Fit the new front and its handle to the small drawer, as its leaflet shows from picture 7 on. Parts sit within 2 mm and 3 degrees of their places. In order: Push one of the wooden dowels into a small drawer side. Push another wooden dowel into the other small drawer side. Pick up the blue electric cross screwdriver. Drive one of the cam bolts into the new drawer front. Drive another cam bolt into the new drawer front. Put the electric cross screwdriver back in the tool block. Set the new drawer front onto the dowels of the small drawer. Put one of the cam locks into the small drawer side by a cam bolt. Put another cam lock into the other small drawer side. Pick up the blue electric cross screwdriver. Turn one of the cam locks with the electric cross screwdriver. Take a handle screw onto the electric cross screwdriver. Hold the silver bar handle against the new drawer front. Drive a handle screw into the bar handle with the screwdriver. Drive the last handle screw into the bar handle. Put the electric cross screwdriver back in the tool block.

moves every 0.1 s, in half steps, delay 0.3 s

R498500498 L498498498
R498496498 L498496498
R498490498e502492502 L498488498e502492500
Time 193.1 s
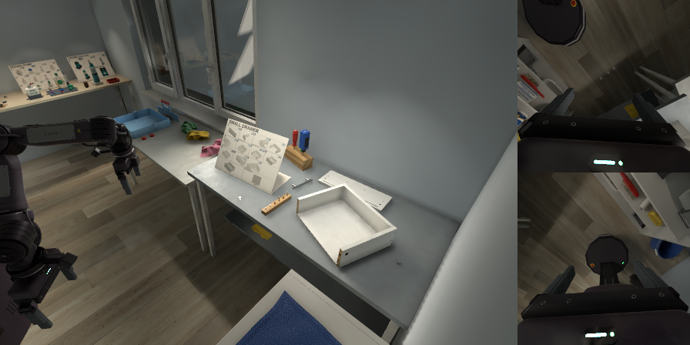C535 R376652340500600500510500400110e346578264 L376653457500600500491500600110e306587428

R498482498e502482502 L498480498e502482502
R498472496e502472502 L498472496e502472502
R498464496e502464502 L498464496e502466502
R498458498e502460502 L498456498e504460500
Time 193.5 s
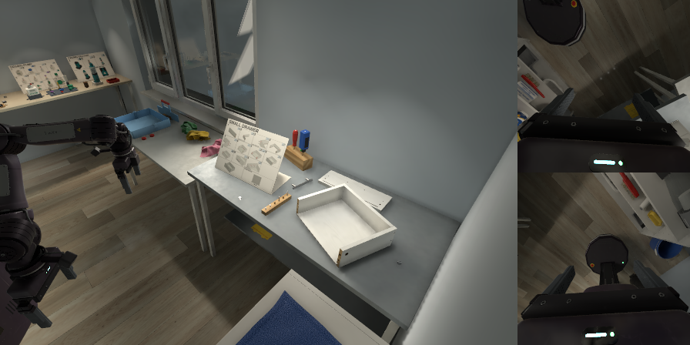C535 R376651340500600500510500400110e346578264 L376651457500600500491500600110e306586428

R498452498e498458504 L498450498e506456496
R498448498e494456504 L498446498e508454494
R498454498e498458504 L498452498e504458498
R496460498e502460502 L498460498e502460502
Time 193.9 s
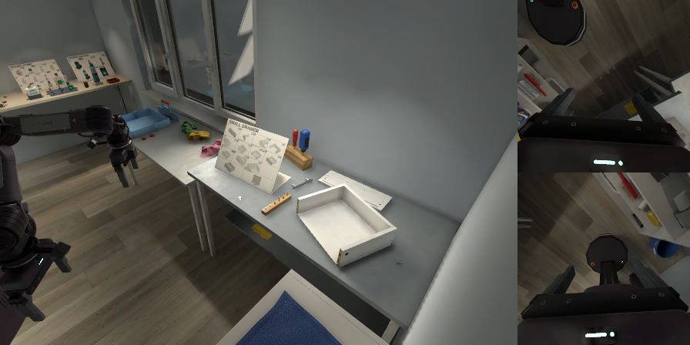C535 R376642340500600500510500400110e346570264 L376643457500600500491500600110e306578428

R498460498e502460502 L498460498e502460502
R498458498e502460502 L498458498e504460500
R498458498e500460502 L498456496e504460500
R498460498e500460502 L498458496e502460502
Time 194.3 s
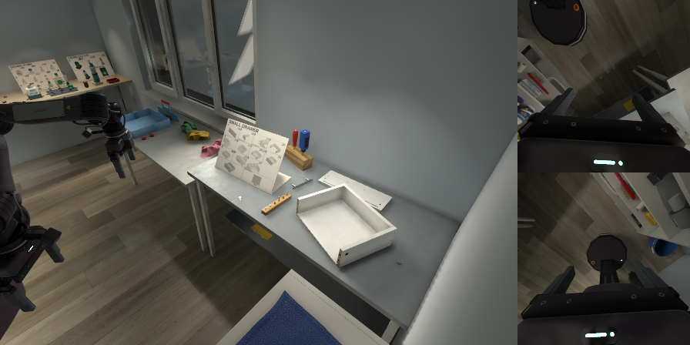C535 R376632340500600500510500400110e345561264 L376633457500600500491500600110e306569427

R498458496e502460502 L498458498e502460500
R498460496e502460502 L496460498e502460502
R498458498e500460502 L498458498e504460500
R496460498e502460504 L498458498e504460500
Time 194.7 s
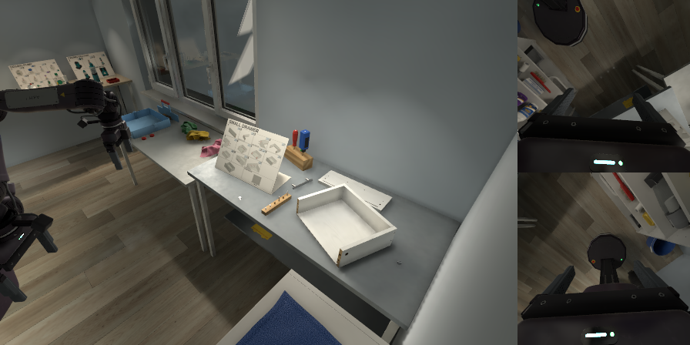C535 R376623340500600500510500400110e345552264 L376623457500600500491500600110e306559427

R496458498e502460502 L498458496e504460500
R498460498e502460502 L498460496e502460502
R498460498e502460502 L498458498e504460502
R498458496e500460502 L496456498e504460500
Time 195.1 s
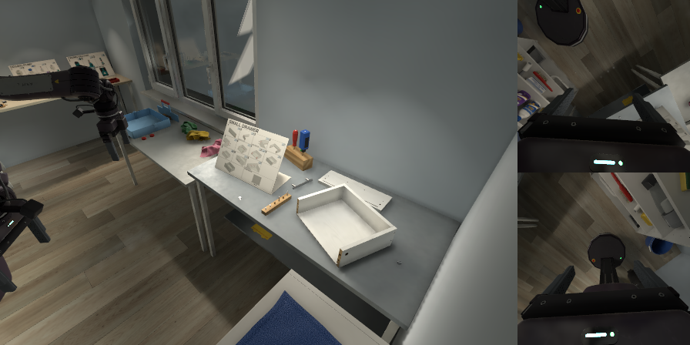C535 R376614340500600500510500400110e345543264 L376614457500600500491500600110e306550427

R498458496e500460502 L498456498e504460500
R498460498e502460502 L498458496e504460502
R498462498e504460504 L498460496e502460502
R498460498e502460502 L496460498e502460502
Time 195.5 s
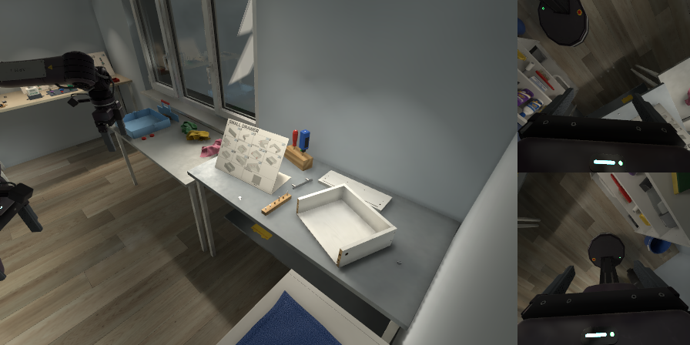C535 R376605340500600500510500400110e345534264 L376605457500600500491500600110e306541427

R496458496e500460502 L496458498e504460500
R496458496e500460502 L498458498e504460500
R498458498e502460504 L498458496e504460502
R498462498e504460504 L498460496e504462504
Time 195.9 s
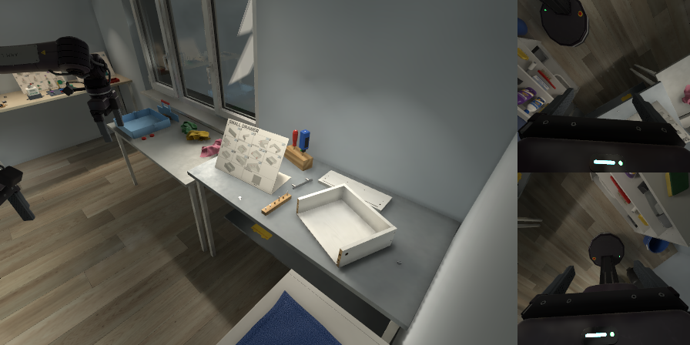C535 R376596340500600500510500400110e345524264 L376596457500600500491500600110e306532427

R498468498e508462502 L498466498e502464506
R498476498e510468500 L498474498e500470508
R498484496e506480502 L498482498e502480504
R496492496
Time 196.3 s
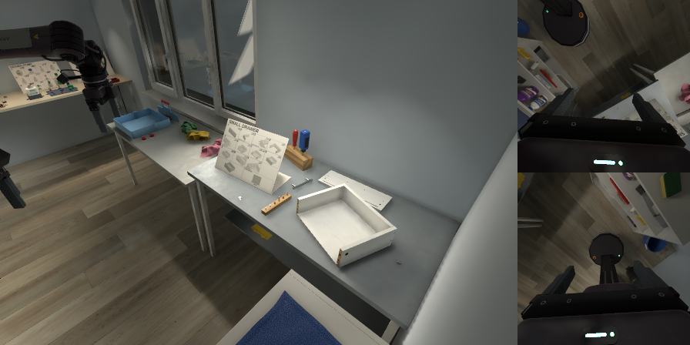C535 R376587340500600500510500400110e345515264 L376588457500600500491500600110e306523427

L496496496
hold
hold
hold
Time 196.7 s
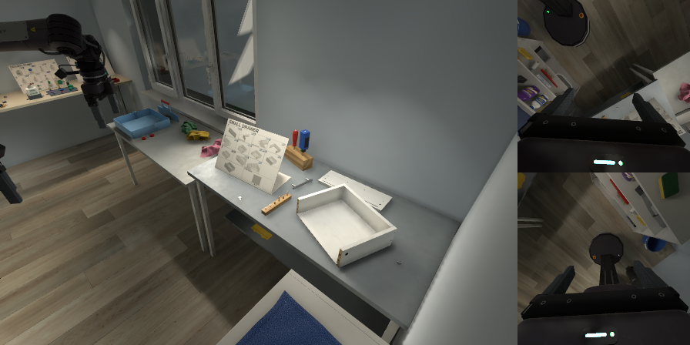C535 R376585340500600500510500400110e346511264 L376585457500600500491500600110e306519428

R498498498
L496498502500498498500
L490502510500496498500
L484506518500494496500
L477510525500492494500
L471514533498490494500
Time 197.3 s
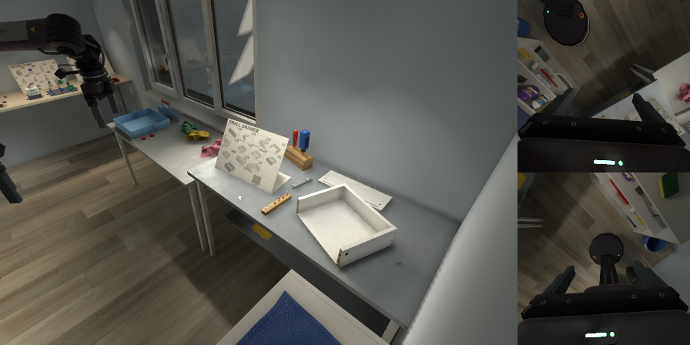C535 R376585340500600500510500400110e346511264 L376585458500600500490500599110e305519428

L467520537496488494500
L467528541496486492500
L465538541496486490500
L463548539496484490500
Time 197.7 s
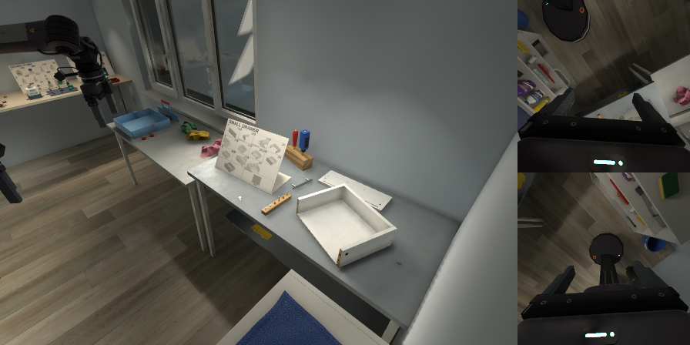C535 R376585340500600500510500400110e346511264 L372588464504600499484502599110e300522432

L465558537494484492500
L471568533492486492500
L477578525492488492500e469562537
L488586514492488492500e473572539
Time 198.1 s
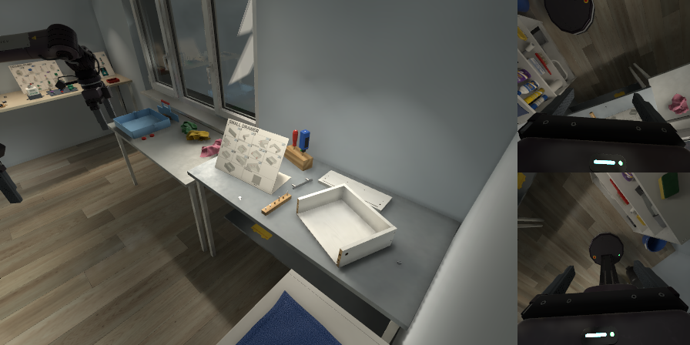C535 R376585340500600500510500400110e346511264 L364597473511599496473507596110e291531438

L498592504490490494500e481574538
L508596494490494494500e491576536
L522596483492498494500e499578534
L535594471494500494500e509578532
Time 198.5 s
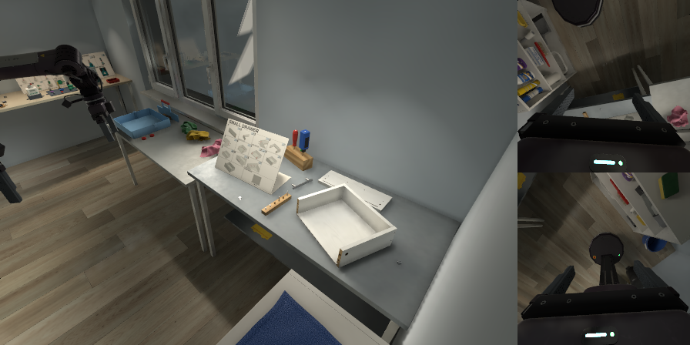C535 R376585340500600500510500400110e346511264 L360614480518598491464515592110e283544445

R498498496 L547588461496502496500e521572531
L555580453496506496500e531568529
L561570450498508496500e539560525
L567560446502508494500e543554521
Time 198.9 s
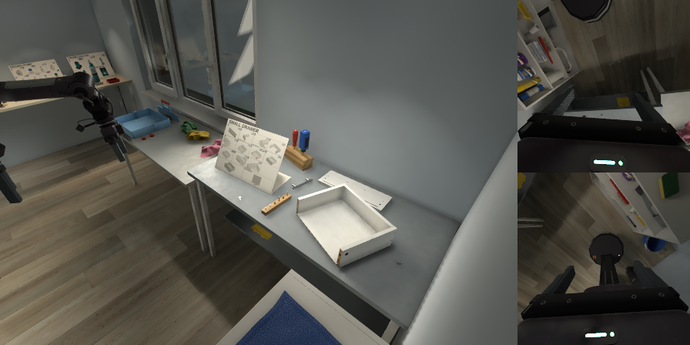C535 R376585340500600500510500400110e346511263 L365636477523596484463523590110e283561453

L567550444504510494500e546548519
L569536444508512494500e554536517
L567528446510512496500e558528515
L563518452510512494500e558516509
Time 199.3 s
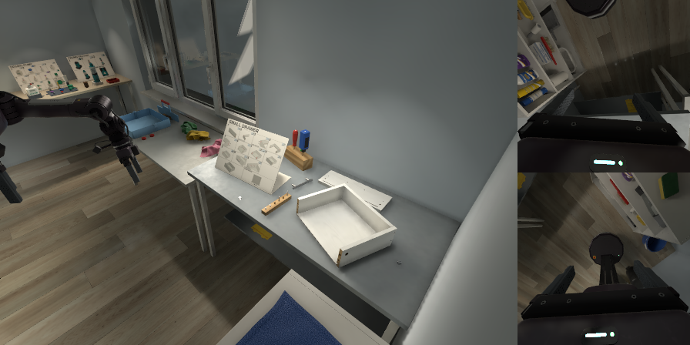C535 R376585340500600500509500400110e346511263 L379653466525595482468526591110e291575458

L559512456512512494500e554510507
L553504461514510494500
L547498467514508494500
L543494473514508492500e540498501
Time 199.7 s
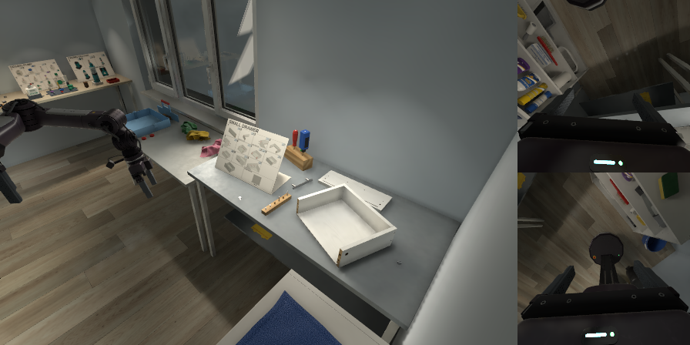C535 R376585340500600500510500400110e346511263 L394660455527595486478520595110e303581461

L539492479514508494500e536496501
Re506498504 L530492485514506494500e534486499
L524490489512504496500e528486497
Re500504506 L524486493512504494500e526484499
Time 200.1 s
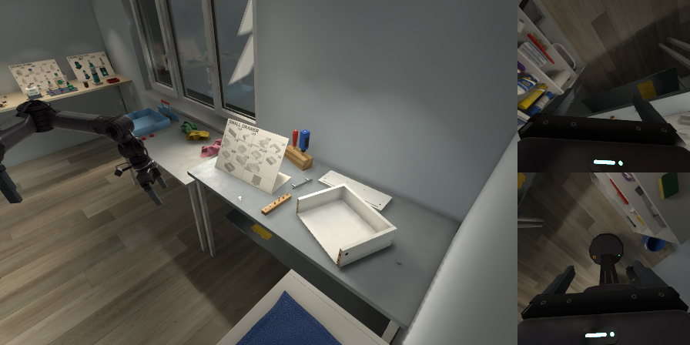C535 R376584340500600500510500400110e346511263 L406661448530595494486511598110e313582462

L516490494508504496500e518490498
L506494496504502498500e512496498
L502496496e508496498
hold
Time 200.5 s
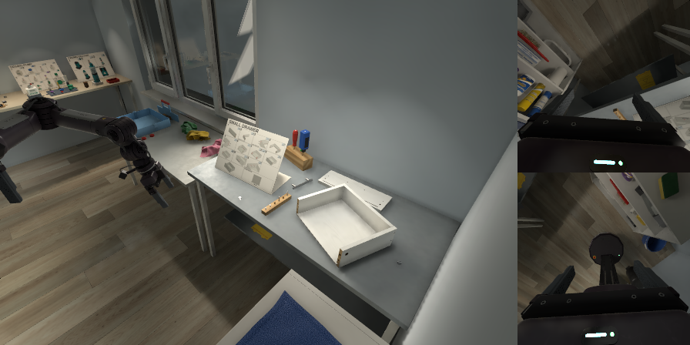C535 R376585340500600500510500400110e347511263 L412659445533594501490502599110e319579462

hold
hold
hold
L496498496
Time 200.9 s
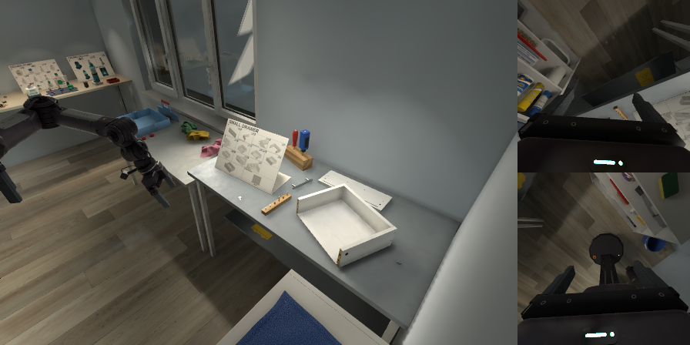C535 R376585340500600500510500400110e346511264 L414659445534594503491500600110e320579461

L494496494
hold
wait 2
L495502480500508500460
L491508458500516502460
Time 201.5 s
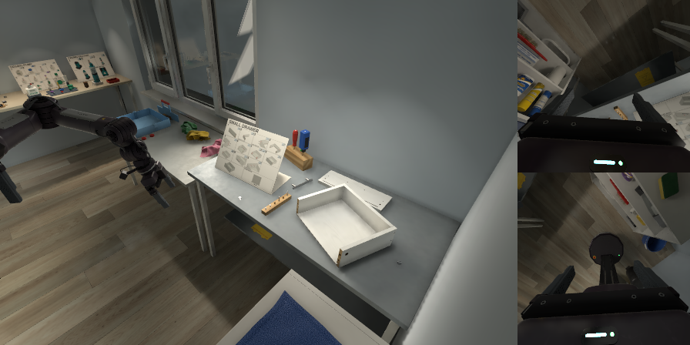C535 R376585340500600500510500400110e346511263 L413659445534594503491500600110e319579461

L484514432498526504460
L478520405496538506500
L475526383496546506500
L473528371494552506460e550490489
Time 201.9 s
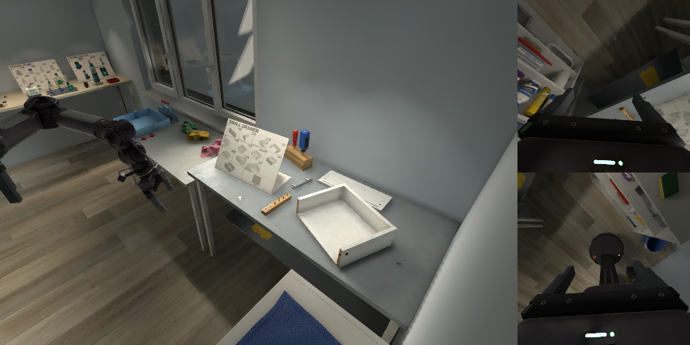C535 R376585340500600500510500400110e346511263 L412660439533594500499501600110e320579461

L471530365492554504460e556490487
L471530365492554502460e556496487
L469530365490556500462e567500480
Re498498504 L469528365488556498500e569502476
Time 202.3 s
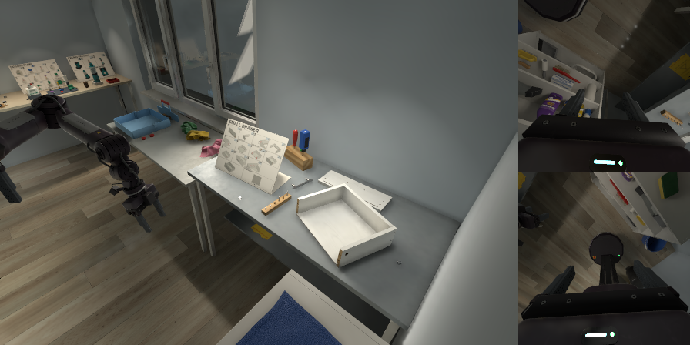C535 R376584340500600500509500400110e346511263 L407666413526595485535505593063e327578460

L469528365488554496500e573510470
L469528367486552494500e575516462
L471526367484552492500e575518458
Re506498502 L471528367484552490500e575524450
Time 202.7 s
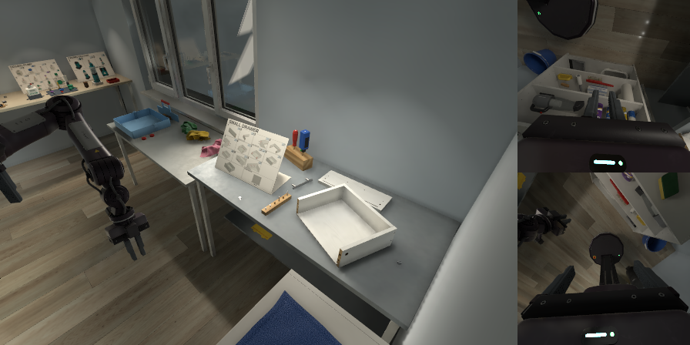C535 R376585340500600500510500400110e346510264 L400674383516594469571511570017e341577456

L471528369482550488500e571532444
L473526371482548486500e566532442
L475522385482542486500e556534441
L479520401484536486500e545534443
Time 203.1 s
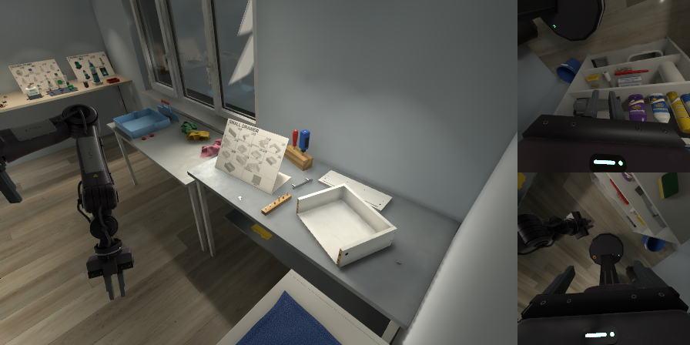C535 R376585340500600500510500400110e346511264 L394680354506588454593512535017e358582446

L484516420488528488500
L488512438490522492500
L491508458492516494500
L495504476494508496500
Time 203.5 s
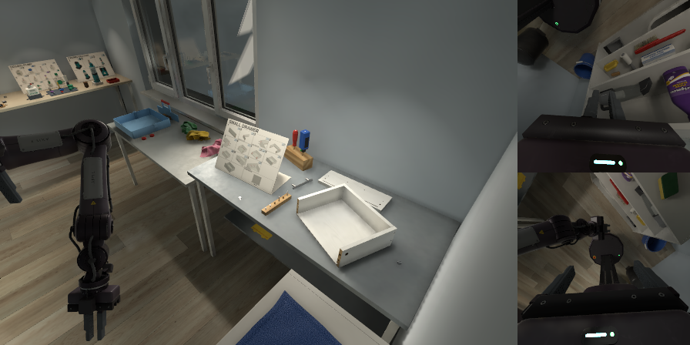C535 R376585340500600500510500400110e346511264 L389685330498582443600504503017e371589433

L496500488498504498500
hold
hold
hold
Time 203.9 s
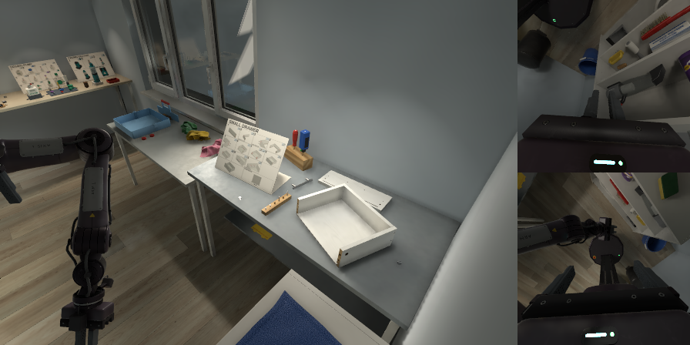C535 R376585340500600500510500400110e346511264 L387687321495579439600500493017e375593427

hold
hold
L500500502
hold
L498500502
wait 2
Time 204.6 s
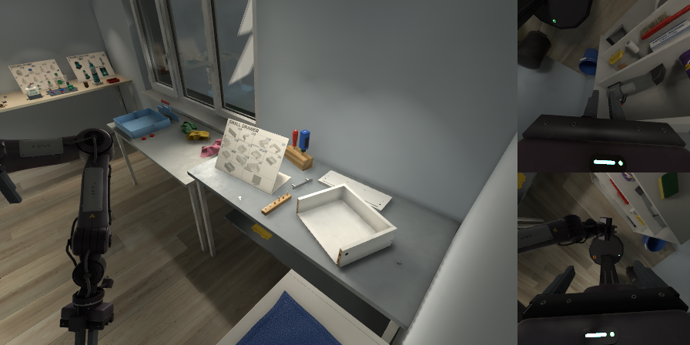C535 R376585340500600500510500400110e346511264 L387687321495579439600500492017e375593426

hold
L498500498 B503500503
B508501507
B514503512
B520504517
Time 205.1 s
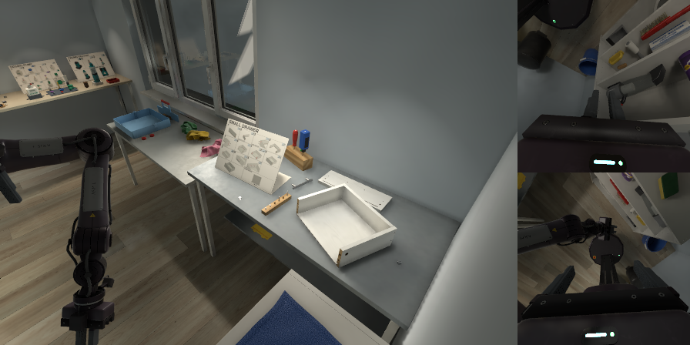C535 R376585340500600500510500400110e346511264 L387687322495579439600500492017e375593427

B526504522
B531505526
B535506530
B538507533
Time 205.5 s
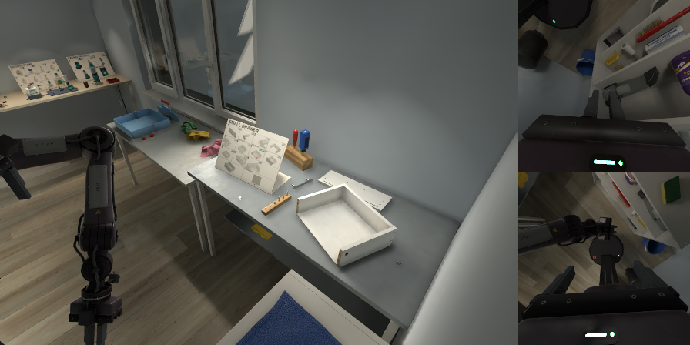C535 R381584343500600500513500401110e354511267 L393687326498579439600500496017e377593431

B542508536
B545509539
B547510542
B549510543
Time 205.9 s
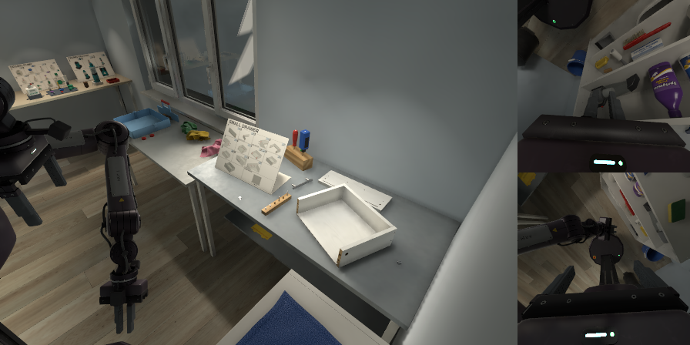C535 R395585355500600500522500402110e374511277 L408687339503579439600500505017e382593442

B550510543
B551510544
B551510544
B550509544
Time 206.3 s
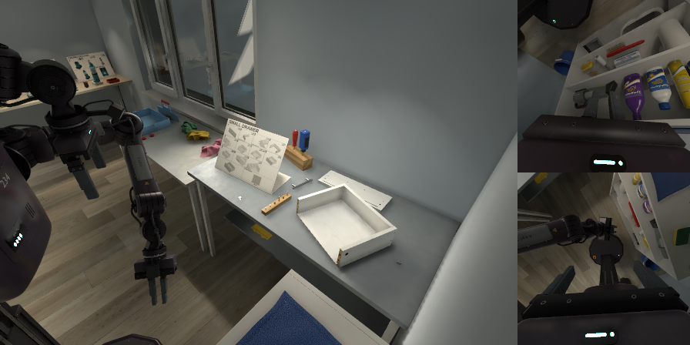C535 R411585374500600500534500406110e401511293 L426687359511579440598500518017e388593458

B548509542
B546509540
B543509538
B540508535
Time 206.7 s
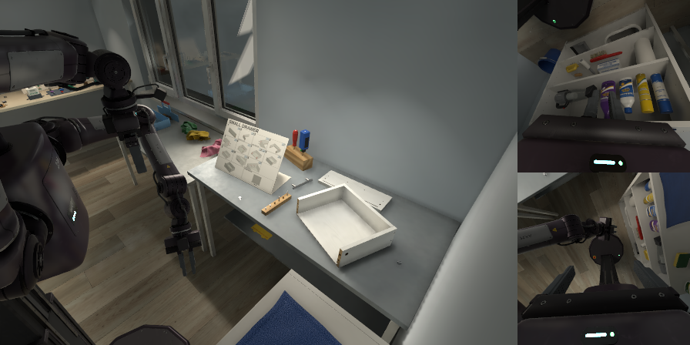C535 R426585396500600500547500412110e427511314 L443687383519579442595500531017e391593476

B537506531
B532505527
B527505524
B522504519
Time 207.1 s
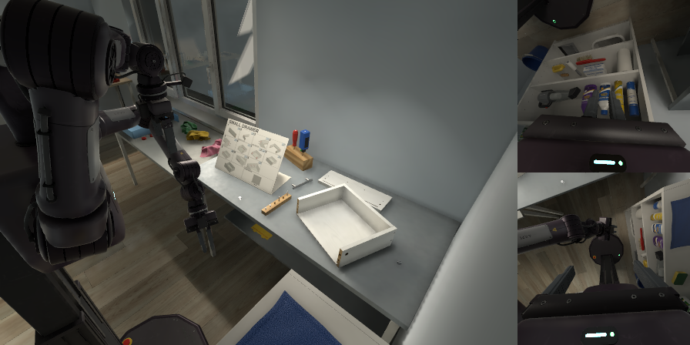C535 R436585416500600500557500418110e446511335 L454687406526579444591500542017e392593492

B516503514
B511502510
hold
B503499503
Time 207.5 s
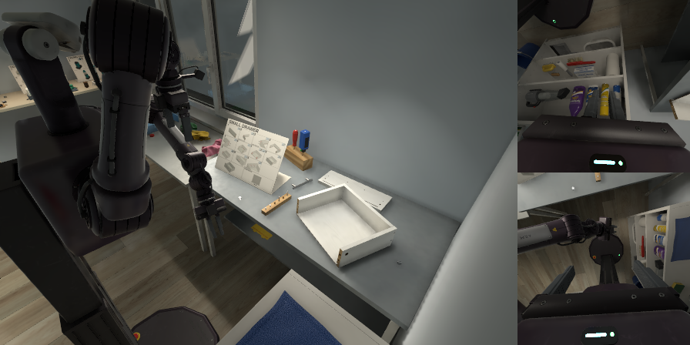C535 R441585430500600500563500422110e458511349 L460687421530579446587500549017e392593501

B507497506
B513494512
B519491518
B526488524
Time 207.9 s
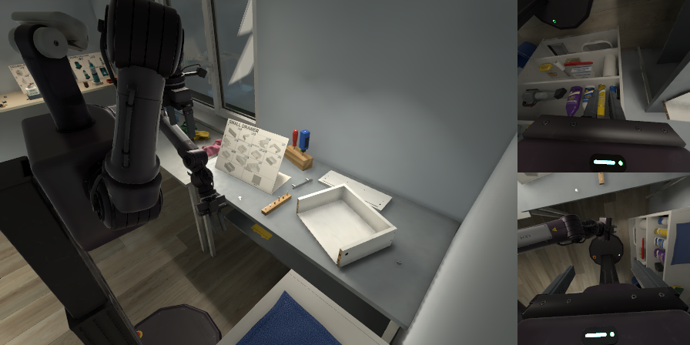C535 R442584433500600500564500424110e460511353 L461687425531579447586500550017e392593504

B531486530
B536485534
B540483538
B543481541
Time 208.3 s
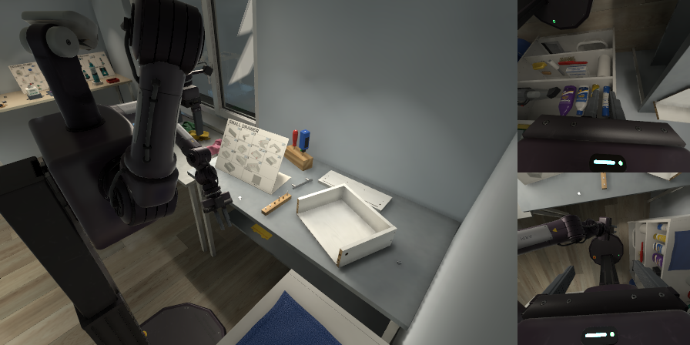C535 R448585438500600500568500427110e470511360 L467687431534579449584500555017e394593506

B546480544
B549480546
B550479548
B551479548
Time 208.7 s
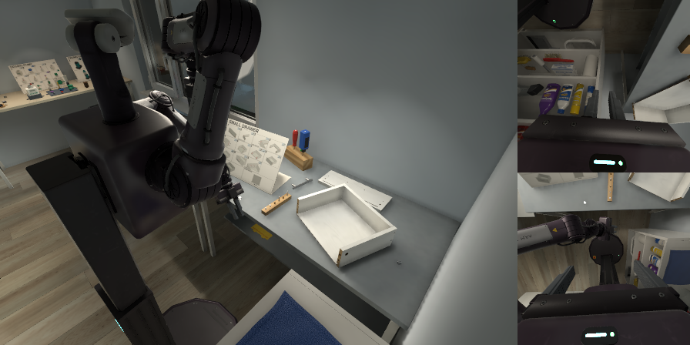C535 R459585451500600500576500436110e490511376 L479687446539579453577500564017e397593512

B551479548
B550479547
B548479546
B546480544
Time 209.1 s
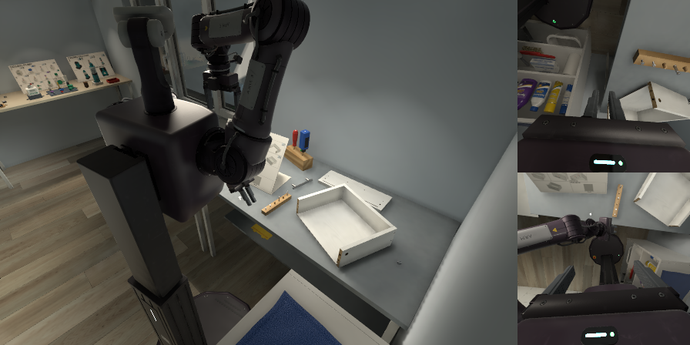C535 R471585469500600500585500447110e513511399 L492687467546579459566500575017e401593520

B543482540
B539484536
B534485532
B529487528
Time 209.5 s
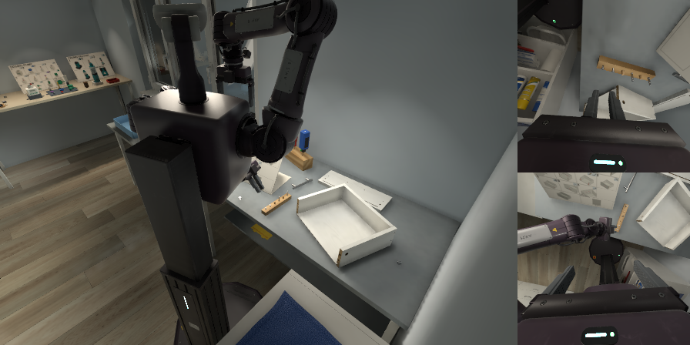C535 R480585488500600500592500460110e531511424 L501687489551579466555500584017e403593529

B523490523
B517492517
B512494511
B506497506
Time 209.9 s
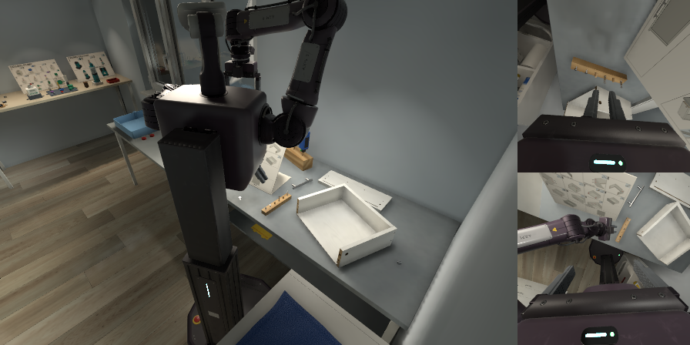C535 R485585502500600500595500470110e542511444 L505687505554579472546500589017e404593535

hold
hold
hold
hold
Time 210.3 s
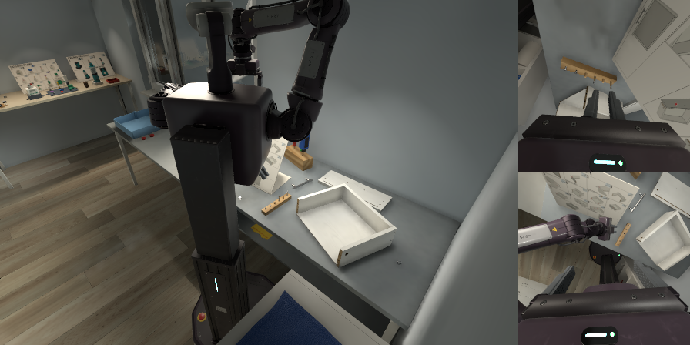C535 R486585508500600500596500473110e546511452 L507687511555579474543500590017e404593537

hold
hold
hold
hold
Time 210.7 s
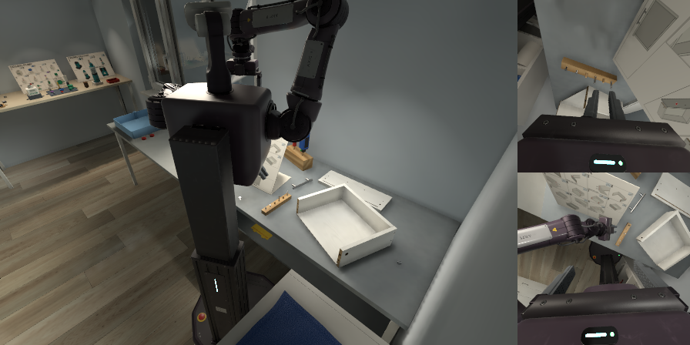C535 R485584507500600500596500474110e546511452 L506687511555579474543500590017e404593537

R508510494500510500460 L516504486
R518526494500522500460 L537510477
R532544493500536500460 L559518468500502500500
R544558491500550500500 L573522460
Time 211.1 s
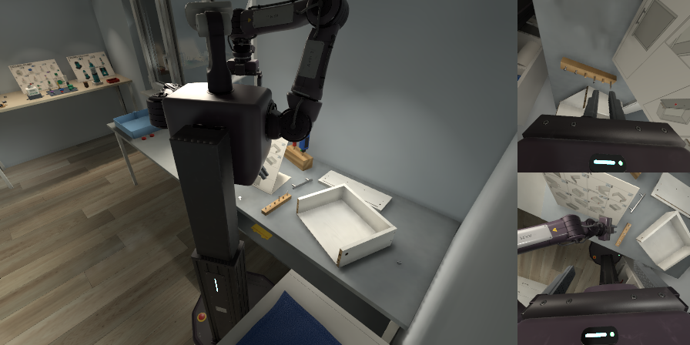C535 R486585507500600500596500473110e546511452 L506687511555579474543500590017e404593537

R554570489500562500460 L571520458e574528496
R558578485502568500468 L559516466e562522494
R556580485502570500500 L539510475500502498500e542518493
R554580485500572500500 L520506483e522508497
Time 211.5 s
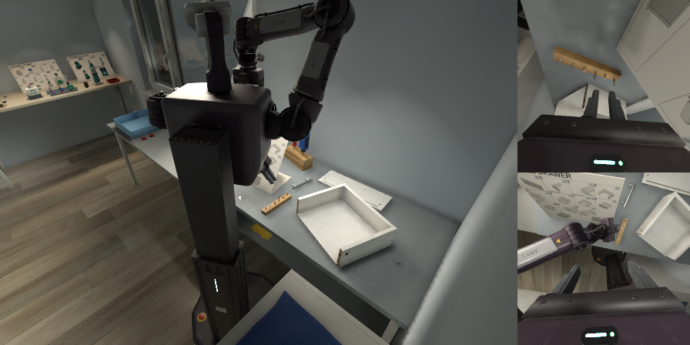C535 R492594507500600499586499448082e553514456 L518691505555579473544500590017e416599537

R554578487500574500500 L508502492e512502498
R556576489500574498500 Le504504498
R556574489500572498500
R556572487500572500500
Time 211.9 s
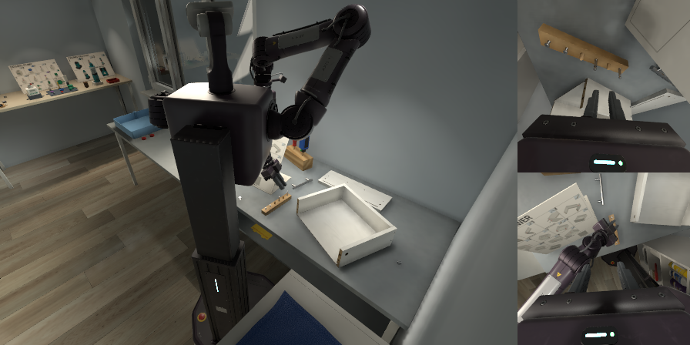C535 R505612504500600500547500412050e567523461 L528694499555579472545500590017e426603536

R556570485502572500500e542542497
R556568485502572498500
R556566487500572500500e548562499
R556564489500572500500e552570493
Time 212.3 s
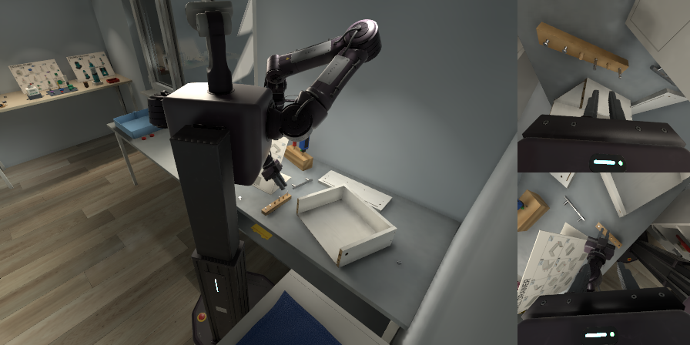C535 R518629502500600499492499400050e577533463 L528694499555579473544500590017e426603536

R558564489500574498500e546570487
R556562487500572498500e545572479
R556560487502572498500
R556556487502572498500
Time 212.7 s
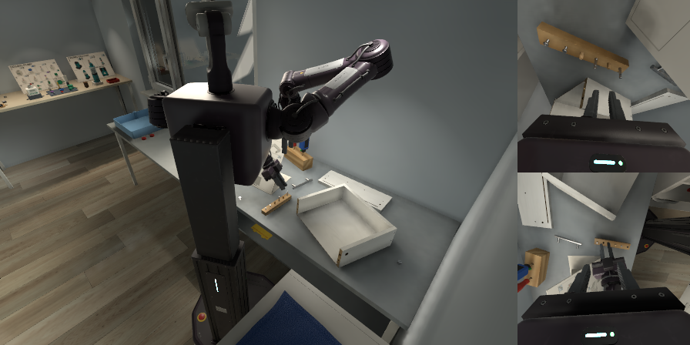C535 R531645500499600500440499420050e588546461 L528694499555579473544500590017e426603536

R554554487500572500500e531562457
R554554489500572500500e525564459
R556554489500572498500e521560457
R556552489500572498500
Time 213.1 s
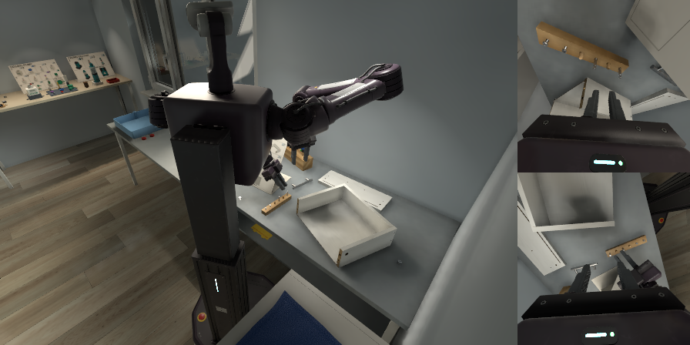C535 R545659497500600500406500465050e597560454 L528694499555579473544500590017e426603536

R556550487500572500500e511546452
R554546489502572500500e507542454
R554544487502570498500e505532462
R554542489500568498500
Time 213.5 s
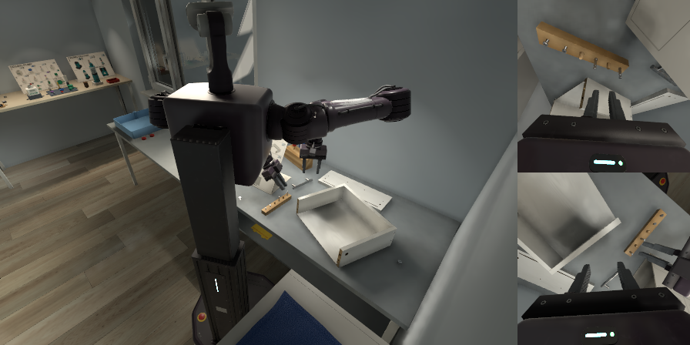C535 R558671495500600499402500521050e601573444 L528694499555579473544500590017e426603536

R548536491500562500500
R540530493500554500500
R532524493500542498500
R524518493502532498500
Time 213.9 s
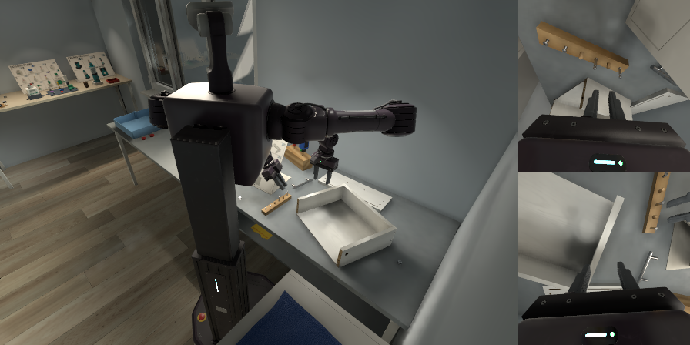C535 R571682492500600500428500569050e602581434 L528694499555579473544500590017e426603536

R516512494502524500500
R508506496500514500500
hold
R498498500
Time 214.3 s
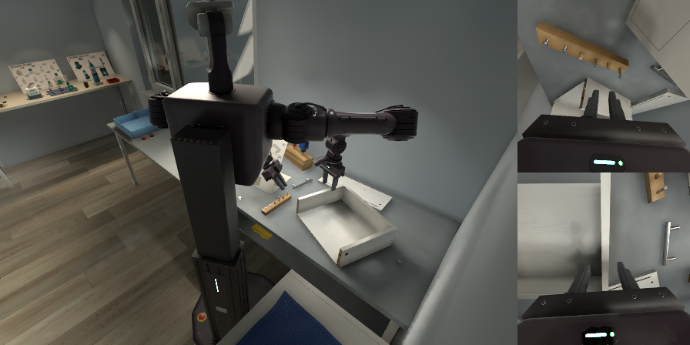C535 R579688491500600500456500590050e602582431 L528694499555579472544500590017e426603536

R498498500500500500500
R498498498
hold
hold
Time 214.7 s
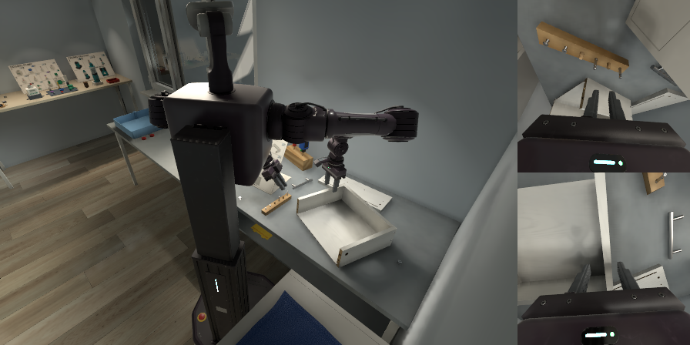C535 R580689491500600500462500592050e602583430 L528694499555579472544500590017e426603536

R496496498
R494496496 L496498498
hold
L496498500
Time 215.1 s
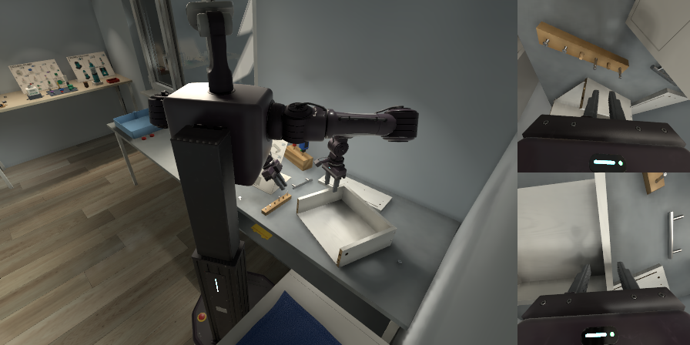C535 R580689491500600500462500592050e602583430 L528694499555579473544500590017e426603536

hold
hold
R498516504 L498514502
R498536510 L498532504500498500500
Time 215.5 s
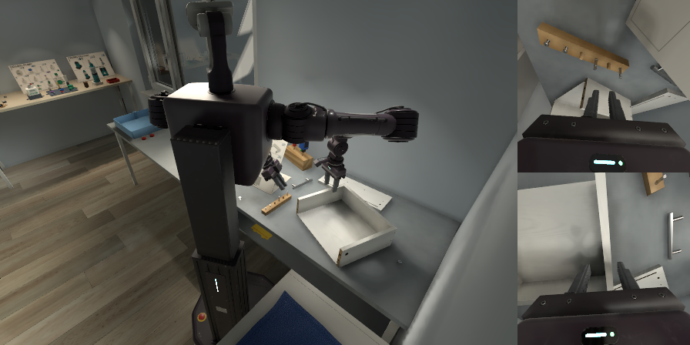C535 R580689491500600500462500592050e602583430 L528694499555579473544500590017e426603536

R500556512500498498500 L498544504
R500570510e497524546 L498548506502498502500
R498568504e495532538 L498546504
R498556498 L498536502
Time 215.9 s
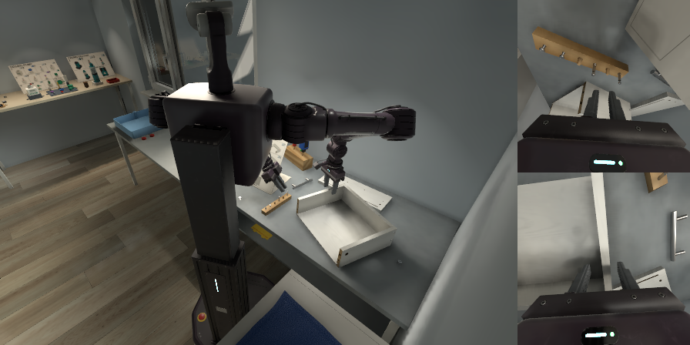C535 R580694492500600500461500592050e602583433 L528699500555579473544500590017e426605535

R498538498 L496528498
R498522498 L496518498
R498510498 L498508498
hold
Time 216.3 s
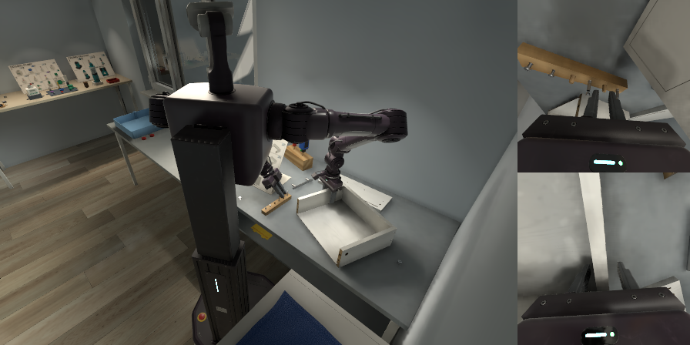C535 R580709493500600500461500592050e602588442 L528709501555579474543500590017e428611533

L498498500
R498496498500500500460 L498498500500500498482
R498496498500500500460
R498498500500500500460 L496500498
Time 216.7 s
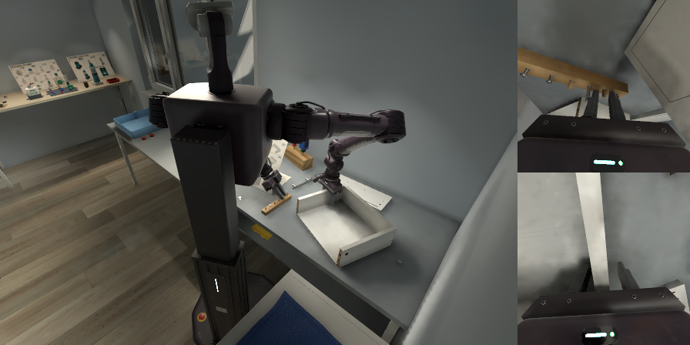C535 R580711493500600500461500592050e602590443 L528711501555579474543500590017e429612532

hold
R496498498500500500460
R496498498500500500472
hold
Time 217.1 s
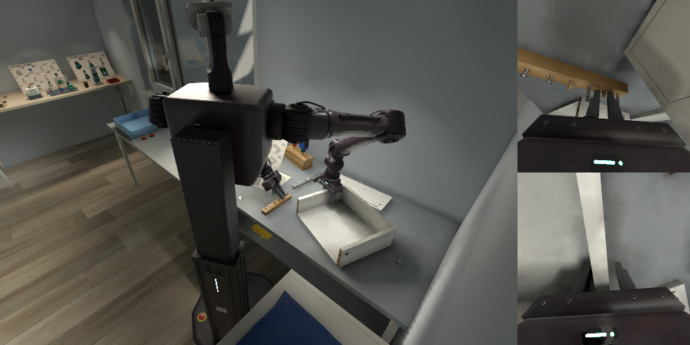C535 R580711493500600500461500592036e602590443 L528711501555579474543500590007e428612532

hold
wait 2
R506498498500508500500
R518498498500518500500
R530498497500530500500
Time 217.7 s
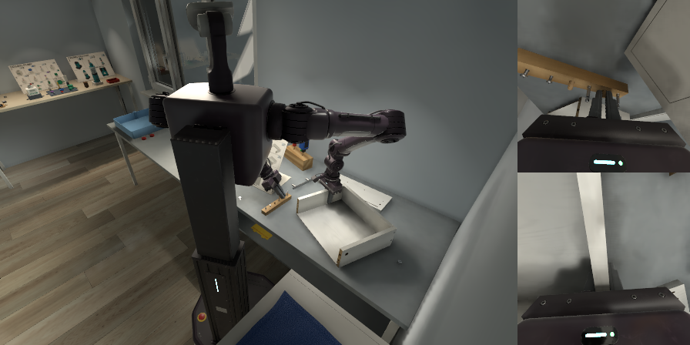C535 R580711493500600500461500592015e602590443 L528711501555579474543500590006e428612532

R538498495500538500500
R540498491500542500500
R538498487500540500500
R532498485500534500500
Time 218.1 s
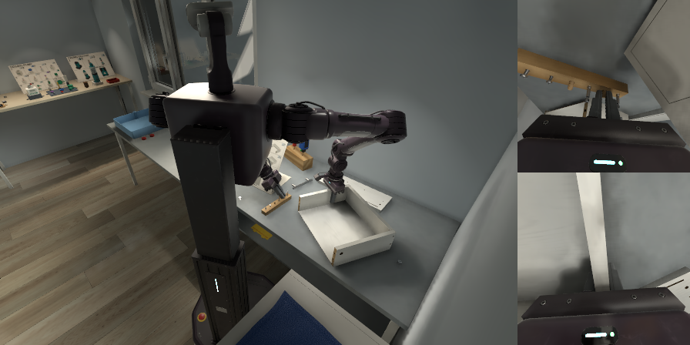C535 R585711493500600500475500597015e602590442 L528711501555579474543500590006e428612532

R524498487500528500500
R516498490500520500500
R508498492500514500500
R502498496
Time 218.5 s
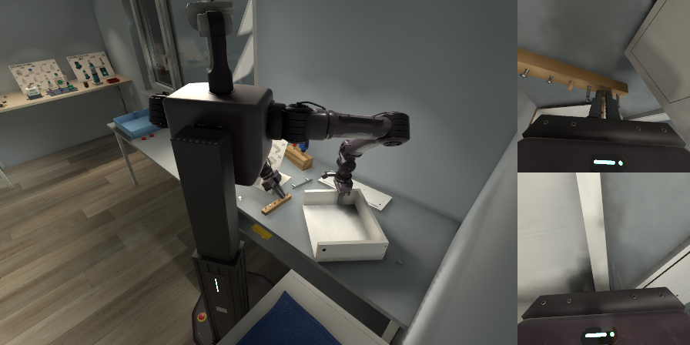C535 R594711491500600500501500600015e602589437 L528711501555579474543500590006e428612532

hold
hold
R498498498500502500530 L498482498e504484506
R498496498 L498462498
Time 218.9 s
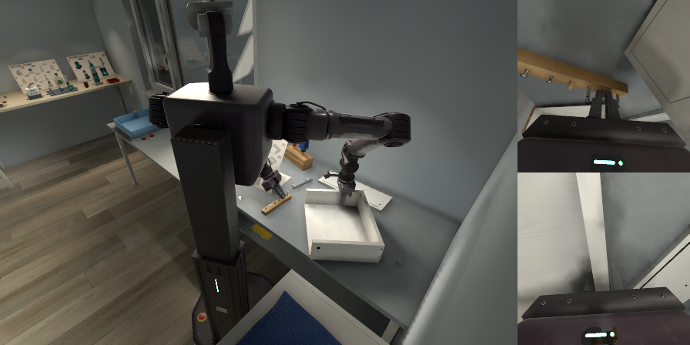C535 R596711490500600500509500600015e602589436 L528711501555579474543500590006e428612532

R498482498 L500446498506510496500
R498462500 L502436496514522490500
R498440500 L504430494524534483500
R498422500500500500460 L506430492533544477500e504442516
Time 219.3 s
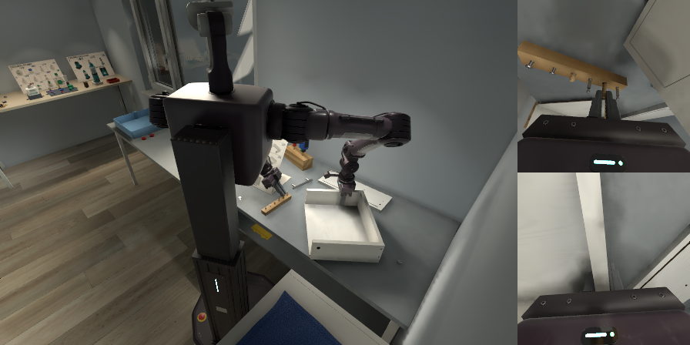C535 R596711489500600500509500600023e602589436 L528705501555579474544499590006e428609534

R504408502500500500460 L506434492537550475500
R514406510500500504460 L506442492539552473500
R541418529500500510500 L508454492541552473500
R571438544500500516500 L508462494541550473500
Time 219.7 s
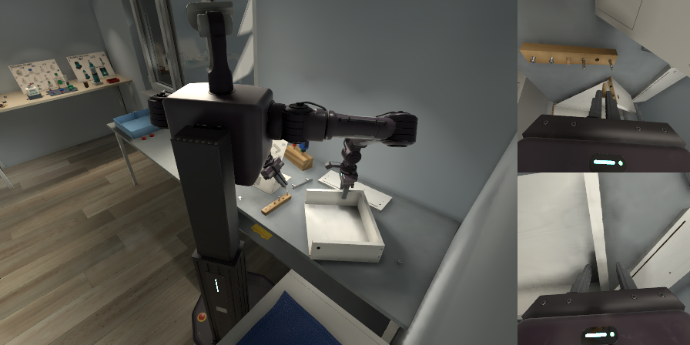C535 R596696490500600500510500600045e602586429 L530690500559576473566474571006e427598537

R589464532499500522463 L508474494541548473500e516468500
R592486508501500526500e503494548 L508484492543548473500e514476500
R575510480503500522500 L508494492543548471500e508502498
R553526461504500516500 L506504492545548471500e494520500
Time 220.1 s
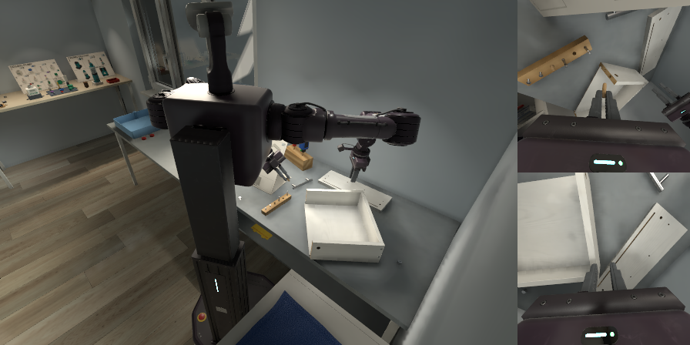C535 R608680497491600501510500600015e602584427 L532680498564572473577443529006e428588539

R531532455502500512500 L502516492547546471500e496532498
R519526462502500508500 L504524492547546471500e496542496
R511520474500500504500 L506536492547544471500e502552492
R506512484500500502500 L506548494547542471500e500560488
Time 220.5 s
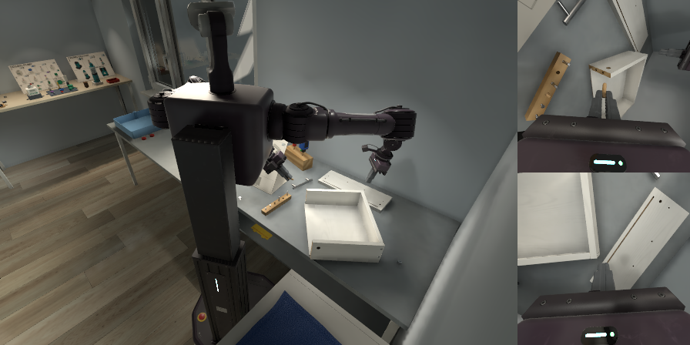C535 R623684492474597502510500600000e602584434 L534680497568567472564426479006e429587539

R502504492 L506556494547542473500e494570484
L506562494547540473500e495576478
L504564494543536475500e499570476
L502558494537530479500e503560474
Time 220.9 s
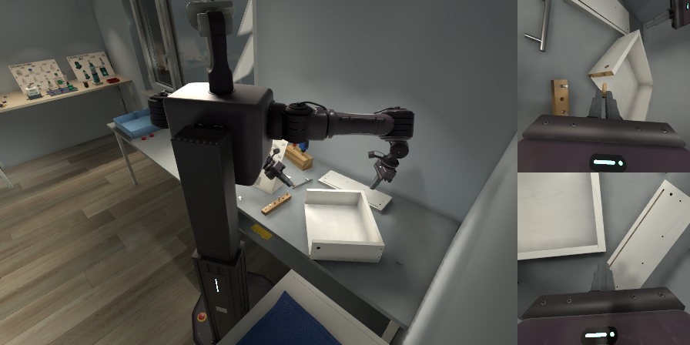C535 R626688487471596503510500600000e602585435 L536690496573562471533431436006e429598537

L502548494528522483500e509544478
L502540496522518487500e510532482
L500528498516512490500e504526486
L498514498510508494500e500518490
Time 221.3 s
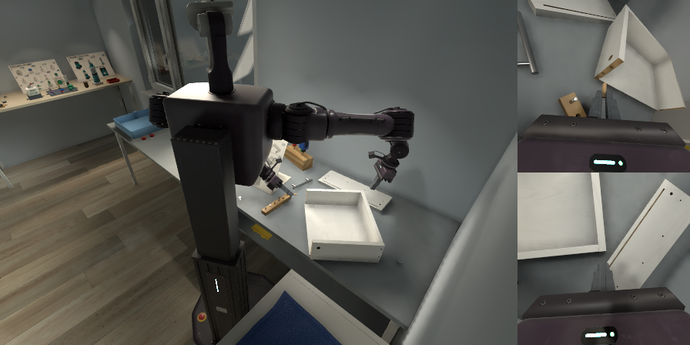C535 R626688487471596503510500600000e602585435 L537704495576558470503451413006e428613532

L498506498
L498500500502500500500
hold
hold
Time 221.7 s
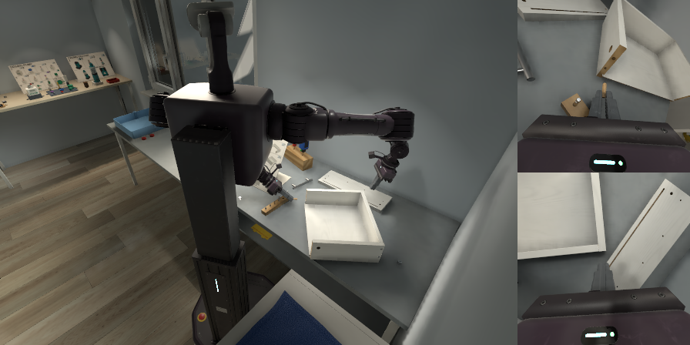C535 R626688487471596503510500600000e602585435 L538709494576557469492461408006e429619529

R494514498 L512498496
R492530500 L528498493500500498500
R492548500500498502500 L530500493
R492558500 L522500495
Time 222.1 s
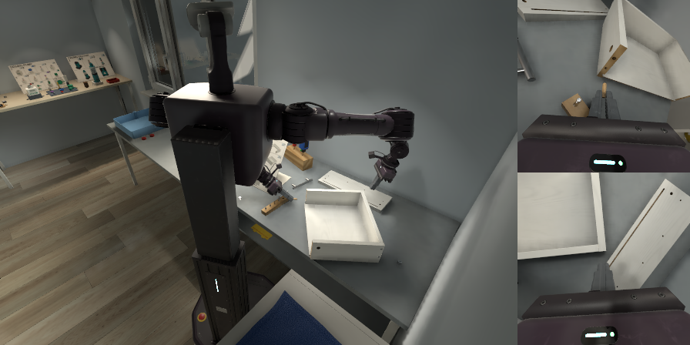C535 R626688487471596503510500600000e602585435 L538709494576557470493461408006e429619529

R488556502500498500500 L510498498
R488546502
R488532500
R486520498
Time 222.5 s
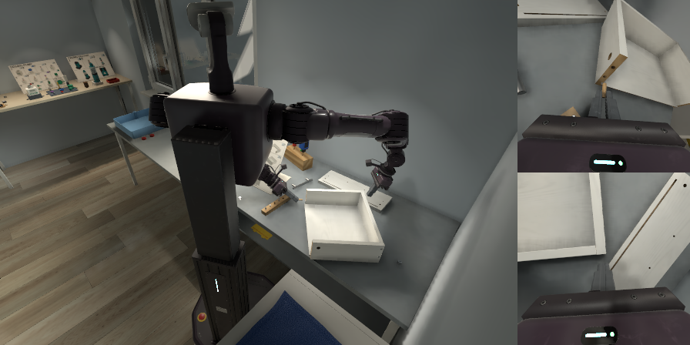C535 R625700487470595502508501600000e602589440 L544709493577556470492461408006e433621527

R486514498
R486510500
R486508500
R488506500
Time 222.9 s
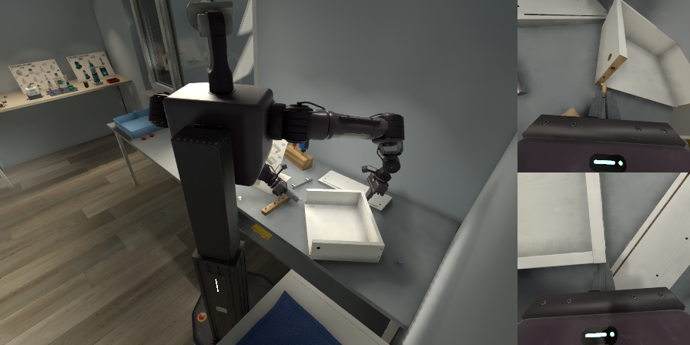C535 R622707488470595502508500600000e601592443 L544709493577556470493461408006e434621527

R490502500
hold
hold
hold
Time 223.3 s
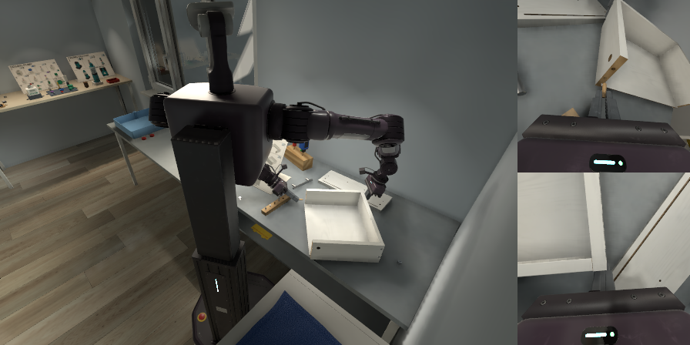C535 R620709488470595502508500600000e601593443 L544709493577557470493461408006e434621527

L498498498
hold
hold
L498498496
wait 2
L496498498
hold
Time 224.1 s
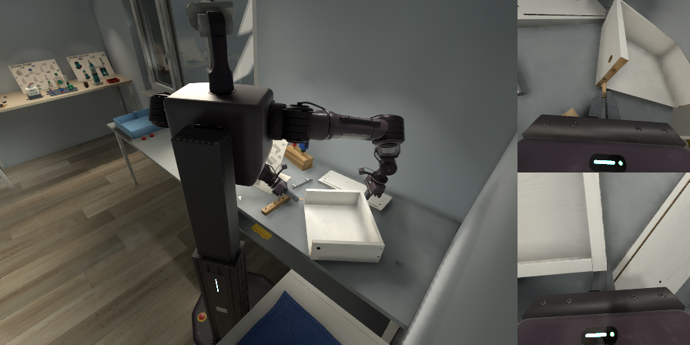C535 R620709488470595502508500600000e601593442 L544709493577557470493461408006e434621527

hold
L498498500
hold
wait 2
L504498498
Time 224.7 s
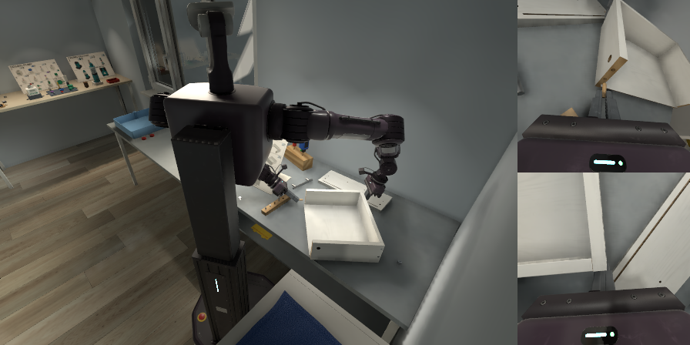C535 R620709488470595502508500600000e601593442 L544709493577556470493461408006e434621527

L510498498
L508498498
L504498498
L504498498
L506498498
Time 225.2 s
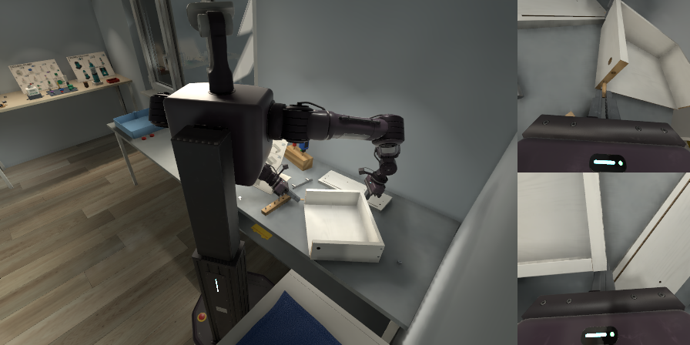C535 R620709488470595502508500600000e601593442 L546709493577557470493461408006e435621526

L506498498
L508500498
L510498498
L512498498
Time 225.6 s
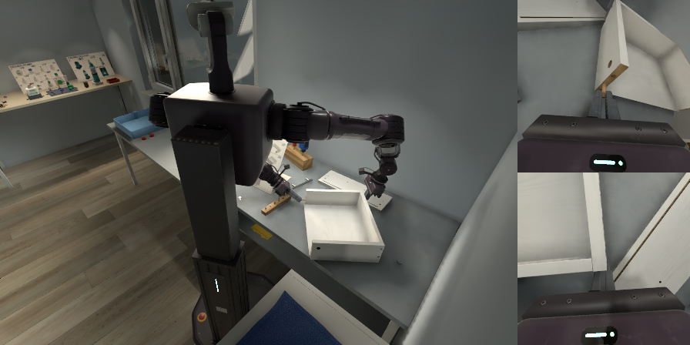C535 R620709488470595502508500600000e601593442 L548709493577556470492461408006e436621526

hold
hold
hold
L502498498
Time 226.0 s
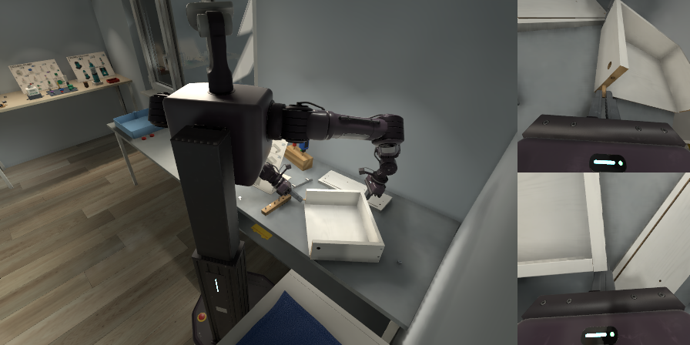C535 R620709488471596502508500600000e601593442 L549709493577557470493461408006e438621525

L498500498500500498510
hold
hold
hold
L496498498
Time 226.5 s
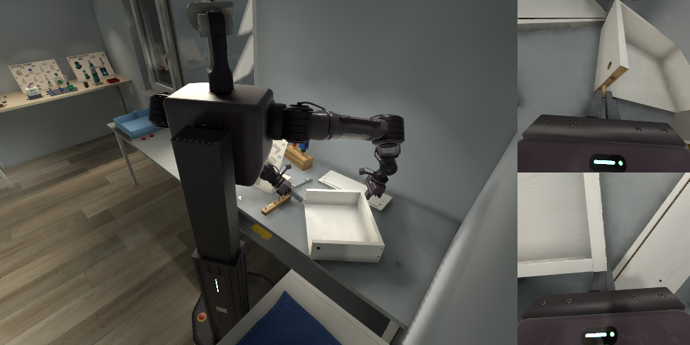C535 R621709488471596502508500600000e601593442 L549709493577556470492461408006e437621525

L490492502
L484490504
L484490504
L488492504
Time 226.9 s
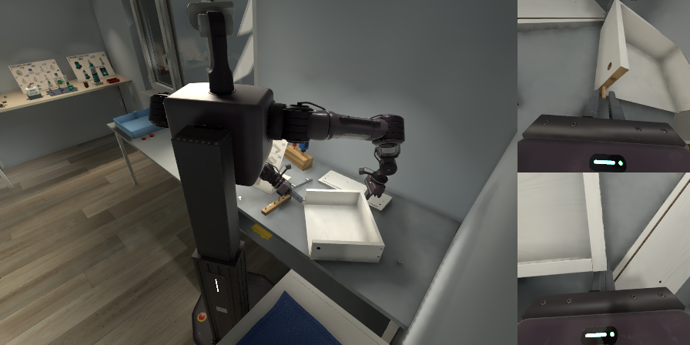C535 R620709488470595502508500600000e601593442 L549709492577556470492461408016e437622525

L492494500
hold
hold
L498500500500500500484
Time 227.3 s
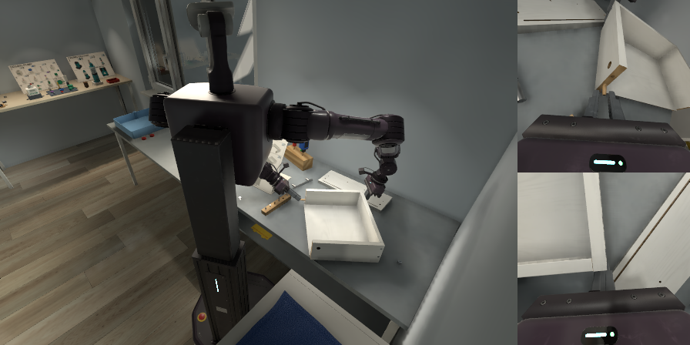C535 R620709488470595502508500600000e601593442 L546707494577556470492461408016e435620527

hold
L498498498
hold
hold
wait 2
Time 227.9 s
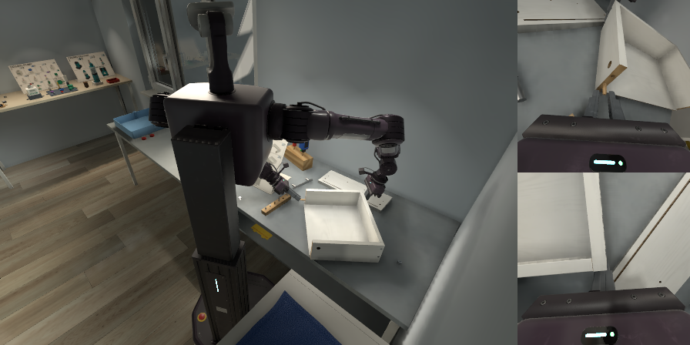C535 R620709488470595502508500600000e601593442 L546708494577556470492461408016e435620527

hold
L502498498
L506498498
R494498498 L510498498
R492498500 L512498496
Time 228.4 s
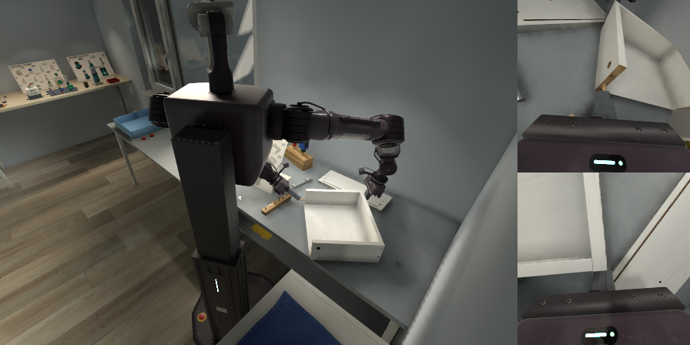C535 R620709488470595502508500600000e601593442 L546707493577556470492461408000e435620527

R486498500 L518498496
R480498501 L524498497
R474500501 L526498497500498498500
R468500503 L528498497
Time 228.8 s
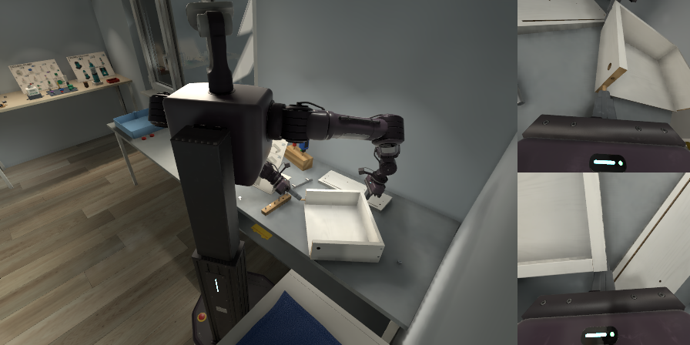C535 R620709488471596502508500600000e601593442 L548707493576557469492461408000e436620527

R462500503 L528498497
R456500505 L530498497
R452500507 L530498497
R450500509 L530498497
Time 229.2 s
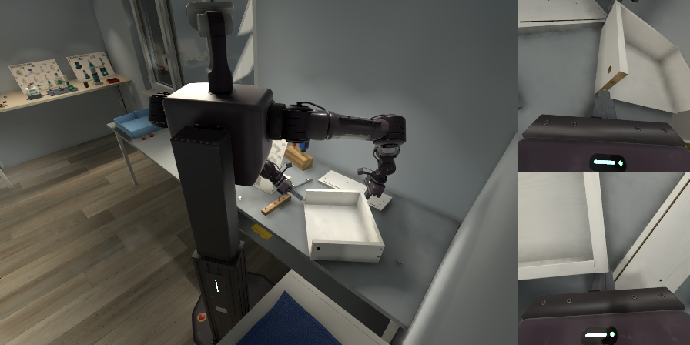C535 R620709488474597502509500600000e601592441 L550707493576557469492461408000e438620526

hold
R450500509
hold
hold
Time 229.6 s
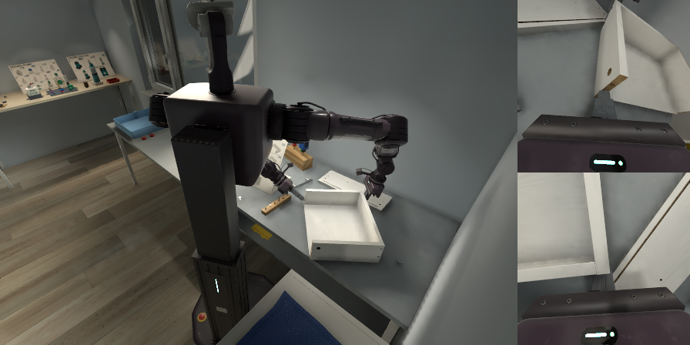C535 R620709487476597502510500600000e602592439 L550707493575558469492461408000e439620526

hold
R446500507 L534500497
R442500509 L536500495
R440500508
hold
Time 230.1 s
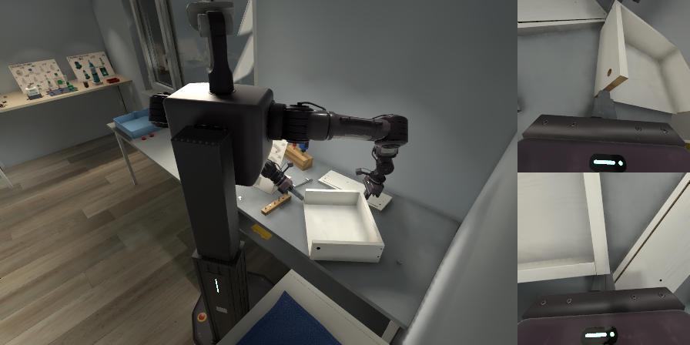C535 R620709487477597502510500600000e602592439 L550707493575558468492460409000e439620526

R440502508502494518500 L536500497
R442502509
hold
hold
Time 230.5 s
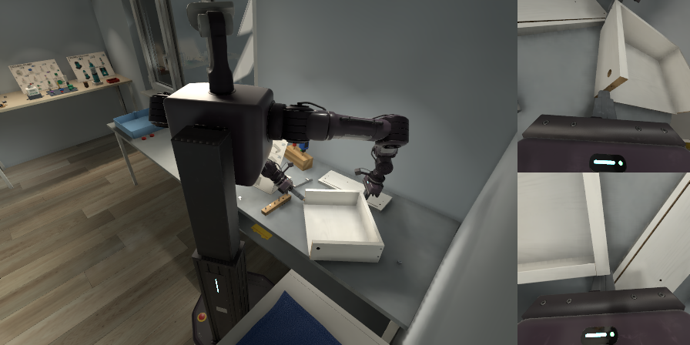C535 R619709487478598502510500599000e602591438 L550707493575558468492460409000e439620526

R454502507 L528500497
R466500507 L520500497
R476500505 L514502496
R488500504 L506502498
R494500500 L498502498
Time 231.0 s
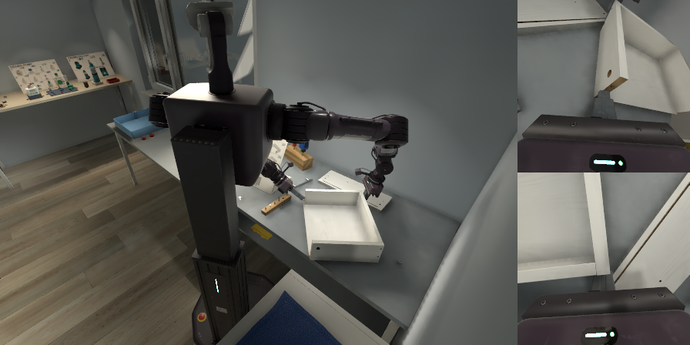C535 R619709487477597502509500600000e602592438 L550707493575558468492460409000e439620526

R504498498 L488500498
R514490496 L472494499
R518478494 L462486501
R512456496 L462484501
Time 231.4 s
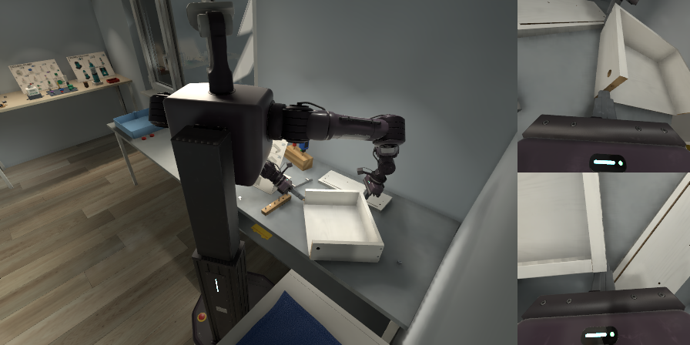C535 R619709488471596502508500600000e601593441 L550707493577557470493461408000e438621526

R508434496 L470488499
R504426496 L484492500
R502428498
R502440498e502478492
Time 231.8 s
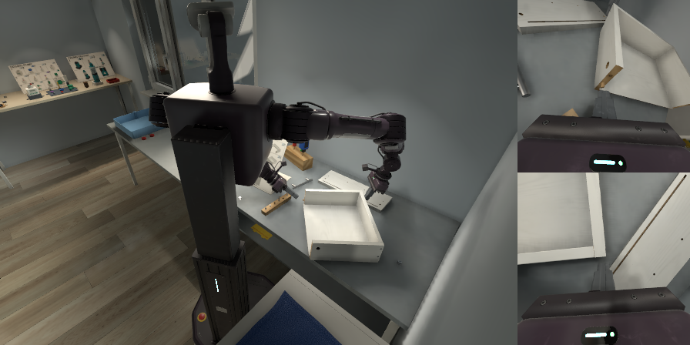C535 R623702488470595502508500600000e601592441 L543705494577556470493461408000e431619529

R500452500
R500466500
R498480498
R496490498
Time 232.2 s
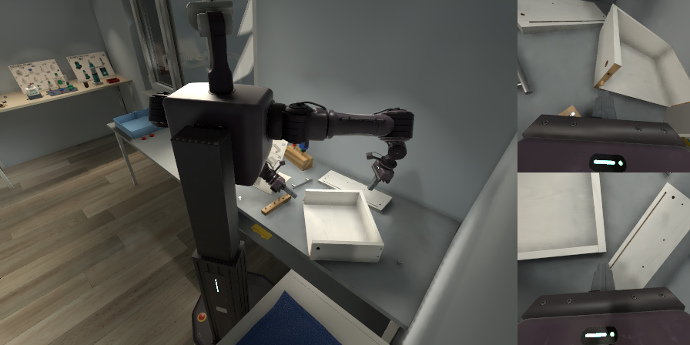C535 R624688488470595502508500600000e602586435 L542704494577556470493461408000e430618529

hold
hold
R478496499500498500526 L490486502
R456492501500494502500 L480472503
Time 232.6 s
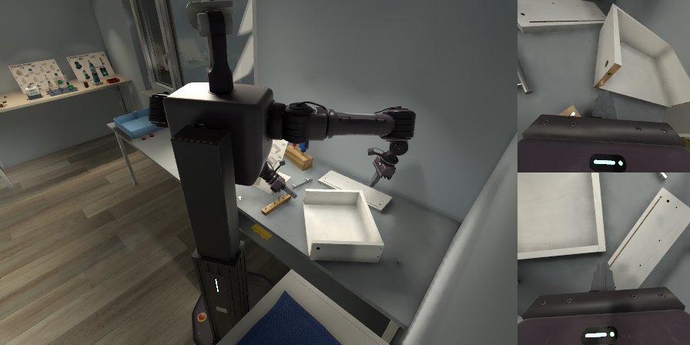C535 R624684488470595502508500600000e602584434 L542704494577556470493461408000e430618529

R426488504500488502500 L460460509
R400488507500484502500 L438456514e449458525
R378486507498480504500 L411474522e429458520
R366486509498478504500 L393496527e404484502
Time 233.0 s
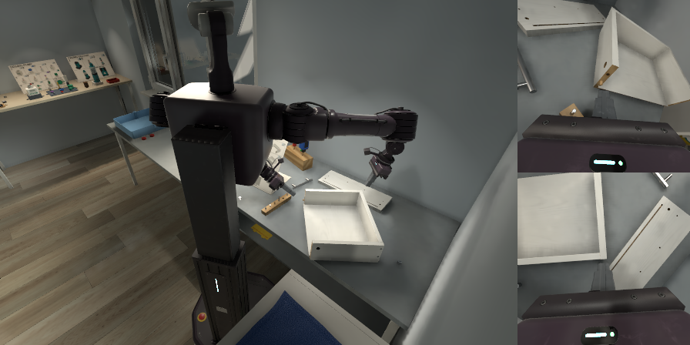C535 R618684488469595501504500600000e602584432 L539700494577556470493461408000e428616531

R362492508498476504500 L391512529e398498487
R360496504498474506500 L395522527e407506478
R362502504500474506500 L409526522
R364506503500474506500 L424526518
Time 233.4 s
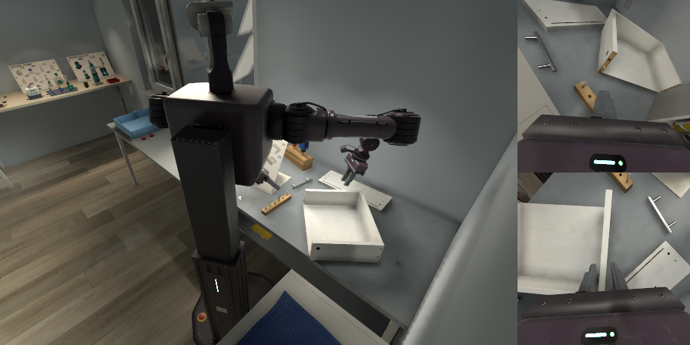C535 R591681490468595495488501599026e602584428 L519696500577556470493461408000e410609534

R364514501498472506500e498506574 L440524514e458502483
R364522501498470506500e492510590 L452520513e462506481
R368530499498470506500e483520598 L466512509e476504487
R372538495498470508500e473530603 L478506503
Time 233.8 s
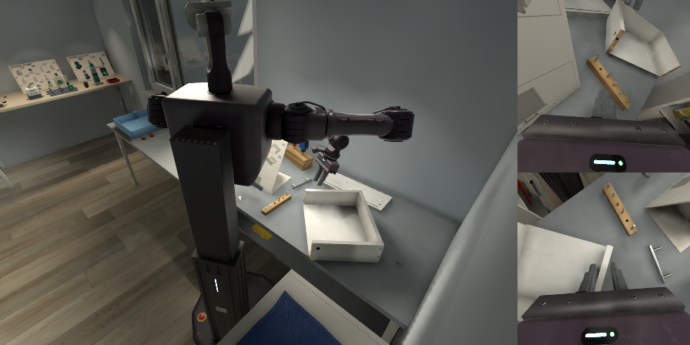C535 R560682492466593487468502595026e602585435 L500702505577556470493461408000e393609530

R388542493500470506500
R406542492500474506500 L496500500
R426538492500478506500 L500498498
R446530493500484504500 L500498498
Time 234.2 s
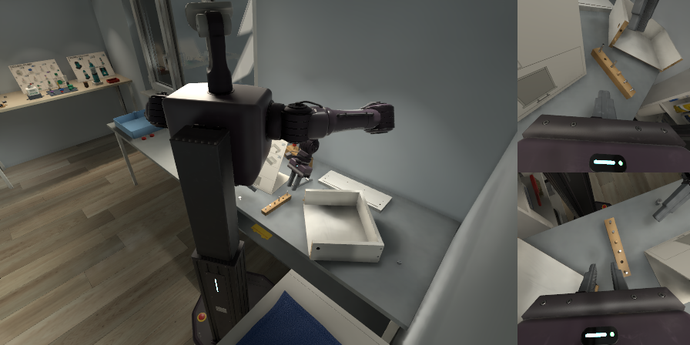C535 R532690491466591477447502585026e599589456 L493704507577556470493461408000e387610527

R462520493500490502500
R476512495500492500500
R488506498
hold
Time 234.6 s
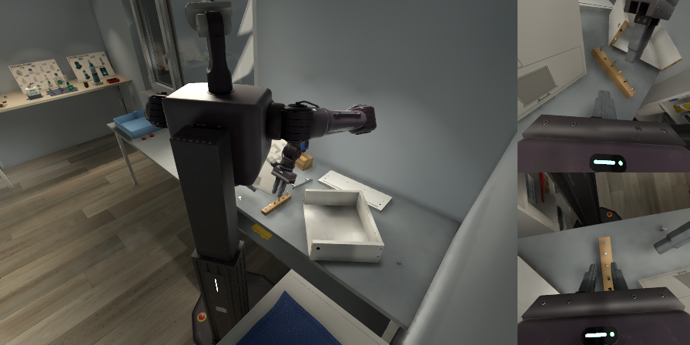C535 R517698490467590471434500575026e591597471 L493704507577556470493461408000e387609527

hold
hold
hold
hold
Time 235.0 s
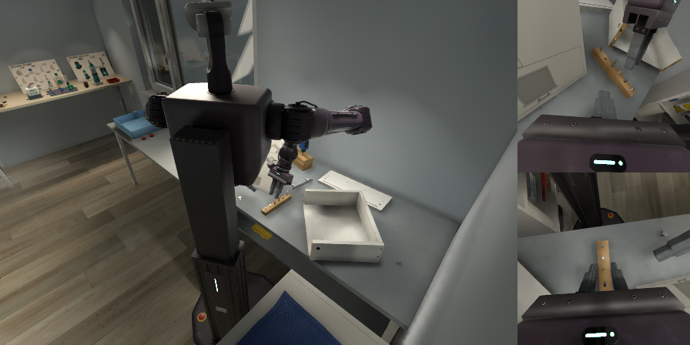C535 R514699490468590470432500574026e589598474 L493704507577556470493461408000e387609527

R504500500 L500500498
hold
hold
hold
R500516498
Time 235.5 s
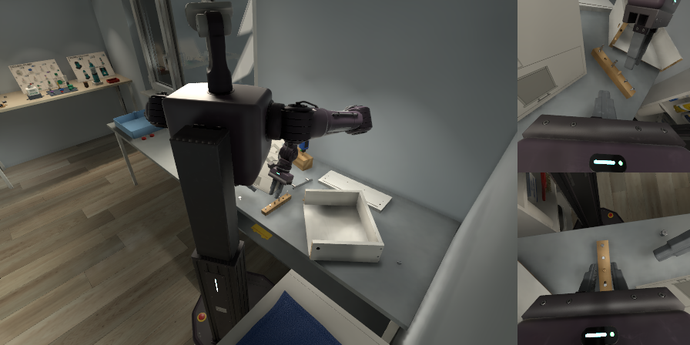C535 R515699490468590470432500574026e589598474 L493704507577556470493461408000e387609527

R498534496500502502500
R498540496
R500538498
R500530498
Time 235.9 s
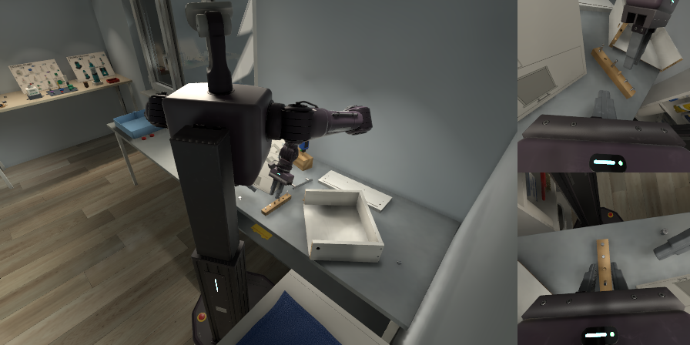C535 R515701490468590470432500574026e589599474 L493704507577556470493461408000e387609527

R498522498e490508510
R498510498 L500498498
hold
hold
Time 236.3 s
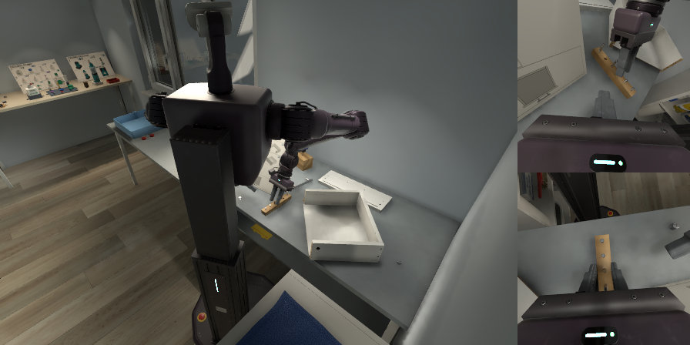C535 R515709490467589470433500574026e587603475 L493704507577556470493461408000e387609527

R500500498502500500474
hold
hold
R500498498
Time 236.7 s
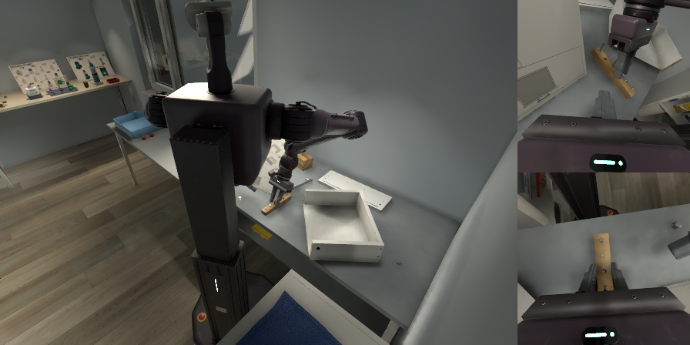C535 R515711490467590470433500574026e586604476 L494704507577556470493461408000e387609527

hold
hold
hold
hold
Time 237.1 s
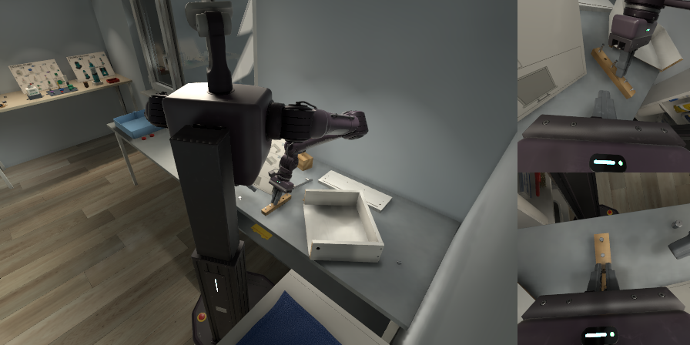C535 R515711490467590471433499574007e586604475 L494704507577556470493461408000e387609527

R500480498 L494492506498492506500
R500458500 L488482516492482512500
R502438508 L479468525488468518500
R506422518 L473458533483456522500
R509404534 L467448545479444525500
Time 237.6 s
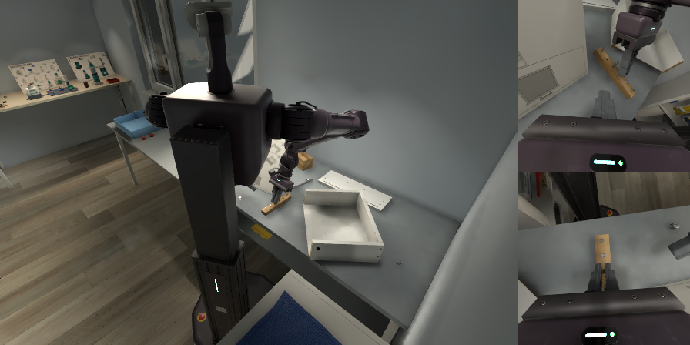C535 R515708490467590471433499574007e587603475 L493703509577558472498459409000e386609526

R513392544e506440510 L461442549477436525500
R513394546e502446512 L459438551477432523500
R511406540e500454508 L459440551479430519500
R509424532 L461440551484430514500
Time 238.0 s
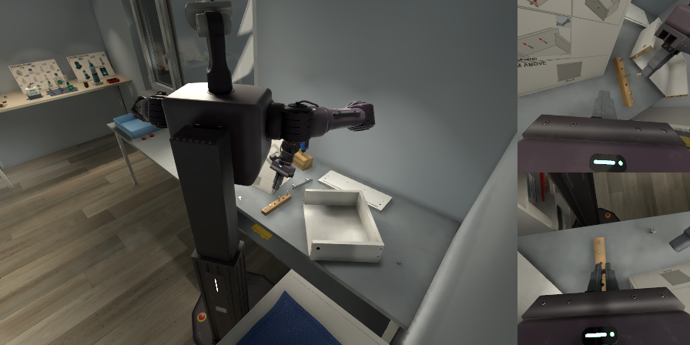C535 R517689496467590471433499574007e590595473 L486693517572569491538450422000e376602523

R507440524 L463440549486430510500
R506460514 L465446545488436508500
R504476510e498478508 L469452539490444504500
R502488504 L475460531494454500500
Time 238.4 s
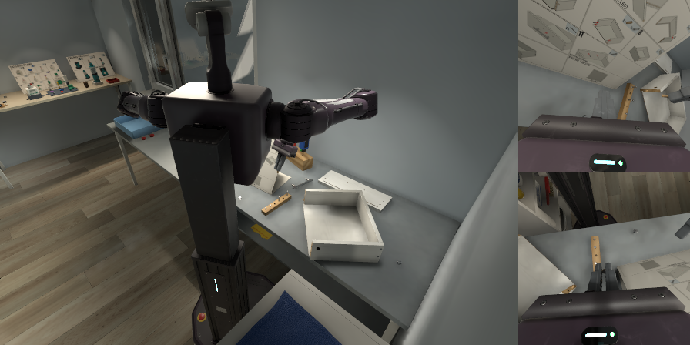C535 R519670505467590471433499574007e591584474 L477680529560578517577449462000e367594517

L479468523496462500500e502486506
L486478516498474500500e506484510
L492488508498486502500e508492510
L498494502498494502500
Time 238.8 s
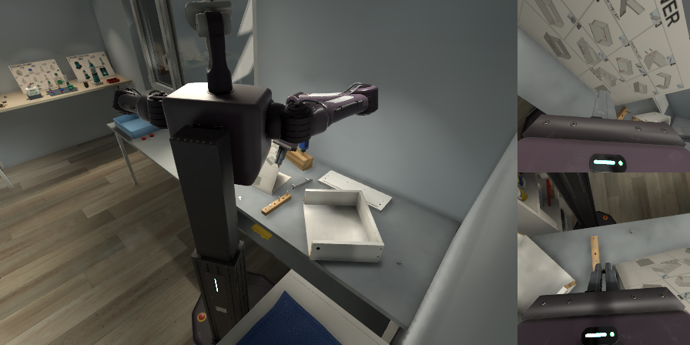C535 R520665507467590471433499574007e591579475 L470670538549581534586449499000e363590514

L500498500500498500500
hold
hold
hold
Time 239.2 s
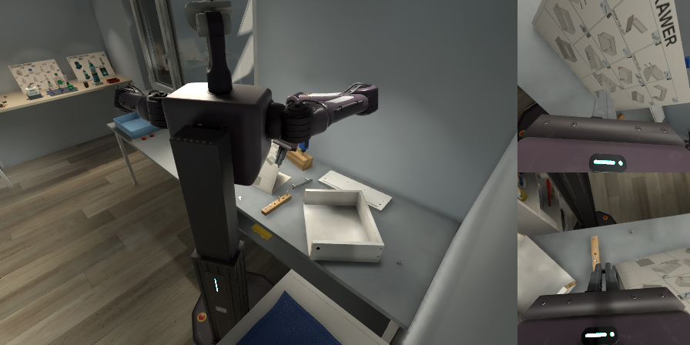C535 R520665507467590471433499574007e591579475 L469667540545581537586449508000e364588515

B500500497
B500500491
B501500485
B501501479
B501501473
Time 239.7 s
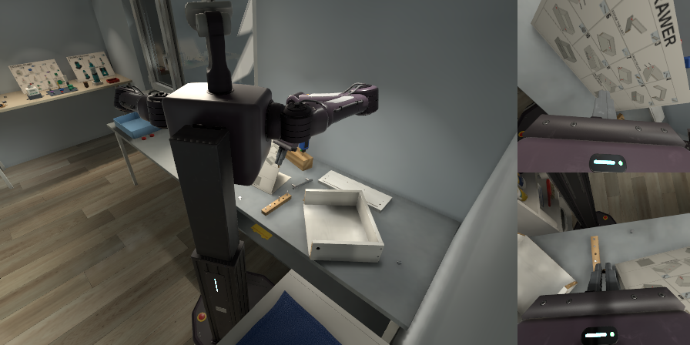C535 R520665506467590471433499575007e591579474 L470668540545581537586449508000e364588516

B501500467
B502500462
B502501457
B502501451
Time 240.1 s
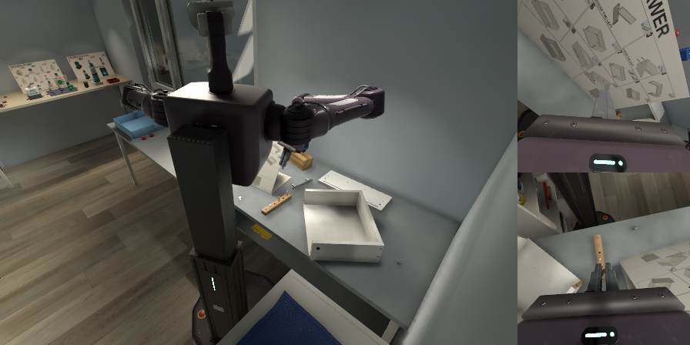C535 R525665503465590473439499579007e593579467 L477668540548581534586449501000e370588522

B502501446
B502501442
B503501438
B503500434
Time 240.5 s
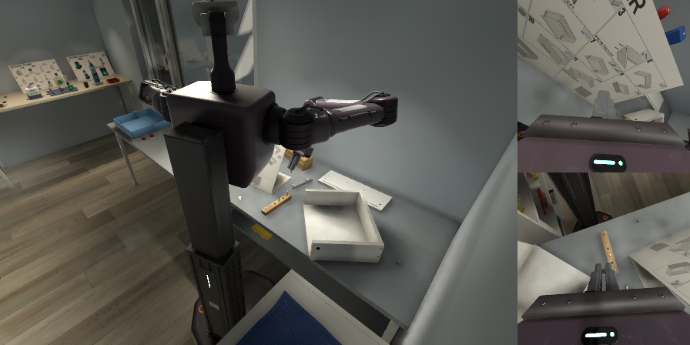C535 R535665495461590479451499587007e597579451 L492668539552581527585449489000e382588536

B503500430
B503501427
B503501425
B503501422
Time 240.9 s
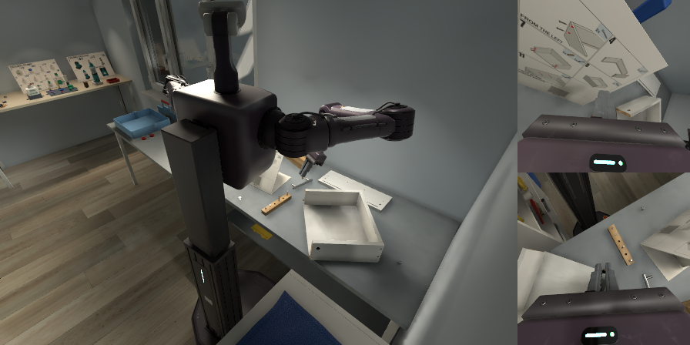C535 R546665482458590487469499595007e598579427 L513668533556581516582449473000e404588551

B503501420
B504501419
B504501417
B503501417
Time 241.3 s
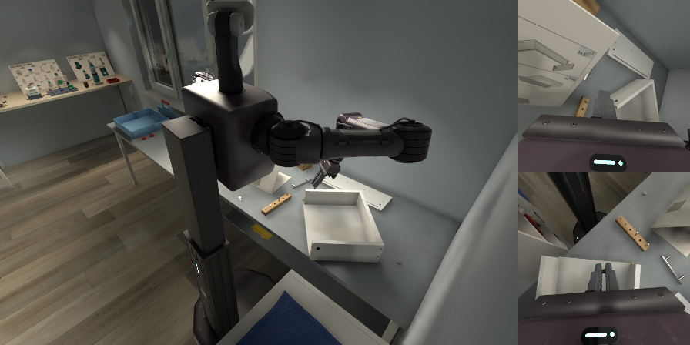C535 R555665464456590497492499600007e593579399 L535668521558581502573449454000e433588564

B503501417
B504501418
L496498498 B504501418
B503501419
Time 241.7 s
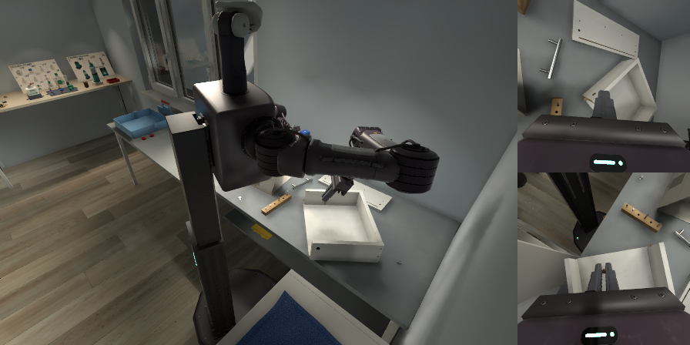C535 R561665442457590509518499598007e580579370 L556668503557581487559449437000e468588571

B503501420
B503501423
B503501426
B503501429
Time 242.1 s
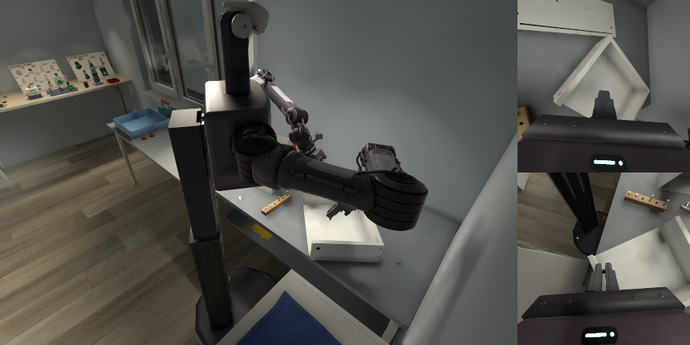C535 R560665420460590519542499591007e561579345 L571668480552581473541449424000e503588568

B503501432
B503501435
B503501439
B502501444
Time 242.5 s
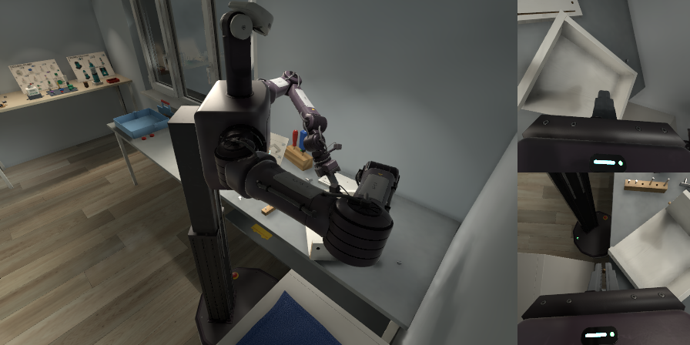C535 R555665401466590528562499579007e538579327 L579668457544581462522449417000e534588558

B502501449
B502501454
B502501459
B501500464
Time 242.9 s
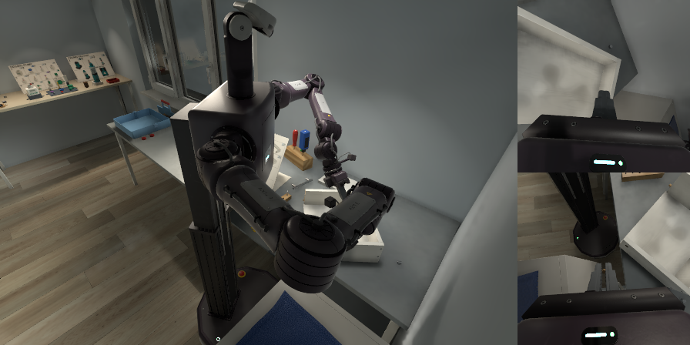C535 R548665387471590534575499566007e517579317 L581668437537581455507449414000e556588544

B501500470
B501500476
B501500482
B500500488
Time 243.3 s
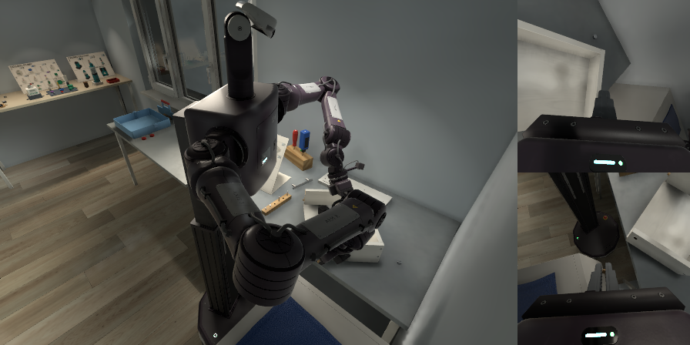C535 R542665378476590537583499556007e501579313 L581668424531581451496449414000e570588533

B500501494
hold
hold
hold
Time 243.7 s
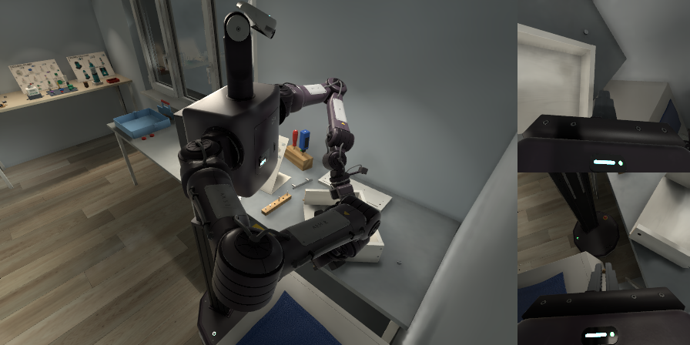C535 R539665375478590538585499552007e494579311 L580668419528581449492449414000e576588527

hold
R498500502 L500500500
R498504518506496496500 L512506498506502504500
R501508542512492492500 L530516497514502510500
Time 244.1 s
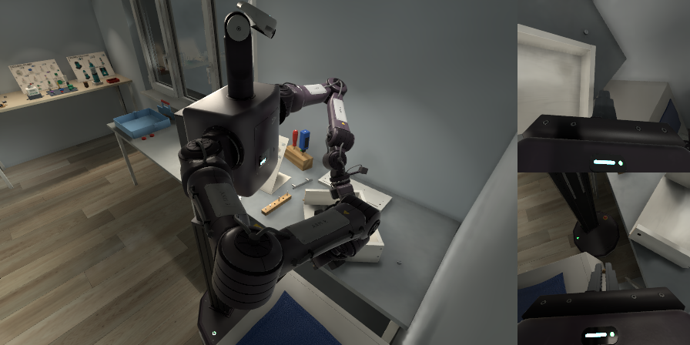C535 R539665375478590538585499552007e494579312 L581668419528581449492449414000e576588527

R504514570518488488500 L554528493522502519500
R506520592524484483500 L572538494529504525500
R505524608531480479500 L584542492533506529500
R503526616533478479500 L588544492535506529500
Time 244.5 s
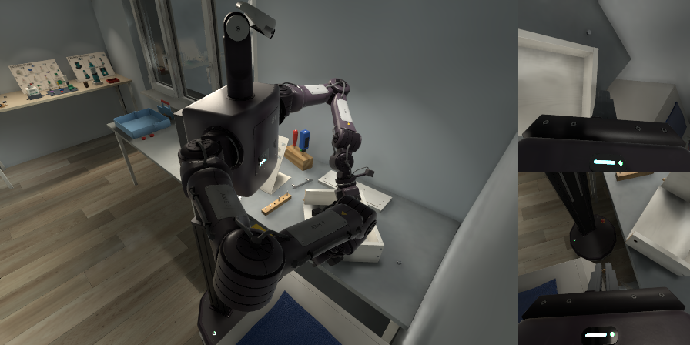C535 R539667382479588543583493555007e495581312 L585670419523586455493455411000e579588523

R505524624535480477500e533548525 L584540492533504527500e537494375
R507522630537482471500e531554529 L574536494531504527500e525486365
R505518634541484467500e525564531 L564528496527504523500e509490364
R506514638543486461500 L554520497524502517500
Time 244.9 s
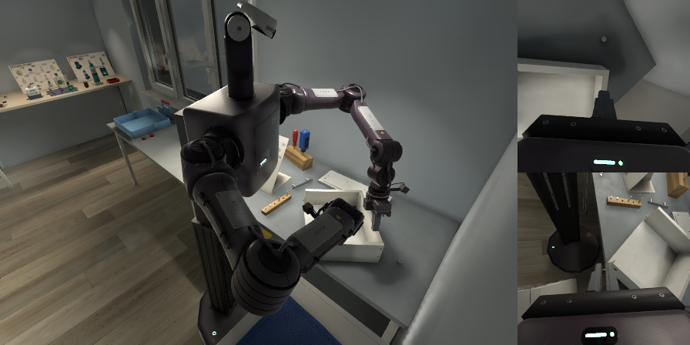C535 R541672406483579559570468563007e500590315 L605680417501597478497478403000e588587504

R510510638543492455500 L540514499516500510500
R514506638543498449500 L526510501510500506500
R519504629541506443500 L514504502
R521502611540516441500 L502500500502500500500
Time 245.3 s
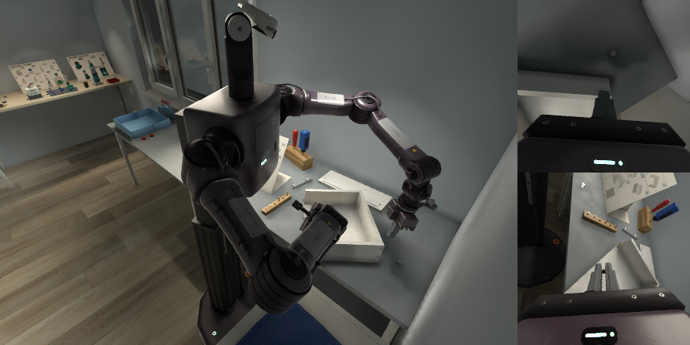C535 R543676436493561579549433556007e507604322 L619687415484599497497497400000e591586476

R524506581532526439500
R525512547522538439500e451580545
R520526505509548442500 L498498502
R511538466495554450500
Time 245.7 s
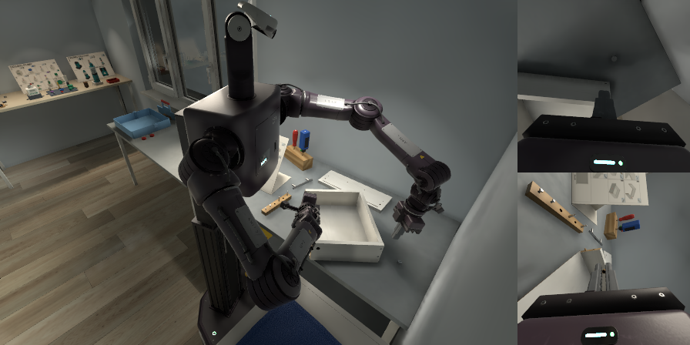C535 R548677463519532593517406529007e505624333 L621688415482598500497500400000e589588467

R496554432481558459500
R479568401471558469500
R463570387465552479500
R449568387462542491500e428508494
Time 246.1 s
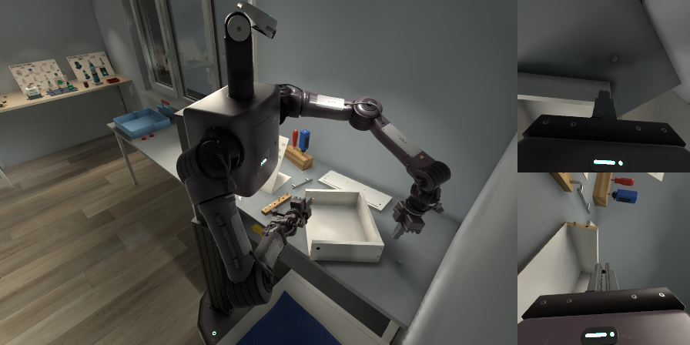C535 R552684462559514579487405527007e492640342 L622688415482598501497500400000e589588466

R445562395464534499500
R448554407466526501500
R456544423472522501500
R466534439478518501500
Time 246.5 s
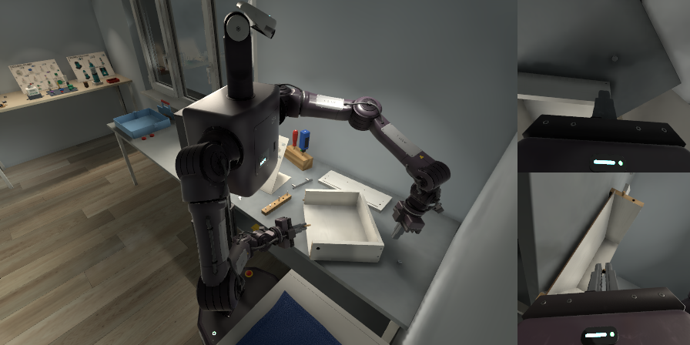C535 R543699438584522549490417555007e473645342 L621688415482598501497500400000e589588466

R475524457484512502500
R483514472490508500500
R488508484494504500500
R494502496498502500500
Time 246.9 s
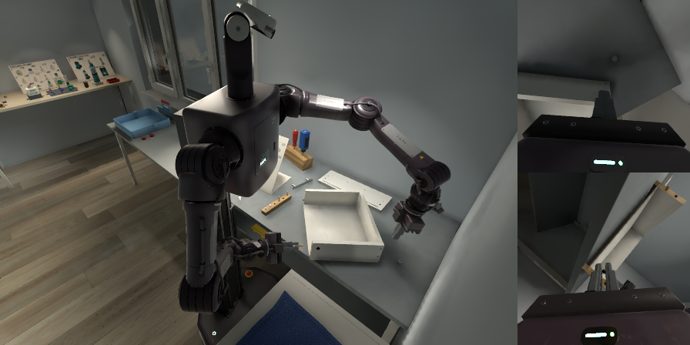C535 R534708423590531531500429571007e463645341 L621688415482598501497500400000e589588466

hold
R500500502
hold
hold
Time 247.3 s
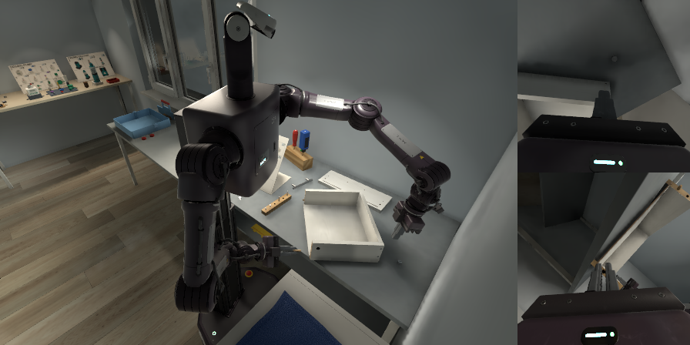C535 R533709420591532527503432573007e461645341 L621688415482598501497500400000e589588466

hold
R512498496500502500500 L494512498500502500500
R524498493e518500496 L490530496
R526498493500502500500 L488546492500502500500
R520498495500504500500 L488554490500502500500
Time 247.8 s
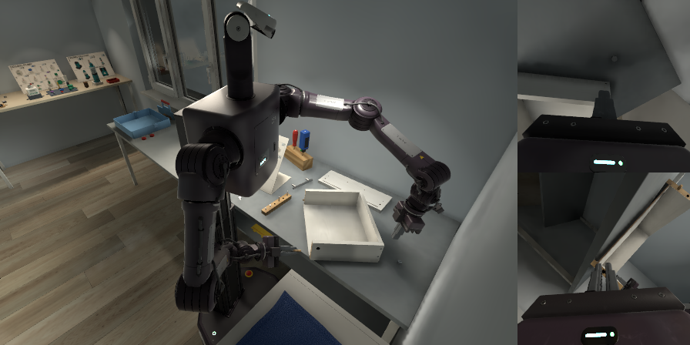C535 R533709420591532527503432573007e461645342 L621688415482598501497500400000e589588466

R510498498 L486556492500502500500
L486550492
L484536496500502498500
L484524498
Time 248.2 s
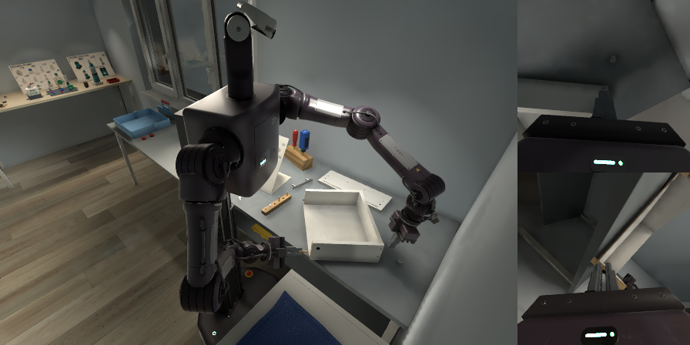C535 R538709418592532524504432573007e463645342 L619699413482598501495500400000e587594461

L486516502
L488512502
L488508502
L488506502
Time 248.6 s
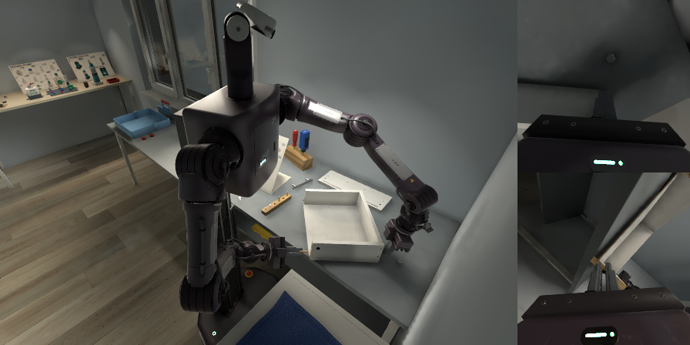C535 R538709418592532524505432573007e463645342 L616707412482598502494501400000e585599458

L492502504
hold
hold
hold
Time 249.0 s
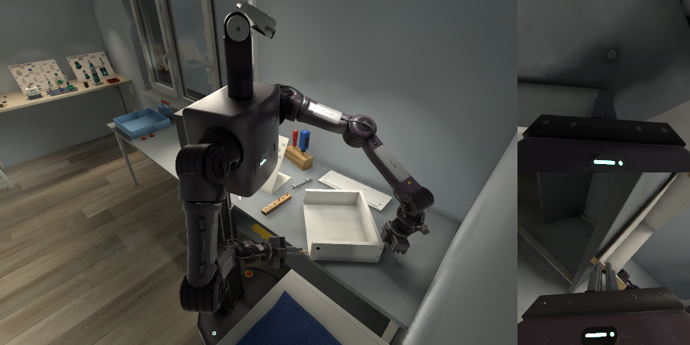C535 R539709418592532524505432573007e463645342 L614709412482598502494500400000e585601459

R498500500
hold
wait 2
R506500500
R512500500
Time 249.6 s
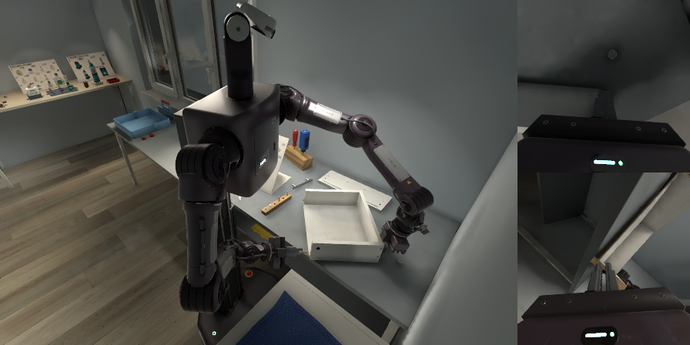C535 R538709418592532524504432573007e463645342 L614709412482598502494500400000e585601459

R514500500
R510500500
R506498500
R506498500
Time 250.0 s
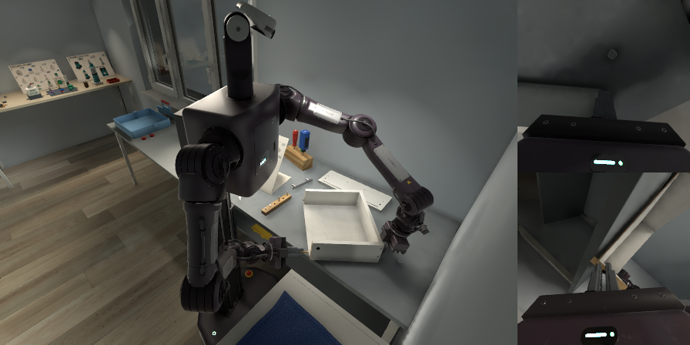C535 R540709418592532524504432573007e464645342 L614709412482598502494500400000e585601459

R508500502
R508500502
R510500500
R512500500
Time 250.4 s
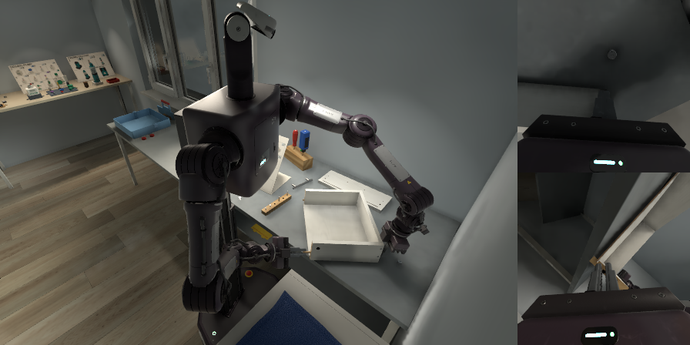C535 R542709418592532524505432573007e465645342 L614709412482598502494500400000e585601459

R510500500
L494500502500502502500
hold
hold
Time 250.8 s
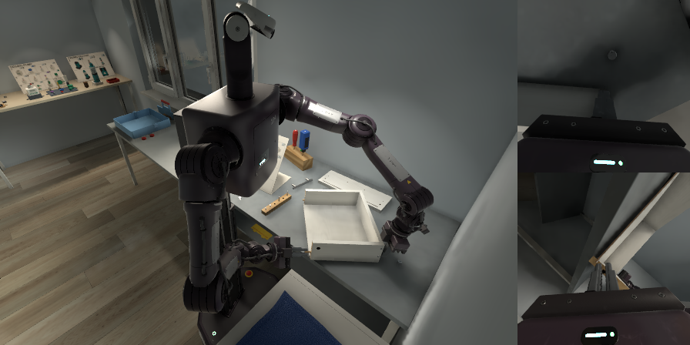C535 R544709418591532525504432573007e466645342 L615709412483599501494500400000e585601459

R502500500
R500500500500500500510
hold
R498500500
hold
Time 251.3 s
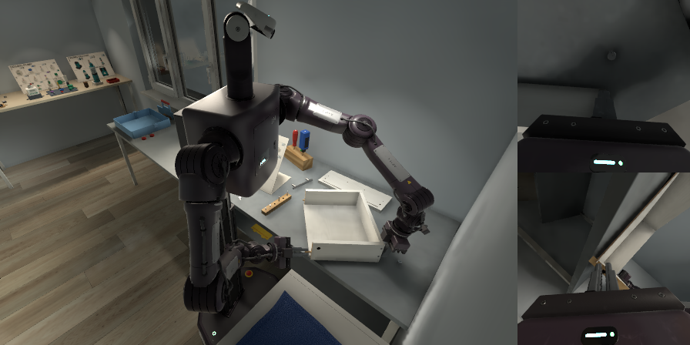C535 R544709418591532525504432573007e466645342 L615709412483598502493500400000e585601459

hold
hold
hold
R490494498
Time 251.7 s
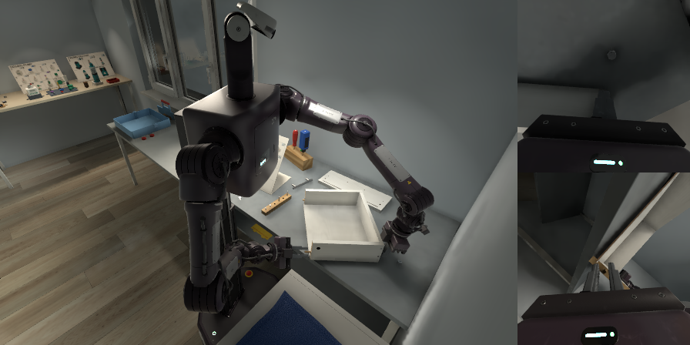C535 R544709418591532525504432573017e466645342 L615709412482598502493500400000e585601459

R482490494
R482492494
R486494496
R490496498
hold
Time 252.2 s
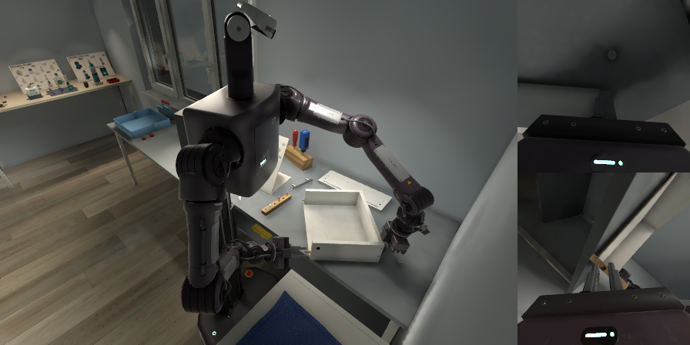C535 R542708417591532525505432573017e465645341 L615709412482598502493500400000e585601459

hold
R500498502500500500484
hold
hold
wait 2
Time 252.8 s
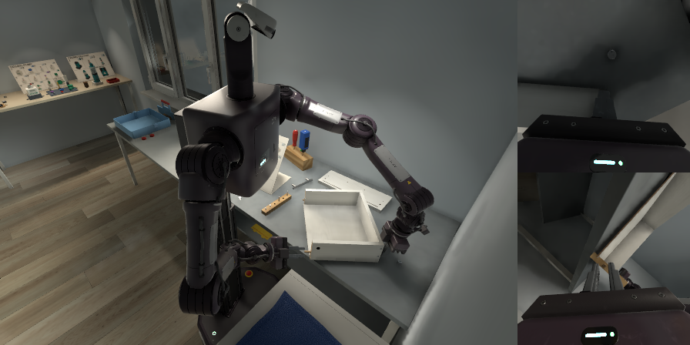C535 R540707416591532525505431573017e464644340 L614709412482598502493500400000e585601459

hold
hold
hold
R502500500
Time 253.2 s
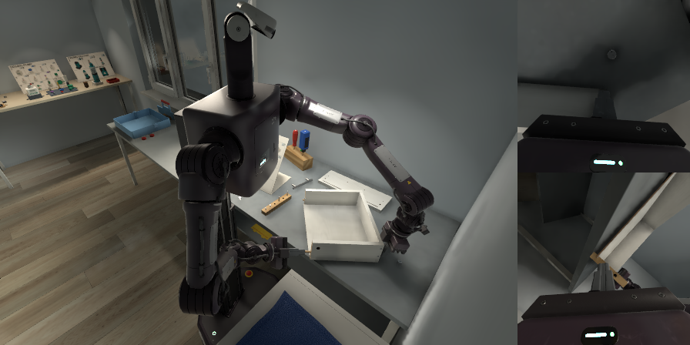C535 R540707416591532525505431573000e464644340 L614709412482598502493500400000e585601459

R508500500
R512500500 L494498502
R514498500 L490498502
R520498501 L486500502
R526498499 L480500501
R528498499 L474500501
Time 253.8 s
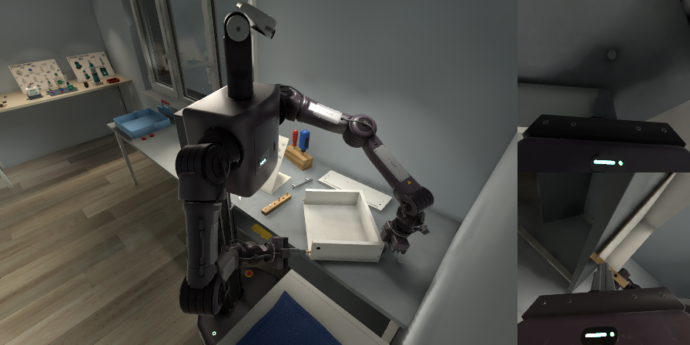C535 R541708416591532525504431573000e464644340 L615709412483598502493500400000e585601459

R532498499 L468502503
R534498499498502498500 L462504503
R534498497 L456504503
R536498495 L452506503500502510500
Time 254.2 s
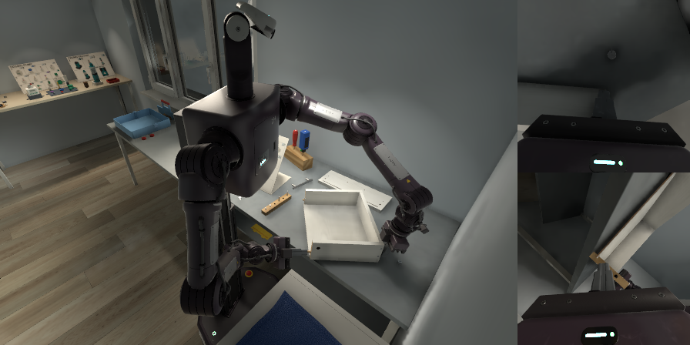C535 R543708416591533526505431573000e465644339 L615708412485599501494500400000e586600461

R538498493 L450508503
hold
hold
hold
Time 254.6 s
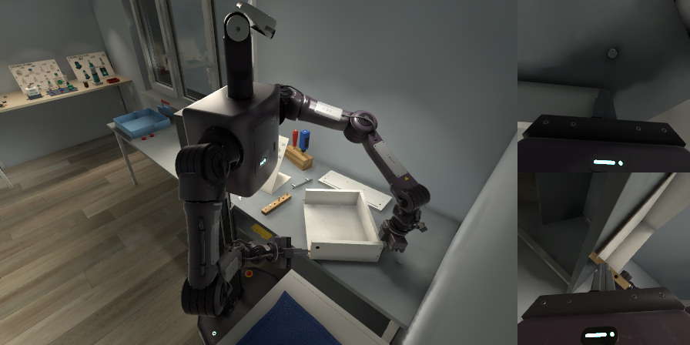C535 R544708417590534527504431573000e465644339 L614708412488599501494500400000e587599464

R544498491 L442508503
R550498489 L434508504
R550498487 L436508504
hold
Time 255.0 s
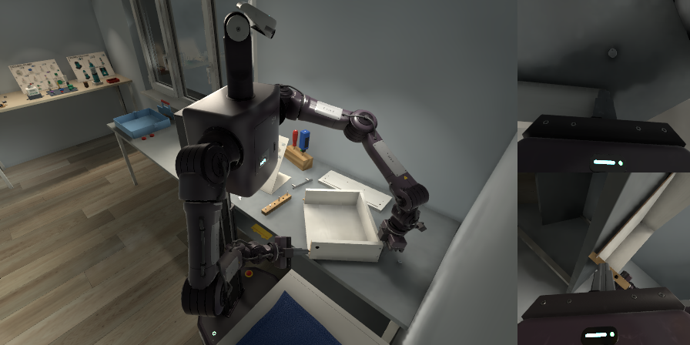C535 R544708417590534527504431572000e466643339 L614708412489599500495500400000e587599465

hold
L436510502
hold
hold
R542498487e524506511 L450510503
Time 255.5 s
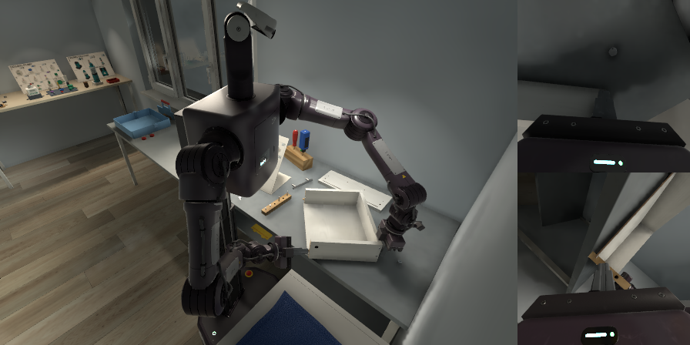C535 R544708417590534528504431572000e466643338 L613708412491600500495499400000e588598467

R534498487 L464510501
R526498489 L478508501
R518498488 L490508502
R508498490 L498508500
R496498496 L506502498
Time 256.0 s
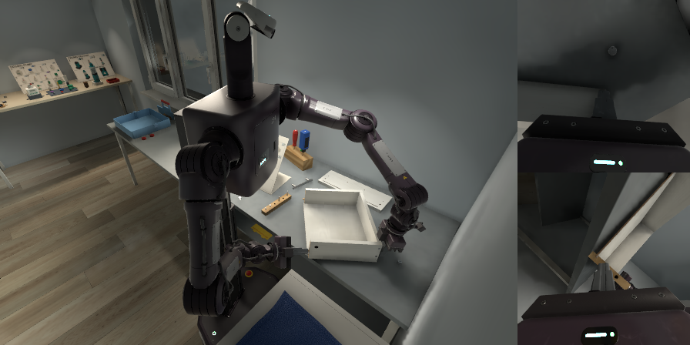C535 R544708417590534527504431573000e466643339 L613708412487599500494500400000e587599465

R476494501 L514492500
R460486503 L520478503
R462484503 L514454502
R472488503 L506434502
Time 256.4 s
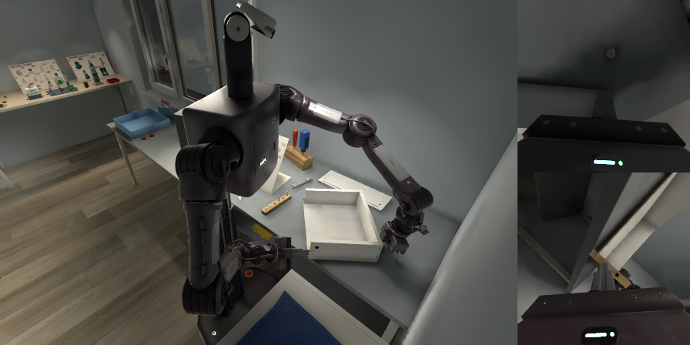C535 R543707416591532525504432573000e466644339 L615709412482598501493500400000e585601460

R484494502 L504428502
L504430504
L502440502
L500452502
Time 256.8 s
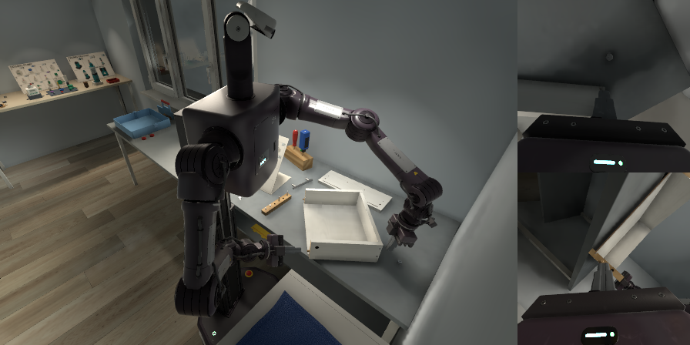C535 R536705417591533525505432573000e462643339 L618698412482598501493500400000e587596461

L498466502
L498478500
L498490502
hold
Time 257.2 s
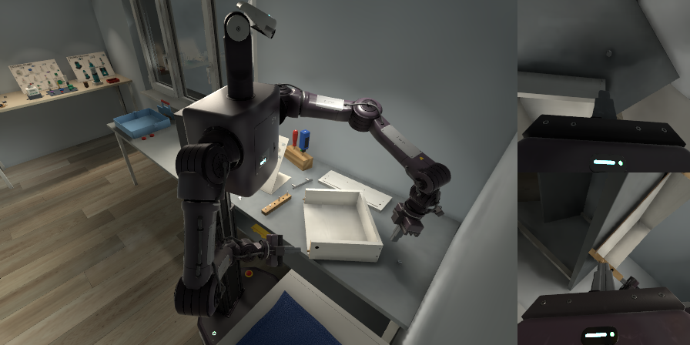C535 R536704416591532524505432573000e462643338 L619686412482598501493500400000e589588465

hold
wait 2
R498500502
hold
R498500502
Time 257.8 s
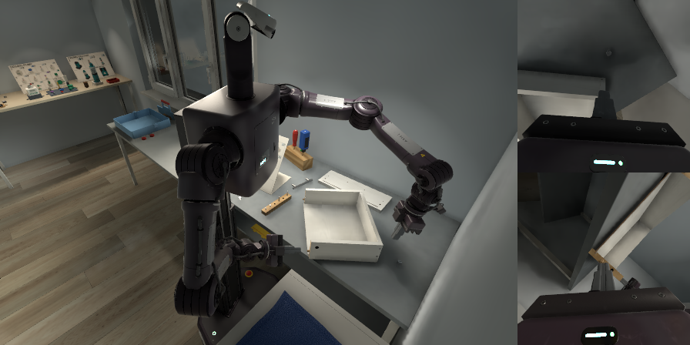C535 R536705416591532524505432573000e462643338 L619684412482598501493500400000e589587465

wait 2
R496494516510498502540 L494480498
R493486534520494507540 L490458492e500466496
R491476556534492511540 L486430488e502444498
R486468574546488513540 L482410484e496432496
R482460590556486519540 L482402482e492428494
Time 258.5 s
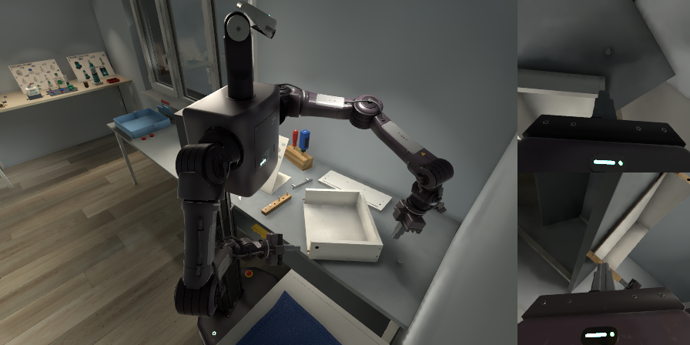C535 R536704419591532527505428569000e462643339 L618681411482598501493500400000e589586465

R480454596561484526540 L482406484e486430486
R478454591559482536540 L484420486e484438486
R476460579551482545536 L486438488e486456486
R481468558543486555500 L490456492
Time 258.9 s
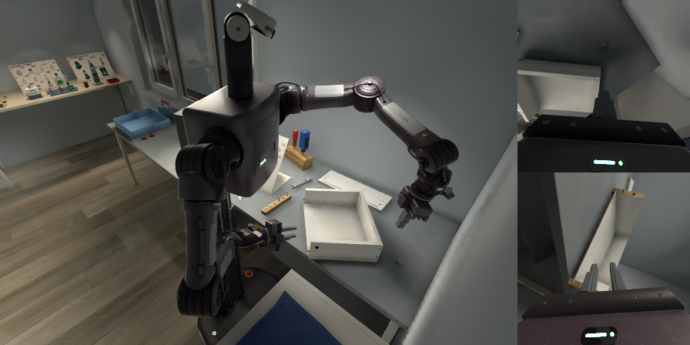C535 R533696436583530547511409539029e463643338 L615662407482598501493500400000e589571466

R489474536532492563500e531478471 L494474498
R500480506520500567500 L496488500
R513484476510508568500
R529488443500520566500
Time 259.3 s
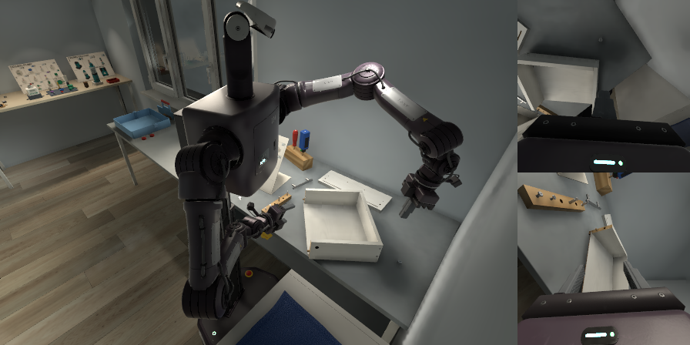C535 R529688451565536567543410506073e467641336 L613650404482598501493500400000e586560465

R544490415492530560500
R557486395487536552500
R567482386483542544500e545454469
R571476382483546532500e545456475 L498498502
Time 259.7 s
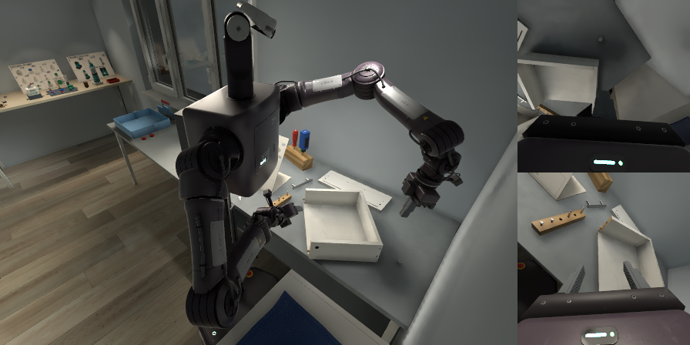C535 R533685444548560564581442494073e473634328 L613649404482598501493500400000e586559465

R573470382483546522500
R573466382484544516500
R573462386484544514500
R571458388486544510500
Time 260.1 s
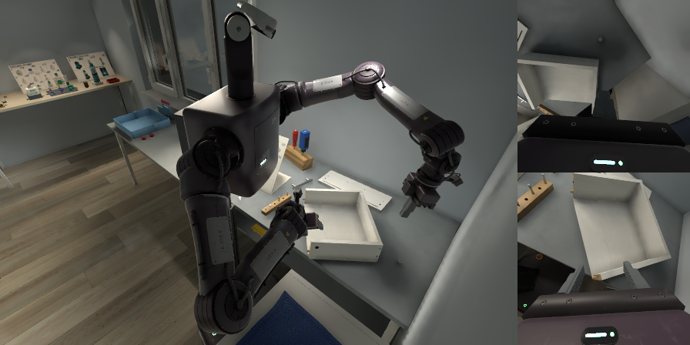C535 R548680419545579542589465470073e480624321 L613649404482598501493500400000e586559465

R571452388486544504500
R571446390488544500500e538460495
R571442394488542496500e538448491
R567442396488542494500e538424483
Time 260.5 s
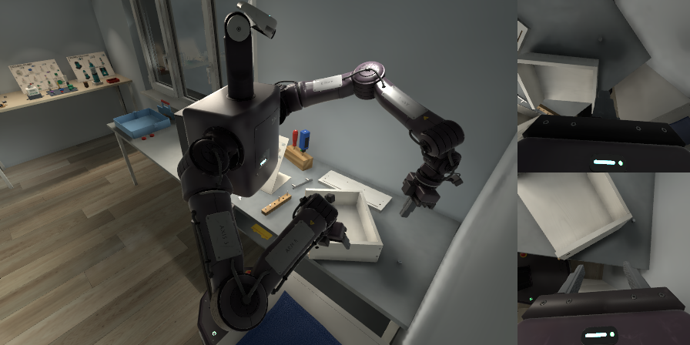C535 R563671393548586517578468446073e488617319 L613649404482598501493500400000e586559465

R563442400490540494500e538406485
R558446409492536494500e532410491
R550452421492532494500e528420497
R538460437492526496500e526442505
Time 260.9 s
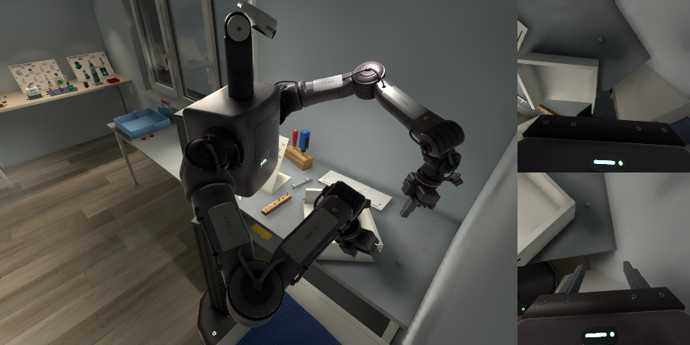C535 R579659370552585494556461427073e495605316 L613649404482598501493500400000e586559465

R529468451494520496500e520452509
R519480468496514498500e516470502
R511486480498508498500e508486502
R504492492e504496500
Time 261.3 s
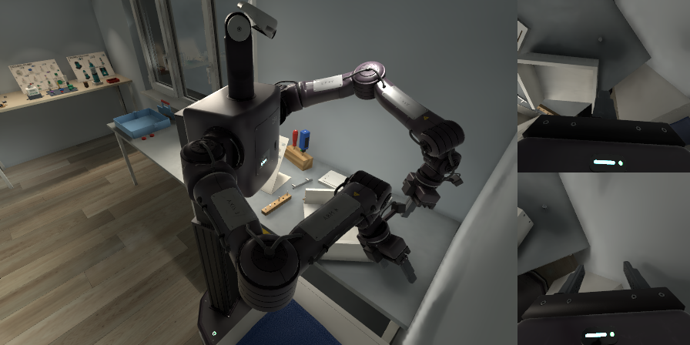C535 R589650353552582478537455419073e501588315 L613649404482598501493500400000e586559465

Re502506502
hold
hold
hold
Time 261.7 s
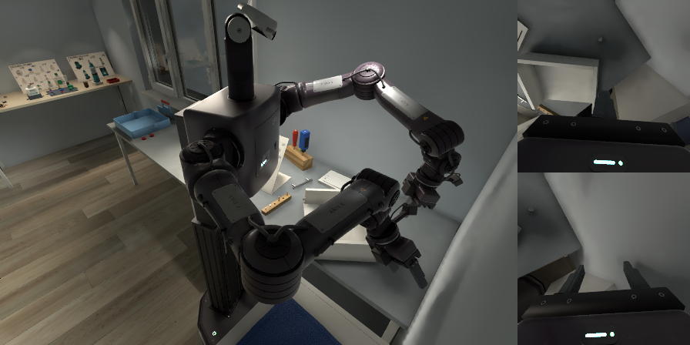C535 R592647349552581474532454417073e503583316 L613649404482598501493500400000e586560465

hold
hold
L496498504
hold
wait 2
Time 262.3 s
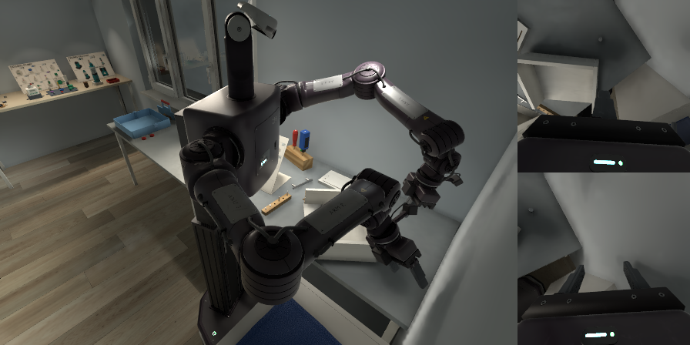C535 R592647349552581474532454417073e503583316 L613649404482598501493500400000e586559465

B500500501
B500500506
B500500512
R498498502 B500501519
B499501526
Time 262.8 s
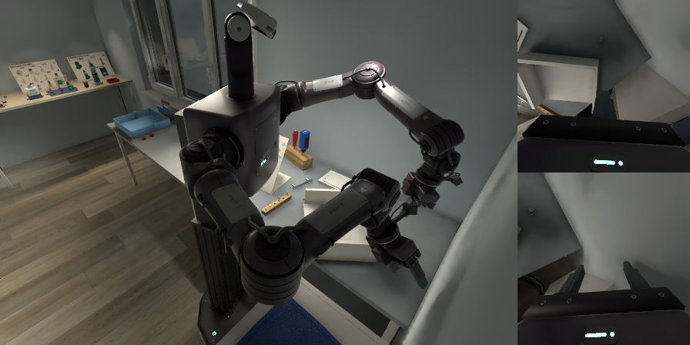C535 R592647349552581474532454417073e503583316 L613649405482598501493500400000e586559465

B499501533
B499501539
B499501545
B499501551
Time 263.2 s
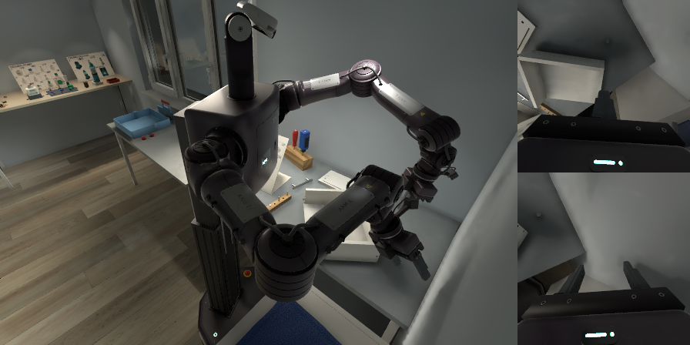C535 R597647356554581478537454419073e510583318 L615649412482598500499500400000e584559472

B499501556
B499502560
B499502565
B499502569
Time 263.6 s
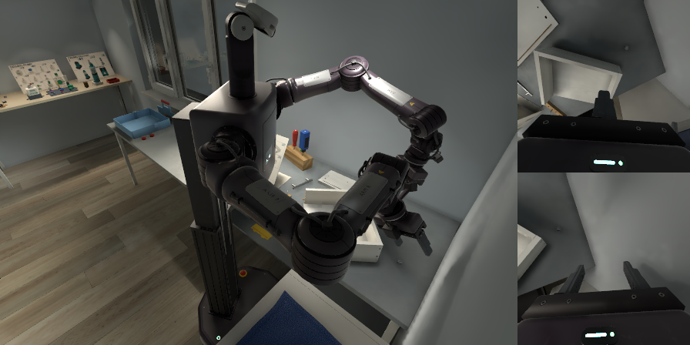C535 R607647374556581485547454425073e526583324 L617649433482598498513500401000e578559487

B498502573
B498502576
B498502578
B498502580
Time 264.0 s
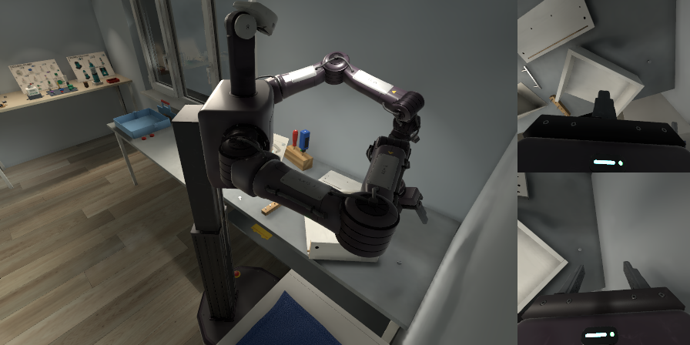C535 R617647402558581497561454436073e548583337 L616649462483598494532500405000e567559508

B498502581
B499502582
B499502582
B498502582
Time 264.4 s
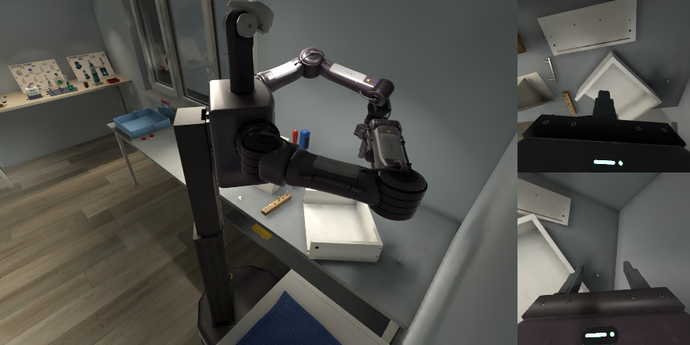C535 R622647439557581511575454453073e570583359 L605649496485598490554500416000e547559529

B498502581
B498502579
B498502577
B499502575
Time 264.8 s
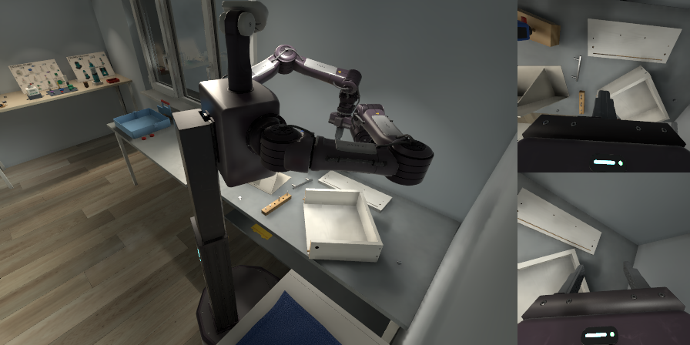C535 R617648477553581525584454473073e587583387 L587649528488598487574500432000e522559545

B499502572
B498502567
B498502563
B499501559
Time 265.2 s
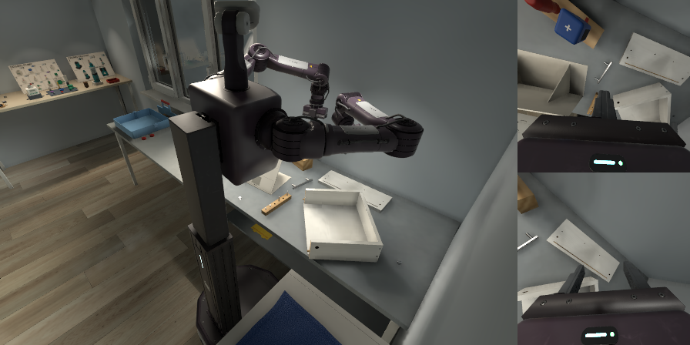C535 R603647511545581537588453494073e596583416 L561649554492598484588500452000e495559554

B499501554
B499501548
B499501542
B500501537
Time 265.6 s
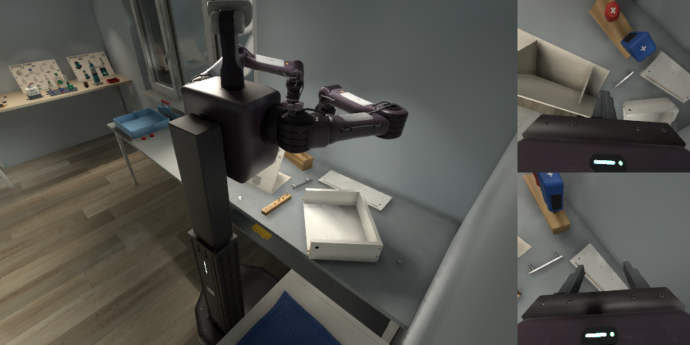C535 R586647536537581545588453512073e598583441 L537649569495598483596500470000e471559557

B500501531
B499501524
B499500517
R498498496 B500500510
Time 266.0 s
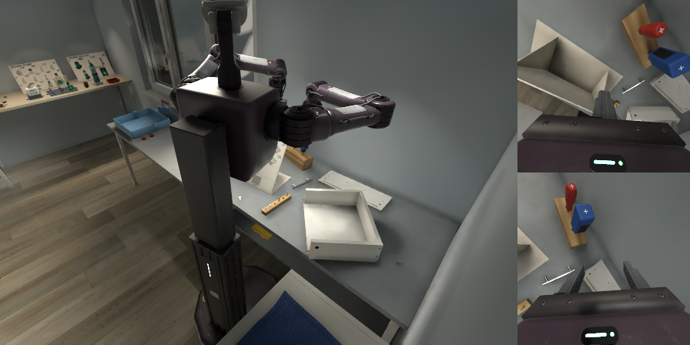C535 R572647551531581549585453524073e596583459 L519649577497598482599500484000e455559556

hold
hold
hold
hold
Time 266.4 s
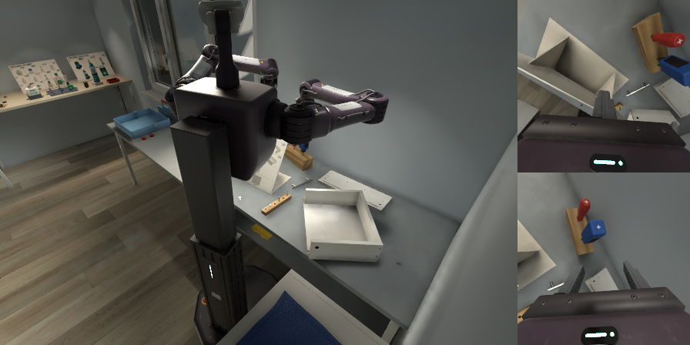C535 R565647556528581551584453529073e595583466 L510649580498598482599500489000e449559555

hold
R498504508498498506500
R497512522494494516500
R497522538491490526500
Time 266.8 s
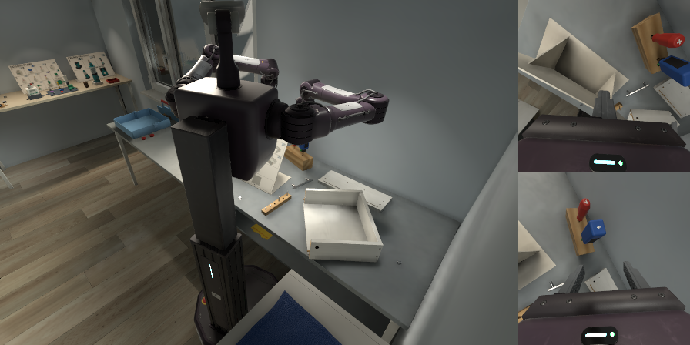C535 R565648556528581551584454529073e595583466 L511649580498598482599500489000e449559555

R497528550489488532500
R497530554487486536500
R495528552489486536500
R495524542491488530500
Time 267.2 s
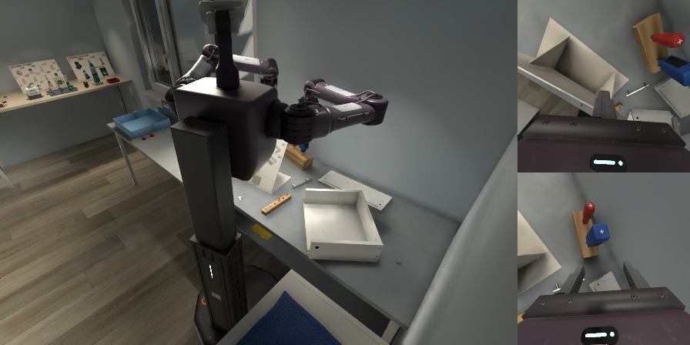C535 R565650561516586548587465534073e595585466 L511649580498598482599500489000e449559555

R495516532493492522500
R495510522496494516500
R498506512496496510500
hold
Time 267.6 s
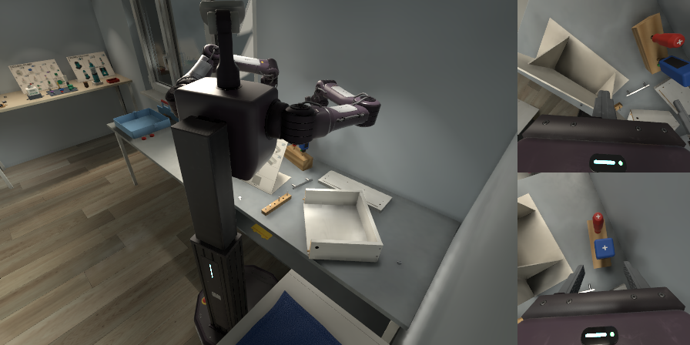C535 R565657573489591540589491545073e591589473 L511649580498598482599500489000e449559555

hold
hold
R498498498
hold
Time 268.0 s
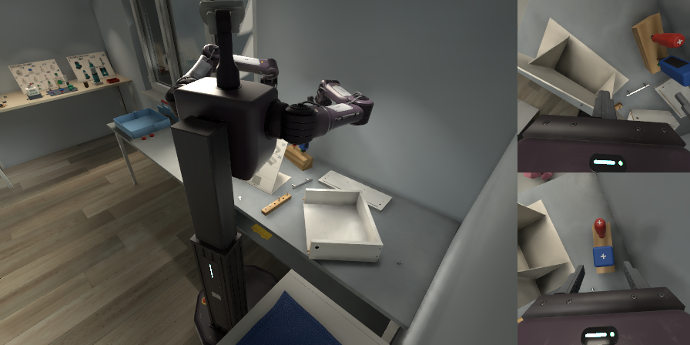C535 R565659577480591537588500548073e588590477 L511649580498598482599500489000e449559555

R496508502500498500500
R496522506500496500500
R492538512500494500500
R485550520500494500500
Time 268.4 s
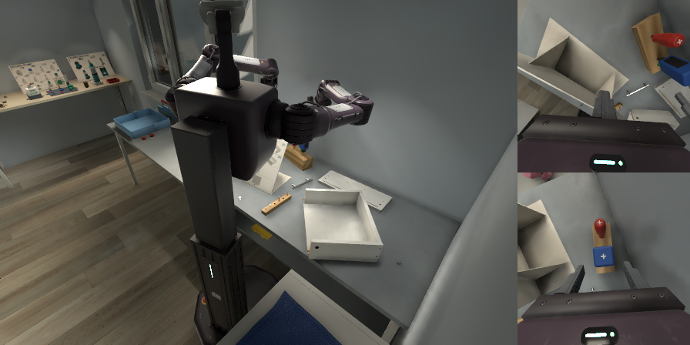C535 R565659577480591537588500548073e588590477 L511649580498598482599500489000e449559555

R485554522
R486552518
R488540514502500500500
R492526508
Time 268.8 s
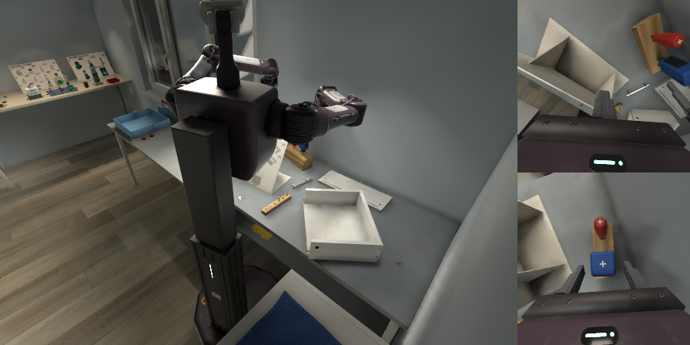C535 R563669581478591536586500551073e584593481 L511649580498598482599500489000e449559555

R496512502
hold
hold
R498498498500500500460
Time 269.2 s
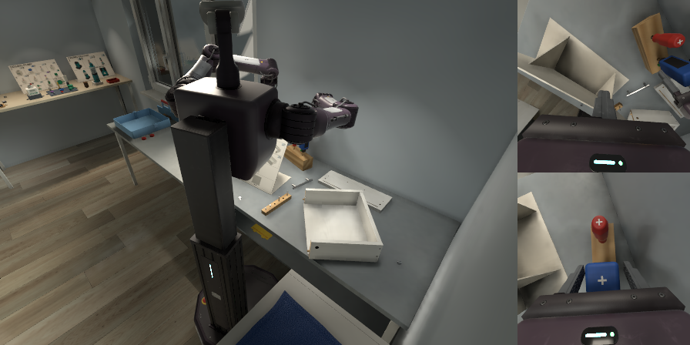C535 R561677584478591536586500552073e579597485 L511649580498598482599500489000e449559555

R498498498500500500460
R498498496500500500460
R498498496
hold
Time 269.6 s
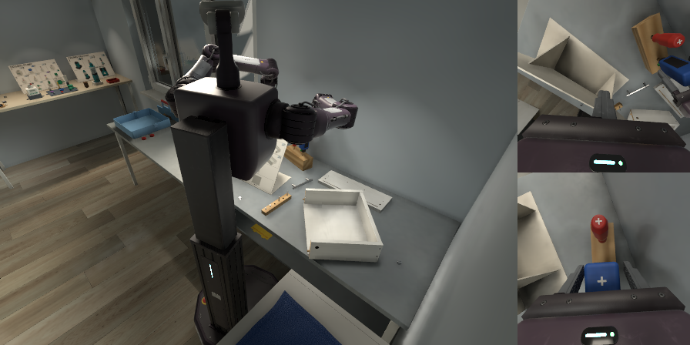C535 R561677584478591536586500551073e578597486 L511649580498598482599500489000e449559555

R498498496500500500460
R498498496500500500460
R498498496500500500490
R498498496500500500490
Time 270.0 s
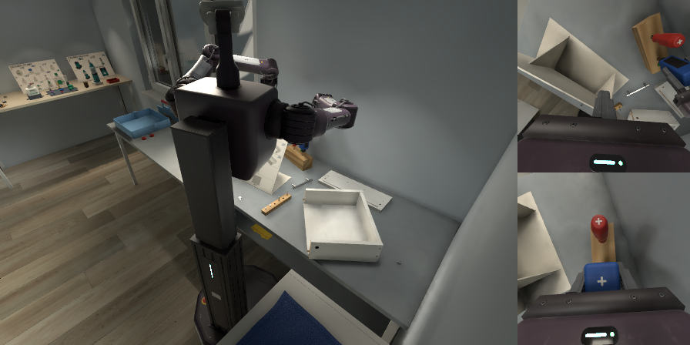C535 R561677584478591536586500551043e578597486 L511649580498598482599500489000e449559555

R498498496500500500490
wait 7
R498496496
hold
hold
R498478496
R498458496
R500440496e502468506
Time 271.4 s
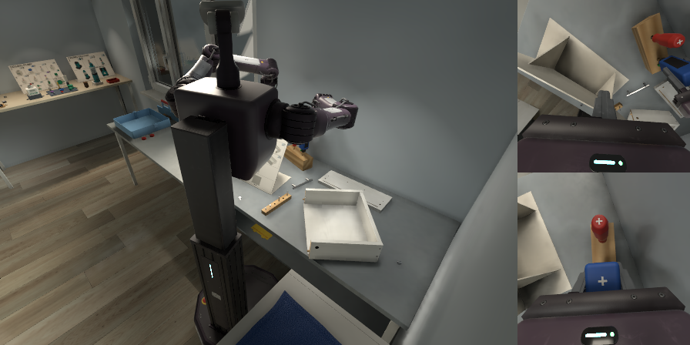C535 R561677584478591536586500551042e578597485 L511649580498598482599500489000e449559555

R498432496e504462502
R498428496
R498434496
R498450496
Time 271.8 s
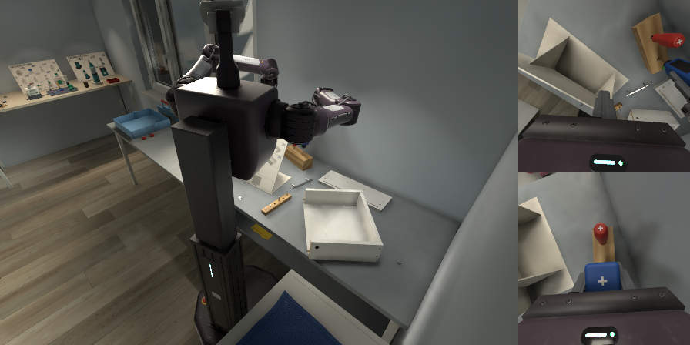C535 R561668584478591536586500551042e580594485 L511649580498598482599500489000e449559555

R498468496
R498482498
hold
hold
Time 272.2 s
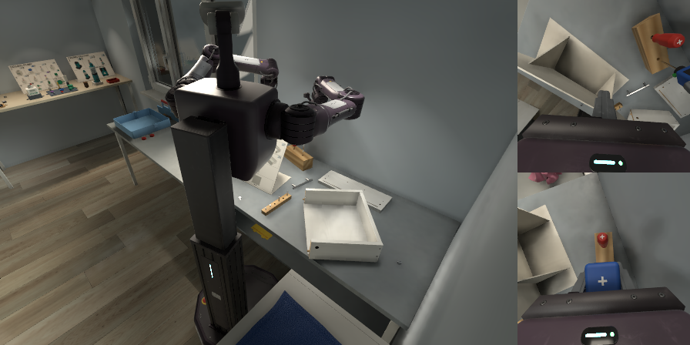C535 R561656584478591536586500551042e582587484 L511649580498598482599500489000e449559555

hold
R497494478500492498500
R495488458498482498500
R494480436498470496500
R490474414496460494500
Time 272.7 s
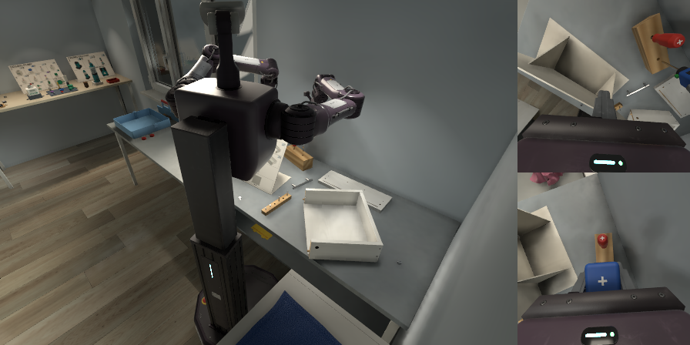C535 R561655584478591536586500551042e582586484 L511649580498598482599500489000e449559555

R485472394496450494500e535468455 Le512504498
R477474379494440496500e533454451
R469480371494434496500e527450451
R463486371494432496500e521450455
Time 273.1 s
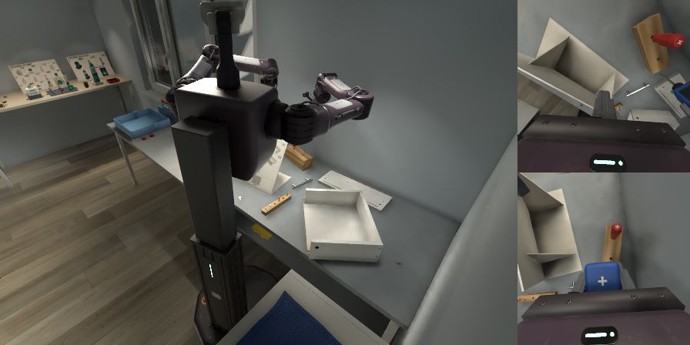C535 R559652571474592529573498569042e588584477 L511649580498598482599500489000e449559555

R455492373496432498500e515462460
R447500377496432500500e507464472
R439508380494430502500e502472486
R433514386496432504500e500486494
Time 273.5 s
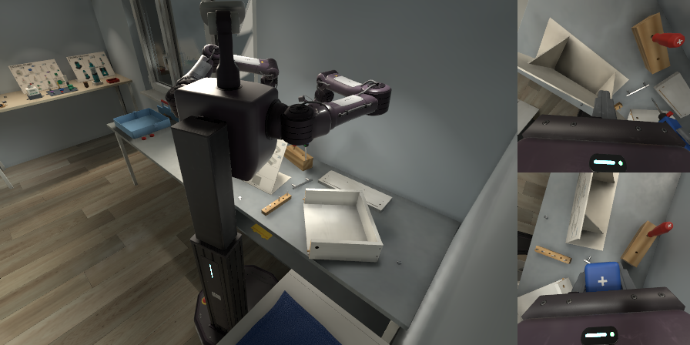C535 R553648544468594512532499595042e596574464 L511649580498598482599500489000e449559555

R429520394496434506500
R428524404496438506500
R434526418496446508500
R440524434498456508500
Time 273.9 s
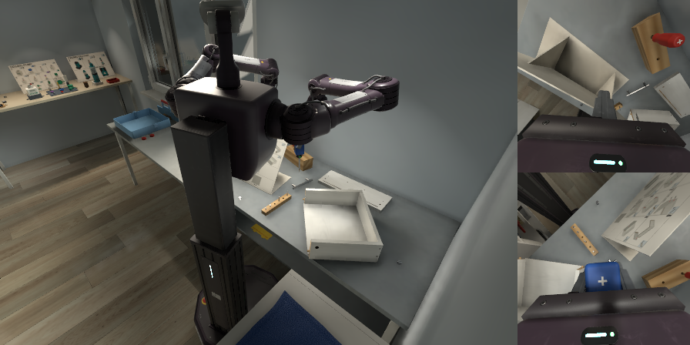C535 R541650518466594492481501598042e597569458 L511649580498598482599500489000e449559555

R451520449498464506500
R461516461498472504500
R473510473500482504500
R482504484500490502500
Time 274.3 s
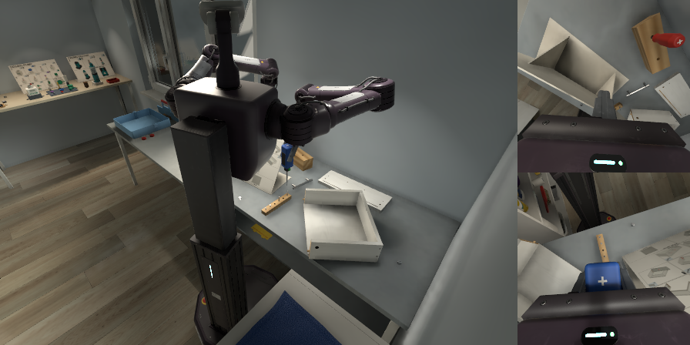C535 R526656500467591476442501582042e596571463 L511649580498598482599500489000e449559555

R492500490e496496508
R496500496500498500500e500494504
R498498498e496498504
Re500498502
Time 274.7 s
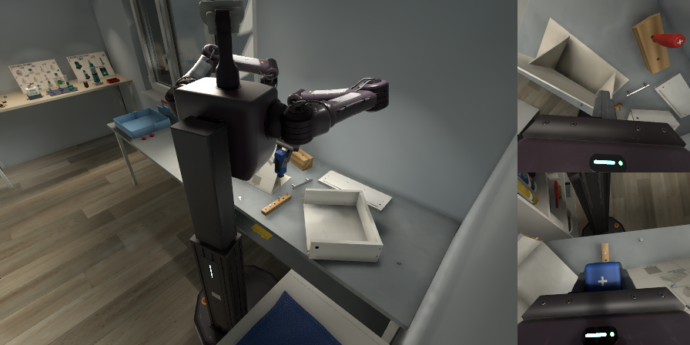C535 R520659494469590470430500572042e594573467 L511649580498598482599500489000e449559555

hold
hold
R498514500
R498530502502500500500
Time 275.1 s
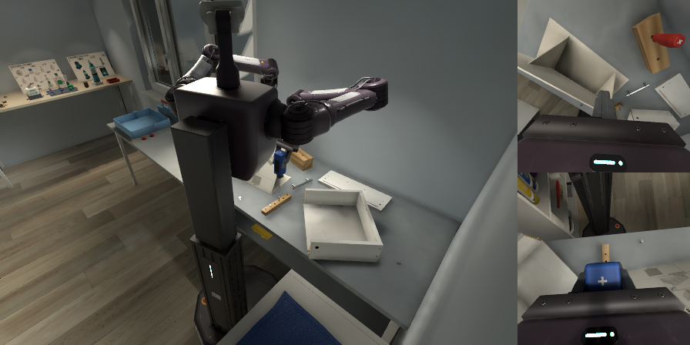C535 R520659493469590470430500571042e594572467 L511649580498598482599500489000e449559555

R498530502
R498522502502502500500
R498512500
hold
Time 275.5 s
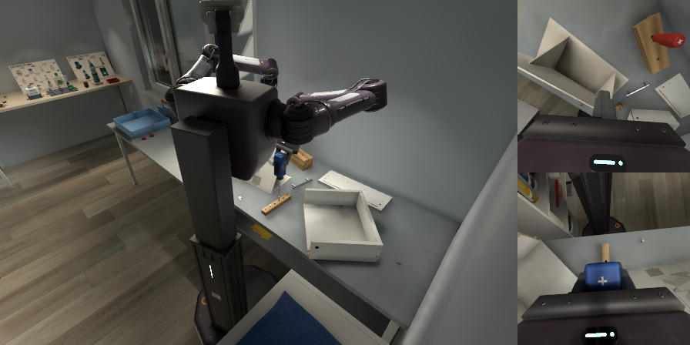C535 R520663494469590470430500571042e593574468 L511649580498598482599500489000e449559555

R498496498
hold
hold
hold
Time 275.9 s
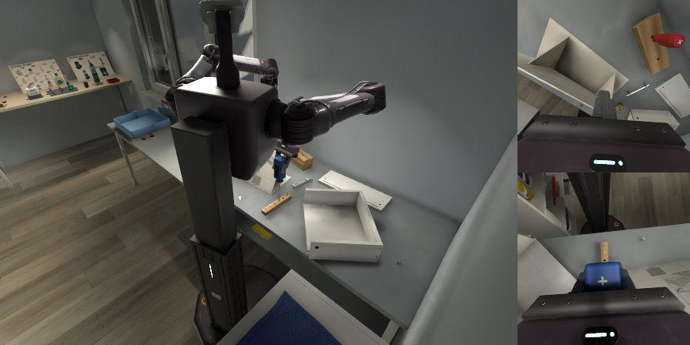C535 R520666494469591471430499572042e593576469 L511649580498598482599500489000e449559555

R498498500
hold
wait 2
R500496498
hold
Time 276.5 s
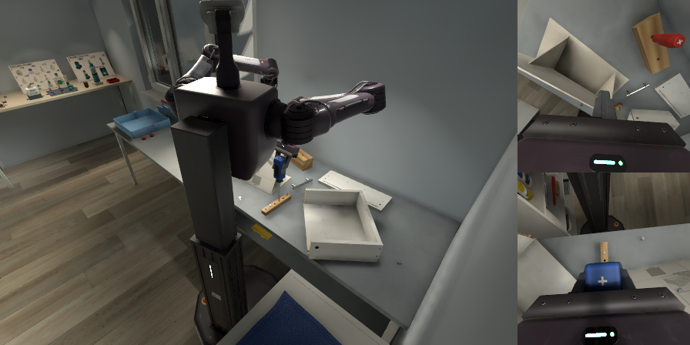C535 R519666494469591471430499572042e593576469 L511649580498598482599500489000e449559555

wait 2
R500500498
R500502498
R498502498
R498502498
R498504500
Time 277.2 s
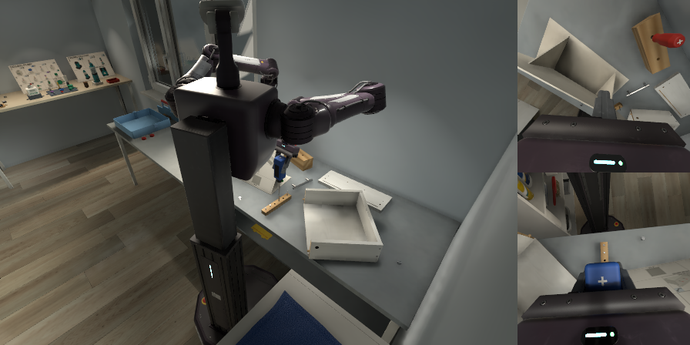C535 R520666494469591471430499572042e593576469 L511649580498598482599500489000e449559555

R498504500
R498504498
hold
hold
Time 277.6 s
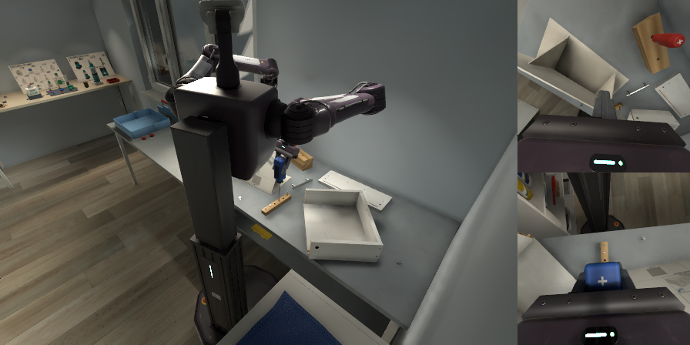C535 R520667494469591471430499572042e593577469 L511649580498598482599500489000e449559555

hold
R500504496
hold
hold
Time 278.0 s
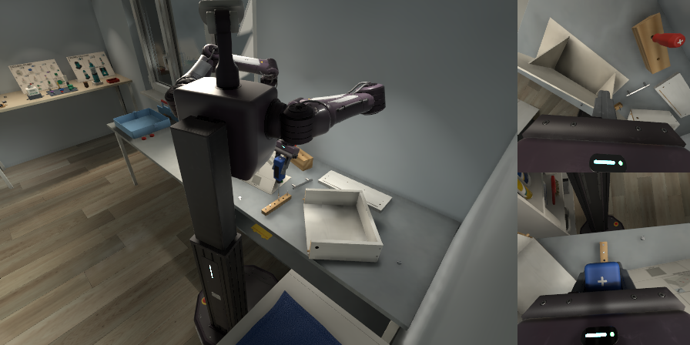C535 R519667495469591471430499571042e593577469 L511649580498598482599500489000e449559555

hold
R498494494
R498482496
R498466498
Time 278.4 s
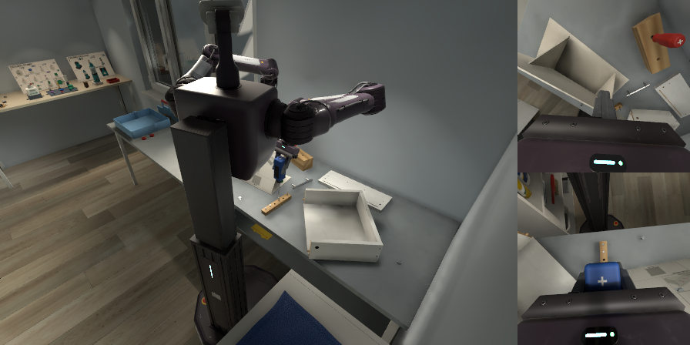C535 R520667495469591472430498571042e593577469 L511649580498598482599500489000e449559555

R498456498
R498452498
R498454498
R500464498e496478496
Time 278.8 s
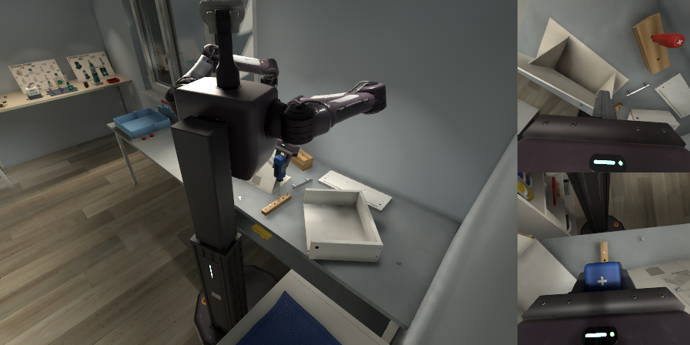C535 R520664494469591471430499572042e594575468 L511649580498598482599500489000e449559555

R500478500
R498488500
hold
hold
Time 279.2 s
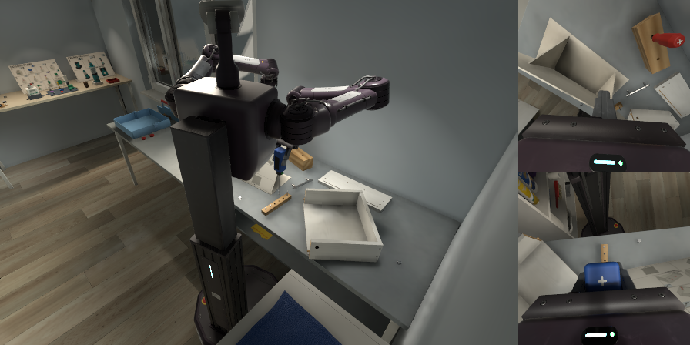C535 R520655494469591471430499572042e594570466 L511649580498598482599500489000e449559555

hold
R516494502502506500500
R538490507502516500500
R564484514502528500500
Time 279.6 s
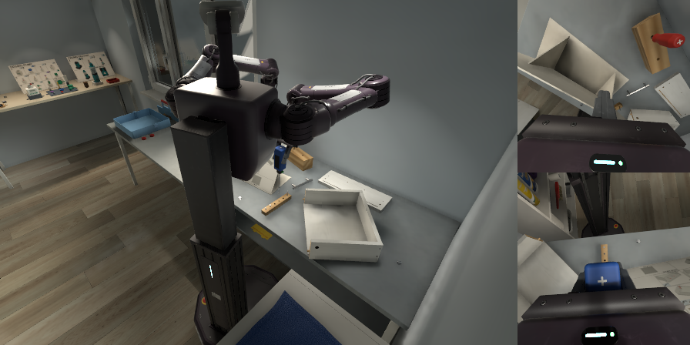C535 R520654495469591471430499572042e594569466 L511649580498598482599500489000e449559555

R588480518504538500500
R609478523504548500500
R623478523504554502500
R629480521504558502500e510510408
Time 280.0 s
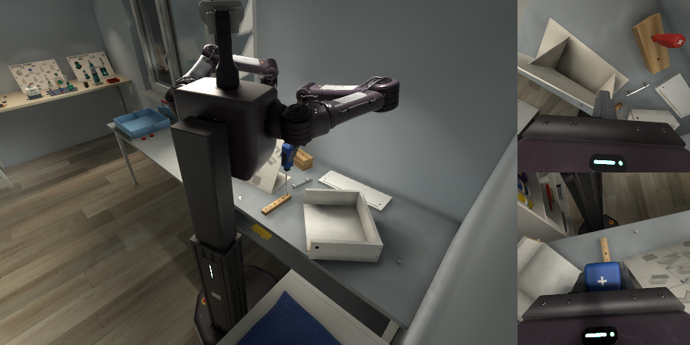C535 R530651497465591478443498582042e598570457 L511649580498598482599500489000e449559555

R630484519502560500500e504508424
R632490515500562500500e500510438
R632494511500564500500e497516448
R632498507500566500500e497514454
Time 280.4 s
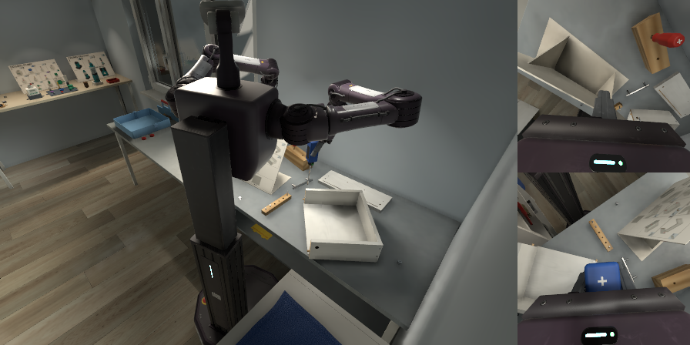C535 R559647502458591497482494598042e602572434 L511649580498598482599500489000e449559555

R634502501500566500500e495510466
R634508493500568500500
R634514487498570500500
R633520481496568500500
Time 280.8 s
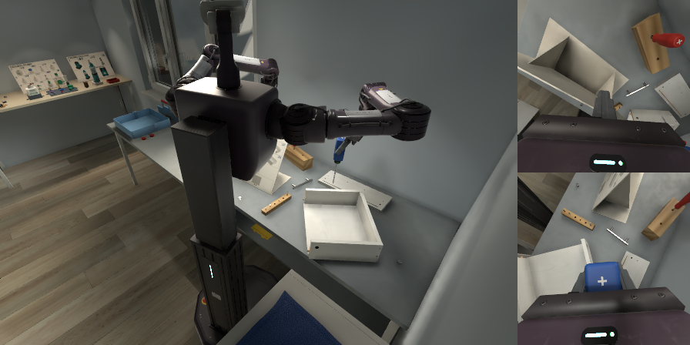C535 R589647504460590518531495595042e602575420 L511649580498598482599500489000e449559555

R627524479496566500500
R611526477496562500500
R595524474498554500500
R575520478498544500500
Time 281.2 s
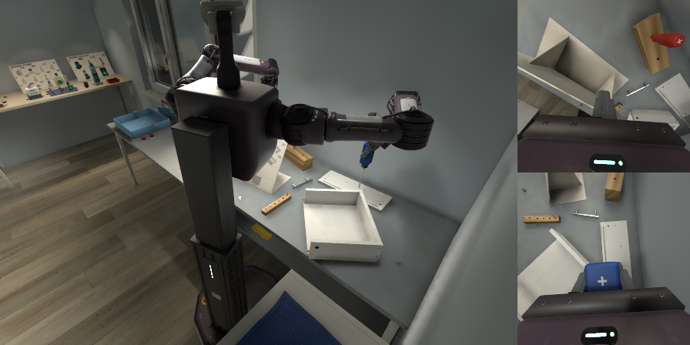C535 R619652501473590534574497567042e601578413 L511649580498598482599500489000e449559555

R556516481498534498500
R536510489498522498500
R520504493500514500500
R508498498500508500500
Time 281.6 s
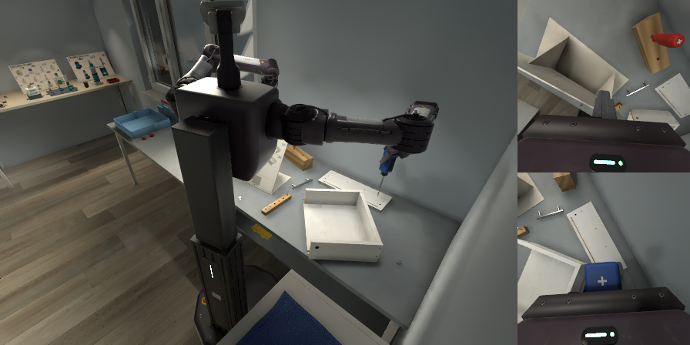C535 R639658495486591540594499534042e600580411 L511649580498598482599500489000e449559555

hold
hold
hold
R496496498
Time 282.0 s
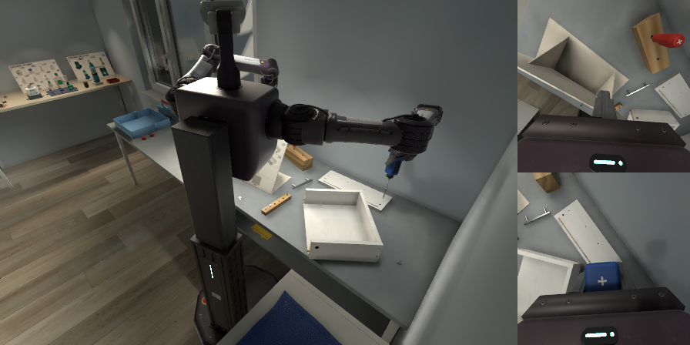C535 R644659494490591540597499525042e600580411 L511649580498598482599500489000e449559555

hold
R494496498
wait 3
R504508504
R510520508500498500500
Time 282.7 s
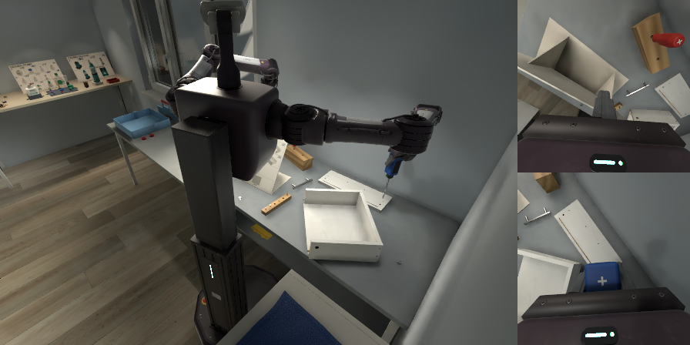C535 R644659494490591540597499525042e600580411 L511649580498598482599500489000e449559555

R510520508e509496536 Le510506498
R508514504e505494528
R504502502502500500500
hold
hold
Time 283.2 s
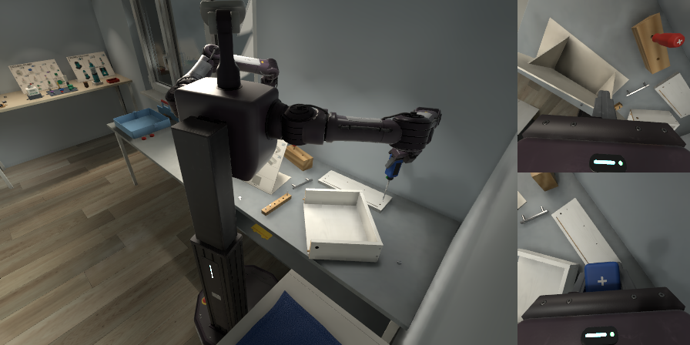C535 R646664496490591540597500526042e601580415 L511649580498598482599500489000e449560555

R496494498
hold
hold
R496500500
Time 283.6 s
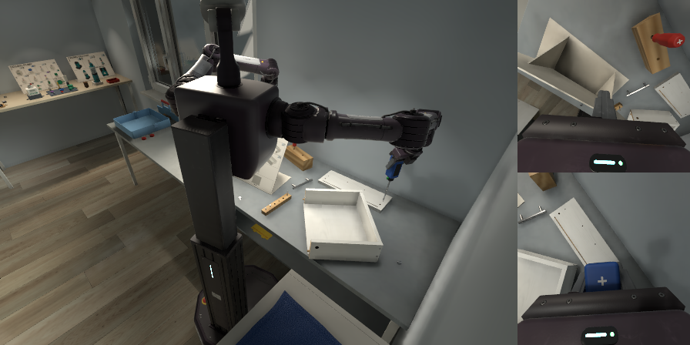C535 R647664496489591540597500526042e601580416 L511649580498598482599500489000e449559555

R496504498
R496504498
hold
R496498498
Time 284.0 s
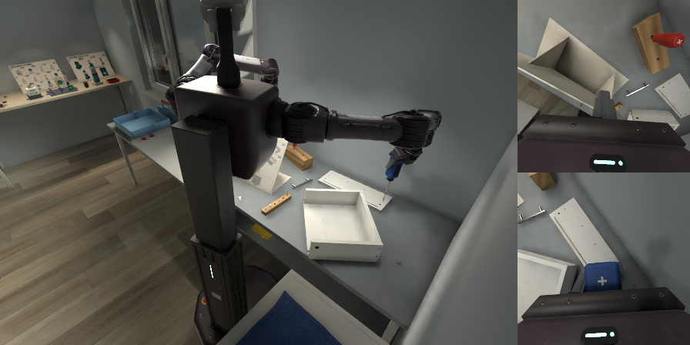C535 R647665496489591541597500526042e601580416 L511649580498598482599500489000e449559555

hold
hold
hold
hold
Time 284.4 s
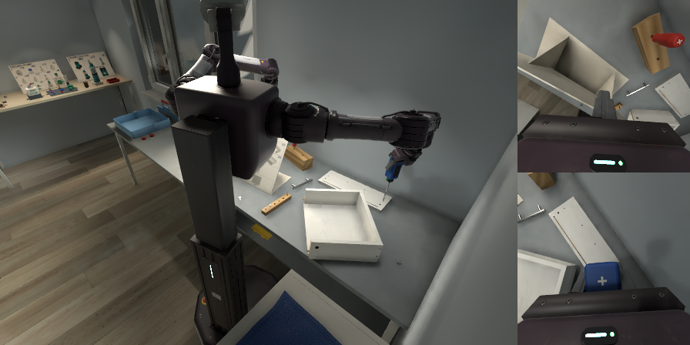C535 R647666496489591540597500526042e602580417 L511649580498598482599500489000e449559555

R496498498
hold
R496500498
hold
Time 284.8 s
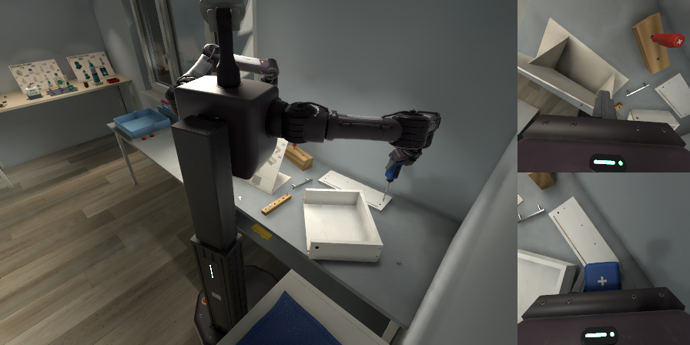C535 R647666496489591541597500526042e602580417 L511649580498598482599500489000e449559555

R498502498
hold
hold
R496504498
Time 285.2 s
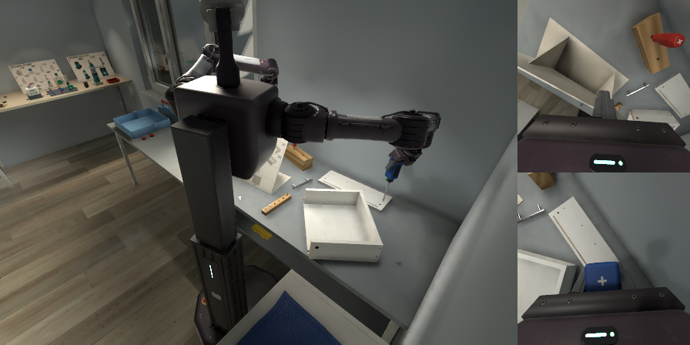C535 R647666496489591541597500526042e602580417 L511649580498598482599500489000e449559555

hold
hold
hold
hold
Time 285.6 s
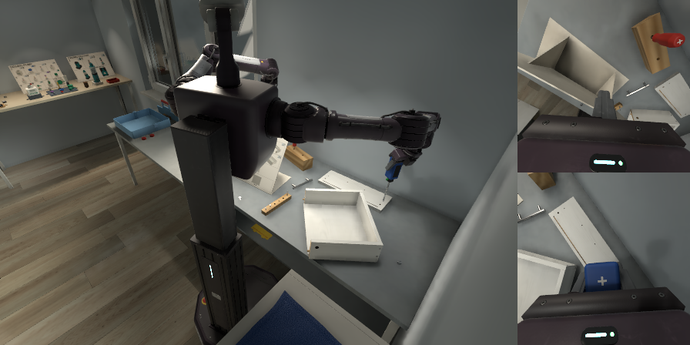C535 R647666496489591541597500526042e602580417 L511649580498598482599500489000e449559555

R496506498
hold
hold
R498506498
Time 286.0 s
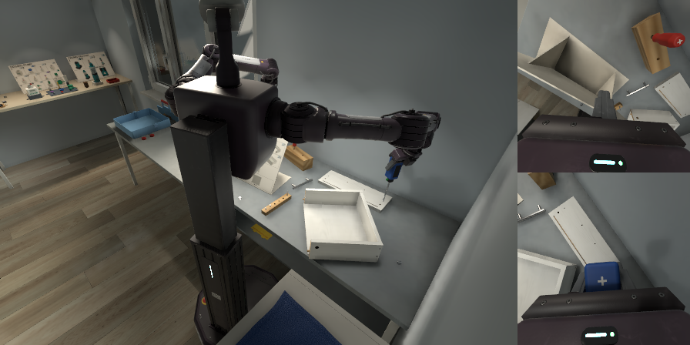C535 R647666496489591541597500526042e602580417 L511649580498598482599500489000e449559555

hold
hold
hold
hold
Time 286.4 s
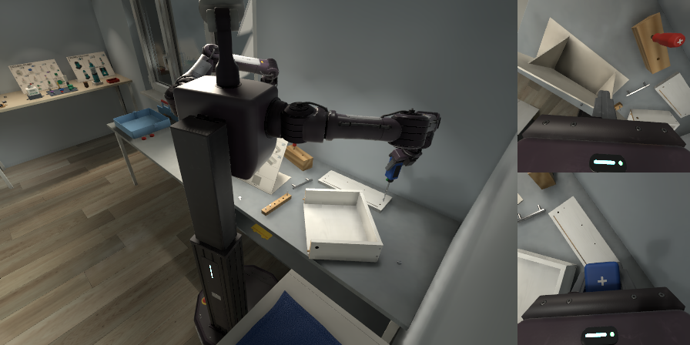C535 R647666496489591541597500526042e602580417 L511649580498598482599500489000e449559555

hold
hold
R496506498
hold
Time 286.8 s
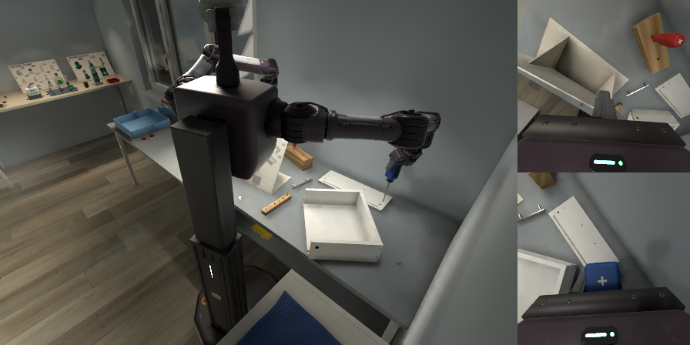C535 R647667496489591540597500526042e602580417 L511649580498598482599500489000e449559555

hold
R498508498
hold
hold
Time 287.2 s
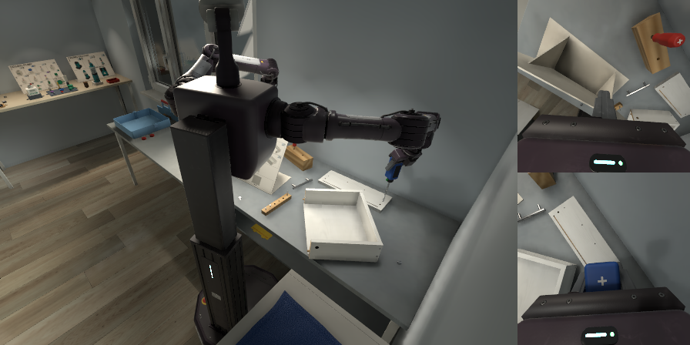C535 R647667496489591540596500526042e602581417 L511649580498598482599500489000e449559555

hold
hold
R496508498
hold
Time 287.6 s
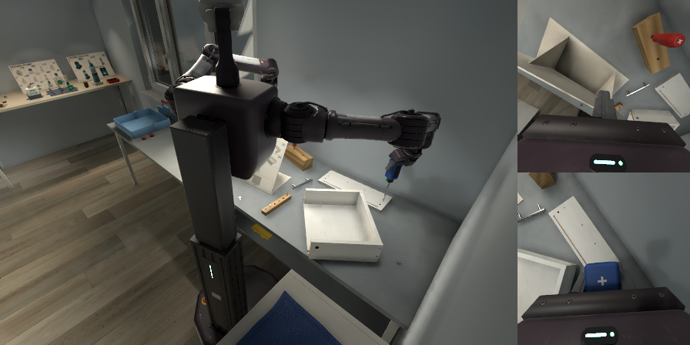C535 R647667496489591540596500526042e602581418 L511649580498598482599500489000e449559555

hold
hold
R498508498
R498510498
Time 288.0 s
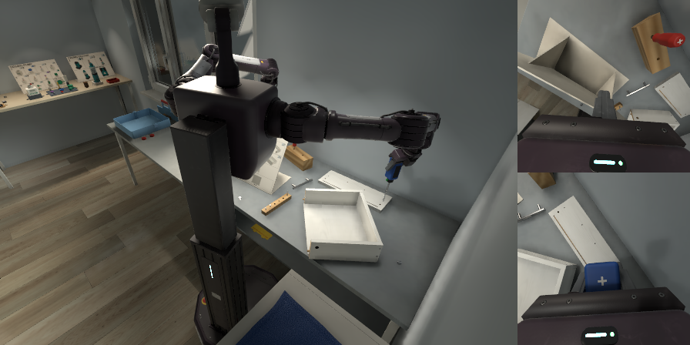C535 R647667496489591540596500526042e602581417 L511649580498598482599500489000e449559555

R496512498
hold
R498514498
hold
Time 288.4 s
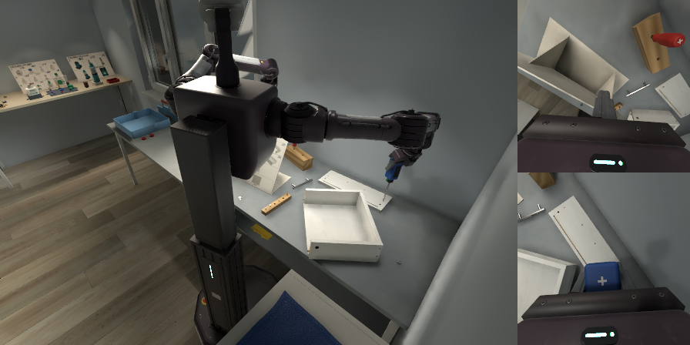C535 R647667496489591540596500526042e602581418 L511649579498598482599500489000e449559555

R498516498
hold
R496518498
hold
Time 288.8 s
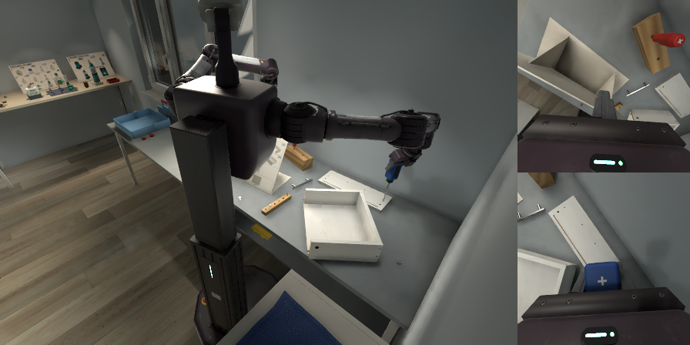C535 R647667496489591540596500526042e602581418 L511649579498598482599500489000e449559555

R498520498
R498520498
R498520498
R498522498
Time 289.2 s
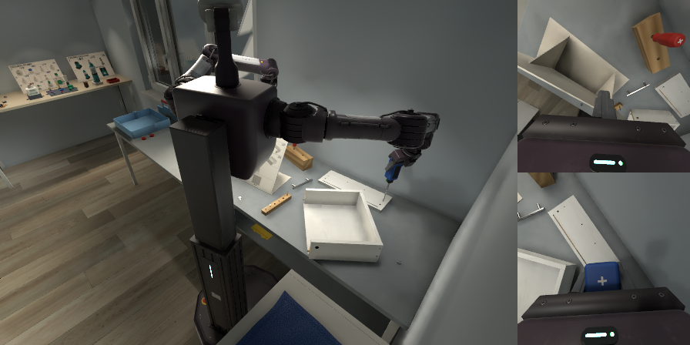C535 R647667496489591540596500527042e602581418 L510649579498598482599500489000e449559555

R498522498
R498522498
R498524498
hold
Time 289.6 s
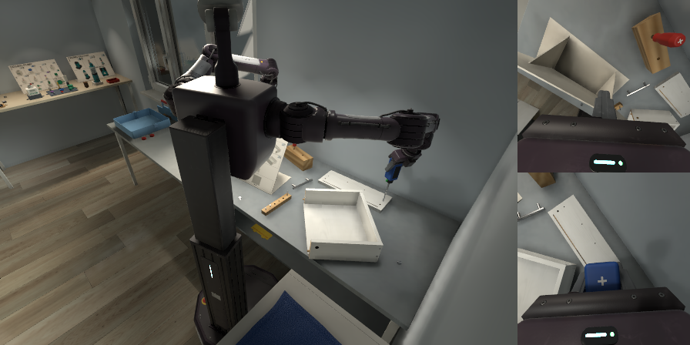C535 R647668496489591540596500527042e602581419 L510649579498598482599500489000e450559555

hold
hold
hold
hold
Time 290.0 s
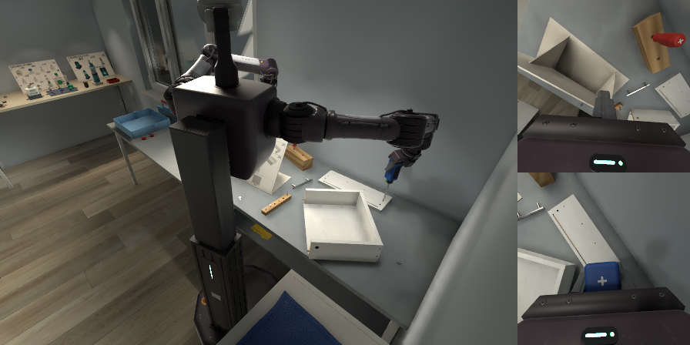C535 R647668496489591540596500527042e602581419 L510649579498598482599500489000e450559555

hold
hold
hold
R498522498
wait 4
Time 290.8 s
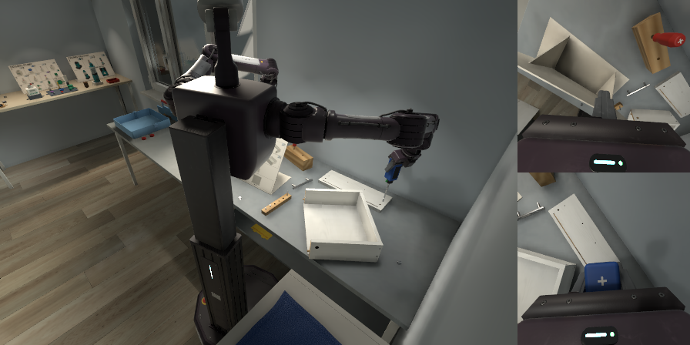C535 R647668496489591540596500527042e602581419 L510649579498598482599500489000e450559555

hold
hold
hold
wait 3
R498510496
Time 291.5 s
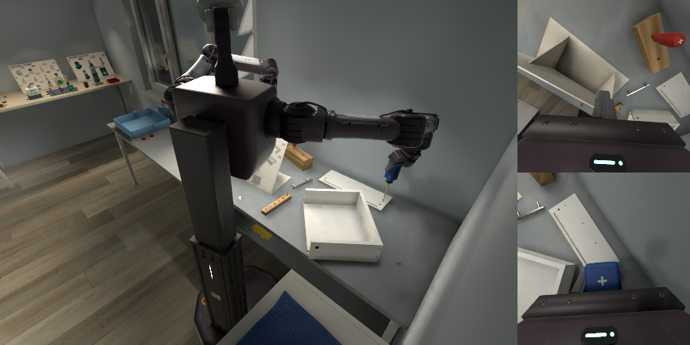C535 R647668496489591540596500527042e602581419 L510649579498598482599500489000e450559555

R498496496
R498478498
R496460498
R494450498
R492452498
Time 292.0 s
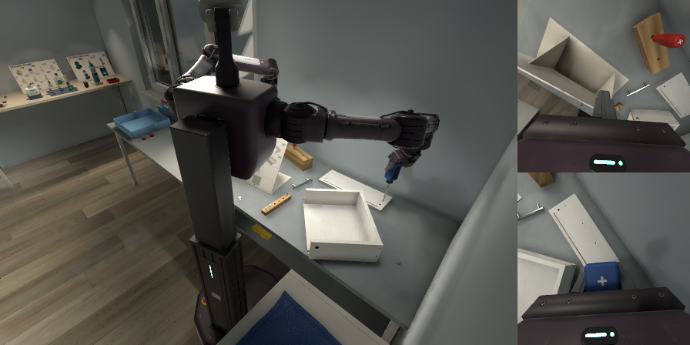C535 R647668496489591540596500526042e602581418 L511649580498598482599500489000e449559555

R494464500
R496480500
R498490500
hold
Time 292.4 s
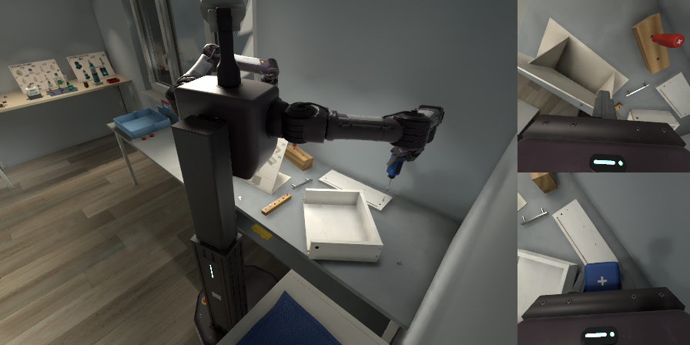C535 R647660496490591541597500526042e601579415 L511648580498598482599500489000e449559555

hold
hold
hold
hold
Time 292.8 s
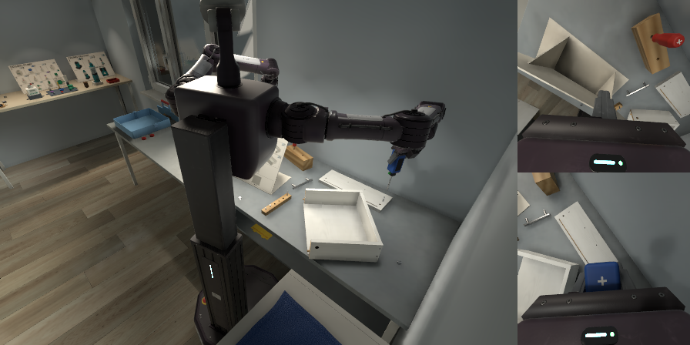C535 R647658496489591540597500526042e601579415 L511649580498598482599500489000e449559555

R480498501500494500500
R460498505500488500500
R436496510500482498500
R412496514500476498500
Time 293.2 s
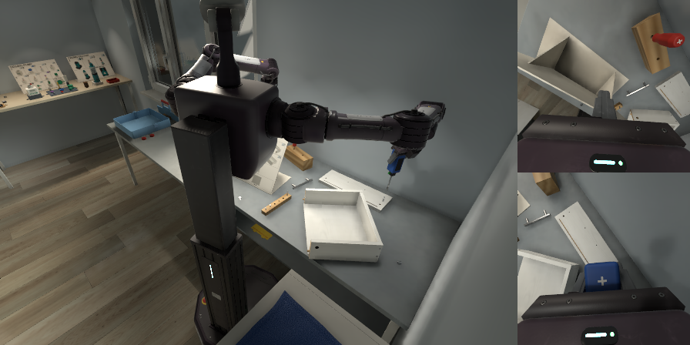C535 R647657496489591541597500526042e601579415 L511649580498598482599500489000e449559555

R390496517500468500500
R375498519500462500500
R369498521500460500500
R370500517500458500500e502494512
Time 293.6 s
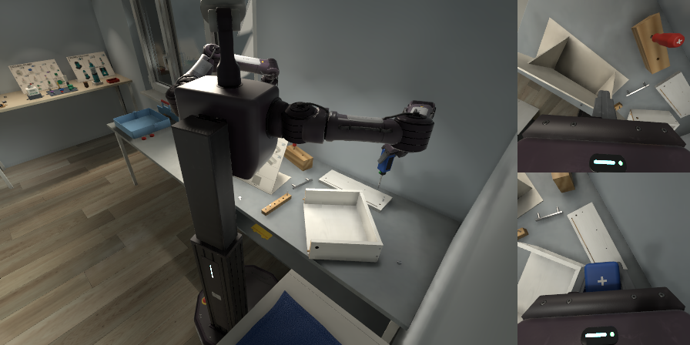C535 R634658498485591539592499539042e600579411 L511649580498598482599500489000e449559555

R370500515500456500500e505492522
R370498515500456500500e509494532
R368498513500454500500e509494542
R368498511500452500500
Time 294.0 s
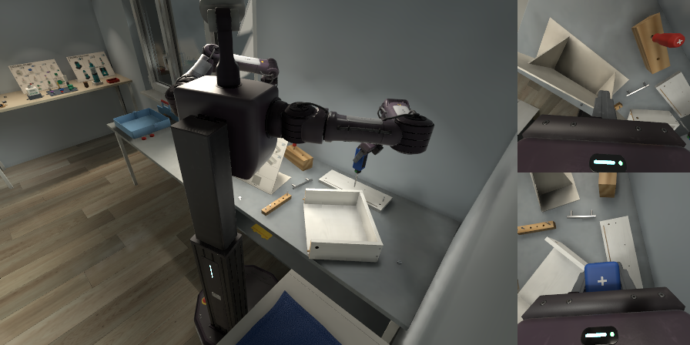C535 R606658503474591532576499565042e600579411 L511649580498598482599500489000e449559555

R370498507500450500500
R370498505500448500500
R372500501500446500500
R378498497500446502500
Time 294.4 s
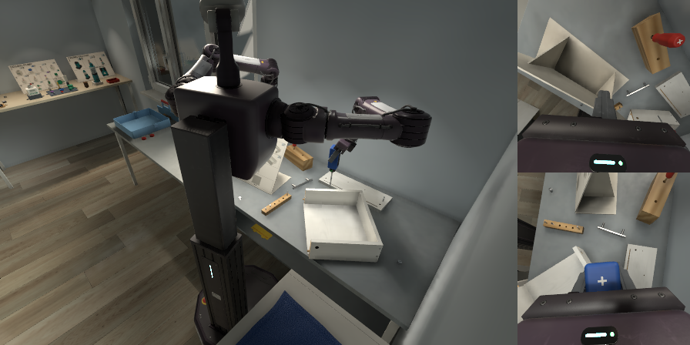C535 R577658506465591521549498587042e602578418 L511649580498598482599500489000e449559555

R392498493498450502500e494492592
R408498492498456500500e492488586
R426498492498464502500e486492574
R442498491498470502500e486496560
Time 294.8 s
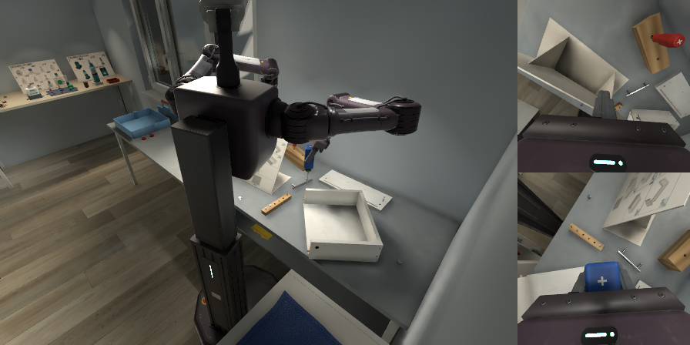C535 R549659507459591505510499600042e603577435 L511649580498598482599500489000e449559555

R462496493500480500500e491498540
R476496495500488500500e491498528
R488498498e496498516
hold
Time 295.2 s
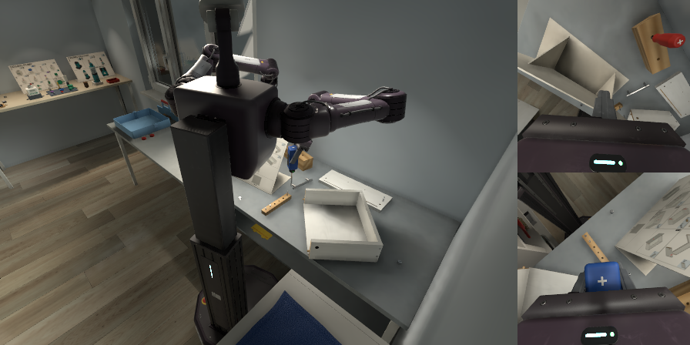C535 R533659505459591491480500598042e601575451 L511649580498598482599500489000e449559555

hold
hold
hold
R500498498
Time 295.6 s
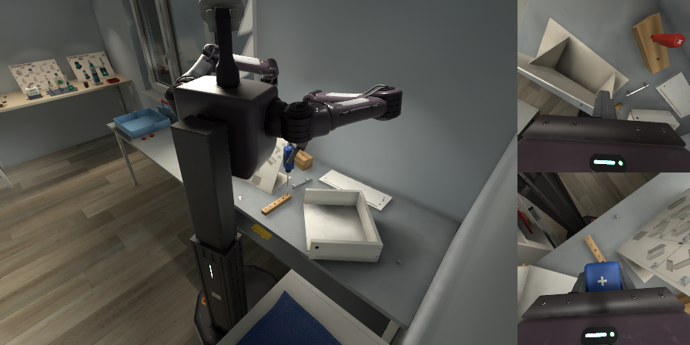C535 R530659505460591489475500597042e600575454 L511649580498598482599500489000e449559555

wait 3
R498514500500498500500
R498528502
R498528502
R500520500502500500500
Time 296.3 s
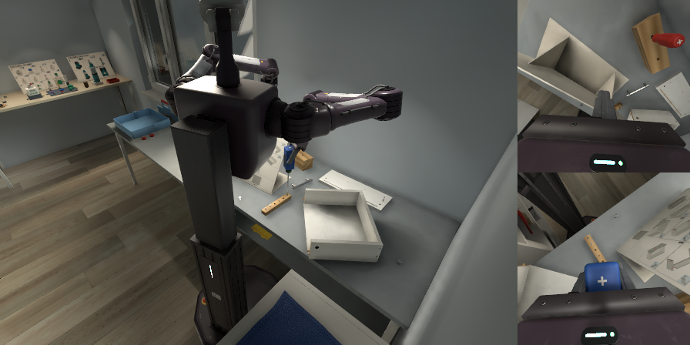C535 R530660505460591489475500597042e600575454 L511649580498598482599500489000e449559555

R500510498
R498502498
hold
hold
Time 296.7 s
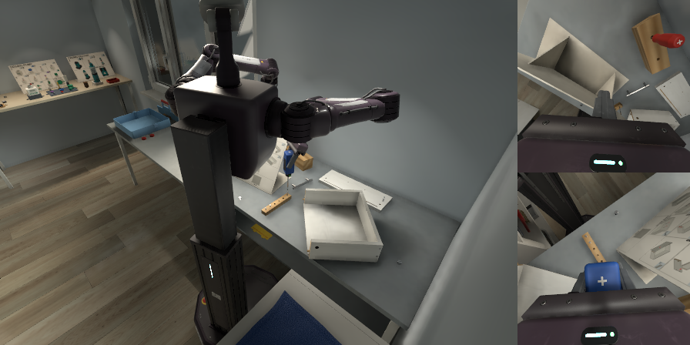C535 R530666506459591489474500597042e599578456 L511649580498598482599500489000e449559555

hold
R498500498
R498502498
R498504498
R498502500
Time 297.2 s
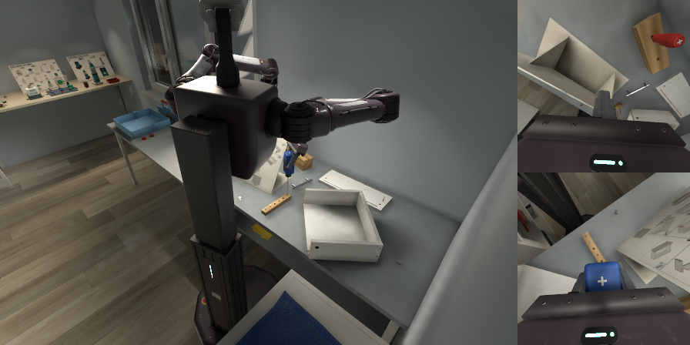C535 R530666506460591489474500597042e599578456 L511649580498598482599500489000e449559555

R498504498
R498506498
hold
R500504498
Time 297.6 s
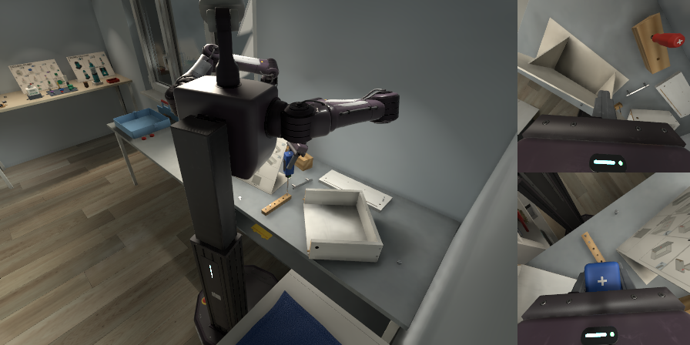C535 R530667506459591490474500597042e599579456 L511649580498598482599500489000e449559555

hold
hold
hold
hold
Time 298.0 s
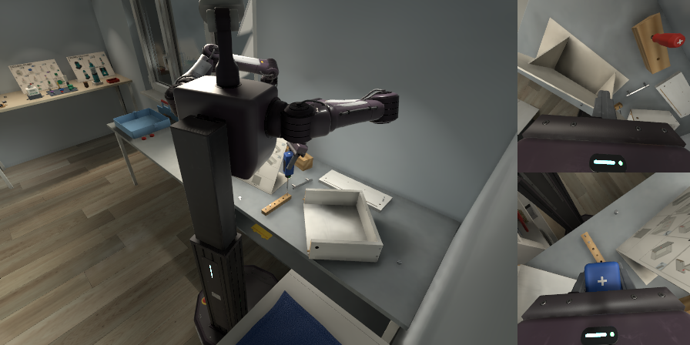C535 R530667506459591489474500597042e599579456 L511649580498598482599500489000e449559555

hold
R498492496
R498480496
R498466500
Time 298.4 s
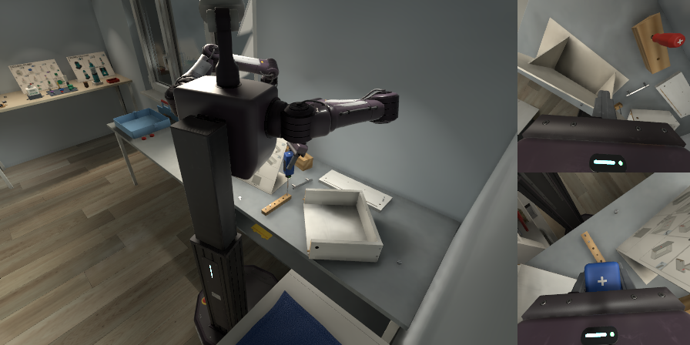C535 R530667506460591489474500597042e599579456 L511649580498598482599500489000e449559555

R498456498
R498452498
R498454500
R498464500
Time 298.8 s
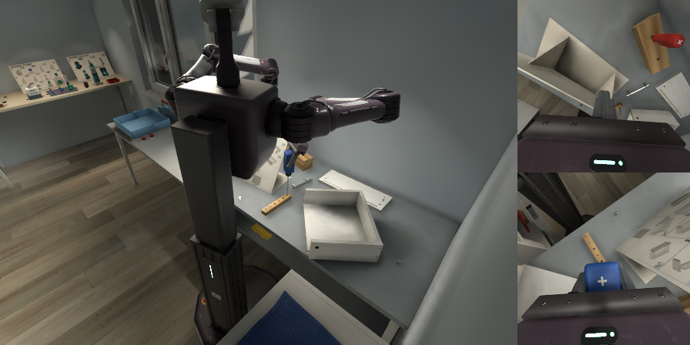C535 R530664506459591489474500597042e599578455 L511649580498598482599500489000e449559555

R498476498
R498488498
hold
hold
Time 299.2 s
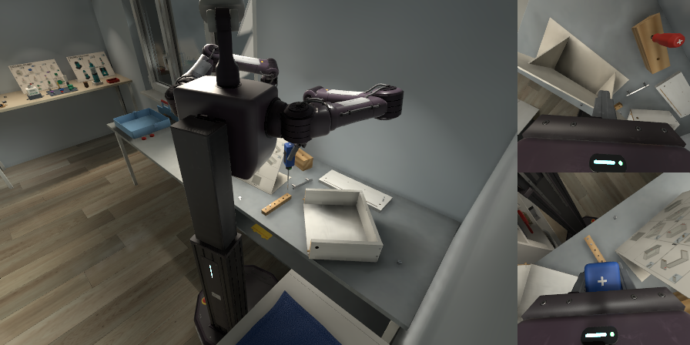C535 R530655506460591490474500597042e600574453 L511649580498598482599500489000e449559555

R512492508500506498500e500488500
R528484519500516498500
R549476533500526496500
R567474546500534494500
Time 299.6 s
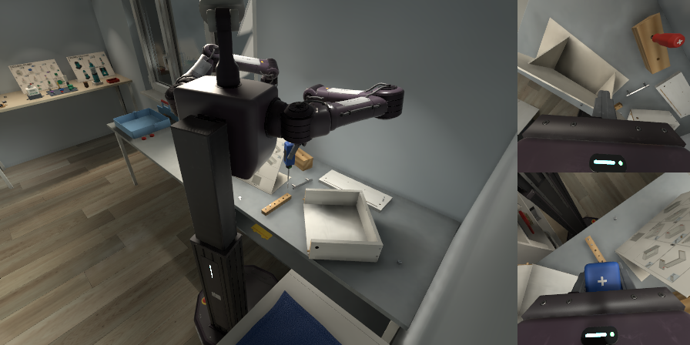C535 R530653506459591489474500597042e600574453 L511649580498598482599500489000e449559555

R584474560500542494500
R600480569500550496500
R606490573500554498500e500498498
R604504573502554498500e498502508
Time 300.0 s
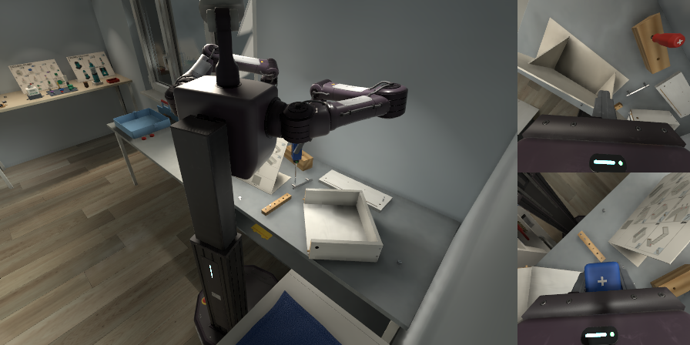C535 R541649513461592497493500600042e601571449 L511649580498598482599500489000e449559555

R600516571502552498500e498510516
R594526566502550500500e495514524
R583532558504544502500
R571534550504536502500
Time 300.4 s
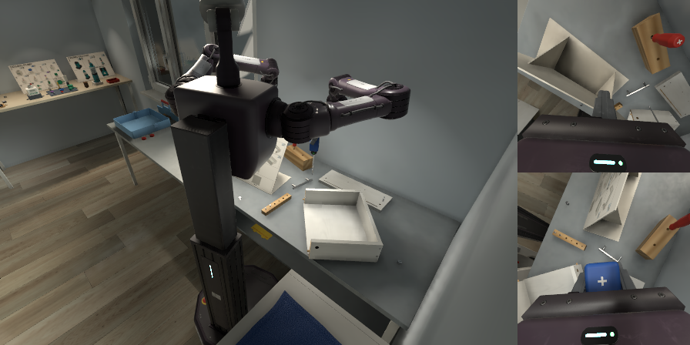C535 R564648529464593512532501595042e601571448 L511649580498598482599500489000e449559555

R555530537502530502500
R539524527502522502500
R524516519502514500500
R512508512502510500500
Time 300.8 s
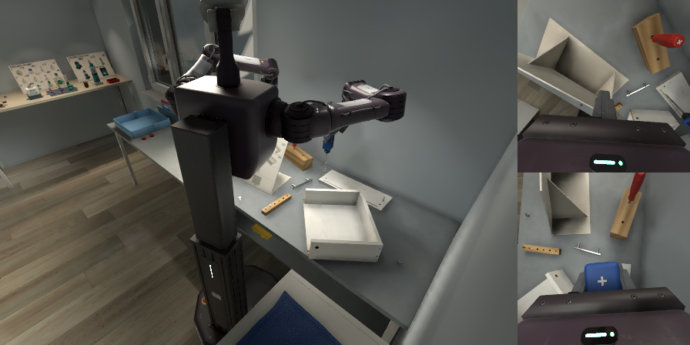C535 R584655543468592525562500579042e600575451 L511649580498598482599500489000e449559555

R504502504
R498498498
hold
hold
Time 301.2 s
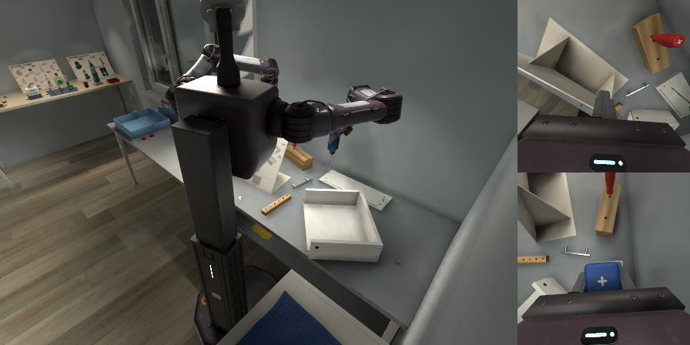C535 R591660548470591529571500570042e600578454 L511649580498598482599500489000e449559555

hold
hold
hold
R494494500
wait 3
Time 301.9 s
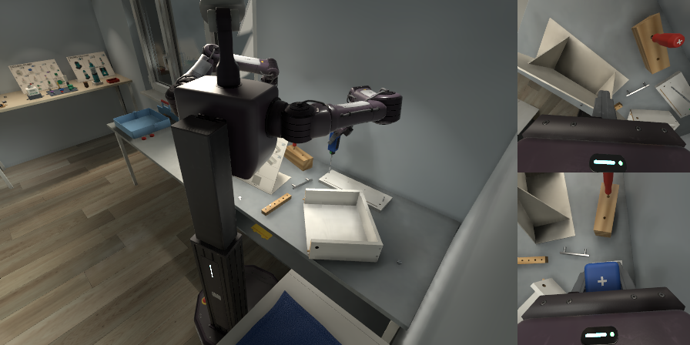C535 R591660548471591530572500570042e600578454 L511649580498598482599500489000e449559555

R502508502
R506520508
R506520508
R504514506
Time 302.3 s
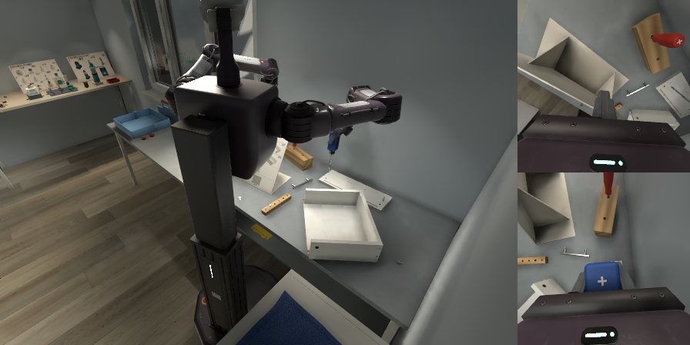C535 R591660548471591530572500570042e600578454 L511649580498598482599500489000e449559555

hold
R498498498
hold
hold
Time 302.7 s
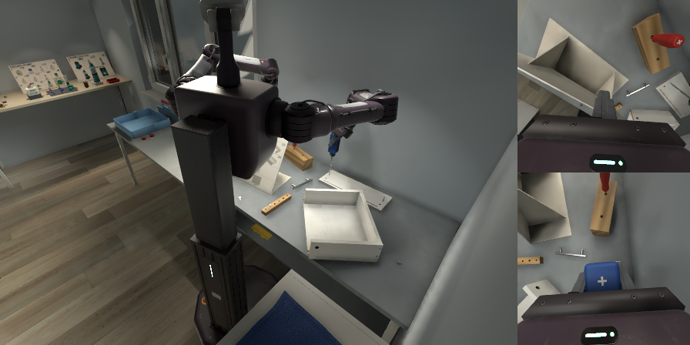C535 R593665550470591530572501570042e599580457 L511649580498598482599500489000e449559555

R496498498
R496502498
R498504498
R498502498
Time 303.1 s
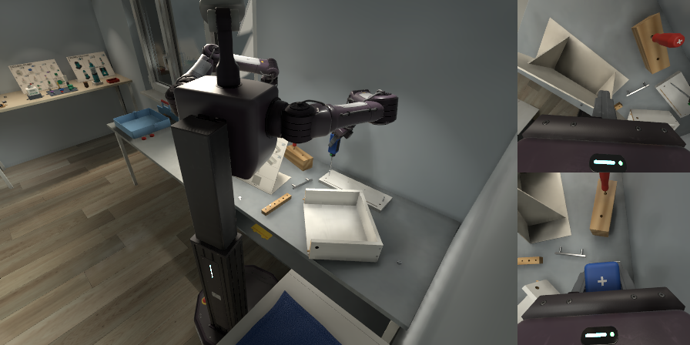C535 R593665550471591530572500570042e599580457 L511649580498598482599500489000e449559555

hold
hold
hold
R496498498
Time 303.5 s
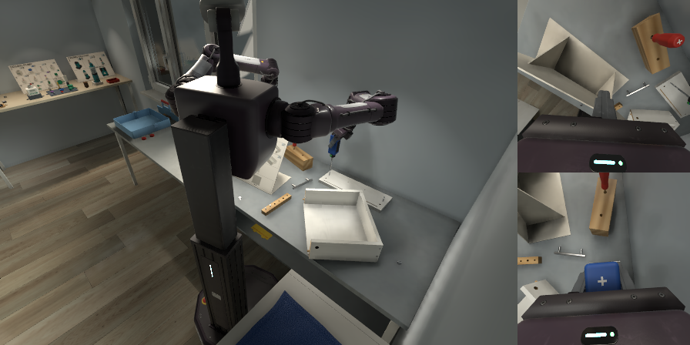C535 R593666550471591530572500570042e599581457 L511649580498598482599500489000e449559555

hold
R496498498
R496498498
R496500498
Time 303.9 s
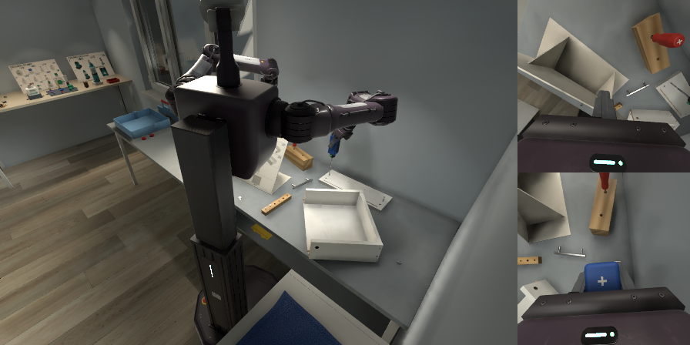C535 R593666550471591530572500570042e599581457 L511649580498598482599500489000e449559555

hold
hold
hold
R498502498
hold
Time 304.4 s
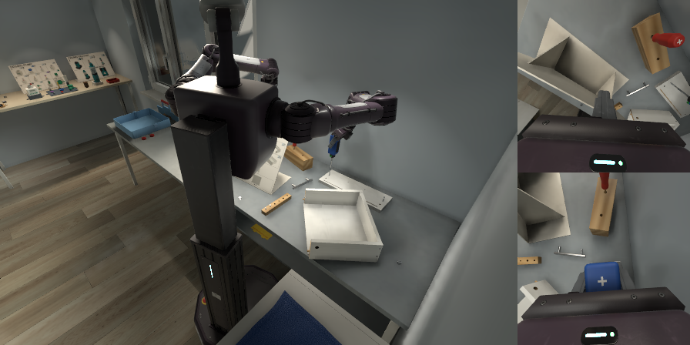C535 R593666550471591530572500570042e599581457 L511649580498598482599500489000e449559555

hold
R496504498
hold
hold
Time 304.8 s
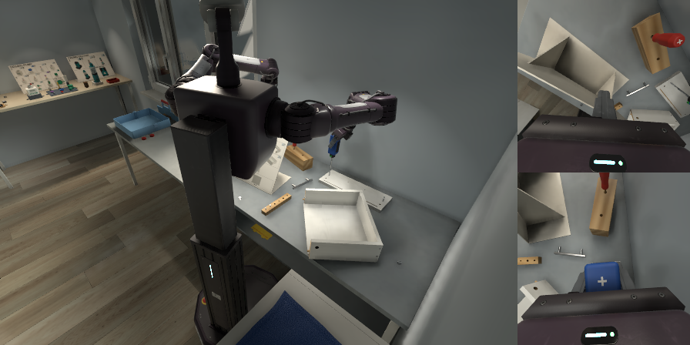C535 R593666550470591530572500570042e599581457 L511649580498598482599500489000e449559555

hold
R498506498
hold
hold
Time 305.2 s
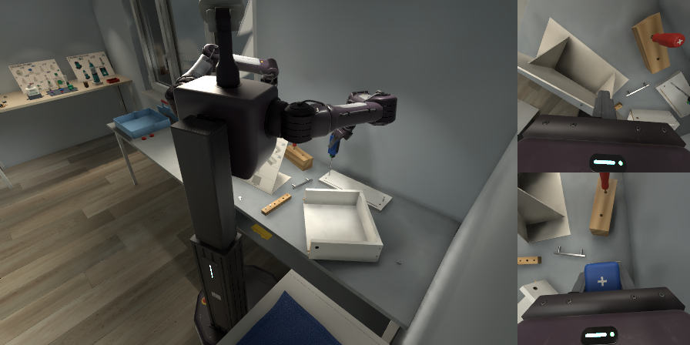C535 R593666550471591530571500570042e599581458 L511649580498598482599500489000e449559555

hold
hold
hold
hold
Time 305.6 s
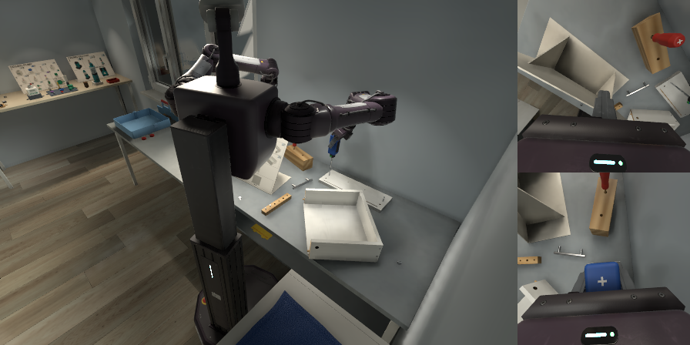C535 R593666550471591530571500570042e599581458 L511649580498598482599500489000e449559555

hold
R496506496
R496508496
hold
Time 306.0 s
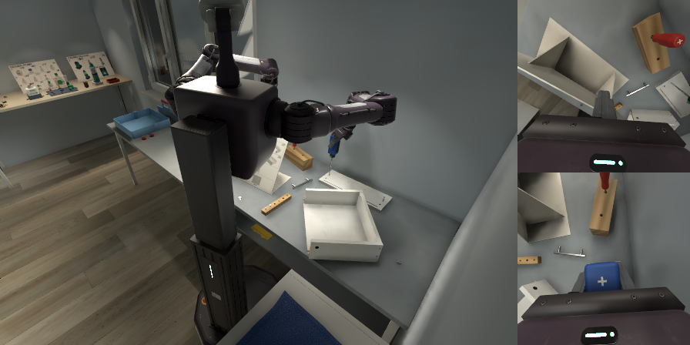C535 R593666550470591530571500570042e599581458 L511649580498598482599500489000e449559555

hold
R498508498
hold
hold
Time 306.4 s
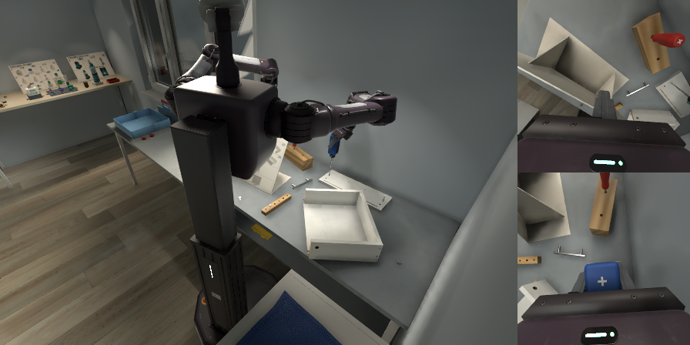C535 R593666550471591530571500570042e599581458 L511649580498598482599500489000e449559555

hold
hold
R498510496
R498512496
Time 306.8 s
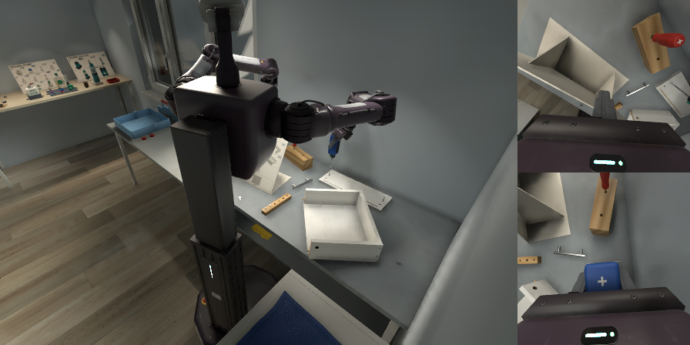C535 R593667550471591530571500570042e599581458 L511649580498598482599500489000e449559555

hold
R496514498
R498516498
hold
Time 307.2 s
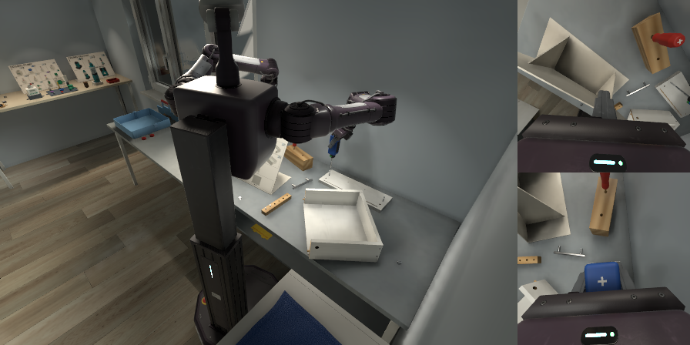C535 R593667550470591530571500570042e599581458 L511649579498598482599500489000e449559555

R498518496
hold
R498520496
R498522498
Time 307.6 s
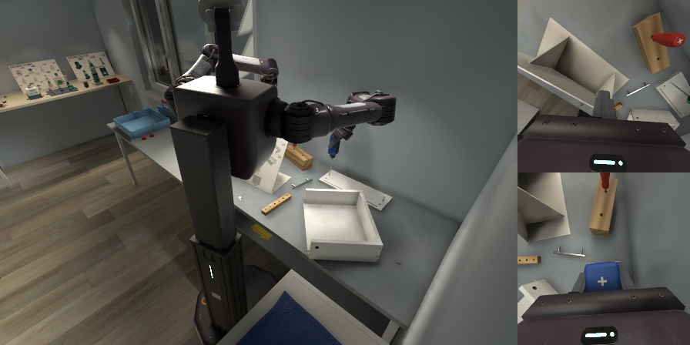C535 R593667550470591530571500570042e598582458 L511649579498598482599500489000e449559555

hold
R496522496
R498524496
R498524496
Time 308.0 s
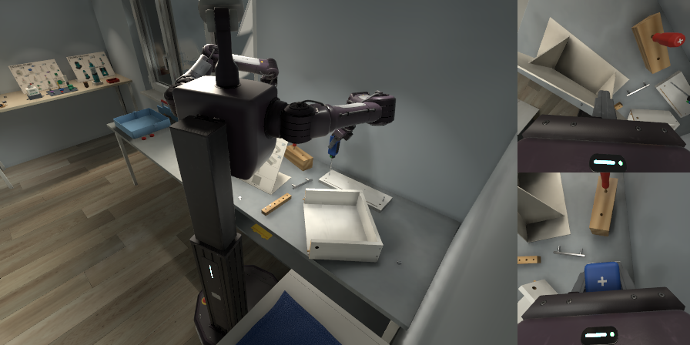C535 R593667550470591530571500570042e598582459 L511649579498598482599500489000e449559555

R498526496
hold
R498526496
R498528496
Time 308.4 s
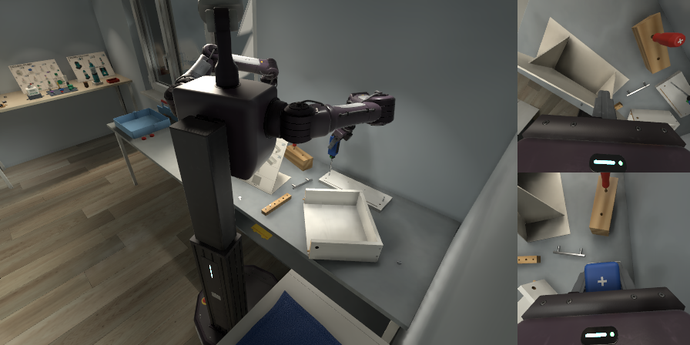C535 R593668550471591529571500571042e598582459 L510649579498598482599500489000e449559555

hold
hold
hold
hold
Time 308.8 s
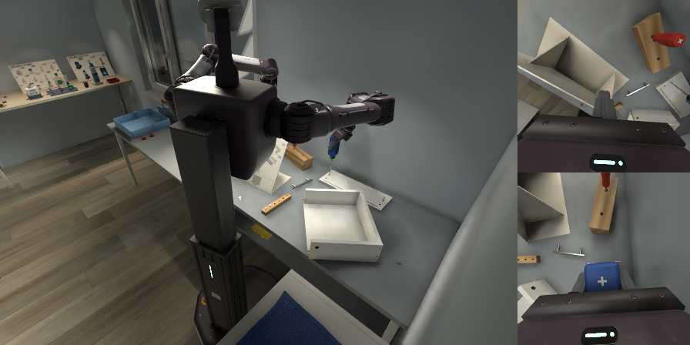C535 R593668550471591529571500571042e598582459 L510649579498598482599500489000e449559555

R498524496
hold
hold
R498512496
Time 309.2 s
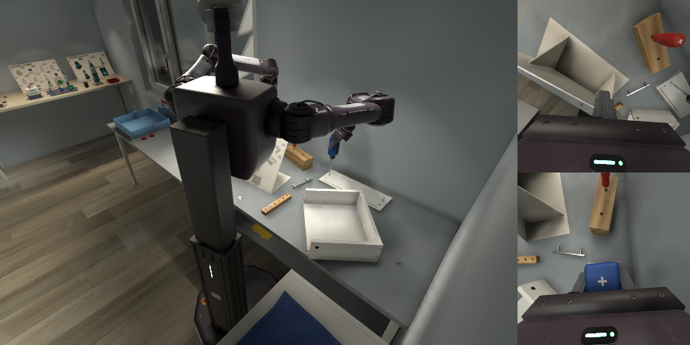C535 R593668550471591529571500571042e598582459 L510649579498598482599500489000e449559555

R498498496
R498480496
R498460496
R496448496e500472504
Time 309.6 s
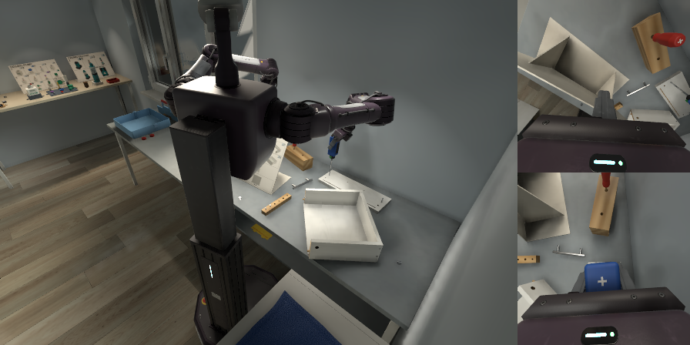C535 R593668550471591530571500571042e598582459 L511649580498598482599500489000e449559555

R494452496
R496464498
R496478500
hold
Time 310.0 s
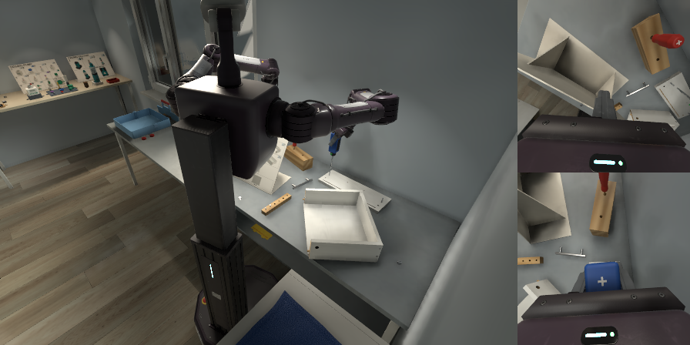C535 R593662550470591530572501570042e599579456 L511649580498598482599500489000e449559555

R498496500
hold
hold
hold
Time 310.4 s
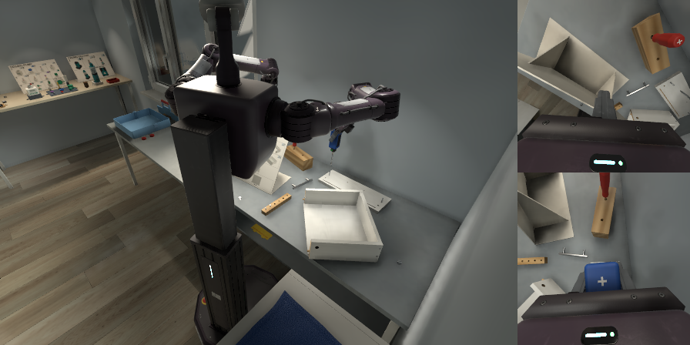C535 R593657550471591530572500570042e599577456 L511649580498598482599500489000e449559555

hold
R486486510500502500500
R473474523500504500500
R455460541500508498500
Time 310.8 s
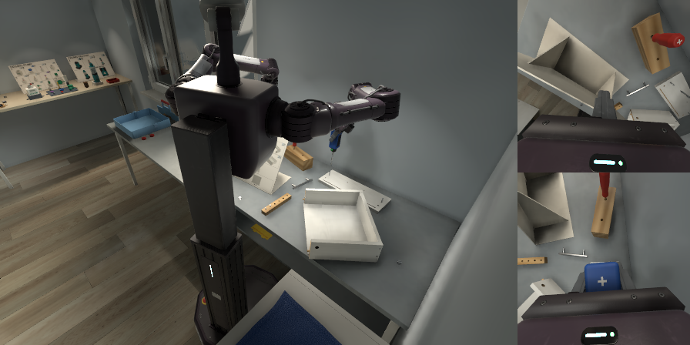C535 R593657550471591530572500570042e599577456 L511649580498598482599500489000e449559555

R438450558500512500500
R422458574500514500500
R414476584500516500500
R418498580500516500500
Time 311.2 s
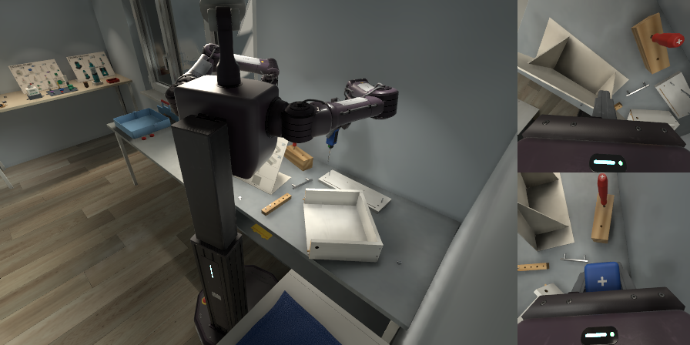C535 R588653555472591531574500567042e598576460 L511649580498598482599500489000e449559555

R430516568500516500500e450510571
R447526553502512500500e455512557
R461524537502508498500
R473518521502506500500
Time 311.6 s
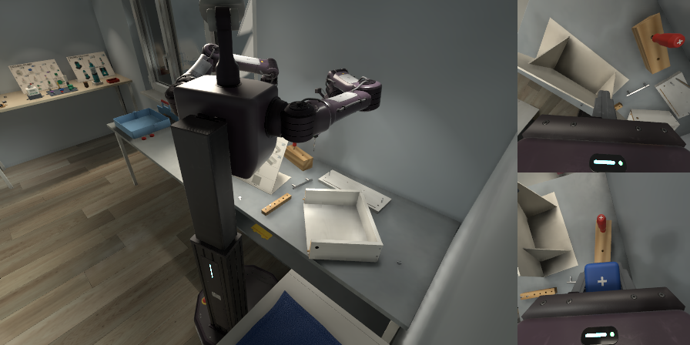C535 R570648573475591533581501558042e589575475 L511649580498598482599500489000e449559555

R484512510500504500500
R492502504
hold
hold
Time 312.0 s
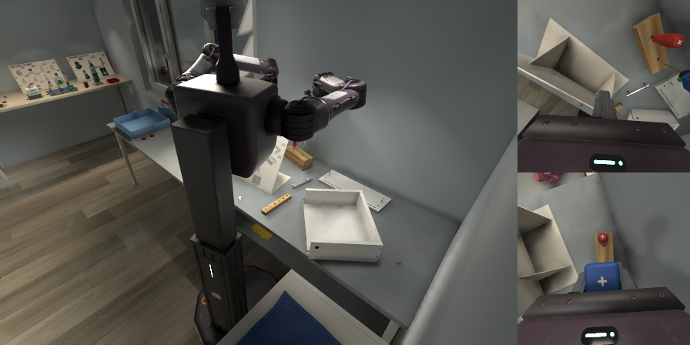C535 R561654583478591535585501552042e582578484 L511649580498598482599500489000e449558555

hold
hold
R500496494
R502496494
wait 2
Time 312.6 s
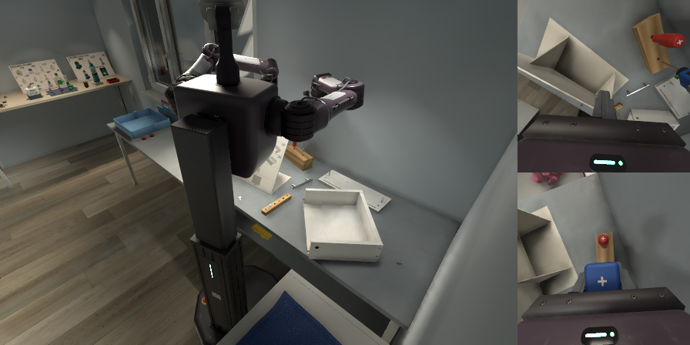C535 R560654584478591535586501551042e581578485 L511649580498598482599500489000e449558555

hold
R498512498
R496526498
R496528498
R498522496
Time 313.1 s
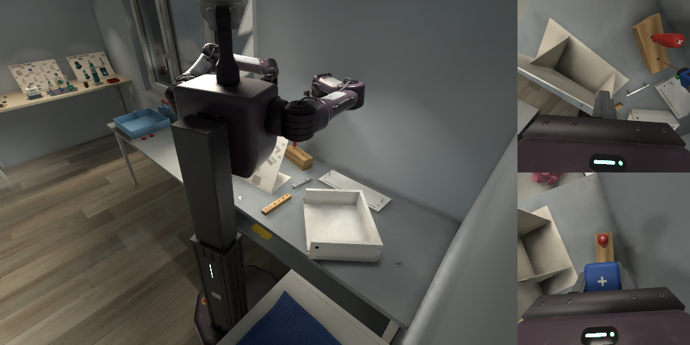C535 R561654584478591535586501551042e581578485 L511649580498598482599500489000e449558555

R498518496502500498500
R498514496
R498506494
hold
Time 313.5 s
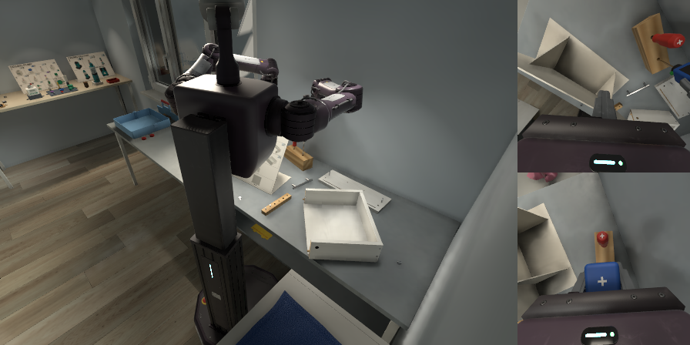C535 R560661584478591535586501551042e581582485 L511649580498598482599500489000e449558555

hold
R500510498
R500526498500500502500
R498540498
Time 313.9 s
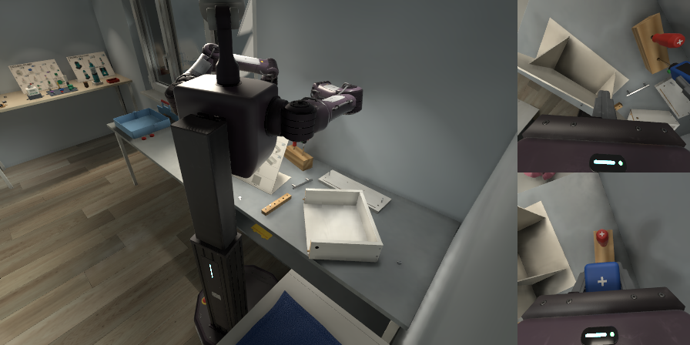C535 R560663584479591536586500551042e581583485 L511649580498598482599500489000e449558555

R498546496
R498538496
R498526496
R498516496
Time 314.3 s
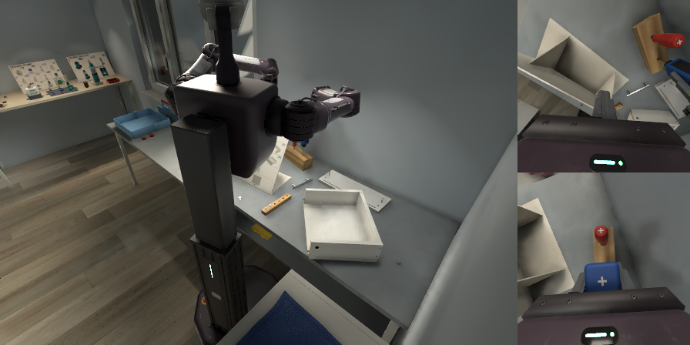C535 R560670584478591536586501551042e580586486 L511649580498598482599500489000e449558555

R498510496
R498502496
R498498496
hold
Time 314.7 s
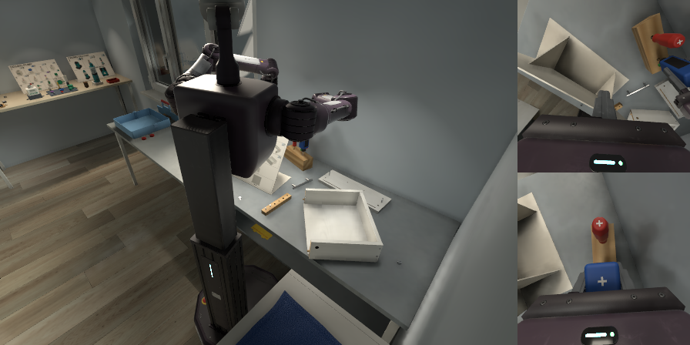C535 R561677584478591536586501551042e578590487 L511649580498598482599500489000e449558555

hold
R498498496500500500530
hold
hold
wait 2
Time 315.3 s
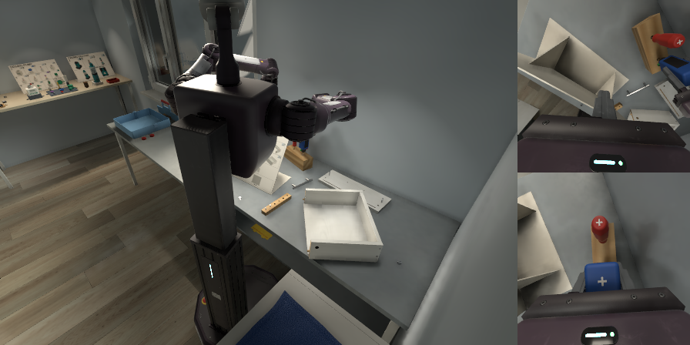C535 R560677584478591536586501551042e578591487 L511649580498598482599500489000e449558555

hold
hold
hold
R500490494
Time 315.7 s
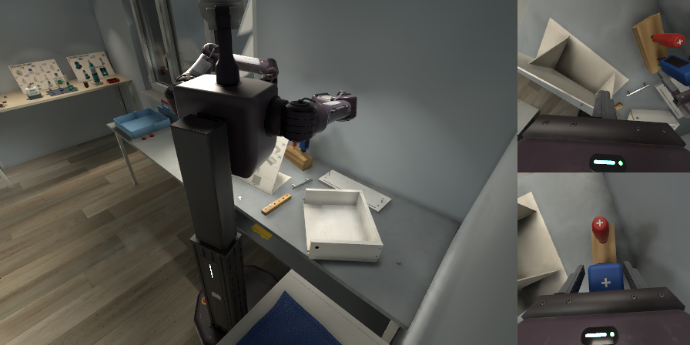C535 R560677584478591536586501551072e578590487 L511649580498598482599500489000e449558555

R504476488
R509456480
R513438472
R515436470
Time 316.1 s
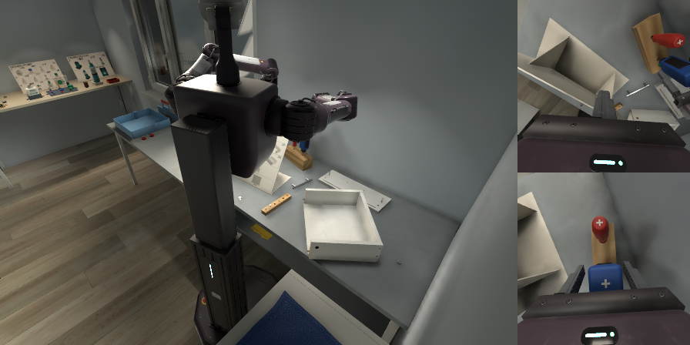C535 R561676584478591536586501551072e578590487 L511649580498598482599500489000e449558555

R513442474
R509456480
R504470488
R500484494
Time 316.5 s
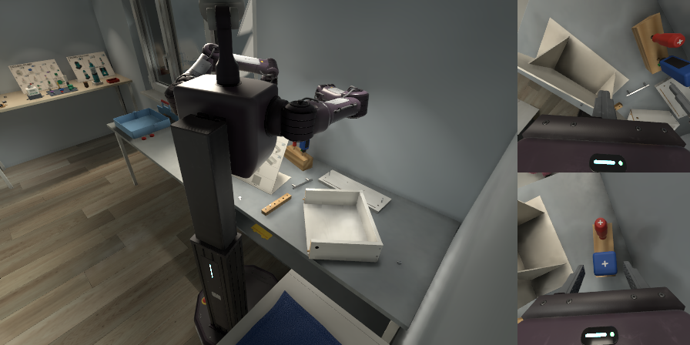C535 R564663579478591536586500551072e585585481 L511649580498598482599500489000e449558555

R498494496
R498498496
hold
hold
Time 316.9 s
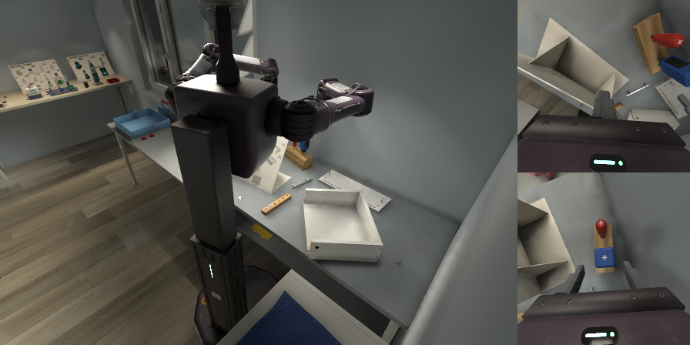C535 R565658577478591536586501551072e587582478 L511649580498598482599500489000e449558555

R502498492502492496462 L498498498506504498534
R506498488502482490500 L498496500514508496500
R509496480504470482500 L498494504524512495500
R513496474507458476500e504474496 L498492504532518493500
R519498468507446470500 L498492504534520491500
R521502465507440468500 L500490504534518491500
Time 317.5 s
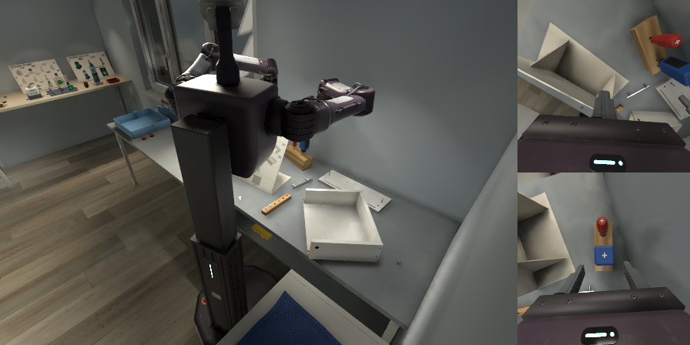C535 R566658576479591535582497557072e588581477 L511649580499599487599499486000e447557556

R521508463505438468500 L500492504528514493500
R521510465505436468500 L500494504522512495500
R519516462503436468500 L498496502514508496500
R517520462503436468500 L498498500508506498500
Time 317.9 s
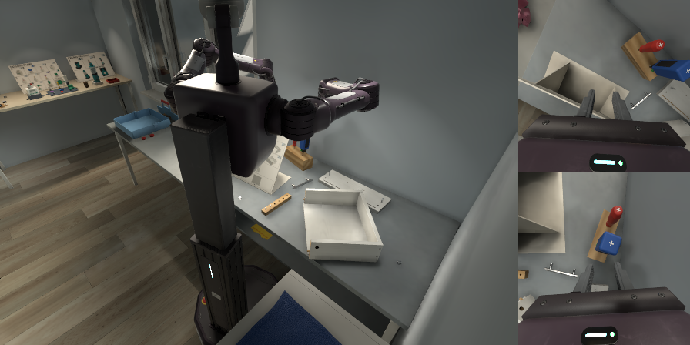C535 R570658569485593533552479583034e590575474 L511647581505599512596499472034e439553556

R517522462501434470500e500480494
R517528458499434470500 L498498498502500500500
R515532460499434470500 L498496498
R515536460497434472500
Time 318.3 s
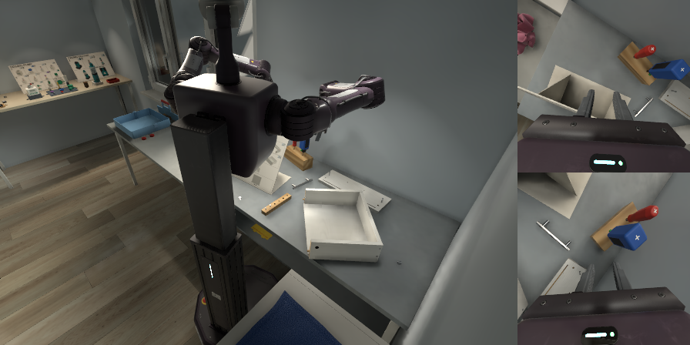C535 R575662562493595530500470595034e592571470 L511646582509597523594500466034e436551556

R515540460497436472500
R513542462497438474500e504512496
R509542464495444478500e508534494
R509538468495452480500e508540494
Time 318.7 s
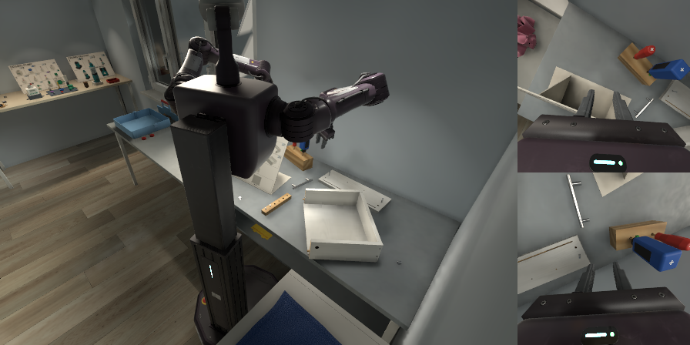C535 R578669553500596527446477581034e593568468 L511646582509597524594500466034e436552555

R507530474496460484500e506532494
R505524480496468488500
R502516486496480492500
R500508490498488494500
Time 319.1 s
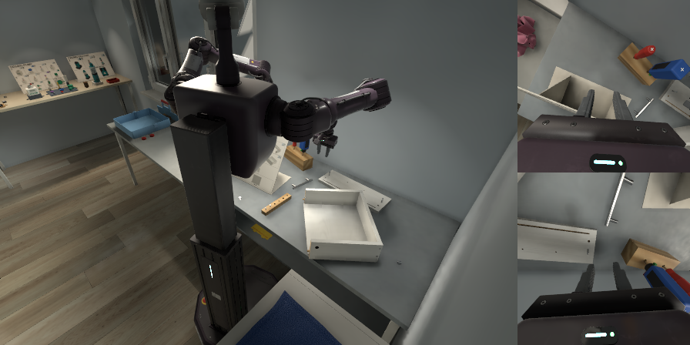C535 R581679546506597525414492551034e595573466 L511646582509597524594500466034e436552555

hold
hold
hold
hold
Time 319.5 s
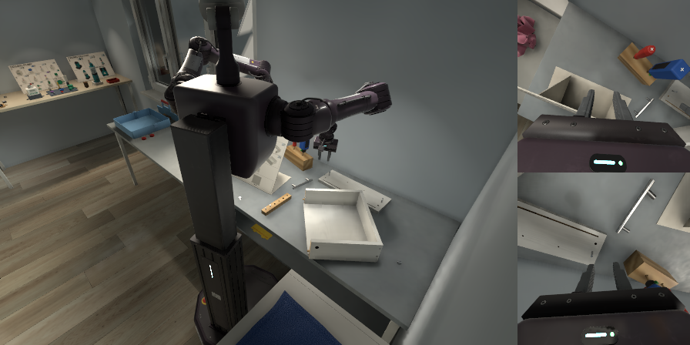C535 R582683542509597524406500535034e595575465 L511646582509597524594500466034e436552555

hold
R498498500
hold
R498500500
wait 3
B501500497
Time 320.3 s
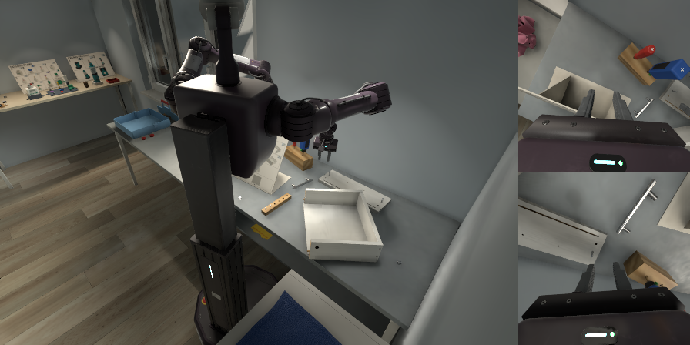C535 R582683543509597524406500535034e595575465 L511646582509597524594500466034e436552555

B503498486
B505496471
B508494457
R504500496 B510493445
B512492437
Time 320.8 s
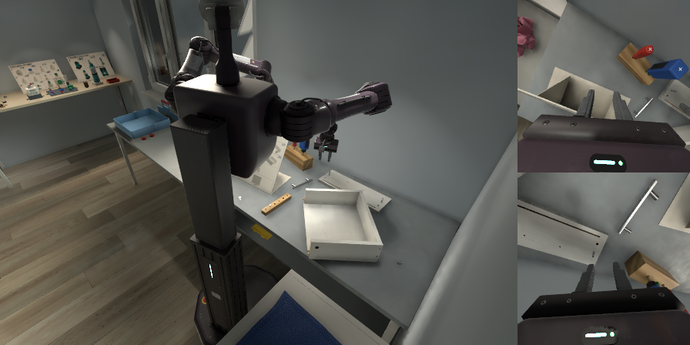C535 R584683541510597524407500537034e596575464 L513646582510597524593500464034e439552556

B513491432
B513491430
B512491432
B511492438
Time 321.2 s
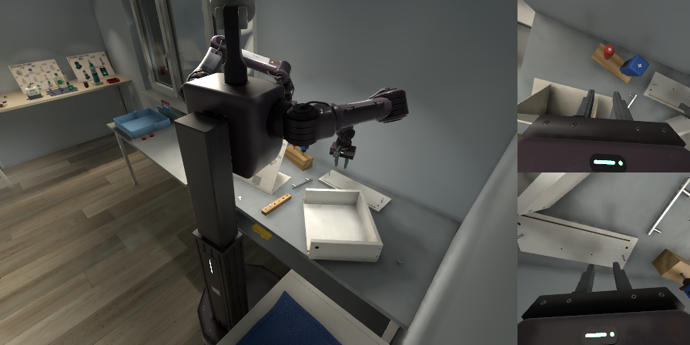C535 R604683524513597522414500551034e602575446 L540646575513597522586500449034e462552562

B510493448
B508495459
B505496473
B502498487
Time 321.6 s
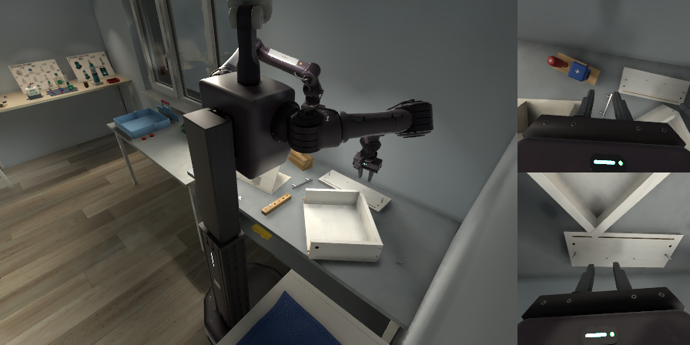C535 R624683497517597519426500568034e606575421 L573646560517597519574500433034e493552564

hold
hold
hold
hold
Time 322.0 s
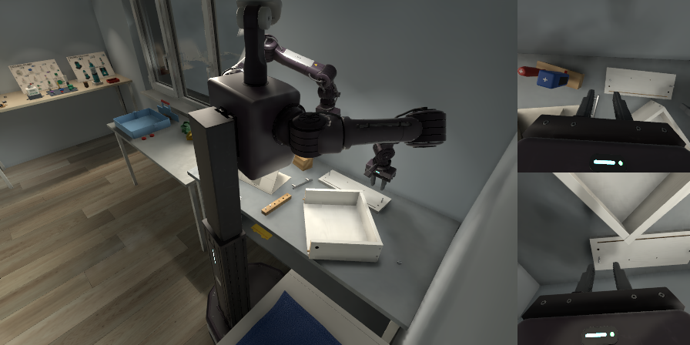C535 R631683484519597517433500574034e606575410 L586646552519597517568500426034e506552563

hold
hold
hold
hold
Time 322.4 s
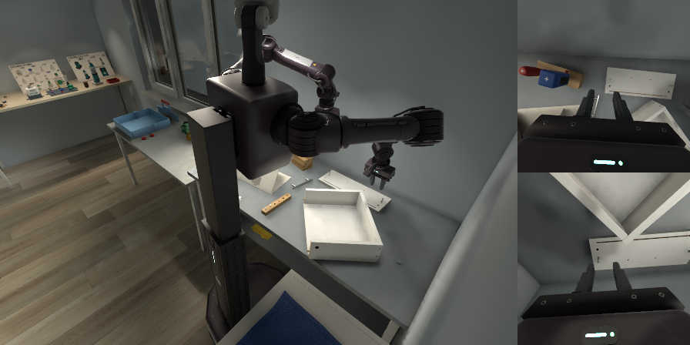C535 R630683484519597517433500574034e606575410 L585646552519597517568500426034e506552563

hold
R510510506 L500518498
R524524513 L506542496
R537540521 L512570496
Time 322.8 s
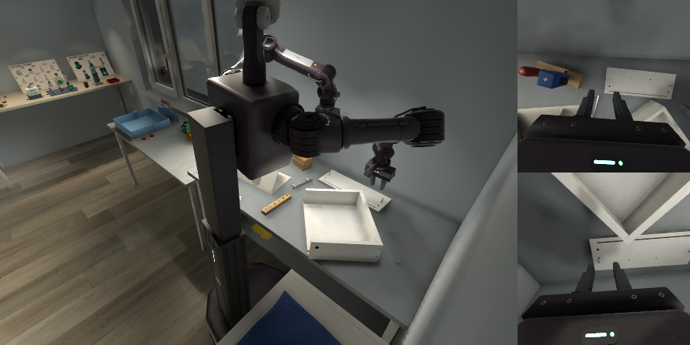C535 R630683484519597517433500574034e606575410 L585646552519597517568500426034e506552563

R549546525 L516594494
R545544523e495552546 L518614492
R536536519 L520622491500502498500e546588483
R524524513 L518614490e536588483
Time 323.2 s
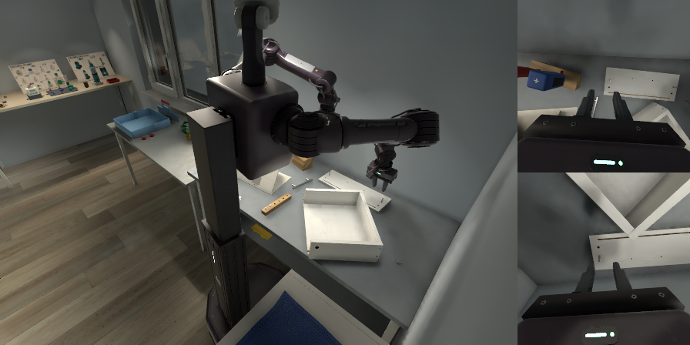C535 R636688487519597517433500574034e606579415 L587655552519597517568500426034e510557562

R514512508502502498500 L514600492
R504504502 L510580494
L508562494e514562482
L506542496e510552486
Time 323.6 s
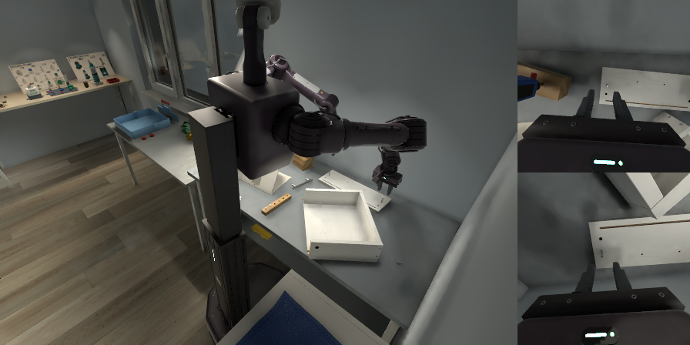C535 R645697492518597517433500574034e605587423 L592681550519597517567500426034e519574559

L500526498e508528488
L500510498e506516492
hold
hold
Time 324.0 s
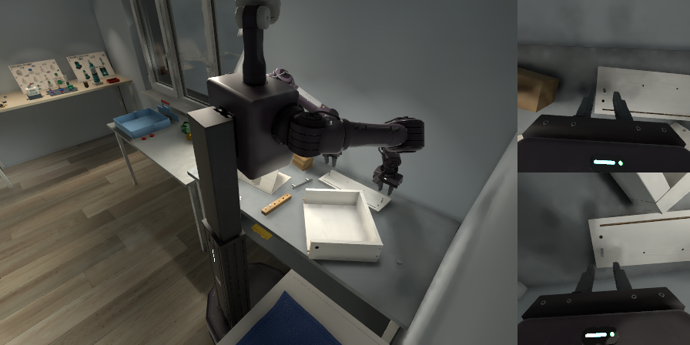C535 R645698492519597518434500575034e605588423 L594696549519597517567500426034e522586556

hold
R498518498 L498518500500502500500
R498540496498500500500 L498538500
R496550498 L498548498
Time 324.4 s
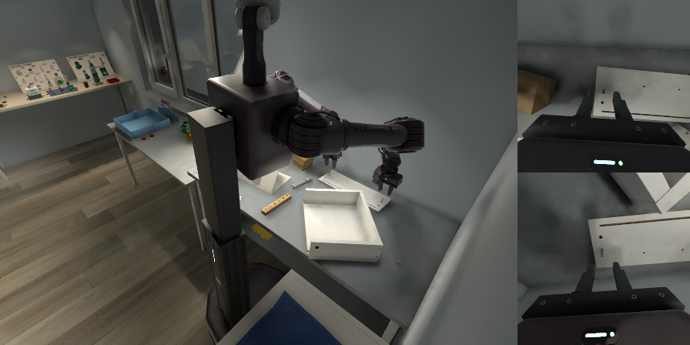C535 R645698492519597517434500575034e605588423 L595698549519597517567500426034e522587555

R498548500 L498548500
R496538498 L498538500e506540486
R496524498 L496526500e502534492
R496510498
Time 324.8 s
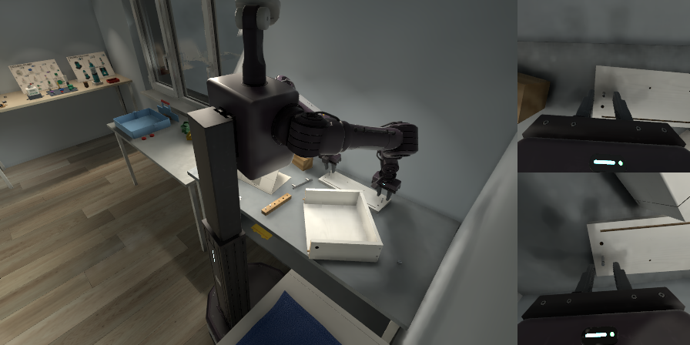C535 R645707492519597516434500575034e603593426 L595707549519597517566500425034e523592553

L496500498500500500500
hold
R498498500500500500466 L496500500500500500466
L498498500
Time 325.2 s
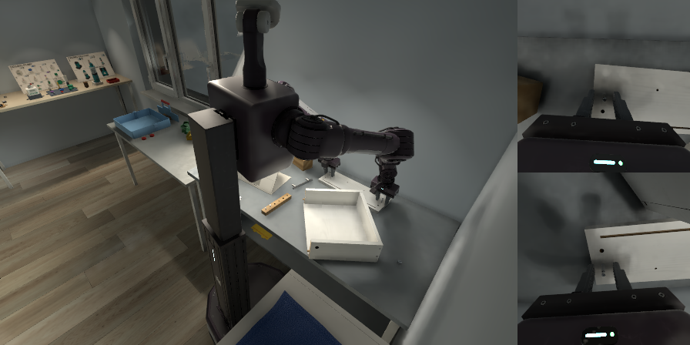C535 R645712492519597517434500575034e602598428 L595712549519597517566500425034e524598552

L498498500
hold
hold
hold
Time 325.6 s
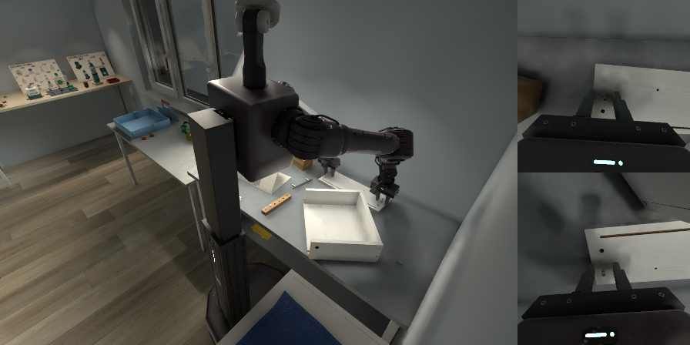C535 R645712492519597517434500575027e602598428 L595712549519597517566500425034e524598552

hold
hold
hold
hold
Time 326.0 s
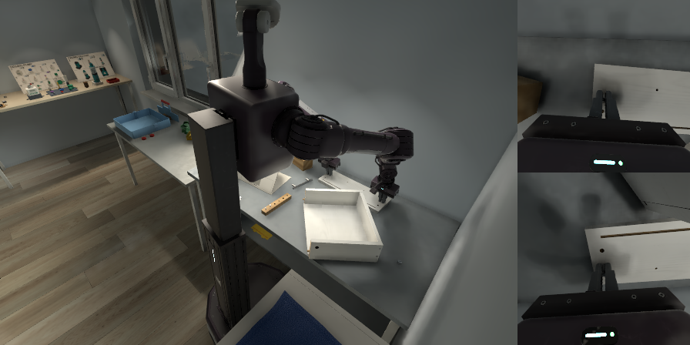C535 R645712492519597517433500575005e602598428 L595712549519597517566500425004e524598552

R496482498 L496482500
R496466498 L496466500
R496450502 L496452502
R492442504502500498500 L492444506502500498500
R486438514504500494500 L486438516504500494500
R481436524506500492500 L479434525508500492500
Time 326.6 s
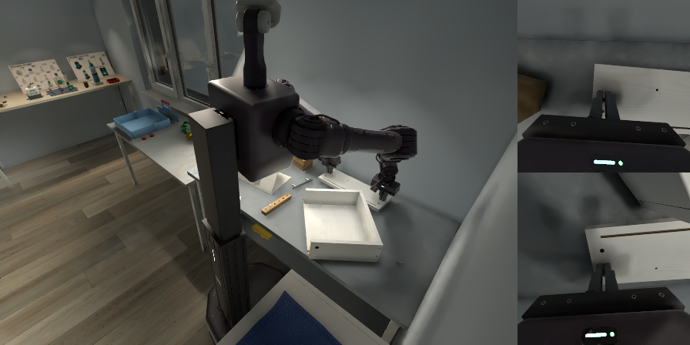C535 R645708492519597517433500575005e603595426 L595707549519597517566500425004e523596553

R473428537510500488500 L471426537510500488500
R467420547512500486500 L465422547512500486500
R465424547512498486500e502466500 L463426547512498484500
R467432541512498486500 L465434541512498486500
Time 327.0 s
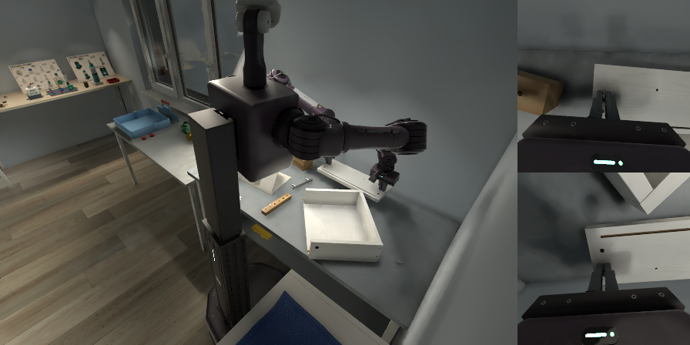C535 R643694496524595521433500575005e605588421 L592694553524595521566500425004e518587560

R475444533510500488500 L473444533510500490500
R481456526508500492500 L481456526508500492500
R490470516504500494500 L488470516506500494500e482484508
R492482508502500496500 L490482510e492486502
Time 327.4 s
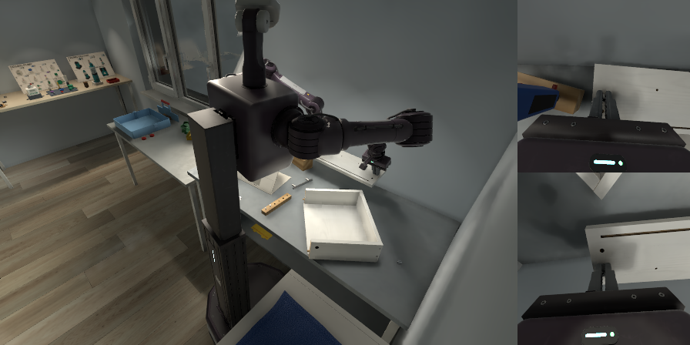C535 R635678506533589530433500574005e606580419 L585678563534589530567500425004e505577569

R496488504 L494488504502500498500
L496494500
hold
hold
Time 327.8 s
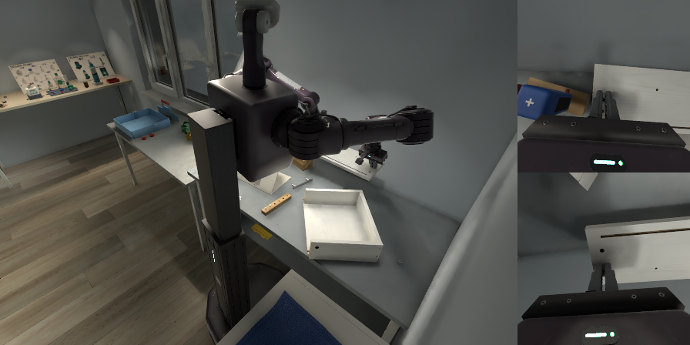C535 R633673510537587533433500574005e606578419 L582673567537587533567500425004e499573572

B500500499
B496501493
B490502483
B484503470
R494492492502500498500 B478505458
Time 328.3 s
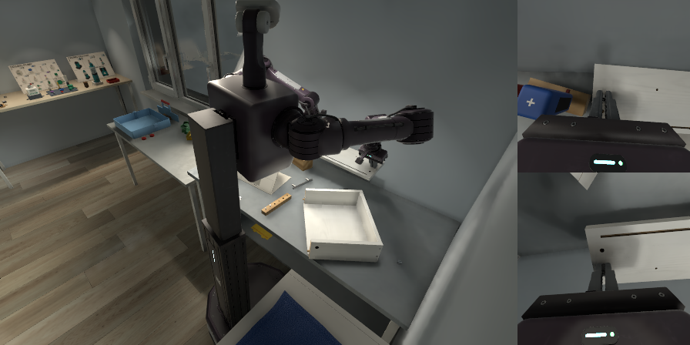C535 R634673510537587532433500574005e606578419 L583673566537587533566500425004e499572572

B472506448
B467507439
B464508433
B461510428
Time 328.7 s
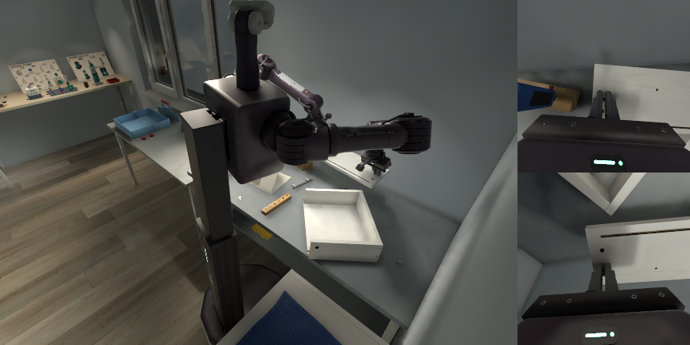C535 R632673491540587529441500581005e596578406 L587673553540587529558500419004e503572568

B460510426
B461510426
B462509428
B464509432
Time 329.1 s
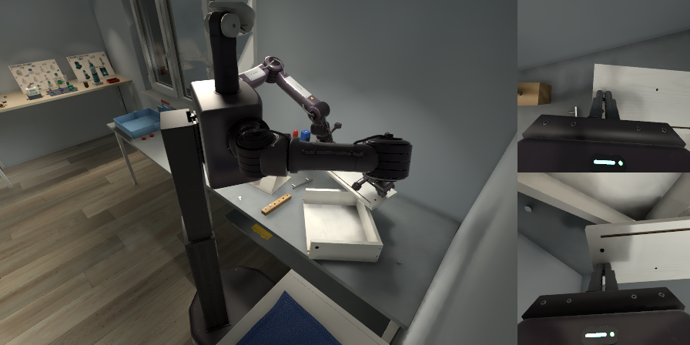C535 R621673453545587520460500591005e570578379 L591673523545587520540500408004e512572557

B467508439
R498498502 B472506447
B477505456
B483504467
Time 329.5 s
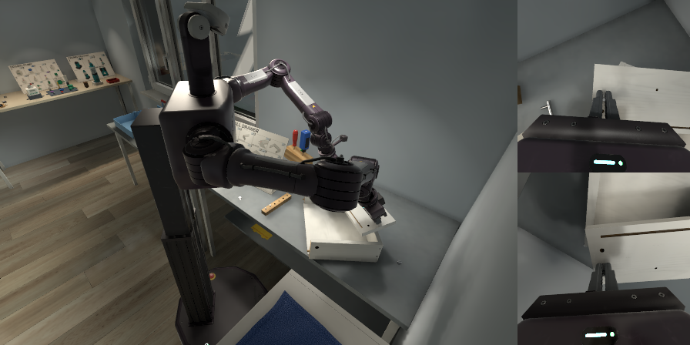C535 R603673418548587510480500598005e536578357 L588673493549587510519500402004e519573542

B489502480
B496501492
hold
hold
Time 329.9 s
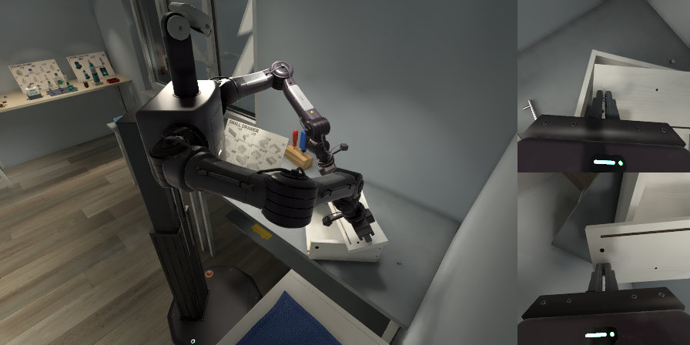C535 R589673400549587504493500600005e513578347 L584673477550587503507500400004e522573533

hold
hold
hold
hold
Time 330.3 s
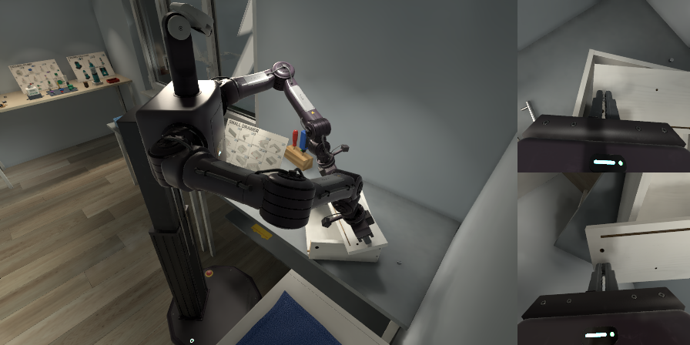C535 R589673400549587503493500600005e511578346 L584673476549587503506500400004e522573532

hold
hold
hold
hold
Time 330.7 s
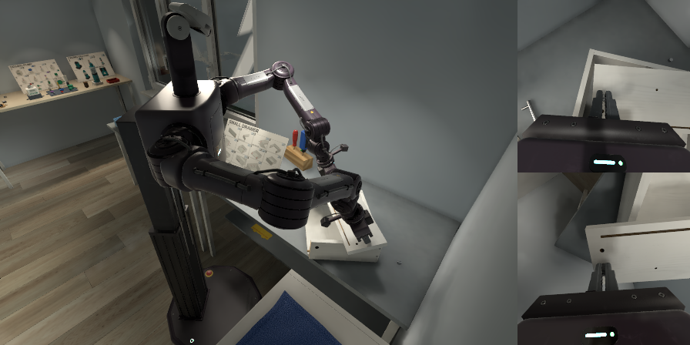C535 R588673400549587503493500600005e510578346 L584673476550587503506500400004e522572532

hold
R496494504500500492500 L498492506500500494500
R500492510500500484500 L500492512500500486500
R500490518501500476500 L500490518501500478500
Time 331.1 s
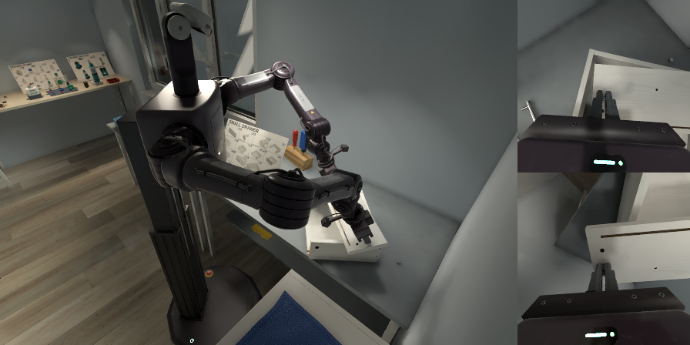C535 R589673400549587503493500600005e511578346 L584673476549587503506500400004e522572532

R501486522503500470500 L499488522503500470500e485516528
R503486526503500468500 L501486524503500468500e479526535
R503486526503500466500 L501486526501500466500e477526539
R503486528503500466500 L503486526501500466500e477522535
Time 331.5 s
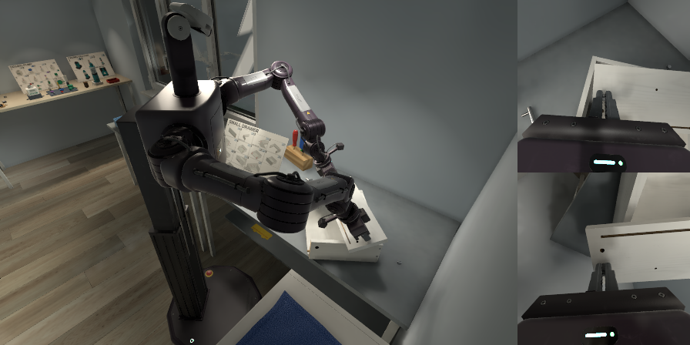C535 R589672403560580504493500600005e510579345 L585672479561579504506500400004e520573535

R501486526503500466500 L501486524503500466500e481516526
R495486524503500466500 L495486520501500466500e492504512
R489488520503500468500 L490488516501500468500e506494492
R488488514501500472500e511510520 L488488510501500472500e512504486
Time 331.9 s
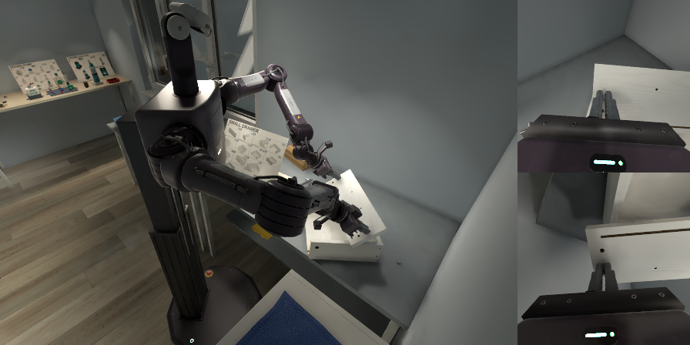C535 R591669409579562505493500600005e509581344 L586669485579561505506500400004e515578544

R486490510501500478500e510514516 L486492504501500478500e510528492
R484496508503500480500e513510522 L484494502501500480500e500560498
R482494510503500480500e519504535 L484492504501500480500e500570496
R480492509503498478500e519510539 L480492505501500478500e504574482
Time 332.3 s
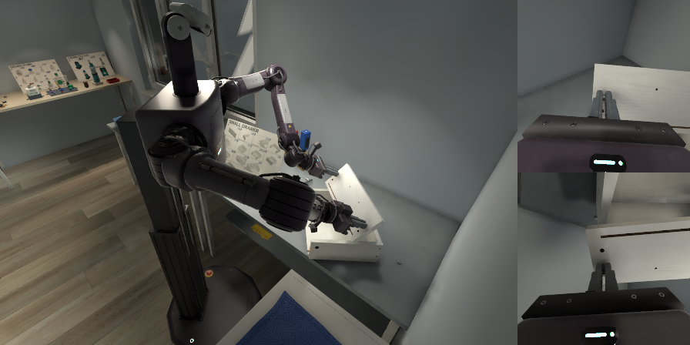C535 R589667412590543505494501600005e512582348 L584667489590543506506500400004e514578544

R478492507503498478500e511538530 L476492503501500476500e509574476
R476494505503500480500e502562516 L474498489499502480500e484590492
R478494501503500480500e496570510 L478496489498502482500e441606525
R480492505502498482500e494566514 L478490493500502482500e419606534
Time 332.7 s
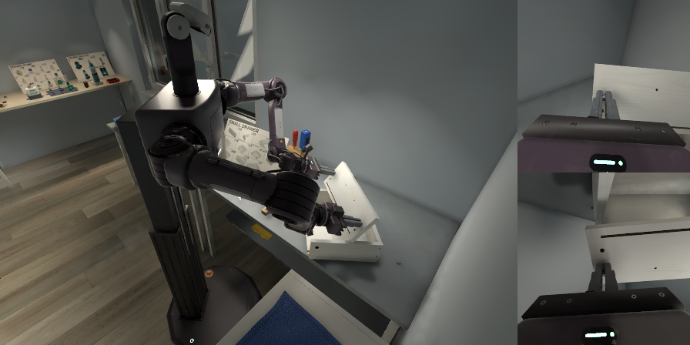C535 R585667414595529506493501600005e515584353 L580667490595529506506500400004e515591543

R478492507502500482500e495560520 L480488501503502480500e415590528
R482492508502500484500e495550522 L484488506500500482500e432566514
R486496506500500486500e496538518 L486492504500500486500e452546505
R488496504500498488500e494532514 L488494502500500486500e464534499
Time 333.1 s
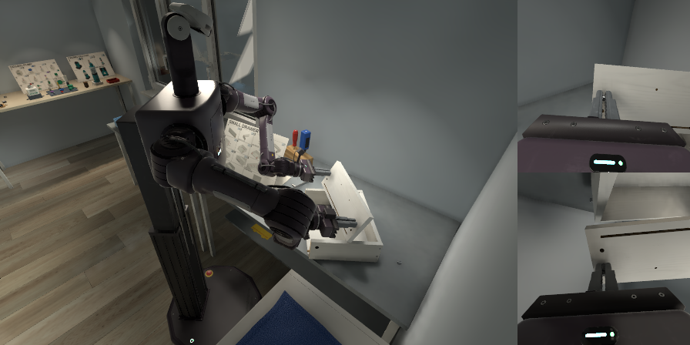C535 R581666414598517506494501600005e514597356 L576667490598517506506500400004e504612546

R479506523504496492500e468564487 L488494500500500486500e470532497
R475504531506496494500e427604454 L488492498500500488500e470528495
R480492503502498488500e397612441 L484494492500502488500e470530493
R482482488499498480500e415582466 L478494485500504484500e466536487
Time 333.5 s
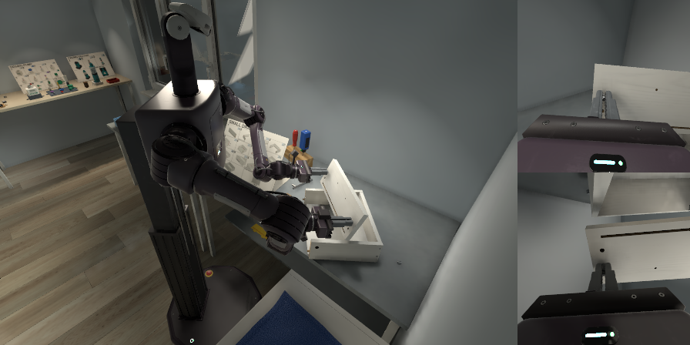C535 R578666416600507507493500600005e513606360 L573666492600507507507500400004e492623548

R478486491499500476500e448556499 L476496489503502480500e458542483
R480492499501500480500e472538513 L482496500502500484500e462532487
R486496502502500488500e482524512 L488498504500500490500e474520491
Re490514506 L492496502500500494500
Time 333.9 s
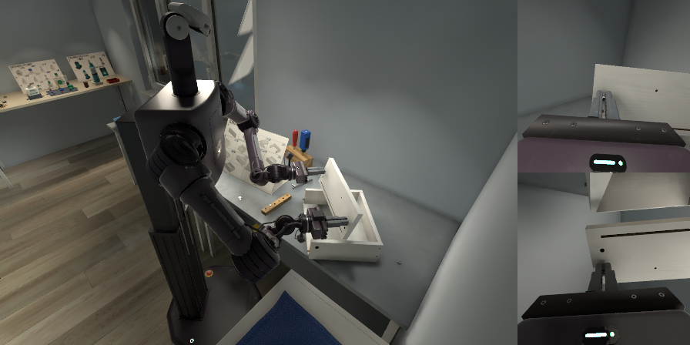C535 R574665416600498506494501600005e496627351 L570665492600496506506500400004e484630548

R496498498500500496500
hold
hold
hold
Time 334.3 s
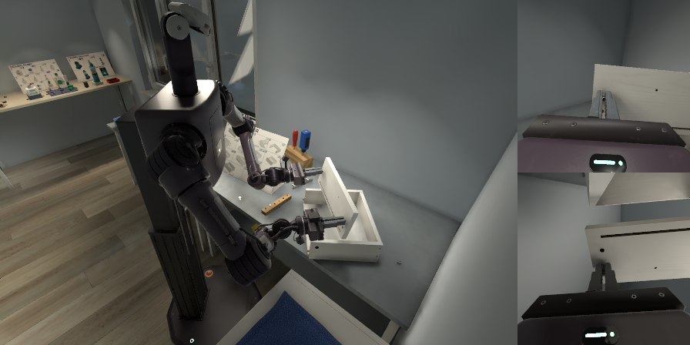C535 R572665416599490506494500600005e491632352 L568665492599489506506500400004e478634546

hold
R496512500e490514508 L498514500e490512492
R496528500502500498500e478526511 L498530500e480522483
R496532500e474528513 L496532500e478524481
R498526500e476524511 L496528500e478522481
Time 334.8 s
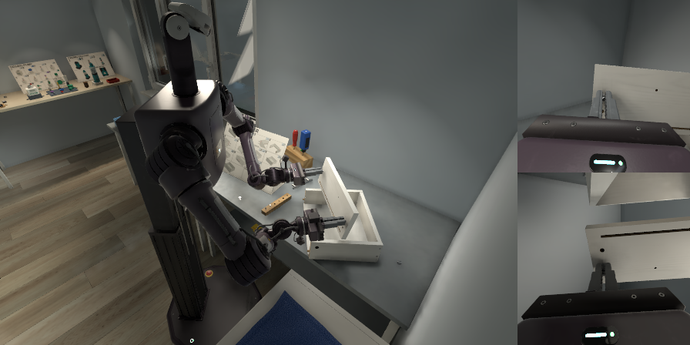C535 R572665416599490506494501600005e491632352 L568665492599489506506500400004e478634546

R498522500e480520509 L496522500e482518484
R496514498e486514508 L498514498e488512488
R496506498 L498506498
hold
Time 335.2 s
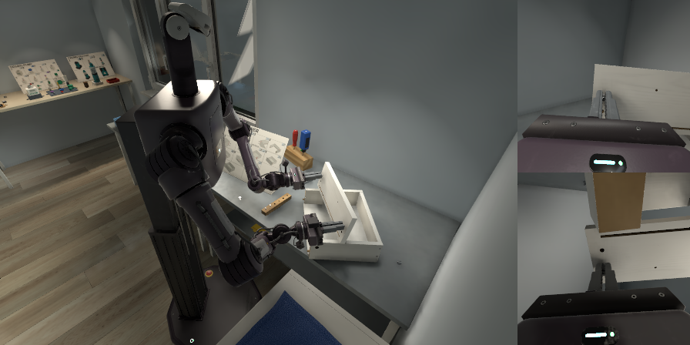C535 R572672416599489506494500600005e485638355 L568672492599489506506500400004e473639543

hold
L500498500500500500500
hold
hold
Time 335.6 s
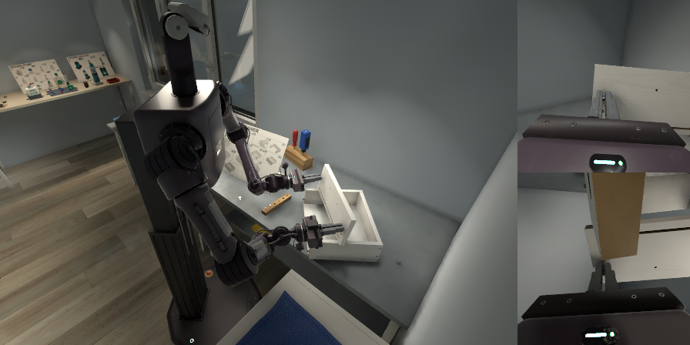C535 R572674416599488506494500600005e483640356 L568674492599488506506500400004e472641541

hold
hold
hold
hold
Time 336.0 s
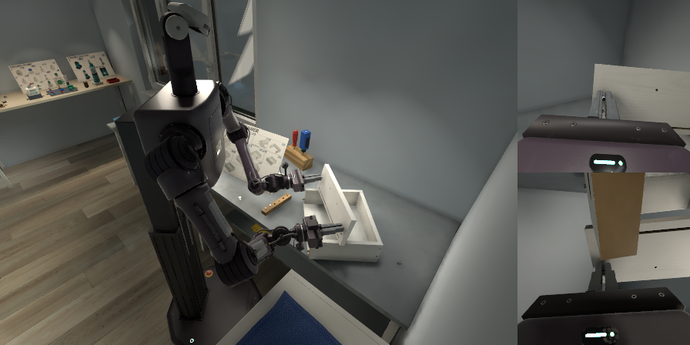C535 R572674416599488506494500600005e483640356 L568674492599489505505500400004e472641541

hold
hold
L498498498500500500529
hold
hold
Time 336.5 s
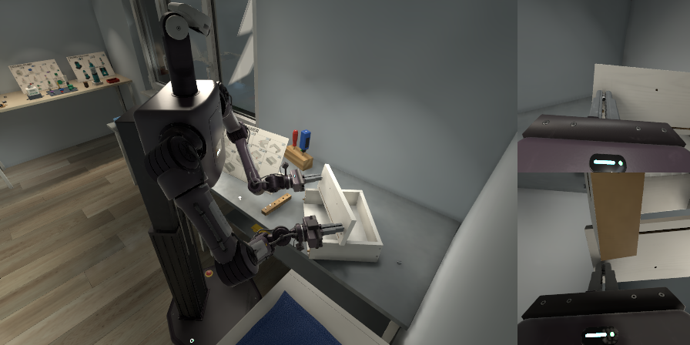C535 R572674416599488506494500600005e483640356 L568674492599489506506500400004e472641541

hold
hold
hold
hold
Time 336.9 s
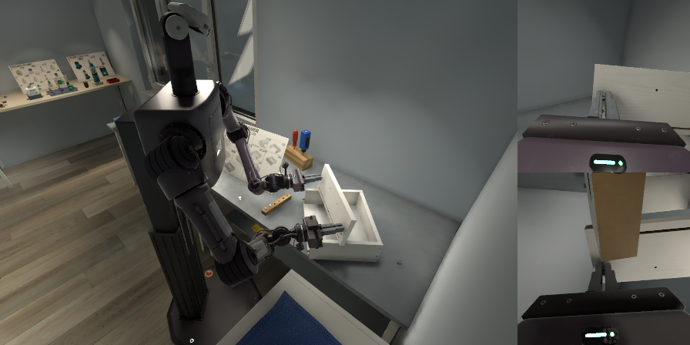C535 R572674416599488506494500600005e483640356 L568674492599489506506500400008e472640542

hold
L496500500
L480502499e484504500
L462504499500498502514e466506501
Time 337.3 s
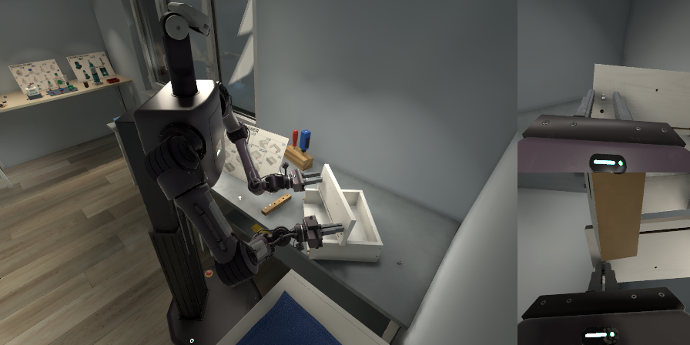C535 R572674416599488506494500600005e483640356 L568674492599489506506500400033e472641541

L460494503490500514500e455492523
L470478511475502527500e461466551
L489464520465502539500
L505456522459502547500
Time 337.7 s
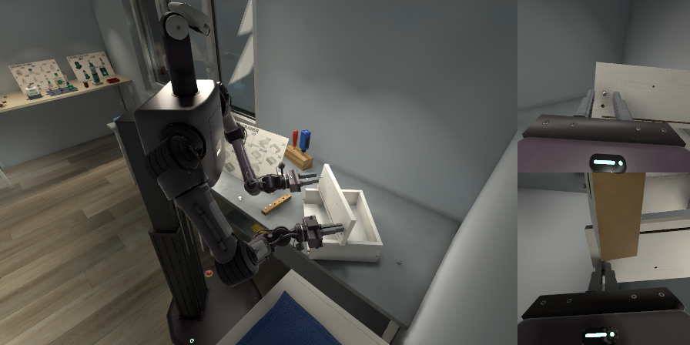C535 R572674416599488506494500600005e483640356 L563675492599491506506499400033e468641542

L511456522459500545500
L510460518463496543500
L508464514469494539500
L504470512477494531500
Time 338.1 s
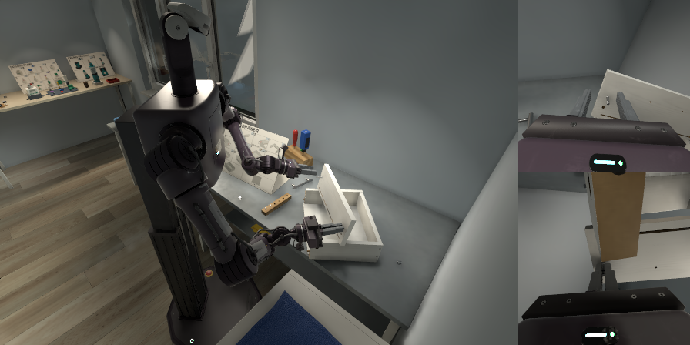C535 R572674416599488506494500600005e483640356 L561667497597524503509473404047e463629556

L502478510481494524500
L502480508483494522500
L502480506483494522500
L500484502483492524500
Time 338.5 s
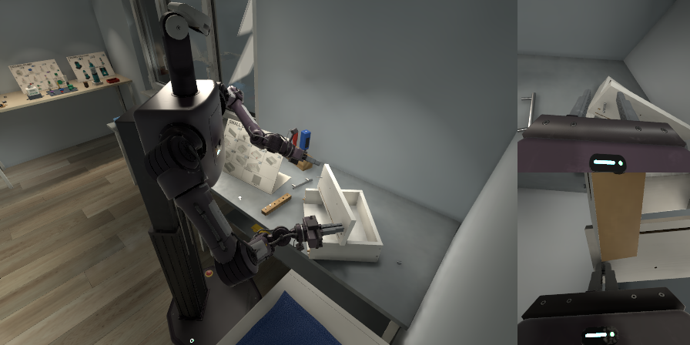C535 R572674416599488506494500600005e483640356 L563660500587549499523458412047e466607568

L500490492485488526500e528522491
L500492484487484526500e547558475
L503490478487484524500e561572464
L501492474487484524500e573566454
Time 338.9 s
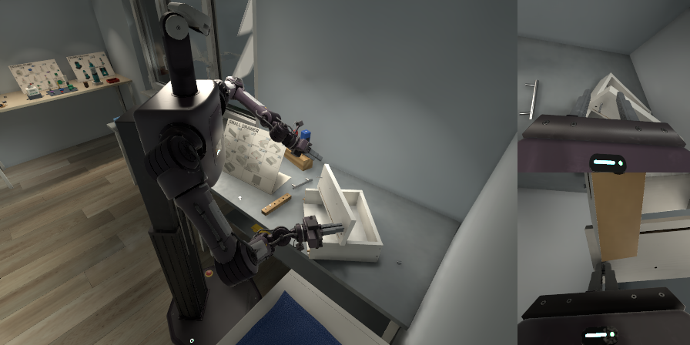C535 R572674416599488506494500600005e483640356 L564656501579562498535452420047e467596571

L501494474489486522500e575552450
L501498474494488518500e569536454
L499500468496492514500e567506462
L499498466496492512500e569464480
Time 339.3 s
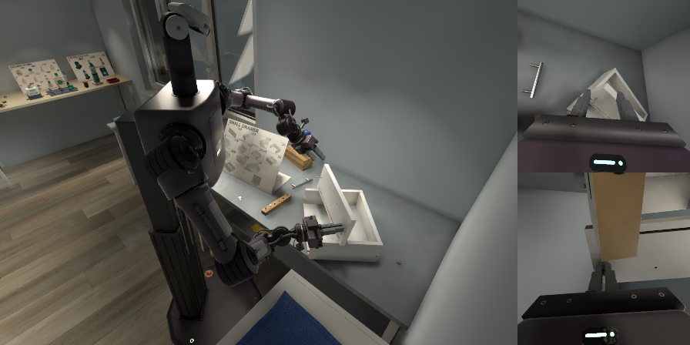C535 R572674416599488506494500600005e483640356 L565653497567574500553452430047e479608564

L501496474496490512500e566432488
L501496480496488514500e558430489
L501496480496488514500e550436485
L501496478494490512500e541448479
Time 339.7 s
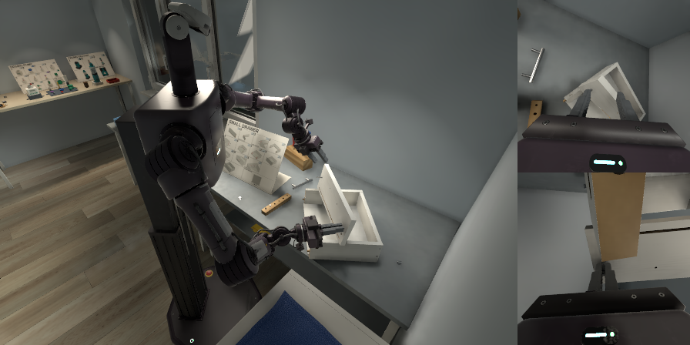C535 R572674416599488506494500600005e483640356 L566653491559580501562455436047e493608557

L501496472494488514500e545446471
L503498456491478524500e565432446
L512498440489470534500e576426422
Re500498500 L516500430489464540500e572434406
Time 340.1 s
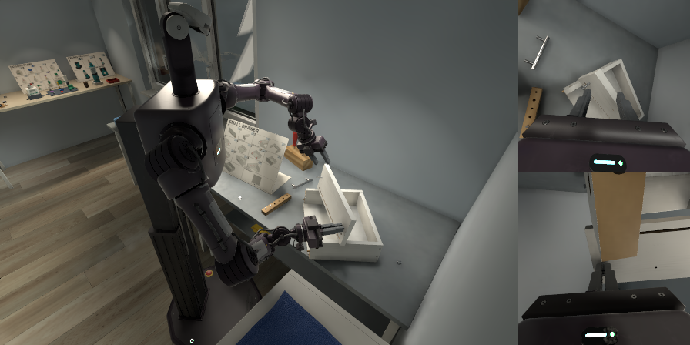C535 R572674416599488506494500600005e483640356 L566653487551586503572459444047e504594554

L518506422489458544500e567444386
L520510420489456546500e557458375
L522510427491458542500e543474377
L522510439493464536500e531490383
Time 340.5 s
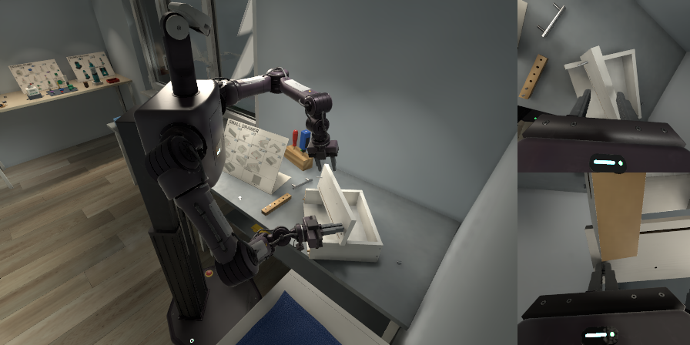C535 R572674416599488506494500600005e483640356 L570653474525597505592478467047e519579538

L517508450495470530500e519498394
L511506464495478522500e510498410
L507502476496486512500e504496438
L504500488498492506500
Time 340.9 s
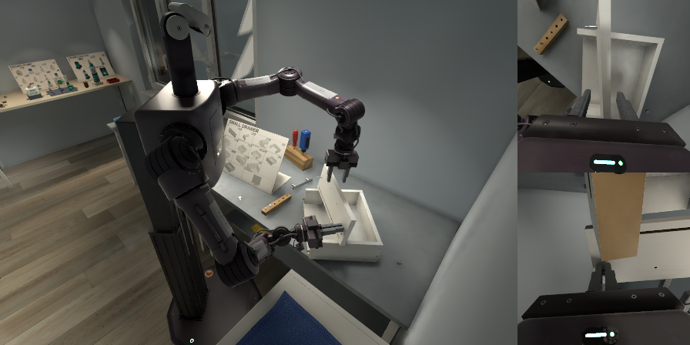C535 R572674416599488506494500600005e483640356 L575656459493600502600507497047e529572512

L500500496
hold
hold
L496498502
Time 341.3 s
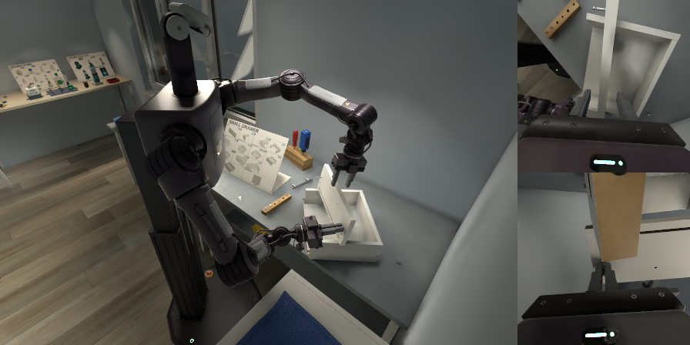C535 R572674416599488506494500600005e483640356 L577657454484599499599516507047e530572498

L494506502
L492524504e500502502
L490544504498502498500e500504504
R498500500 L488560502e502514502
L484568502e502528494
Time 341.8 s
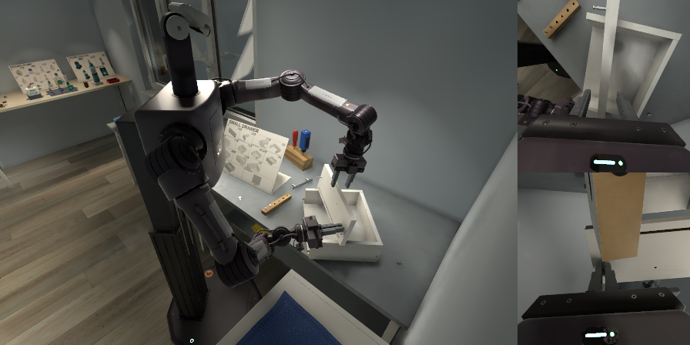C535 R572674416599488506494500600005e483640356 L576658454484599499599516506047e530572498

L486564502
L488552500
L494534500
L494518500
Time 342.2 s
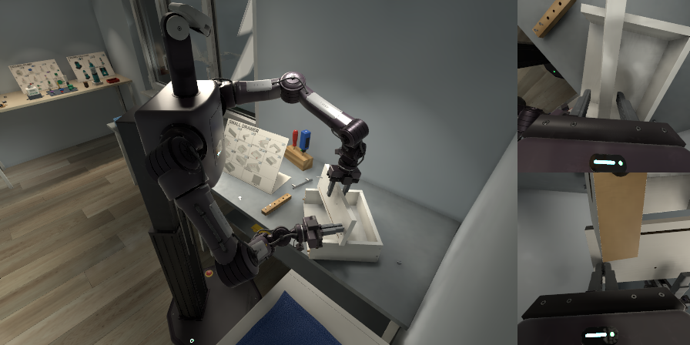C535 R572674416599489506494500600005e483640356 L574672454485599499599515505047e530575499

L494506500
hold
hold
L498498502500500500460
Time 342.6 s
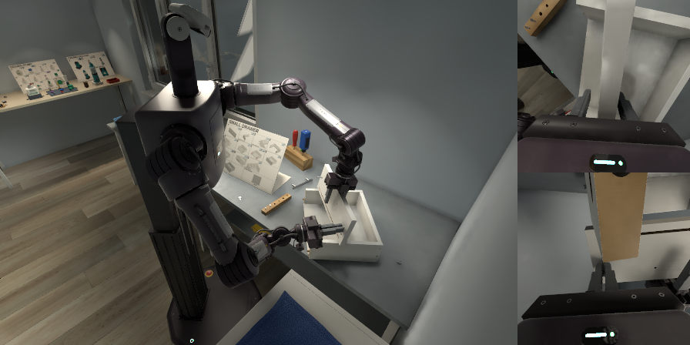C535 R572674416599489506494500600005e483640356 L573679454485599499599515505047e530579499

L498498502500500500460
L498498500500500500460
hold
hold
L498500502500500500465
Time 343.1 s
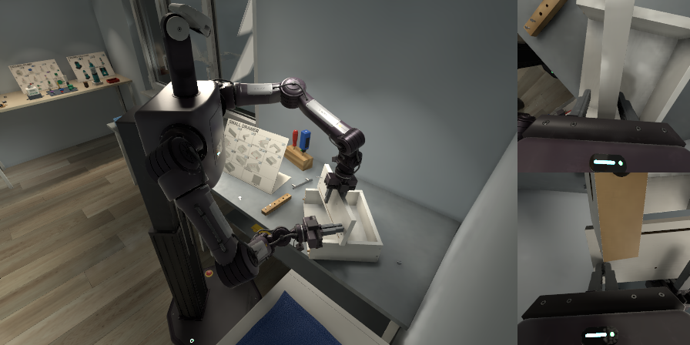C535 R572674416599489506494500600005e483640355 L573679454485599499599515505047e530580499

hold
hold
hold
hold
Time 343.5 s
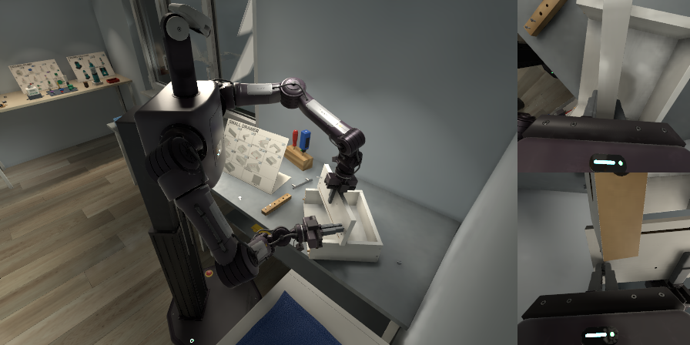C535 R572674416599489506494500600005e483640355 L573679454485599499599515505018e530580499

hold
hold
R498498500500500500500
hold
hold
L496500502500500498500
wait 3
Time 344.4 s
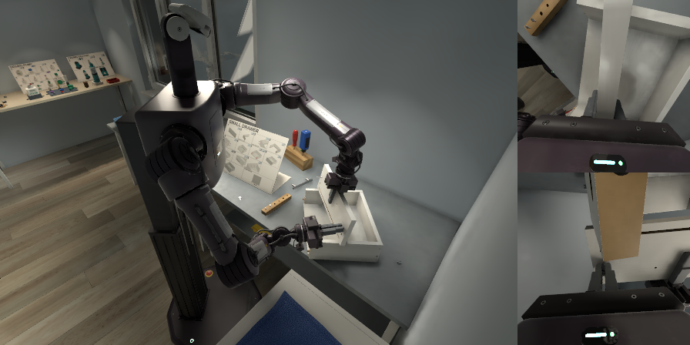C535 R572674416599489506494500600005e483640355 L573679454485599499599516506018e530580499

hold
R498498500500500500529
hold
hold
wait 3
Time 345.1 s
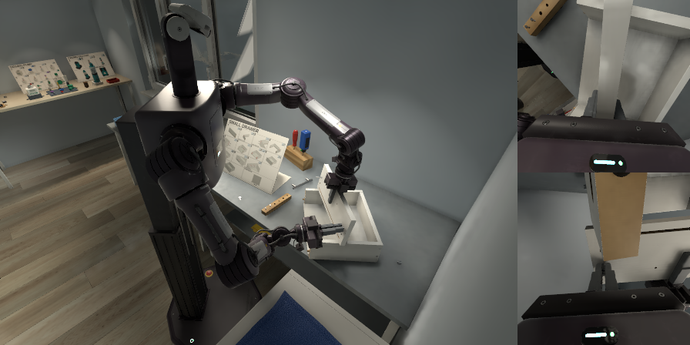C535 R572674416599489506494500600009e483640355 L573679454485599499599515506018e530580499

R496500502
R480502501e486508498
R462506503500498502511e468512489
R444510517498488506500e459510475
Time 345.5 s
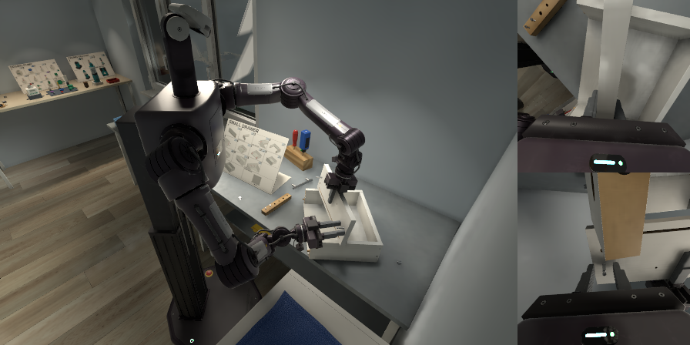C535 R572674415599489506494500600034e483640355 L573679454485599499599515506018e530580500

R431512538496476510500e455502463
R432516570494458516500e471484451
R436518596491440522500
R435522606489434526500
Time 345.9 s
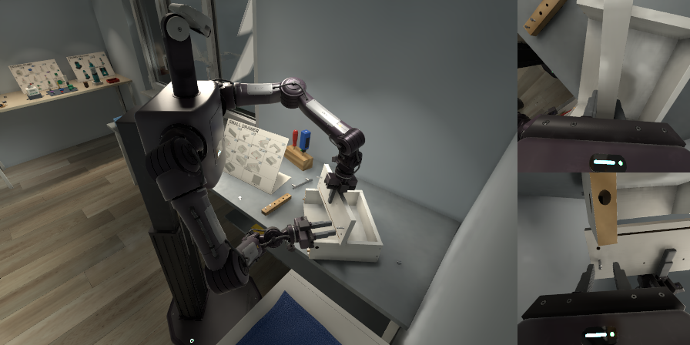C535 R563676418599492512488501599034e477642352 L573679454485599499599515506018e530580500

R435522602487432526500
R444520579483434528500
R459518547475436527500
R486512500463440525500
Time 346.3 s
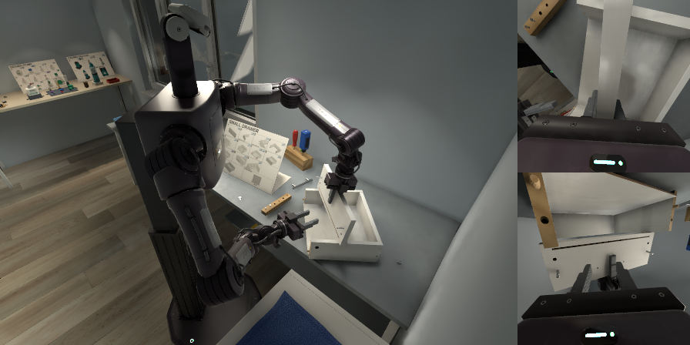C535 R548680439584510553447501585045e475636341 L573679454485599499599515506018e530580500

R513506452453446521500
R534500411446452519500
R543494385442460519500e539388481
R537482371441472521500e530396489
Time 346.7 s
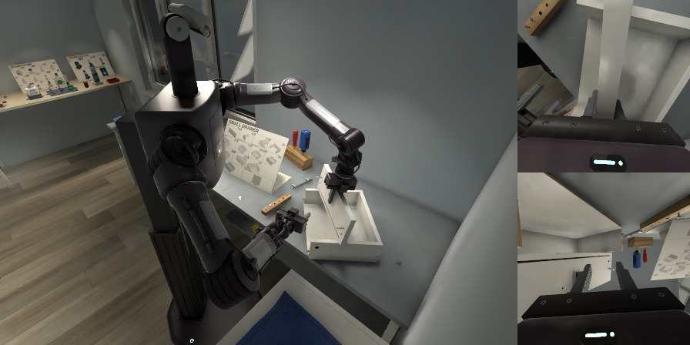C535 R542683445549538579414503552045e484619332 L573679454485599499599515506018e530580499

R521470365443484521500 L498496502
R501458364445500523500 L498482502500502500500
R485452368447514523500 L498466502500506498500
R475446373451520521500 L496462500498522496500
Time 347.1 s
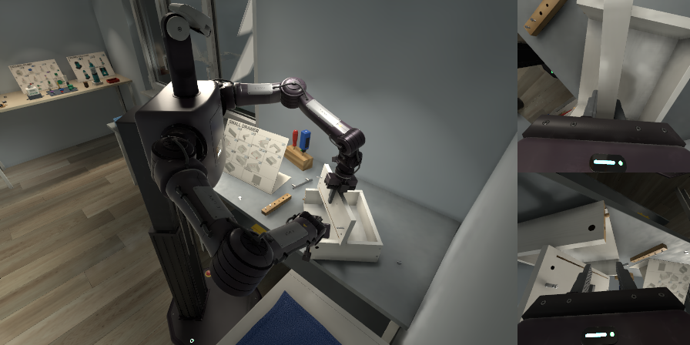C535 R550681420521574564403505525045e490596326 L573679454485599499599515506018e530579500

R471444377453520521500 L496468502498542492500
R473450389458520519500e504448506 L498476504498556490500
R476456405464518515500e506452508 L500482504498564490500
R482462424470514511500 L498488504498568492500
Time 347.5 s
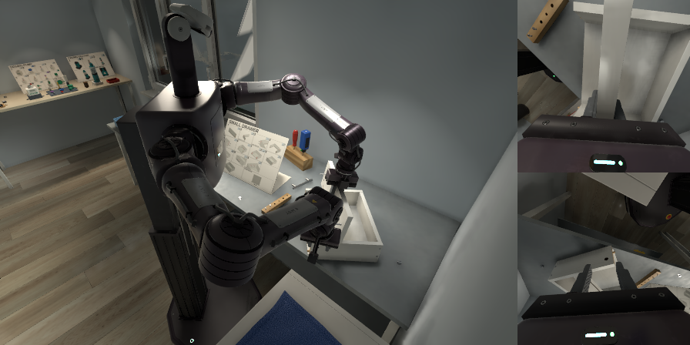C535 R546671391511594531406500534045e486582322 L573674454487599500599513493018e530576501

R486470440476512509500e510472510 L496490502496570492500
R489478458482510508500e514474512 L494492502496570494500
R493484476490506504500e512478512 L492494502496570496500
R496492490494502502500 L490496500496572496500e498492504
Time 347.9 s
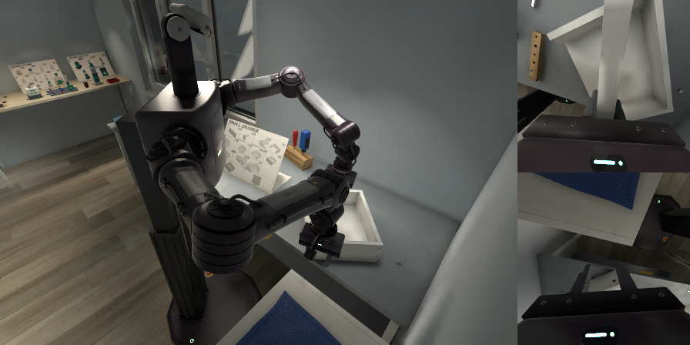C535 R541663372502600507411499545045e485573321 L573671454495600503583506444018e529570502

L492496500496572496500e500502508
L490494500496570500500e500502508
L488494502498570500500e500498500
L486496500500572500500e500500500
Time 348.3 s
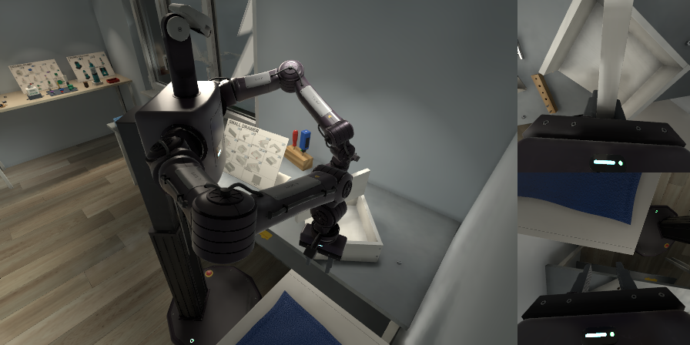C535 R540660367500600500412500548045e485569323 L572671454500600502540501408018e528565504

L486496500500572500500e500500496
L486496500500570500500e500498496
L484494500500570500500e500500500
L484494502500572500500
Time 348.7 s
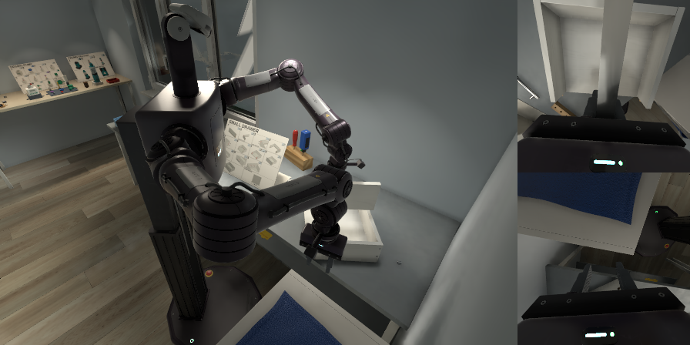C535 R540660367499600500412500548045e485568323 L570671454500600500484500401018e528565505

L482496502500572500500e500500500
L482496500500572500500
L480496499500572500500e500500500
L480494499500570500500e500502502
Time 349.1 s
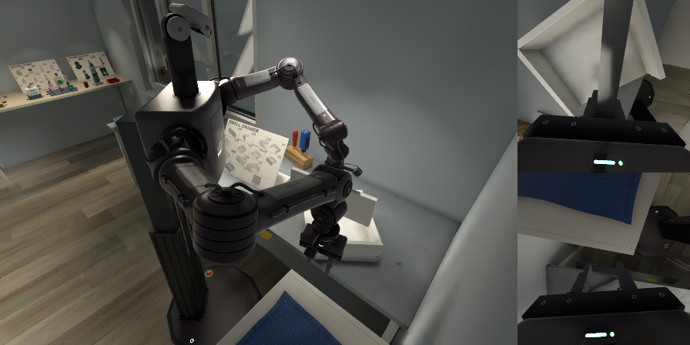C535 R540660367499600500412500548045e485569323 L567671453500600500433501425018e528563506

L478496501500570500500
L480496499500570500500e498492498
L478494499500568500500e500498498
L478496499500562500500e500496496
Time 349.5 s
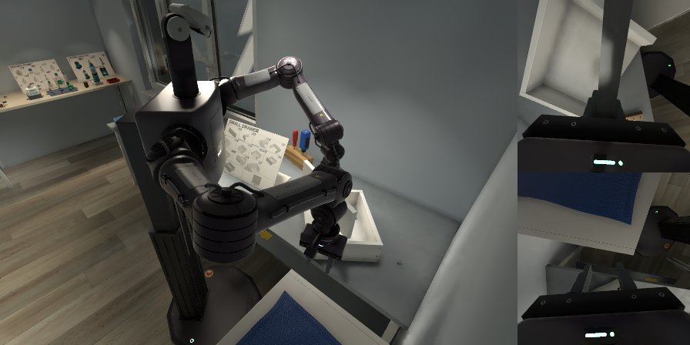C535 R540660367499600500412500548045e485569323 L563671453500600500404500473018e527563507

L482496500500554500500e498492492
L484496502500544500500e500500496
L488494502500534500500e502508504
L492494502500522500500e502506500
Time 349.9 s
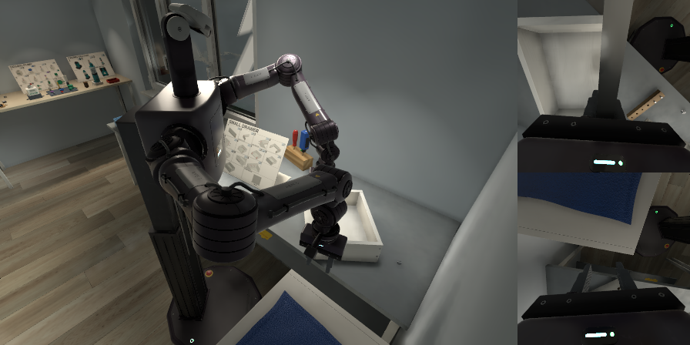C535 R540660367500600500412500548045e485568323 L559671452500600500403500524018e527561508

L492496502500512500500
L494496500500506500500
hold
hold
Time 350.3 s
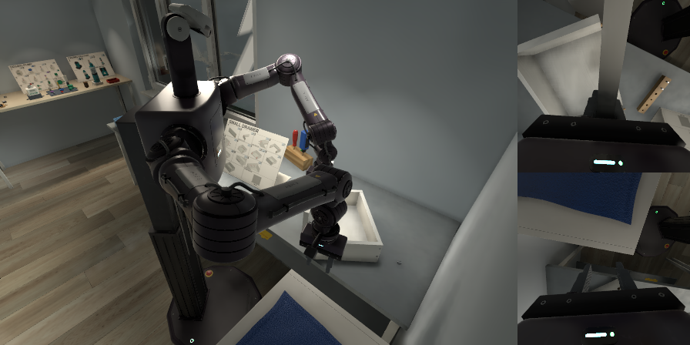C535 R540660367500600500412500548045e485568323 L557671452500600500411500546018e527561508

hold
B502499504
B508498515
L500496504500502500500 B517495531
B526493546
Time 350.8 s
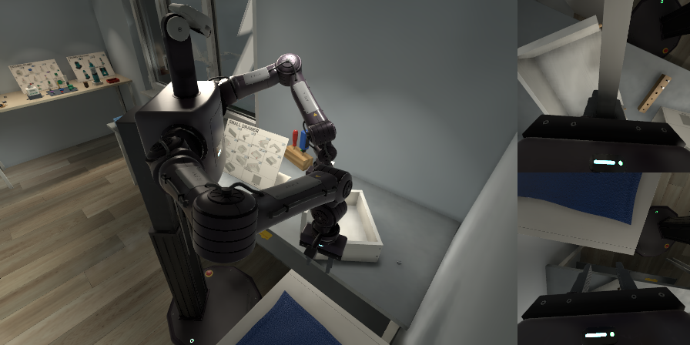C535 R540660367499600500412500548045e485569323 L557671452500600500412500547018e527561508

B533492557
B536492564
B538491567
B537491566
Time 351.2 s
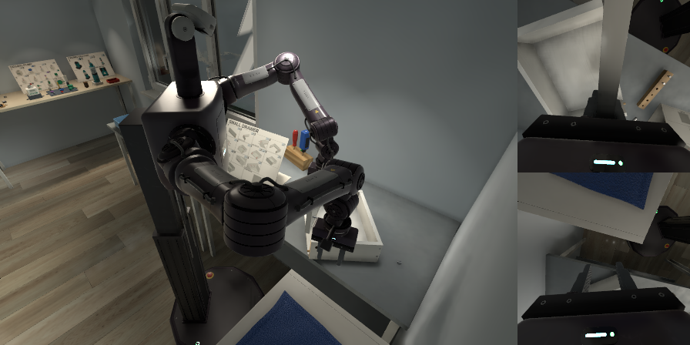C535 R552660374500600500408500540045e503569326 L562670460501600501409500540018e527561513

B533492561
B528493551
B521495538
B513497523
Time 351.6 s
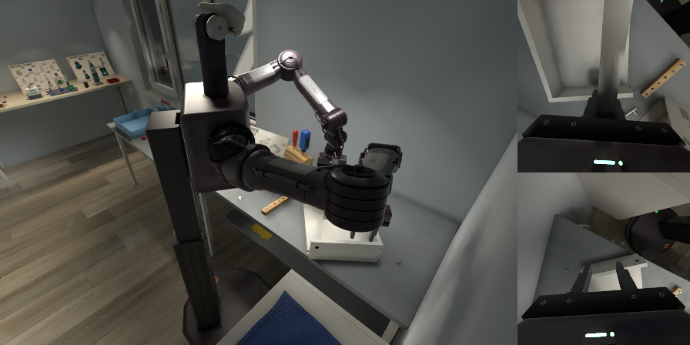C535 R582661395499600500402499521045e541568337 L573671482500600501402500521018e528561527

hold
hold
hold
hold
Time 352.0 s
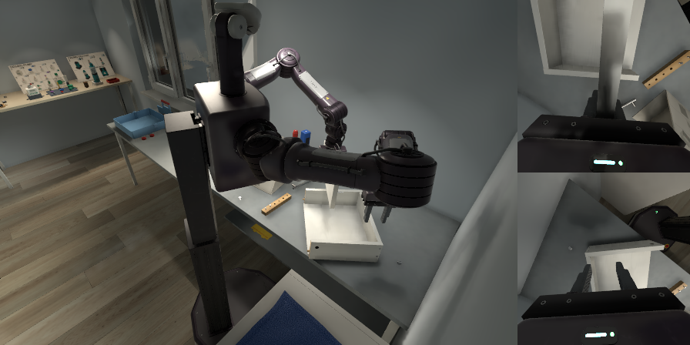C535 R596660411499600499400499508045e563568348 L577671496500600500400500509018e526560535

hold
hold
hold
hold
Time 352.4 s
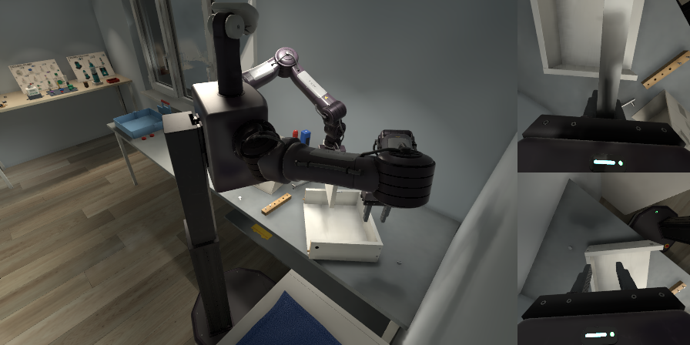C535 R595660410500600500400500509045e563569348 L576670495500600501400500509018e526561535

hold
R486506496 L482496490
R476518493 L471498475
R466528487 L453498459
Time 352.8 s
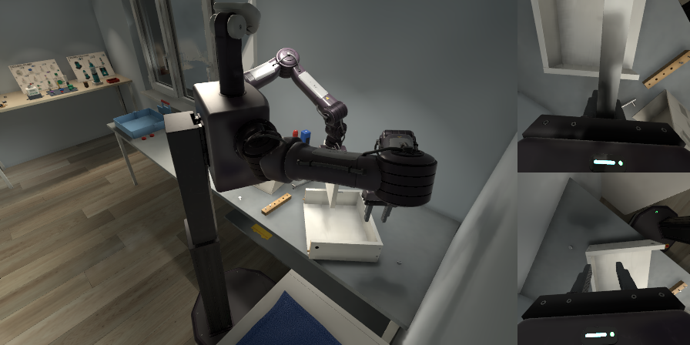C535 R596660411500600499400500508045e563569348 L577671496500600501400500509018e526561535

R458534485 L437498444
R460532485 L426500434
R466526487 L420500428498500500500
R476518491 L416502426
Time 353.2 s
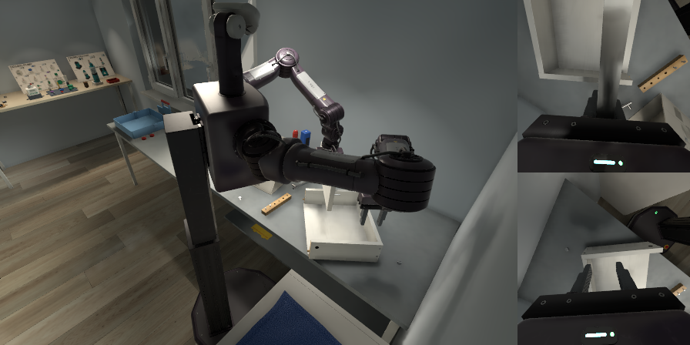C535 R591664409500600499400500508045e562570346 L571671490500600501400500509018e526561534

R484510498 L416502428
R492504500 L420504428
L426508432
L437522444e525524451
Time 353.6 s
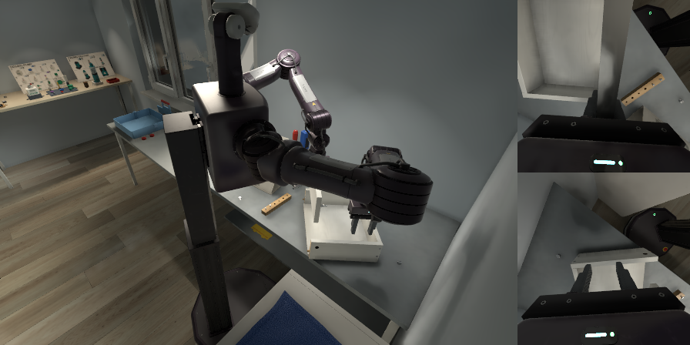C535 R584671406500600500400500508045e560574343 L554672474500600500400500508018e529562531

L453540459e523532457
L475556477e517542468
L490562492e513546476
L498564500e508546486
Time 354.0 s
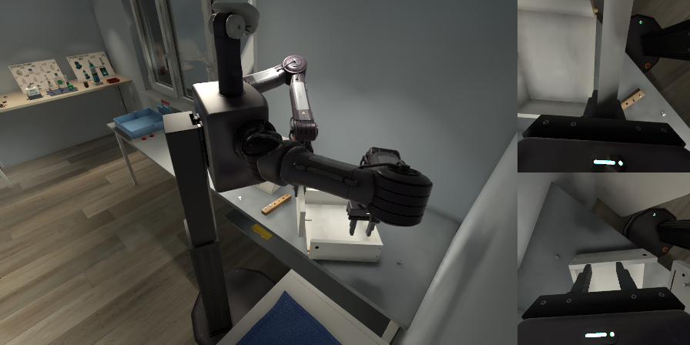C535 R584671406500600500400500508045e560574343 L538676460500600501400500508018e534566521

Re502498502 L500564502e506544484
L500558502e506538484
L500546500
L498534500
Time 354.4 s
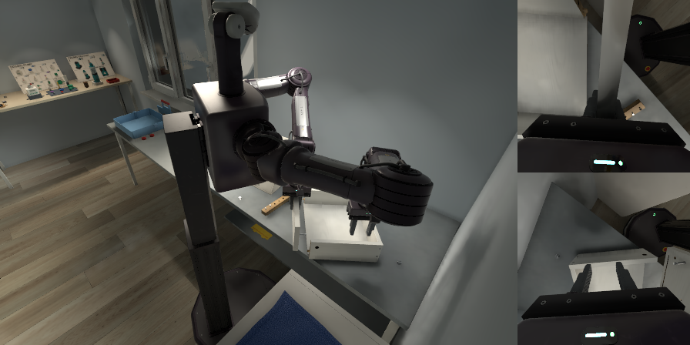C535 R584671406500600500400500508045e560574343 L535690456500600500400500508018e537576515

L498520502
hold
hold
hold
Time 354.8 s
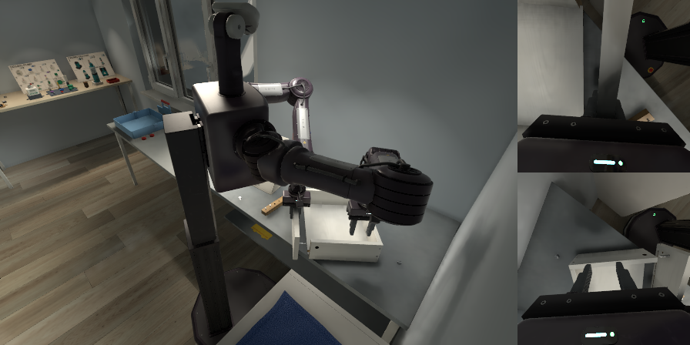C535 R584671406500600500400500508045e560573343 L536702456500600500400500509018e538584512

L498496500
hold
L506498500500498500500
L514500500
L514500500
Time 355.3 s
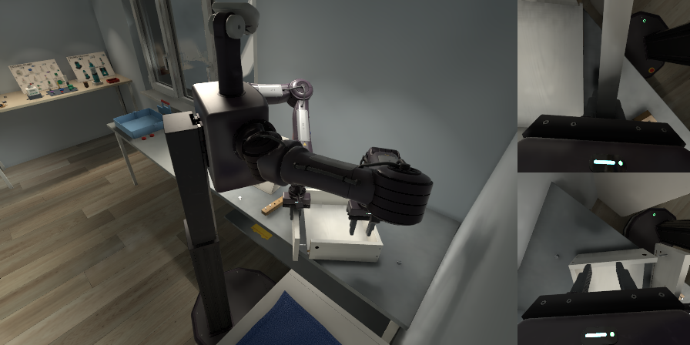C535 R584671406500600500400500508045e560573343 L536703456500600500400500509018e538585512

L508500500
hold
hold
L498500502
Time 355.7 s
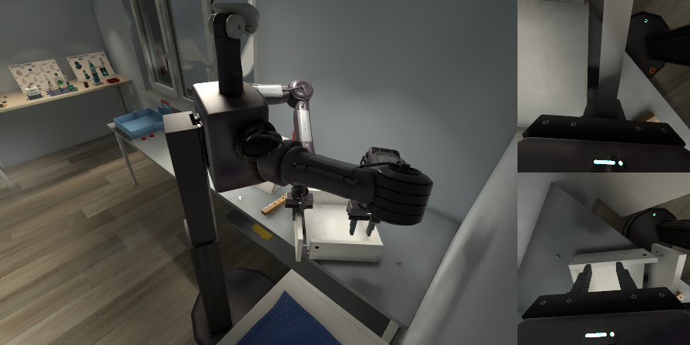C535 R584671406500600500400500508045e560573343 L539704456500600500400500507018e538585512

hold
hold
hold
L498500504
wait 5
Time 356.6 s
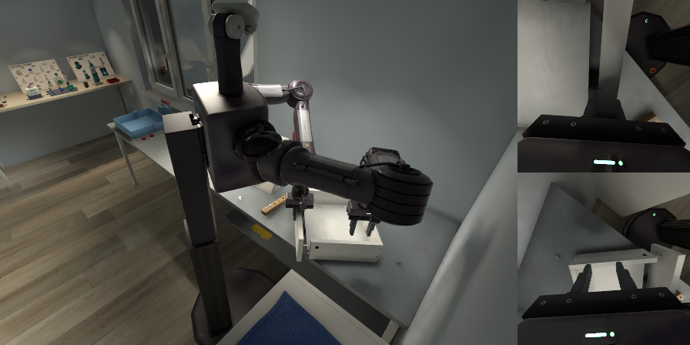C535 R584671406500600500400500508045e560573343 L539704456500600500400500508018e538585512

hold
L502500502
L504500502
L508500502
L508500500
L510500500
L510500500
L510500500
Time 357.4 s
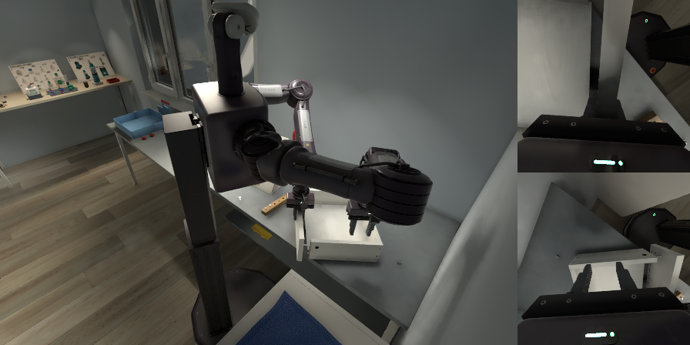C535 R584671406500600500400500508045e560573343 L540704456500600500400500508018e538585512

L510500500e498514506
L508500500e496522514
L504500500e496520512
Le498512504
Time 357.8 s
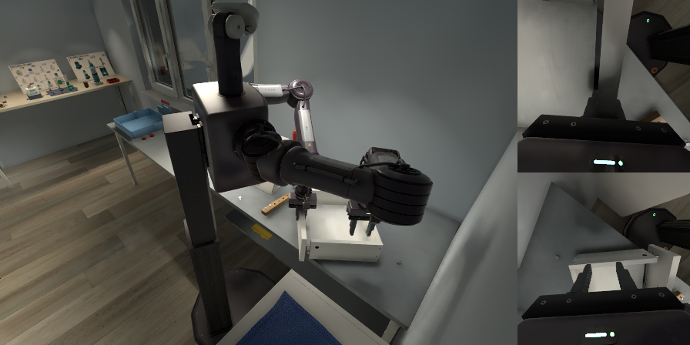C535 R584671406500600500400500508045e560573343 L542704456500600500400500508018e538585512

hold
hold
hold
R506502514
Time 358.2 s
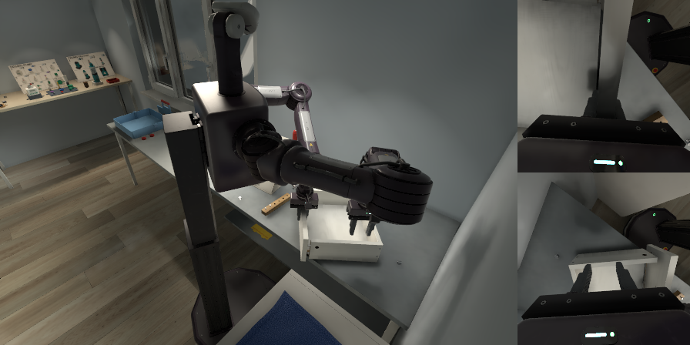C535 R584671406500600500400500508045e560573343 L544704456500600500400500508018e538588514

R515508528
R527514549500498498500
R538520565
R548526579500500500500
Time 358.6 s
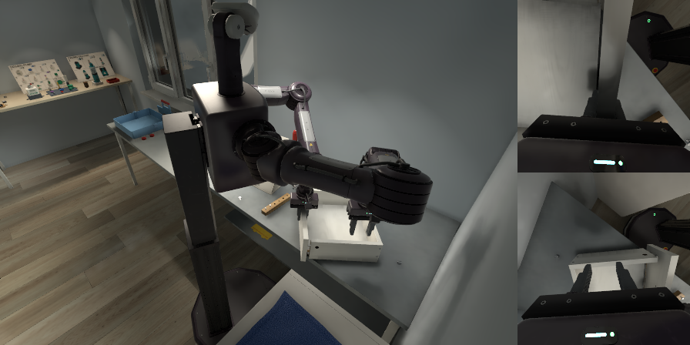C535 R584672407500600500400500509045e561573344 L544704456500600500400500508018e538588514

R554530589
R554530593
R552528589
R546524579
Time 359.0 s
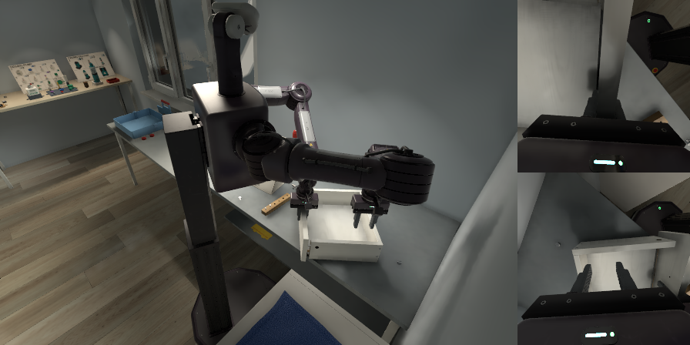C535 R593676420500600499400500508045e570575359 L544704456500600500400500508018e538588514

R538520567
R531516553
R523512541
R515508526
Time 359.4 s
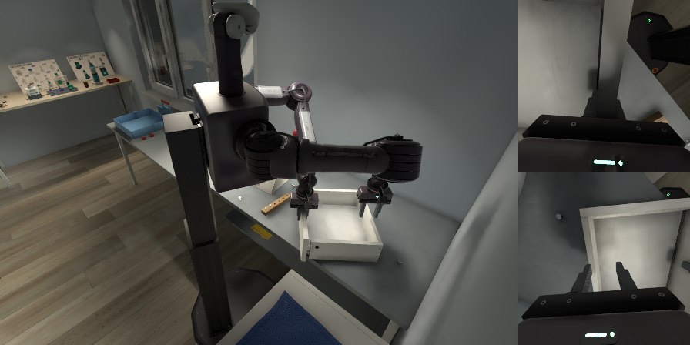C535 R605683440499600499400499508045e577579381 L544704456500600500400500508018e538588514

R510504516
R504500508
hold
hold
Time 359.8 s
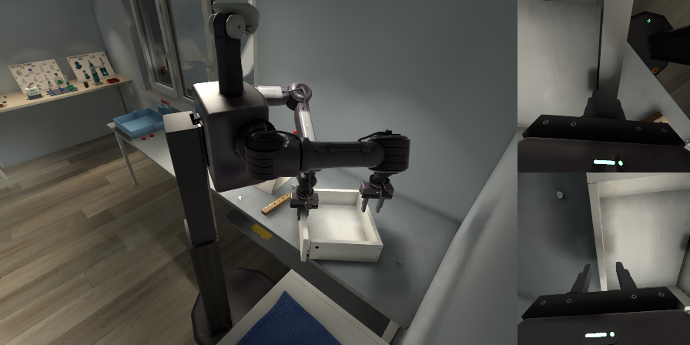C535 R611686449500600499400500508045e577583392 L544704456500600500400500508018e538588514

R498518500
R500540500
R498562500
R498576502502502498500
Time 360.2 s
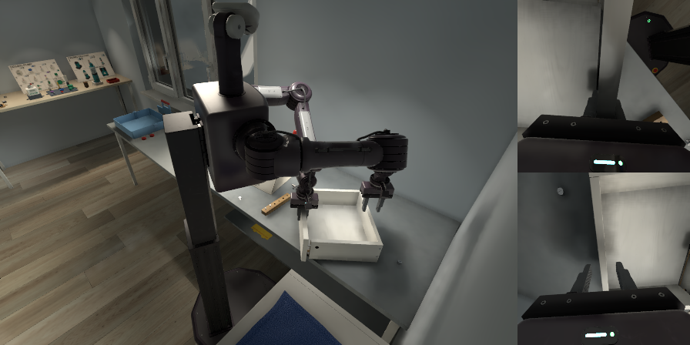C535 R612687450500600500400500508045e577583394 L544704456500600500400500508018e538588514

R498574500
R498560500
R498542502
R496526502
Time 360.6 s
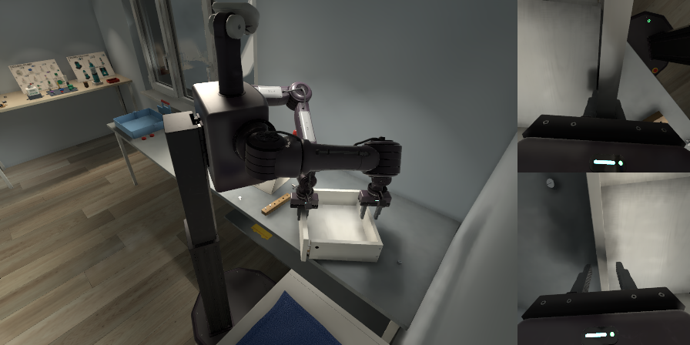C535 R612700450500600500400500509045e577591397 L544704456500600500400500508018e538588514

R498510500
hold
hold
R496498500500498500460
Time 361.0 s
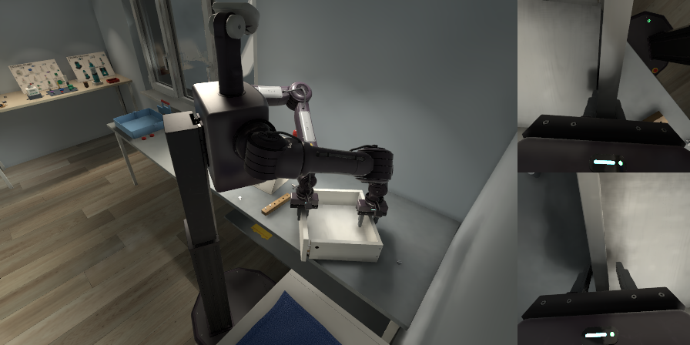C535 R612711451500600500400500509045e575598401 L544704456500600500400500508018e538588514

R496498500500500500460
R496498500500500500460
hold
R498498500500500500466
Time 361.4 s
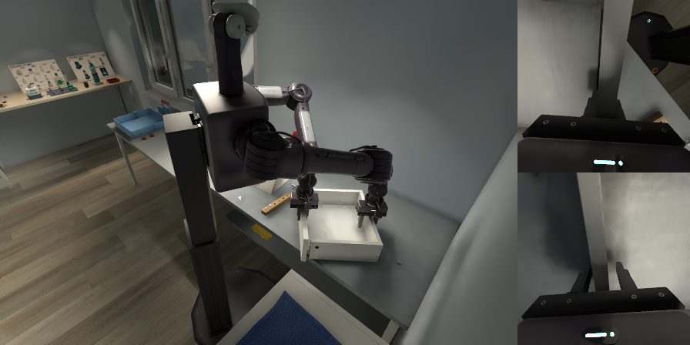C535 R612711451500600500400500508045e575598401 L544704456500600500400500508018e538588514

hold
hold
hold
hold
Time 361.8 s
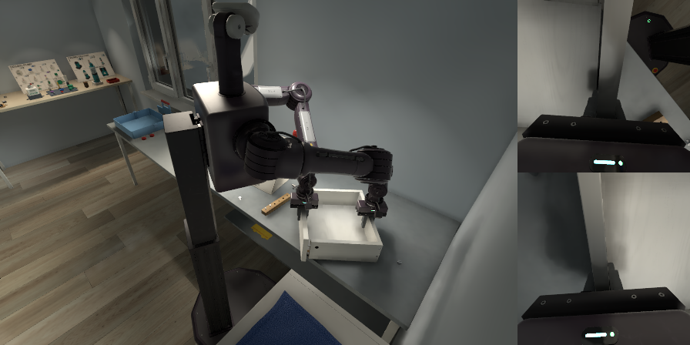C535 R612711451500600501400500508015e575598401 L544704456500600500400500508018e538588514

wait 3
L502500500
R496498500 L508500500500498498500
R494498500 L512500500498498496500
R490498500 L516500500498498494500
R488498500 L518500498498498492500
R484498502500500500500 L524500499498498490500
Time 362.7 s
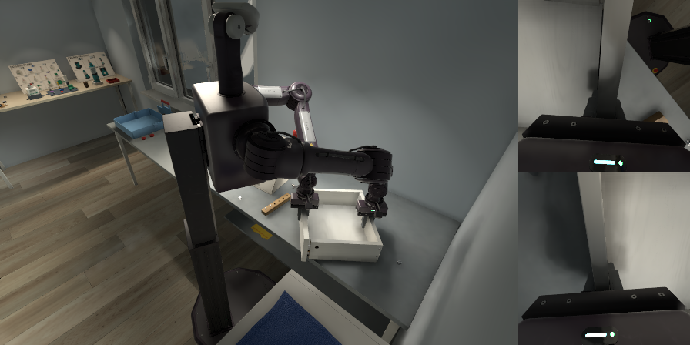C535 R612711451500600501400500508015e575598401 L544704456500600500400500508018e538588513

R480498503 L532498499498498488500
R474498505500500502500 L538498499498498484500
R470500505 L542498499498498482500
R466500507 L544498499499496480500
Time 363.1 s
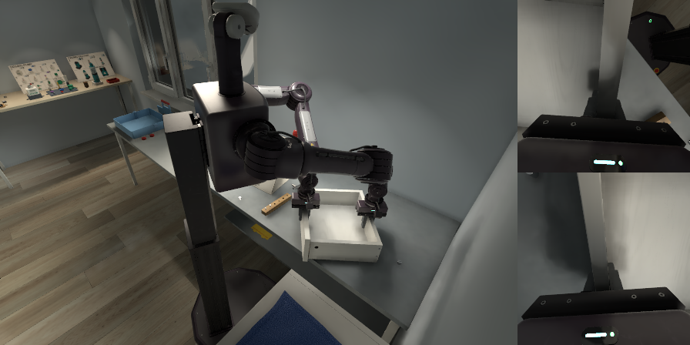C535 R612711450500600500400500509015e575598401 L545704456501600500400501508018e538588513

R464500509 L548498497499496478500
R462502509 L550498497499496478500
R460504509502498506500
hold
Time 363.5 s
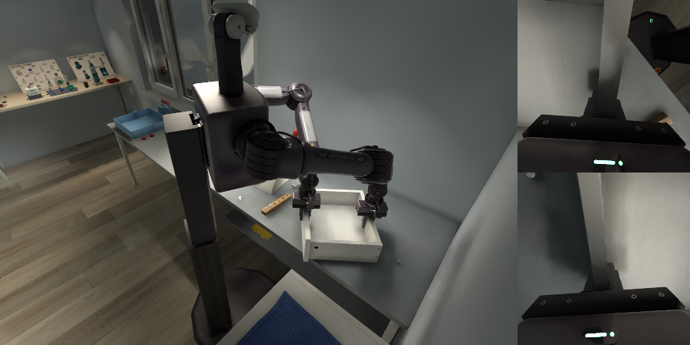C535 R612710450501600500400501510015e575598400 L546704456501600500400501509018e538588513

L548498499
hold
hold
R458502511 L552498499499496476500
R454502511 L556498499499496474500
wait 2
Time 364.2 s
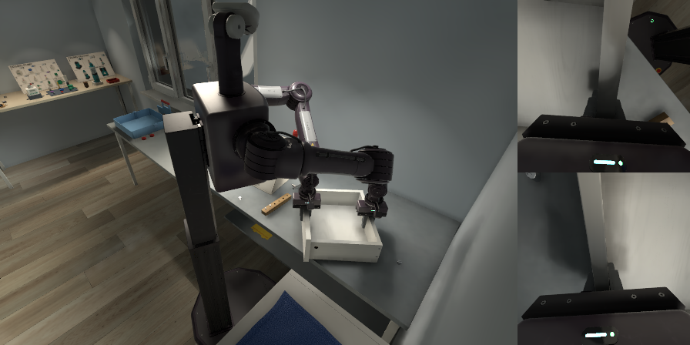C535 R612710450501600500400501510015e575597400 L547704456502600500400502509018e538588513

hold
L556498499
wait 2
R462506511 L548498499498496482500
R470506511 L538498499498496486500
R478504509500498504500 L526498501498496490500
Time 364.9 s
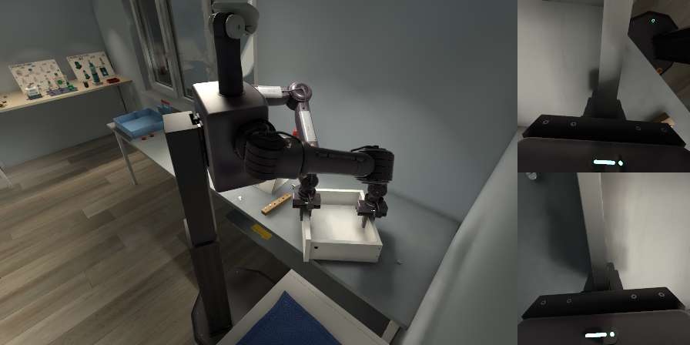C535 R612710450502600500400502510015e575597399 L547704456503600500400503509018e538588513

R484500508500498502500 L514498502500496494500
R490498506500498500500 L504498502500498498500
R494498504 L498498502500498500500
R496498502 L496498502
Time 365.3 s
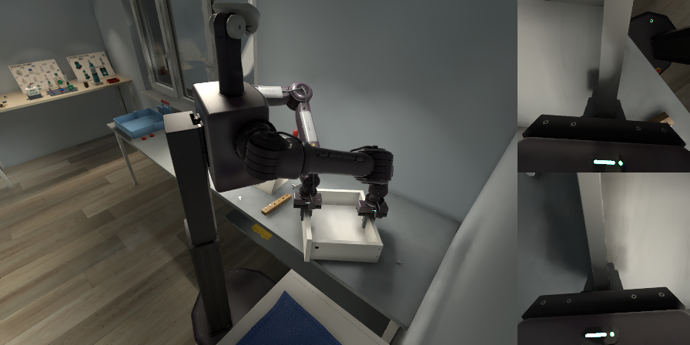C535 R613711450500600500400500509015e575598401 L547704456501600500400501509018e538588513

R496498502
hold
hold
hold
R496498502500500500529
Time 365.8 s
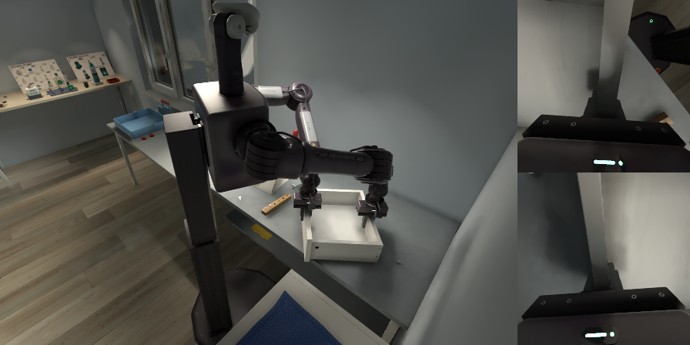C535 R612711450500600500400500509015e575598401 L547704456500600500400500508018e538588513

hold
hold
hold
R496498500
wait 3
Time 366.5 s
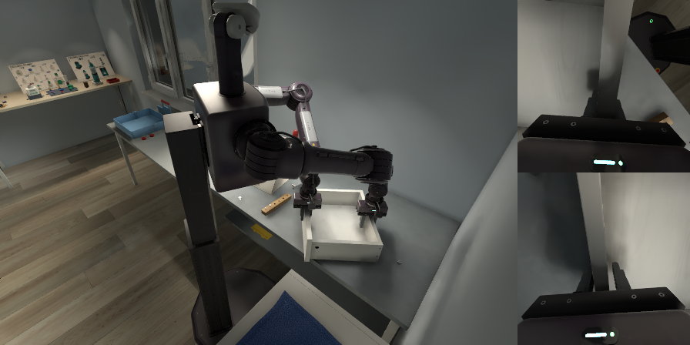C535 R612711451500600500400500509039e575598401 L547704456500600500400500508018e538588513

R498492500
R498476500
R496454500
R496428500e508452484
R498412498500504500486
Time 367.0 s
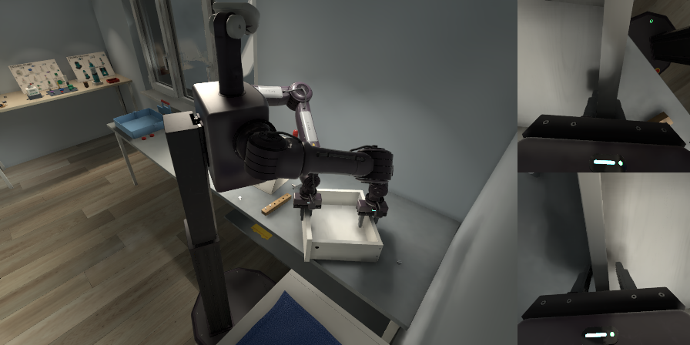C535 R612710450500600500400500509044e575598401 L547704456500600500400500508018e538588513

R500408494502516500500
R500424488504532502500
R505454480506550504500
R509480476508564504500
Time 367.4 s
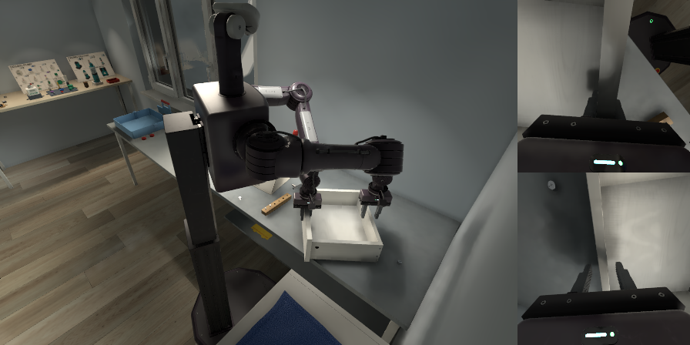C535 R612694450500600501401500511044e577588396 L547704456500600500400500508018e538588513

R511490474510570504500
R511490474510570506500
R509490476510570506500
R509492476508570506500
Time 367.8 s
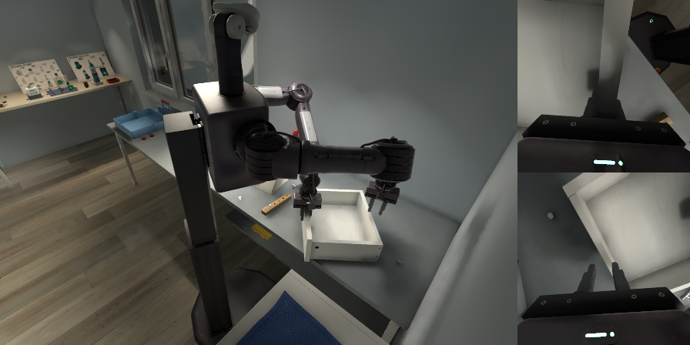C535 R614685445499600506414496551030e577584386 L547704456500600500400500508018e538588513

R511494474508568508500
R511498474510568508500
R511500474508570508500
R509500474508570508500
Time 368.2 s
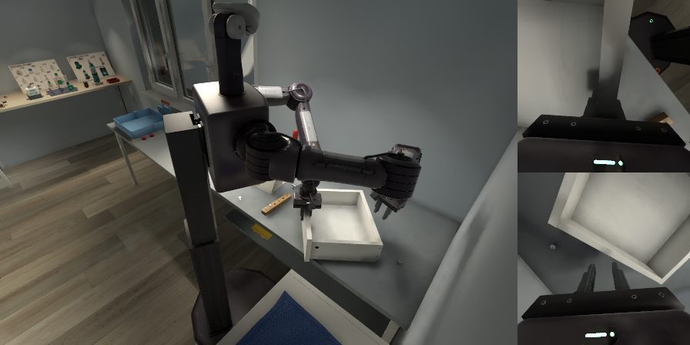C535 R617683440500599514453488587030e576588375 L547704456500600500400500508018e538588513

R509502476508570510500
R511504476510568510500e491512478
R511506474510568510500
R511506474510568510500
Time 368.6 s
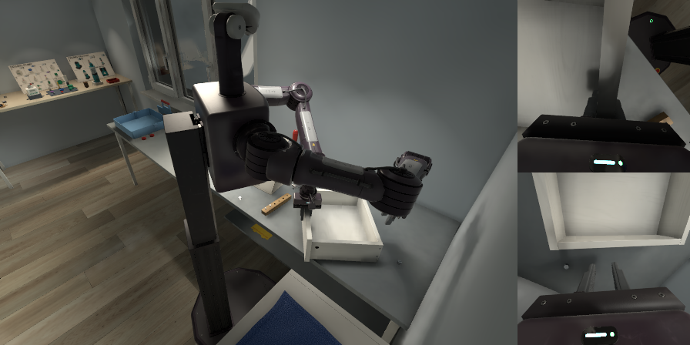C535 R620684434502598520505480598030e573591367 L547704456500600500400500508018e538588513

R511510474510570512500
R511512474510568512500
R511514474510568512500
R511514474510568512500
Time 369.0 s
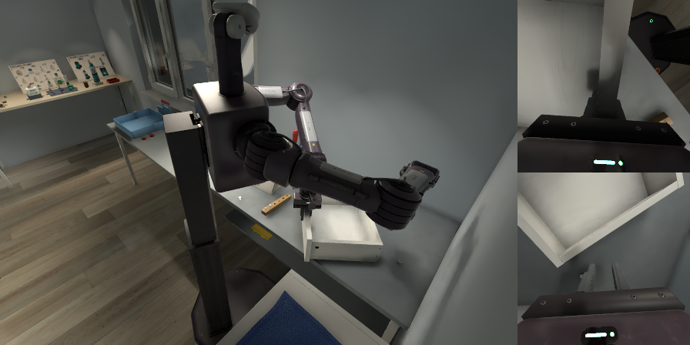C535 R624685428506597526556476579030e570595360 L547704456500600500400500508018e538588513

R513516472510568512500
R513518474512568512500
R511520474512568512500
R511522474512568512500e490514492
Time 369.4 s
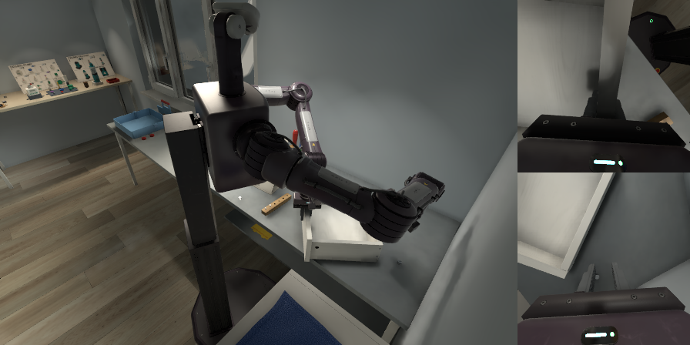C535 R627689422511595528590479538030e566599355 L547704456500600500400500508018e538588513

R511524474512566512500
R511524474512562510500
R509522478512556508500
R506518482510546508500
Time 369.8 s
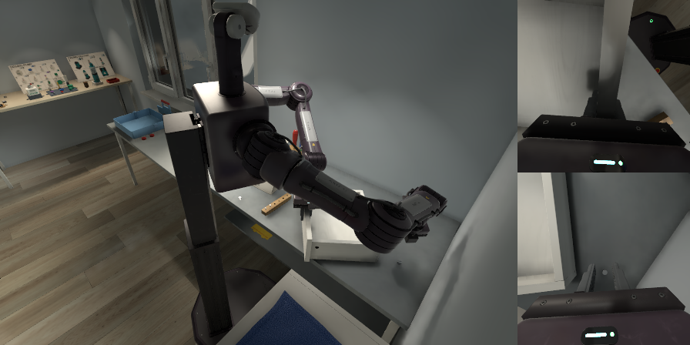C535 R630694416517594530598487485030e563603352 L547704456500600500400500508018e538588513

R504514486508536506500
R502510490506528504500
R502504494504520502500
R500502496502510502500
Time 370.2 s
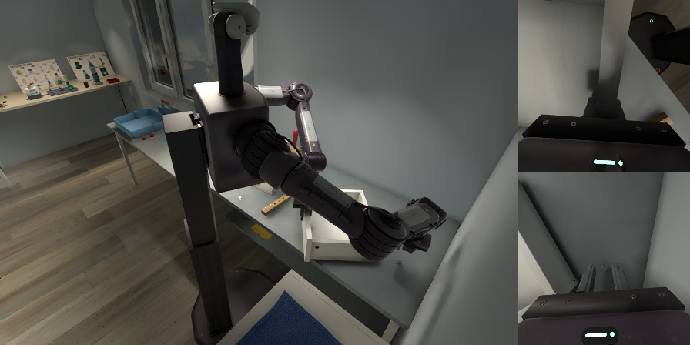C535 R633700411522593530585497447030e560606350 L547704456500600500400500508018e538588514

R498498500500504500500
hold
hold
hold
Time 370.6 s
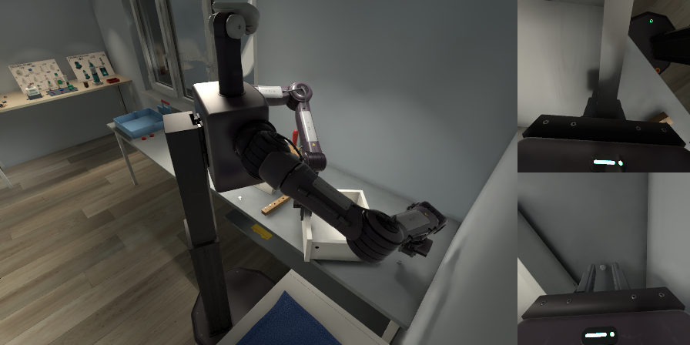C535 R633701409524593529577500437030e559608349 L547704456500600500400500508018e538588513

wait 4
R496512504500492500500
R494528504500486500500
R492538504500482500500
R494542504500480500500
R494538504500486500500
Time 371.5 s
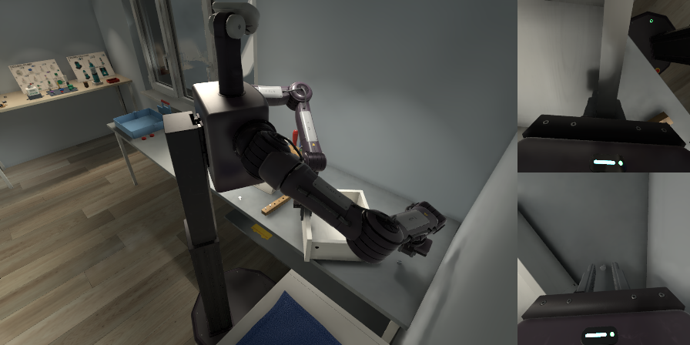C535 R633702410523593530579500439030e560608350 L547704456500600500400500508018e538588513

R494528502500492500500
R494520502
R496514502
R498506500
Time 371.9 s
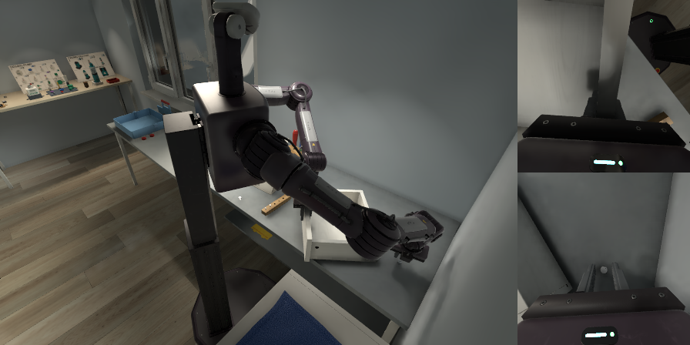C535 R633711410519593533586500449030e561612355 L547704456500600500400500508018e538588513

R498500500
hold
R498496502500500500470
hold
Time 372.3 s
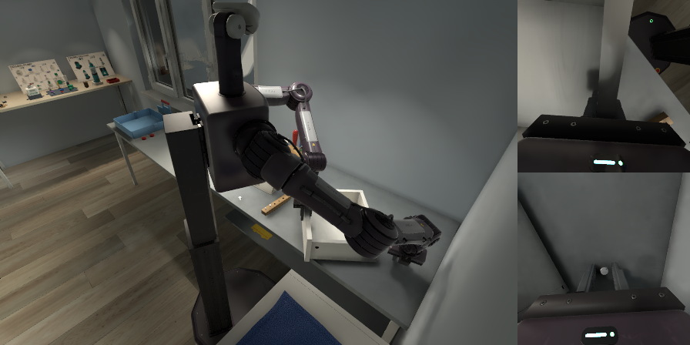C535 R632715410518593533587500451030e561614356 L547704456500600500400500508018e538588513

hold
R496498500
hold
hold
hold
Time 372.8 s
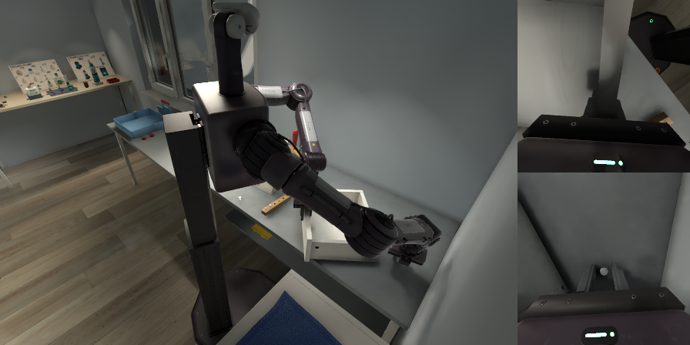C535 R632715410518593533587501451030e561614357 L547704456500600500400500508018e538588513

hold
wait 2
R498478502
R496460506500496498500
R491450522504480494500
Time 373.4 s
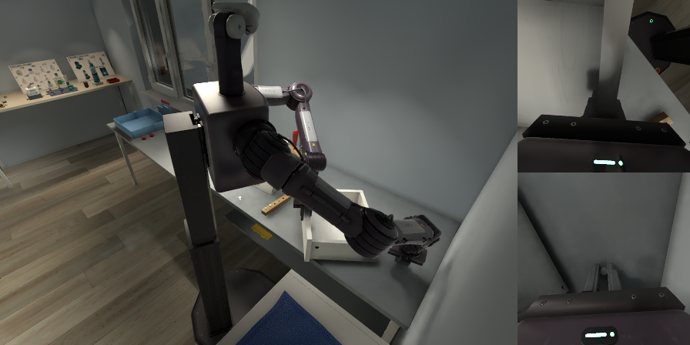C535 R632715410518593533587501451013e561614357 L547704456500600500400500508018e538588513

R485450540508460490500
R483446554512444486500e514476502
R478444561514436484500
R476442559517432480500
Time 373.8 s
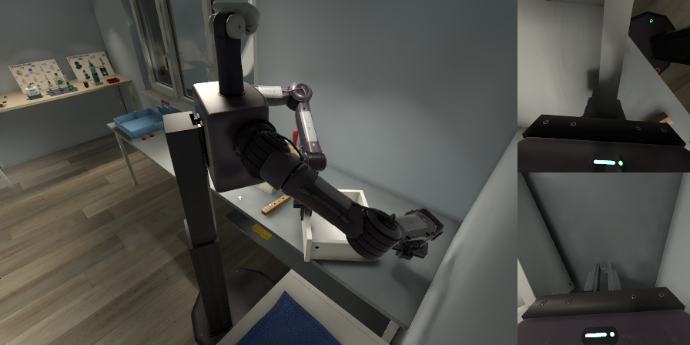C535 R632707414517591537592499460013e561611354 L547704456500600500400500508018e538588513

R475444553519432476500
R473444547519434472500
R469448539519436470500
R463456529521438471500
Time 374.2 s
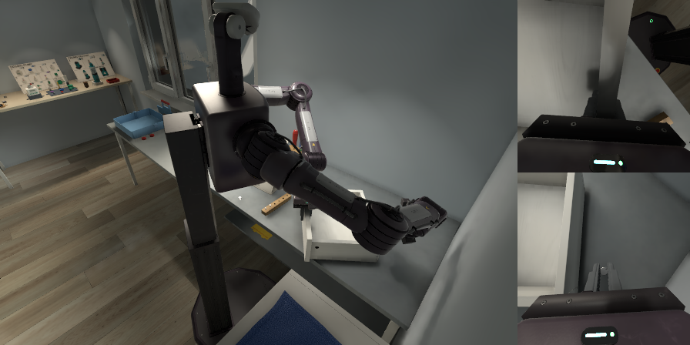C535 R627695426507584553599487508013e563606353 L547704456500600500400500508018e538588513

R459462519523438469500
R454474507523440465500
R446484499523440463500
R442488491523442463500
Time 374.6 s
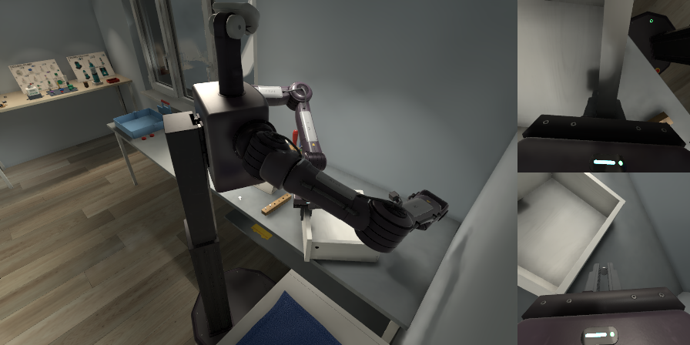C535 R621685434496575566578461549013e563602351 L547704456500600500400500508018e538588513

R444486487525444461500
R444484487529446459500e490484482
R444484487529448457500
R446480487531452457500
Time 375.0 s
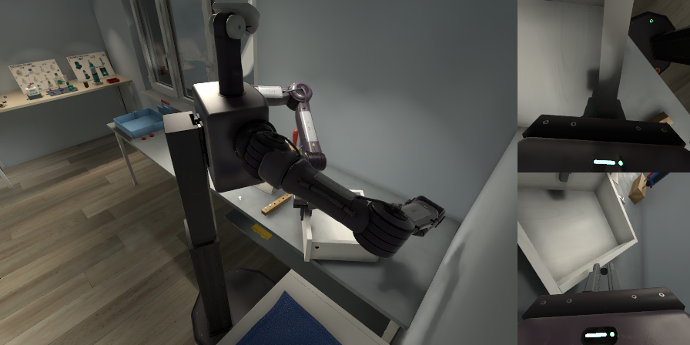C535 R609681433484565574536434566013e561599346 L547704456500600500400500508018e538588513

R448478485533454455500
R450476483535456453500
R448476483537456453500
R450474485539460453500
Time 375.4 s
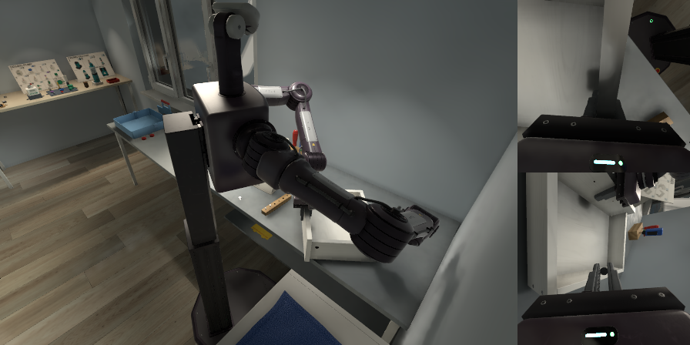C535 R598678429474554580486416553013e557596341 L547704456500600500400500508018e538588513

R454472485537464453500
R458474485535470457500
R464476487531476463500
R472480489525480469500
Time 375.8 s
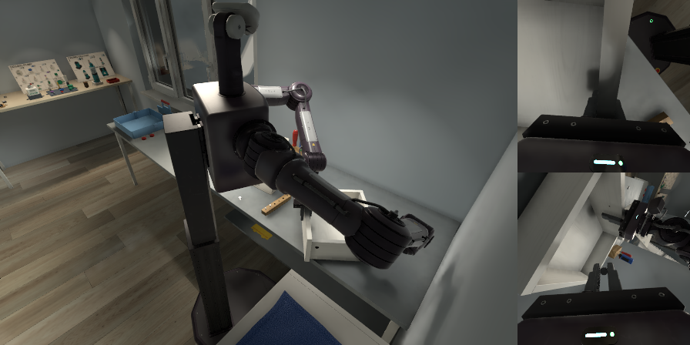C535 R587672425466542584443420517013e553593336 L547704456500600500400500508018e538588514

R478484491521484477500
R484490494514490484500
R490492498508494490500
R492494500
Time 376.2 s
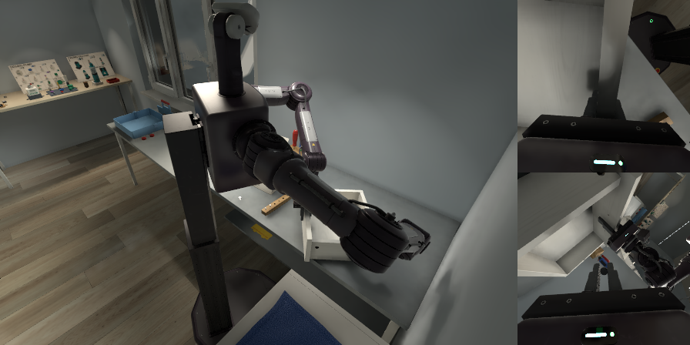C535 R581668422461533586423438489013e549591333 L547704456500600500400500508018e538588514

hold
R496500502500500500500
R498500502
L498498500500498500500
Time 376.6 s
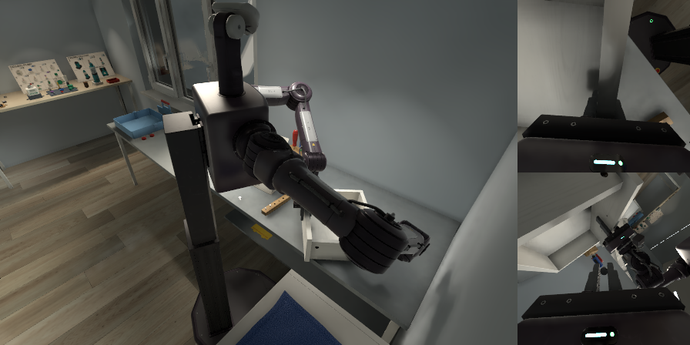C535 R579666422460531586420443483013e549591332 L547704456500600500400500508018e538588514

L496494494500492500500
L496490486500484500500
L499490472498474500500
L501492464498468500500
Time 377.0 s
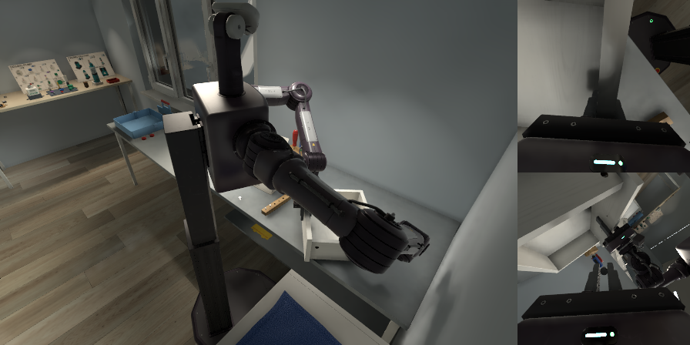C535 R579667422459531586420443482013e549591332 L547704456500600500400500508018e538588513

L501492466498472498500
L501494474498478498500
L502498484498484498500
L500500492498490498500
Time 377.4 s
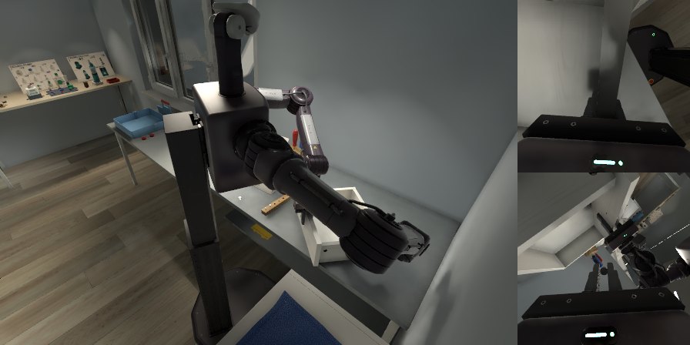C535 R579667422459531586420443483013e549591332 L547703449500600501401500488018e538591510

R496498502 L498500498
hold
hold
hold
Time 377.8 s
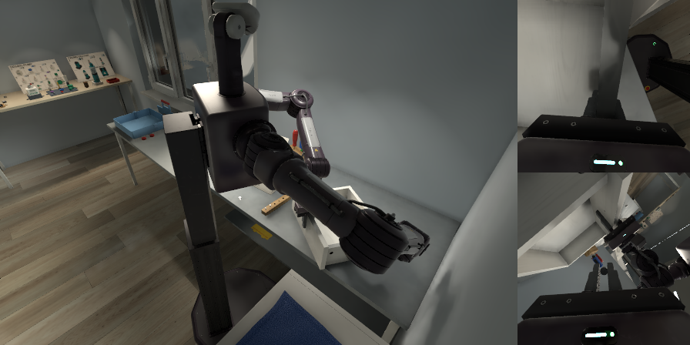C535 R579667422460531586420443483013e549591332 L548704446500600500402500479018e538593507

R494512488494502498500
R493530474486504498500
R489552454476508497500
R484570438470510497500
R474586429470508501500
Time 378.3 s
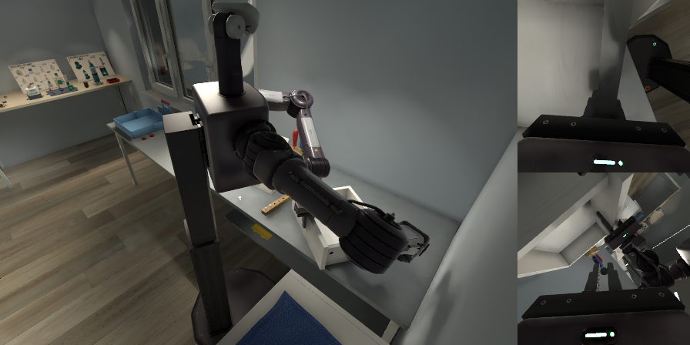C535 R579668421460533586419443484013e548591332 L548704446500600500402500479018e538593507

R466592431478504503500
R465582451500500502500
R465568471518494500500
R466546487528492499500
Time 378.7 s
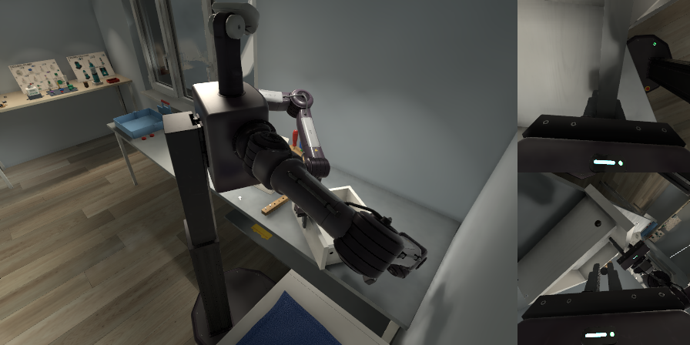C535 R576683408465549580419442500013e546590330 L548704446500600500402501479018e538593507

R470528493530494499500
R478516495522496499500
R484508498514498498500
hold
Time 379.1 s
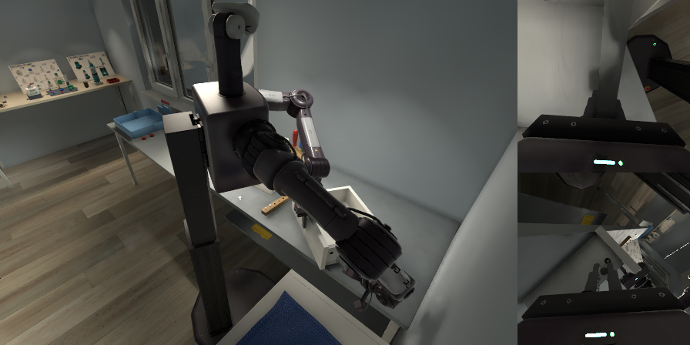C535 R569699400462541583419441492013e548598334 L548704446500600500402500479018e538593507

R496498500
hold
hold
R496498516500498500500
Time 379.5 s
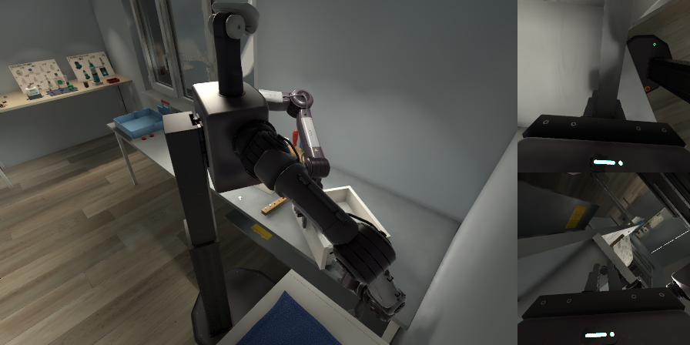C535 R565701399461531587419444483013e548604335 L548704446501600500402500479018e538593507

R491498530
R491498532
R493498524
R496498512
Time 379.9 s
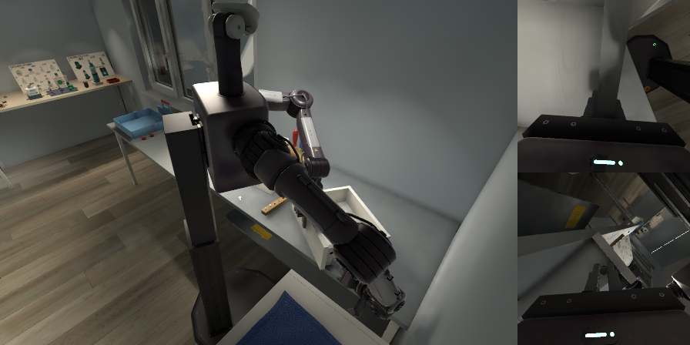C535 R565701401460531586419443483013e549604336 L548704446501600500402500479018e538593507

R496498504
hold
hold
hold
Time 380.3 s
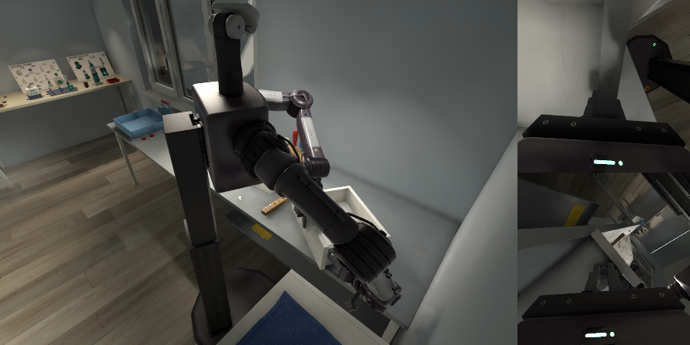C535 R564701405460531586419443483013e549604336 L548704446501600500402500479018e538593507

R498498506
R496498508
R496498508
R496498506
R496498506
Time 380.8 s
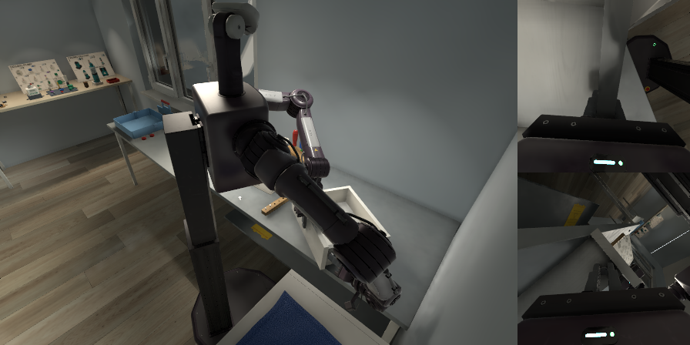C535 R564701406460531586419443483013e549604336 L548704446501600500402500479018e538593507

R498498506
R498498504
hold
hold
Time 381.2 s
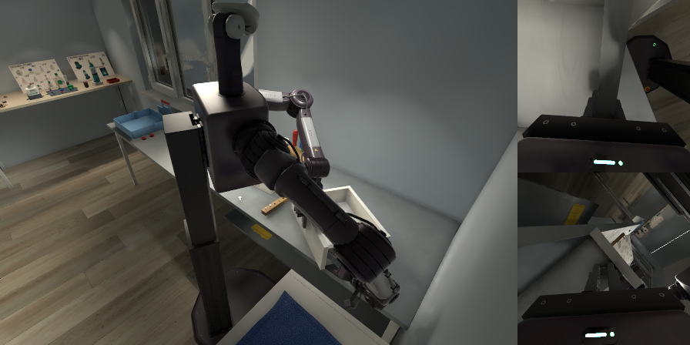C535 R564701407460531586419443483013e549605336 L548704446501600500402501479018e538593507

R496498506
R496498508
hold
R496498506
hold
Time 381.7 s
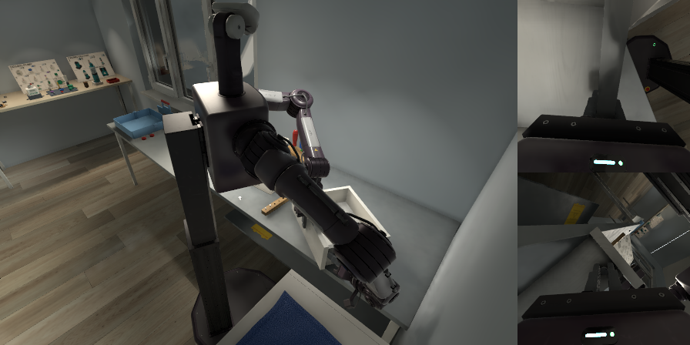C535 R564701407460531586419443483013e549605336 L548704446501600500402500479018e538593507

hold
hold
R496498504
R498498502500500500510
R498498502500500500508
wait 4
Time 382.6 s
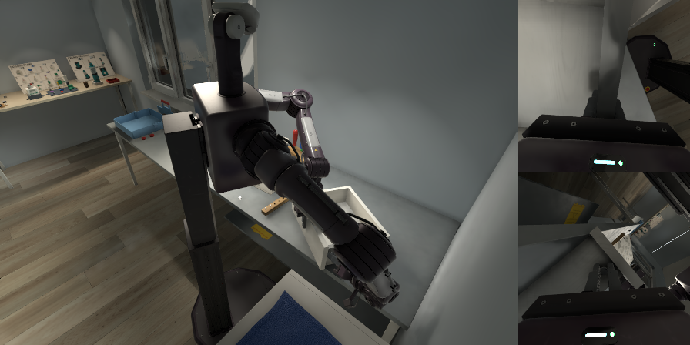C535 R564701408460531586420443483013e549605337 L548704446501600500402500479018e538593507

R496498500
R498498490
R503496476
R505492462
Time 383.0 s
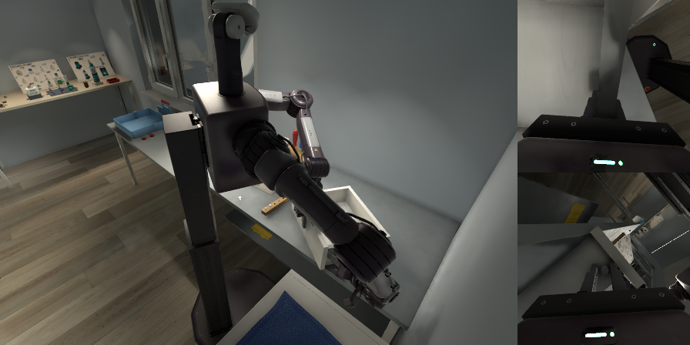C535 R564701408460531586419443483023e549605337 L548704446501600500402500479018e538593507

R505486460
R505486470
R502488482
hold
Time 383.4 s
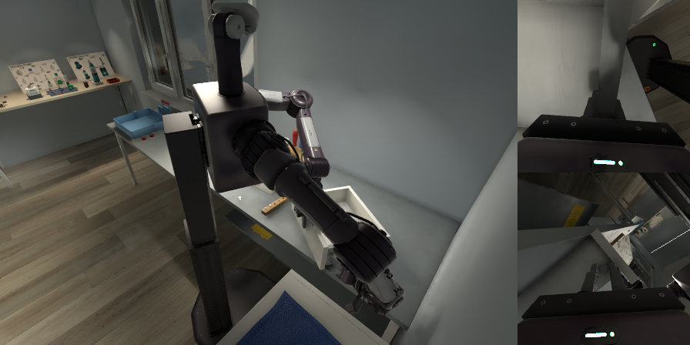C535 R565700402460531586419443483021e549604336 L548704446501600500402500479018e538593507

R498496500
hold
hold
L498496502500500500500
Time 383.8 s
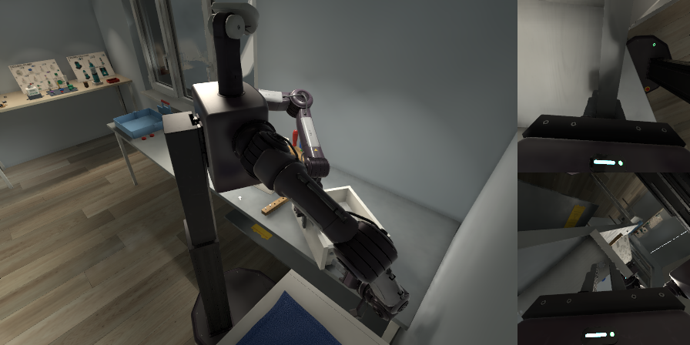C535 R565698398460531586419443483021e548601334 L548704446501600500402500479018e538593507

hold
hold
hold
hold
hold
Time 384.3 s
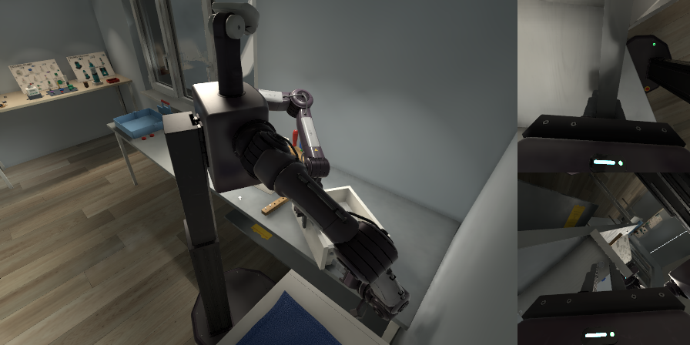C535 R566698398460531586419443483021e548601334 L548704446500600500402500479018e538593507

hold
hold
L498496502500500500526
L498498502
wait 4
R498498500500500498525
R504500502496502496500 L496490500500498500500
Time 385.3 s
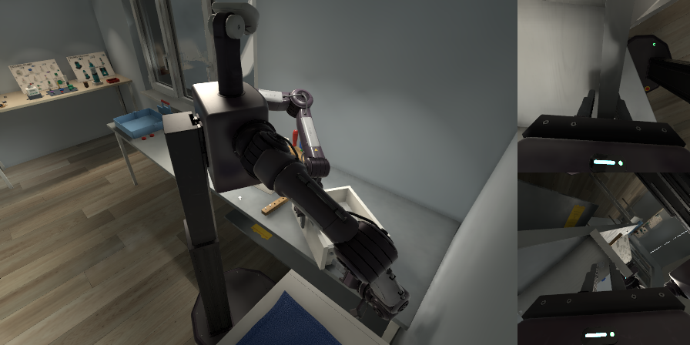C535 R566698398460531586419443483021e548601334 L548704446500600500402500479039e538593507

R512502506488506494500 L496472500
R528484517488514490500 L498446500500498500500
R543454533496520486500 L498418502502498500486
R545428553510516488500 L496406516502494500500
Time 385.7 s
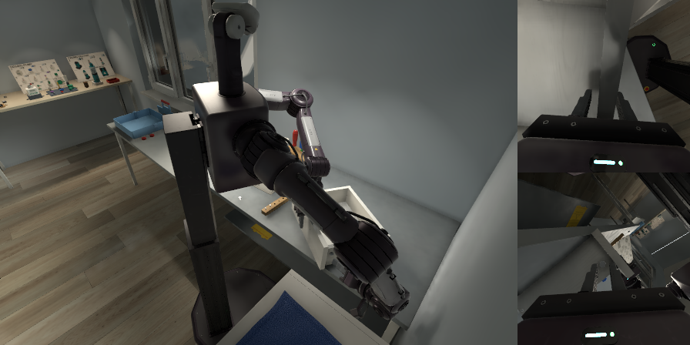C535 R567699398461534586418445485022e548601334 L548702446500600500402500478044e538593508

R536412577522506495500 L497408540502484502500
R521420601520496501500 L496428576504468504500
R507442618512490506500 L493454614506452508500e470450579
R493460626504486508500 L479472631508444510500e460454587
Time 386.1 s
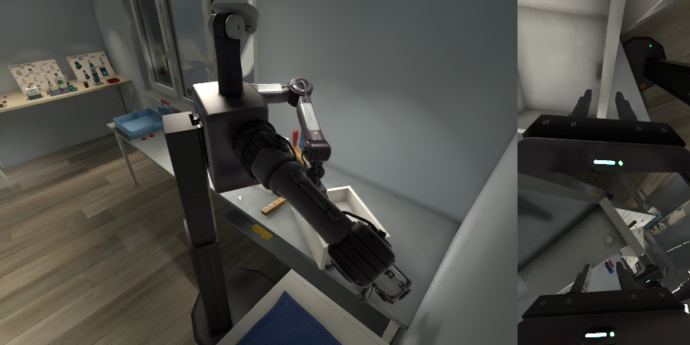C535 R576687407474534590413451494046e544596329 L548684448500600501403500474041e539584512

R481470628496482508500 L461482633510440510500e450470591
R469478623488480506500 L441494625510438512500e444474585
R453484617482478506500 L425504614508440514500e436484582
R439486610474476503500 L411512604508444514500
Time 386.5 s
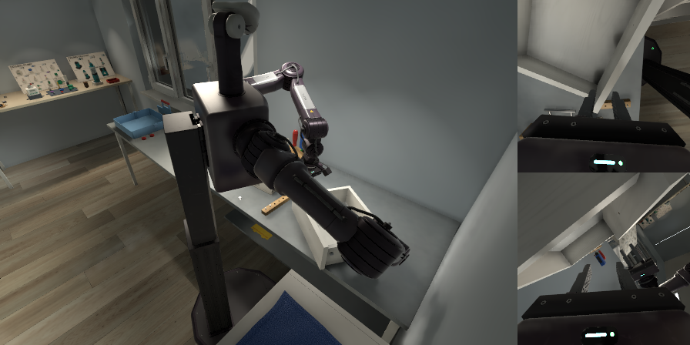C535 R577676433465526590416448483046e550598335 L545675473494600504419497441030e532573530

R429490606468474497500 L400520595508446514500
R424494596460470487500 L392528585508448514500
R418500580453468479500 L388534575508452514500
R429506552449470467500e551448619 L384538565506456512500
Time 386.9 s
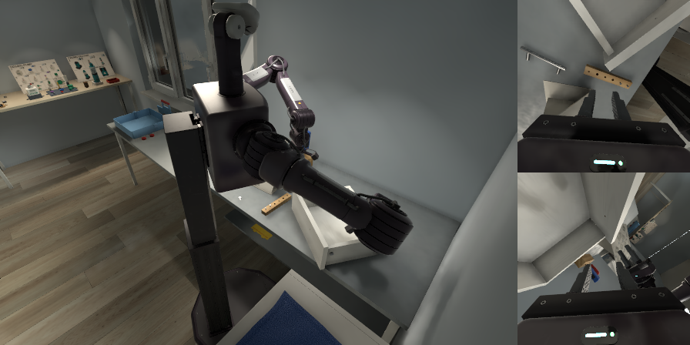C535 R566672459449539577422442477046e562600349 L528676497481598504454495411030e517570550

R447512523449472457500 L383538555506460512500
R474512497453476451500 L389538543506464512500
R498512482459480447500 L401534533504470510500
R519508474465484447500 L419528524504476508500e396546517
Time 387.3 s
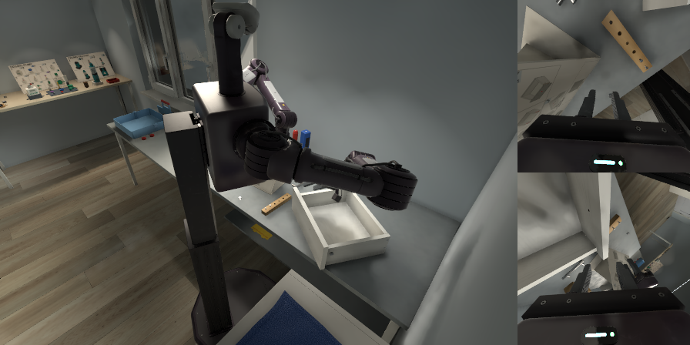C535 R550673475446572544416450478046e574594372 L503684514471596500490497401030e496577565

R529502471473488451500 L437524520504482506500e406546510
R533496475479490459500 L452518517502488504500
R531494479485494468500 L472510507502492502500
R524494485491496476500 L486504502
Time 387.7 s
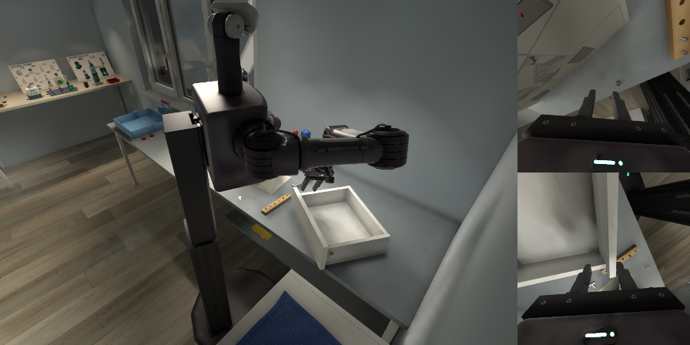C535 R551676471476596512405479477046e577580393 L483692521464593495512499401030e472585571

R516496488492496484500
R506498492
hold
L498498498500498500500
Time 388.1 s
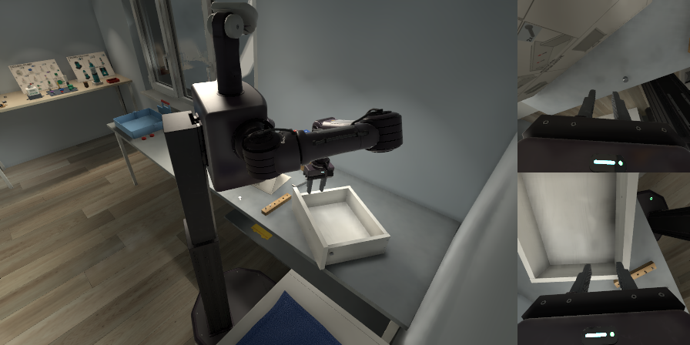C535 R557675468498600501404498474046e576573402 L477694523463593494517500401030e463587572

hold
hold
R500500498500500498500
hold
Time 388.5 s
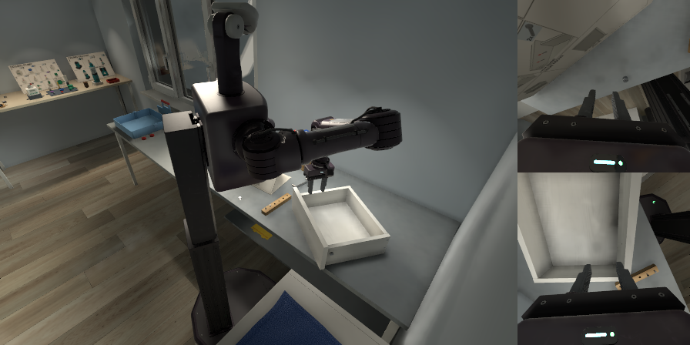C535 R558675467500600500404500473046e576572403 L477694523463593494518500402030e463587572

R498498498 L502500496
hold
hold
hold
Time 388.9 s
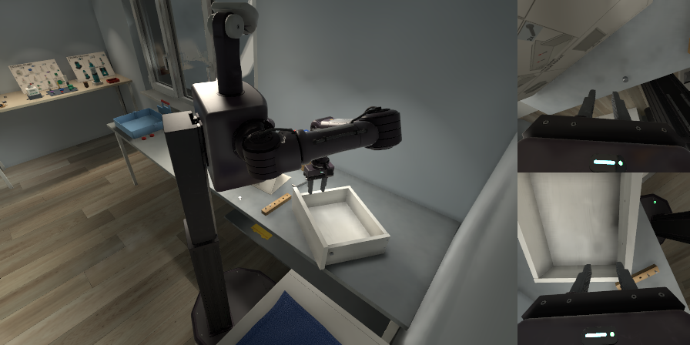C535 R558675467500600500404500473046e576572404 L477694523463593494518500402030e462587572

B495497497
B484490492
L496496494 B472482485
R492496488502500500500 B466478481
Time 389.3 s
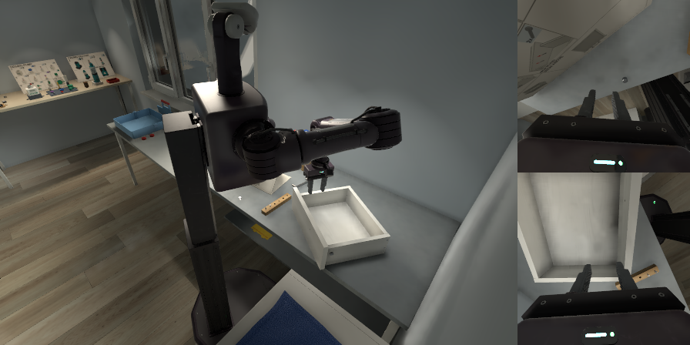C535 R558675467500600500404500473046e576572404 L477694523463593494518500402030e463587572

B467479482
R498498496 B476485488
hold
hold
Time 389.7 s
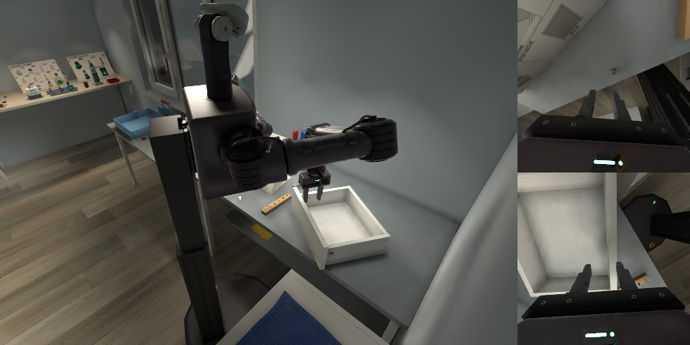C535 R550675451500600500403500478046e567572389 L472694510463593496513501401030e461587562

hold
hold
hold
hold
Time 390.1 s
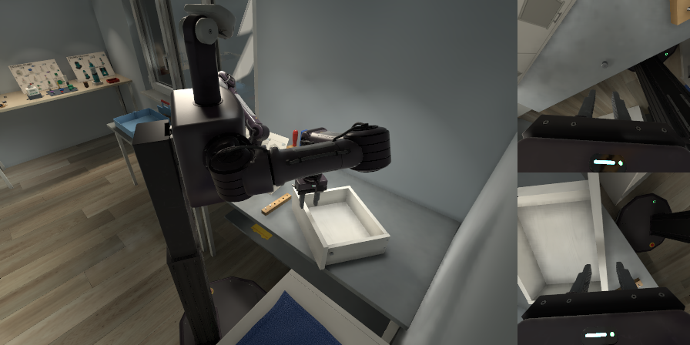C535 R547675447500600500402500479046e561573382 L470694507463593496512501401030e459587556

hold
hold
hold
hold
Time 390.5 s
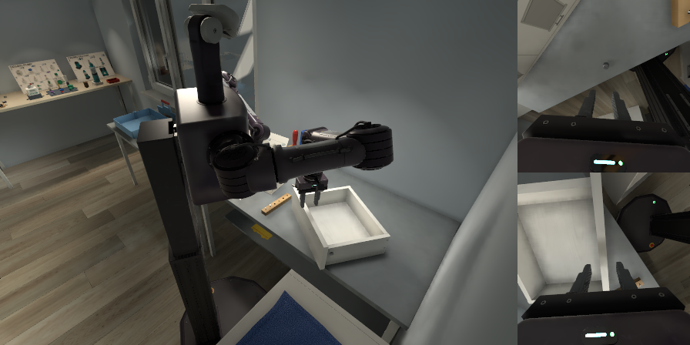C535 R547674446500600500402500479046e561572382 L470694507463593496512501401030e459587557

R498514496 L500514498500492500500
R498532494 L498530494500482500500e498516498
R500554494 L500548494500474500500e492528498
R502572496 L504558496500468498500
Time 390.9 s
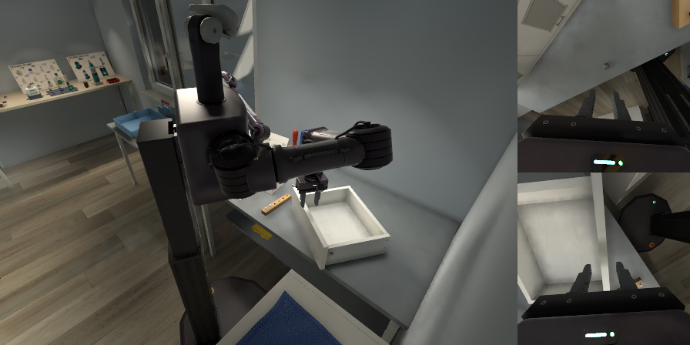C535 R547675447500600500402500479046e561572382 L471695507463593495513500401030e459587557

R502578498500502500500 L506554498500472498500
R500576498 L504544498500480500500
R498564496 L500536496500488500500
R498550496 L500528496
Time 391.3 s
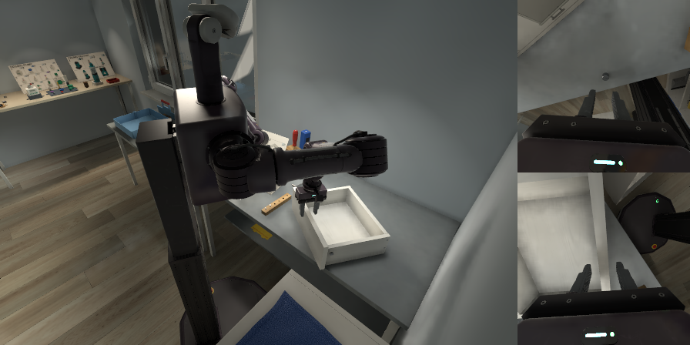C535 R548689446500600500402500479046e561579384 L471706507464593488533500406030e458592556

R498534496 L498520496500498498500
R498520498 L498516498
R500508498
hold
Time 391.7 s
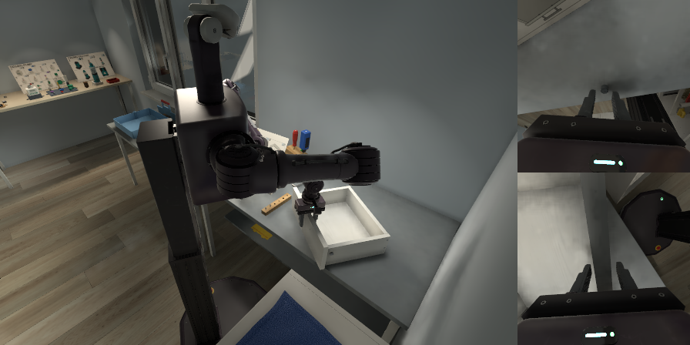C535 R548702446500600500402500480046e561589387 L472714507465593485540500408030e461596555

hold
R498498498500500500460 L498500498500500500470
R498498498500500500460
R498500498500500500460 L498498498
R498500498500500500461
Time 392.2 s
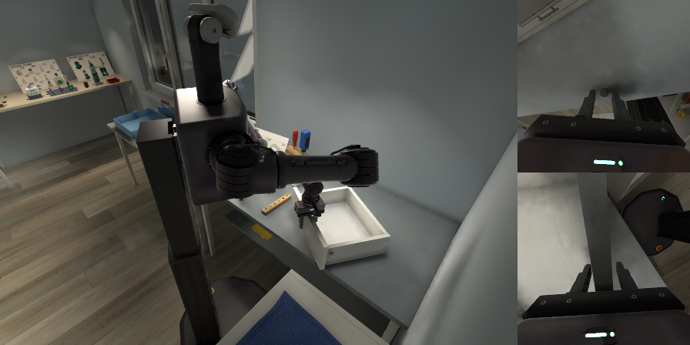C535 R548704446500600500402500480046e560590388 L472715507466593485540500408030e462596555

hold
hold
hold
hold
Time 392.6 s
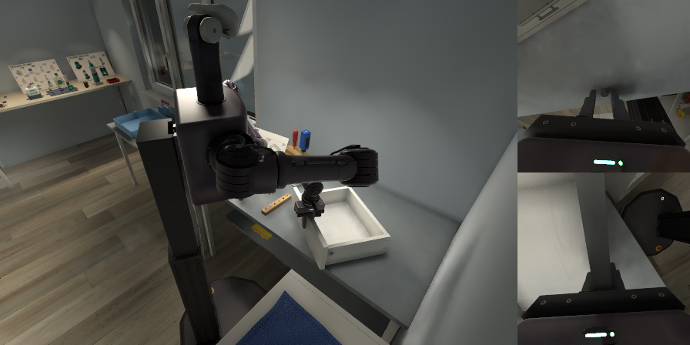C535 R548704446500600500402500480018e560590388 L472715507466593485540500408020e462596555

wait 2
R502494488500492500500 L500480496
R505490476500480500500 L504462492498502496500
R509490462500466500500 L525454469488512484500
R513490454500456500500e507480464 L545454443479522469500
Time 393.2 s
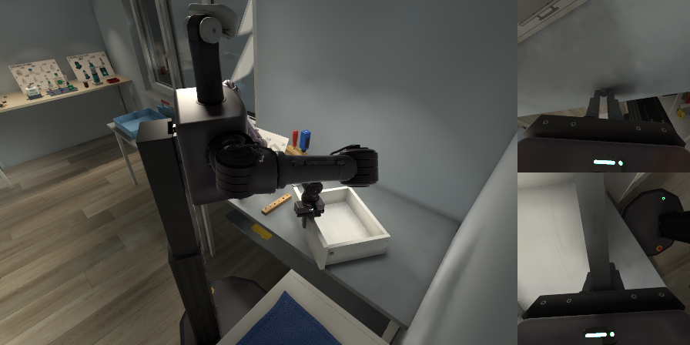C535 R548704446500600500402500480018e560590388 L472715507466593485540500408012e462596555

R521490451500454500500e505492458 L564458426471530457500
R525492455500456500500e503498454 L576462416467536449500
R525488461500462498500e501504458 L580466418470536441500
R523490469502468498500e499508462 L578472426474536437500
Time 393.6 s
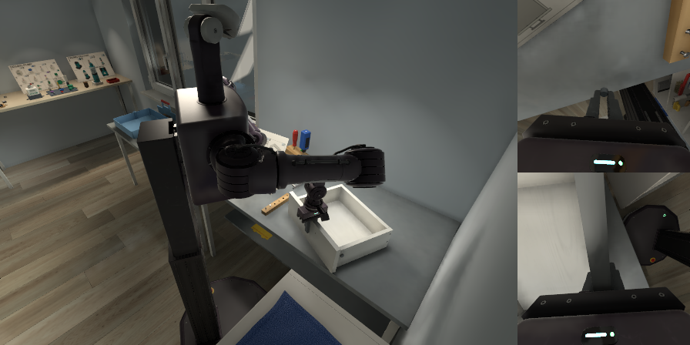C535 R550704439500600500410500457018e562587382 L478706500476595479531487406012e455592556

R517496480502478498500e499510474 L574478436478534435500
R508500490502490498500e498512486 L571484446482532434500
R502500494502496498500e498510494 L569492454488530430500
R498496496 L567496462494528428500
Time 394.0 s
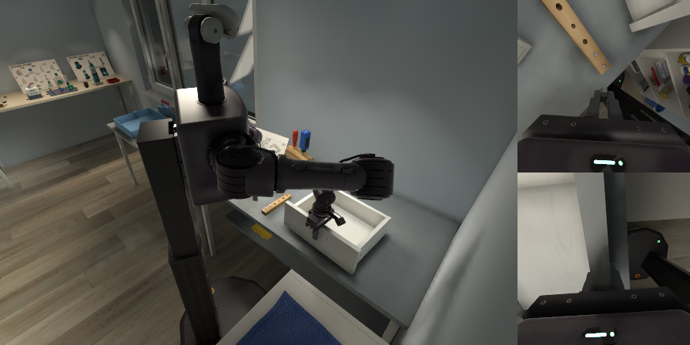C535 R556703430499600499427499432018e562588372 L495699483507592460493461408012e450590556

R498494498500498500500 L563504470498524428500
L559510477500520430500
L550512487504516434500
L542514493505512442500
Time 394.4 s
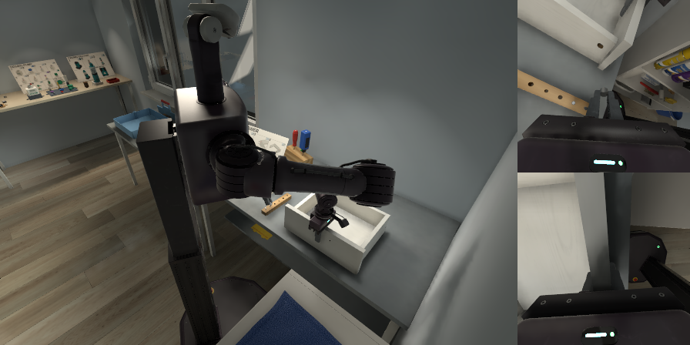C535 R557704429500600500430500428018e562590370 L511697472540574446452467419012e451594556

L532516497505508452500
L524514499505504462500
L514508498505502474500
L508504498502502486500
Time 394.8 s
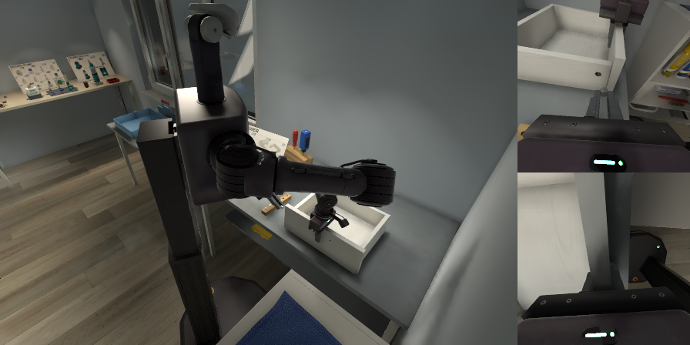C535 R557704429500600500430500428018e562590370 L523699469563550441432498426012e459605553

L502502498502500494500
hold
L498498498500500500500
hold
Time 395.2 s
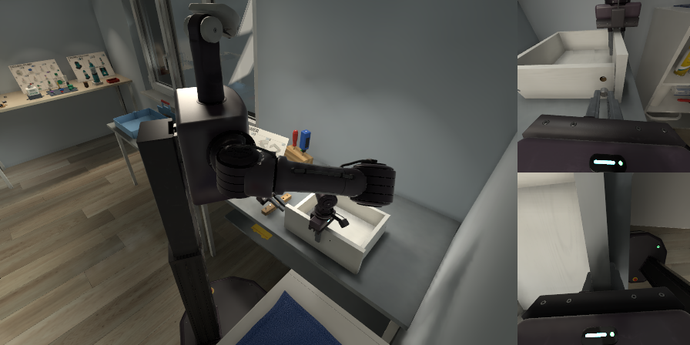C535 R557704429500600500430500428018e562590370 L527701470571538440432514428012e462612550

L500500498
L510500488
L523500479500502498500
L525500479
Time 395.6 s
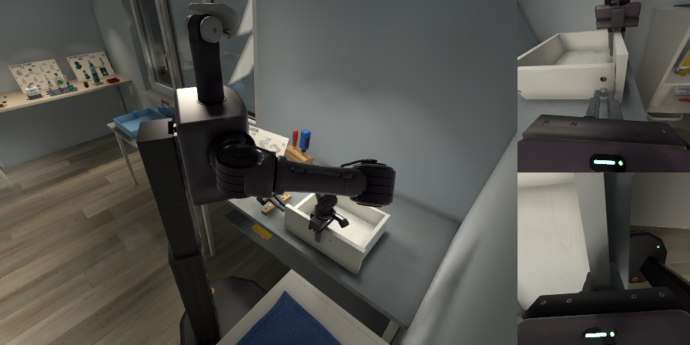C535 R557704429500600500430500428018e562590370 L527701469571537440432515428012e463613550

L521498481500502500500
L510498488
hold
hold
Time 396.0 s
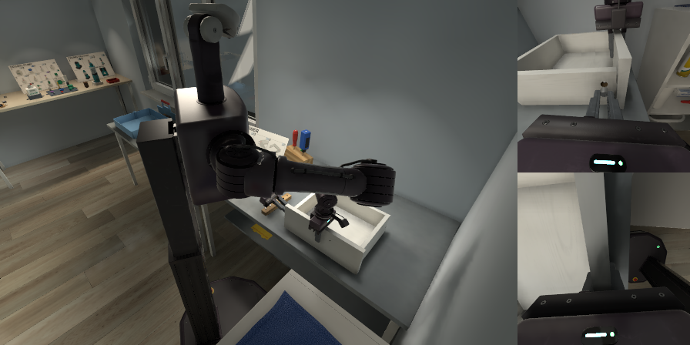C535 R557704429500600500430500428018e562590370 L532702466571537439431515429012e465615548

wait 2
L496500498
hold
L496498498
hold
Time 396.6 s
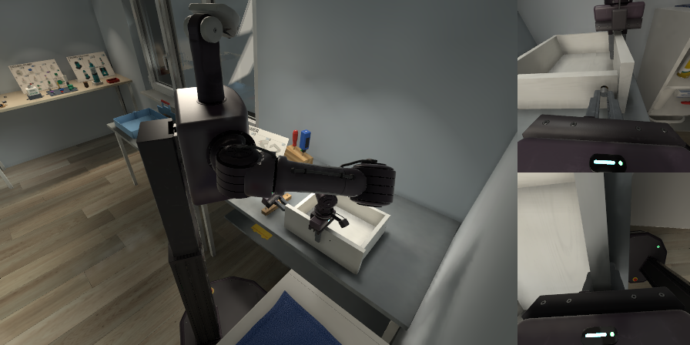C535 R557704429500600500430500428018e562590370 L533702465570537439431515429012e466615548

hold
hold
hold
L500498500
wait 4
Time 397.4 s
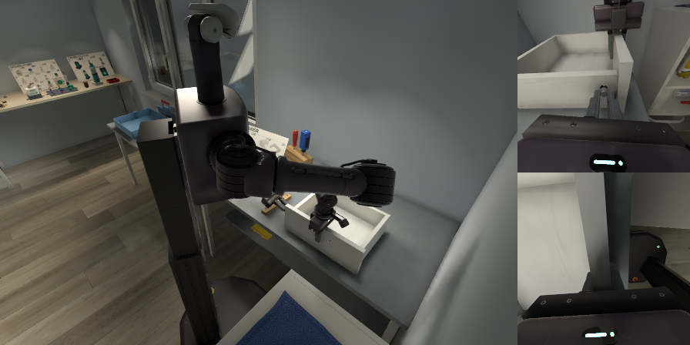C535 R557704429500600500430500428018e562590370 L533702465570537439431515429012e466615548

L496498496
hold
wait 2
L502498496
L504498492
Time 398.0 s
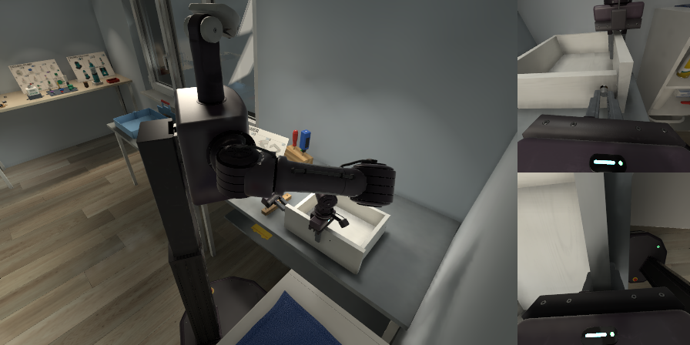C535 R557704429500600500430500428018e562590370 L533702465570537439431515429012e466615548

L504500492
L504498492
L504498492
L506498492
hold
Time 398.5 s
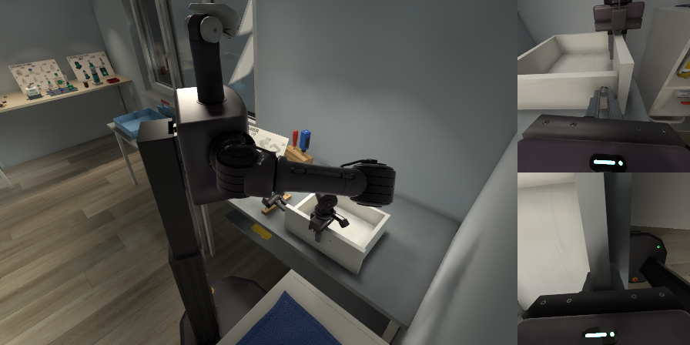C535 R558704429500600500430500428018e562589370 L533702464570537439431515429012e467616548

hold
hold
L504498492
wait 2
L504498494
hold
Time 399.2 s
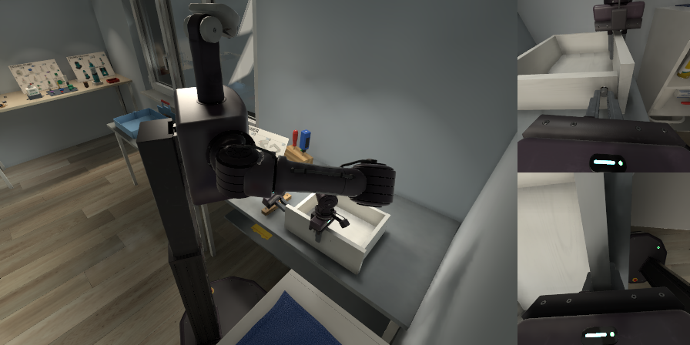C535 R558704429500600500431500428018e562589369 L534702464570537439431515429012e467616548

hold
L504496494
hold
L502496492
hold
L502498492
L502500492
hold
L502500492
hold
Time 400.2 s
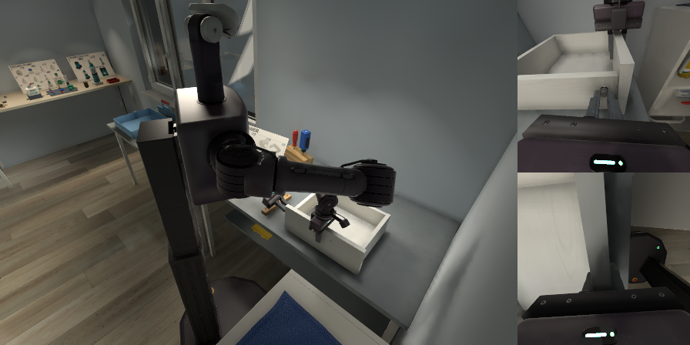C535 R558704429500600500431500428018e562589369 L534702464570537439431515429012e467616548

L504500494
L506500496
L506498496
L506496498
L508494498
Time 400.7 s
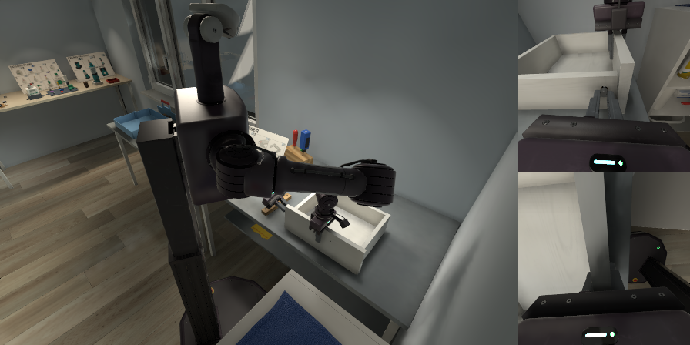C535 R558704429501600500431500428018e562589369 L534702464570537439431515429012e467616548

hold
L506492496
L504490494
hold
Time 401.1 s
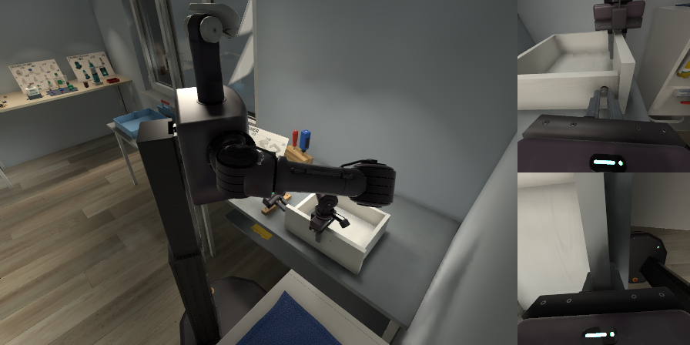C535 R558704429500600500430500428018e562589369 L534702464570537439430514430012e467616548

L502492492
L502492490
L500494490
L502496492
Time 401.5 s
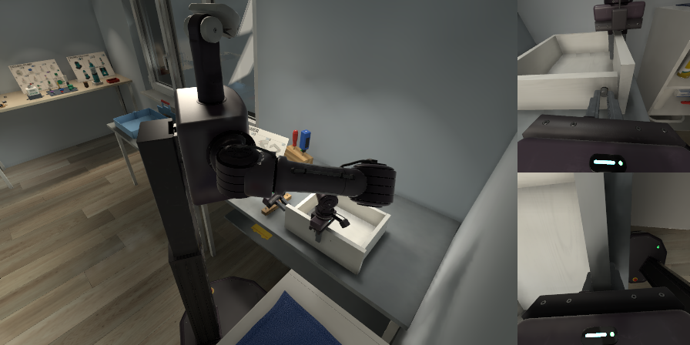C535 R558704429500600500430500428018e562589369 L534701464570538439431515430012e467615548

hold
L504498492
hold
hold
hold
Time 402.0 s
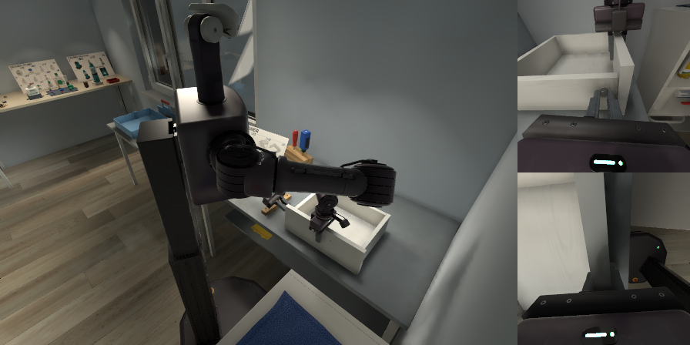C535 R558704429500600500430500428018e562589369 L534701464570537439431515429012e467615548

L502496492
hold
hold
L504498494
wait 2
L504496494
hold
L502494492
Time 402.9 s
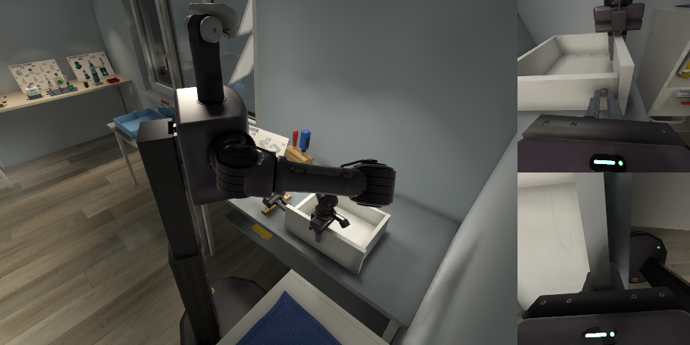C535 R558704429500600500430500428018e562589369 L534701464570537439431515429012e467615548

L502496492
L502498492
L500498494
hold
R496494500 L502496494
hold
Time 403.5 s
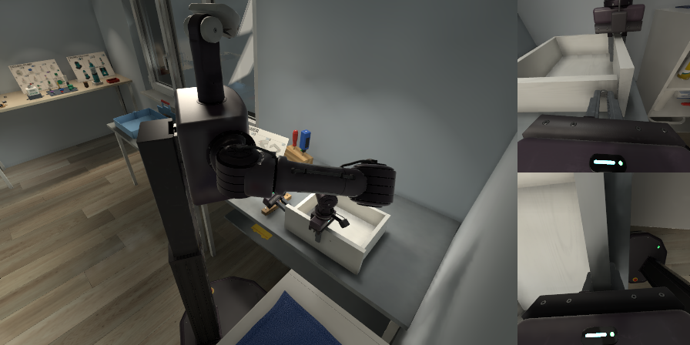C535 R558704429500600500430500428018e562590370 L534701463570537439431515429012e467616548

L504498492
hold
L504496492
hold
R498494498500500500500 L498498498
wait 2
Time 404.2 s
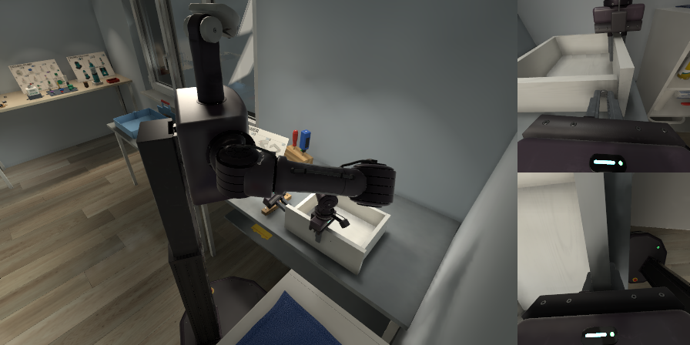C535 R558704429500600500430500428018e562589369 L534701463570537439431515429012e467616548

hold
hold
hold
L500500498500500500510
L500500498500500500509
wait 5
L498498496
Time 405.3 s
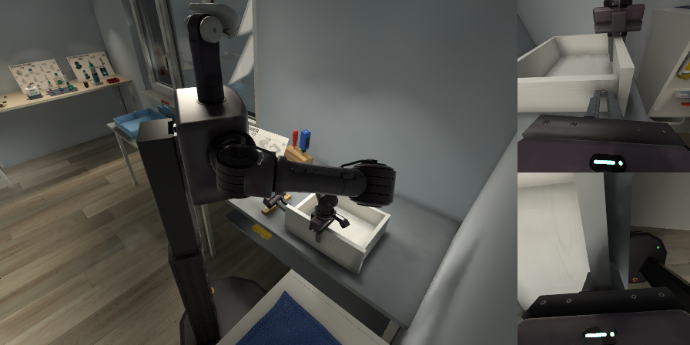C535 R558704429500600500430500428018e562589369 L534701463570537439431515429012e467616548

L496498498
L488496506
L480496515
L473490523
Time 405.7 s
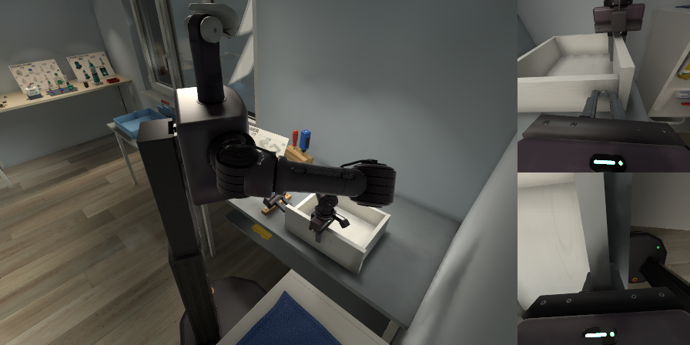C535 R558704429500600500430500428018e562589369 L534701463570537439431515429021e467616548

L469486525
L475486519
L484490512
L492494504
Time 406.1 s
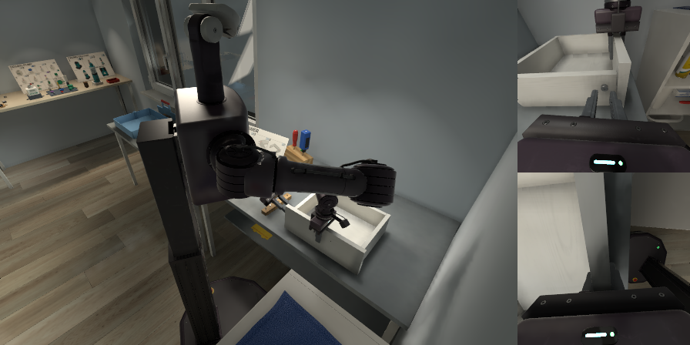C535 R558704429500600500430500428018e562589369 L530699467570537439431515429021e464613549

hold
hold
L508488508504504502540
L517476520506508504540
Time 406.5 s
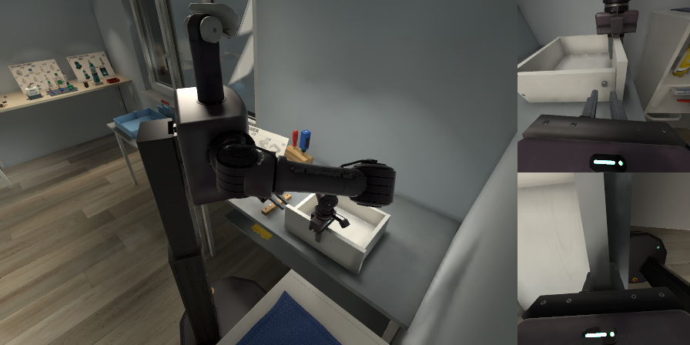C535 R558704429500600500430500428018e562589369 L527698470570537439431515429021e461610551

L531460535508512508540
L543446547512516510540
L554434559516520512540
L560426568518522514527
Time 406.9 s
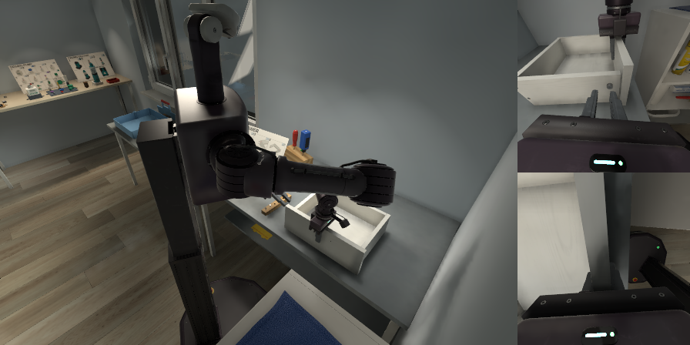C535 R558704429500600500430500428018e562589369 L530695473567540437428515433024e460606553

L562424574520522517500
L560426578524524519500
L560428584525524521500
L560430588529522521500e568466502
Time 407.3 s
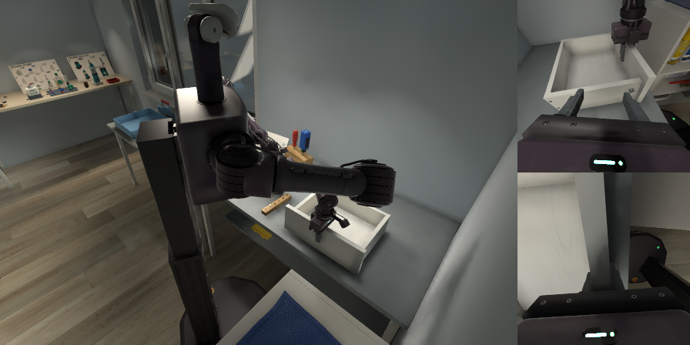C535 R558704429500600500430500428018e562589369 L543680487552554434417515446072e454592556

L558434592533520523500e588458492
L556436597537520525500e608444485
L549442605543518525500
R498494498 L545450613549514527500
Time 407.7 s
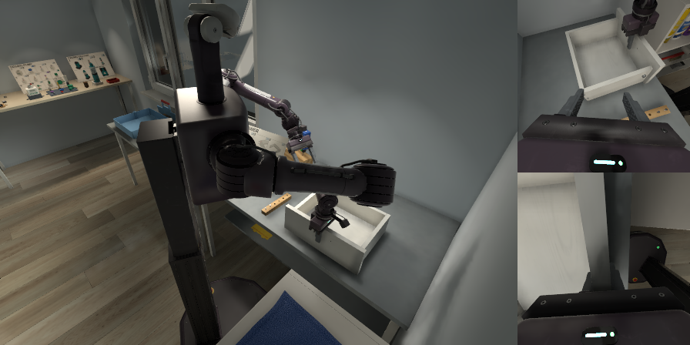C535 R558704429500600500430500428018e562589369 L556665507532573440407510464072e461584557

L537462623555508529500
L529472629561502530500e624438419
L513488630565492528500e608454417
L501500626565484524500
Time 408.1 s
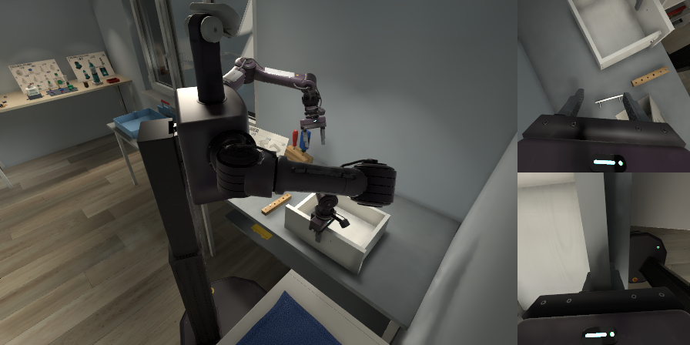C535 R558704429500600500430500428018e562589369 L567653532509593465403501476072e483571551

L487516610558480519500
L480526592550478513500
L476528569540480509500
L479526551530484505500
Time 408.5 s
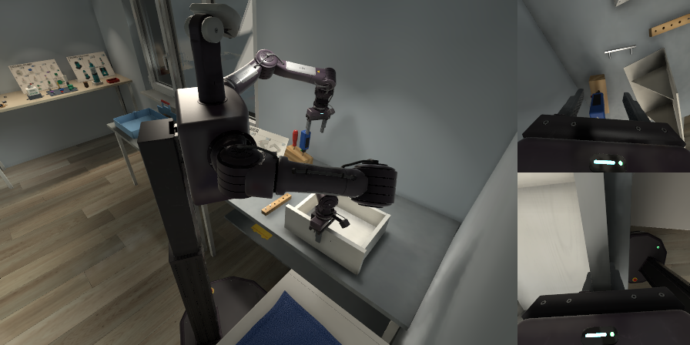C535 R558704429500600500430500428018e562589369 L569652560490599510406494467072e504562536

L483518534522488503500
L487510520514492502500
L492504508
hold
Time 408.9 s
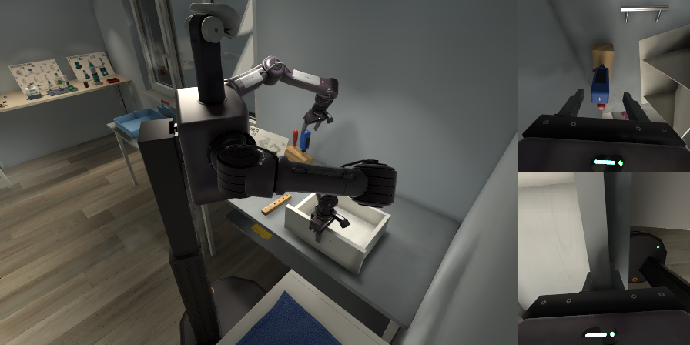C535 R558704429500600500430500428018e562589369 L565658575480592533412498452072e511567531

L496498496502500500500
hold
hold
hold
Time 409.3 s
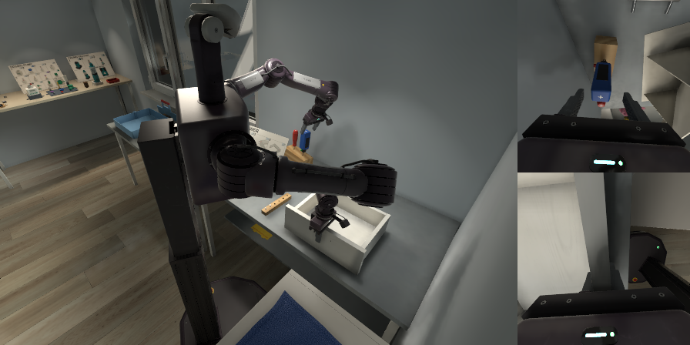C535 R558704429500600500430500428018e562589369 L564659577479591536413500450072e512569530

hold
hold
L494496496
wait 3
L498512504500498498500
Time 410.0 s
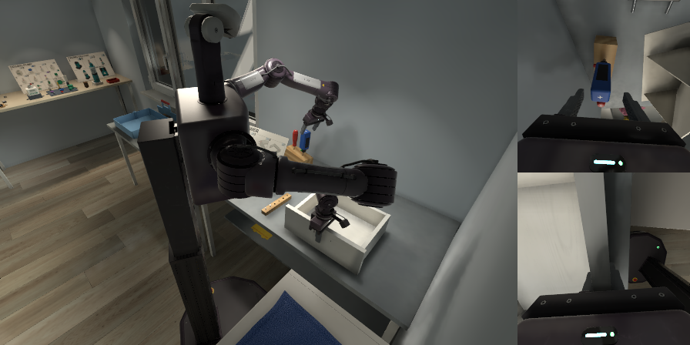C535 R558704429500600500430500428018e562589369 L564659576478590537413500450072e512569530

L500530510500496498500
L494546514500494500500
L490554516
L486552518
L486544516
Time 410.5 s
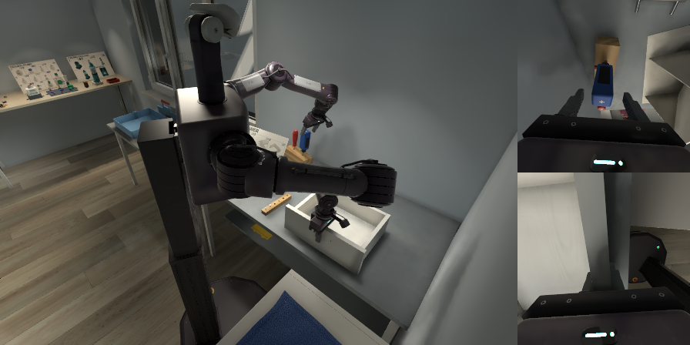C535 R558704429500600500430500428018e562589369 L565664578478591536415500448072e513572530

L486530510
L488518504
L492506502
L494500498
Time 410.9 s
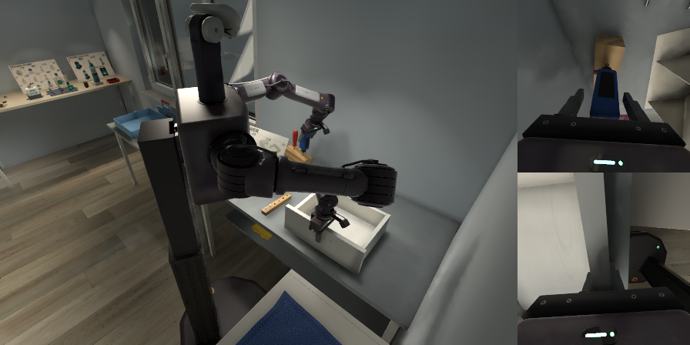C535 R558704429500600500430500428018e562589369 L563675583478591536415500447072e515582528

hold
L494496496500498500460
L494496496500498500460
L494496496500500500460
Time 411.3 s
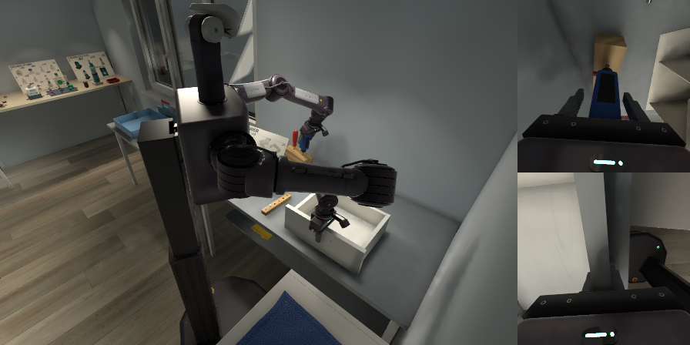C535 R558704429500600500430500428018e562589369 L562677583478591536415500447072e515584528

hold
hold
L494498496500500500460
L494498496500500500460
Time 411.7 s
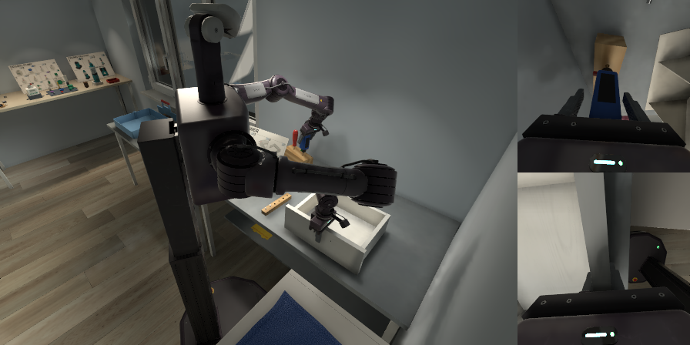C535 R558704429500600500430500428018e562589369 L562677583477591536415500447070e516584528

L496498496500500498490
L496498496502500498490
L496498496502500498490
hold
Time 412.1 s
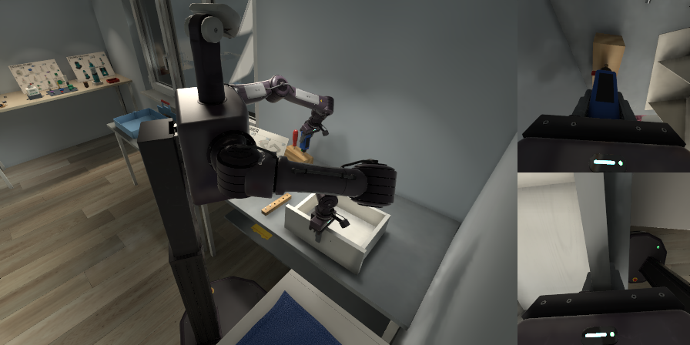C535 R558704429500600500430500428018e562589369 L562677583477591535415499447042e516585527

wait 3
L496478498
L496458498
L496440498
L496432496
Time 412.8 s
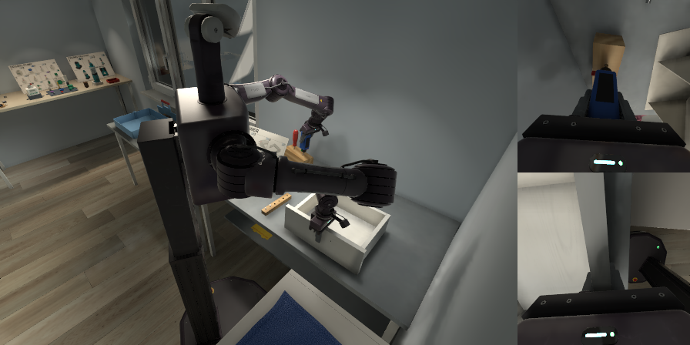C535 R558704429500600500430500428018e562589369 L562677583477591536415500447042e516584528

L494426496
L494430496500500500500
L494446496
L494466496
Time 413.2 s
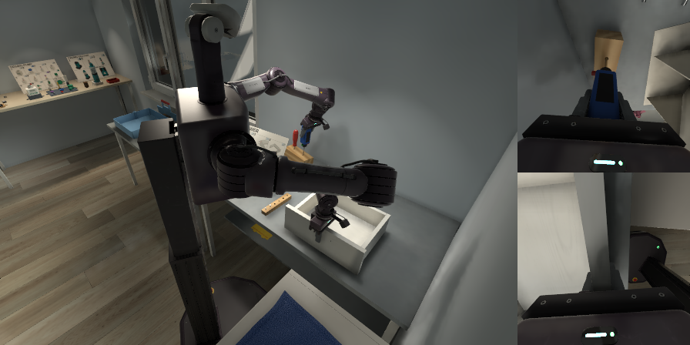C535 R558704429500600500430500428018e562589369 L562667583478591536415500447042e513576530

L494482496
hold
hold
L514496488500504492500
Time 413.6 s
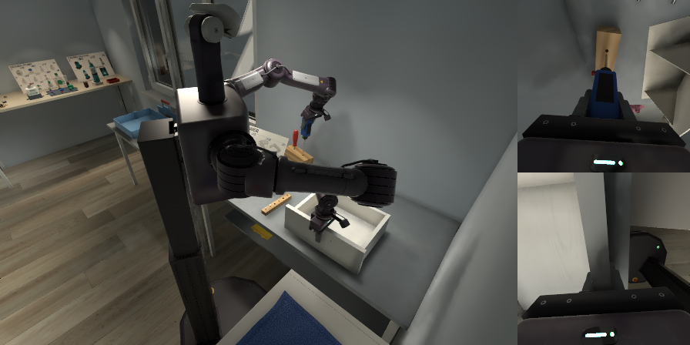C535 R558704429500600500430500428018e562589369 L562656583478591536415500447042e511569531

L537496479498508484500
L557504459497514476500
L570518438491520470500
L566540416479522471500e485528522
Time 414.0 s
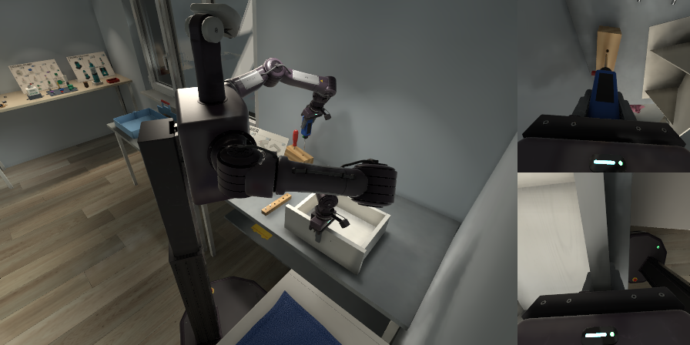C535 R558704429500600500430500428018e562589369 L564655583480591536415502448042e511568532

L557562397471522475500
L545572389465522475500
L537568377459520475500
L531556369455520473500
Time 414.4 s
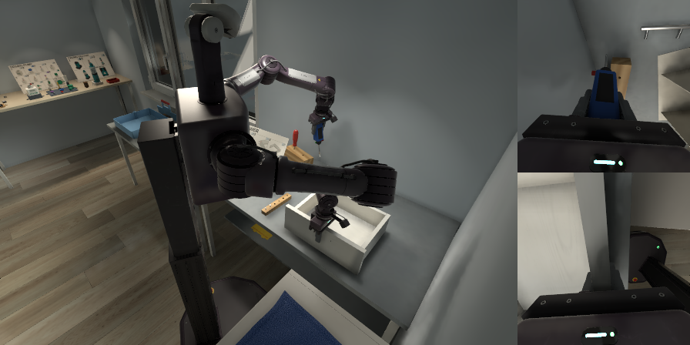C535 R558704429500600500430500428018e562589369 L578661570503596528410515459042e506569536

L530540363451518469500
L530514357447516463500e467542525
L526488353445516459500
L512466352443514457500
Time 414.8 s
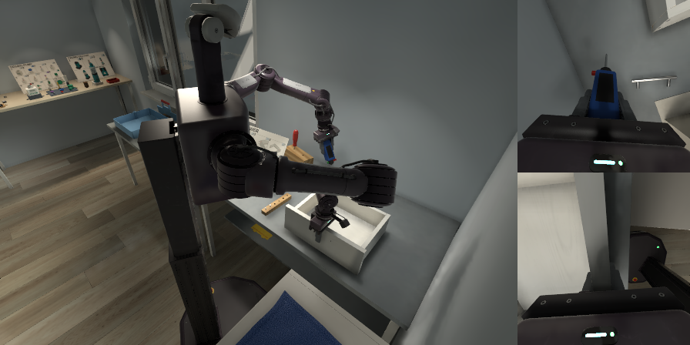C535 R558704429500600500430500428018e562589369 L588676544524597497408522467042e501578542

L494452358441512456500
L473438367439510458500
L451426379441510460500
L429422396443506463500
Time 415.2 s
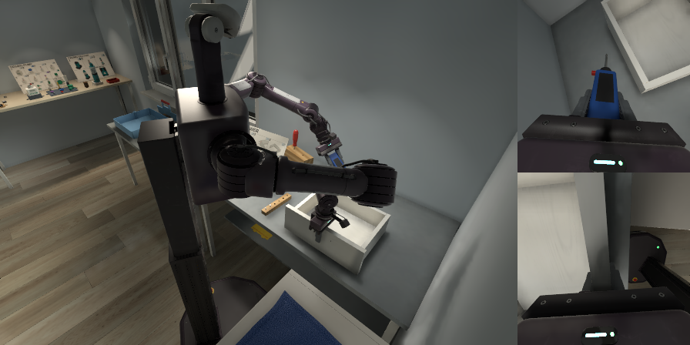C535 R558704429500600500430500428018e562589369 L594676513548577457413535466042e491587548

L410428416445502469500
L391464445454500483500
L379506473464498497500
L382540503474494507500
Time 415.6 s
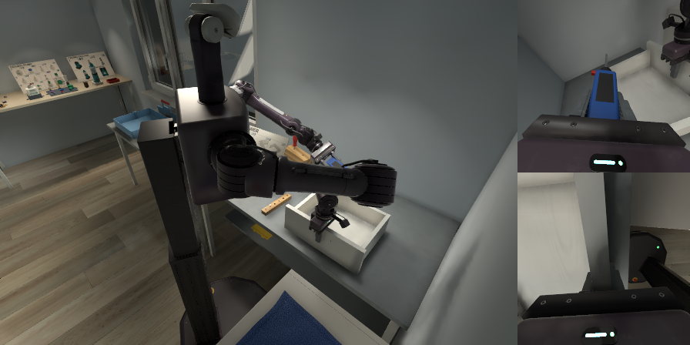C535 R558704429500600500430500428018e562589369 L584661487561534429422542454042e476597553

L389560525484488512500
L391566537492488514500
L389564539496488514500
L391562539498490516500
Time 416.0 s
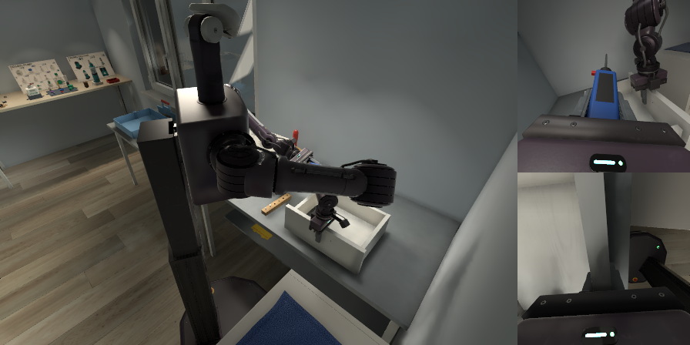C535 R558704429500600500430500428018e562589369 L560661481565511425426531440042e460601554

L391566537502490518500
L393568535503492520500
L395570529505494522500
L406566516503496522500
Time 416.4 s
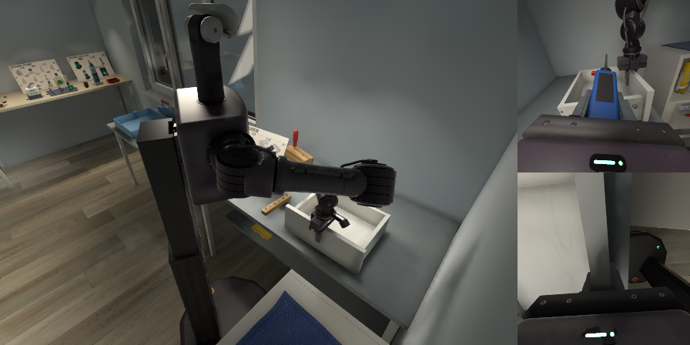C535 R558704429500600500430500428018e562589369 L535676490570516431429519432042e448598554

L420562502501496522500
L436550490500498518500
L450540487500498516500
L466528489500498512500
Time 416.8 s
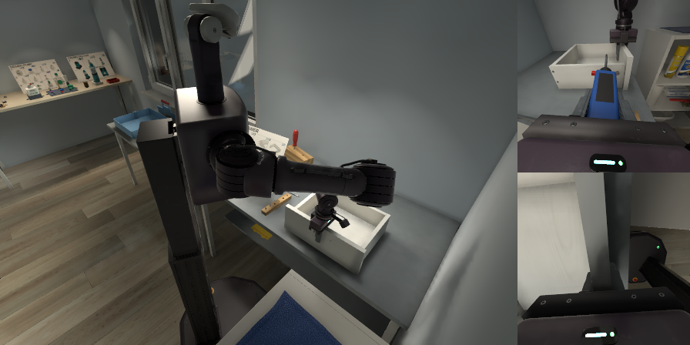C535 R558704429500600500430500428018e562589369 L513692497570530435430510429042e443597554

L480516491500500506500
L490504496
hold
hold
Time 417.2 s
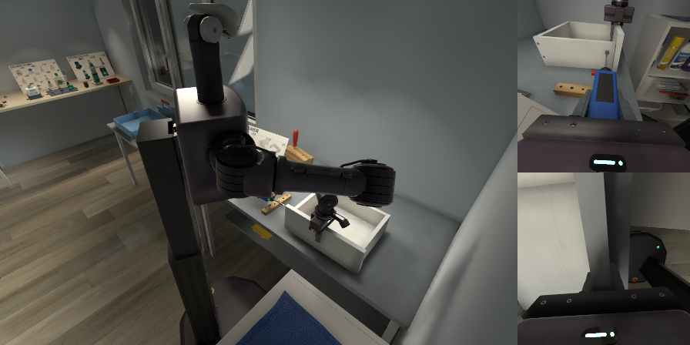C535 R558704429500600500430500428018e562589369 L502702495567538436431501428042e443599553

L498498498
L500498496
L510496486500498500500
L521494477
L523494477500498500500
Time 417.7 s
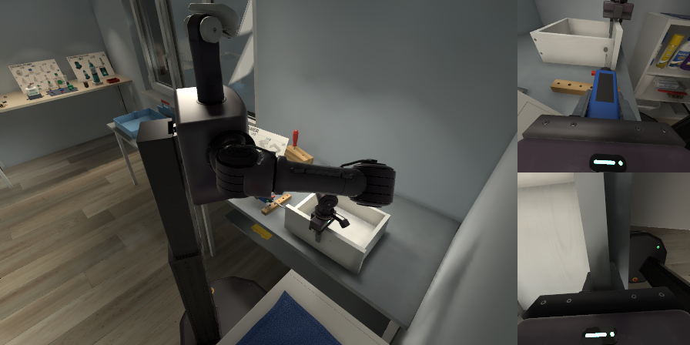C535 R558704429500600500430500428018e562589369 L501703495566539436431500428042e443600553

L516494482
L508496488
hold
hold
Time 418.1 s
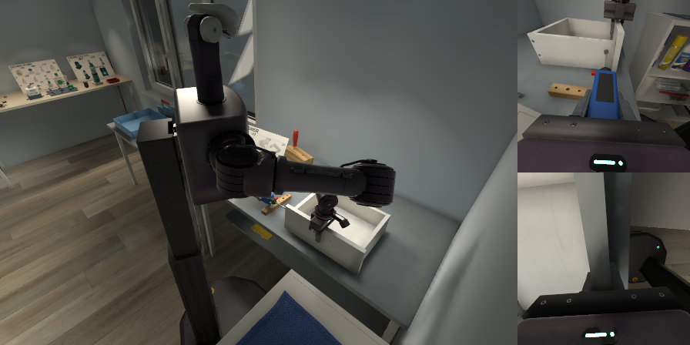C535 R558704429500600500430500428018e562589369 L505702492567539437432500427042e444601553

hold
hold
hold
L500498498500500500500
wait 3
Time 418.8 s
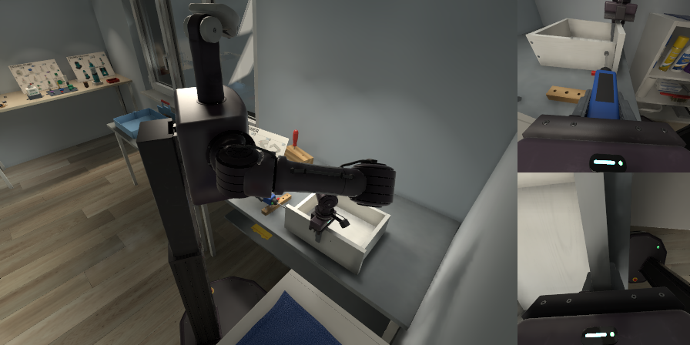C535 R558704429500600500430500428018e562589369 L506702491567539437432500427042e444601553

L502498496
L504498494
L506498492
L506498490
L508498490e510504500
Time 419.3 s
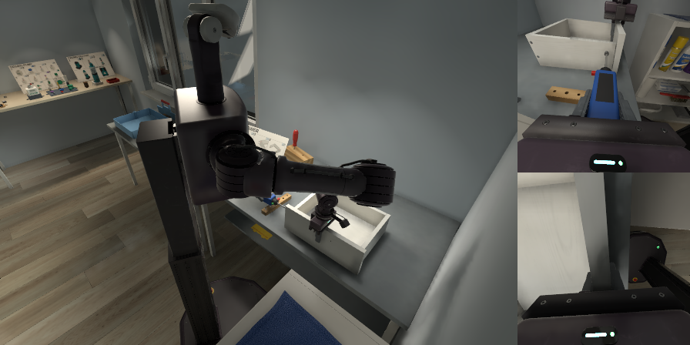C535 R558704429500600500430500428018e562589369 L506702490567539437431500427042e444601553

L510496486e514504500
L514496484
L517496480
L514496482
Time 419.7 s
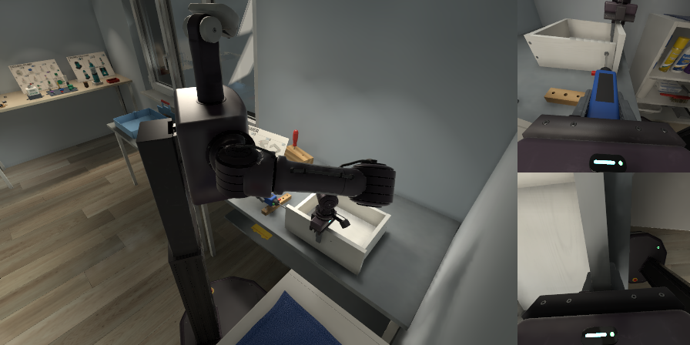C535 R558704428500600500430500428018e562589369 L507702489567539437431500427042e445602553

hold
hold
hold
L510496486
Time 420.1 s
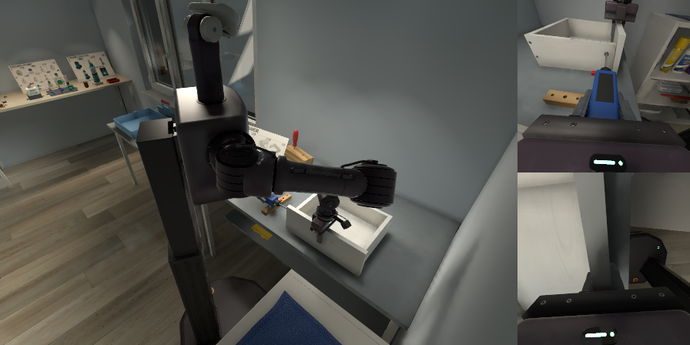C535 R559704428500600500430500429018e562589368 L509702488567539437432500427042e446602553

L512496484
hold
L512496484
hold
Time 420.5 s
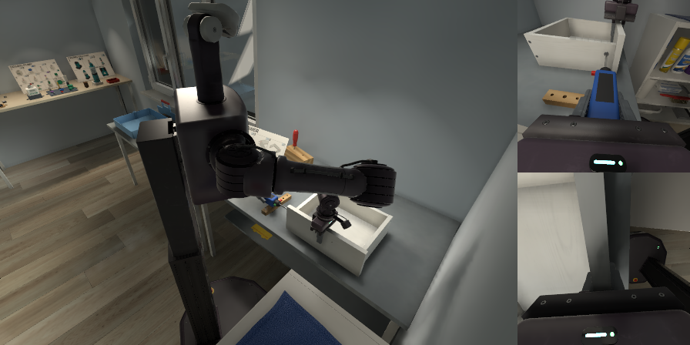C535 R559704427500600500429500429018e562589369 L509702488567539437432499427042e446602553

L514496484
hold
hold
L514494486
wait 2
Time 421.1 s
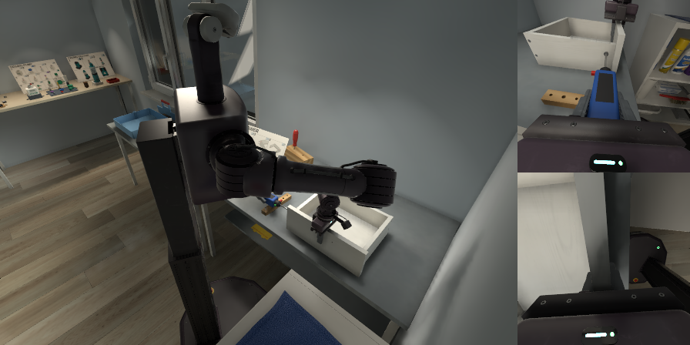C535 R559704427500600500429500429018e562589368 L509703488567539437432498427042e446603553

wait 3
L514496484
hold
hold
L514494486
hold
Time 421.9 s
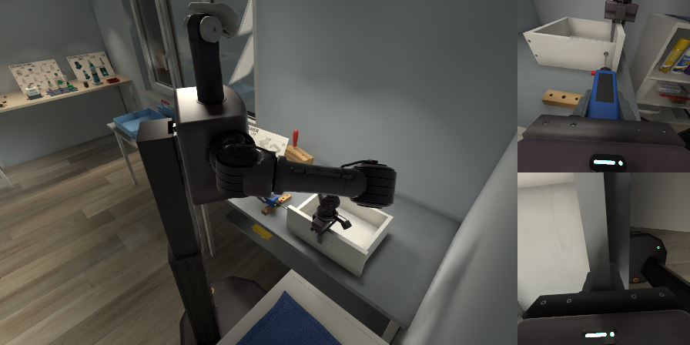C535 R559704427500600500429500429018e562589368 L509703488567539437432498427042e446603553

L510494488
L502494496
L492494506
L480496517
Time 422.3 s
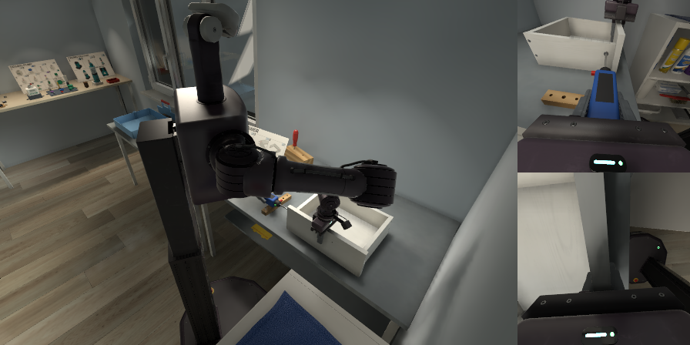C535 R559704427500600500429500430018e562589368 L509702488567539437432498427042e446603553

L471496523
L473496519
L482498510
hold
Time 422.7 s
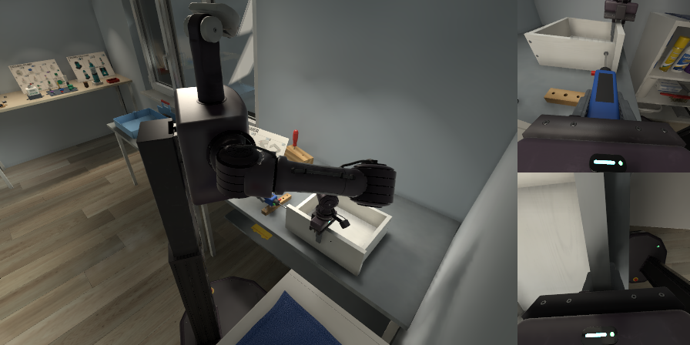C535 R558704428500600500429500429018e562589370 L507702490567540437431500427042e445601553

hold
hold
hold
R498492494 B500500501
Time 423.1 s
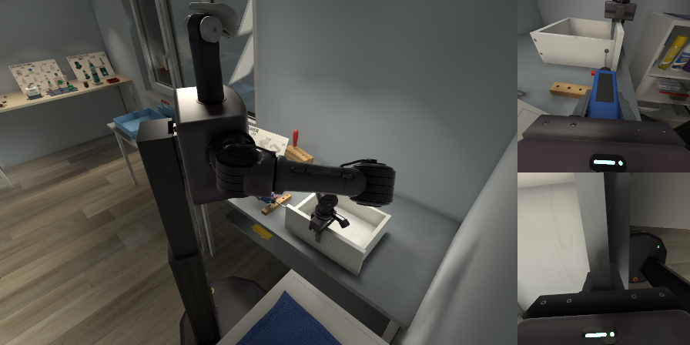C535 R558704429500600500429500429018e562589370 L503702493567539437432500427042e444600553

R498492490 L500496494 B501501503
R496492488 L502496492500502500500 B501501505
R496492488502500500500 L502498490500504500500 B501501507
R496494484502500500500 L504498488 B502502508
R495494480502502500500 L504496484500504498500 B503503510
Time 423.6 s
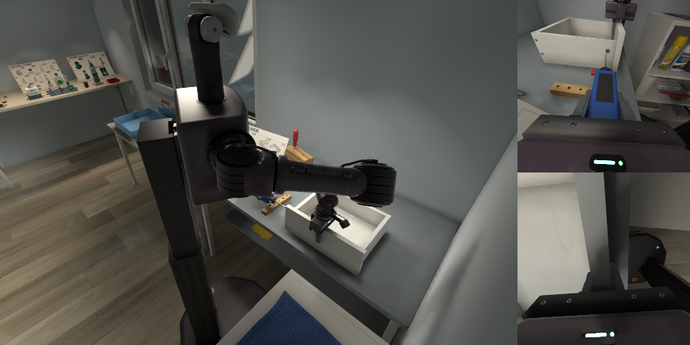C535 R558704428500600500430500429018e562589369 L503702493567539437432500427042e443600554

R495494476502502500500 L506496484500506498500 B503503511
R495492474502502500500 L506498484500506500500 B503503513
R495492470502504500500 L507498480500506500500 B503503514
R495494468502504500500 L509496478500506500500 B503503516
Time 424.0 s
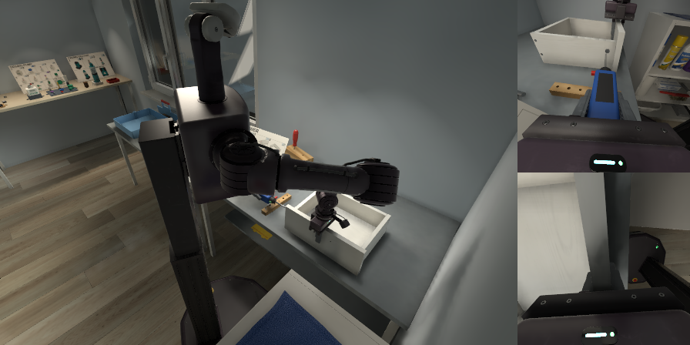C535 R558704428500600500430500429018e564589370 L503702493567539437432500427042e442601554

R493494466502506500500 L509496476500506500500 B504504517
R493492464502506500500 L509498476500506498500 B504504518
R493494462502506500500 L511498474498508498500 B504504519
R493494458502506500500 L513496472498508500500 B505504520
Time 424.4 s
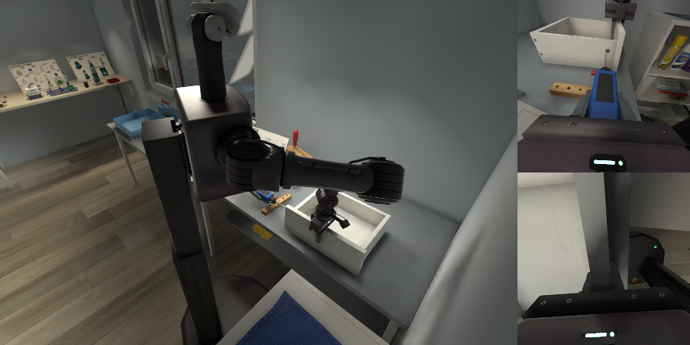C535 R558704428500600500430500428018e566588370 L503702493567540437432500427042e438601555

R493492456502508500500 L513496472500508500500 B505505521
R493494456502508500500 L513498470500510500500 B505505522
R491494456502508498500 L511498470500510498500 B505505523
R491494454502510500500 L511496470500508498500 B505505523
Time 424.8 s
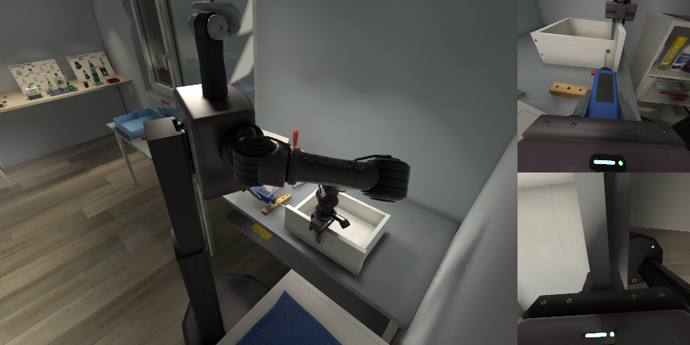C535 R558704428500600500431500428018e570588371 L504702493567539437432499427042e434603557

R491492454502510500500 L513496470500508500500 B505505523
R491492452502510500500 L513496470500510500500 B506505523
R493494452502510498500 L513498470500510500500 B506506524
R493494454502510498500 L513498468500510500500 B505506524
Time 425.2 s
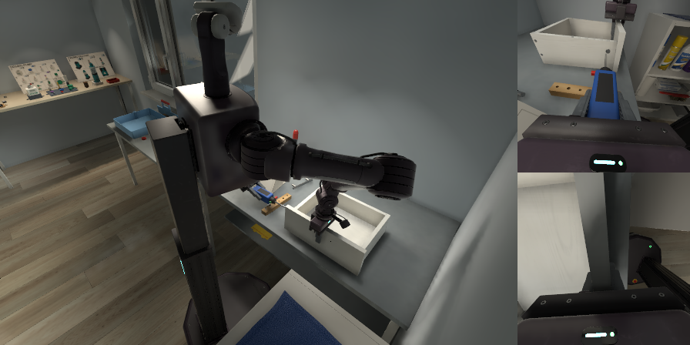C535 R558704428500600500431500428018e573587372 L504702493567539437432500427042e429605558

R493492454502510500500 L513496470500510498500 B505505523
R491492454502510500500 L513496470500508498500 B505505523
R491494454502510498500 L513498470500508500500 B505505523
R491494456502510498500 L513498470498510500500 B505505523
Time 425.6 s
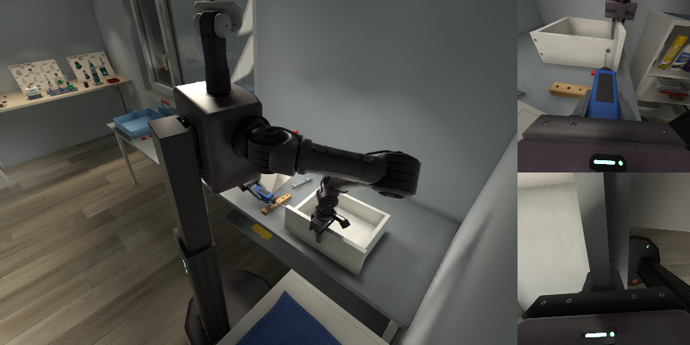C535 R558704428500600500431500428018e576586374 L504702493567540437432500427042e424608559

R491494456502510500500 L511498472500510500500 B505505522
R493494458502510500500 L511496474500508498500e526508505 B505505521
R493492460502510500500 L511496474500508498500 B505505520
R493494462502508500500e481494461 L511498476500508500500e514506502 B505504519
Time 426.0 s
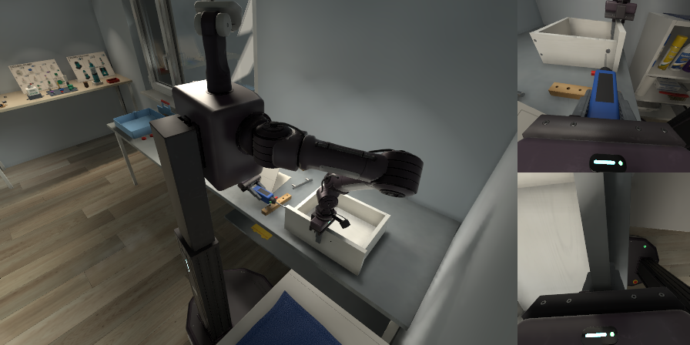C535 R558704428500600500431500428018e577586374 L504702493567539437432499427042e420610559

R493494466502508500500e483494466 L509498476498506500500e516510500 B504504518
R493494468502508500500e475498459 L509498478498506500500 B504504517
R493492470502508500500 L508496482500506498500 B504504516
R493492472502506500500 L506498482500506498500 B503503514
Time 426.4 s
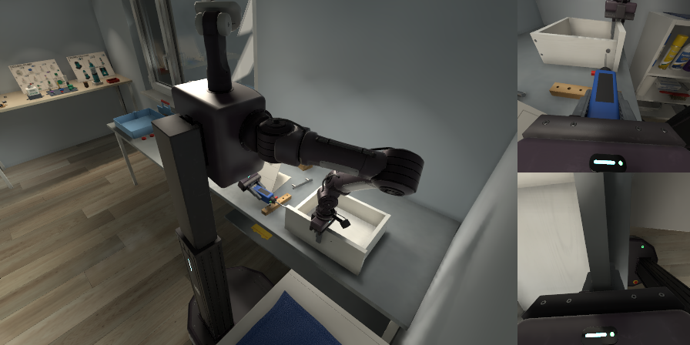C535 R558704428500600500431500428018e577585374 L504702493567540437432500427042e418612560

R495494476502506500500 L504498484500506500500 B502502513
R495494478 L504496484500504500500 B502502512
R495494480502504500500 L504496486500504500500 B503502510
R494494484502504500500 L502498490 B502502508
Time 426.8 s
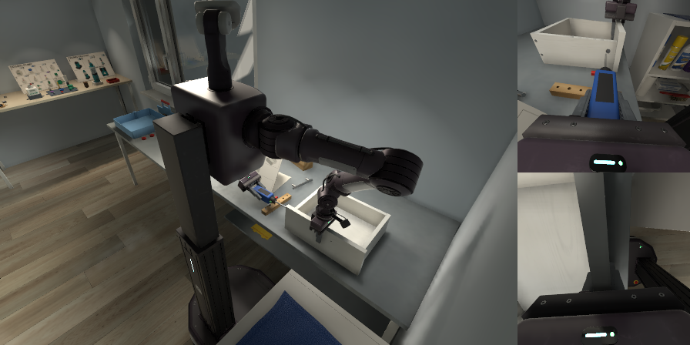C535 R558704428500600500431500428018e576585374 L504702493567539437432500427042e416614561

R496492490502504500500 L502498494500502498500 B502502506
R496492492 L500498494 B501501505
R496494496 L498498496
R498494498 L498498498500502500500 B500500501
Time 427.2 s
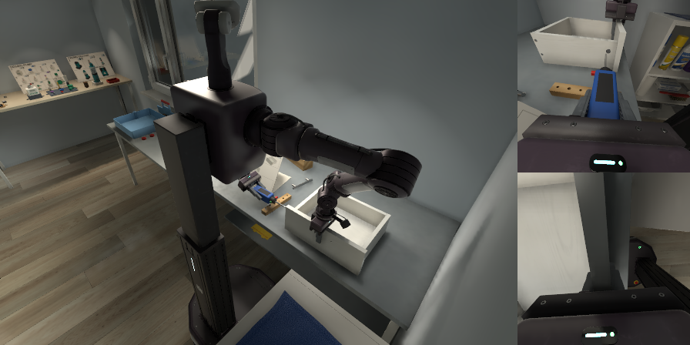C535 R558704428500600500431500428018e575585373 L504702493567540437432500427042e414615561

hold
hold
hold
R498492500 L488496508
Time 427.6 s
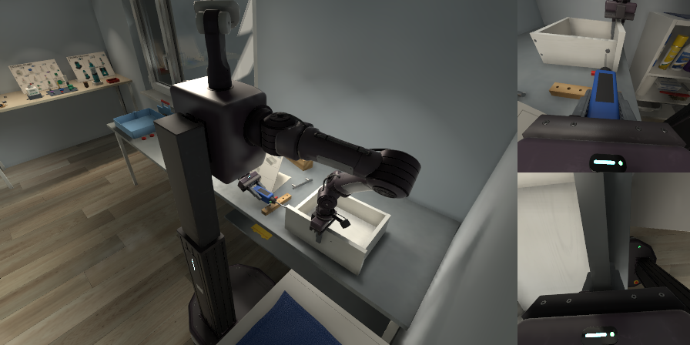C535 R558704428500600500431500428018e574585373 L504702493567540437432500427042e414615561

R496492500 L478496517
R490488508502508500500 L469496527
R482484516502520500500e510506514 L465496531500498500500e488488500
R475486527504532498500e515512524 L469496529500494500500e476480497
R469490537504540496500e517522532 L479494525500494498500e484492494
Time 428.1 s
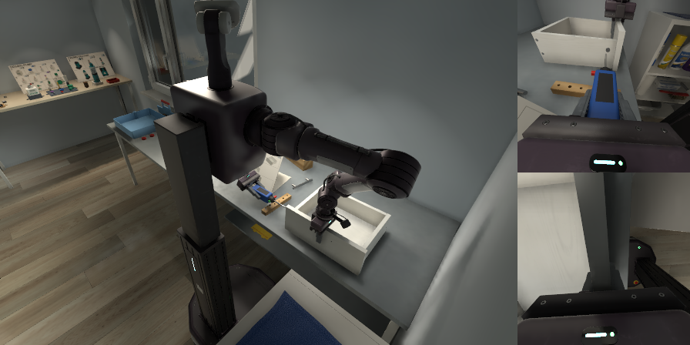C535 R558704428500600500431500428018e574585373 L502702495567540437432500427042e412614561

R469492543504544496500e519530539 L490494514498492498500e486494494
R475492547504544496500e515530536 L498496508498490500500
R481492550504544496500e519528548 L502496504500490500500e494502496
R483492550504544496500e519522556 L504496506500488498500e494500494
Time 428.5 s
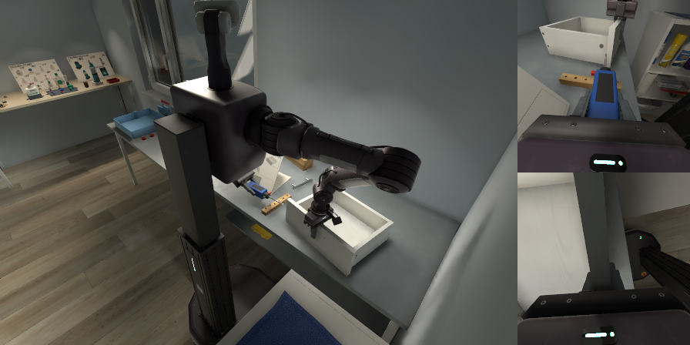C535 R553703433499600499416498446018e578587380 L496701501569540439434500425042e407610561

R489492552504544496500e517518558 L504496508500486498500
R493492552504544496500e515520558 L502498508500486500500e494502492
R499490554504544496500e509516554 L504496506500486500500
R503492554502544494500e509514556 L506496506500486498500e500502494
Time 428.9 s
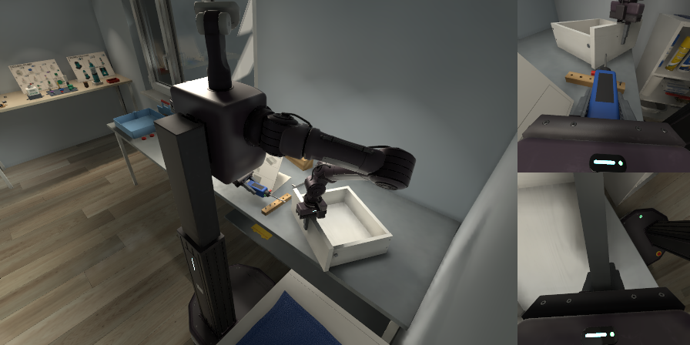C535 R549703444498600499402498479018e583593391 L497701503574540445440500420042e405610560

R509492552502542492500 L504498506498486498500
R513490550502544494500 L506496508500486498500
R519494548502544494500 L504500506500488500500
R523492549502544494500 L504496506500488498500
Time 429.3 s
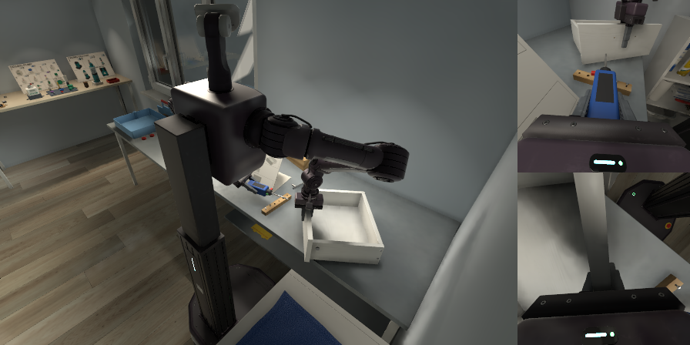C535 R548703456498600500401498515018e585597402 L498701505579540454449500414042e403611559

R527490547502544494500 L504496506500488498500
R531490543502544494500 L502496504500490500500
R535492539500544494500 L502498504500492500500
R537492537500544494500 L502498504500494498500
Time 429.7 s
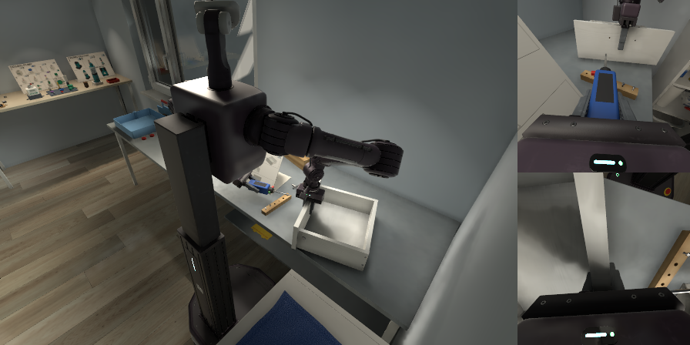C535 R552703468498600501412498548018e586599410 L500701507584539462458500409042e403612558

R541492533500544494500 L500498502500496498500
R545492529500544494500 L500498500
R547490523500544496500 L500498498500498500500
R550490519500546496500 L498498498
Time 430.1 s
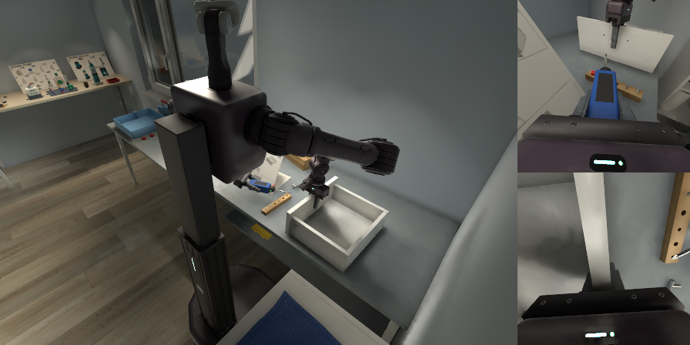C535 R560703477498600501435498576018e586600415 L501701508586539467464500407042e402613557

R550492515498546496500e499498522
R550492511498546496500e499498522 L498498498
R552490507500544496500e500500514 L498500500
R554492499498542496500e500500512
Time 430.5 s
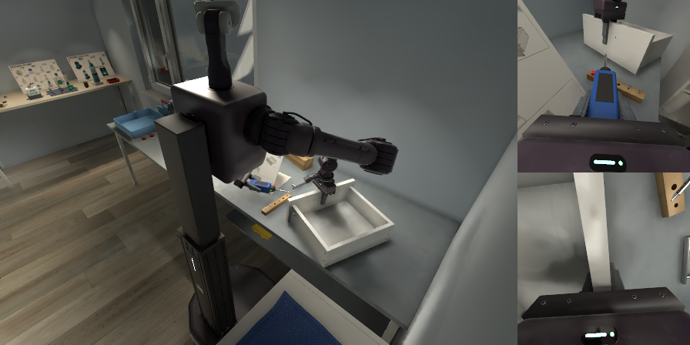C535 R571703483499600502465498594018e586601416 L501701508586540469466500406042e402614557

R554492495498544498500 L500498498
R550490491498544498500 L504498496
R542490489498538498500 L510500492
R536492487498532498500 L518500490
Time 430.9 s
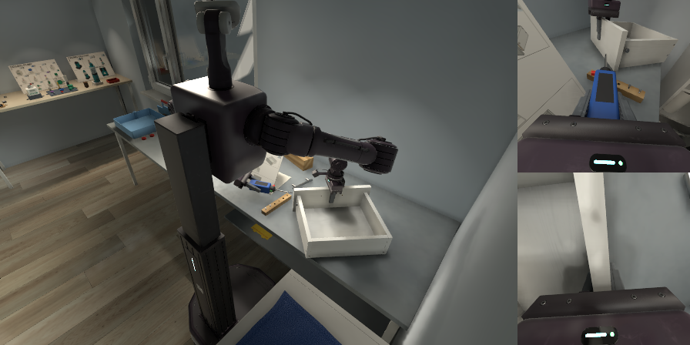C535 R582703485500600502500498600018e586601417 L501702508586540469466500406042e402614557

R522498491498522498500 L522498489
R510502492498512498500 L522498491
R502498498 L516500492
L512500494
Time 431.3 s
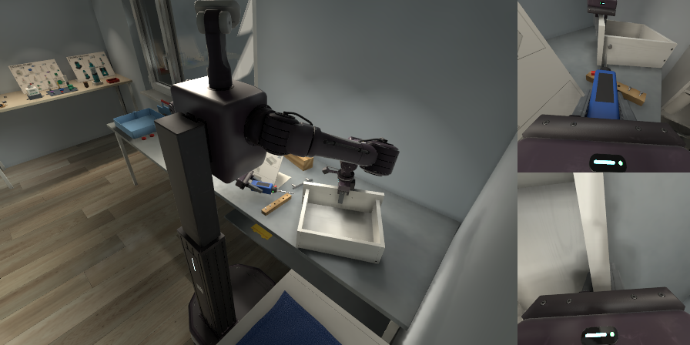C535 R593703483500600502530498595018e586601415 L504702507586539469466500406042e404616557

hold
hold
hold
hold
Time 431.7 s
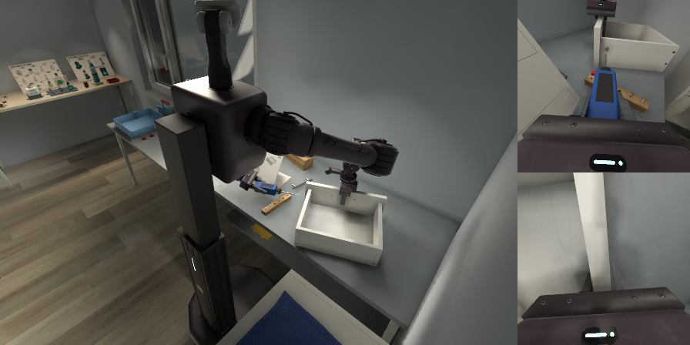C535 R594704482500600501535499594018e585602416 L508702505586540469466500406042e407618556

hold
hold
L496498500
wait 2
L498496500
hold
L508496496
L518496490
L524496487
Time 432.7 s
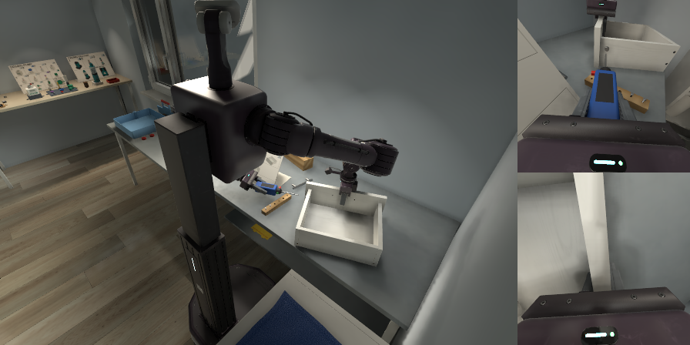C535 R594704482500600501535499594018e585602416 L509702506586540469466500406042e407618556

L522496487
L518496488
L510496492
L502498496
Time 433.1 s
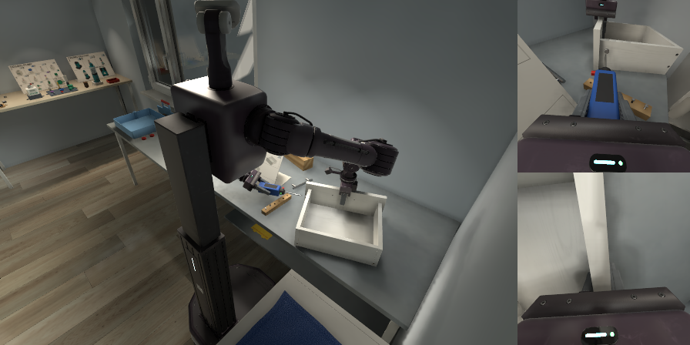C535 R594704482500600501534499594018e585602416 L513702504586540469466500406042e409620556

hold
hold
hold
hold
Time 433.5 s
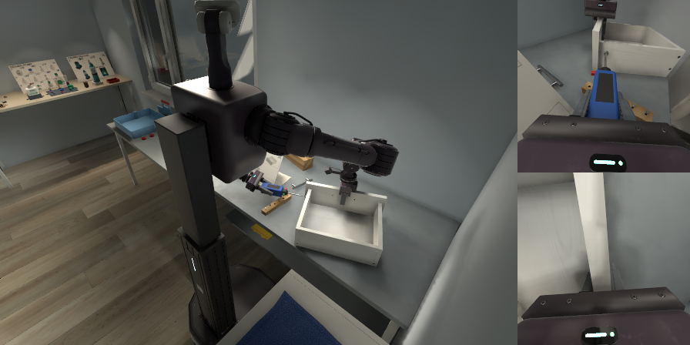C535 R594704482500600501534499594018e585602416 L516702502586539469466500406042e412622556

L496498496500502500500
hold
hold
L496498496
L496498496
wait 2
L496498496
hold
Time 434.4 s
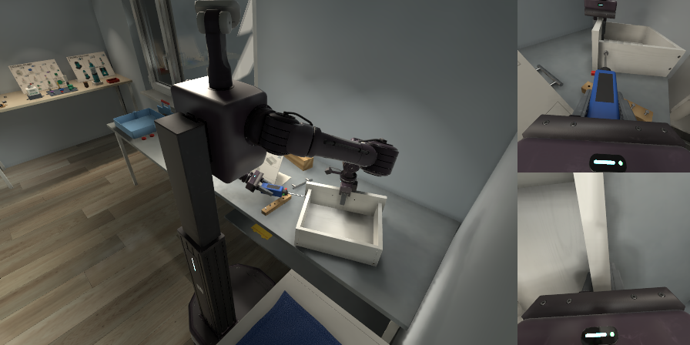C535 R594704482500600501534499594018e585602416 L515702502586540469466500406042e412622556

hold
L498498494
L502498494
L504498494
L510496498
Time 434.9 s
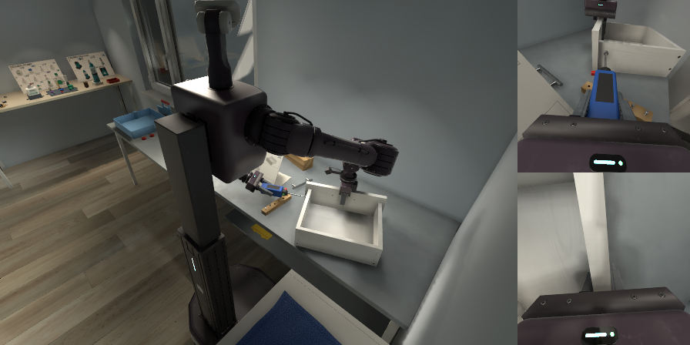C535 R594704482500600501534499594018e585602416 L515702502587539469467500406042e411622556

L510496496
L512496494
L516496494
L518496492
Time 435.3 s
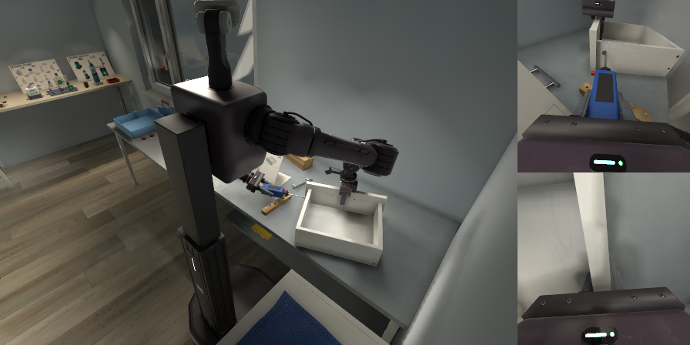C535 R594704482500600501535499594018e585602416 L517703501586540468465500406042e413623556

L516494492
hold
hold
hold
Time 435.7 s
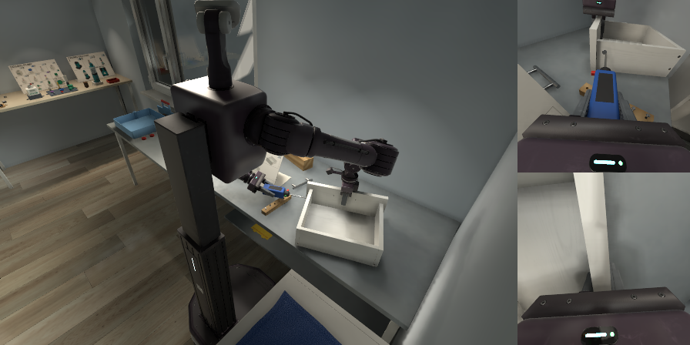C535 R596704482500600501536499593018e586602415 L518703501586540468465500406042e414623556

L514492492
R488494504
L516492494
hold
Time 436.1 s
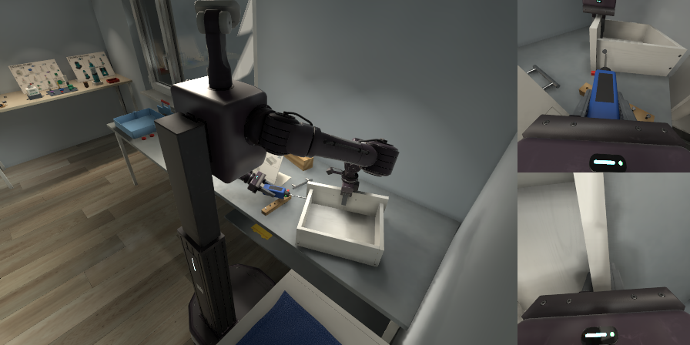C535 R596704482500600501535499594018e586601415 L518703500585541468465499406042e414623556

L516490494
hold
L516490494
L516492494
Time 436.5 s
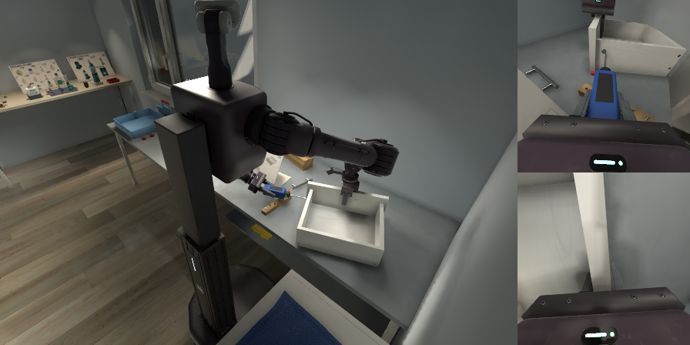C535 R596704482500600501535499594018e586601415 L518703500585541468465500406042e414624556

hold
L516492494
hold
hold
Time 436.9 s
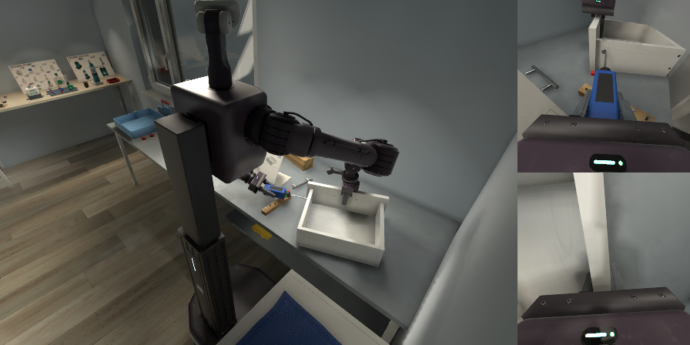C535 R596704482501600501535499594018e586601415 L519703500585541468465500406042e414624556

hold
L516492494
L516490494
L518490494
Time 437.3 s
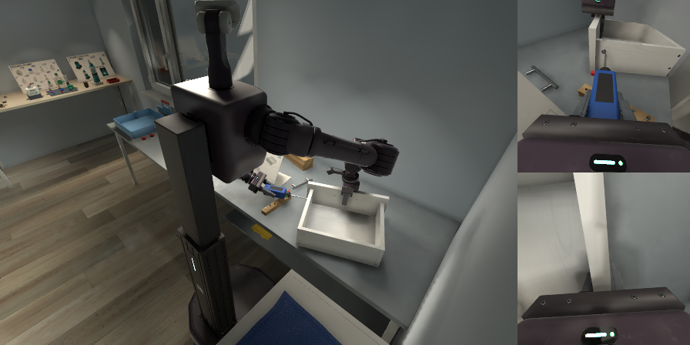C535 R596704482501600501535499594018e586601415 L519703500585541468465499406042e414624556

hold
hold
hold
hold
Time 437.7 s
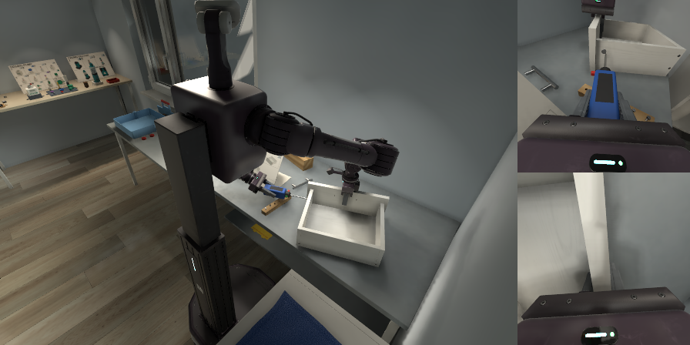C535 R597704482501600501535499594018e586601415 L519703500585541468465500406042e414624556

hold
hold
hold
hold
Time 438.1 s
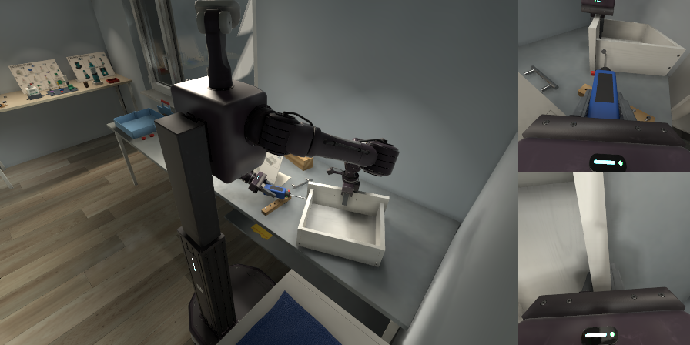C535 R597704482501600501535499594018e586601415 L519703500585541467465499406042e415624556

hold
L518492494
hold
hold
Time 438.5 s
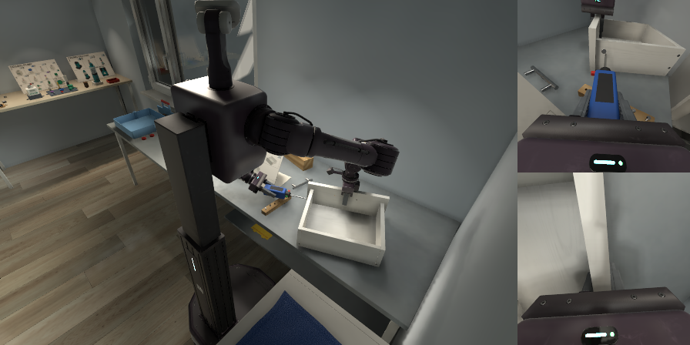C535 R597704482501600501535499594018e586601415 L519703500585541468465500406042e415624556

hold
hold
hold
hold
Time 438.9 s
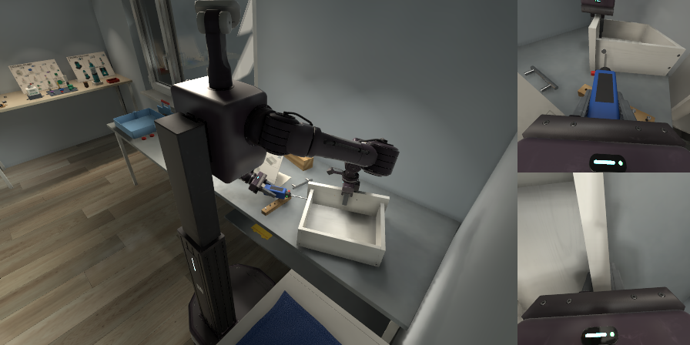C535 R597704482501600501535499594018e586601415 L519703500585541468465500406042e415624556

hold
hold
hold
hold
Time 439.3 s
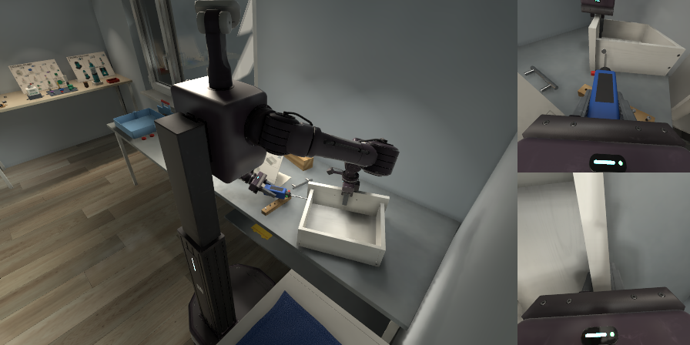C535 R597704482501600501535499594018e586601415 L519703500585541467464499407042e415624556

hold
L518490494
hold
L520490495
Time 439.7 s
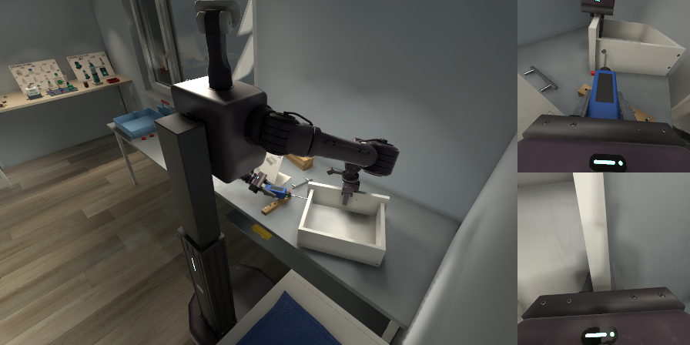C535 R597704482501600501535499594018e586601415 L519703500585541467464500407042e415624556

hold
L518490494
L516490494
hold
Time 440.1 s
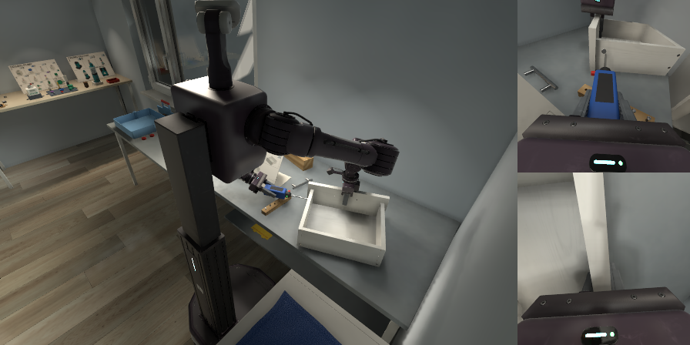C535 R597704482501600501535499594018e586601415 L519703500585541467464499407042e415624556

L518490494
hold
hold
L518490494
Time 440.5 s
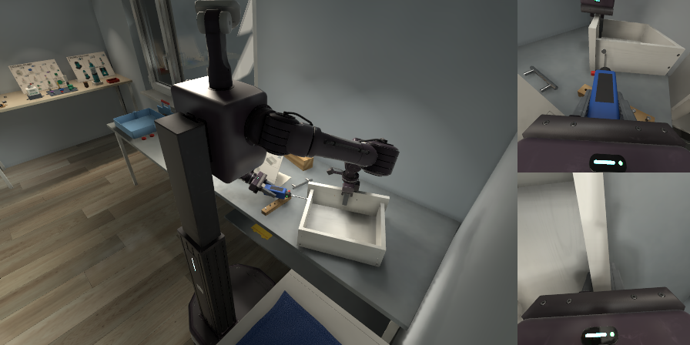C535 R597704482501600501534499594018e586601415 L519703500585541467464499407042e415624556

hold
hold
hold
hold
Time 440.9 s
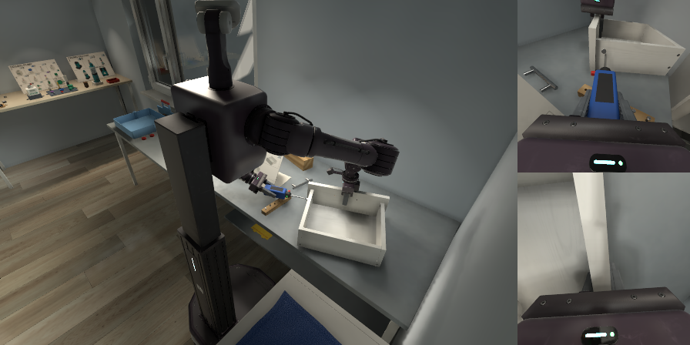C535 R597704482501600501534499594018e586601415 L519703500585541467464499407042e415624556

L516490494
L508490498
L500490502
L494490506498498494500
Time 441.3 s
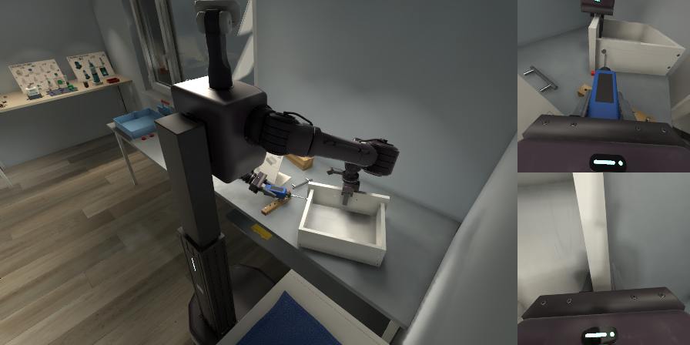C535 R597704482501600501534499594018e586601415 L519703500585541467464499407042e415624556

L490488510
L490486512
L492488512
hold
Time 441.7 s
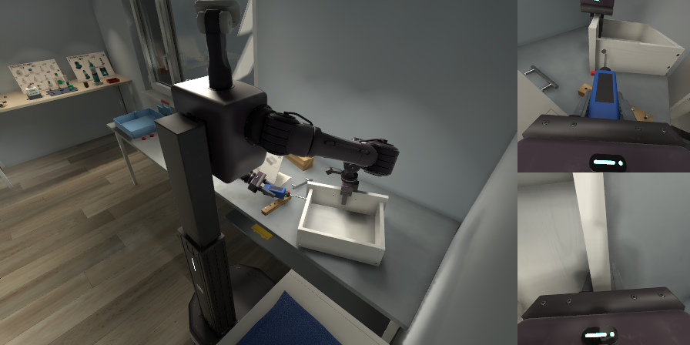C535 R595704482501600501534499594018e586601415 L518703500585541467464499407042e414623556

L496496502
hold
hold
L500502498
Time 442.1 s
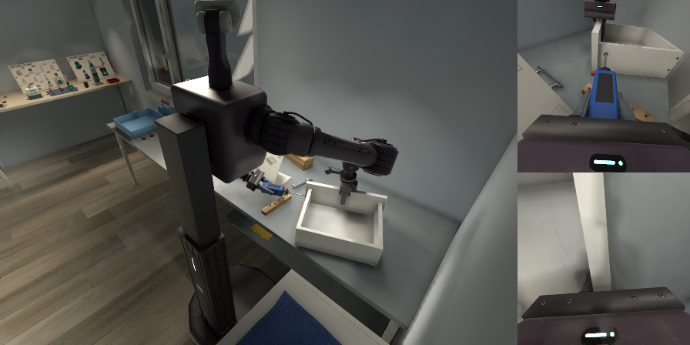C535 R595704483501600501535499594018e586602416 L516701502586539468465499406042e412621556

L502504496
L500502496
L498500500
hold
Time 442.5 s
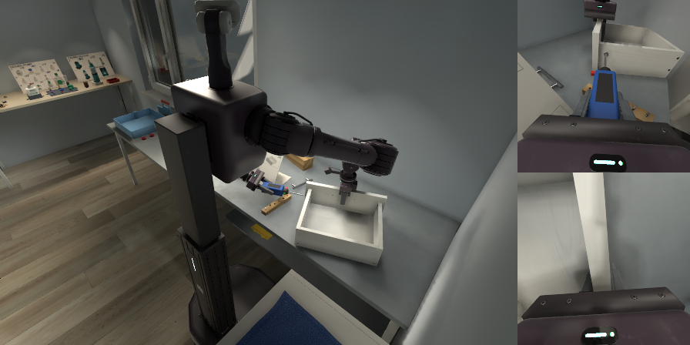C535 R594704483501600501534499594018e586602416 L517702503586539468465500406042e412622556

hold
hold
L498500500
hold
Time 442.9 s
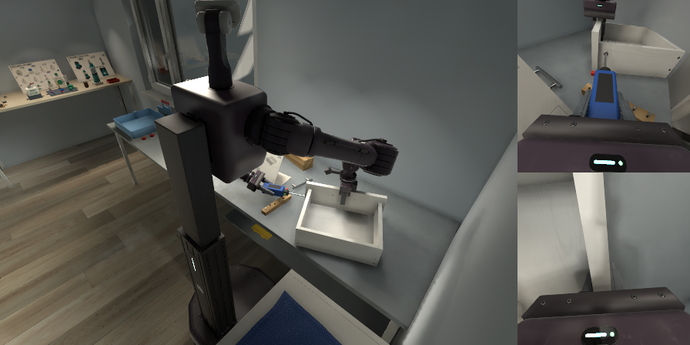C535 R595704482501600500535499594018e586602416 L517702502586539467465499406042e412622556

hold
L496498500
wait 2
L498498500
hold
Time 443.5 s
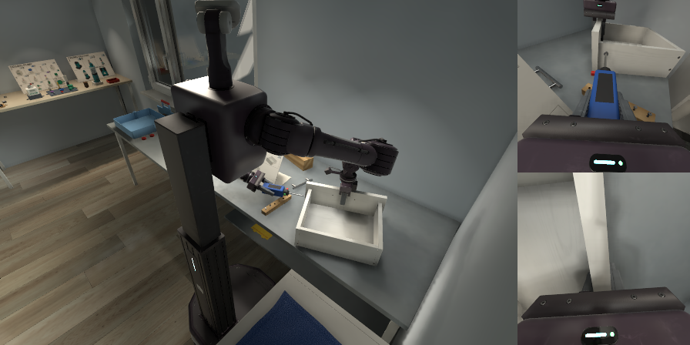C535 R595704482501600500535499594018e585602416 L517702502586539467465499406042e412622556

hold
L500498500
L502500498
L506498496
L508498496
L510496496
L514496494
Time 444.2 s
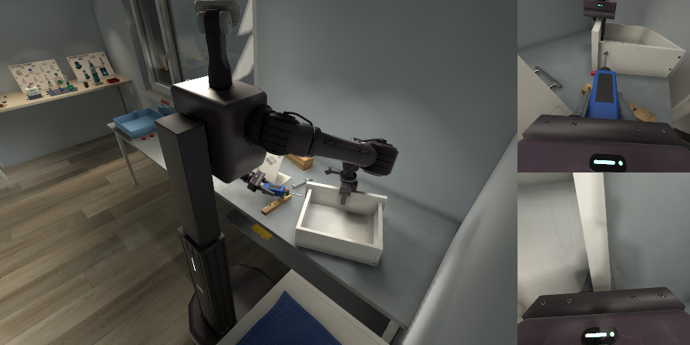C535 R595704482501600500535499594018e585602416 L518703502586539467465499407042e413623556

L514496494
L514496494
hold
L512496494
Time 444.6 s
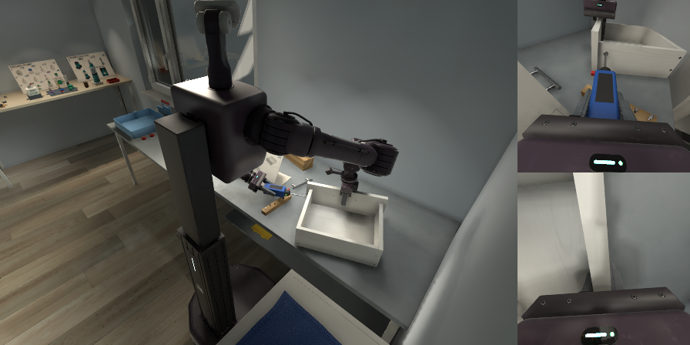C535 R596704482501600500536499593018e585602416 L519703502586539467465499407042e414623556

hold
hold
hold
L512496494
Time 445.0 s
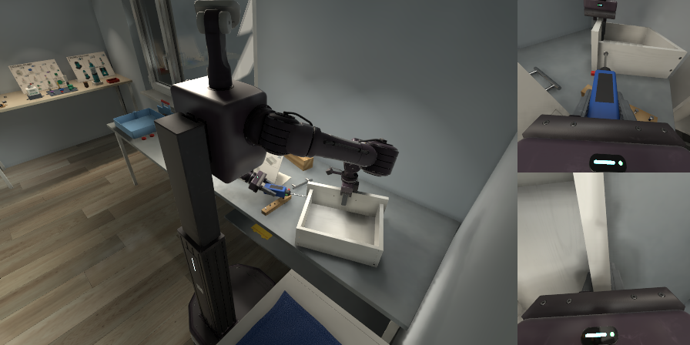C535 R596704482501600500536499593018e585602415 L519703502586539467465499406042e414623556

L514496494
hold
L514496494
hold
hold
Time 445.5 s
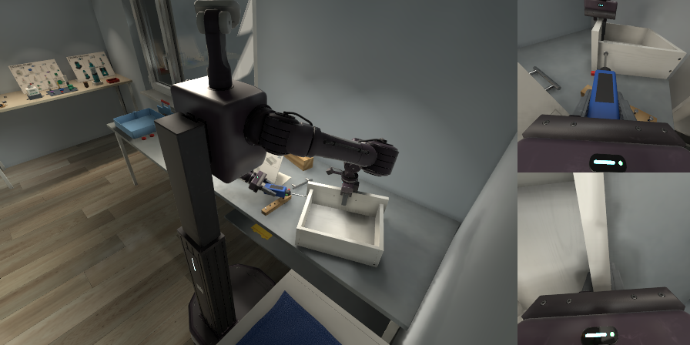C535 R596704481501600500536500593018e586602415 L519703502586539467465498406042e414624556

L516496494
hold
L514496494
hold
hold
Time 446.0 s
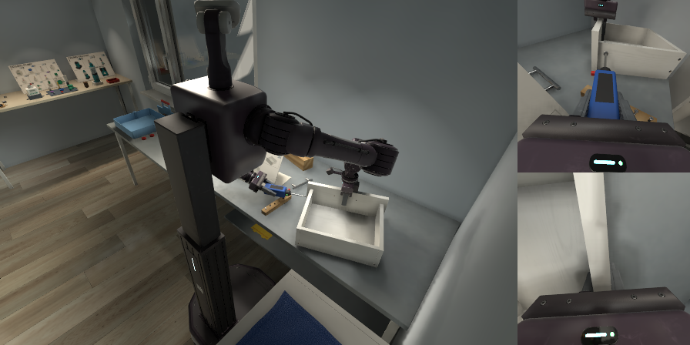C535 R596704481501600500536500593018e586602415 L519703502586539467465498406042e414624556

hold
hold
hold
hold
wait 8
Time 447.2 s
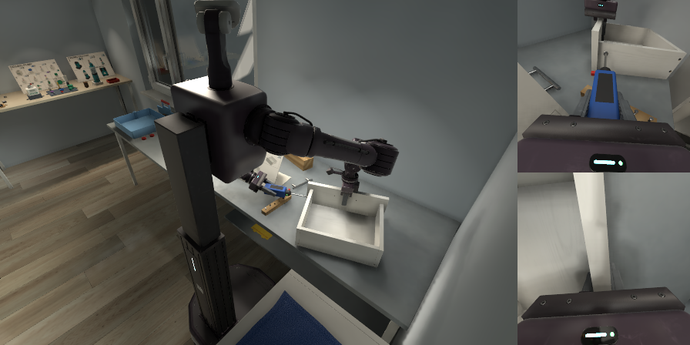C535 R596704481501600500536500593018e586602415 L519703502586539467465498406042e414624556

hold
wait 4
L514496494
hold
hold
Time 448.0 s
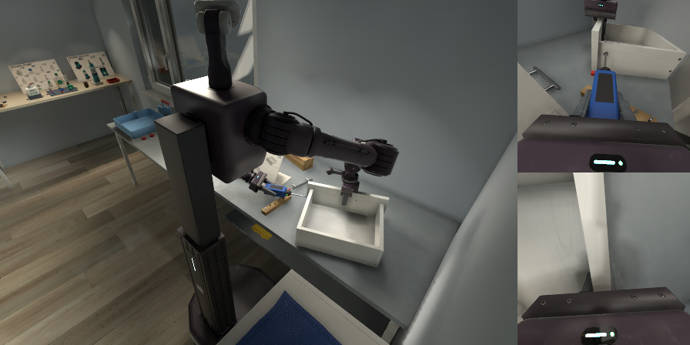C535 R596704481501600500536500593018e586602415 L519703502586539467465498406042e414624556

hold
L502496498
L488496504
L470496511
L456496515
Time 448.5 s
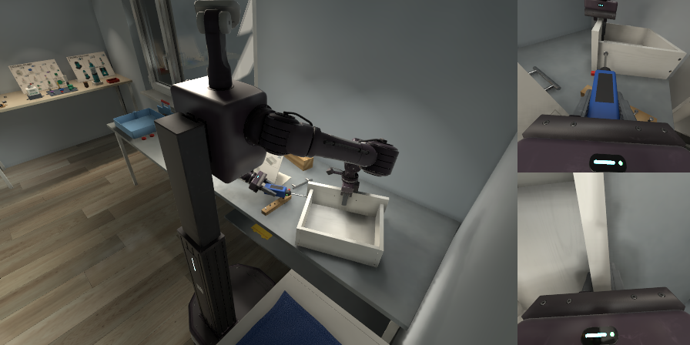C535 R596704481501600500536500593018e586602415 L519703502586539467465498406042e414624555

L458498511
L472498507
L486496504500500500500
hold
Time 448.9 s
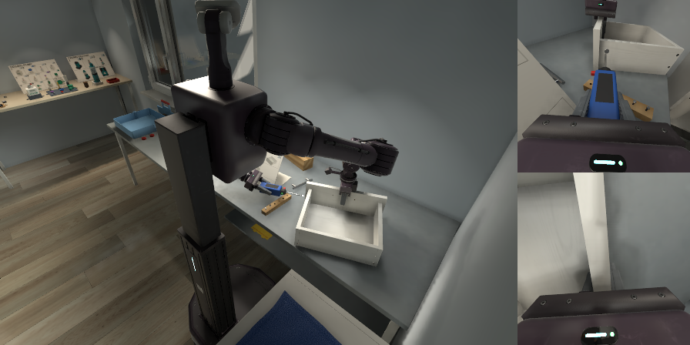C535 R594704482501600500535499594018e586602416 L513703504586540468465500406042e410621556

hold
hold
R508488502502510500500 L486484504
R520484503502522500500 L474468507498500500500
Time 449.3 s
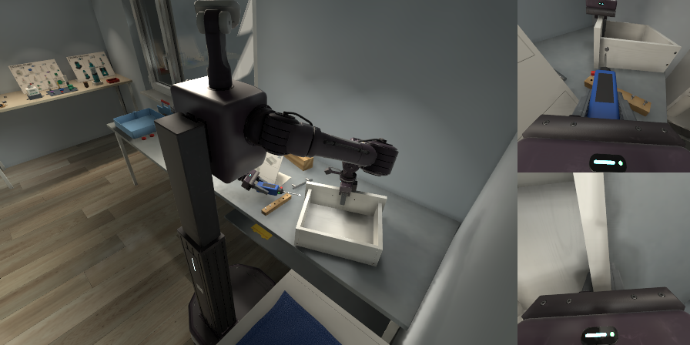C535 R594704482501600500534500594018e586602416 L510702505586540468465500406042e408619556

R532484501502536500500 L470446511494500512500
R540490497500544502500 L476426509485498526500
R542492491500544502500 L500420502477494543500
R538492485500542502500 L522424491473490557500
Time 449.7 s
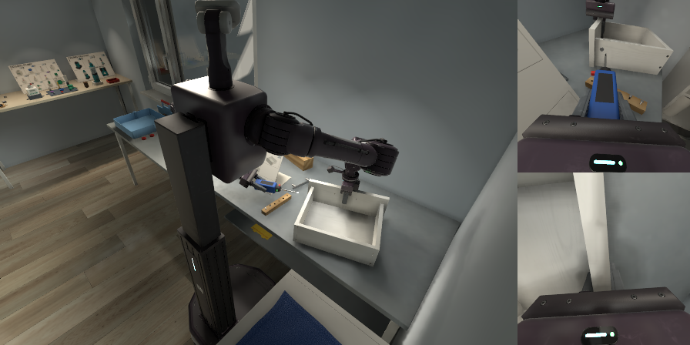C535 R598703483501600501545498589018e586602416 L507698506585541467465498406042e405616557

R537492477500542502500 L526430483474486561500
R533492473500542502500 L521438479476484561500
R525492467500542504500 L511446474480480562500
R521490463500540504500 L505452472486478562500
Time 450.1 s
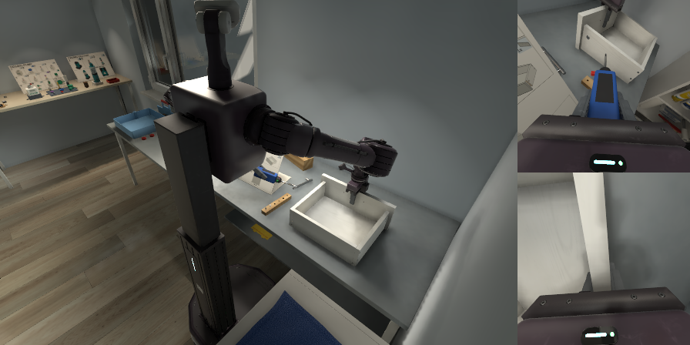C535 R607703481502600501573498568018e585603416 L508681506568563463477470407042e400602561

R517490458500540504500 L499458466490476564500
R515490452500542506500 L495462462494472568500
R511492448500544506500 L489466454498468568500e670476496
R505490446500544506500 L483470446502468566500e665448482
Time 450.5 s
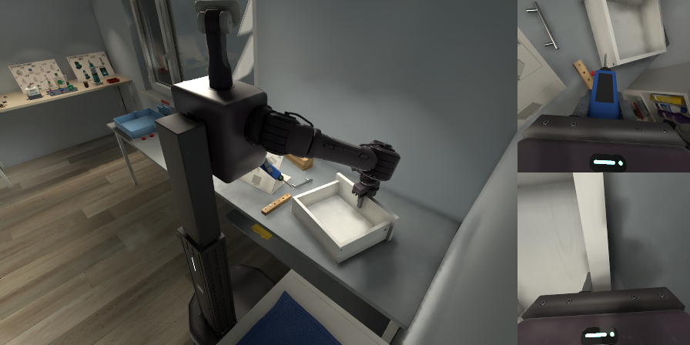C535 R614703473502600500591498541018e585603412 L511671500538584461510455411042e419601568

R499490444500544506500 L477480445506470560500e645438470
R495488446500544506500 L473486449511474552500e623440459
R489488446500544506500e495490468 L473492457511478542500e595452458
R483488448500544506500e493488466 L477494465509482532500e571464462
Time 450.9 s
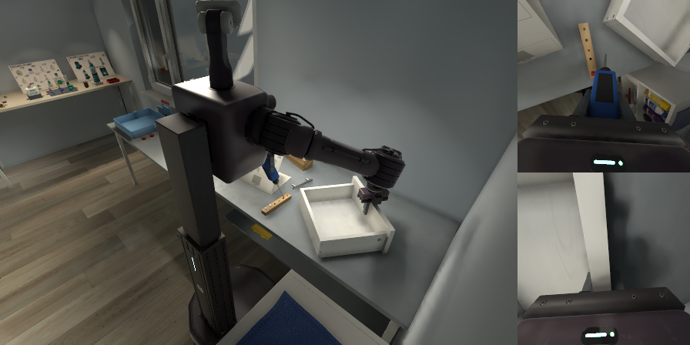C535 R617703462501600500600499506018e584603404 L509664490501594465550470419042e454595568

R479490449502542506500e491488464 L483494476505488524500e549474471
R477490451502542506500e498494484 L488496484504492516500e533480477
R475490455502540506500e489490466 L492498492e516488488
R475490461502534506500e491492470 L496498498500498502500e508494494
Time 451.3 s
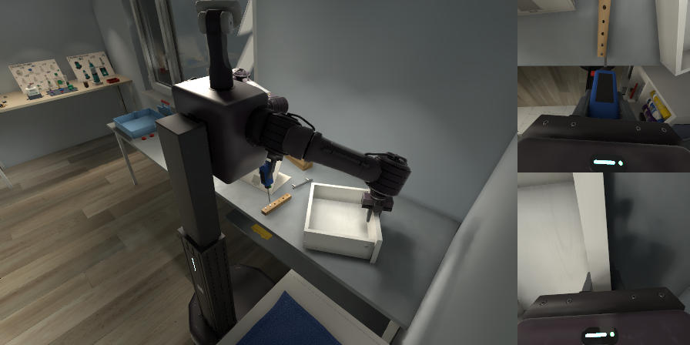C535 R616703450501600499595498470018e582601394 L504663481477593471568494427042e476584559

R479492473502522506500
R486496486502514504500 L496496500
R490498494
hold
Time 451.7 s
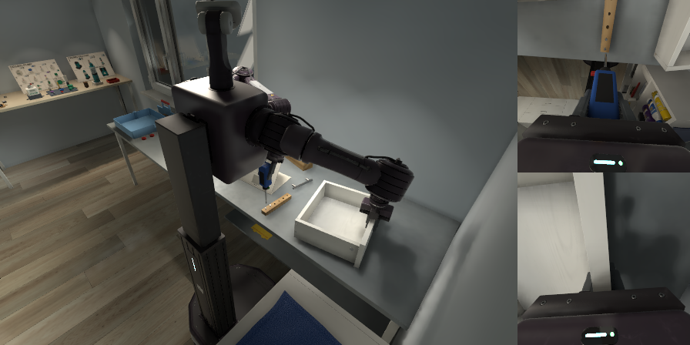C535 R612703440501600499583499444018e579598385 L504663479472592471570499429042e480582557

R496492500
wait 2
R496492500500502502500
hold
L494498500
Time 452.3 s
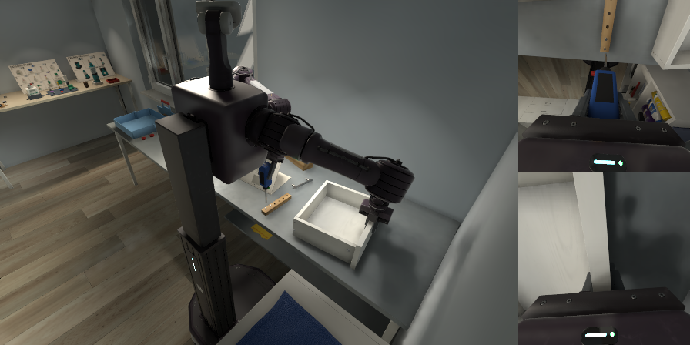C535 R611704439500600500581500441018e578598383 L504663479472592471570499429042e480581557

hold
R496490500500504502500
hold
R496492500
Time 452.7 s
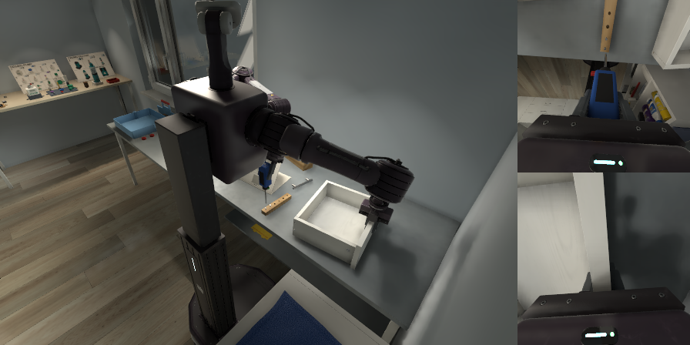C535 R611704439500600500581500441018e578598383 L503663479472592471570499429042e480582557

hold
L496504502
Re502502504 L496518502e510488492
L498526504502502500500e514484490
L498522504e510494490
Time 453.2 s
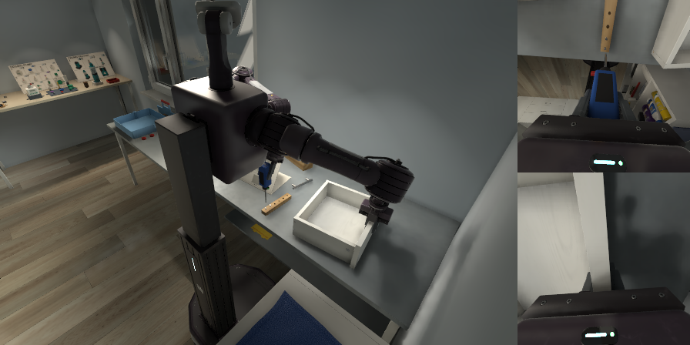C535 R611704439500600500580500440018e578598383 L503663479472592471570499429042e480582557

L498514502500500500500
hold
hold
hold
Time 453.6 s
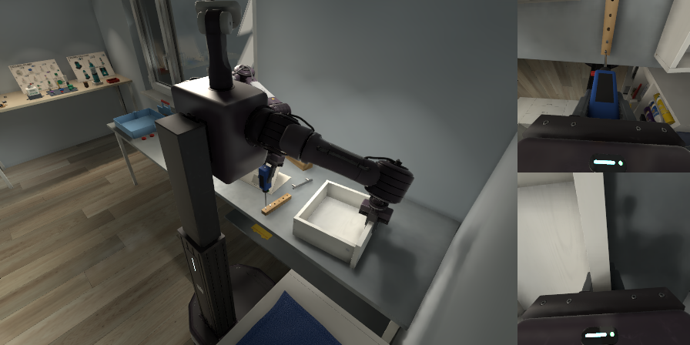C535 R611704439500600500580500440018e578598383 L503669480472592472570500428042e481580555

L494498500
L494498498
hold
hold
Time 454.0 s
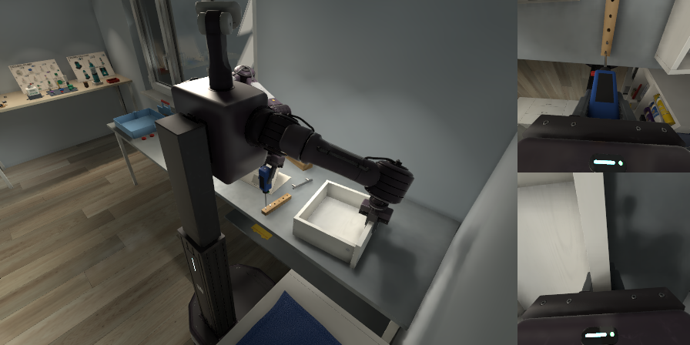C535 R611704439500600500580500440018e578598383 L503669480472592472570500428042e481581555

hold
L496500500
L496504500
L496504502
L498504502
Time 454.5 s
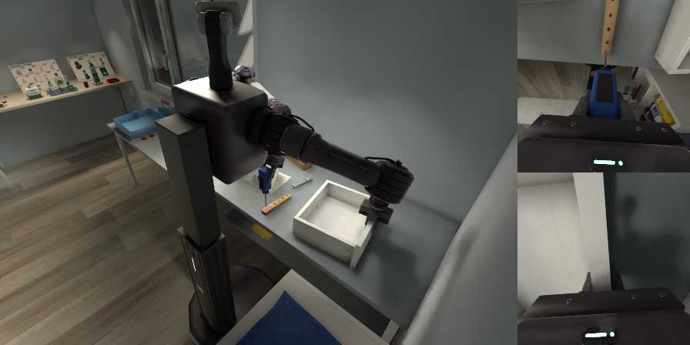C535 R611704439500600500580500440018e578598383 L503670480472592472570500428042e481581555

L498504500
L496504500
L494506500
hold
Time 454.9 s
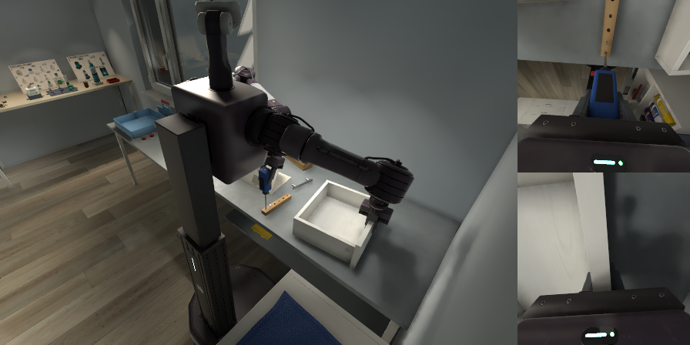C535 R611704439500600500580500440018e578598383 L504671480472592472570499428042e481581555

hold
hold
hold
hold
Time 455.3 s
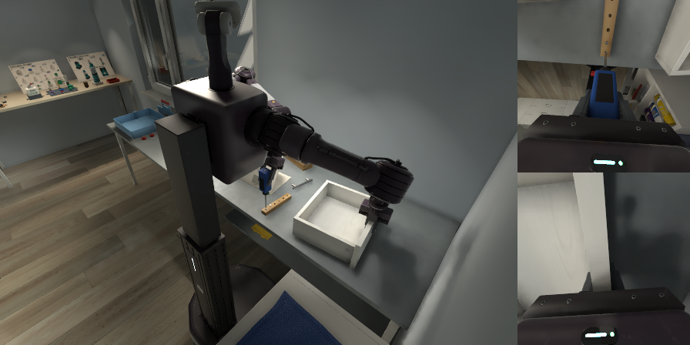C535 R611704439500600500580500440018e578598383 L503671479472592472570499428042e481582555

L496492502
L496480502
L496466500
L496456500
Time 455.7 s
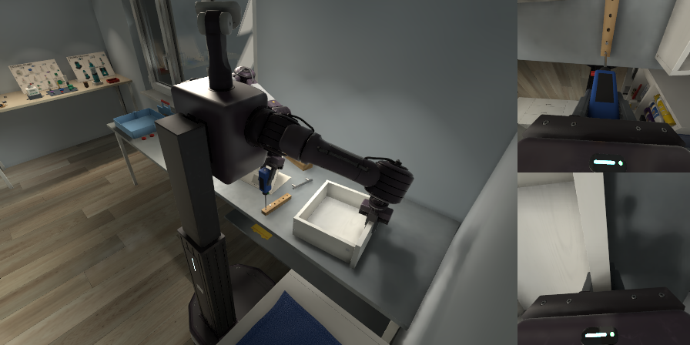C535 R611704439500600500580500440018e578598383 L503671480471592472570500428042e481582555

L496452500
L496454498e498462500
L496466498e502458492
L496478500e500470496
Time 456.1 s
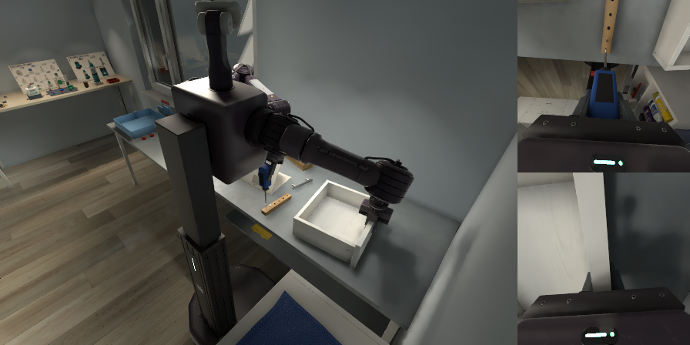C535 R611704439500600500580500440018e578598383 L503664480472592472570500428042e480579556

L496488502e500486496
Le500494500
hold
hold
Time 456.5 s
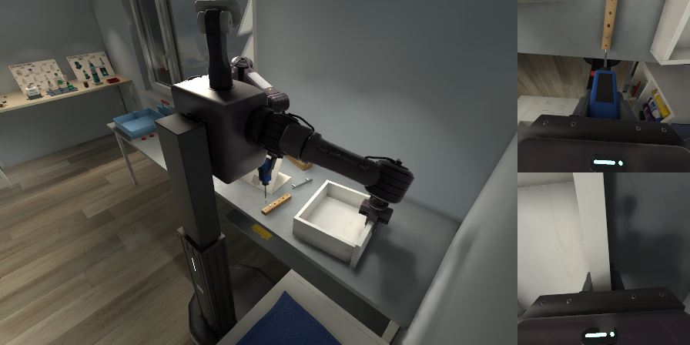C535 R611704439500600500580500440018e578598383 L503658480472592472570500428042e480571556

hold
hold
hold
R496492500500502502526
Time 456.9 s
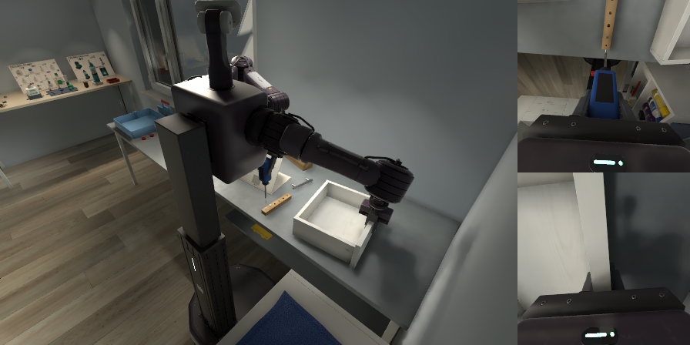C535 R611704439500600500580500440018e578598383 L503657480472592472570500428042e480571556

R496496500500500500500
hold
hold
hold
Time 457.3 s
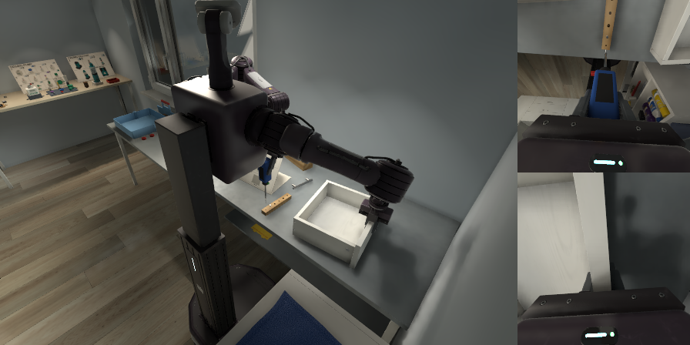C535 R611704439500600500580500440018e578598383 L503657480472592472570500428042e480571556

hold
hold
R496488498
R496470500
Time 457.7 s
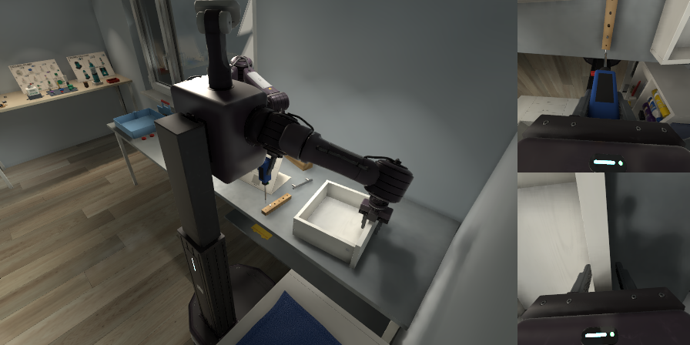C535 R611704439500600500580500440044e578598383 L503657480472592472570500428042e480571556

R498444500
R498420500500500500481
R494404508
R485400520500502500500
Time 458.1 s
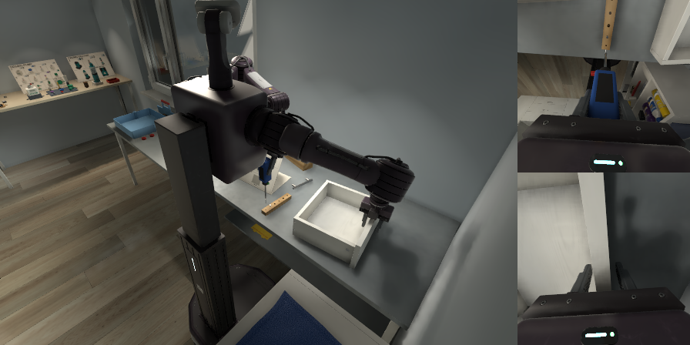C535 R611700439499600500580500440044e578596382 L503657480472592472570500428042e480571556

R475414541500504500500
R462436563500506502500e521496537
R452450579500508502500e529488553
R446452593500510502500e534474569
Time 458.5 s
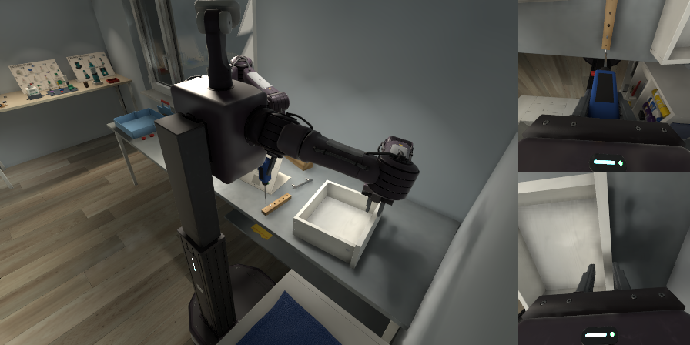C535 R609679442500600500579500439026e577591379 L503657480472592472570500428042e480571556

R437456604500512502500e536466585
R433468610502512502500e534460595
R431484612502512502500e523456603
R433502610502512502500e515460614
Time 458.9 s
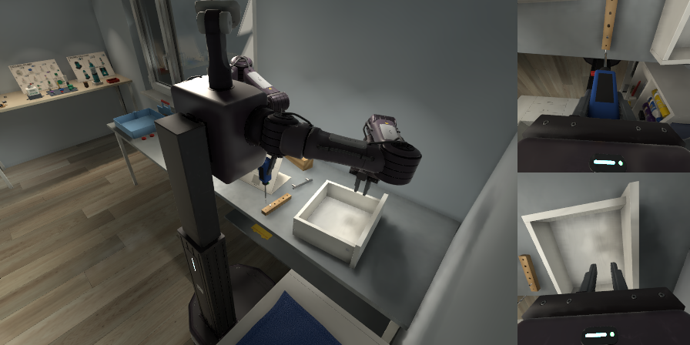C535 R599668461499600500575501434025e583587388 L503657480472592472570500428042e480571556

R435518610502512500500e507478618
R435534606502512500500e497508618
R437548604502510502500e491528614
R439562600504510502500e479538608
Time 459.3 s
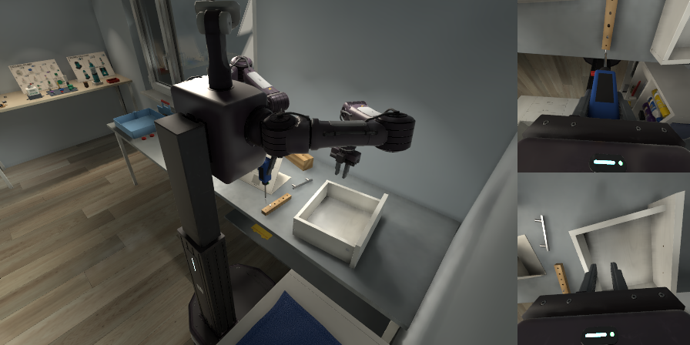C535 R584667486498600501568502427025e588578411 L503657480472592472570500428042e480571556

R442570595504510500500
R446576587502510500500
R450580581502508500500
R456576569504506500500
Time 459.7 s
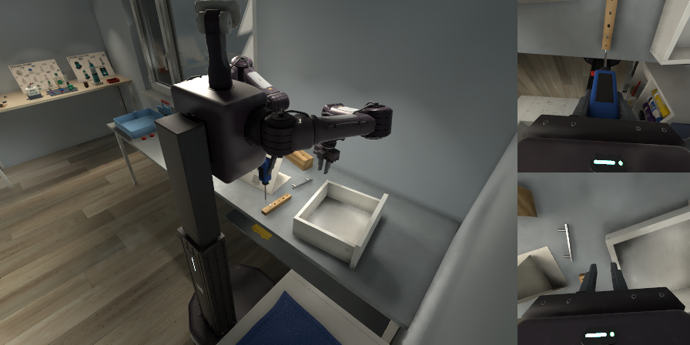C535 R571679509497600503562504422025e586582436 L503657480472592472570500428042e480571555

R465566557504506500500
R473552545502506500500
R477540535502504500500
R483528524e469534525
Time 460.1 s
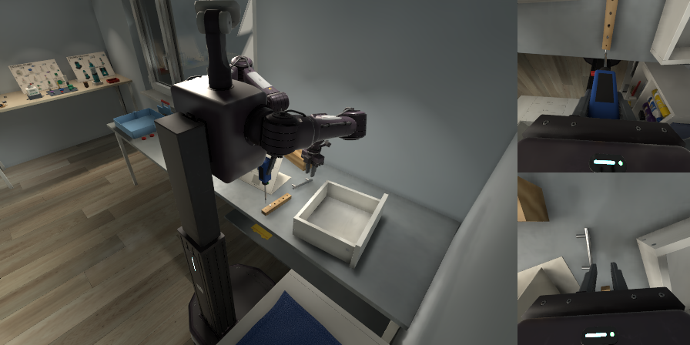C535 R561696526497600504557505418025e576594456 L503657480472592472570500428042e480571555

R490518512502502500500e480526515
R496508504
hold
hold
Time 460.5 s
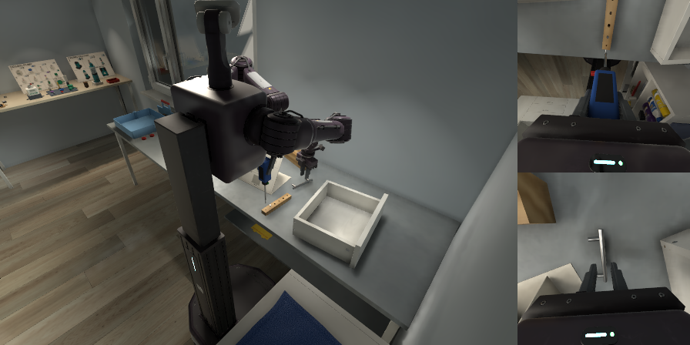C535 R557704534497600504555505416025e568601464 L503657480472592472570500428042e480571555

hold
hold
R500498496
hold
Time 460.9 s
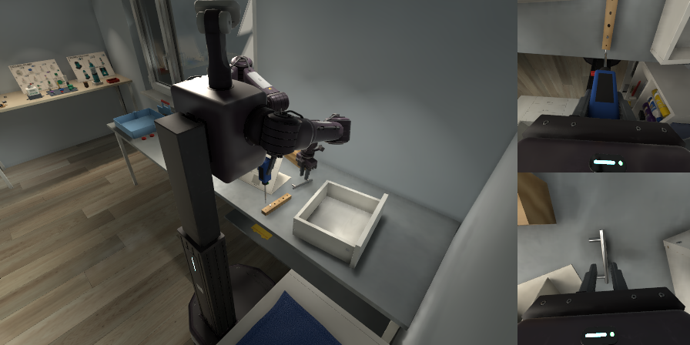C535 R557705534497600505554506416025e567603464 L503657480472592472570500428042e480571555

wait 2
R498512498
R496526498500498500500
R494534498500496500500
R498534498
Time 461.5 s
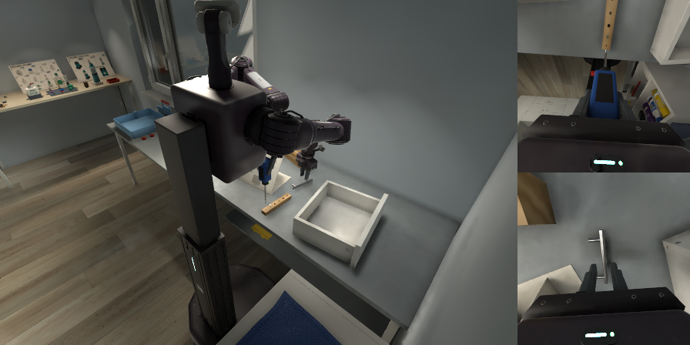C535 R557705534497600505554506416025e568603464 L503657480472592472570500428042e480571555

R498530498
R496524500
R498520498
R498514498
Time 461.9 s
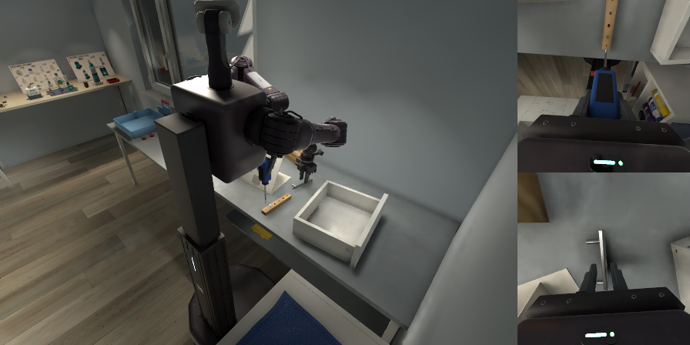C535 R557712534496600505556506417025e565606466 L503657480472592472570500428042e480571555

hold
R498500498
R498500498500500500475
hold
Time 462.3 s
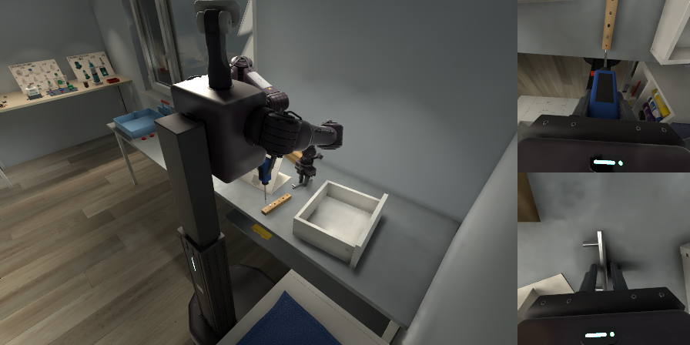C535 R557717534496600505556506417025e562609467 L503657480472592472570500428042e480571555

hold
hold
R498498498
hold
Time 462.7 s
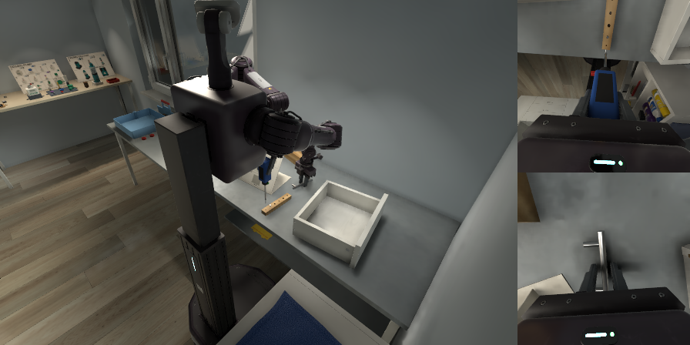C535 R556717534496600505556506417025e562610467 L503657480472592472570500428042e480571555

hold
hold
R500480496 L508486494496506494500
R504462496500498498500 L520472491492512484500
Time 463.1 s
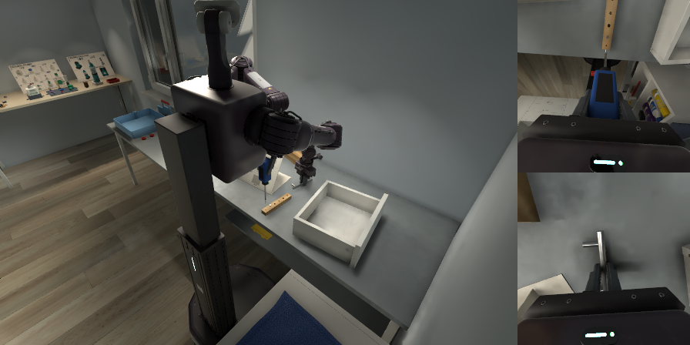C535 R556717534496600505556506417011e562610467 L503657480472592472570500428042e480571555

R524448495502496500500 L534456485489520474500
R548440491506494500500e539460479 L546444481485528464500
R574432488508490500500 L561442478481534454500
R592428482510488498500 L569448474481538446500
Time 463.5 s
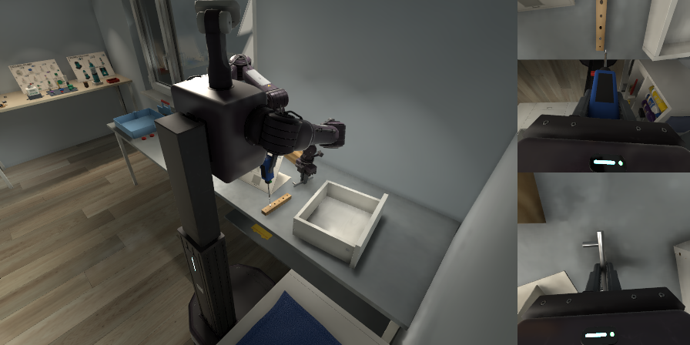C535 R557712534497600505557506418011e564607466 L506654479478593470564491424042e479569556

R601424481512488498500 L571464474485540442500
R601424475512488496500 L573482474489540442500
R599432465510488494500e535456449 L571502474496538440500
R599442453506490492500e529458449 L571518476500534438500e500524506
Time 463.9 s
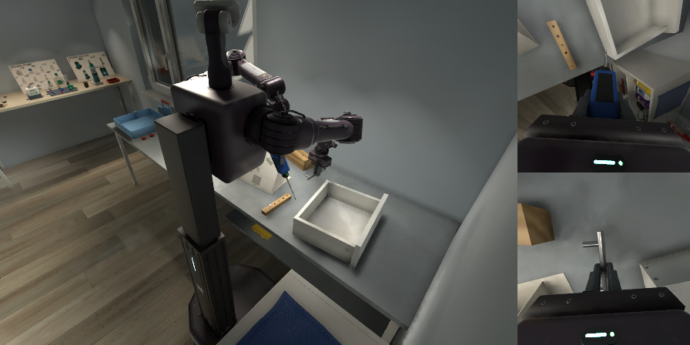C535 R576697531497599512563511423011e574598457 L521642474503592460532461414042e474565559

R598456434502492492500e523466445 L569538478502534436500
R596470420498492492500 L569556478506532436500
R592478412496492490500 L567574480510530436500
R586480408496494490500 L562586482514526438500
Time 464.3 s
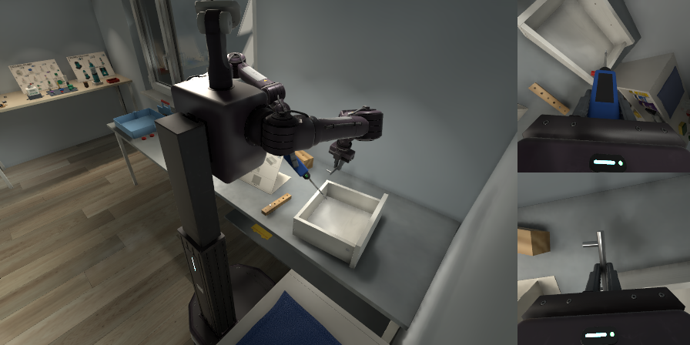C535 R598683522500598518570513429011e583588443 L537644468531582453486455412042e473568560

R580480404496494492500 L552588483513520446500e518584482
R575478400496494494500 L540580487513514456500e519570478
R567478394496494494500 L528566491511510464500e515560478
R561480390496494494500 L520552493509508472500
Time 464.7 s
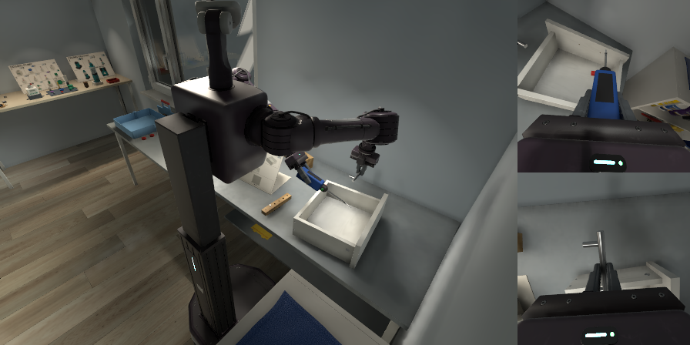C535 R619679502506599516574506433011e587583429 L553661464555566449450477416042e476584559

R551486387496494496500e498488440 L512536494506506482500
R539496381494494498500e496490440 L504522496504504490500
R517514380492494502500e493502442 L498510498500502494500
R497534380490494506500e491512450
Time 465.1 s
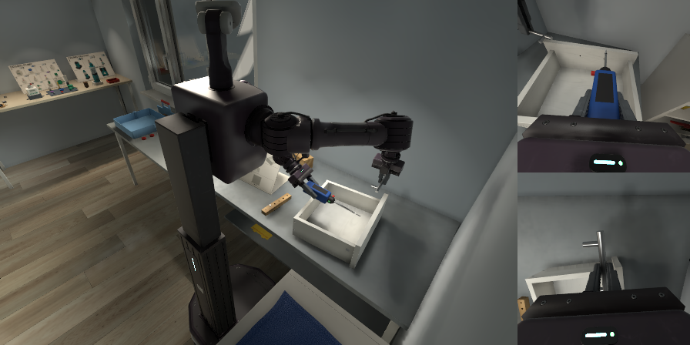C535 R635675479509599514578502437011e588580413 L560675462566555449441497420042e480597554

R481544385490496508500e491512454
R469546393492498510500
R462542409496500512500
R460536423498502514500
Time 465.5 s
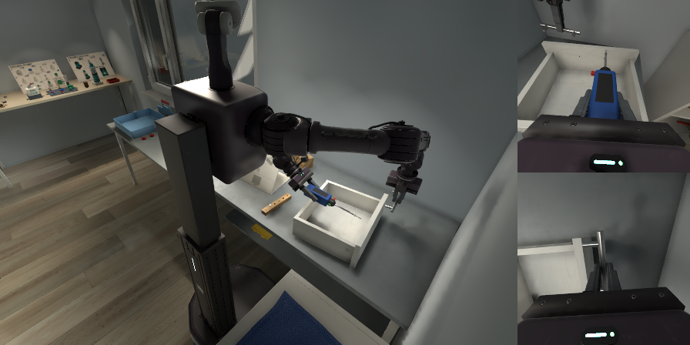C535 R638681452506599508581500441011e586580399 L560677461567553449439500420042e480600553

R464528441498502512500
R469522455500502510500
R479514471500500506500
R486506482
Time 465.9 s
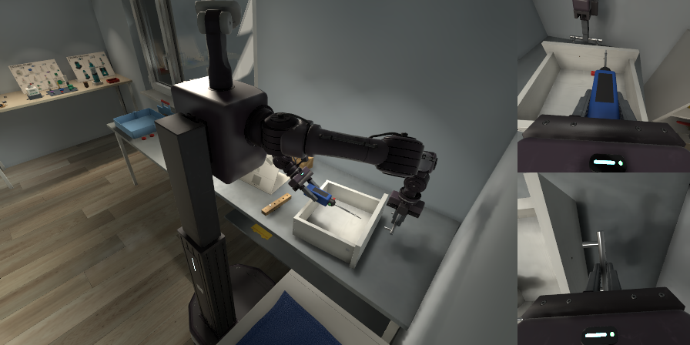C535 R630690432497600505580506440011e583582388 L560677461567553449439500420042e480600553

R490500492500500502500
R494498496
hold
hold
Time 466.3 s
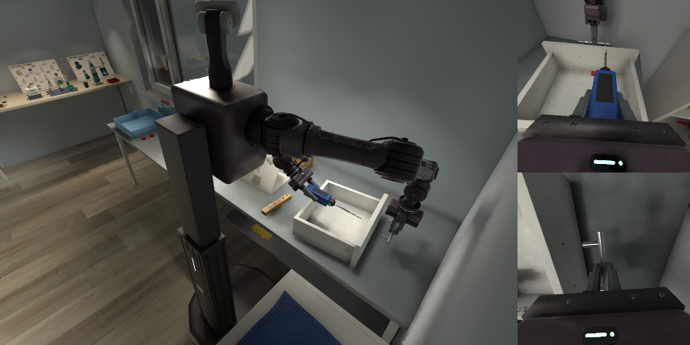C535 R627693427493600505580509440011e581584385 L560677461567553449439500420042e480600553

hold
hold
R496496502 L498496500
hold
R496496502 L498496500
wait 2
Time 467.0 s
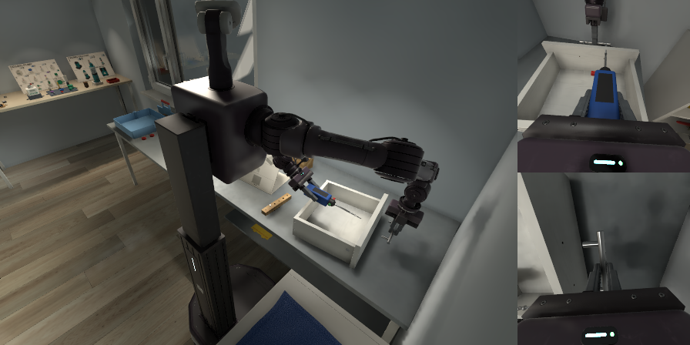C535 R627694426492600505580509440011e581584385 L560677461567553449439500420042e480600553

hold
R484504512 L498514500
R471510521 L498532500
R469510525500500498500 L498544500
R471506523 L500546500e496542484
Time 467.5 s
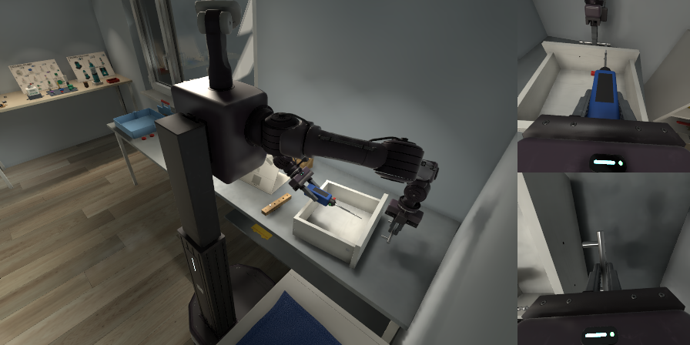C535 R626694427492600505580509440011e581584385 L561678461567553449440500420042e481600553

R474502517 L500536498500498498500e490542488
R480498511 L498520500e492530492
R488496506 L496508500e494516496
hold
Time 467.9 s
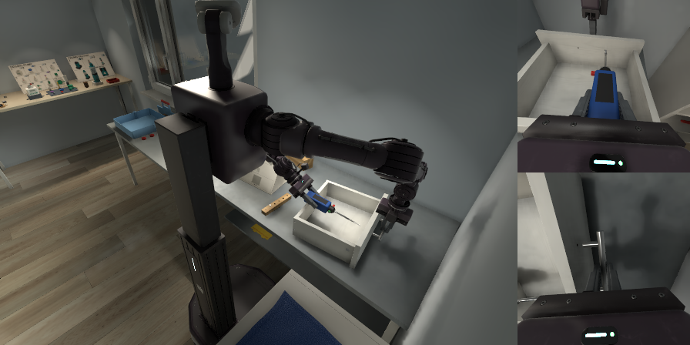C535 R620696432493600505580509440011e581584385 L561688461567553449440500420042e480607550

hold
hold
hold
hold
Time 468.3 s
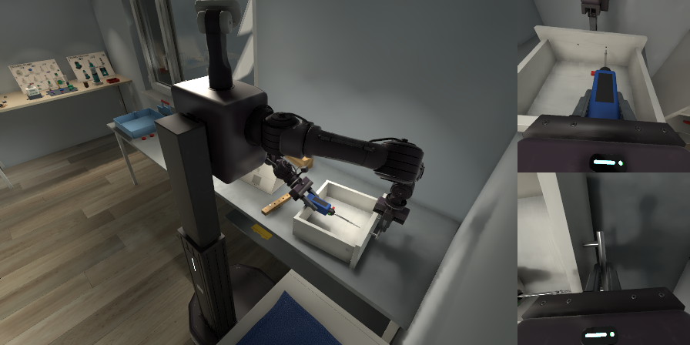C535 R619696433493600505580509440011e581584385 L562690461568553450440500420042e479611549

hold
L506498494
L514500488498502498500
L514500486
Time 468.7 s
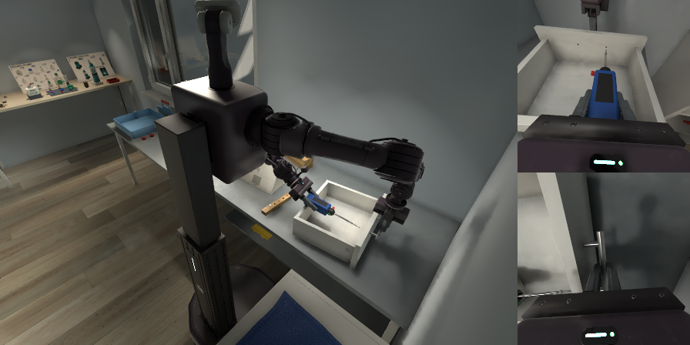C535 R619696433493600505580509440011e581584385 L561690461568553450440500420042e479611549

L510498492
L502496494
hold
hold
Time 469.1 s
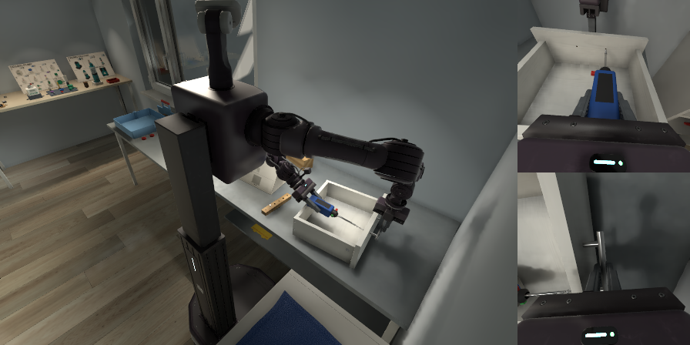C535 R619696433493600505580509440011e581584385 L565691459568552448439500420042e481612547

hold
hold
L498498502
L498498504
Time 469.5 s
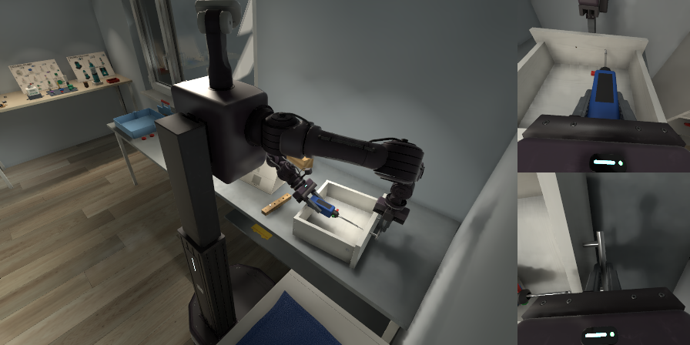C535 R619696433493600505580509440011e581584385 L565691458568552449439500420042e481612546

L498498502
hold
hold
hold
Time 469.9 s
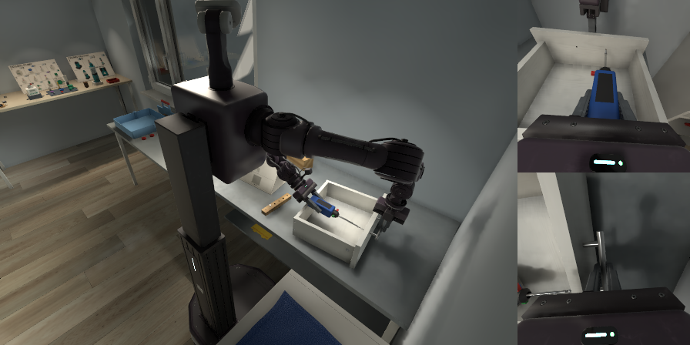C535 R619696433493600505580509440011e581584385 L565691459568552449440500420042e481612546

hold
hold
L496496500
hold
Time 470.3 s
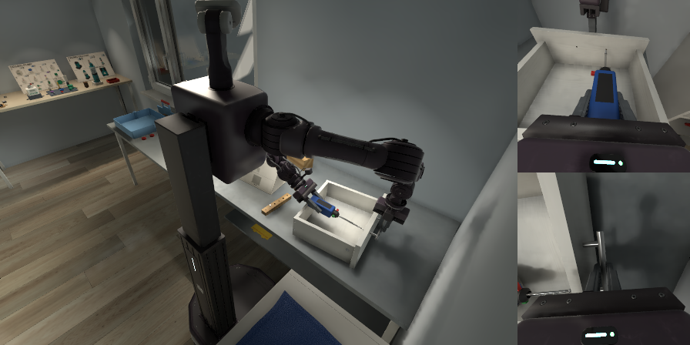C535 R619696433493600505580509440011e581584385 L565691459568552449440500420042e481612546

L496496500
hold
hold
L498496498
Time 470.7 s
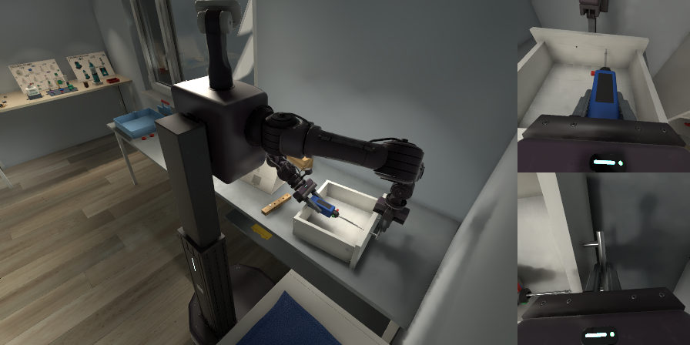C535 R619696433493600505580509440011e581584385 L565691458568552449439500420042e481612546

L500496496
L502496496
L502498498
L500498498
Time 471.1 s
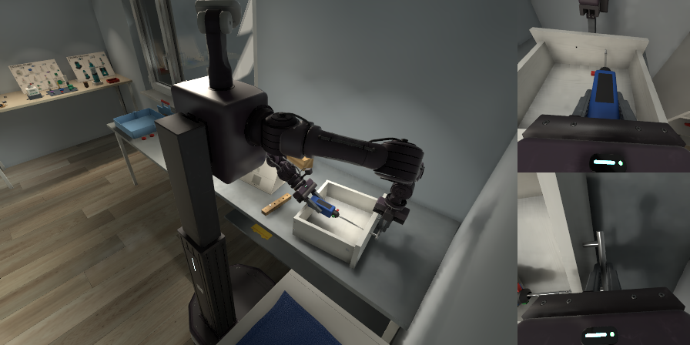C535 R619696433493600505580509440011e581584385 L566691458568552449439500420042e481612546

L498496496
L498496498
hold
hold
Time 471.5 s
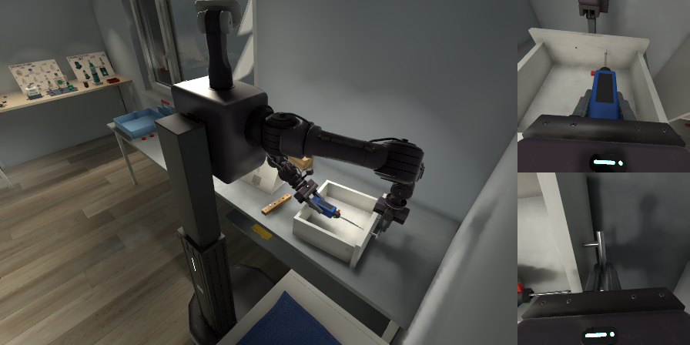C535 R619696433493600505580509440011e581584385 L567691458568552449439500420042e482613545

hold
L500498498
L504500494498500498500
L506500492498500496500
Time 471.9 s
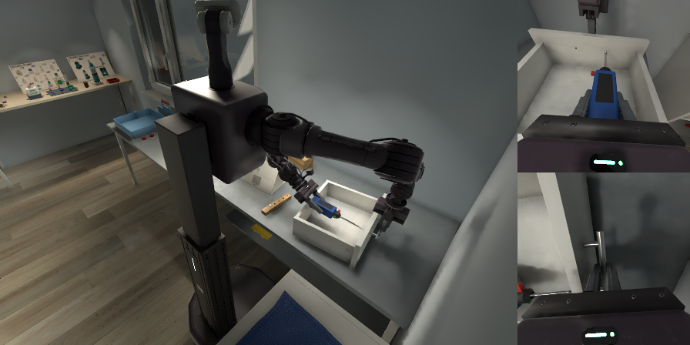C535 R619696433493600505580509440011e581584385 L567691457568552449439500420042e482613545

L504500494
L504498494
L504498494498500498500
L502496496
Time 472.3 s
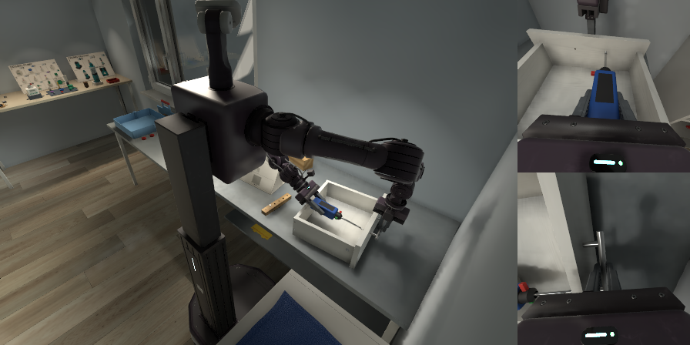C535 R619696433493600505580509440011e581584385 L568692456568552448439500420042e483614544

L500496498
L500496498
L500496498
hold
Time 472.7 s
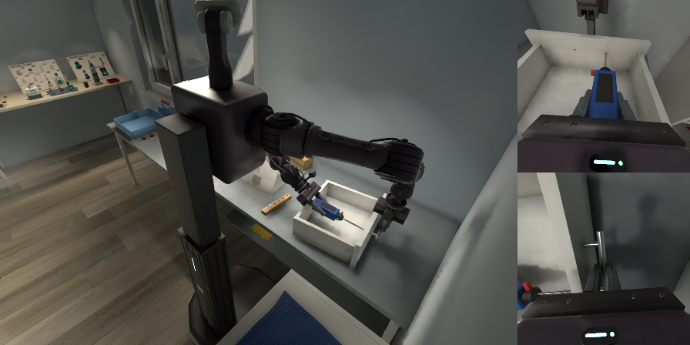C535 R619696433493600505580509440011e581584385 L569692455568551448439500420042e483615543

R494498502
hold
hold
R494498500 L498498498
L496498496
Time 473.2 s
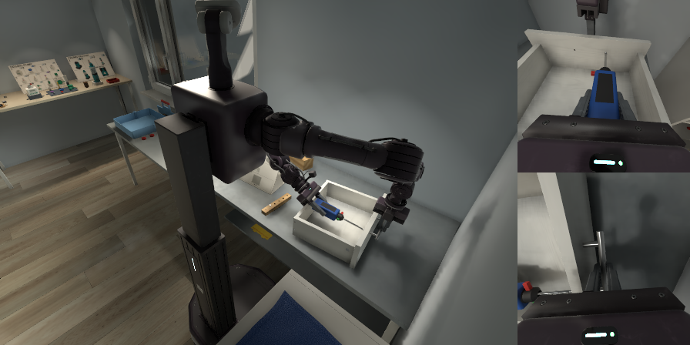C535 R619696433493600505580508440011e581584385 L570692455568551448439500420042e484615542

L494496494
L492494494
L494492496
L496490498
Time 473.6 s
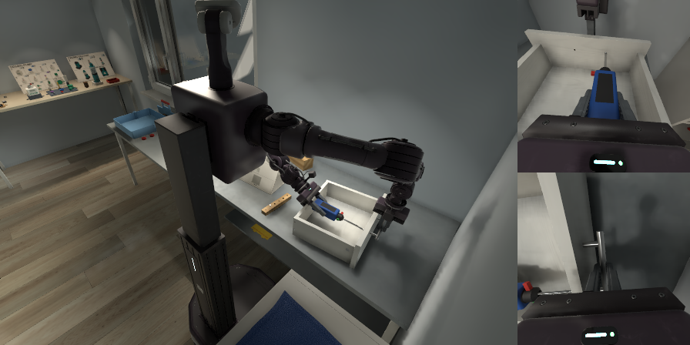C535 R619696433493600505580509440011e581584385 L569692455569551448440500420042e483615542

L498488500
L500488502
L500490504
L502492506
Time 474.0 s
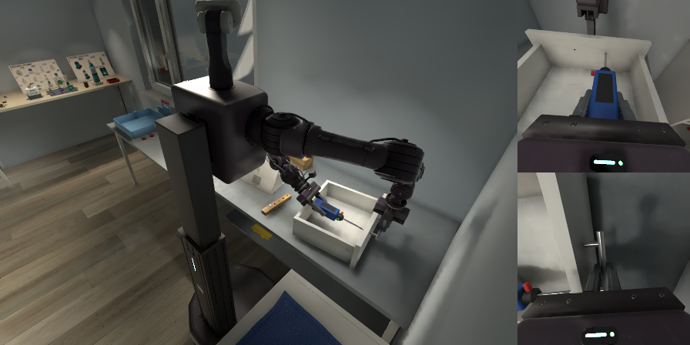C535 R619696433493600505580509440011e581584385 L569692455569552449440500420042e484615542

L502496506
L502498506
L502500504
L500502504
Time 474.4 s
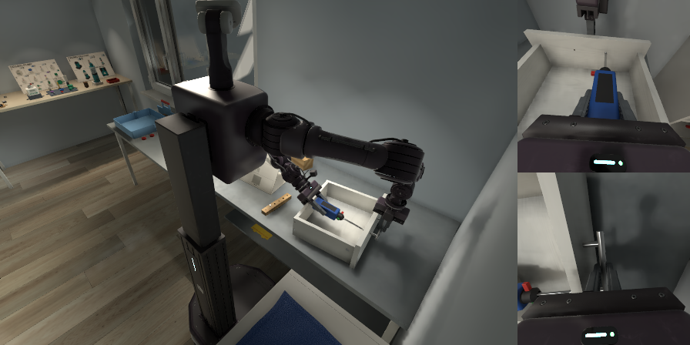C535 R619696433493600505580509440011e581584385 L570692455567553448439500421042e484613543

L498502500
L496504498
L496502496
L494502494
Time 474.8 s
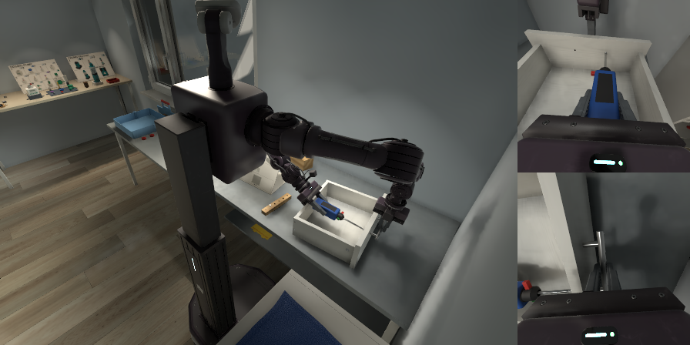C535 R619696433493600505580509440011e581584385 L570692456568551447438500421042e484614543

L492500494
L492496492
L492492494
L494492494
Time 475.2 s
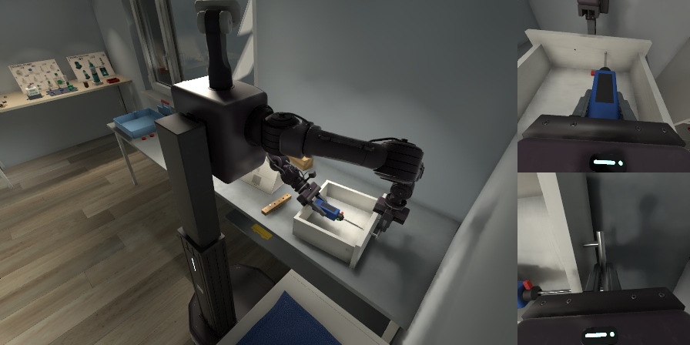C535 R619696433493600505580509440011e581584385 L570693455569551448440500420042e483615542

L496492498
L498492500498502498500
L498496502
L500498502
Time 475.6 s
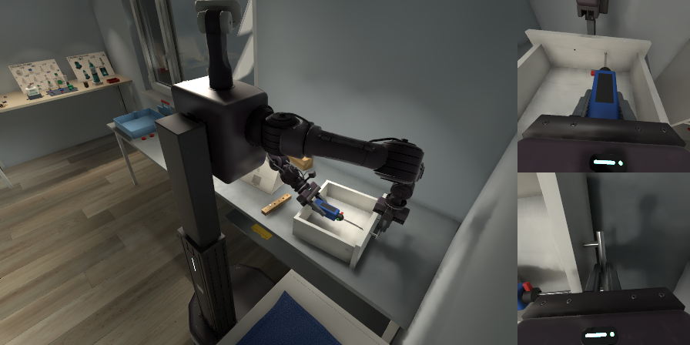C535 R619696433493600505580509440011e581584385 L569692455569551449440501420042e483615542

hold
R494496502500502500500 L500496498
hold
hold
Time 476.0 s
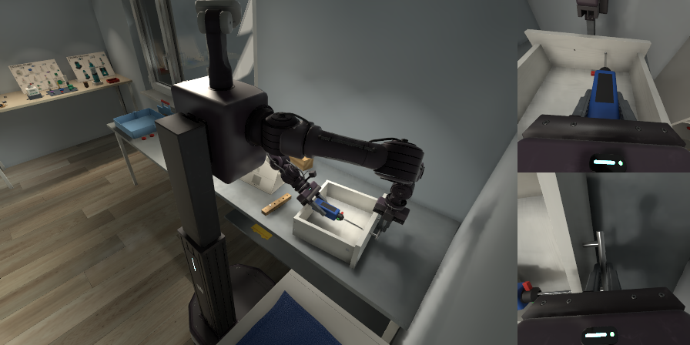C535 R619696433493600505580509440011e581584385 L570692455568551448439500421042e483615542

hold
L502496498
L502496496
L504496494
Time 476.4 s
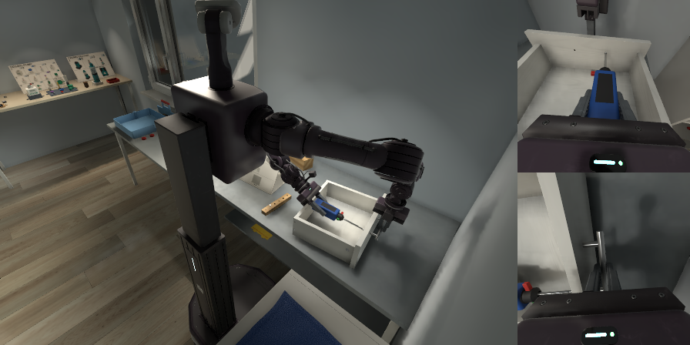C535 R619696433493600505580508440011e581584385 L570692455568551448439500420042e483615542

R492498504502504502500 L506496494
L508494494
L508494492
R488496506502504502500
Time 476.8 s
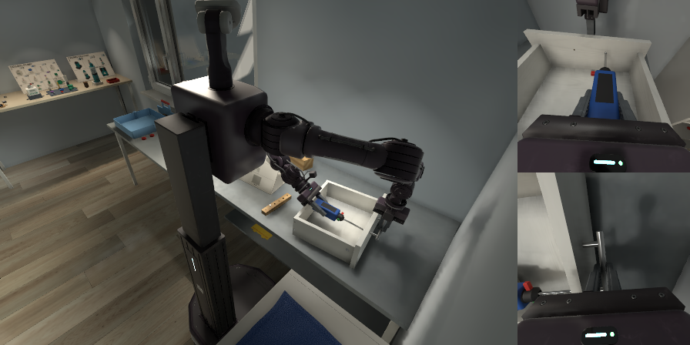C535 R619696433494600505580508440011e581584385 L570692455568552448439500421042e484615542

hold
hold
hold
hold
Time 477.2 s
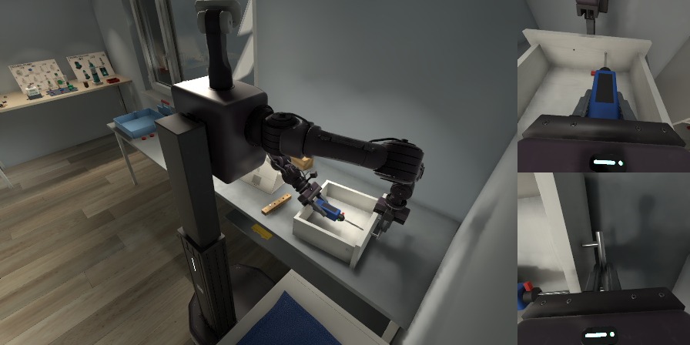C535 R619696433494600505580507440011e581584384 L570693455568552448439500421042e484615542

L506492492
hold
hold
hold
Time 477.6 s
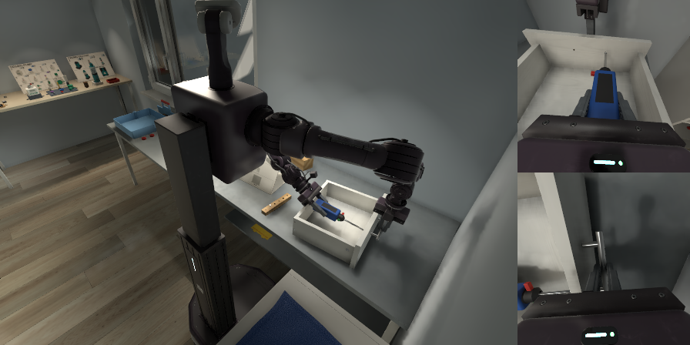C535 R619696433494600505580507440011e581584384 L570693455568552448439500421042e484615542

hold
L506494494
hold
hold
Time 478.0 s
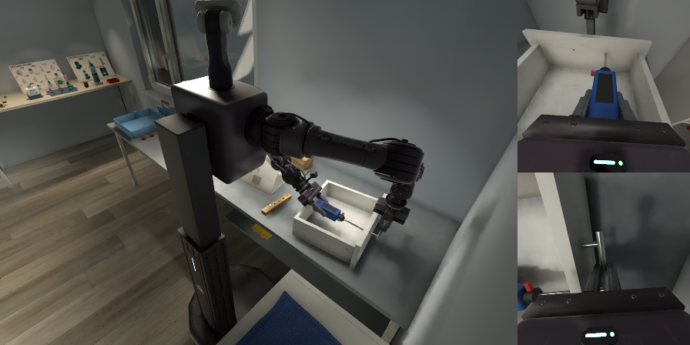C535 R619696433494600505580507440011e581584384 L570693454568552448439500421042e484615542

hold
R486498506502504506500
R484498508 L504492496
R484496508
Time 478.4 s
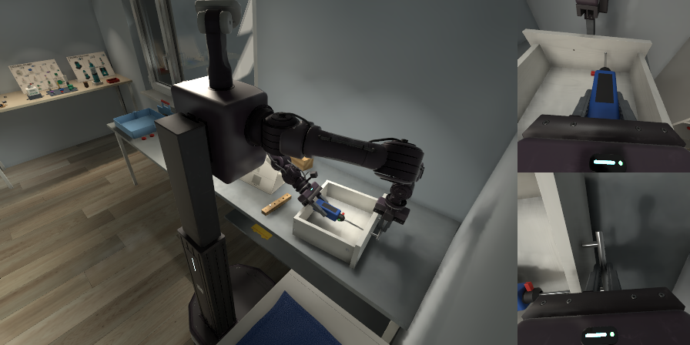C535 R619696433494600505580507440011e581584384 L570693454568552448439500421042e484615542

hold
L506494494
hold
hold
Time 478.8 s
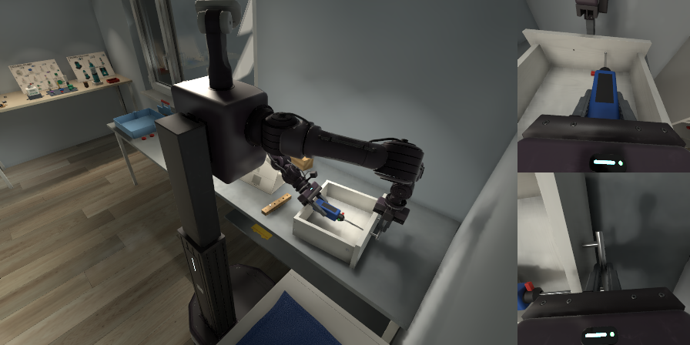C535 R619696433493600505579508440011e581584385 L570692455568552448439500421042e484615542

hold
hold
hold
L506494494
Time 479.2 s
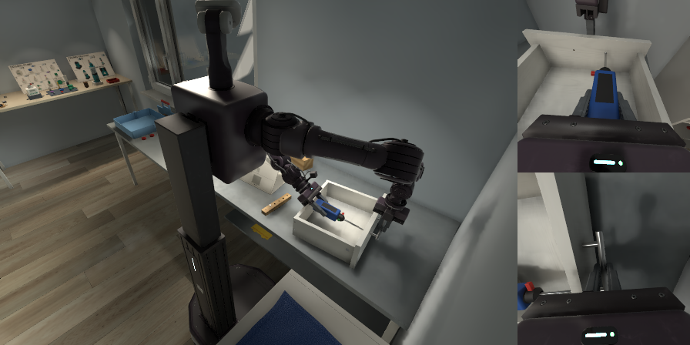C535 R619696433493600505579508440011e581584384 L570692455568552448439500421042e484615542

hold
hold
hold
L506494494
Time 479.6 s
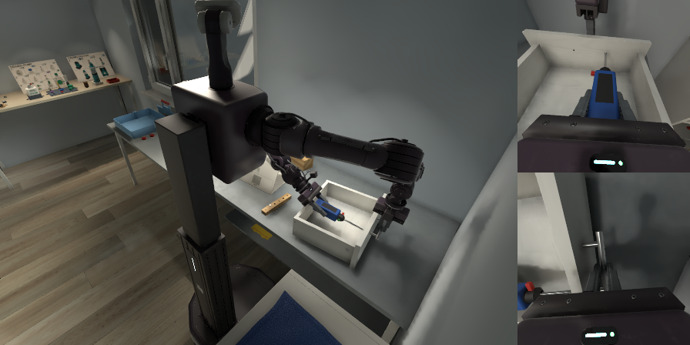C535 R619696433493600505579508440011e581584384 L570693455568552448439500421042e484615542

hold
hold
hold
L506494494
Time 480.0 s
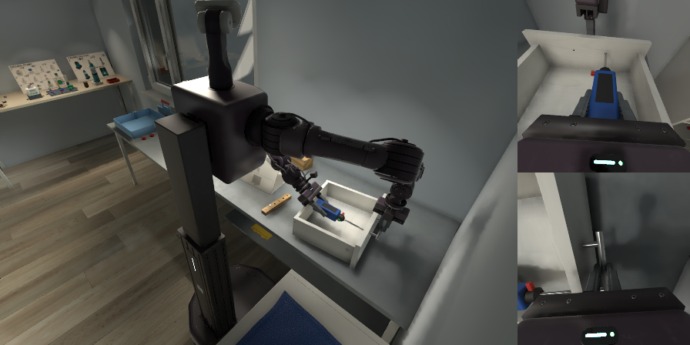C535 R619696433493600505579508440011e581584384 L570693454568552448439500421042e484615542

hold
hold
hold
L506494494
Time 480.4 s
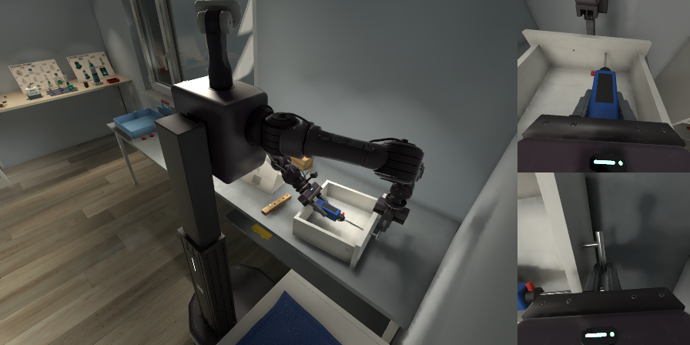C535 R619696433493600505579508440011e581584384 L571693454568552448439500421042e484615542

hold
hold
hold
hold
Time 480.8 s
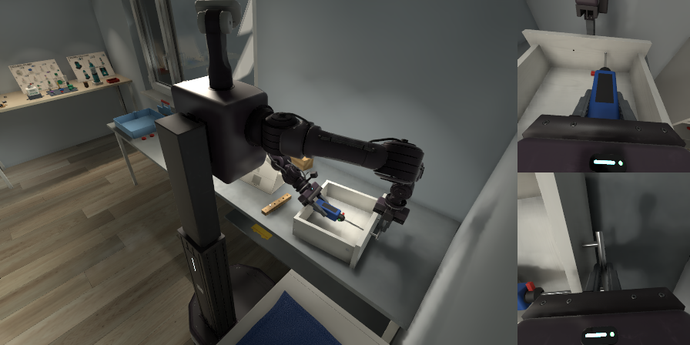C535 R619696433493600505579508439011e581584384 L571693454568552448439500421042e484615541

hold
L506494494
hold
hold
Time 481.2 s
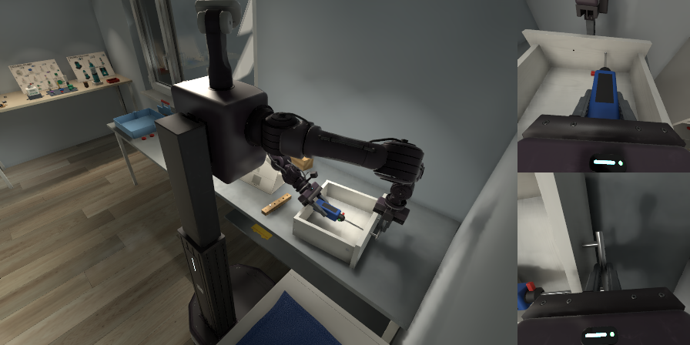C535 R619696433493600505579509439011e581584384 L571693454568552448439500421042e484615541

L506494492
hold
hold
L508494494
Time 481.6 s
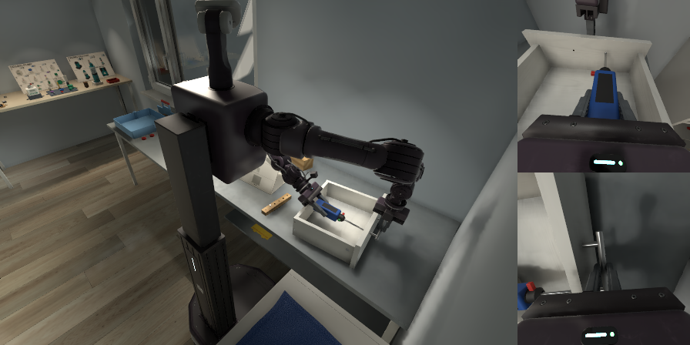C535 R619696433493600505579509439011e581584384 L571693454568552448439500421042e484615541

hold
hold
hold
hold
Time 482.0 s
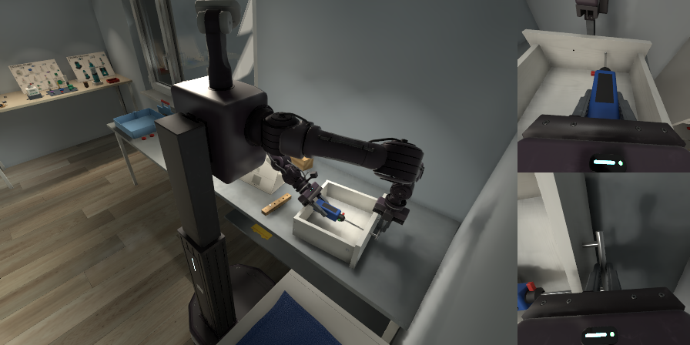C535 R619696433493600505579508439011e581584384 L571693454568552448439500421042e484615541

L508494492
R488496508502502504500
R486496508 L510494490
R484496510 L512494490
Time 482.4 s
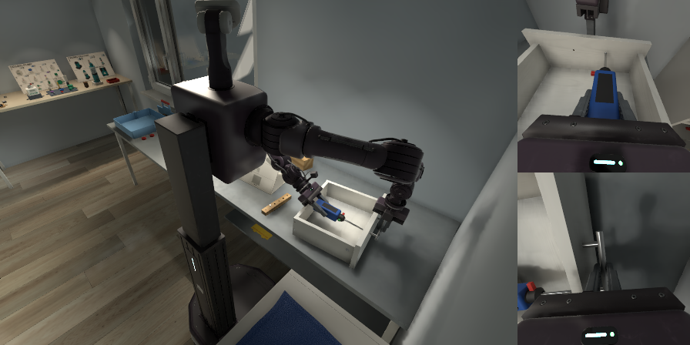C535 R619696433493600505579508439011e581584384 L571693454568552447439499421042e484615541

R484496510502504506500
L514494488
hold
hold
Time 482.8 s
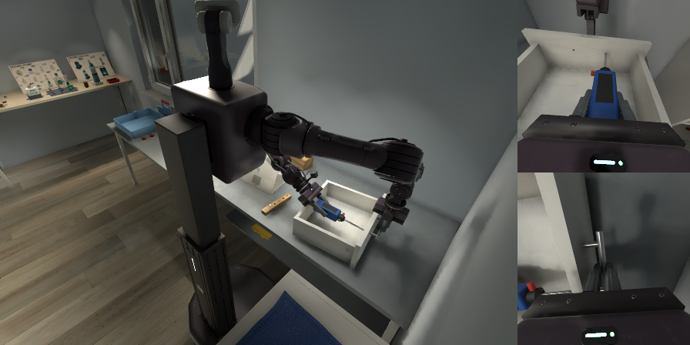C535 R619696433493600505579508439011e581584384 L571693454568552447439499421042e484615541

hold
hold
R480496511
R480496511502504506500 L516494486
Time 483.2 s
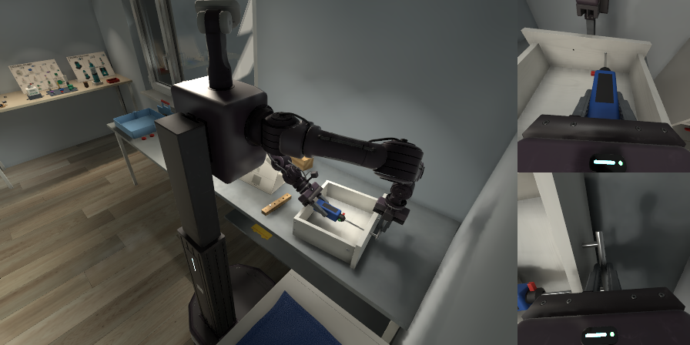C535 R619696433493600505578508439011e581584385 L571693454568551447439498421042e484615541

R478496513
R476496513 L518492484
R476496513504506508500
hold
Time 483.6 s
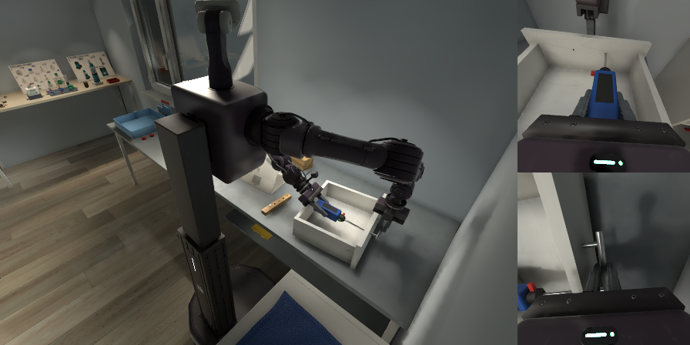C535 R619696433493600504578508438012e581584385 L571693454567551447439498421042e484615541

R476496515504504508500
hold
hold
hold
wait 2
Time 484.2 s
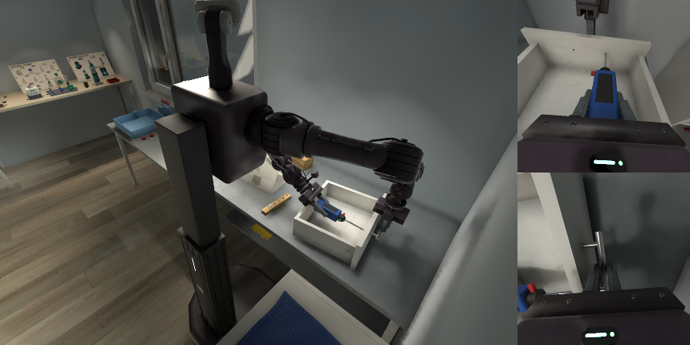C535 R619696433494600504578508438012e581584385 L571693454567552447439498421042e484615541

hold
R478496511504502506500 L514494488
R482496510504500506500 L508494492
R486496508504498504500 L504494496
R490496506502498502500 L500494498
R492496504502498502500 L498494500
R494496502502498502500 L494494504
L486492510
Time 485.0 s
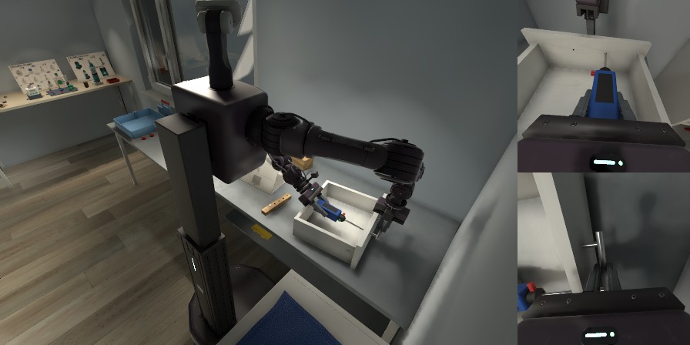C535 R619696433493600505579508439011e581584384 L571693454568552447439499421042e484615541

R496496500500500500500 L476486517
L469470523
L467456523e487468534
L476446515e493460530
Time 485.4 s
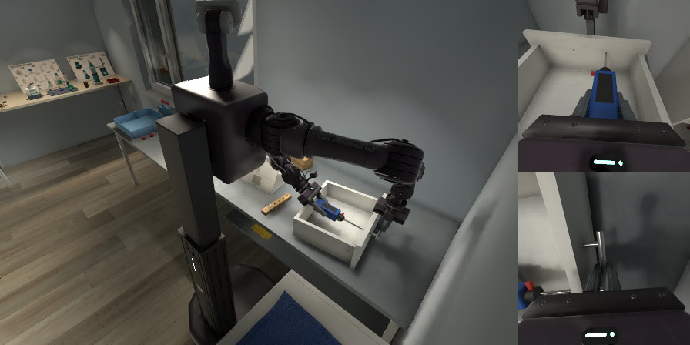C535 R619696433492600505580509440011e581584385 L570692455568552448439500421042e483615542

L484446508
L490458504
L494472504
L494486502
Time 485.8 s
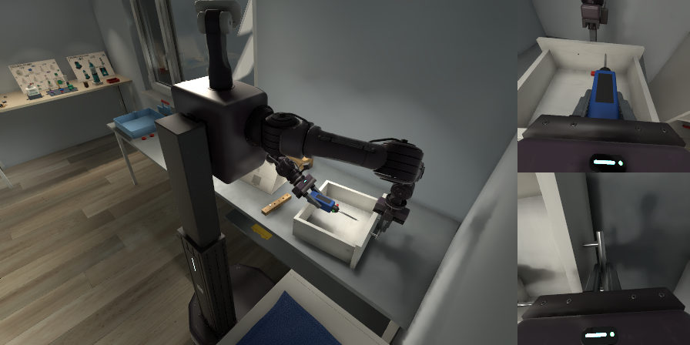C535 R619696433493600505580509440011e581585385 L564683459569550448440500420042e480608550

L496494500
hold
hold
L488482504498498506500
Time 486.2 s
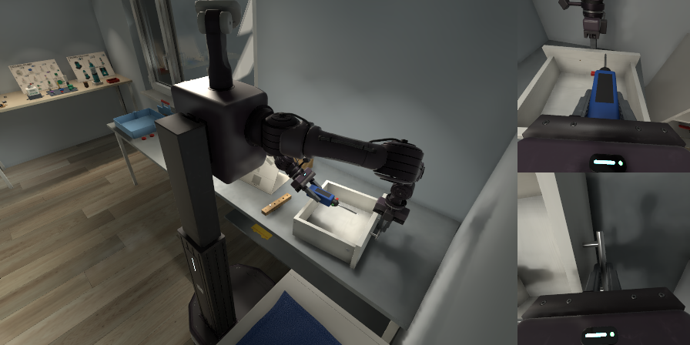C535 R619696433492600505580509440011e581584385 L563677460569551448440500420042e479605553

L480464507494494516500
L468440515489492528500
L456422519487488540500
L445410525485482552500
L435406526482478560500e483416522
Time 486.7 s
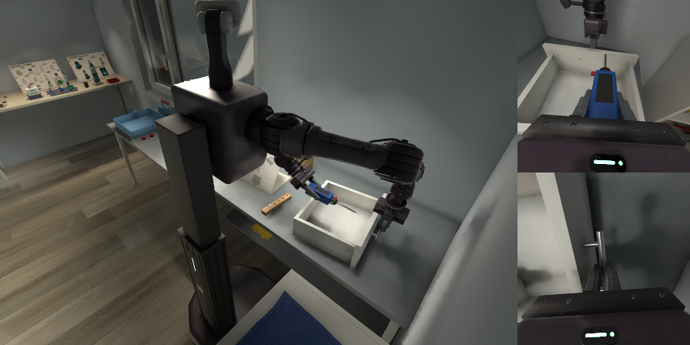C535 R619696433492600505580509440011e581584385 L561674461567554448442495419042e478602554

L429416530484474564500
L429434532488470566500
L429454532494468566500
L429470532498466564500
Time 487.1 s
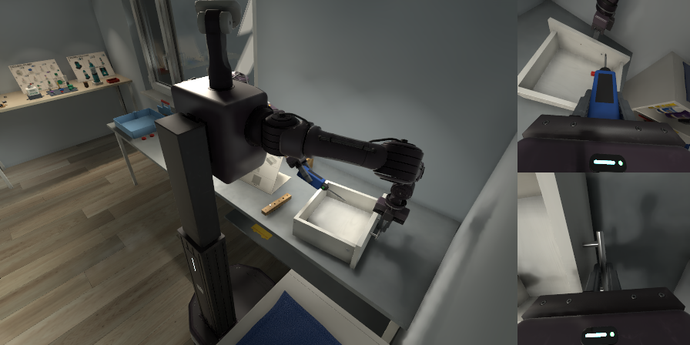C535 R619696433492600505580509440011e581584385 L550655466550570449460466415042e473586561

L427488530500464564500
L427506532504462562500
L429526532510460560500
L431540530515462556500e524500485
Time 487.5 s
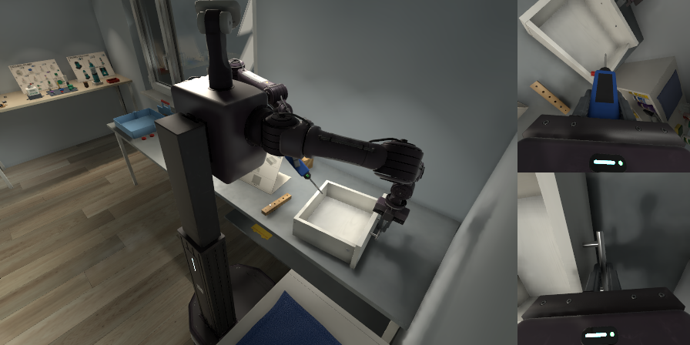C535 R619696433492600505580509440011e581585385 L535645473523586454502452412042e471574562

L437548526515466550500e524508487
L445552525517470542500e526514483
L455548521515476532500e525504481
L466538517511482524500e518494486
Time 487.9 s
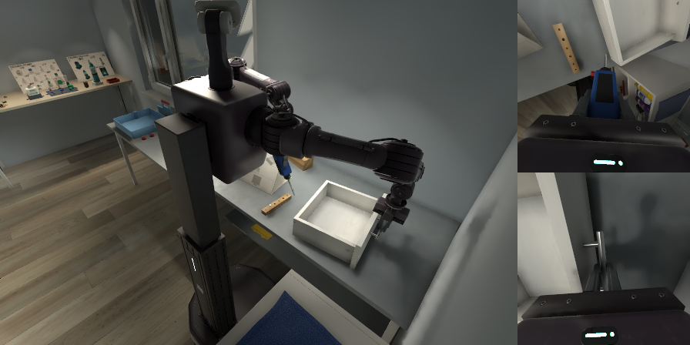C535 R619696433492600505580509440011e581584385 L520650480494592462547469417042e474573560

L476526511508488516500e514498488
L482516506506492510500e512504488
L490506504
hold
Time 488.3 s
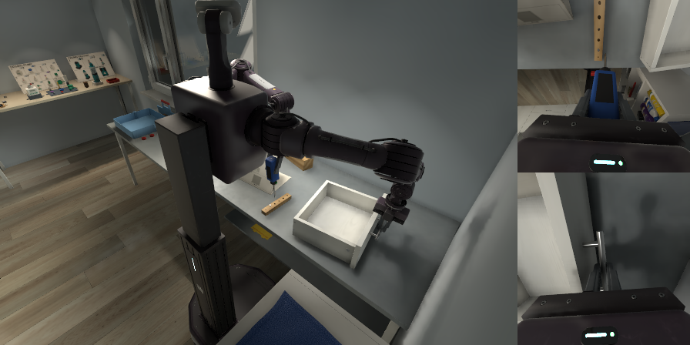C535 R619696433492600505580509440011e581584385 L511661484475592470567494426042e478574557

L496496500500500500500
L496496500
L496500500
L498512500
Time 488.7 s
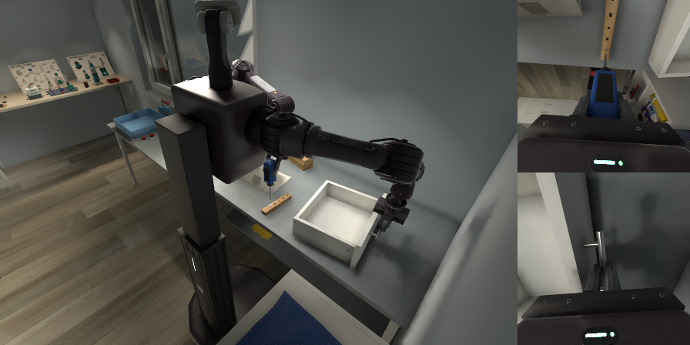C535 R619696433492600505580509440011e581584385 L509663485472592471570499429042e479575556

L498524498
L496526498500500502500
L496520498
hold
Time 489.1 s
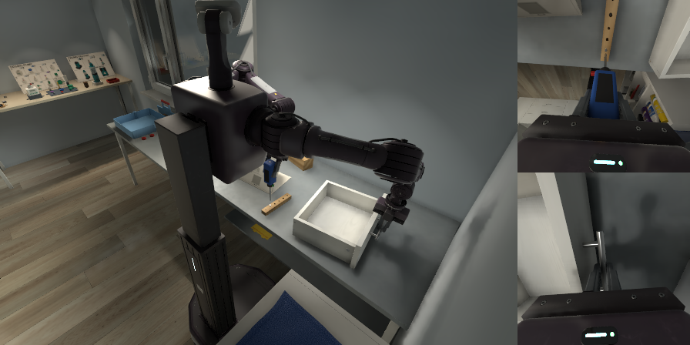C535 R619696433493600505580509440011e581584385 L509665485472592471570499429042e480575556

L496500500
hold
hold
hold
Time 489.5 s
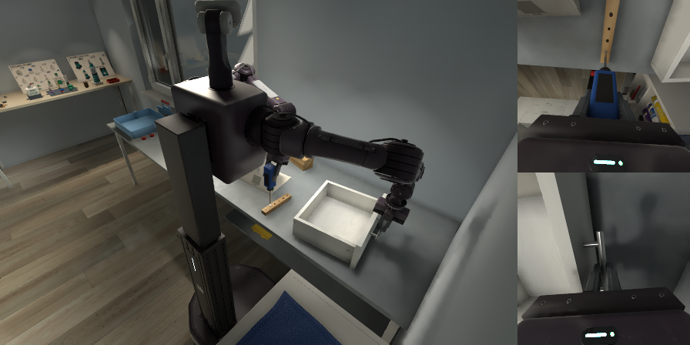C535 R619696433493600505580509440011e581584385 L509669485471591471570500429042e481578555

L500498502
hold
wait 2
L496496500
hold
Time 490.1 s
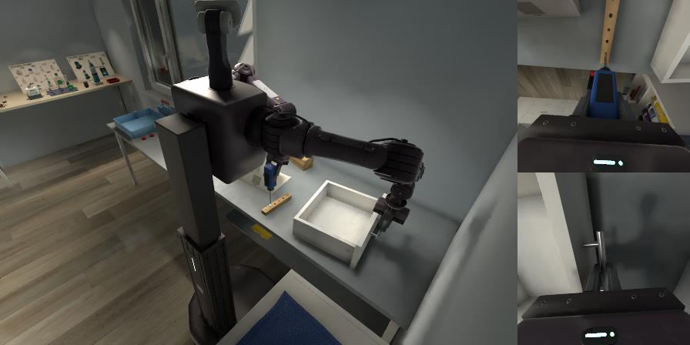C535 R619696433493600505580509440011e581584385 L509670485471591471570500429042e481578555

L496496500
hold
L496498500
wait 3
L496500500
L496504500
L496504500
L496504500
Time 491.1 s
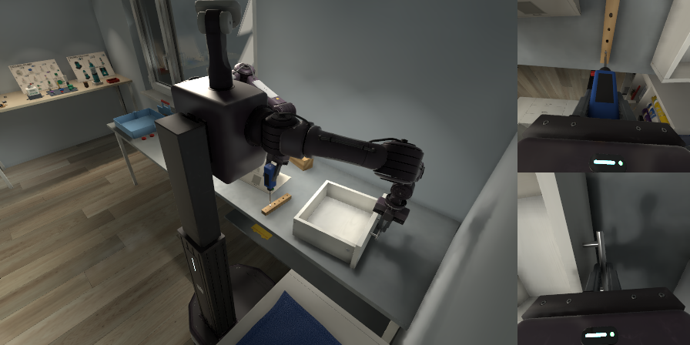C535 R619696433493600505580509440011e581584385 L509670485471591471570500429042e481578555

L498504500
L496504500
L496506502
hold
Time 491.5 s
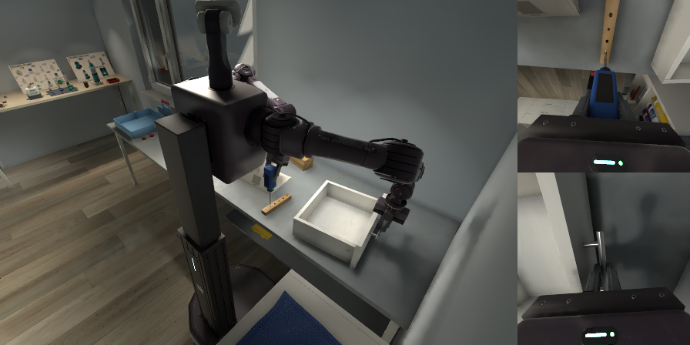C535 R619696433493600505580509440011e581584385 L509671485471591471570500429042e481579555

hold
hold
hold
hold
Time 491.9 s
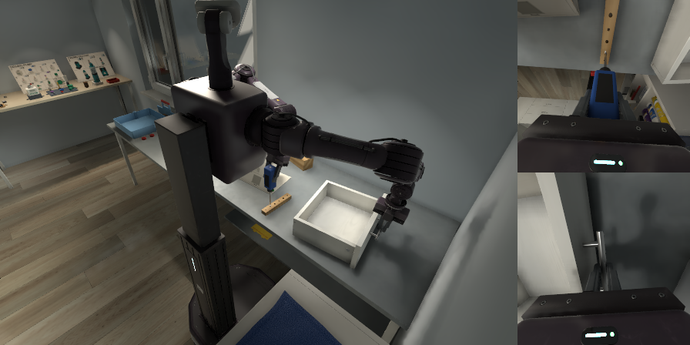C535 R619696433493600505580509440011e581584385 L509671485471591471570499429042e482579555

L494492500
L494480500
L496466500
L498456500
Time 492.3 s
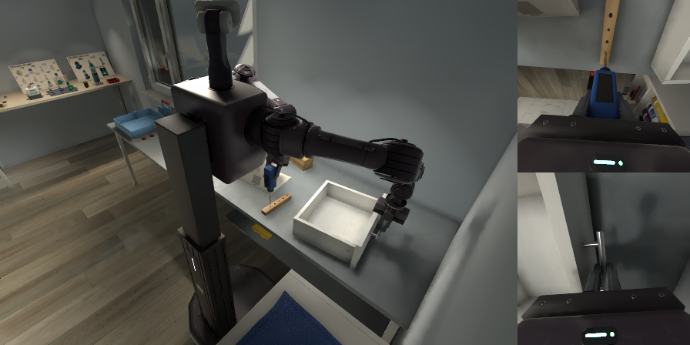C535 R619696433493600505580509440011e581584385 L509671485471591471570500429042e482579555

L498452500
L496454500
L496466500e498470498
L496478500e500470496
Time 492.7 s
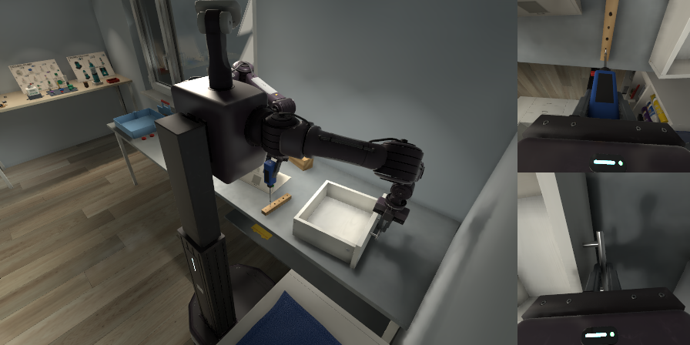C535 R619696433493600505580509440011e581584385 L509664485471591471570500429042e480576556

L496488498
hold
hold
hold
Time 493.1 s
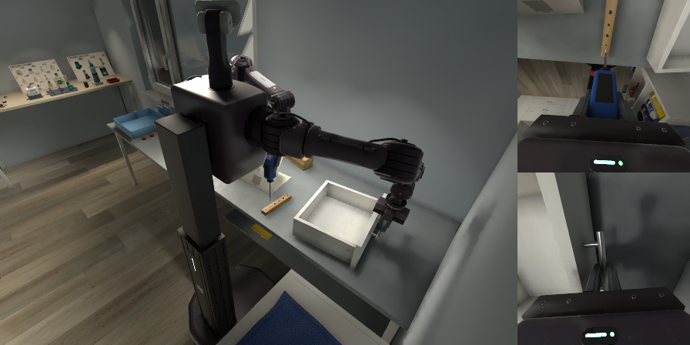C535 R619696433492600505580509440011e581584385 L509657485471591471570500429042e479570556

hold
L496498502
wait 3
L496494510496506492500
L497490522492512484500
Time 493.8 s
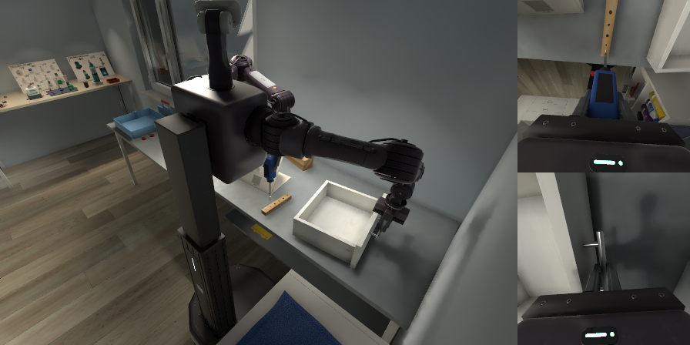C535 R619696433493600505580509440011e581584385 L509658485471591471570500429042e479570556

L499486536489518474500
L501484546485526466500
L511486550483534456500
L521490549483538448500
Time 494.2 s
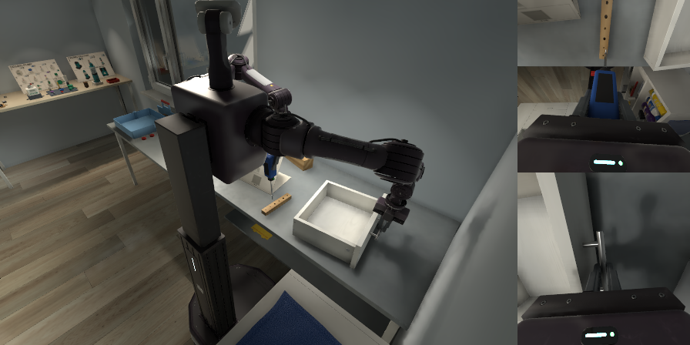C535 R619696433493600505580509440011e581584385 L509656488477592469565491425042e475569559

L535494537485538444500
L547502525489538442500
L560510512493538442500e468522509
L572518500498536440500e488528506
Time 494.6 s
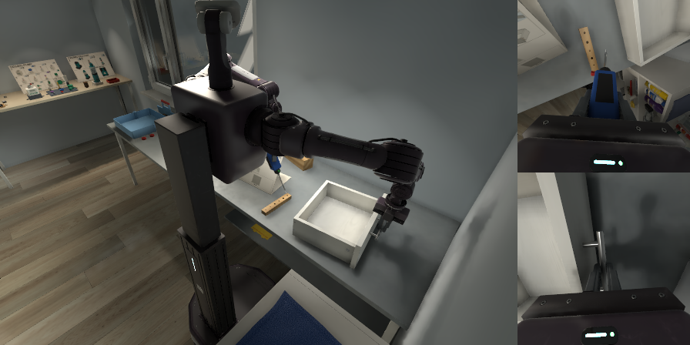C535 R619696433493600505580509440011e581585385 L513654498501592460535462414042e456569568

L586526488504534438500e512540500
Re504500506 L597532476506532436500e532550497
Re504496510 L607536463508530438500e554556489
L609542455511526442500e569560480
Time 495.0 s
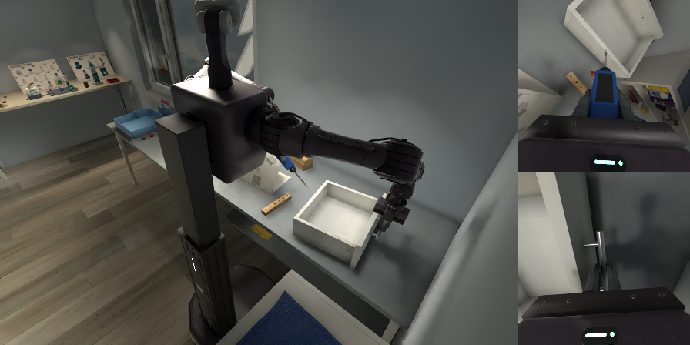C535 R619696433493600505580509440011e581584385 L528658500529583453490453412042e447574571

L607544449513520446500e577570468
L603542447513516450500e577568460
L589540450511514458500e573560454
L573538456511510466500
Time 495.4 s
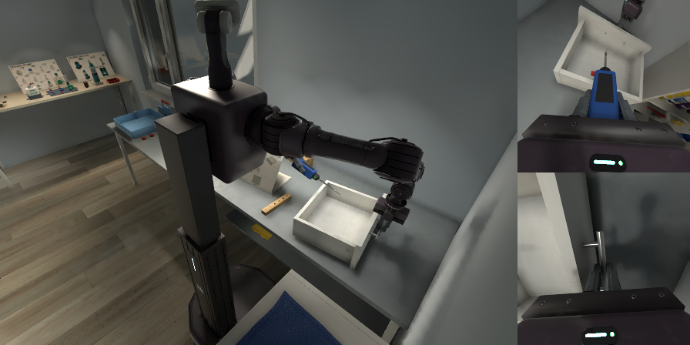C535 R619696433493600505580509440011e581584385 L553667492552568449453473416042e458586568

L553542467507506476500
L531548477504504484500
L514550488
L504546492500502496500
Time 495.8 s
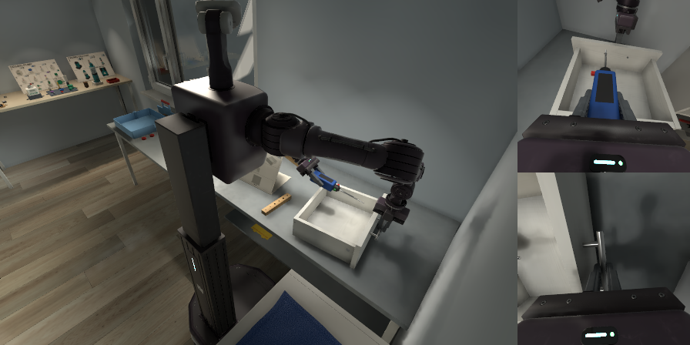C535 R619696433492600505580509440011e581584384 L572677482566556450441496419042e472599559

L498534496
L496520498
L496508498
hold
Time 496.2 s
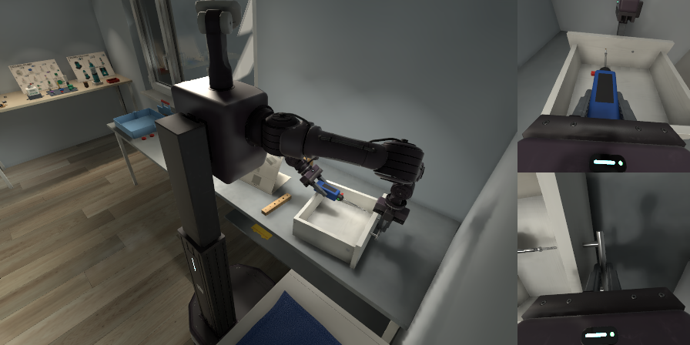C535 R619696433493600505580509440011e581584384 L575689481567554449440501420042e477608553

hold
L504500492
L514500484498498498500
L516500482
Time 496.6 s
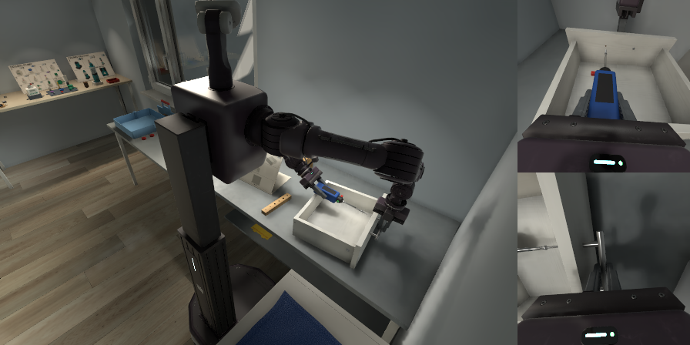C535 R619696433493600505580509440011e581584385 L575691480567554449440501420042e477610552

L510500488
L504498496
hold
hold
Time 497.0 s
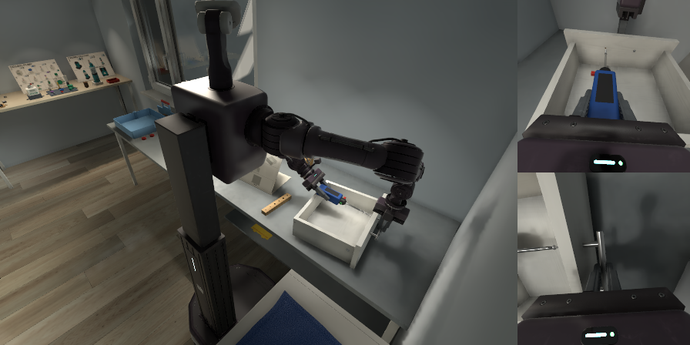C535 R619696433492600505580509440011e581584385 L578691478568553449440500420042e479611549

L498494500
L500492500
hold
hold
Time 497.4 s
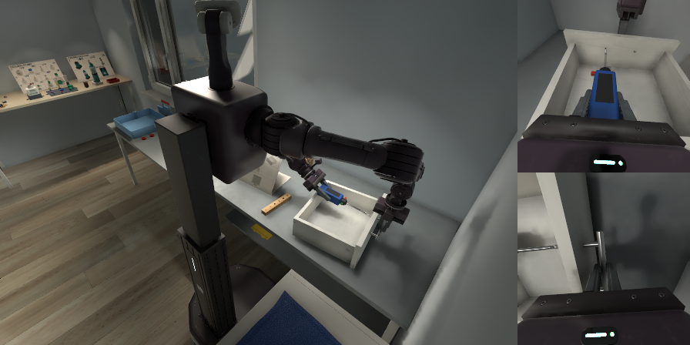C535 R619696433493600505580509440011e581584385 L579691477568553449440500420042e480611549

hold
hold
L496496502
L496494502
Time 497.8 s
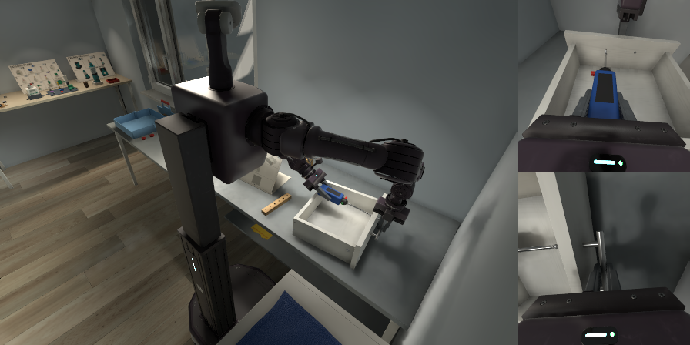C535 R619696433492600505580509440011e581584385 L579691477568553449440500420042e480611549

hold
hold
hold
hold
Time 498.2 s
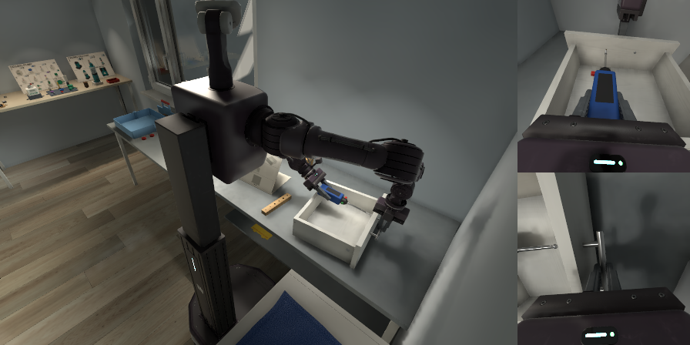C535 R619696433493600505580509440011e581584385 L579690478568553449440500420042e480611549

L496498500
hold
hold
hold
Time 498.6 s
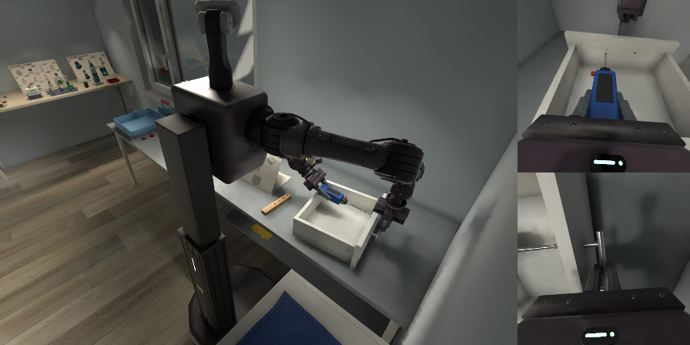C535 R619696433493600505580509440011e581584385 L579690478568553449440500420042e480611549

L496498500
hold
hold
hold
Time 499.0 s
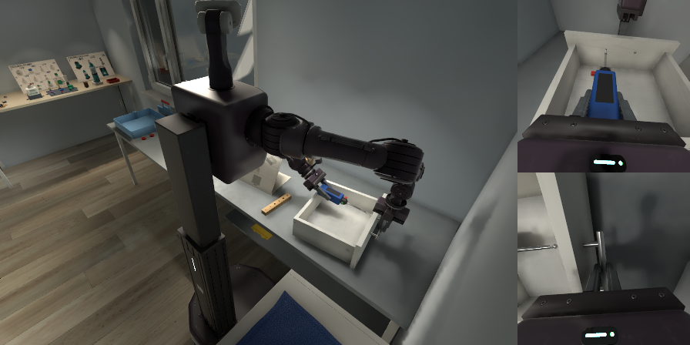C535 R619696433493600505580509440011e581584385 L579691478568553449440500420042e480611549

L500496498
L502496496
L502496494
L502496498
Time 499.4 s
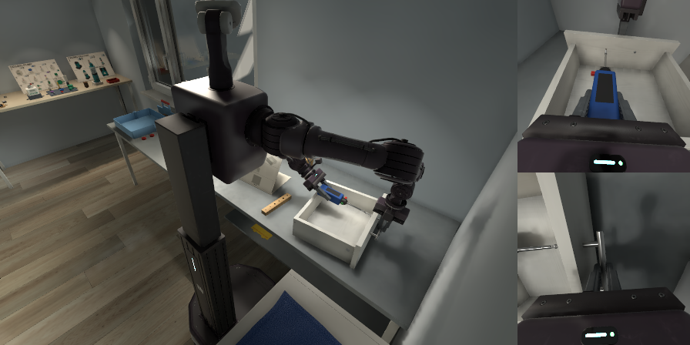C535 R619696433492600505580509440011e581584385 L579691478568553449440500420042e480611549

L500496498
L500496498
hold
hold
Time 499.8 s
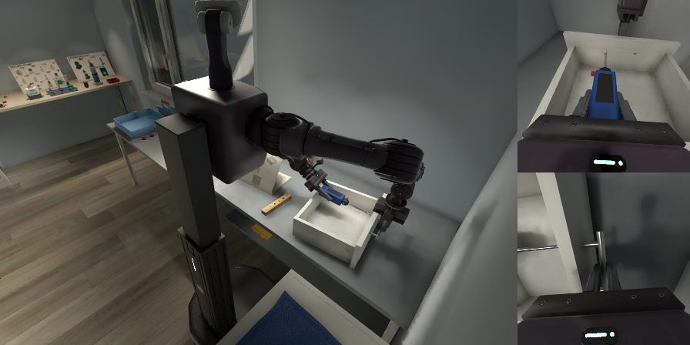C535 R619696433492600505580509440011e581584385 L581691477568553449440500420042e480611548

hold
L500498498498500498500
L502500494498500496500
L504500494498500496500
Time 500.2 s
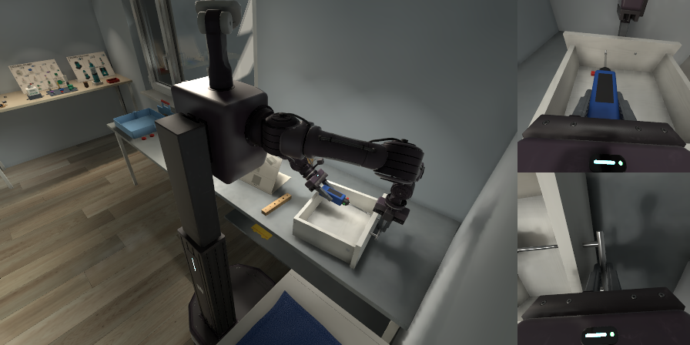C535 R619696433492600505580509440011e581584385 L581691476568553449440500420042e481612547

L506500494498500496500
L506498494
L504498492
L502496496
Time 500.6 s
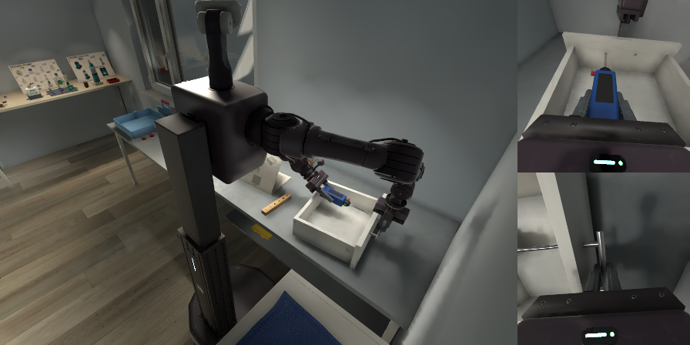C535 R619696433493600505580509440011e581584385 L582692475569552449440500420042e481613546

L500496498
L500496498
hold
L500494498498500498500
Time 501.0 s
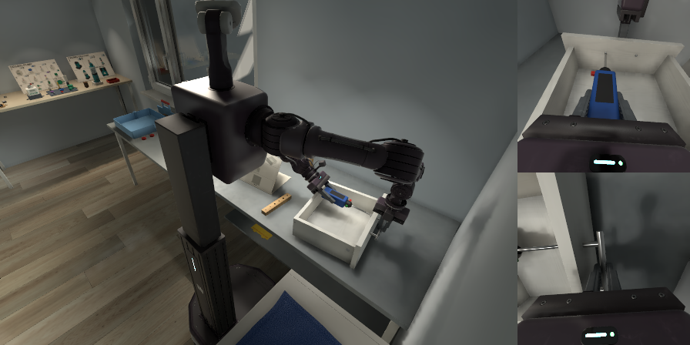C535 R619696433493600505580509440011e581584385 L583692474569551449440501420042e482614545

hold
hold
L498496496
L496498494
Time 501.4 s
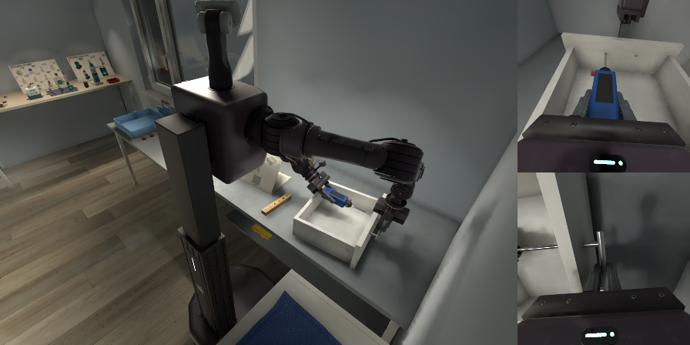C535 R619696433493600505580509440011e581584385 L584692474569551449440500420042e482614544

L494496494
L494494494498500498500
L494490494
L496488496
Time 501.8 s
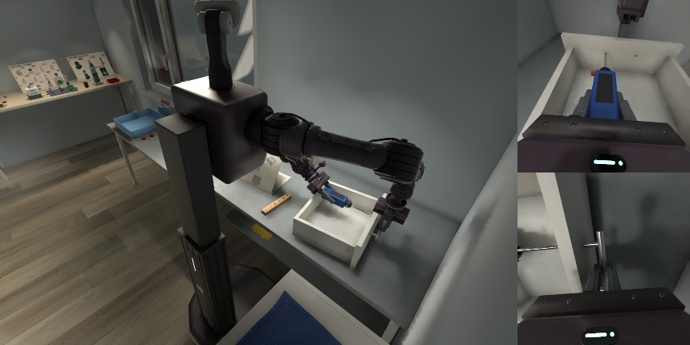C535 R619696433493600505580509440011e581584385 L583692474569551449440501420042e482614544

L498488500
L500488502
L502488504
L502490506
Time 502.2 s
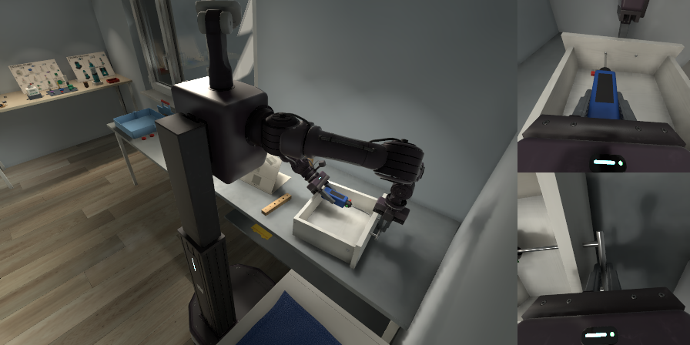C535 R619696433493600505580509440011e581584384 L583692474569552450441500419042e482614545

L502494506
L502498506
L502500504
L500502502
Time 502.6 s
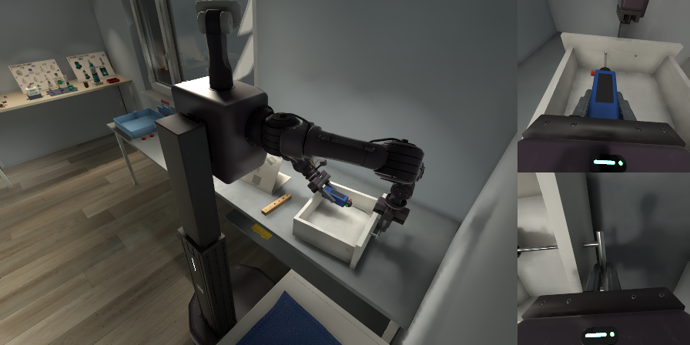C535 R619696433492600505580509440011e581584384 L584691475568553448439500421042e483612545

L500502500
L498502498
L496502496
L494502494
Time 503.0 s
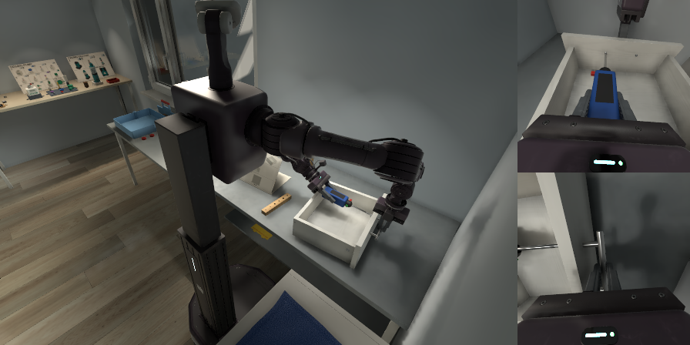C535 R619696433493600505580509440011e581584385 L584692475569551448439500421042e482614544

L494498494
L494496494
L494494494
L494492494
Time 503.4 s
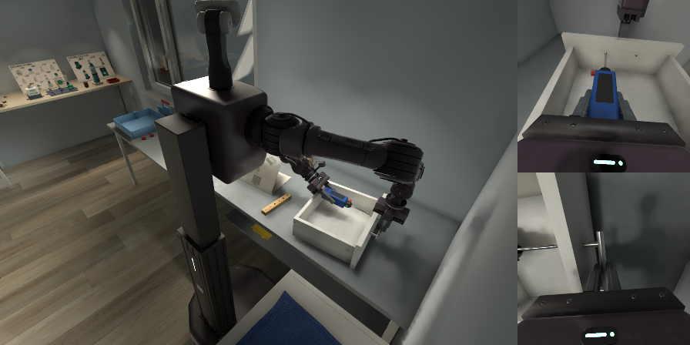C535 R619696433493600505580509440011e581584385 L583693474569550448440500420042e482615544

L496492498
L500492500
L500494502
L500496500
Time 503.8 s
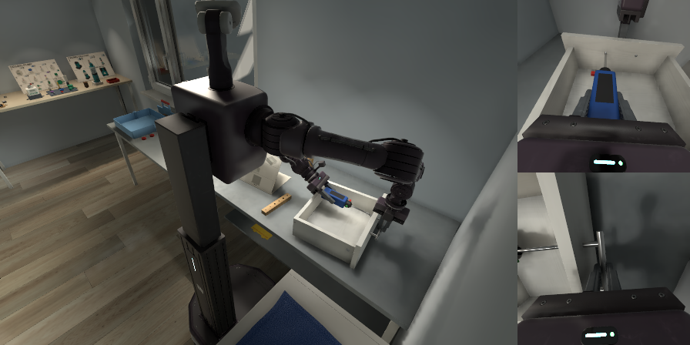C535 R619696433493600505580509440011e581584385 L583692474569551450441501419042e482614545

L500496500
R496496502 L500496498
hold
hold
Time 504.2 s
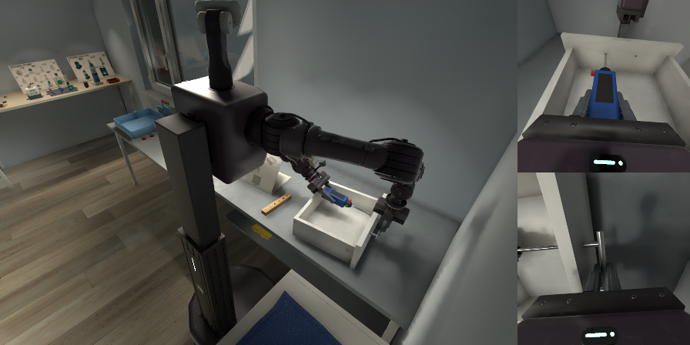C535 R619696433493600505580509440011e581584385 L583692474569551448440500420042e482614545

hold
L502496496
R494496502500498500500 L504496496
L504496494
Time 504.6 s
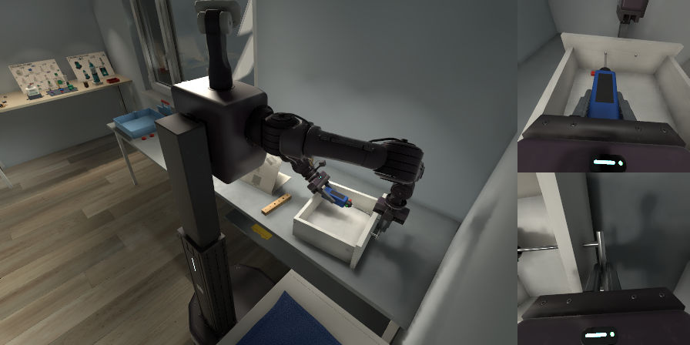C535 R619696433493600505580509440011e581584385 L584692474569551448440500420042e482614544

R492498504 L506494492
L508494490
R490498506502496502500 L508494490
L508494490
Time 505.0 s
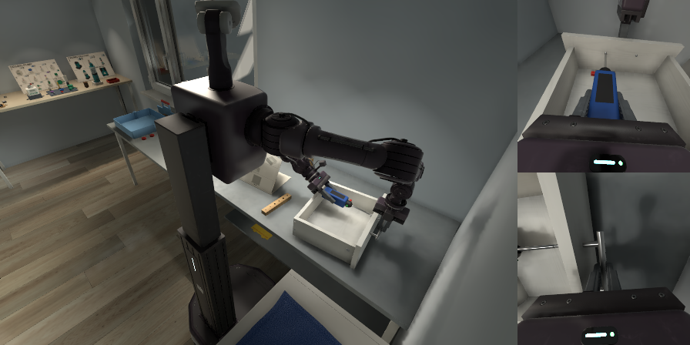C535 R619696433493600505580508440011e581584384 L584692474569551448440500420042e482614544

hold
hold
hold
hold
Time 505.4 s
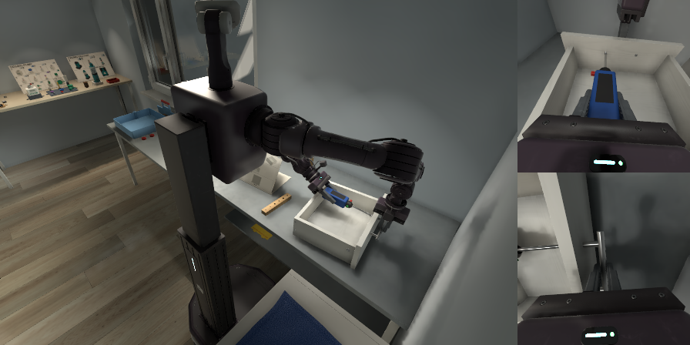C535 R619696433494600505580508440011e581584384 L584692474568552448440500420042e483614544

hold
hold
L508494490
hold
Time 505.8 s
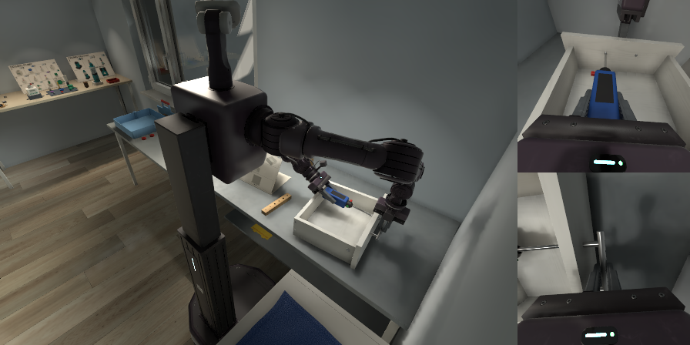C535 R619696433494600505580508440011e581584384 L584692474568552448440500420042e483614544

hold
hold
R488498508502498502500 L502494496
R490498506 L496494500
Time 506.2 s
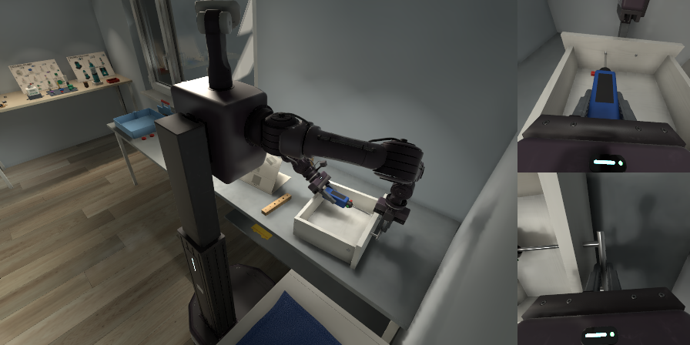C535 R619696433494600504580508440011e581584384 L584692474568552448440500420042e483614544

R490498506502500502500 L492494502
L490496504
R492498504502500502500
hold
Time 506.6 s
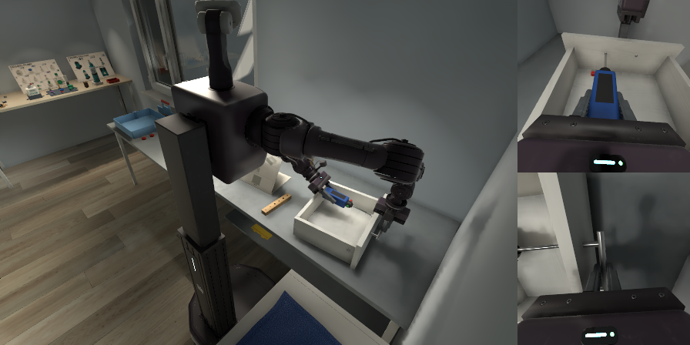C535 R619696433494600505580508440011e581584384 L584692474569551449440500420042e483614544

hold
hold
L494496498
L494498496
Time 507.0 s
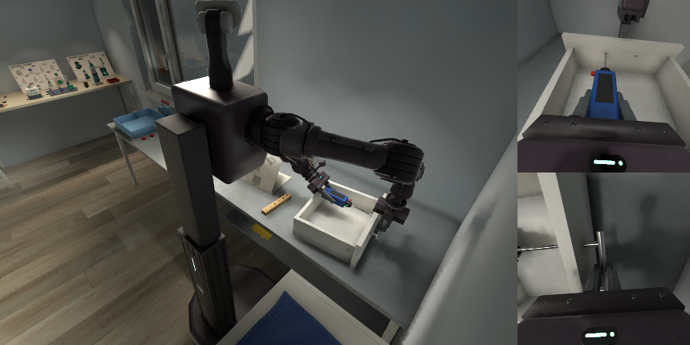C535 R619696433493600505580509440011e581584384 L584692474569551449440500420042e482614545

L494496494
L492494494
L494490496
L496488498
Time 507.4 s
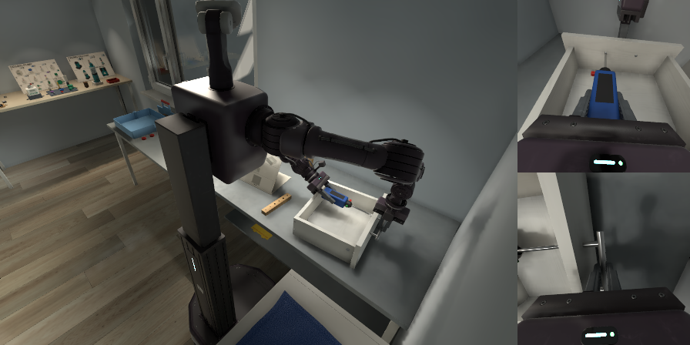C535 R619696433493600505580509440011e581584384 L583692474570550449441500419042e482614545

L498488502
L500488502
L500490504
L502492506
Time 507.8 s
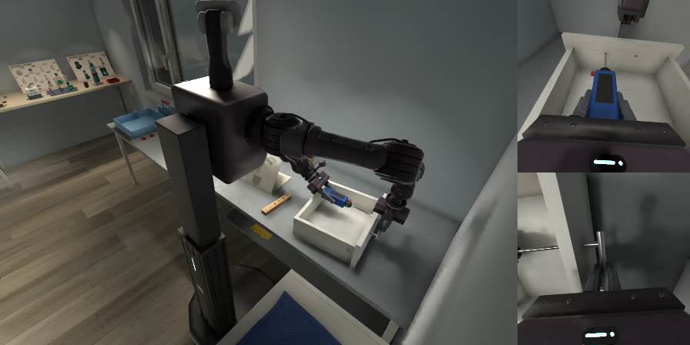C535 R619696433493600505580509440011e581584384 L583692474569552450441500419042e482614545

L502494506
L502496506
L500500504
L500502504
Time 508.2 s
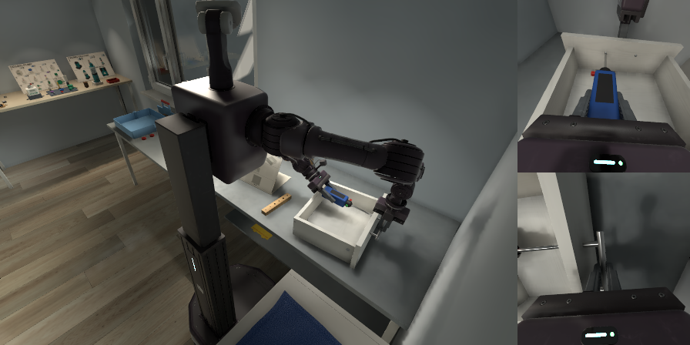C535 R619696433493600505580509440011e581584384 L584692475568552448439500420042e482613545

L498502502
L496502500
L494502496
L492500494
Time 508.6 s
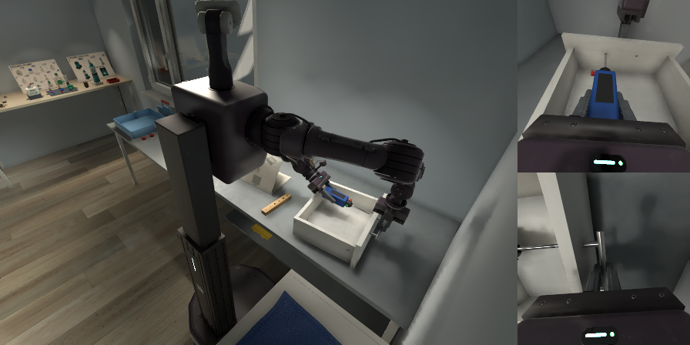C535 R619696433493600505580509440011e581584384 L584692475569551448439500421042e482614544

L490498494
L492496494
L492494496
L492490496
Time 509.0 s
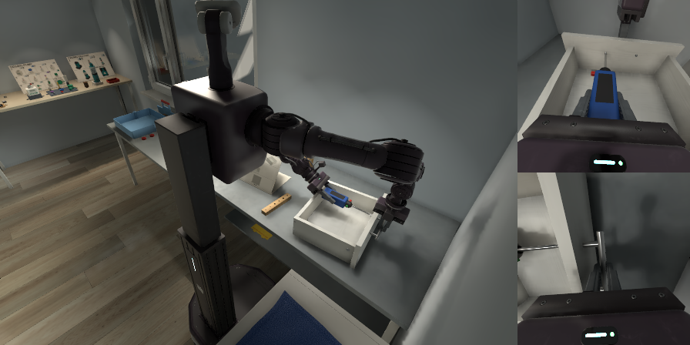C535 R619696433493600505580509440011e581584384 L584693474570550449440500420042e482615544

L496490498
L498492502
L500494502
hold
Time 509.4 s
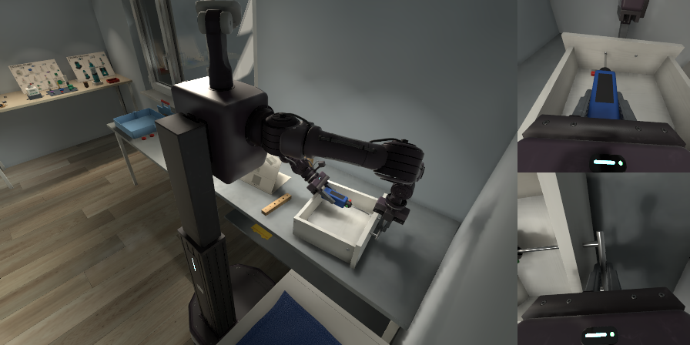C535 R619696433493600505580509440011e581584384 L583692474570551450441501419042e482615545

hold
L500496500
hold
hold
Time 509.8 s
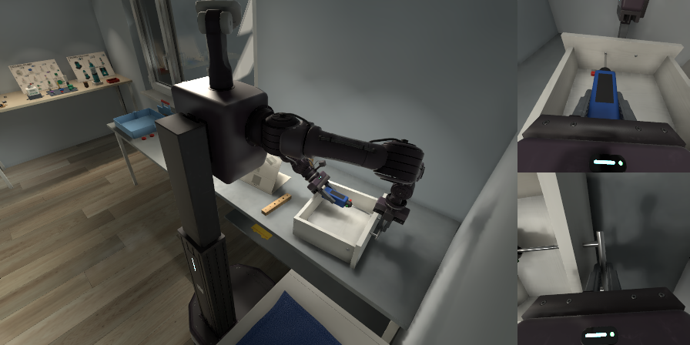C535 R619696433493600505580509440011e581584384 L584692474569551449440500420042e482614545

hold
L500494498
R492498502500498500500 L502494496
L504494496
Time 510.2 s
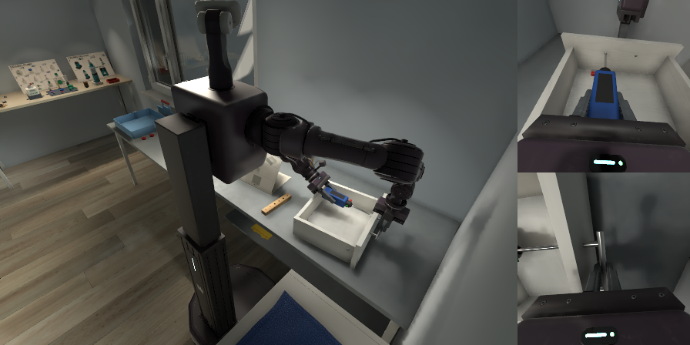C535 R619696433493600505580509440011e581584384 L584692474569551448440500420042e482614544

L506494494
R490498504500496502500 L508494492
L508494490
R490498506502496502500
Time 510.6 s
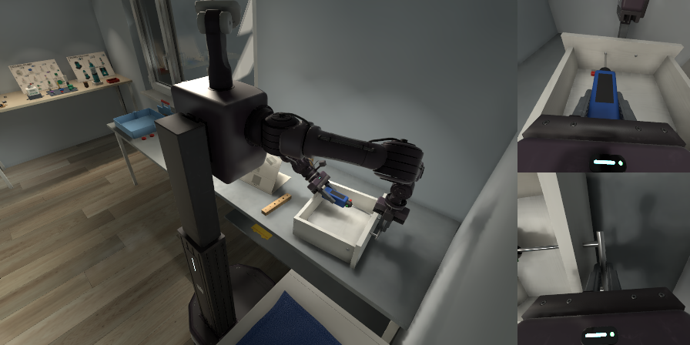C535 R619696433493600505580508440011e581584384 L584692474569551448440500420042e482614544

hold
L508494492
hold
hold
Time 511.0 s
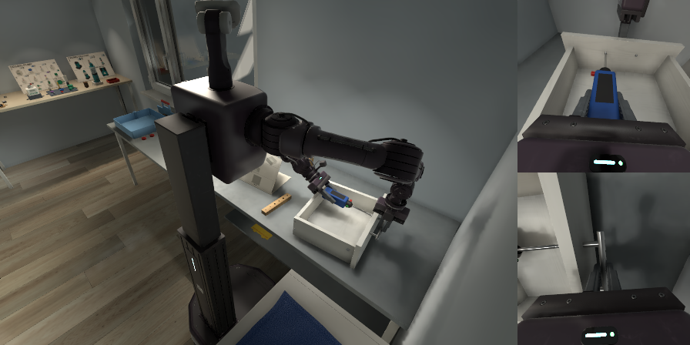C535 R619696433494600505580508440011e581584385 L584692474569551449440500420042e483614544

hold
hold
hold
L506494492
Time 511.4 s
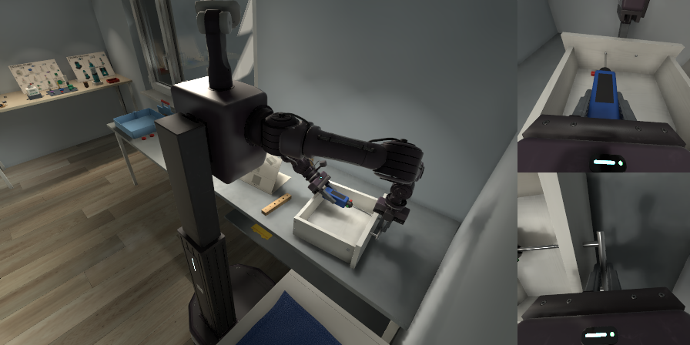C535 R619696433494600505580508440011e581584384 L584692474569551448440500420042e483614544

hold
L506494492
hold
hold
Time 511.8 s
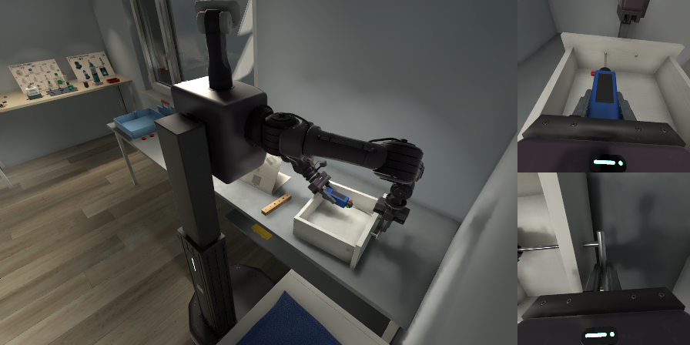C535 R619696433494600505580508440011e581584384 L584692474569551448440500420042e483614544

hold
R488498506 L504494494
R486498508502496504500 L502494496
hold
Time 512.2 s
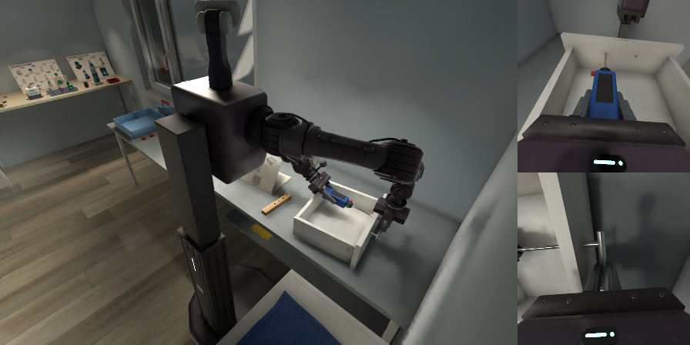C535 R619696433494600505580508440011e581584384 L584692474569551448440500420042e483614544

hold
hold
hold
L504494496
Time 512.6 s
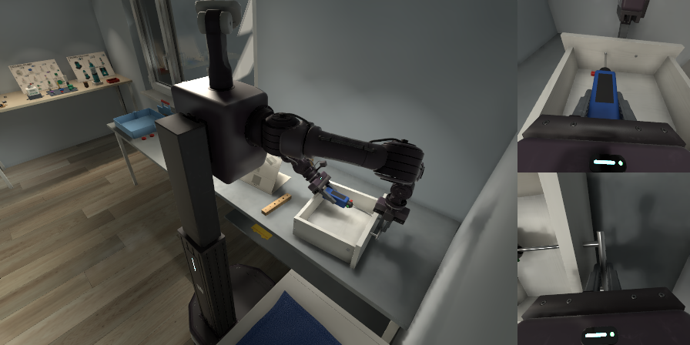C535 R619696433494600505580508441011e581584384 L584692474569551448440500420042e483614544

hold
hold
hold
hold
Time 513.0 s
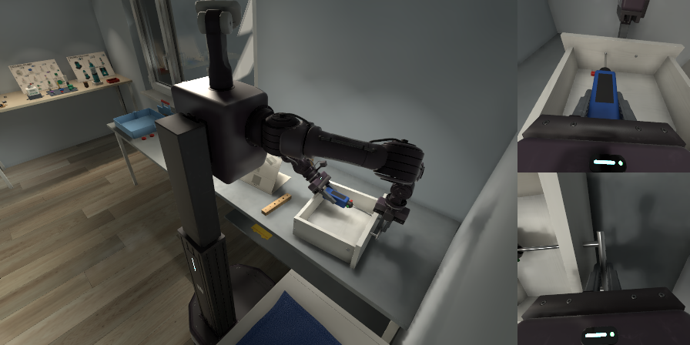C535 R619696433494600505580508441011e581584384 L585692474569551448440500420042e483614544

hold
hold
hold
L504494496
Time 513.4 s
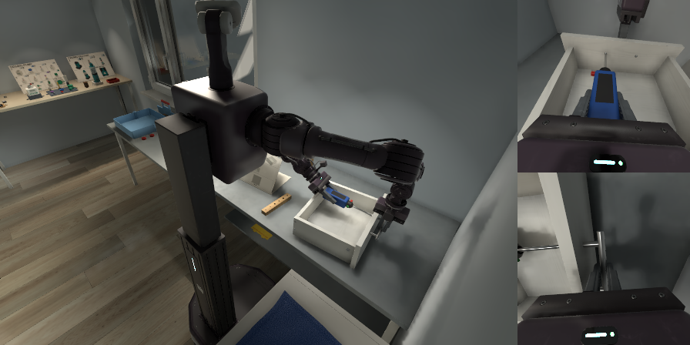C535 R619696433494600505580508441011e581584384 L585692474569551448440500420042e483614544

hold
hold
hold
hold
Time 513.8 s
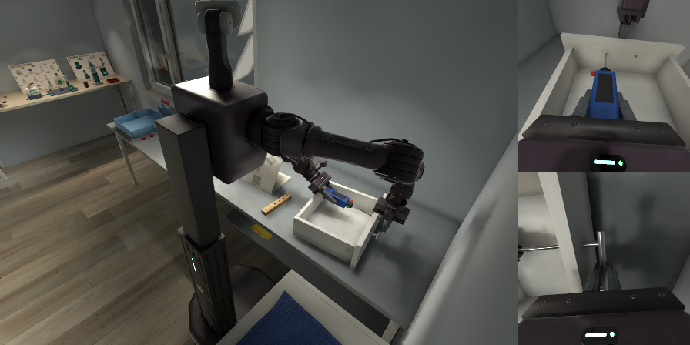C535 R619696433494600505580508441011e581584384 L585692474569551448440500420042e483614544

hold
L504494494
hold
hold
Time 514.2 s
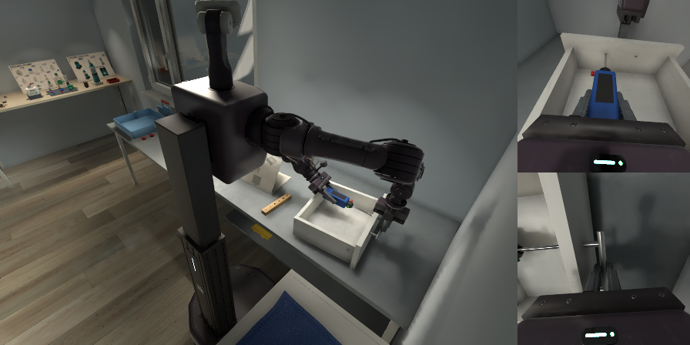C535 R619696433494600505580508441011e581584384 L585692474569551448440500420042e483614544

hold
hold
hold
hold
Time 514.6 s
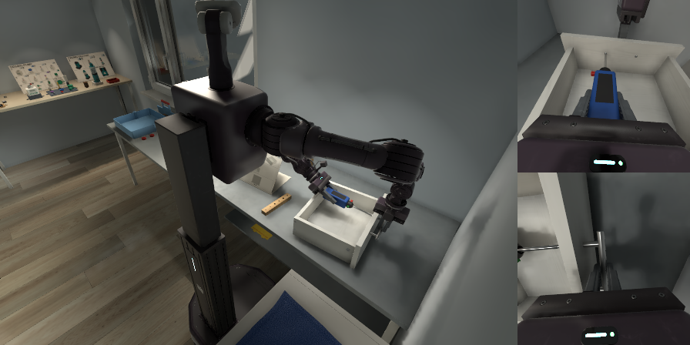C535 R619696433494600505580508441011e581584384 L585692474569551448440500420042e483614543

hold
hold
hold
L504494494
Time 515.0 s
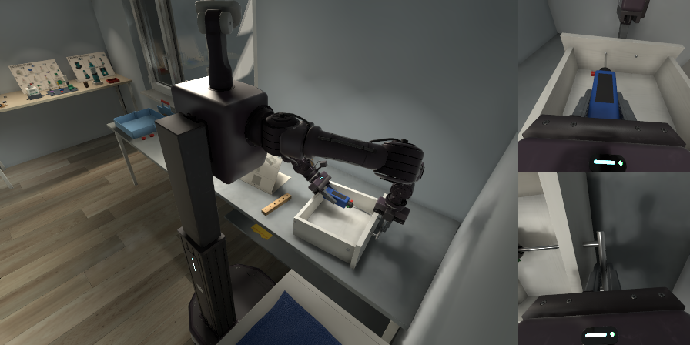C535 R619696433494600505580508441011e581584384 L585692473569551448440500420042e483614543

hold
hold
hold
hold
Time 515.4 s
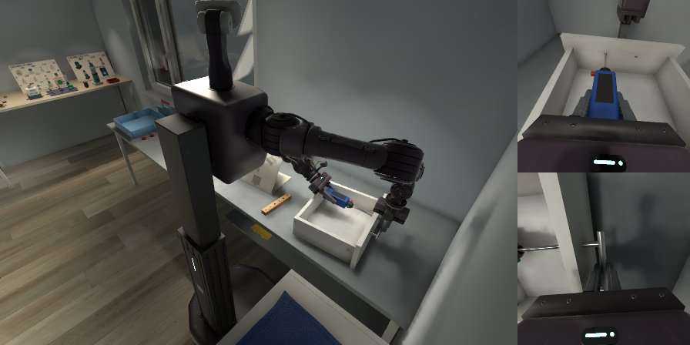C535 R619696433494600505580508441011e581584384 L585692473569551448440500420042e483614543

hold
L504494494
hold
hold
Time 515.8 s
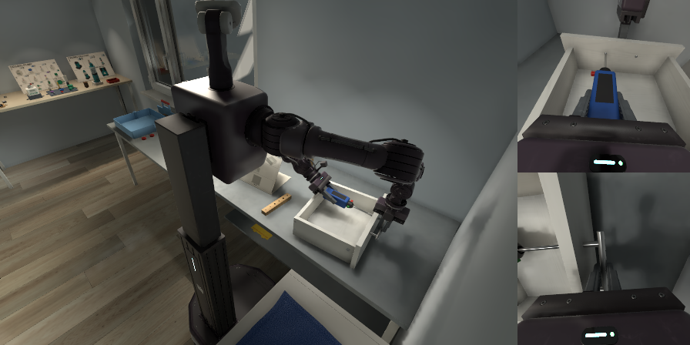C535 R619696433494600505580508441011e581584384 L585692473569551448440500420042e483614543

hold
hold
hold
L506494494
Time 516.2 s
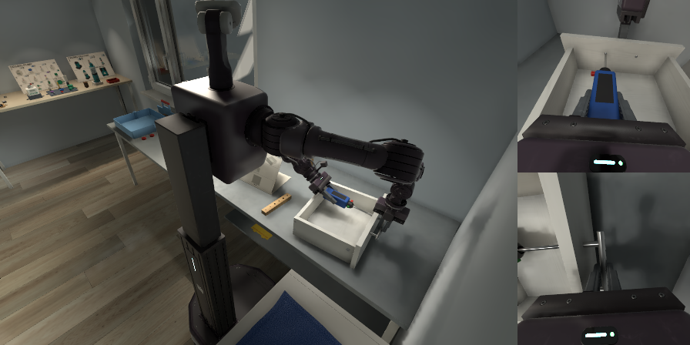C535 R619696433494600505580508441011e581584384 L585692473569551448440500420042e483614543

R484498508
R484498510504494504500 L508494492
R482498510 L508494490
hold
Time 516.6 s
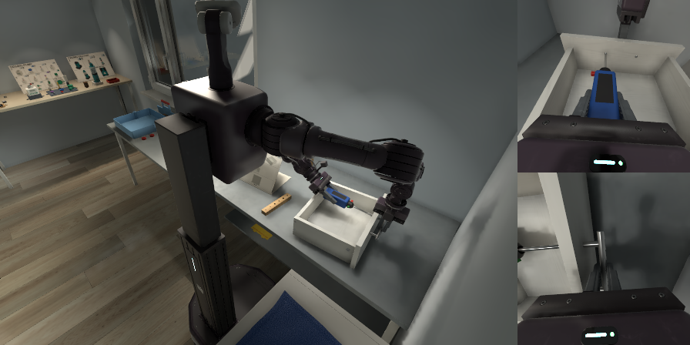C535 R619696433494600505580508441011e581584384 L585692473569551448440500420042e483614543

hold
hold
hold
hold
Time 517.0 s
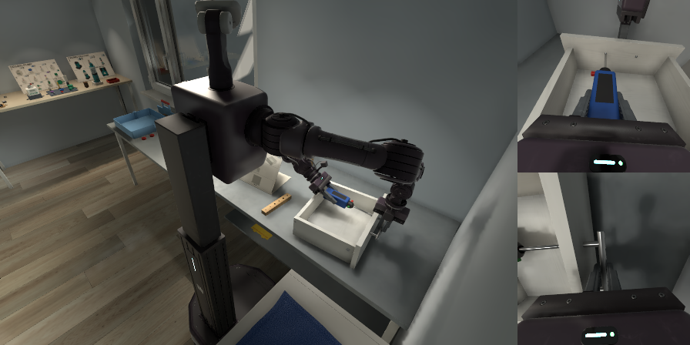C535 R619696433494600505580508441011e581584384 L585692473569551448440500420042e483614543

R480498511502492506500 L510494490
R478498513 L514494486
R476498513504490506500 L516494484
R474500515506490508500 L518494482
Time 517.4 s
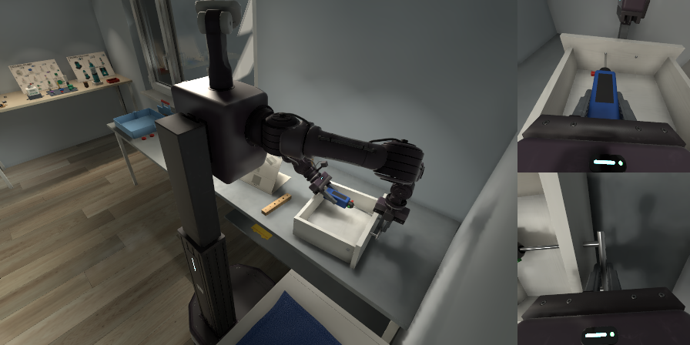C535 R619696433494600505580508441011e581584384 L585692473569551448440500420042e483614543

L520494483
R472500517
L518494482
hold
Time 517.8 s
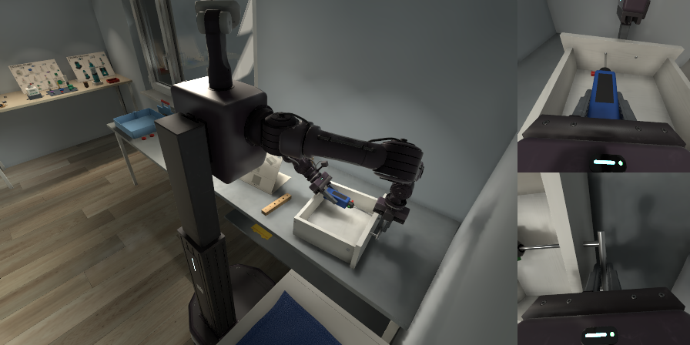C535 R619696433494600504581507442011e581584385 L586692473568551447440498420042e484615542

hold
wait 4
R476500515504492508500 L512494486
R480498513504496506500 L506494492
R484498510504498506500 L502494496
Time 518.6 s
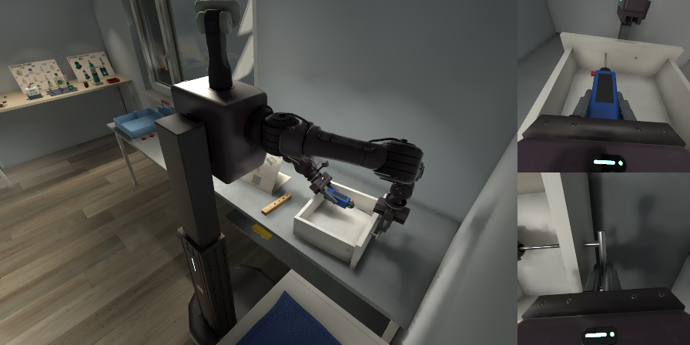C535 R619696433494600504581507441012e581584384 L586692473568551447440498420042e484615542

R488498508504500504500 L498494500
R490498506502500502500 L494494502
R494498502502500500500 L492494504
R496498500500500500500 L484492510
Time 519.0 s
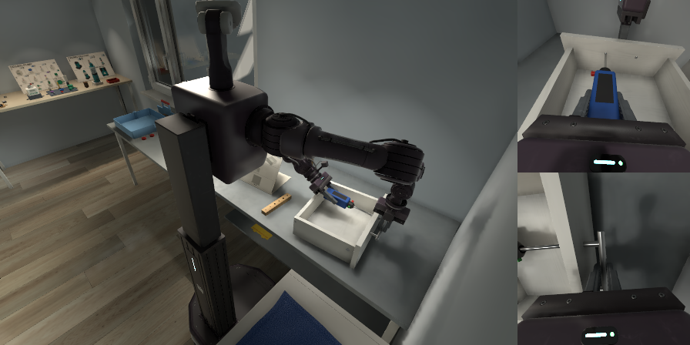C535 R619696433493600505580508441011e581584384 L585692473568551448440499420042e483615543

R496498500500500500500 L474488517
L467472523
L467456523e483464536
L476446517e491460530
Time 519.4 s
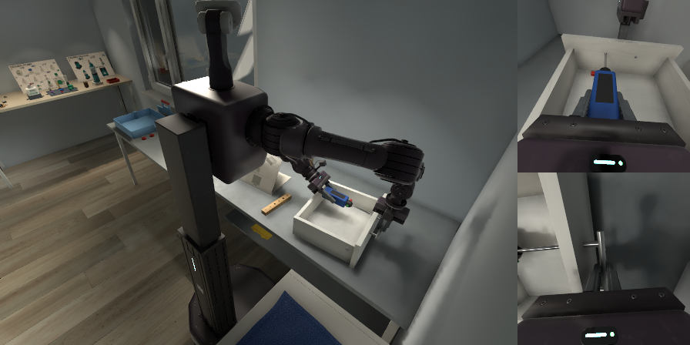C535 R619696433493600505580509440011e581584384 L583691475569550448440500420042e482614544

L486446510e489468524
L492456504
L494470502
L494486502
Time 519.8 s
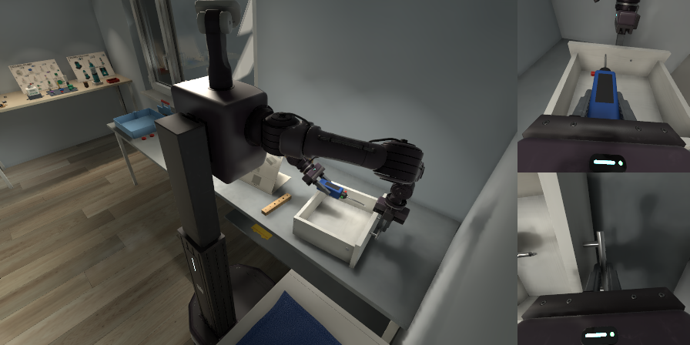C535 R619696433493600505580509440011e581584384 L578682479570550448440500420042e478607552

hold
hold
R496498500500500500511 L488490510
R496496500 L475480519
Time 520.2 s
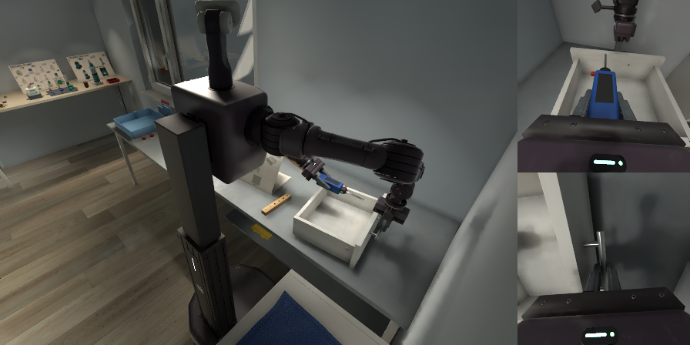C535 R619696433493600505580509440011e581584384 L577677479569550448440500420042e476604555

R496482500 L461468535
R498462498 L453460545
R502432498 L449456549
R508422500 L449458547
R527440523 L457464539
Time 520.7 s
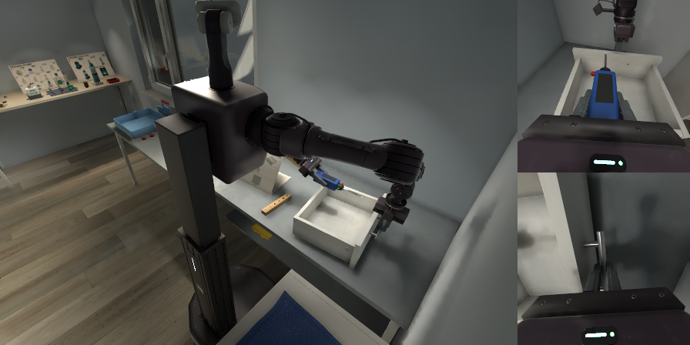C535 R619695433493600505579509440015e581584384 L573674484569550449440500420042e471601559

R545468543e532486561 L467472531
R549488547 L479482521
R541494541 L488488514
R523498527 L492492506
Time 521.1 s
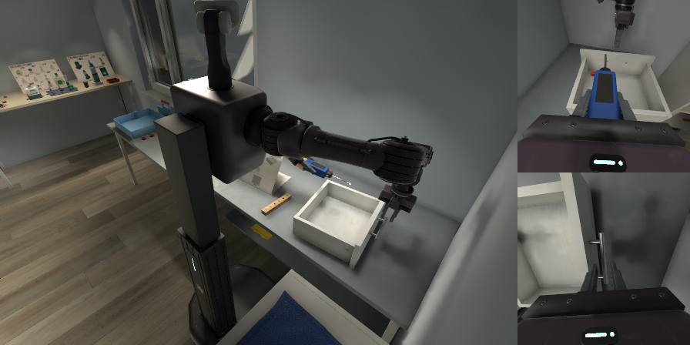C535 R622681435493600506580509440022e580582382 L562665494570550449440500420042e459593567

R512496514
R502496504
hold
hold
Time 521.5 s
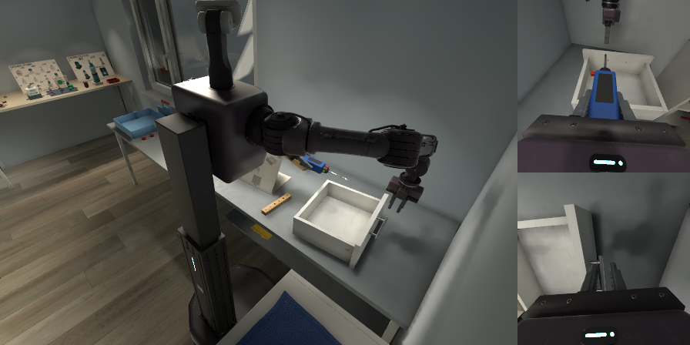C535 R631680444492600505580509440022e585580395 L560663498569550448440500420042e454591569

R498498502
hold
hold
B503498498
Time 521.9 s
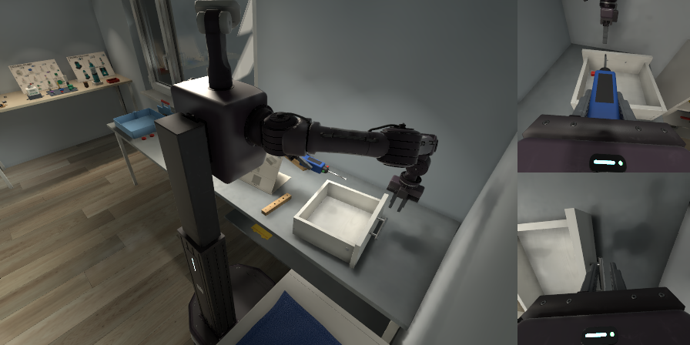C535 R632680445493600505580509440022e585580396 L560662497569550448440500420042e454591569

B512493494
L498498500 B522487488
B528482484
B528482484
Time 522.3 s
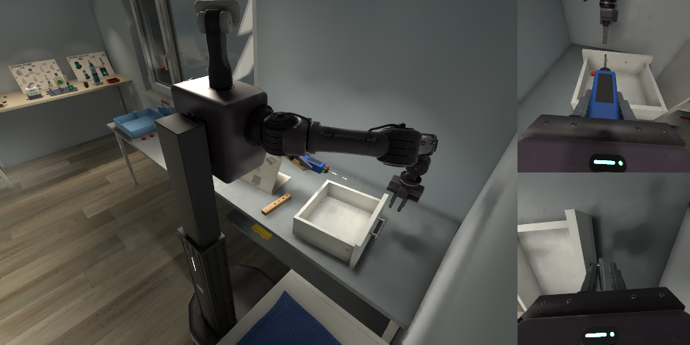C535 R632679445493600505579509440022e586580396 L560662497569550448440500420042e455591569

B522487489
B510494495
hold
hold
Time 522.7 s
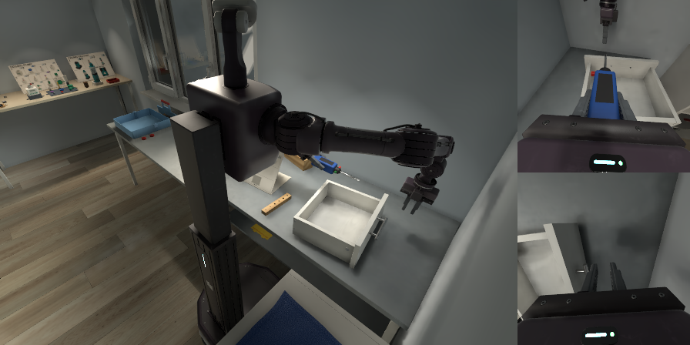C535 R646680441493600505577509437022e596581394 L576663496567550445437500423042e473591571

hold
hold
hold
hold
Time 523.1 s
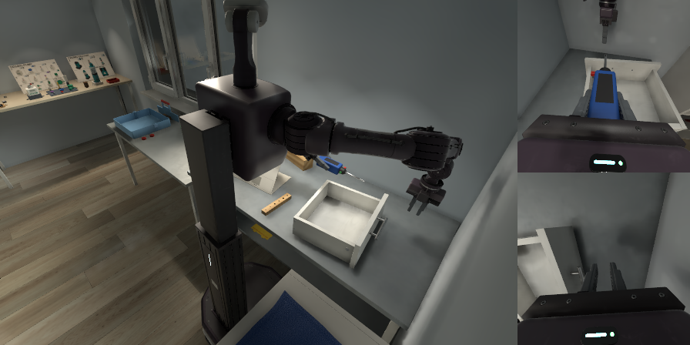C535 R647679439493600506576509436022e598580391 L577662495567550445436501423042e476591573

hold
hold
hold
L494490516506500504500
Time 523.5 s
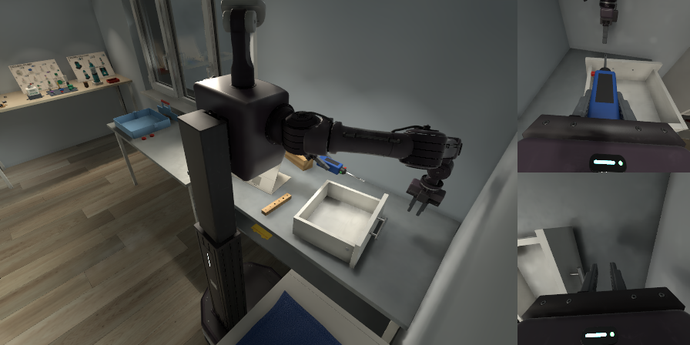C535 R649680440493600506576509436022e599581393 L579663495566550445436500423042e477591572

L493484534514500508500
L491474556522502515500
L484470578529504521500
L477462599539504527500
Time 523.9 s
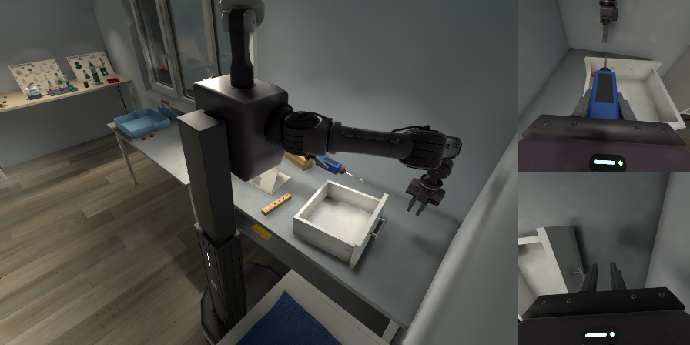C535 R647679439493600506576509436022e598580393 L577662496566552446436501423042e477589572

L471462613545504533500
L471466623549506537500e527400471
L471474631549508541500
L471480635549508543500
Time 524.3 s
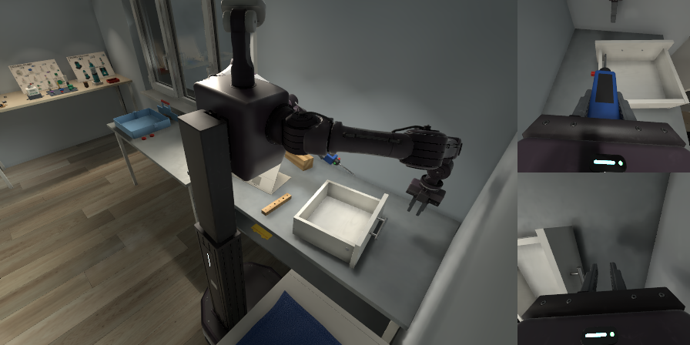C535 R648680439493600506576509436022e599580393 L575656513555573459433508426042e475573573

L469488635549510543500
L467496633545510543500e573474448
L467502627543508541500e579510456
L469508611537508539500e577522456
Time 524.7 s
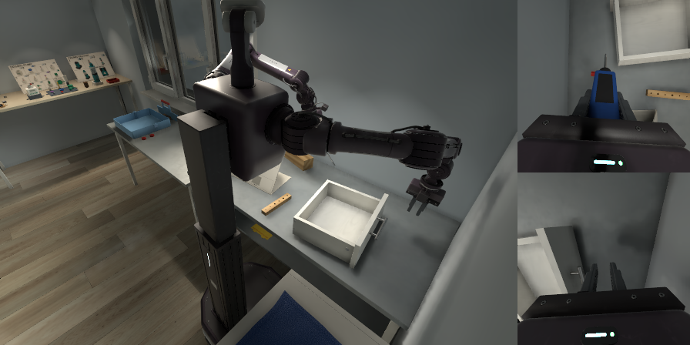C535 R648680439493600506576509436022e599581393 L569651541527596488426512434042e482554566

L474510593531508535500e575526452
L478510573523506529500e565528456
L483508558519504521500
L487506540514504514500
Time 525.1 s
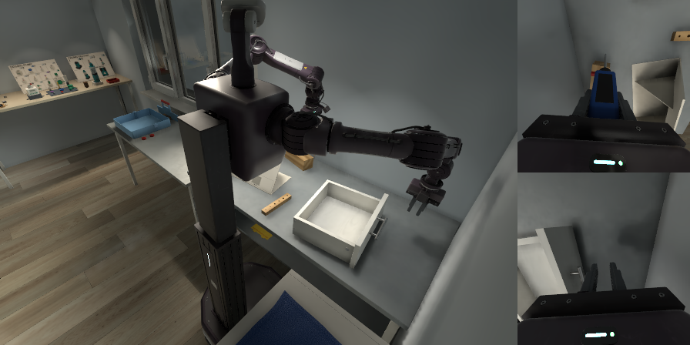C535 R648680439493600506576509436022e598580393 L563651569496598518418507443042e496552556

L489502526508502508500
L492500512504500504500
L494498504
hold
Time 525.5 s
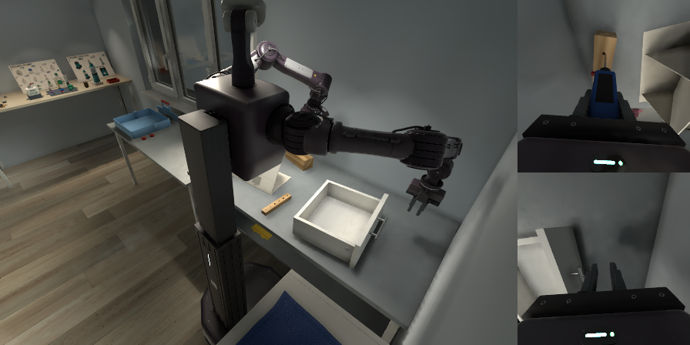C535 R648680439493600506576509436022e598580393 L560654582480593532416501447042e506557549

L496496500502500500500
hold
L496500498
L500512500
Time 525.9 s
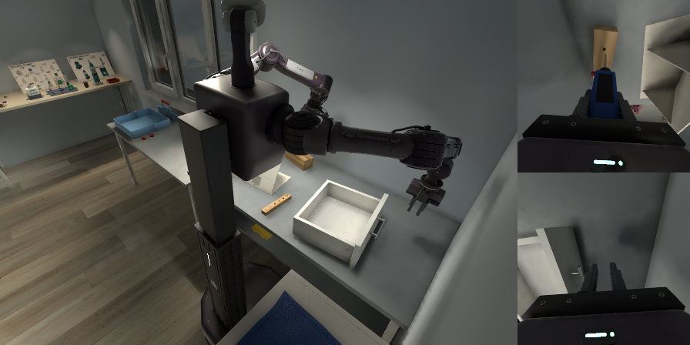C535 R648680439493600506576509436022e598580393 L560654583479592533415500447042e507558548

L506524500498502500500
L504528500
L500524500
L498518500
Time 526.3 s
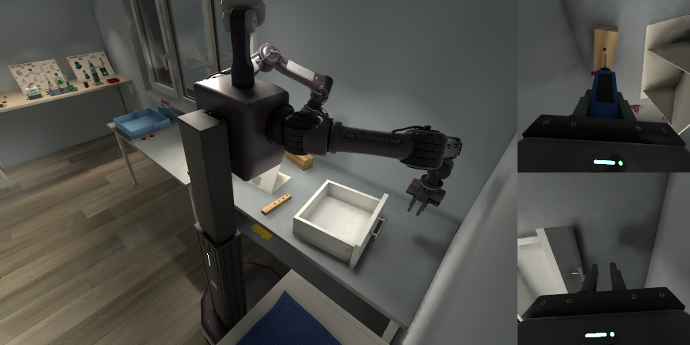C535 R648680439493600506576509436022e598580393 L560655583479591534415500447042e508559548

L496512500
L494506498
hold
hold
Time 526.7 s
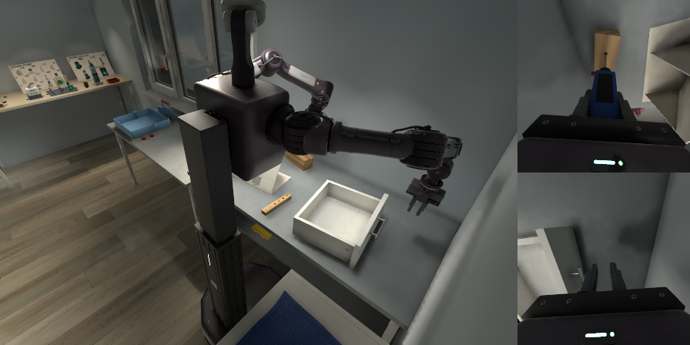C535 R648680439493600506576509436022e598580393 L561662584479592534415500447042e510563547

hold
L496510500
L496526500
L496540500500500502500e514552496
L496546500
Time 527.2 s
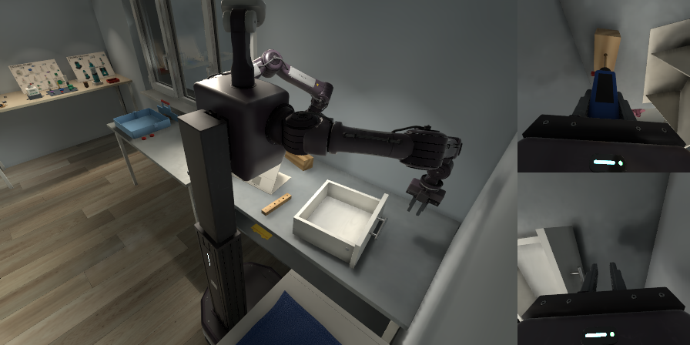C535 R648680439493600506576509436022e598580393 L561663583479592534415500447042e510564547

L494540500
L496526500
L494516500e506532496
L494510500
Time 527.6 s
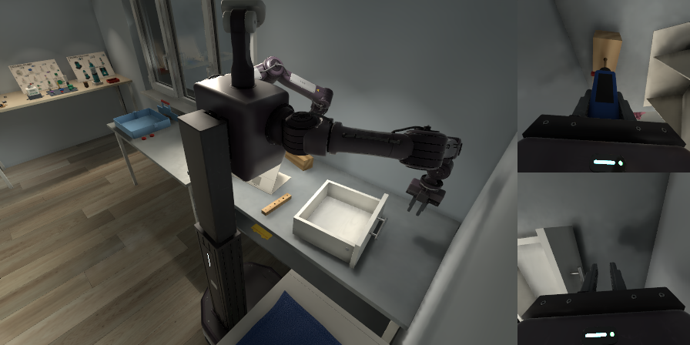C535 R648680439493600506576509436022e598581393 L561672584478592533415499447042e512572547

L494506500502498500500
hold
hold
hold
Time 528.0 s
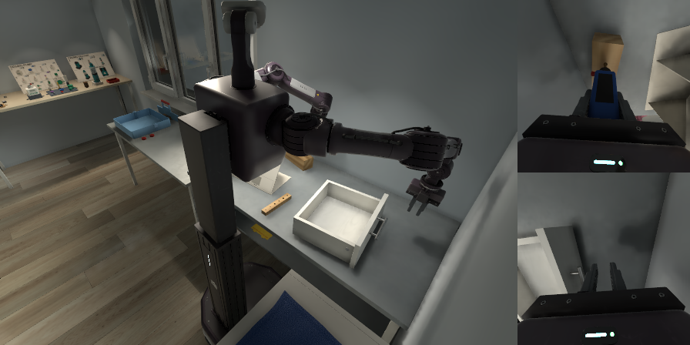C535 R648680439493600506576509436022e598581392 L561677584478592533415499447042e512577548

L494498500500500500530
hold
hold
hold
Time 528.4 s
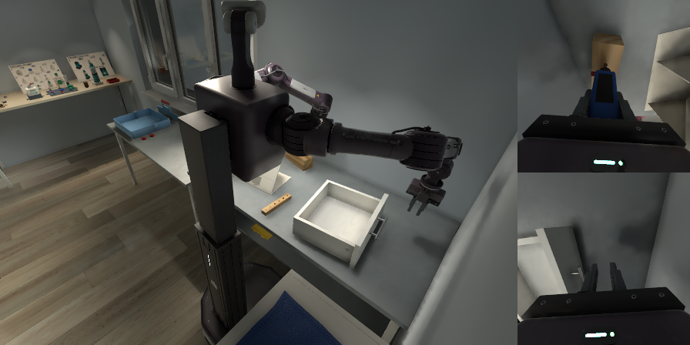C535 R648680439493600506576509436022e598581392 L561677584478592533415499447042e512577547

hold
hold
hold
hold
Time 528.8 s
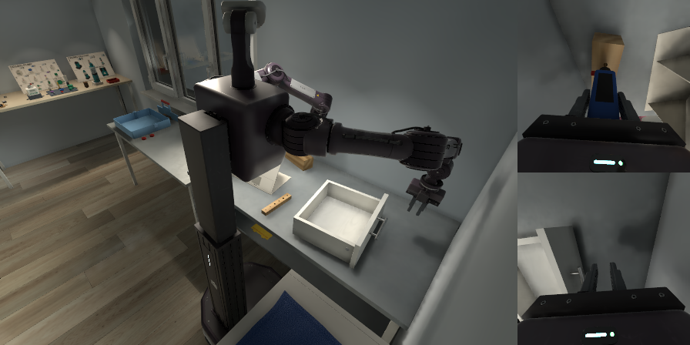C535 R648680439493600506576509436022e598581392 L561677584478592533416499446057e512577548

L496496498
L498482494
L502466488
L507448480
L511436474
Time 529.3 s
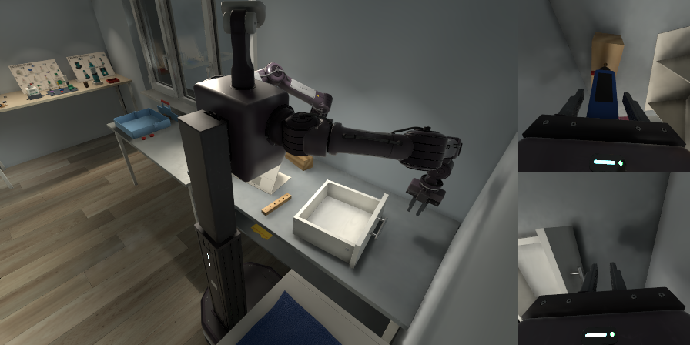C535 R648680439493600506576509436022e598581392 L561677584477591533415499447072e512577547

L511436476
L507448480
L502464488
L500478494
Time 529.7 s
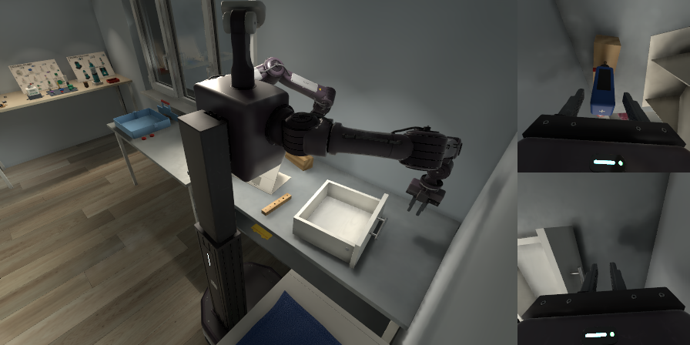C535 R648680439493600506576509436022e598581392 L564666580478592534415499447072e512570546

L498490496
L496496498
hold
hold
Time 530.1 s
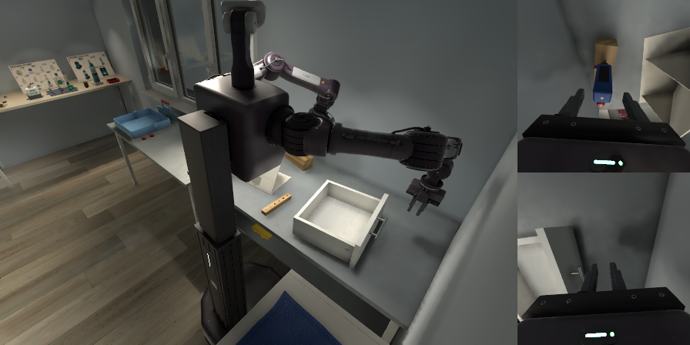C535 R648680439493600506576509436022e598581392 L566658577478592534415499447072e513566544

hold
hold
hold
L494500498
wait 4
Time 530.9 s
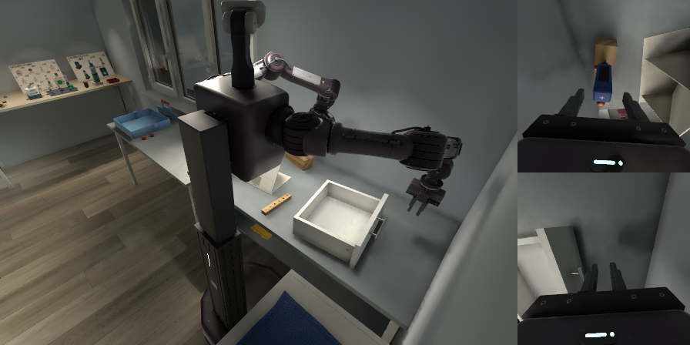C535 R648680439493600506576509436022e598581392 L566658577478592533415499447072e513566544

hold
hold
hold
hold
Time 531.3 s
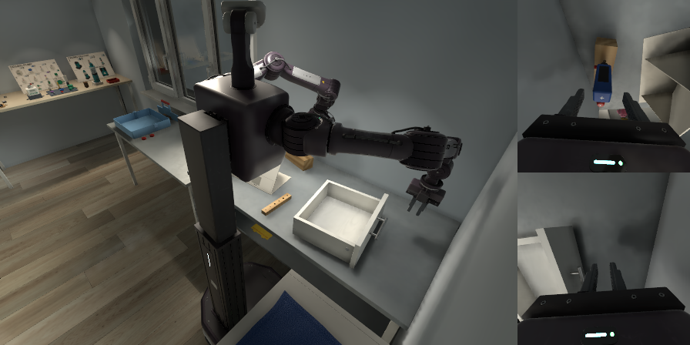C535 R648680439493600506576509436022e598581392 L566658576478592533415499447072e513566544

hold
hold
hold
hold
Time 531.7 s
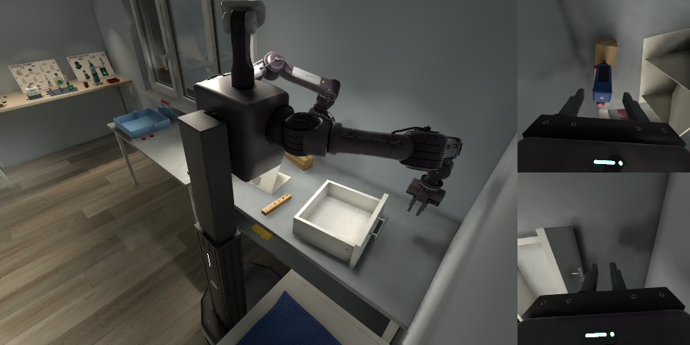C535 R648680439493600506576509436022e598581392 L566658576478592533415499447072e513566544

done
